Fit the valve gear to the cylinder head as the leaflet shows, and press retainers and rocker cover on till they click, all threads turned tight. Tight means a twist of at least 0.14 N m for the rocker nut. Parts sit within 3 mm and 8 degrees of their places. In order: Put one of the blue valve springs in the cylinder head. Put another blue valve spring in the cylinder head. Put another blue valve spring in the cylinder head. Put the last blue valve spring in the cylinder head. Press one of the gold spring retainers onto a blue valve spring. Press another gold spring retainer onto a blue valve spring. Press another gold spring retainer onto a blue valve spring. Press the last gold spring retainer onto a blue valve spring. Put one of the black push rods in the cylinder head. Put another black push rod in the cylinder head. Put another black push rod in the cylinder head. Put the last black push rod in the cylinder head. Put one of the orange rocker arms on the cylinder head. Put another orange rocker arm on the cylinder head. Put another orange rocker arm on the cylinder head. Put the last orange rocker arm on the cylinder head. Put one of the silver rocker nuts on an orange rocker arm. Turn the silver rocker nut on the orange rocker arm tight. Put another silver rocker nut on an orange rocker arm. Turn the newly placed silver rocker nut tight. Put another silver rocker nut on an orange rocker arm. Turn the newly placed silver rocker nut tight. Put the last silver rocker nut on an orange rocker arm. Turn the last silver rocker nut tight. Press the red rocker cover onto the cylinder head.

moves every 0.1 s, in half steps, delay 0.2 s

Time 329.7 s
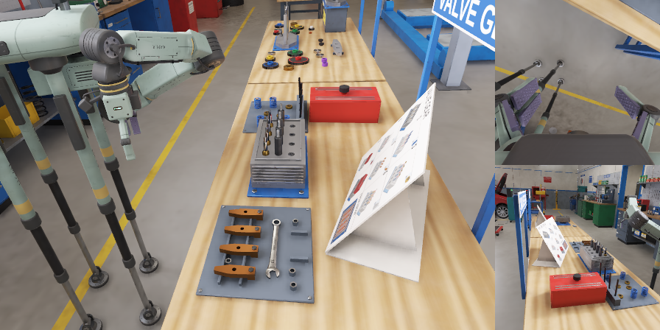C534 R423601438500600500526500403120e466566513

hold
R500494500
R500480500e500482500
R500464500e500464500
R500450500e500452500
R500450500e498452500
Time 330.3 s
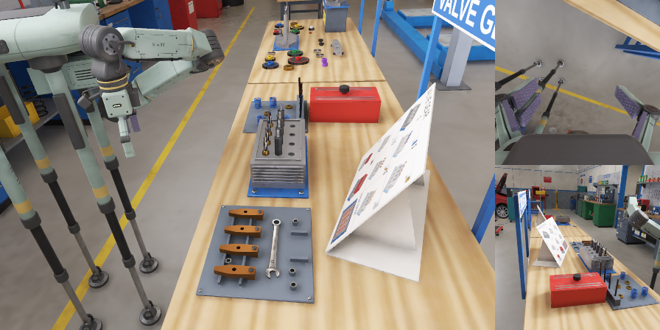C534 R423597438500600500526500403120e466563513

R500454500e498454500
R500462500e500460500
R500478500e504472499
hold
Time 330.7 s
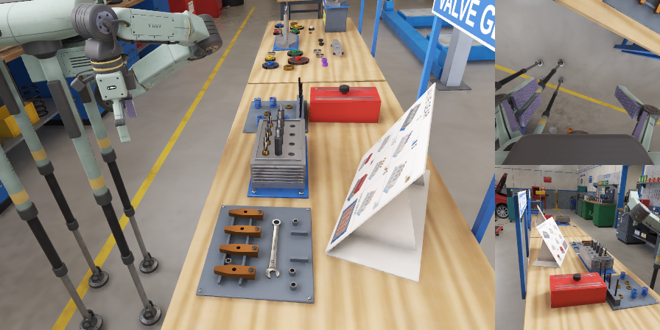C534 R423587438500600500526500403120e466553513

hold
hold
hold
hold
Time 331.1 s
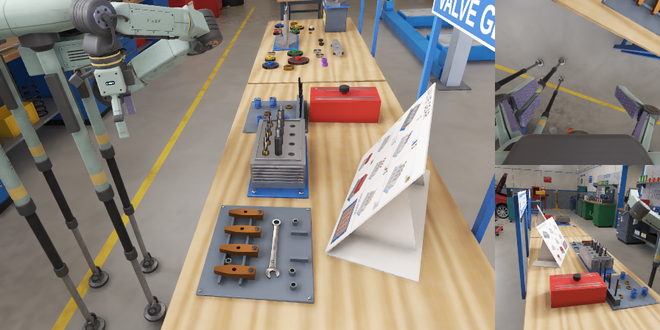C534 R423586438500600500526500403120e467552513

B504500495
B513499483
B527497467
B540495451
B549494440
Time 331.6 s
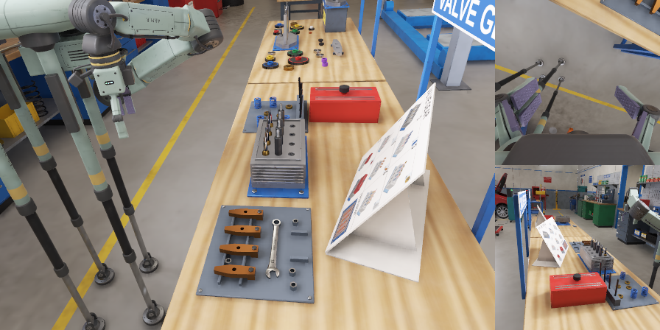C534 R424586436500600500523500403120e471552508

B555494432
B557493430
B554493433
B548494440
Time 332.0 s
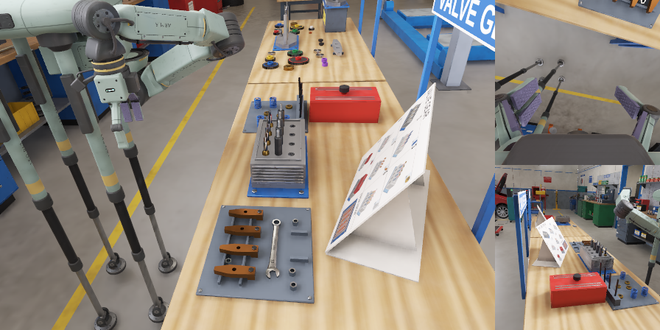C534 R430586423500600500505500400120e490552484

B538495451
B526497466
B514499482
hold
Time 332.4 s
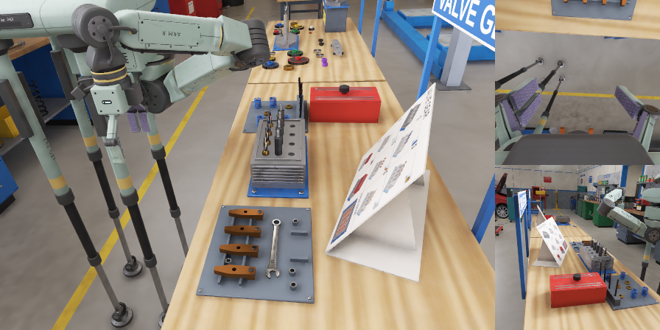C534 R434586410500600500489500401120e502552463

hold
hold
hold
hold
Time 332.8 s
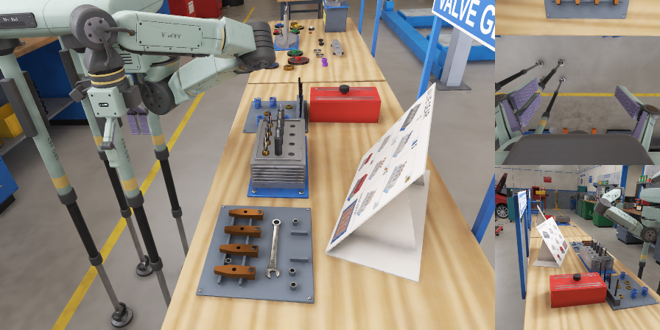C534 R434586409500600500487500401120e502552462

hold
R524502510500500500482
R553504521
R581504532
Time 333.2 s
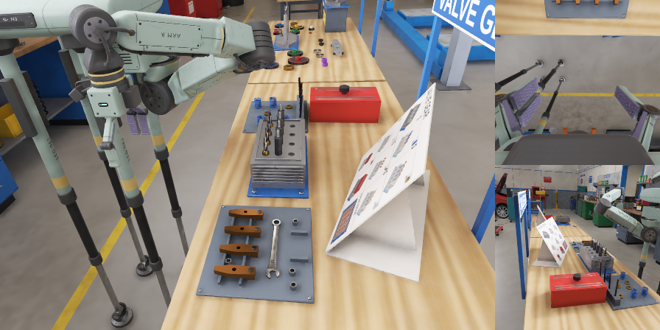C534 R434586409500600500487500401120e503552463

R597504539
R604506544e541512600
R606508545e533504610
R601506550e522494616
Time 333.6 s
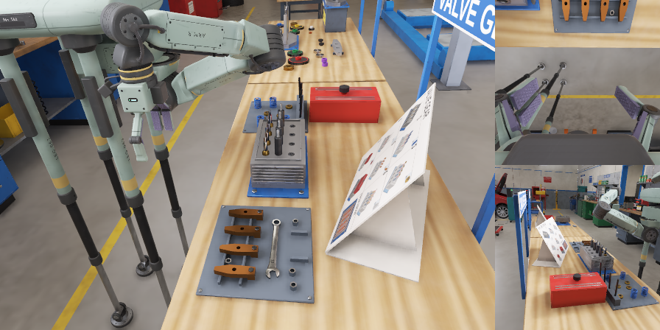C534 R451587416499600499487499401120e513558479

R600506559e518504617
R594504566e506498621
R591506573e500506620
R582504578e486498623
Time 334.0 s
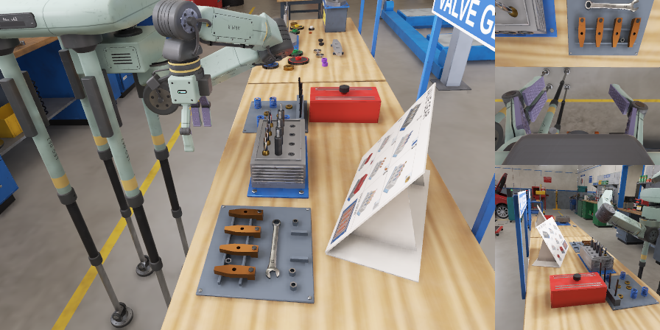C534 R472589428499600500487500401102e516558504

R577504585e480504622
R570504593e468500622
R563504596e456496622
R558504601e444494622
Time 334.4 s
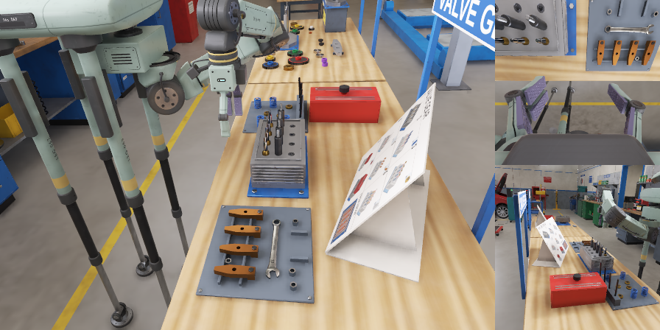C534 R489590444500600499487499401102e513559529

R547504601e436494614
R542504606e433504608
R535504609e421504602
R525504611e409500598
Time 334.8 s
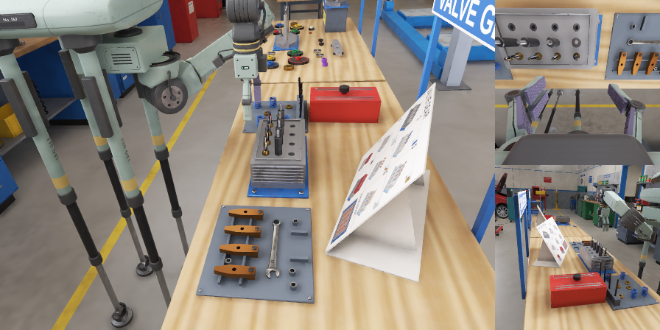C534 R500591466500600499487499401102e500559554

R517504613e401500592
R511502612e395498581
R506504609e391498571
R504502587e409492547
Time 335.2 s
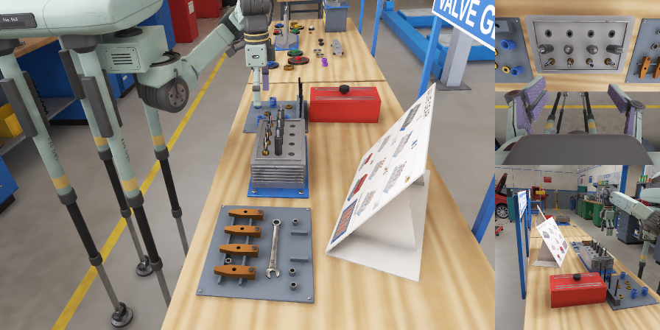C534 R505591489500600499487499401102e479560574

R503502560e438498530
R504500530
R502500510
hold
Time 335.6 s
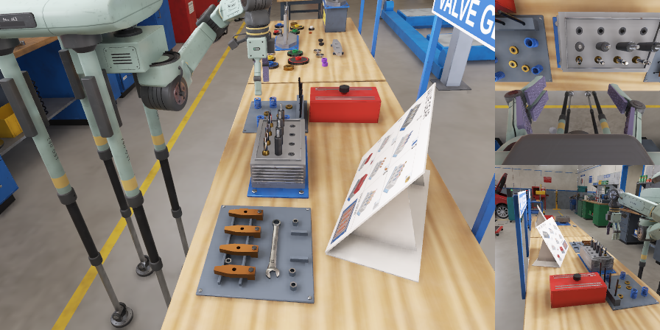C534 R506592505500600499487499401102e466560581

hold
hold
R497508519500500500460e473496509
R496518543500500500460e445500520
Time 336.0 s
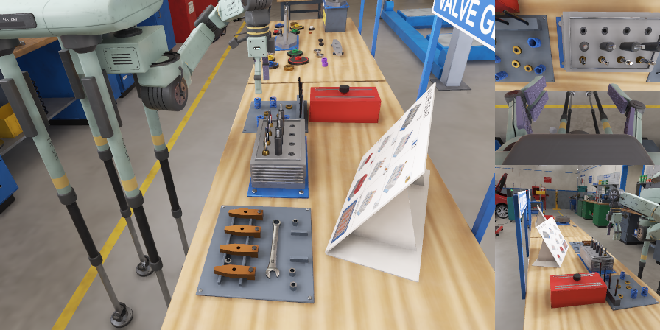C534 R506592506500600500487500401102e466560581

R494532566500500500460e420504529
R493544581500500500460e410516531
R493554585500500500460e414532530
R493560583500500500462e413526522
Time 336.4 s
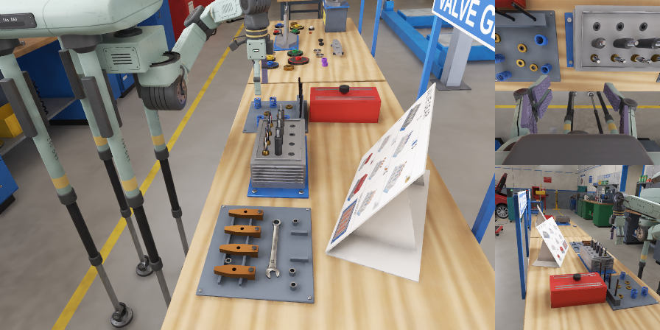C534 R505598518500600500487500401081e451562586

R493564581e420528517
R494566574e436542516
R498572567e454554515
R504574556e466552513
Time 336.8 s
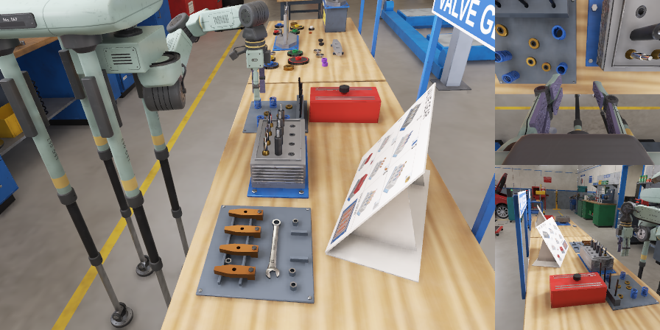C534 R503611535500600500487499401045e435569590

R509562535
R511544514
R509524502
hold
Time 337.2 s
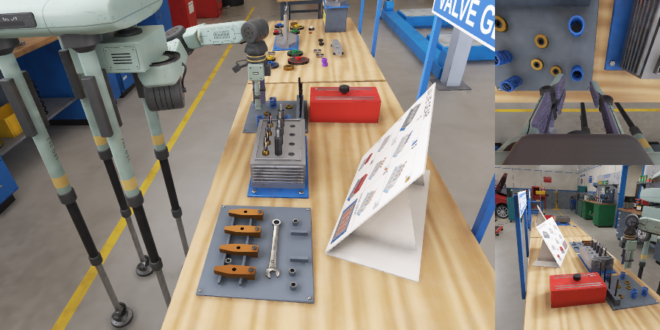C534 R505624543500600499487499401043e431578592

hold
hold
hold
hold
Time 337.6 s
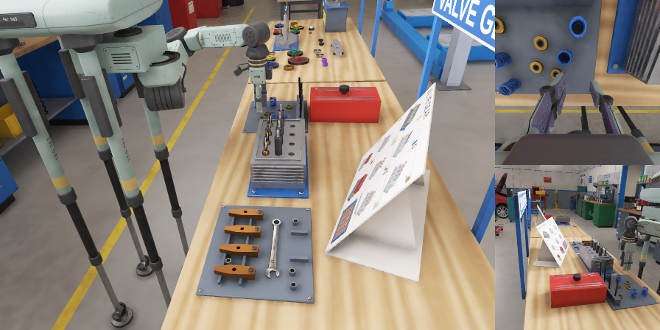C534 R505625543500600500487500401043e431578592

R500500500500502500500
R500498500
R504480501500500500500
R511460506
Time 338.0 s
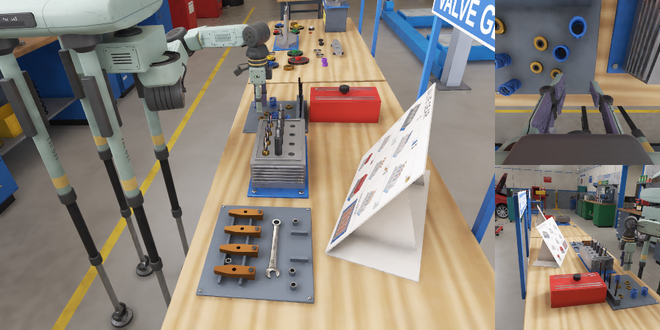C534 R505625543500600500486500401043e431578592

R536468520
R563496533
R565524531
R543536514
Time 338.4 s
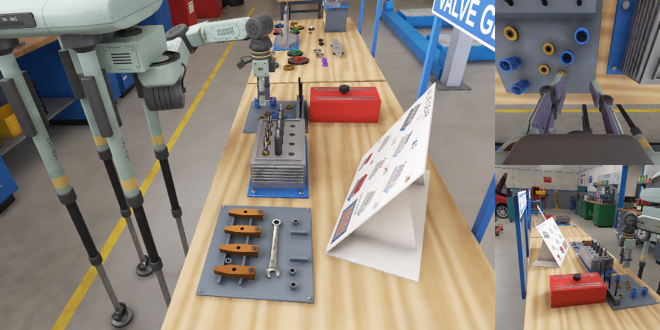C534 R512620546500600500487500401043e436576592

R521528502
hold
hold
hold
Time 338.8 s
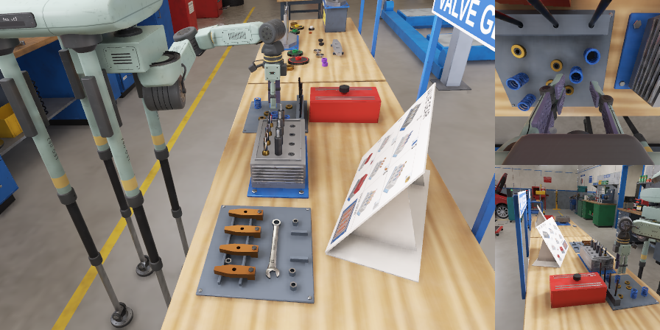C534 R518625548499600500487500401043e441578592

hold
R502524502
R505546503
R503556504
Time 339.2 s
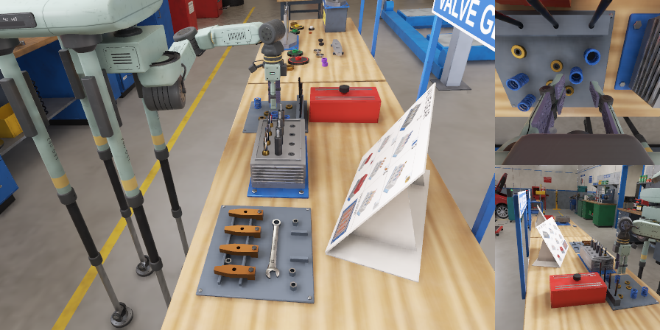C534 R518626548500600500487500401043e441579592

R502548502500500500476
R500530500
hold
hold
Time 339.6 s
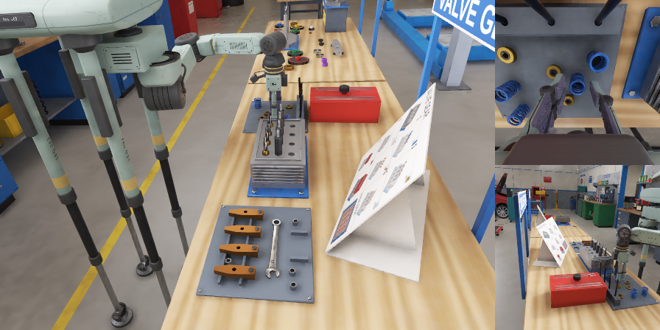C534 R519636549500600500487500401039e441584593

hold
hold
hold
hold
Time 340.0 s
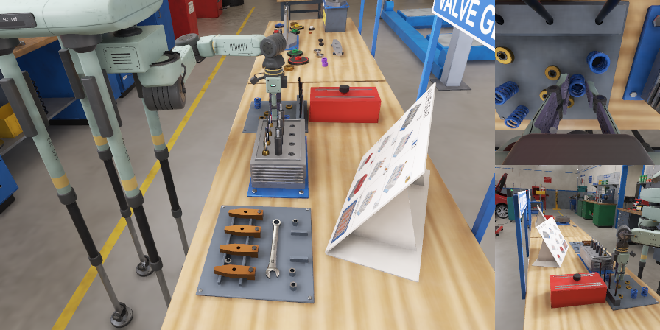C534 R519636549500600500487500401028e440584593

R500474500
R500446498
R498424488
R498414476
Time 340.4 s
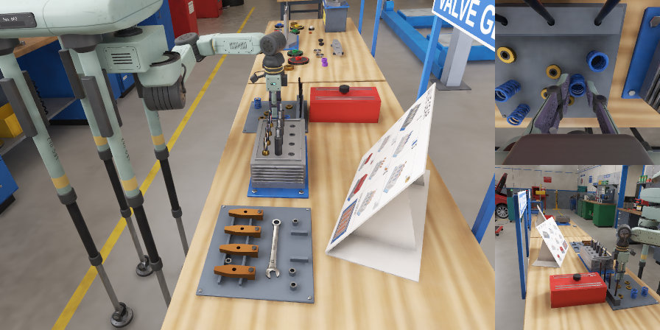C534 R519631549500600500487500401028e441582592

R494410458
R491408441e527438483
R491412430e531436480
R491416428e534438475
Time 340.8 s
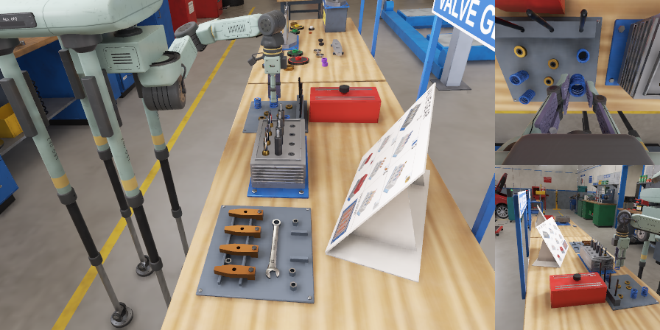C534 R518613540500600500487500401028e444571590

R489426419
R487440409
R485464399
R486484391
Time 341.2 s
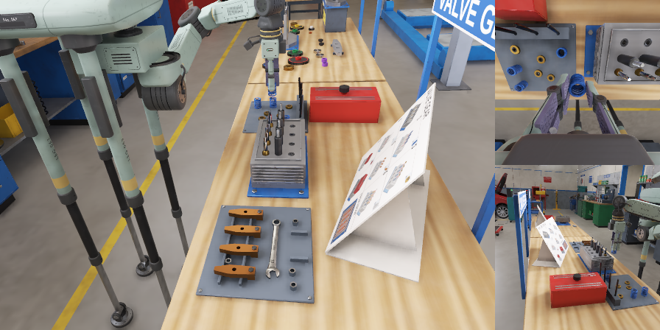C534 R515597524500600500487500401028e453558584

R485496385e577480463
R485500387e580484459
R485504385e589492453
R485504389e589494445
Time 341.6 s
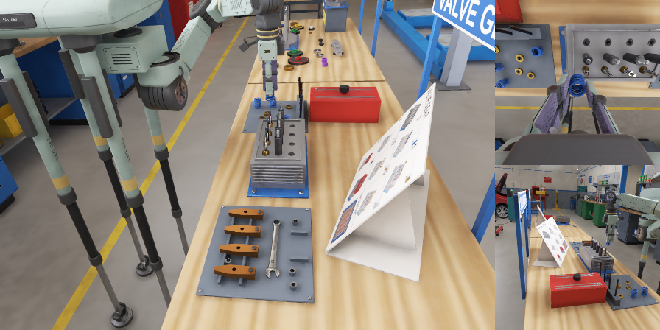C534 R512595500500600500487500401028e467552576

R485502389e594500436
R485502389e594504427
R485504389e598514417
R485506397e578506418
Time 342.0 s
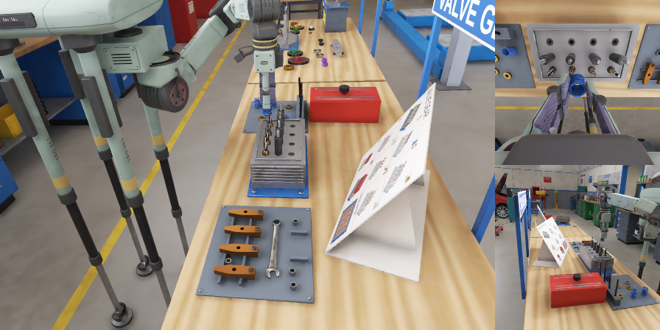C534 R509595477500600500487500401028e487551563

R490514423e551502437
R493522452e535510461
R498516478e521516484
hold
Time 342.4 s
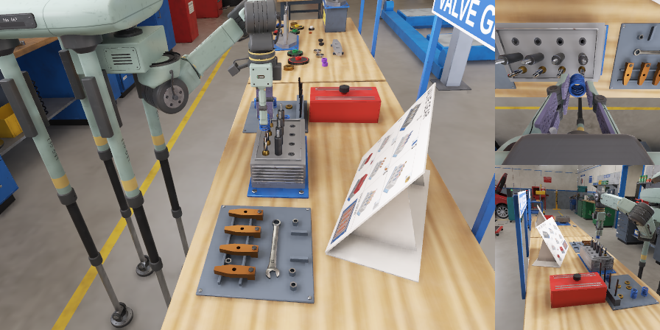C534 R507598461500600500487500401028e499553549

R500500500
hold
hold
hold
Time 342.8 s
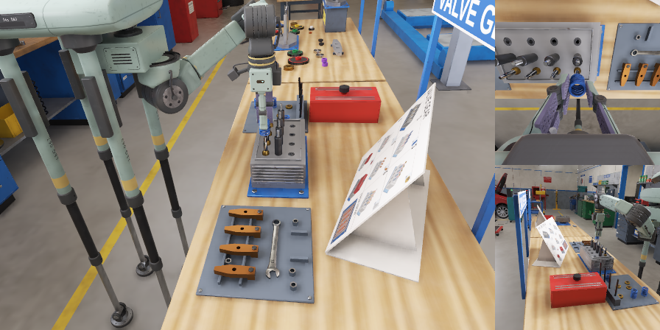C534 R507599460500600500487500401028e501554548

R500526500
R500552500
R500566500
R500562500
R500548500
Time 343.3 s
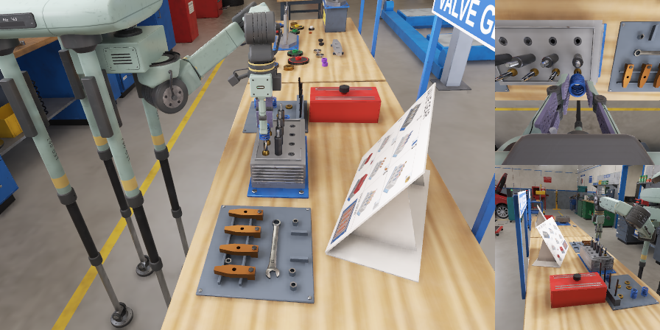C534 R507606460500600500487500401028e502557549

R500532500500500500512
R500518500
hold
hold
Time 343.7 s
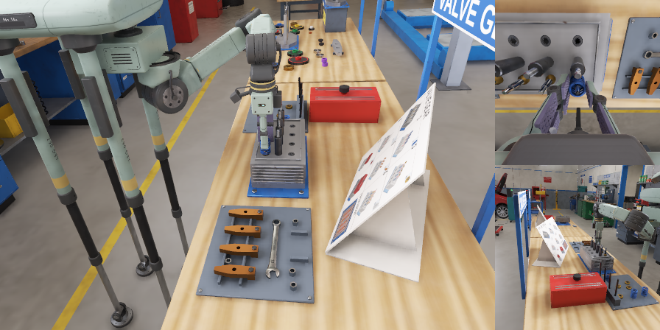C534 R507615460500600500487500401031e503561550

hold
R500474500
R500448502
R501422506
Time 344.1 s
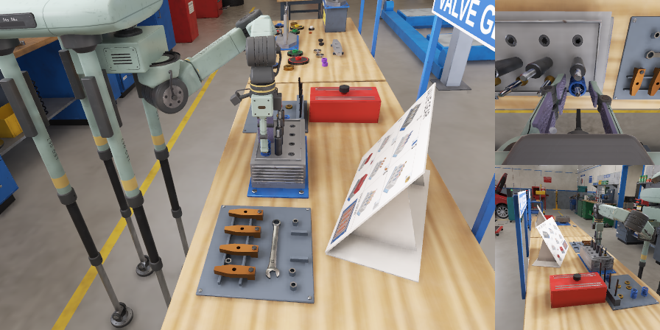C534 R507615460500600500487500401040e503560550

R505414515500500500503
R513434546
R519468582e457512563
R526490605e446530583
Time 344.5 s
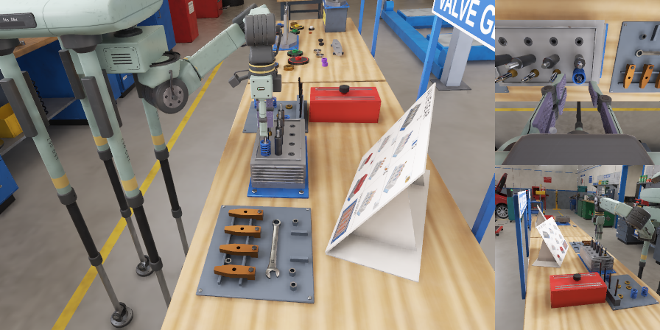C534 R507599462500600500487500401041e499556552

R524498607
R526500605e434522573
R526502607e421506568
R526502609e412494561
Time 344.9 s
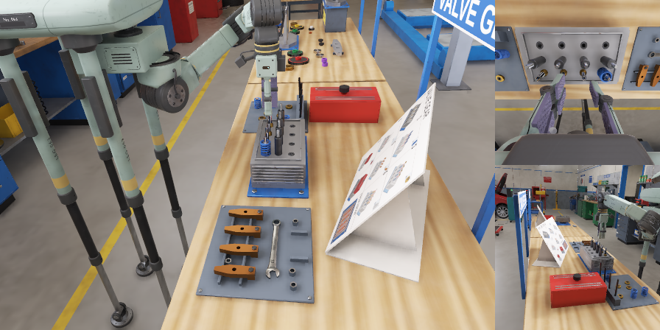C534 R512597482500600499487499401043e487562568

R524504605e416496550
R526510605e415494544
R525518603e421500537
R524532597e439520534
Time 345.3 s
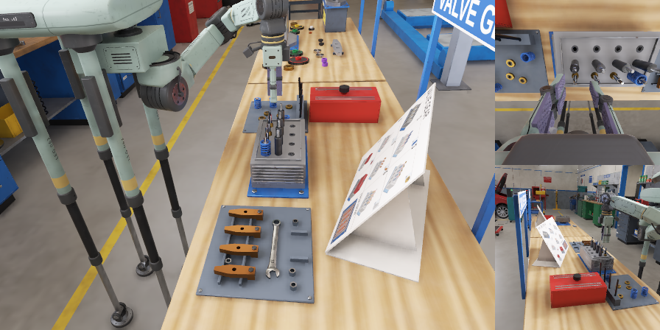C534 R517597505500600499487499401043e469562580

R524548595e447534532
R522562587e446522526
R519570580e451516519
R521576569
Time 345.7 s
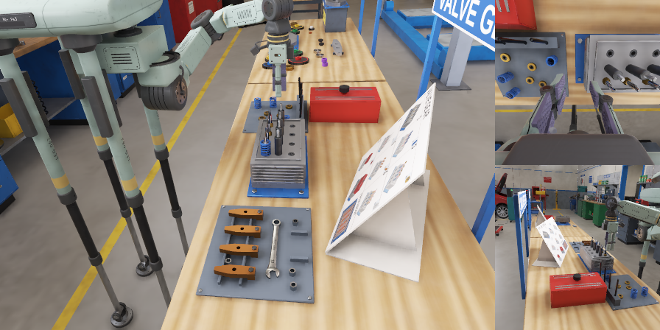C534 R522605525500600499487499401043e457566586

R523578559
R521566537
R517546513
R511526502
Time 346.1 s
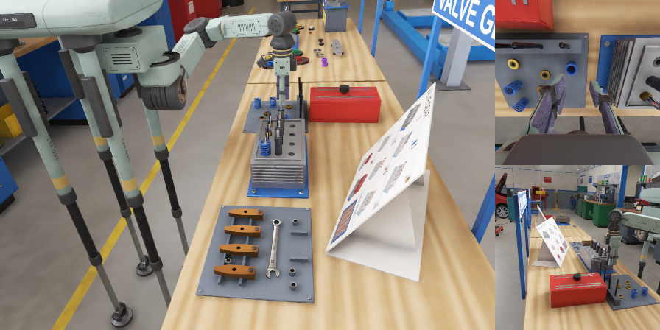C534 R526621539499600499487499401043e453573589

hold
hold
hold
hold
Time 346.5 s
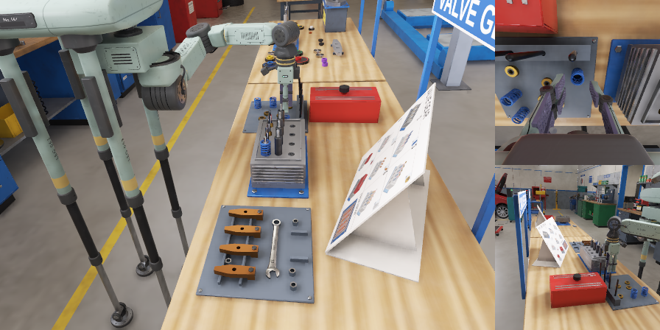C534 R528625540500600500487500401043e454575589

R500524500
R500546500
R500554500
R500548500500500500476
R500530498
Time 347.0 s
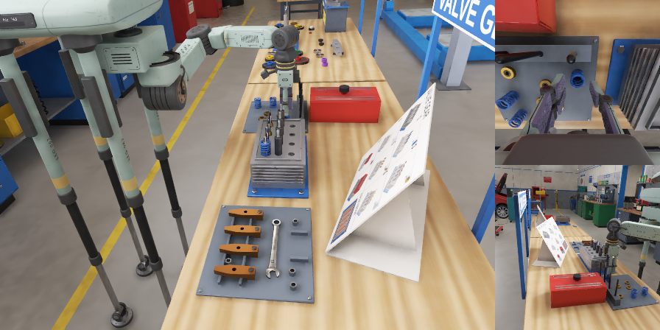C534 R528631540500600500487500401043e454579590

hold
hold
hold
R500476500
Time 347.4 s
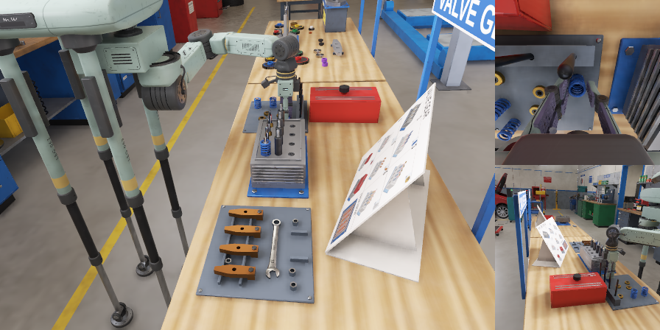C534 R528637539500600500487500401029e454581590

R498450500
R495426495
R490416488
R483410475
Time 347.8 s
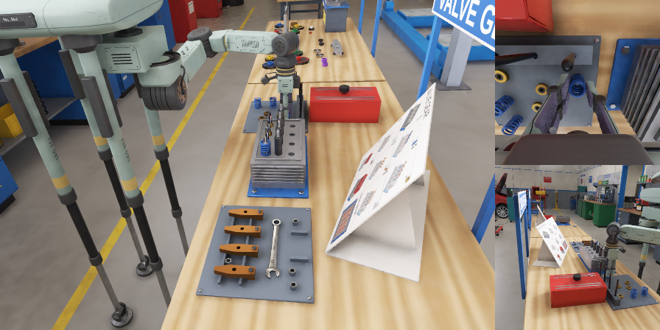C534 R528630539500600500487500401028e453576590

R475406464
R470410457
R466412451e501444482
R468422437e510442478
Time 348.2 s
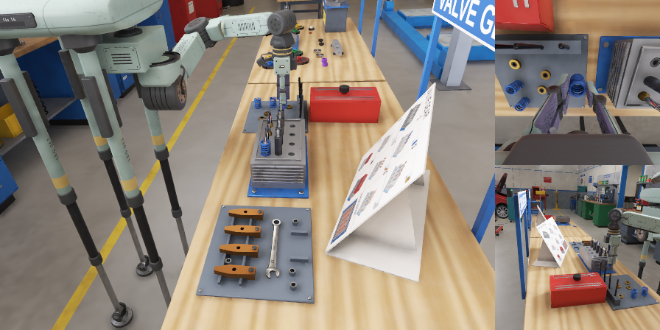C534 R524611534500600500487500401028e454567587

R469438422e522448474
R473464407e535456471
R477486399e543460468
R480496394e563480466
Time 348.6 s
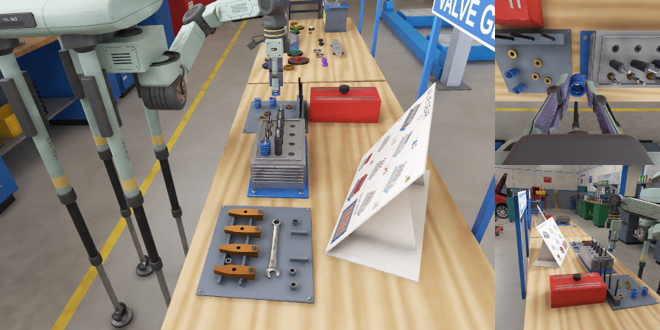C534 R517596520500600500487501401028e457555582

R480500394e577496463
R480504394e577494457
R480504394e584498450
R481504396e583498444
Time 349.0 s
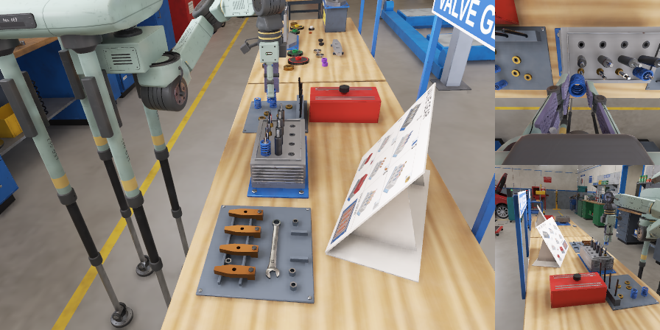C534 R513595498500600501487500401028e472551573

R482506404e587512441
R486514427e566514453
R492522455
R496518480
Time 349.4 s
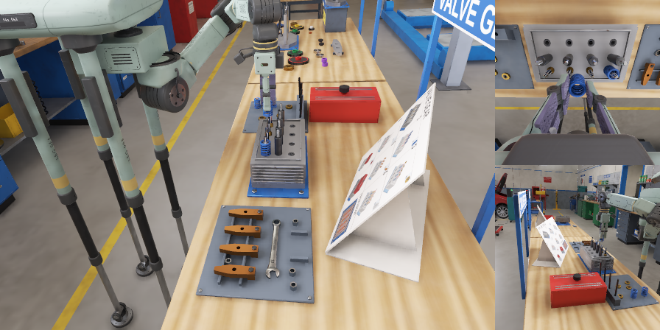C534 R509596477500600501487500401028e488553562

hold
hold
hold
R502524500
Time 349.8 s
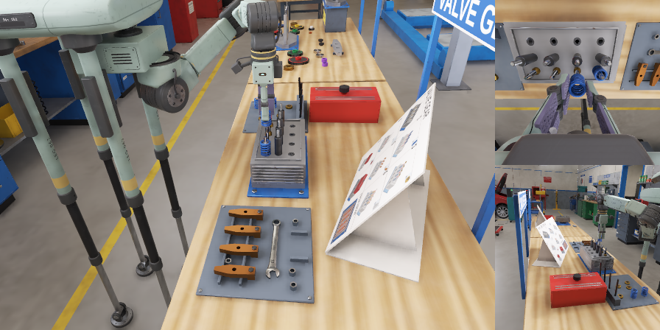C534 R508599473500600500487500401028e490553561

R500550502
R500566502
R500562500
R500548498
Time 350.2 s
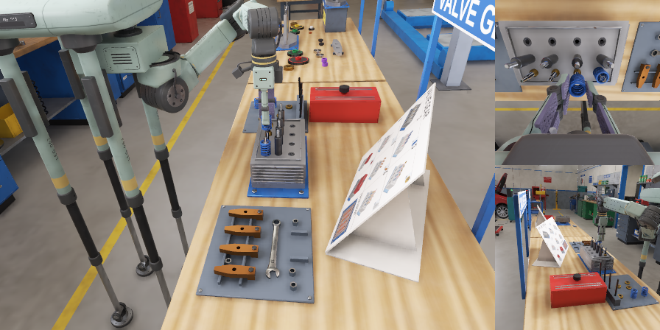C534 R508606473500600500487500401028e491557562

R500534500500500500512
R500516502
hold
hold
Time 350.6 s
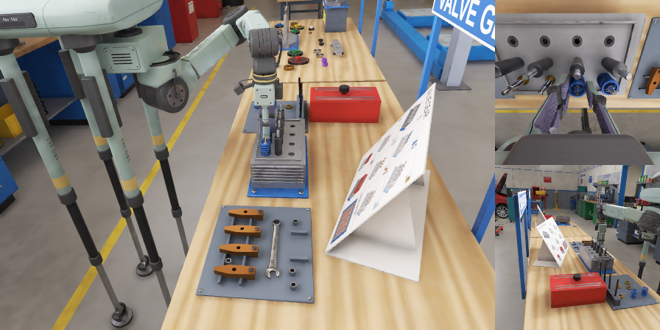C534 R509615473500600500487500401031e493560562

hold
R500472500
R500442502500500500503e487472496
R498416511
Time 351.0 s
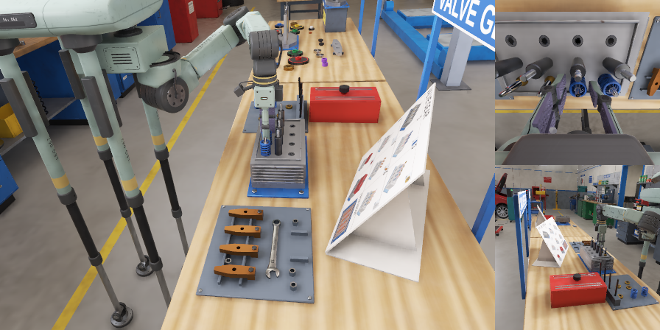C534 R508615474500600500487500401040e492559562

R497412527500498500500
R496436564500494500500
R494474599500490500500
R492496620500488500500e415540581
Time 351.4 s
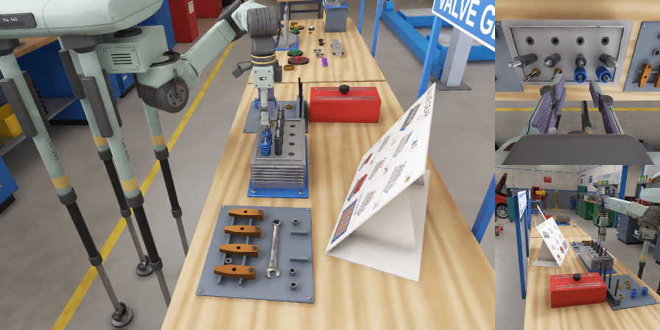C534 R508598477500600500488500401043e486555566

R492500620500490500500e406538575
R491502618502490502500e390516563
R492506620502490502500e373500552
R492512622502490502500e372502544
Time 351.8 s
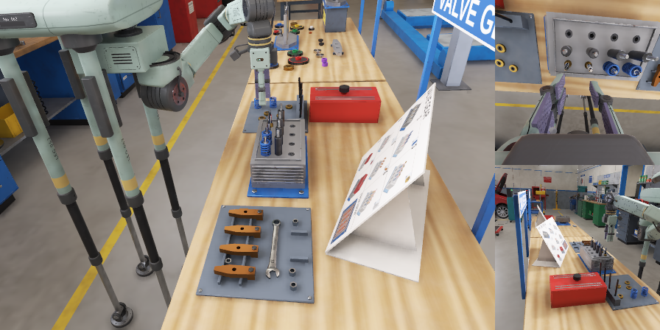C534 R507597501501600499495499400043e466562581

R492520622502490500500e376506531
R492528620502490500500e384512524
R493532617502488500500e390506512
R493536613500488500500e403506504
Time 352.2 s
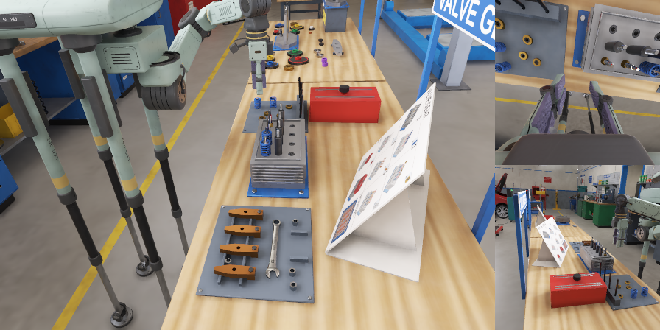C534 R505600526500600500503500400043e441563588

R493538613500488500500e417520503
R493538615502490500500e434536506
R493538617502490500500
R493538615502490500500
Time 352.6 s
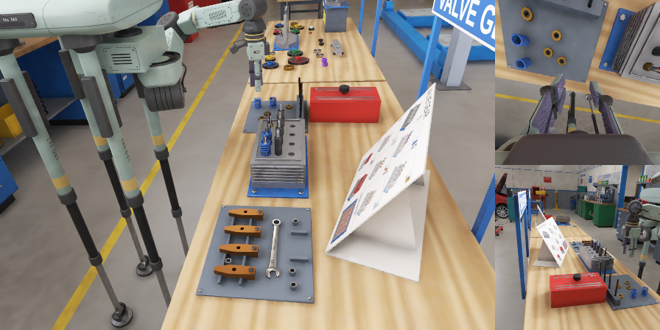C534 R503607549500600499511499401043e423568589

R492540611502488500500
R496544609502488500500
R500550600502490502500
R509550568
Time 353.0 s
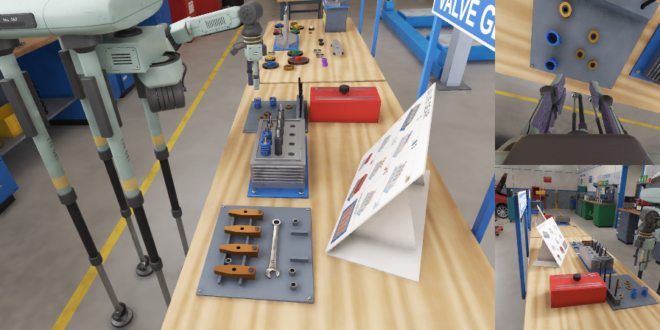C534 R501615573500600499518499402043e415577590

R514546532502498500500
R512530510
hold
hold
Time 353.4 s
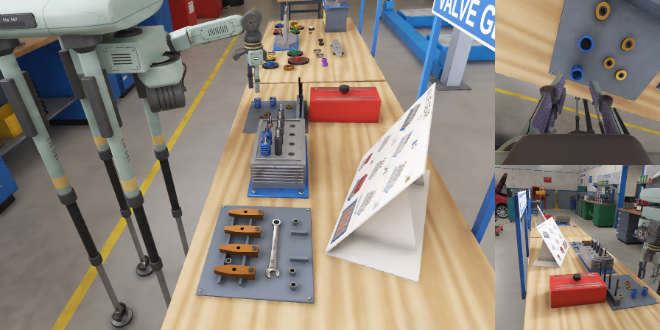C534 R503625585500600499522499402043e415582591

hold
R502524500e498504500
R502546500
R500554498
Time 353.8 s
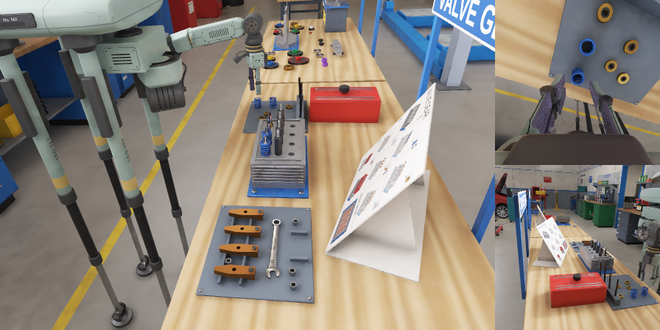C534 R503626585500600500522500402043e415582591

R500548498500500500476
R500530498
hold
R500500500
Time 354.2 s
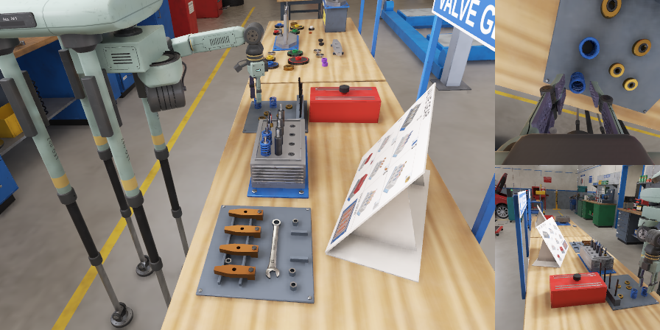C534 R503636585500600500522500402042e414586591

hold
hold
hold
hold
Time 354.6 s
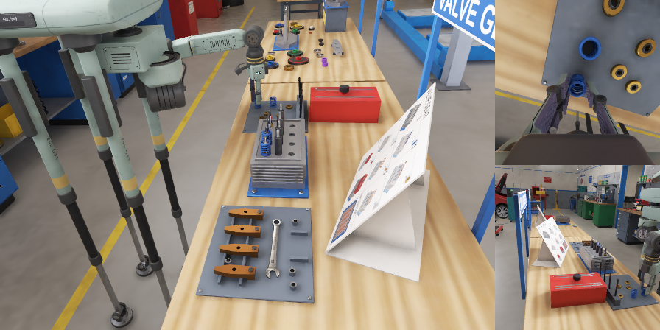C534 R503636585500600500522500402028e414586591

R500474500
R500448498
R503428481500502500500
R504424458500504500500
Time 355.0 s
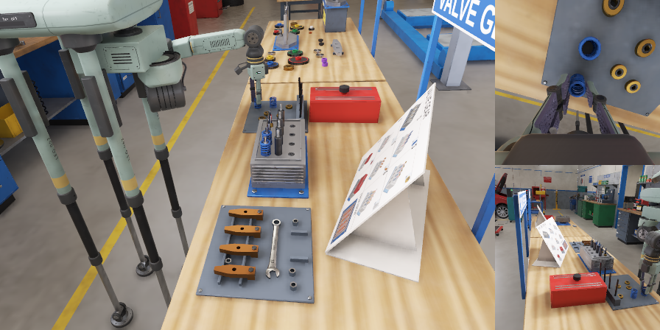C534 R503633585500600500522500402028e414584591

R509430431500508500500
R512444412500510500500
R512450400500512500500
R513450396498512500500
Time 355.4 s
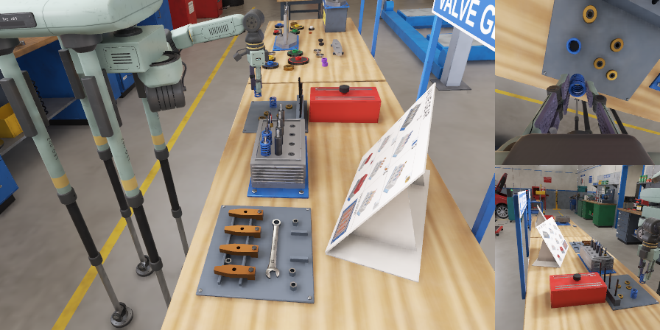C534 R505618574500600500518500402028e419576591

R513450398498510500500
R513448398498510500500e557452489
R513448396498512500500e560448485
R511450398498512500500e562450482
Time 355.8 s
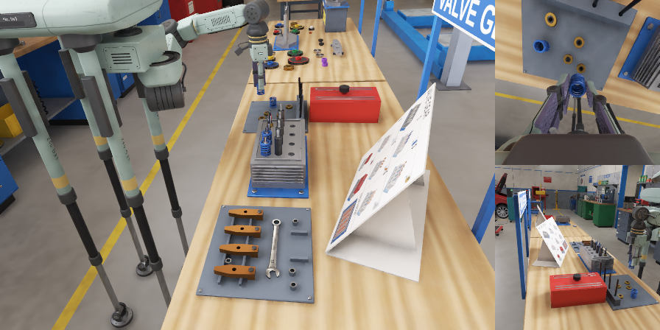C534 R507608553500600501510501401028e429567590

R513454394498512500500e567452479
R511462394498512500500e569454475
R506474391498512500500e583476476
R503484385500510500500e595488476
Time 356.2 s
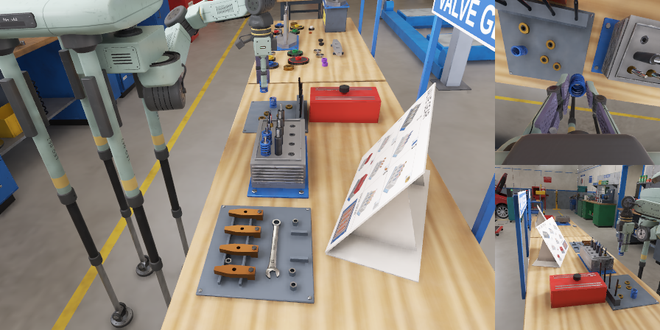C534 R510598532500600500502500400028e443556585

R501496386498510500500e592486469
R501500386498510500500e586476460
R499504386498512500500e598494457
R499508396498512500500e595500454
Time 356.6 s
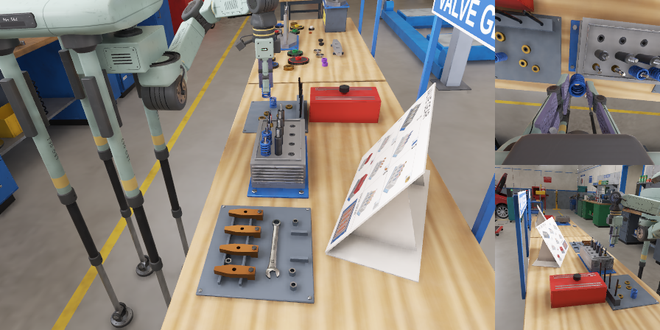C534 R511595508500600500494500400028e462552579

R500518423498508500500e568500463
R501522451e545510477
R500516478e525516491
hold
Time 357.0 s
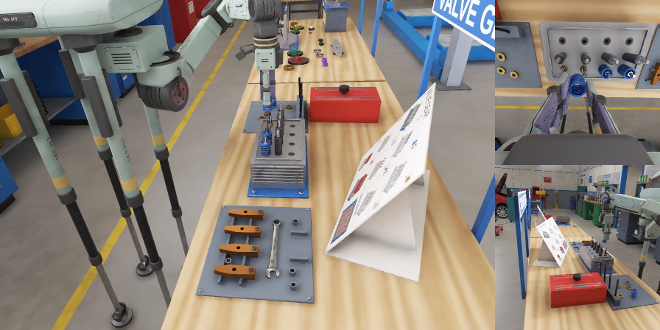C534 R510598489499600501487500401028e477552571

hold
hold
hold
R500526500
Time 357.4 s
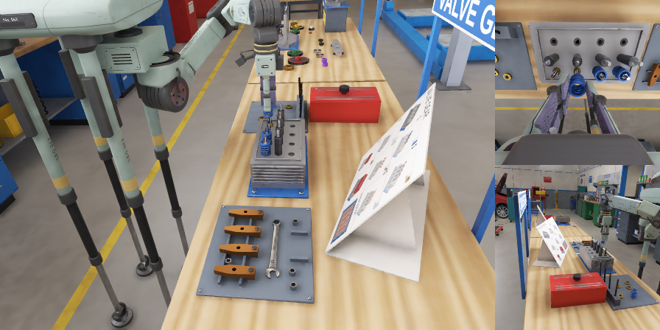C534 R510599487500600500487500401028e479553570

R500552500
R500566500
R500562502
R500548500
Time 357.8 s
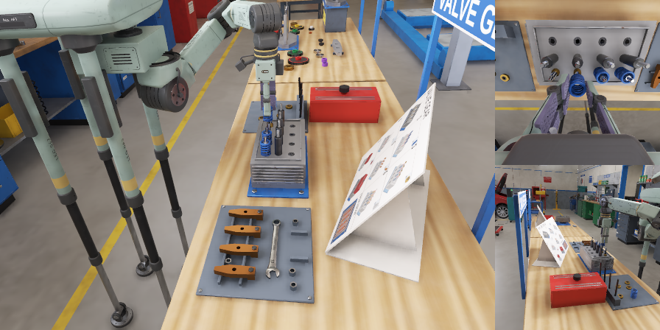C534 R510608487499600500487500401028e480557572

R500532500500500498512
R500516500
hold
R500500500
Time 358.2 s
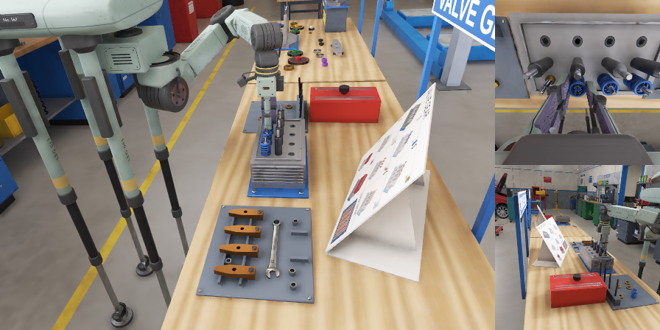C534 R510615487500600500487500401031e481560573

hold
hold
R500474500
R500444502500500500503e491474494
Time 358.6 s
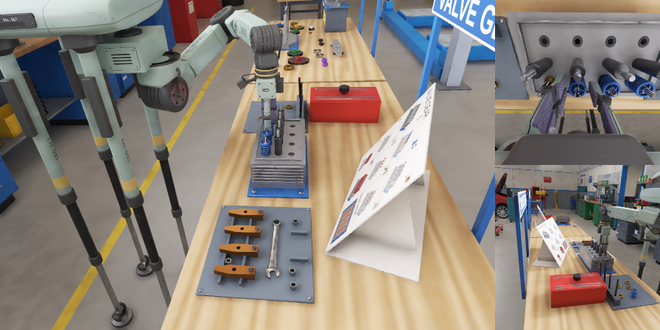C534 R510615487500600500487500401040e481560573

R500416510e481466495
R500410524500498500500e474472503
R505438560500494500500e456496525
R508474596500490502500e434522549
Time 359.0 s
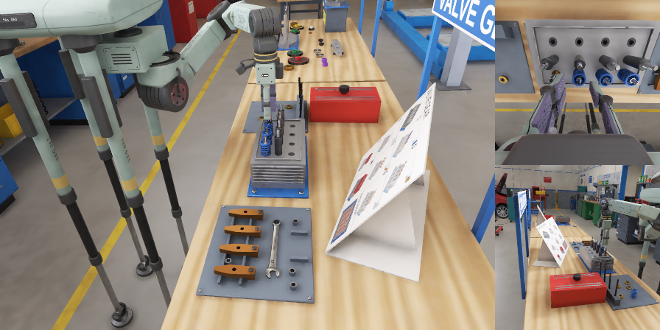C534 R510600490501600500488500401043e477555572

R508498617500490502500
R508506617500490500500e422540549
R509514614502490500500e408516540
R510520616502490500500e408510531
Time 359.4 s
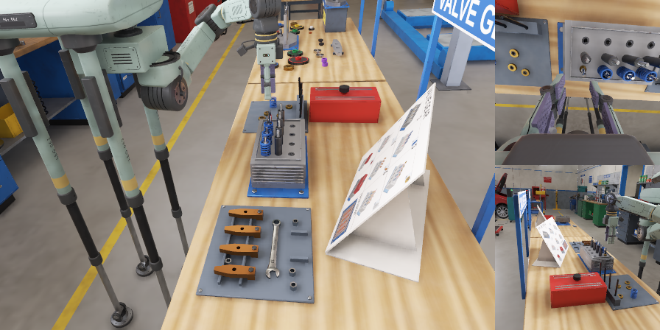C534 R512597511500600499495499400043e462562583

R509526612502488500500e413504522
R507534615502486500500e414506518
R507536613502486500500e429514513
R508536610500486500500e446530514
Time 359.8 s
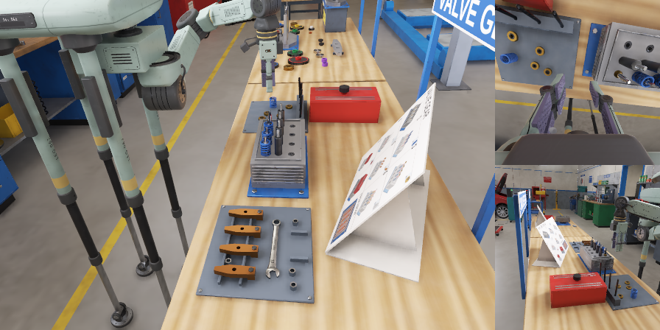C534 R514603535500600500503500400043e443563588

R508538610500488500500e456534512
R508536608502488500500
R508536610504488499500
R509538612502488500500
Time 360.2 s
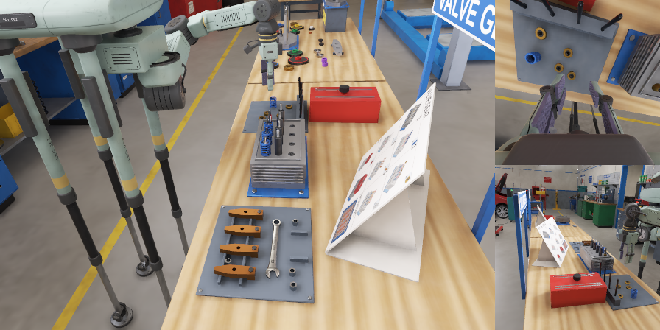C534 R515610558500600499512499401043e433570591

R512544606502488500500
R516550597502490500500
R518550564502494500500
R518544531
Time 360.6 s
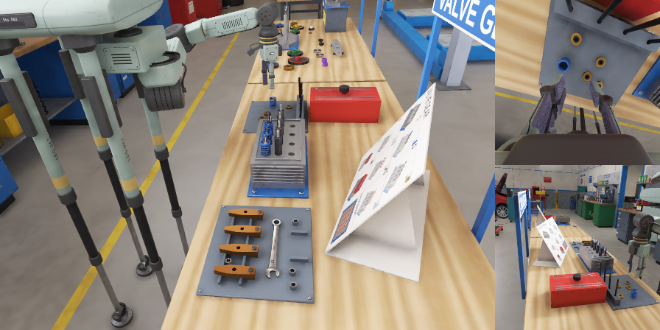C534 R517619580500600499520499402043e430577592

R512528510
hold
hold
hold
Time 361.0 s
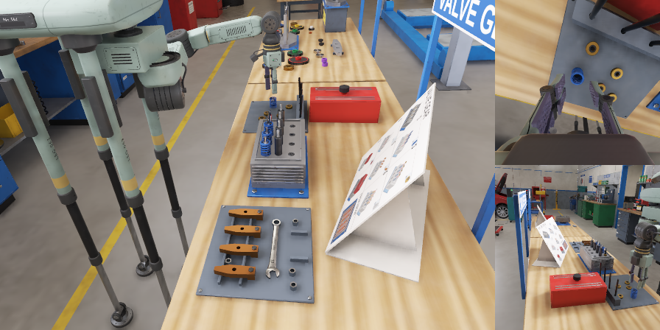C534 R519625584500600500521500402043e431580593

hold
R500522498
R500546498
R500556500
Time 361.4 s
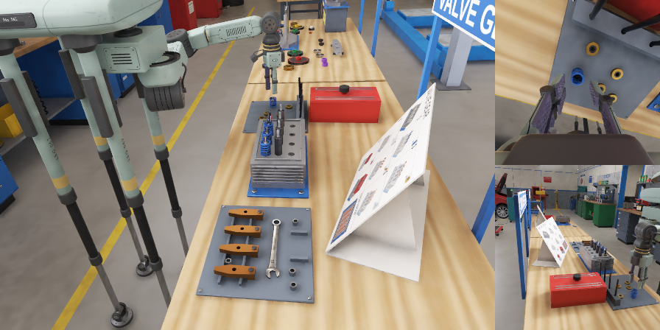C534 R519627584500600500521500402043e431580593

R500550500500500500476
R500528500
hold
hold
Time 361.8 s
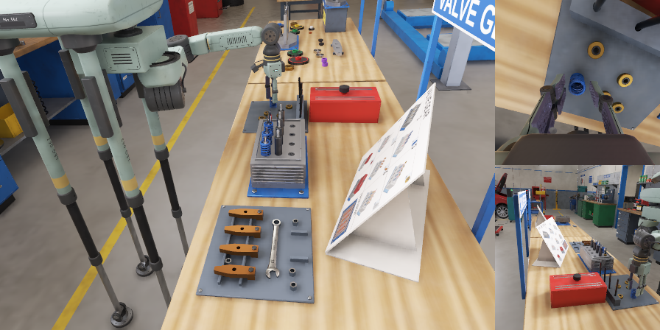C534 R519636584500600500521500402038e430585593

R500500500
hold
hold
hold
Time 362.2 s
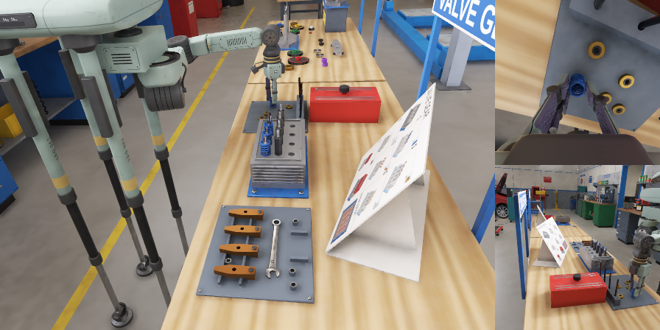C534 R519636584500600500521500402028e430585593

hold
R500474500
R500448498
R499430482
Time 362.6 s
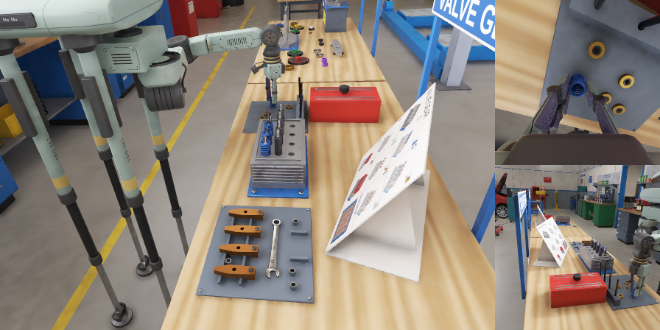C534 R519635584500600500521500402028e430585593

R497428464500502500500
R496434436500508500500
R492442414500512500500
R492448402500514500500
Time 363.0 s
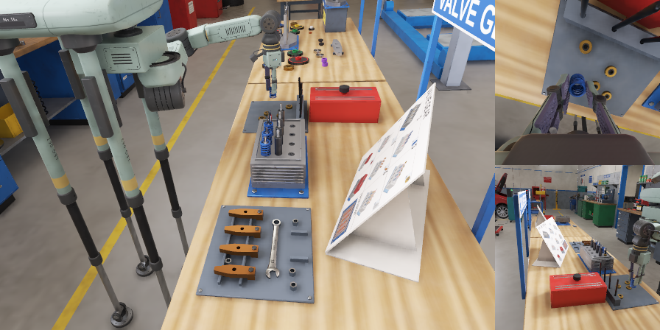C534 R519620576500600500519500402028e431577592

R491448398498514500500
R491450400498512502500
R491450398498512502500e534458487
R492450402498512500500e536456485
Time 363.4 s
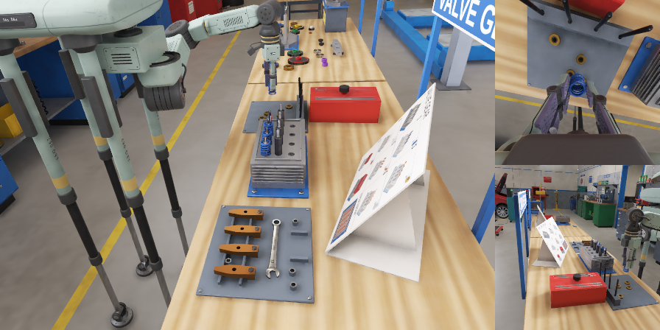C534 R517609556500600501510500400028e436570591

R491450398498514500500e541456482
R491454398498516500500
R493462396498516500500
R492472394498514500500
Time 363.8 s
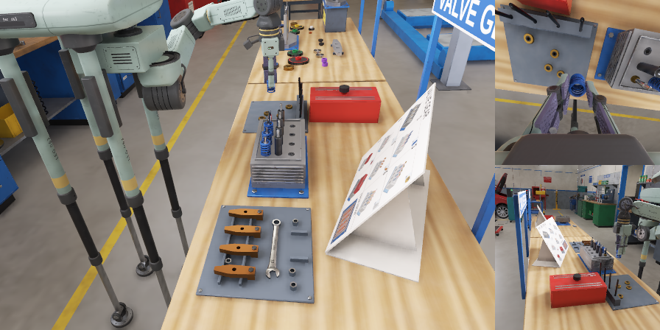C534 R515599535500600500500500400028e445561587

R490482392500510500500e557460469
R490494390500512500500e572478470
R491504398498512500500e582502472
R494516424498508500500
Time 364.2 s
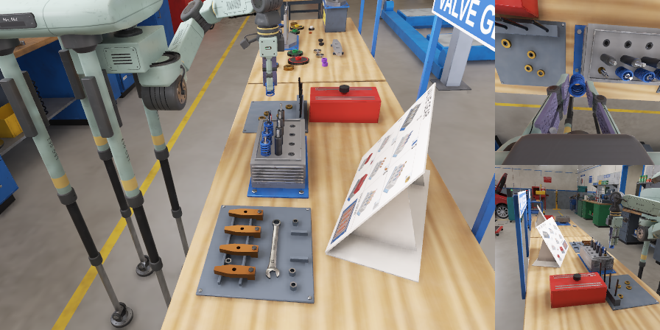C534 R513595513500600501491501400028e458554581

R495524452498504500500
R498516478
hold
hold
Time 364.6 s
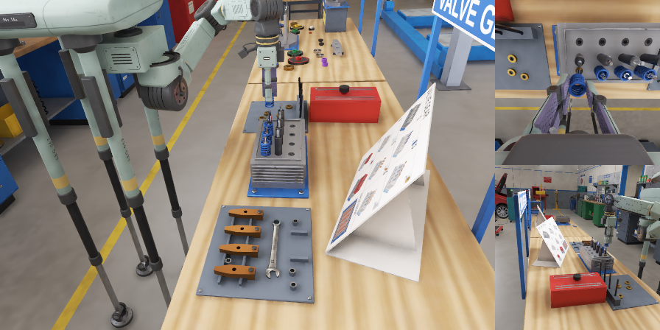C534 R512599501500600500487500401028e467555578

hold
R500526500
R500552500
R500566500
R500562500
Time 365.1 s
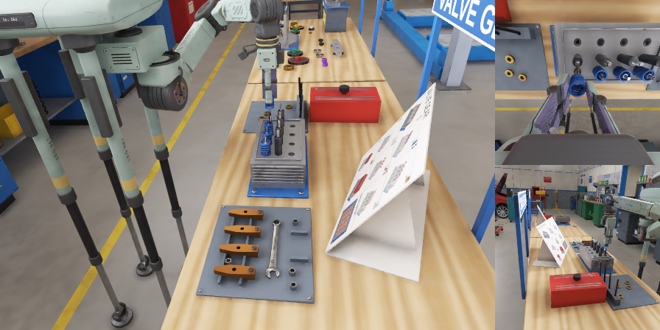C534 R512602501500600500487500401028e468557579

R500550500
R500532500500500500512
R500516500
hold
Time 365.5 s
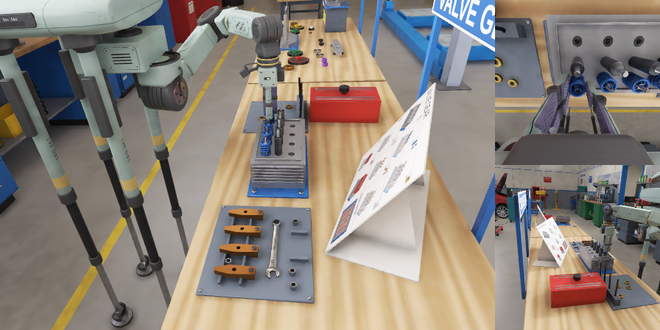C534 R512614501500600500487500401028e469562580

hold
hold
hold
hold
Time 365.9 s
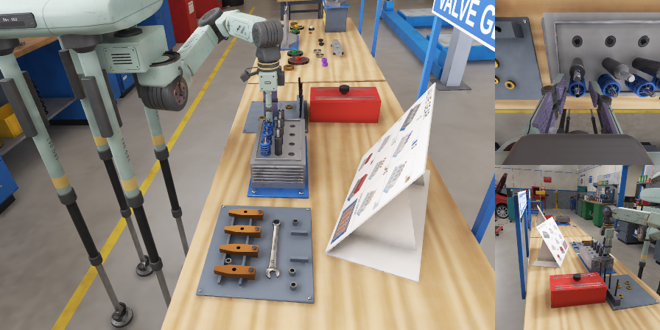C534 R512615501500600500487500401040e469562580

hold
R500476500e492484500
R500448502
R501420504
R503412514
R507438548500498500500
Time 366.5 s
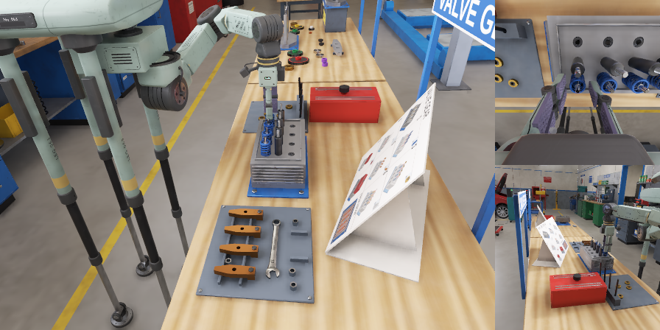C534 R512608501500600500487500401040e468558579

R514476585500496500500e447518530
R518512605e440538538
R519530604500496500500e447546534
R518544596500496500500e442530527
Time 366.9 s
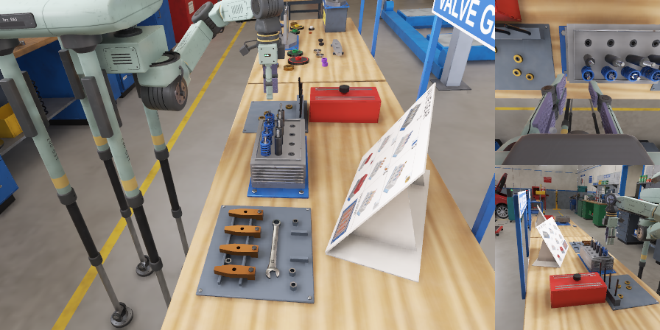C534 R514598513500600500488500401040e459560584

R516554595502496500500e437514520
R516560595502496500500e444522519
R515560591502496500500e459538518
R517560588502496500500e466544516
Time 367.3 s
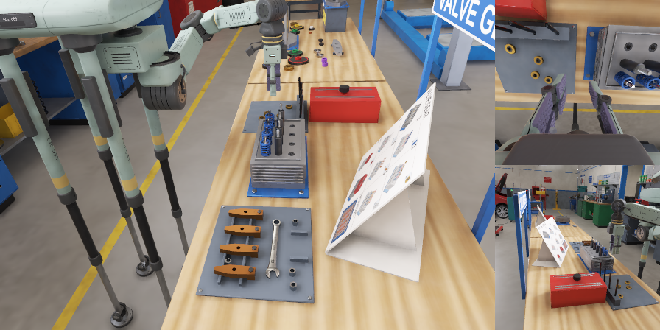C534 R518608534500600500491500400040e447567589

R517562590502494500500e470544514
R520564584e478538510
R521566569
R521560545
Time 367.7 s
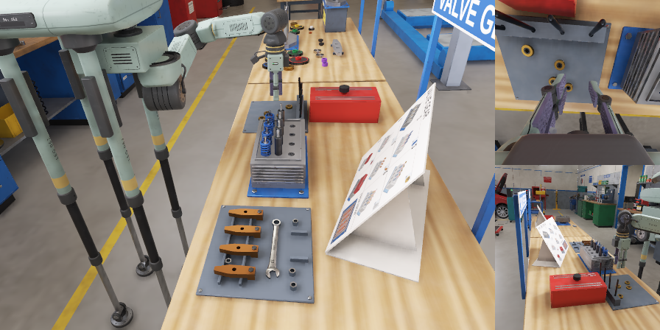C534 R521620552500600500495500400040e441575591

R518548519
R511524502
R504510499
R500500500500498498500
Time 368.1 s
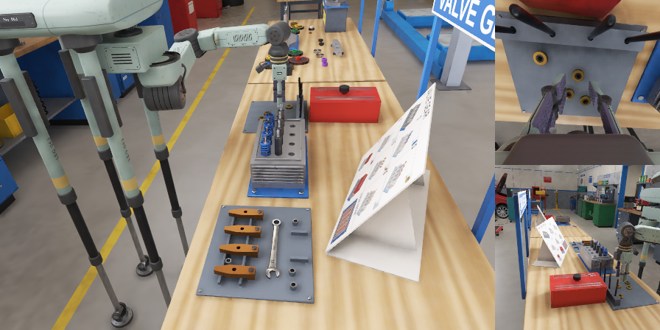C534 R525631560500600500495500400040e441581592

hold
R500502500500500500500
R499520496
R499540494
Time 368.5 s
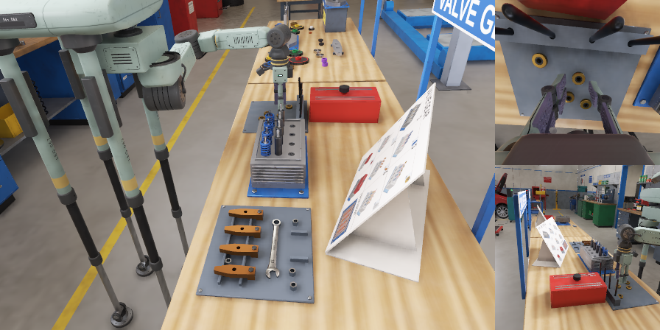C534 R525632560500600500496500400040e441581592

R497548496
R498544500500500500472
R500526500
R500510500
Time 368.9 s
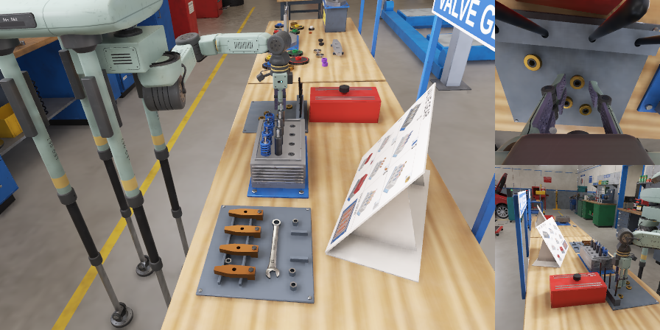C534 R525640560500600500495500400040e441585593

hold
hold
hold
hold
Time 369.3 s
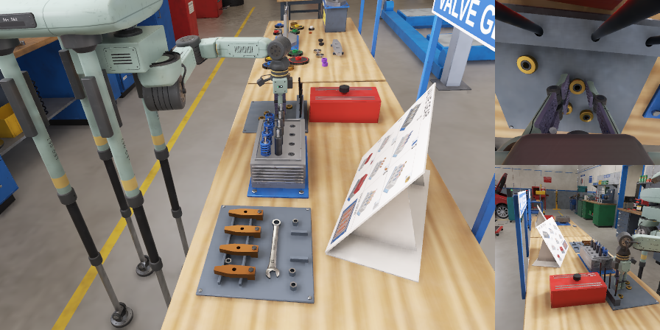C534 R525642560500600500495500400028e441586593

hold
R500476498
R499450492
R493428471
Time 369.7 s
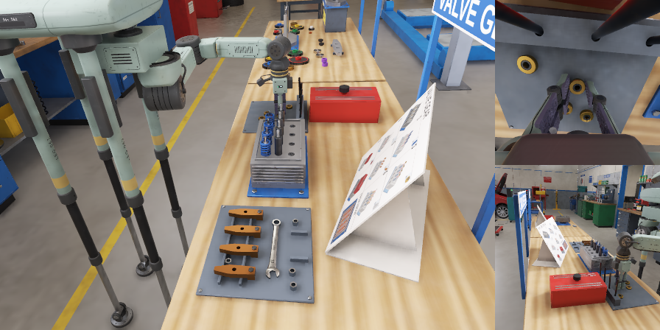C534 R525642560500600500495500400027e441585593

R488422449
R486418434500502500500
R482420428
R482420424498502502500
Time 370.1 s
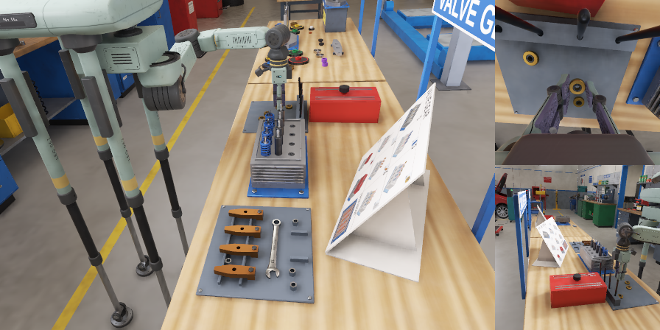C534 R523627553500600501495501400027e443576591

R481420422498504502500
R481424422
R481430418
R481444410498502500500e538448473
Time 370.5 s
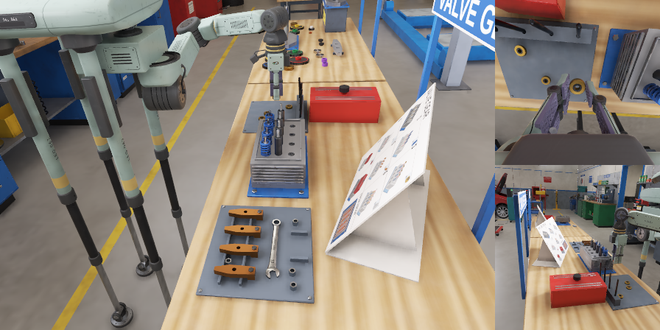C534 R519610537500600500493500400027e448566588

R481458400
R482478393500504500500
R484494391
R483502387e574478460
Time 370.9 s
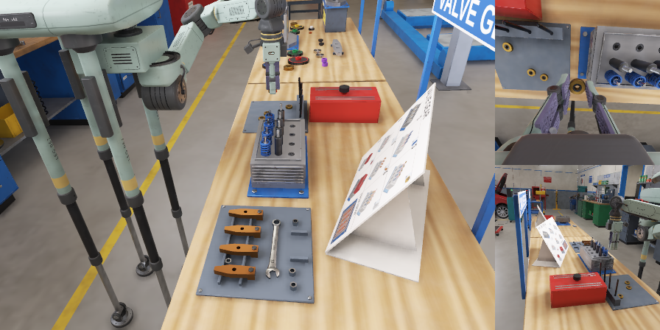C534 R515599518500600500492501400027e458556582

R483502387498502500500e583490456
R483502389e595504452
R483502389498504500500e597504441
R486502391e595508433
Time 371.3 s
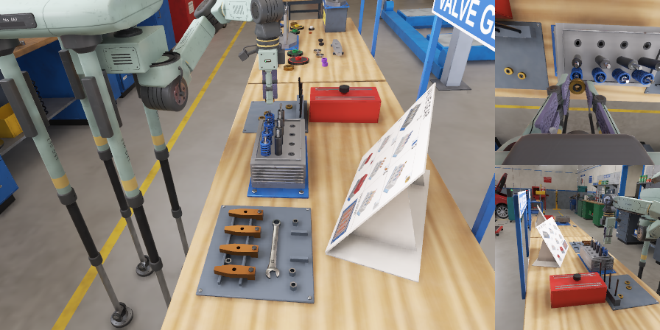C534 R512599494500600501490501401027e475553572

R483502389498502500500e592506424
R484506393498502500500e589512418
R486512401e580514418
R492524434e551516448
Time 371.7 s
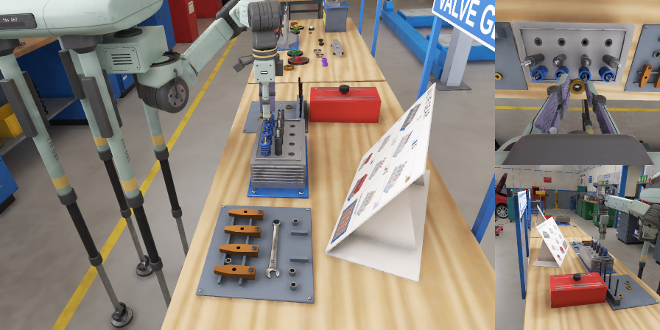C534 R508600472500600501488501401027e494554556

R494534467e524514475
R499526492498502498500
hold
R502500502500500500500
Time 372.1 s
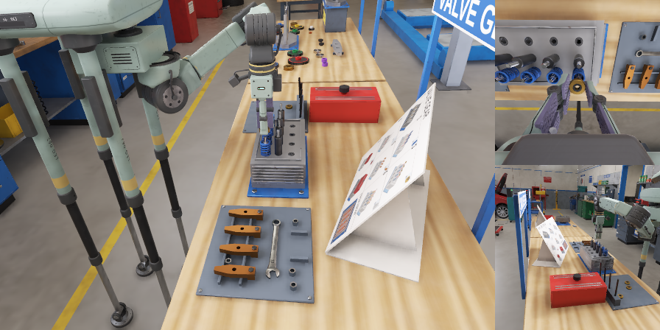C534 R506605460500600500487500401027e501556549

hold
hold
R500502500
R500504500
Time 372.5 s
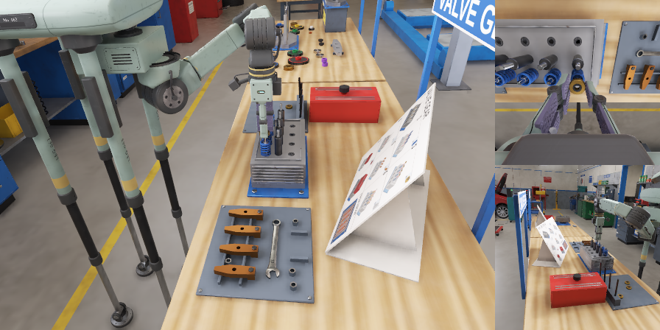C534 R507605460500600500487500401027e501556549

R500506500
R500510500
R500512500
R500512498
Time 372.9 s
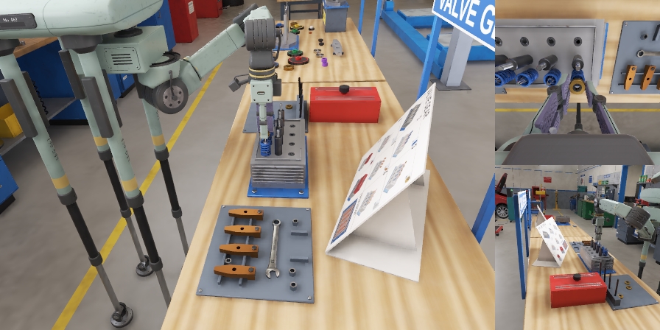C534 R507606460500600500487500401027e502557549

R500510500
R500512500
R500512500
R500512500
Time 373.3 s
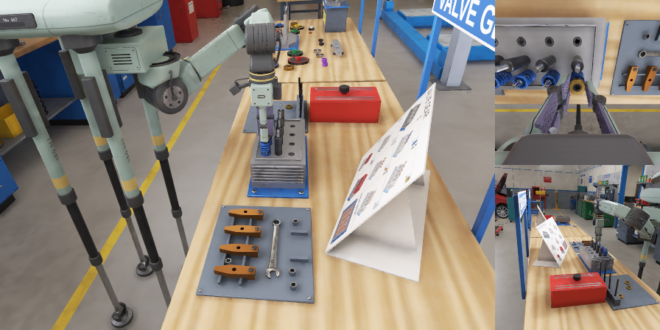C534 R507609459500600500487500401027e502558549

hold
hold
hold
R500504500
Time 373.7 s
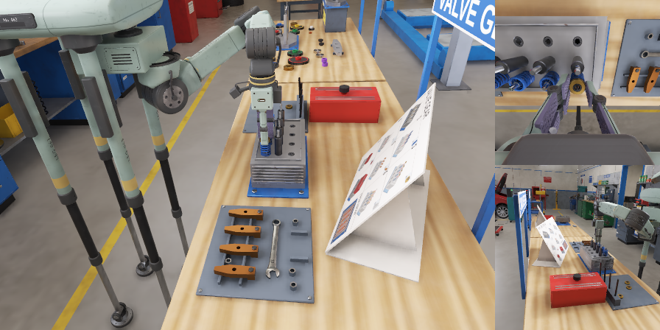C534 R507611459500600500487500401027e502558549

R500508500
R500512500
R500514500
R500516500
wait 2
R500508502500500500510
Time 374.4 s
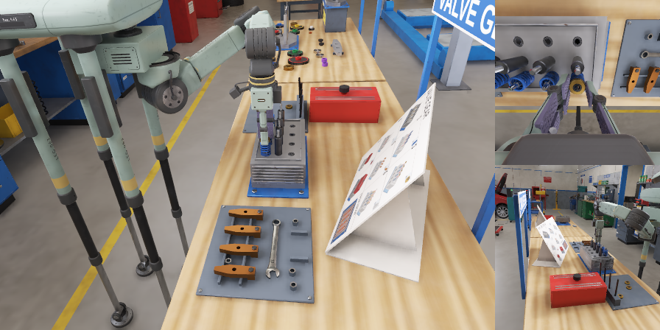C534 R507611459500600500487500401027e502559549

R500502502500500500507
R500498500
hold
hold
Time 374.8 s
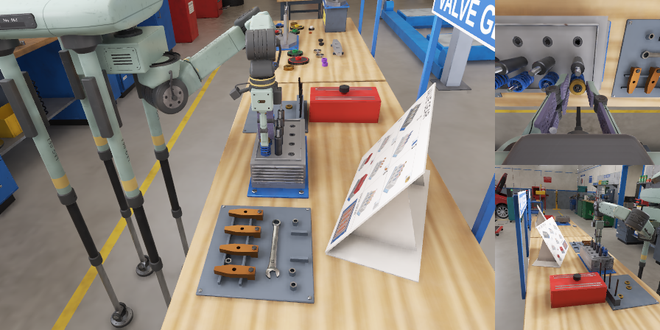C534 R507611460500600500487500401034e502559550

R500500500
hold
hold
R500476500
R501450504500500500507
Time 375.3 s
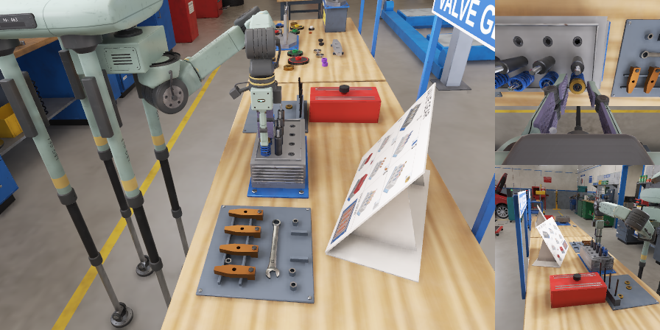C534 R507611459500600500487500401034e502559549

R500434520500498500500
R499436541500494502500
R499458571500484502500
R499484594500478500500e437508579
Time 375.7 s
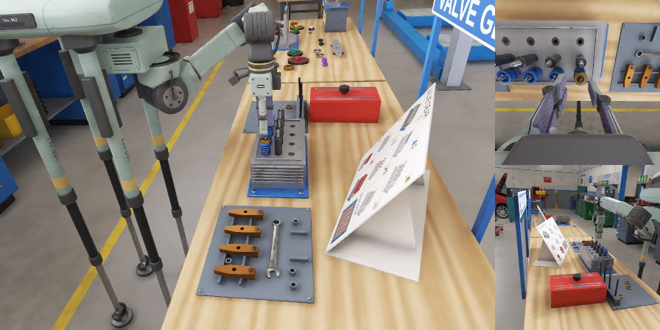C534 R507599464500600500489500401041e499555552

R498498608500476500500
R498500608502476500500
R498502610502476502500
R499502612502476502500e401514571
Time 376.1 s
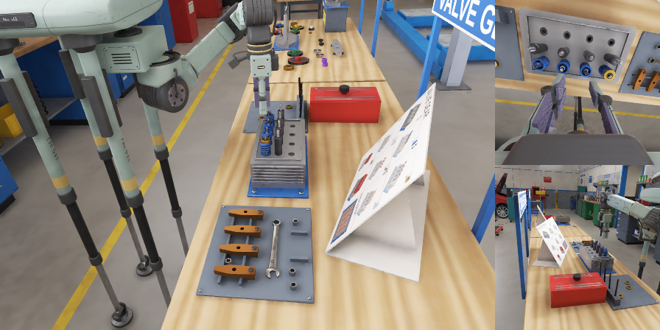C534 R506597484500600499505499400041e485559569

R499502612500476500500e385500562
R498504608502474500500e379490551
R497516606502474500500e384498542
R499528604502476502500e396510534
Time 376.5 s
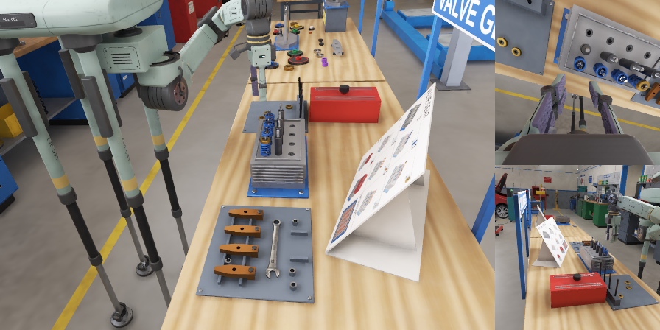C534 R506597507500600499523499403041e462561583

R498542600500476502500e395508526
R500552596500476500500e406516520
R499560592502478500500e420530519
R500564587502478500500
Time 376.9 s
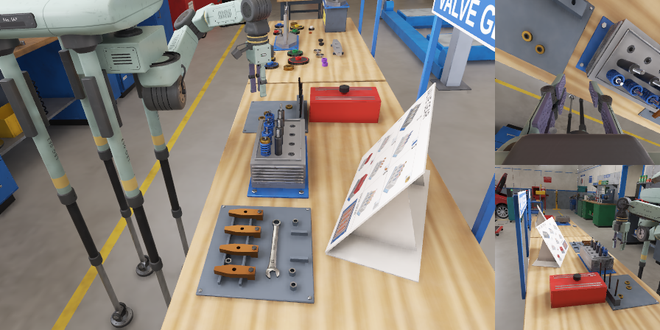C534 R505605528500600499540499408041e441564588

R500566586502474500500
R501564579502472500500
R502566575502478500500
R506566566502486500500
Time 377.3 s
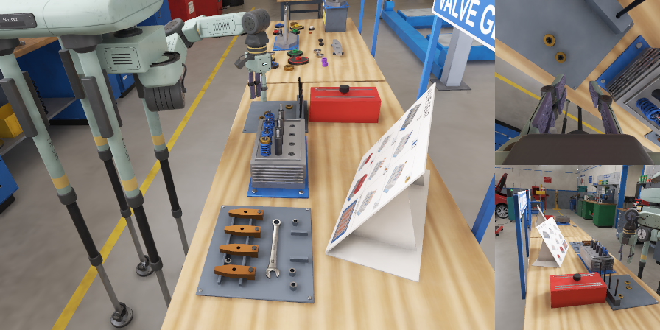C534 R505619546500600499555500417041e428573591

R510558545
R511546524
R508526509
hold
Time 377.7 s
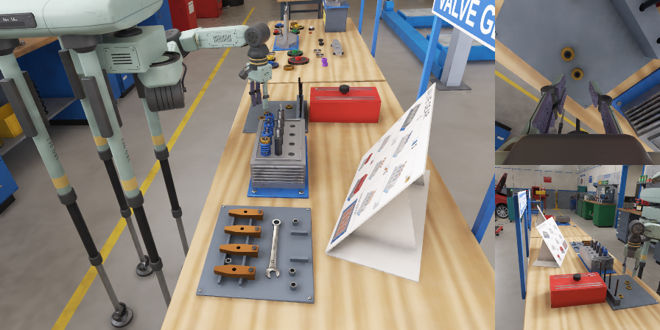C534 R507631556500600500560500420041e425580592

R502500500
hold
R500504500
R500522498
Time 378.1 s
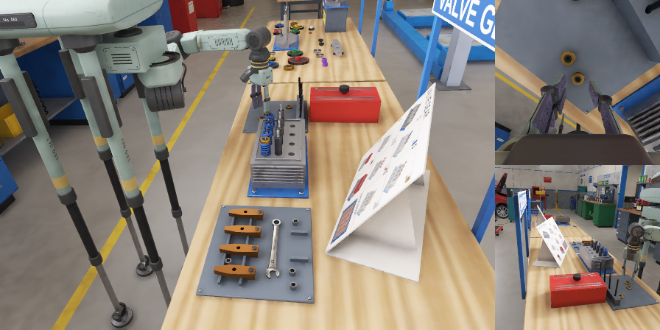C534 R507632556500600500560500420041e425581592

R499540496
R499548496
R500544498500498500471
R498526500
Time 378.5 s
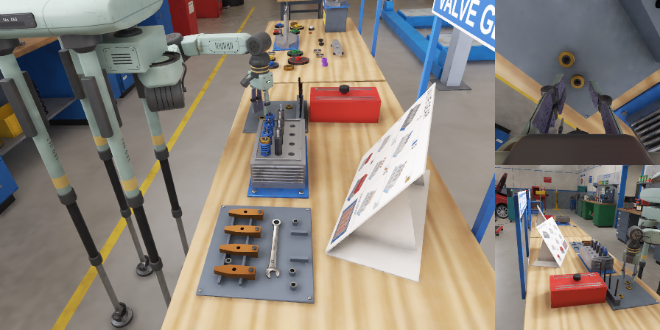C534 R507640556500600500560500420041e425584593

hold
R500500500
hold
hold
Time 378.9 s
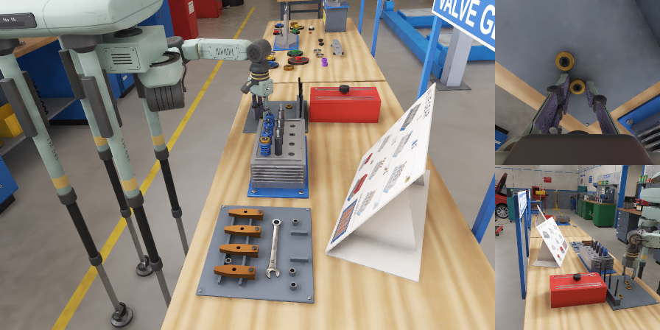C534 R507642556500600500561500421028e425586593

R500500500
hold
hold
R500476498
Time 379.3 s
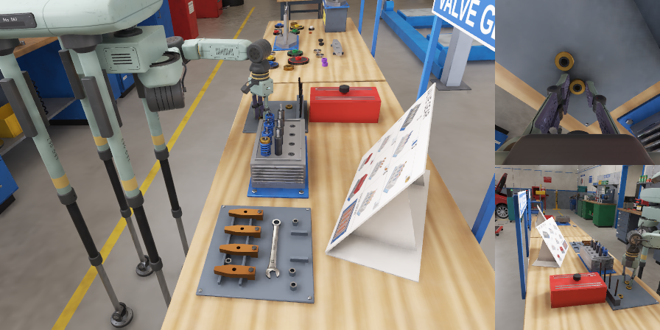C534 R507642556500600500561500421027e425586593

R501450494500502500500
R504432479500508500500
R509424460500516500500
R512420443500522500500
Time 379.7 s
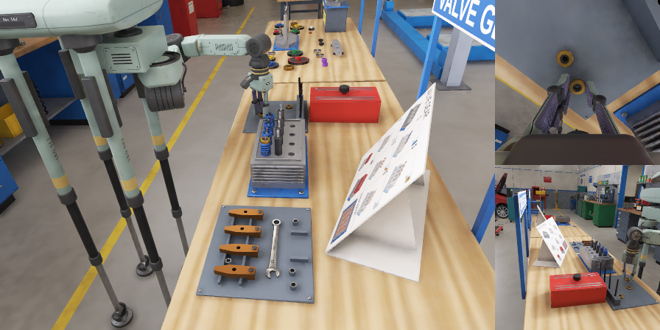C534 R507633554500600500559500419027e426581593

R512416435498524500500
R513418430498524500500
R513418428498524500500e560446483
R513422428500524500500
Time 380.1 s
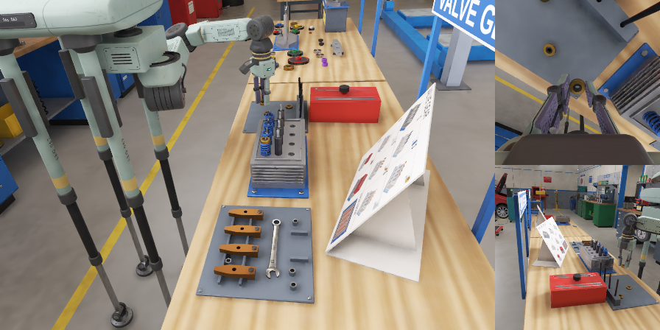C534 R510616541500600500545500411027e436572591

R510426423500526500500
R506442411498526500500
R502464402498526500500
R497482395500526500500e573464466
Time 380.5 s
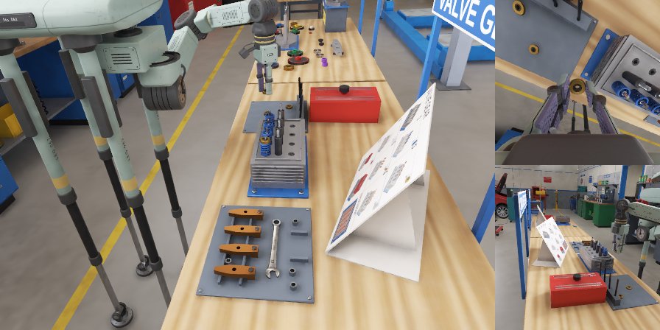C534 R512601525500600500528500404027e449562586

R494494391500526500500e574466462
R492502392498526500500e575470457
R492504392498526500500e578474451
R492504390498526500500e594492446
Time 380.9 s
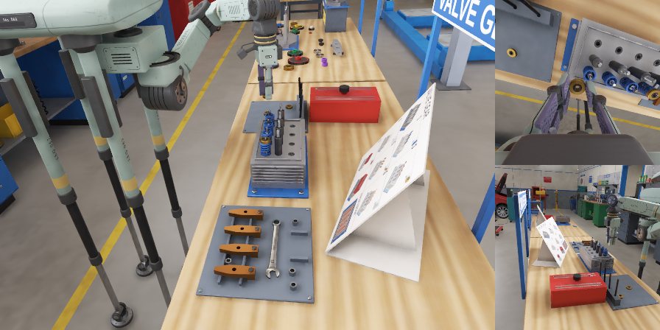C534 R511599503500600501510501401027e465555579

R492504394498524500500e601508440
R494508403498522500500e587506441
R493512418498520500500e565498445
R496522448e550516464
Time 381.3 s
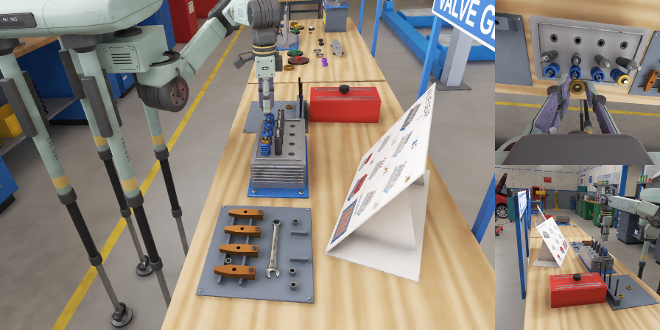C534 R509600481500600501492500400027e484553566

R500532476500504498500e540540486
R501526494e524536498
Re508516500
hold
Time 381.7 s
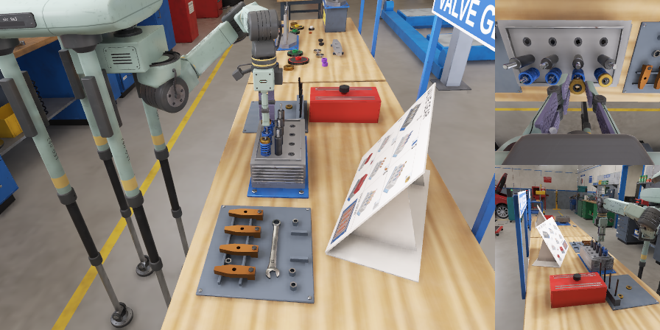C534 R509605473500600500487500401027e493558561

hold
R500502500
hold
R500504500
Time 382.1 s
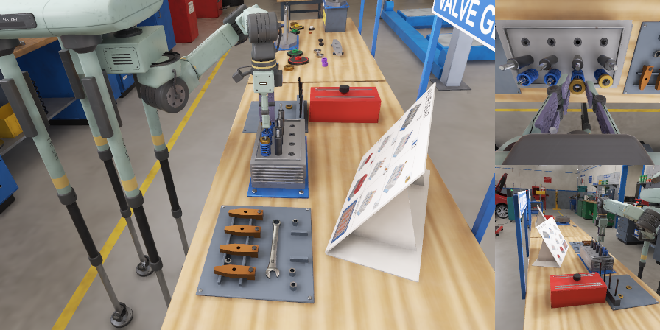C534 R509605473500600500487500401027e493558561

R500508500
R500510500
R500512500
R500512500
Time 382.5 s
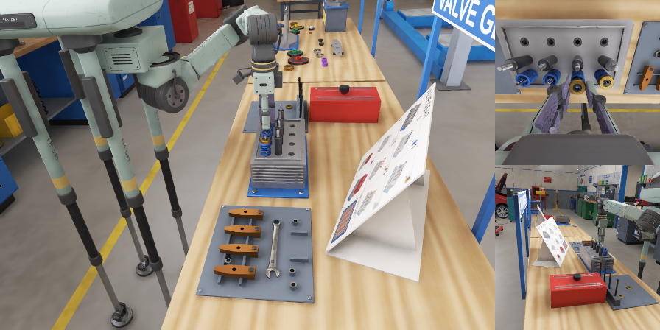C534 R509607473500600500487500401027e493559561

R500512500
R500510500
R500510500
R500510502
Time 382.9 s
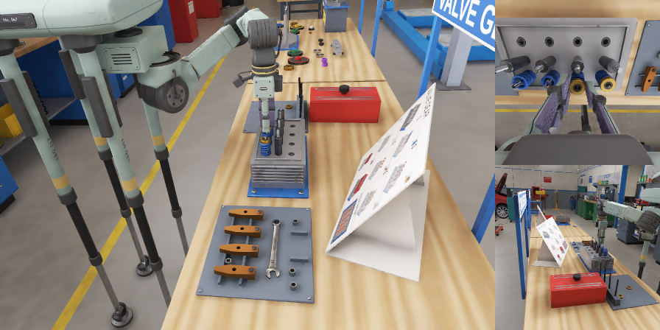C534 R509609473500600500487500401027e493560561

hold
R500502500
hold
hold
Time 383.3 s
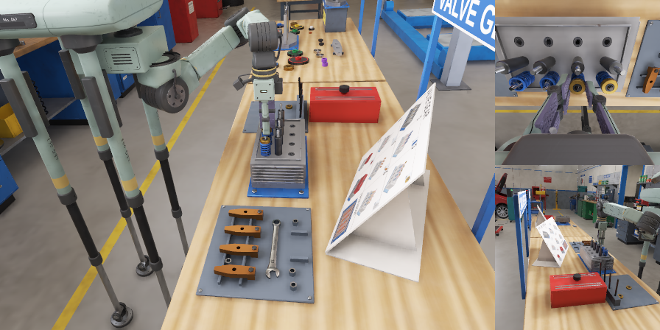C534 R509611473501600500487500401027e494561562

R500504500
R500508500
R500512500
R500514500
hold
R500514500
hold
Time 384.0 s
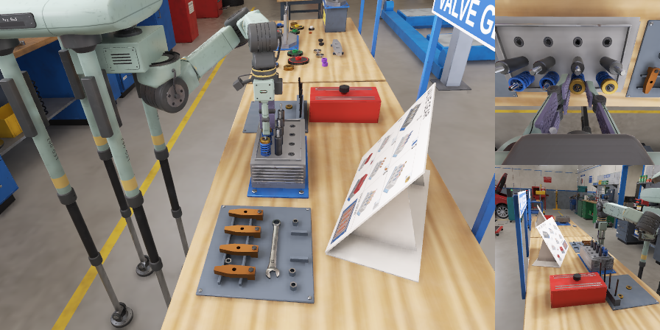C534 R509611473501600500487500401027e494561562

hold
R500506502500500502510
R500502502500500502508
R500498500
hold
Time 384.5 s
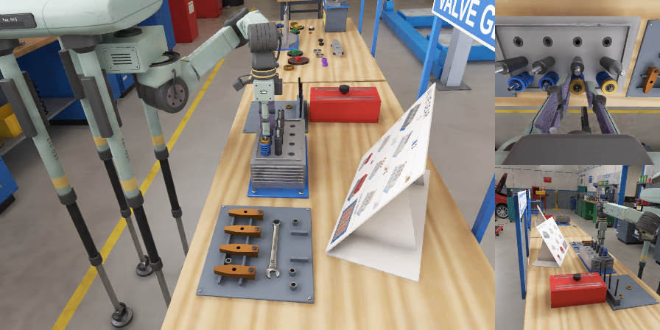C534 R509612473500600500487500401031e494561562

hold
hold
hold
hold
R500474500
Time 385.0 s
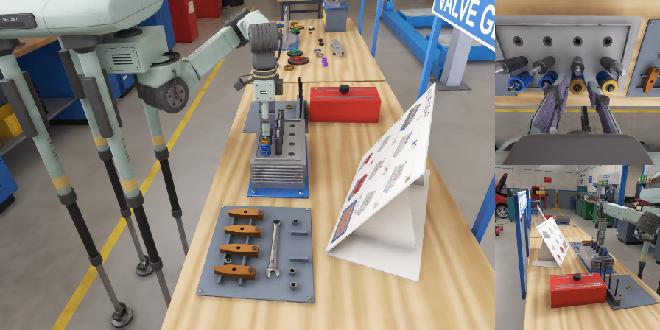C534 R509611473500600500487500401035e494561562

R501448504500500500506
R500432524
R501434551500498500500
R501458581500496500500e441504556
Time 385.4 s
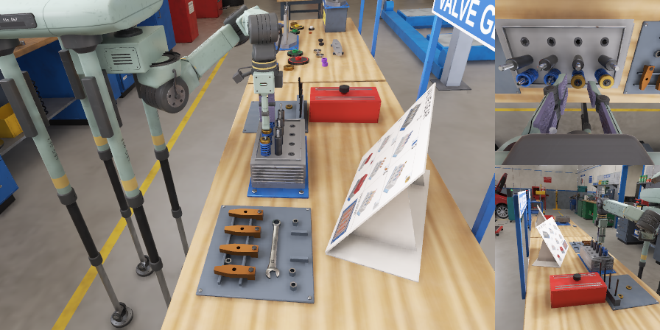C534 R509602475500600500487500401040e492558562

R501486602500494500500
R503500611500494500500e412524573
R504502617500494500500e394510567
R503504613502494502500e384492556
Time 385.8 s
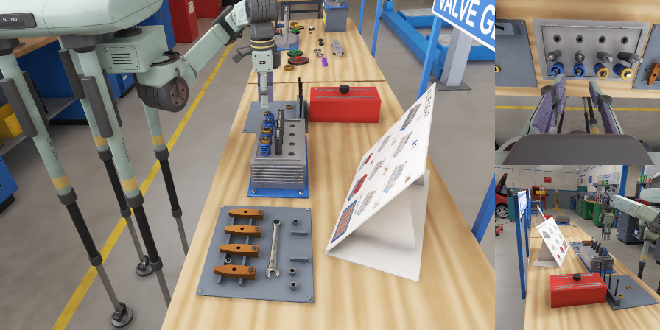C534 R509597495500600499490499400041e477562575

R501512612502494502500e392502545
R503522611502494500500e393504536
R502532608500494500500e402514531
R501544606500494500500e404506520
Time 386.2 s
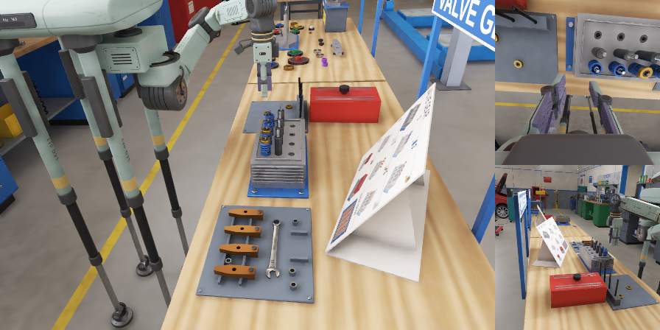C534 R509599518500600500494500400041e454563586

R503554601502494500500e418518517
R503558601502494500500e432530515
R502556597502494500500
R502558599502494500500
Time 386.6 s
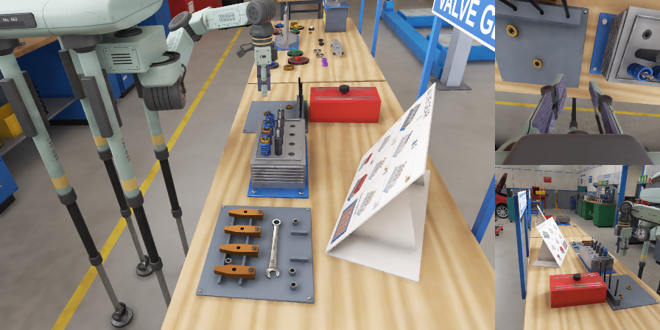C534 R509609539500600499499499400041e437567590

R504558595502494500500
R507564590502494500500
R510566577
R514560552502498500500
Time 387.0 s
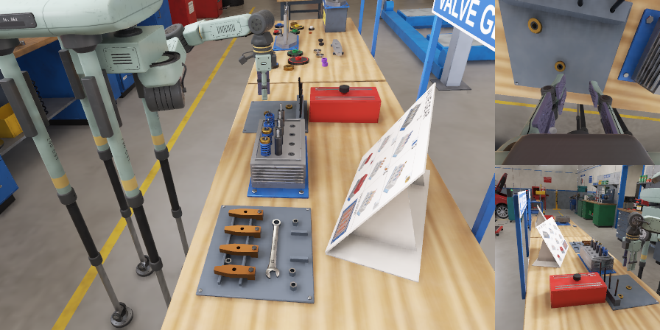C534 R510622559500600499503499400041e428578592

R515548526
R511528506
hold
hold
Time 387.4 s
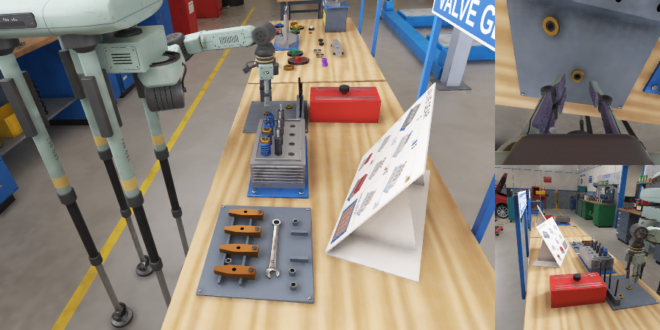C534 R512632567499600500504500400041e427583593

hold
R500520500
R500542500
R500550500
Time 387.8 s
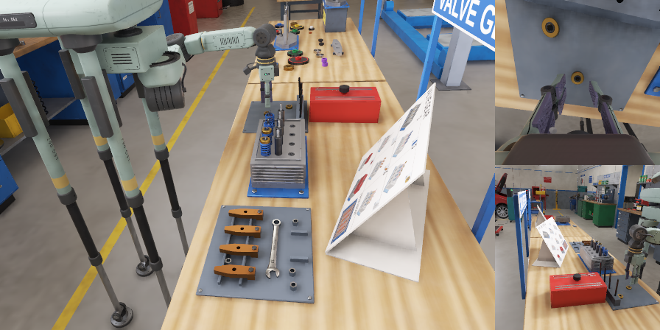C534 R513633566500600500504500400041e427584593

R500544498500500500471
R500526500
hold
R500500500
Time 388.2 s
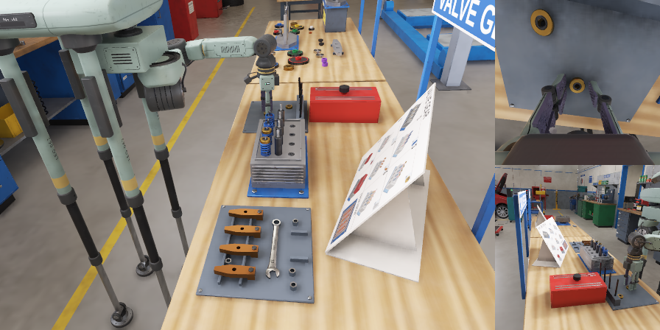C534 R512642566500600500504500400033e427588593

hold
hold
hold
R500476498
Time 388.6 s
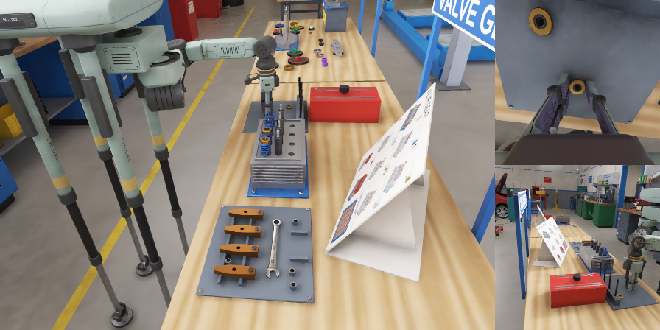C534 R512642566500600500504500400027e427588593

R500450492
R500430469
R502426445500504500500
R502424426500506500500
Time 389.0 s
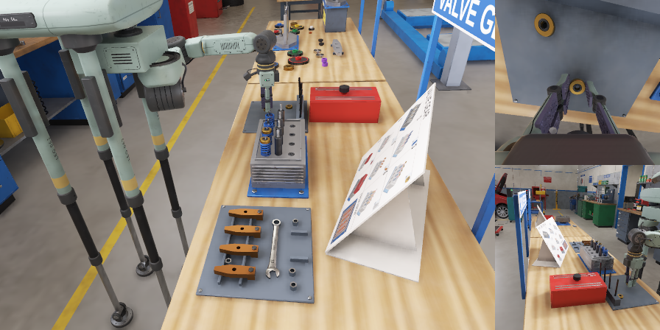C534 R513631562500600500504500400027e428584593

R501428420498506500500
R501428418498506500500
R501428418498506500500
R503426416498506500500e550444483
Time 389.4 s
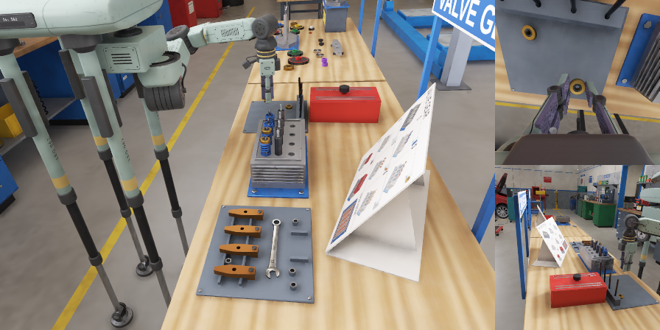C534 R513618548500600500500500400027e436574592

R502428414498506500500e551442478
R500440411500506500500e554448476
R498452403498508500500e558450471
R497470395498508500500
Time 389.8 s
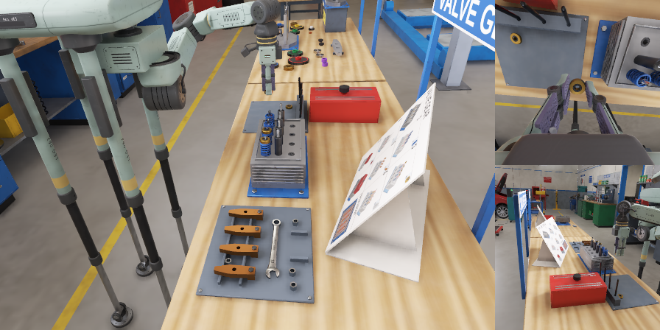C534 R513603530500600501495501400027e446563587

R494486391498506500500
R491498388500506500500
R492502390500506500500e588488461
R492508394498506500500e590496457
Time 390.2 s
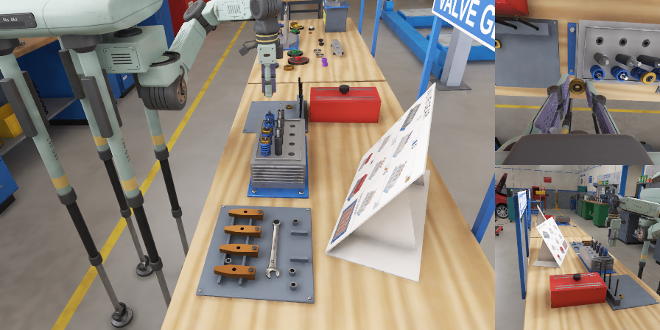C534 R512599508500600501490501400027e460554580

R492514402e588506457
R493526432498504500500e572524470
R498534468e543534490
R500526492
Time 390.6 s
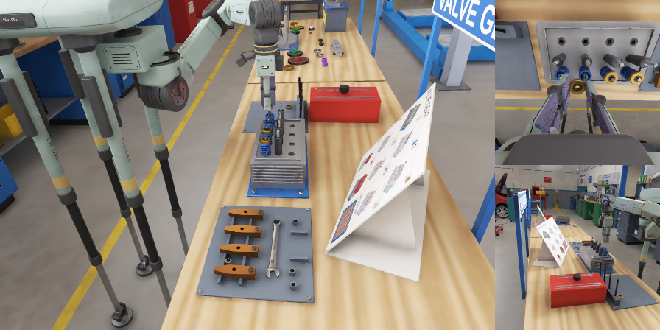C534 R510602488500600501487501401027e478554571

hold
R500500500
hold
hold
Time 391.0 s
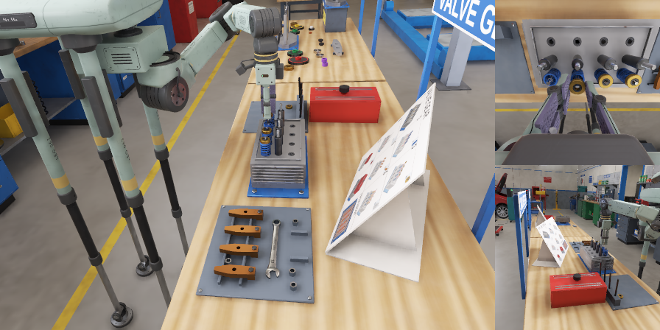C534 R510605487500600500486500401027e480557572

R500502500
R500504500
R502508500
R500510500
R500512500
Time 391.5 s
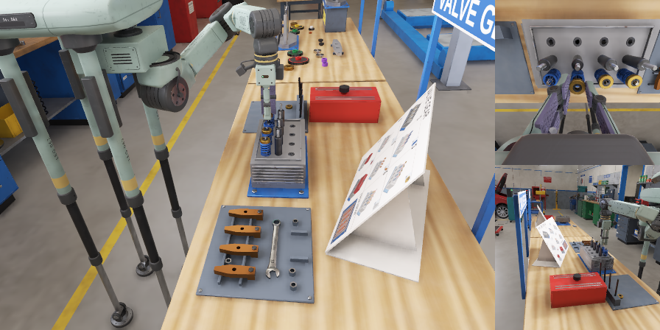C534 R511606487500600500487500401027e480558572

R500512500
R500512500
R500510500
R500510500
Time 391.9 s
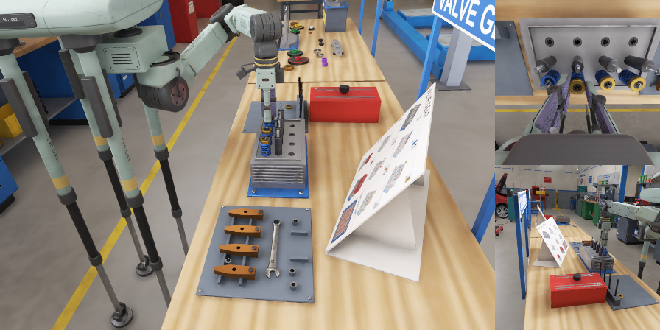C534 R510609487500600500486500401027e481559572

R500510500
hold
R500502500
hold
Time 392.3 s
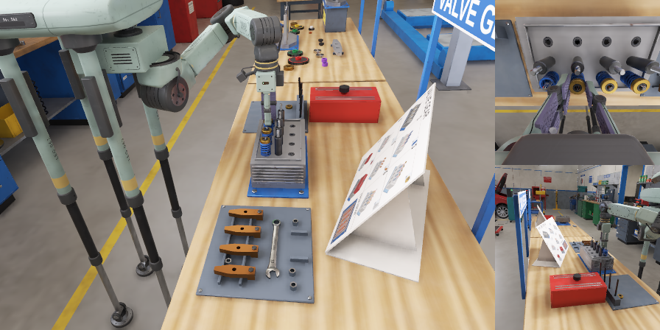C534 R510611487500600500486500401027e481560572

hold
R500504500
R500508500
R500512500
R500516500
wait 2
R500508500500500500510
R500502500500500500508
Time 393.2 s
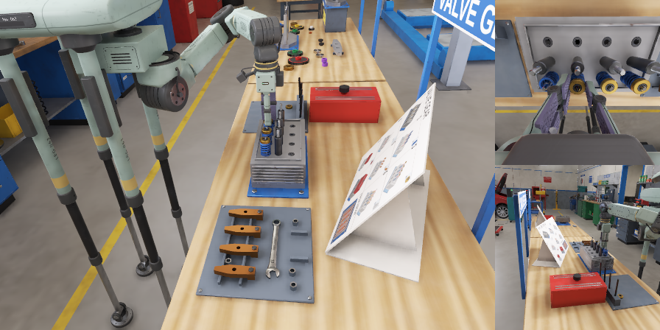C534 R510611487500600500487500401027e481560572

R500500500
hold
hold
hold
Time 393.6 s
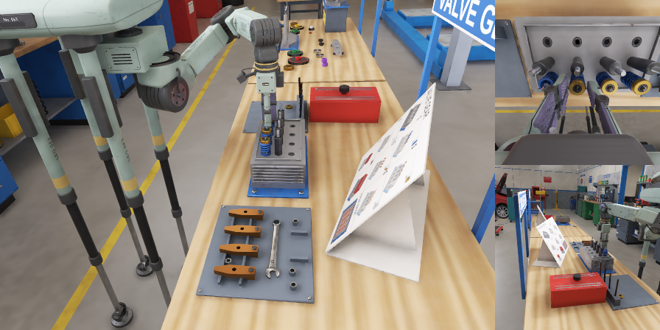C534 R510611487500600500486500401035e481560572

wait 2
R500490500
R498482502500500500478
R498484500
R500492500
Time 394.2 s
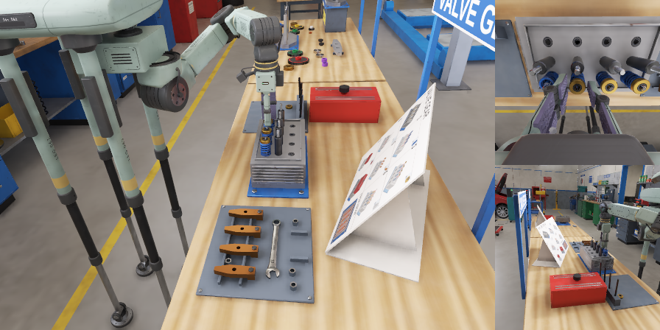C534 R510609487500600500486500401035e481559572

hold
hold
hold
hold
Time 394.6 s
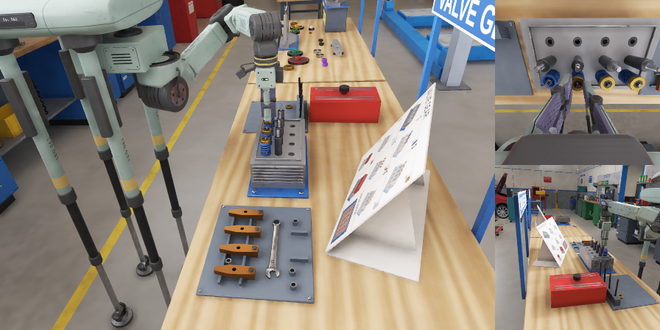C534 R510608487500600500487500401013e480559572

R500510500
R500518500
R500522500
R500526500
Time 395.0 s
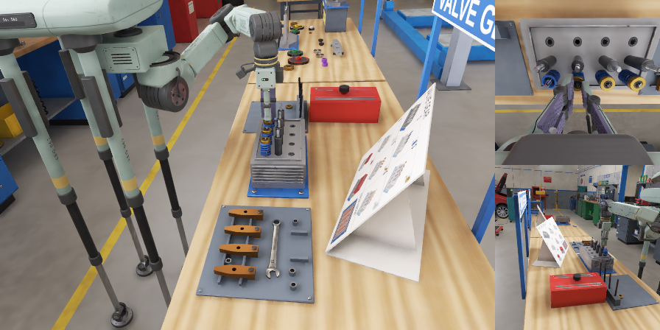C534 R510609487500600500487500401013e481559572

hold
hold
R500498500
R501472504500498502528e491482496
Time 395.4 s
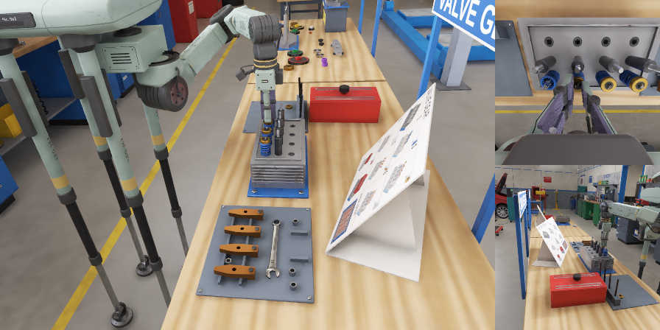C534 R510609487501600500487500401013e481560572

R505440517500486500500
R511424537500470500500
R521448567500440500500
R529482592500416500500e419478533
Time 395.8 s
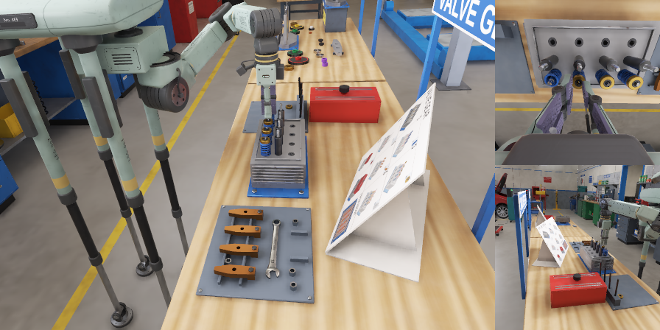C534 R511601490500600500493500400024e476555573

R532502608500412500500e417492536
R533508610500420500500e440522536
R534516604500422500500e451528532
R533524598502414500500
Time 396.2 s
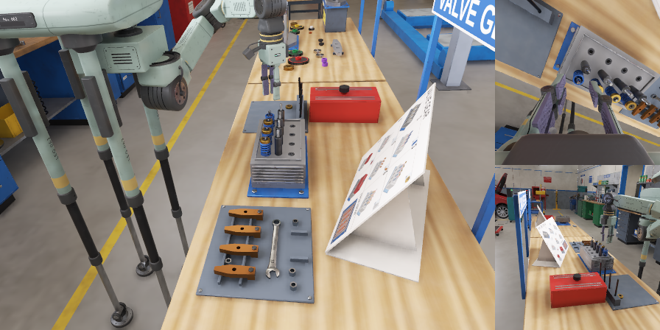C534 R517597509500600500547500412041e461555580

R527528591502404500500e455496510
R526532585502396500500e466514514
R528538586500396500500e470516514
R530544594500398500500e469506510
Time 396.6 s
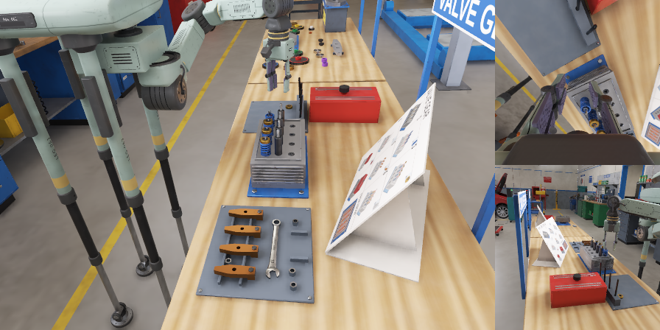C534 R523602529500600500591500458041e452557584

R529546600502400500500
R531546600502402500500e481506506
R533546602502400500500e492532514
R531546600502398500500e498534513
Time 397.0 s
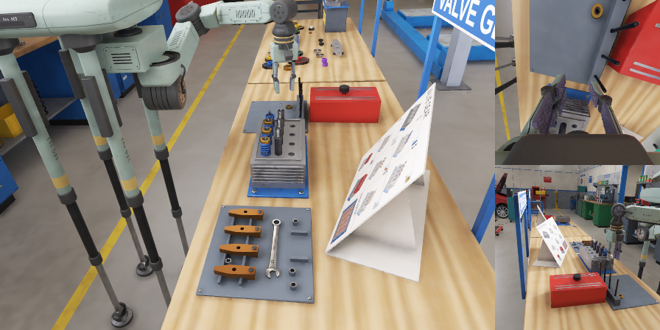C534 R529611548500600500596501529041e447559586

R526540587502396500500
R524536573502398500500
R519538568502422498500
R514546565502450498500
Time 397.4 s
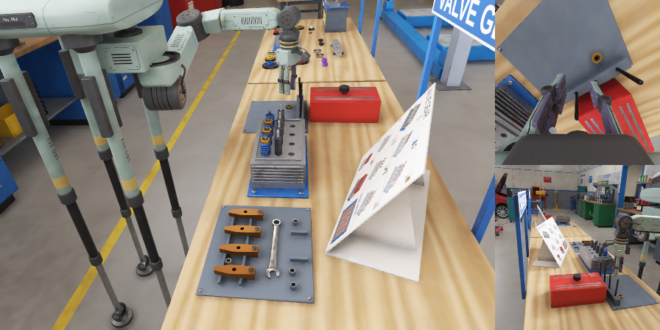C534 R535620568499600499552501586041e447563587

R503548546502476500500
R494544523
R493526507
R496510503500502498500
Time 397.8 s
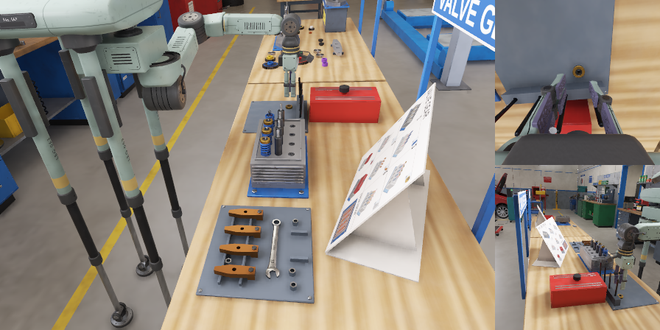C534 R536630579499600500521500598041e447567589

hold
hold
R499520496
R497542494
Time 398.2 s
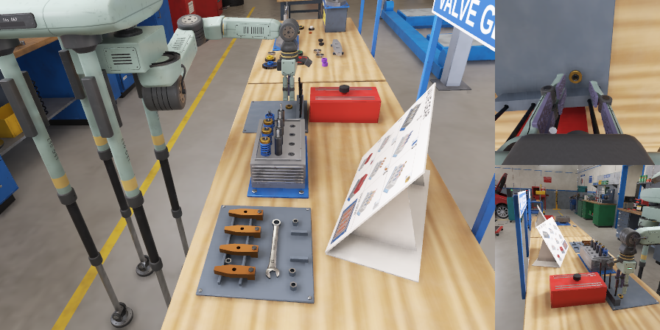C534 R536632580500600500522500598041e446567589

R497552496
R498544500500500500471
R500526500
hold
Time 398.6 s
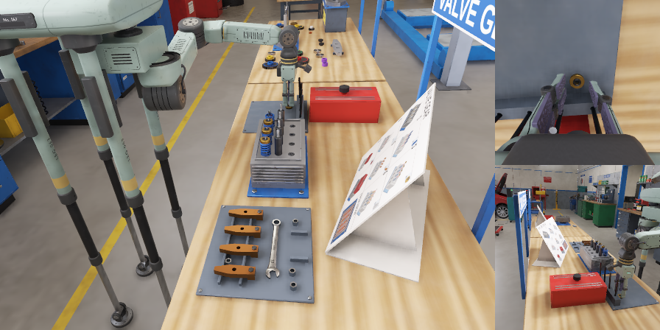C534 R535640579500600500522500598041e446571590

hold
hold
hold
hold
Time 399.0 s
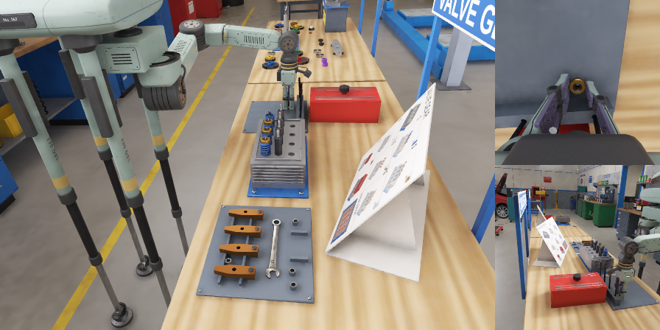C534 R535642579500600500522500598028e446572590

hold
R500474498
R497452493500504500500
R492442477500524500500
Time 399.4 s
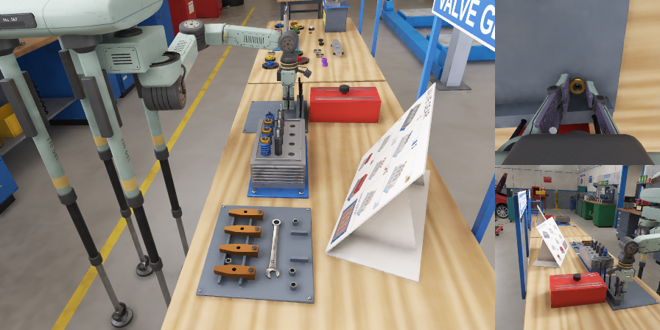C534 R535642579500600500522500598027e446571590

R486448458500548500500
R480448437500576500500
R475446421500596502500
R474444413500606502500
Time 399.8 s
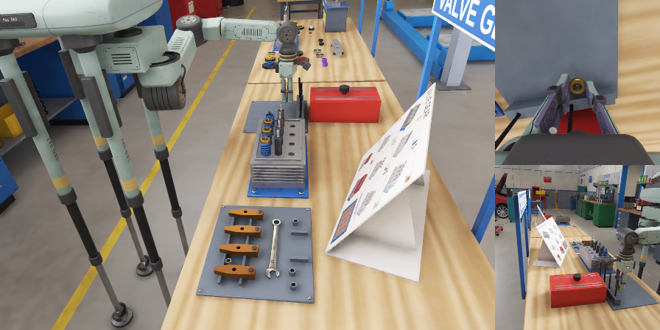C534 R533630573501600500544499590027e444566589

R473442411498608502500
R471440410498606502500
R471440410498606500500
R471440410500608500500
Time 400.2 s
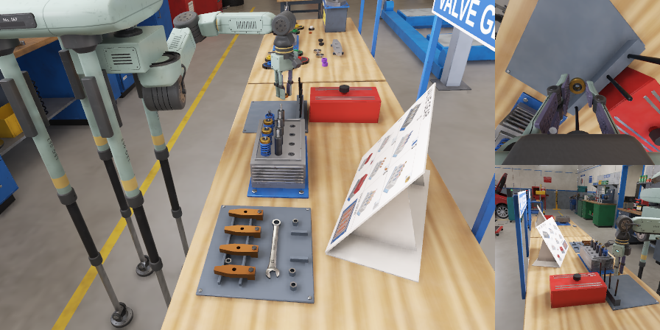C534 R528618555500600500593500536027e444564588

R471444412498608502500
R476454425498606502500
R480462435498606502500e529488491
R479470429500598502500e530474484
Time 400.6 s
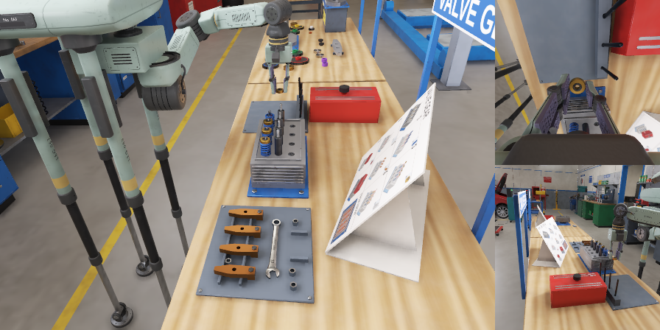C534 R522606537500600500592500460027e450565587

R475472411500588500500
R473484399498584500500
R473494397498586500500
R475504409498584502500e573514476
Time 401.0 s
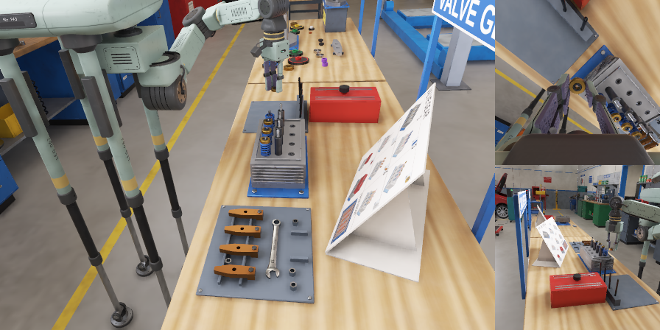C534 R517600521501600501546500411027e459562584

R480512424500578500500e548490475
R488526449498552500500e523486483
R494532477
R499526492
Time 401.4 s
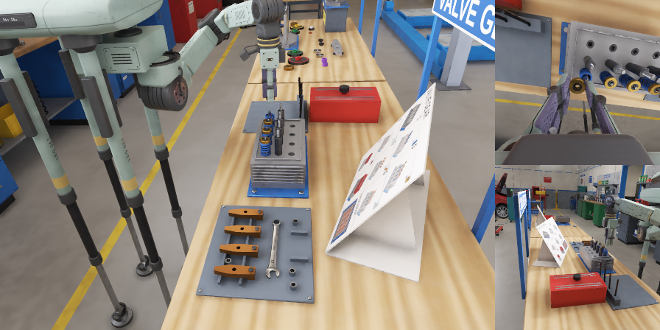C534 R512601503500600501490501401027e470561579

hold
hold
hold
hold
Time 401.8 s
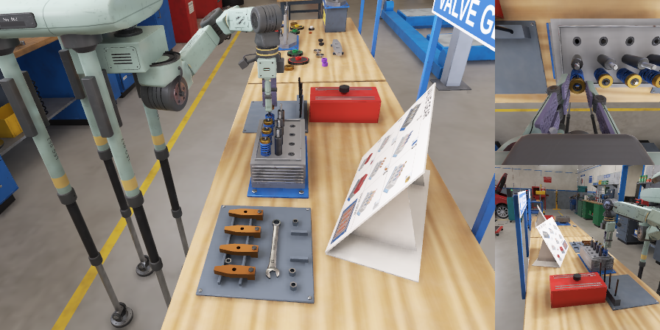C534 R512606501500600500487500401027e471563580

R498502502
R498506502
R498510500
R500510500
R500510500
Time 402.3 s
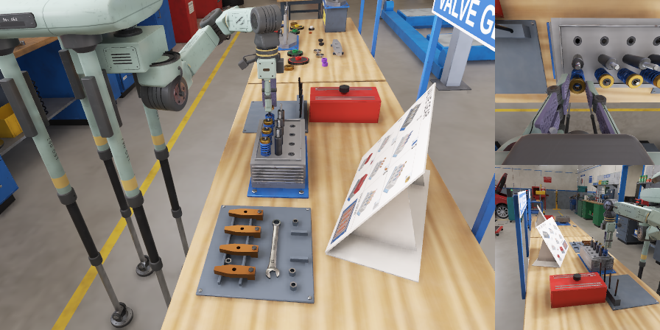C534 R512607501500600500487500401027e470563580

R500512500
R500512500
R500512500
R500510500
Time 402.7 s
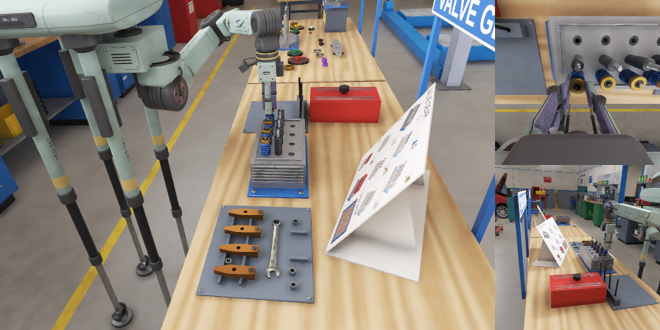C534 R512609501500600500487500401027e471564580

R500508500
R500504500
R500502500
hold
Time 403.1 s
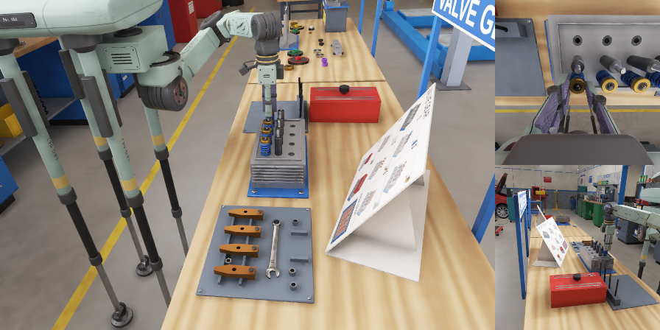C534 R512611501500600500487500401027e471565580

hold
R500500500500500500510
R500500500500500500507
hold
hold
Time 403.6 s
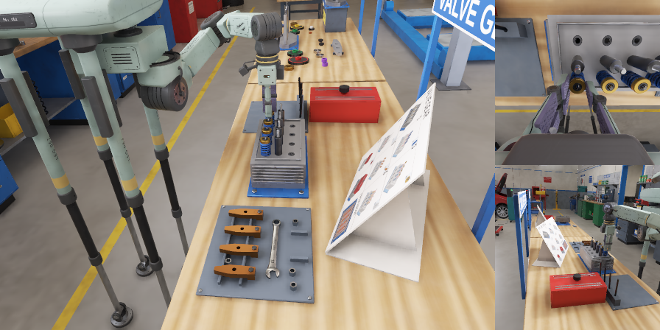C534 R512611501500600500487500401033e471565580

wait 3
R502490500
R502480500502500500478
R502482500
R502492500500500500500
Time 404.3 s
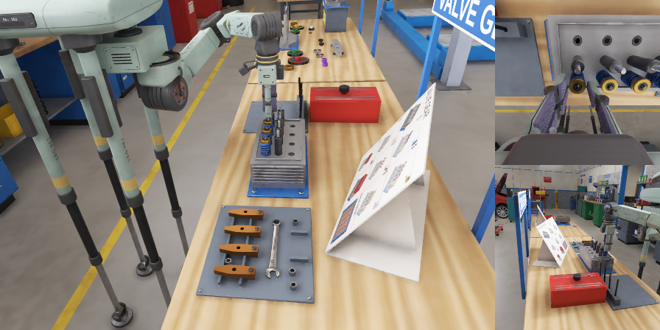C534 R512610501500600500487500401034e471564580

hold
hold
hold
hold
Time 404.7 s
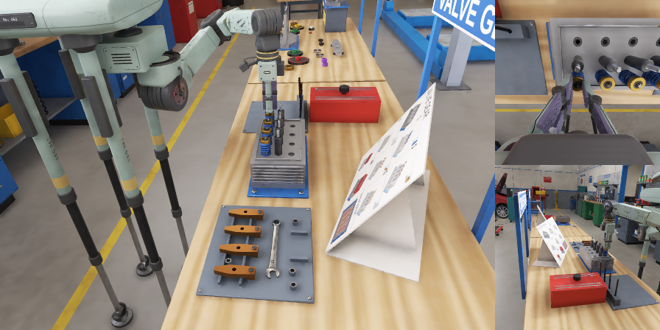C534 R512608501500600500487500401012e471564580

R500508500
R500516500
R500522500
R500524500
R500526500
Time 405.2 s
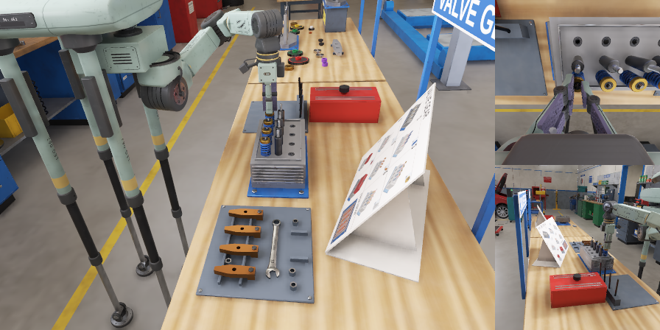C534 R512609501500600500487500401012e471565580

hold
hold
R500500502
R503474504500500502511e493482497
R510440512
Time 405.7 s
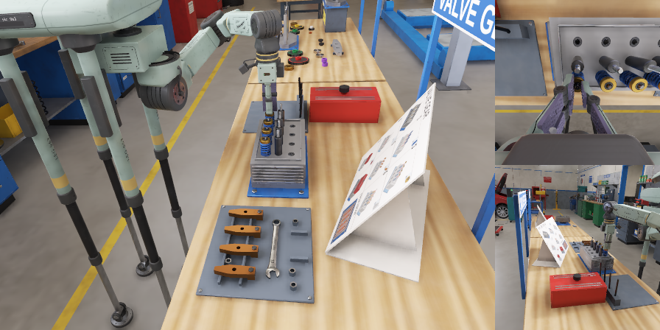C534 R512609501501600500487500401012e471565580

R519422527
R540448552
R560484572500500502500e486508511
R569504585501500504500e475494509
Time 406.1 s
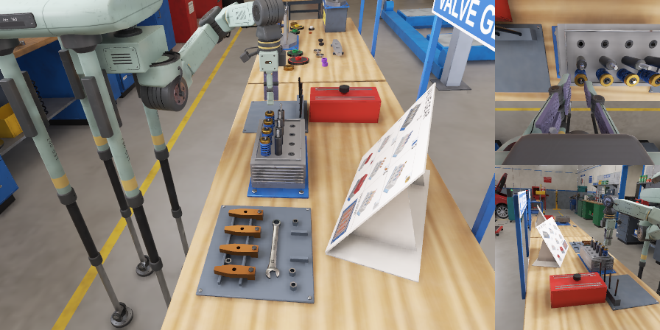C534 R515598505500600500487500401023e469561580

R569510587501500504500e481492506
R569514587e495508505
R571520588500500502500e507520505
R566530579502500502500
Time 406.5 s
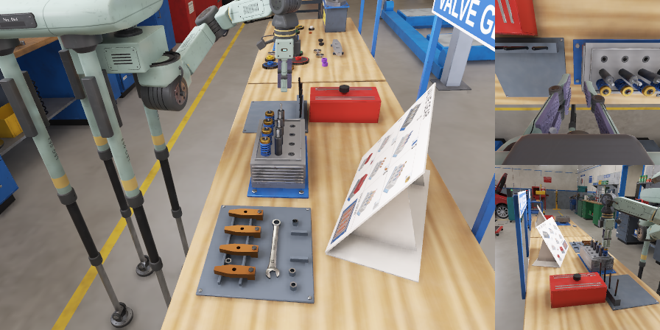C534 R529598522497600500487499401023e466562581

R562536568
R547542544502500500500
R530540519
R515526503
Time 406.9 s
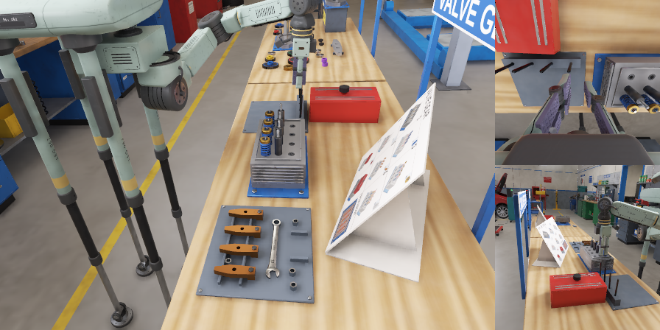C534 R542604538495600500487499401023e469567582

hold
hold
hold
hold
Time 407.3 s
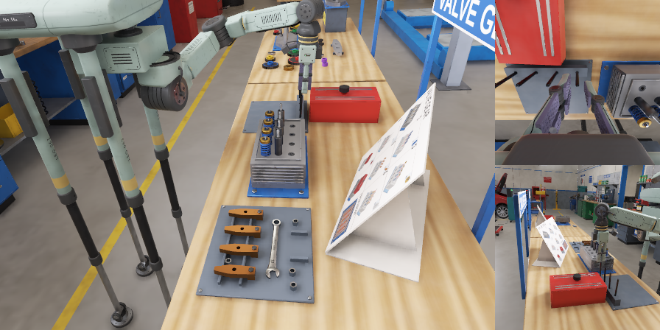C534 R545609539496600500487499401023e471569582

R498520500
R496538501
R496548501
R496540501500500500477
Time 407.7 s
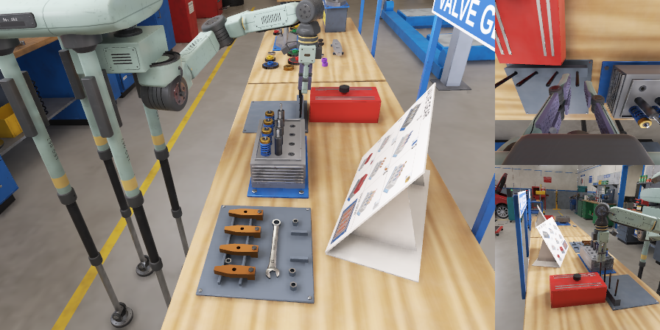C534 R544611539496600500487500401023e470570582

R498524500
R500508500
hold
hold
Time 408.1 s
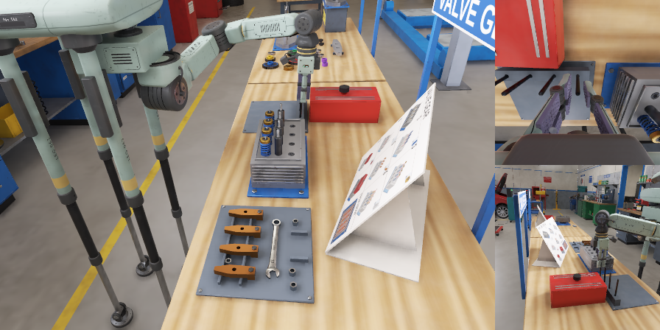C534 R544618539496600500487500401015e469573583

hold
hold
hold
R500476500
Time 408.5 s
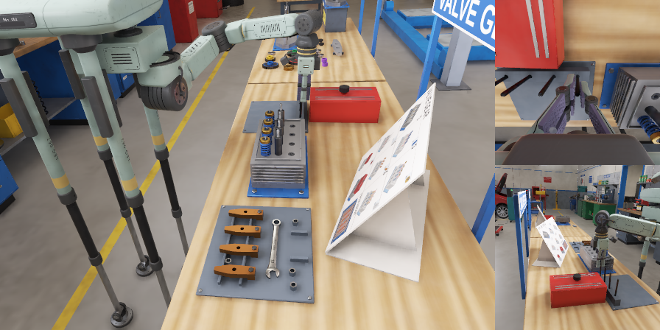C534 R544618539496600500487500401007e469573583

R502450498
R497428486
R489422474
R479420453
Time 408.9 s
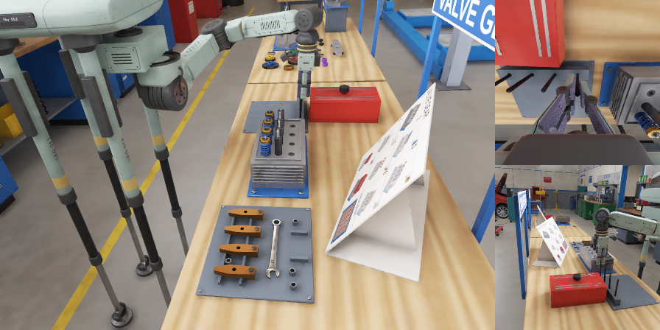C534 R544612539496600500487500401006e470569582

R470424438500500498500
R467434423e510452476
R469448412e517454470
R475468401e528462466
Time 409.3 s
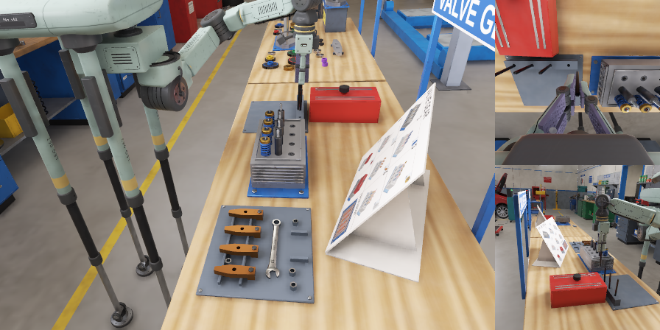C534 R539595528497600501487500401006e471560578

R478484394500500498500e534470463
R481496396e538476462
R482500392e541476458
R484502391e544476451
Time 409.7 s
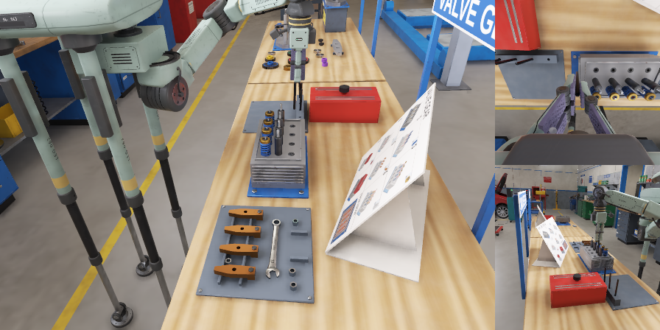C534 R534589508498600501487501401006e478552570

R484502391498500498500e556494449
R482502392e565508445
R482502392
R484504395500500498500e559504434
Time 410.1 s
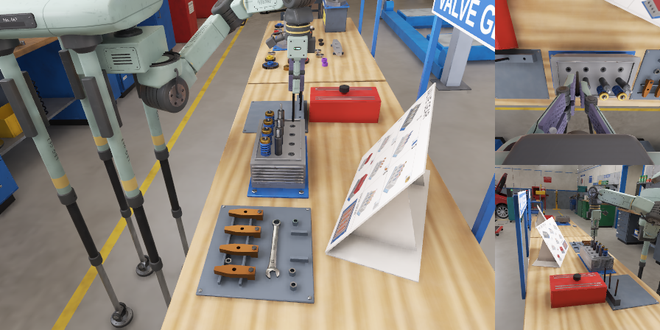C534 R530590485499600501487500401006e489550559

R484506401e559512434
R488514425498500498500
R494522454
R497516482
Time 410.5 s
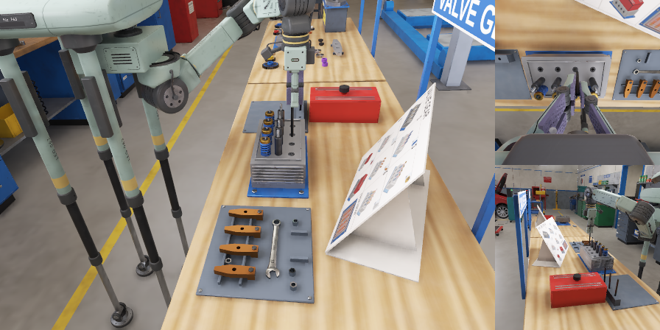C534 R527591464500600501487501401006e501551546

R499506496
hold
hold
R498504490
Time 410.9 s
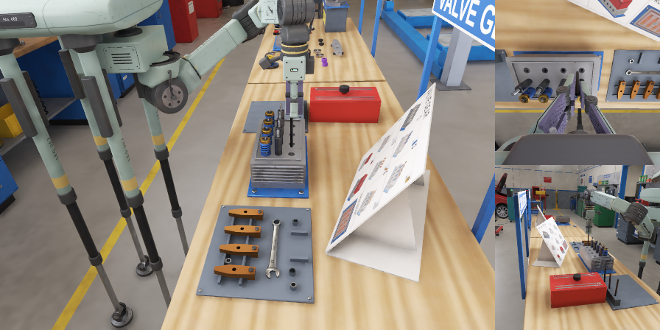C534 R527593460500600500487500401006e502552545

R497508482
R497516482
R498520490
R499522496
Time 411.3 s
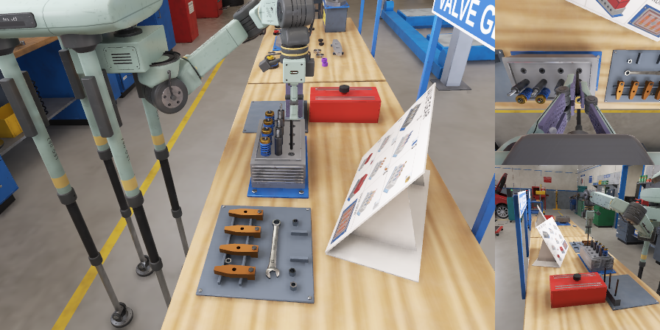C534 R526595457500600500487500401006e503552543

R500524500
R500530500
R500538500
R500550500
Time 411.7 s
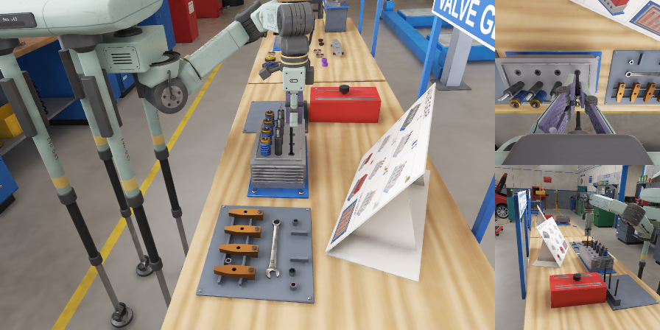C534 R526600457500600500487500401006e504554543

R500556500
R500550500
R500534500
R498516500
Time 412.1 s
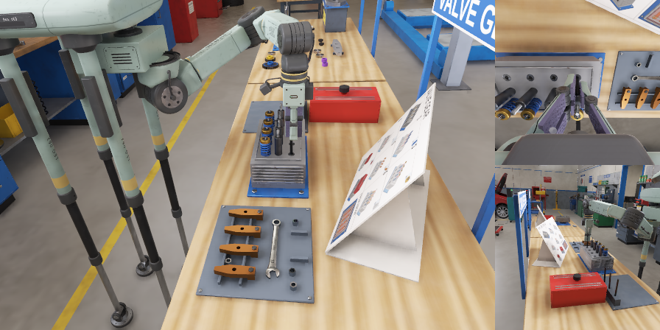C534 R526611457500600500487500401006e506559545

hold
R500500500
hold
R500500500500500500512
hold
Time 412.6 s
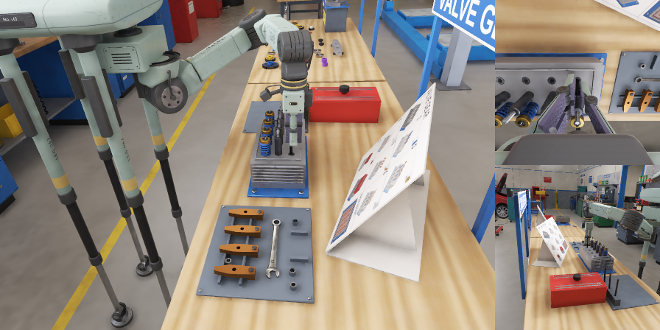C534 R526613457500600500487500401006e506560545

hold
hold
hold
hold
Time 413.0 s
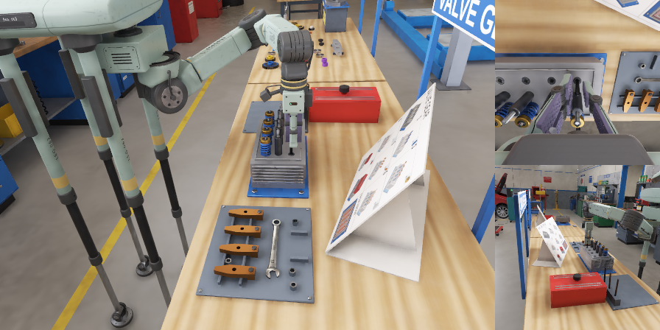C534 R526613457500600500487500401019e506560545

hold
R502474500
R503444504500500500505
R503422518
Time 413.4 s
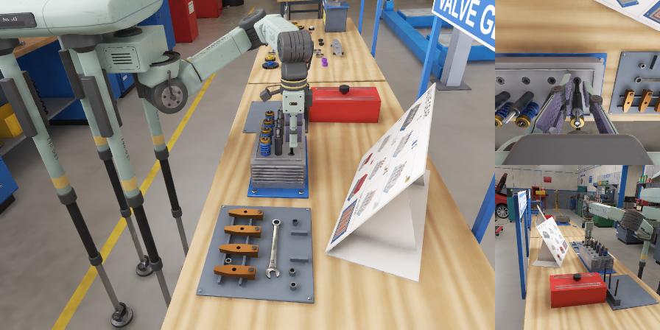C534 R526613457500600500487500401019e506559545

R507422539
R513448571498498502500
R519480600e454510572
R521500614498498502500e448522581
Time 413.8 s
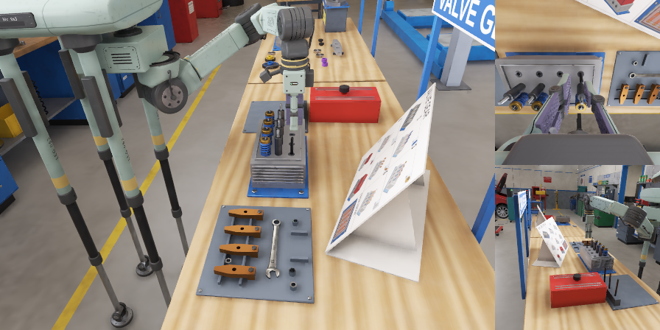C534 R527598462500600499487499401024e501555549

R522502616498496502500e447526575
R521500614
R523500612498498502500
R523500614499498504500e441510554
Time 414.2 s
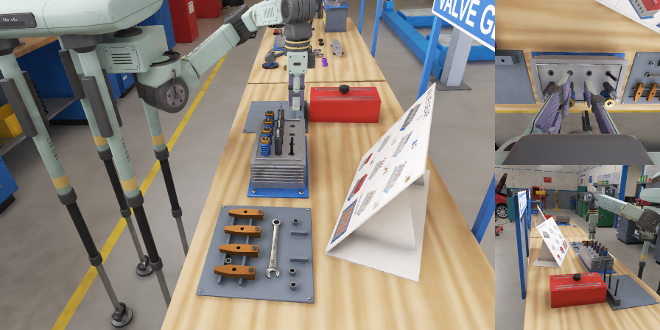C534 R531597486498600497489497401024e490561566

R524502616e434492547
R522504616500498502500e439500542
R522508616498496502500e450518538
R523512612e451506530
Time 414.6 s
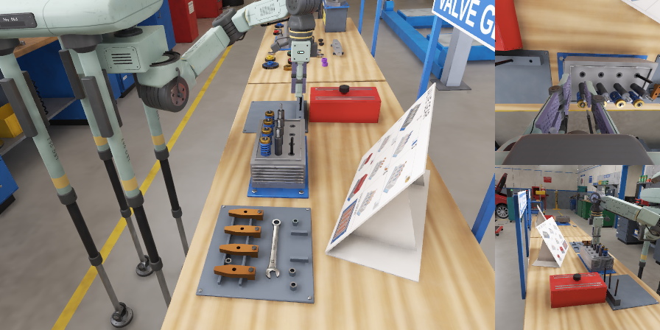C534 R536597510497600496490496401024e477562576

R523512614498498502500e449492524
R521512614e459498520
R521516612498498500500
R525524609498496502500
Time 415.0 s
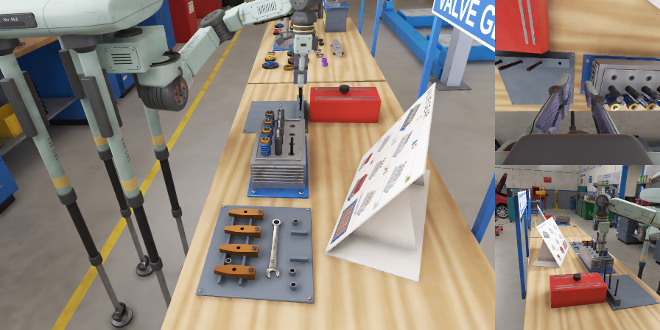C534 R540599533495600494492493401024e468563581

R527530599
R524538565
R520540529
R511526506
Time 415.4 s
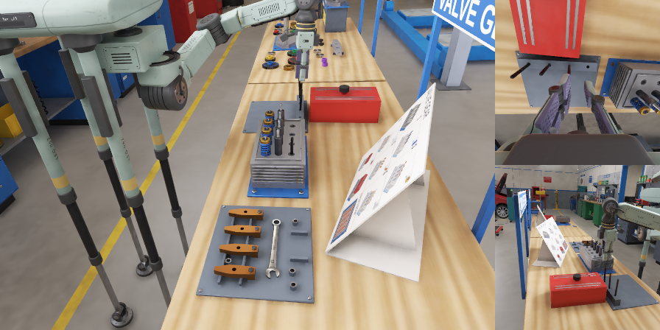C534 R545604555493599492494492400024e466569584

R504510499
hold
hold
R496518491507502497500
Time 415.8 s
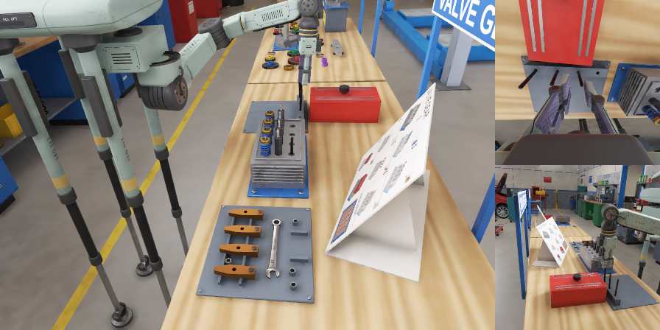C534 R547609557494600493494492400024e467571584

R493536483515504493500
R493546485
R495542493504502497476
R498528500
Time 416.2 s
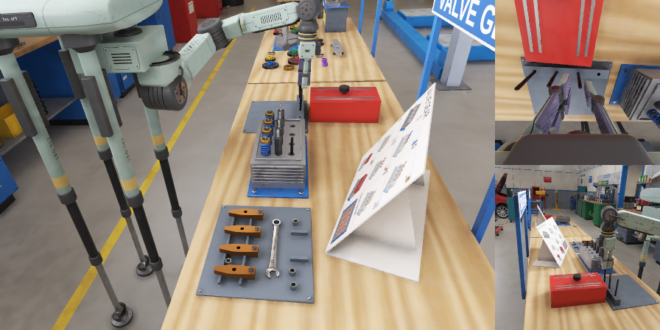C534 R546613554496600499492499400024e465572585

R500510500500500500500
hold
hold
hold
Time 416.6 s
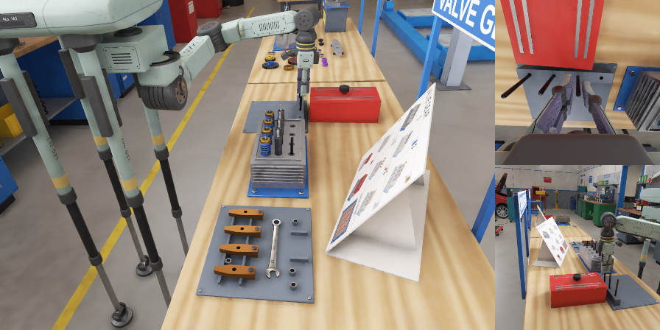C534 R546618554497600500492500400009e465574585

hold
hold
R500476500
R500452498
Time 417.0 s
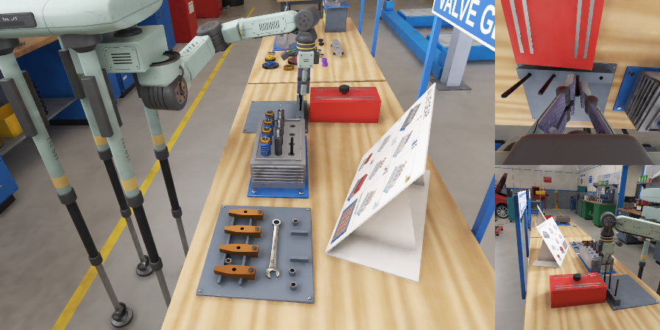C534 R546618554497600500492500400007e465574585

R497434482
R491430465
R482436438500502500500
R475442421e507458482
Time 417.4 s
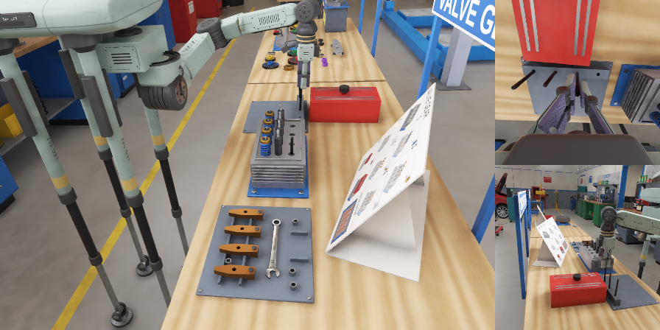C534 R545608552497600500492500400006e466568583

R471446410500502498500
R471448408
R472456406498502500500
R475464401
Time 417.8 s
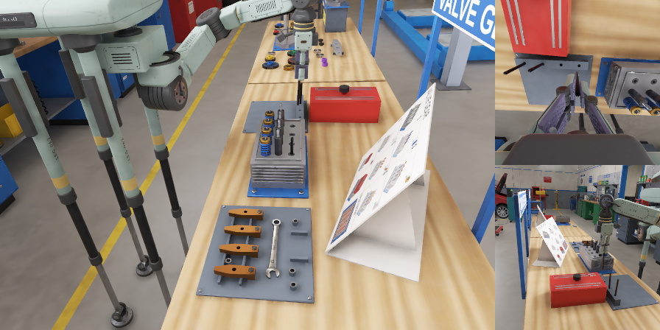C534 R540596536498600501491500400006e468559580

R477478397500502500500e529468468
R481488396500502498500e530470466
R481496396e536474463
R482500395498502500500e541478460
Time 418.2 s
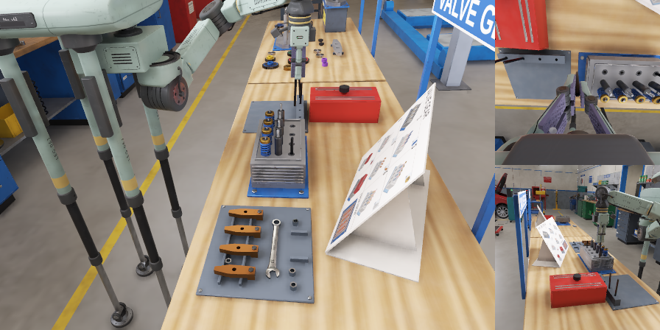C534 R535590515499600501490501401006e474553573

R482502392498502500500e555494457
R482504395500502498500e565508455
R482504395500502498500
R484506403498502498500
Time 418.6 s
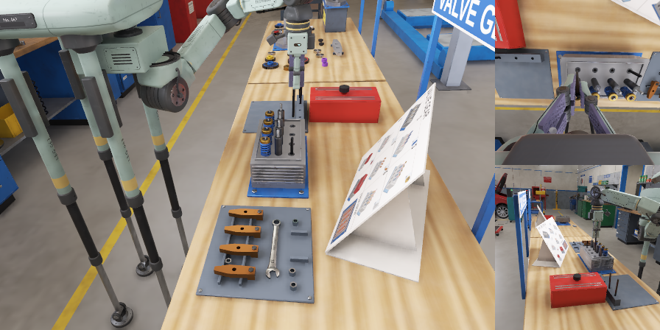C534 R531590493499600501488500401006e485551564

R489514429e540508462
R492522457e539530479
R497518482e525528491
hold
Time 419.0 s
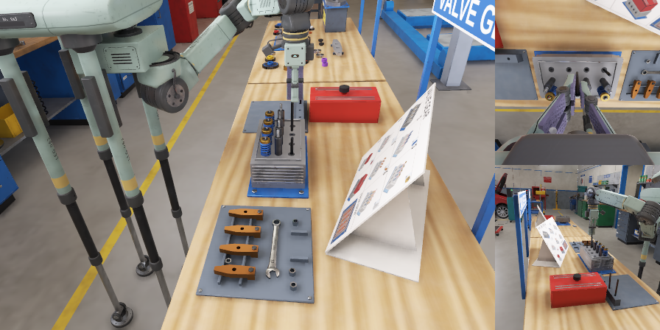C534 R529592475500600500487500401006e494552556

hold
hold
R500504490
R498508480498502498500
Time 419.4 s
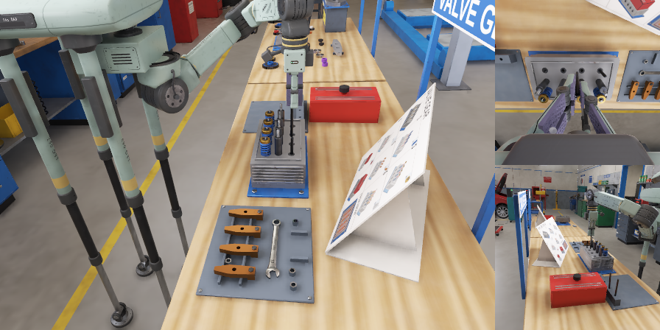C534 R528593474500600500487500401006e495554556

R497516482
R499520492
R500522498
R500524498
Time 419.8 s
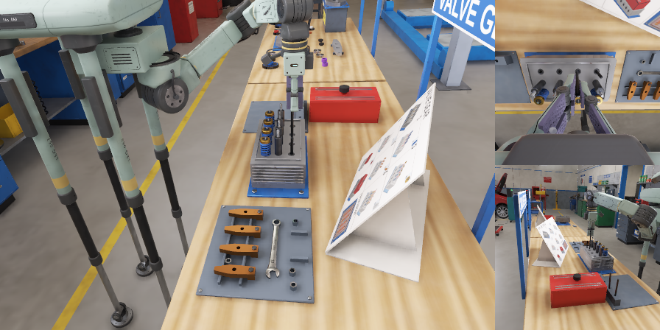C534 R528596471501600499487499401006e497555554

R500530500
R500538500
R500550500
R500556502
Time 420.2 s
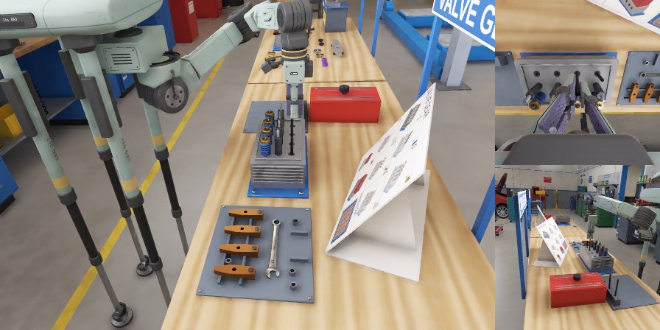C534 R528602471501600499487499401006e498558555

R500550500
R500532500
R498516500
hold
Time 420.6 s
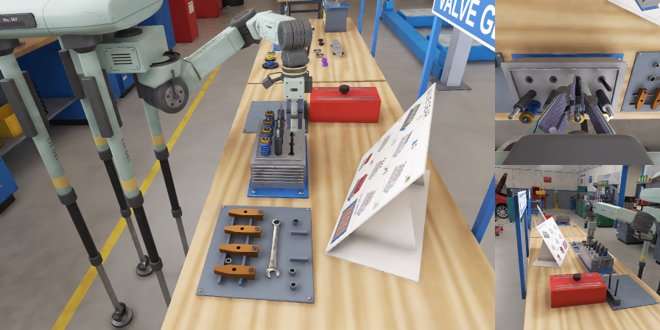C534 R528612471501600499487499401006e499562557

R500500500
hold
R500500500500500500512
hold
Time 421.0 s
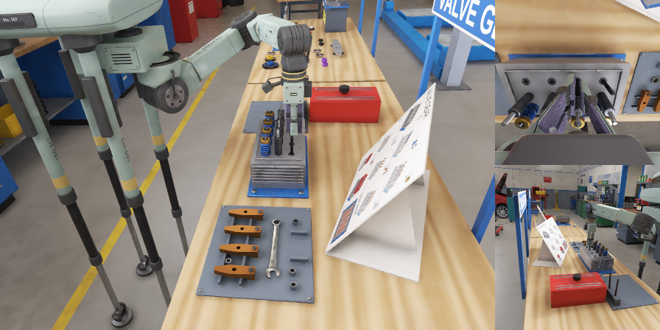C534 R528613471501600499487499401006e499562557

R500500500500498500500
hold
hold
hold
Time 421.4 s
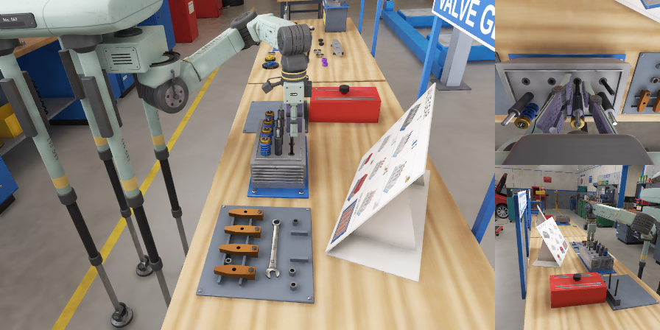C534 R528613471501600499487499401019e499562557

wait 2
R500474500
R501446504500500500505
R503422516
R507422535
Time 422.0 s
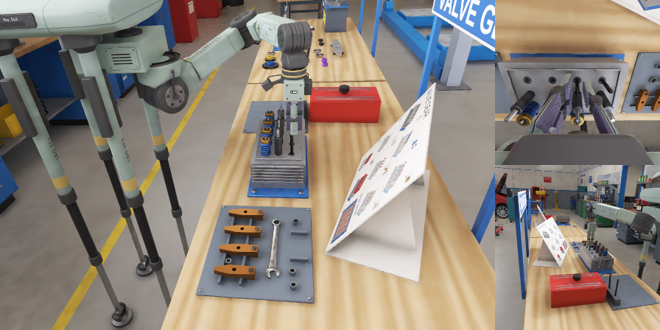C534 R528608471501600499487499401019e498560556

R513446569500496502500e462484534
R520478598502492502500
R521496614502492502500
R522500616502492502500
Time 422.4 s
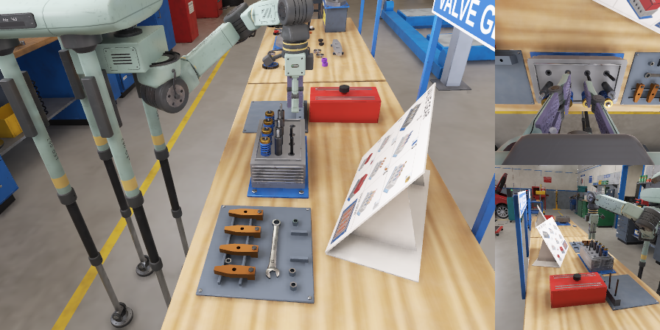C534 R530597484500600499490499401024e491557563

R521502612500494502500
R523502612502494502500e447516544
R521504612502494502500e438490536
R521506610502492502500e437486532
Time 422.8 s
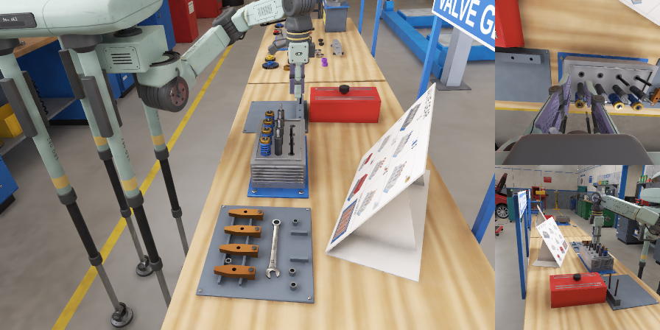C534 R535597508499600499495499400024e480563574

R521508614502492502500e448498528
R523510612502492502500
R523512614502492502500
R521512610502492502500
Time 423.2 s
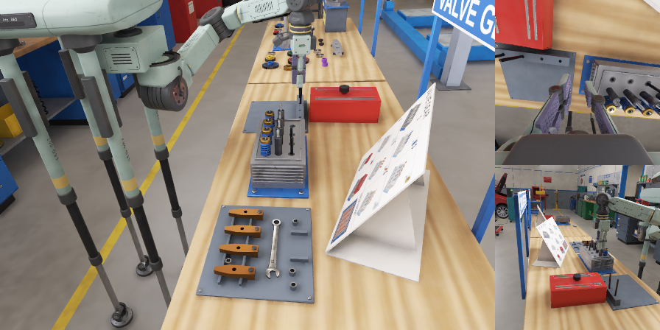C534 R539598531498600500500500400024e469562580

R521512612502494502500e476512515
R523514610502494502500e474484505
R525518609502492500500e480486504
R524526595502494500500e493504503
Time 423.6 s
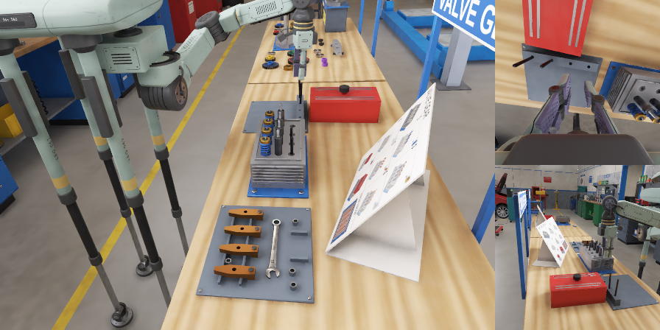C534 R544601555496600500505500400024e464564583

R524536565502496500500
R520540533
R512526508
hold
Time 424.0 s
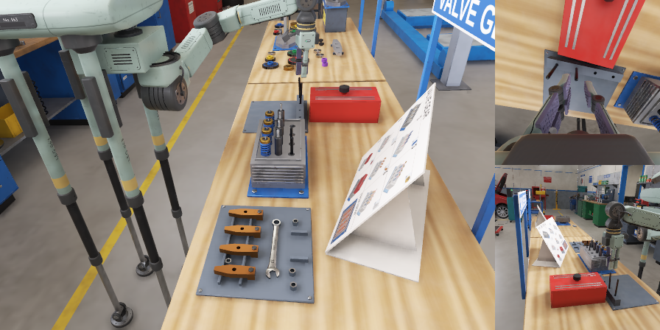C534 R548608569496600500509501400024e464566584

hold
hold
R500518498
R497538496500500498500
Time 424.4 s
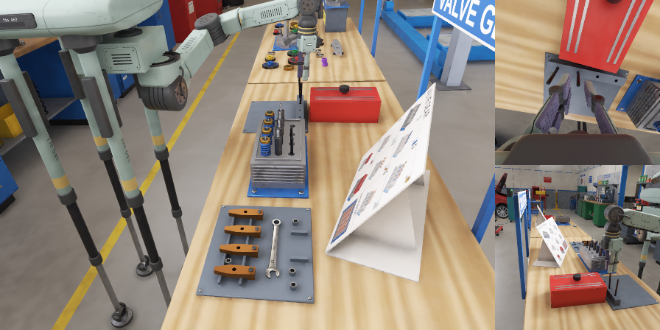C534 R548609569496600501509501400024e464567584

R496546499
R496540501500500500476
R498524500
hold
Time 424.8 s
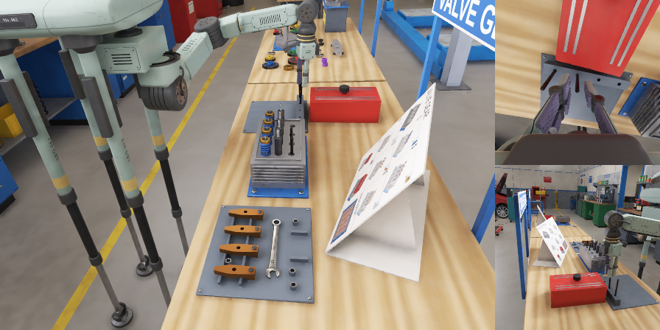C534 R548617569497600501509501400023e462571586

hold
R500500500
hold
hold
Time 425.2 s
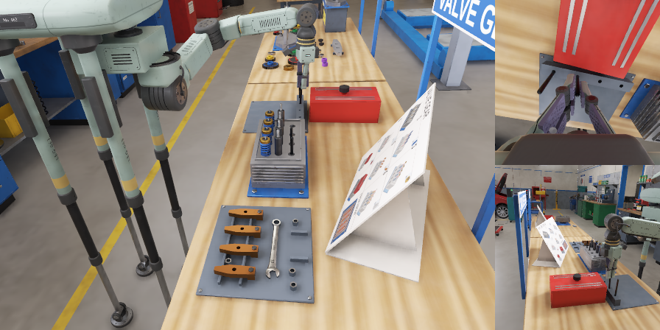C534 R548618569496600501508501400007e462571586

R502476500
R501452496
R496436480500502498500
R491434461
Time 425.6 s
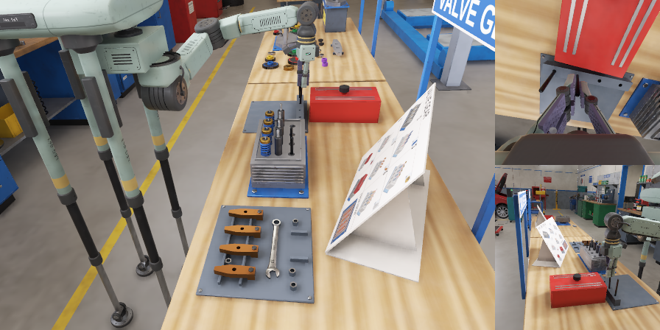C534 R548614569496600501508501400006e463569585

R484442434498506500500
R478454415500508500500
R476460403500508500500
R475460399498508500500
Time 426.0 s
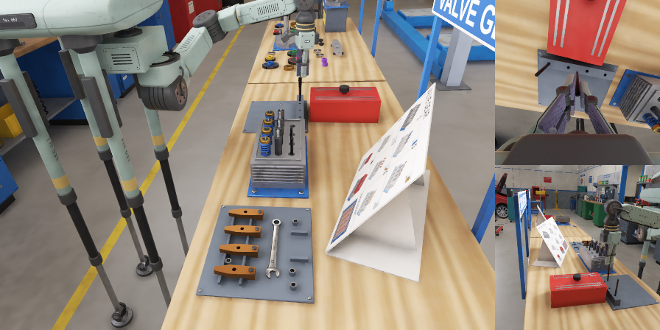C534 R545602557498600501505502400006e463563583

R476462403498508500500
R476464403498508498500e515468481
R475466401498508498500
R475470397498508500500
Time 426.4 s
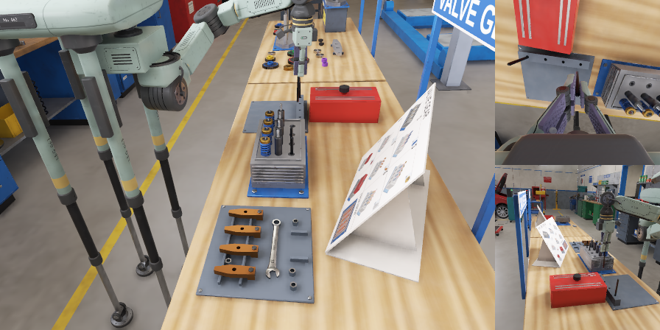C534 R540594536499600501499501400006e466557579

R477480397498508500500
R479488396498508500500
R478496394498508498500e534476465
R481502396498508498500e540480462
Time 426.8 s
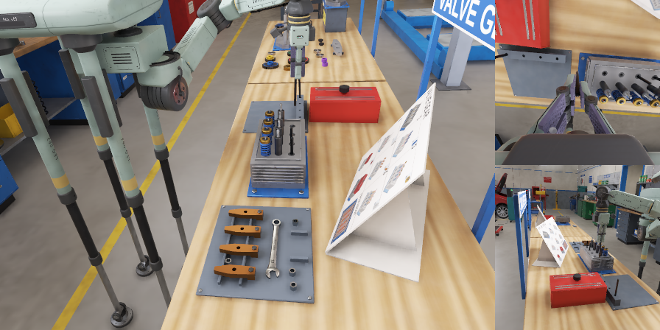C534 R535589515499600501494501400006e472552574

R481506396498508500500e559506465
R484508401498508500500e562514464
R489516429e544510472
R492520457500502498500
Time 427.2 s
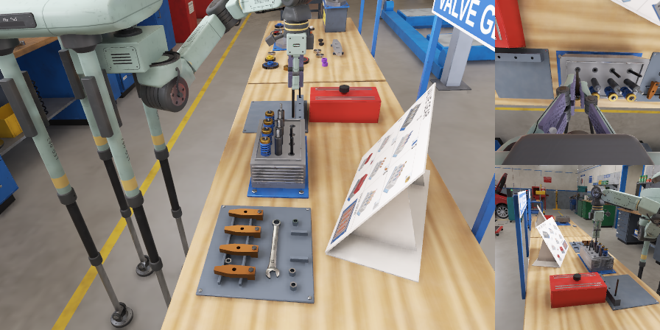C534 R531591492499600500487500401006e483551566

R494516481
hold
hold
hold
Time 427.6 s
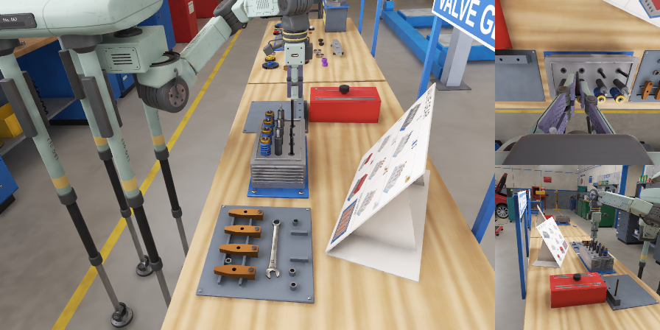C534 R530593488500600500487500401006e485551564

R500504490498500502500
R499510482
R499516484
R499518492
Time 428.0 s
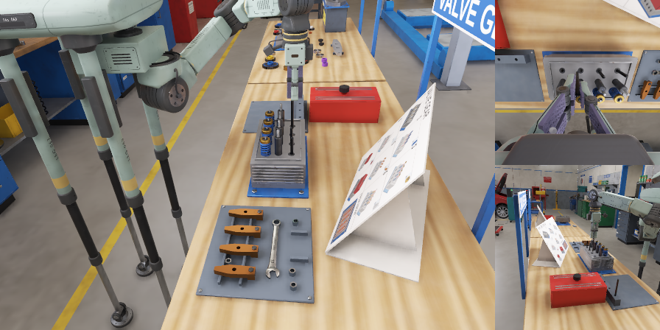C534 R530594486499600499487499401006e487552563

R500522498
R500524500
R500530500
R500538500
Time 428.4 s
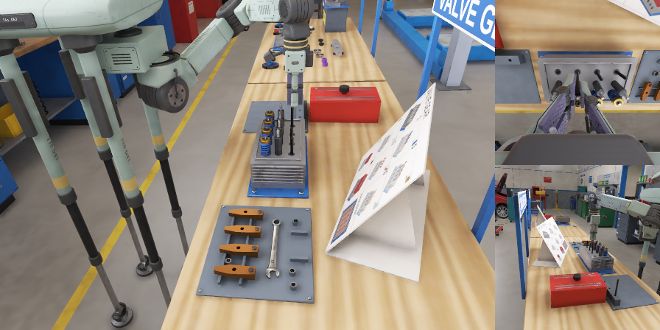C534 R530599485499600500487499401006e488553563

R500552500
R502558500
R500550500
R500532500
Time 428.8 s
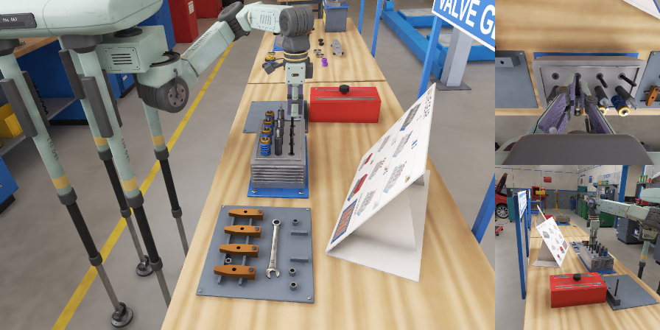C534 R530609485499600500487500401006e489558565

R498516500
hold
hold
hold
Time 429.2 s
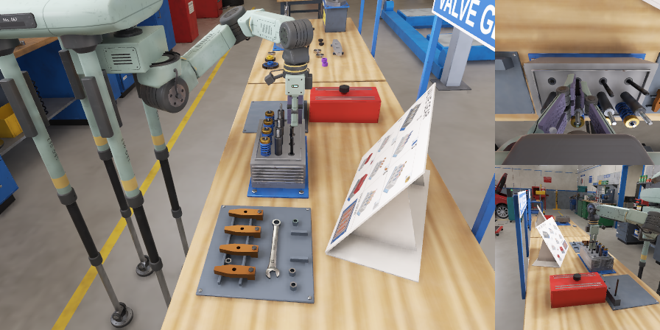C534 R530613485499600500487499401006e489560565

R500498500500500500512
hold
hold
hold
hold
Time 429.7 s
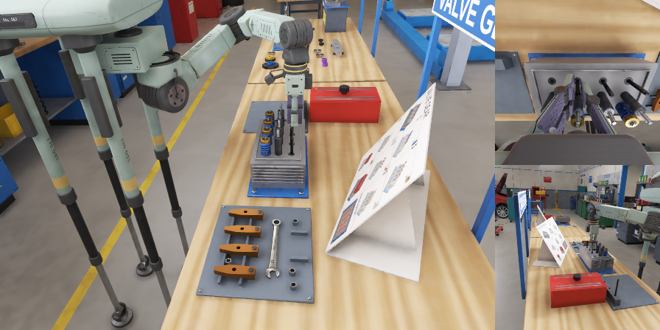C534 R530613485499600500487499401018e489560565

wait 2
R500474500
R501446504500500500505e491472494
R503424518500498500500e479464498
R507420537500496500500
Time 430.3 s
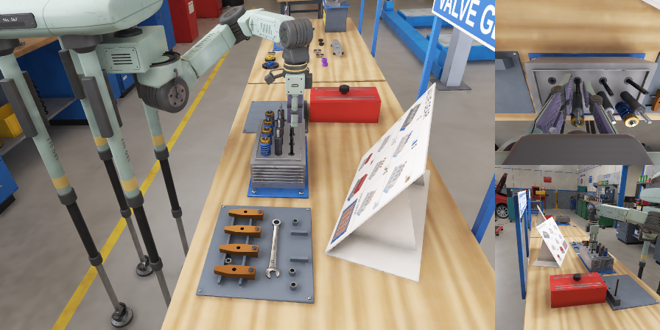C534 R530610485499600499487499401019e489557565

R513450571500492500500
R519480600500490500500
R519500614500488500500
R519502614500490500500e445518545
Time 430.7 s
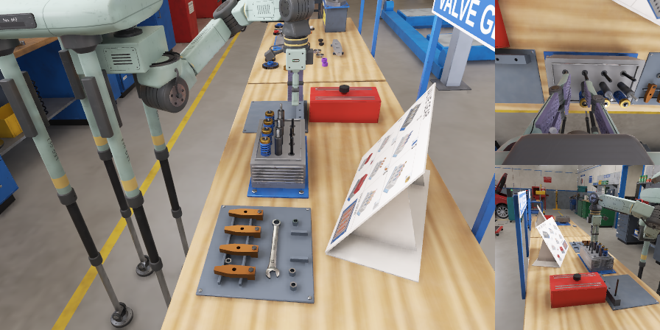C534 R532597495500600499491499400024e480556570

R520504616502488500500
R522506616502486500500
R522510616502484500500
R520510616502484502500
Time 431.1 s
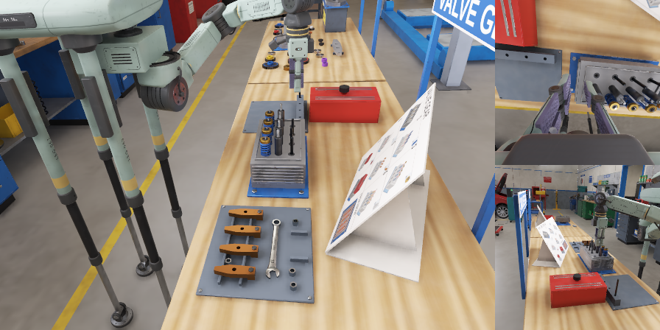C534 R536597519500600499499499400024e470560579

R519508614502486500500
R519508614502486500500
R520510616502486500500e474510513
R521510614502488500500e479508510
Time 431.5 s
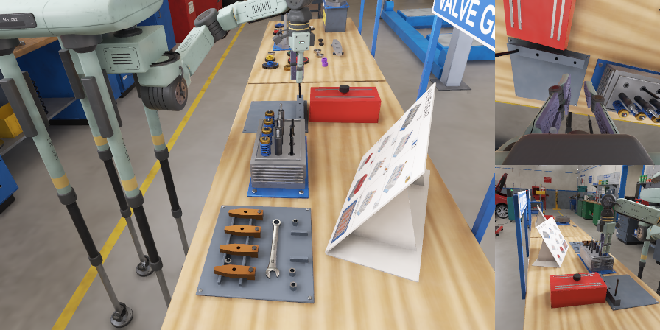C534 R540599543500600499510499401024e462564584

R521508612502488500500e487506507
R521510614502486500500
R523518610502486500500
R525526599502488498500
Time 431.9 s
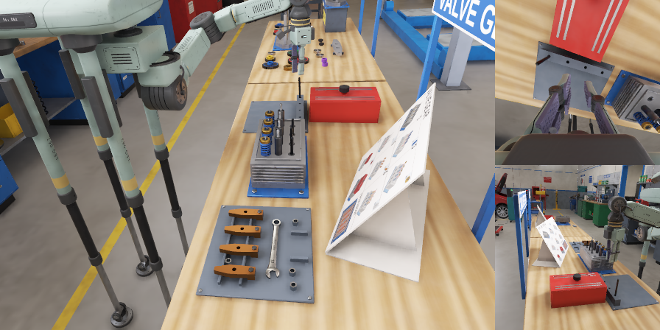C534 R544601567499600499519499402024e460566585

R525534567
R521538537
R514526510502500500500
R506510501
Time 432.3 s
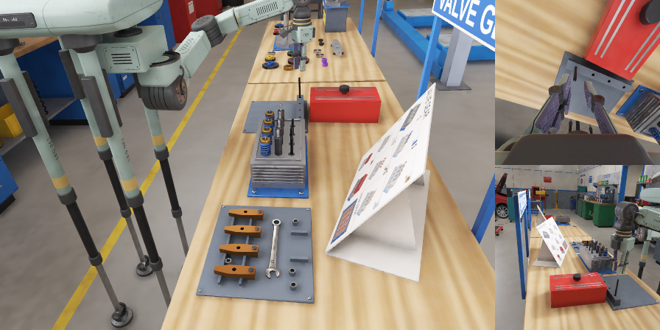C534 R548607585500600499526499403024e462570586

hold
hold
R493518495501502494500
R486536492500502490500
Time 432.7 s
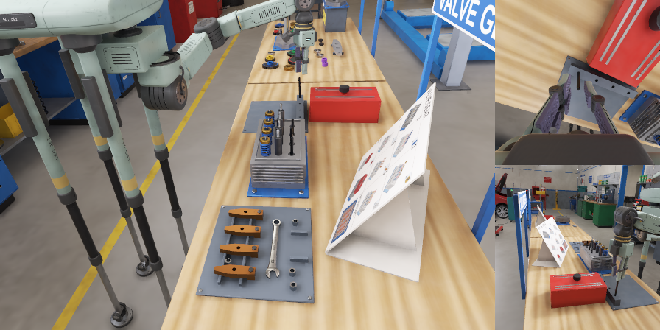C534 R549609586500600500526500403024e462571586

R489546494499502492500
R497540496499502496477
R500526500
hold
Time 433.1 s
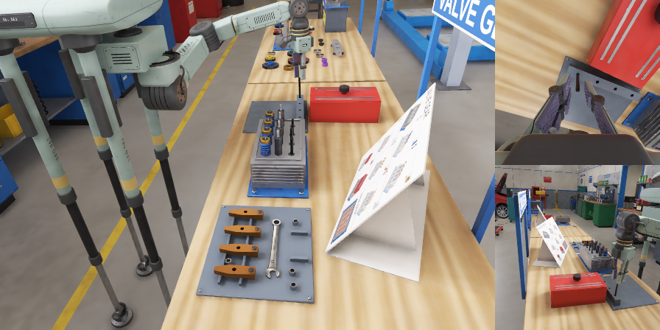C534 R547616585505600499525498403024e457576589

R500500500
hold
hold
hold
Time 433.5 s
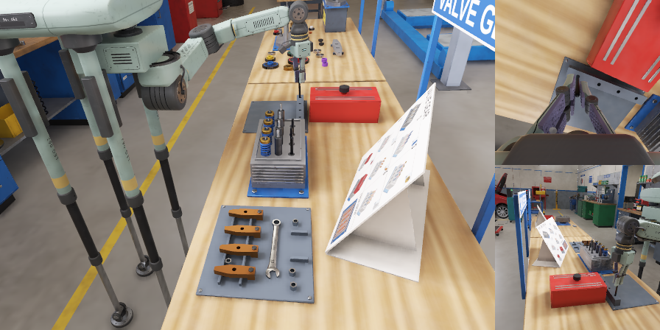C534 R548618585505600500524499403007e456576589

R498476500
R497452496
R494436481500502500500
R490438459500504500500
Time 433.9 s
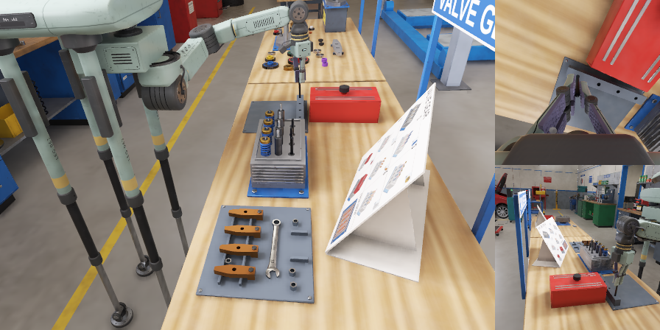C534 R547615585505600500524498403006e457574588

R484448428498510502500
R483460408500512502500
R481470398500514502500
R481472398498514502500
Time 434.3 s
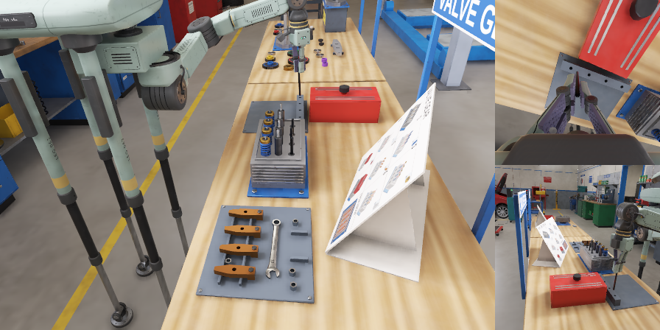C534 R545604574505600500520499402006e457568587

R481472398498514502500
R482470395498514502500
R483470397501514504500
R481470398501514504500
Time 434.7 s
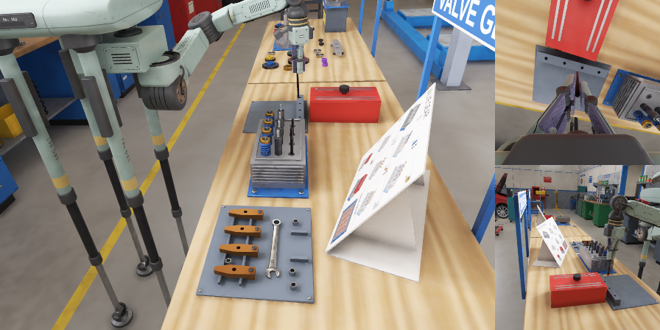C534 R541598553504600500510499401006e460564584

R481472396498516502500e532470476
R481476396498518502500e534472473
R481482396498516502500e537474471
R482490393500512502500
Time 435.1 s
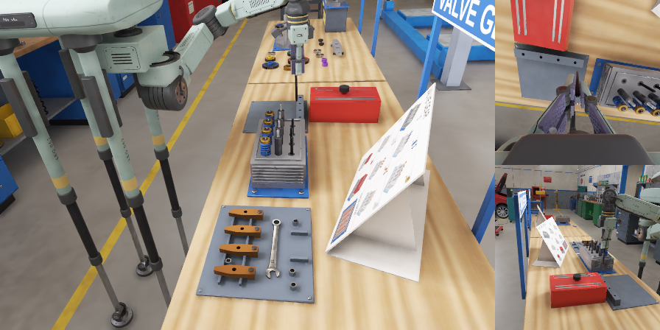C534 R538592532502600500499500400006e467558580

R483498397500512502500
R482506406498512502500
R486516427498508502500
R492522457
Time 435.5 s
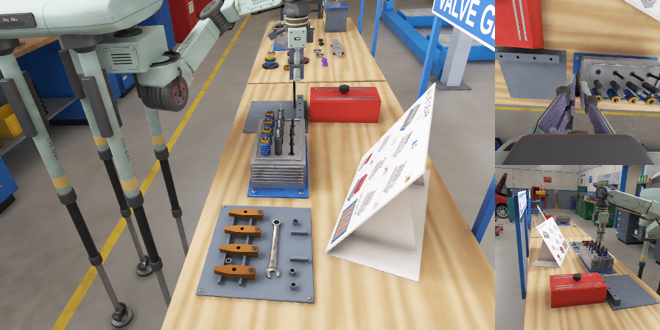C534 R534590510500600501489501401006e476554573

R497516482
hold
hold
hold
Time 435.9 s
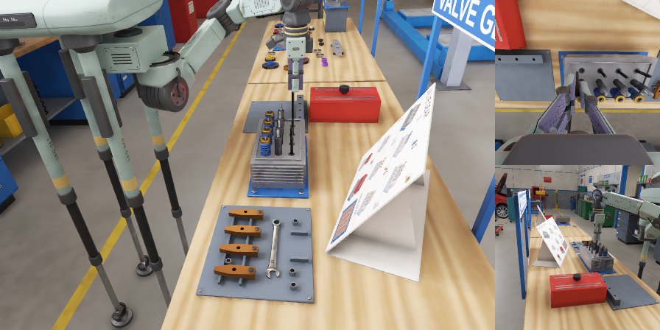C534 R532593502500600500487500401006e479554571

R498504490
R496510480500502502500
R499516482e507498495
R500520492
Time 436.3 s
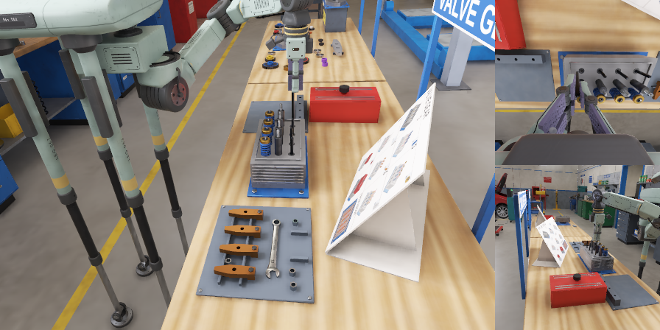C534 R532594500499600500487500401006e480554570

R500522498498500500500
R500524500
R500530500
R500538500
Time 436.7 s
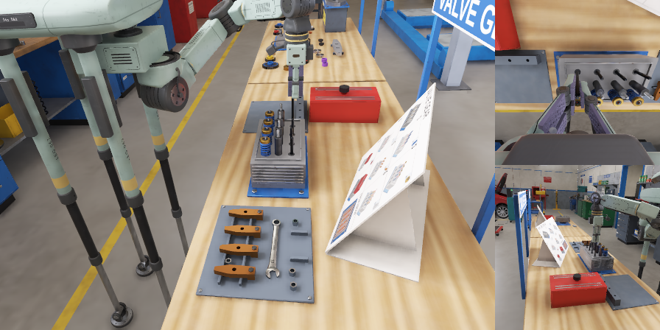C534 R532598499499600499487499401006e480556571

R500550500
R500558500
R500550500
R500534500
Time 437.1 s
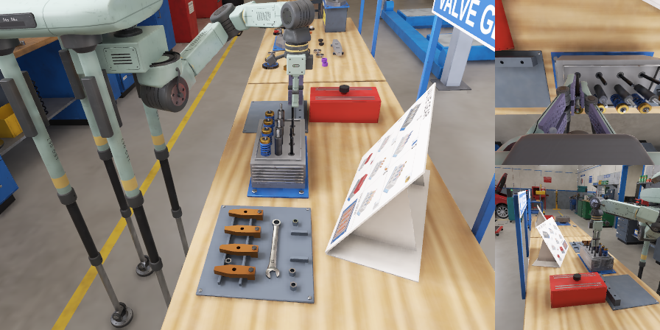C534 R532607499498600499487499401006e481560572

R498514500
hold
R500500500
hold
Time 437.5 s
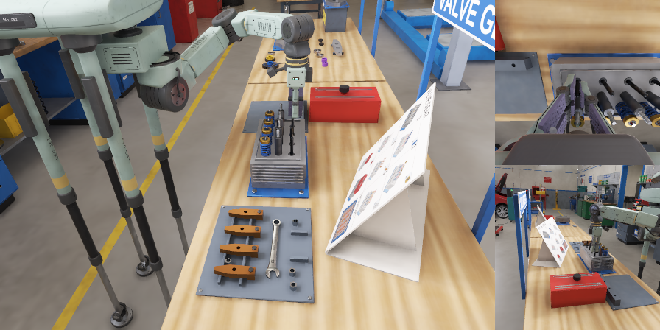C534 R532613499499600499487499401006e481563573

R500500500500500500513
hold
hold
hold
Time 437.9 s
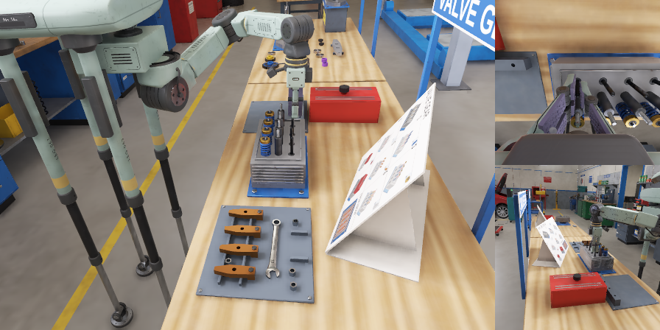C534 R532613499499600499487499401010e482563573

hold
hold
hold
hold
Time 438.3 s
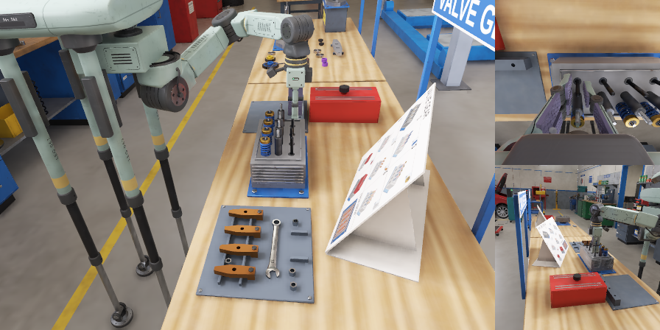C534 R532613499499600499487499401020e481563573

R502474500
R500446498500498500516e494468489
R491424485
R482420467
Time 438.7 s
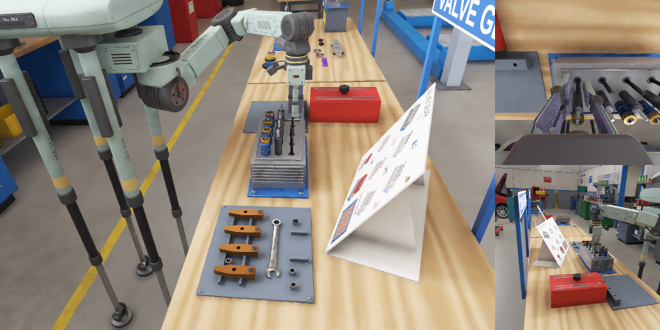C534 R532608499499600499487499401020e481560572

R466446437
R453476411e539480458
R447498400e554498451
R444502397500502500500e557496445
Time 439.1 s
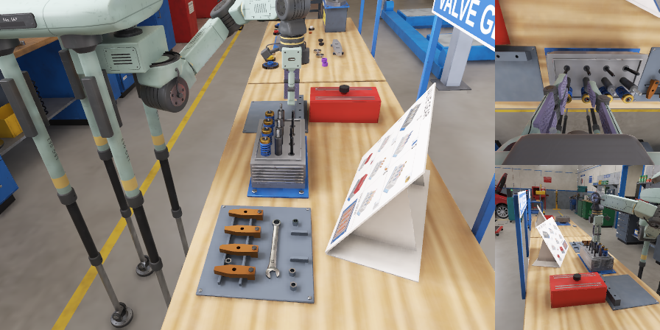C534 R525596487499600499487499401036e484553565

R444502397e563504435
R444500398e562504429
R444502397e568516418
R446506398500500500500e555502414
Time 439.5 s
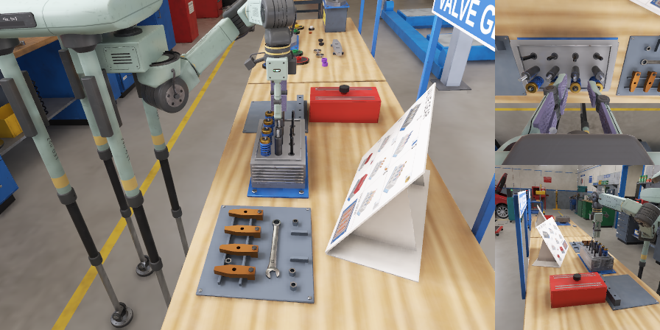C534 R514597465499600500487500401036e497553552

R444516398e556508406
R447528404e551514405
R450546408e544516408
R456560415e538528411
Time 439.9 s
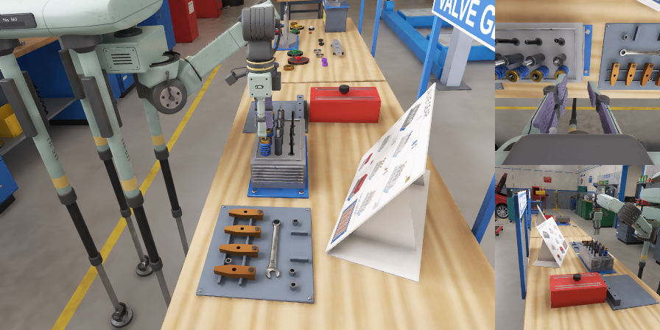C534 R503600444499600501487501401035e509554533

R456570419e538544411
R459576422498500498500e532542413
R466582427
R474580436
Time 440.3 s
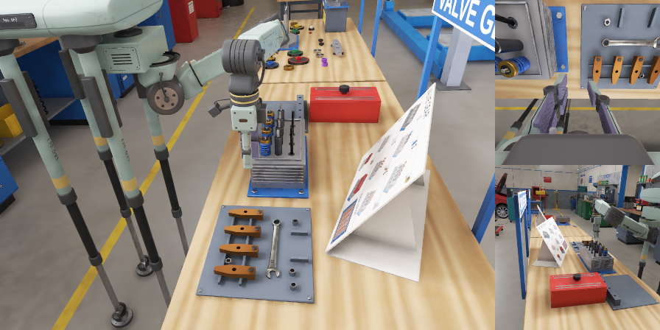C534 R494614427499600501487501401036e517561514

R490570459
R504554479
R509530494
hold
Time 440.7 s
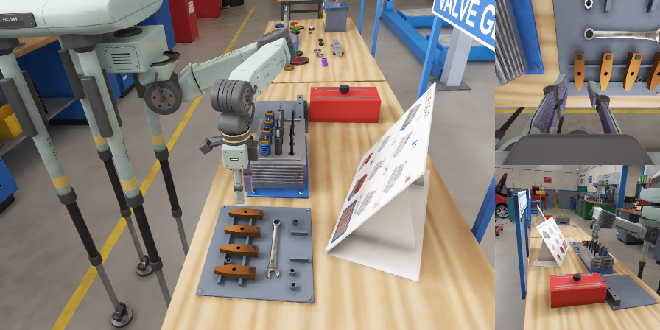C534 R491628418500600500487500401036e519566503

hold
hold
hold
R502520500
R502540500
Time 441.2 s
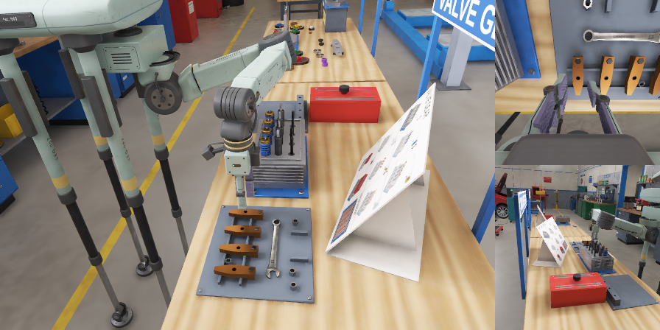C534 R491629417500600500487500401036e519567503

R502548498
R500540498500500500475
R500524500
hold
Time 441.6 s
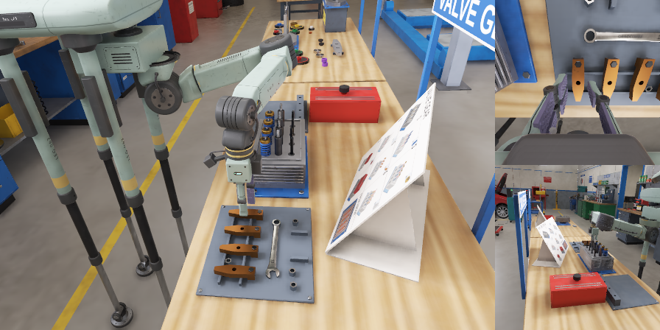C534 R491637417500600500487500401036e520571503

hold
hold
hold
hold
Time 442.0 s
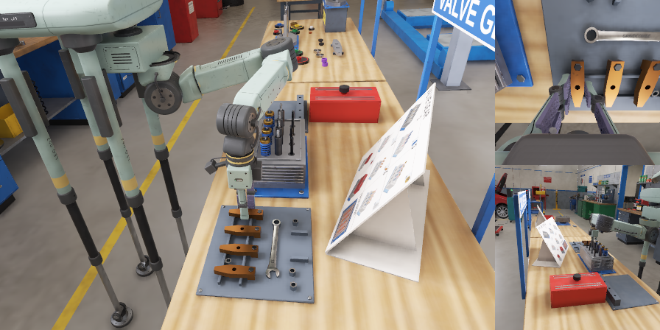C534 R491639417500600500487500401023e521571503

R500474500
R502446502
R515420514
R528408527
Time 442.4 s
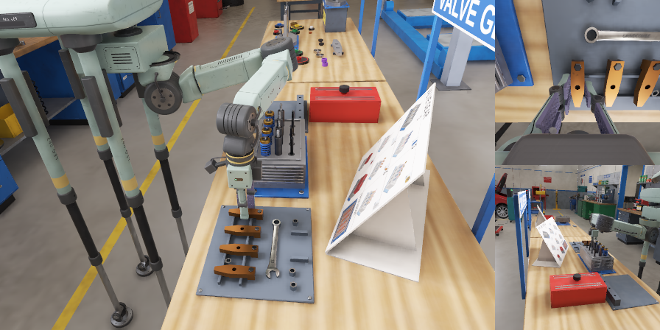C534 R491636417500600500487500401022e520569503

R538406538
R543406543
R543406547
R544408549
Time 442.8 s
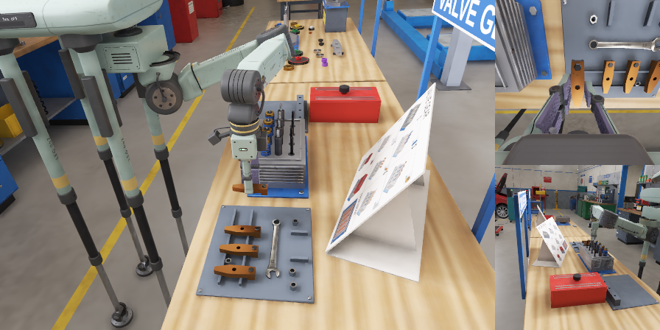C534 R497617423500600499487499401022e517562513

R542418561
R541436576
R536460593
R530480604
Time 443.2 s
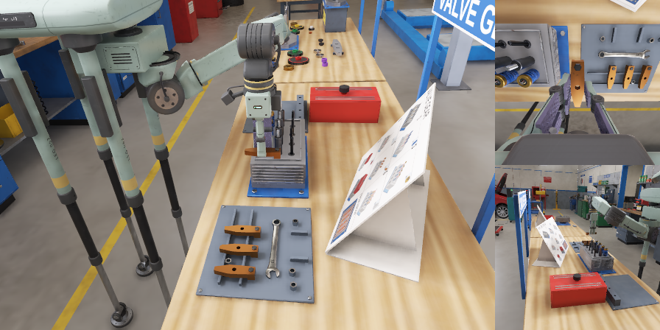C534 R506599435500600499487499401022e513558525

R525494609
R525500611e450508603
R525502611e438496601
R523502614e433502598
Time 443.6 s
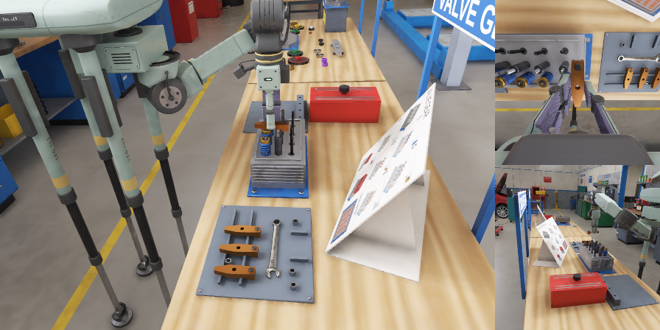C534 R512595456500600499487499401022e506561546

R521502610e427500589
R523504610e424502581
R522502608e418490570
R521506604e424502563
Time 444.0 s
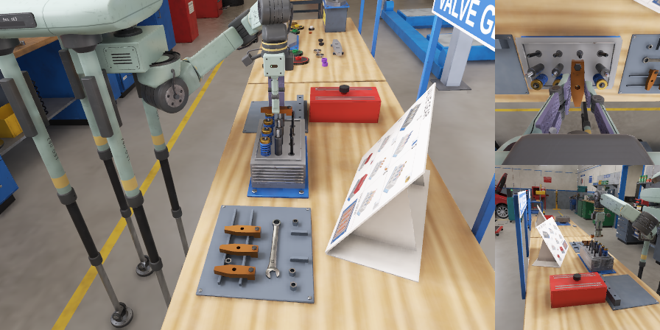C534 R517595480500600499487499401022e491561565

R517514578e447512544
R511520549e464506527
R506516521e478494512
Re491494504
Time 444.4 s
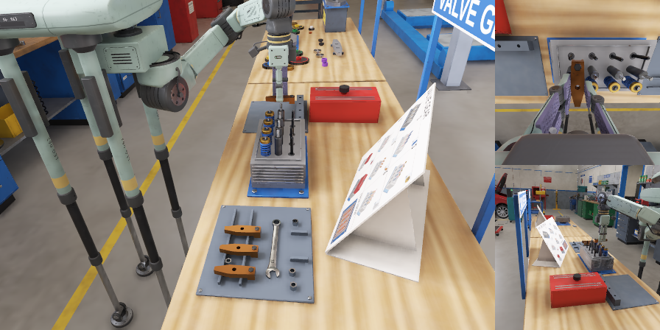C534 R521597499500600499487499401022e478563575

hold
hold
R500500498
R500502498
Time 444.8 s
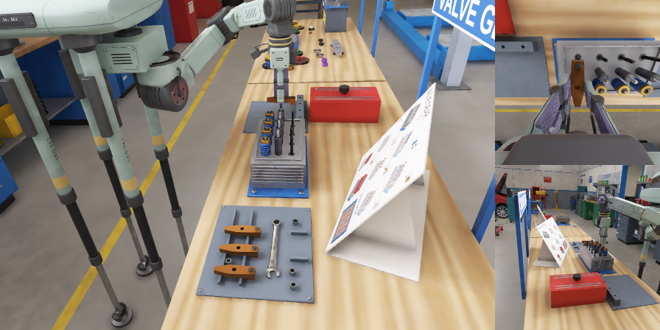C534 R521599500500600500487500401022e477562576

R500504498
R500508500
R500510500
R500510500
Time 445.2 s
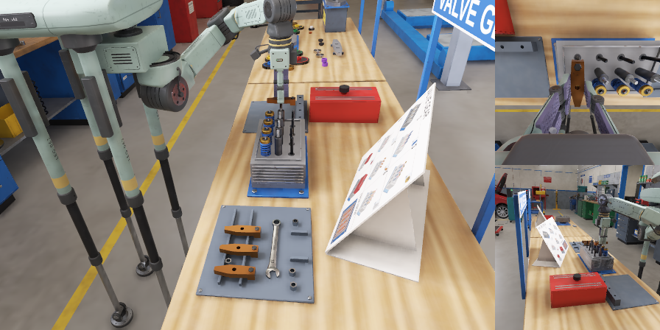C534 R521600500500600500487500401022e477562576

R500510500
R500510500
R500510500
R500510500
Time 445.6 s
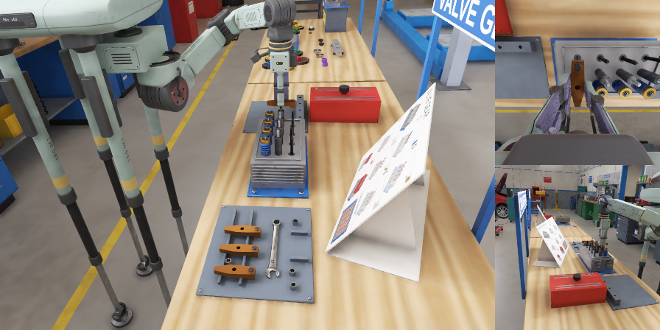C534 R521602500500600500487500401022e478564576

R500510500
R500510500
R500510500
R500510500
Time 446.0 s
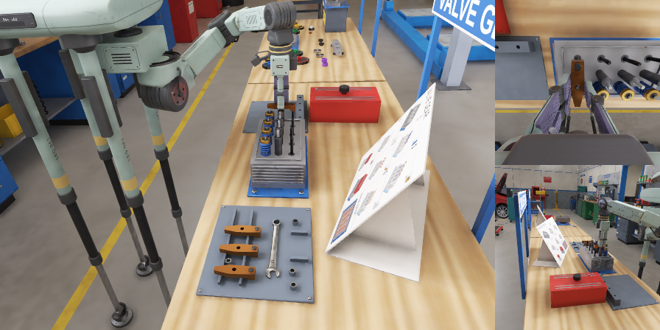C534 R521605500500600500487500401022e478565576

R500508500
hold
hold
hold
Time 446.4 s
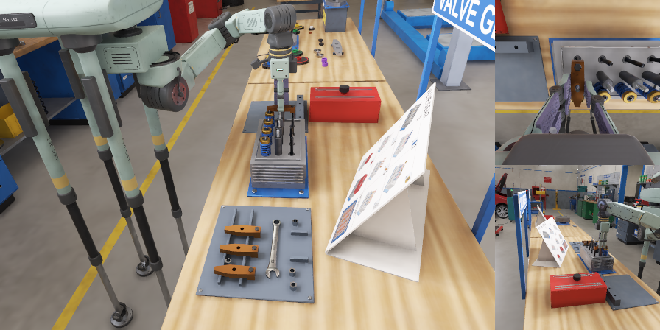C534 R521606500500600500487500401022e478566577

R500500500500500500510
hold
hold
hold
hold
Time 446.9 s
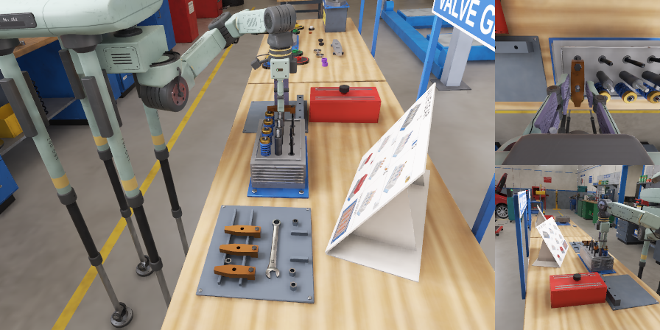C534 R521606500500600500487500401033e478566577

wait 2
R498472498
R496448491500500500503
R486448456
R471468420e536452453
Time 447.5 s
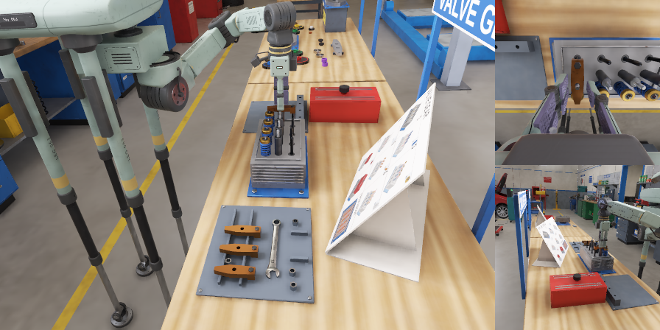C534 R521601499500600500487500401033e478563576

R462486395e546450441
R461496389e550454432
R461500389e563478425
R461500389e572494417
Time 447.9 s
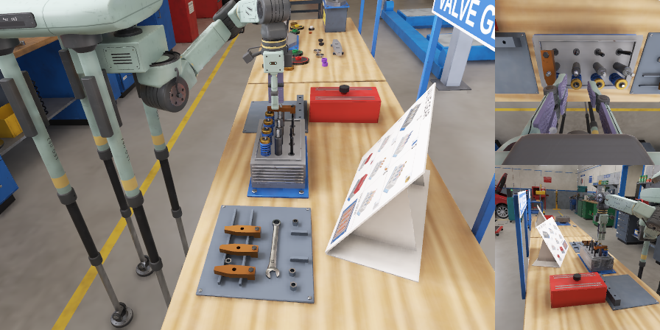C534 R514597480500600500487500401036e487553564

R460502385e578504408
R461504387e573504401
R461510389e568512396
R461520391e559516391
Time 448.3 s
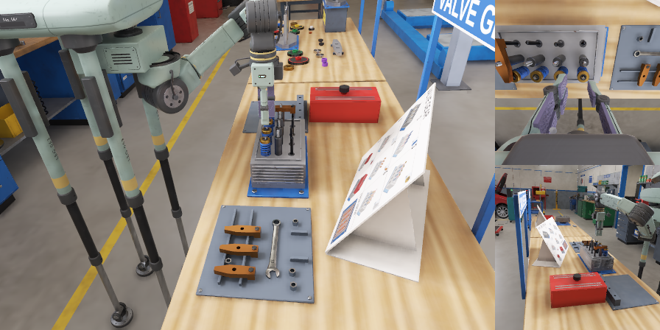C534 R506597457500600501487501401036e502552545

R461532391e547512392
R464542397e543522392
R466552403498502500500e539536395
R466558405e530532397
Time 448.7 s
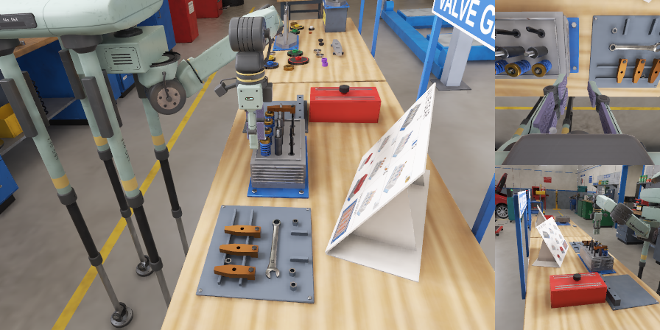C534 R498603434500600501487501401036e513555522

R466562403
R468560406
R471568408
R481570418
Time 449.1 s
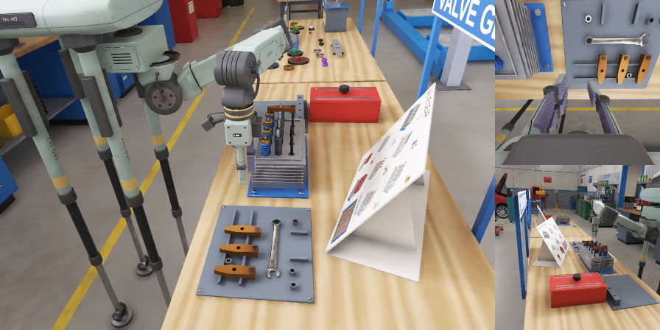C534 R491615414500600501486501401036e517560500

R496562446
R507552472
R511530492
hold
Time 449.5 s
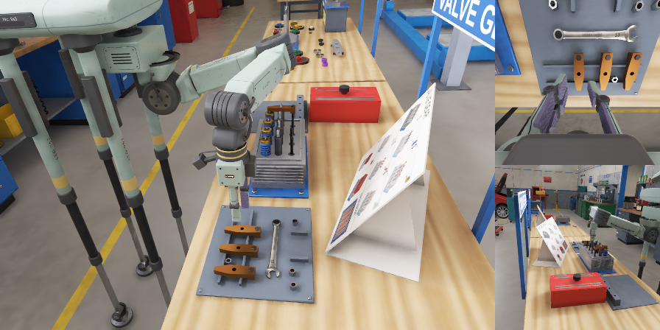C534 R489628402500600500486500401036e518566488

R502500502
hold
hold
hold
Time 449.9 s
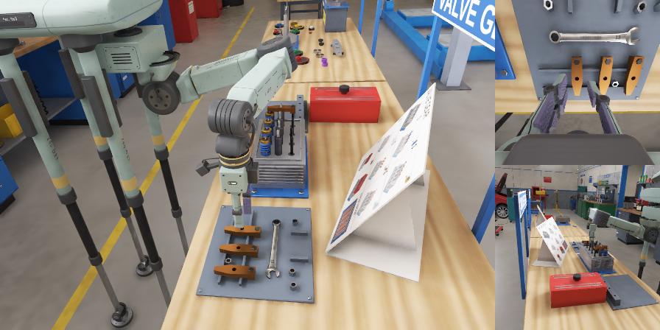C534 R489629402500600500486500401036e518567488

R500520500
R500540502
R500548502500498500500
R500538502500498500475
R498524500
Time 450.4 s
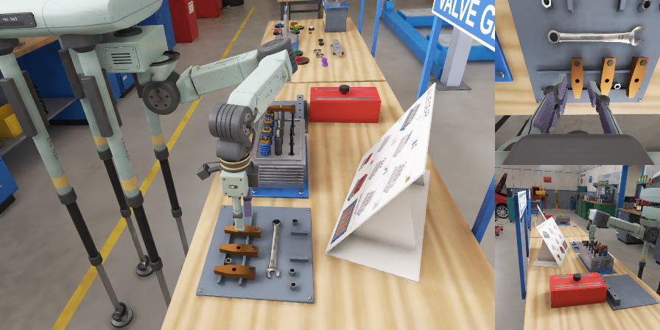C534 R489634402500600500486500401036e519570488

hold
hold
hold
R500476502
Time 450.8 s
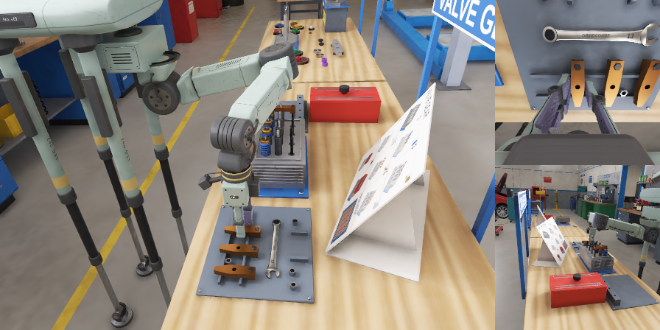C534 R489639402500600500487500401023e519571488

R503450504
R514428520
R524422540
R533418559
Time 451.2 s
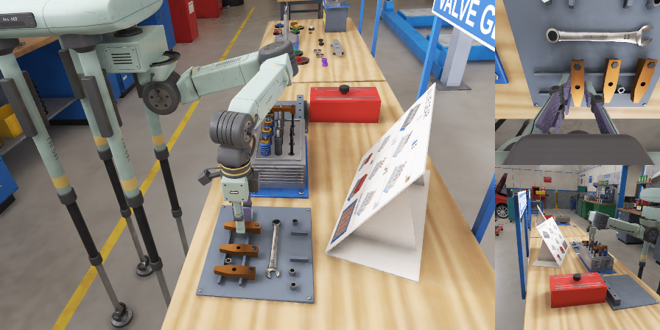C534 R490632403500600500487500401023e519567490

R537420566
R539424568
R539426568
R540424570
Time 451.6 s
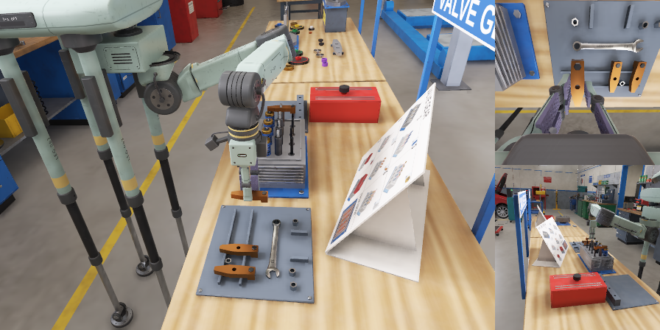C534 R497616415500600499487499401022e517561505

R540426572
R539436578
R537450589
R532472596
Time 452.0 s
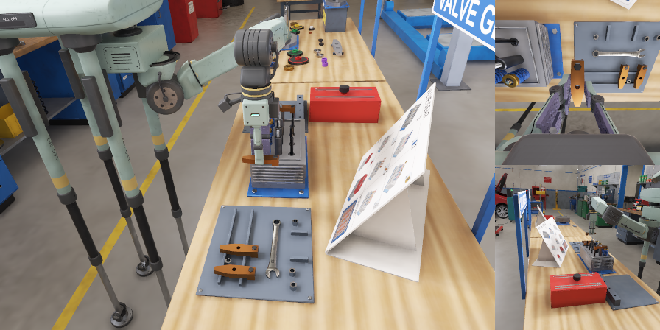C534 R505600430500600499487499401022e514557520

R530486604
R526496607
R524500607e453508598
R525502609e439496601
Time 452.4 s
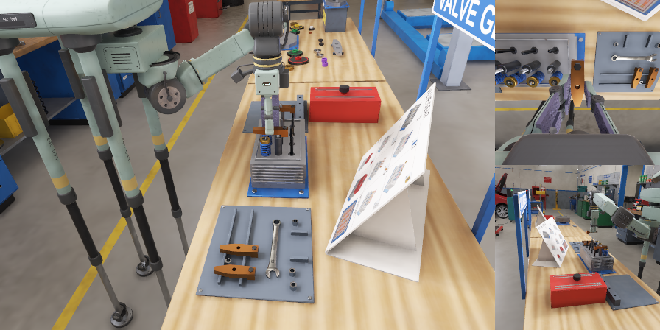C534 R511595450500600499487499401022e509561539

R524502607e438500593
R523504601e432496584
R522508596e434502573
R516514572e455512551
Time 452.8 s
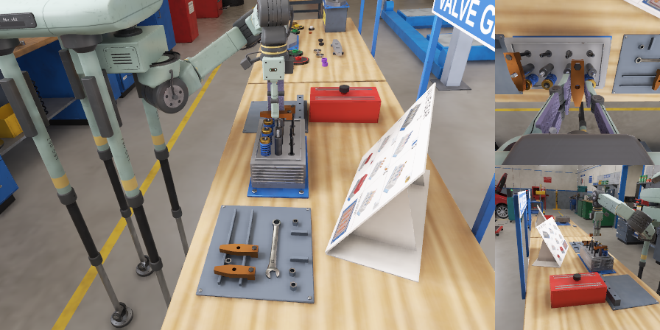C534 R516595472500600499487499401022e496561559

R511520547
R506516521
hold
hold
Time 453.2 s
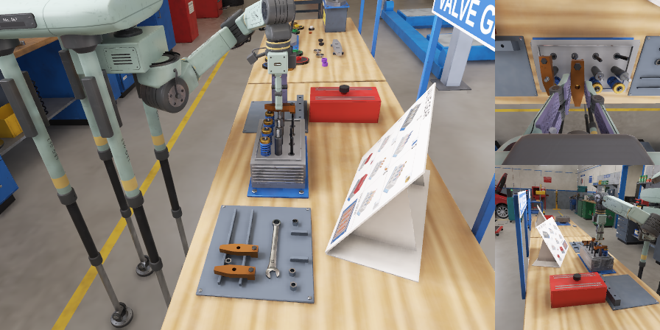C534 R519599486500600500487500401022e489564567

hold
R500500500
R500502500e492486501
R500506500e486480503
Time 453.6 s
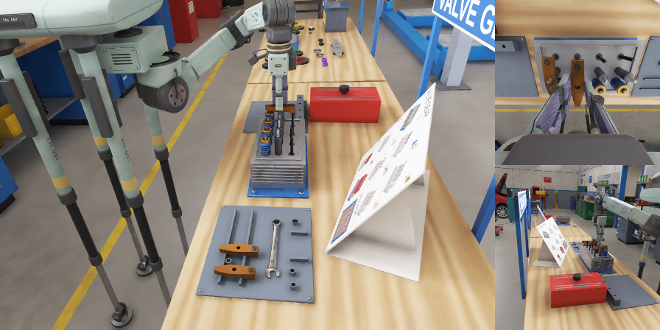C534 R519599486500600500487500401022e489564567

R500508500e486480503
R500510500e490488502
R500510500e494494503
R500510500
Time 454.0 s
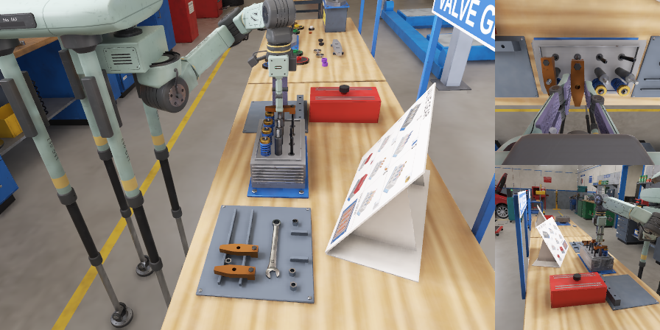C534 R519600486500600500487500401022e487560568

R500510500
R500510500
R500510500
R500510500
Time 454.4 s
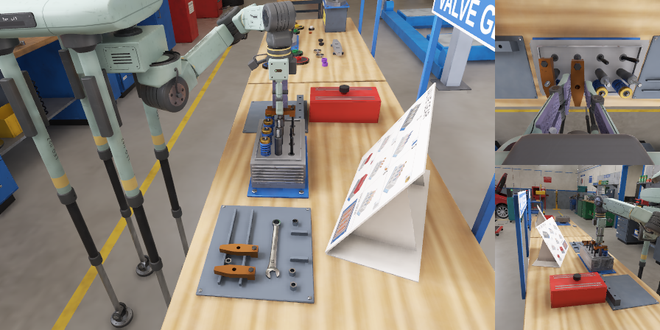C534 R519603486500600500487500401022e487561568

R500510500
R500510500
R500510500
R500506500
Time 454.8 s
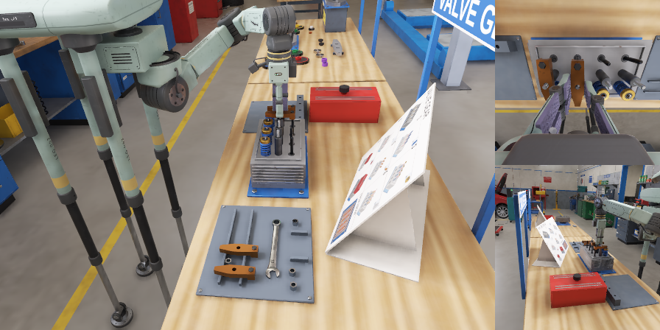C534 R519605486500600500487500401022e487562569

R500502500
hold
hold
R500500500500500500510
hold
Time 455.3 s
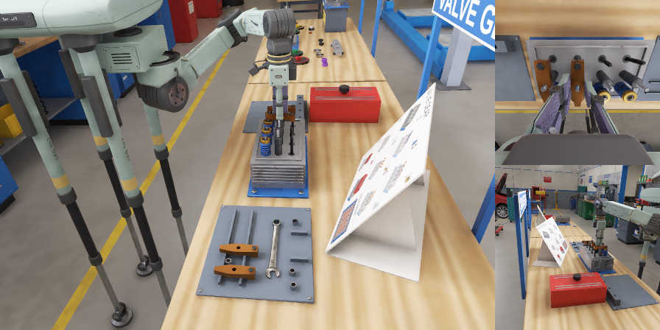C534 R519606486500600500487500401022e487563569

hold
hold
hold
hold
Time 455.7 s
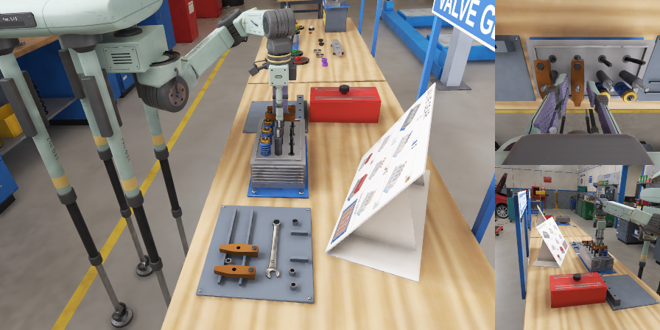C534 R519606486500600500487500401033e487563569

hold
R500474498
R496450491500500500503
R484450458
R471466420500498498500
R462484395e541452427
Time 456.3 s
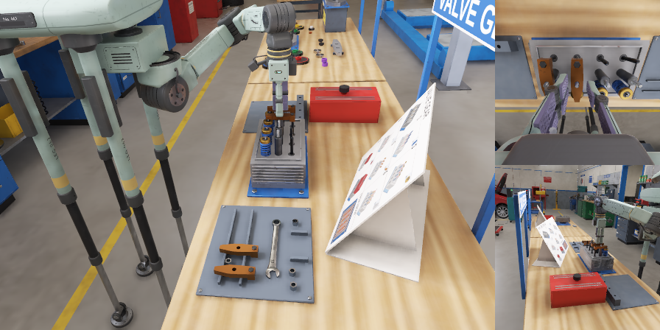C534 R519600485500600500487500401034e488558566

R459496390e554472419
R461502391e563494413
R461504389498500498500e568508404
R459508390e562510397
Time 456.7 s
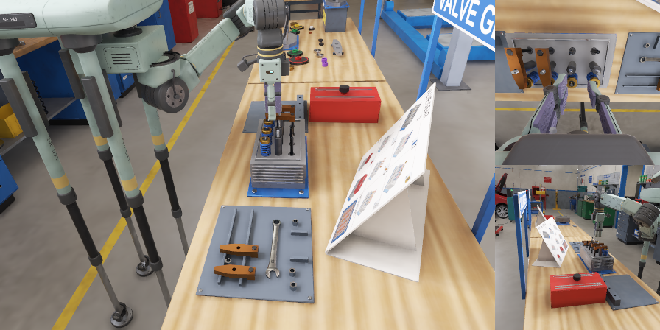C534 R511597464501600500488500401036e499552549

R459516390e554508394
R461528391e551520391
R462536395498500498500e541522393
R462542397
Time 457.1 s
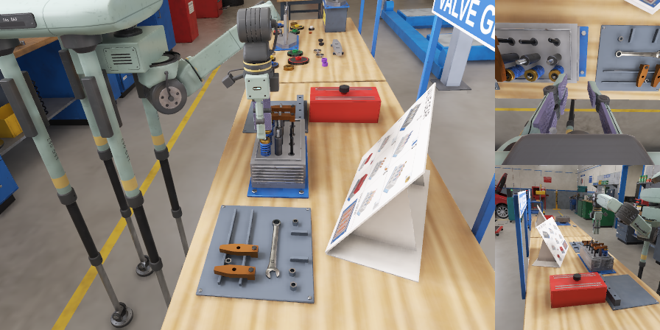C534 R503599441502600500488500401036e511554527

R463546399498500498500
R465546399e521534392
R465548399498500498500e516540391
R465550399e504532393
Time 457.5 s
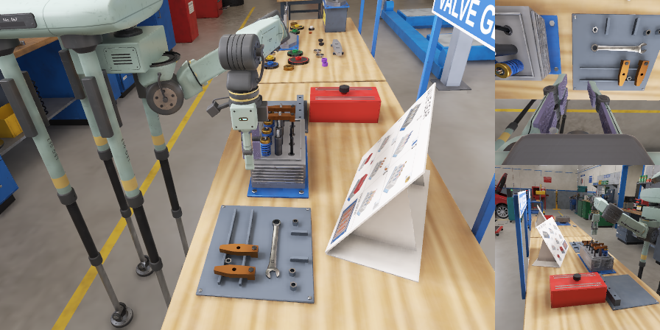C534 R495608419502600500488500401035e516558504

R465550401498500498500e493520398
R470552406e489522406
R478556415496500499500e487526417
R495558438
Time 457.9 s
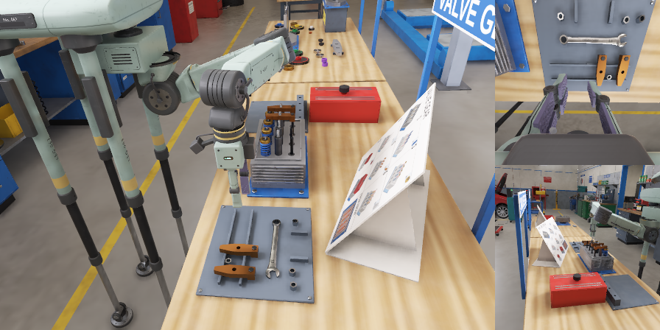C534 R487618399503600499488500401036e515563482

R508550468498500498500
R513528492
hold
hold
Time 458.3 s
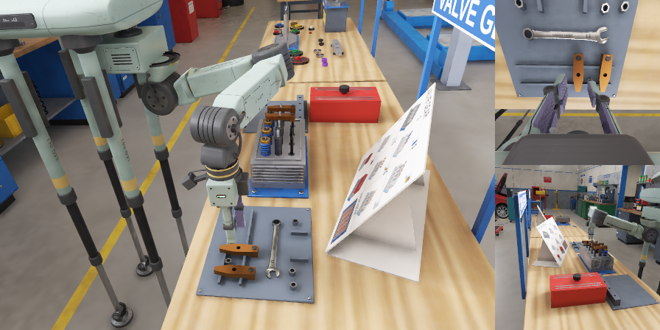C534 R487629388504600499488499401036e515568474

hold
R504520497501502504500
R506540497503502507500
R504550497503502507500
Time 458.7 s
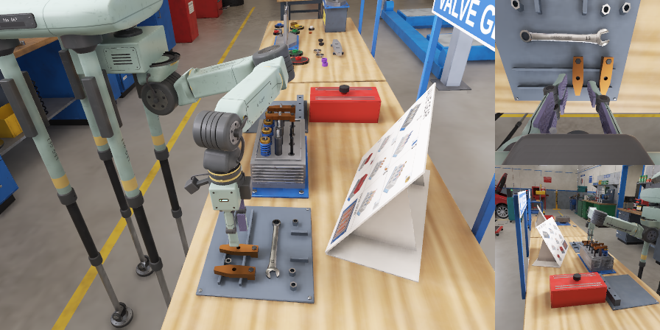C534 R487629388504600498488499401035e515569474

R502542500503502504475
R500524500500500500500
hold
hold
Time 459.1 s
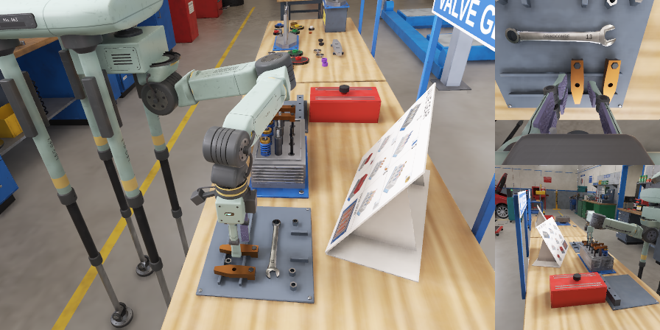C534 R488638387500600500486500401034e516574473

hold
hold
hold
hold
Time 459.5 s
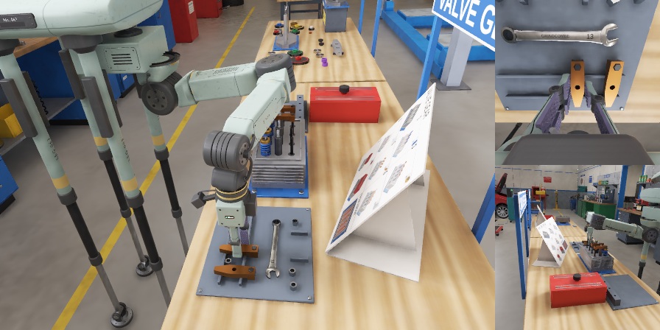C534 R488639387500600500487500401023e516574473

R500472502
R503444507
R514426532
R525426558
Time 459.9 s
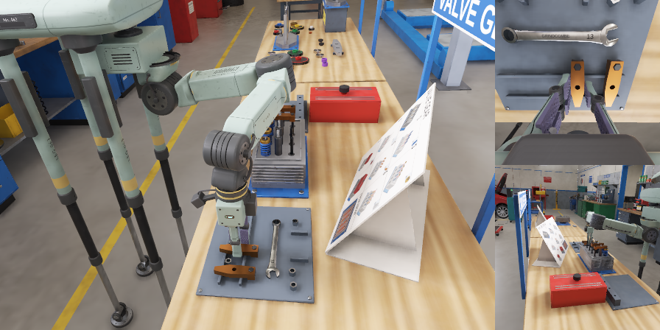C534 R488635387500600500487500401022e516572474

R535426579
R539430586
R539432590
R539434590
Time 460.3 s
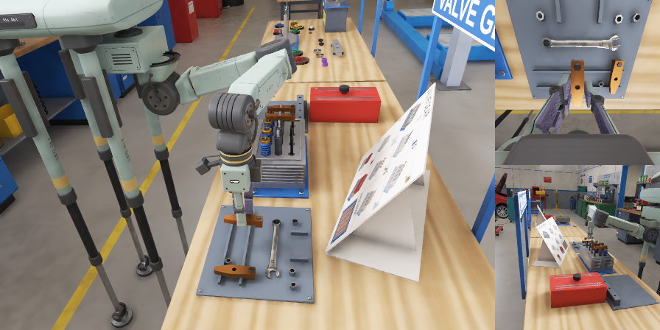C534 R493620400500600499487499401022e518564490

R539434590
R539434590
R540436592
R538442597
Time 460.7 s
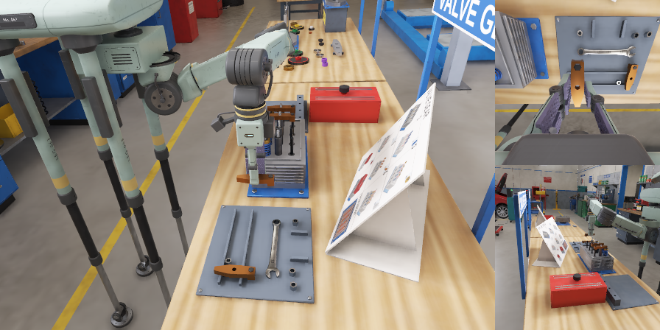C534 R501606419500600499487499401022e517560509

R538458605
R535474611
R534490616e471516607
R532498616e454500612
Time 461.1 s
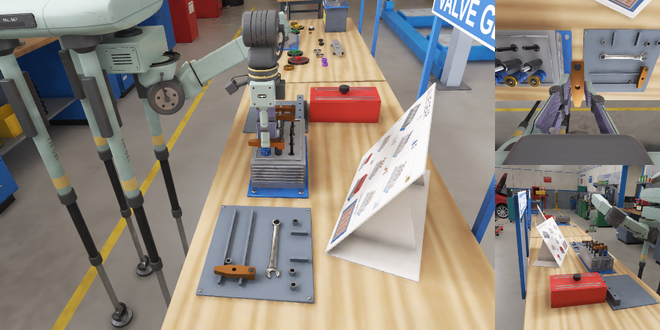C534 R509596439500600499487499401022e513560529

R530504615e447502608
R528506609e443502598
R522516583e449496575
R514522554e462496550
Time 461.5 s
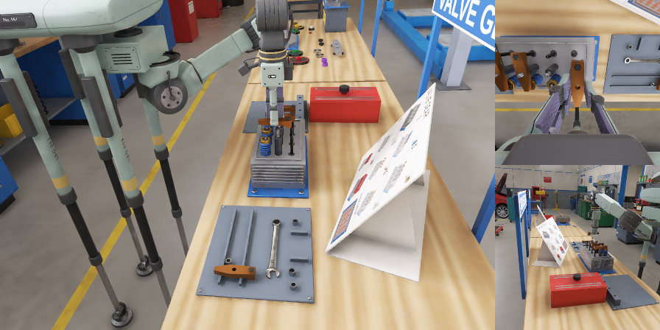C534 R515595462500600499487499401022e503562551

R504516524
hold
hold
hold
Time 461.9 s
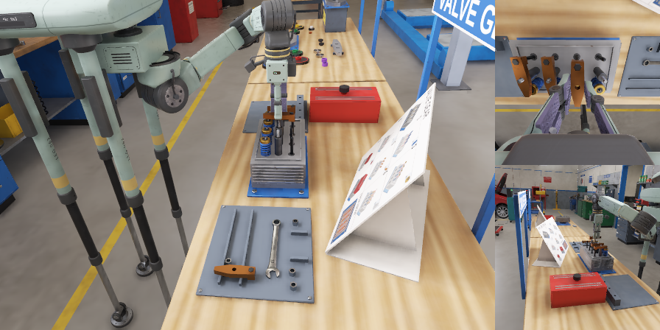C534 R517599472500600500487500401022e498561557

R502500500
R502504500
R500506500
R500508500
R500508500
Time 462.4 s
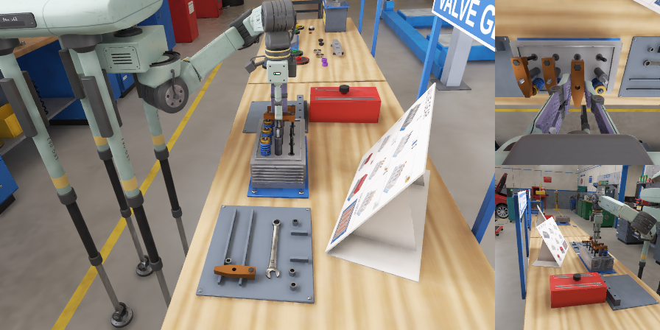C534 R517599472500600500487500401022e498562557

R500510500
R500510500
R500510500
R500510500
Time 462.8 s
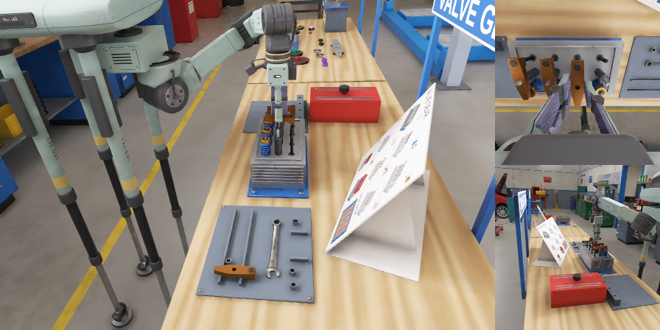C534 R517601472500600500487500401022e498563558

R500510500
R500510500
R500510500
R500510500
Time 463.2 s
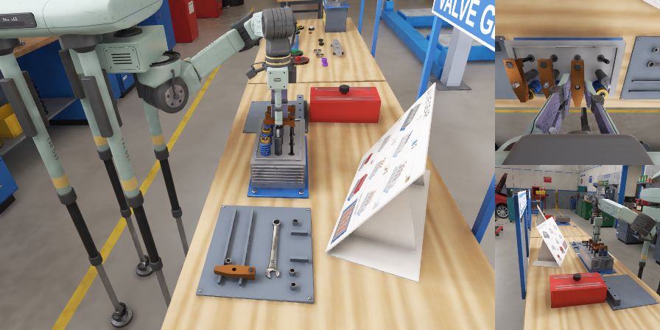C534 R517604472500600500487500401022e499564558

R500510500
R500508500
hold
hold
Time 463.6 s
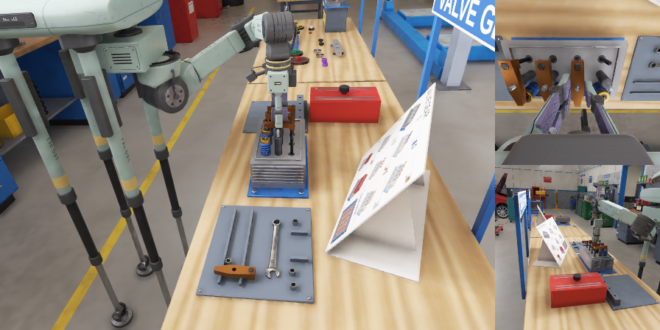C534 R517606472500600500487500401022e499565558

R500500500500500500510
hold
hold
hold
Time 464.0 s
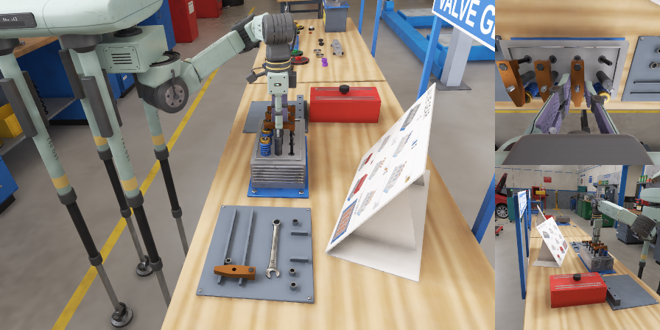C534 R517606472500600500487500401024e499565558

hold
hold
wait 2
R498474500
R497450493500500500503
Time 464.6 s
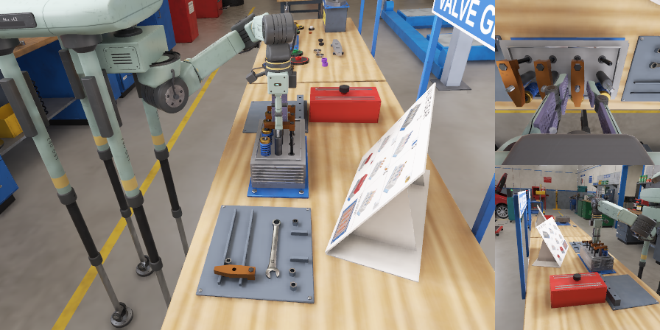C534 R517606472500600500487500401033e499565558

R484450456
R472468418
R464486395
R461498391e533460406
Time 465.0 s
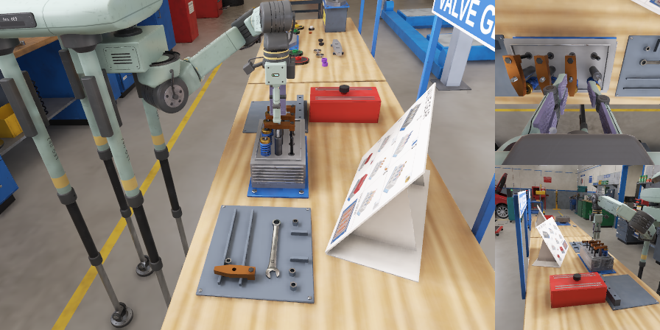C534 R514597464500600500487500401036e502559550

R461508389e535472402
R461516389e545504394
R464526393e543518392
R464534395
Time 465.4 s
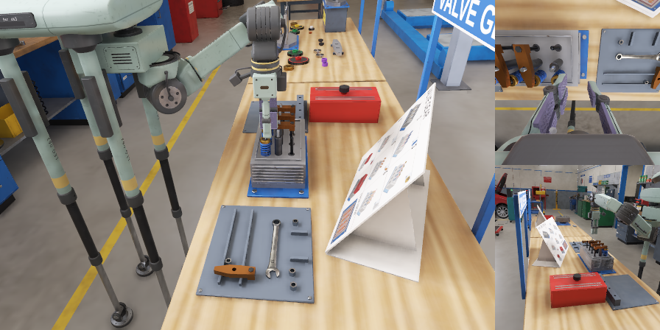C534 R506598441500600501487501401036e510554529

R464536395
R464538395e518518391
R464540397e518538389
R464542393e509536386
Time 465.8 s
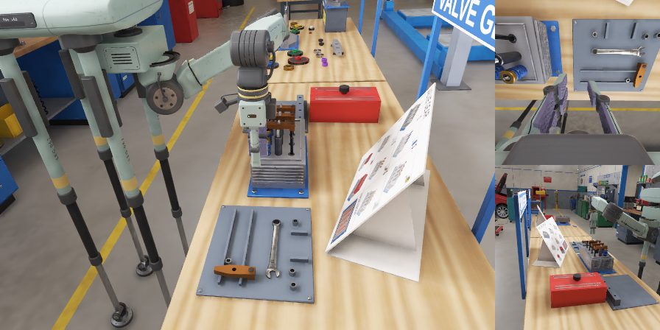C534 R499605419500600501487501401036e515556507

R464542393e497524389
R464538397
R464540395
R466542394
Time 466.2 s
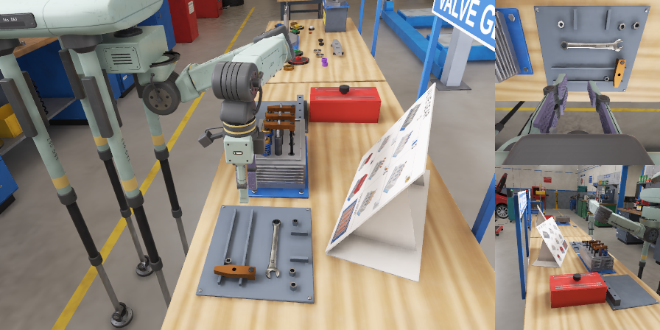C534 R491614397500600501487501401035e515561483

R469546398
R474552407
R492554436
R506550466
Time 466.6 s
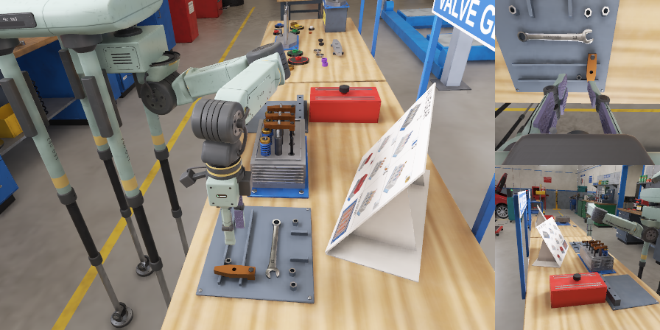C534 R485623377500600501487501401036e509566463

R511528492
R506512499
hold
hold
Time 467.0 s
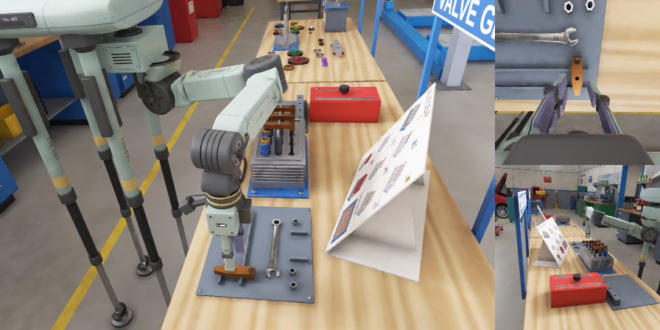C534 R486629372500600500487500401036e509570459

R500520502
R500538502
R500548500
R500540500500500500475
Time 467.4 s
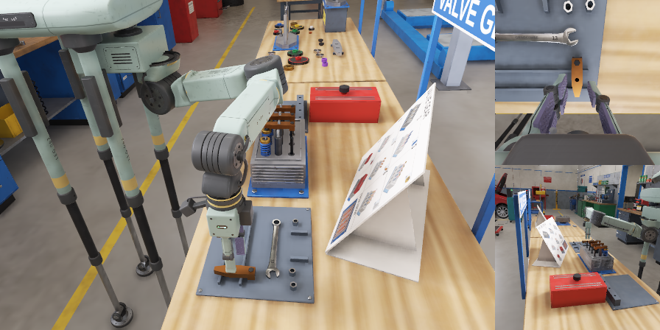C534 R486633372500600500487500401036e509572460

R500524500
hold
hold
hold
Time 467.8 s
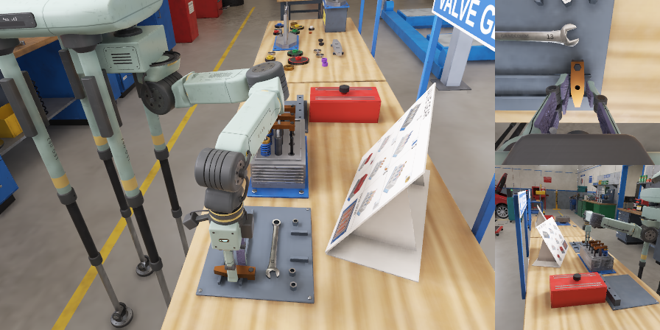C534 R486639372500600500487500401023e510575459

hold
hold
R500472502
R501446508
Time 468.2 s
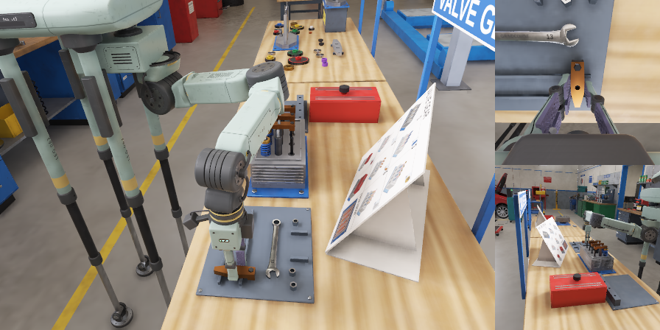C534 R486639372500600500487500401023e510575459

R513432534
R524434565
R532436586
R534440595
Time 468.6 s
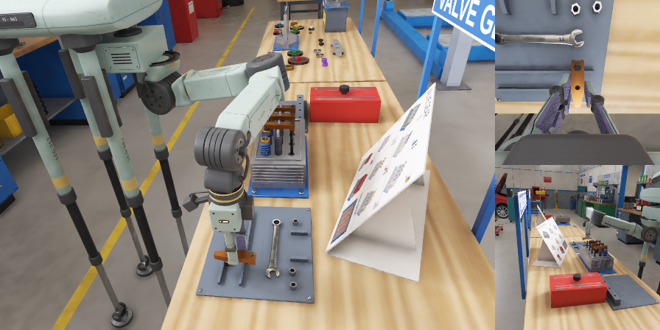C534 R488627379500600500487500401022e512568466

R534444597
R537444599
R537444599
R534444597
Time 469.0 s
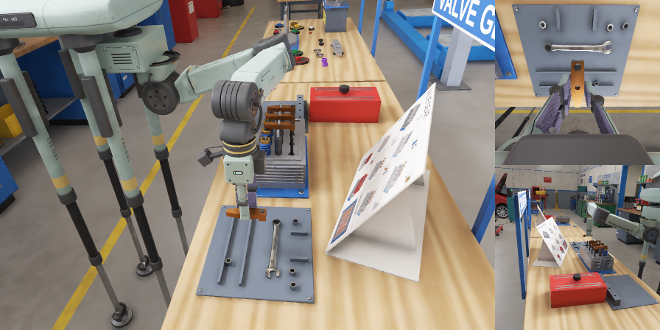C534 R495615399500600499487499401022e516562487

R534444597
R537444599
R537448599
R537452601
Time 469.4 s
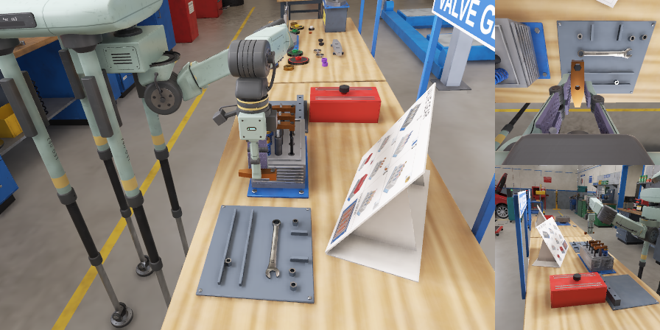C534 R502603419500600499487499401022e516558507

R536466605
R537478609
R537492609
R536502603e473524595
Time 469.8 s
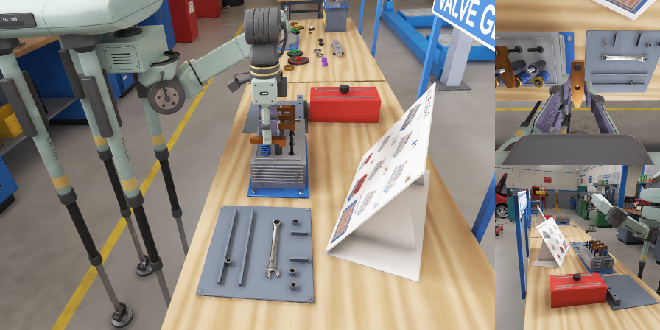C534 R510596441500600499487499401022e513559528

R527516580e468508579
R518522552e469490553
R506518523e480486526
hold
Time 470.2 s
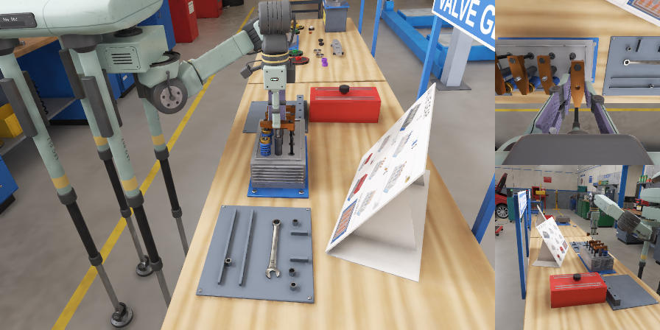C534 R515598457500600500487500401022e507561544

hold
hold
R500500500
R502502500
R502506500
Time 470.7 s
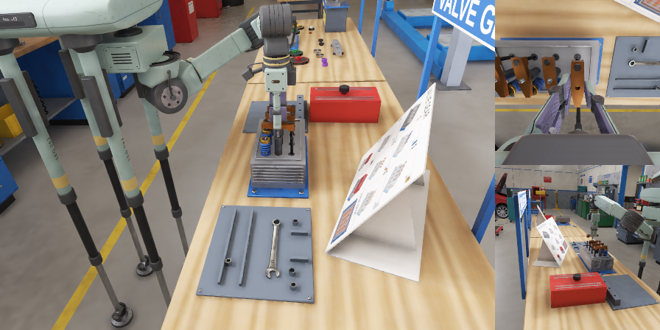C534 R516599458500600500487500401022e506560545

R500508500
R500510500
R500510500
R500510500
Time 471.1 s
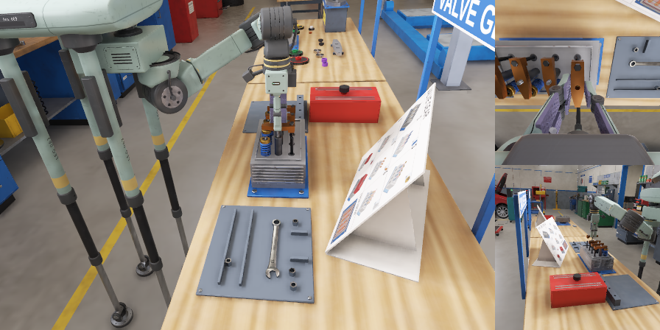C534 R516601458500600500487500401022e506561545

R500510500
R500510500
R500510500
R500510500
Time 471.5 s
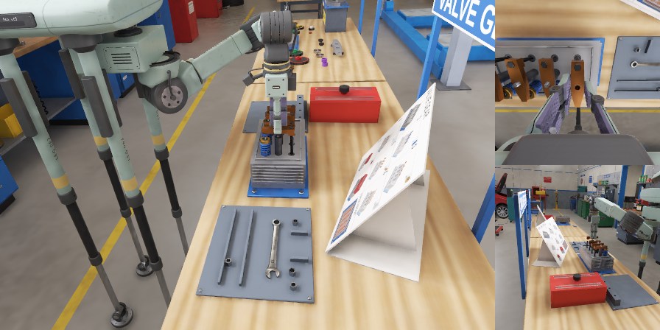C534 R516603458500600500487500401022e507563546

R500510500
R500510500
R500510500
R500508500
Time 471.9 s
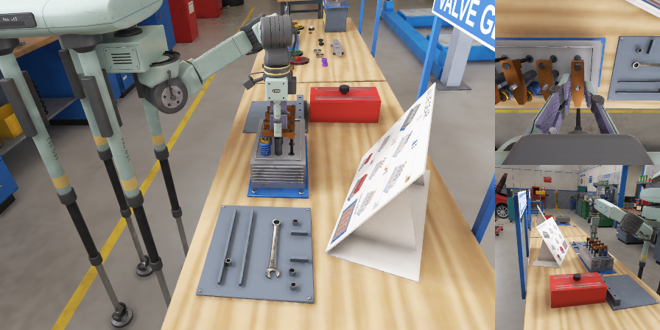C534 R516605458500600500487500401022e507564546

hold
hold
R500500500500500500510
hold
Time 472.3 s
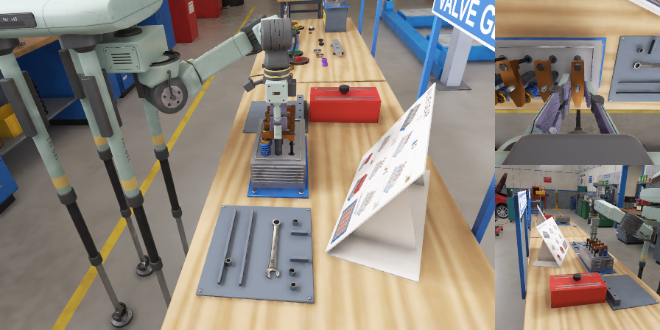C534 R516606458500600500487500401022e507564546

hold
hold
hold
hold
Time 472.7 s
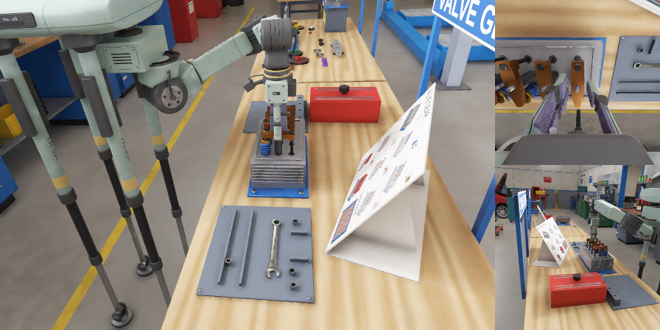C534 R516606458500600500487500401033e507564546

hold
R500474500
R501450494500494500486
R505448473500464500500
R510468445500428500500
R515496418500404500500e511454429
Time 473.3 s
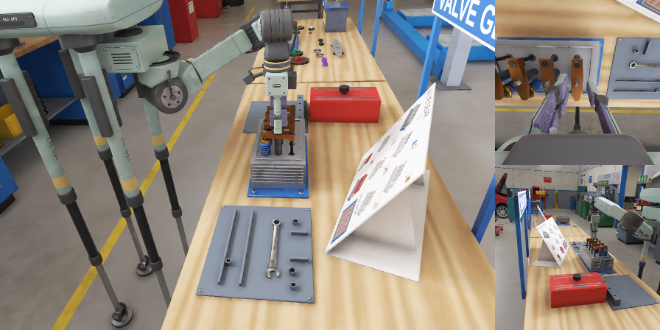C534 R516599456500600500497500400028e506559543

R517516405500390500500e527480414
R515530416500388500500e532508423
R512534435500388498500e527520440
R509534450500386498500e520518456
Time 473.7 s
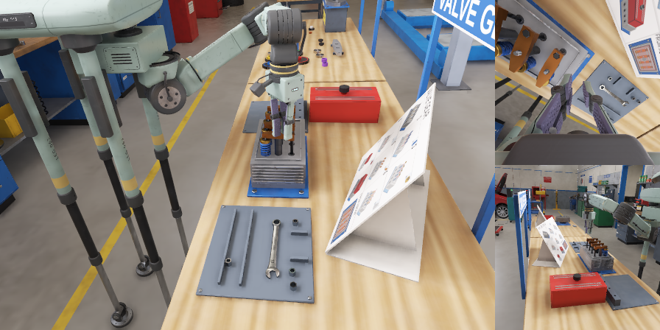C534 R519601439499600501565501424019e511554527

R508536454500382498500e517518460
R509542451498386498500e515516461
R510550443498386498500e515516450
R511552439500386500500e518526446
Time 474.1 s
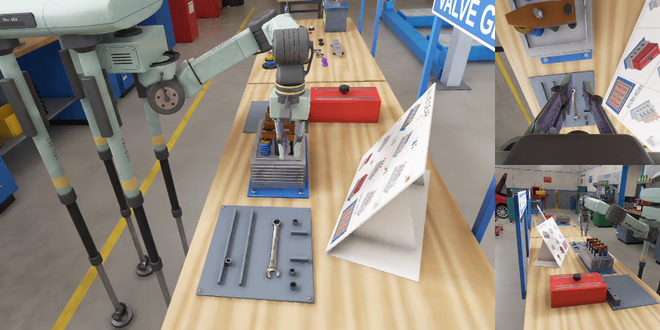C534 R521608428500600500600500496019e515557518

R509552441500386500500e514522444
R507544452500386498500e504506457
R505534462498390498500e506514466
R503540463498410498500e510528468
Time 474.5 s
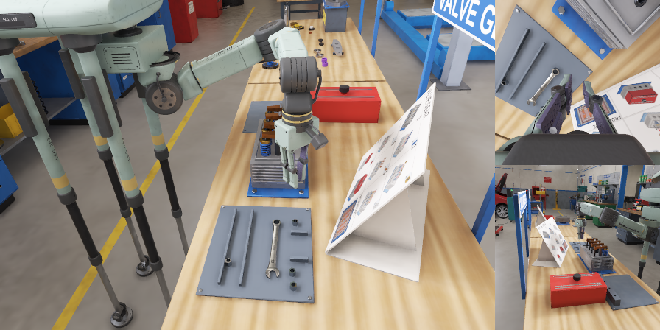C534 R523619417500600501572500570018e517561506

R503554461498438500500
R494558471500468500500
R489550486
R491528498
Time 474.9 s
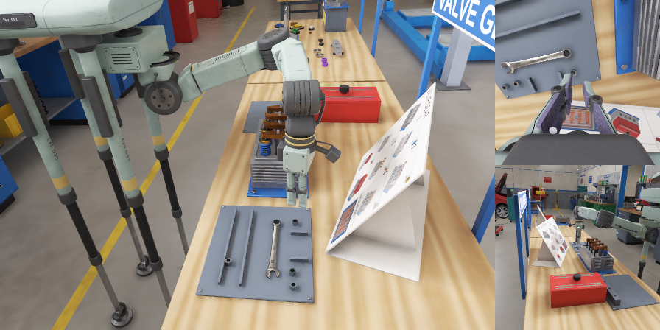C534 R524629409500600500531500595019e519566500

hold
hold
R498500500
R498504500500498500500
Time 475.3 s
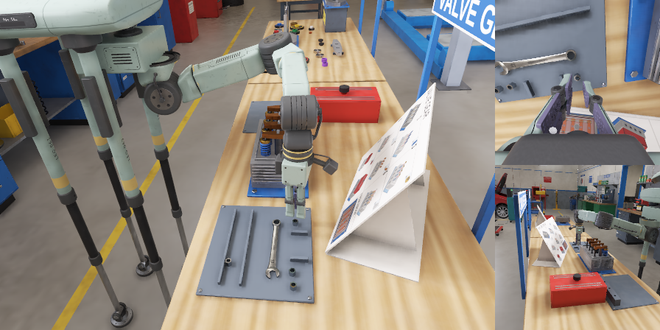C534 R523632409500600500530500595019e519568499

R500518500
R500534500500500500500
R498544500
R498538500500500500482
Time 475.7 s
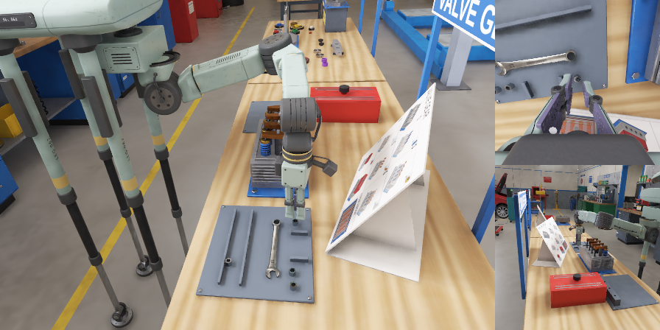C534 R522636409500600500530500595019e520569499

R500524500
hold
hold
hold
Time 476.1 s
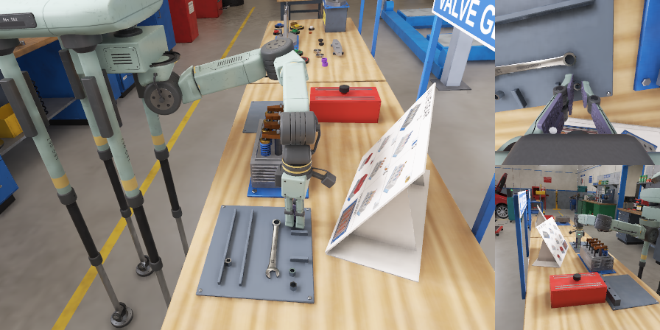C534 R522641409500600500530500595013e520572499

hold
R500472502
R499444506500496500500
R493418526500478500500
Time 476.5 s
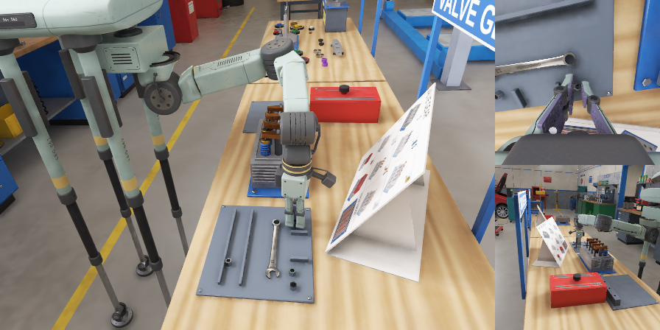C534 R522640409500600500530500595012e520571499

R488406543500460500500
R484400556500448500500e484456556
R482400558500444502500e488474553
R483402562502444502500e484470554
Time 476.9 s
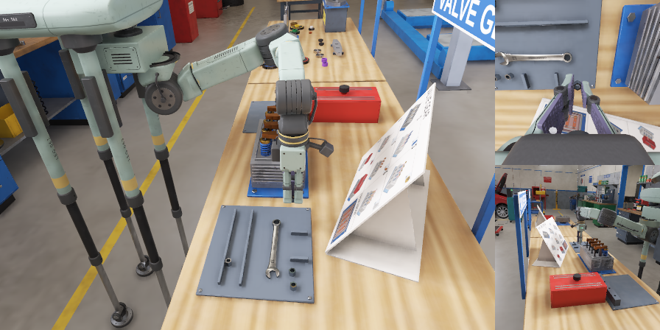C534 R520621417501600499506501600012e517561508

R484402566502444502500e484476554
R488412576502444502500e479476563
R492430587500442502500e470472577
R499454602500438502500
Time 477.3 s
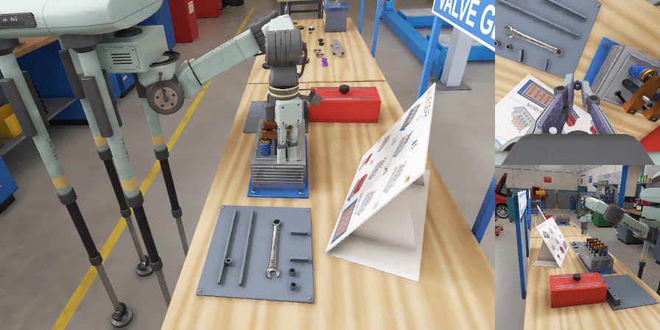C534 R517601430500600499467501594012e514556520

R503476613502434502500
R508494617502436502500
R510500620502440502500e441496607
R511502622500442502500e434504604
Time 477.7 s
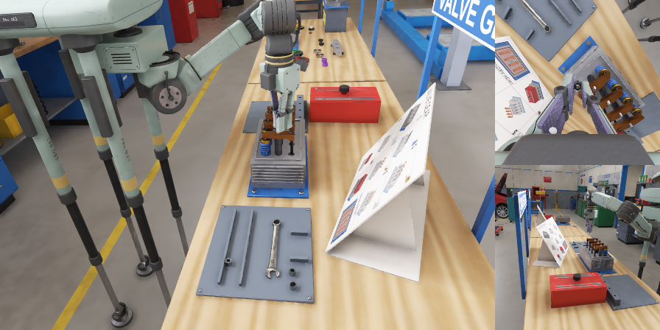C534 R517595452500600500429501571012e503550541

R512502620500442500500e430506594
R512504618502444500500
R509504614502444502500
R510504610500440502500
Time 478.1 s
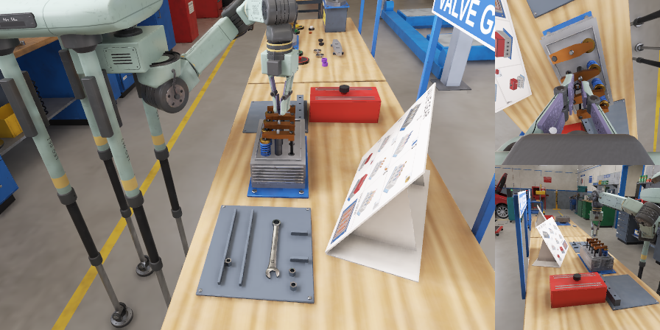C534 R519595477501600499407501536012e489551561

R507504594500444500500
R507514570502464500500e450510538
R505522548502484500500
R502518524
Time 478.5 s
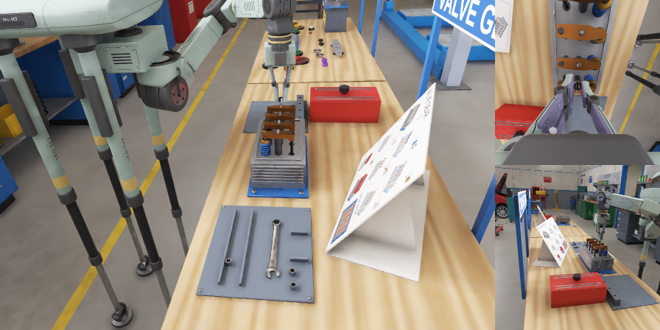C534 R521597497500600499400500500012e474552573

R501506508
hold
hold
R500502500
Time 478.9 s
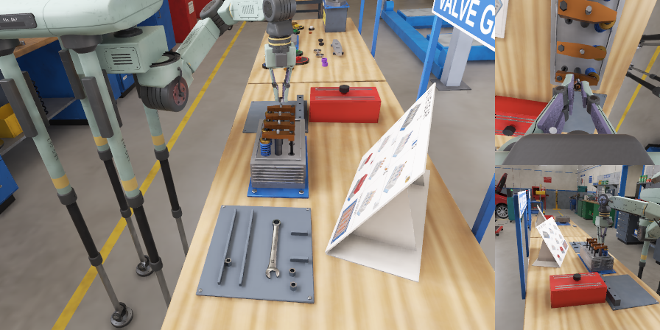C534 R521599500500600500400500499012e472554575

R500504502
R500506502
R500508502
R500508500
R500508500
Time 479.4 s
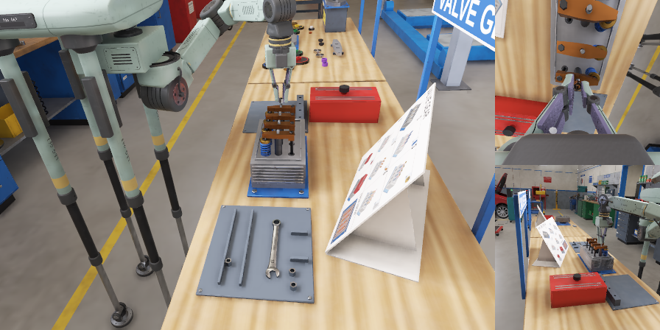C534 R521600500500600500400500499012e472554575

R500508500
R500510500
R500508500
hold
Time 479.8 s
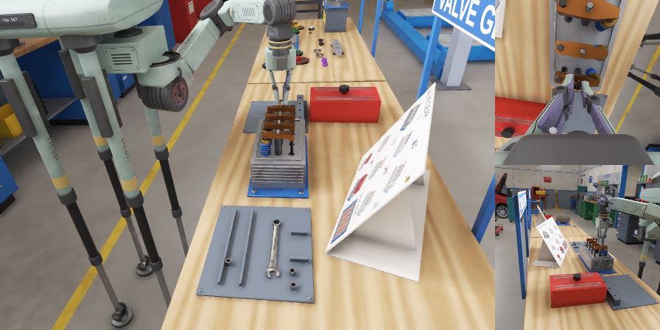C534 R521601500500600500400500499012e472555575

hold
R500502498500548500500
R500502498500594500500
R500502498500616500500e529548505
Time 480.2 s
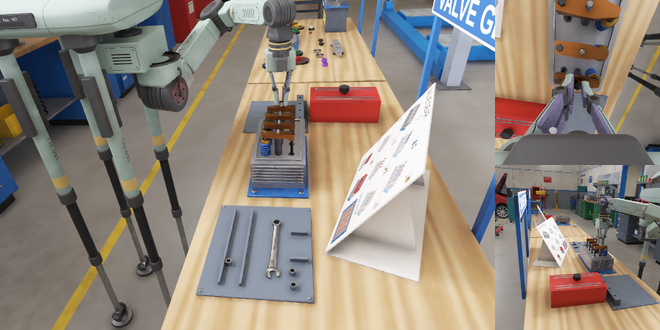C534 R521602500500600500401500511012e473557575

R500502498500618500500e519530503
R500502498500618500500e504508501
R500502500500622500500e502506500
R500502500500618500500e502506500
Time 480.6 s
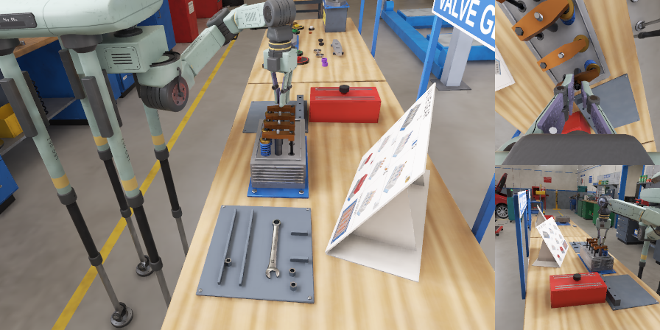C534 R521602500500600500433500574012e477563576

R500502500500618502500e500498500
R500502500500618500500e496494501
R500502500500620500500e500500500
R500502500500618500500e502502500
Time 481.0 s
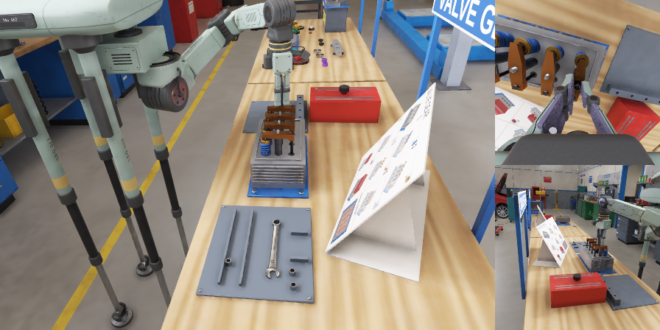C534 R521602500500600500511500599012e477563576

R500502500500620500500e502504500
R500500500500620500500e502502500
R500500502500620500500e498494498
R500500502500616500500e502502500
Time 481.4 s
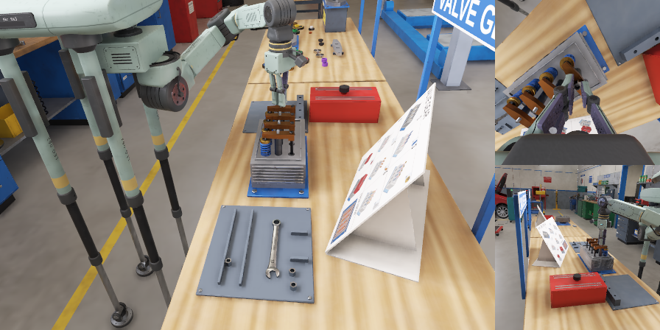C534 R521602500500600500582500557012e478563576

R500500502500618500500e502504500
R500500502500618500500e500496498
R502500502500620500500e498494498
R502500502500618498500e500498498
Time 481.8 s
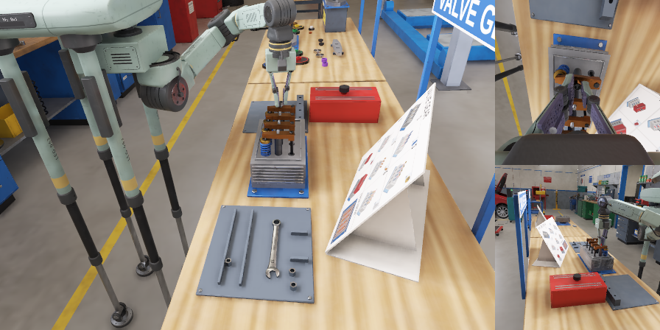C534 R521602500500600500597500476012e477563576

R502500502500618498500e502500498
R502500500500616498500e504504499
R502500500500618498500e500500500
R502500500500620498500e496492499
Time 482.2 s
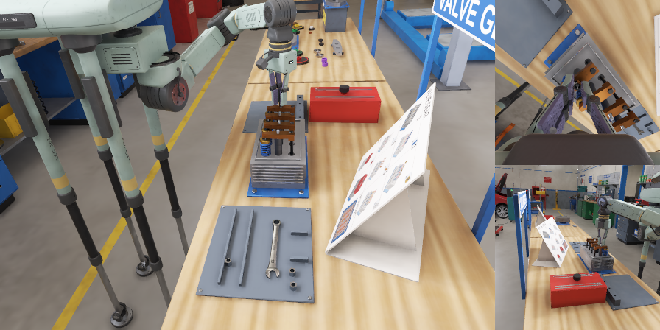C534 R521602500499600500547500412012e478563576

R502500500500618498500e504506499
R502500500500616498500e506508499
R502500500500612500510e508514500
R502500500500572500508
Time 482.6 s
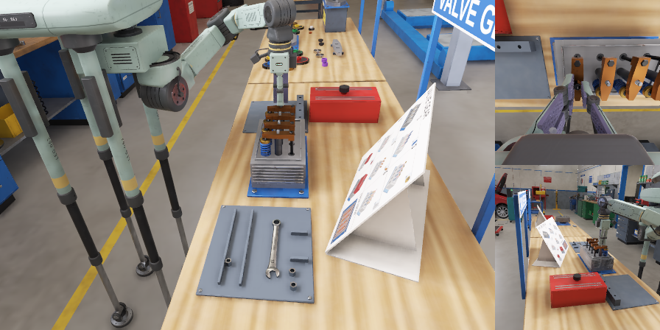C534 R521602500500600500465500406012e478564576

hold
hold
hold
hold
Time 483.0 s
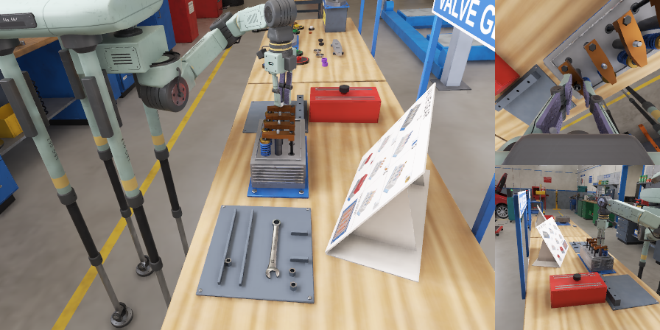C534 R521602500500600500430500429020e479566576

hold
R500500500500452500500
R500500500500404500500e469448498
R500498500500378500500
R500498500500380498500e473454495
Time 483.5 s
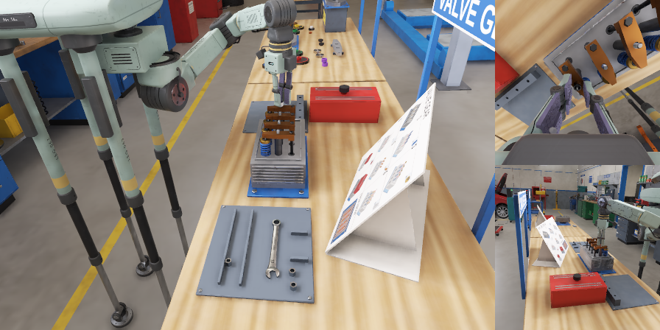C534 R521602500500600500447500415020e476561576

R502500500500380498500e485476497
R500500500500378500500e496494499
R500500500500376500500e504508501
R500500500500378500500e507510503
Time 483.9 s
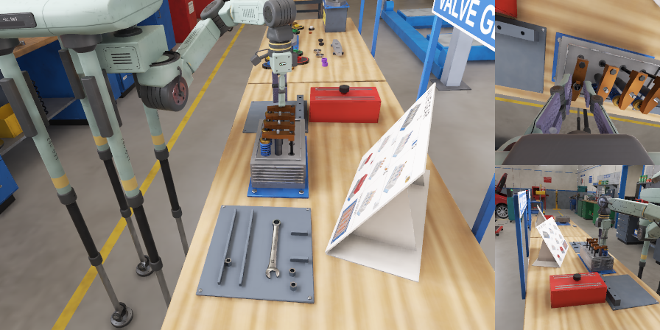C534 R521602500500600500530500405020e472554575

R500500500500380500500e500500500
R500500500500378500500e498498500
R500500500500376500500e500502500
R500500500500376500500e498500502
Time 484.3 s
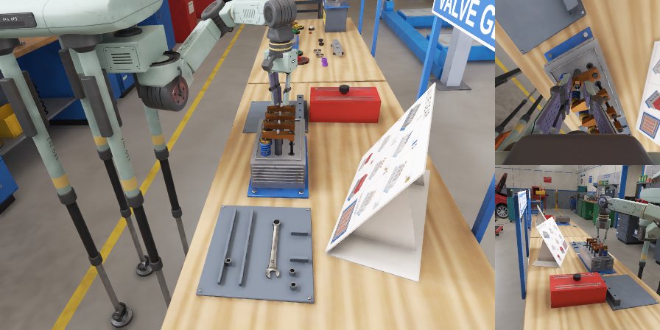C534 R521602500500600500592500461020e473555575

R500500500500378500500e496496501
R500500500500376500500e500500500
R500500500500376500500e498502502
R500500500500378500500e496496501
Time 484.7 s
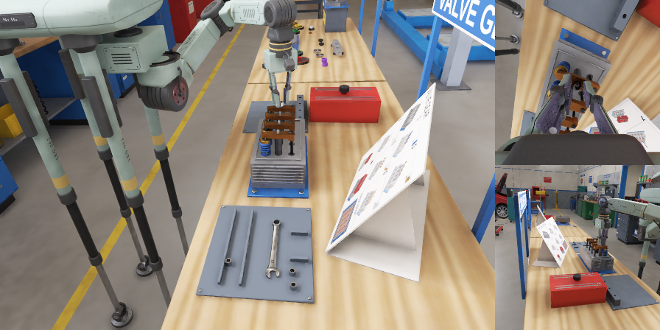C534 R521602500500600500589500546020e473555575

R500500500500376500500e498498500
R500500500500376500500e500500500
R500500500500376500500e502506502
R500500500500380500500e500500500
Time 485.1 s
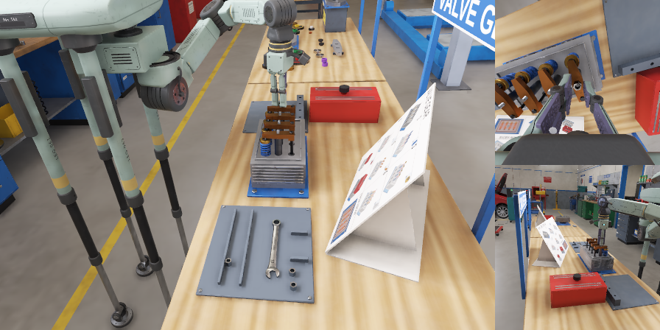C534 R521602500500600500521500598020e472555575

R498500500500378500500e500504502
R498500500500378500500e502504500
R500500500500376500500e500498498
R500500500500386500480e502500500
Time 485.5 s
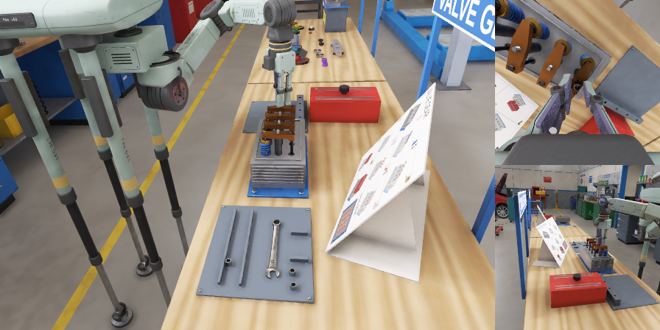C534 R521602500500600500439500579020e472555575

R500500500500428500500
R500500500500472500500
hold
hold
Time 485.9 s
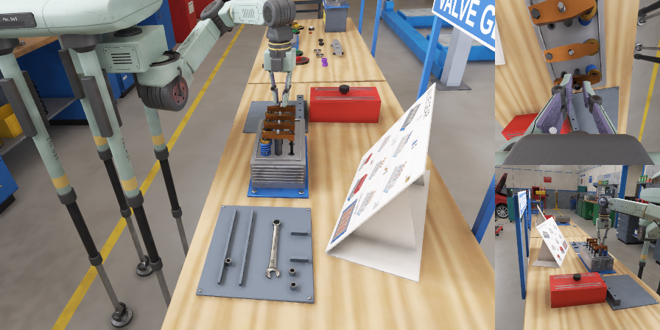C534 R521602500500600500404500526013e472555575

R500500500500500500500
hold
hold
R502500500500548500500e519530503
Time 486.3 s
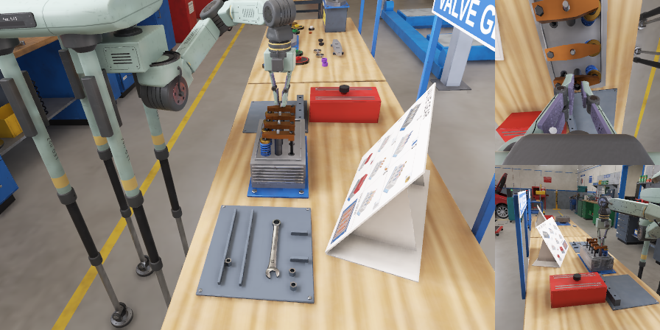C534 R521602500500600500403500525011e472555575

R502500500500598500500
R502500500500622500500e529550505
R502500500500620500500e517528503
R502500500500624500500e504508501
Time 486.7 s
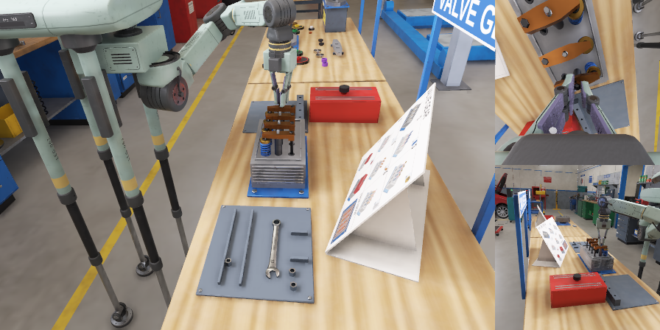C534 R521602500500600500423500563011e477562576

R502500500500624500500e496498503
R502500500500624500500e500500500
R500500500500622500500e500500500
R500500500498622500500e500502500
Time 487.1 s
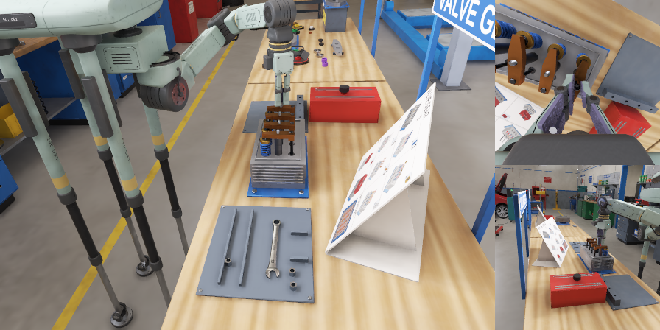C534 R521602500500600500499500600011e477563576

R500500500498620500500e500506502
R500500500500624500500e502502500
R500500500500622500500e500496498
R500500500500624500500e500500500
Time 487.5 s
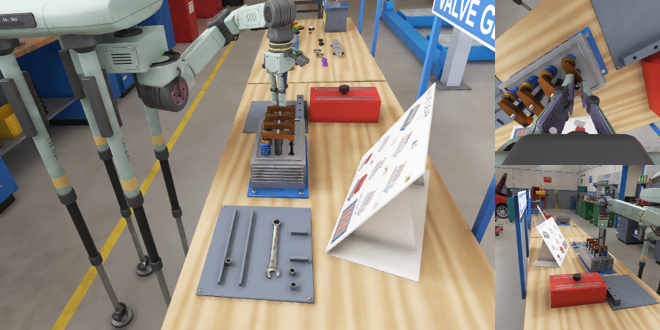C534 R521602500500600500576500565011e478564576

R500500500500622500500e500500500
R500500500500624500500e498494498
R500500500500622500500e500496498
R500500500500622500500e502502500
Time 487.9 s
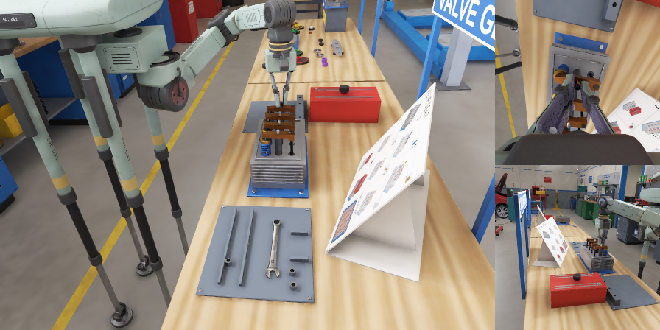C534 R521602500500600500599500484011e477563576

R500500500500620500500e502502500
R500500500500624500500e504506499
R500500500500624500500e500502500
R500500500500622500500e496494501
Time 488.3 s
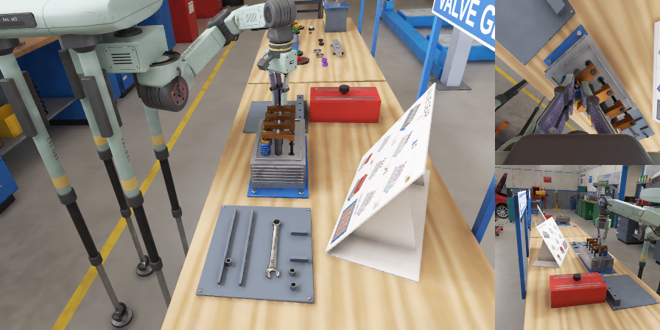C534 R521602500500600500551500414011e478564576

R500500500500622500500e502504502
R500500500500622500500e502504502
R500500500500616500510e508516500
R500500500500572500500
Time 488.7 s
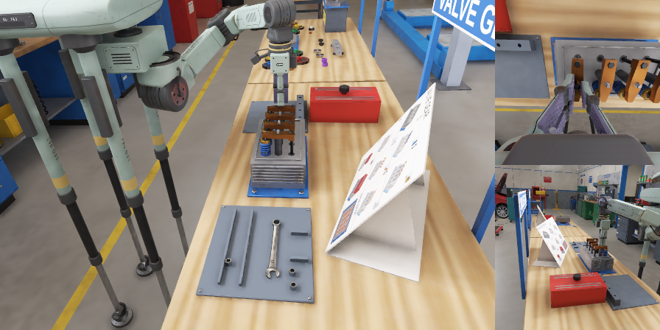C534 R521602500500600500467500406011e478564576

R502500500500530500500
hold
hold
hold
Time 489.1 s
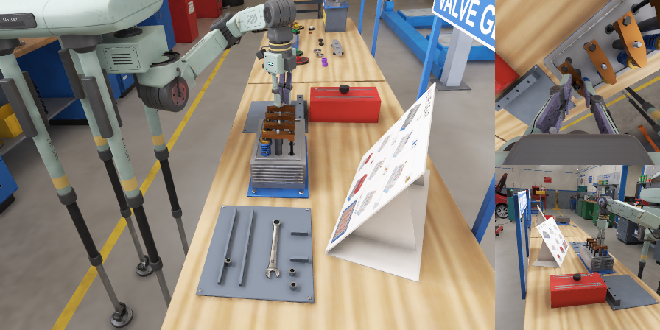C534 R521602500500600500430500429021e479566576

R500500500500450500500
R500500500500402500500e469450500
R500500500500380500500
R500500500500380500500e473456497
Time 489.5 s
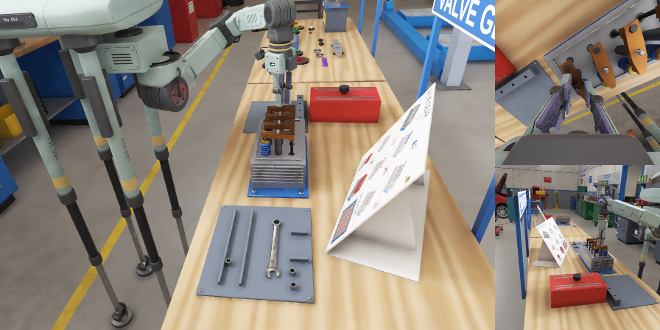C534 R521602500500600500457500410021e477562576

R500500500500376500500e483472497
R500500500500378500500e494490499
R500500500500378500500e500504502
R500500500500380500500e499504504
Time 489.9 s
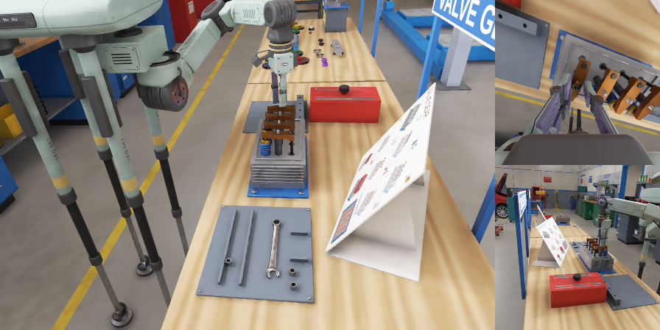C534 R521602500500600501541501409021e473555575

R502500500500378500500e496498503
R500500502500376500500e498502502
R500500500500376500500e498502502
R500500500500380500500e496496501
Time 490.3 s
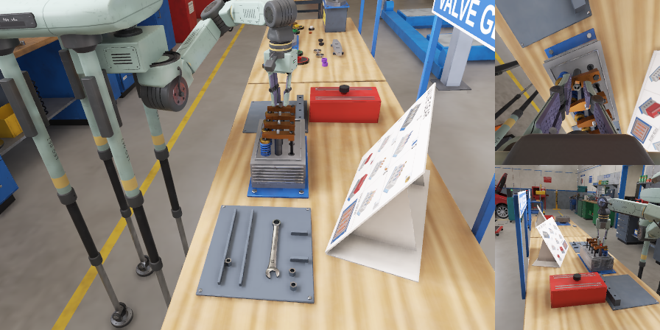C534 R521602500500600500596500473021e473555575

R500500500500380500500e498498500
R500500500500378500500e500504502
R500500500500376500500e498498500
R500500500500378500500e498496498
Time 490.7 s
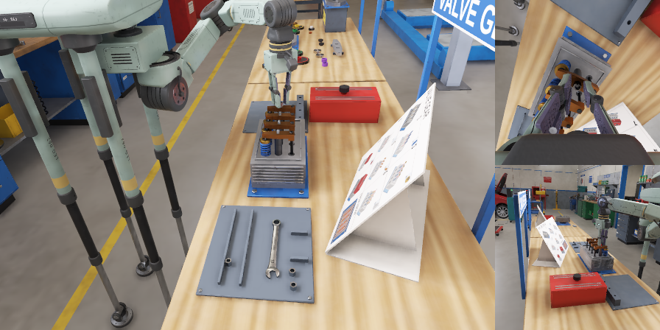C534 R521602500500600500583500556021e473555575

R498500500502378500500e500500500
R498500500500378500500e500500500
R500500500500378500500e500500500
R500500500500378500500e502504500
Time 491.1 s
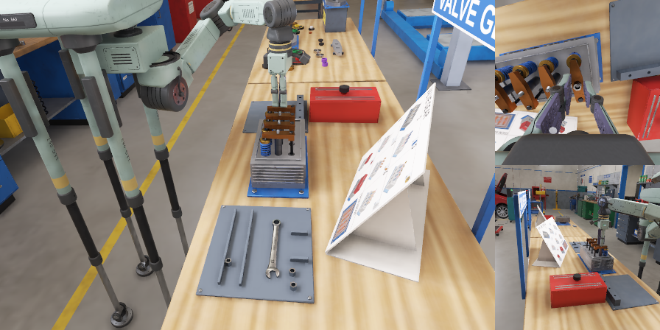C534 R521602500500600500510500599021e472555575

R500500500500378500500e504508501
R500498500500378500500e502500500
R500500500500376500500e498494498
R500500500500384500479e504504499
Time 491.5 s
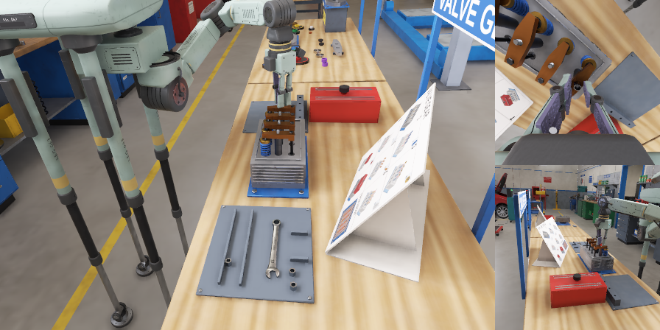C534 R521602500500600500431500573021e473555575

R500500500500428500500e507512503
R500500500500472500500
hold
hold
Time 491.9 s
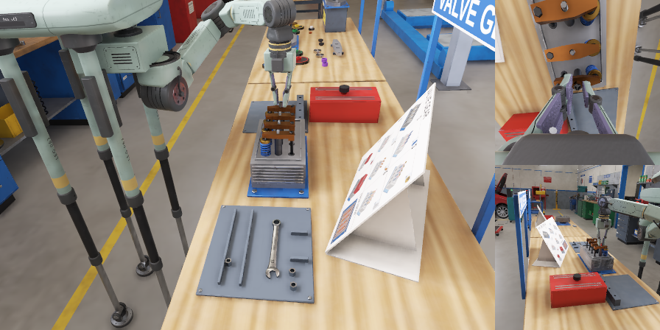C534 R521602500500600500403500526013e473556575

R502500500500500500500
hold
hold
R502500500500548500500
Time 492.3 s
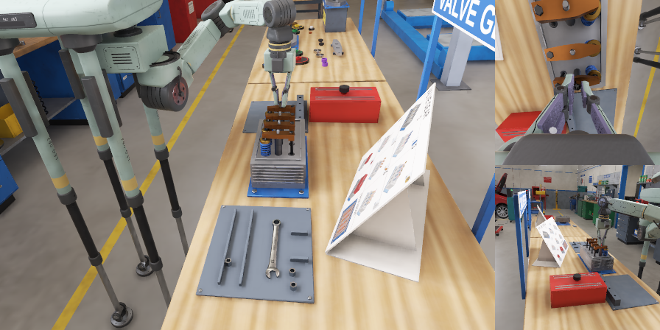C534 R521602500500600500403500525012e473556575

R502500500500598500500
R502500500500622500500e523540504
R502500500500624500500e513522502
R502500500498622500500e504510501
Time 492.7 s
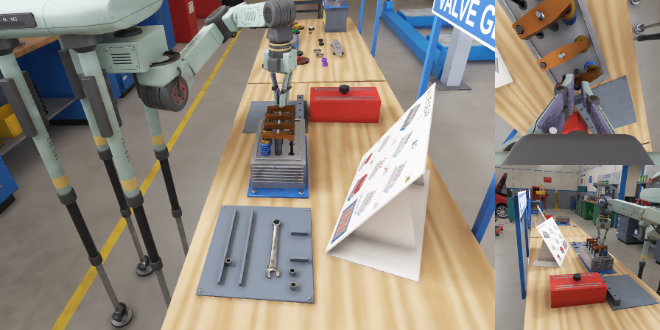C534 R521602500500600500430500572012e477562576

R502500500498624500500e498498500
R502500500500622500500e498496500
R502500500500622498500e502504500
R502500500500622500500e502504500
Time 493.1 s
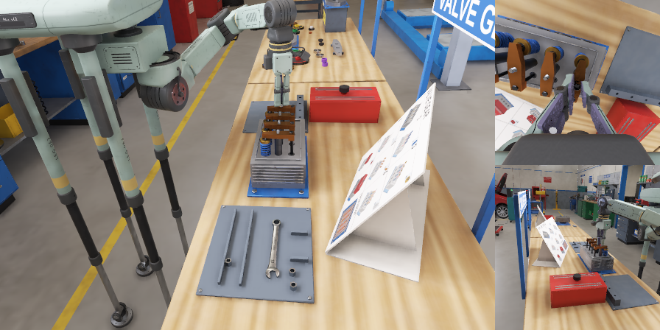C534 R521602500500600500510500599012e477563576

R500500500500624500500e502504500
R500500500500622500500e502502500
R500500500500622500500e498496500
R500500500500624500500e496494501
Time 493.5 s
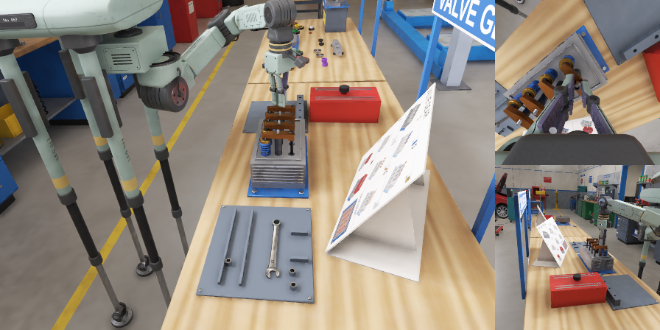C534 R521603500500600500583500556012e478564576

R500500500500624500500e500500500
R500500500500620500500e498498500
R500500500500620500500e504506499
R500500500500624500500e504506499
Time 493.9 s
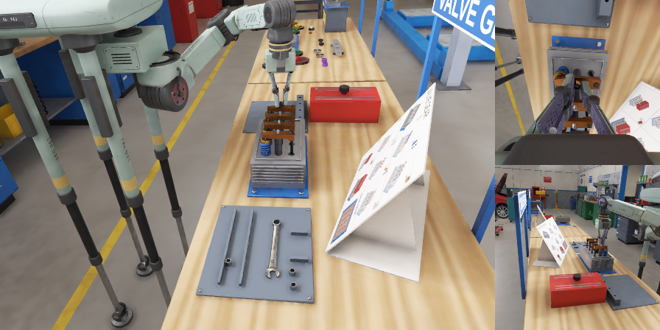C534 R521603500500600500596500473012e477563576

R500500500500624500500e500500500
R500500500500622500500e498494498
R500500500500620500500e500500500
R500500500500622500500e498496500
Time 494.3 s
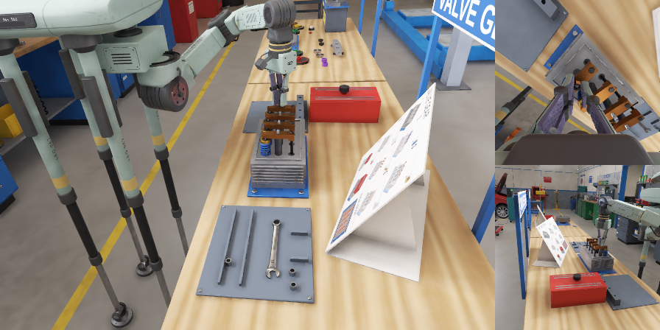C534 R521603500500600500540500408012e478564576

R500500500500622500500e502502500
R500500500500622500500e504506499
R500500500500612500510
R500500500500574500509
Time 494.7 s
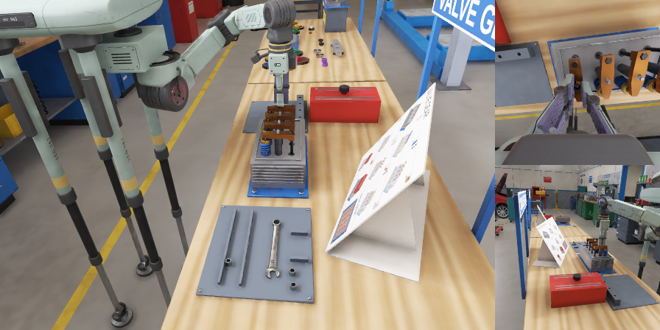C534 R521603500500600500456500410012e478564576

hold
R500500502
R500500500500500500500
hold
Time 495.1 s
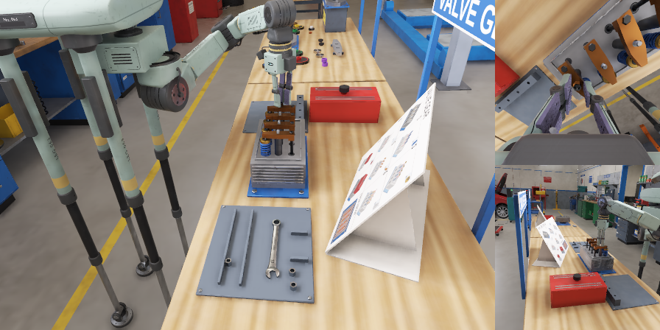C534 R521603500500600500429500429021e480568576

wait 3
R500500500500452500500e482468499
R500500500500404500500
R500498502502380500500
R500498500500378500500
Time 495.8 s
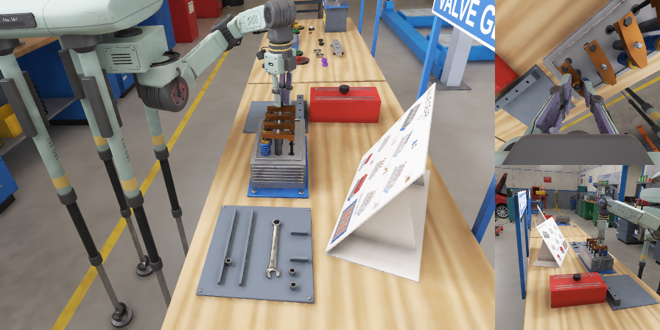C534 R521603500500600500446500416021e477562576

R502500500500376500500e481466495
R500500500500376500500e496494501
R500500500500380500500e502504502
R500500500500376500500e498498500
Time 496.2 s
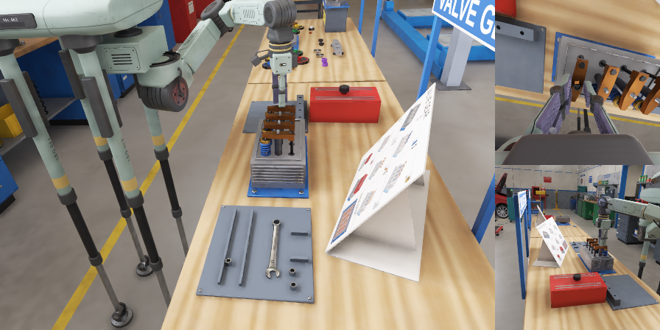C534 R521603500500600500529500404021e473555575

R500500500500378500500e498500500
R500500502500378500500e500504502
R502500502500378500500e498498500
R500500500500378500500e498498500
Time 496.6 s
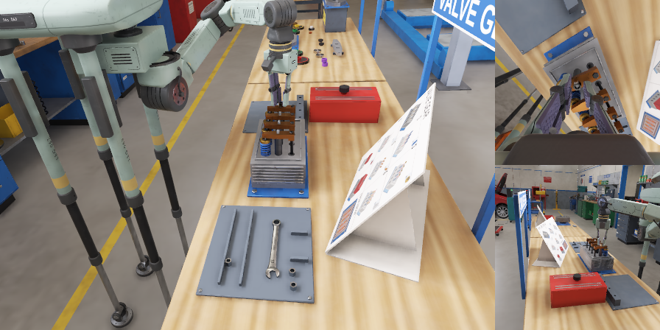C534 R521603500500600500592500461021e473555575

R500500500500378500500e500504502
R500500500500378500500e498500500
R500500500500378500500e496494499
R500500500502378500500e500498500
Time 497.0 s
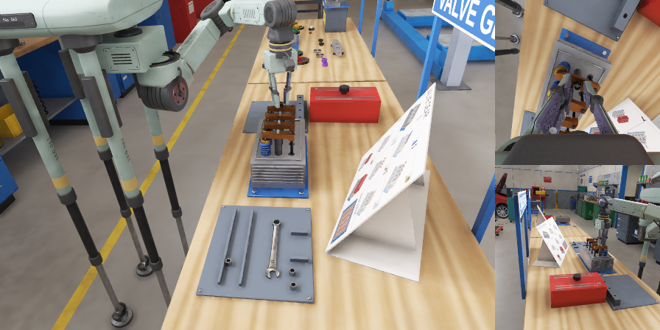C534 R521603500500600500589501546021e473555575

R500500500502380500500e502502502
R500500500500378500500e498498500
R498500500500380500500e498500500
R498500500500378500500e504508501
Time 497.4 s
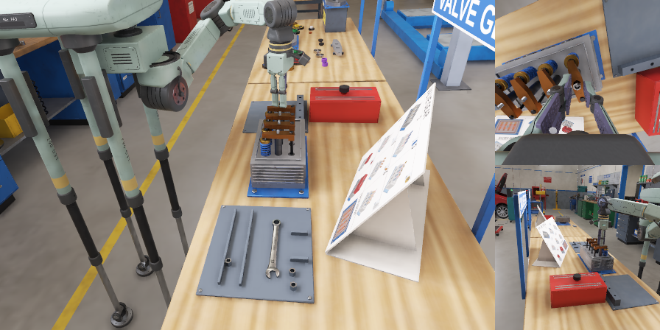C534 R521603500500600500523500597021e472555575

R500500500500378500500e504508501
R500500500500376500500e498498500
R500500500500376500500e498498500
R500500498500386500479e493486497
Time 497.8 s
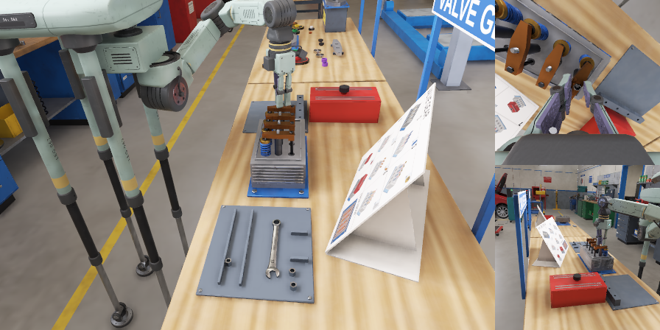C534 R521603500500600500440500580021e472555575

R500500498500426500500
R500500500
R500500500500494500500
R502500500
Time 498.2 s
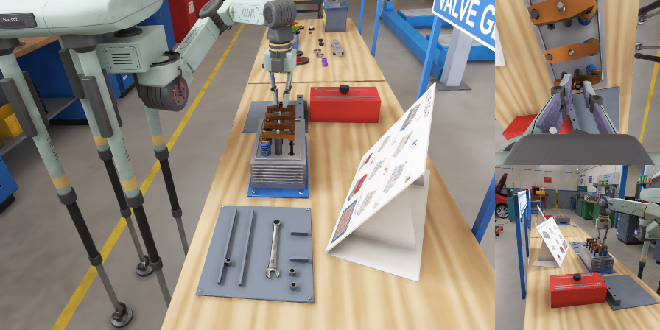C534 R521603500500600500404500527014e471553575

hold
hold
hold
hold
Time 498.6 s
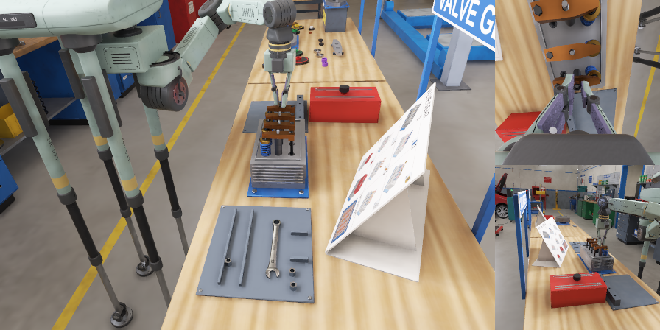C534 R521603500500600500403500526012e471553575

R502500500500550500500
R502500500500598500500
R502500500500622500500
R502500500498622500500e525548505
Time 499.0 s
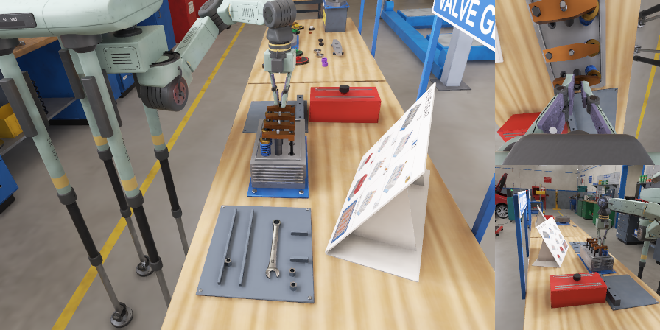C534 R521603500500600500411500546011e474557575

R502500500498626500500e515530503
R502500500498622498500e504512501
R502500498498624498500e498498500
R502500498498620500500e498498500
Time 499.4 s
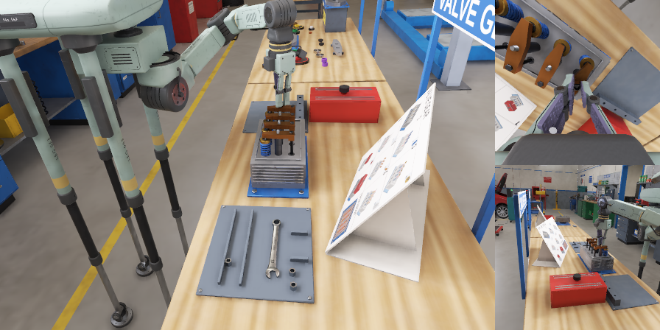C534 R521603500499600500478499598011e477563576

R502500498498624500500e500500500
R500500498498622500500e500504502
R500500498498622500500e502506502
R500500498498624500500e502504500
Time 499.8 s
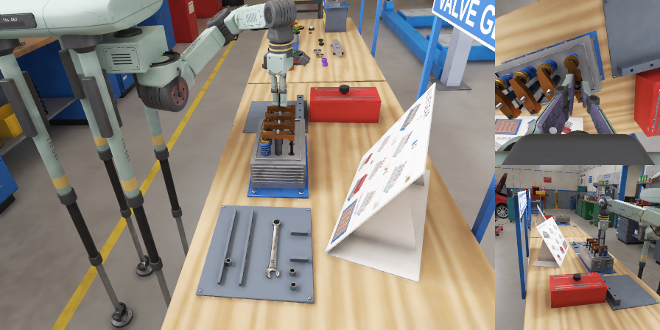C534 R521603500500600500560500580011e477563576

R500500498498622500500e498498500
R500500498500622500500e498500502
R500500500500622500500e500502500
R500500500500624500500e502504500
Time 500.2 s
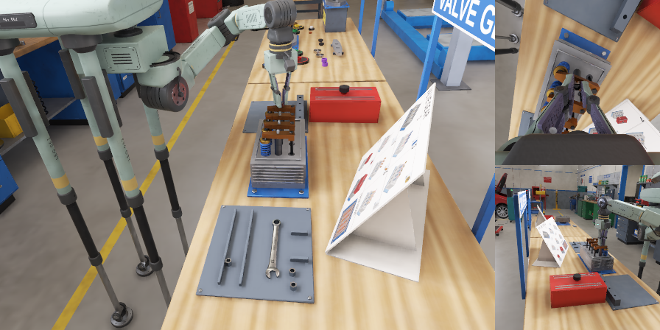C534 R521603500500600500600500506011e477563576

R500500500500622500500e502504500
R500500500500622500500e502502500
R500500500500620500500e496494501
R500500500500620500500e498496500
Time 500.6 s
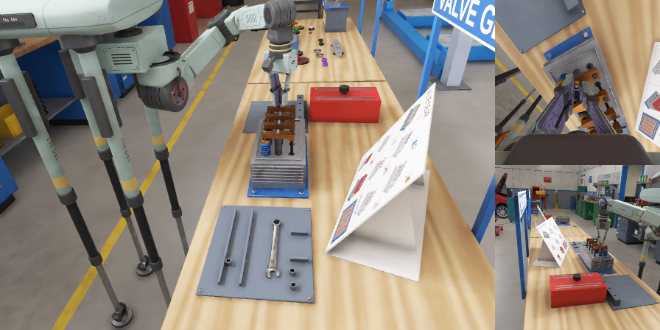C534 R521603500500600500568500426011e478564576

R500500500500622500500e500500500
R500500502500620500500e502504500
R500500502500622500500e504510501
R500500502500612500510
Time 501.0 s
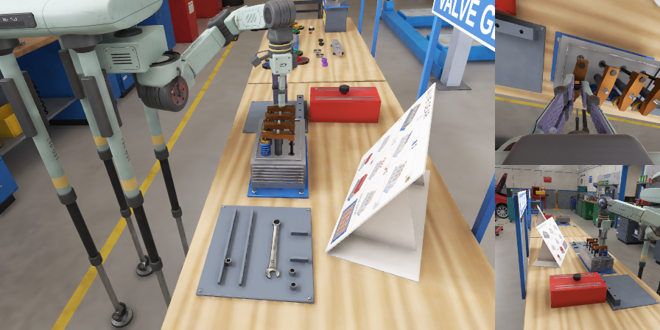C534 R521603500500600500488500401011e478564576

R500500502500574500509
R502500502500530500500
R500500500
hold
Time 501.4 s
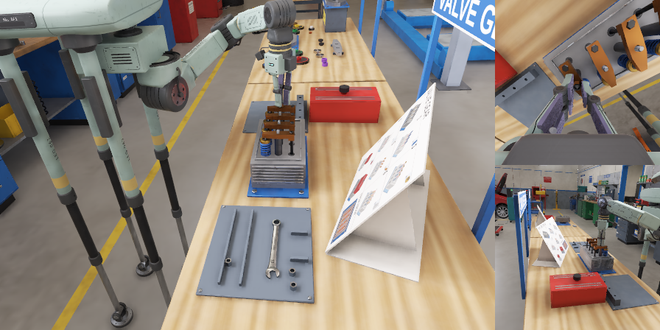C534 R521603500500600500431500428019e480568576

R500500498500500500500
hold
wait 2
R500500500500452500500e484472501
R500500500500404500500
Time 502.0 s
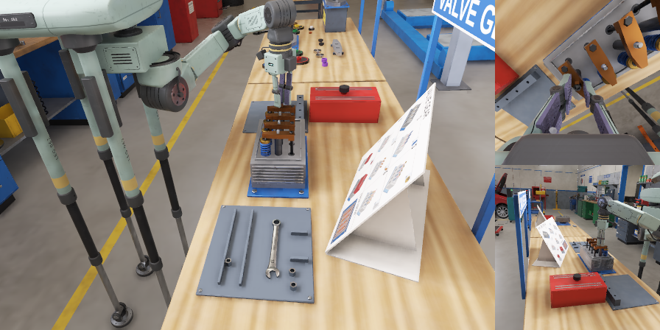C534 R521603500500600500431500428021e480568576

R500500502502380500500
R500500500500378500500
R500500500500378500500e477462496
R500498500500378500500e490486500
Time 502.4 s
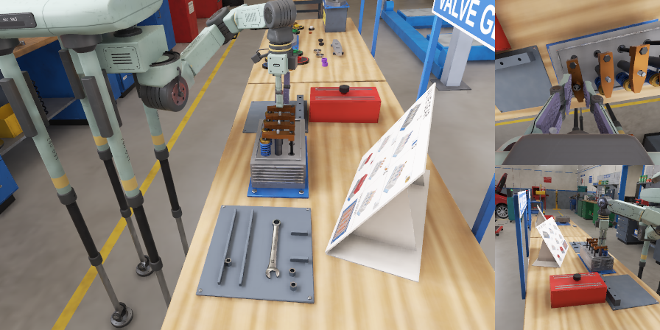C534 R521603500500600500488500401020e474557575

R500500502500378500500e496494499
R502500502500380500500e496500503
R500500500500378500500e500504502
R500500500500376500500e500502500
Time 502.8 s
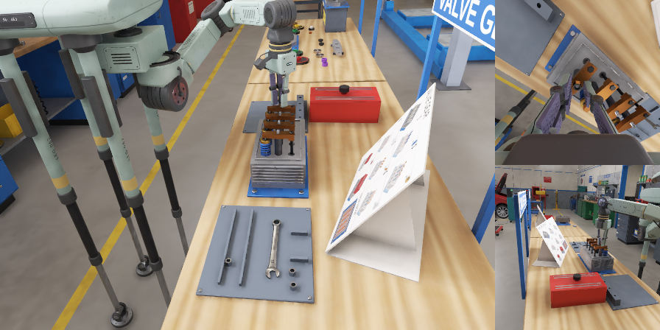C534 R521603500500600500568500427020e473555575

R500500500500376500500e496496501
R500500500500378500500e500502502
R500500500500376500500e500502502
R500500500500378500500e496494499
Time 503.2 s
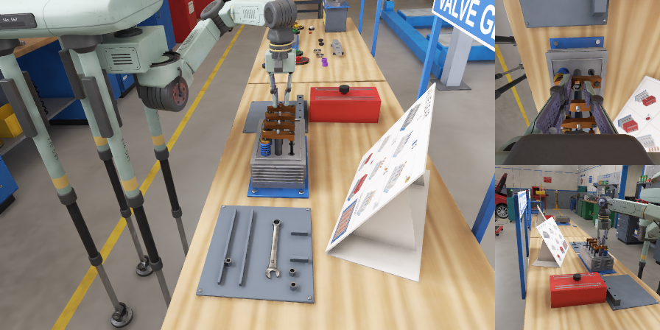C534 R521603500500600500600500506020e473555575

R500500500500380500500e498498500
R500500500500380500500e500504502
R500500500500380500500e504508501
R500500500502378500500e500502502
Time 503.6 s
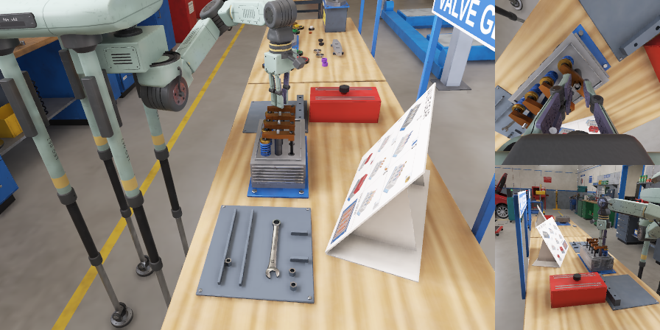C534 R521603500500600500560500580020e472555575

R498500500500378500500e502502500
R500500500500378500500e502504502
R500500500500378500500e498498500
R500500500500376500500e500498498
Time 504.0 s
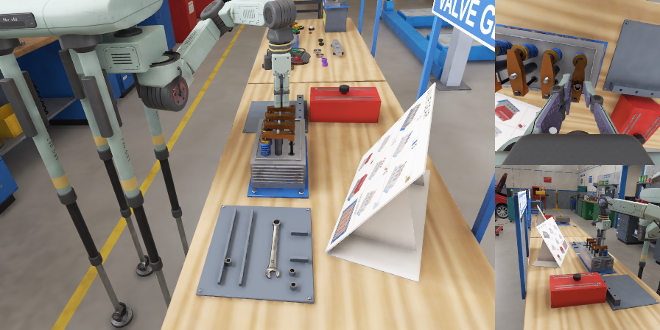C534 R521603500500600500477500597020e473556575

R498500500500376500500e500502500
R500500500500386500480e496492499
R500500500500426500500
R500500500500470500500
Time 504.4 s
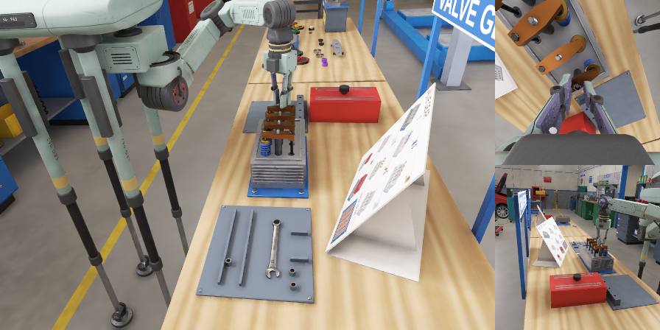C534 R521603500500600500411500545020e472555575

hold
hold
hold
hold
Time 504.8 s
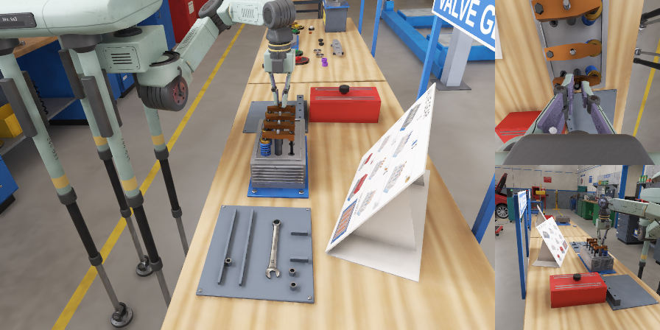C534 R521603500500600500403500524012e471553575

R502500500500548500500
R502500500500594500500e532554508
R502500500500616500500
R502500498498618500500e519536505
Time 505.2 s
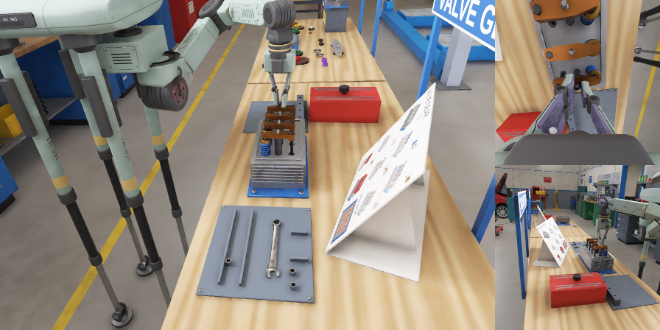C534 R521603500500600500410500544012e474558576

R502500498498620500500e509518502
R502500498498618500500e502508502
R502500498498622500500e500504502
R500500498498620500500e498502502
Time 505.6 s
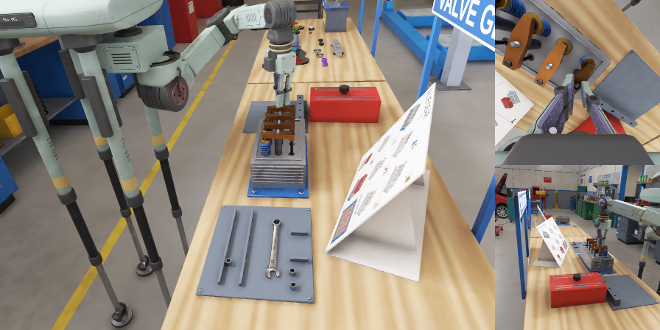C534 R521603500500600500471499596011e477563576

R500500498498618498500e498500500
R500500498498616500500e498498500
R500500498500616500500e504508501
R500500500500618500500e502504500
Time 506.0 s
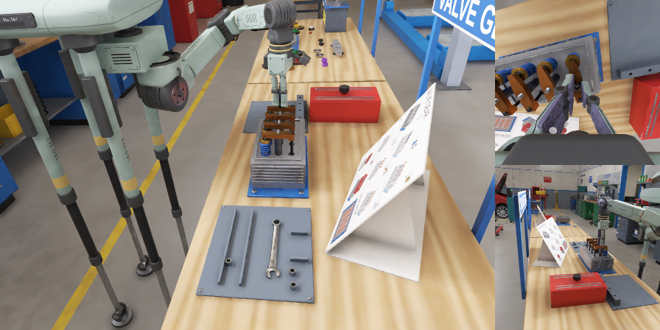C534 R521603500500600500553500585011e477563576

R500500500500618500500e498498500
R500500500500618500500e500500500
R500500500500618502500e500498500
R500500500500618502500e504504499
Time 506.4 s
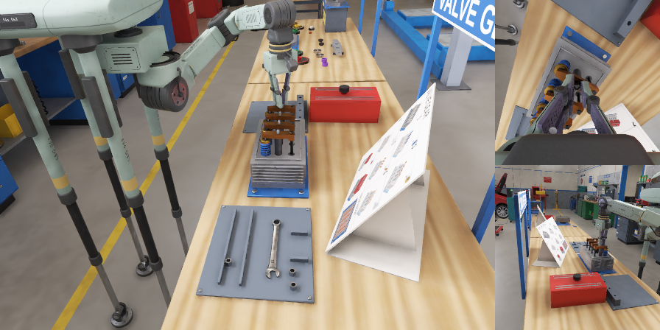C534 R521603500500600500598500517011e477564576

R500500500500618500500e502502500
R500500500500616500500e496494501
R500500500500618500500e500498500
R500500500500616500500e500500500
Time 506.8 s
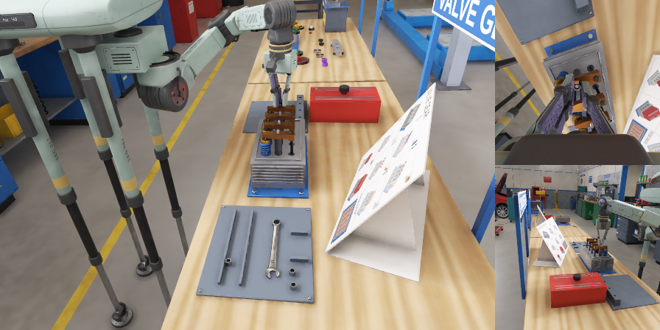C534 R521603500500600500579500439011e477563576

R500500502500598500500e502504500
R500500502500576500500e496492499
R500500502500556500500e496492499
R500500500502540500500
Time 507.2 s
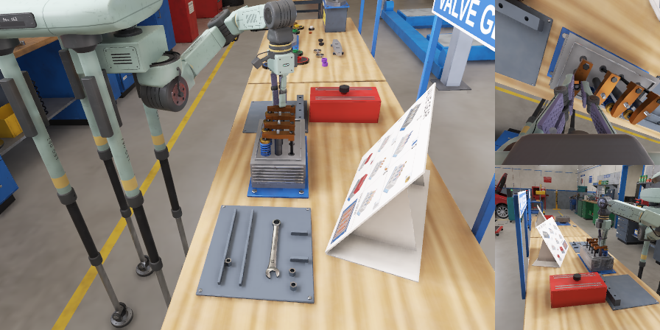C534 R521603500500600500516500401011e477564576

R500500500502524500500
hold
hold
R500500502500500500510
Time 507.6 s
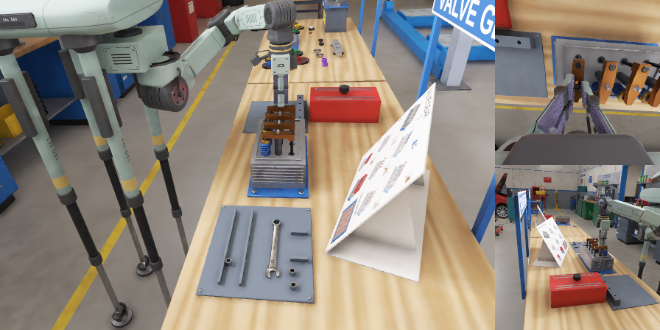C534 R521603500500600500492500400011e478564576

hold
hold
hold
hold
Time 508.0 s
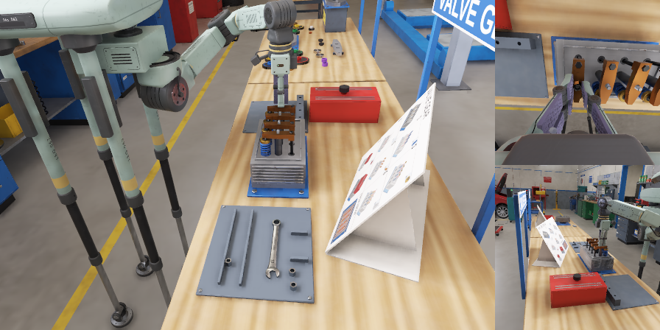C534 R521603500500600500492500400021e478564576

hold
hold
R500478488
R499458474500496500500
R498464445500476500500
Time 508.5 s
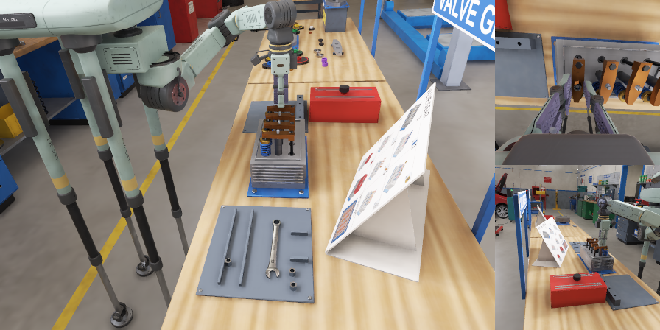C534 R521602499500600500492500400022e478563575

R497482417500452500500
R497496397500442500500e548450432
R497498387500440500500e573482423
R496500383500440500500e582498416
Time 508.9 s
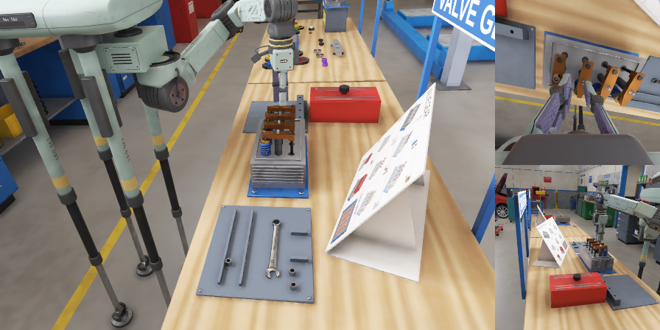C534 R521597484500600500519500402022e485553565

R498502382498442498500e579504410
R497502387498444498500e568506408
R497502385498444500500e561502401
R497508385500446500500e556506396
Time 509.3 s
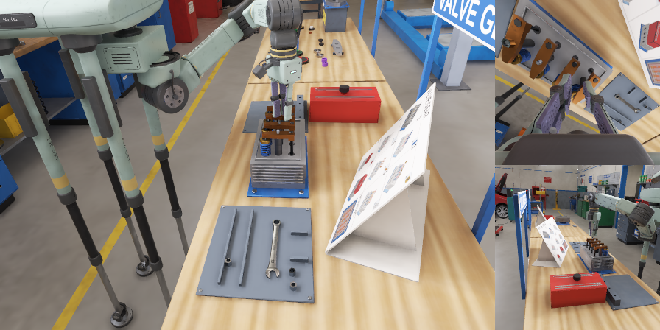C534 R520597460500600500557500418022e501553546

R497514387500448498500e546506398
R497522387498440498500e542516397
R497530387498432498500e533516396
R497536389498434500500e522508398
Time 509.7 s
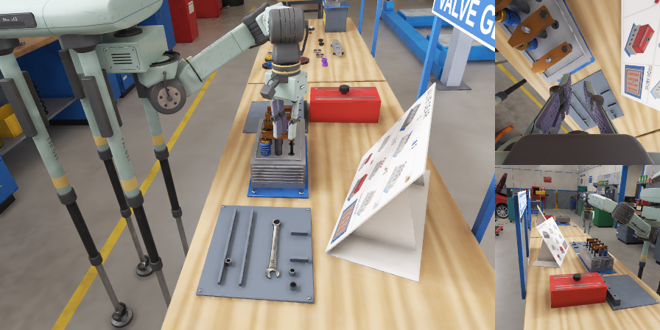C534 R519599436500600501584501446022e512554524

R498538391498438498500e519518397
R498540391500440498500e517530395
R498542391500440498500e509528397
R498542391498440498500e497516397
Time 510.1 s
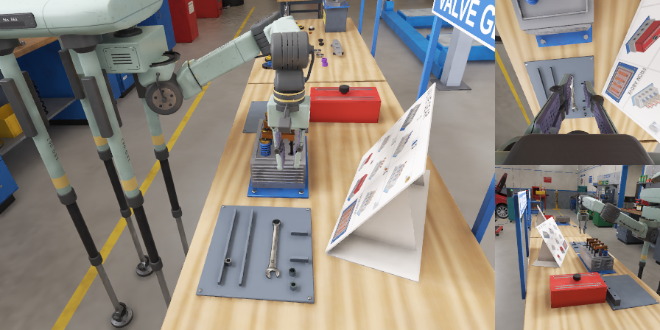C534 R519607413500600501599500488022e516558502

R498540391498440498500
R500540390498440498500
R500540392498440498500
R499540394498436498500
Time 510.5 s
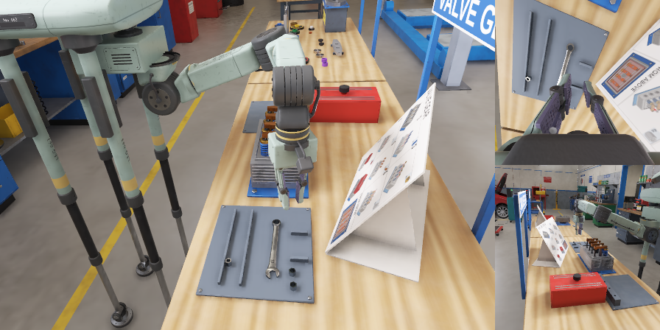C534 R518615391500600501595500530022e514561480

R500540400498434498500
R497544407498444498500
R495548421500458498500
R494550454500478500500
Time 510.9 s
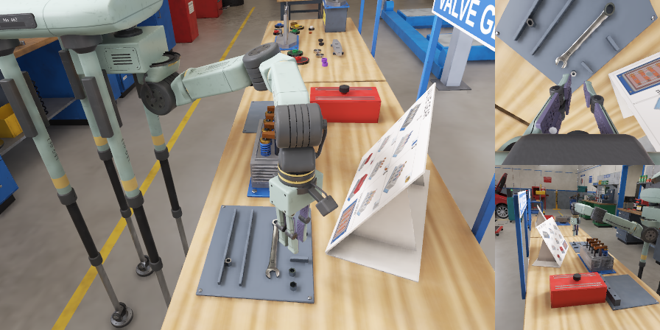C534 R517623369500600500574500568022e507567459

R492548481498492500500
R498530500
R500512502
hold
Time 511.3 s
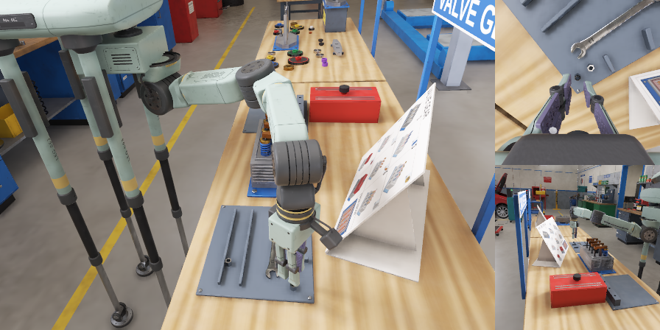C534 R515632363499600500566500575022e505572453

hold
R500518502
R500536502
R502546500
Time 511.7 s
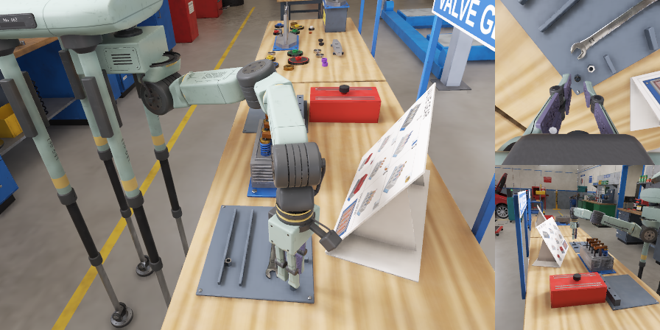C534 R516633363500600500566500575022e505572453

R502538500500500500478
R500522500
hold
hold
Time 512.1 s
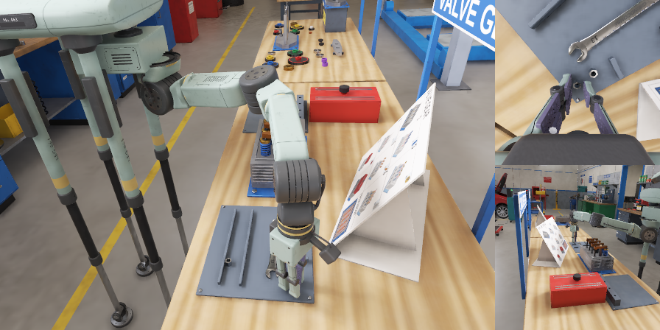C534 R516641363499600500566500575014e506576453

hold
R500474502
R500448510500496500500
R501434538500480498500
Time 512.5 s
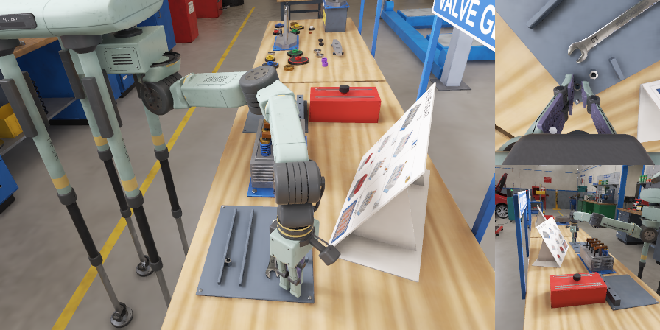C534 R516640364499600500566500575012e506575453

R501438569500462500500
R500442589500450502500
R500442598502446502500
R499444602502446502500e526466597
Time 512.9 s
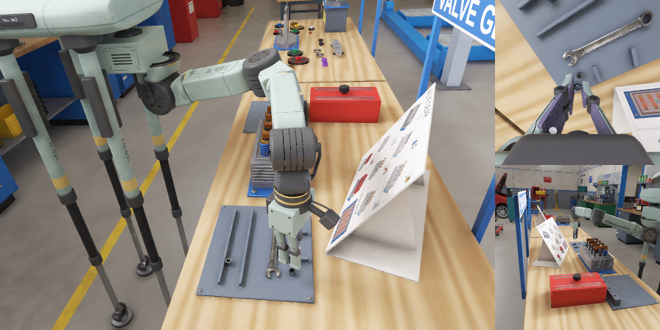C534 R516627375500600499548501588012e511565466

R499444602502446502500e527488601
R501444604500444502500e522494598
R501446602502446502500e511484594
R499444602502444502500e507488592
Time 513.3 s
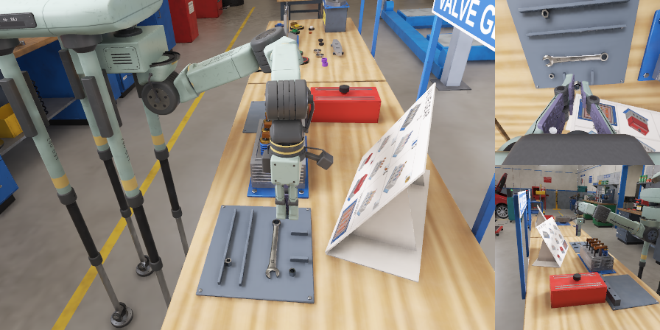C534 R516615396501600499511501599011e515560487

R499442604502444502500e501486593
R501444602502444502500
R501444604502442502500e482470597
R499452606500442502500e485494596
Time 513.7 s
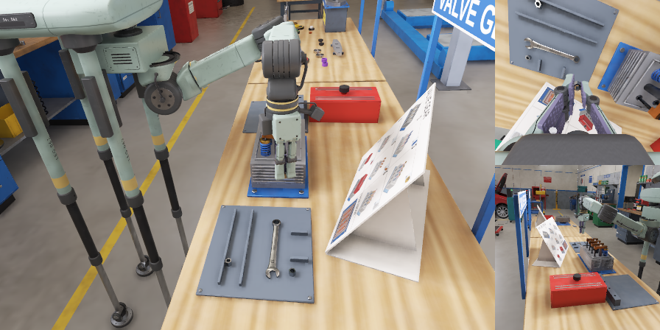C534 R516603417501600499472501596011e515556507

R503462611500440502500e482502601
R507478613500444502500e472498603
R508488617502448502500
R508496619502448502500
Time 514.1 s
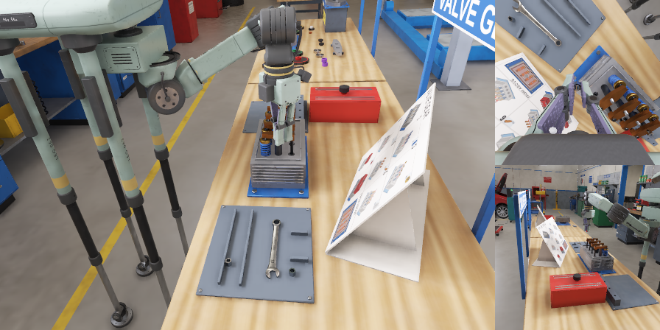C534 R516595439501600499436501577011e511554528

R510500616502446502500
R509502614500446502500e441504600
R509504614500446502500e436508595
R508504608500442502500e431506586
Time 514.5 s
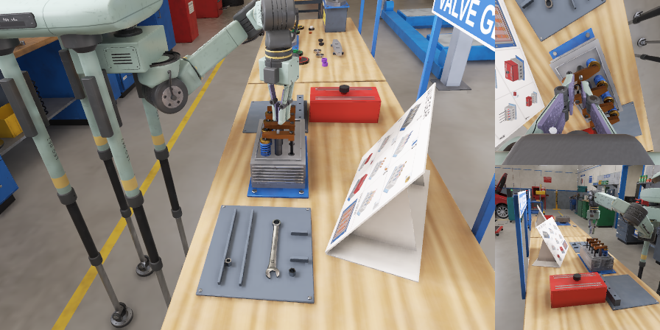C534 R518595463501600500412501548011e499553550

R508506596502444500500
R505514572502462500500e440492550
R503522548e462498534
R502516522e485502515
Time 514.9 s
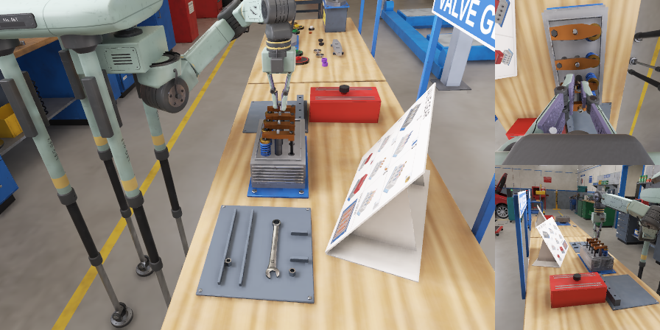C534 R519597483500600500401500514011e485554565

hold
hold
R500500500
hold
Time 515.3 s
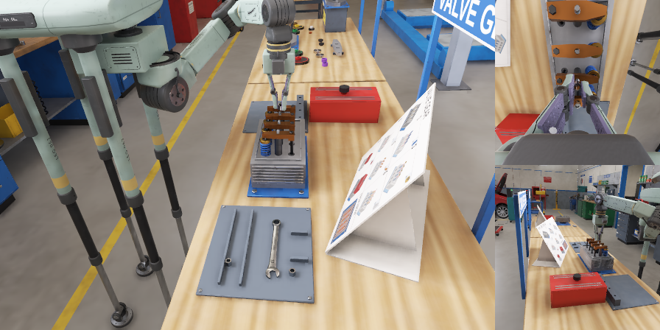C534 R519599486500600500401500513011e483554567

R500502502
R500504500
R500508500
R500508500
R500508500
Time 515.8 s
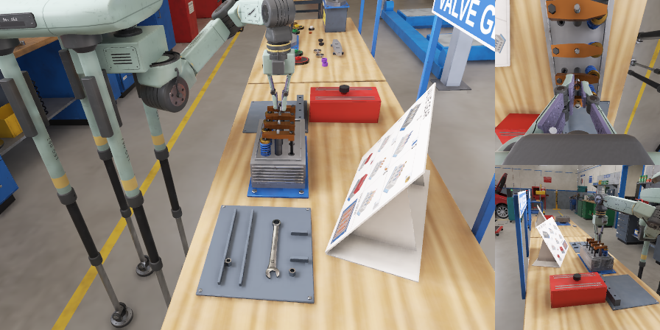C534 R519600486500600500401500514011e483554568

R500508500
R500510500
R500510500
hold
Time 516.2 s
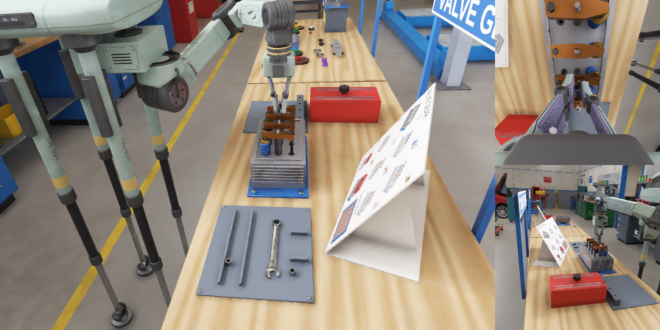C534 R519602486500600500401500513011e483555568

hold
R500502500500548500500
R502502500500594500500
R502502500500618500500e529550501
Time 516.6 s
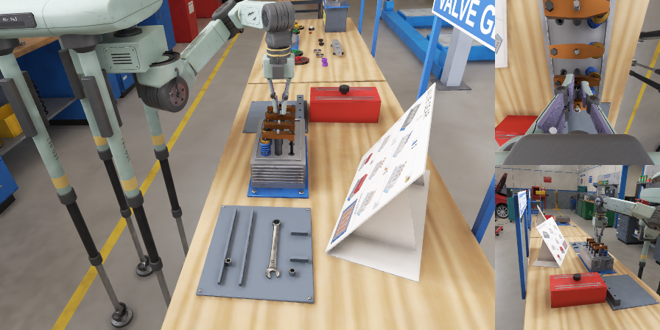C534 R519602486500600500403500525011e484557568

R502502500500618500500e518532501
R502502500500620500500e504508501
R502502500500618500500e496494501
R502502500500622500500e502504500
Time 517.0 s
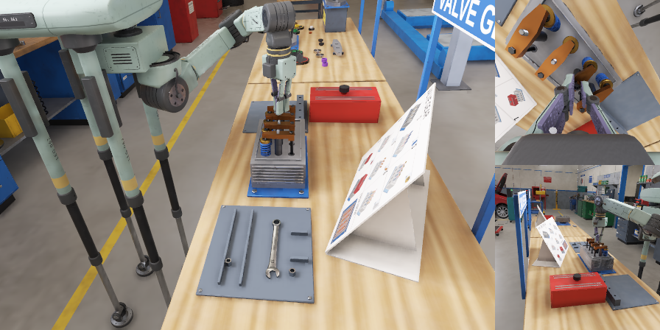C534 R519602486500600500453500588011e488563568

R502500500500620500500e502504500
R502500500500618500500e500500500
R502500500500618500500e500500500
R502500500500620500500e498496500
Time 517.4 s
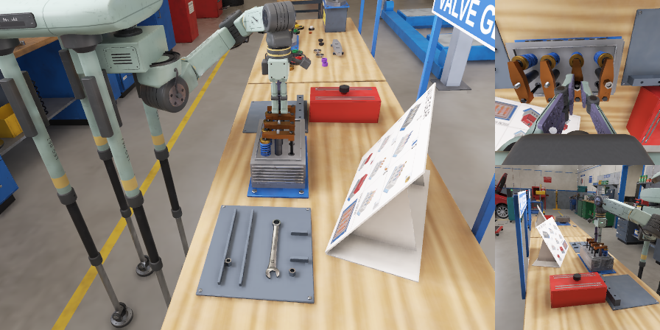C534 R519602486500600500536500593011e488563568

R500500500500618500500e502502500
R500500500500620500500e504504499
R500500500500620500500e500496498
R500500500500620500500e496492499
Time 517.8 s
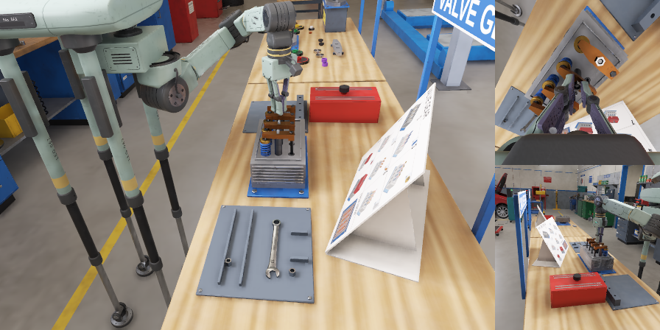C534 R519602486500600500594500535011e488564568

R500500500500618500500e502502500
R500500500500620500500e502502500
R500500500500618500500e502502500
R500500500500620500500e500500500
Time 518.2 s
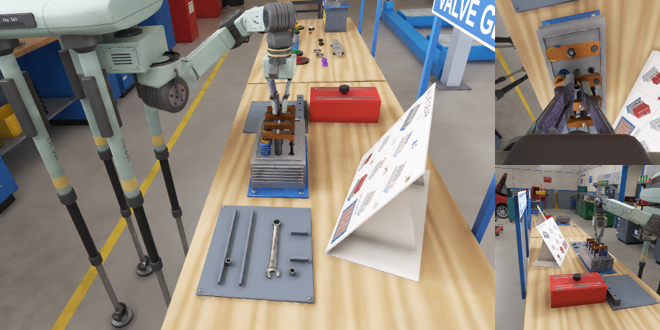C534 R519602486500600500588500453011e489563568

R500500500500620500500e496494501
R500500500500618500500e500502502
R500500500500618500500e502506502
R500500500500618500500e498498502
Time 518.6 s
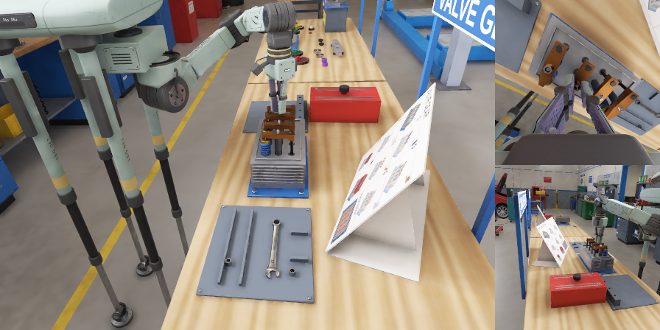C534 R519602486500600500522500402011e488563568

R500498500500618500500e502506502
R500498502500618500500e500504502
R500498502498612500510e506514499
R500498502500572500500
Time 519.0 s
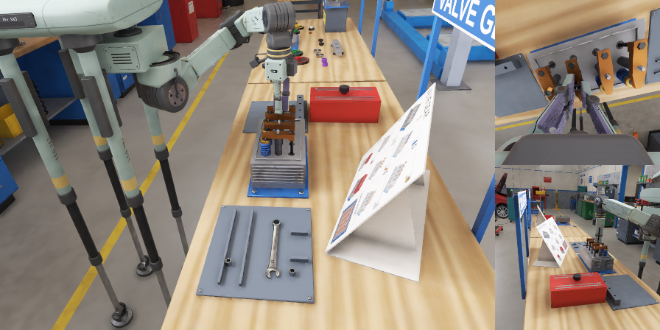C534 R519602486500600500442500419011e489564568

R500500500500530500500
hold
hold
hold
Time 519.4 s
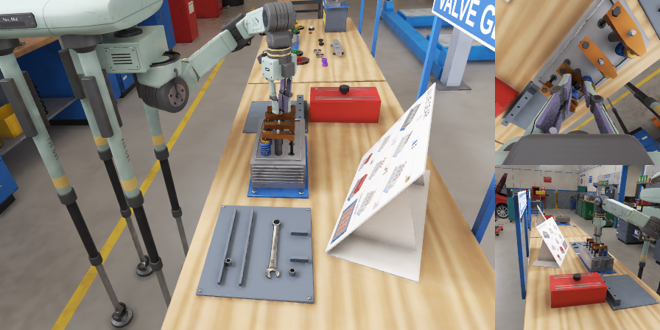C534 R519602486500600500419500442021e490566568

R500500500500452500500
R502500500500402500500
R500500500500380500500e462434501
R500498500500380500500e471452499
R500500500500376500500e482472499
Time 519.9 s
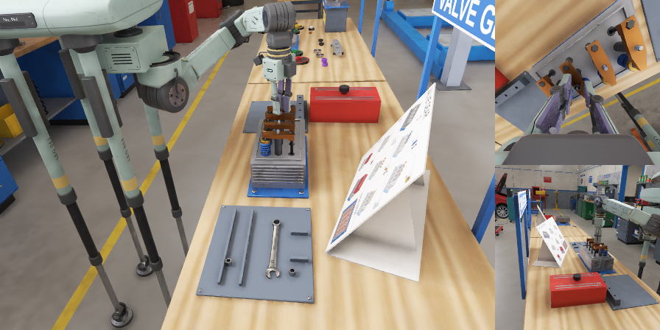C534 R519602486500600500451500413021e486558568

R502500500500378500500e494494501
R500500500500378500500e500502502
R500498500500376500500e500500502
R500500500500380500500e496496501
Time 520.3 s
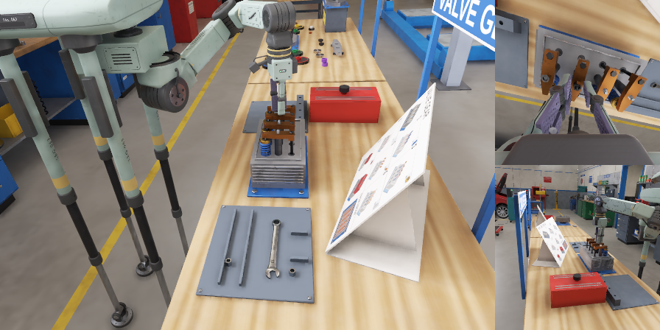C534 R519602486500600500536500407021e484555568

R500500502500378500500e498502502
R500500500500378500500e500504502
R500500500500376500500e498496500
R500500500500376500500e498498500
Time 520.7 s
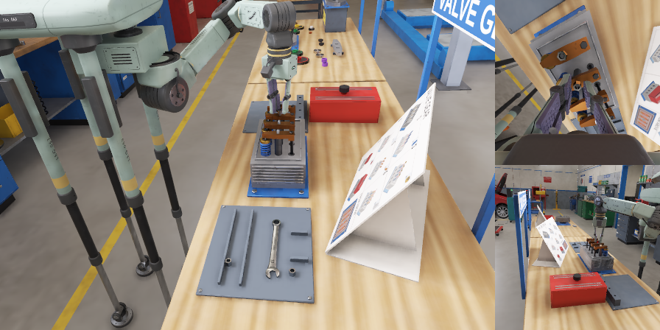C534 R519602486500600500594500466021e483555568

R500500500500378500500e500502500
R500500500500378500500e504508501
R500500500500380500500e500500500
R500500500500378500500e500500500
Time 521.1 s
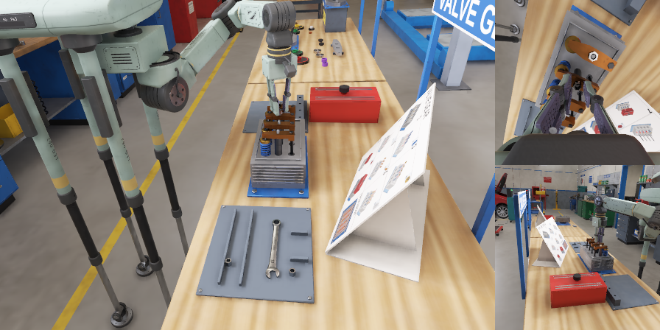C534 R519602486500600500586500551021e483555568

R500500500500378500500e502504500
R500500500500378500500e498496498
R500500500500380500500e498496498
R498500500500378500500e500500500
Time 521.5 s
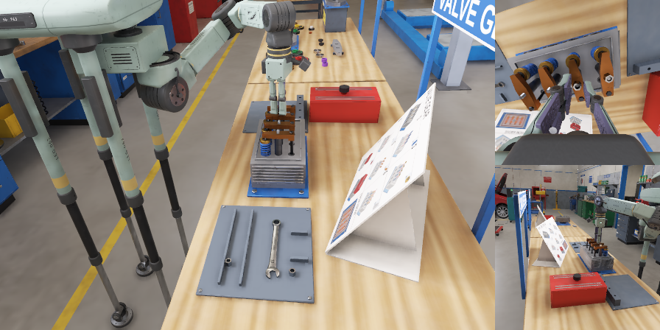C534 R519602486500600500516500599021e483555568

R498500500500378500500e500500500
R500500500500380500500e502502500
R500500500500386500479e506508499
R500500500500424500500
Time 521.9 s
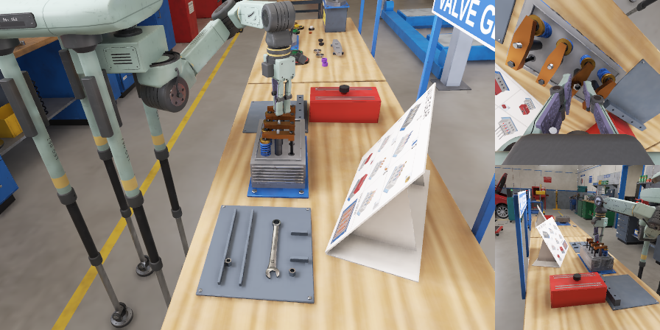C534 R519602486500600500435500576021e483555568

hold
R500500500
hold
R500500500500500500500
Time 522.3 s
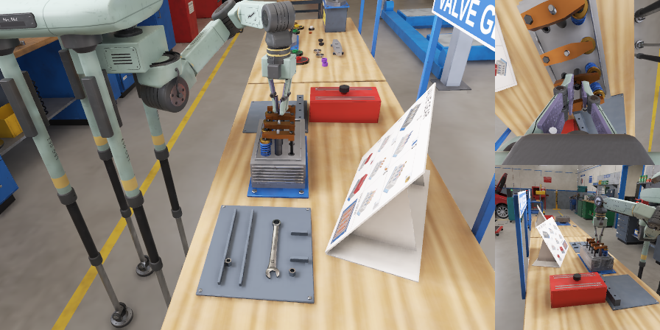C534 R519602486500600500409500541013e483555568

hold
hold
hold
R502500500500548500500e520532500
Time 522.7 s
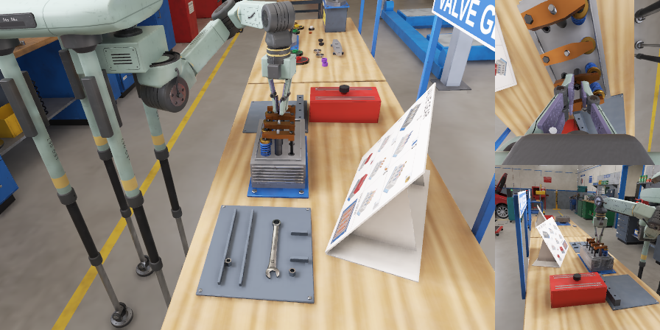C534 R519602486500600500409500541011e483555568

R502500500500598500500
R502500500500622500500e527544501
R502500500500622500500e516526499
R502500500500622500500e506512501
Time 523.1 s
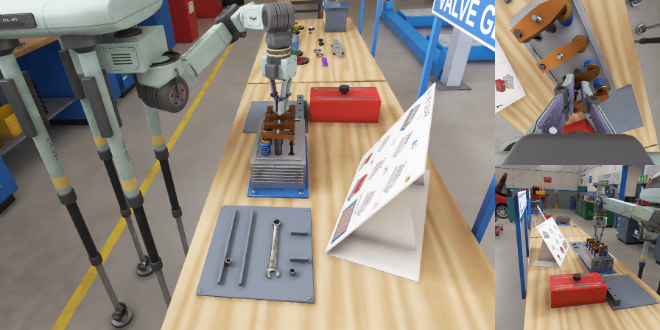C534 R519602486500600500435500576011e487562568

R502500500500620500500e500500500
R500500500500622500500e500500500
R500500500500624500500e500500500
R500500500500622500500e496494501
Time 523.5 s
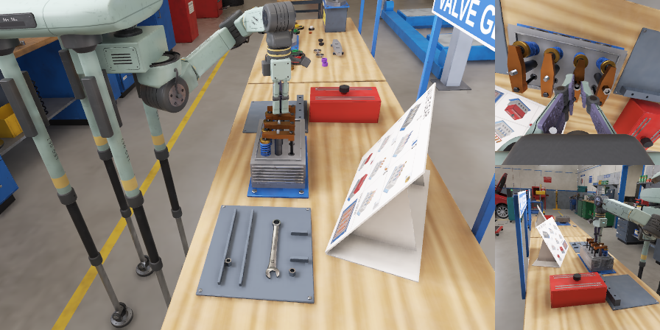C534 R519602486500600500516500599011e488563568

R500500500500622500500e498496500
R500500500500622500500e500500500
R500500500500622500500e498496498
R500500500500622500500e504508499
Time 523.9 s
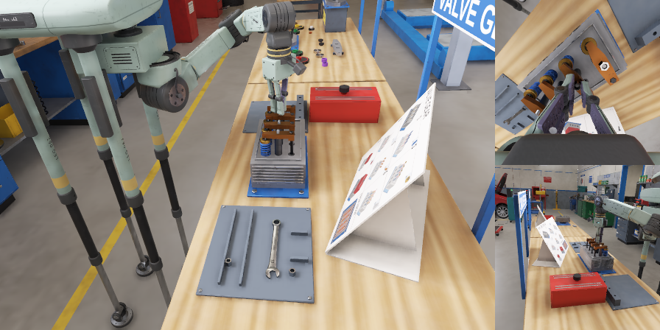C534 R519602486500600500586500551011e488563568

R500500500500622500500e504506499
R500500500500624500500e500496498
R500500500500620500500e498496500
R500500500500622500500e502502500
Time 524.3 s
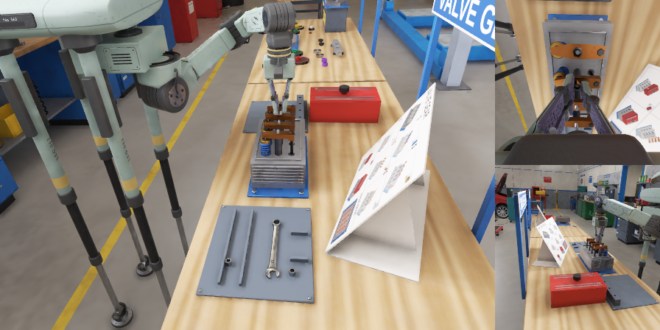C534 R519602486500600500595500468011e488563568

R500500500500622500500e498496500
R500500500500624500500e496494501
R500500500500622500500e502504500
R500500502500620500500e502504500
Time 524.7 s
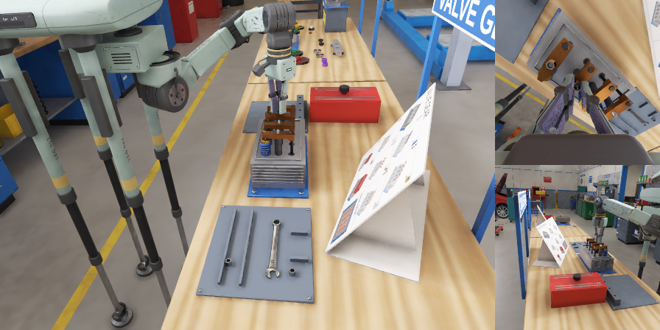C534 R519602486500600500536500407011e488563568

R500500502500620500500e502504500
R500500502500624500500e502504500
R500500500500614500510e512520498
R500500500500572500500
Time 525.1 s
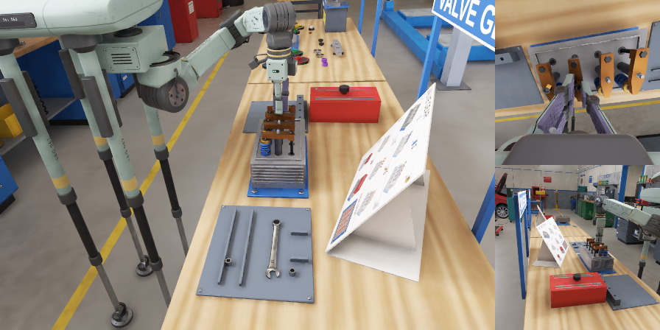C534 R519602486500600500452500413011e489564568

R502500500500530500500
hold
hold
hold
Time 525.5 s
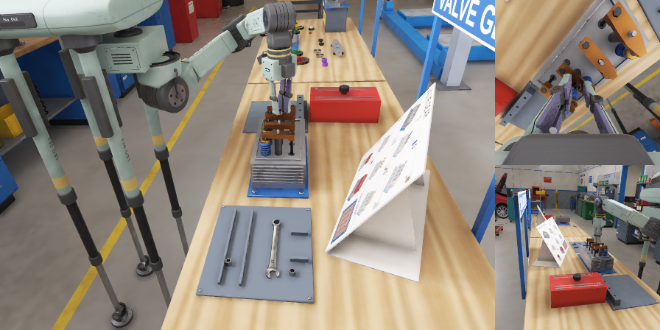C534 R519602486500600500419500441021e491567568

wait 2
R500500500500450500500
R500500500500402500500e470448504
R500500500500378500500
R498498500500380500500
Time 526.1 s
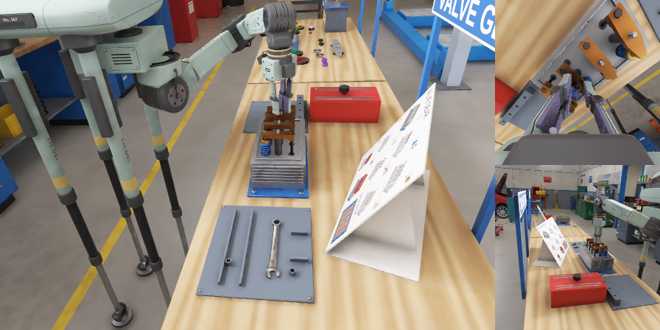C534 R519602486500600500434500425021e488562568

R500500500500380500500e480468500
R500500500500376500500e496496501
R500500500500376500500e502506502
R502500500500378500500e496496501
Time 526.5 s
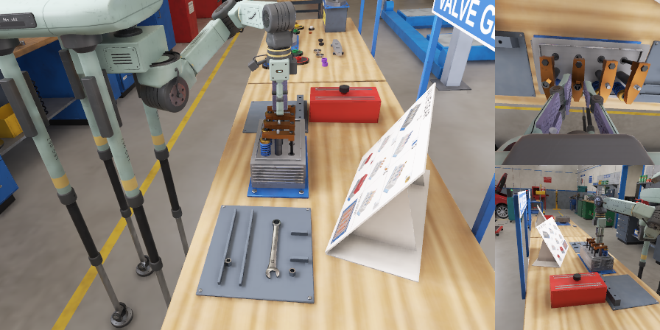C534 R519602486500600500515500401021e483555568

R500500500500380500500e498498500
R500500500500378500500e500504502
R500500500500376500500e504508501
R500500500500378500500e500500500
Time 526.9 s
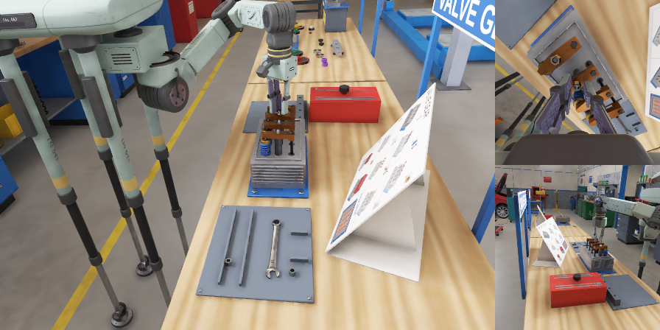C534 R519602486500600500585500448021e483555568

R500500500500378500500e500502502
R500500502500378500500e502506502
R500500502500378500500e498498500
R500500500500380500500e498498500
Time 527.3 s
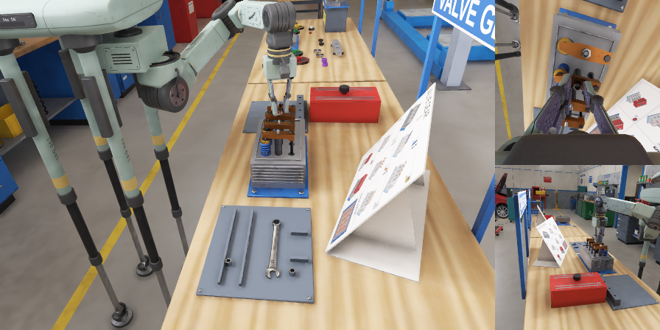C534 R519602486500600500595500532021e484556568

R500500500500378500500e500500500
R500500500500376500500e500498498
R500500500500376500500e498494498
R498500500500376500500e500500500
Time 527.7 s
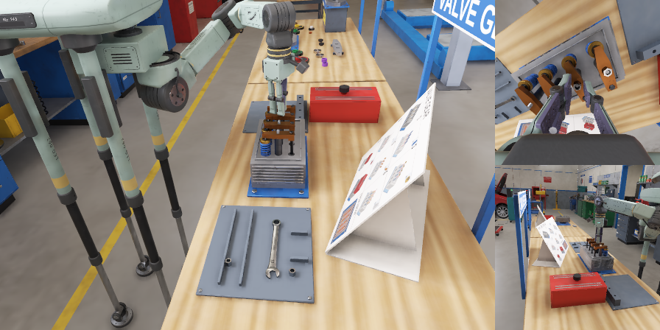C534 R519602486500600500537500593021e483555568

R498500500500378500500e500502500
R500500500500380500500e502504500
R500500500500378500500e502500498
R500500498500386500479e508508499
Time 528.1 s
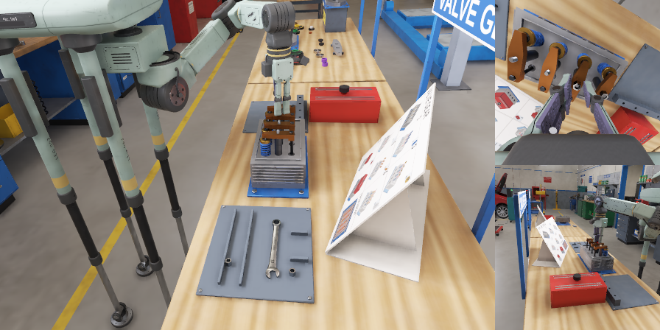C534 R519602486500600500452500588021e483555568

R500500500500426500500e508512500
hold
hold
R500500500500500500500
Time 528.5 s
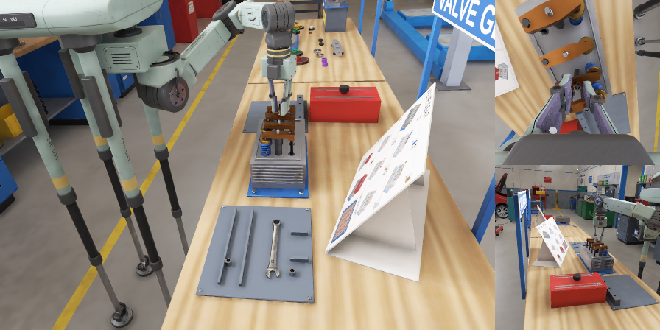C534 R519602486500600500409500541015e484557568

hold
hold
hold
hold
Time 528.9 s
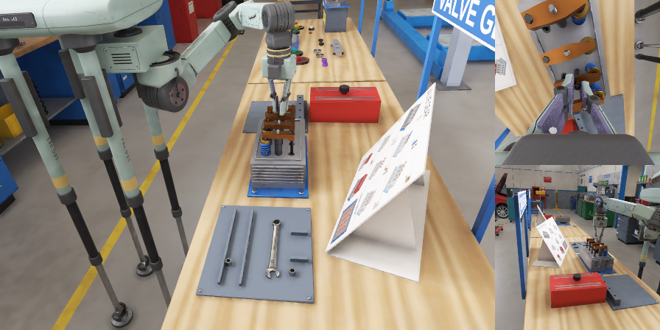C534 R519602486500600500409500540012e484557568

R502500500500548500500
R502500500500598500500
R502500500500620500500e524540500
R502500500500622500500e512522500
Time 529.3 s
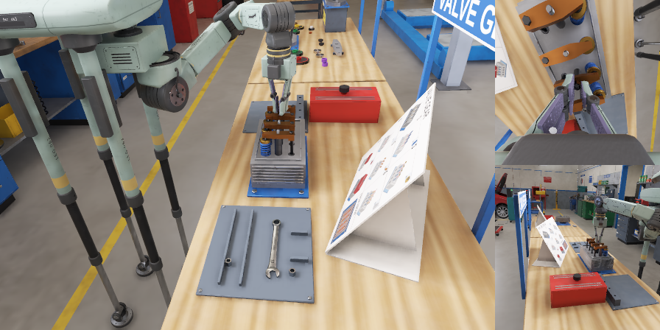C534 R519602486500600500420500559011e487561568

R502500500500622500500e504508499
R502500500500622500500e496494501
R500500500498622500500e496494501
R500500500498624500500e500504502
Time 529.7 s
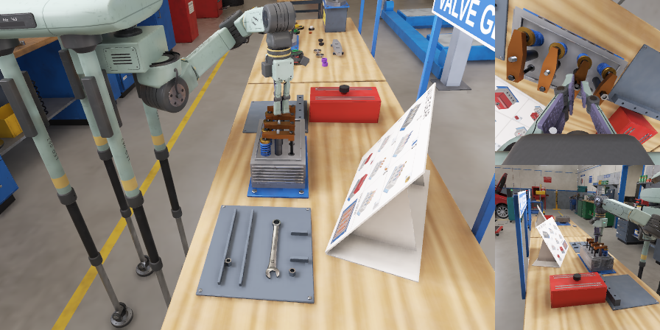C534 R519603486500600500493500600011e488563568

R500500500500622500500e500500500
R500500500500622500500e498494498
R500500500500624500500e502504500
R500500500500622500500e502504500
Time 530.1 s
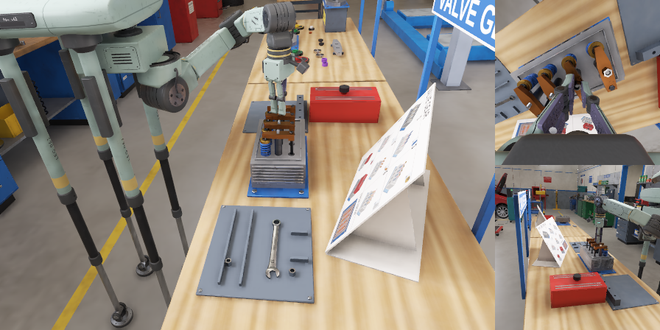C534 R519603486500600500573500569011e488563568

R500500500500624500500e502500498
R500500500500624500500e502502500
R500500500500624500500e500498500
R500500500500622500500e496492501
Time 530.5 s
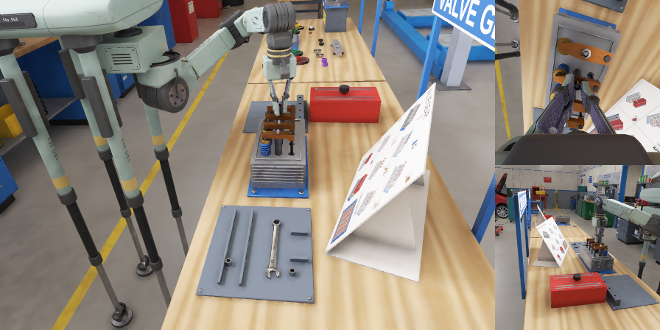C534 R519603486500600500599500488011e489564568

R500500500500622500500e498498500
R500500500500620500500e500500500
R500500500500622500500e498496500
R500500502500622500500e504506499
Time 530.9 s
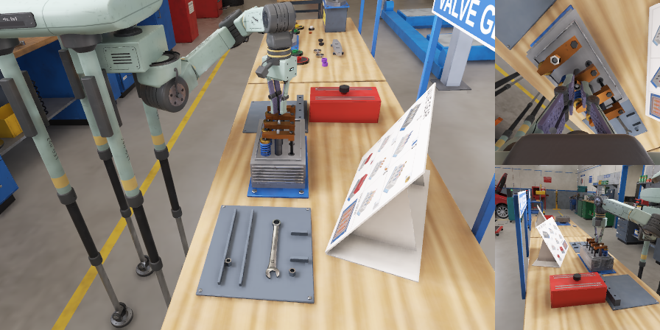C534 R519603486500600500545500411011e488563568

R500500502500622500500e502506500
R500500502500622500500e498498500
R500500502500622500500e502506500
R500500500500616500510
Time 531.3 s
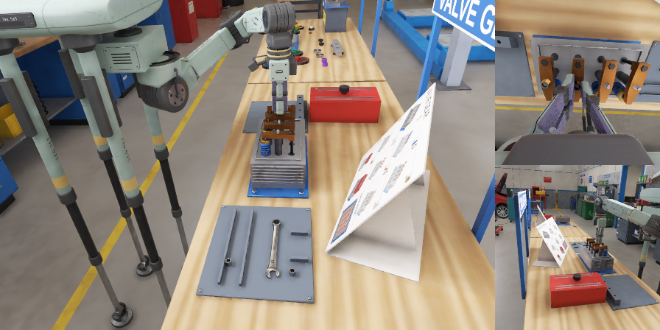C534 R519603486500600500472500404011e488564568

R502500500500572500500
R502500500500530500500
R500500500
hold
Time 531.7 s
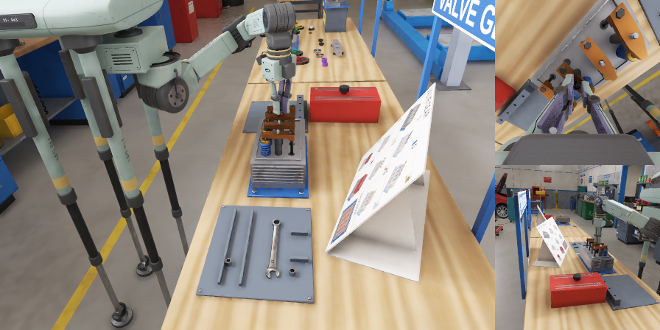C534 R519603486500600500419500441018e491568568

hold
hold
hold
R500500500500452500500e483470505
R500500500500402500500
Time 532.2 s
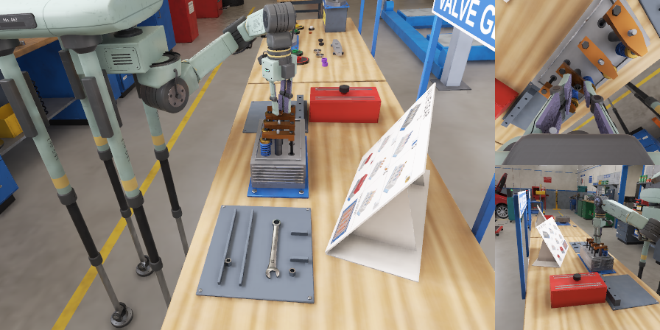C534 R519603486500600500419500442021e491568568

R500498500500380500500
R500498500500378500500
R502500502500376500500e475462499
R500500500500378500500e490486500
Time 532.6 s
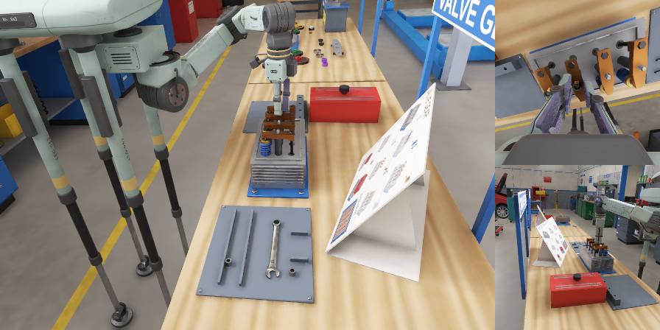C534 R519603486500600500481500402021e485557568

R500500500500378500500e496494501
R500500500500376500500e498496500
R500500500500376500500e500502502
R500500500500376500500e505512503
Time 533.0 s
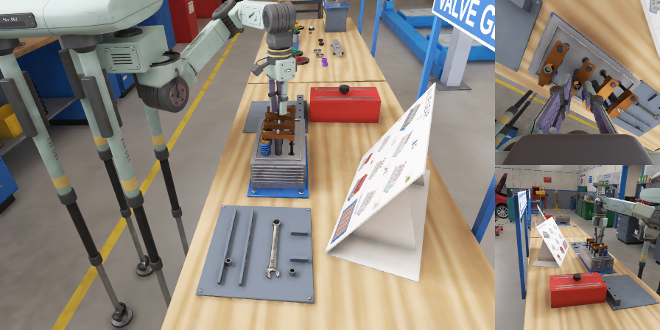C534 R519603486500600500563500422021e483554568

R500500500500378500500e500504502
R500500500500378500500e500502500
R500500500500378500500e502502500
R500500500500380500500e500500500
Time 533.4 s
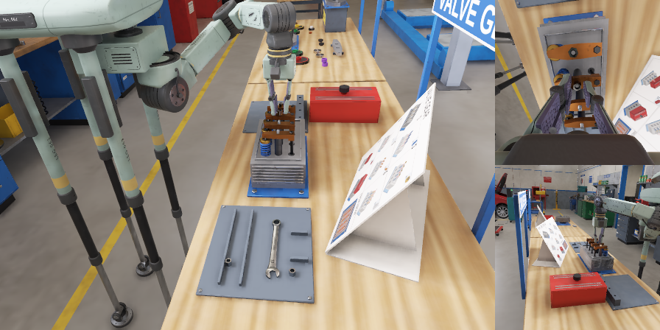C534 R519603486500600500600500499021e483555568

R500500502500376500500e496496501
R500500502500376500500e498500500
R500500500500376500500e502502500
R500500500500378500500e500498498
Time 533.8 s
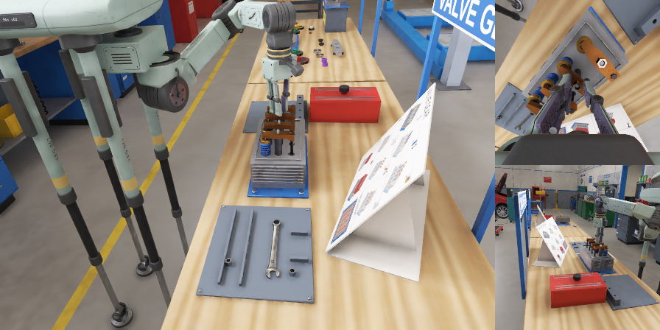C534 R519603486500600500566500575021e483555568

R500500500500378500500e500498498
R498500500500376500500e500500500
R500500500500380500500e498496498
R500500500500378500500e498496498
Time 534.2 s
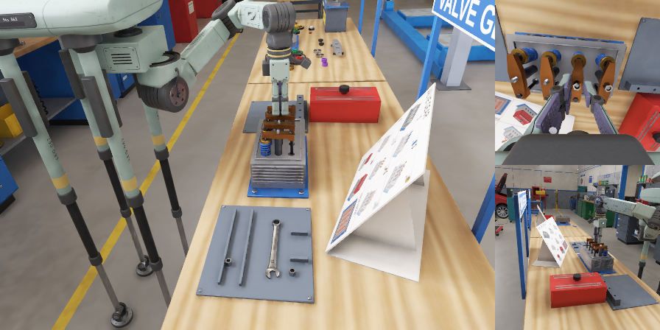C534 R519603486500600500485500599021e483555568

R500500500500376500500e502502500
R500500500500384500479e498492498
R500500500500424500500
hold
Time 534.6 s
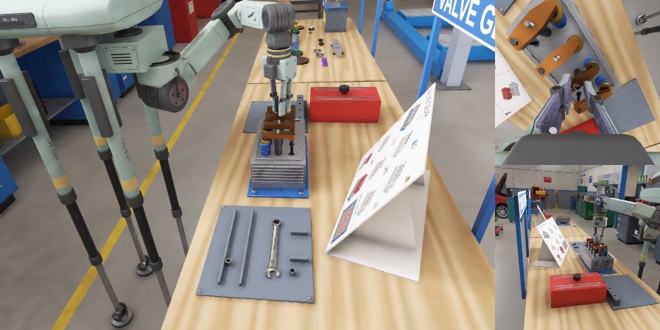C534 R519603486500600500415500553020e483554568

hold
R500500498
R500500498500500500500
hold
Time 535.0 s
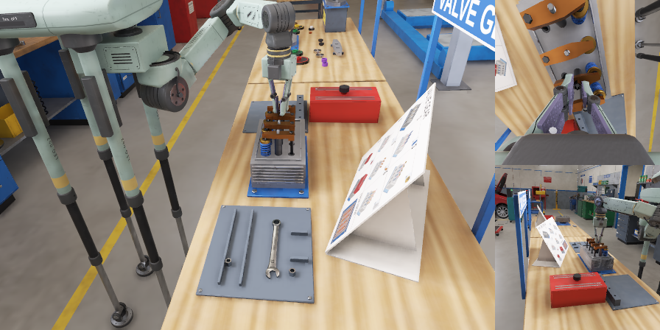C534 R519603486500600500409500542012e482553568

R500500498500508500500
R500500498500548500500
R500500498500594500500
R500500498500618502500e539568503
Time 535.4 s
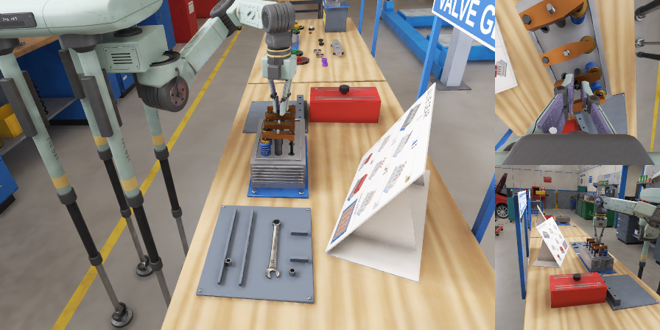C534 R519603486501600500415500552012e483554568

R500500500500624502500e525544501
R500500500498624502500e514526499
R500500500498624500500e504510501
R498500500500620500500e500500500
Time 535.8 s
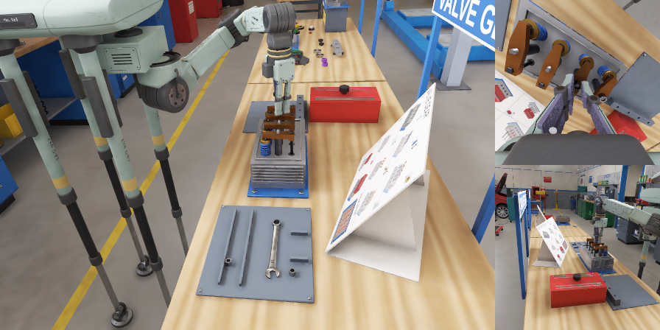C534 R519603486500600500483500599012e488563568

R498500500500620500500e498500502
R498500500500622500500e500502500
R500500502500620500500e496496501
R500500502500622500500e502504500
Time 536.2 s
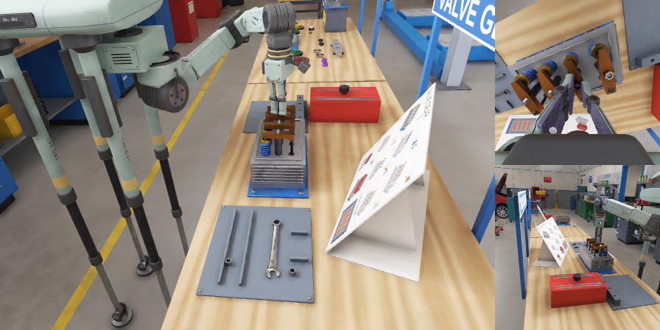C534 R519603486500600500564500577012e488564568

R500500502500624500500e502504500
R500500502500624500500e500500500
R500500502500624500500e500498498
R500500502500620500500e500500500
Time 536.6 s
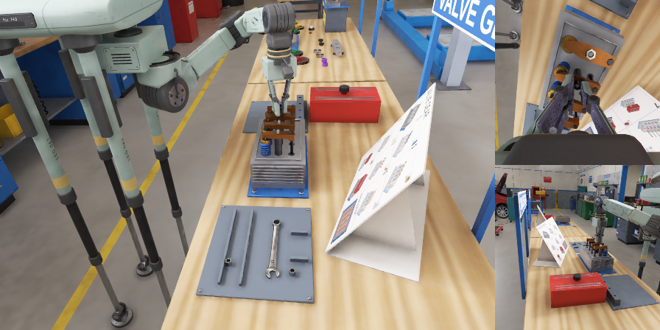C534 R519603486500600500600500499012e488564568

R502500502500622500500e498494498
R502500502500620500500e504506499
R502500502500620500500e504506499
R502500502500622500500e498496500
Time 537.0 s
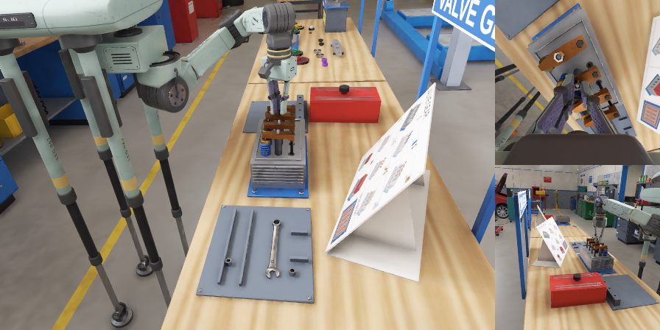C534 R519603486500600500556500417012e488564568

R502500502500620498500e496494501
R502500500500622498500e500500500
R502500500500620498500e498496500
R502500500500624498500e506510499
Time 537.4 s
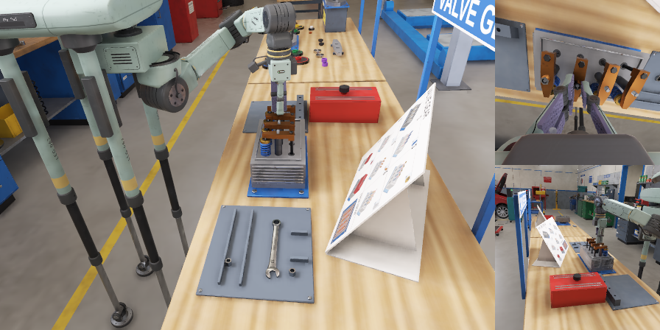C534 R519603486499600500485500401012e488564568

R502500500500616498510
R502500500500574500508
hold
hold
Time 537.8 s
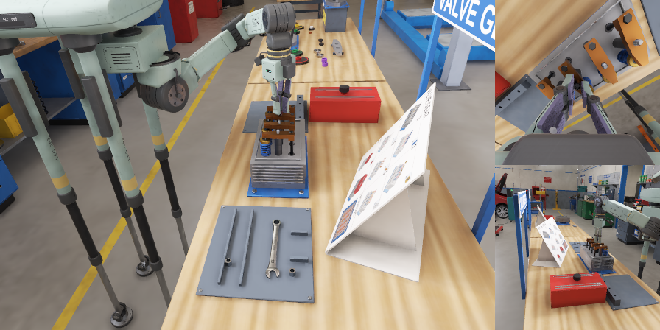C534 R519603486500600500422500438017e491568568

hold
hold
hold
R500500500500452500500
R500500500500404500500e471450506
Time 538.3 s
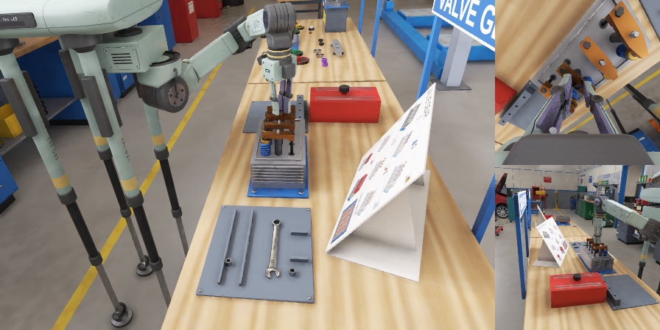C534 R519603486500600500421500439020e491568568

R500500500500378500500
R500498500500380500500
R502500500500380500500e478464500
R500500500500378500500e492488500
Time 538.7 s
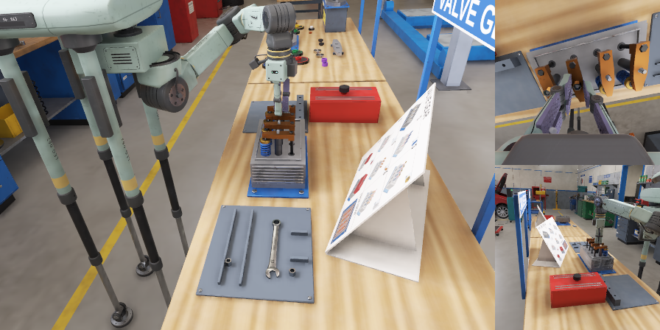C534 R519603486500600500484500401020e485557568

R500500500500376500500e496496501
R500500500500378500500e498498500
R500500500500378500500e502504502
R500500500500378500500e500502502
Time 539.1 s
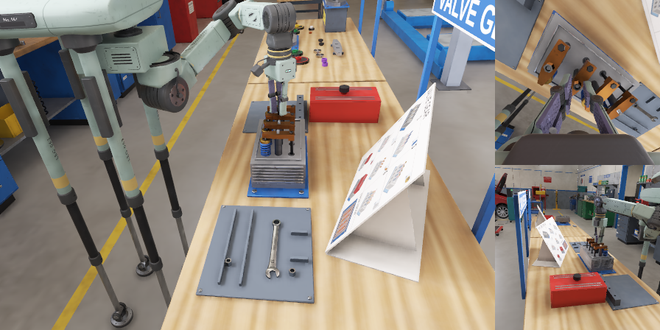C534 R519603486500600500565500424020e484555568

R502500502500376500500e496496501
R500500502500376500500e500500498
R500500500500376500500e500502500
R500500500500378500500e498496498
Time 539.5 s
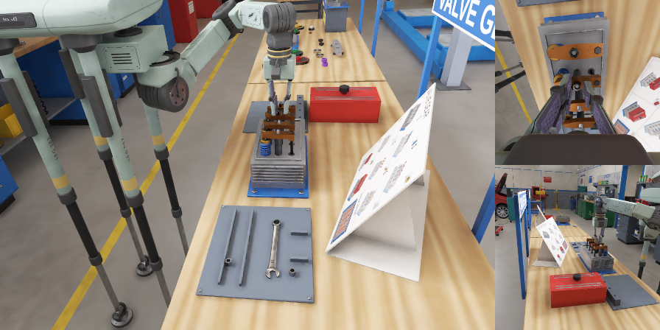C534 R519603486500600500600500502020e483555568

R500500500500378500500e500500500
R500500500500378500500e502504500
R500500500500378500500e500498498
R500500500500380500500e498496498
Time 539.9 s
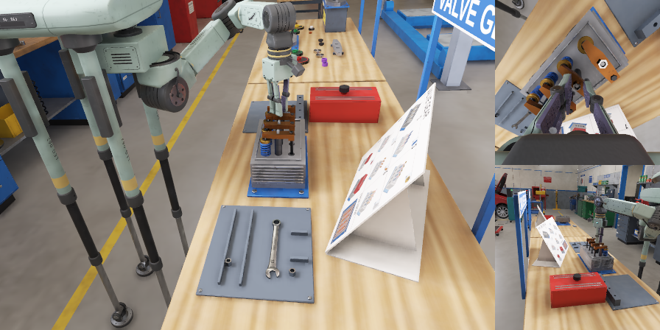C534 R519603486500600500563500578020e483555568

R498500500500376500500e500500500
R498500500500376500500e500498498
R500500500500378500500e498494498
R500500500500380500500e500500500
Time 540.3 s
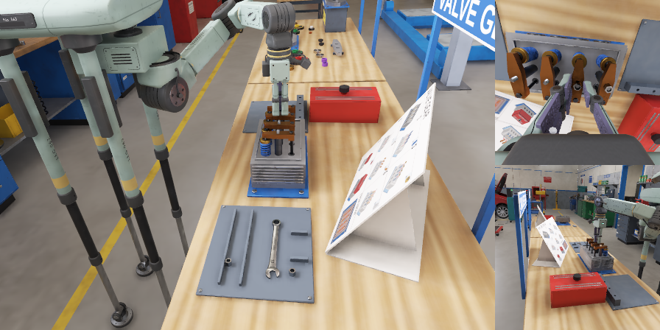C534 R519603486500600500481500598020e483555568

R500500500500378502500e506510501
R500500500500386502480e500500500
R500500500500428500500
R500500500500470500500
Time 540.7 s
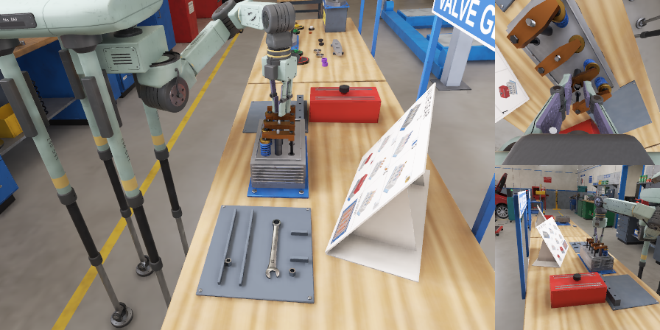C534 R519603486500600500414500551020e483555568

hold
R500500500500500500500
hold
hold
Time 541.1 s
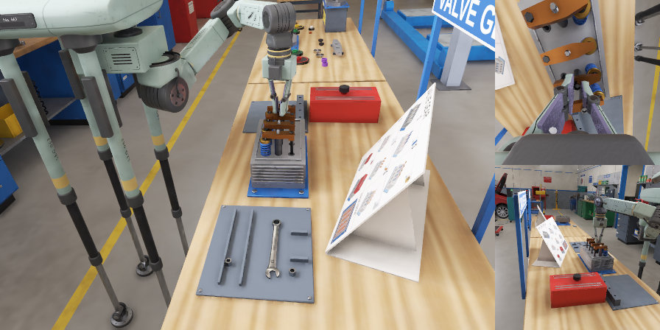C534 R519603486500600500408500539012e482554568

hold
hold
R502500500500546500500
R502500500500594500500
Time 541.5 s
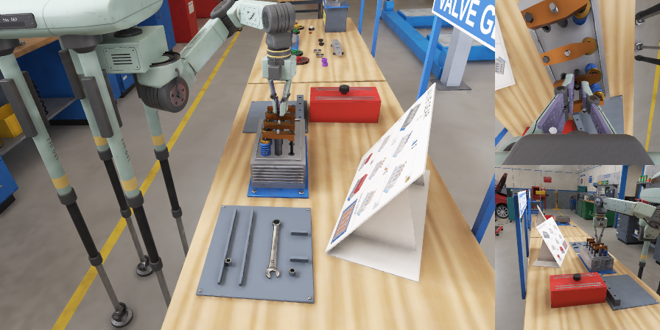C534 R519603486500600500408500539011e482554568

R502500500500614500500e537560501
R502500500500618500500e523538502
R502500500498618500500e510520500
R502500500498616500500e502508502
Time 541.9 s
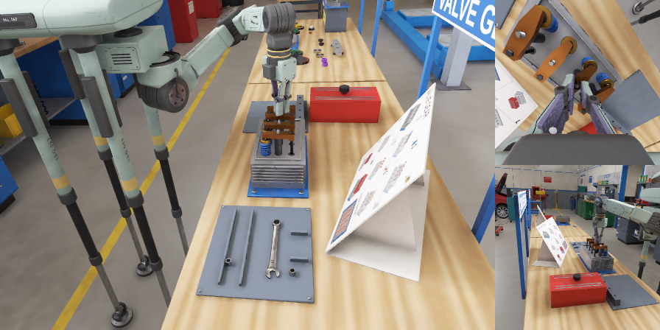C534 R519603486500600500457499590011e488563568

R502500500498616500500e500504502
R500500500500618498500e498500502
R500500500498620498500e498500500
R500500500498616500500e498498500
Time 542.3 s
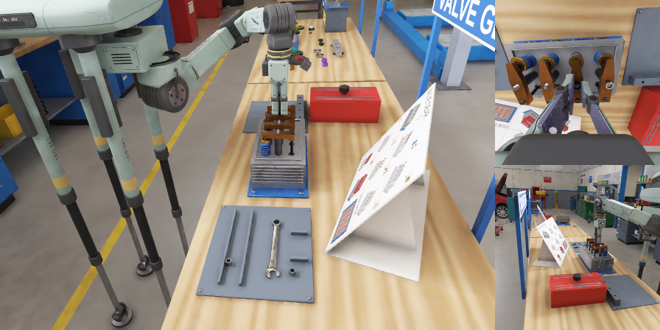C534 R519603486500600500539500592011e488563568

R500500500500616500500e504506499
R500500500500618500500e502504500
R500500500500618500500e498494498
R500500500500618500500e500498498
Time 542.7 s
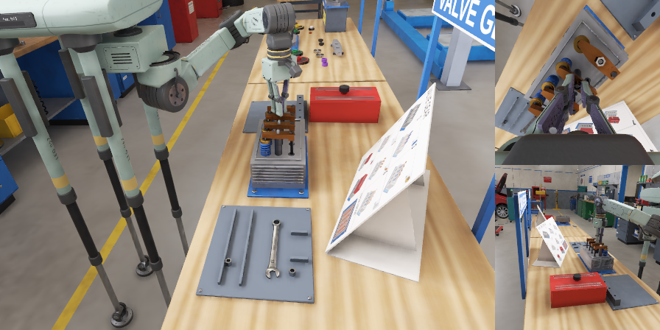C534 R519603486500600500594500534011e489564568

R500500500500620500500e500498498
R500500500500616500500e504504497
R500500500500616500500e502502500
R500498500500616500500e496492501
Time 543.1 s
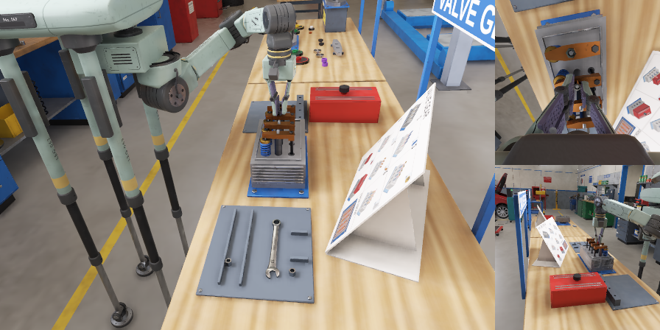C534 R519603486500600500588500452011e488564568

R500498500500620500500e500498500
R500498500500616500500e500500500
R500500500500596500500e504506499
R500500502500580500500e496492499
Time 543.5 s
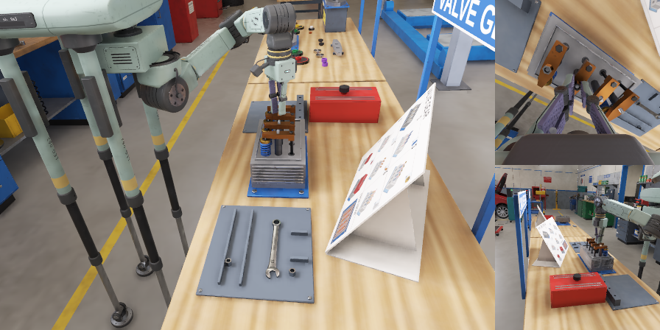C534 R519603486500600500526500403011e488564568

R502500502500560500500e496494501
R502500502500544498500
R504500501502524498500
R502500502502508500500
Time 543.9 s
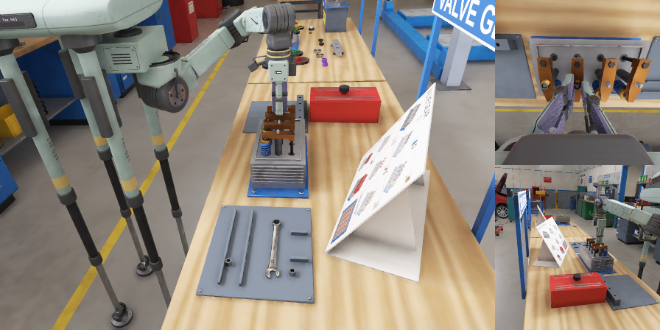C534 R519603486500600499481499402012e488564568

hold
hold
R500500502500522500500e500500500
R500500502500540500500e492486501
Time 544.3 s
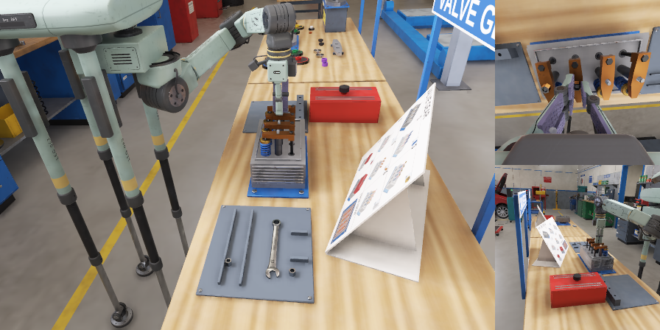C534 R519603486500600500477500403011e489564568

R500500502502532500500
R500500502502514500500
hold
hold
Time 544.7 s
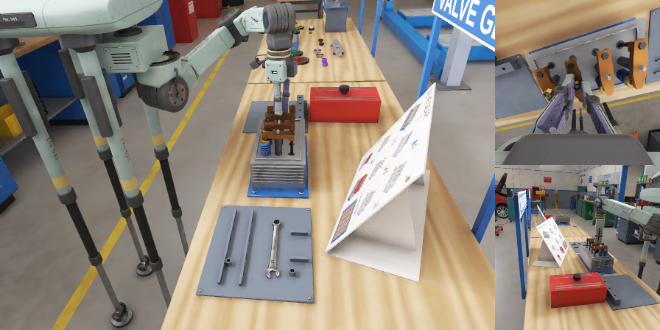C534 R519603486500600500459500409011e488563568

R500500502500514500500
R500500502500526500500
R500500502502520500500
hold
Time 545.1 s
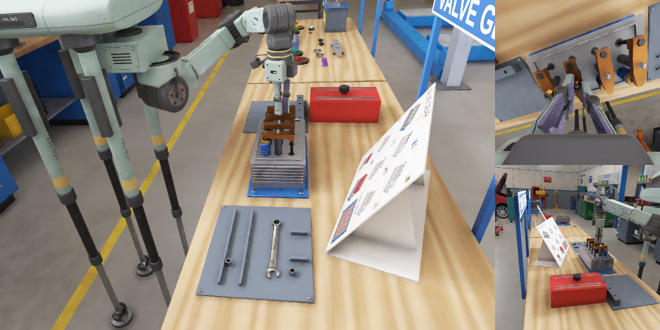C534 R519603486500600499451499413012e489564568

hold
R500500502500502500510
hold
hold
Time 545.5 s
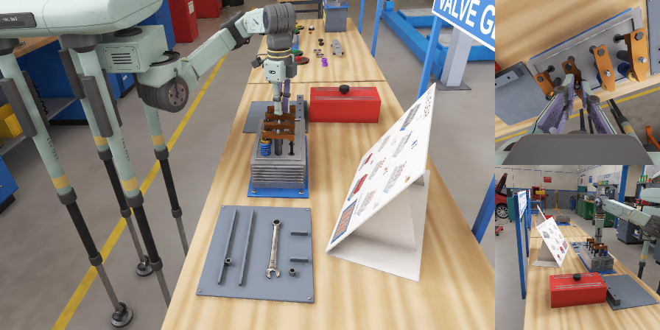C534 R519603486500600500448500415012e489565568

hold
R500500498
hold
hold
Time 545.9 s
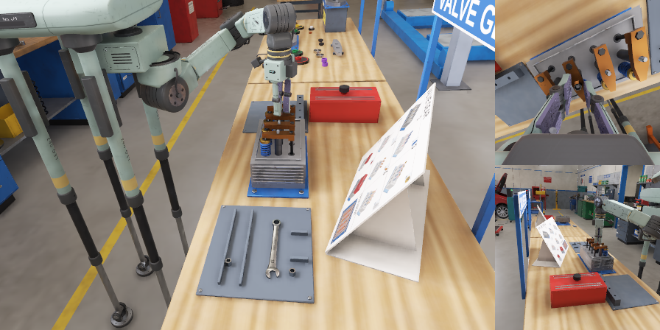C534 R519603486500600500447500415022e489565568

hold
R500478490
R499458474500494500496e508464476
R498464443500470500500e516442454
R498482413500446500500e528438434
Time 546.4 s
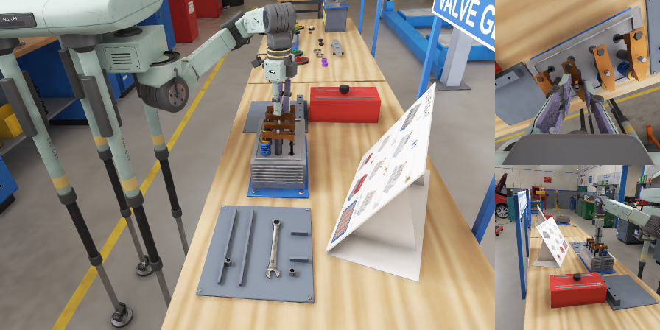C534 R519600485500600500448500415022e490562566

R498496392500436500500e552462417
R497500385500436498500e566488406
R496502383500438498500e567500400
R496506381498440500500e564510395
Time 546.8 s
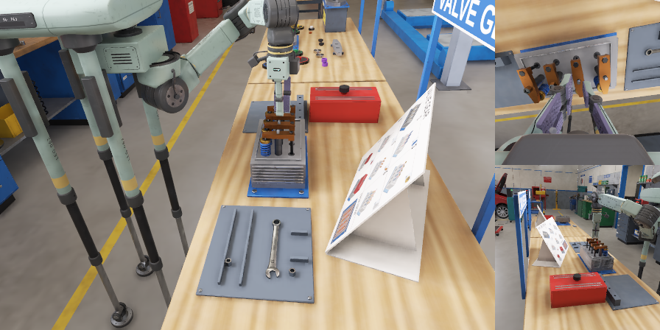C534 R519597466500600500481500402018e499553550

R498512380498442500500e551504393
R497520385498442500500e545512394
R497528389500434498500e533506396
R497538387500424498500e533522394
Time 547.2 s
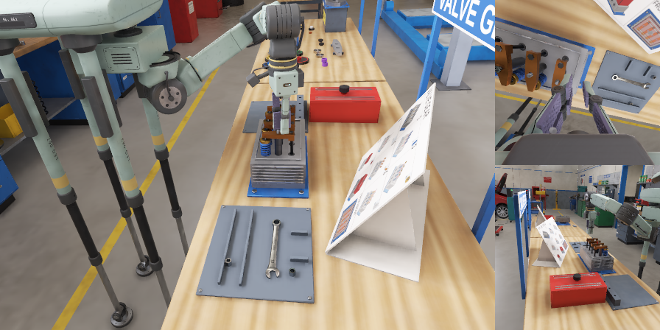C534 R518598442499600501524501403018e511554527

R497544387498424498500e525522396
R497546389498430500500
R498544392498436498500
R498544391498436498500
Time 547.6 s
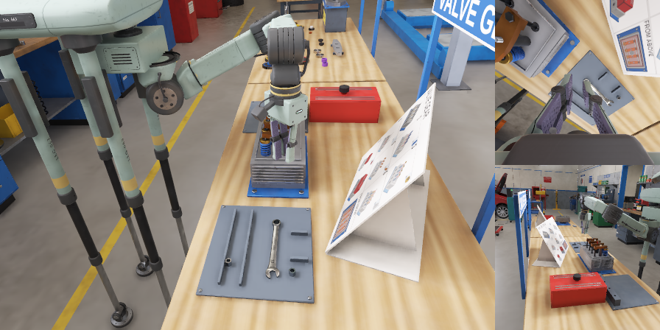C534 R518607416499600501572501431018e516557505

R498546391498436498500e503538396
R498546391500434498500e498548392
R498548391500432498500e486536395
R499544396498430498500
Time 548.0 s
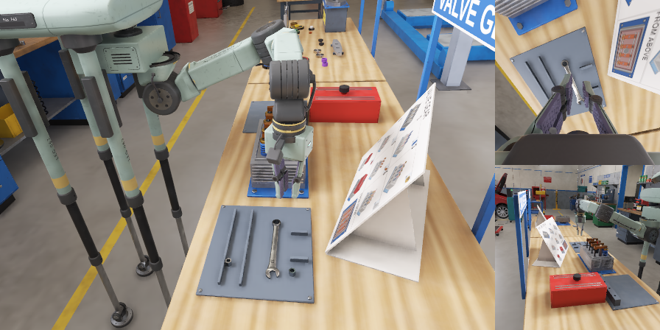C534 R517615396499600501593501465018e516563483

R497546409498438498500
R498552423498450498500
R499554453498472498500
R499550484
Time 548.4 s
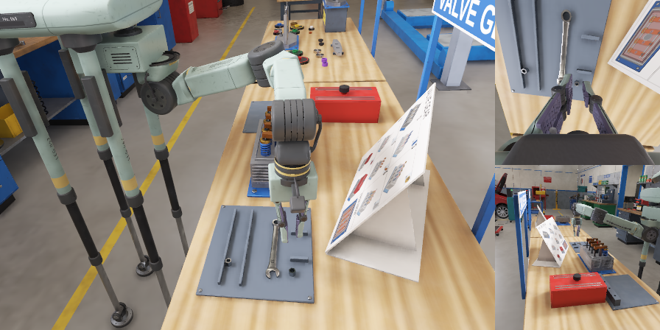C534 R516624376500600501600500510018e510567464

R500532502
R501512504500500500500
hold
hold
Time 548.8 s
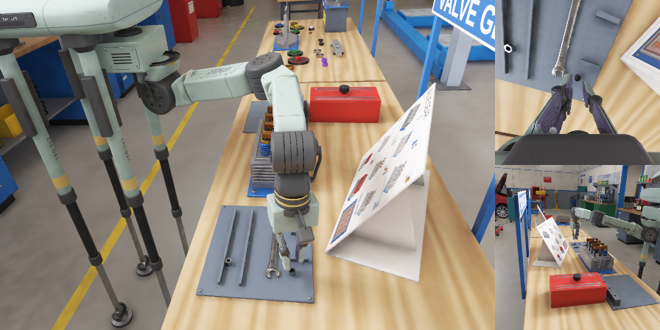C534 R516632372500600500598500518018e510571462

R502520500
R502538500
R502546500
R502538500500500500482
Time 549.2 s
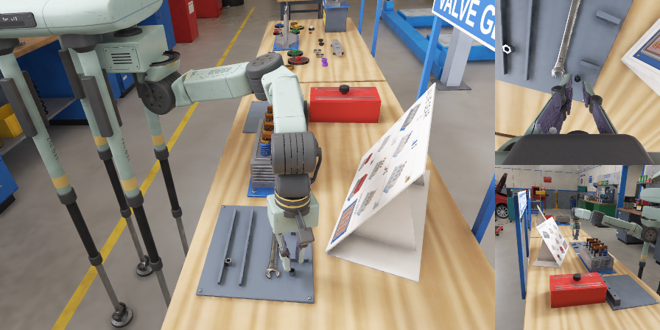C534 R516635372500600500598500518018e511573462

R500524500
hold
hold
hold
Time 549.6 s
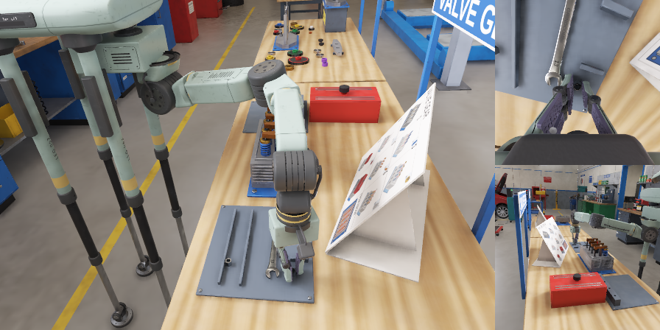C534 R516641372500600500598500518013e511575462

R500476502
R500452508500496500500
R499438529500478500500
R499444551500458500500
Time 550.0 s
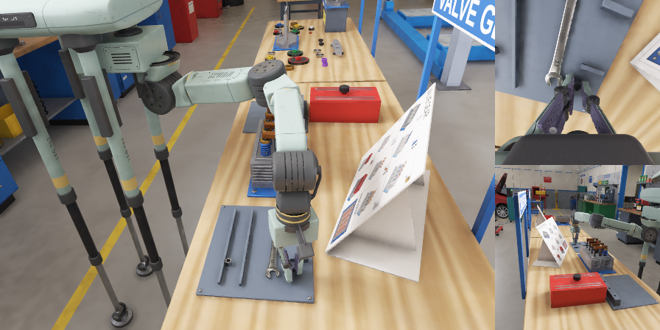C534 R516638372500600500598500518011e511573463

R501444571500440500500
R500440587500428500500
R499440594500424502500e517466592
R498440596500422502500e513474591
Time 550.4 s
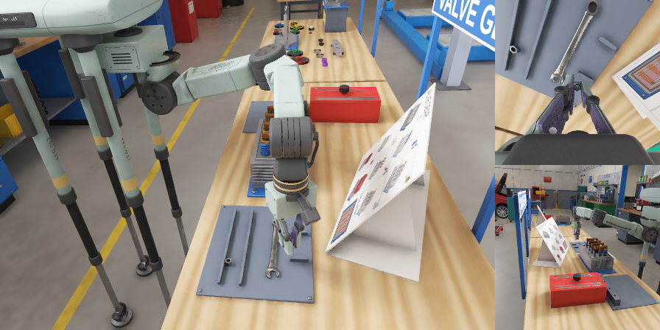C534 R516626384501600500587500549011e514563477

R500442596502422502500e513490589
R499440594502422502500e506486584
R499440592502424502500e503492583
R499440594502424502500e495484584
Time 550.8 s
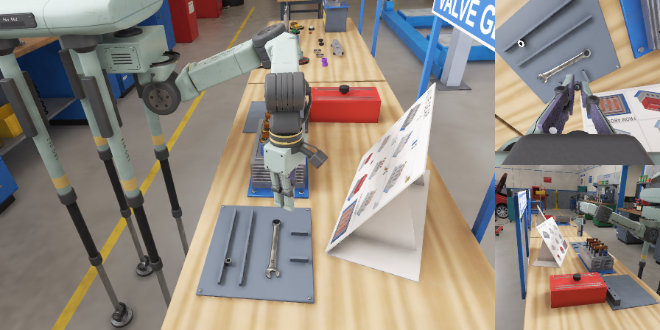C534 R516614403501600499549500587011e516559496

R500442596500416502500
R499446594500414502500e484478586
R500452600502414502500e480484589
R503464605502420502500e471482595
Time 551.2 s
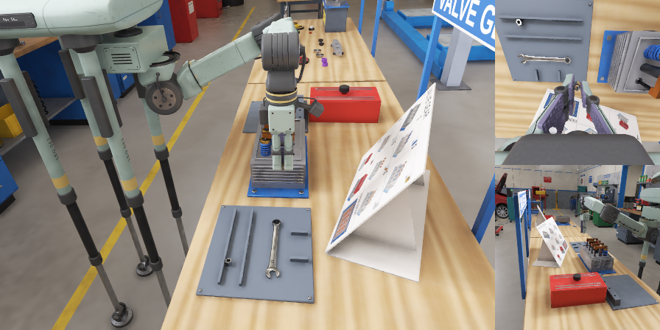C534 R515602422501600499494501600011e514554514

R506480607500428502500e460480601
R506490609500432502500e464502600
R506498609500430502500e465518598
R508502608502426502500e457512596
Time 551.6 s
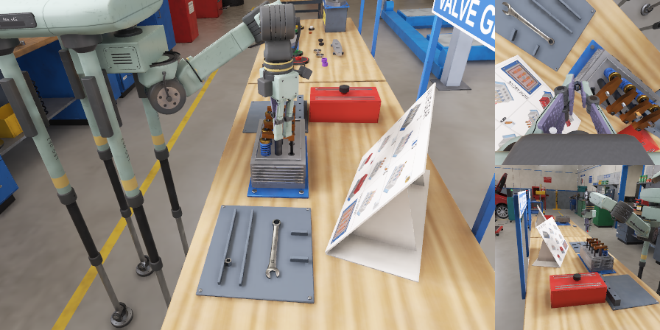C534 R516595444501600499442501582011e507552535

R507504601502422502500e445496588
R505506580500430502500
R503516560500454500500
R503522540
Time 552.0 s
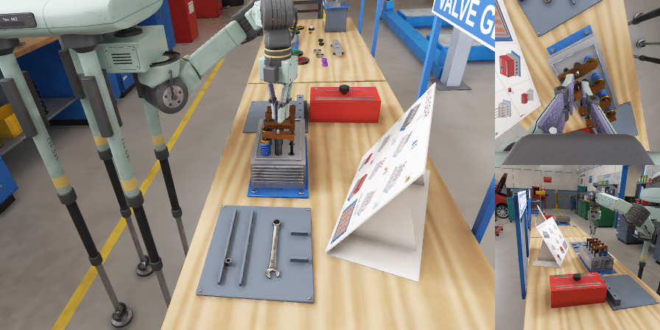C534 R517596465500600500409500541011e496553553

R502516520
hold
hold
hold
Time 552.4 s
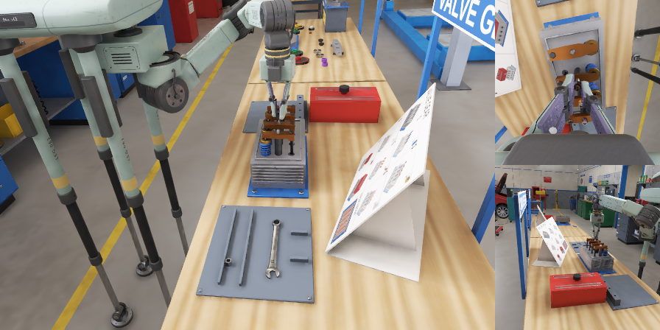C534 R517599472500600500404500529011e493554558

hold
R500504500
R500506500
R500508500
R500508500
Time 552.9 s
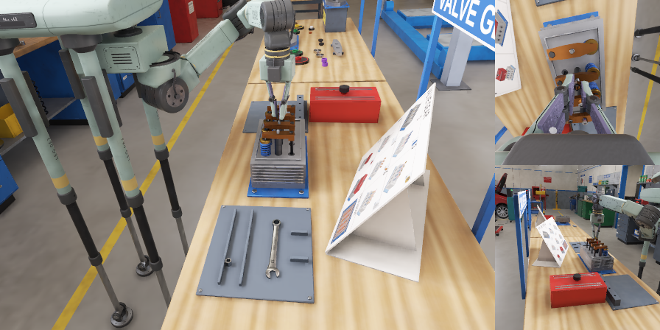C534 R517599472500600500404500529011e493554558

R500510500
R500510500
R500508500
R500506500500498500500
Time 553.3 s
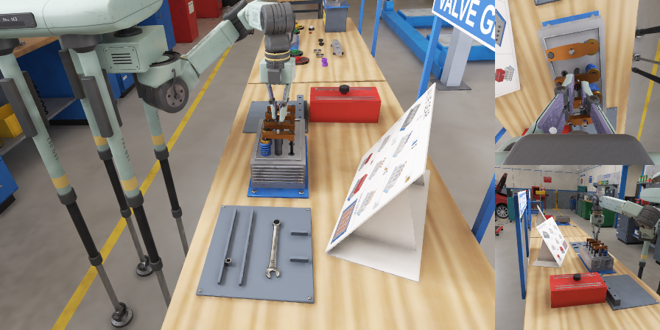C534 R517601472500600500404500529011e493555558

R500504500
hold
hold
R500502500500548500500
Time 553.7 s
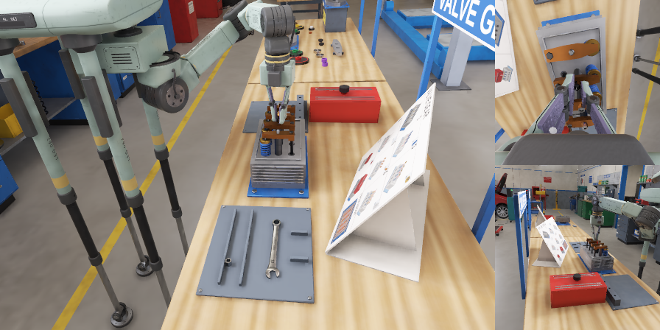C534 R517602472500600500404500529011e493555559

R502502500500594500500e532554496
R502502500500618500500e529550494
R502502500500618500500e515526495
R502502500500618500500e504506499
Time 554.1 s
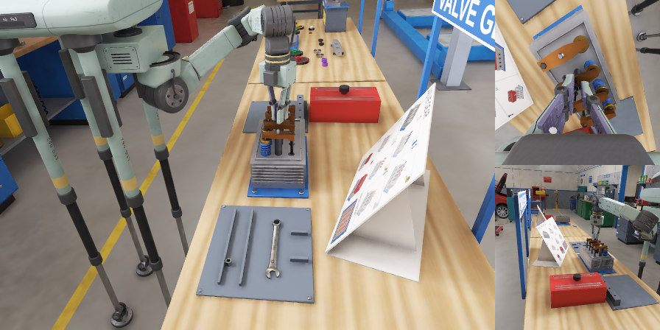C534 R517602472500600500432500573011e498562558

R502502500500618500500e502504500
R502502500500620500500e502502500
R502500500500620500500e502500498
R502500500500620500500e502502500
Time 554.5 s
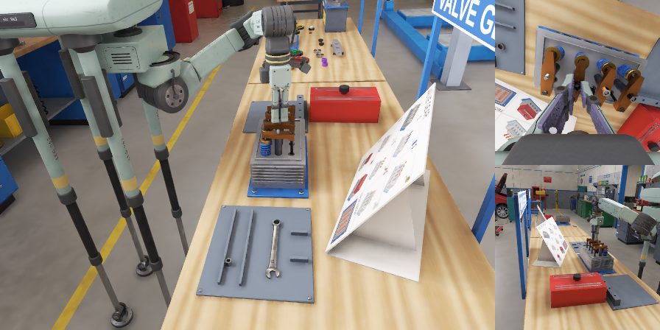C534 R517602472500600500509500600011e498563558

R500500500500620500500e500498498
R500500500500618500500e500500500
R500500500500618500500e502504500
R500500500500616500500e500498500
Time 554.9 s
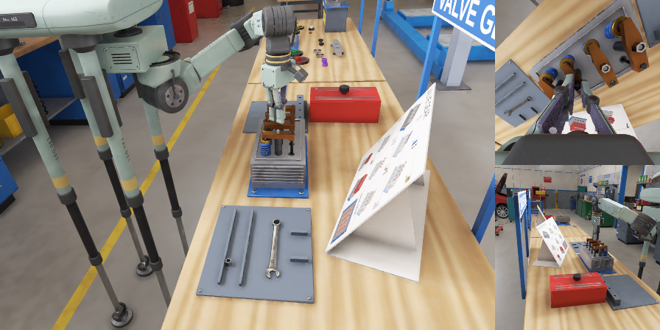C534 R517602472500600500581500558011e498563558

R500500500500620500500e502500498
R500500500500620500500e502502500
R500500500500618500500e496496503
R500500500500618500500e494492503
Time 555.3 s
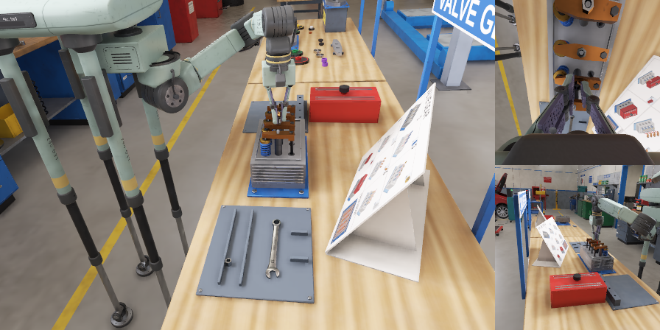C534 R518602472500600500598500478011e499564558

R500500500500616500500e500500500
R500500500500620500500e500500500
R500500500500618500500e500500500
R500500500500620500500e498500502
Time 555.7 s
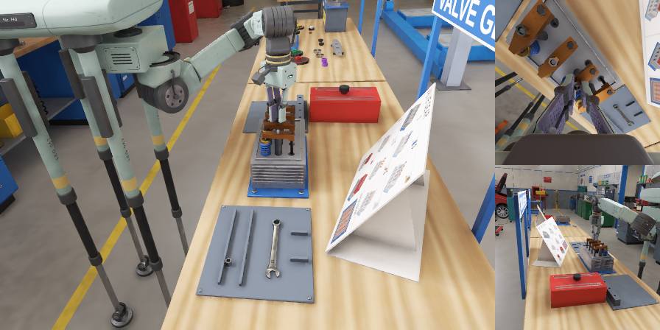C534 R517602472500600500549500413011e499563557

R500500500500620500500e500502502
R500500500500618500500e501504504
R500500500500620500500e498498502
R500498502500616500500e508516499
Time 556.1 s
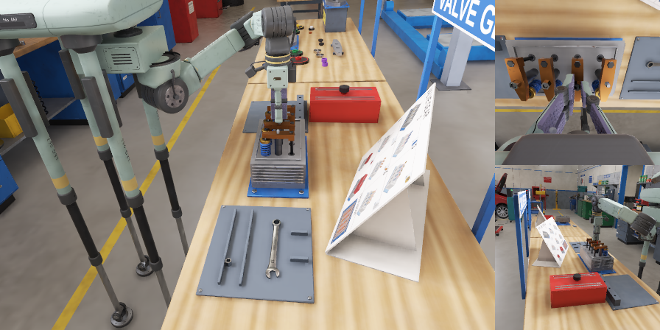C534 R517602472500600500466500406011e499563558

R500498502500610500510
R500498500500572500500
R500500500500528500500
hold
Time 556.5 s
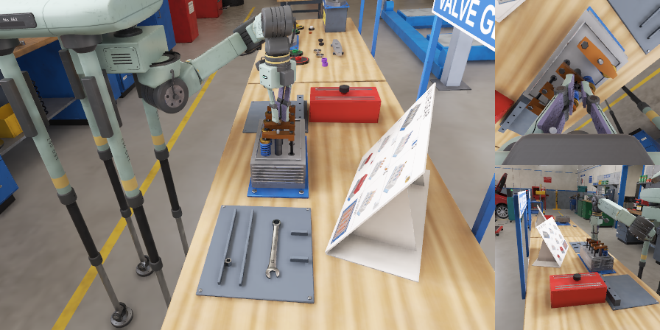C534 R517602472500600500413500451016e501568557

hold
hold
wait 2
R500500500500452500500e485470505
R500500500500404500500
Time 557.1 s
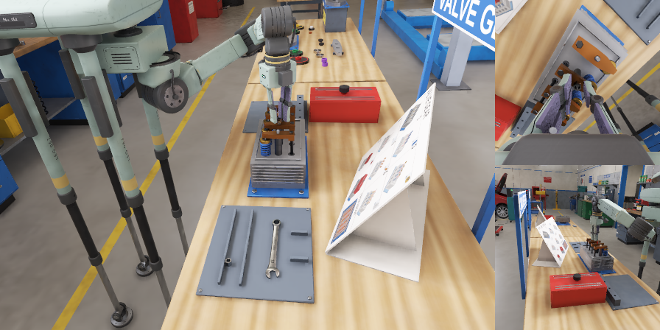C534 R517602472500600500411500453021e502569557

R500498500500378500500
R502498500498376500500
R502500500498378500500e476462504
R500500500500378500500e486478503
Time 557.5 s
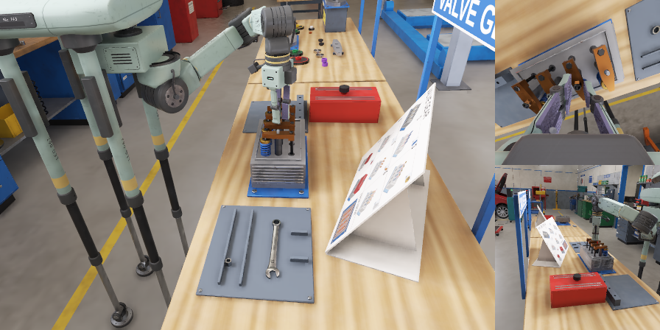C534 R517602472500600500468500405021e496558558

R500500500500378500500e496492499
R500500500500378500500e502504500
R500500500500378500500e502504502
R500500500500378500500e498498500
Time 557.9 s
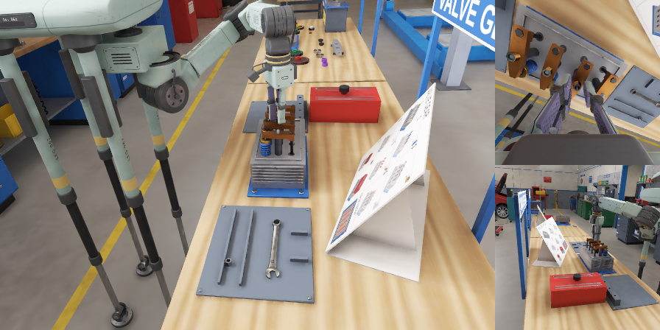C534 R518602472500600500552500415021e494555558

R500500500500378500500e498500502
R500500500500378500500e500504502
R500500500500378500500e498498500
R500500500500376500500e498498500
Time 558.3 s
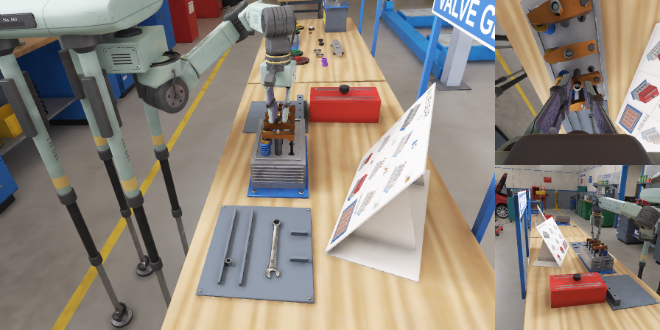C534 R517602472500600500599500484021e494555558

R500500502500378500500e502504502
R500500502500378500500e500502502
R500500500500380500500e498496500
R500500500500378500500e500502500
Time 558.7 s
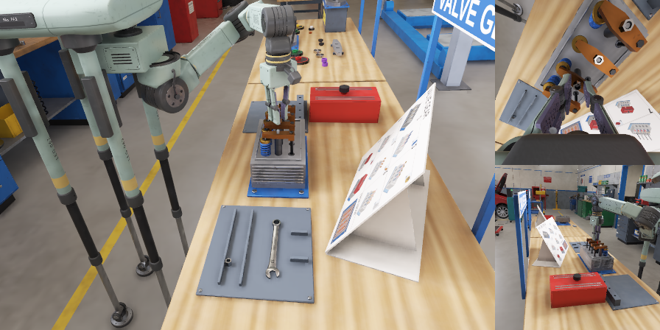C534 R518602472500600500575500566021e494555558

R500500500500380500500e502504500
R500500500500378500500e498496500
R500500500500380500500e500498500
R498500500500378500500e502502498
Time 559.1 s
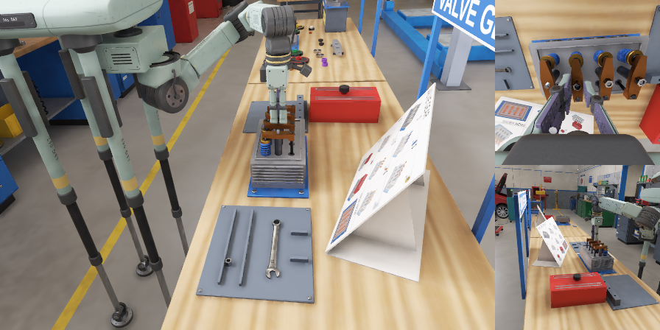C534 R518602472500600500498500600021e494555558

R500500500500376500500e500500498
R500500500500386500479e502502498
R500500500500426500500
R500500500500470500500
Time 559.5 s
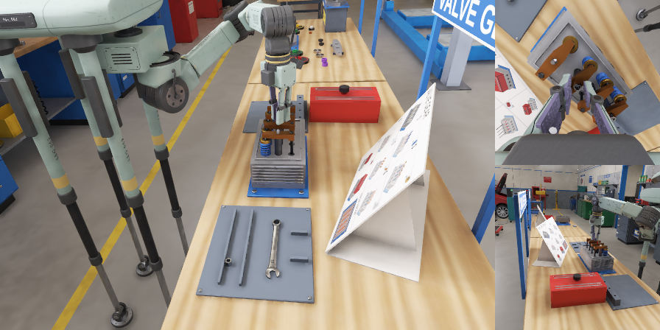C534 R517602472500600500423500564020e494555558

R500500500
hold
hold
R500500500500550500500e520532498
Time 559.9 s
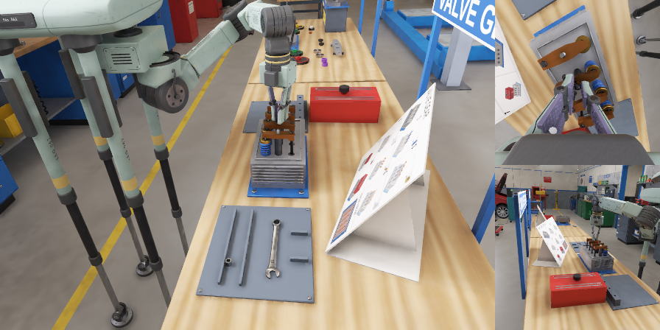C534 R517602472500600500415500553012e493555558

R500500500500598500500
R502500500500620500500e528548495
R502500500500622500500e514526497
R502500500500620500500e502504500
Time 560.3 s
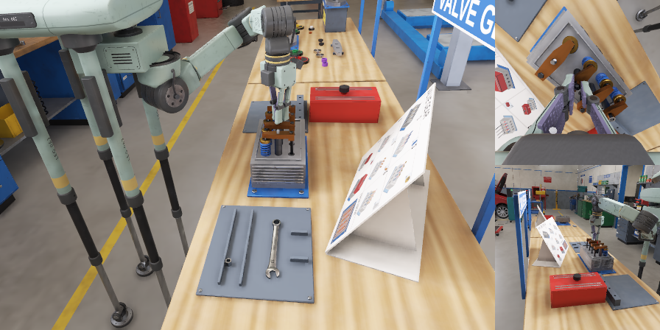C534 R517602472500600500456500590011e498562558

R502500500500622500500e496494503
R500500500500622500500e502504500
R500500500500622500500e500500500
R500500500500622500500e498498500
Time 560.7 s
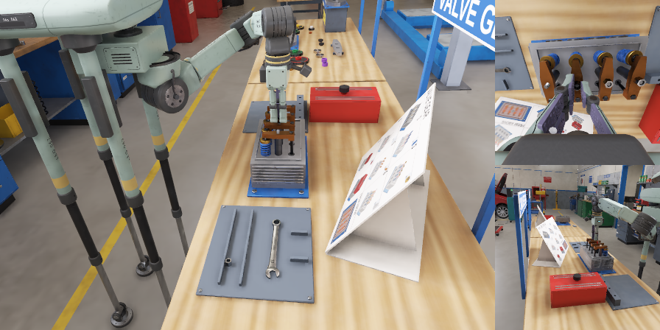C534 R517602472500600500540500592011e498563558

R500500500500622500500e500500500
R500500500500620500500e498498500
R500500500500624502500e502504502
R500500500500622502500e504506499
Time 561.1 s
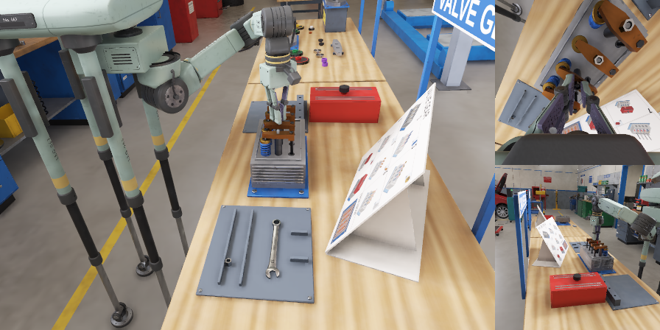C534 R517602472500600500596500528011e498563558

R500500500500622500500e498496500
R500500500500620500500e496494501
R500500500500622500500e502504500
R500500500500624500500e502502500
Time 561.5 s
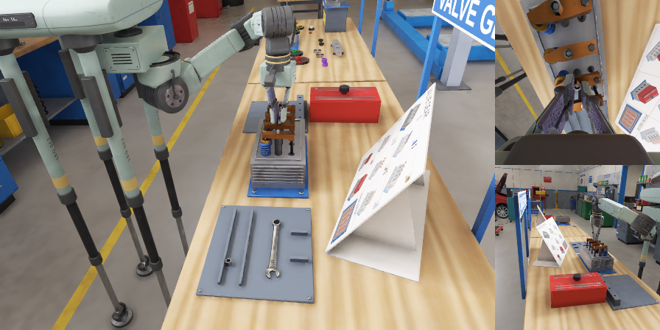C534 R517602472500600500584500446011e498563558

R500500500500622500500e502500498
R500500500500624500500e500500500
R500500500500622500500e496494501
R500500500500624500500e502502500
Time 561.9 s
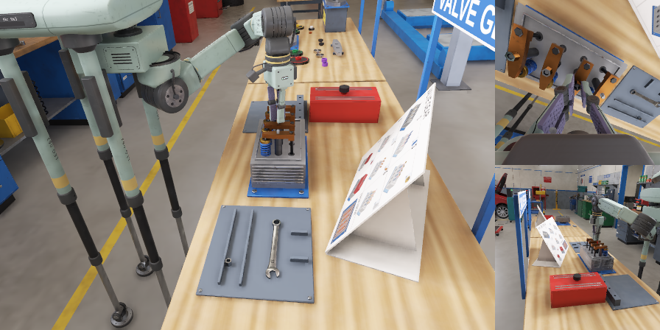C534 R517602472500600500512500401011e499564558

R500500500500622500500e502504500
R500500500500624500500
R500500500500614500510e506512499
R500500500500574500500e496494503
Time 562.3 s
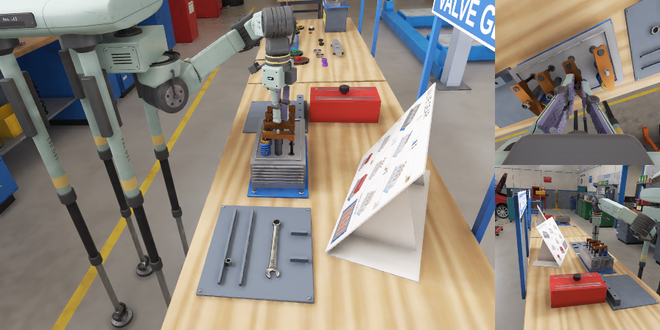C534 R517602472500600500431500427011e500565557

R500500500500528500500
hold
hold
hold
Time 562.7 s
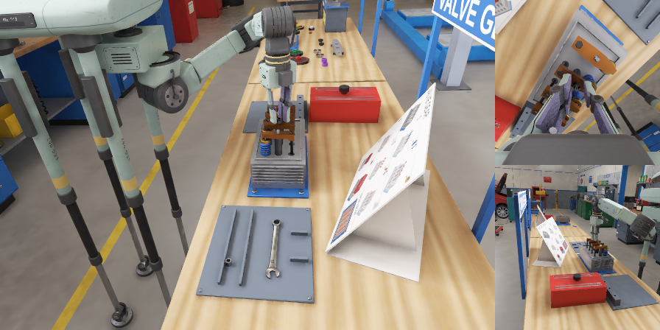C534 R517602472500600500411500454021e499565557

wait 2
R502500500500452500500
R502500500500402500500
R500498500500380500500e462436505
R498500500500376500500e476460502
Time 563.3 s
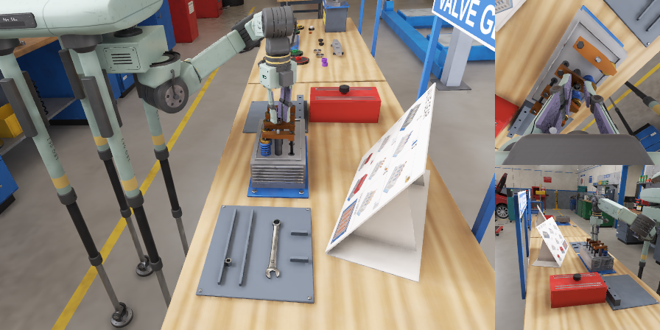C534 R518602472500600500423500436021e497561558

R500500500500378500500e490484502
R502500500500376500500e498496500
R502500500500378500500e500500500
R500500500500376500500e502504500
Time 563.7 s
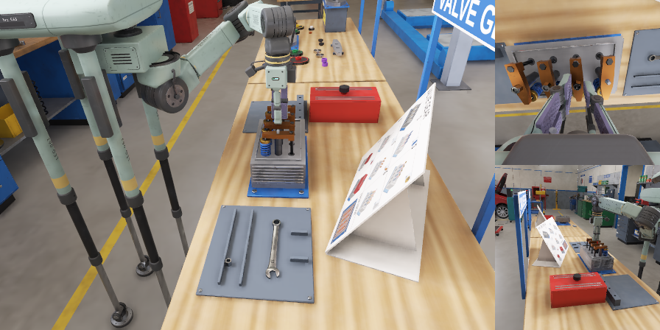C534 R517602472500600500499500400021e494555558

R500500500500380500500e498498500
R500500500500378500500e498498500
R500500500500378500500e502504502
R500500502500378500500e500502502
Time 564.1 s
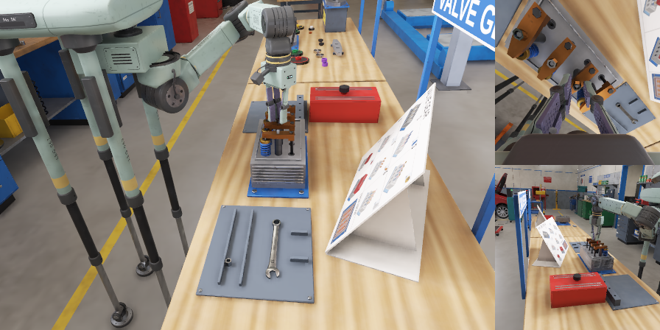C534 R518602472500600500577500436021e493555558

R500500502500378500500e498498500
R500500500500378500500e500502500
R500500500500376500500e502502500
R500500500500378500500e498496500
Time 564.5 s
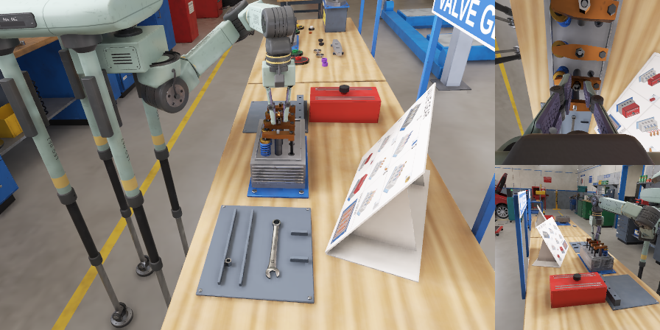C534 R518602472500600500598500517021e494555558

R498500500500378500500e498498500
R498500500500376500500e502504500
R500500500500376500500e498498500
R500500500500378500500e498498500
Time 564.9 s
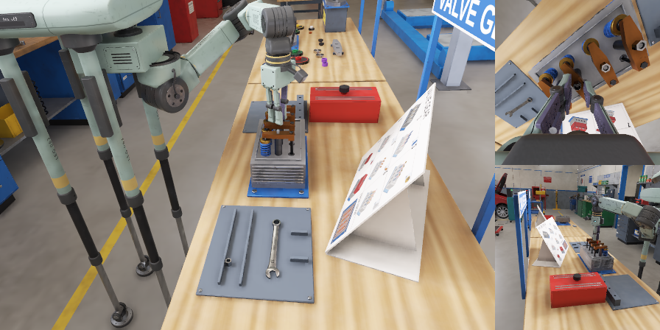C534 R517602472500600500550500586021e494555558

R500500500500378500500e502502500
R500500500500376500500e502500498
R500500500500376500500e498496498
R500500500500386500479e504506499
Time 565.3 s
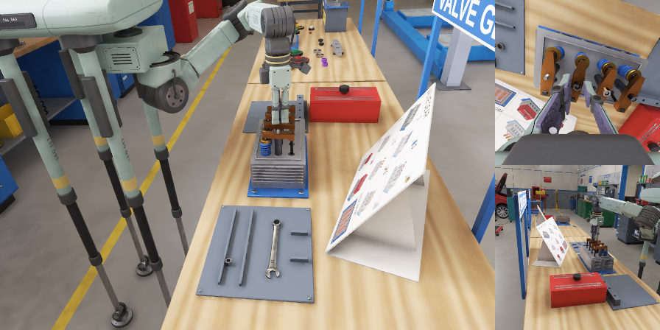C534 R517602472500600500466500594021e493555558

R500498500500426500500e508512500
R500500500500470500500
hold
hold
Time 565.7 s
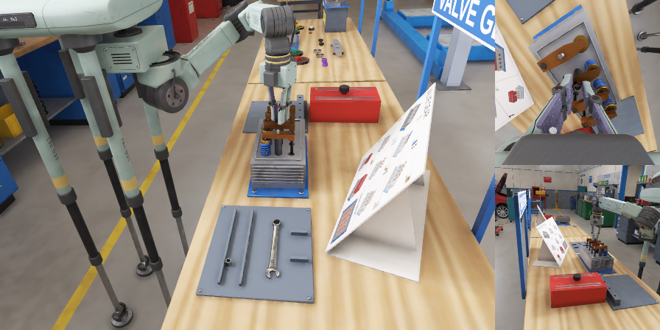C534 R517602472500600500416500554013e494556558

R500500500500550500500
R500500500500598500500
R502500500500620500500e522538496
R502500500500622500500e516530497
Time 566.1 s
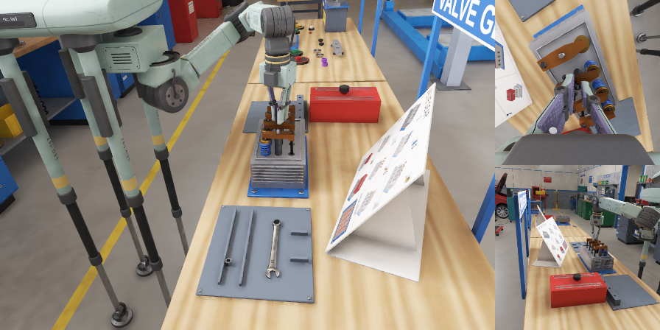C534 R517602472500600500429500571011e497560558

R502500500500622500500e506512499
R502500500500622500500e498496500
R500500500500624500500e498496500
R500500500500624500500e498496500
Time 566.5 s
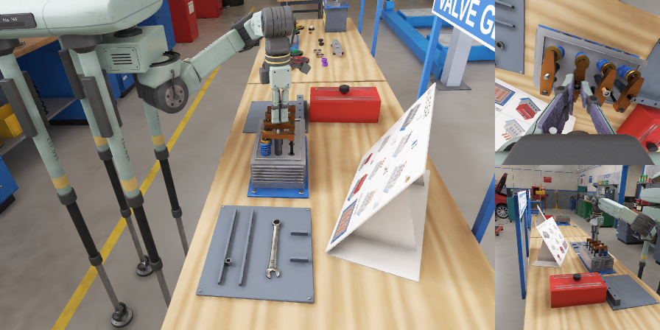C534 R517602472500600500508500600011e498563558

R500500500500624500500e502504500
R500500500500624500500e504508499
R500500500500622500500e500500500
R500500500500624500500e496492501
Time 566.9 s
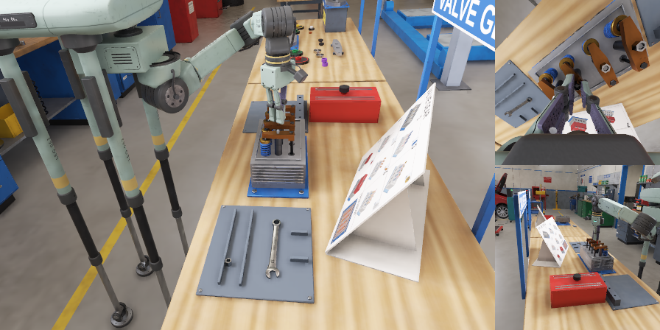C534 R517602472500600500582500558011e499564558

R500500500500620500500e502504500
R500500500500622500500e502502498
R500500500500624500500e500498498
R500500500500622500500e500500500
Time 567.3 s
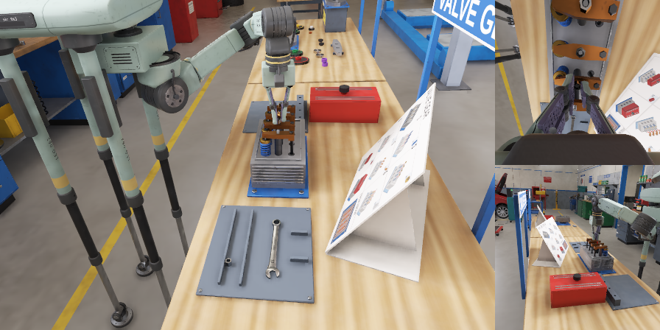C534 R517602472500600500597500474011e499564558

R500500500500624500500e498496500
R500500500500622500500e502502500
R500500500500624500500e502504500
R500500500500620500500e498496500
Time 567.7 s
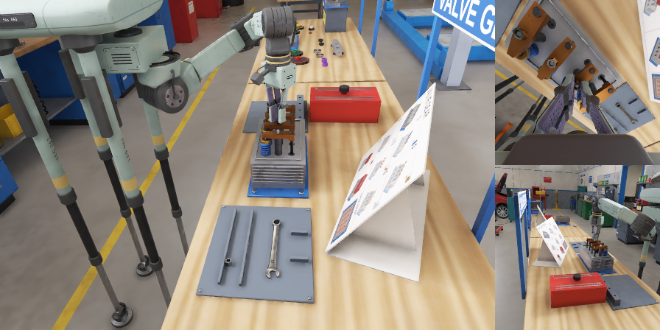C534 R517603472500600500542500409011e499564558

R500500500500622500500e496494501
R500500500500622500500e500502502
R500500500500624500500
R500500500500614500510e508514499
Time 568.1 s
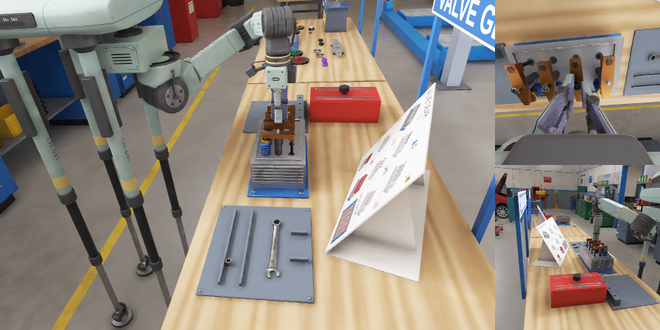C534 R517603472500600500457500410011e499564558

R500500500500572500500e496496503
R500500500500528500500
hold
hold
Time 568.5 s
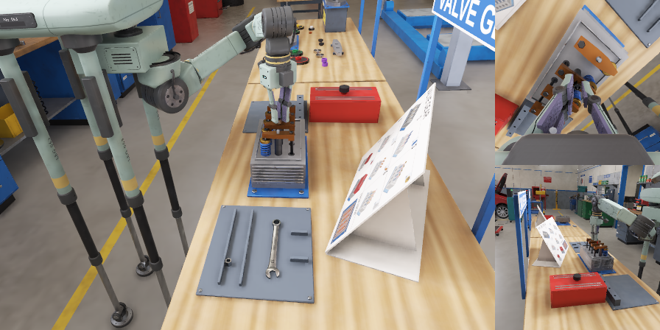C534 R517603472500600500411500454021e499565557

hold
R500500500500450500500
R500500500500402500500e471448507
R500500500500380500500
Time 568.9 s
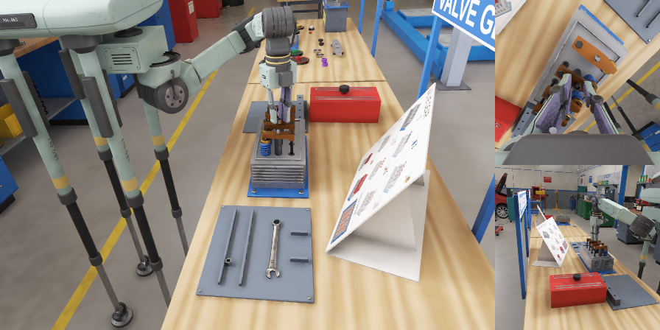C534 R517603472500600500417500445021e499564558

R500500500500378500500e478464504
R500500500500378500500e492488501
R502500500500376500500e496496503
R500500500500378500500e500502500
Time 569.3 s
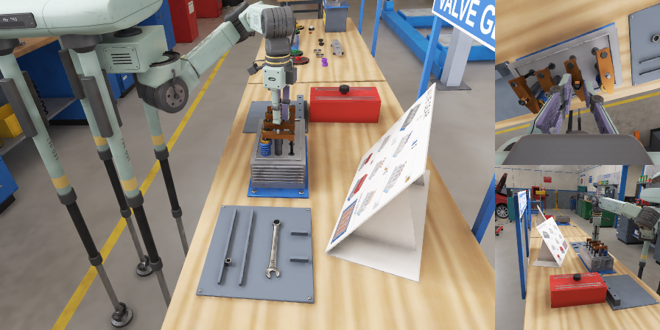C534 R517603472500600500477500403021e494556558

R500500500500378500500e502506502
R500500500500380500500e500500500
R502500500500380500500e500498500
R500500500500380500500e502504502
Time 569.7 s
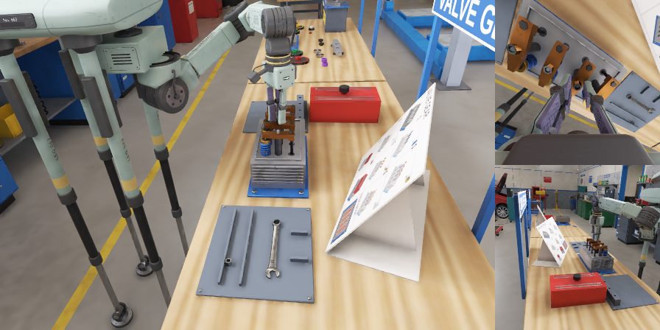C534 R517603472500600500561500421021e494555558

R500500500500378500500e500500500
R500500500500378500500e498498500
R500500500500378500500e500502500
R500500500500378500500e494492501
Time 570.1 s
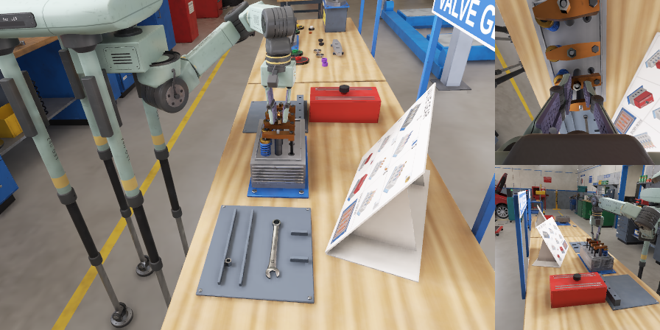C534 R518603472500600500600500495021e494555558

R500500502500378500500e494492501
R500500502500380500500e500500500
R500500500500380500500e506512501
R500500500500378500500e500498498
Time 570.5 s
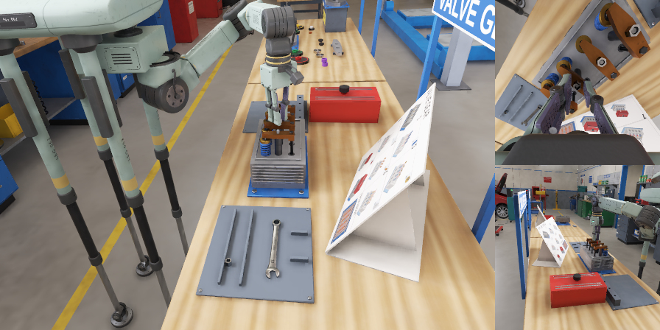C534 R518603472500600500568500573021e493555559

R498500500500380500500e498496498
R498500500500378500500e504504497
R500500500500378500500e504506499
R502500500500376500500e500498498
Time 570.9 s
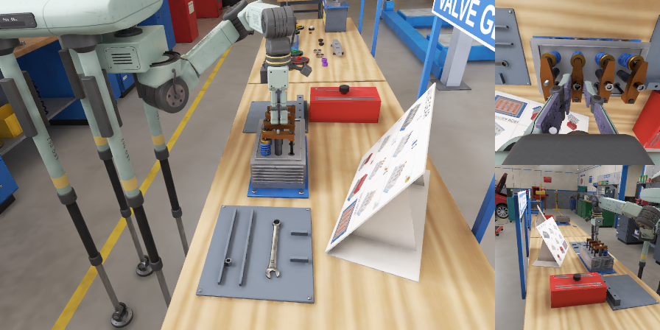C534 R517603472500600500489500599021e494555559

R500500500500384500479e496492499
R498500500500424500500
R500500500500468500500
hold
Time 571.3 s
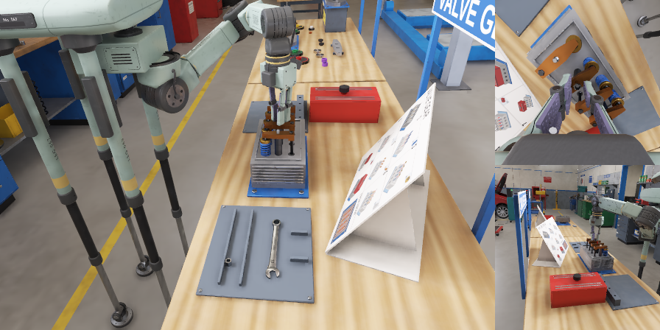C534 R517603472500600500419500559019e493554558

hold
hold
hold
R500500500500550500500e520532498
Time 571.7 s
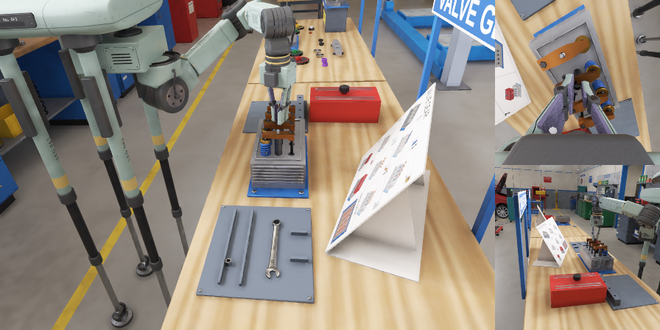C534 R517603472500600500416500554012e493554558

R500500500500598500500
R502500500500620500500
R502500500500622500500e518532497
R502500500500622500500e506512499
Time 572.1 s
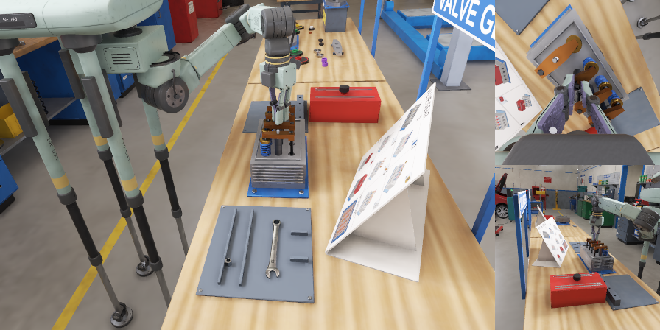C534 R517603472500600500446500584011e498562558

R502500500500620500500e502504500
R500500500500624500500e498496500
R500500500500624500500e496492501
R500500500500622500500e502504500
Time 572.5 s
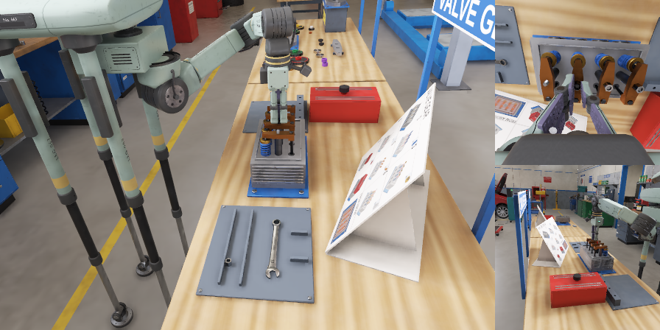C534 R517603472500600500530500595011e498563558

R500500500500622500500e502504500
R500500500500622502500e500498500
R500500500500622502500e500498500
R500500500500622500500e498496500
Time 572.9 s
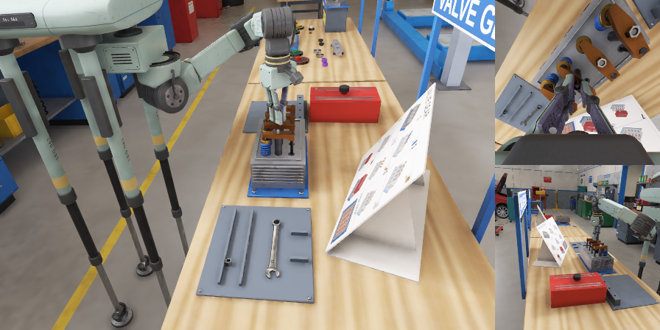C534 R517603472500600500592500538011e498563558

R500500500500622500500e502504500
R500500500500620500500e502506500
R500500500500624500500e498498500
R500500500500620500500e496492501
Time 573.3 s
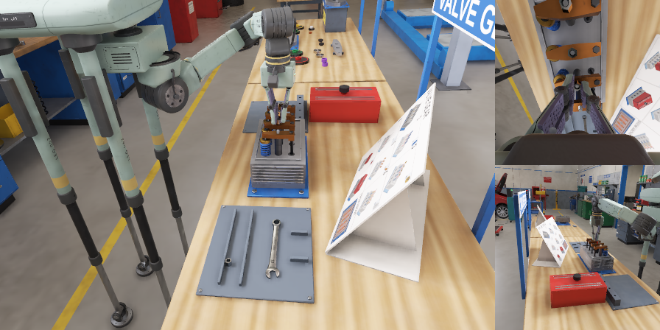C534 R517603472500600500589500454011e499564558

R500500500500622500500e500500500
R500500500500624500500e500500500
R500500500500622500500e502504500
R500500500500622500500e502502500
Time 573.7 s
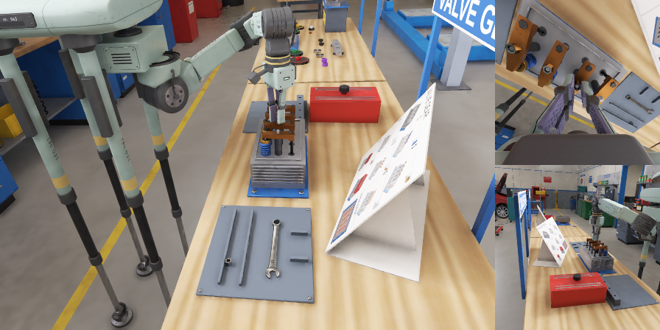C534 R517603472500600500523500403011e498563558

R500500500500622500500e500500500
R500500500500622500500e504508499
R500500500500614500510
R502500500500576500500
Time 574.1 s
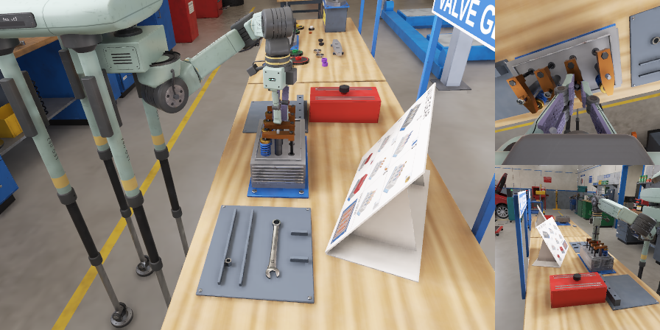C534 R517603472500600500441500420011e499564558

R502500500500530500500
hold
hold
hold
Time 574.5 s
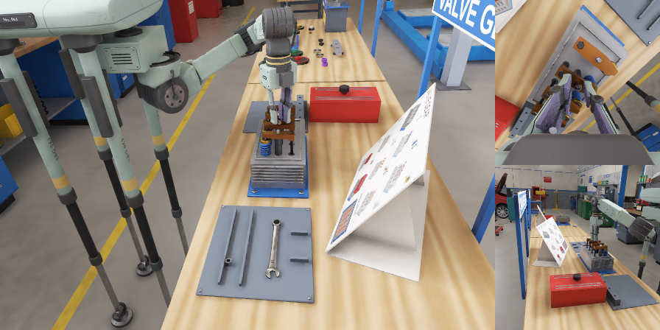C534 R518603472500600500412500453021e501568557

R500500500500450500500e485470505
R500500500500402500500
R498498500500378500500
R500500500500378500500
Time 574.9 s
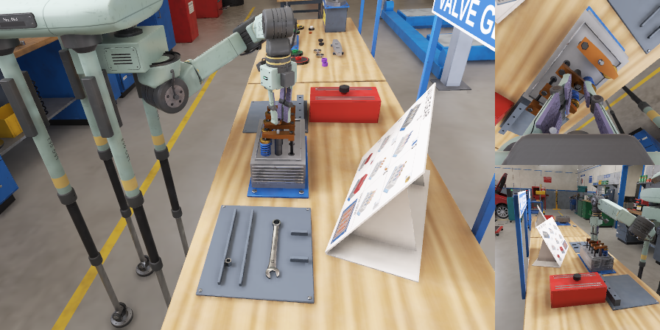C534 R517603472500600500431500427021e498563558

R500500500500380500500e480464502
R500500500500376500500e492488501
R500500500500376500500e496496501
R502500500500378500500e498500502
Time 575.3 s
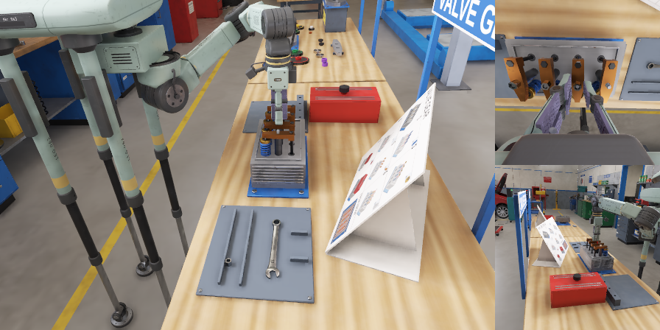C534 R517603472500600500512500401021e494556558

R502498500500378500500e496496503
R500500500500378500500e496494501
R500500500500378500500e498498502
R500500500500376498500e500504502
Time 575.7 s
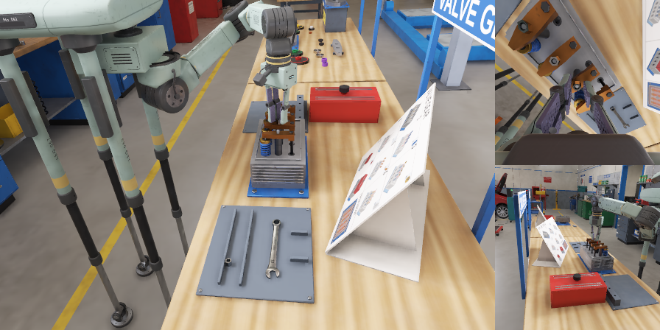C534 R518603472500600500583500445021e494555558

R500500500500378500500e498500500
R500500502500380500500e498498500
R500500502500378500500e500502502
R498500500500378500500e500500500
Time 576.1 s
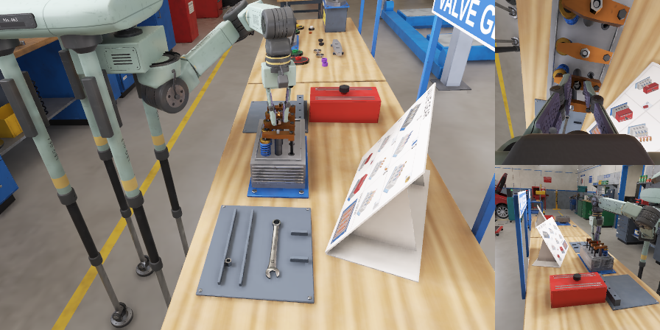C534 R518603472500600500596500529021e493555558

R500500500500378500500e498498500
R500500500500380500500e502502500
R500500500500380500500e502504500
R500500500500378500500e498496498
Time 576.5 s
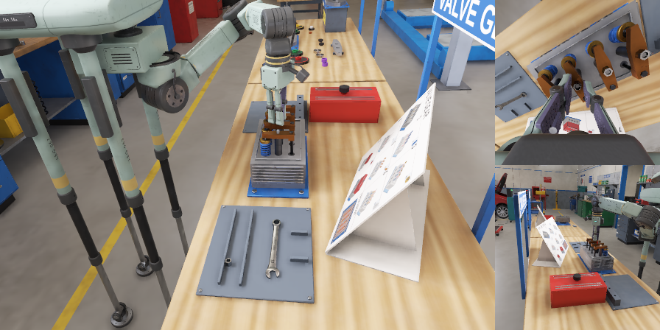C534 R517603472500600500540500592021e493555559

R500500500500378500500e500498498
R500500500500376500500e502502500
R500500500500378500500e500498500
R500500500500384500479e502502500
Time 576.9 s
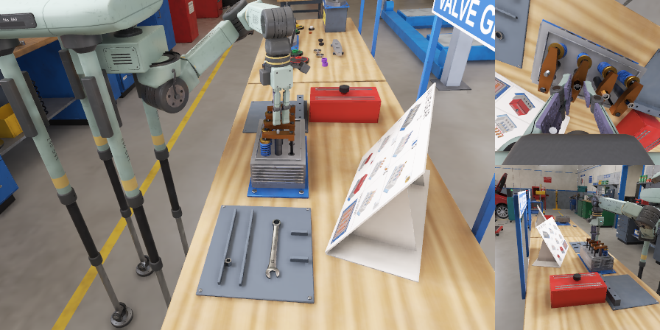C534 R517603472500600500456500590021e493555558

R498500500500428500500
R498500500500472500500
R500500500e502502500
hold
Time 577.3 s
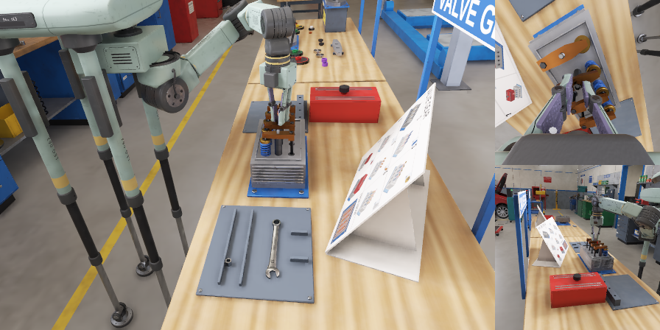C534 R517603472500600500415500553013e493554559

hold
R502498500500500500500
hold
hold
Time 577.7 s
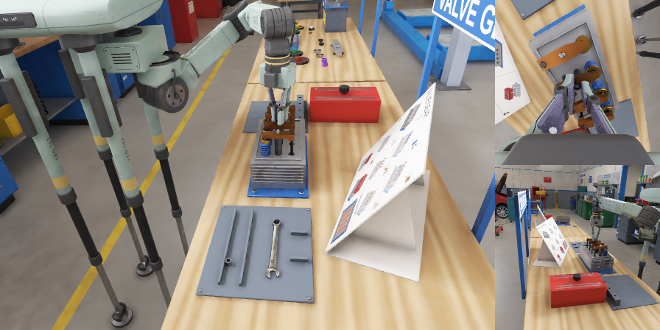C534 R517603472500600500415500553012e494555558

R502498500500546500500
R502498500500592500500
R502498500500614500500
R502498500500620500500e520536496
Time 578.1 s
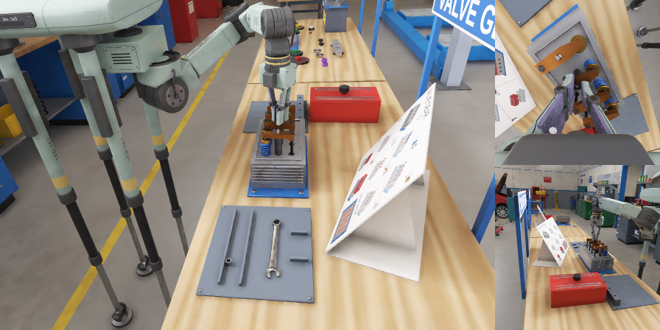C534 R517603472500600500435500576012e496559558

R502498500500618500500e504510501
R502498500498620500500e502506500
R502500500500616500500e498498502
R500500500500616500500e502504500
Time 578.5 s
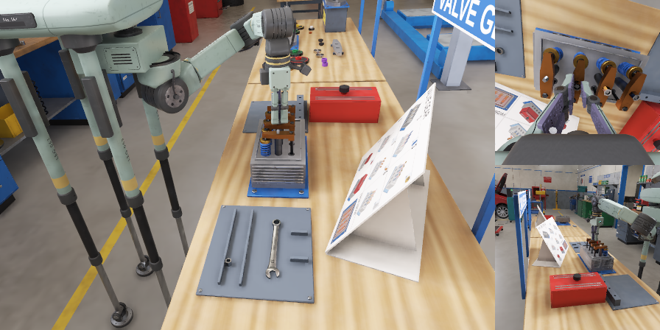C534 R517603472500600500514500599012e498564558

R500500500500616500500e500500500
R500500500500616500500e500498498
R500500500500618500500e498496500
R500498500500616500500e498496500
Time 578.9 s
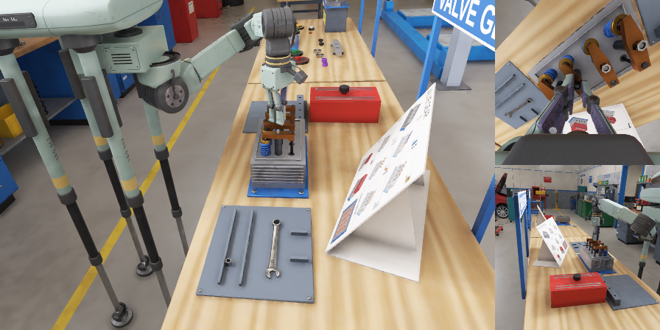C534 R518603472500600500583500556012e499564558

R500498500500616500500e498496500
R500498500500618500500e502504500
R500498500500618500500e500500500
R500498500500618500500e502504500
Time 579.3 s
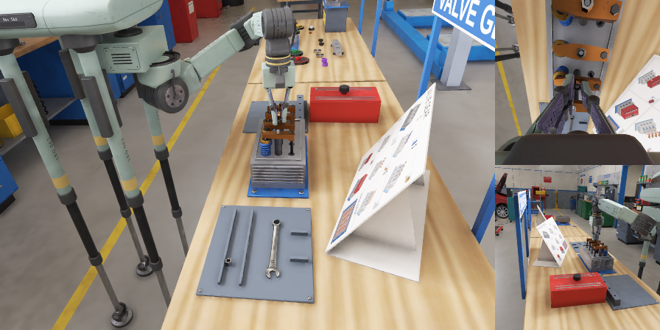C534 R518603472500600500597500477012e498564558

R500498500500616500500e502502500
R500498500500616500500e500498500
R500498500500618500500e498496500
R500498500500614500500e496494501
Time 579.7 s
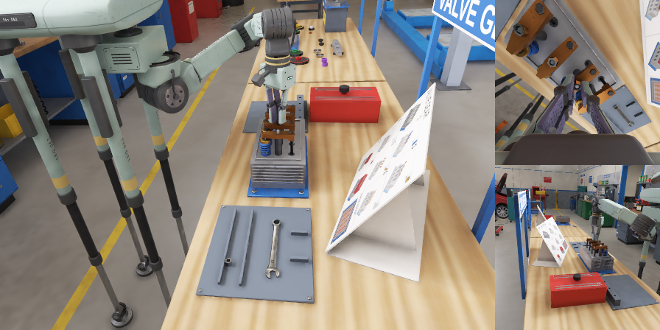C534 R517603472500600500548500412012e499564558

R500498500500596500500
R500500502500578500500e502504500
R500500502500558500500e494488501
R500500502502542500500
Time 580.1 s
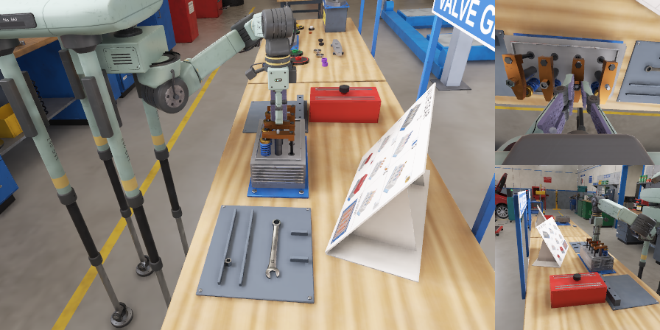C534 R517603472500600500481499402012e499565558

R500500502502522500500
hold
R500500502500502500500
hold
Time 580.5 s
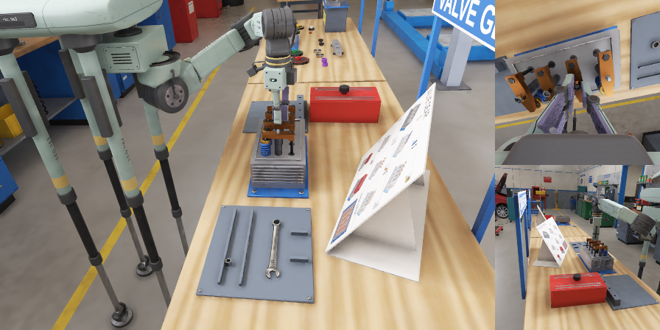C534 R517603472500600500463500407012e499564558

R500500502500500500510
hold
hold
hold
R500500498
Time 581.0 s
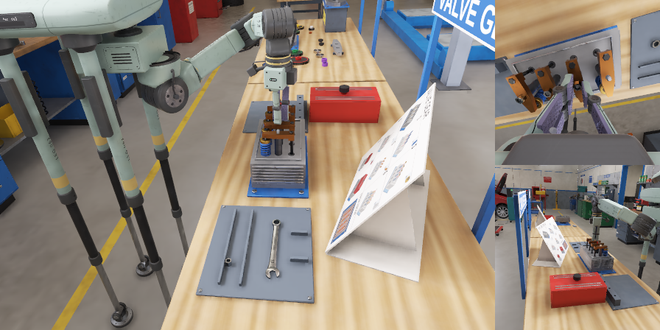C534 R517603472500600500462500407021e499564558

hold
hold
hold
hold
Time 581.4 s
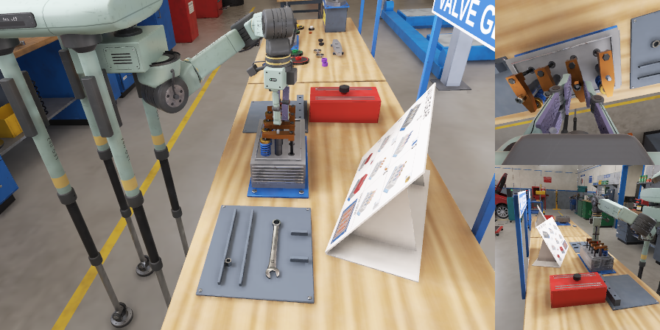C534 R517603472500600500462500407022e499564558

R497478493
R494460479500494498497
R488464457501462496500e499442464
R482482434500428492500e500428447
R476496413500410492500e526456424
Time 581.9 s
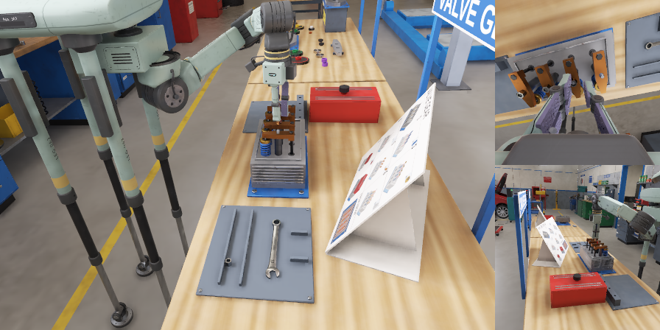C534 R516597468501600500472501404019e499558554

R473502397500408490500e548482399
R472510391500414490500e554496386
R470516394500416492500e549502381
R473522407505410495500e541508382
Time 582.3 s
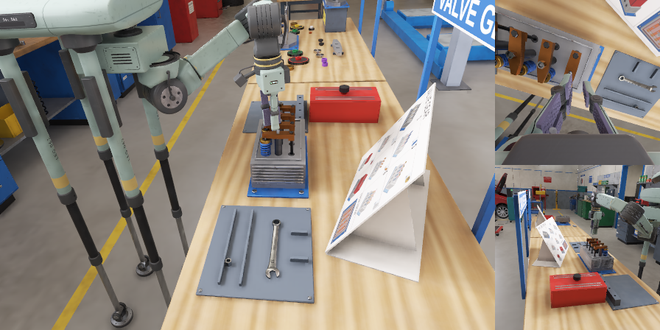C534 R511598448507600504534501406019e507551535

R477526423508402499500e526502391
R478532427510396500500e519506395
R475536421513392502500e515512393
R473542411513392504500e504510393
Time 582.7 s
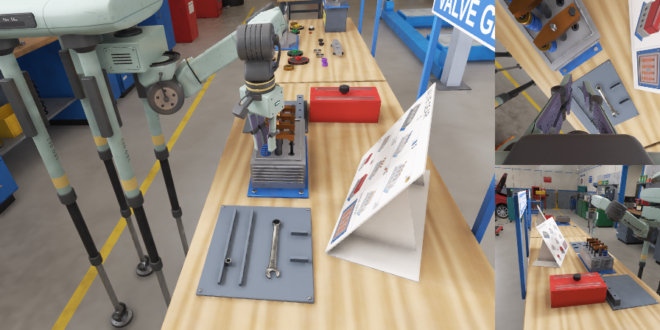C534 R506603430503599514586505449019e513552511

R472544406513392502500e495504397
R469546400513392502500e500526400
R469546402513394502500e502540410
R471550402513394504500e495536420
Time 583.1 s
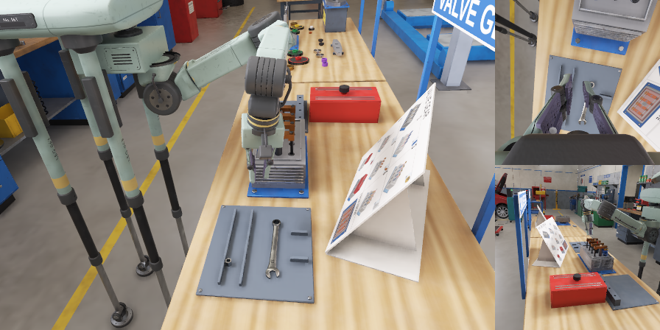C534 R500612411487597521597508524019e514555488

R472546404513392502500e489524433
R474538417513390502500e490512455
R479532433511396502500e498516480
R478536439506420501500e504534477
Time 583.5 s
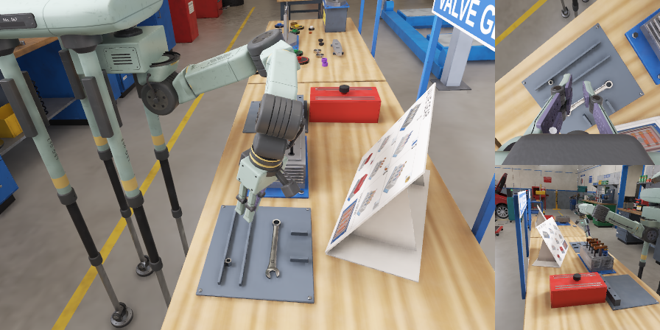C534 R494621391471595514553503585019e512561473

R471542442504452501500
R466544458502478502500
R470536483
R483520497
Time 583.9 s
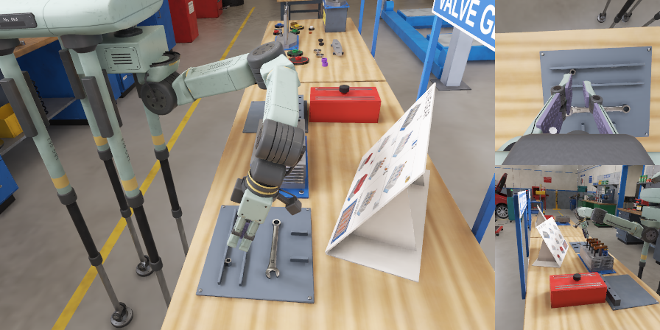C534 R488629380466594506515499599019e511567467

hold
R500500500
hold
hold
R500500500
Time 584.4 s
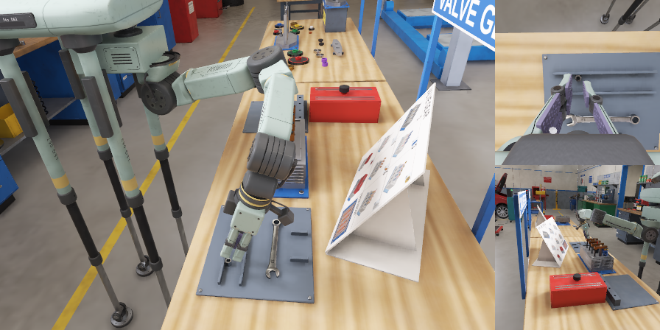C534 R486632380466594506515500599019e512568466

R496510501
R491526504
R487538507
R487540505
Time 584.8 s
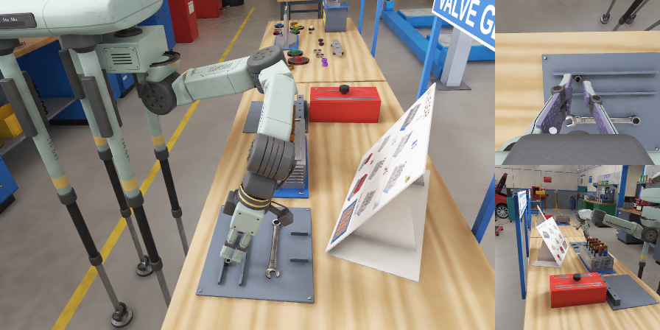C534 R485635380466594506515500599019e512569466

R488530502500498500481
hold
hold
hold
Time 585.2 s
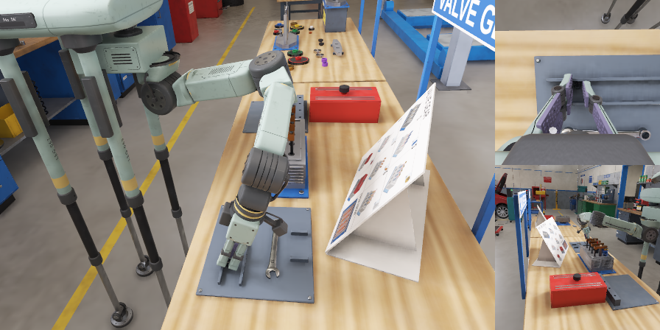C534 R483641381466594505514500599013e513571466

hold
R500502500
hold
hold
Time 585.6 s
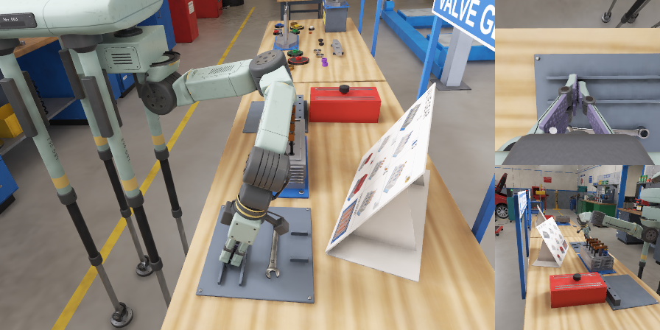C534 R484640381466594505514500599000e513571467

R496496501
R498490500500502500516
R502480500
R508472499
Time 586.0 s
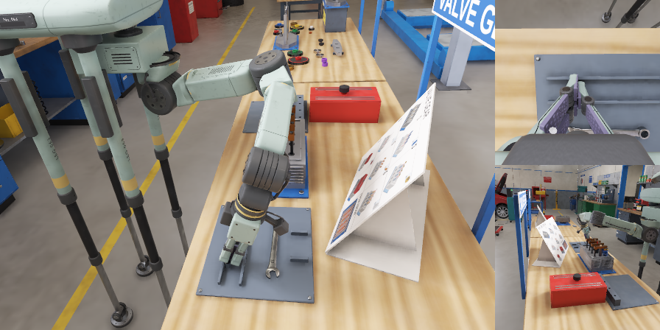C534 R484639381467594505514500599000e512570467

R512470498
R510472498
R506482499
R504488499
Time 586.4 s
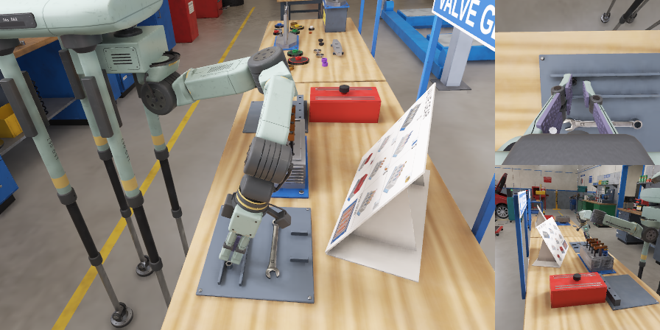C534 R485634380467594505515500599022e512568467

hold
R502498500
hold
hold
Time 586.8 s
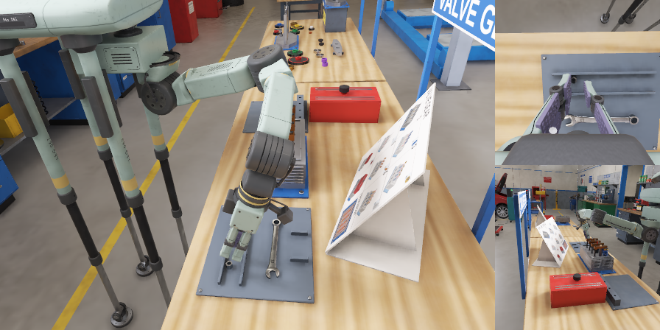C534 R486632380467594505515500599022e512567467

hold
R495510495501502506497
R488522490500506512500
R486530490502506512500
R487528494501504508500
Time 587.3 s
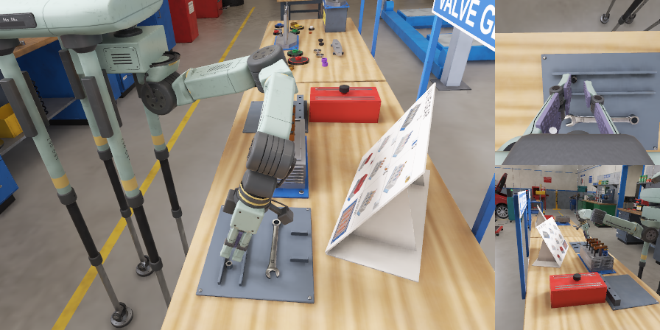C534 R486633380464593506516500599019e512570465

R488526500
R490522502
R494516501
R498506500
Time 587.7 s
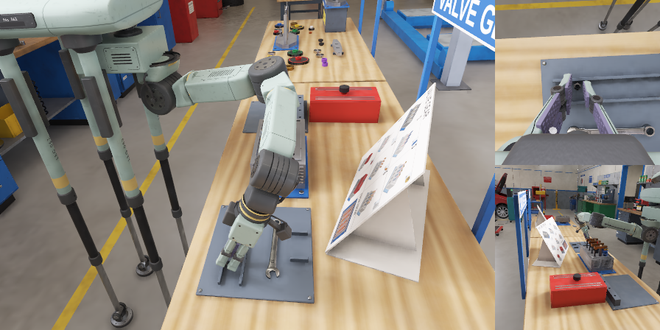C534 R483639379460591508518500598019e512574464

hold
hold
R500500500500500500489
hold
hold
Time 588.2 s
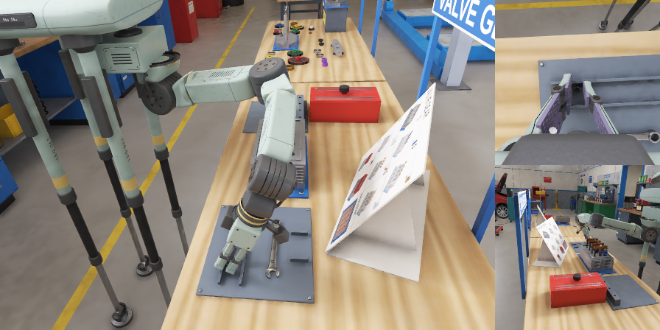C534 R482640379460591508518500598019e512575464

hold
hold
hold
hold
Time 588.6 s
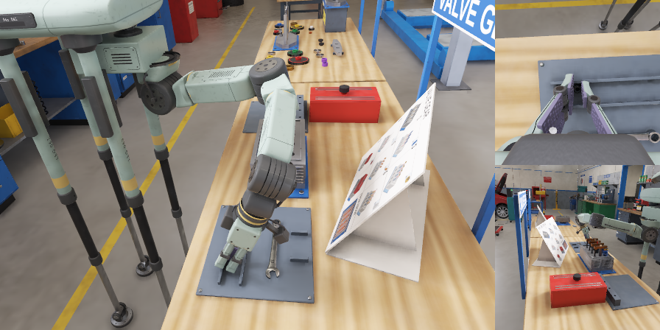C534 R482640379460591508518500598013e512575464

R502474502500498500504
R503448507
R510440522500490500500
R518450539500480500500
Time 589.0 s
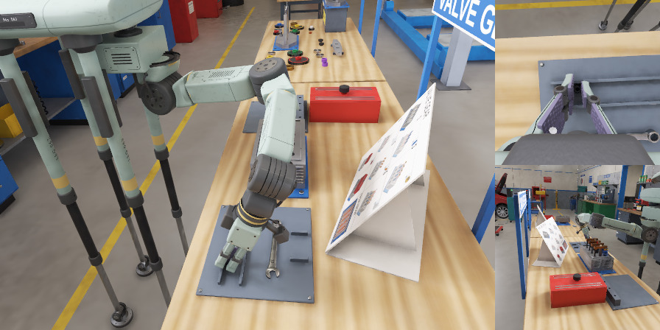C534 R483637379460591507518500598012e512572465

R524454554500470500500
R529448568500464500500
R532446573500462502500e518470608
R533446577500460502500e517488611
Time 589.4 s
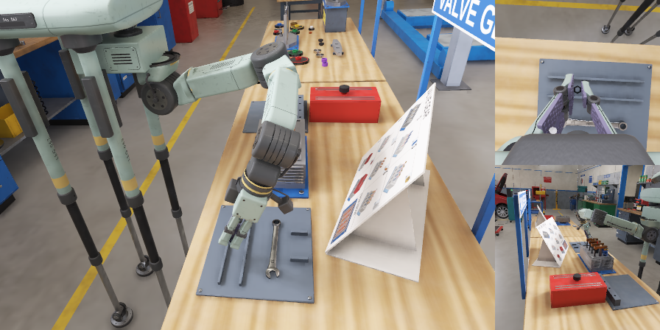C534 R486626388460592500502500600012e515563481

R535446577502460502500e512498608
R535444577502460502500e504498607
R535444577502462502500e499504602
R535446579500462500500e494508601
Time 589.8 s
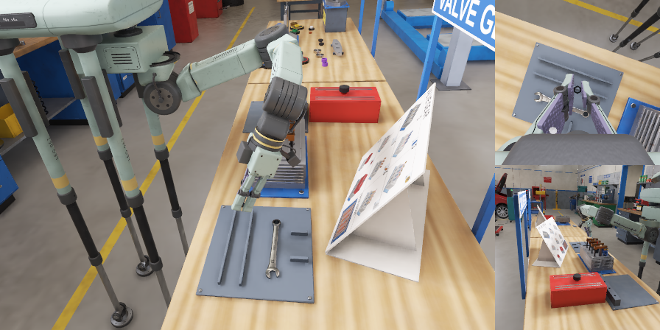C534 R493615404461591489473501596012e517561504

R535446577500460500500
R534446575500460502500
R528456562502460502500e478498577
R524466554502460502500e482510566
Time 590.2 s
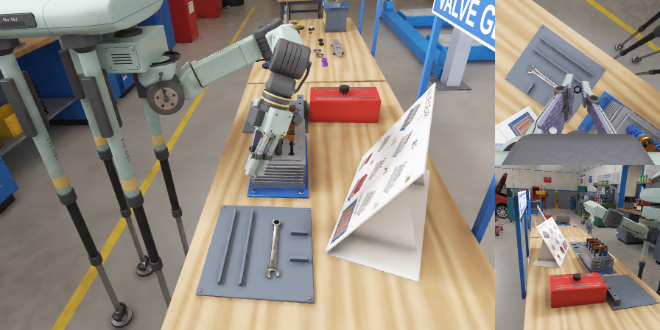C534 R500603420466591478446501584012e514559525

R528474564502464500500e473504574
R535474581500466500500
R538482597500466500500
R537492599500466502500
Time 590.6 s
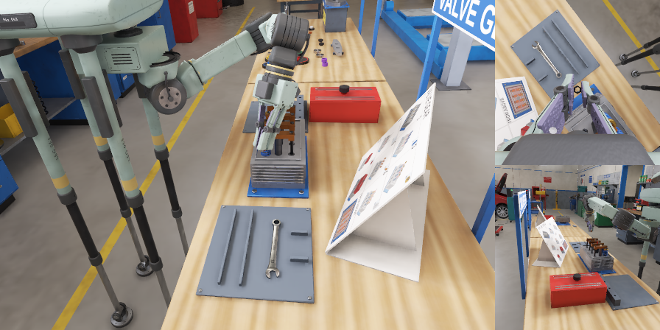C534 R506596433473591470426500567012e508560542

R530500582500466502500
R524506565502466500500
R517516546502478500500e469510540
R515522536
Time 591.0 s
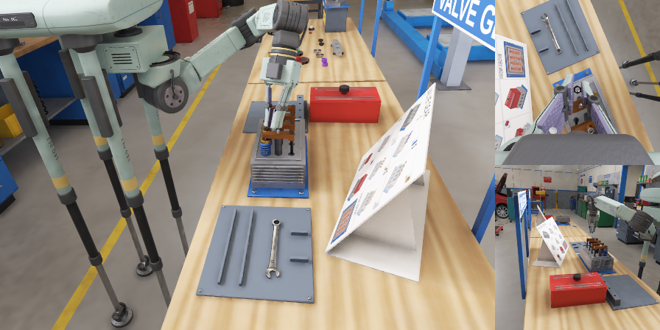C534 R513595452481591463411500546012e496560559

R508518521
hold
hold
hold
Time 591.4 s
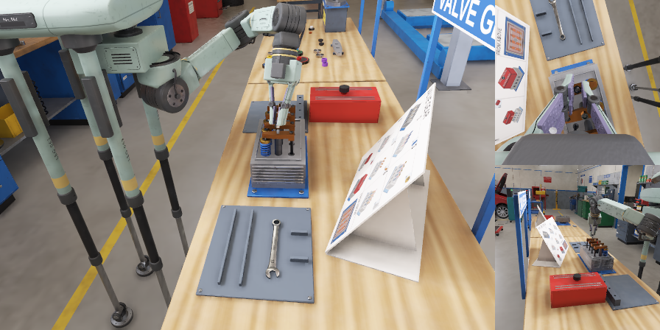C534 R515598458484591462408500540012e493563563

hold
R502502500
R502504500
R502508500
R500508500
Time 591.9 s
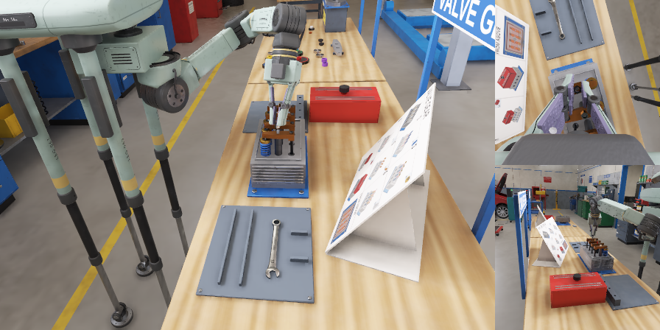C534 R515598458484591463408500540012e494563563

R500508500
R500508500
R500510500
R500510500
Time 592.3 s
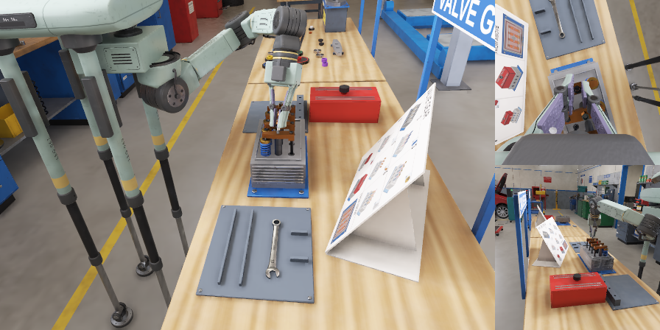C534 R516600458484591463408500540012e494564563

hold
hold
R500502500500500500510
R500502500500500500508
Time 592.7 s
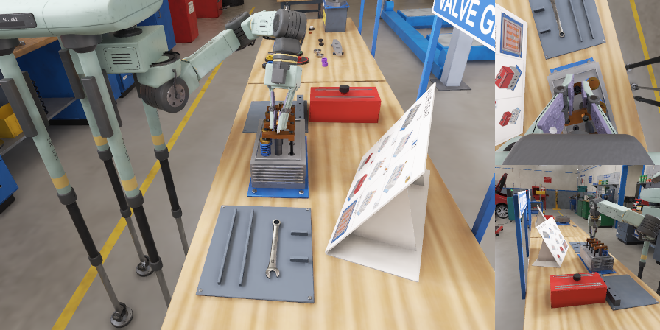C534 R516601458484591463408500540012e494564564

hold
hold
hold
hold
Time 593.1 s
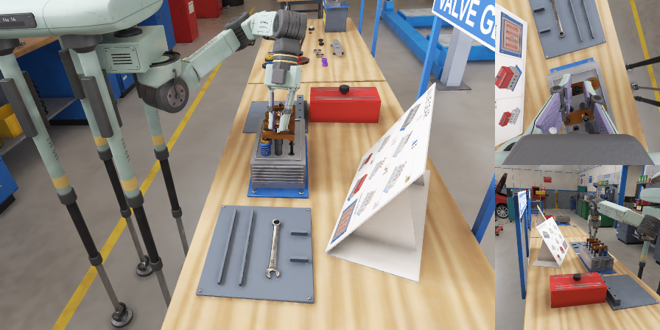C534 R516601458484591463408500540020e494564564

hold
R500500500515500493500
R500502500528500487500
R500502498536500483500e517444448
R498502500536500485500e526466444
R500500502536500485500e532478443
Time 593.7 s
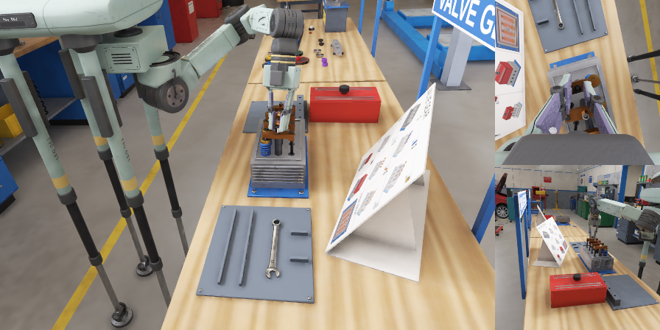C534 R515602458491597478408500540020e495556557

R500500500534500486480e530480444
R500500500522500490500
hold
hold
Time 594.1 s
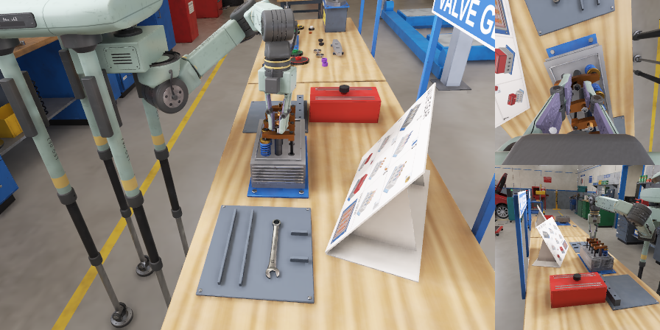C534 R515602458500600500408500540017e500552547

R500500500
hold
hold
hold
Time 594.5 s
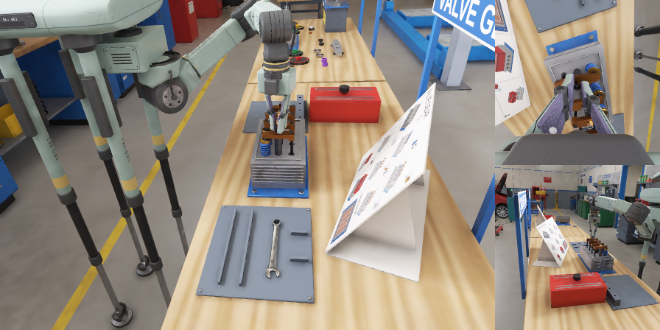C534 R515602458500600500408500540011e500552547

hold
R500500500500546500500
R502500500500594500500e529550494
R502500500500616500500
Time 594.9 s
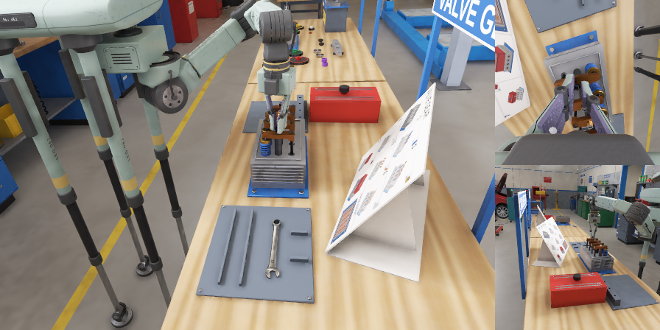C534 R515602458500600500413500550011e501553547

R502500500500618500500
R502500500500618500500e516530497
R502500500498618500500e506514499
R502500500500616500500e502504500
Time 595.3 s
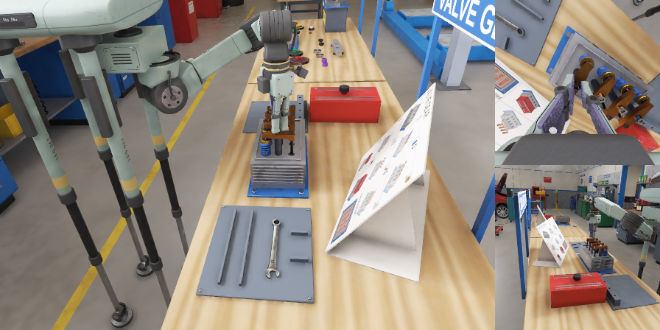C534 R516602458500600500479500598011e507563545

R502500500500620500500e496494503
R500500500500618500500e498500502
R500500500500618500500e498498500
R500500500500620500500e500500500
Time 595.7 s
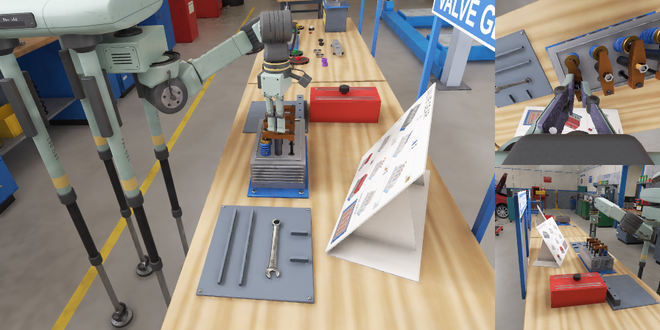C534 R516602458500600500558500581011e507563545

R500500500500620500500e502502500
R500500500500618500500e500500500
R500500500500618500500e498498500
R500500500500620500500e498496500
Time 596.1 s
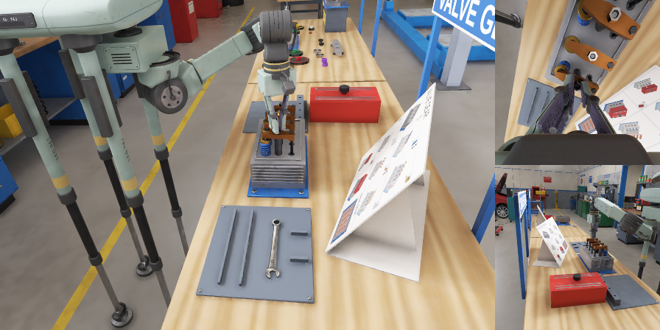C534 R516602458500600500599500510011e507563545

R500500500500618500500e498496500
R500500500500618500500e502504500
R500500500500618500500e500500500
R500500500500618500500e504504497
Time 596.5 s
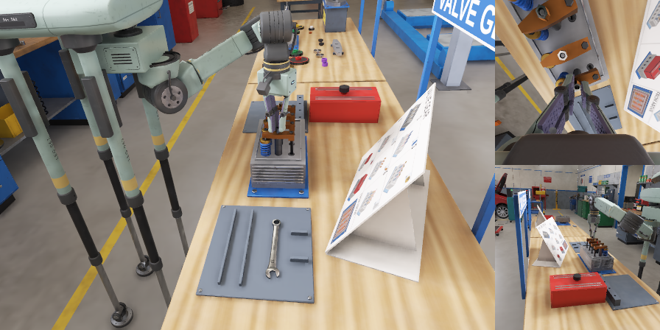C534 R516602458500600500573500432011e507563545

R500500500500618500500e500500500
R500500500500616500500e500500500
R500500500500616500500e500502500
R500500500500620500500e498494500
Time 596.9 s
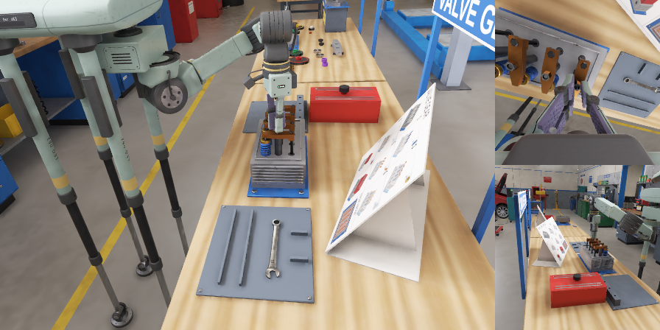C534 R516602458500600500499500400011e507563545

R500500500500618500500e504506497
R500500502500620500500e502504500
R500500502500610500510e506514497
R500500500500572500500
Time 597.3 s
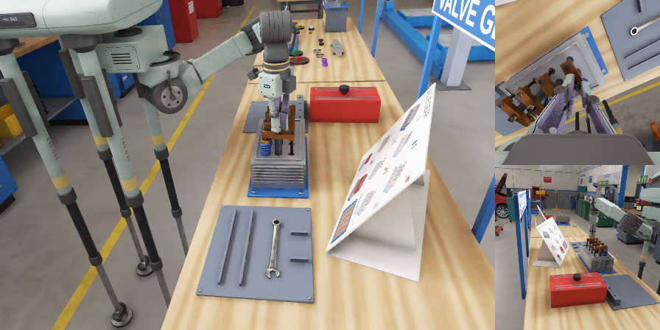C534 R515602458500600500424500435011e507564545

R502500500500528500500
hold
R500500500
hold
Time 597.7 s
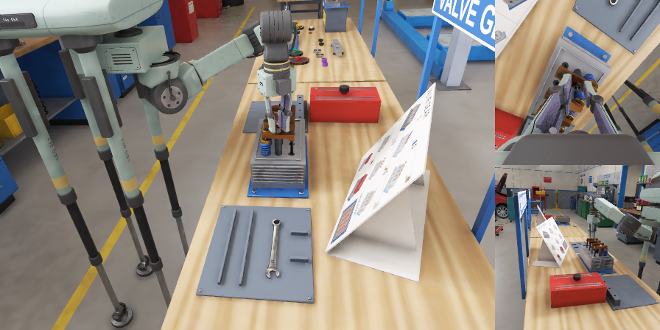C534 R516602458500600500408500462021e508566545

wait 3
R500500500500452500500
R500500500500404500500e476452511
R500500500500380500500
R500498500500380500500
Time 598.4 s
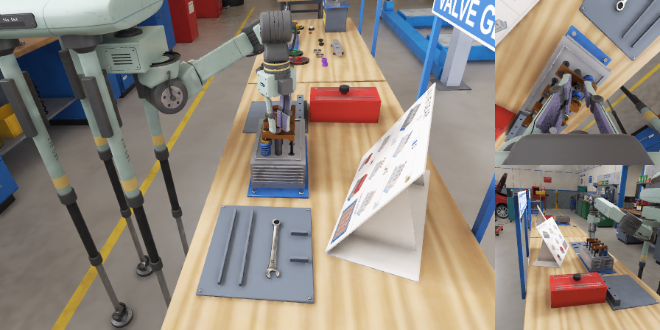C534 R516602458500600500425500434021e506561546

R500500500500376500500e485472505
R500500500500378500500e500502502
R500500500498380500500e504510501
R502500500500376500500e498500502
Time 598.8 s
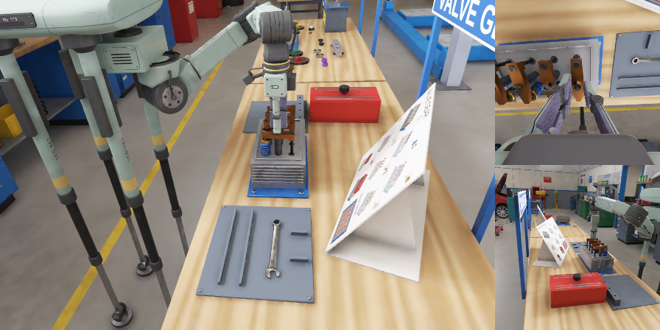C534 R515602458500600500501500400021e503555546

R500500500500378500500e498498500
R500500500500376500500e498498500
R500500500500378500500e498498502
R500500502500380500500e502504502
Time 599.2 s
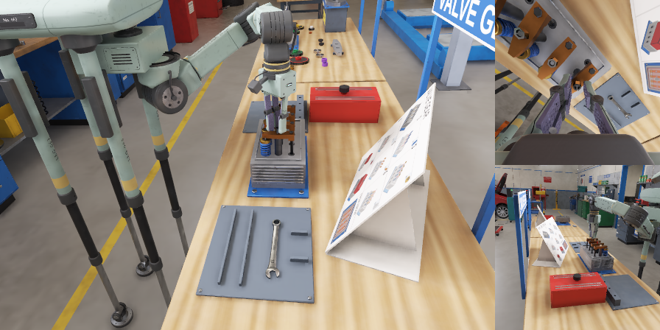C534 R516602458500600500578500437021e502555546

R500500500500378500500e502506502
R500500500500376500500e498498500
R500500500500378500500e498496500
R500500502500378500500e498496500
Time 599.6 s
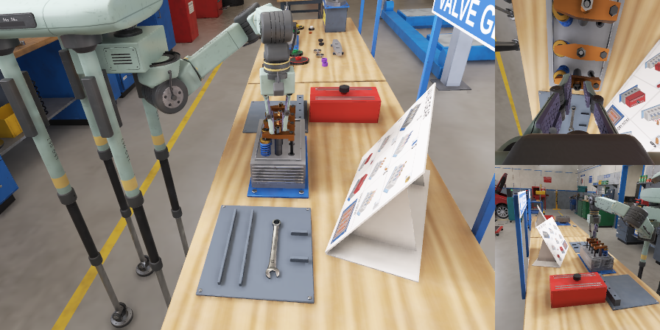C534 R516602458500600500598500519021e502555547

R500500500500380500500e498498502
R500500500500376500500e502504500
R500498500500376500500e504506499
R500500500500378500500e500500500
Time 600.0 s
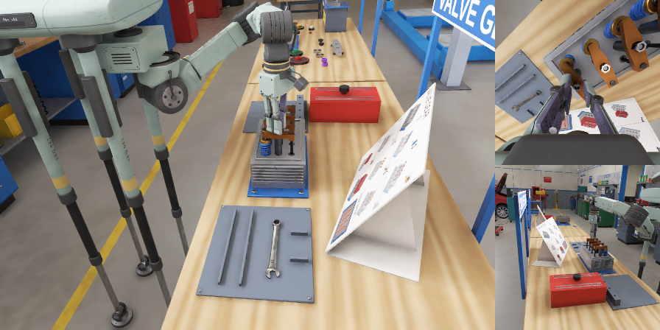C534 R516602458500600500548500587021e502555547

R500500500500378500500e502502500
R498500500500380500500e498496500
R500500500500376500500e496492499
R500500500500382500479e502504498
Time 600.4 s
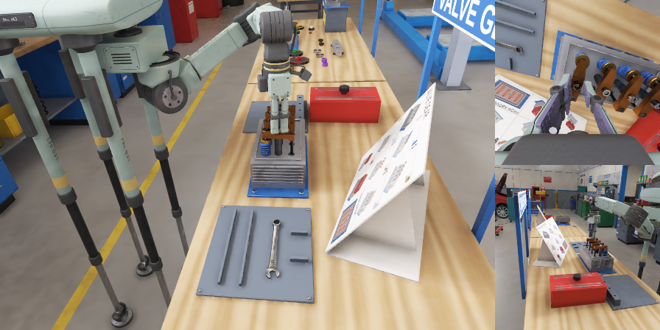C534 R516602458500600500466500594021e502555547

R500500500500426500500e508514499
R500500500500472500500
hold
hold
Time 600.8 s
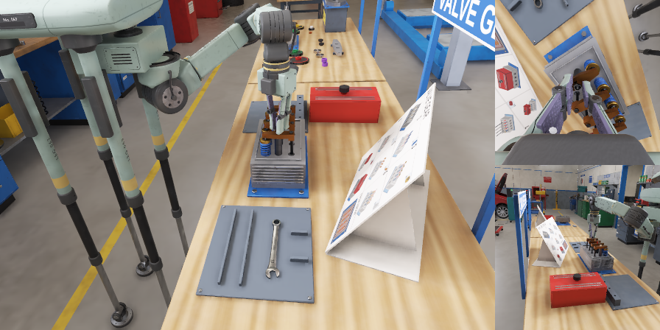C534 R516602458500600500421500561013e503556547

hold
hold
R500500500500550500500
R502500500500598500500
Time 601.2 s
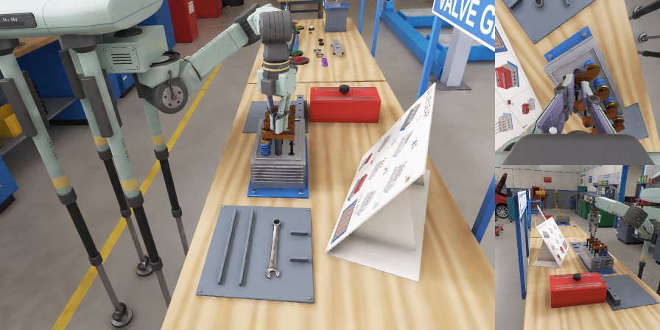C534 R515602458500600500421500561011e503556547

R502500500500622500500e525546491
R502500500500622500500e513526495
R502500500500620500500e500502502
R502500500500622500500e500500500
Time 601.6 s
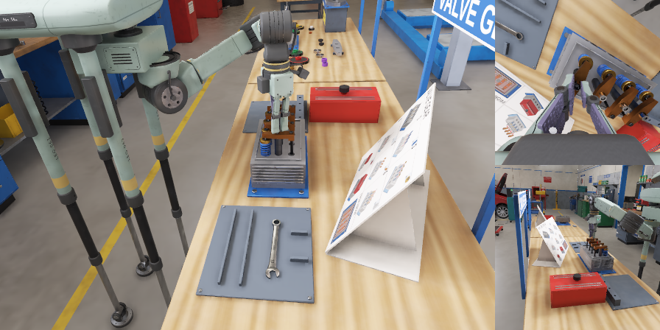C534 R516602458500600500486500599011e507563545

R500500500500624500500e500500500
R500500500500624500500e496494503
R500500500500622500500e500500500
R500500500500624500500e502502498
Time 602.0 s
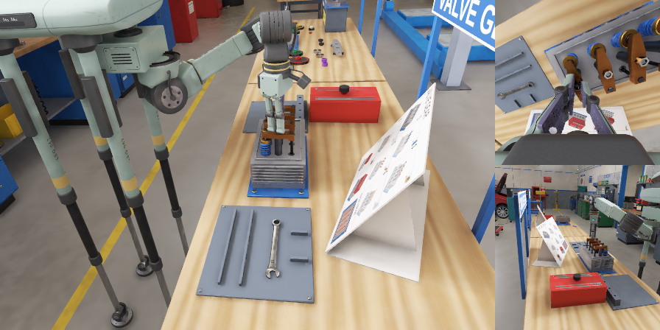C534 R516602458500600500566500575011e507563546

R500500500500626500500e502504500
R500500500500624500500e502504500
R500500500500622500500e498496500
R500500500500624500500e500500500
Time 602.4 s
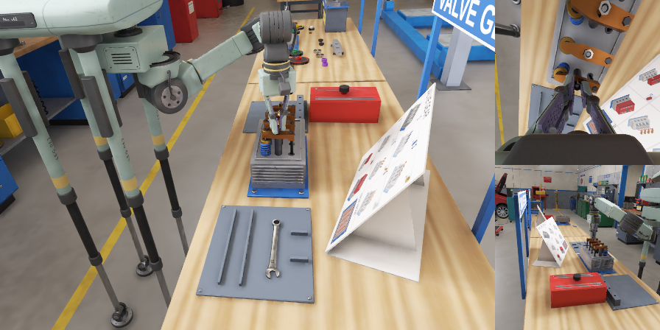C534 R516602458500600500600500496011e507564545

R500500500500624500500e502502498
R500500500500624500500e498494498
R500500500500622500500e500500498
R500500500500622500500e500500500
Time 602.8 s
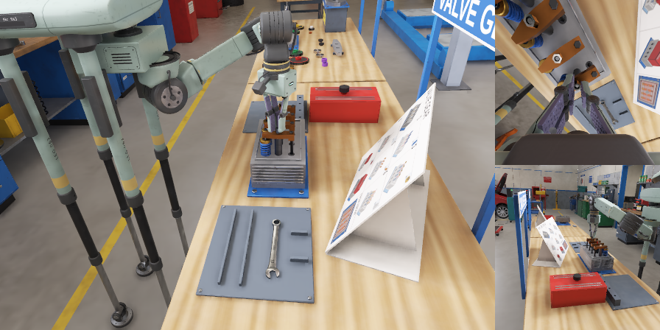C534 R516602458500600500560500420011e507563546

R500500500500626500500e498494500
R500500500500624500500e502502500
R500500500500624500500e500502500
R500500500500624500500e502504500
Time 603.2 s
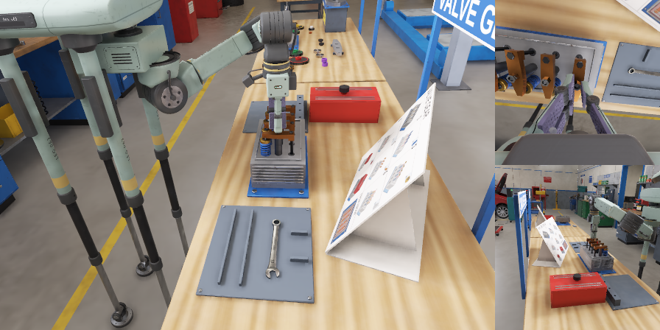C534 R515602458500600500477500403011e507563545

R500500500500624500500e502502500
R500500500500614500510
R500500500500574500500
hold
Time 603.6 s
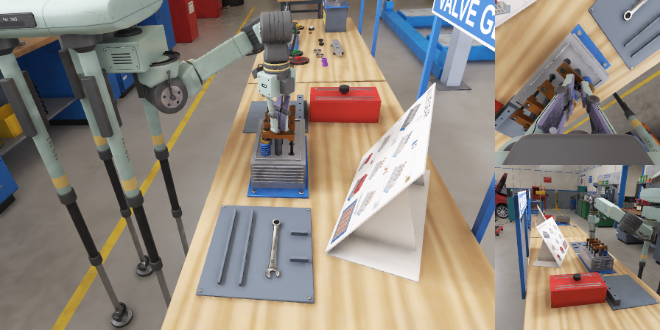C534 R515602458500600500412500453013e508565545

hold
hold
hold
R502500500500452500500e485472509
R502500500500404500500
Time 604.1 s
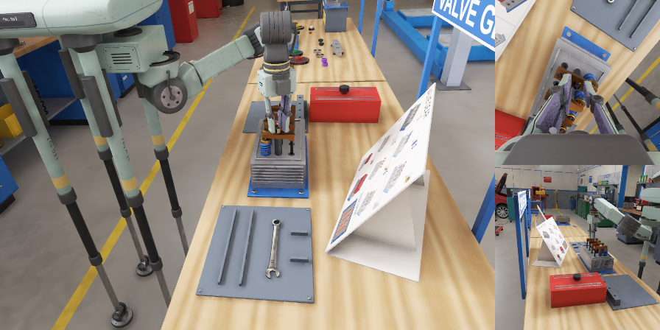C534 R515602458500600500406500465021e509567544

R500500502500378500500
R500500500500378500500
R500500500500378500500e481468506
R500498500500380500500e494492501
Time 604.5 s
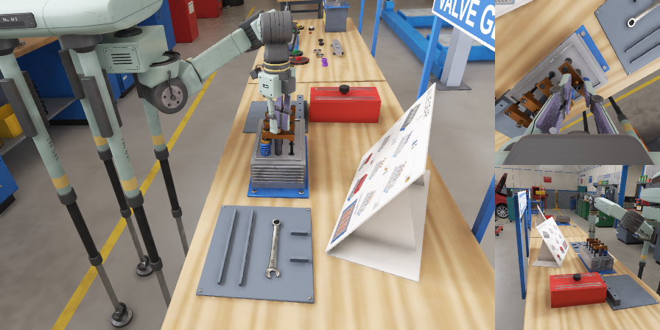C534 R516603458500600500447500415021e503557546

R500500500500380500500e498500502
R502500500500380500500e502502502
R500500500500378500500e500500502
R500500500500376500500e496494501
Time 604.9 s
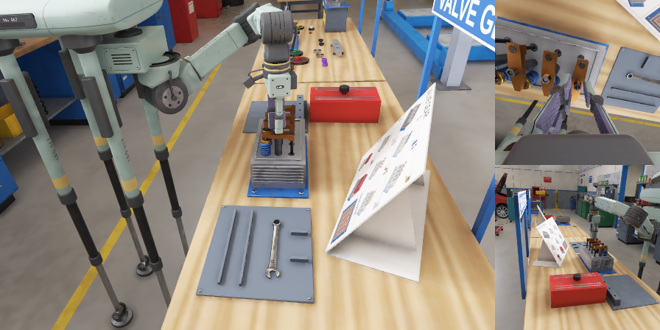C534 R516602458500600500530500405021e503555547

R500500500500378500500e498500500
R500500500500378500500e502506502
R500500500500380500500e502502500
R500500500500380500500e500500500
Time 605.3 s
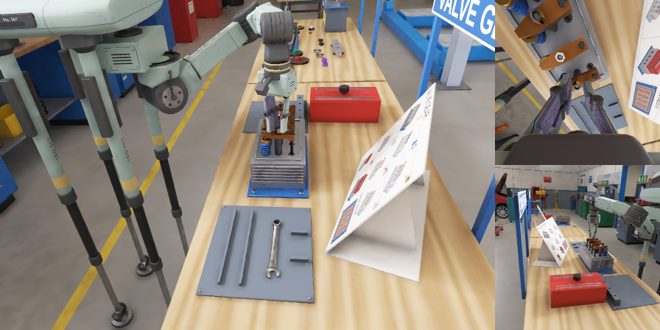C534 R516602458500600500593500463021e503555547

R500500500500378500500e504506499
R500500502500378500500e498498500
R500500500500376500500e498496500
R500500500500380500500e500500500
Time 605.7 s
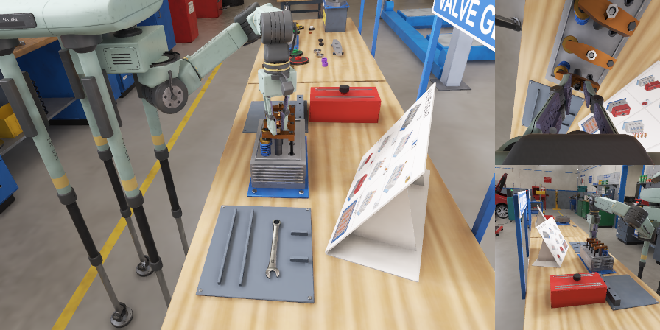C534 R516602458500600500589500546021e503555547

R500500500500378500500e500498498
R500500500500378500500e500500500
R498500500500378500500e504508499
R498500500500376500500e498496498
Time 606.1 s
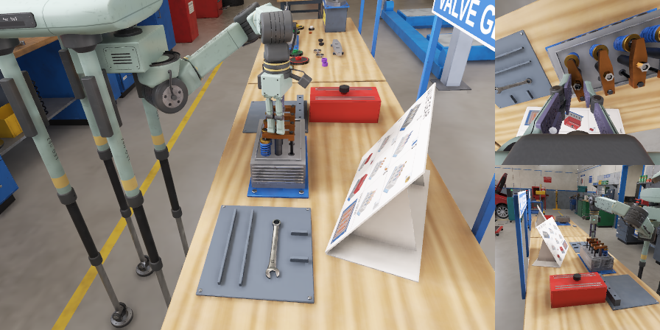C534 R516602458500600500522500597021e502555547

R500500500500376500500e498494498
R500500500500388500479e498496498
R500500500500426502500
Re500500500
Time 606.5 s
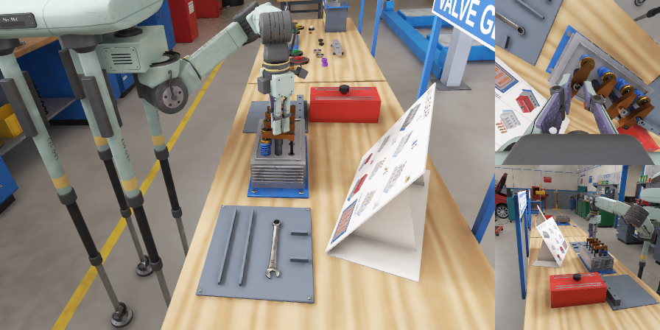C534 R516602458500600500439500579021e502555547

R500498500500494500500
hold
hold
hold
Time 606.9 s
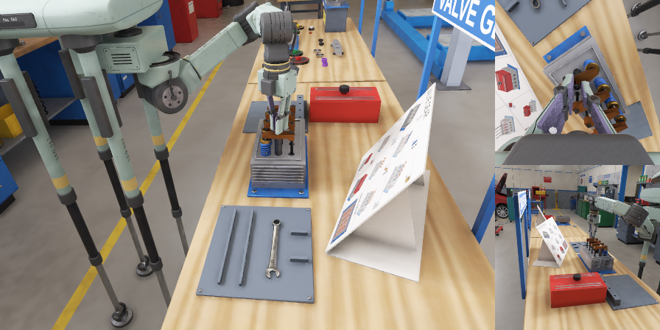C534 R515603459500600500423500564012e502554547

hold
R500500500500548500500
R502500500500598500500
R502500500500622500500e533562492
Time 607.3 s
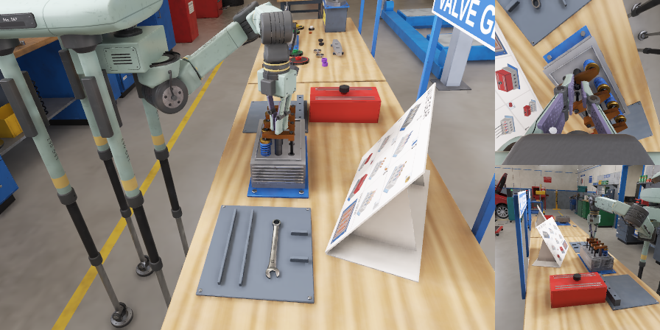C534 R515603459500600500425500566012e503556547

R500500500498622500500e519536492
R500500500498620500500e504510499
R500500500500622500500e500500500
R500500500500622500500e500500500
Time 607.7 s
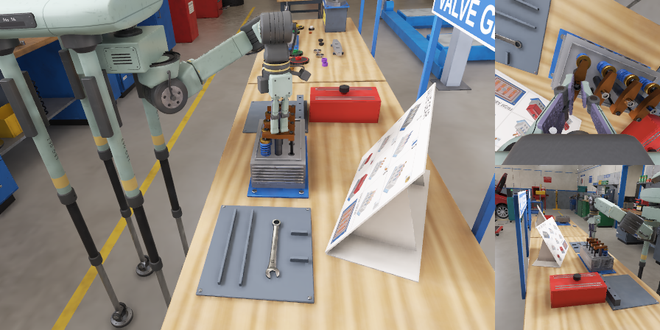C534 R516603459500600500499500600012e507563546

R500500500500624500500e500500500
R500500500500624500500e498496500
R500500500500622500500e498498500
R500500500500620500500e504508499
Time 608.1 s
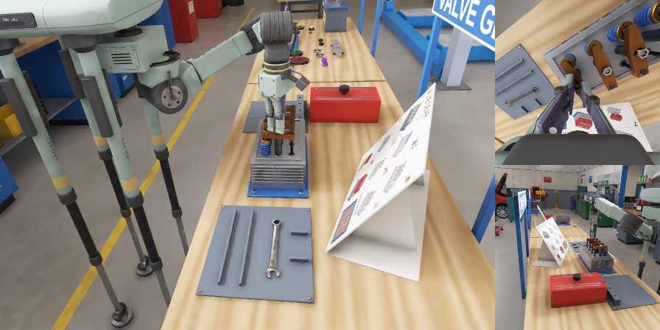C534 R516603458500600500576500564012e507563546

R500500500500622500500e502504500
R500500500500622500500e498496500
R500500500500622500500e498496500
R500500500500622500500e498498502
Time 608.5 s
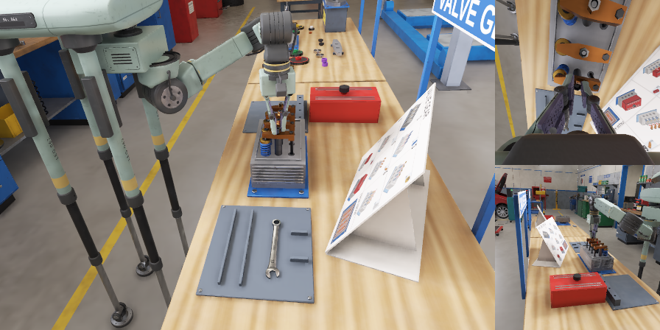C534 R516603458500600500599500484012e507563545

R500500500500620500500e504508499
R500500502500620500500e502502498
R500500502500620500500e496494501
R500500502500622500500e500500500
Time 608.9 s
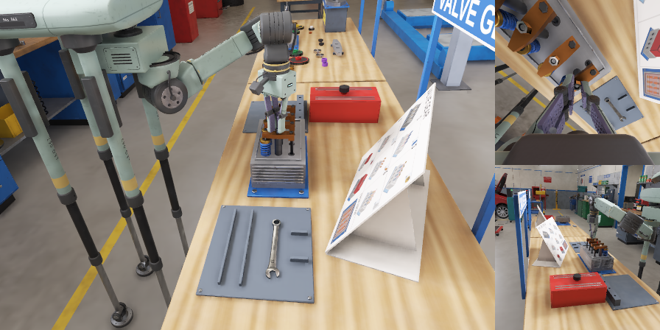C534 R516603458500600500552500414012e507564545

R500500502500622500500e500498498
R500500502500624500500e502504500
R502500502500624500500e500500500
R502500500500622500500
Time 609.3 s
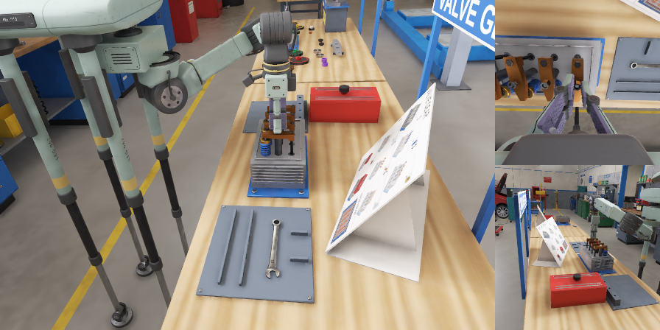C534 R515603458500600500468500405012e507564545

R502500500500612500510e517534491
R502498500500574500509e509520496
R500500502500528500500e496494503
hold
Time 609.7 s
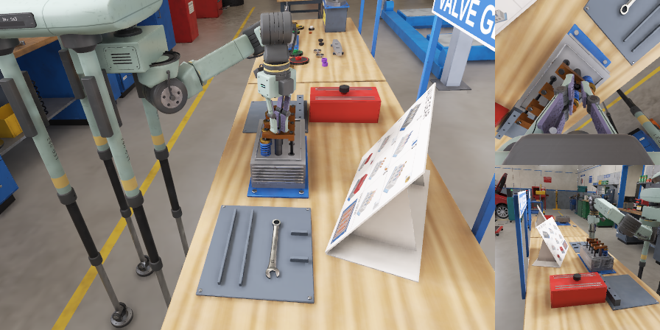C534 R516603458500600500409500459016e509568544

R500500500
R500500500500500500500
R500500500
hold
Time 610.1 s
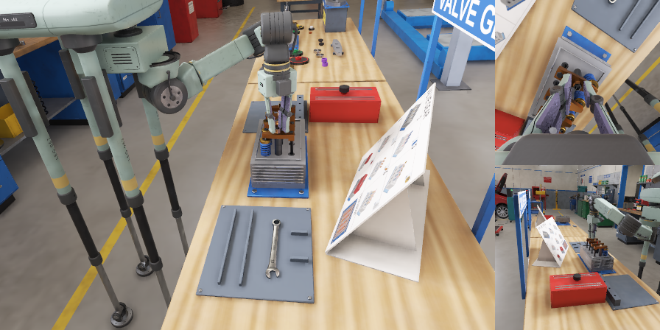C534 R515603458500600500407500464021e509567545

hold
R500500500500452500500
R500500500500404500500e476452511
R500500500500380500500
R500498498500380500500
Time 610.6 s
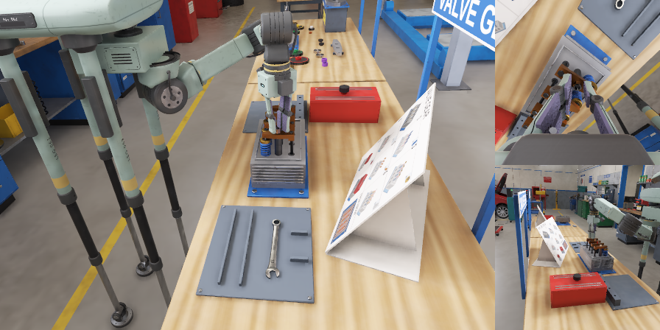C534 R516603458500600500431500428021e506562546

R500500498500380500500e484470503
R502500500500376500500e496494501
R500500500500376500500e500502502
R500500500500378500500e500502502
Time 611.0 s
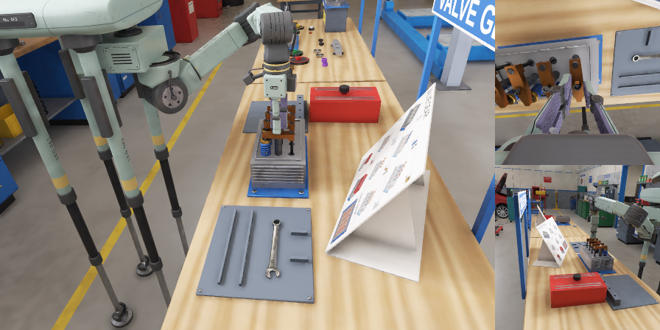C534 R516603458500600500499500400021e503555546

R500500500500376500500e498498502
R502500502500376500500e496496503
R500500502500378500500e500500500
R500500500500378500500e502506500
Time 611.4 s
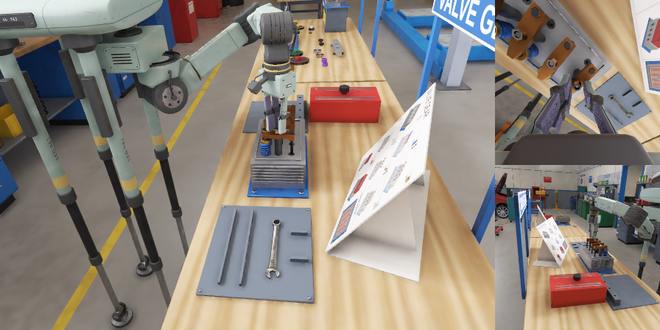C534 R516603458500600500576500435021e502555547

R500500500500378500500e500502500
R500500500500376500500e500500500
R500498500500376500500e498496500
R500500500500380500500e498494498
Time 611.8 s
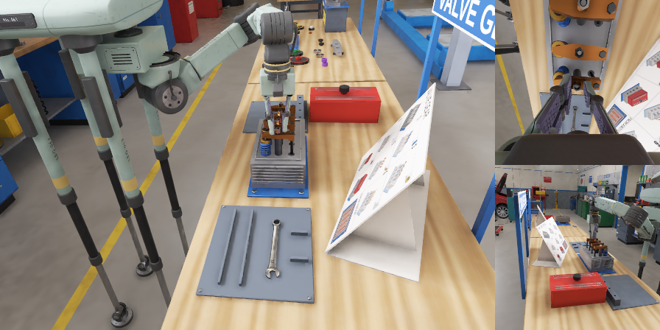C534 R516603458500600500598500517021e502555547

R500500500500378500500e500500500
R498500500500380500500e504506499
R498500500500378500500e500502500
R500500500500378500500e500500498
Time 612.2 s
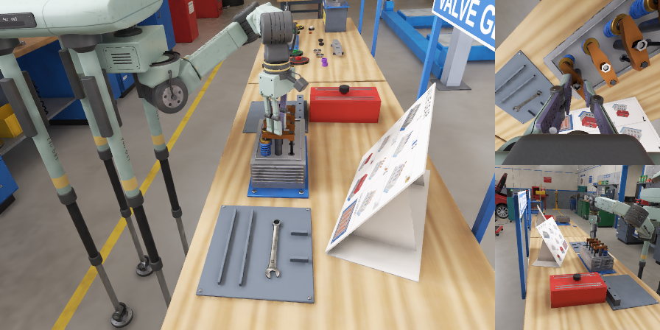C534 R516603458500600500551500586021e502555547

R500500500500376500500e504506497
R500500500500378500500e498494498
R500500500500376500500e498496500
R500500500500386500479e500498500
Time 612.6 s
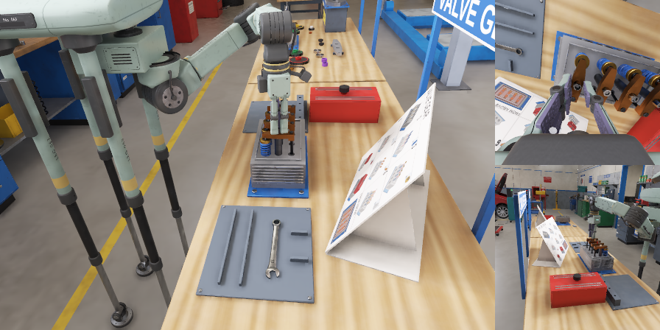C534 R516603458500600500467500594021e502555547

R500500500500426502500
R500500500500468502500
Re502504500
hold
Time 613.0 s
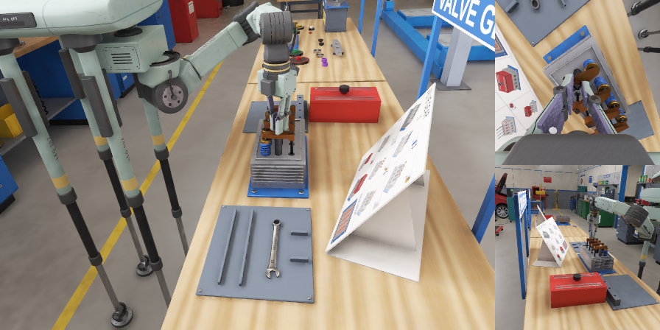C534 R515603459499600500422499563013e502554547

hold
hold
R502500500500550498500
R502500500500598498500
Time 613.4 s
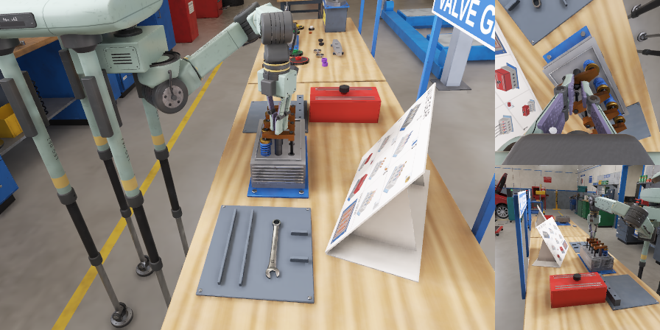C534 R515603459499600500422499563012e502555547

R502500500498620500500
R502500500498624500500e515532495
R502500498498622500500e506512499
R502500498500624500500e504506499
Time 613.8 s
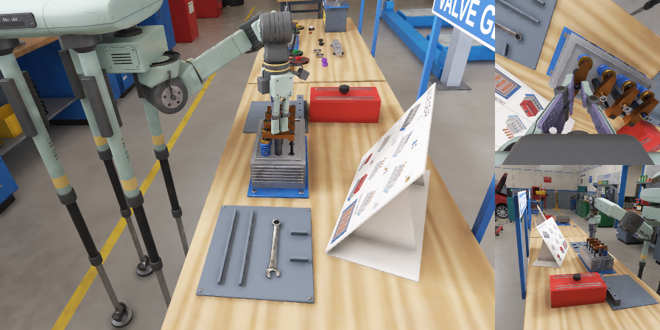C534 R516603459500600500486500599011e507563546

R500500498498624500500e500502500
R500500500498620500500e498500502
R500500500498622500500e498500502
R500500500500624500500e500500500
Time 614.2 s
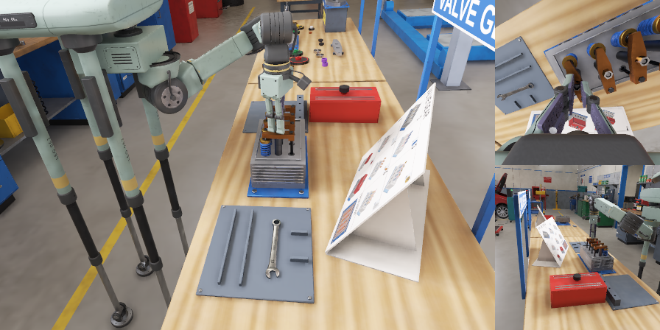C534 R516603458500600500568500574011e507563546

R500500500500622500500e504510499
R500500500500622500500e500502500
R500500500500624500500e498496500
R500500500500624500500e500498500
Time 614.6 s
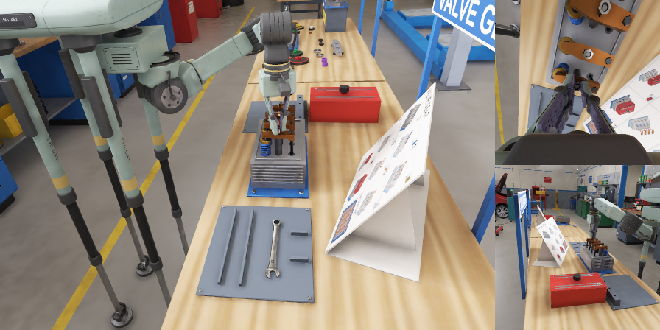C534 R516603458500600500600500496011e507564545

R500500500500624500500e500498500
R500500500500622500500e504506497
R500500500500624500500e500502500
R500500502500620500500e496494501
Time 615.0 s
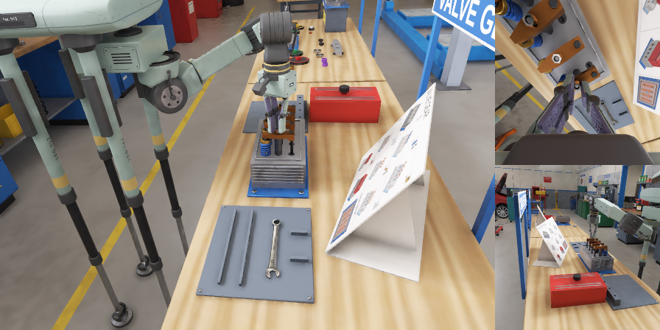C534 R516603458500600500560500420011e507564545

R500500502500620500500e500500500
R500500502500622500500e500498498
R500500502500624500500e498494498
R500500502500622500500e500498498
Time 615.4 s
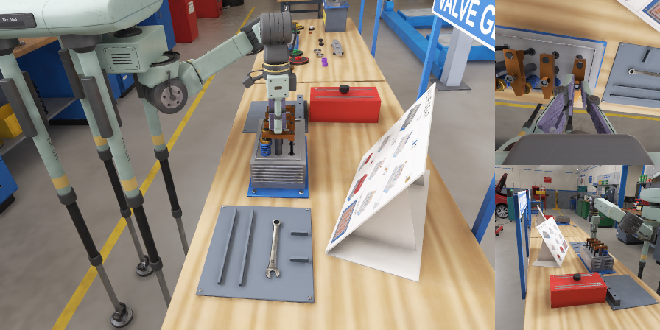C534 R515603458500600500477500403011e507564545

R502500502500624500500
R502500502500616500510e513528493
R502500502500576498509
hold
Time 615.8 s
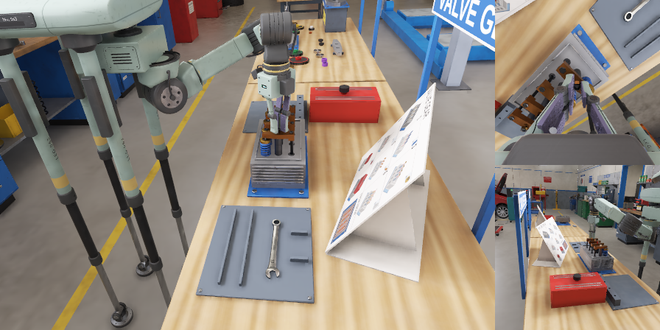C534 R515603458499600500411500454013e509567545

R500500500500504500500
hold
hold
hold
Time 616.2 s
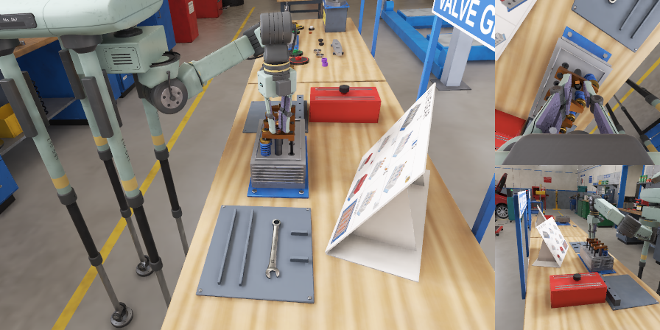C534 R516603458500600500406500465021e509568545

hold
R500500500500452500500e487472507
R500500500500404500500
R500500500500382500500
R500500498500376500500
R500500500500378500500e482466503
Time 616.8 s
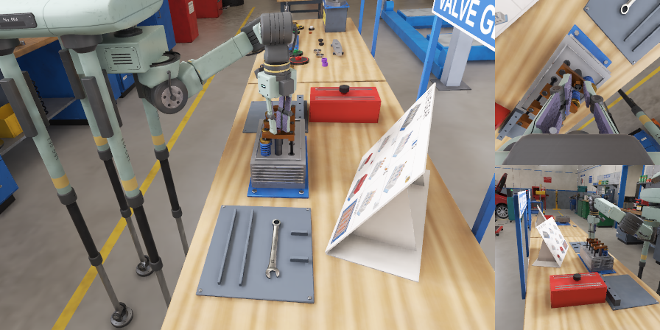C534 R516603458500600500430500429021e505560546

R500498500500376500500e494490503
R500500500498380500500e494494503
R502500500500380500500e498498500
R500500500500378500500e500502500
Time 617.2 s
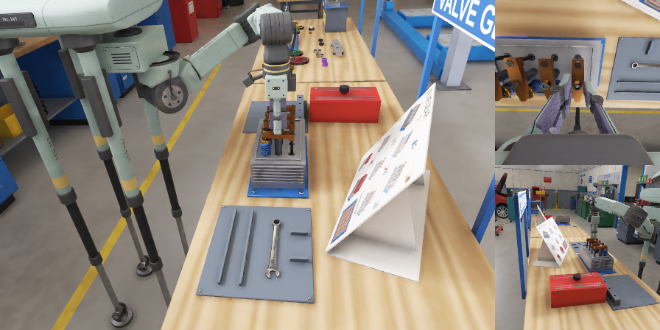C534 R516603458500600500510500401020e503555547

R500500500500376500500e500500500
R500500500500378500500e500502502
R500500500500378500500e504506499
R500500500500380500500e498498500
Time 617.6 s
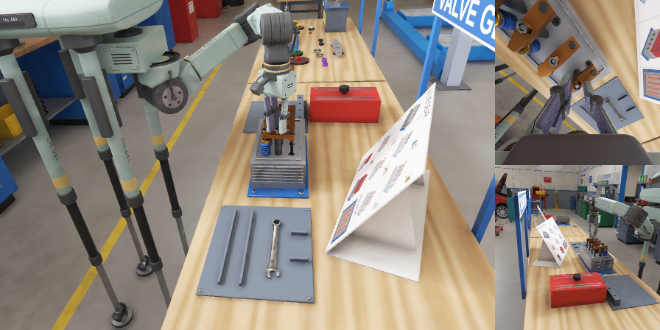C534 R516603458500600500583500444020e503555547

R500500500500378500500e498498500
R500500502500376500500e500500500
R500500500500378500500e500498500
R500500500500380500500e502502498
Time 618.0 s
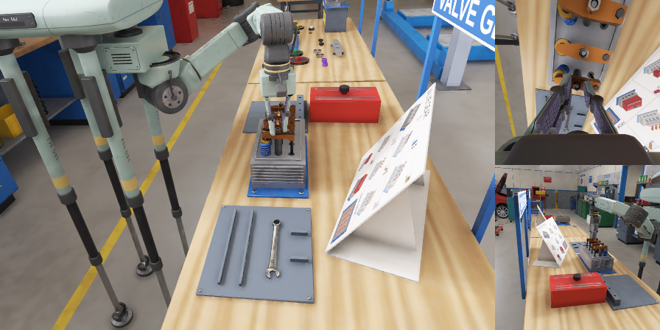C534 R516603458500600500596500527020e503555547

R500500500500378500500e504508499
R500500500500376500500e498498500
R500500500500378500500e498496500
R498500500500378500500e498498500
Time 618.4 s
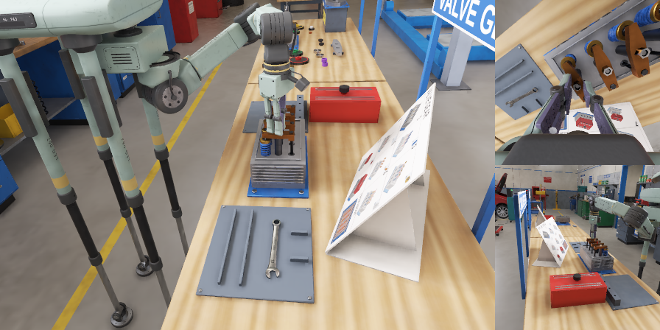C534 R516603458500600500541500591020e503555547

R498500500500378500500e500500500
R500500500500380500500e502502498
R500500500500384500480e494488499
R500500500500426500500
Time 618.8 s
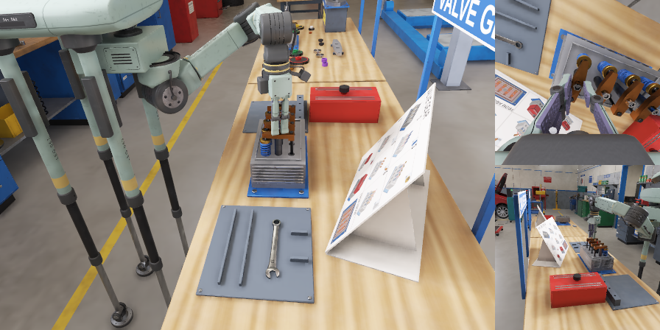C534 R516603458500600500458500591020e502555547

R500500500500470500500
R500500500
R500500500
hold
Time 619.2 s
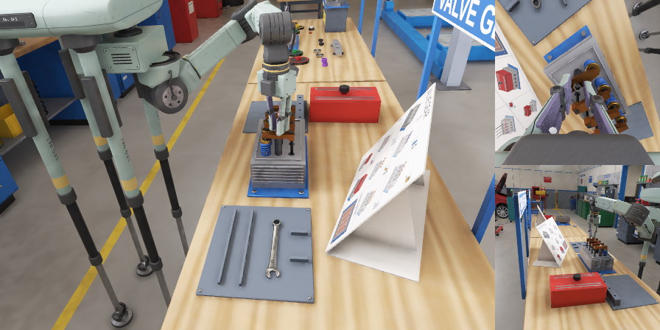C534 R516603458500600500422500563020e501553547

hold
hold
hold
R502500500500548500500
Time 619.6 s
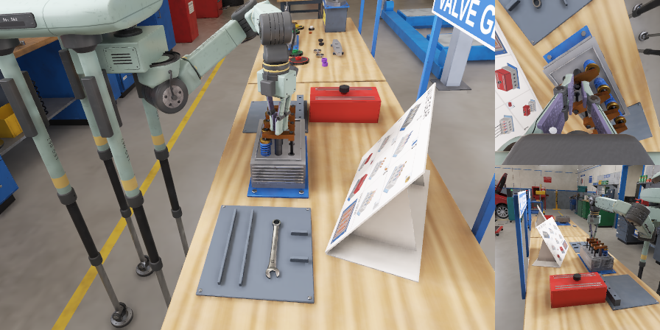C534 R515603459500600500422500563012e501553547

R502500500500594500500e529550494
R502500500500616500500
R502500498500614500500
R502500498500618500500e513524493
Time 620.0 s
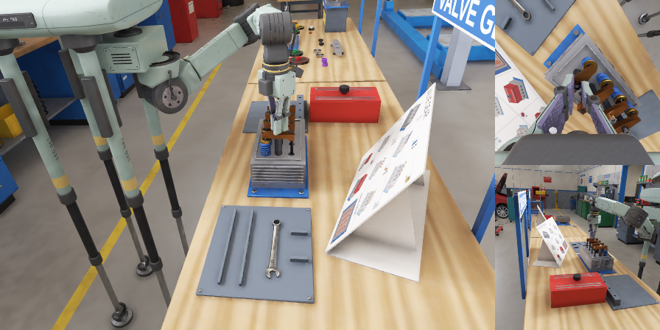C534 R516603459500600500464500593012e505560546

R502500498500618500500e500502500
R500500500500616500500e500502500
R500500500500616500500e498498502
R500500500500616500500e500500500
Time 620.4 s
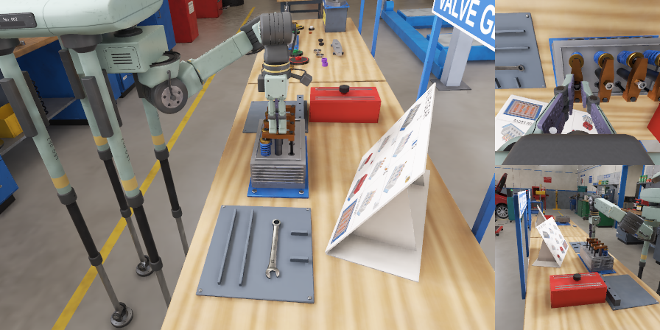C534 R516603459500600500536500593012e507564546

R500500500500618500500e500498498
R500500500500616500500e498496500
R500500500500618500500e500500500
R500500500500618500500e498498500
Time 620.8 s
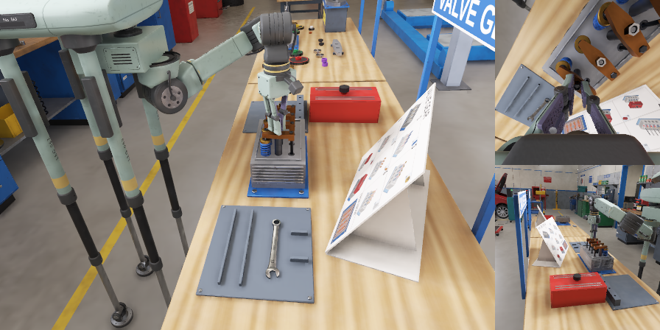C534 R516603458500600500593500537012e507563546

R500500500500618500500e502502498
R500500500500618500500e500498500
R500500500500616500500e504508499
R500500500500618500500e502504498
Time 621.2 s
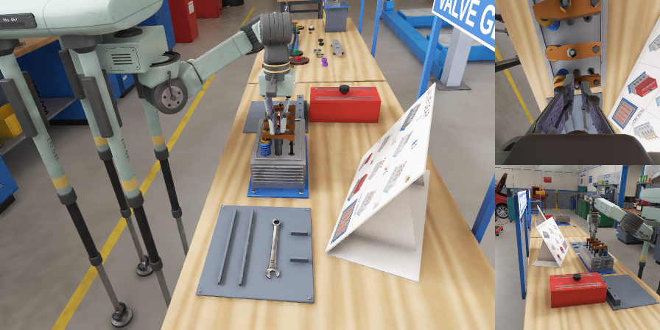C534 R516603458500600500590500456012e507563546

R500498502500616500500e500500498
R500498502500618500500e502502498
R500500502500614500500e498494500
R500500502500598500500e500498498
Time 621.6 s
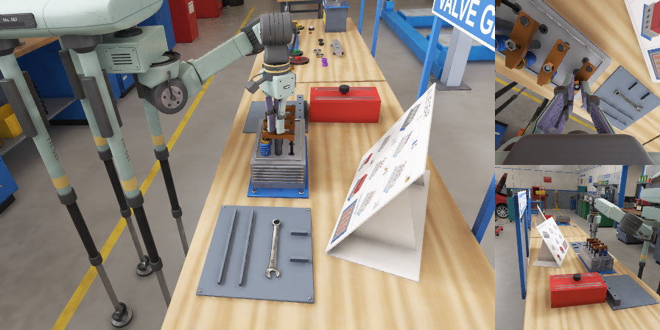C534 R516603458500600500528500404012e507564546

R500500502500578500500e498494498
R502498502500556498500e494488501
R500498502500538498500
R500498502502522500500
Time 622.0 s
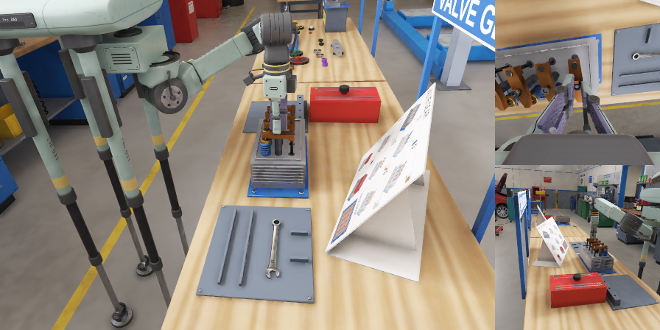C534 R515603458499600500464499407012e507563546

hold
R500500502500502500500
hold
hold
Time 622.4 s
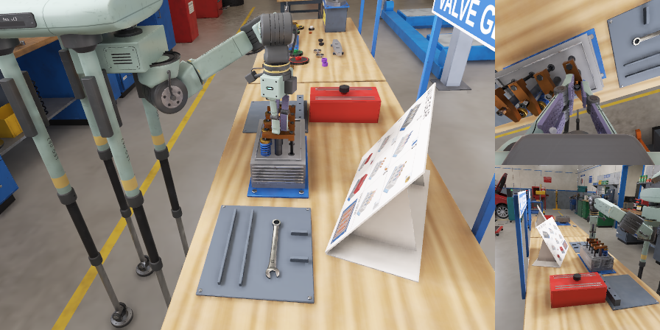C534 R516603458500600500452500412012e507563546

R500500502500518500500
R500500502500534500500
R500500502502526500500
R500500500502512500500
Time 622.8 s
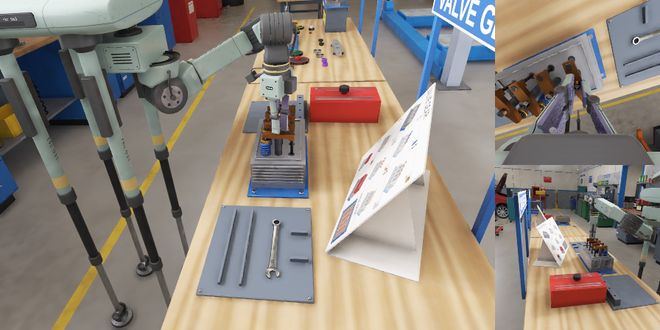C534 R515603458500600499445499416012e508565546

hold
hold
R500498502500532500500e491482504
R500498502500560500500e493486503
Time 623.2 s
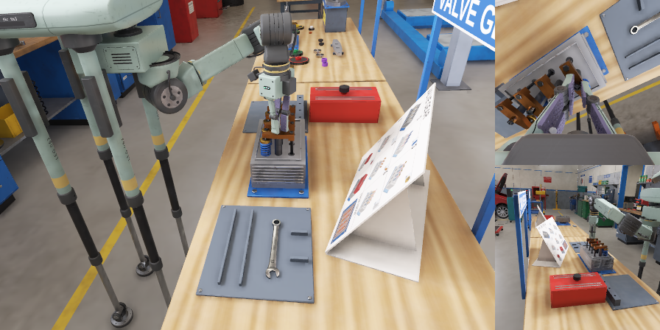C534 R516603458500600500438500422011e508566545

R500498502500548500500
R502498500500522500500
hold
hold
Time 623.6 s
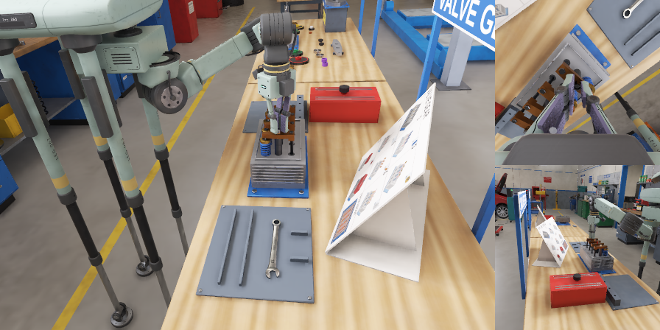C534 R515603458499600500419499442011e507565545

R502500500500502498511
hold
hold
R500500500500500500500
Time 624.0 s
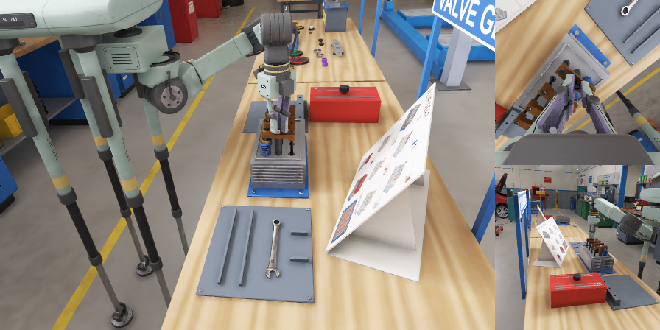C534 R515603458500600500418500443012e507565546

hold
hold
hold
hold
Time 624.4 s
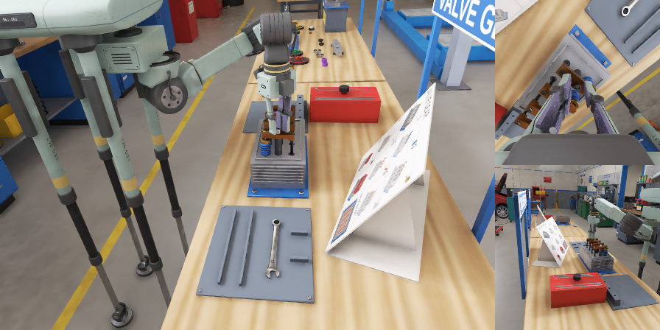C534 R516603458500600500418500443022e507565546

R500474500
R501450504500498500531
R509442527500486500500
R520454555500472500500
R530476582500458500500e453488562
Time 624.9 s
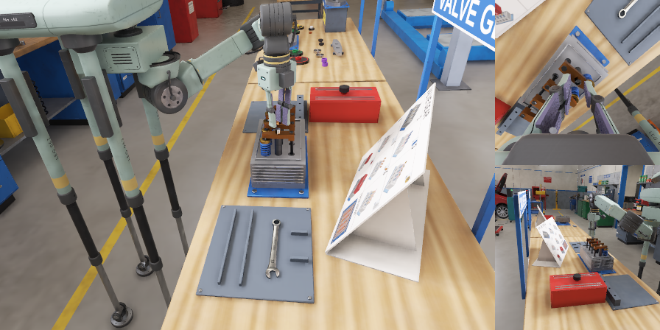C534 R516595460500600500420500440028e506561546

R535492599500448500500e443496576
R536500607500444500500e439504577
R539502609502444500500e440504568
R538502605502446502500e442504558
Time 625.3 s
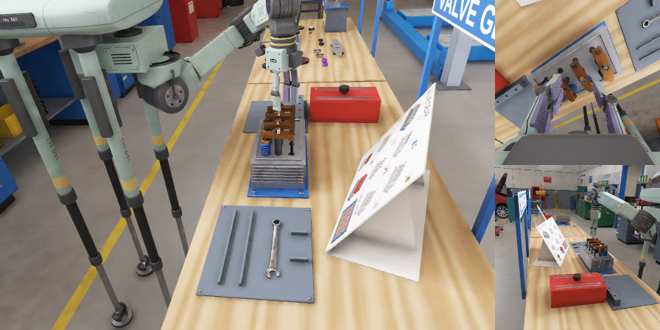C534 R523592480500600499445499416053e495560561

R538500605502446502500e439498552
R538500607500444500500e425474545
R538500607500444498500e426470538
R536500605502446500500e441484531
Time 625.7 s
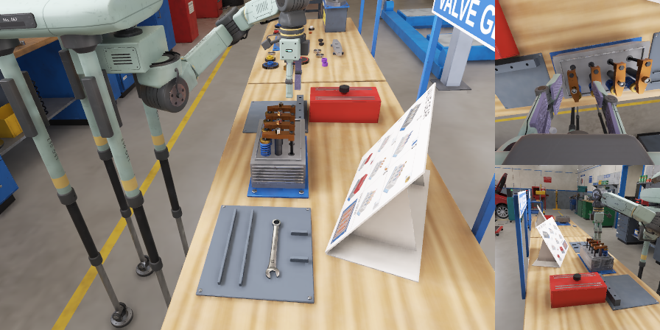C534 R531592502499600499482499402053e481559572

R538502605502446500500e456496525
R538502605502446500500e463498519
R538502607502442500500e466496514
R540500602502430500500
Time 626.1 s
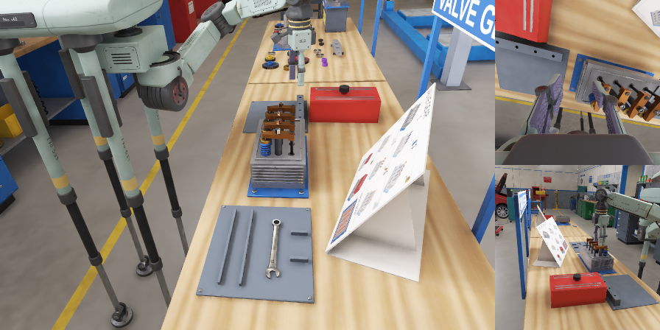C534 R539593524500600500521500402053e470557577

R545502601502416500500
R554504594502422500500
R567508587502432498500
R584512570502444498500
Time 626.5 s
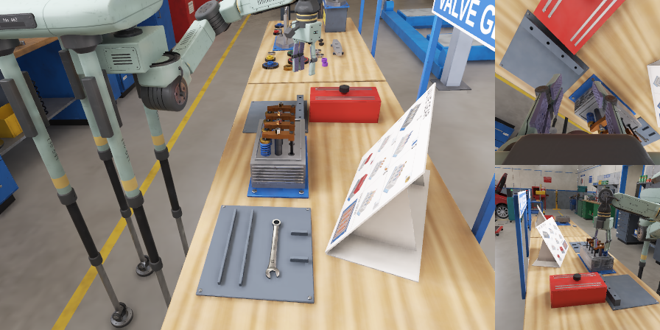C534 R548593545499600500568500427053e467556578

R595516553502454498500
R606520535502454500500
R607524519502454500500
R605534507502454498500
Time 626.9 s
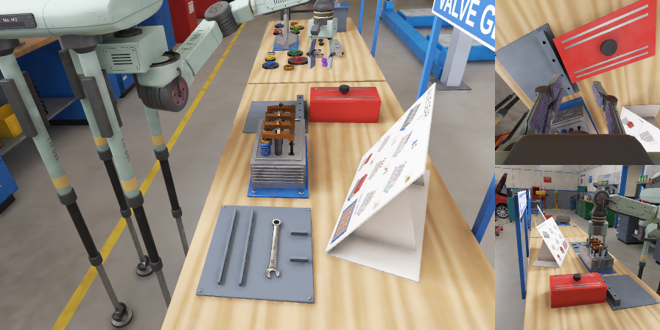C534 R566596558499600499590501457053e480557571

R594544503502458498500
R561548501502474498500
R528546497
R506530497
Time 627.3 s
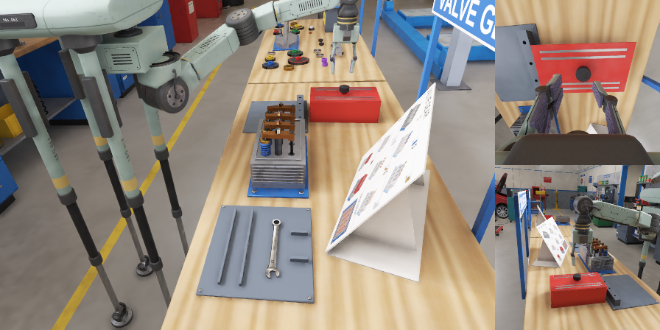C534 R584604559499600499599501484053e497563560

hold
hold
hold
R502516498500502500497
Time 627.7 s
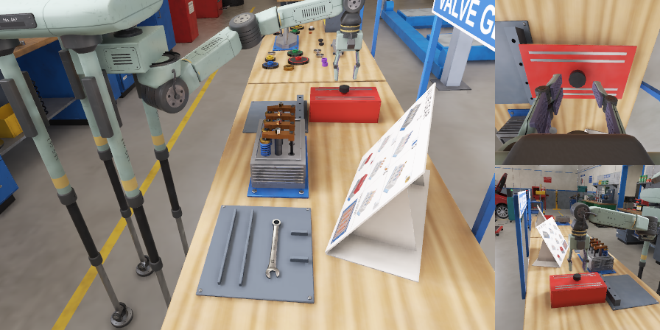C534 R585608559500600500599500484053e496565561

R501534496
R501550494
R499552496
R500544498
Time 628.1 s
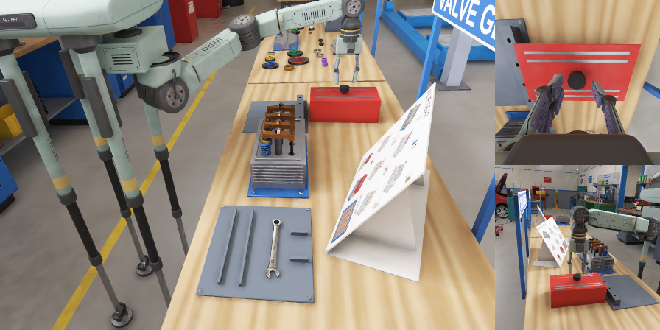C534 R585614558500600500599500483050e496567562

R500534500500502500470
R500520500
R500508500
hold
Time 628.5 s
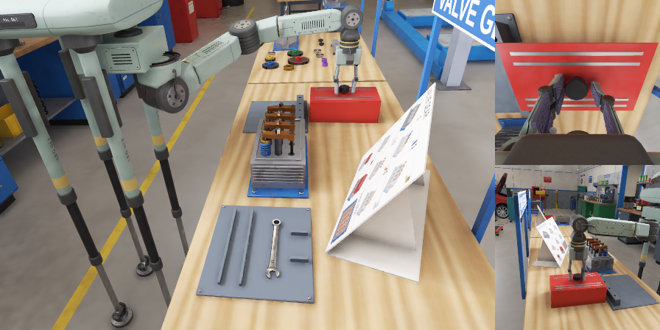C534 R585621558500600500598500483040e495571564

hold
R502474500
R498446500
R488412500500498498500
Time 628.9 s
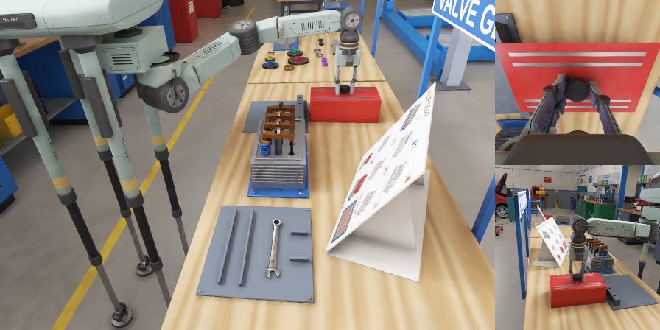C534 R585621558499600500598501483036e496570564

R474392503
R460386505
R448394506
R438406504
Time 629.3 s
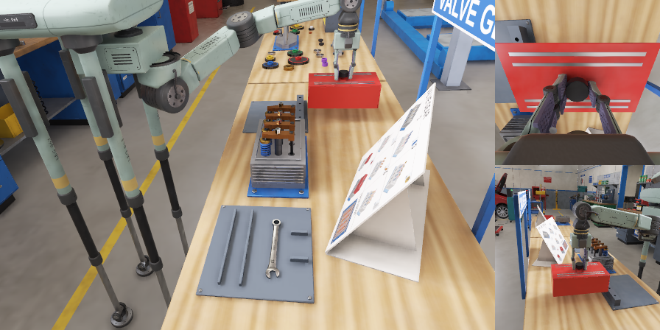C534 R580601559500600500599500484036e492561563

R429412499500504500500
R422430494500518500500
R423450490500530502500
R418462487500536502500
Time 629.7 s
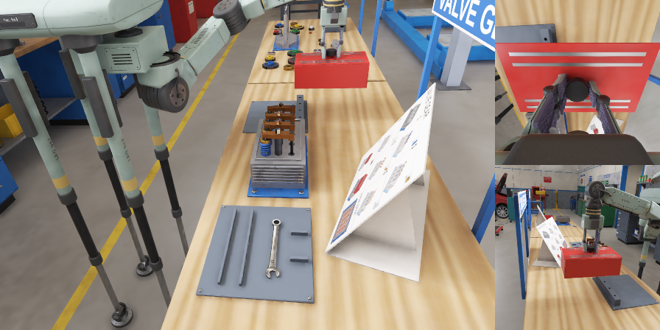C534 R566584559501600500598499478036e481552568

R413468480498538502500e436496536
R404472465498538500500e441512542
R410476452498536500500e454520535
R429482444500536502500
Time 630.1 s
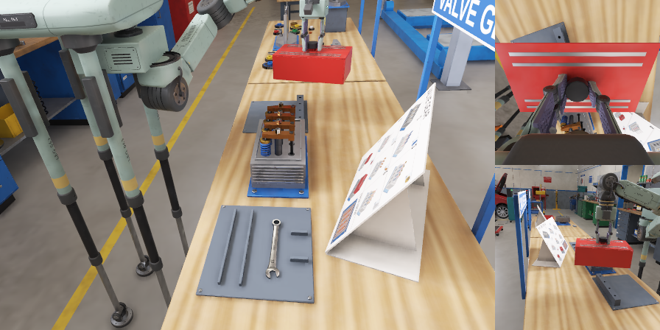C534 R548577554501600500588499453036e467551576

R448488441500538502500
R466492437500540502500
R476494437498538500500
R478496427498538500500
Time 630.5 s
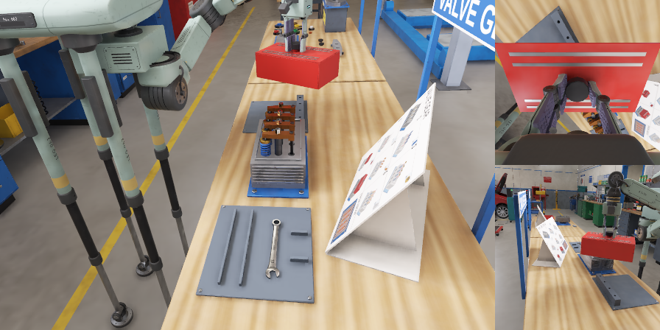C534 R536575542500600501573500431036e463552578

R474498413498540500500
R473498407500540500500
R473498407500538500500
R474496405500538500500e536490475
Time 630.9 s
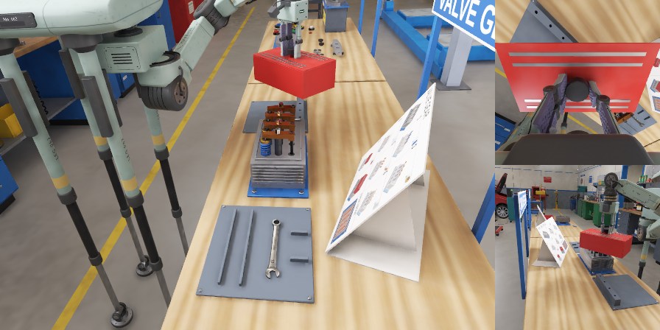C534 R531575526500600500551500414036e468553577

R474496405500538500500e538488473
R472496406498538500500e541490468
R472496406498538500500e544492465
R473496409500538500500e546490461
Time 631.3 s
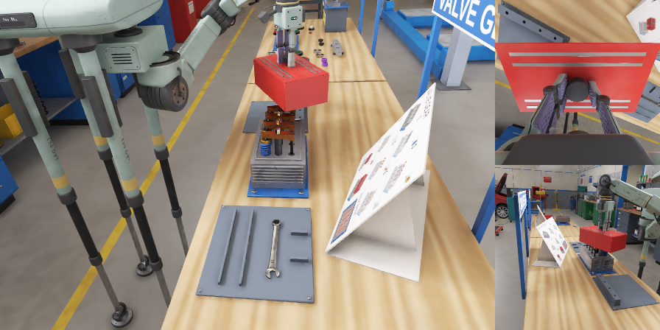C534 R526575506500600500525500403036e476551571

R473496409500538500500e547488457
R473498411500538500500e546490455
R477502421498536500500e543494457
R486524446498524500500e530506476
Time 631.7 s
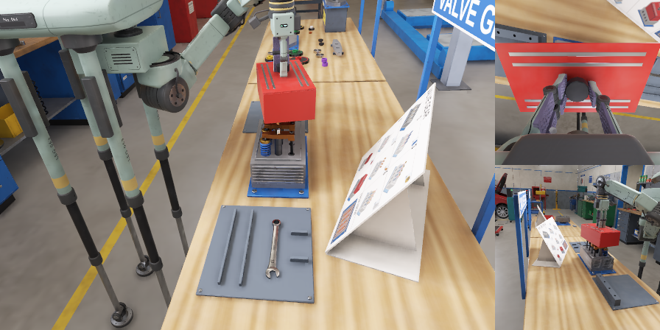C534 R520575487500600501498501400036e486549562

R493548471e519518494
R499564492e510528510
R500566500e507530513
R498560502e503526514
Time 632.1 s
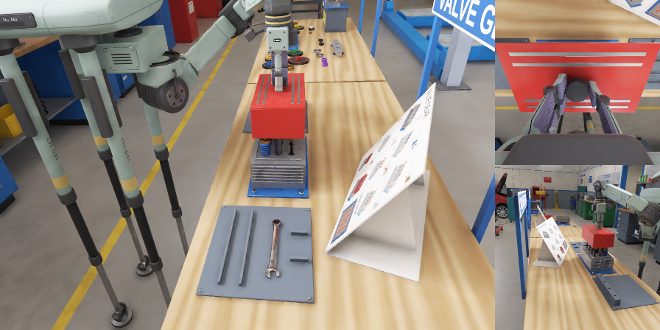C534 R519584479500600500487500401036e491552560

R498548500
R498524500
R500506500
hold
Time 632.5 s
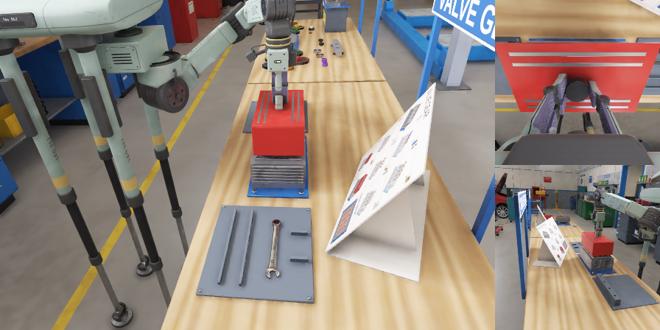C534 R518595479500600500487500401036e491557562

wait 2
R498498500502502500500
R498500498
R498504498
R498506500
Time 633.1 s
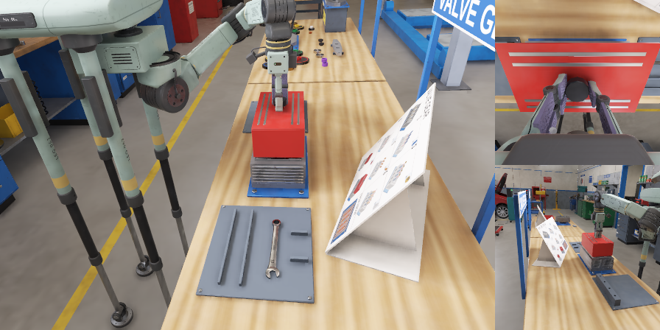C534 R518596479500600501486501401036e491557562

R500506502
R500506500
R500506500
R500504500
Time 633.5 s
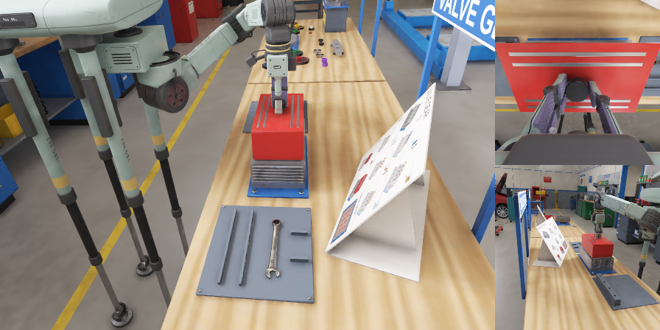C534 R518598479500600501487501401036e492558562

hold
hold
R500506500
R500514500
R500522500
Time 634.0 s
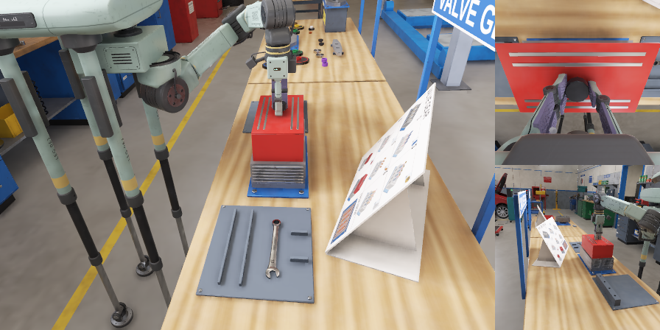C534 R518599479500600500486501401036e492559563

R500528500
R500530500
hold
hold
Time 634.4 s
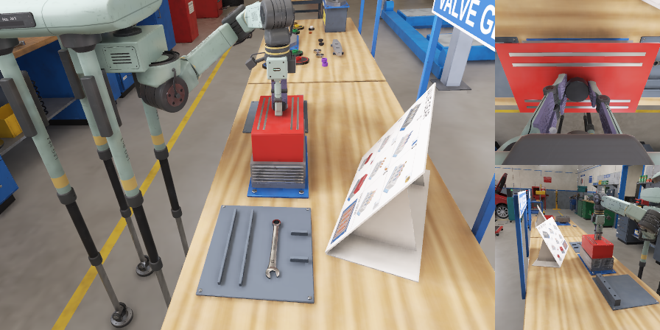C534 R518599479501600500486500401036e492559563

R502520500
R502510500
R502500500
R500494500
R500492500
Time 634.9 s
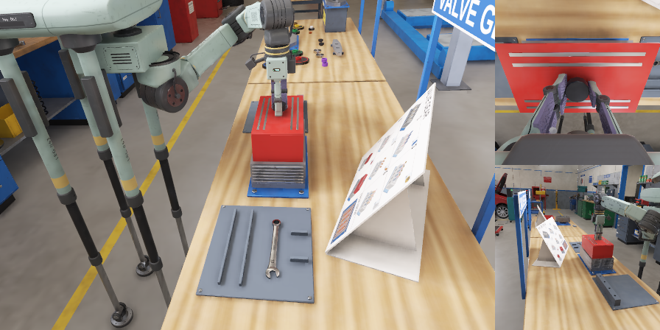C534 R518599479501600500486500401036e492559563

hold
hold
R500496500500500500512
R502498500
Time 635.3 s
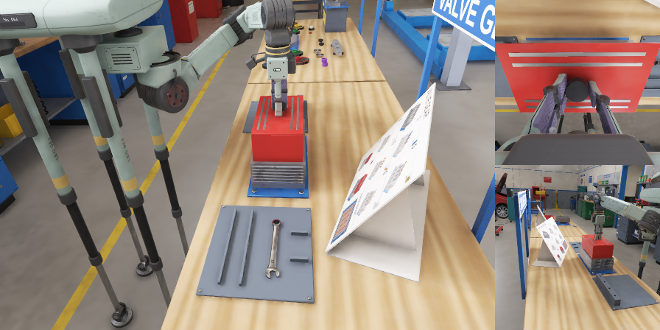C534 R518599479500600500486500401036e492559563

R500502500
hold
hold
hold
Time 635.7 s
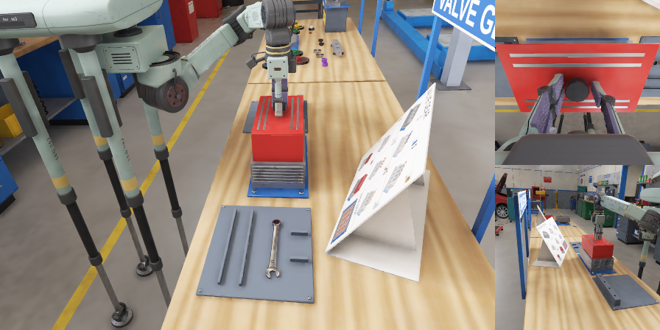C534 R518599479500600500486500401048e492559563

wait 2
R500482500500498500524
R498460500
R494436499500500500500e490466490
R486424501
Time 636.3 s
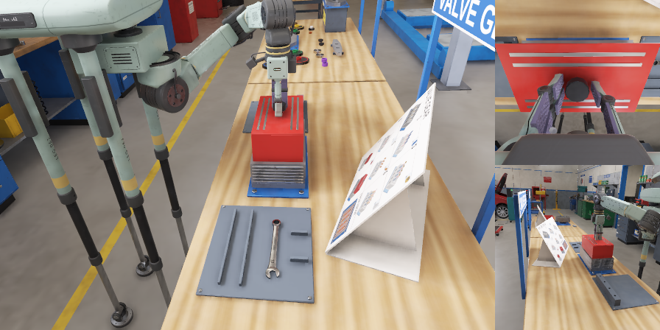C534 R518597479500600500487500401049e492557562

R470428504
R457438508
R457454508
R468468504
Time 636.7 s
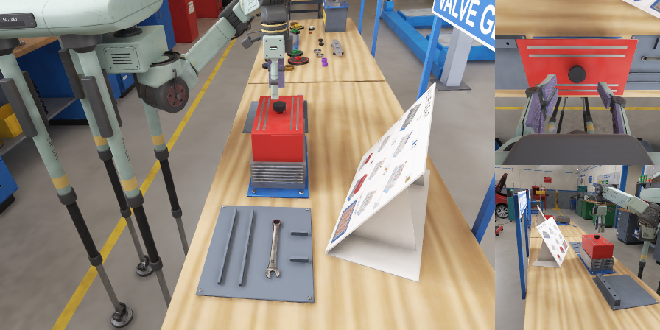C534 R514582479500600500487500401072e488551561

R484486501
R496496501
hold
hold
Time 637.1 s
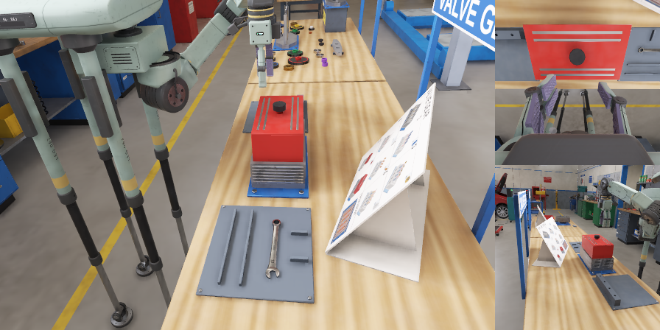C534 R508576480500600500487500401072e486549561

hold
hold
hold
hold
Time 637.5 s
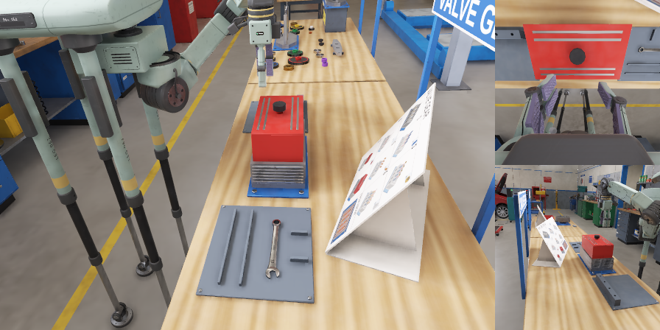C534 R508576480500600500487500401072e486549561

hold
hold
hold
hold
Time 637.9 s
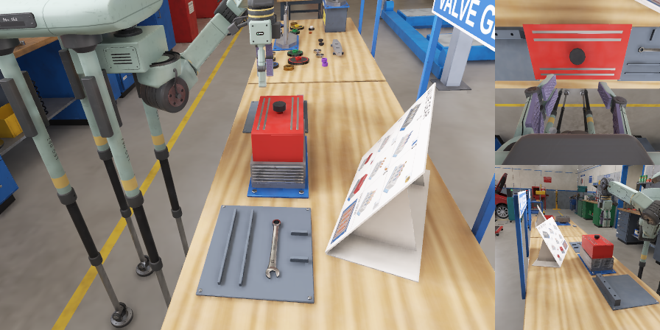C534 R508576480500600500487500401072e486549561

hold
hold
hold
hold
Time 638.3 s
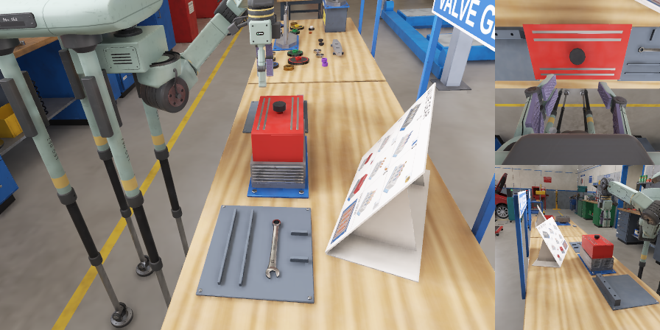C534 R508576480500600500487500401072e486549561

done
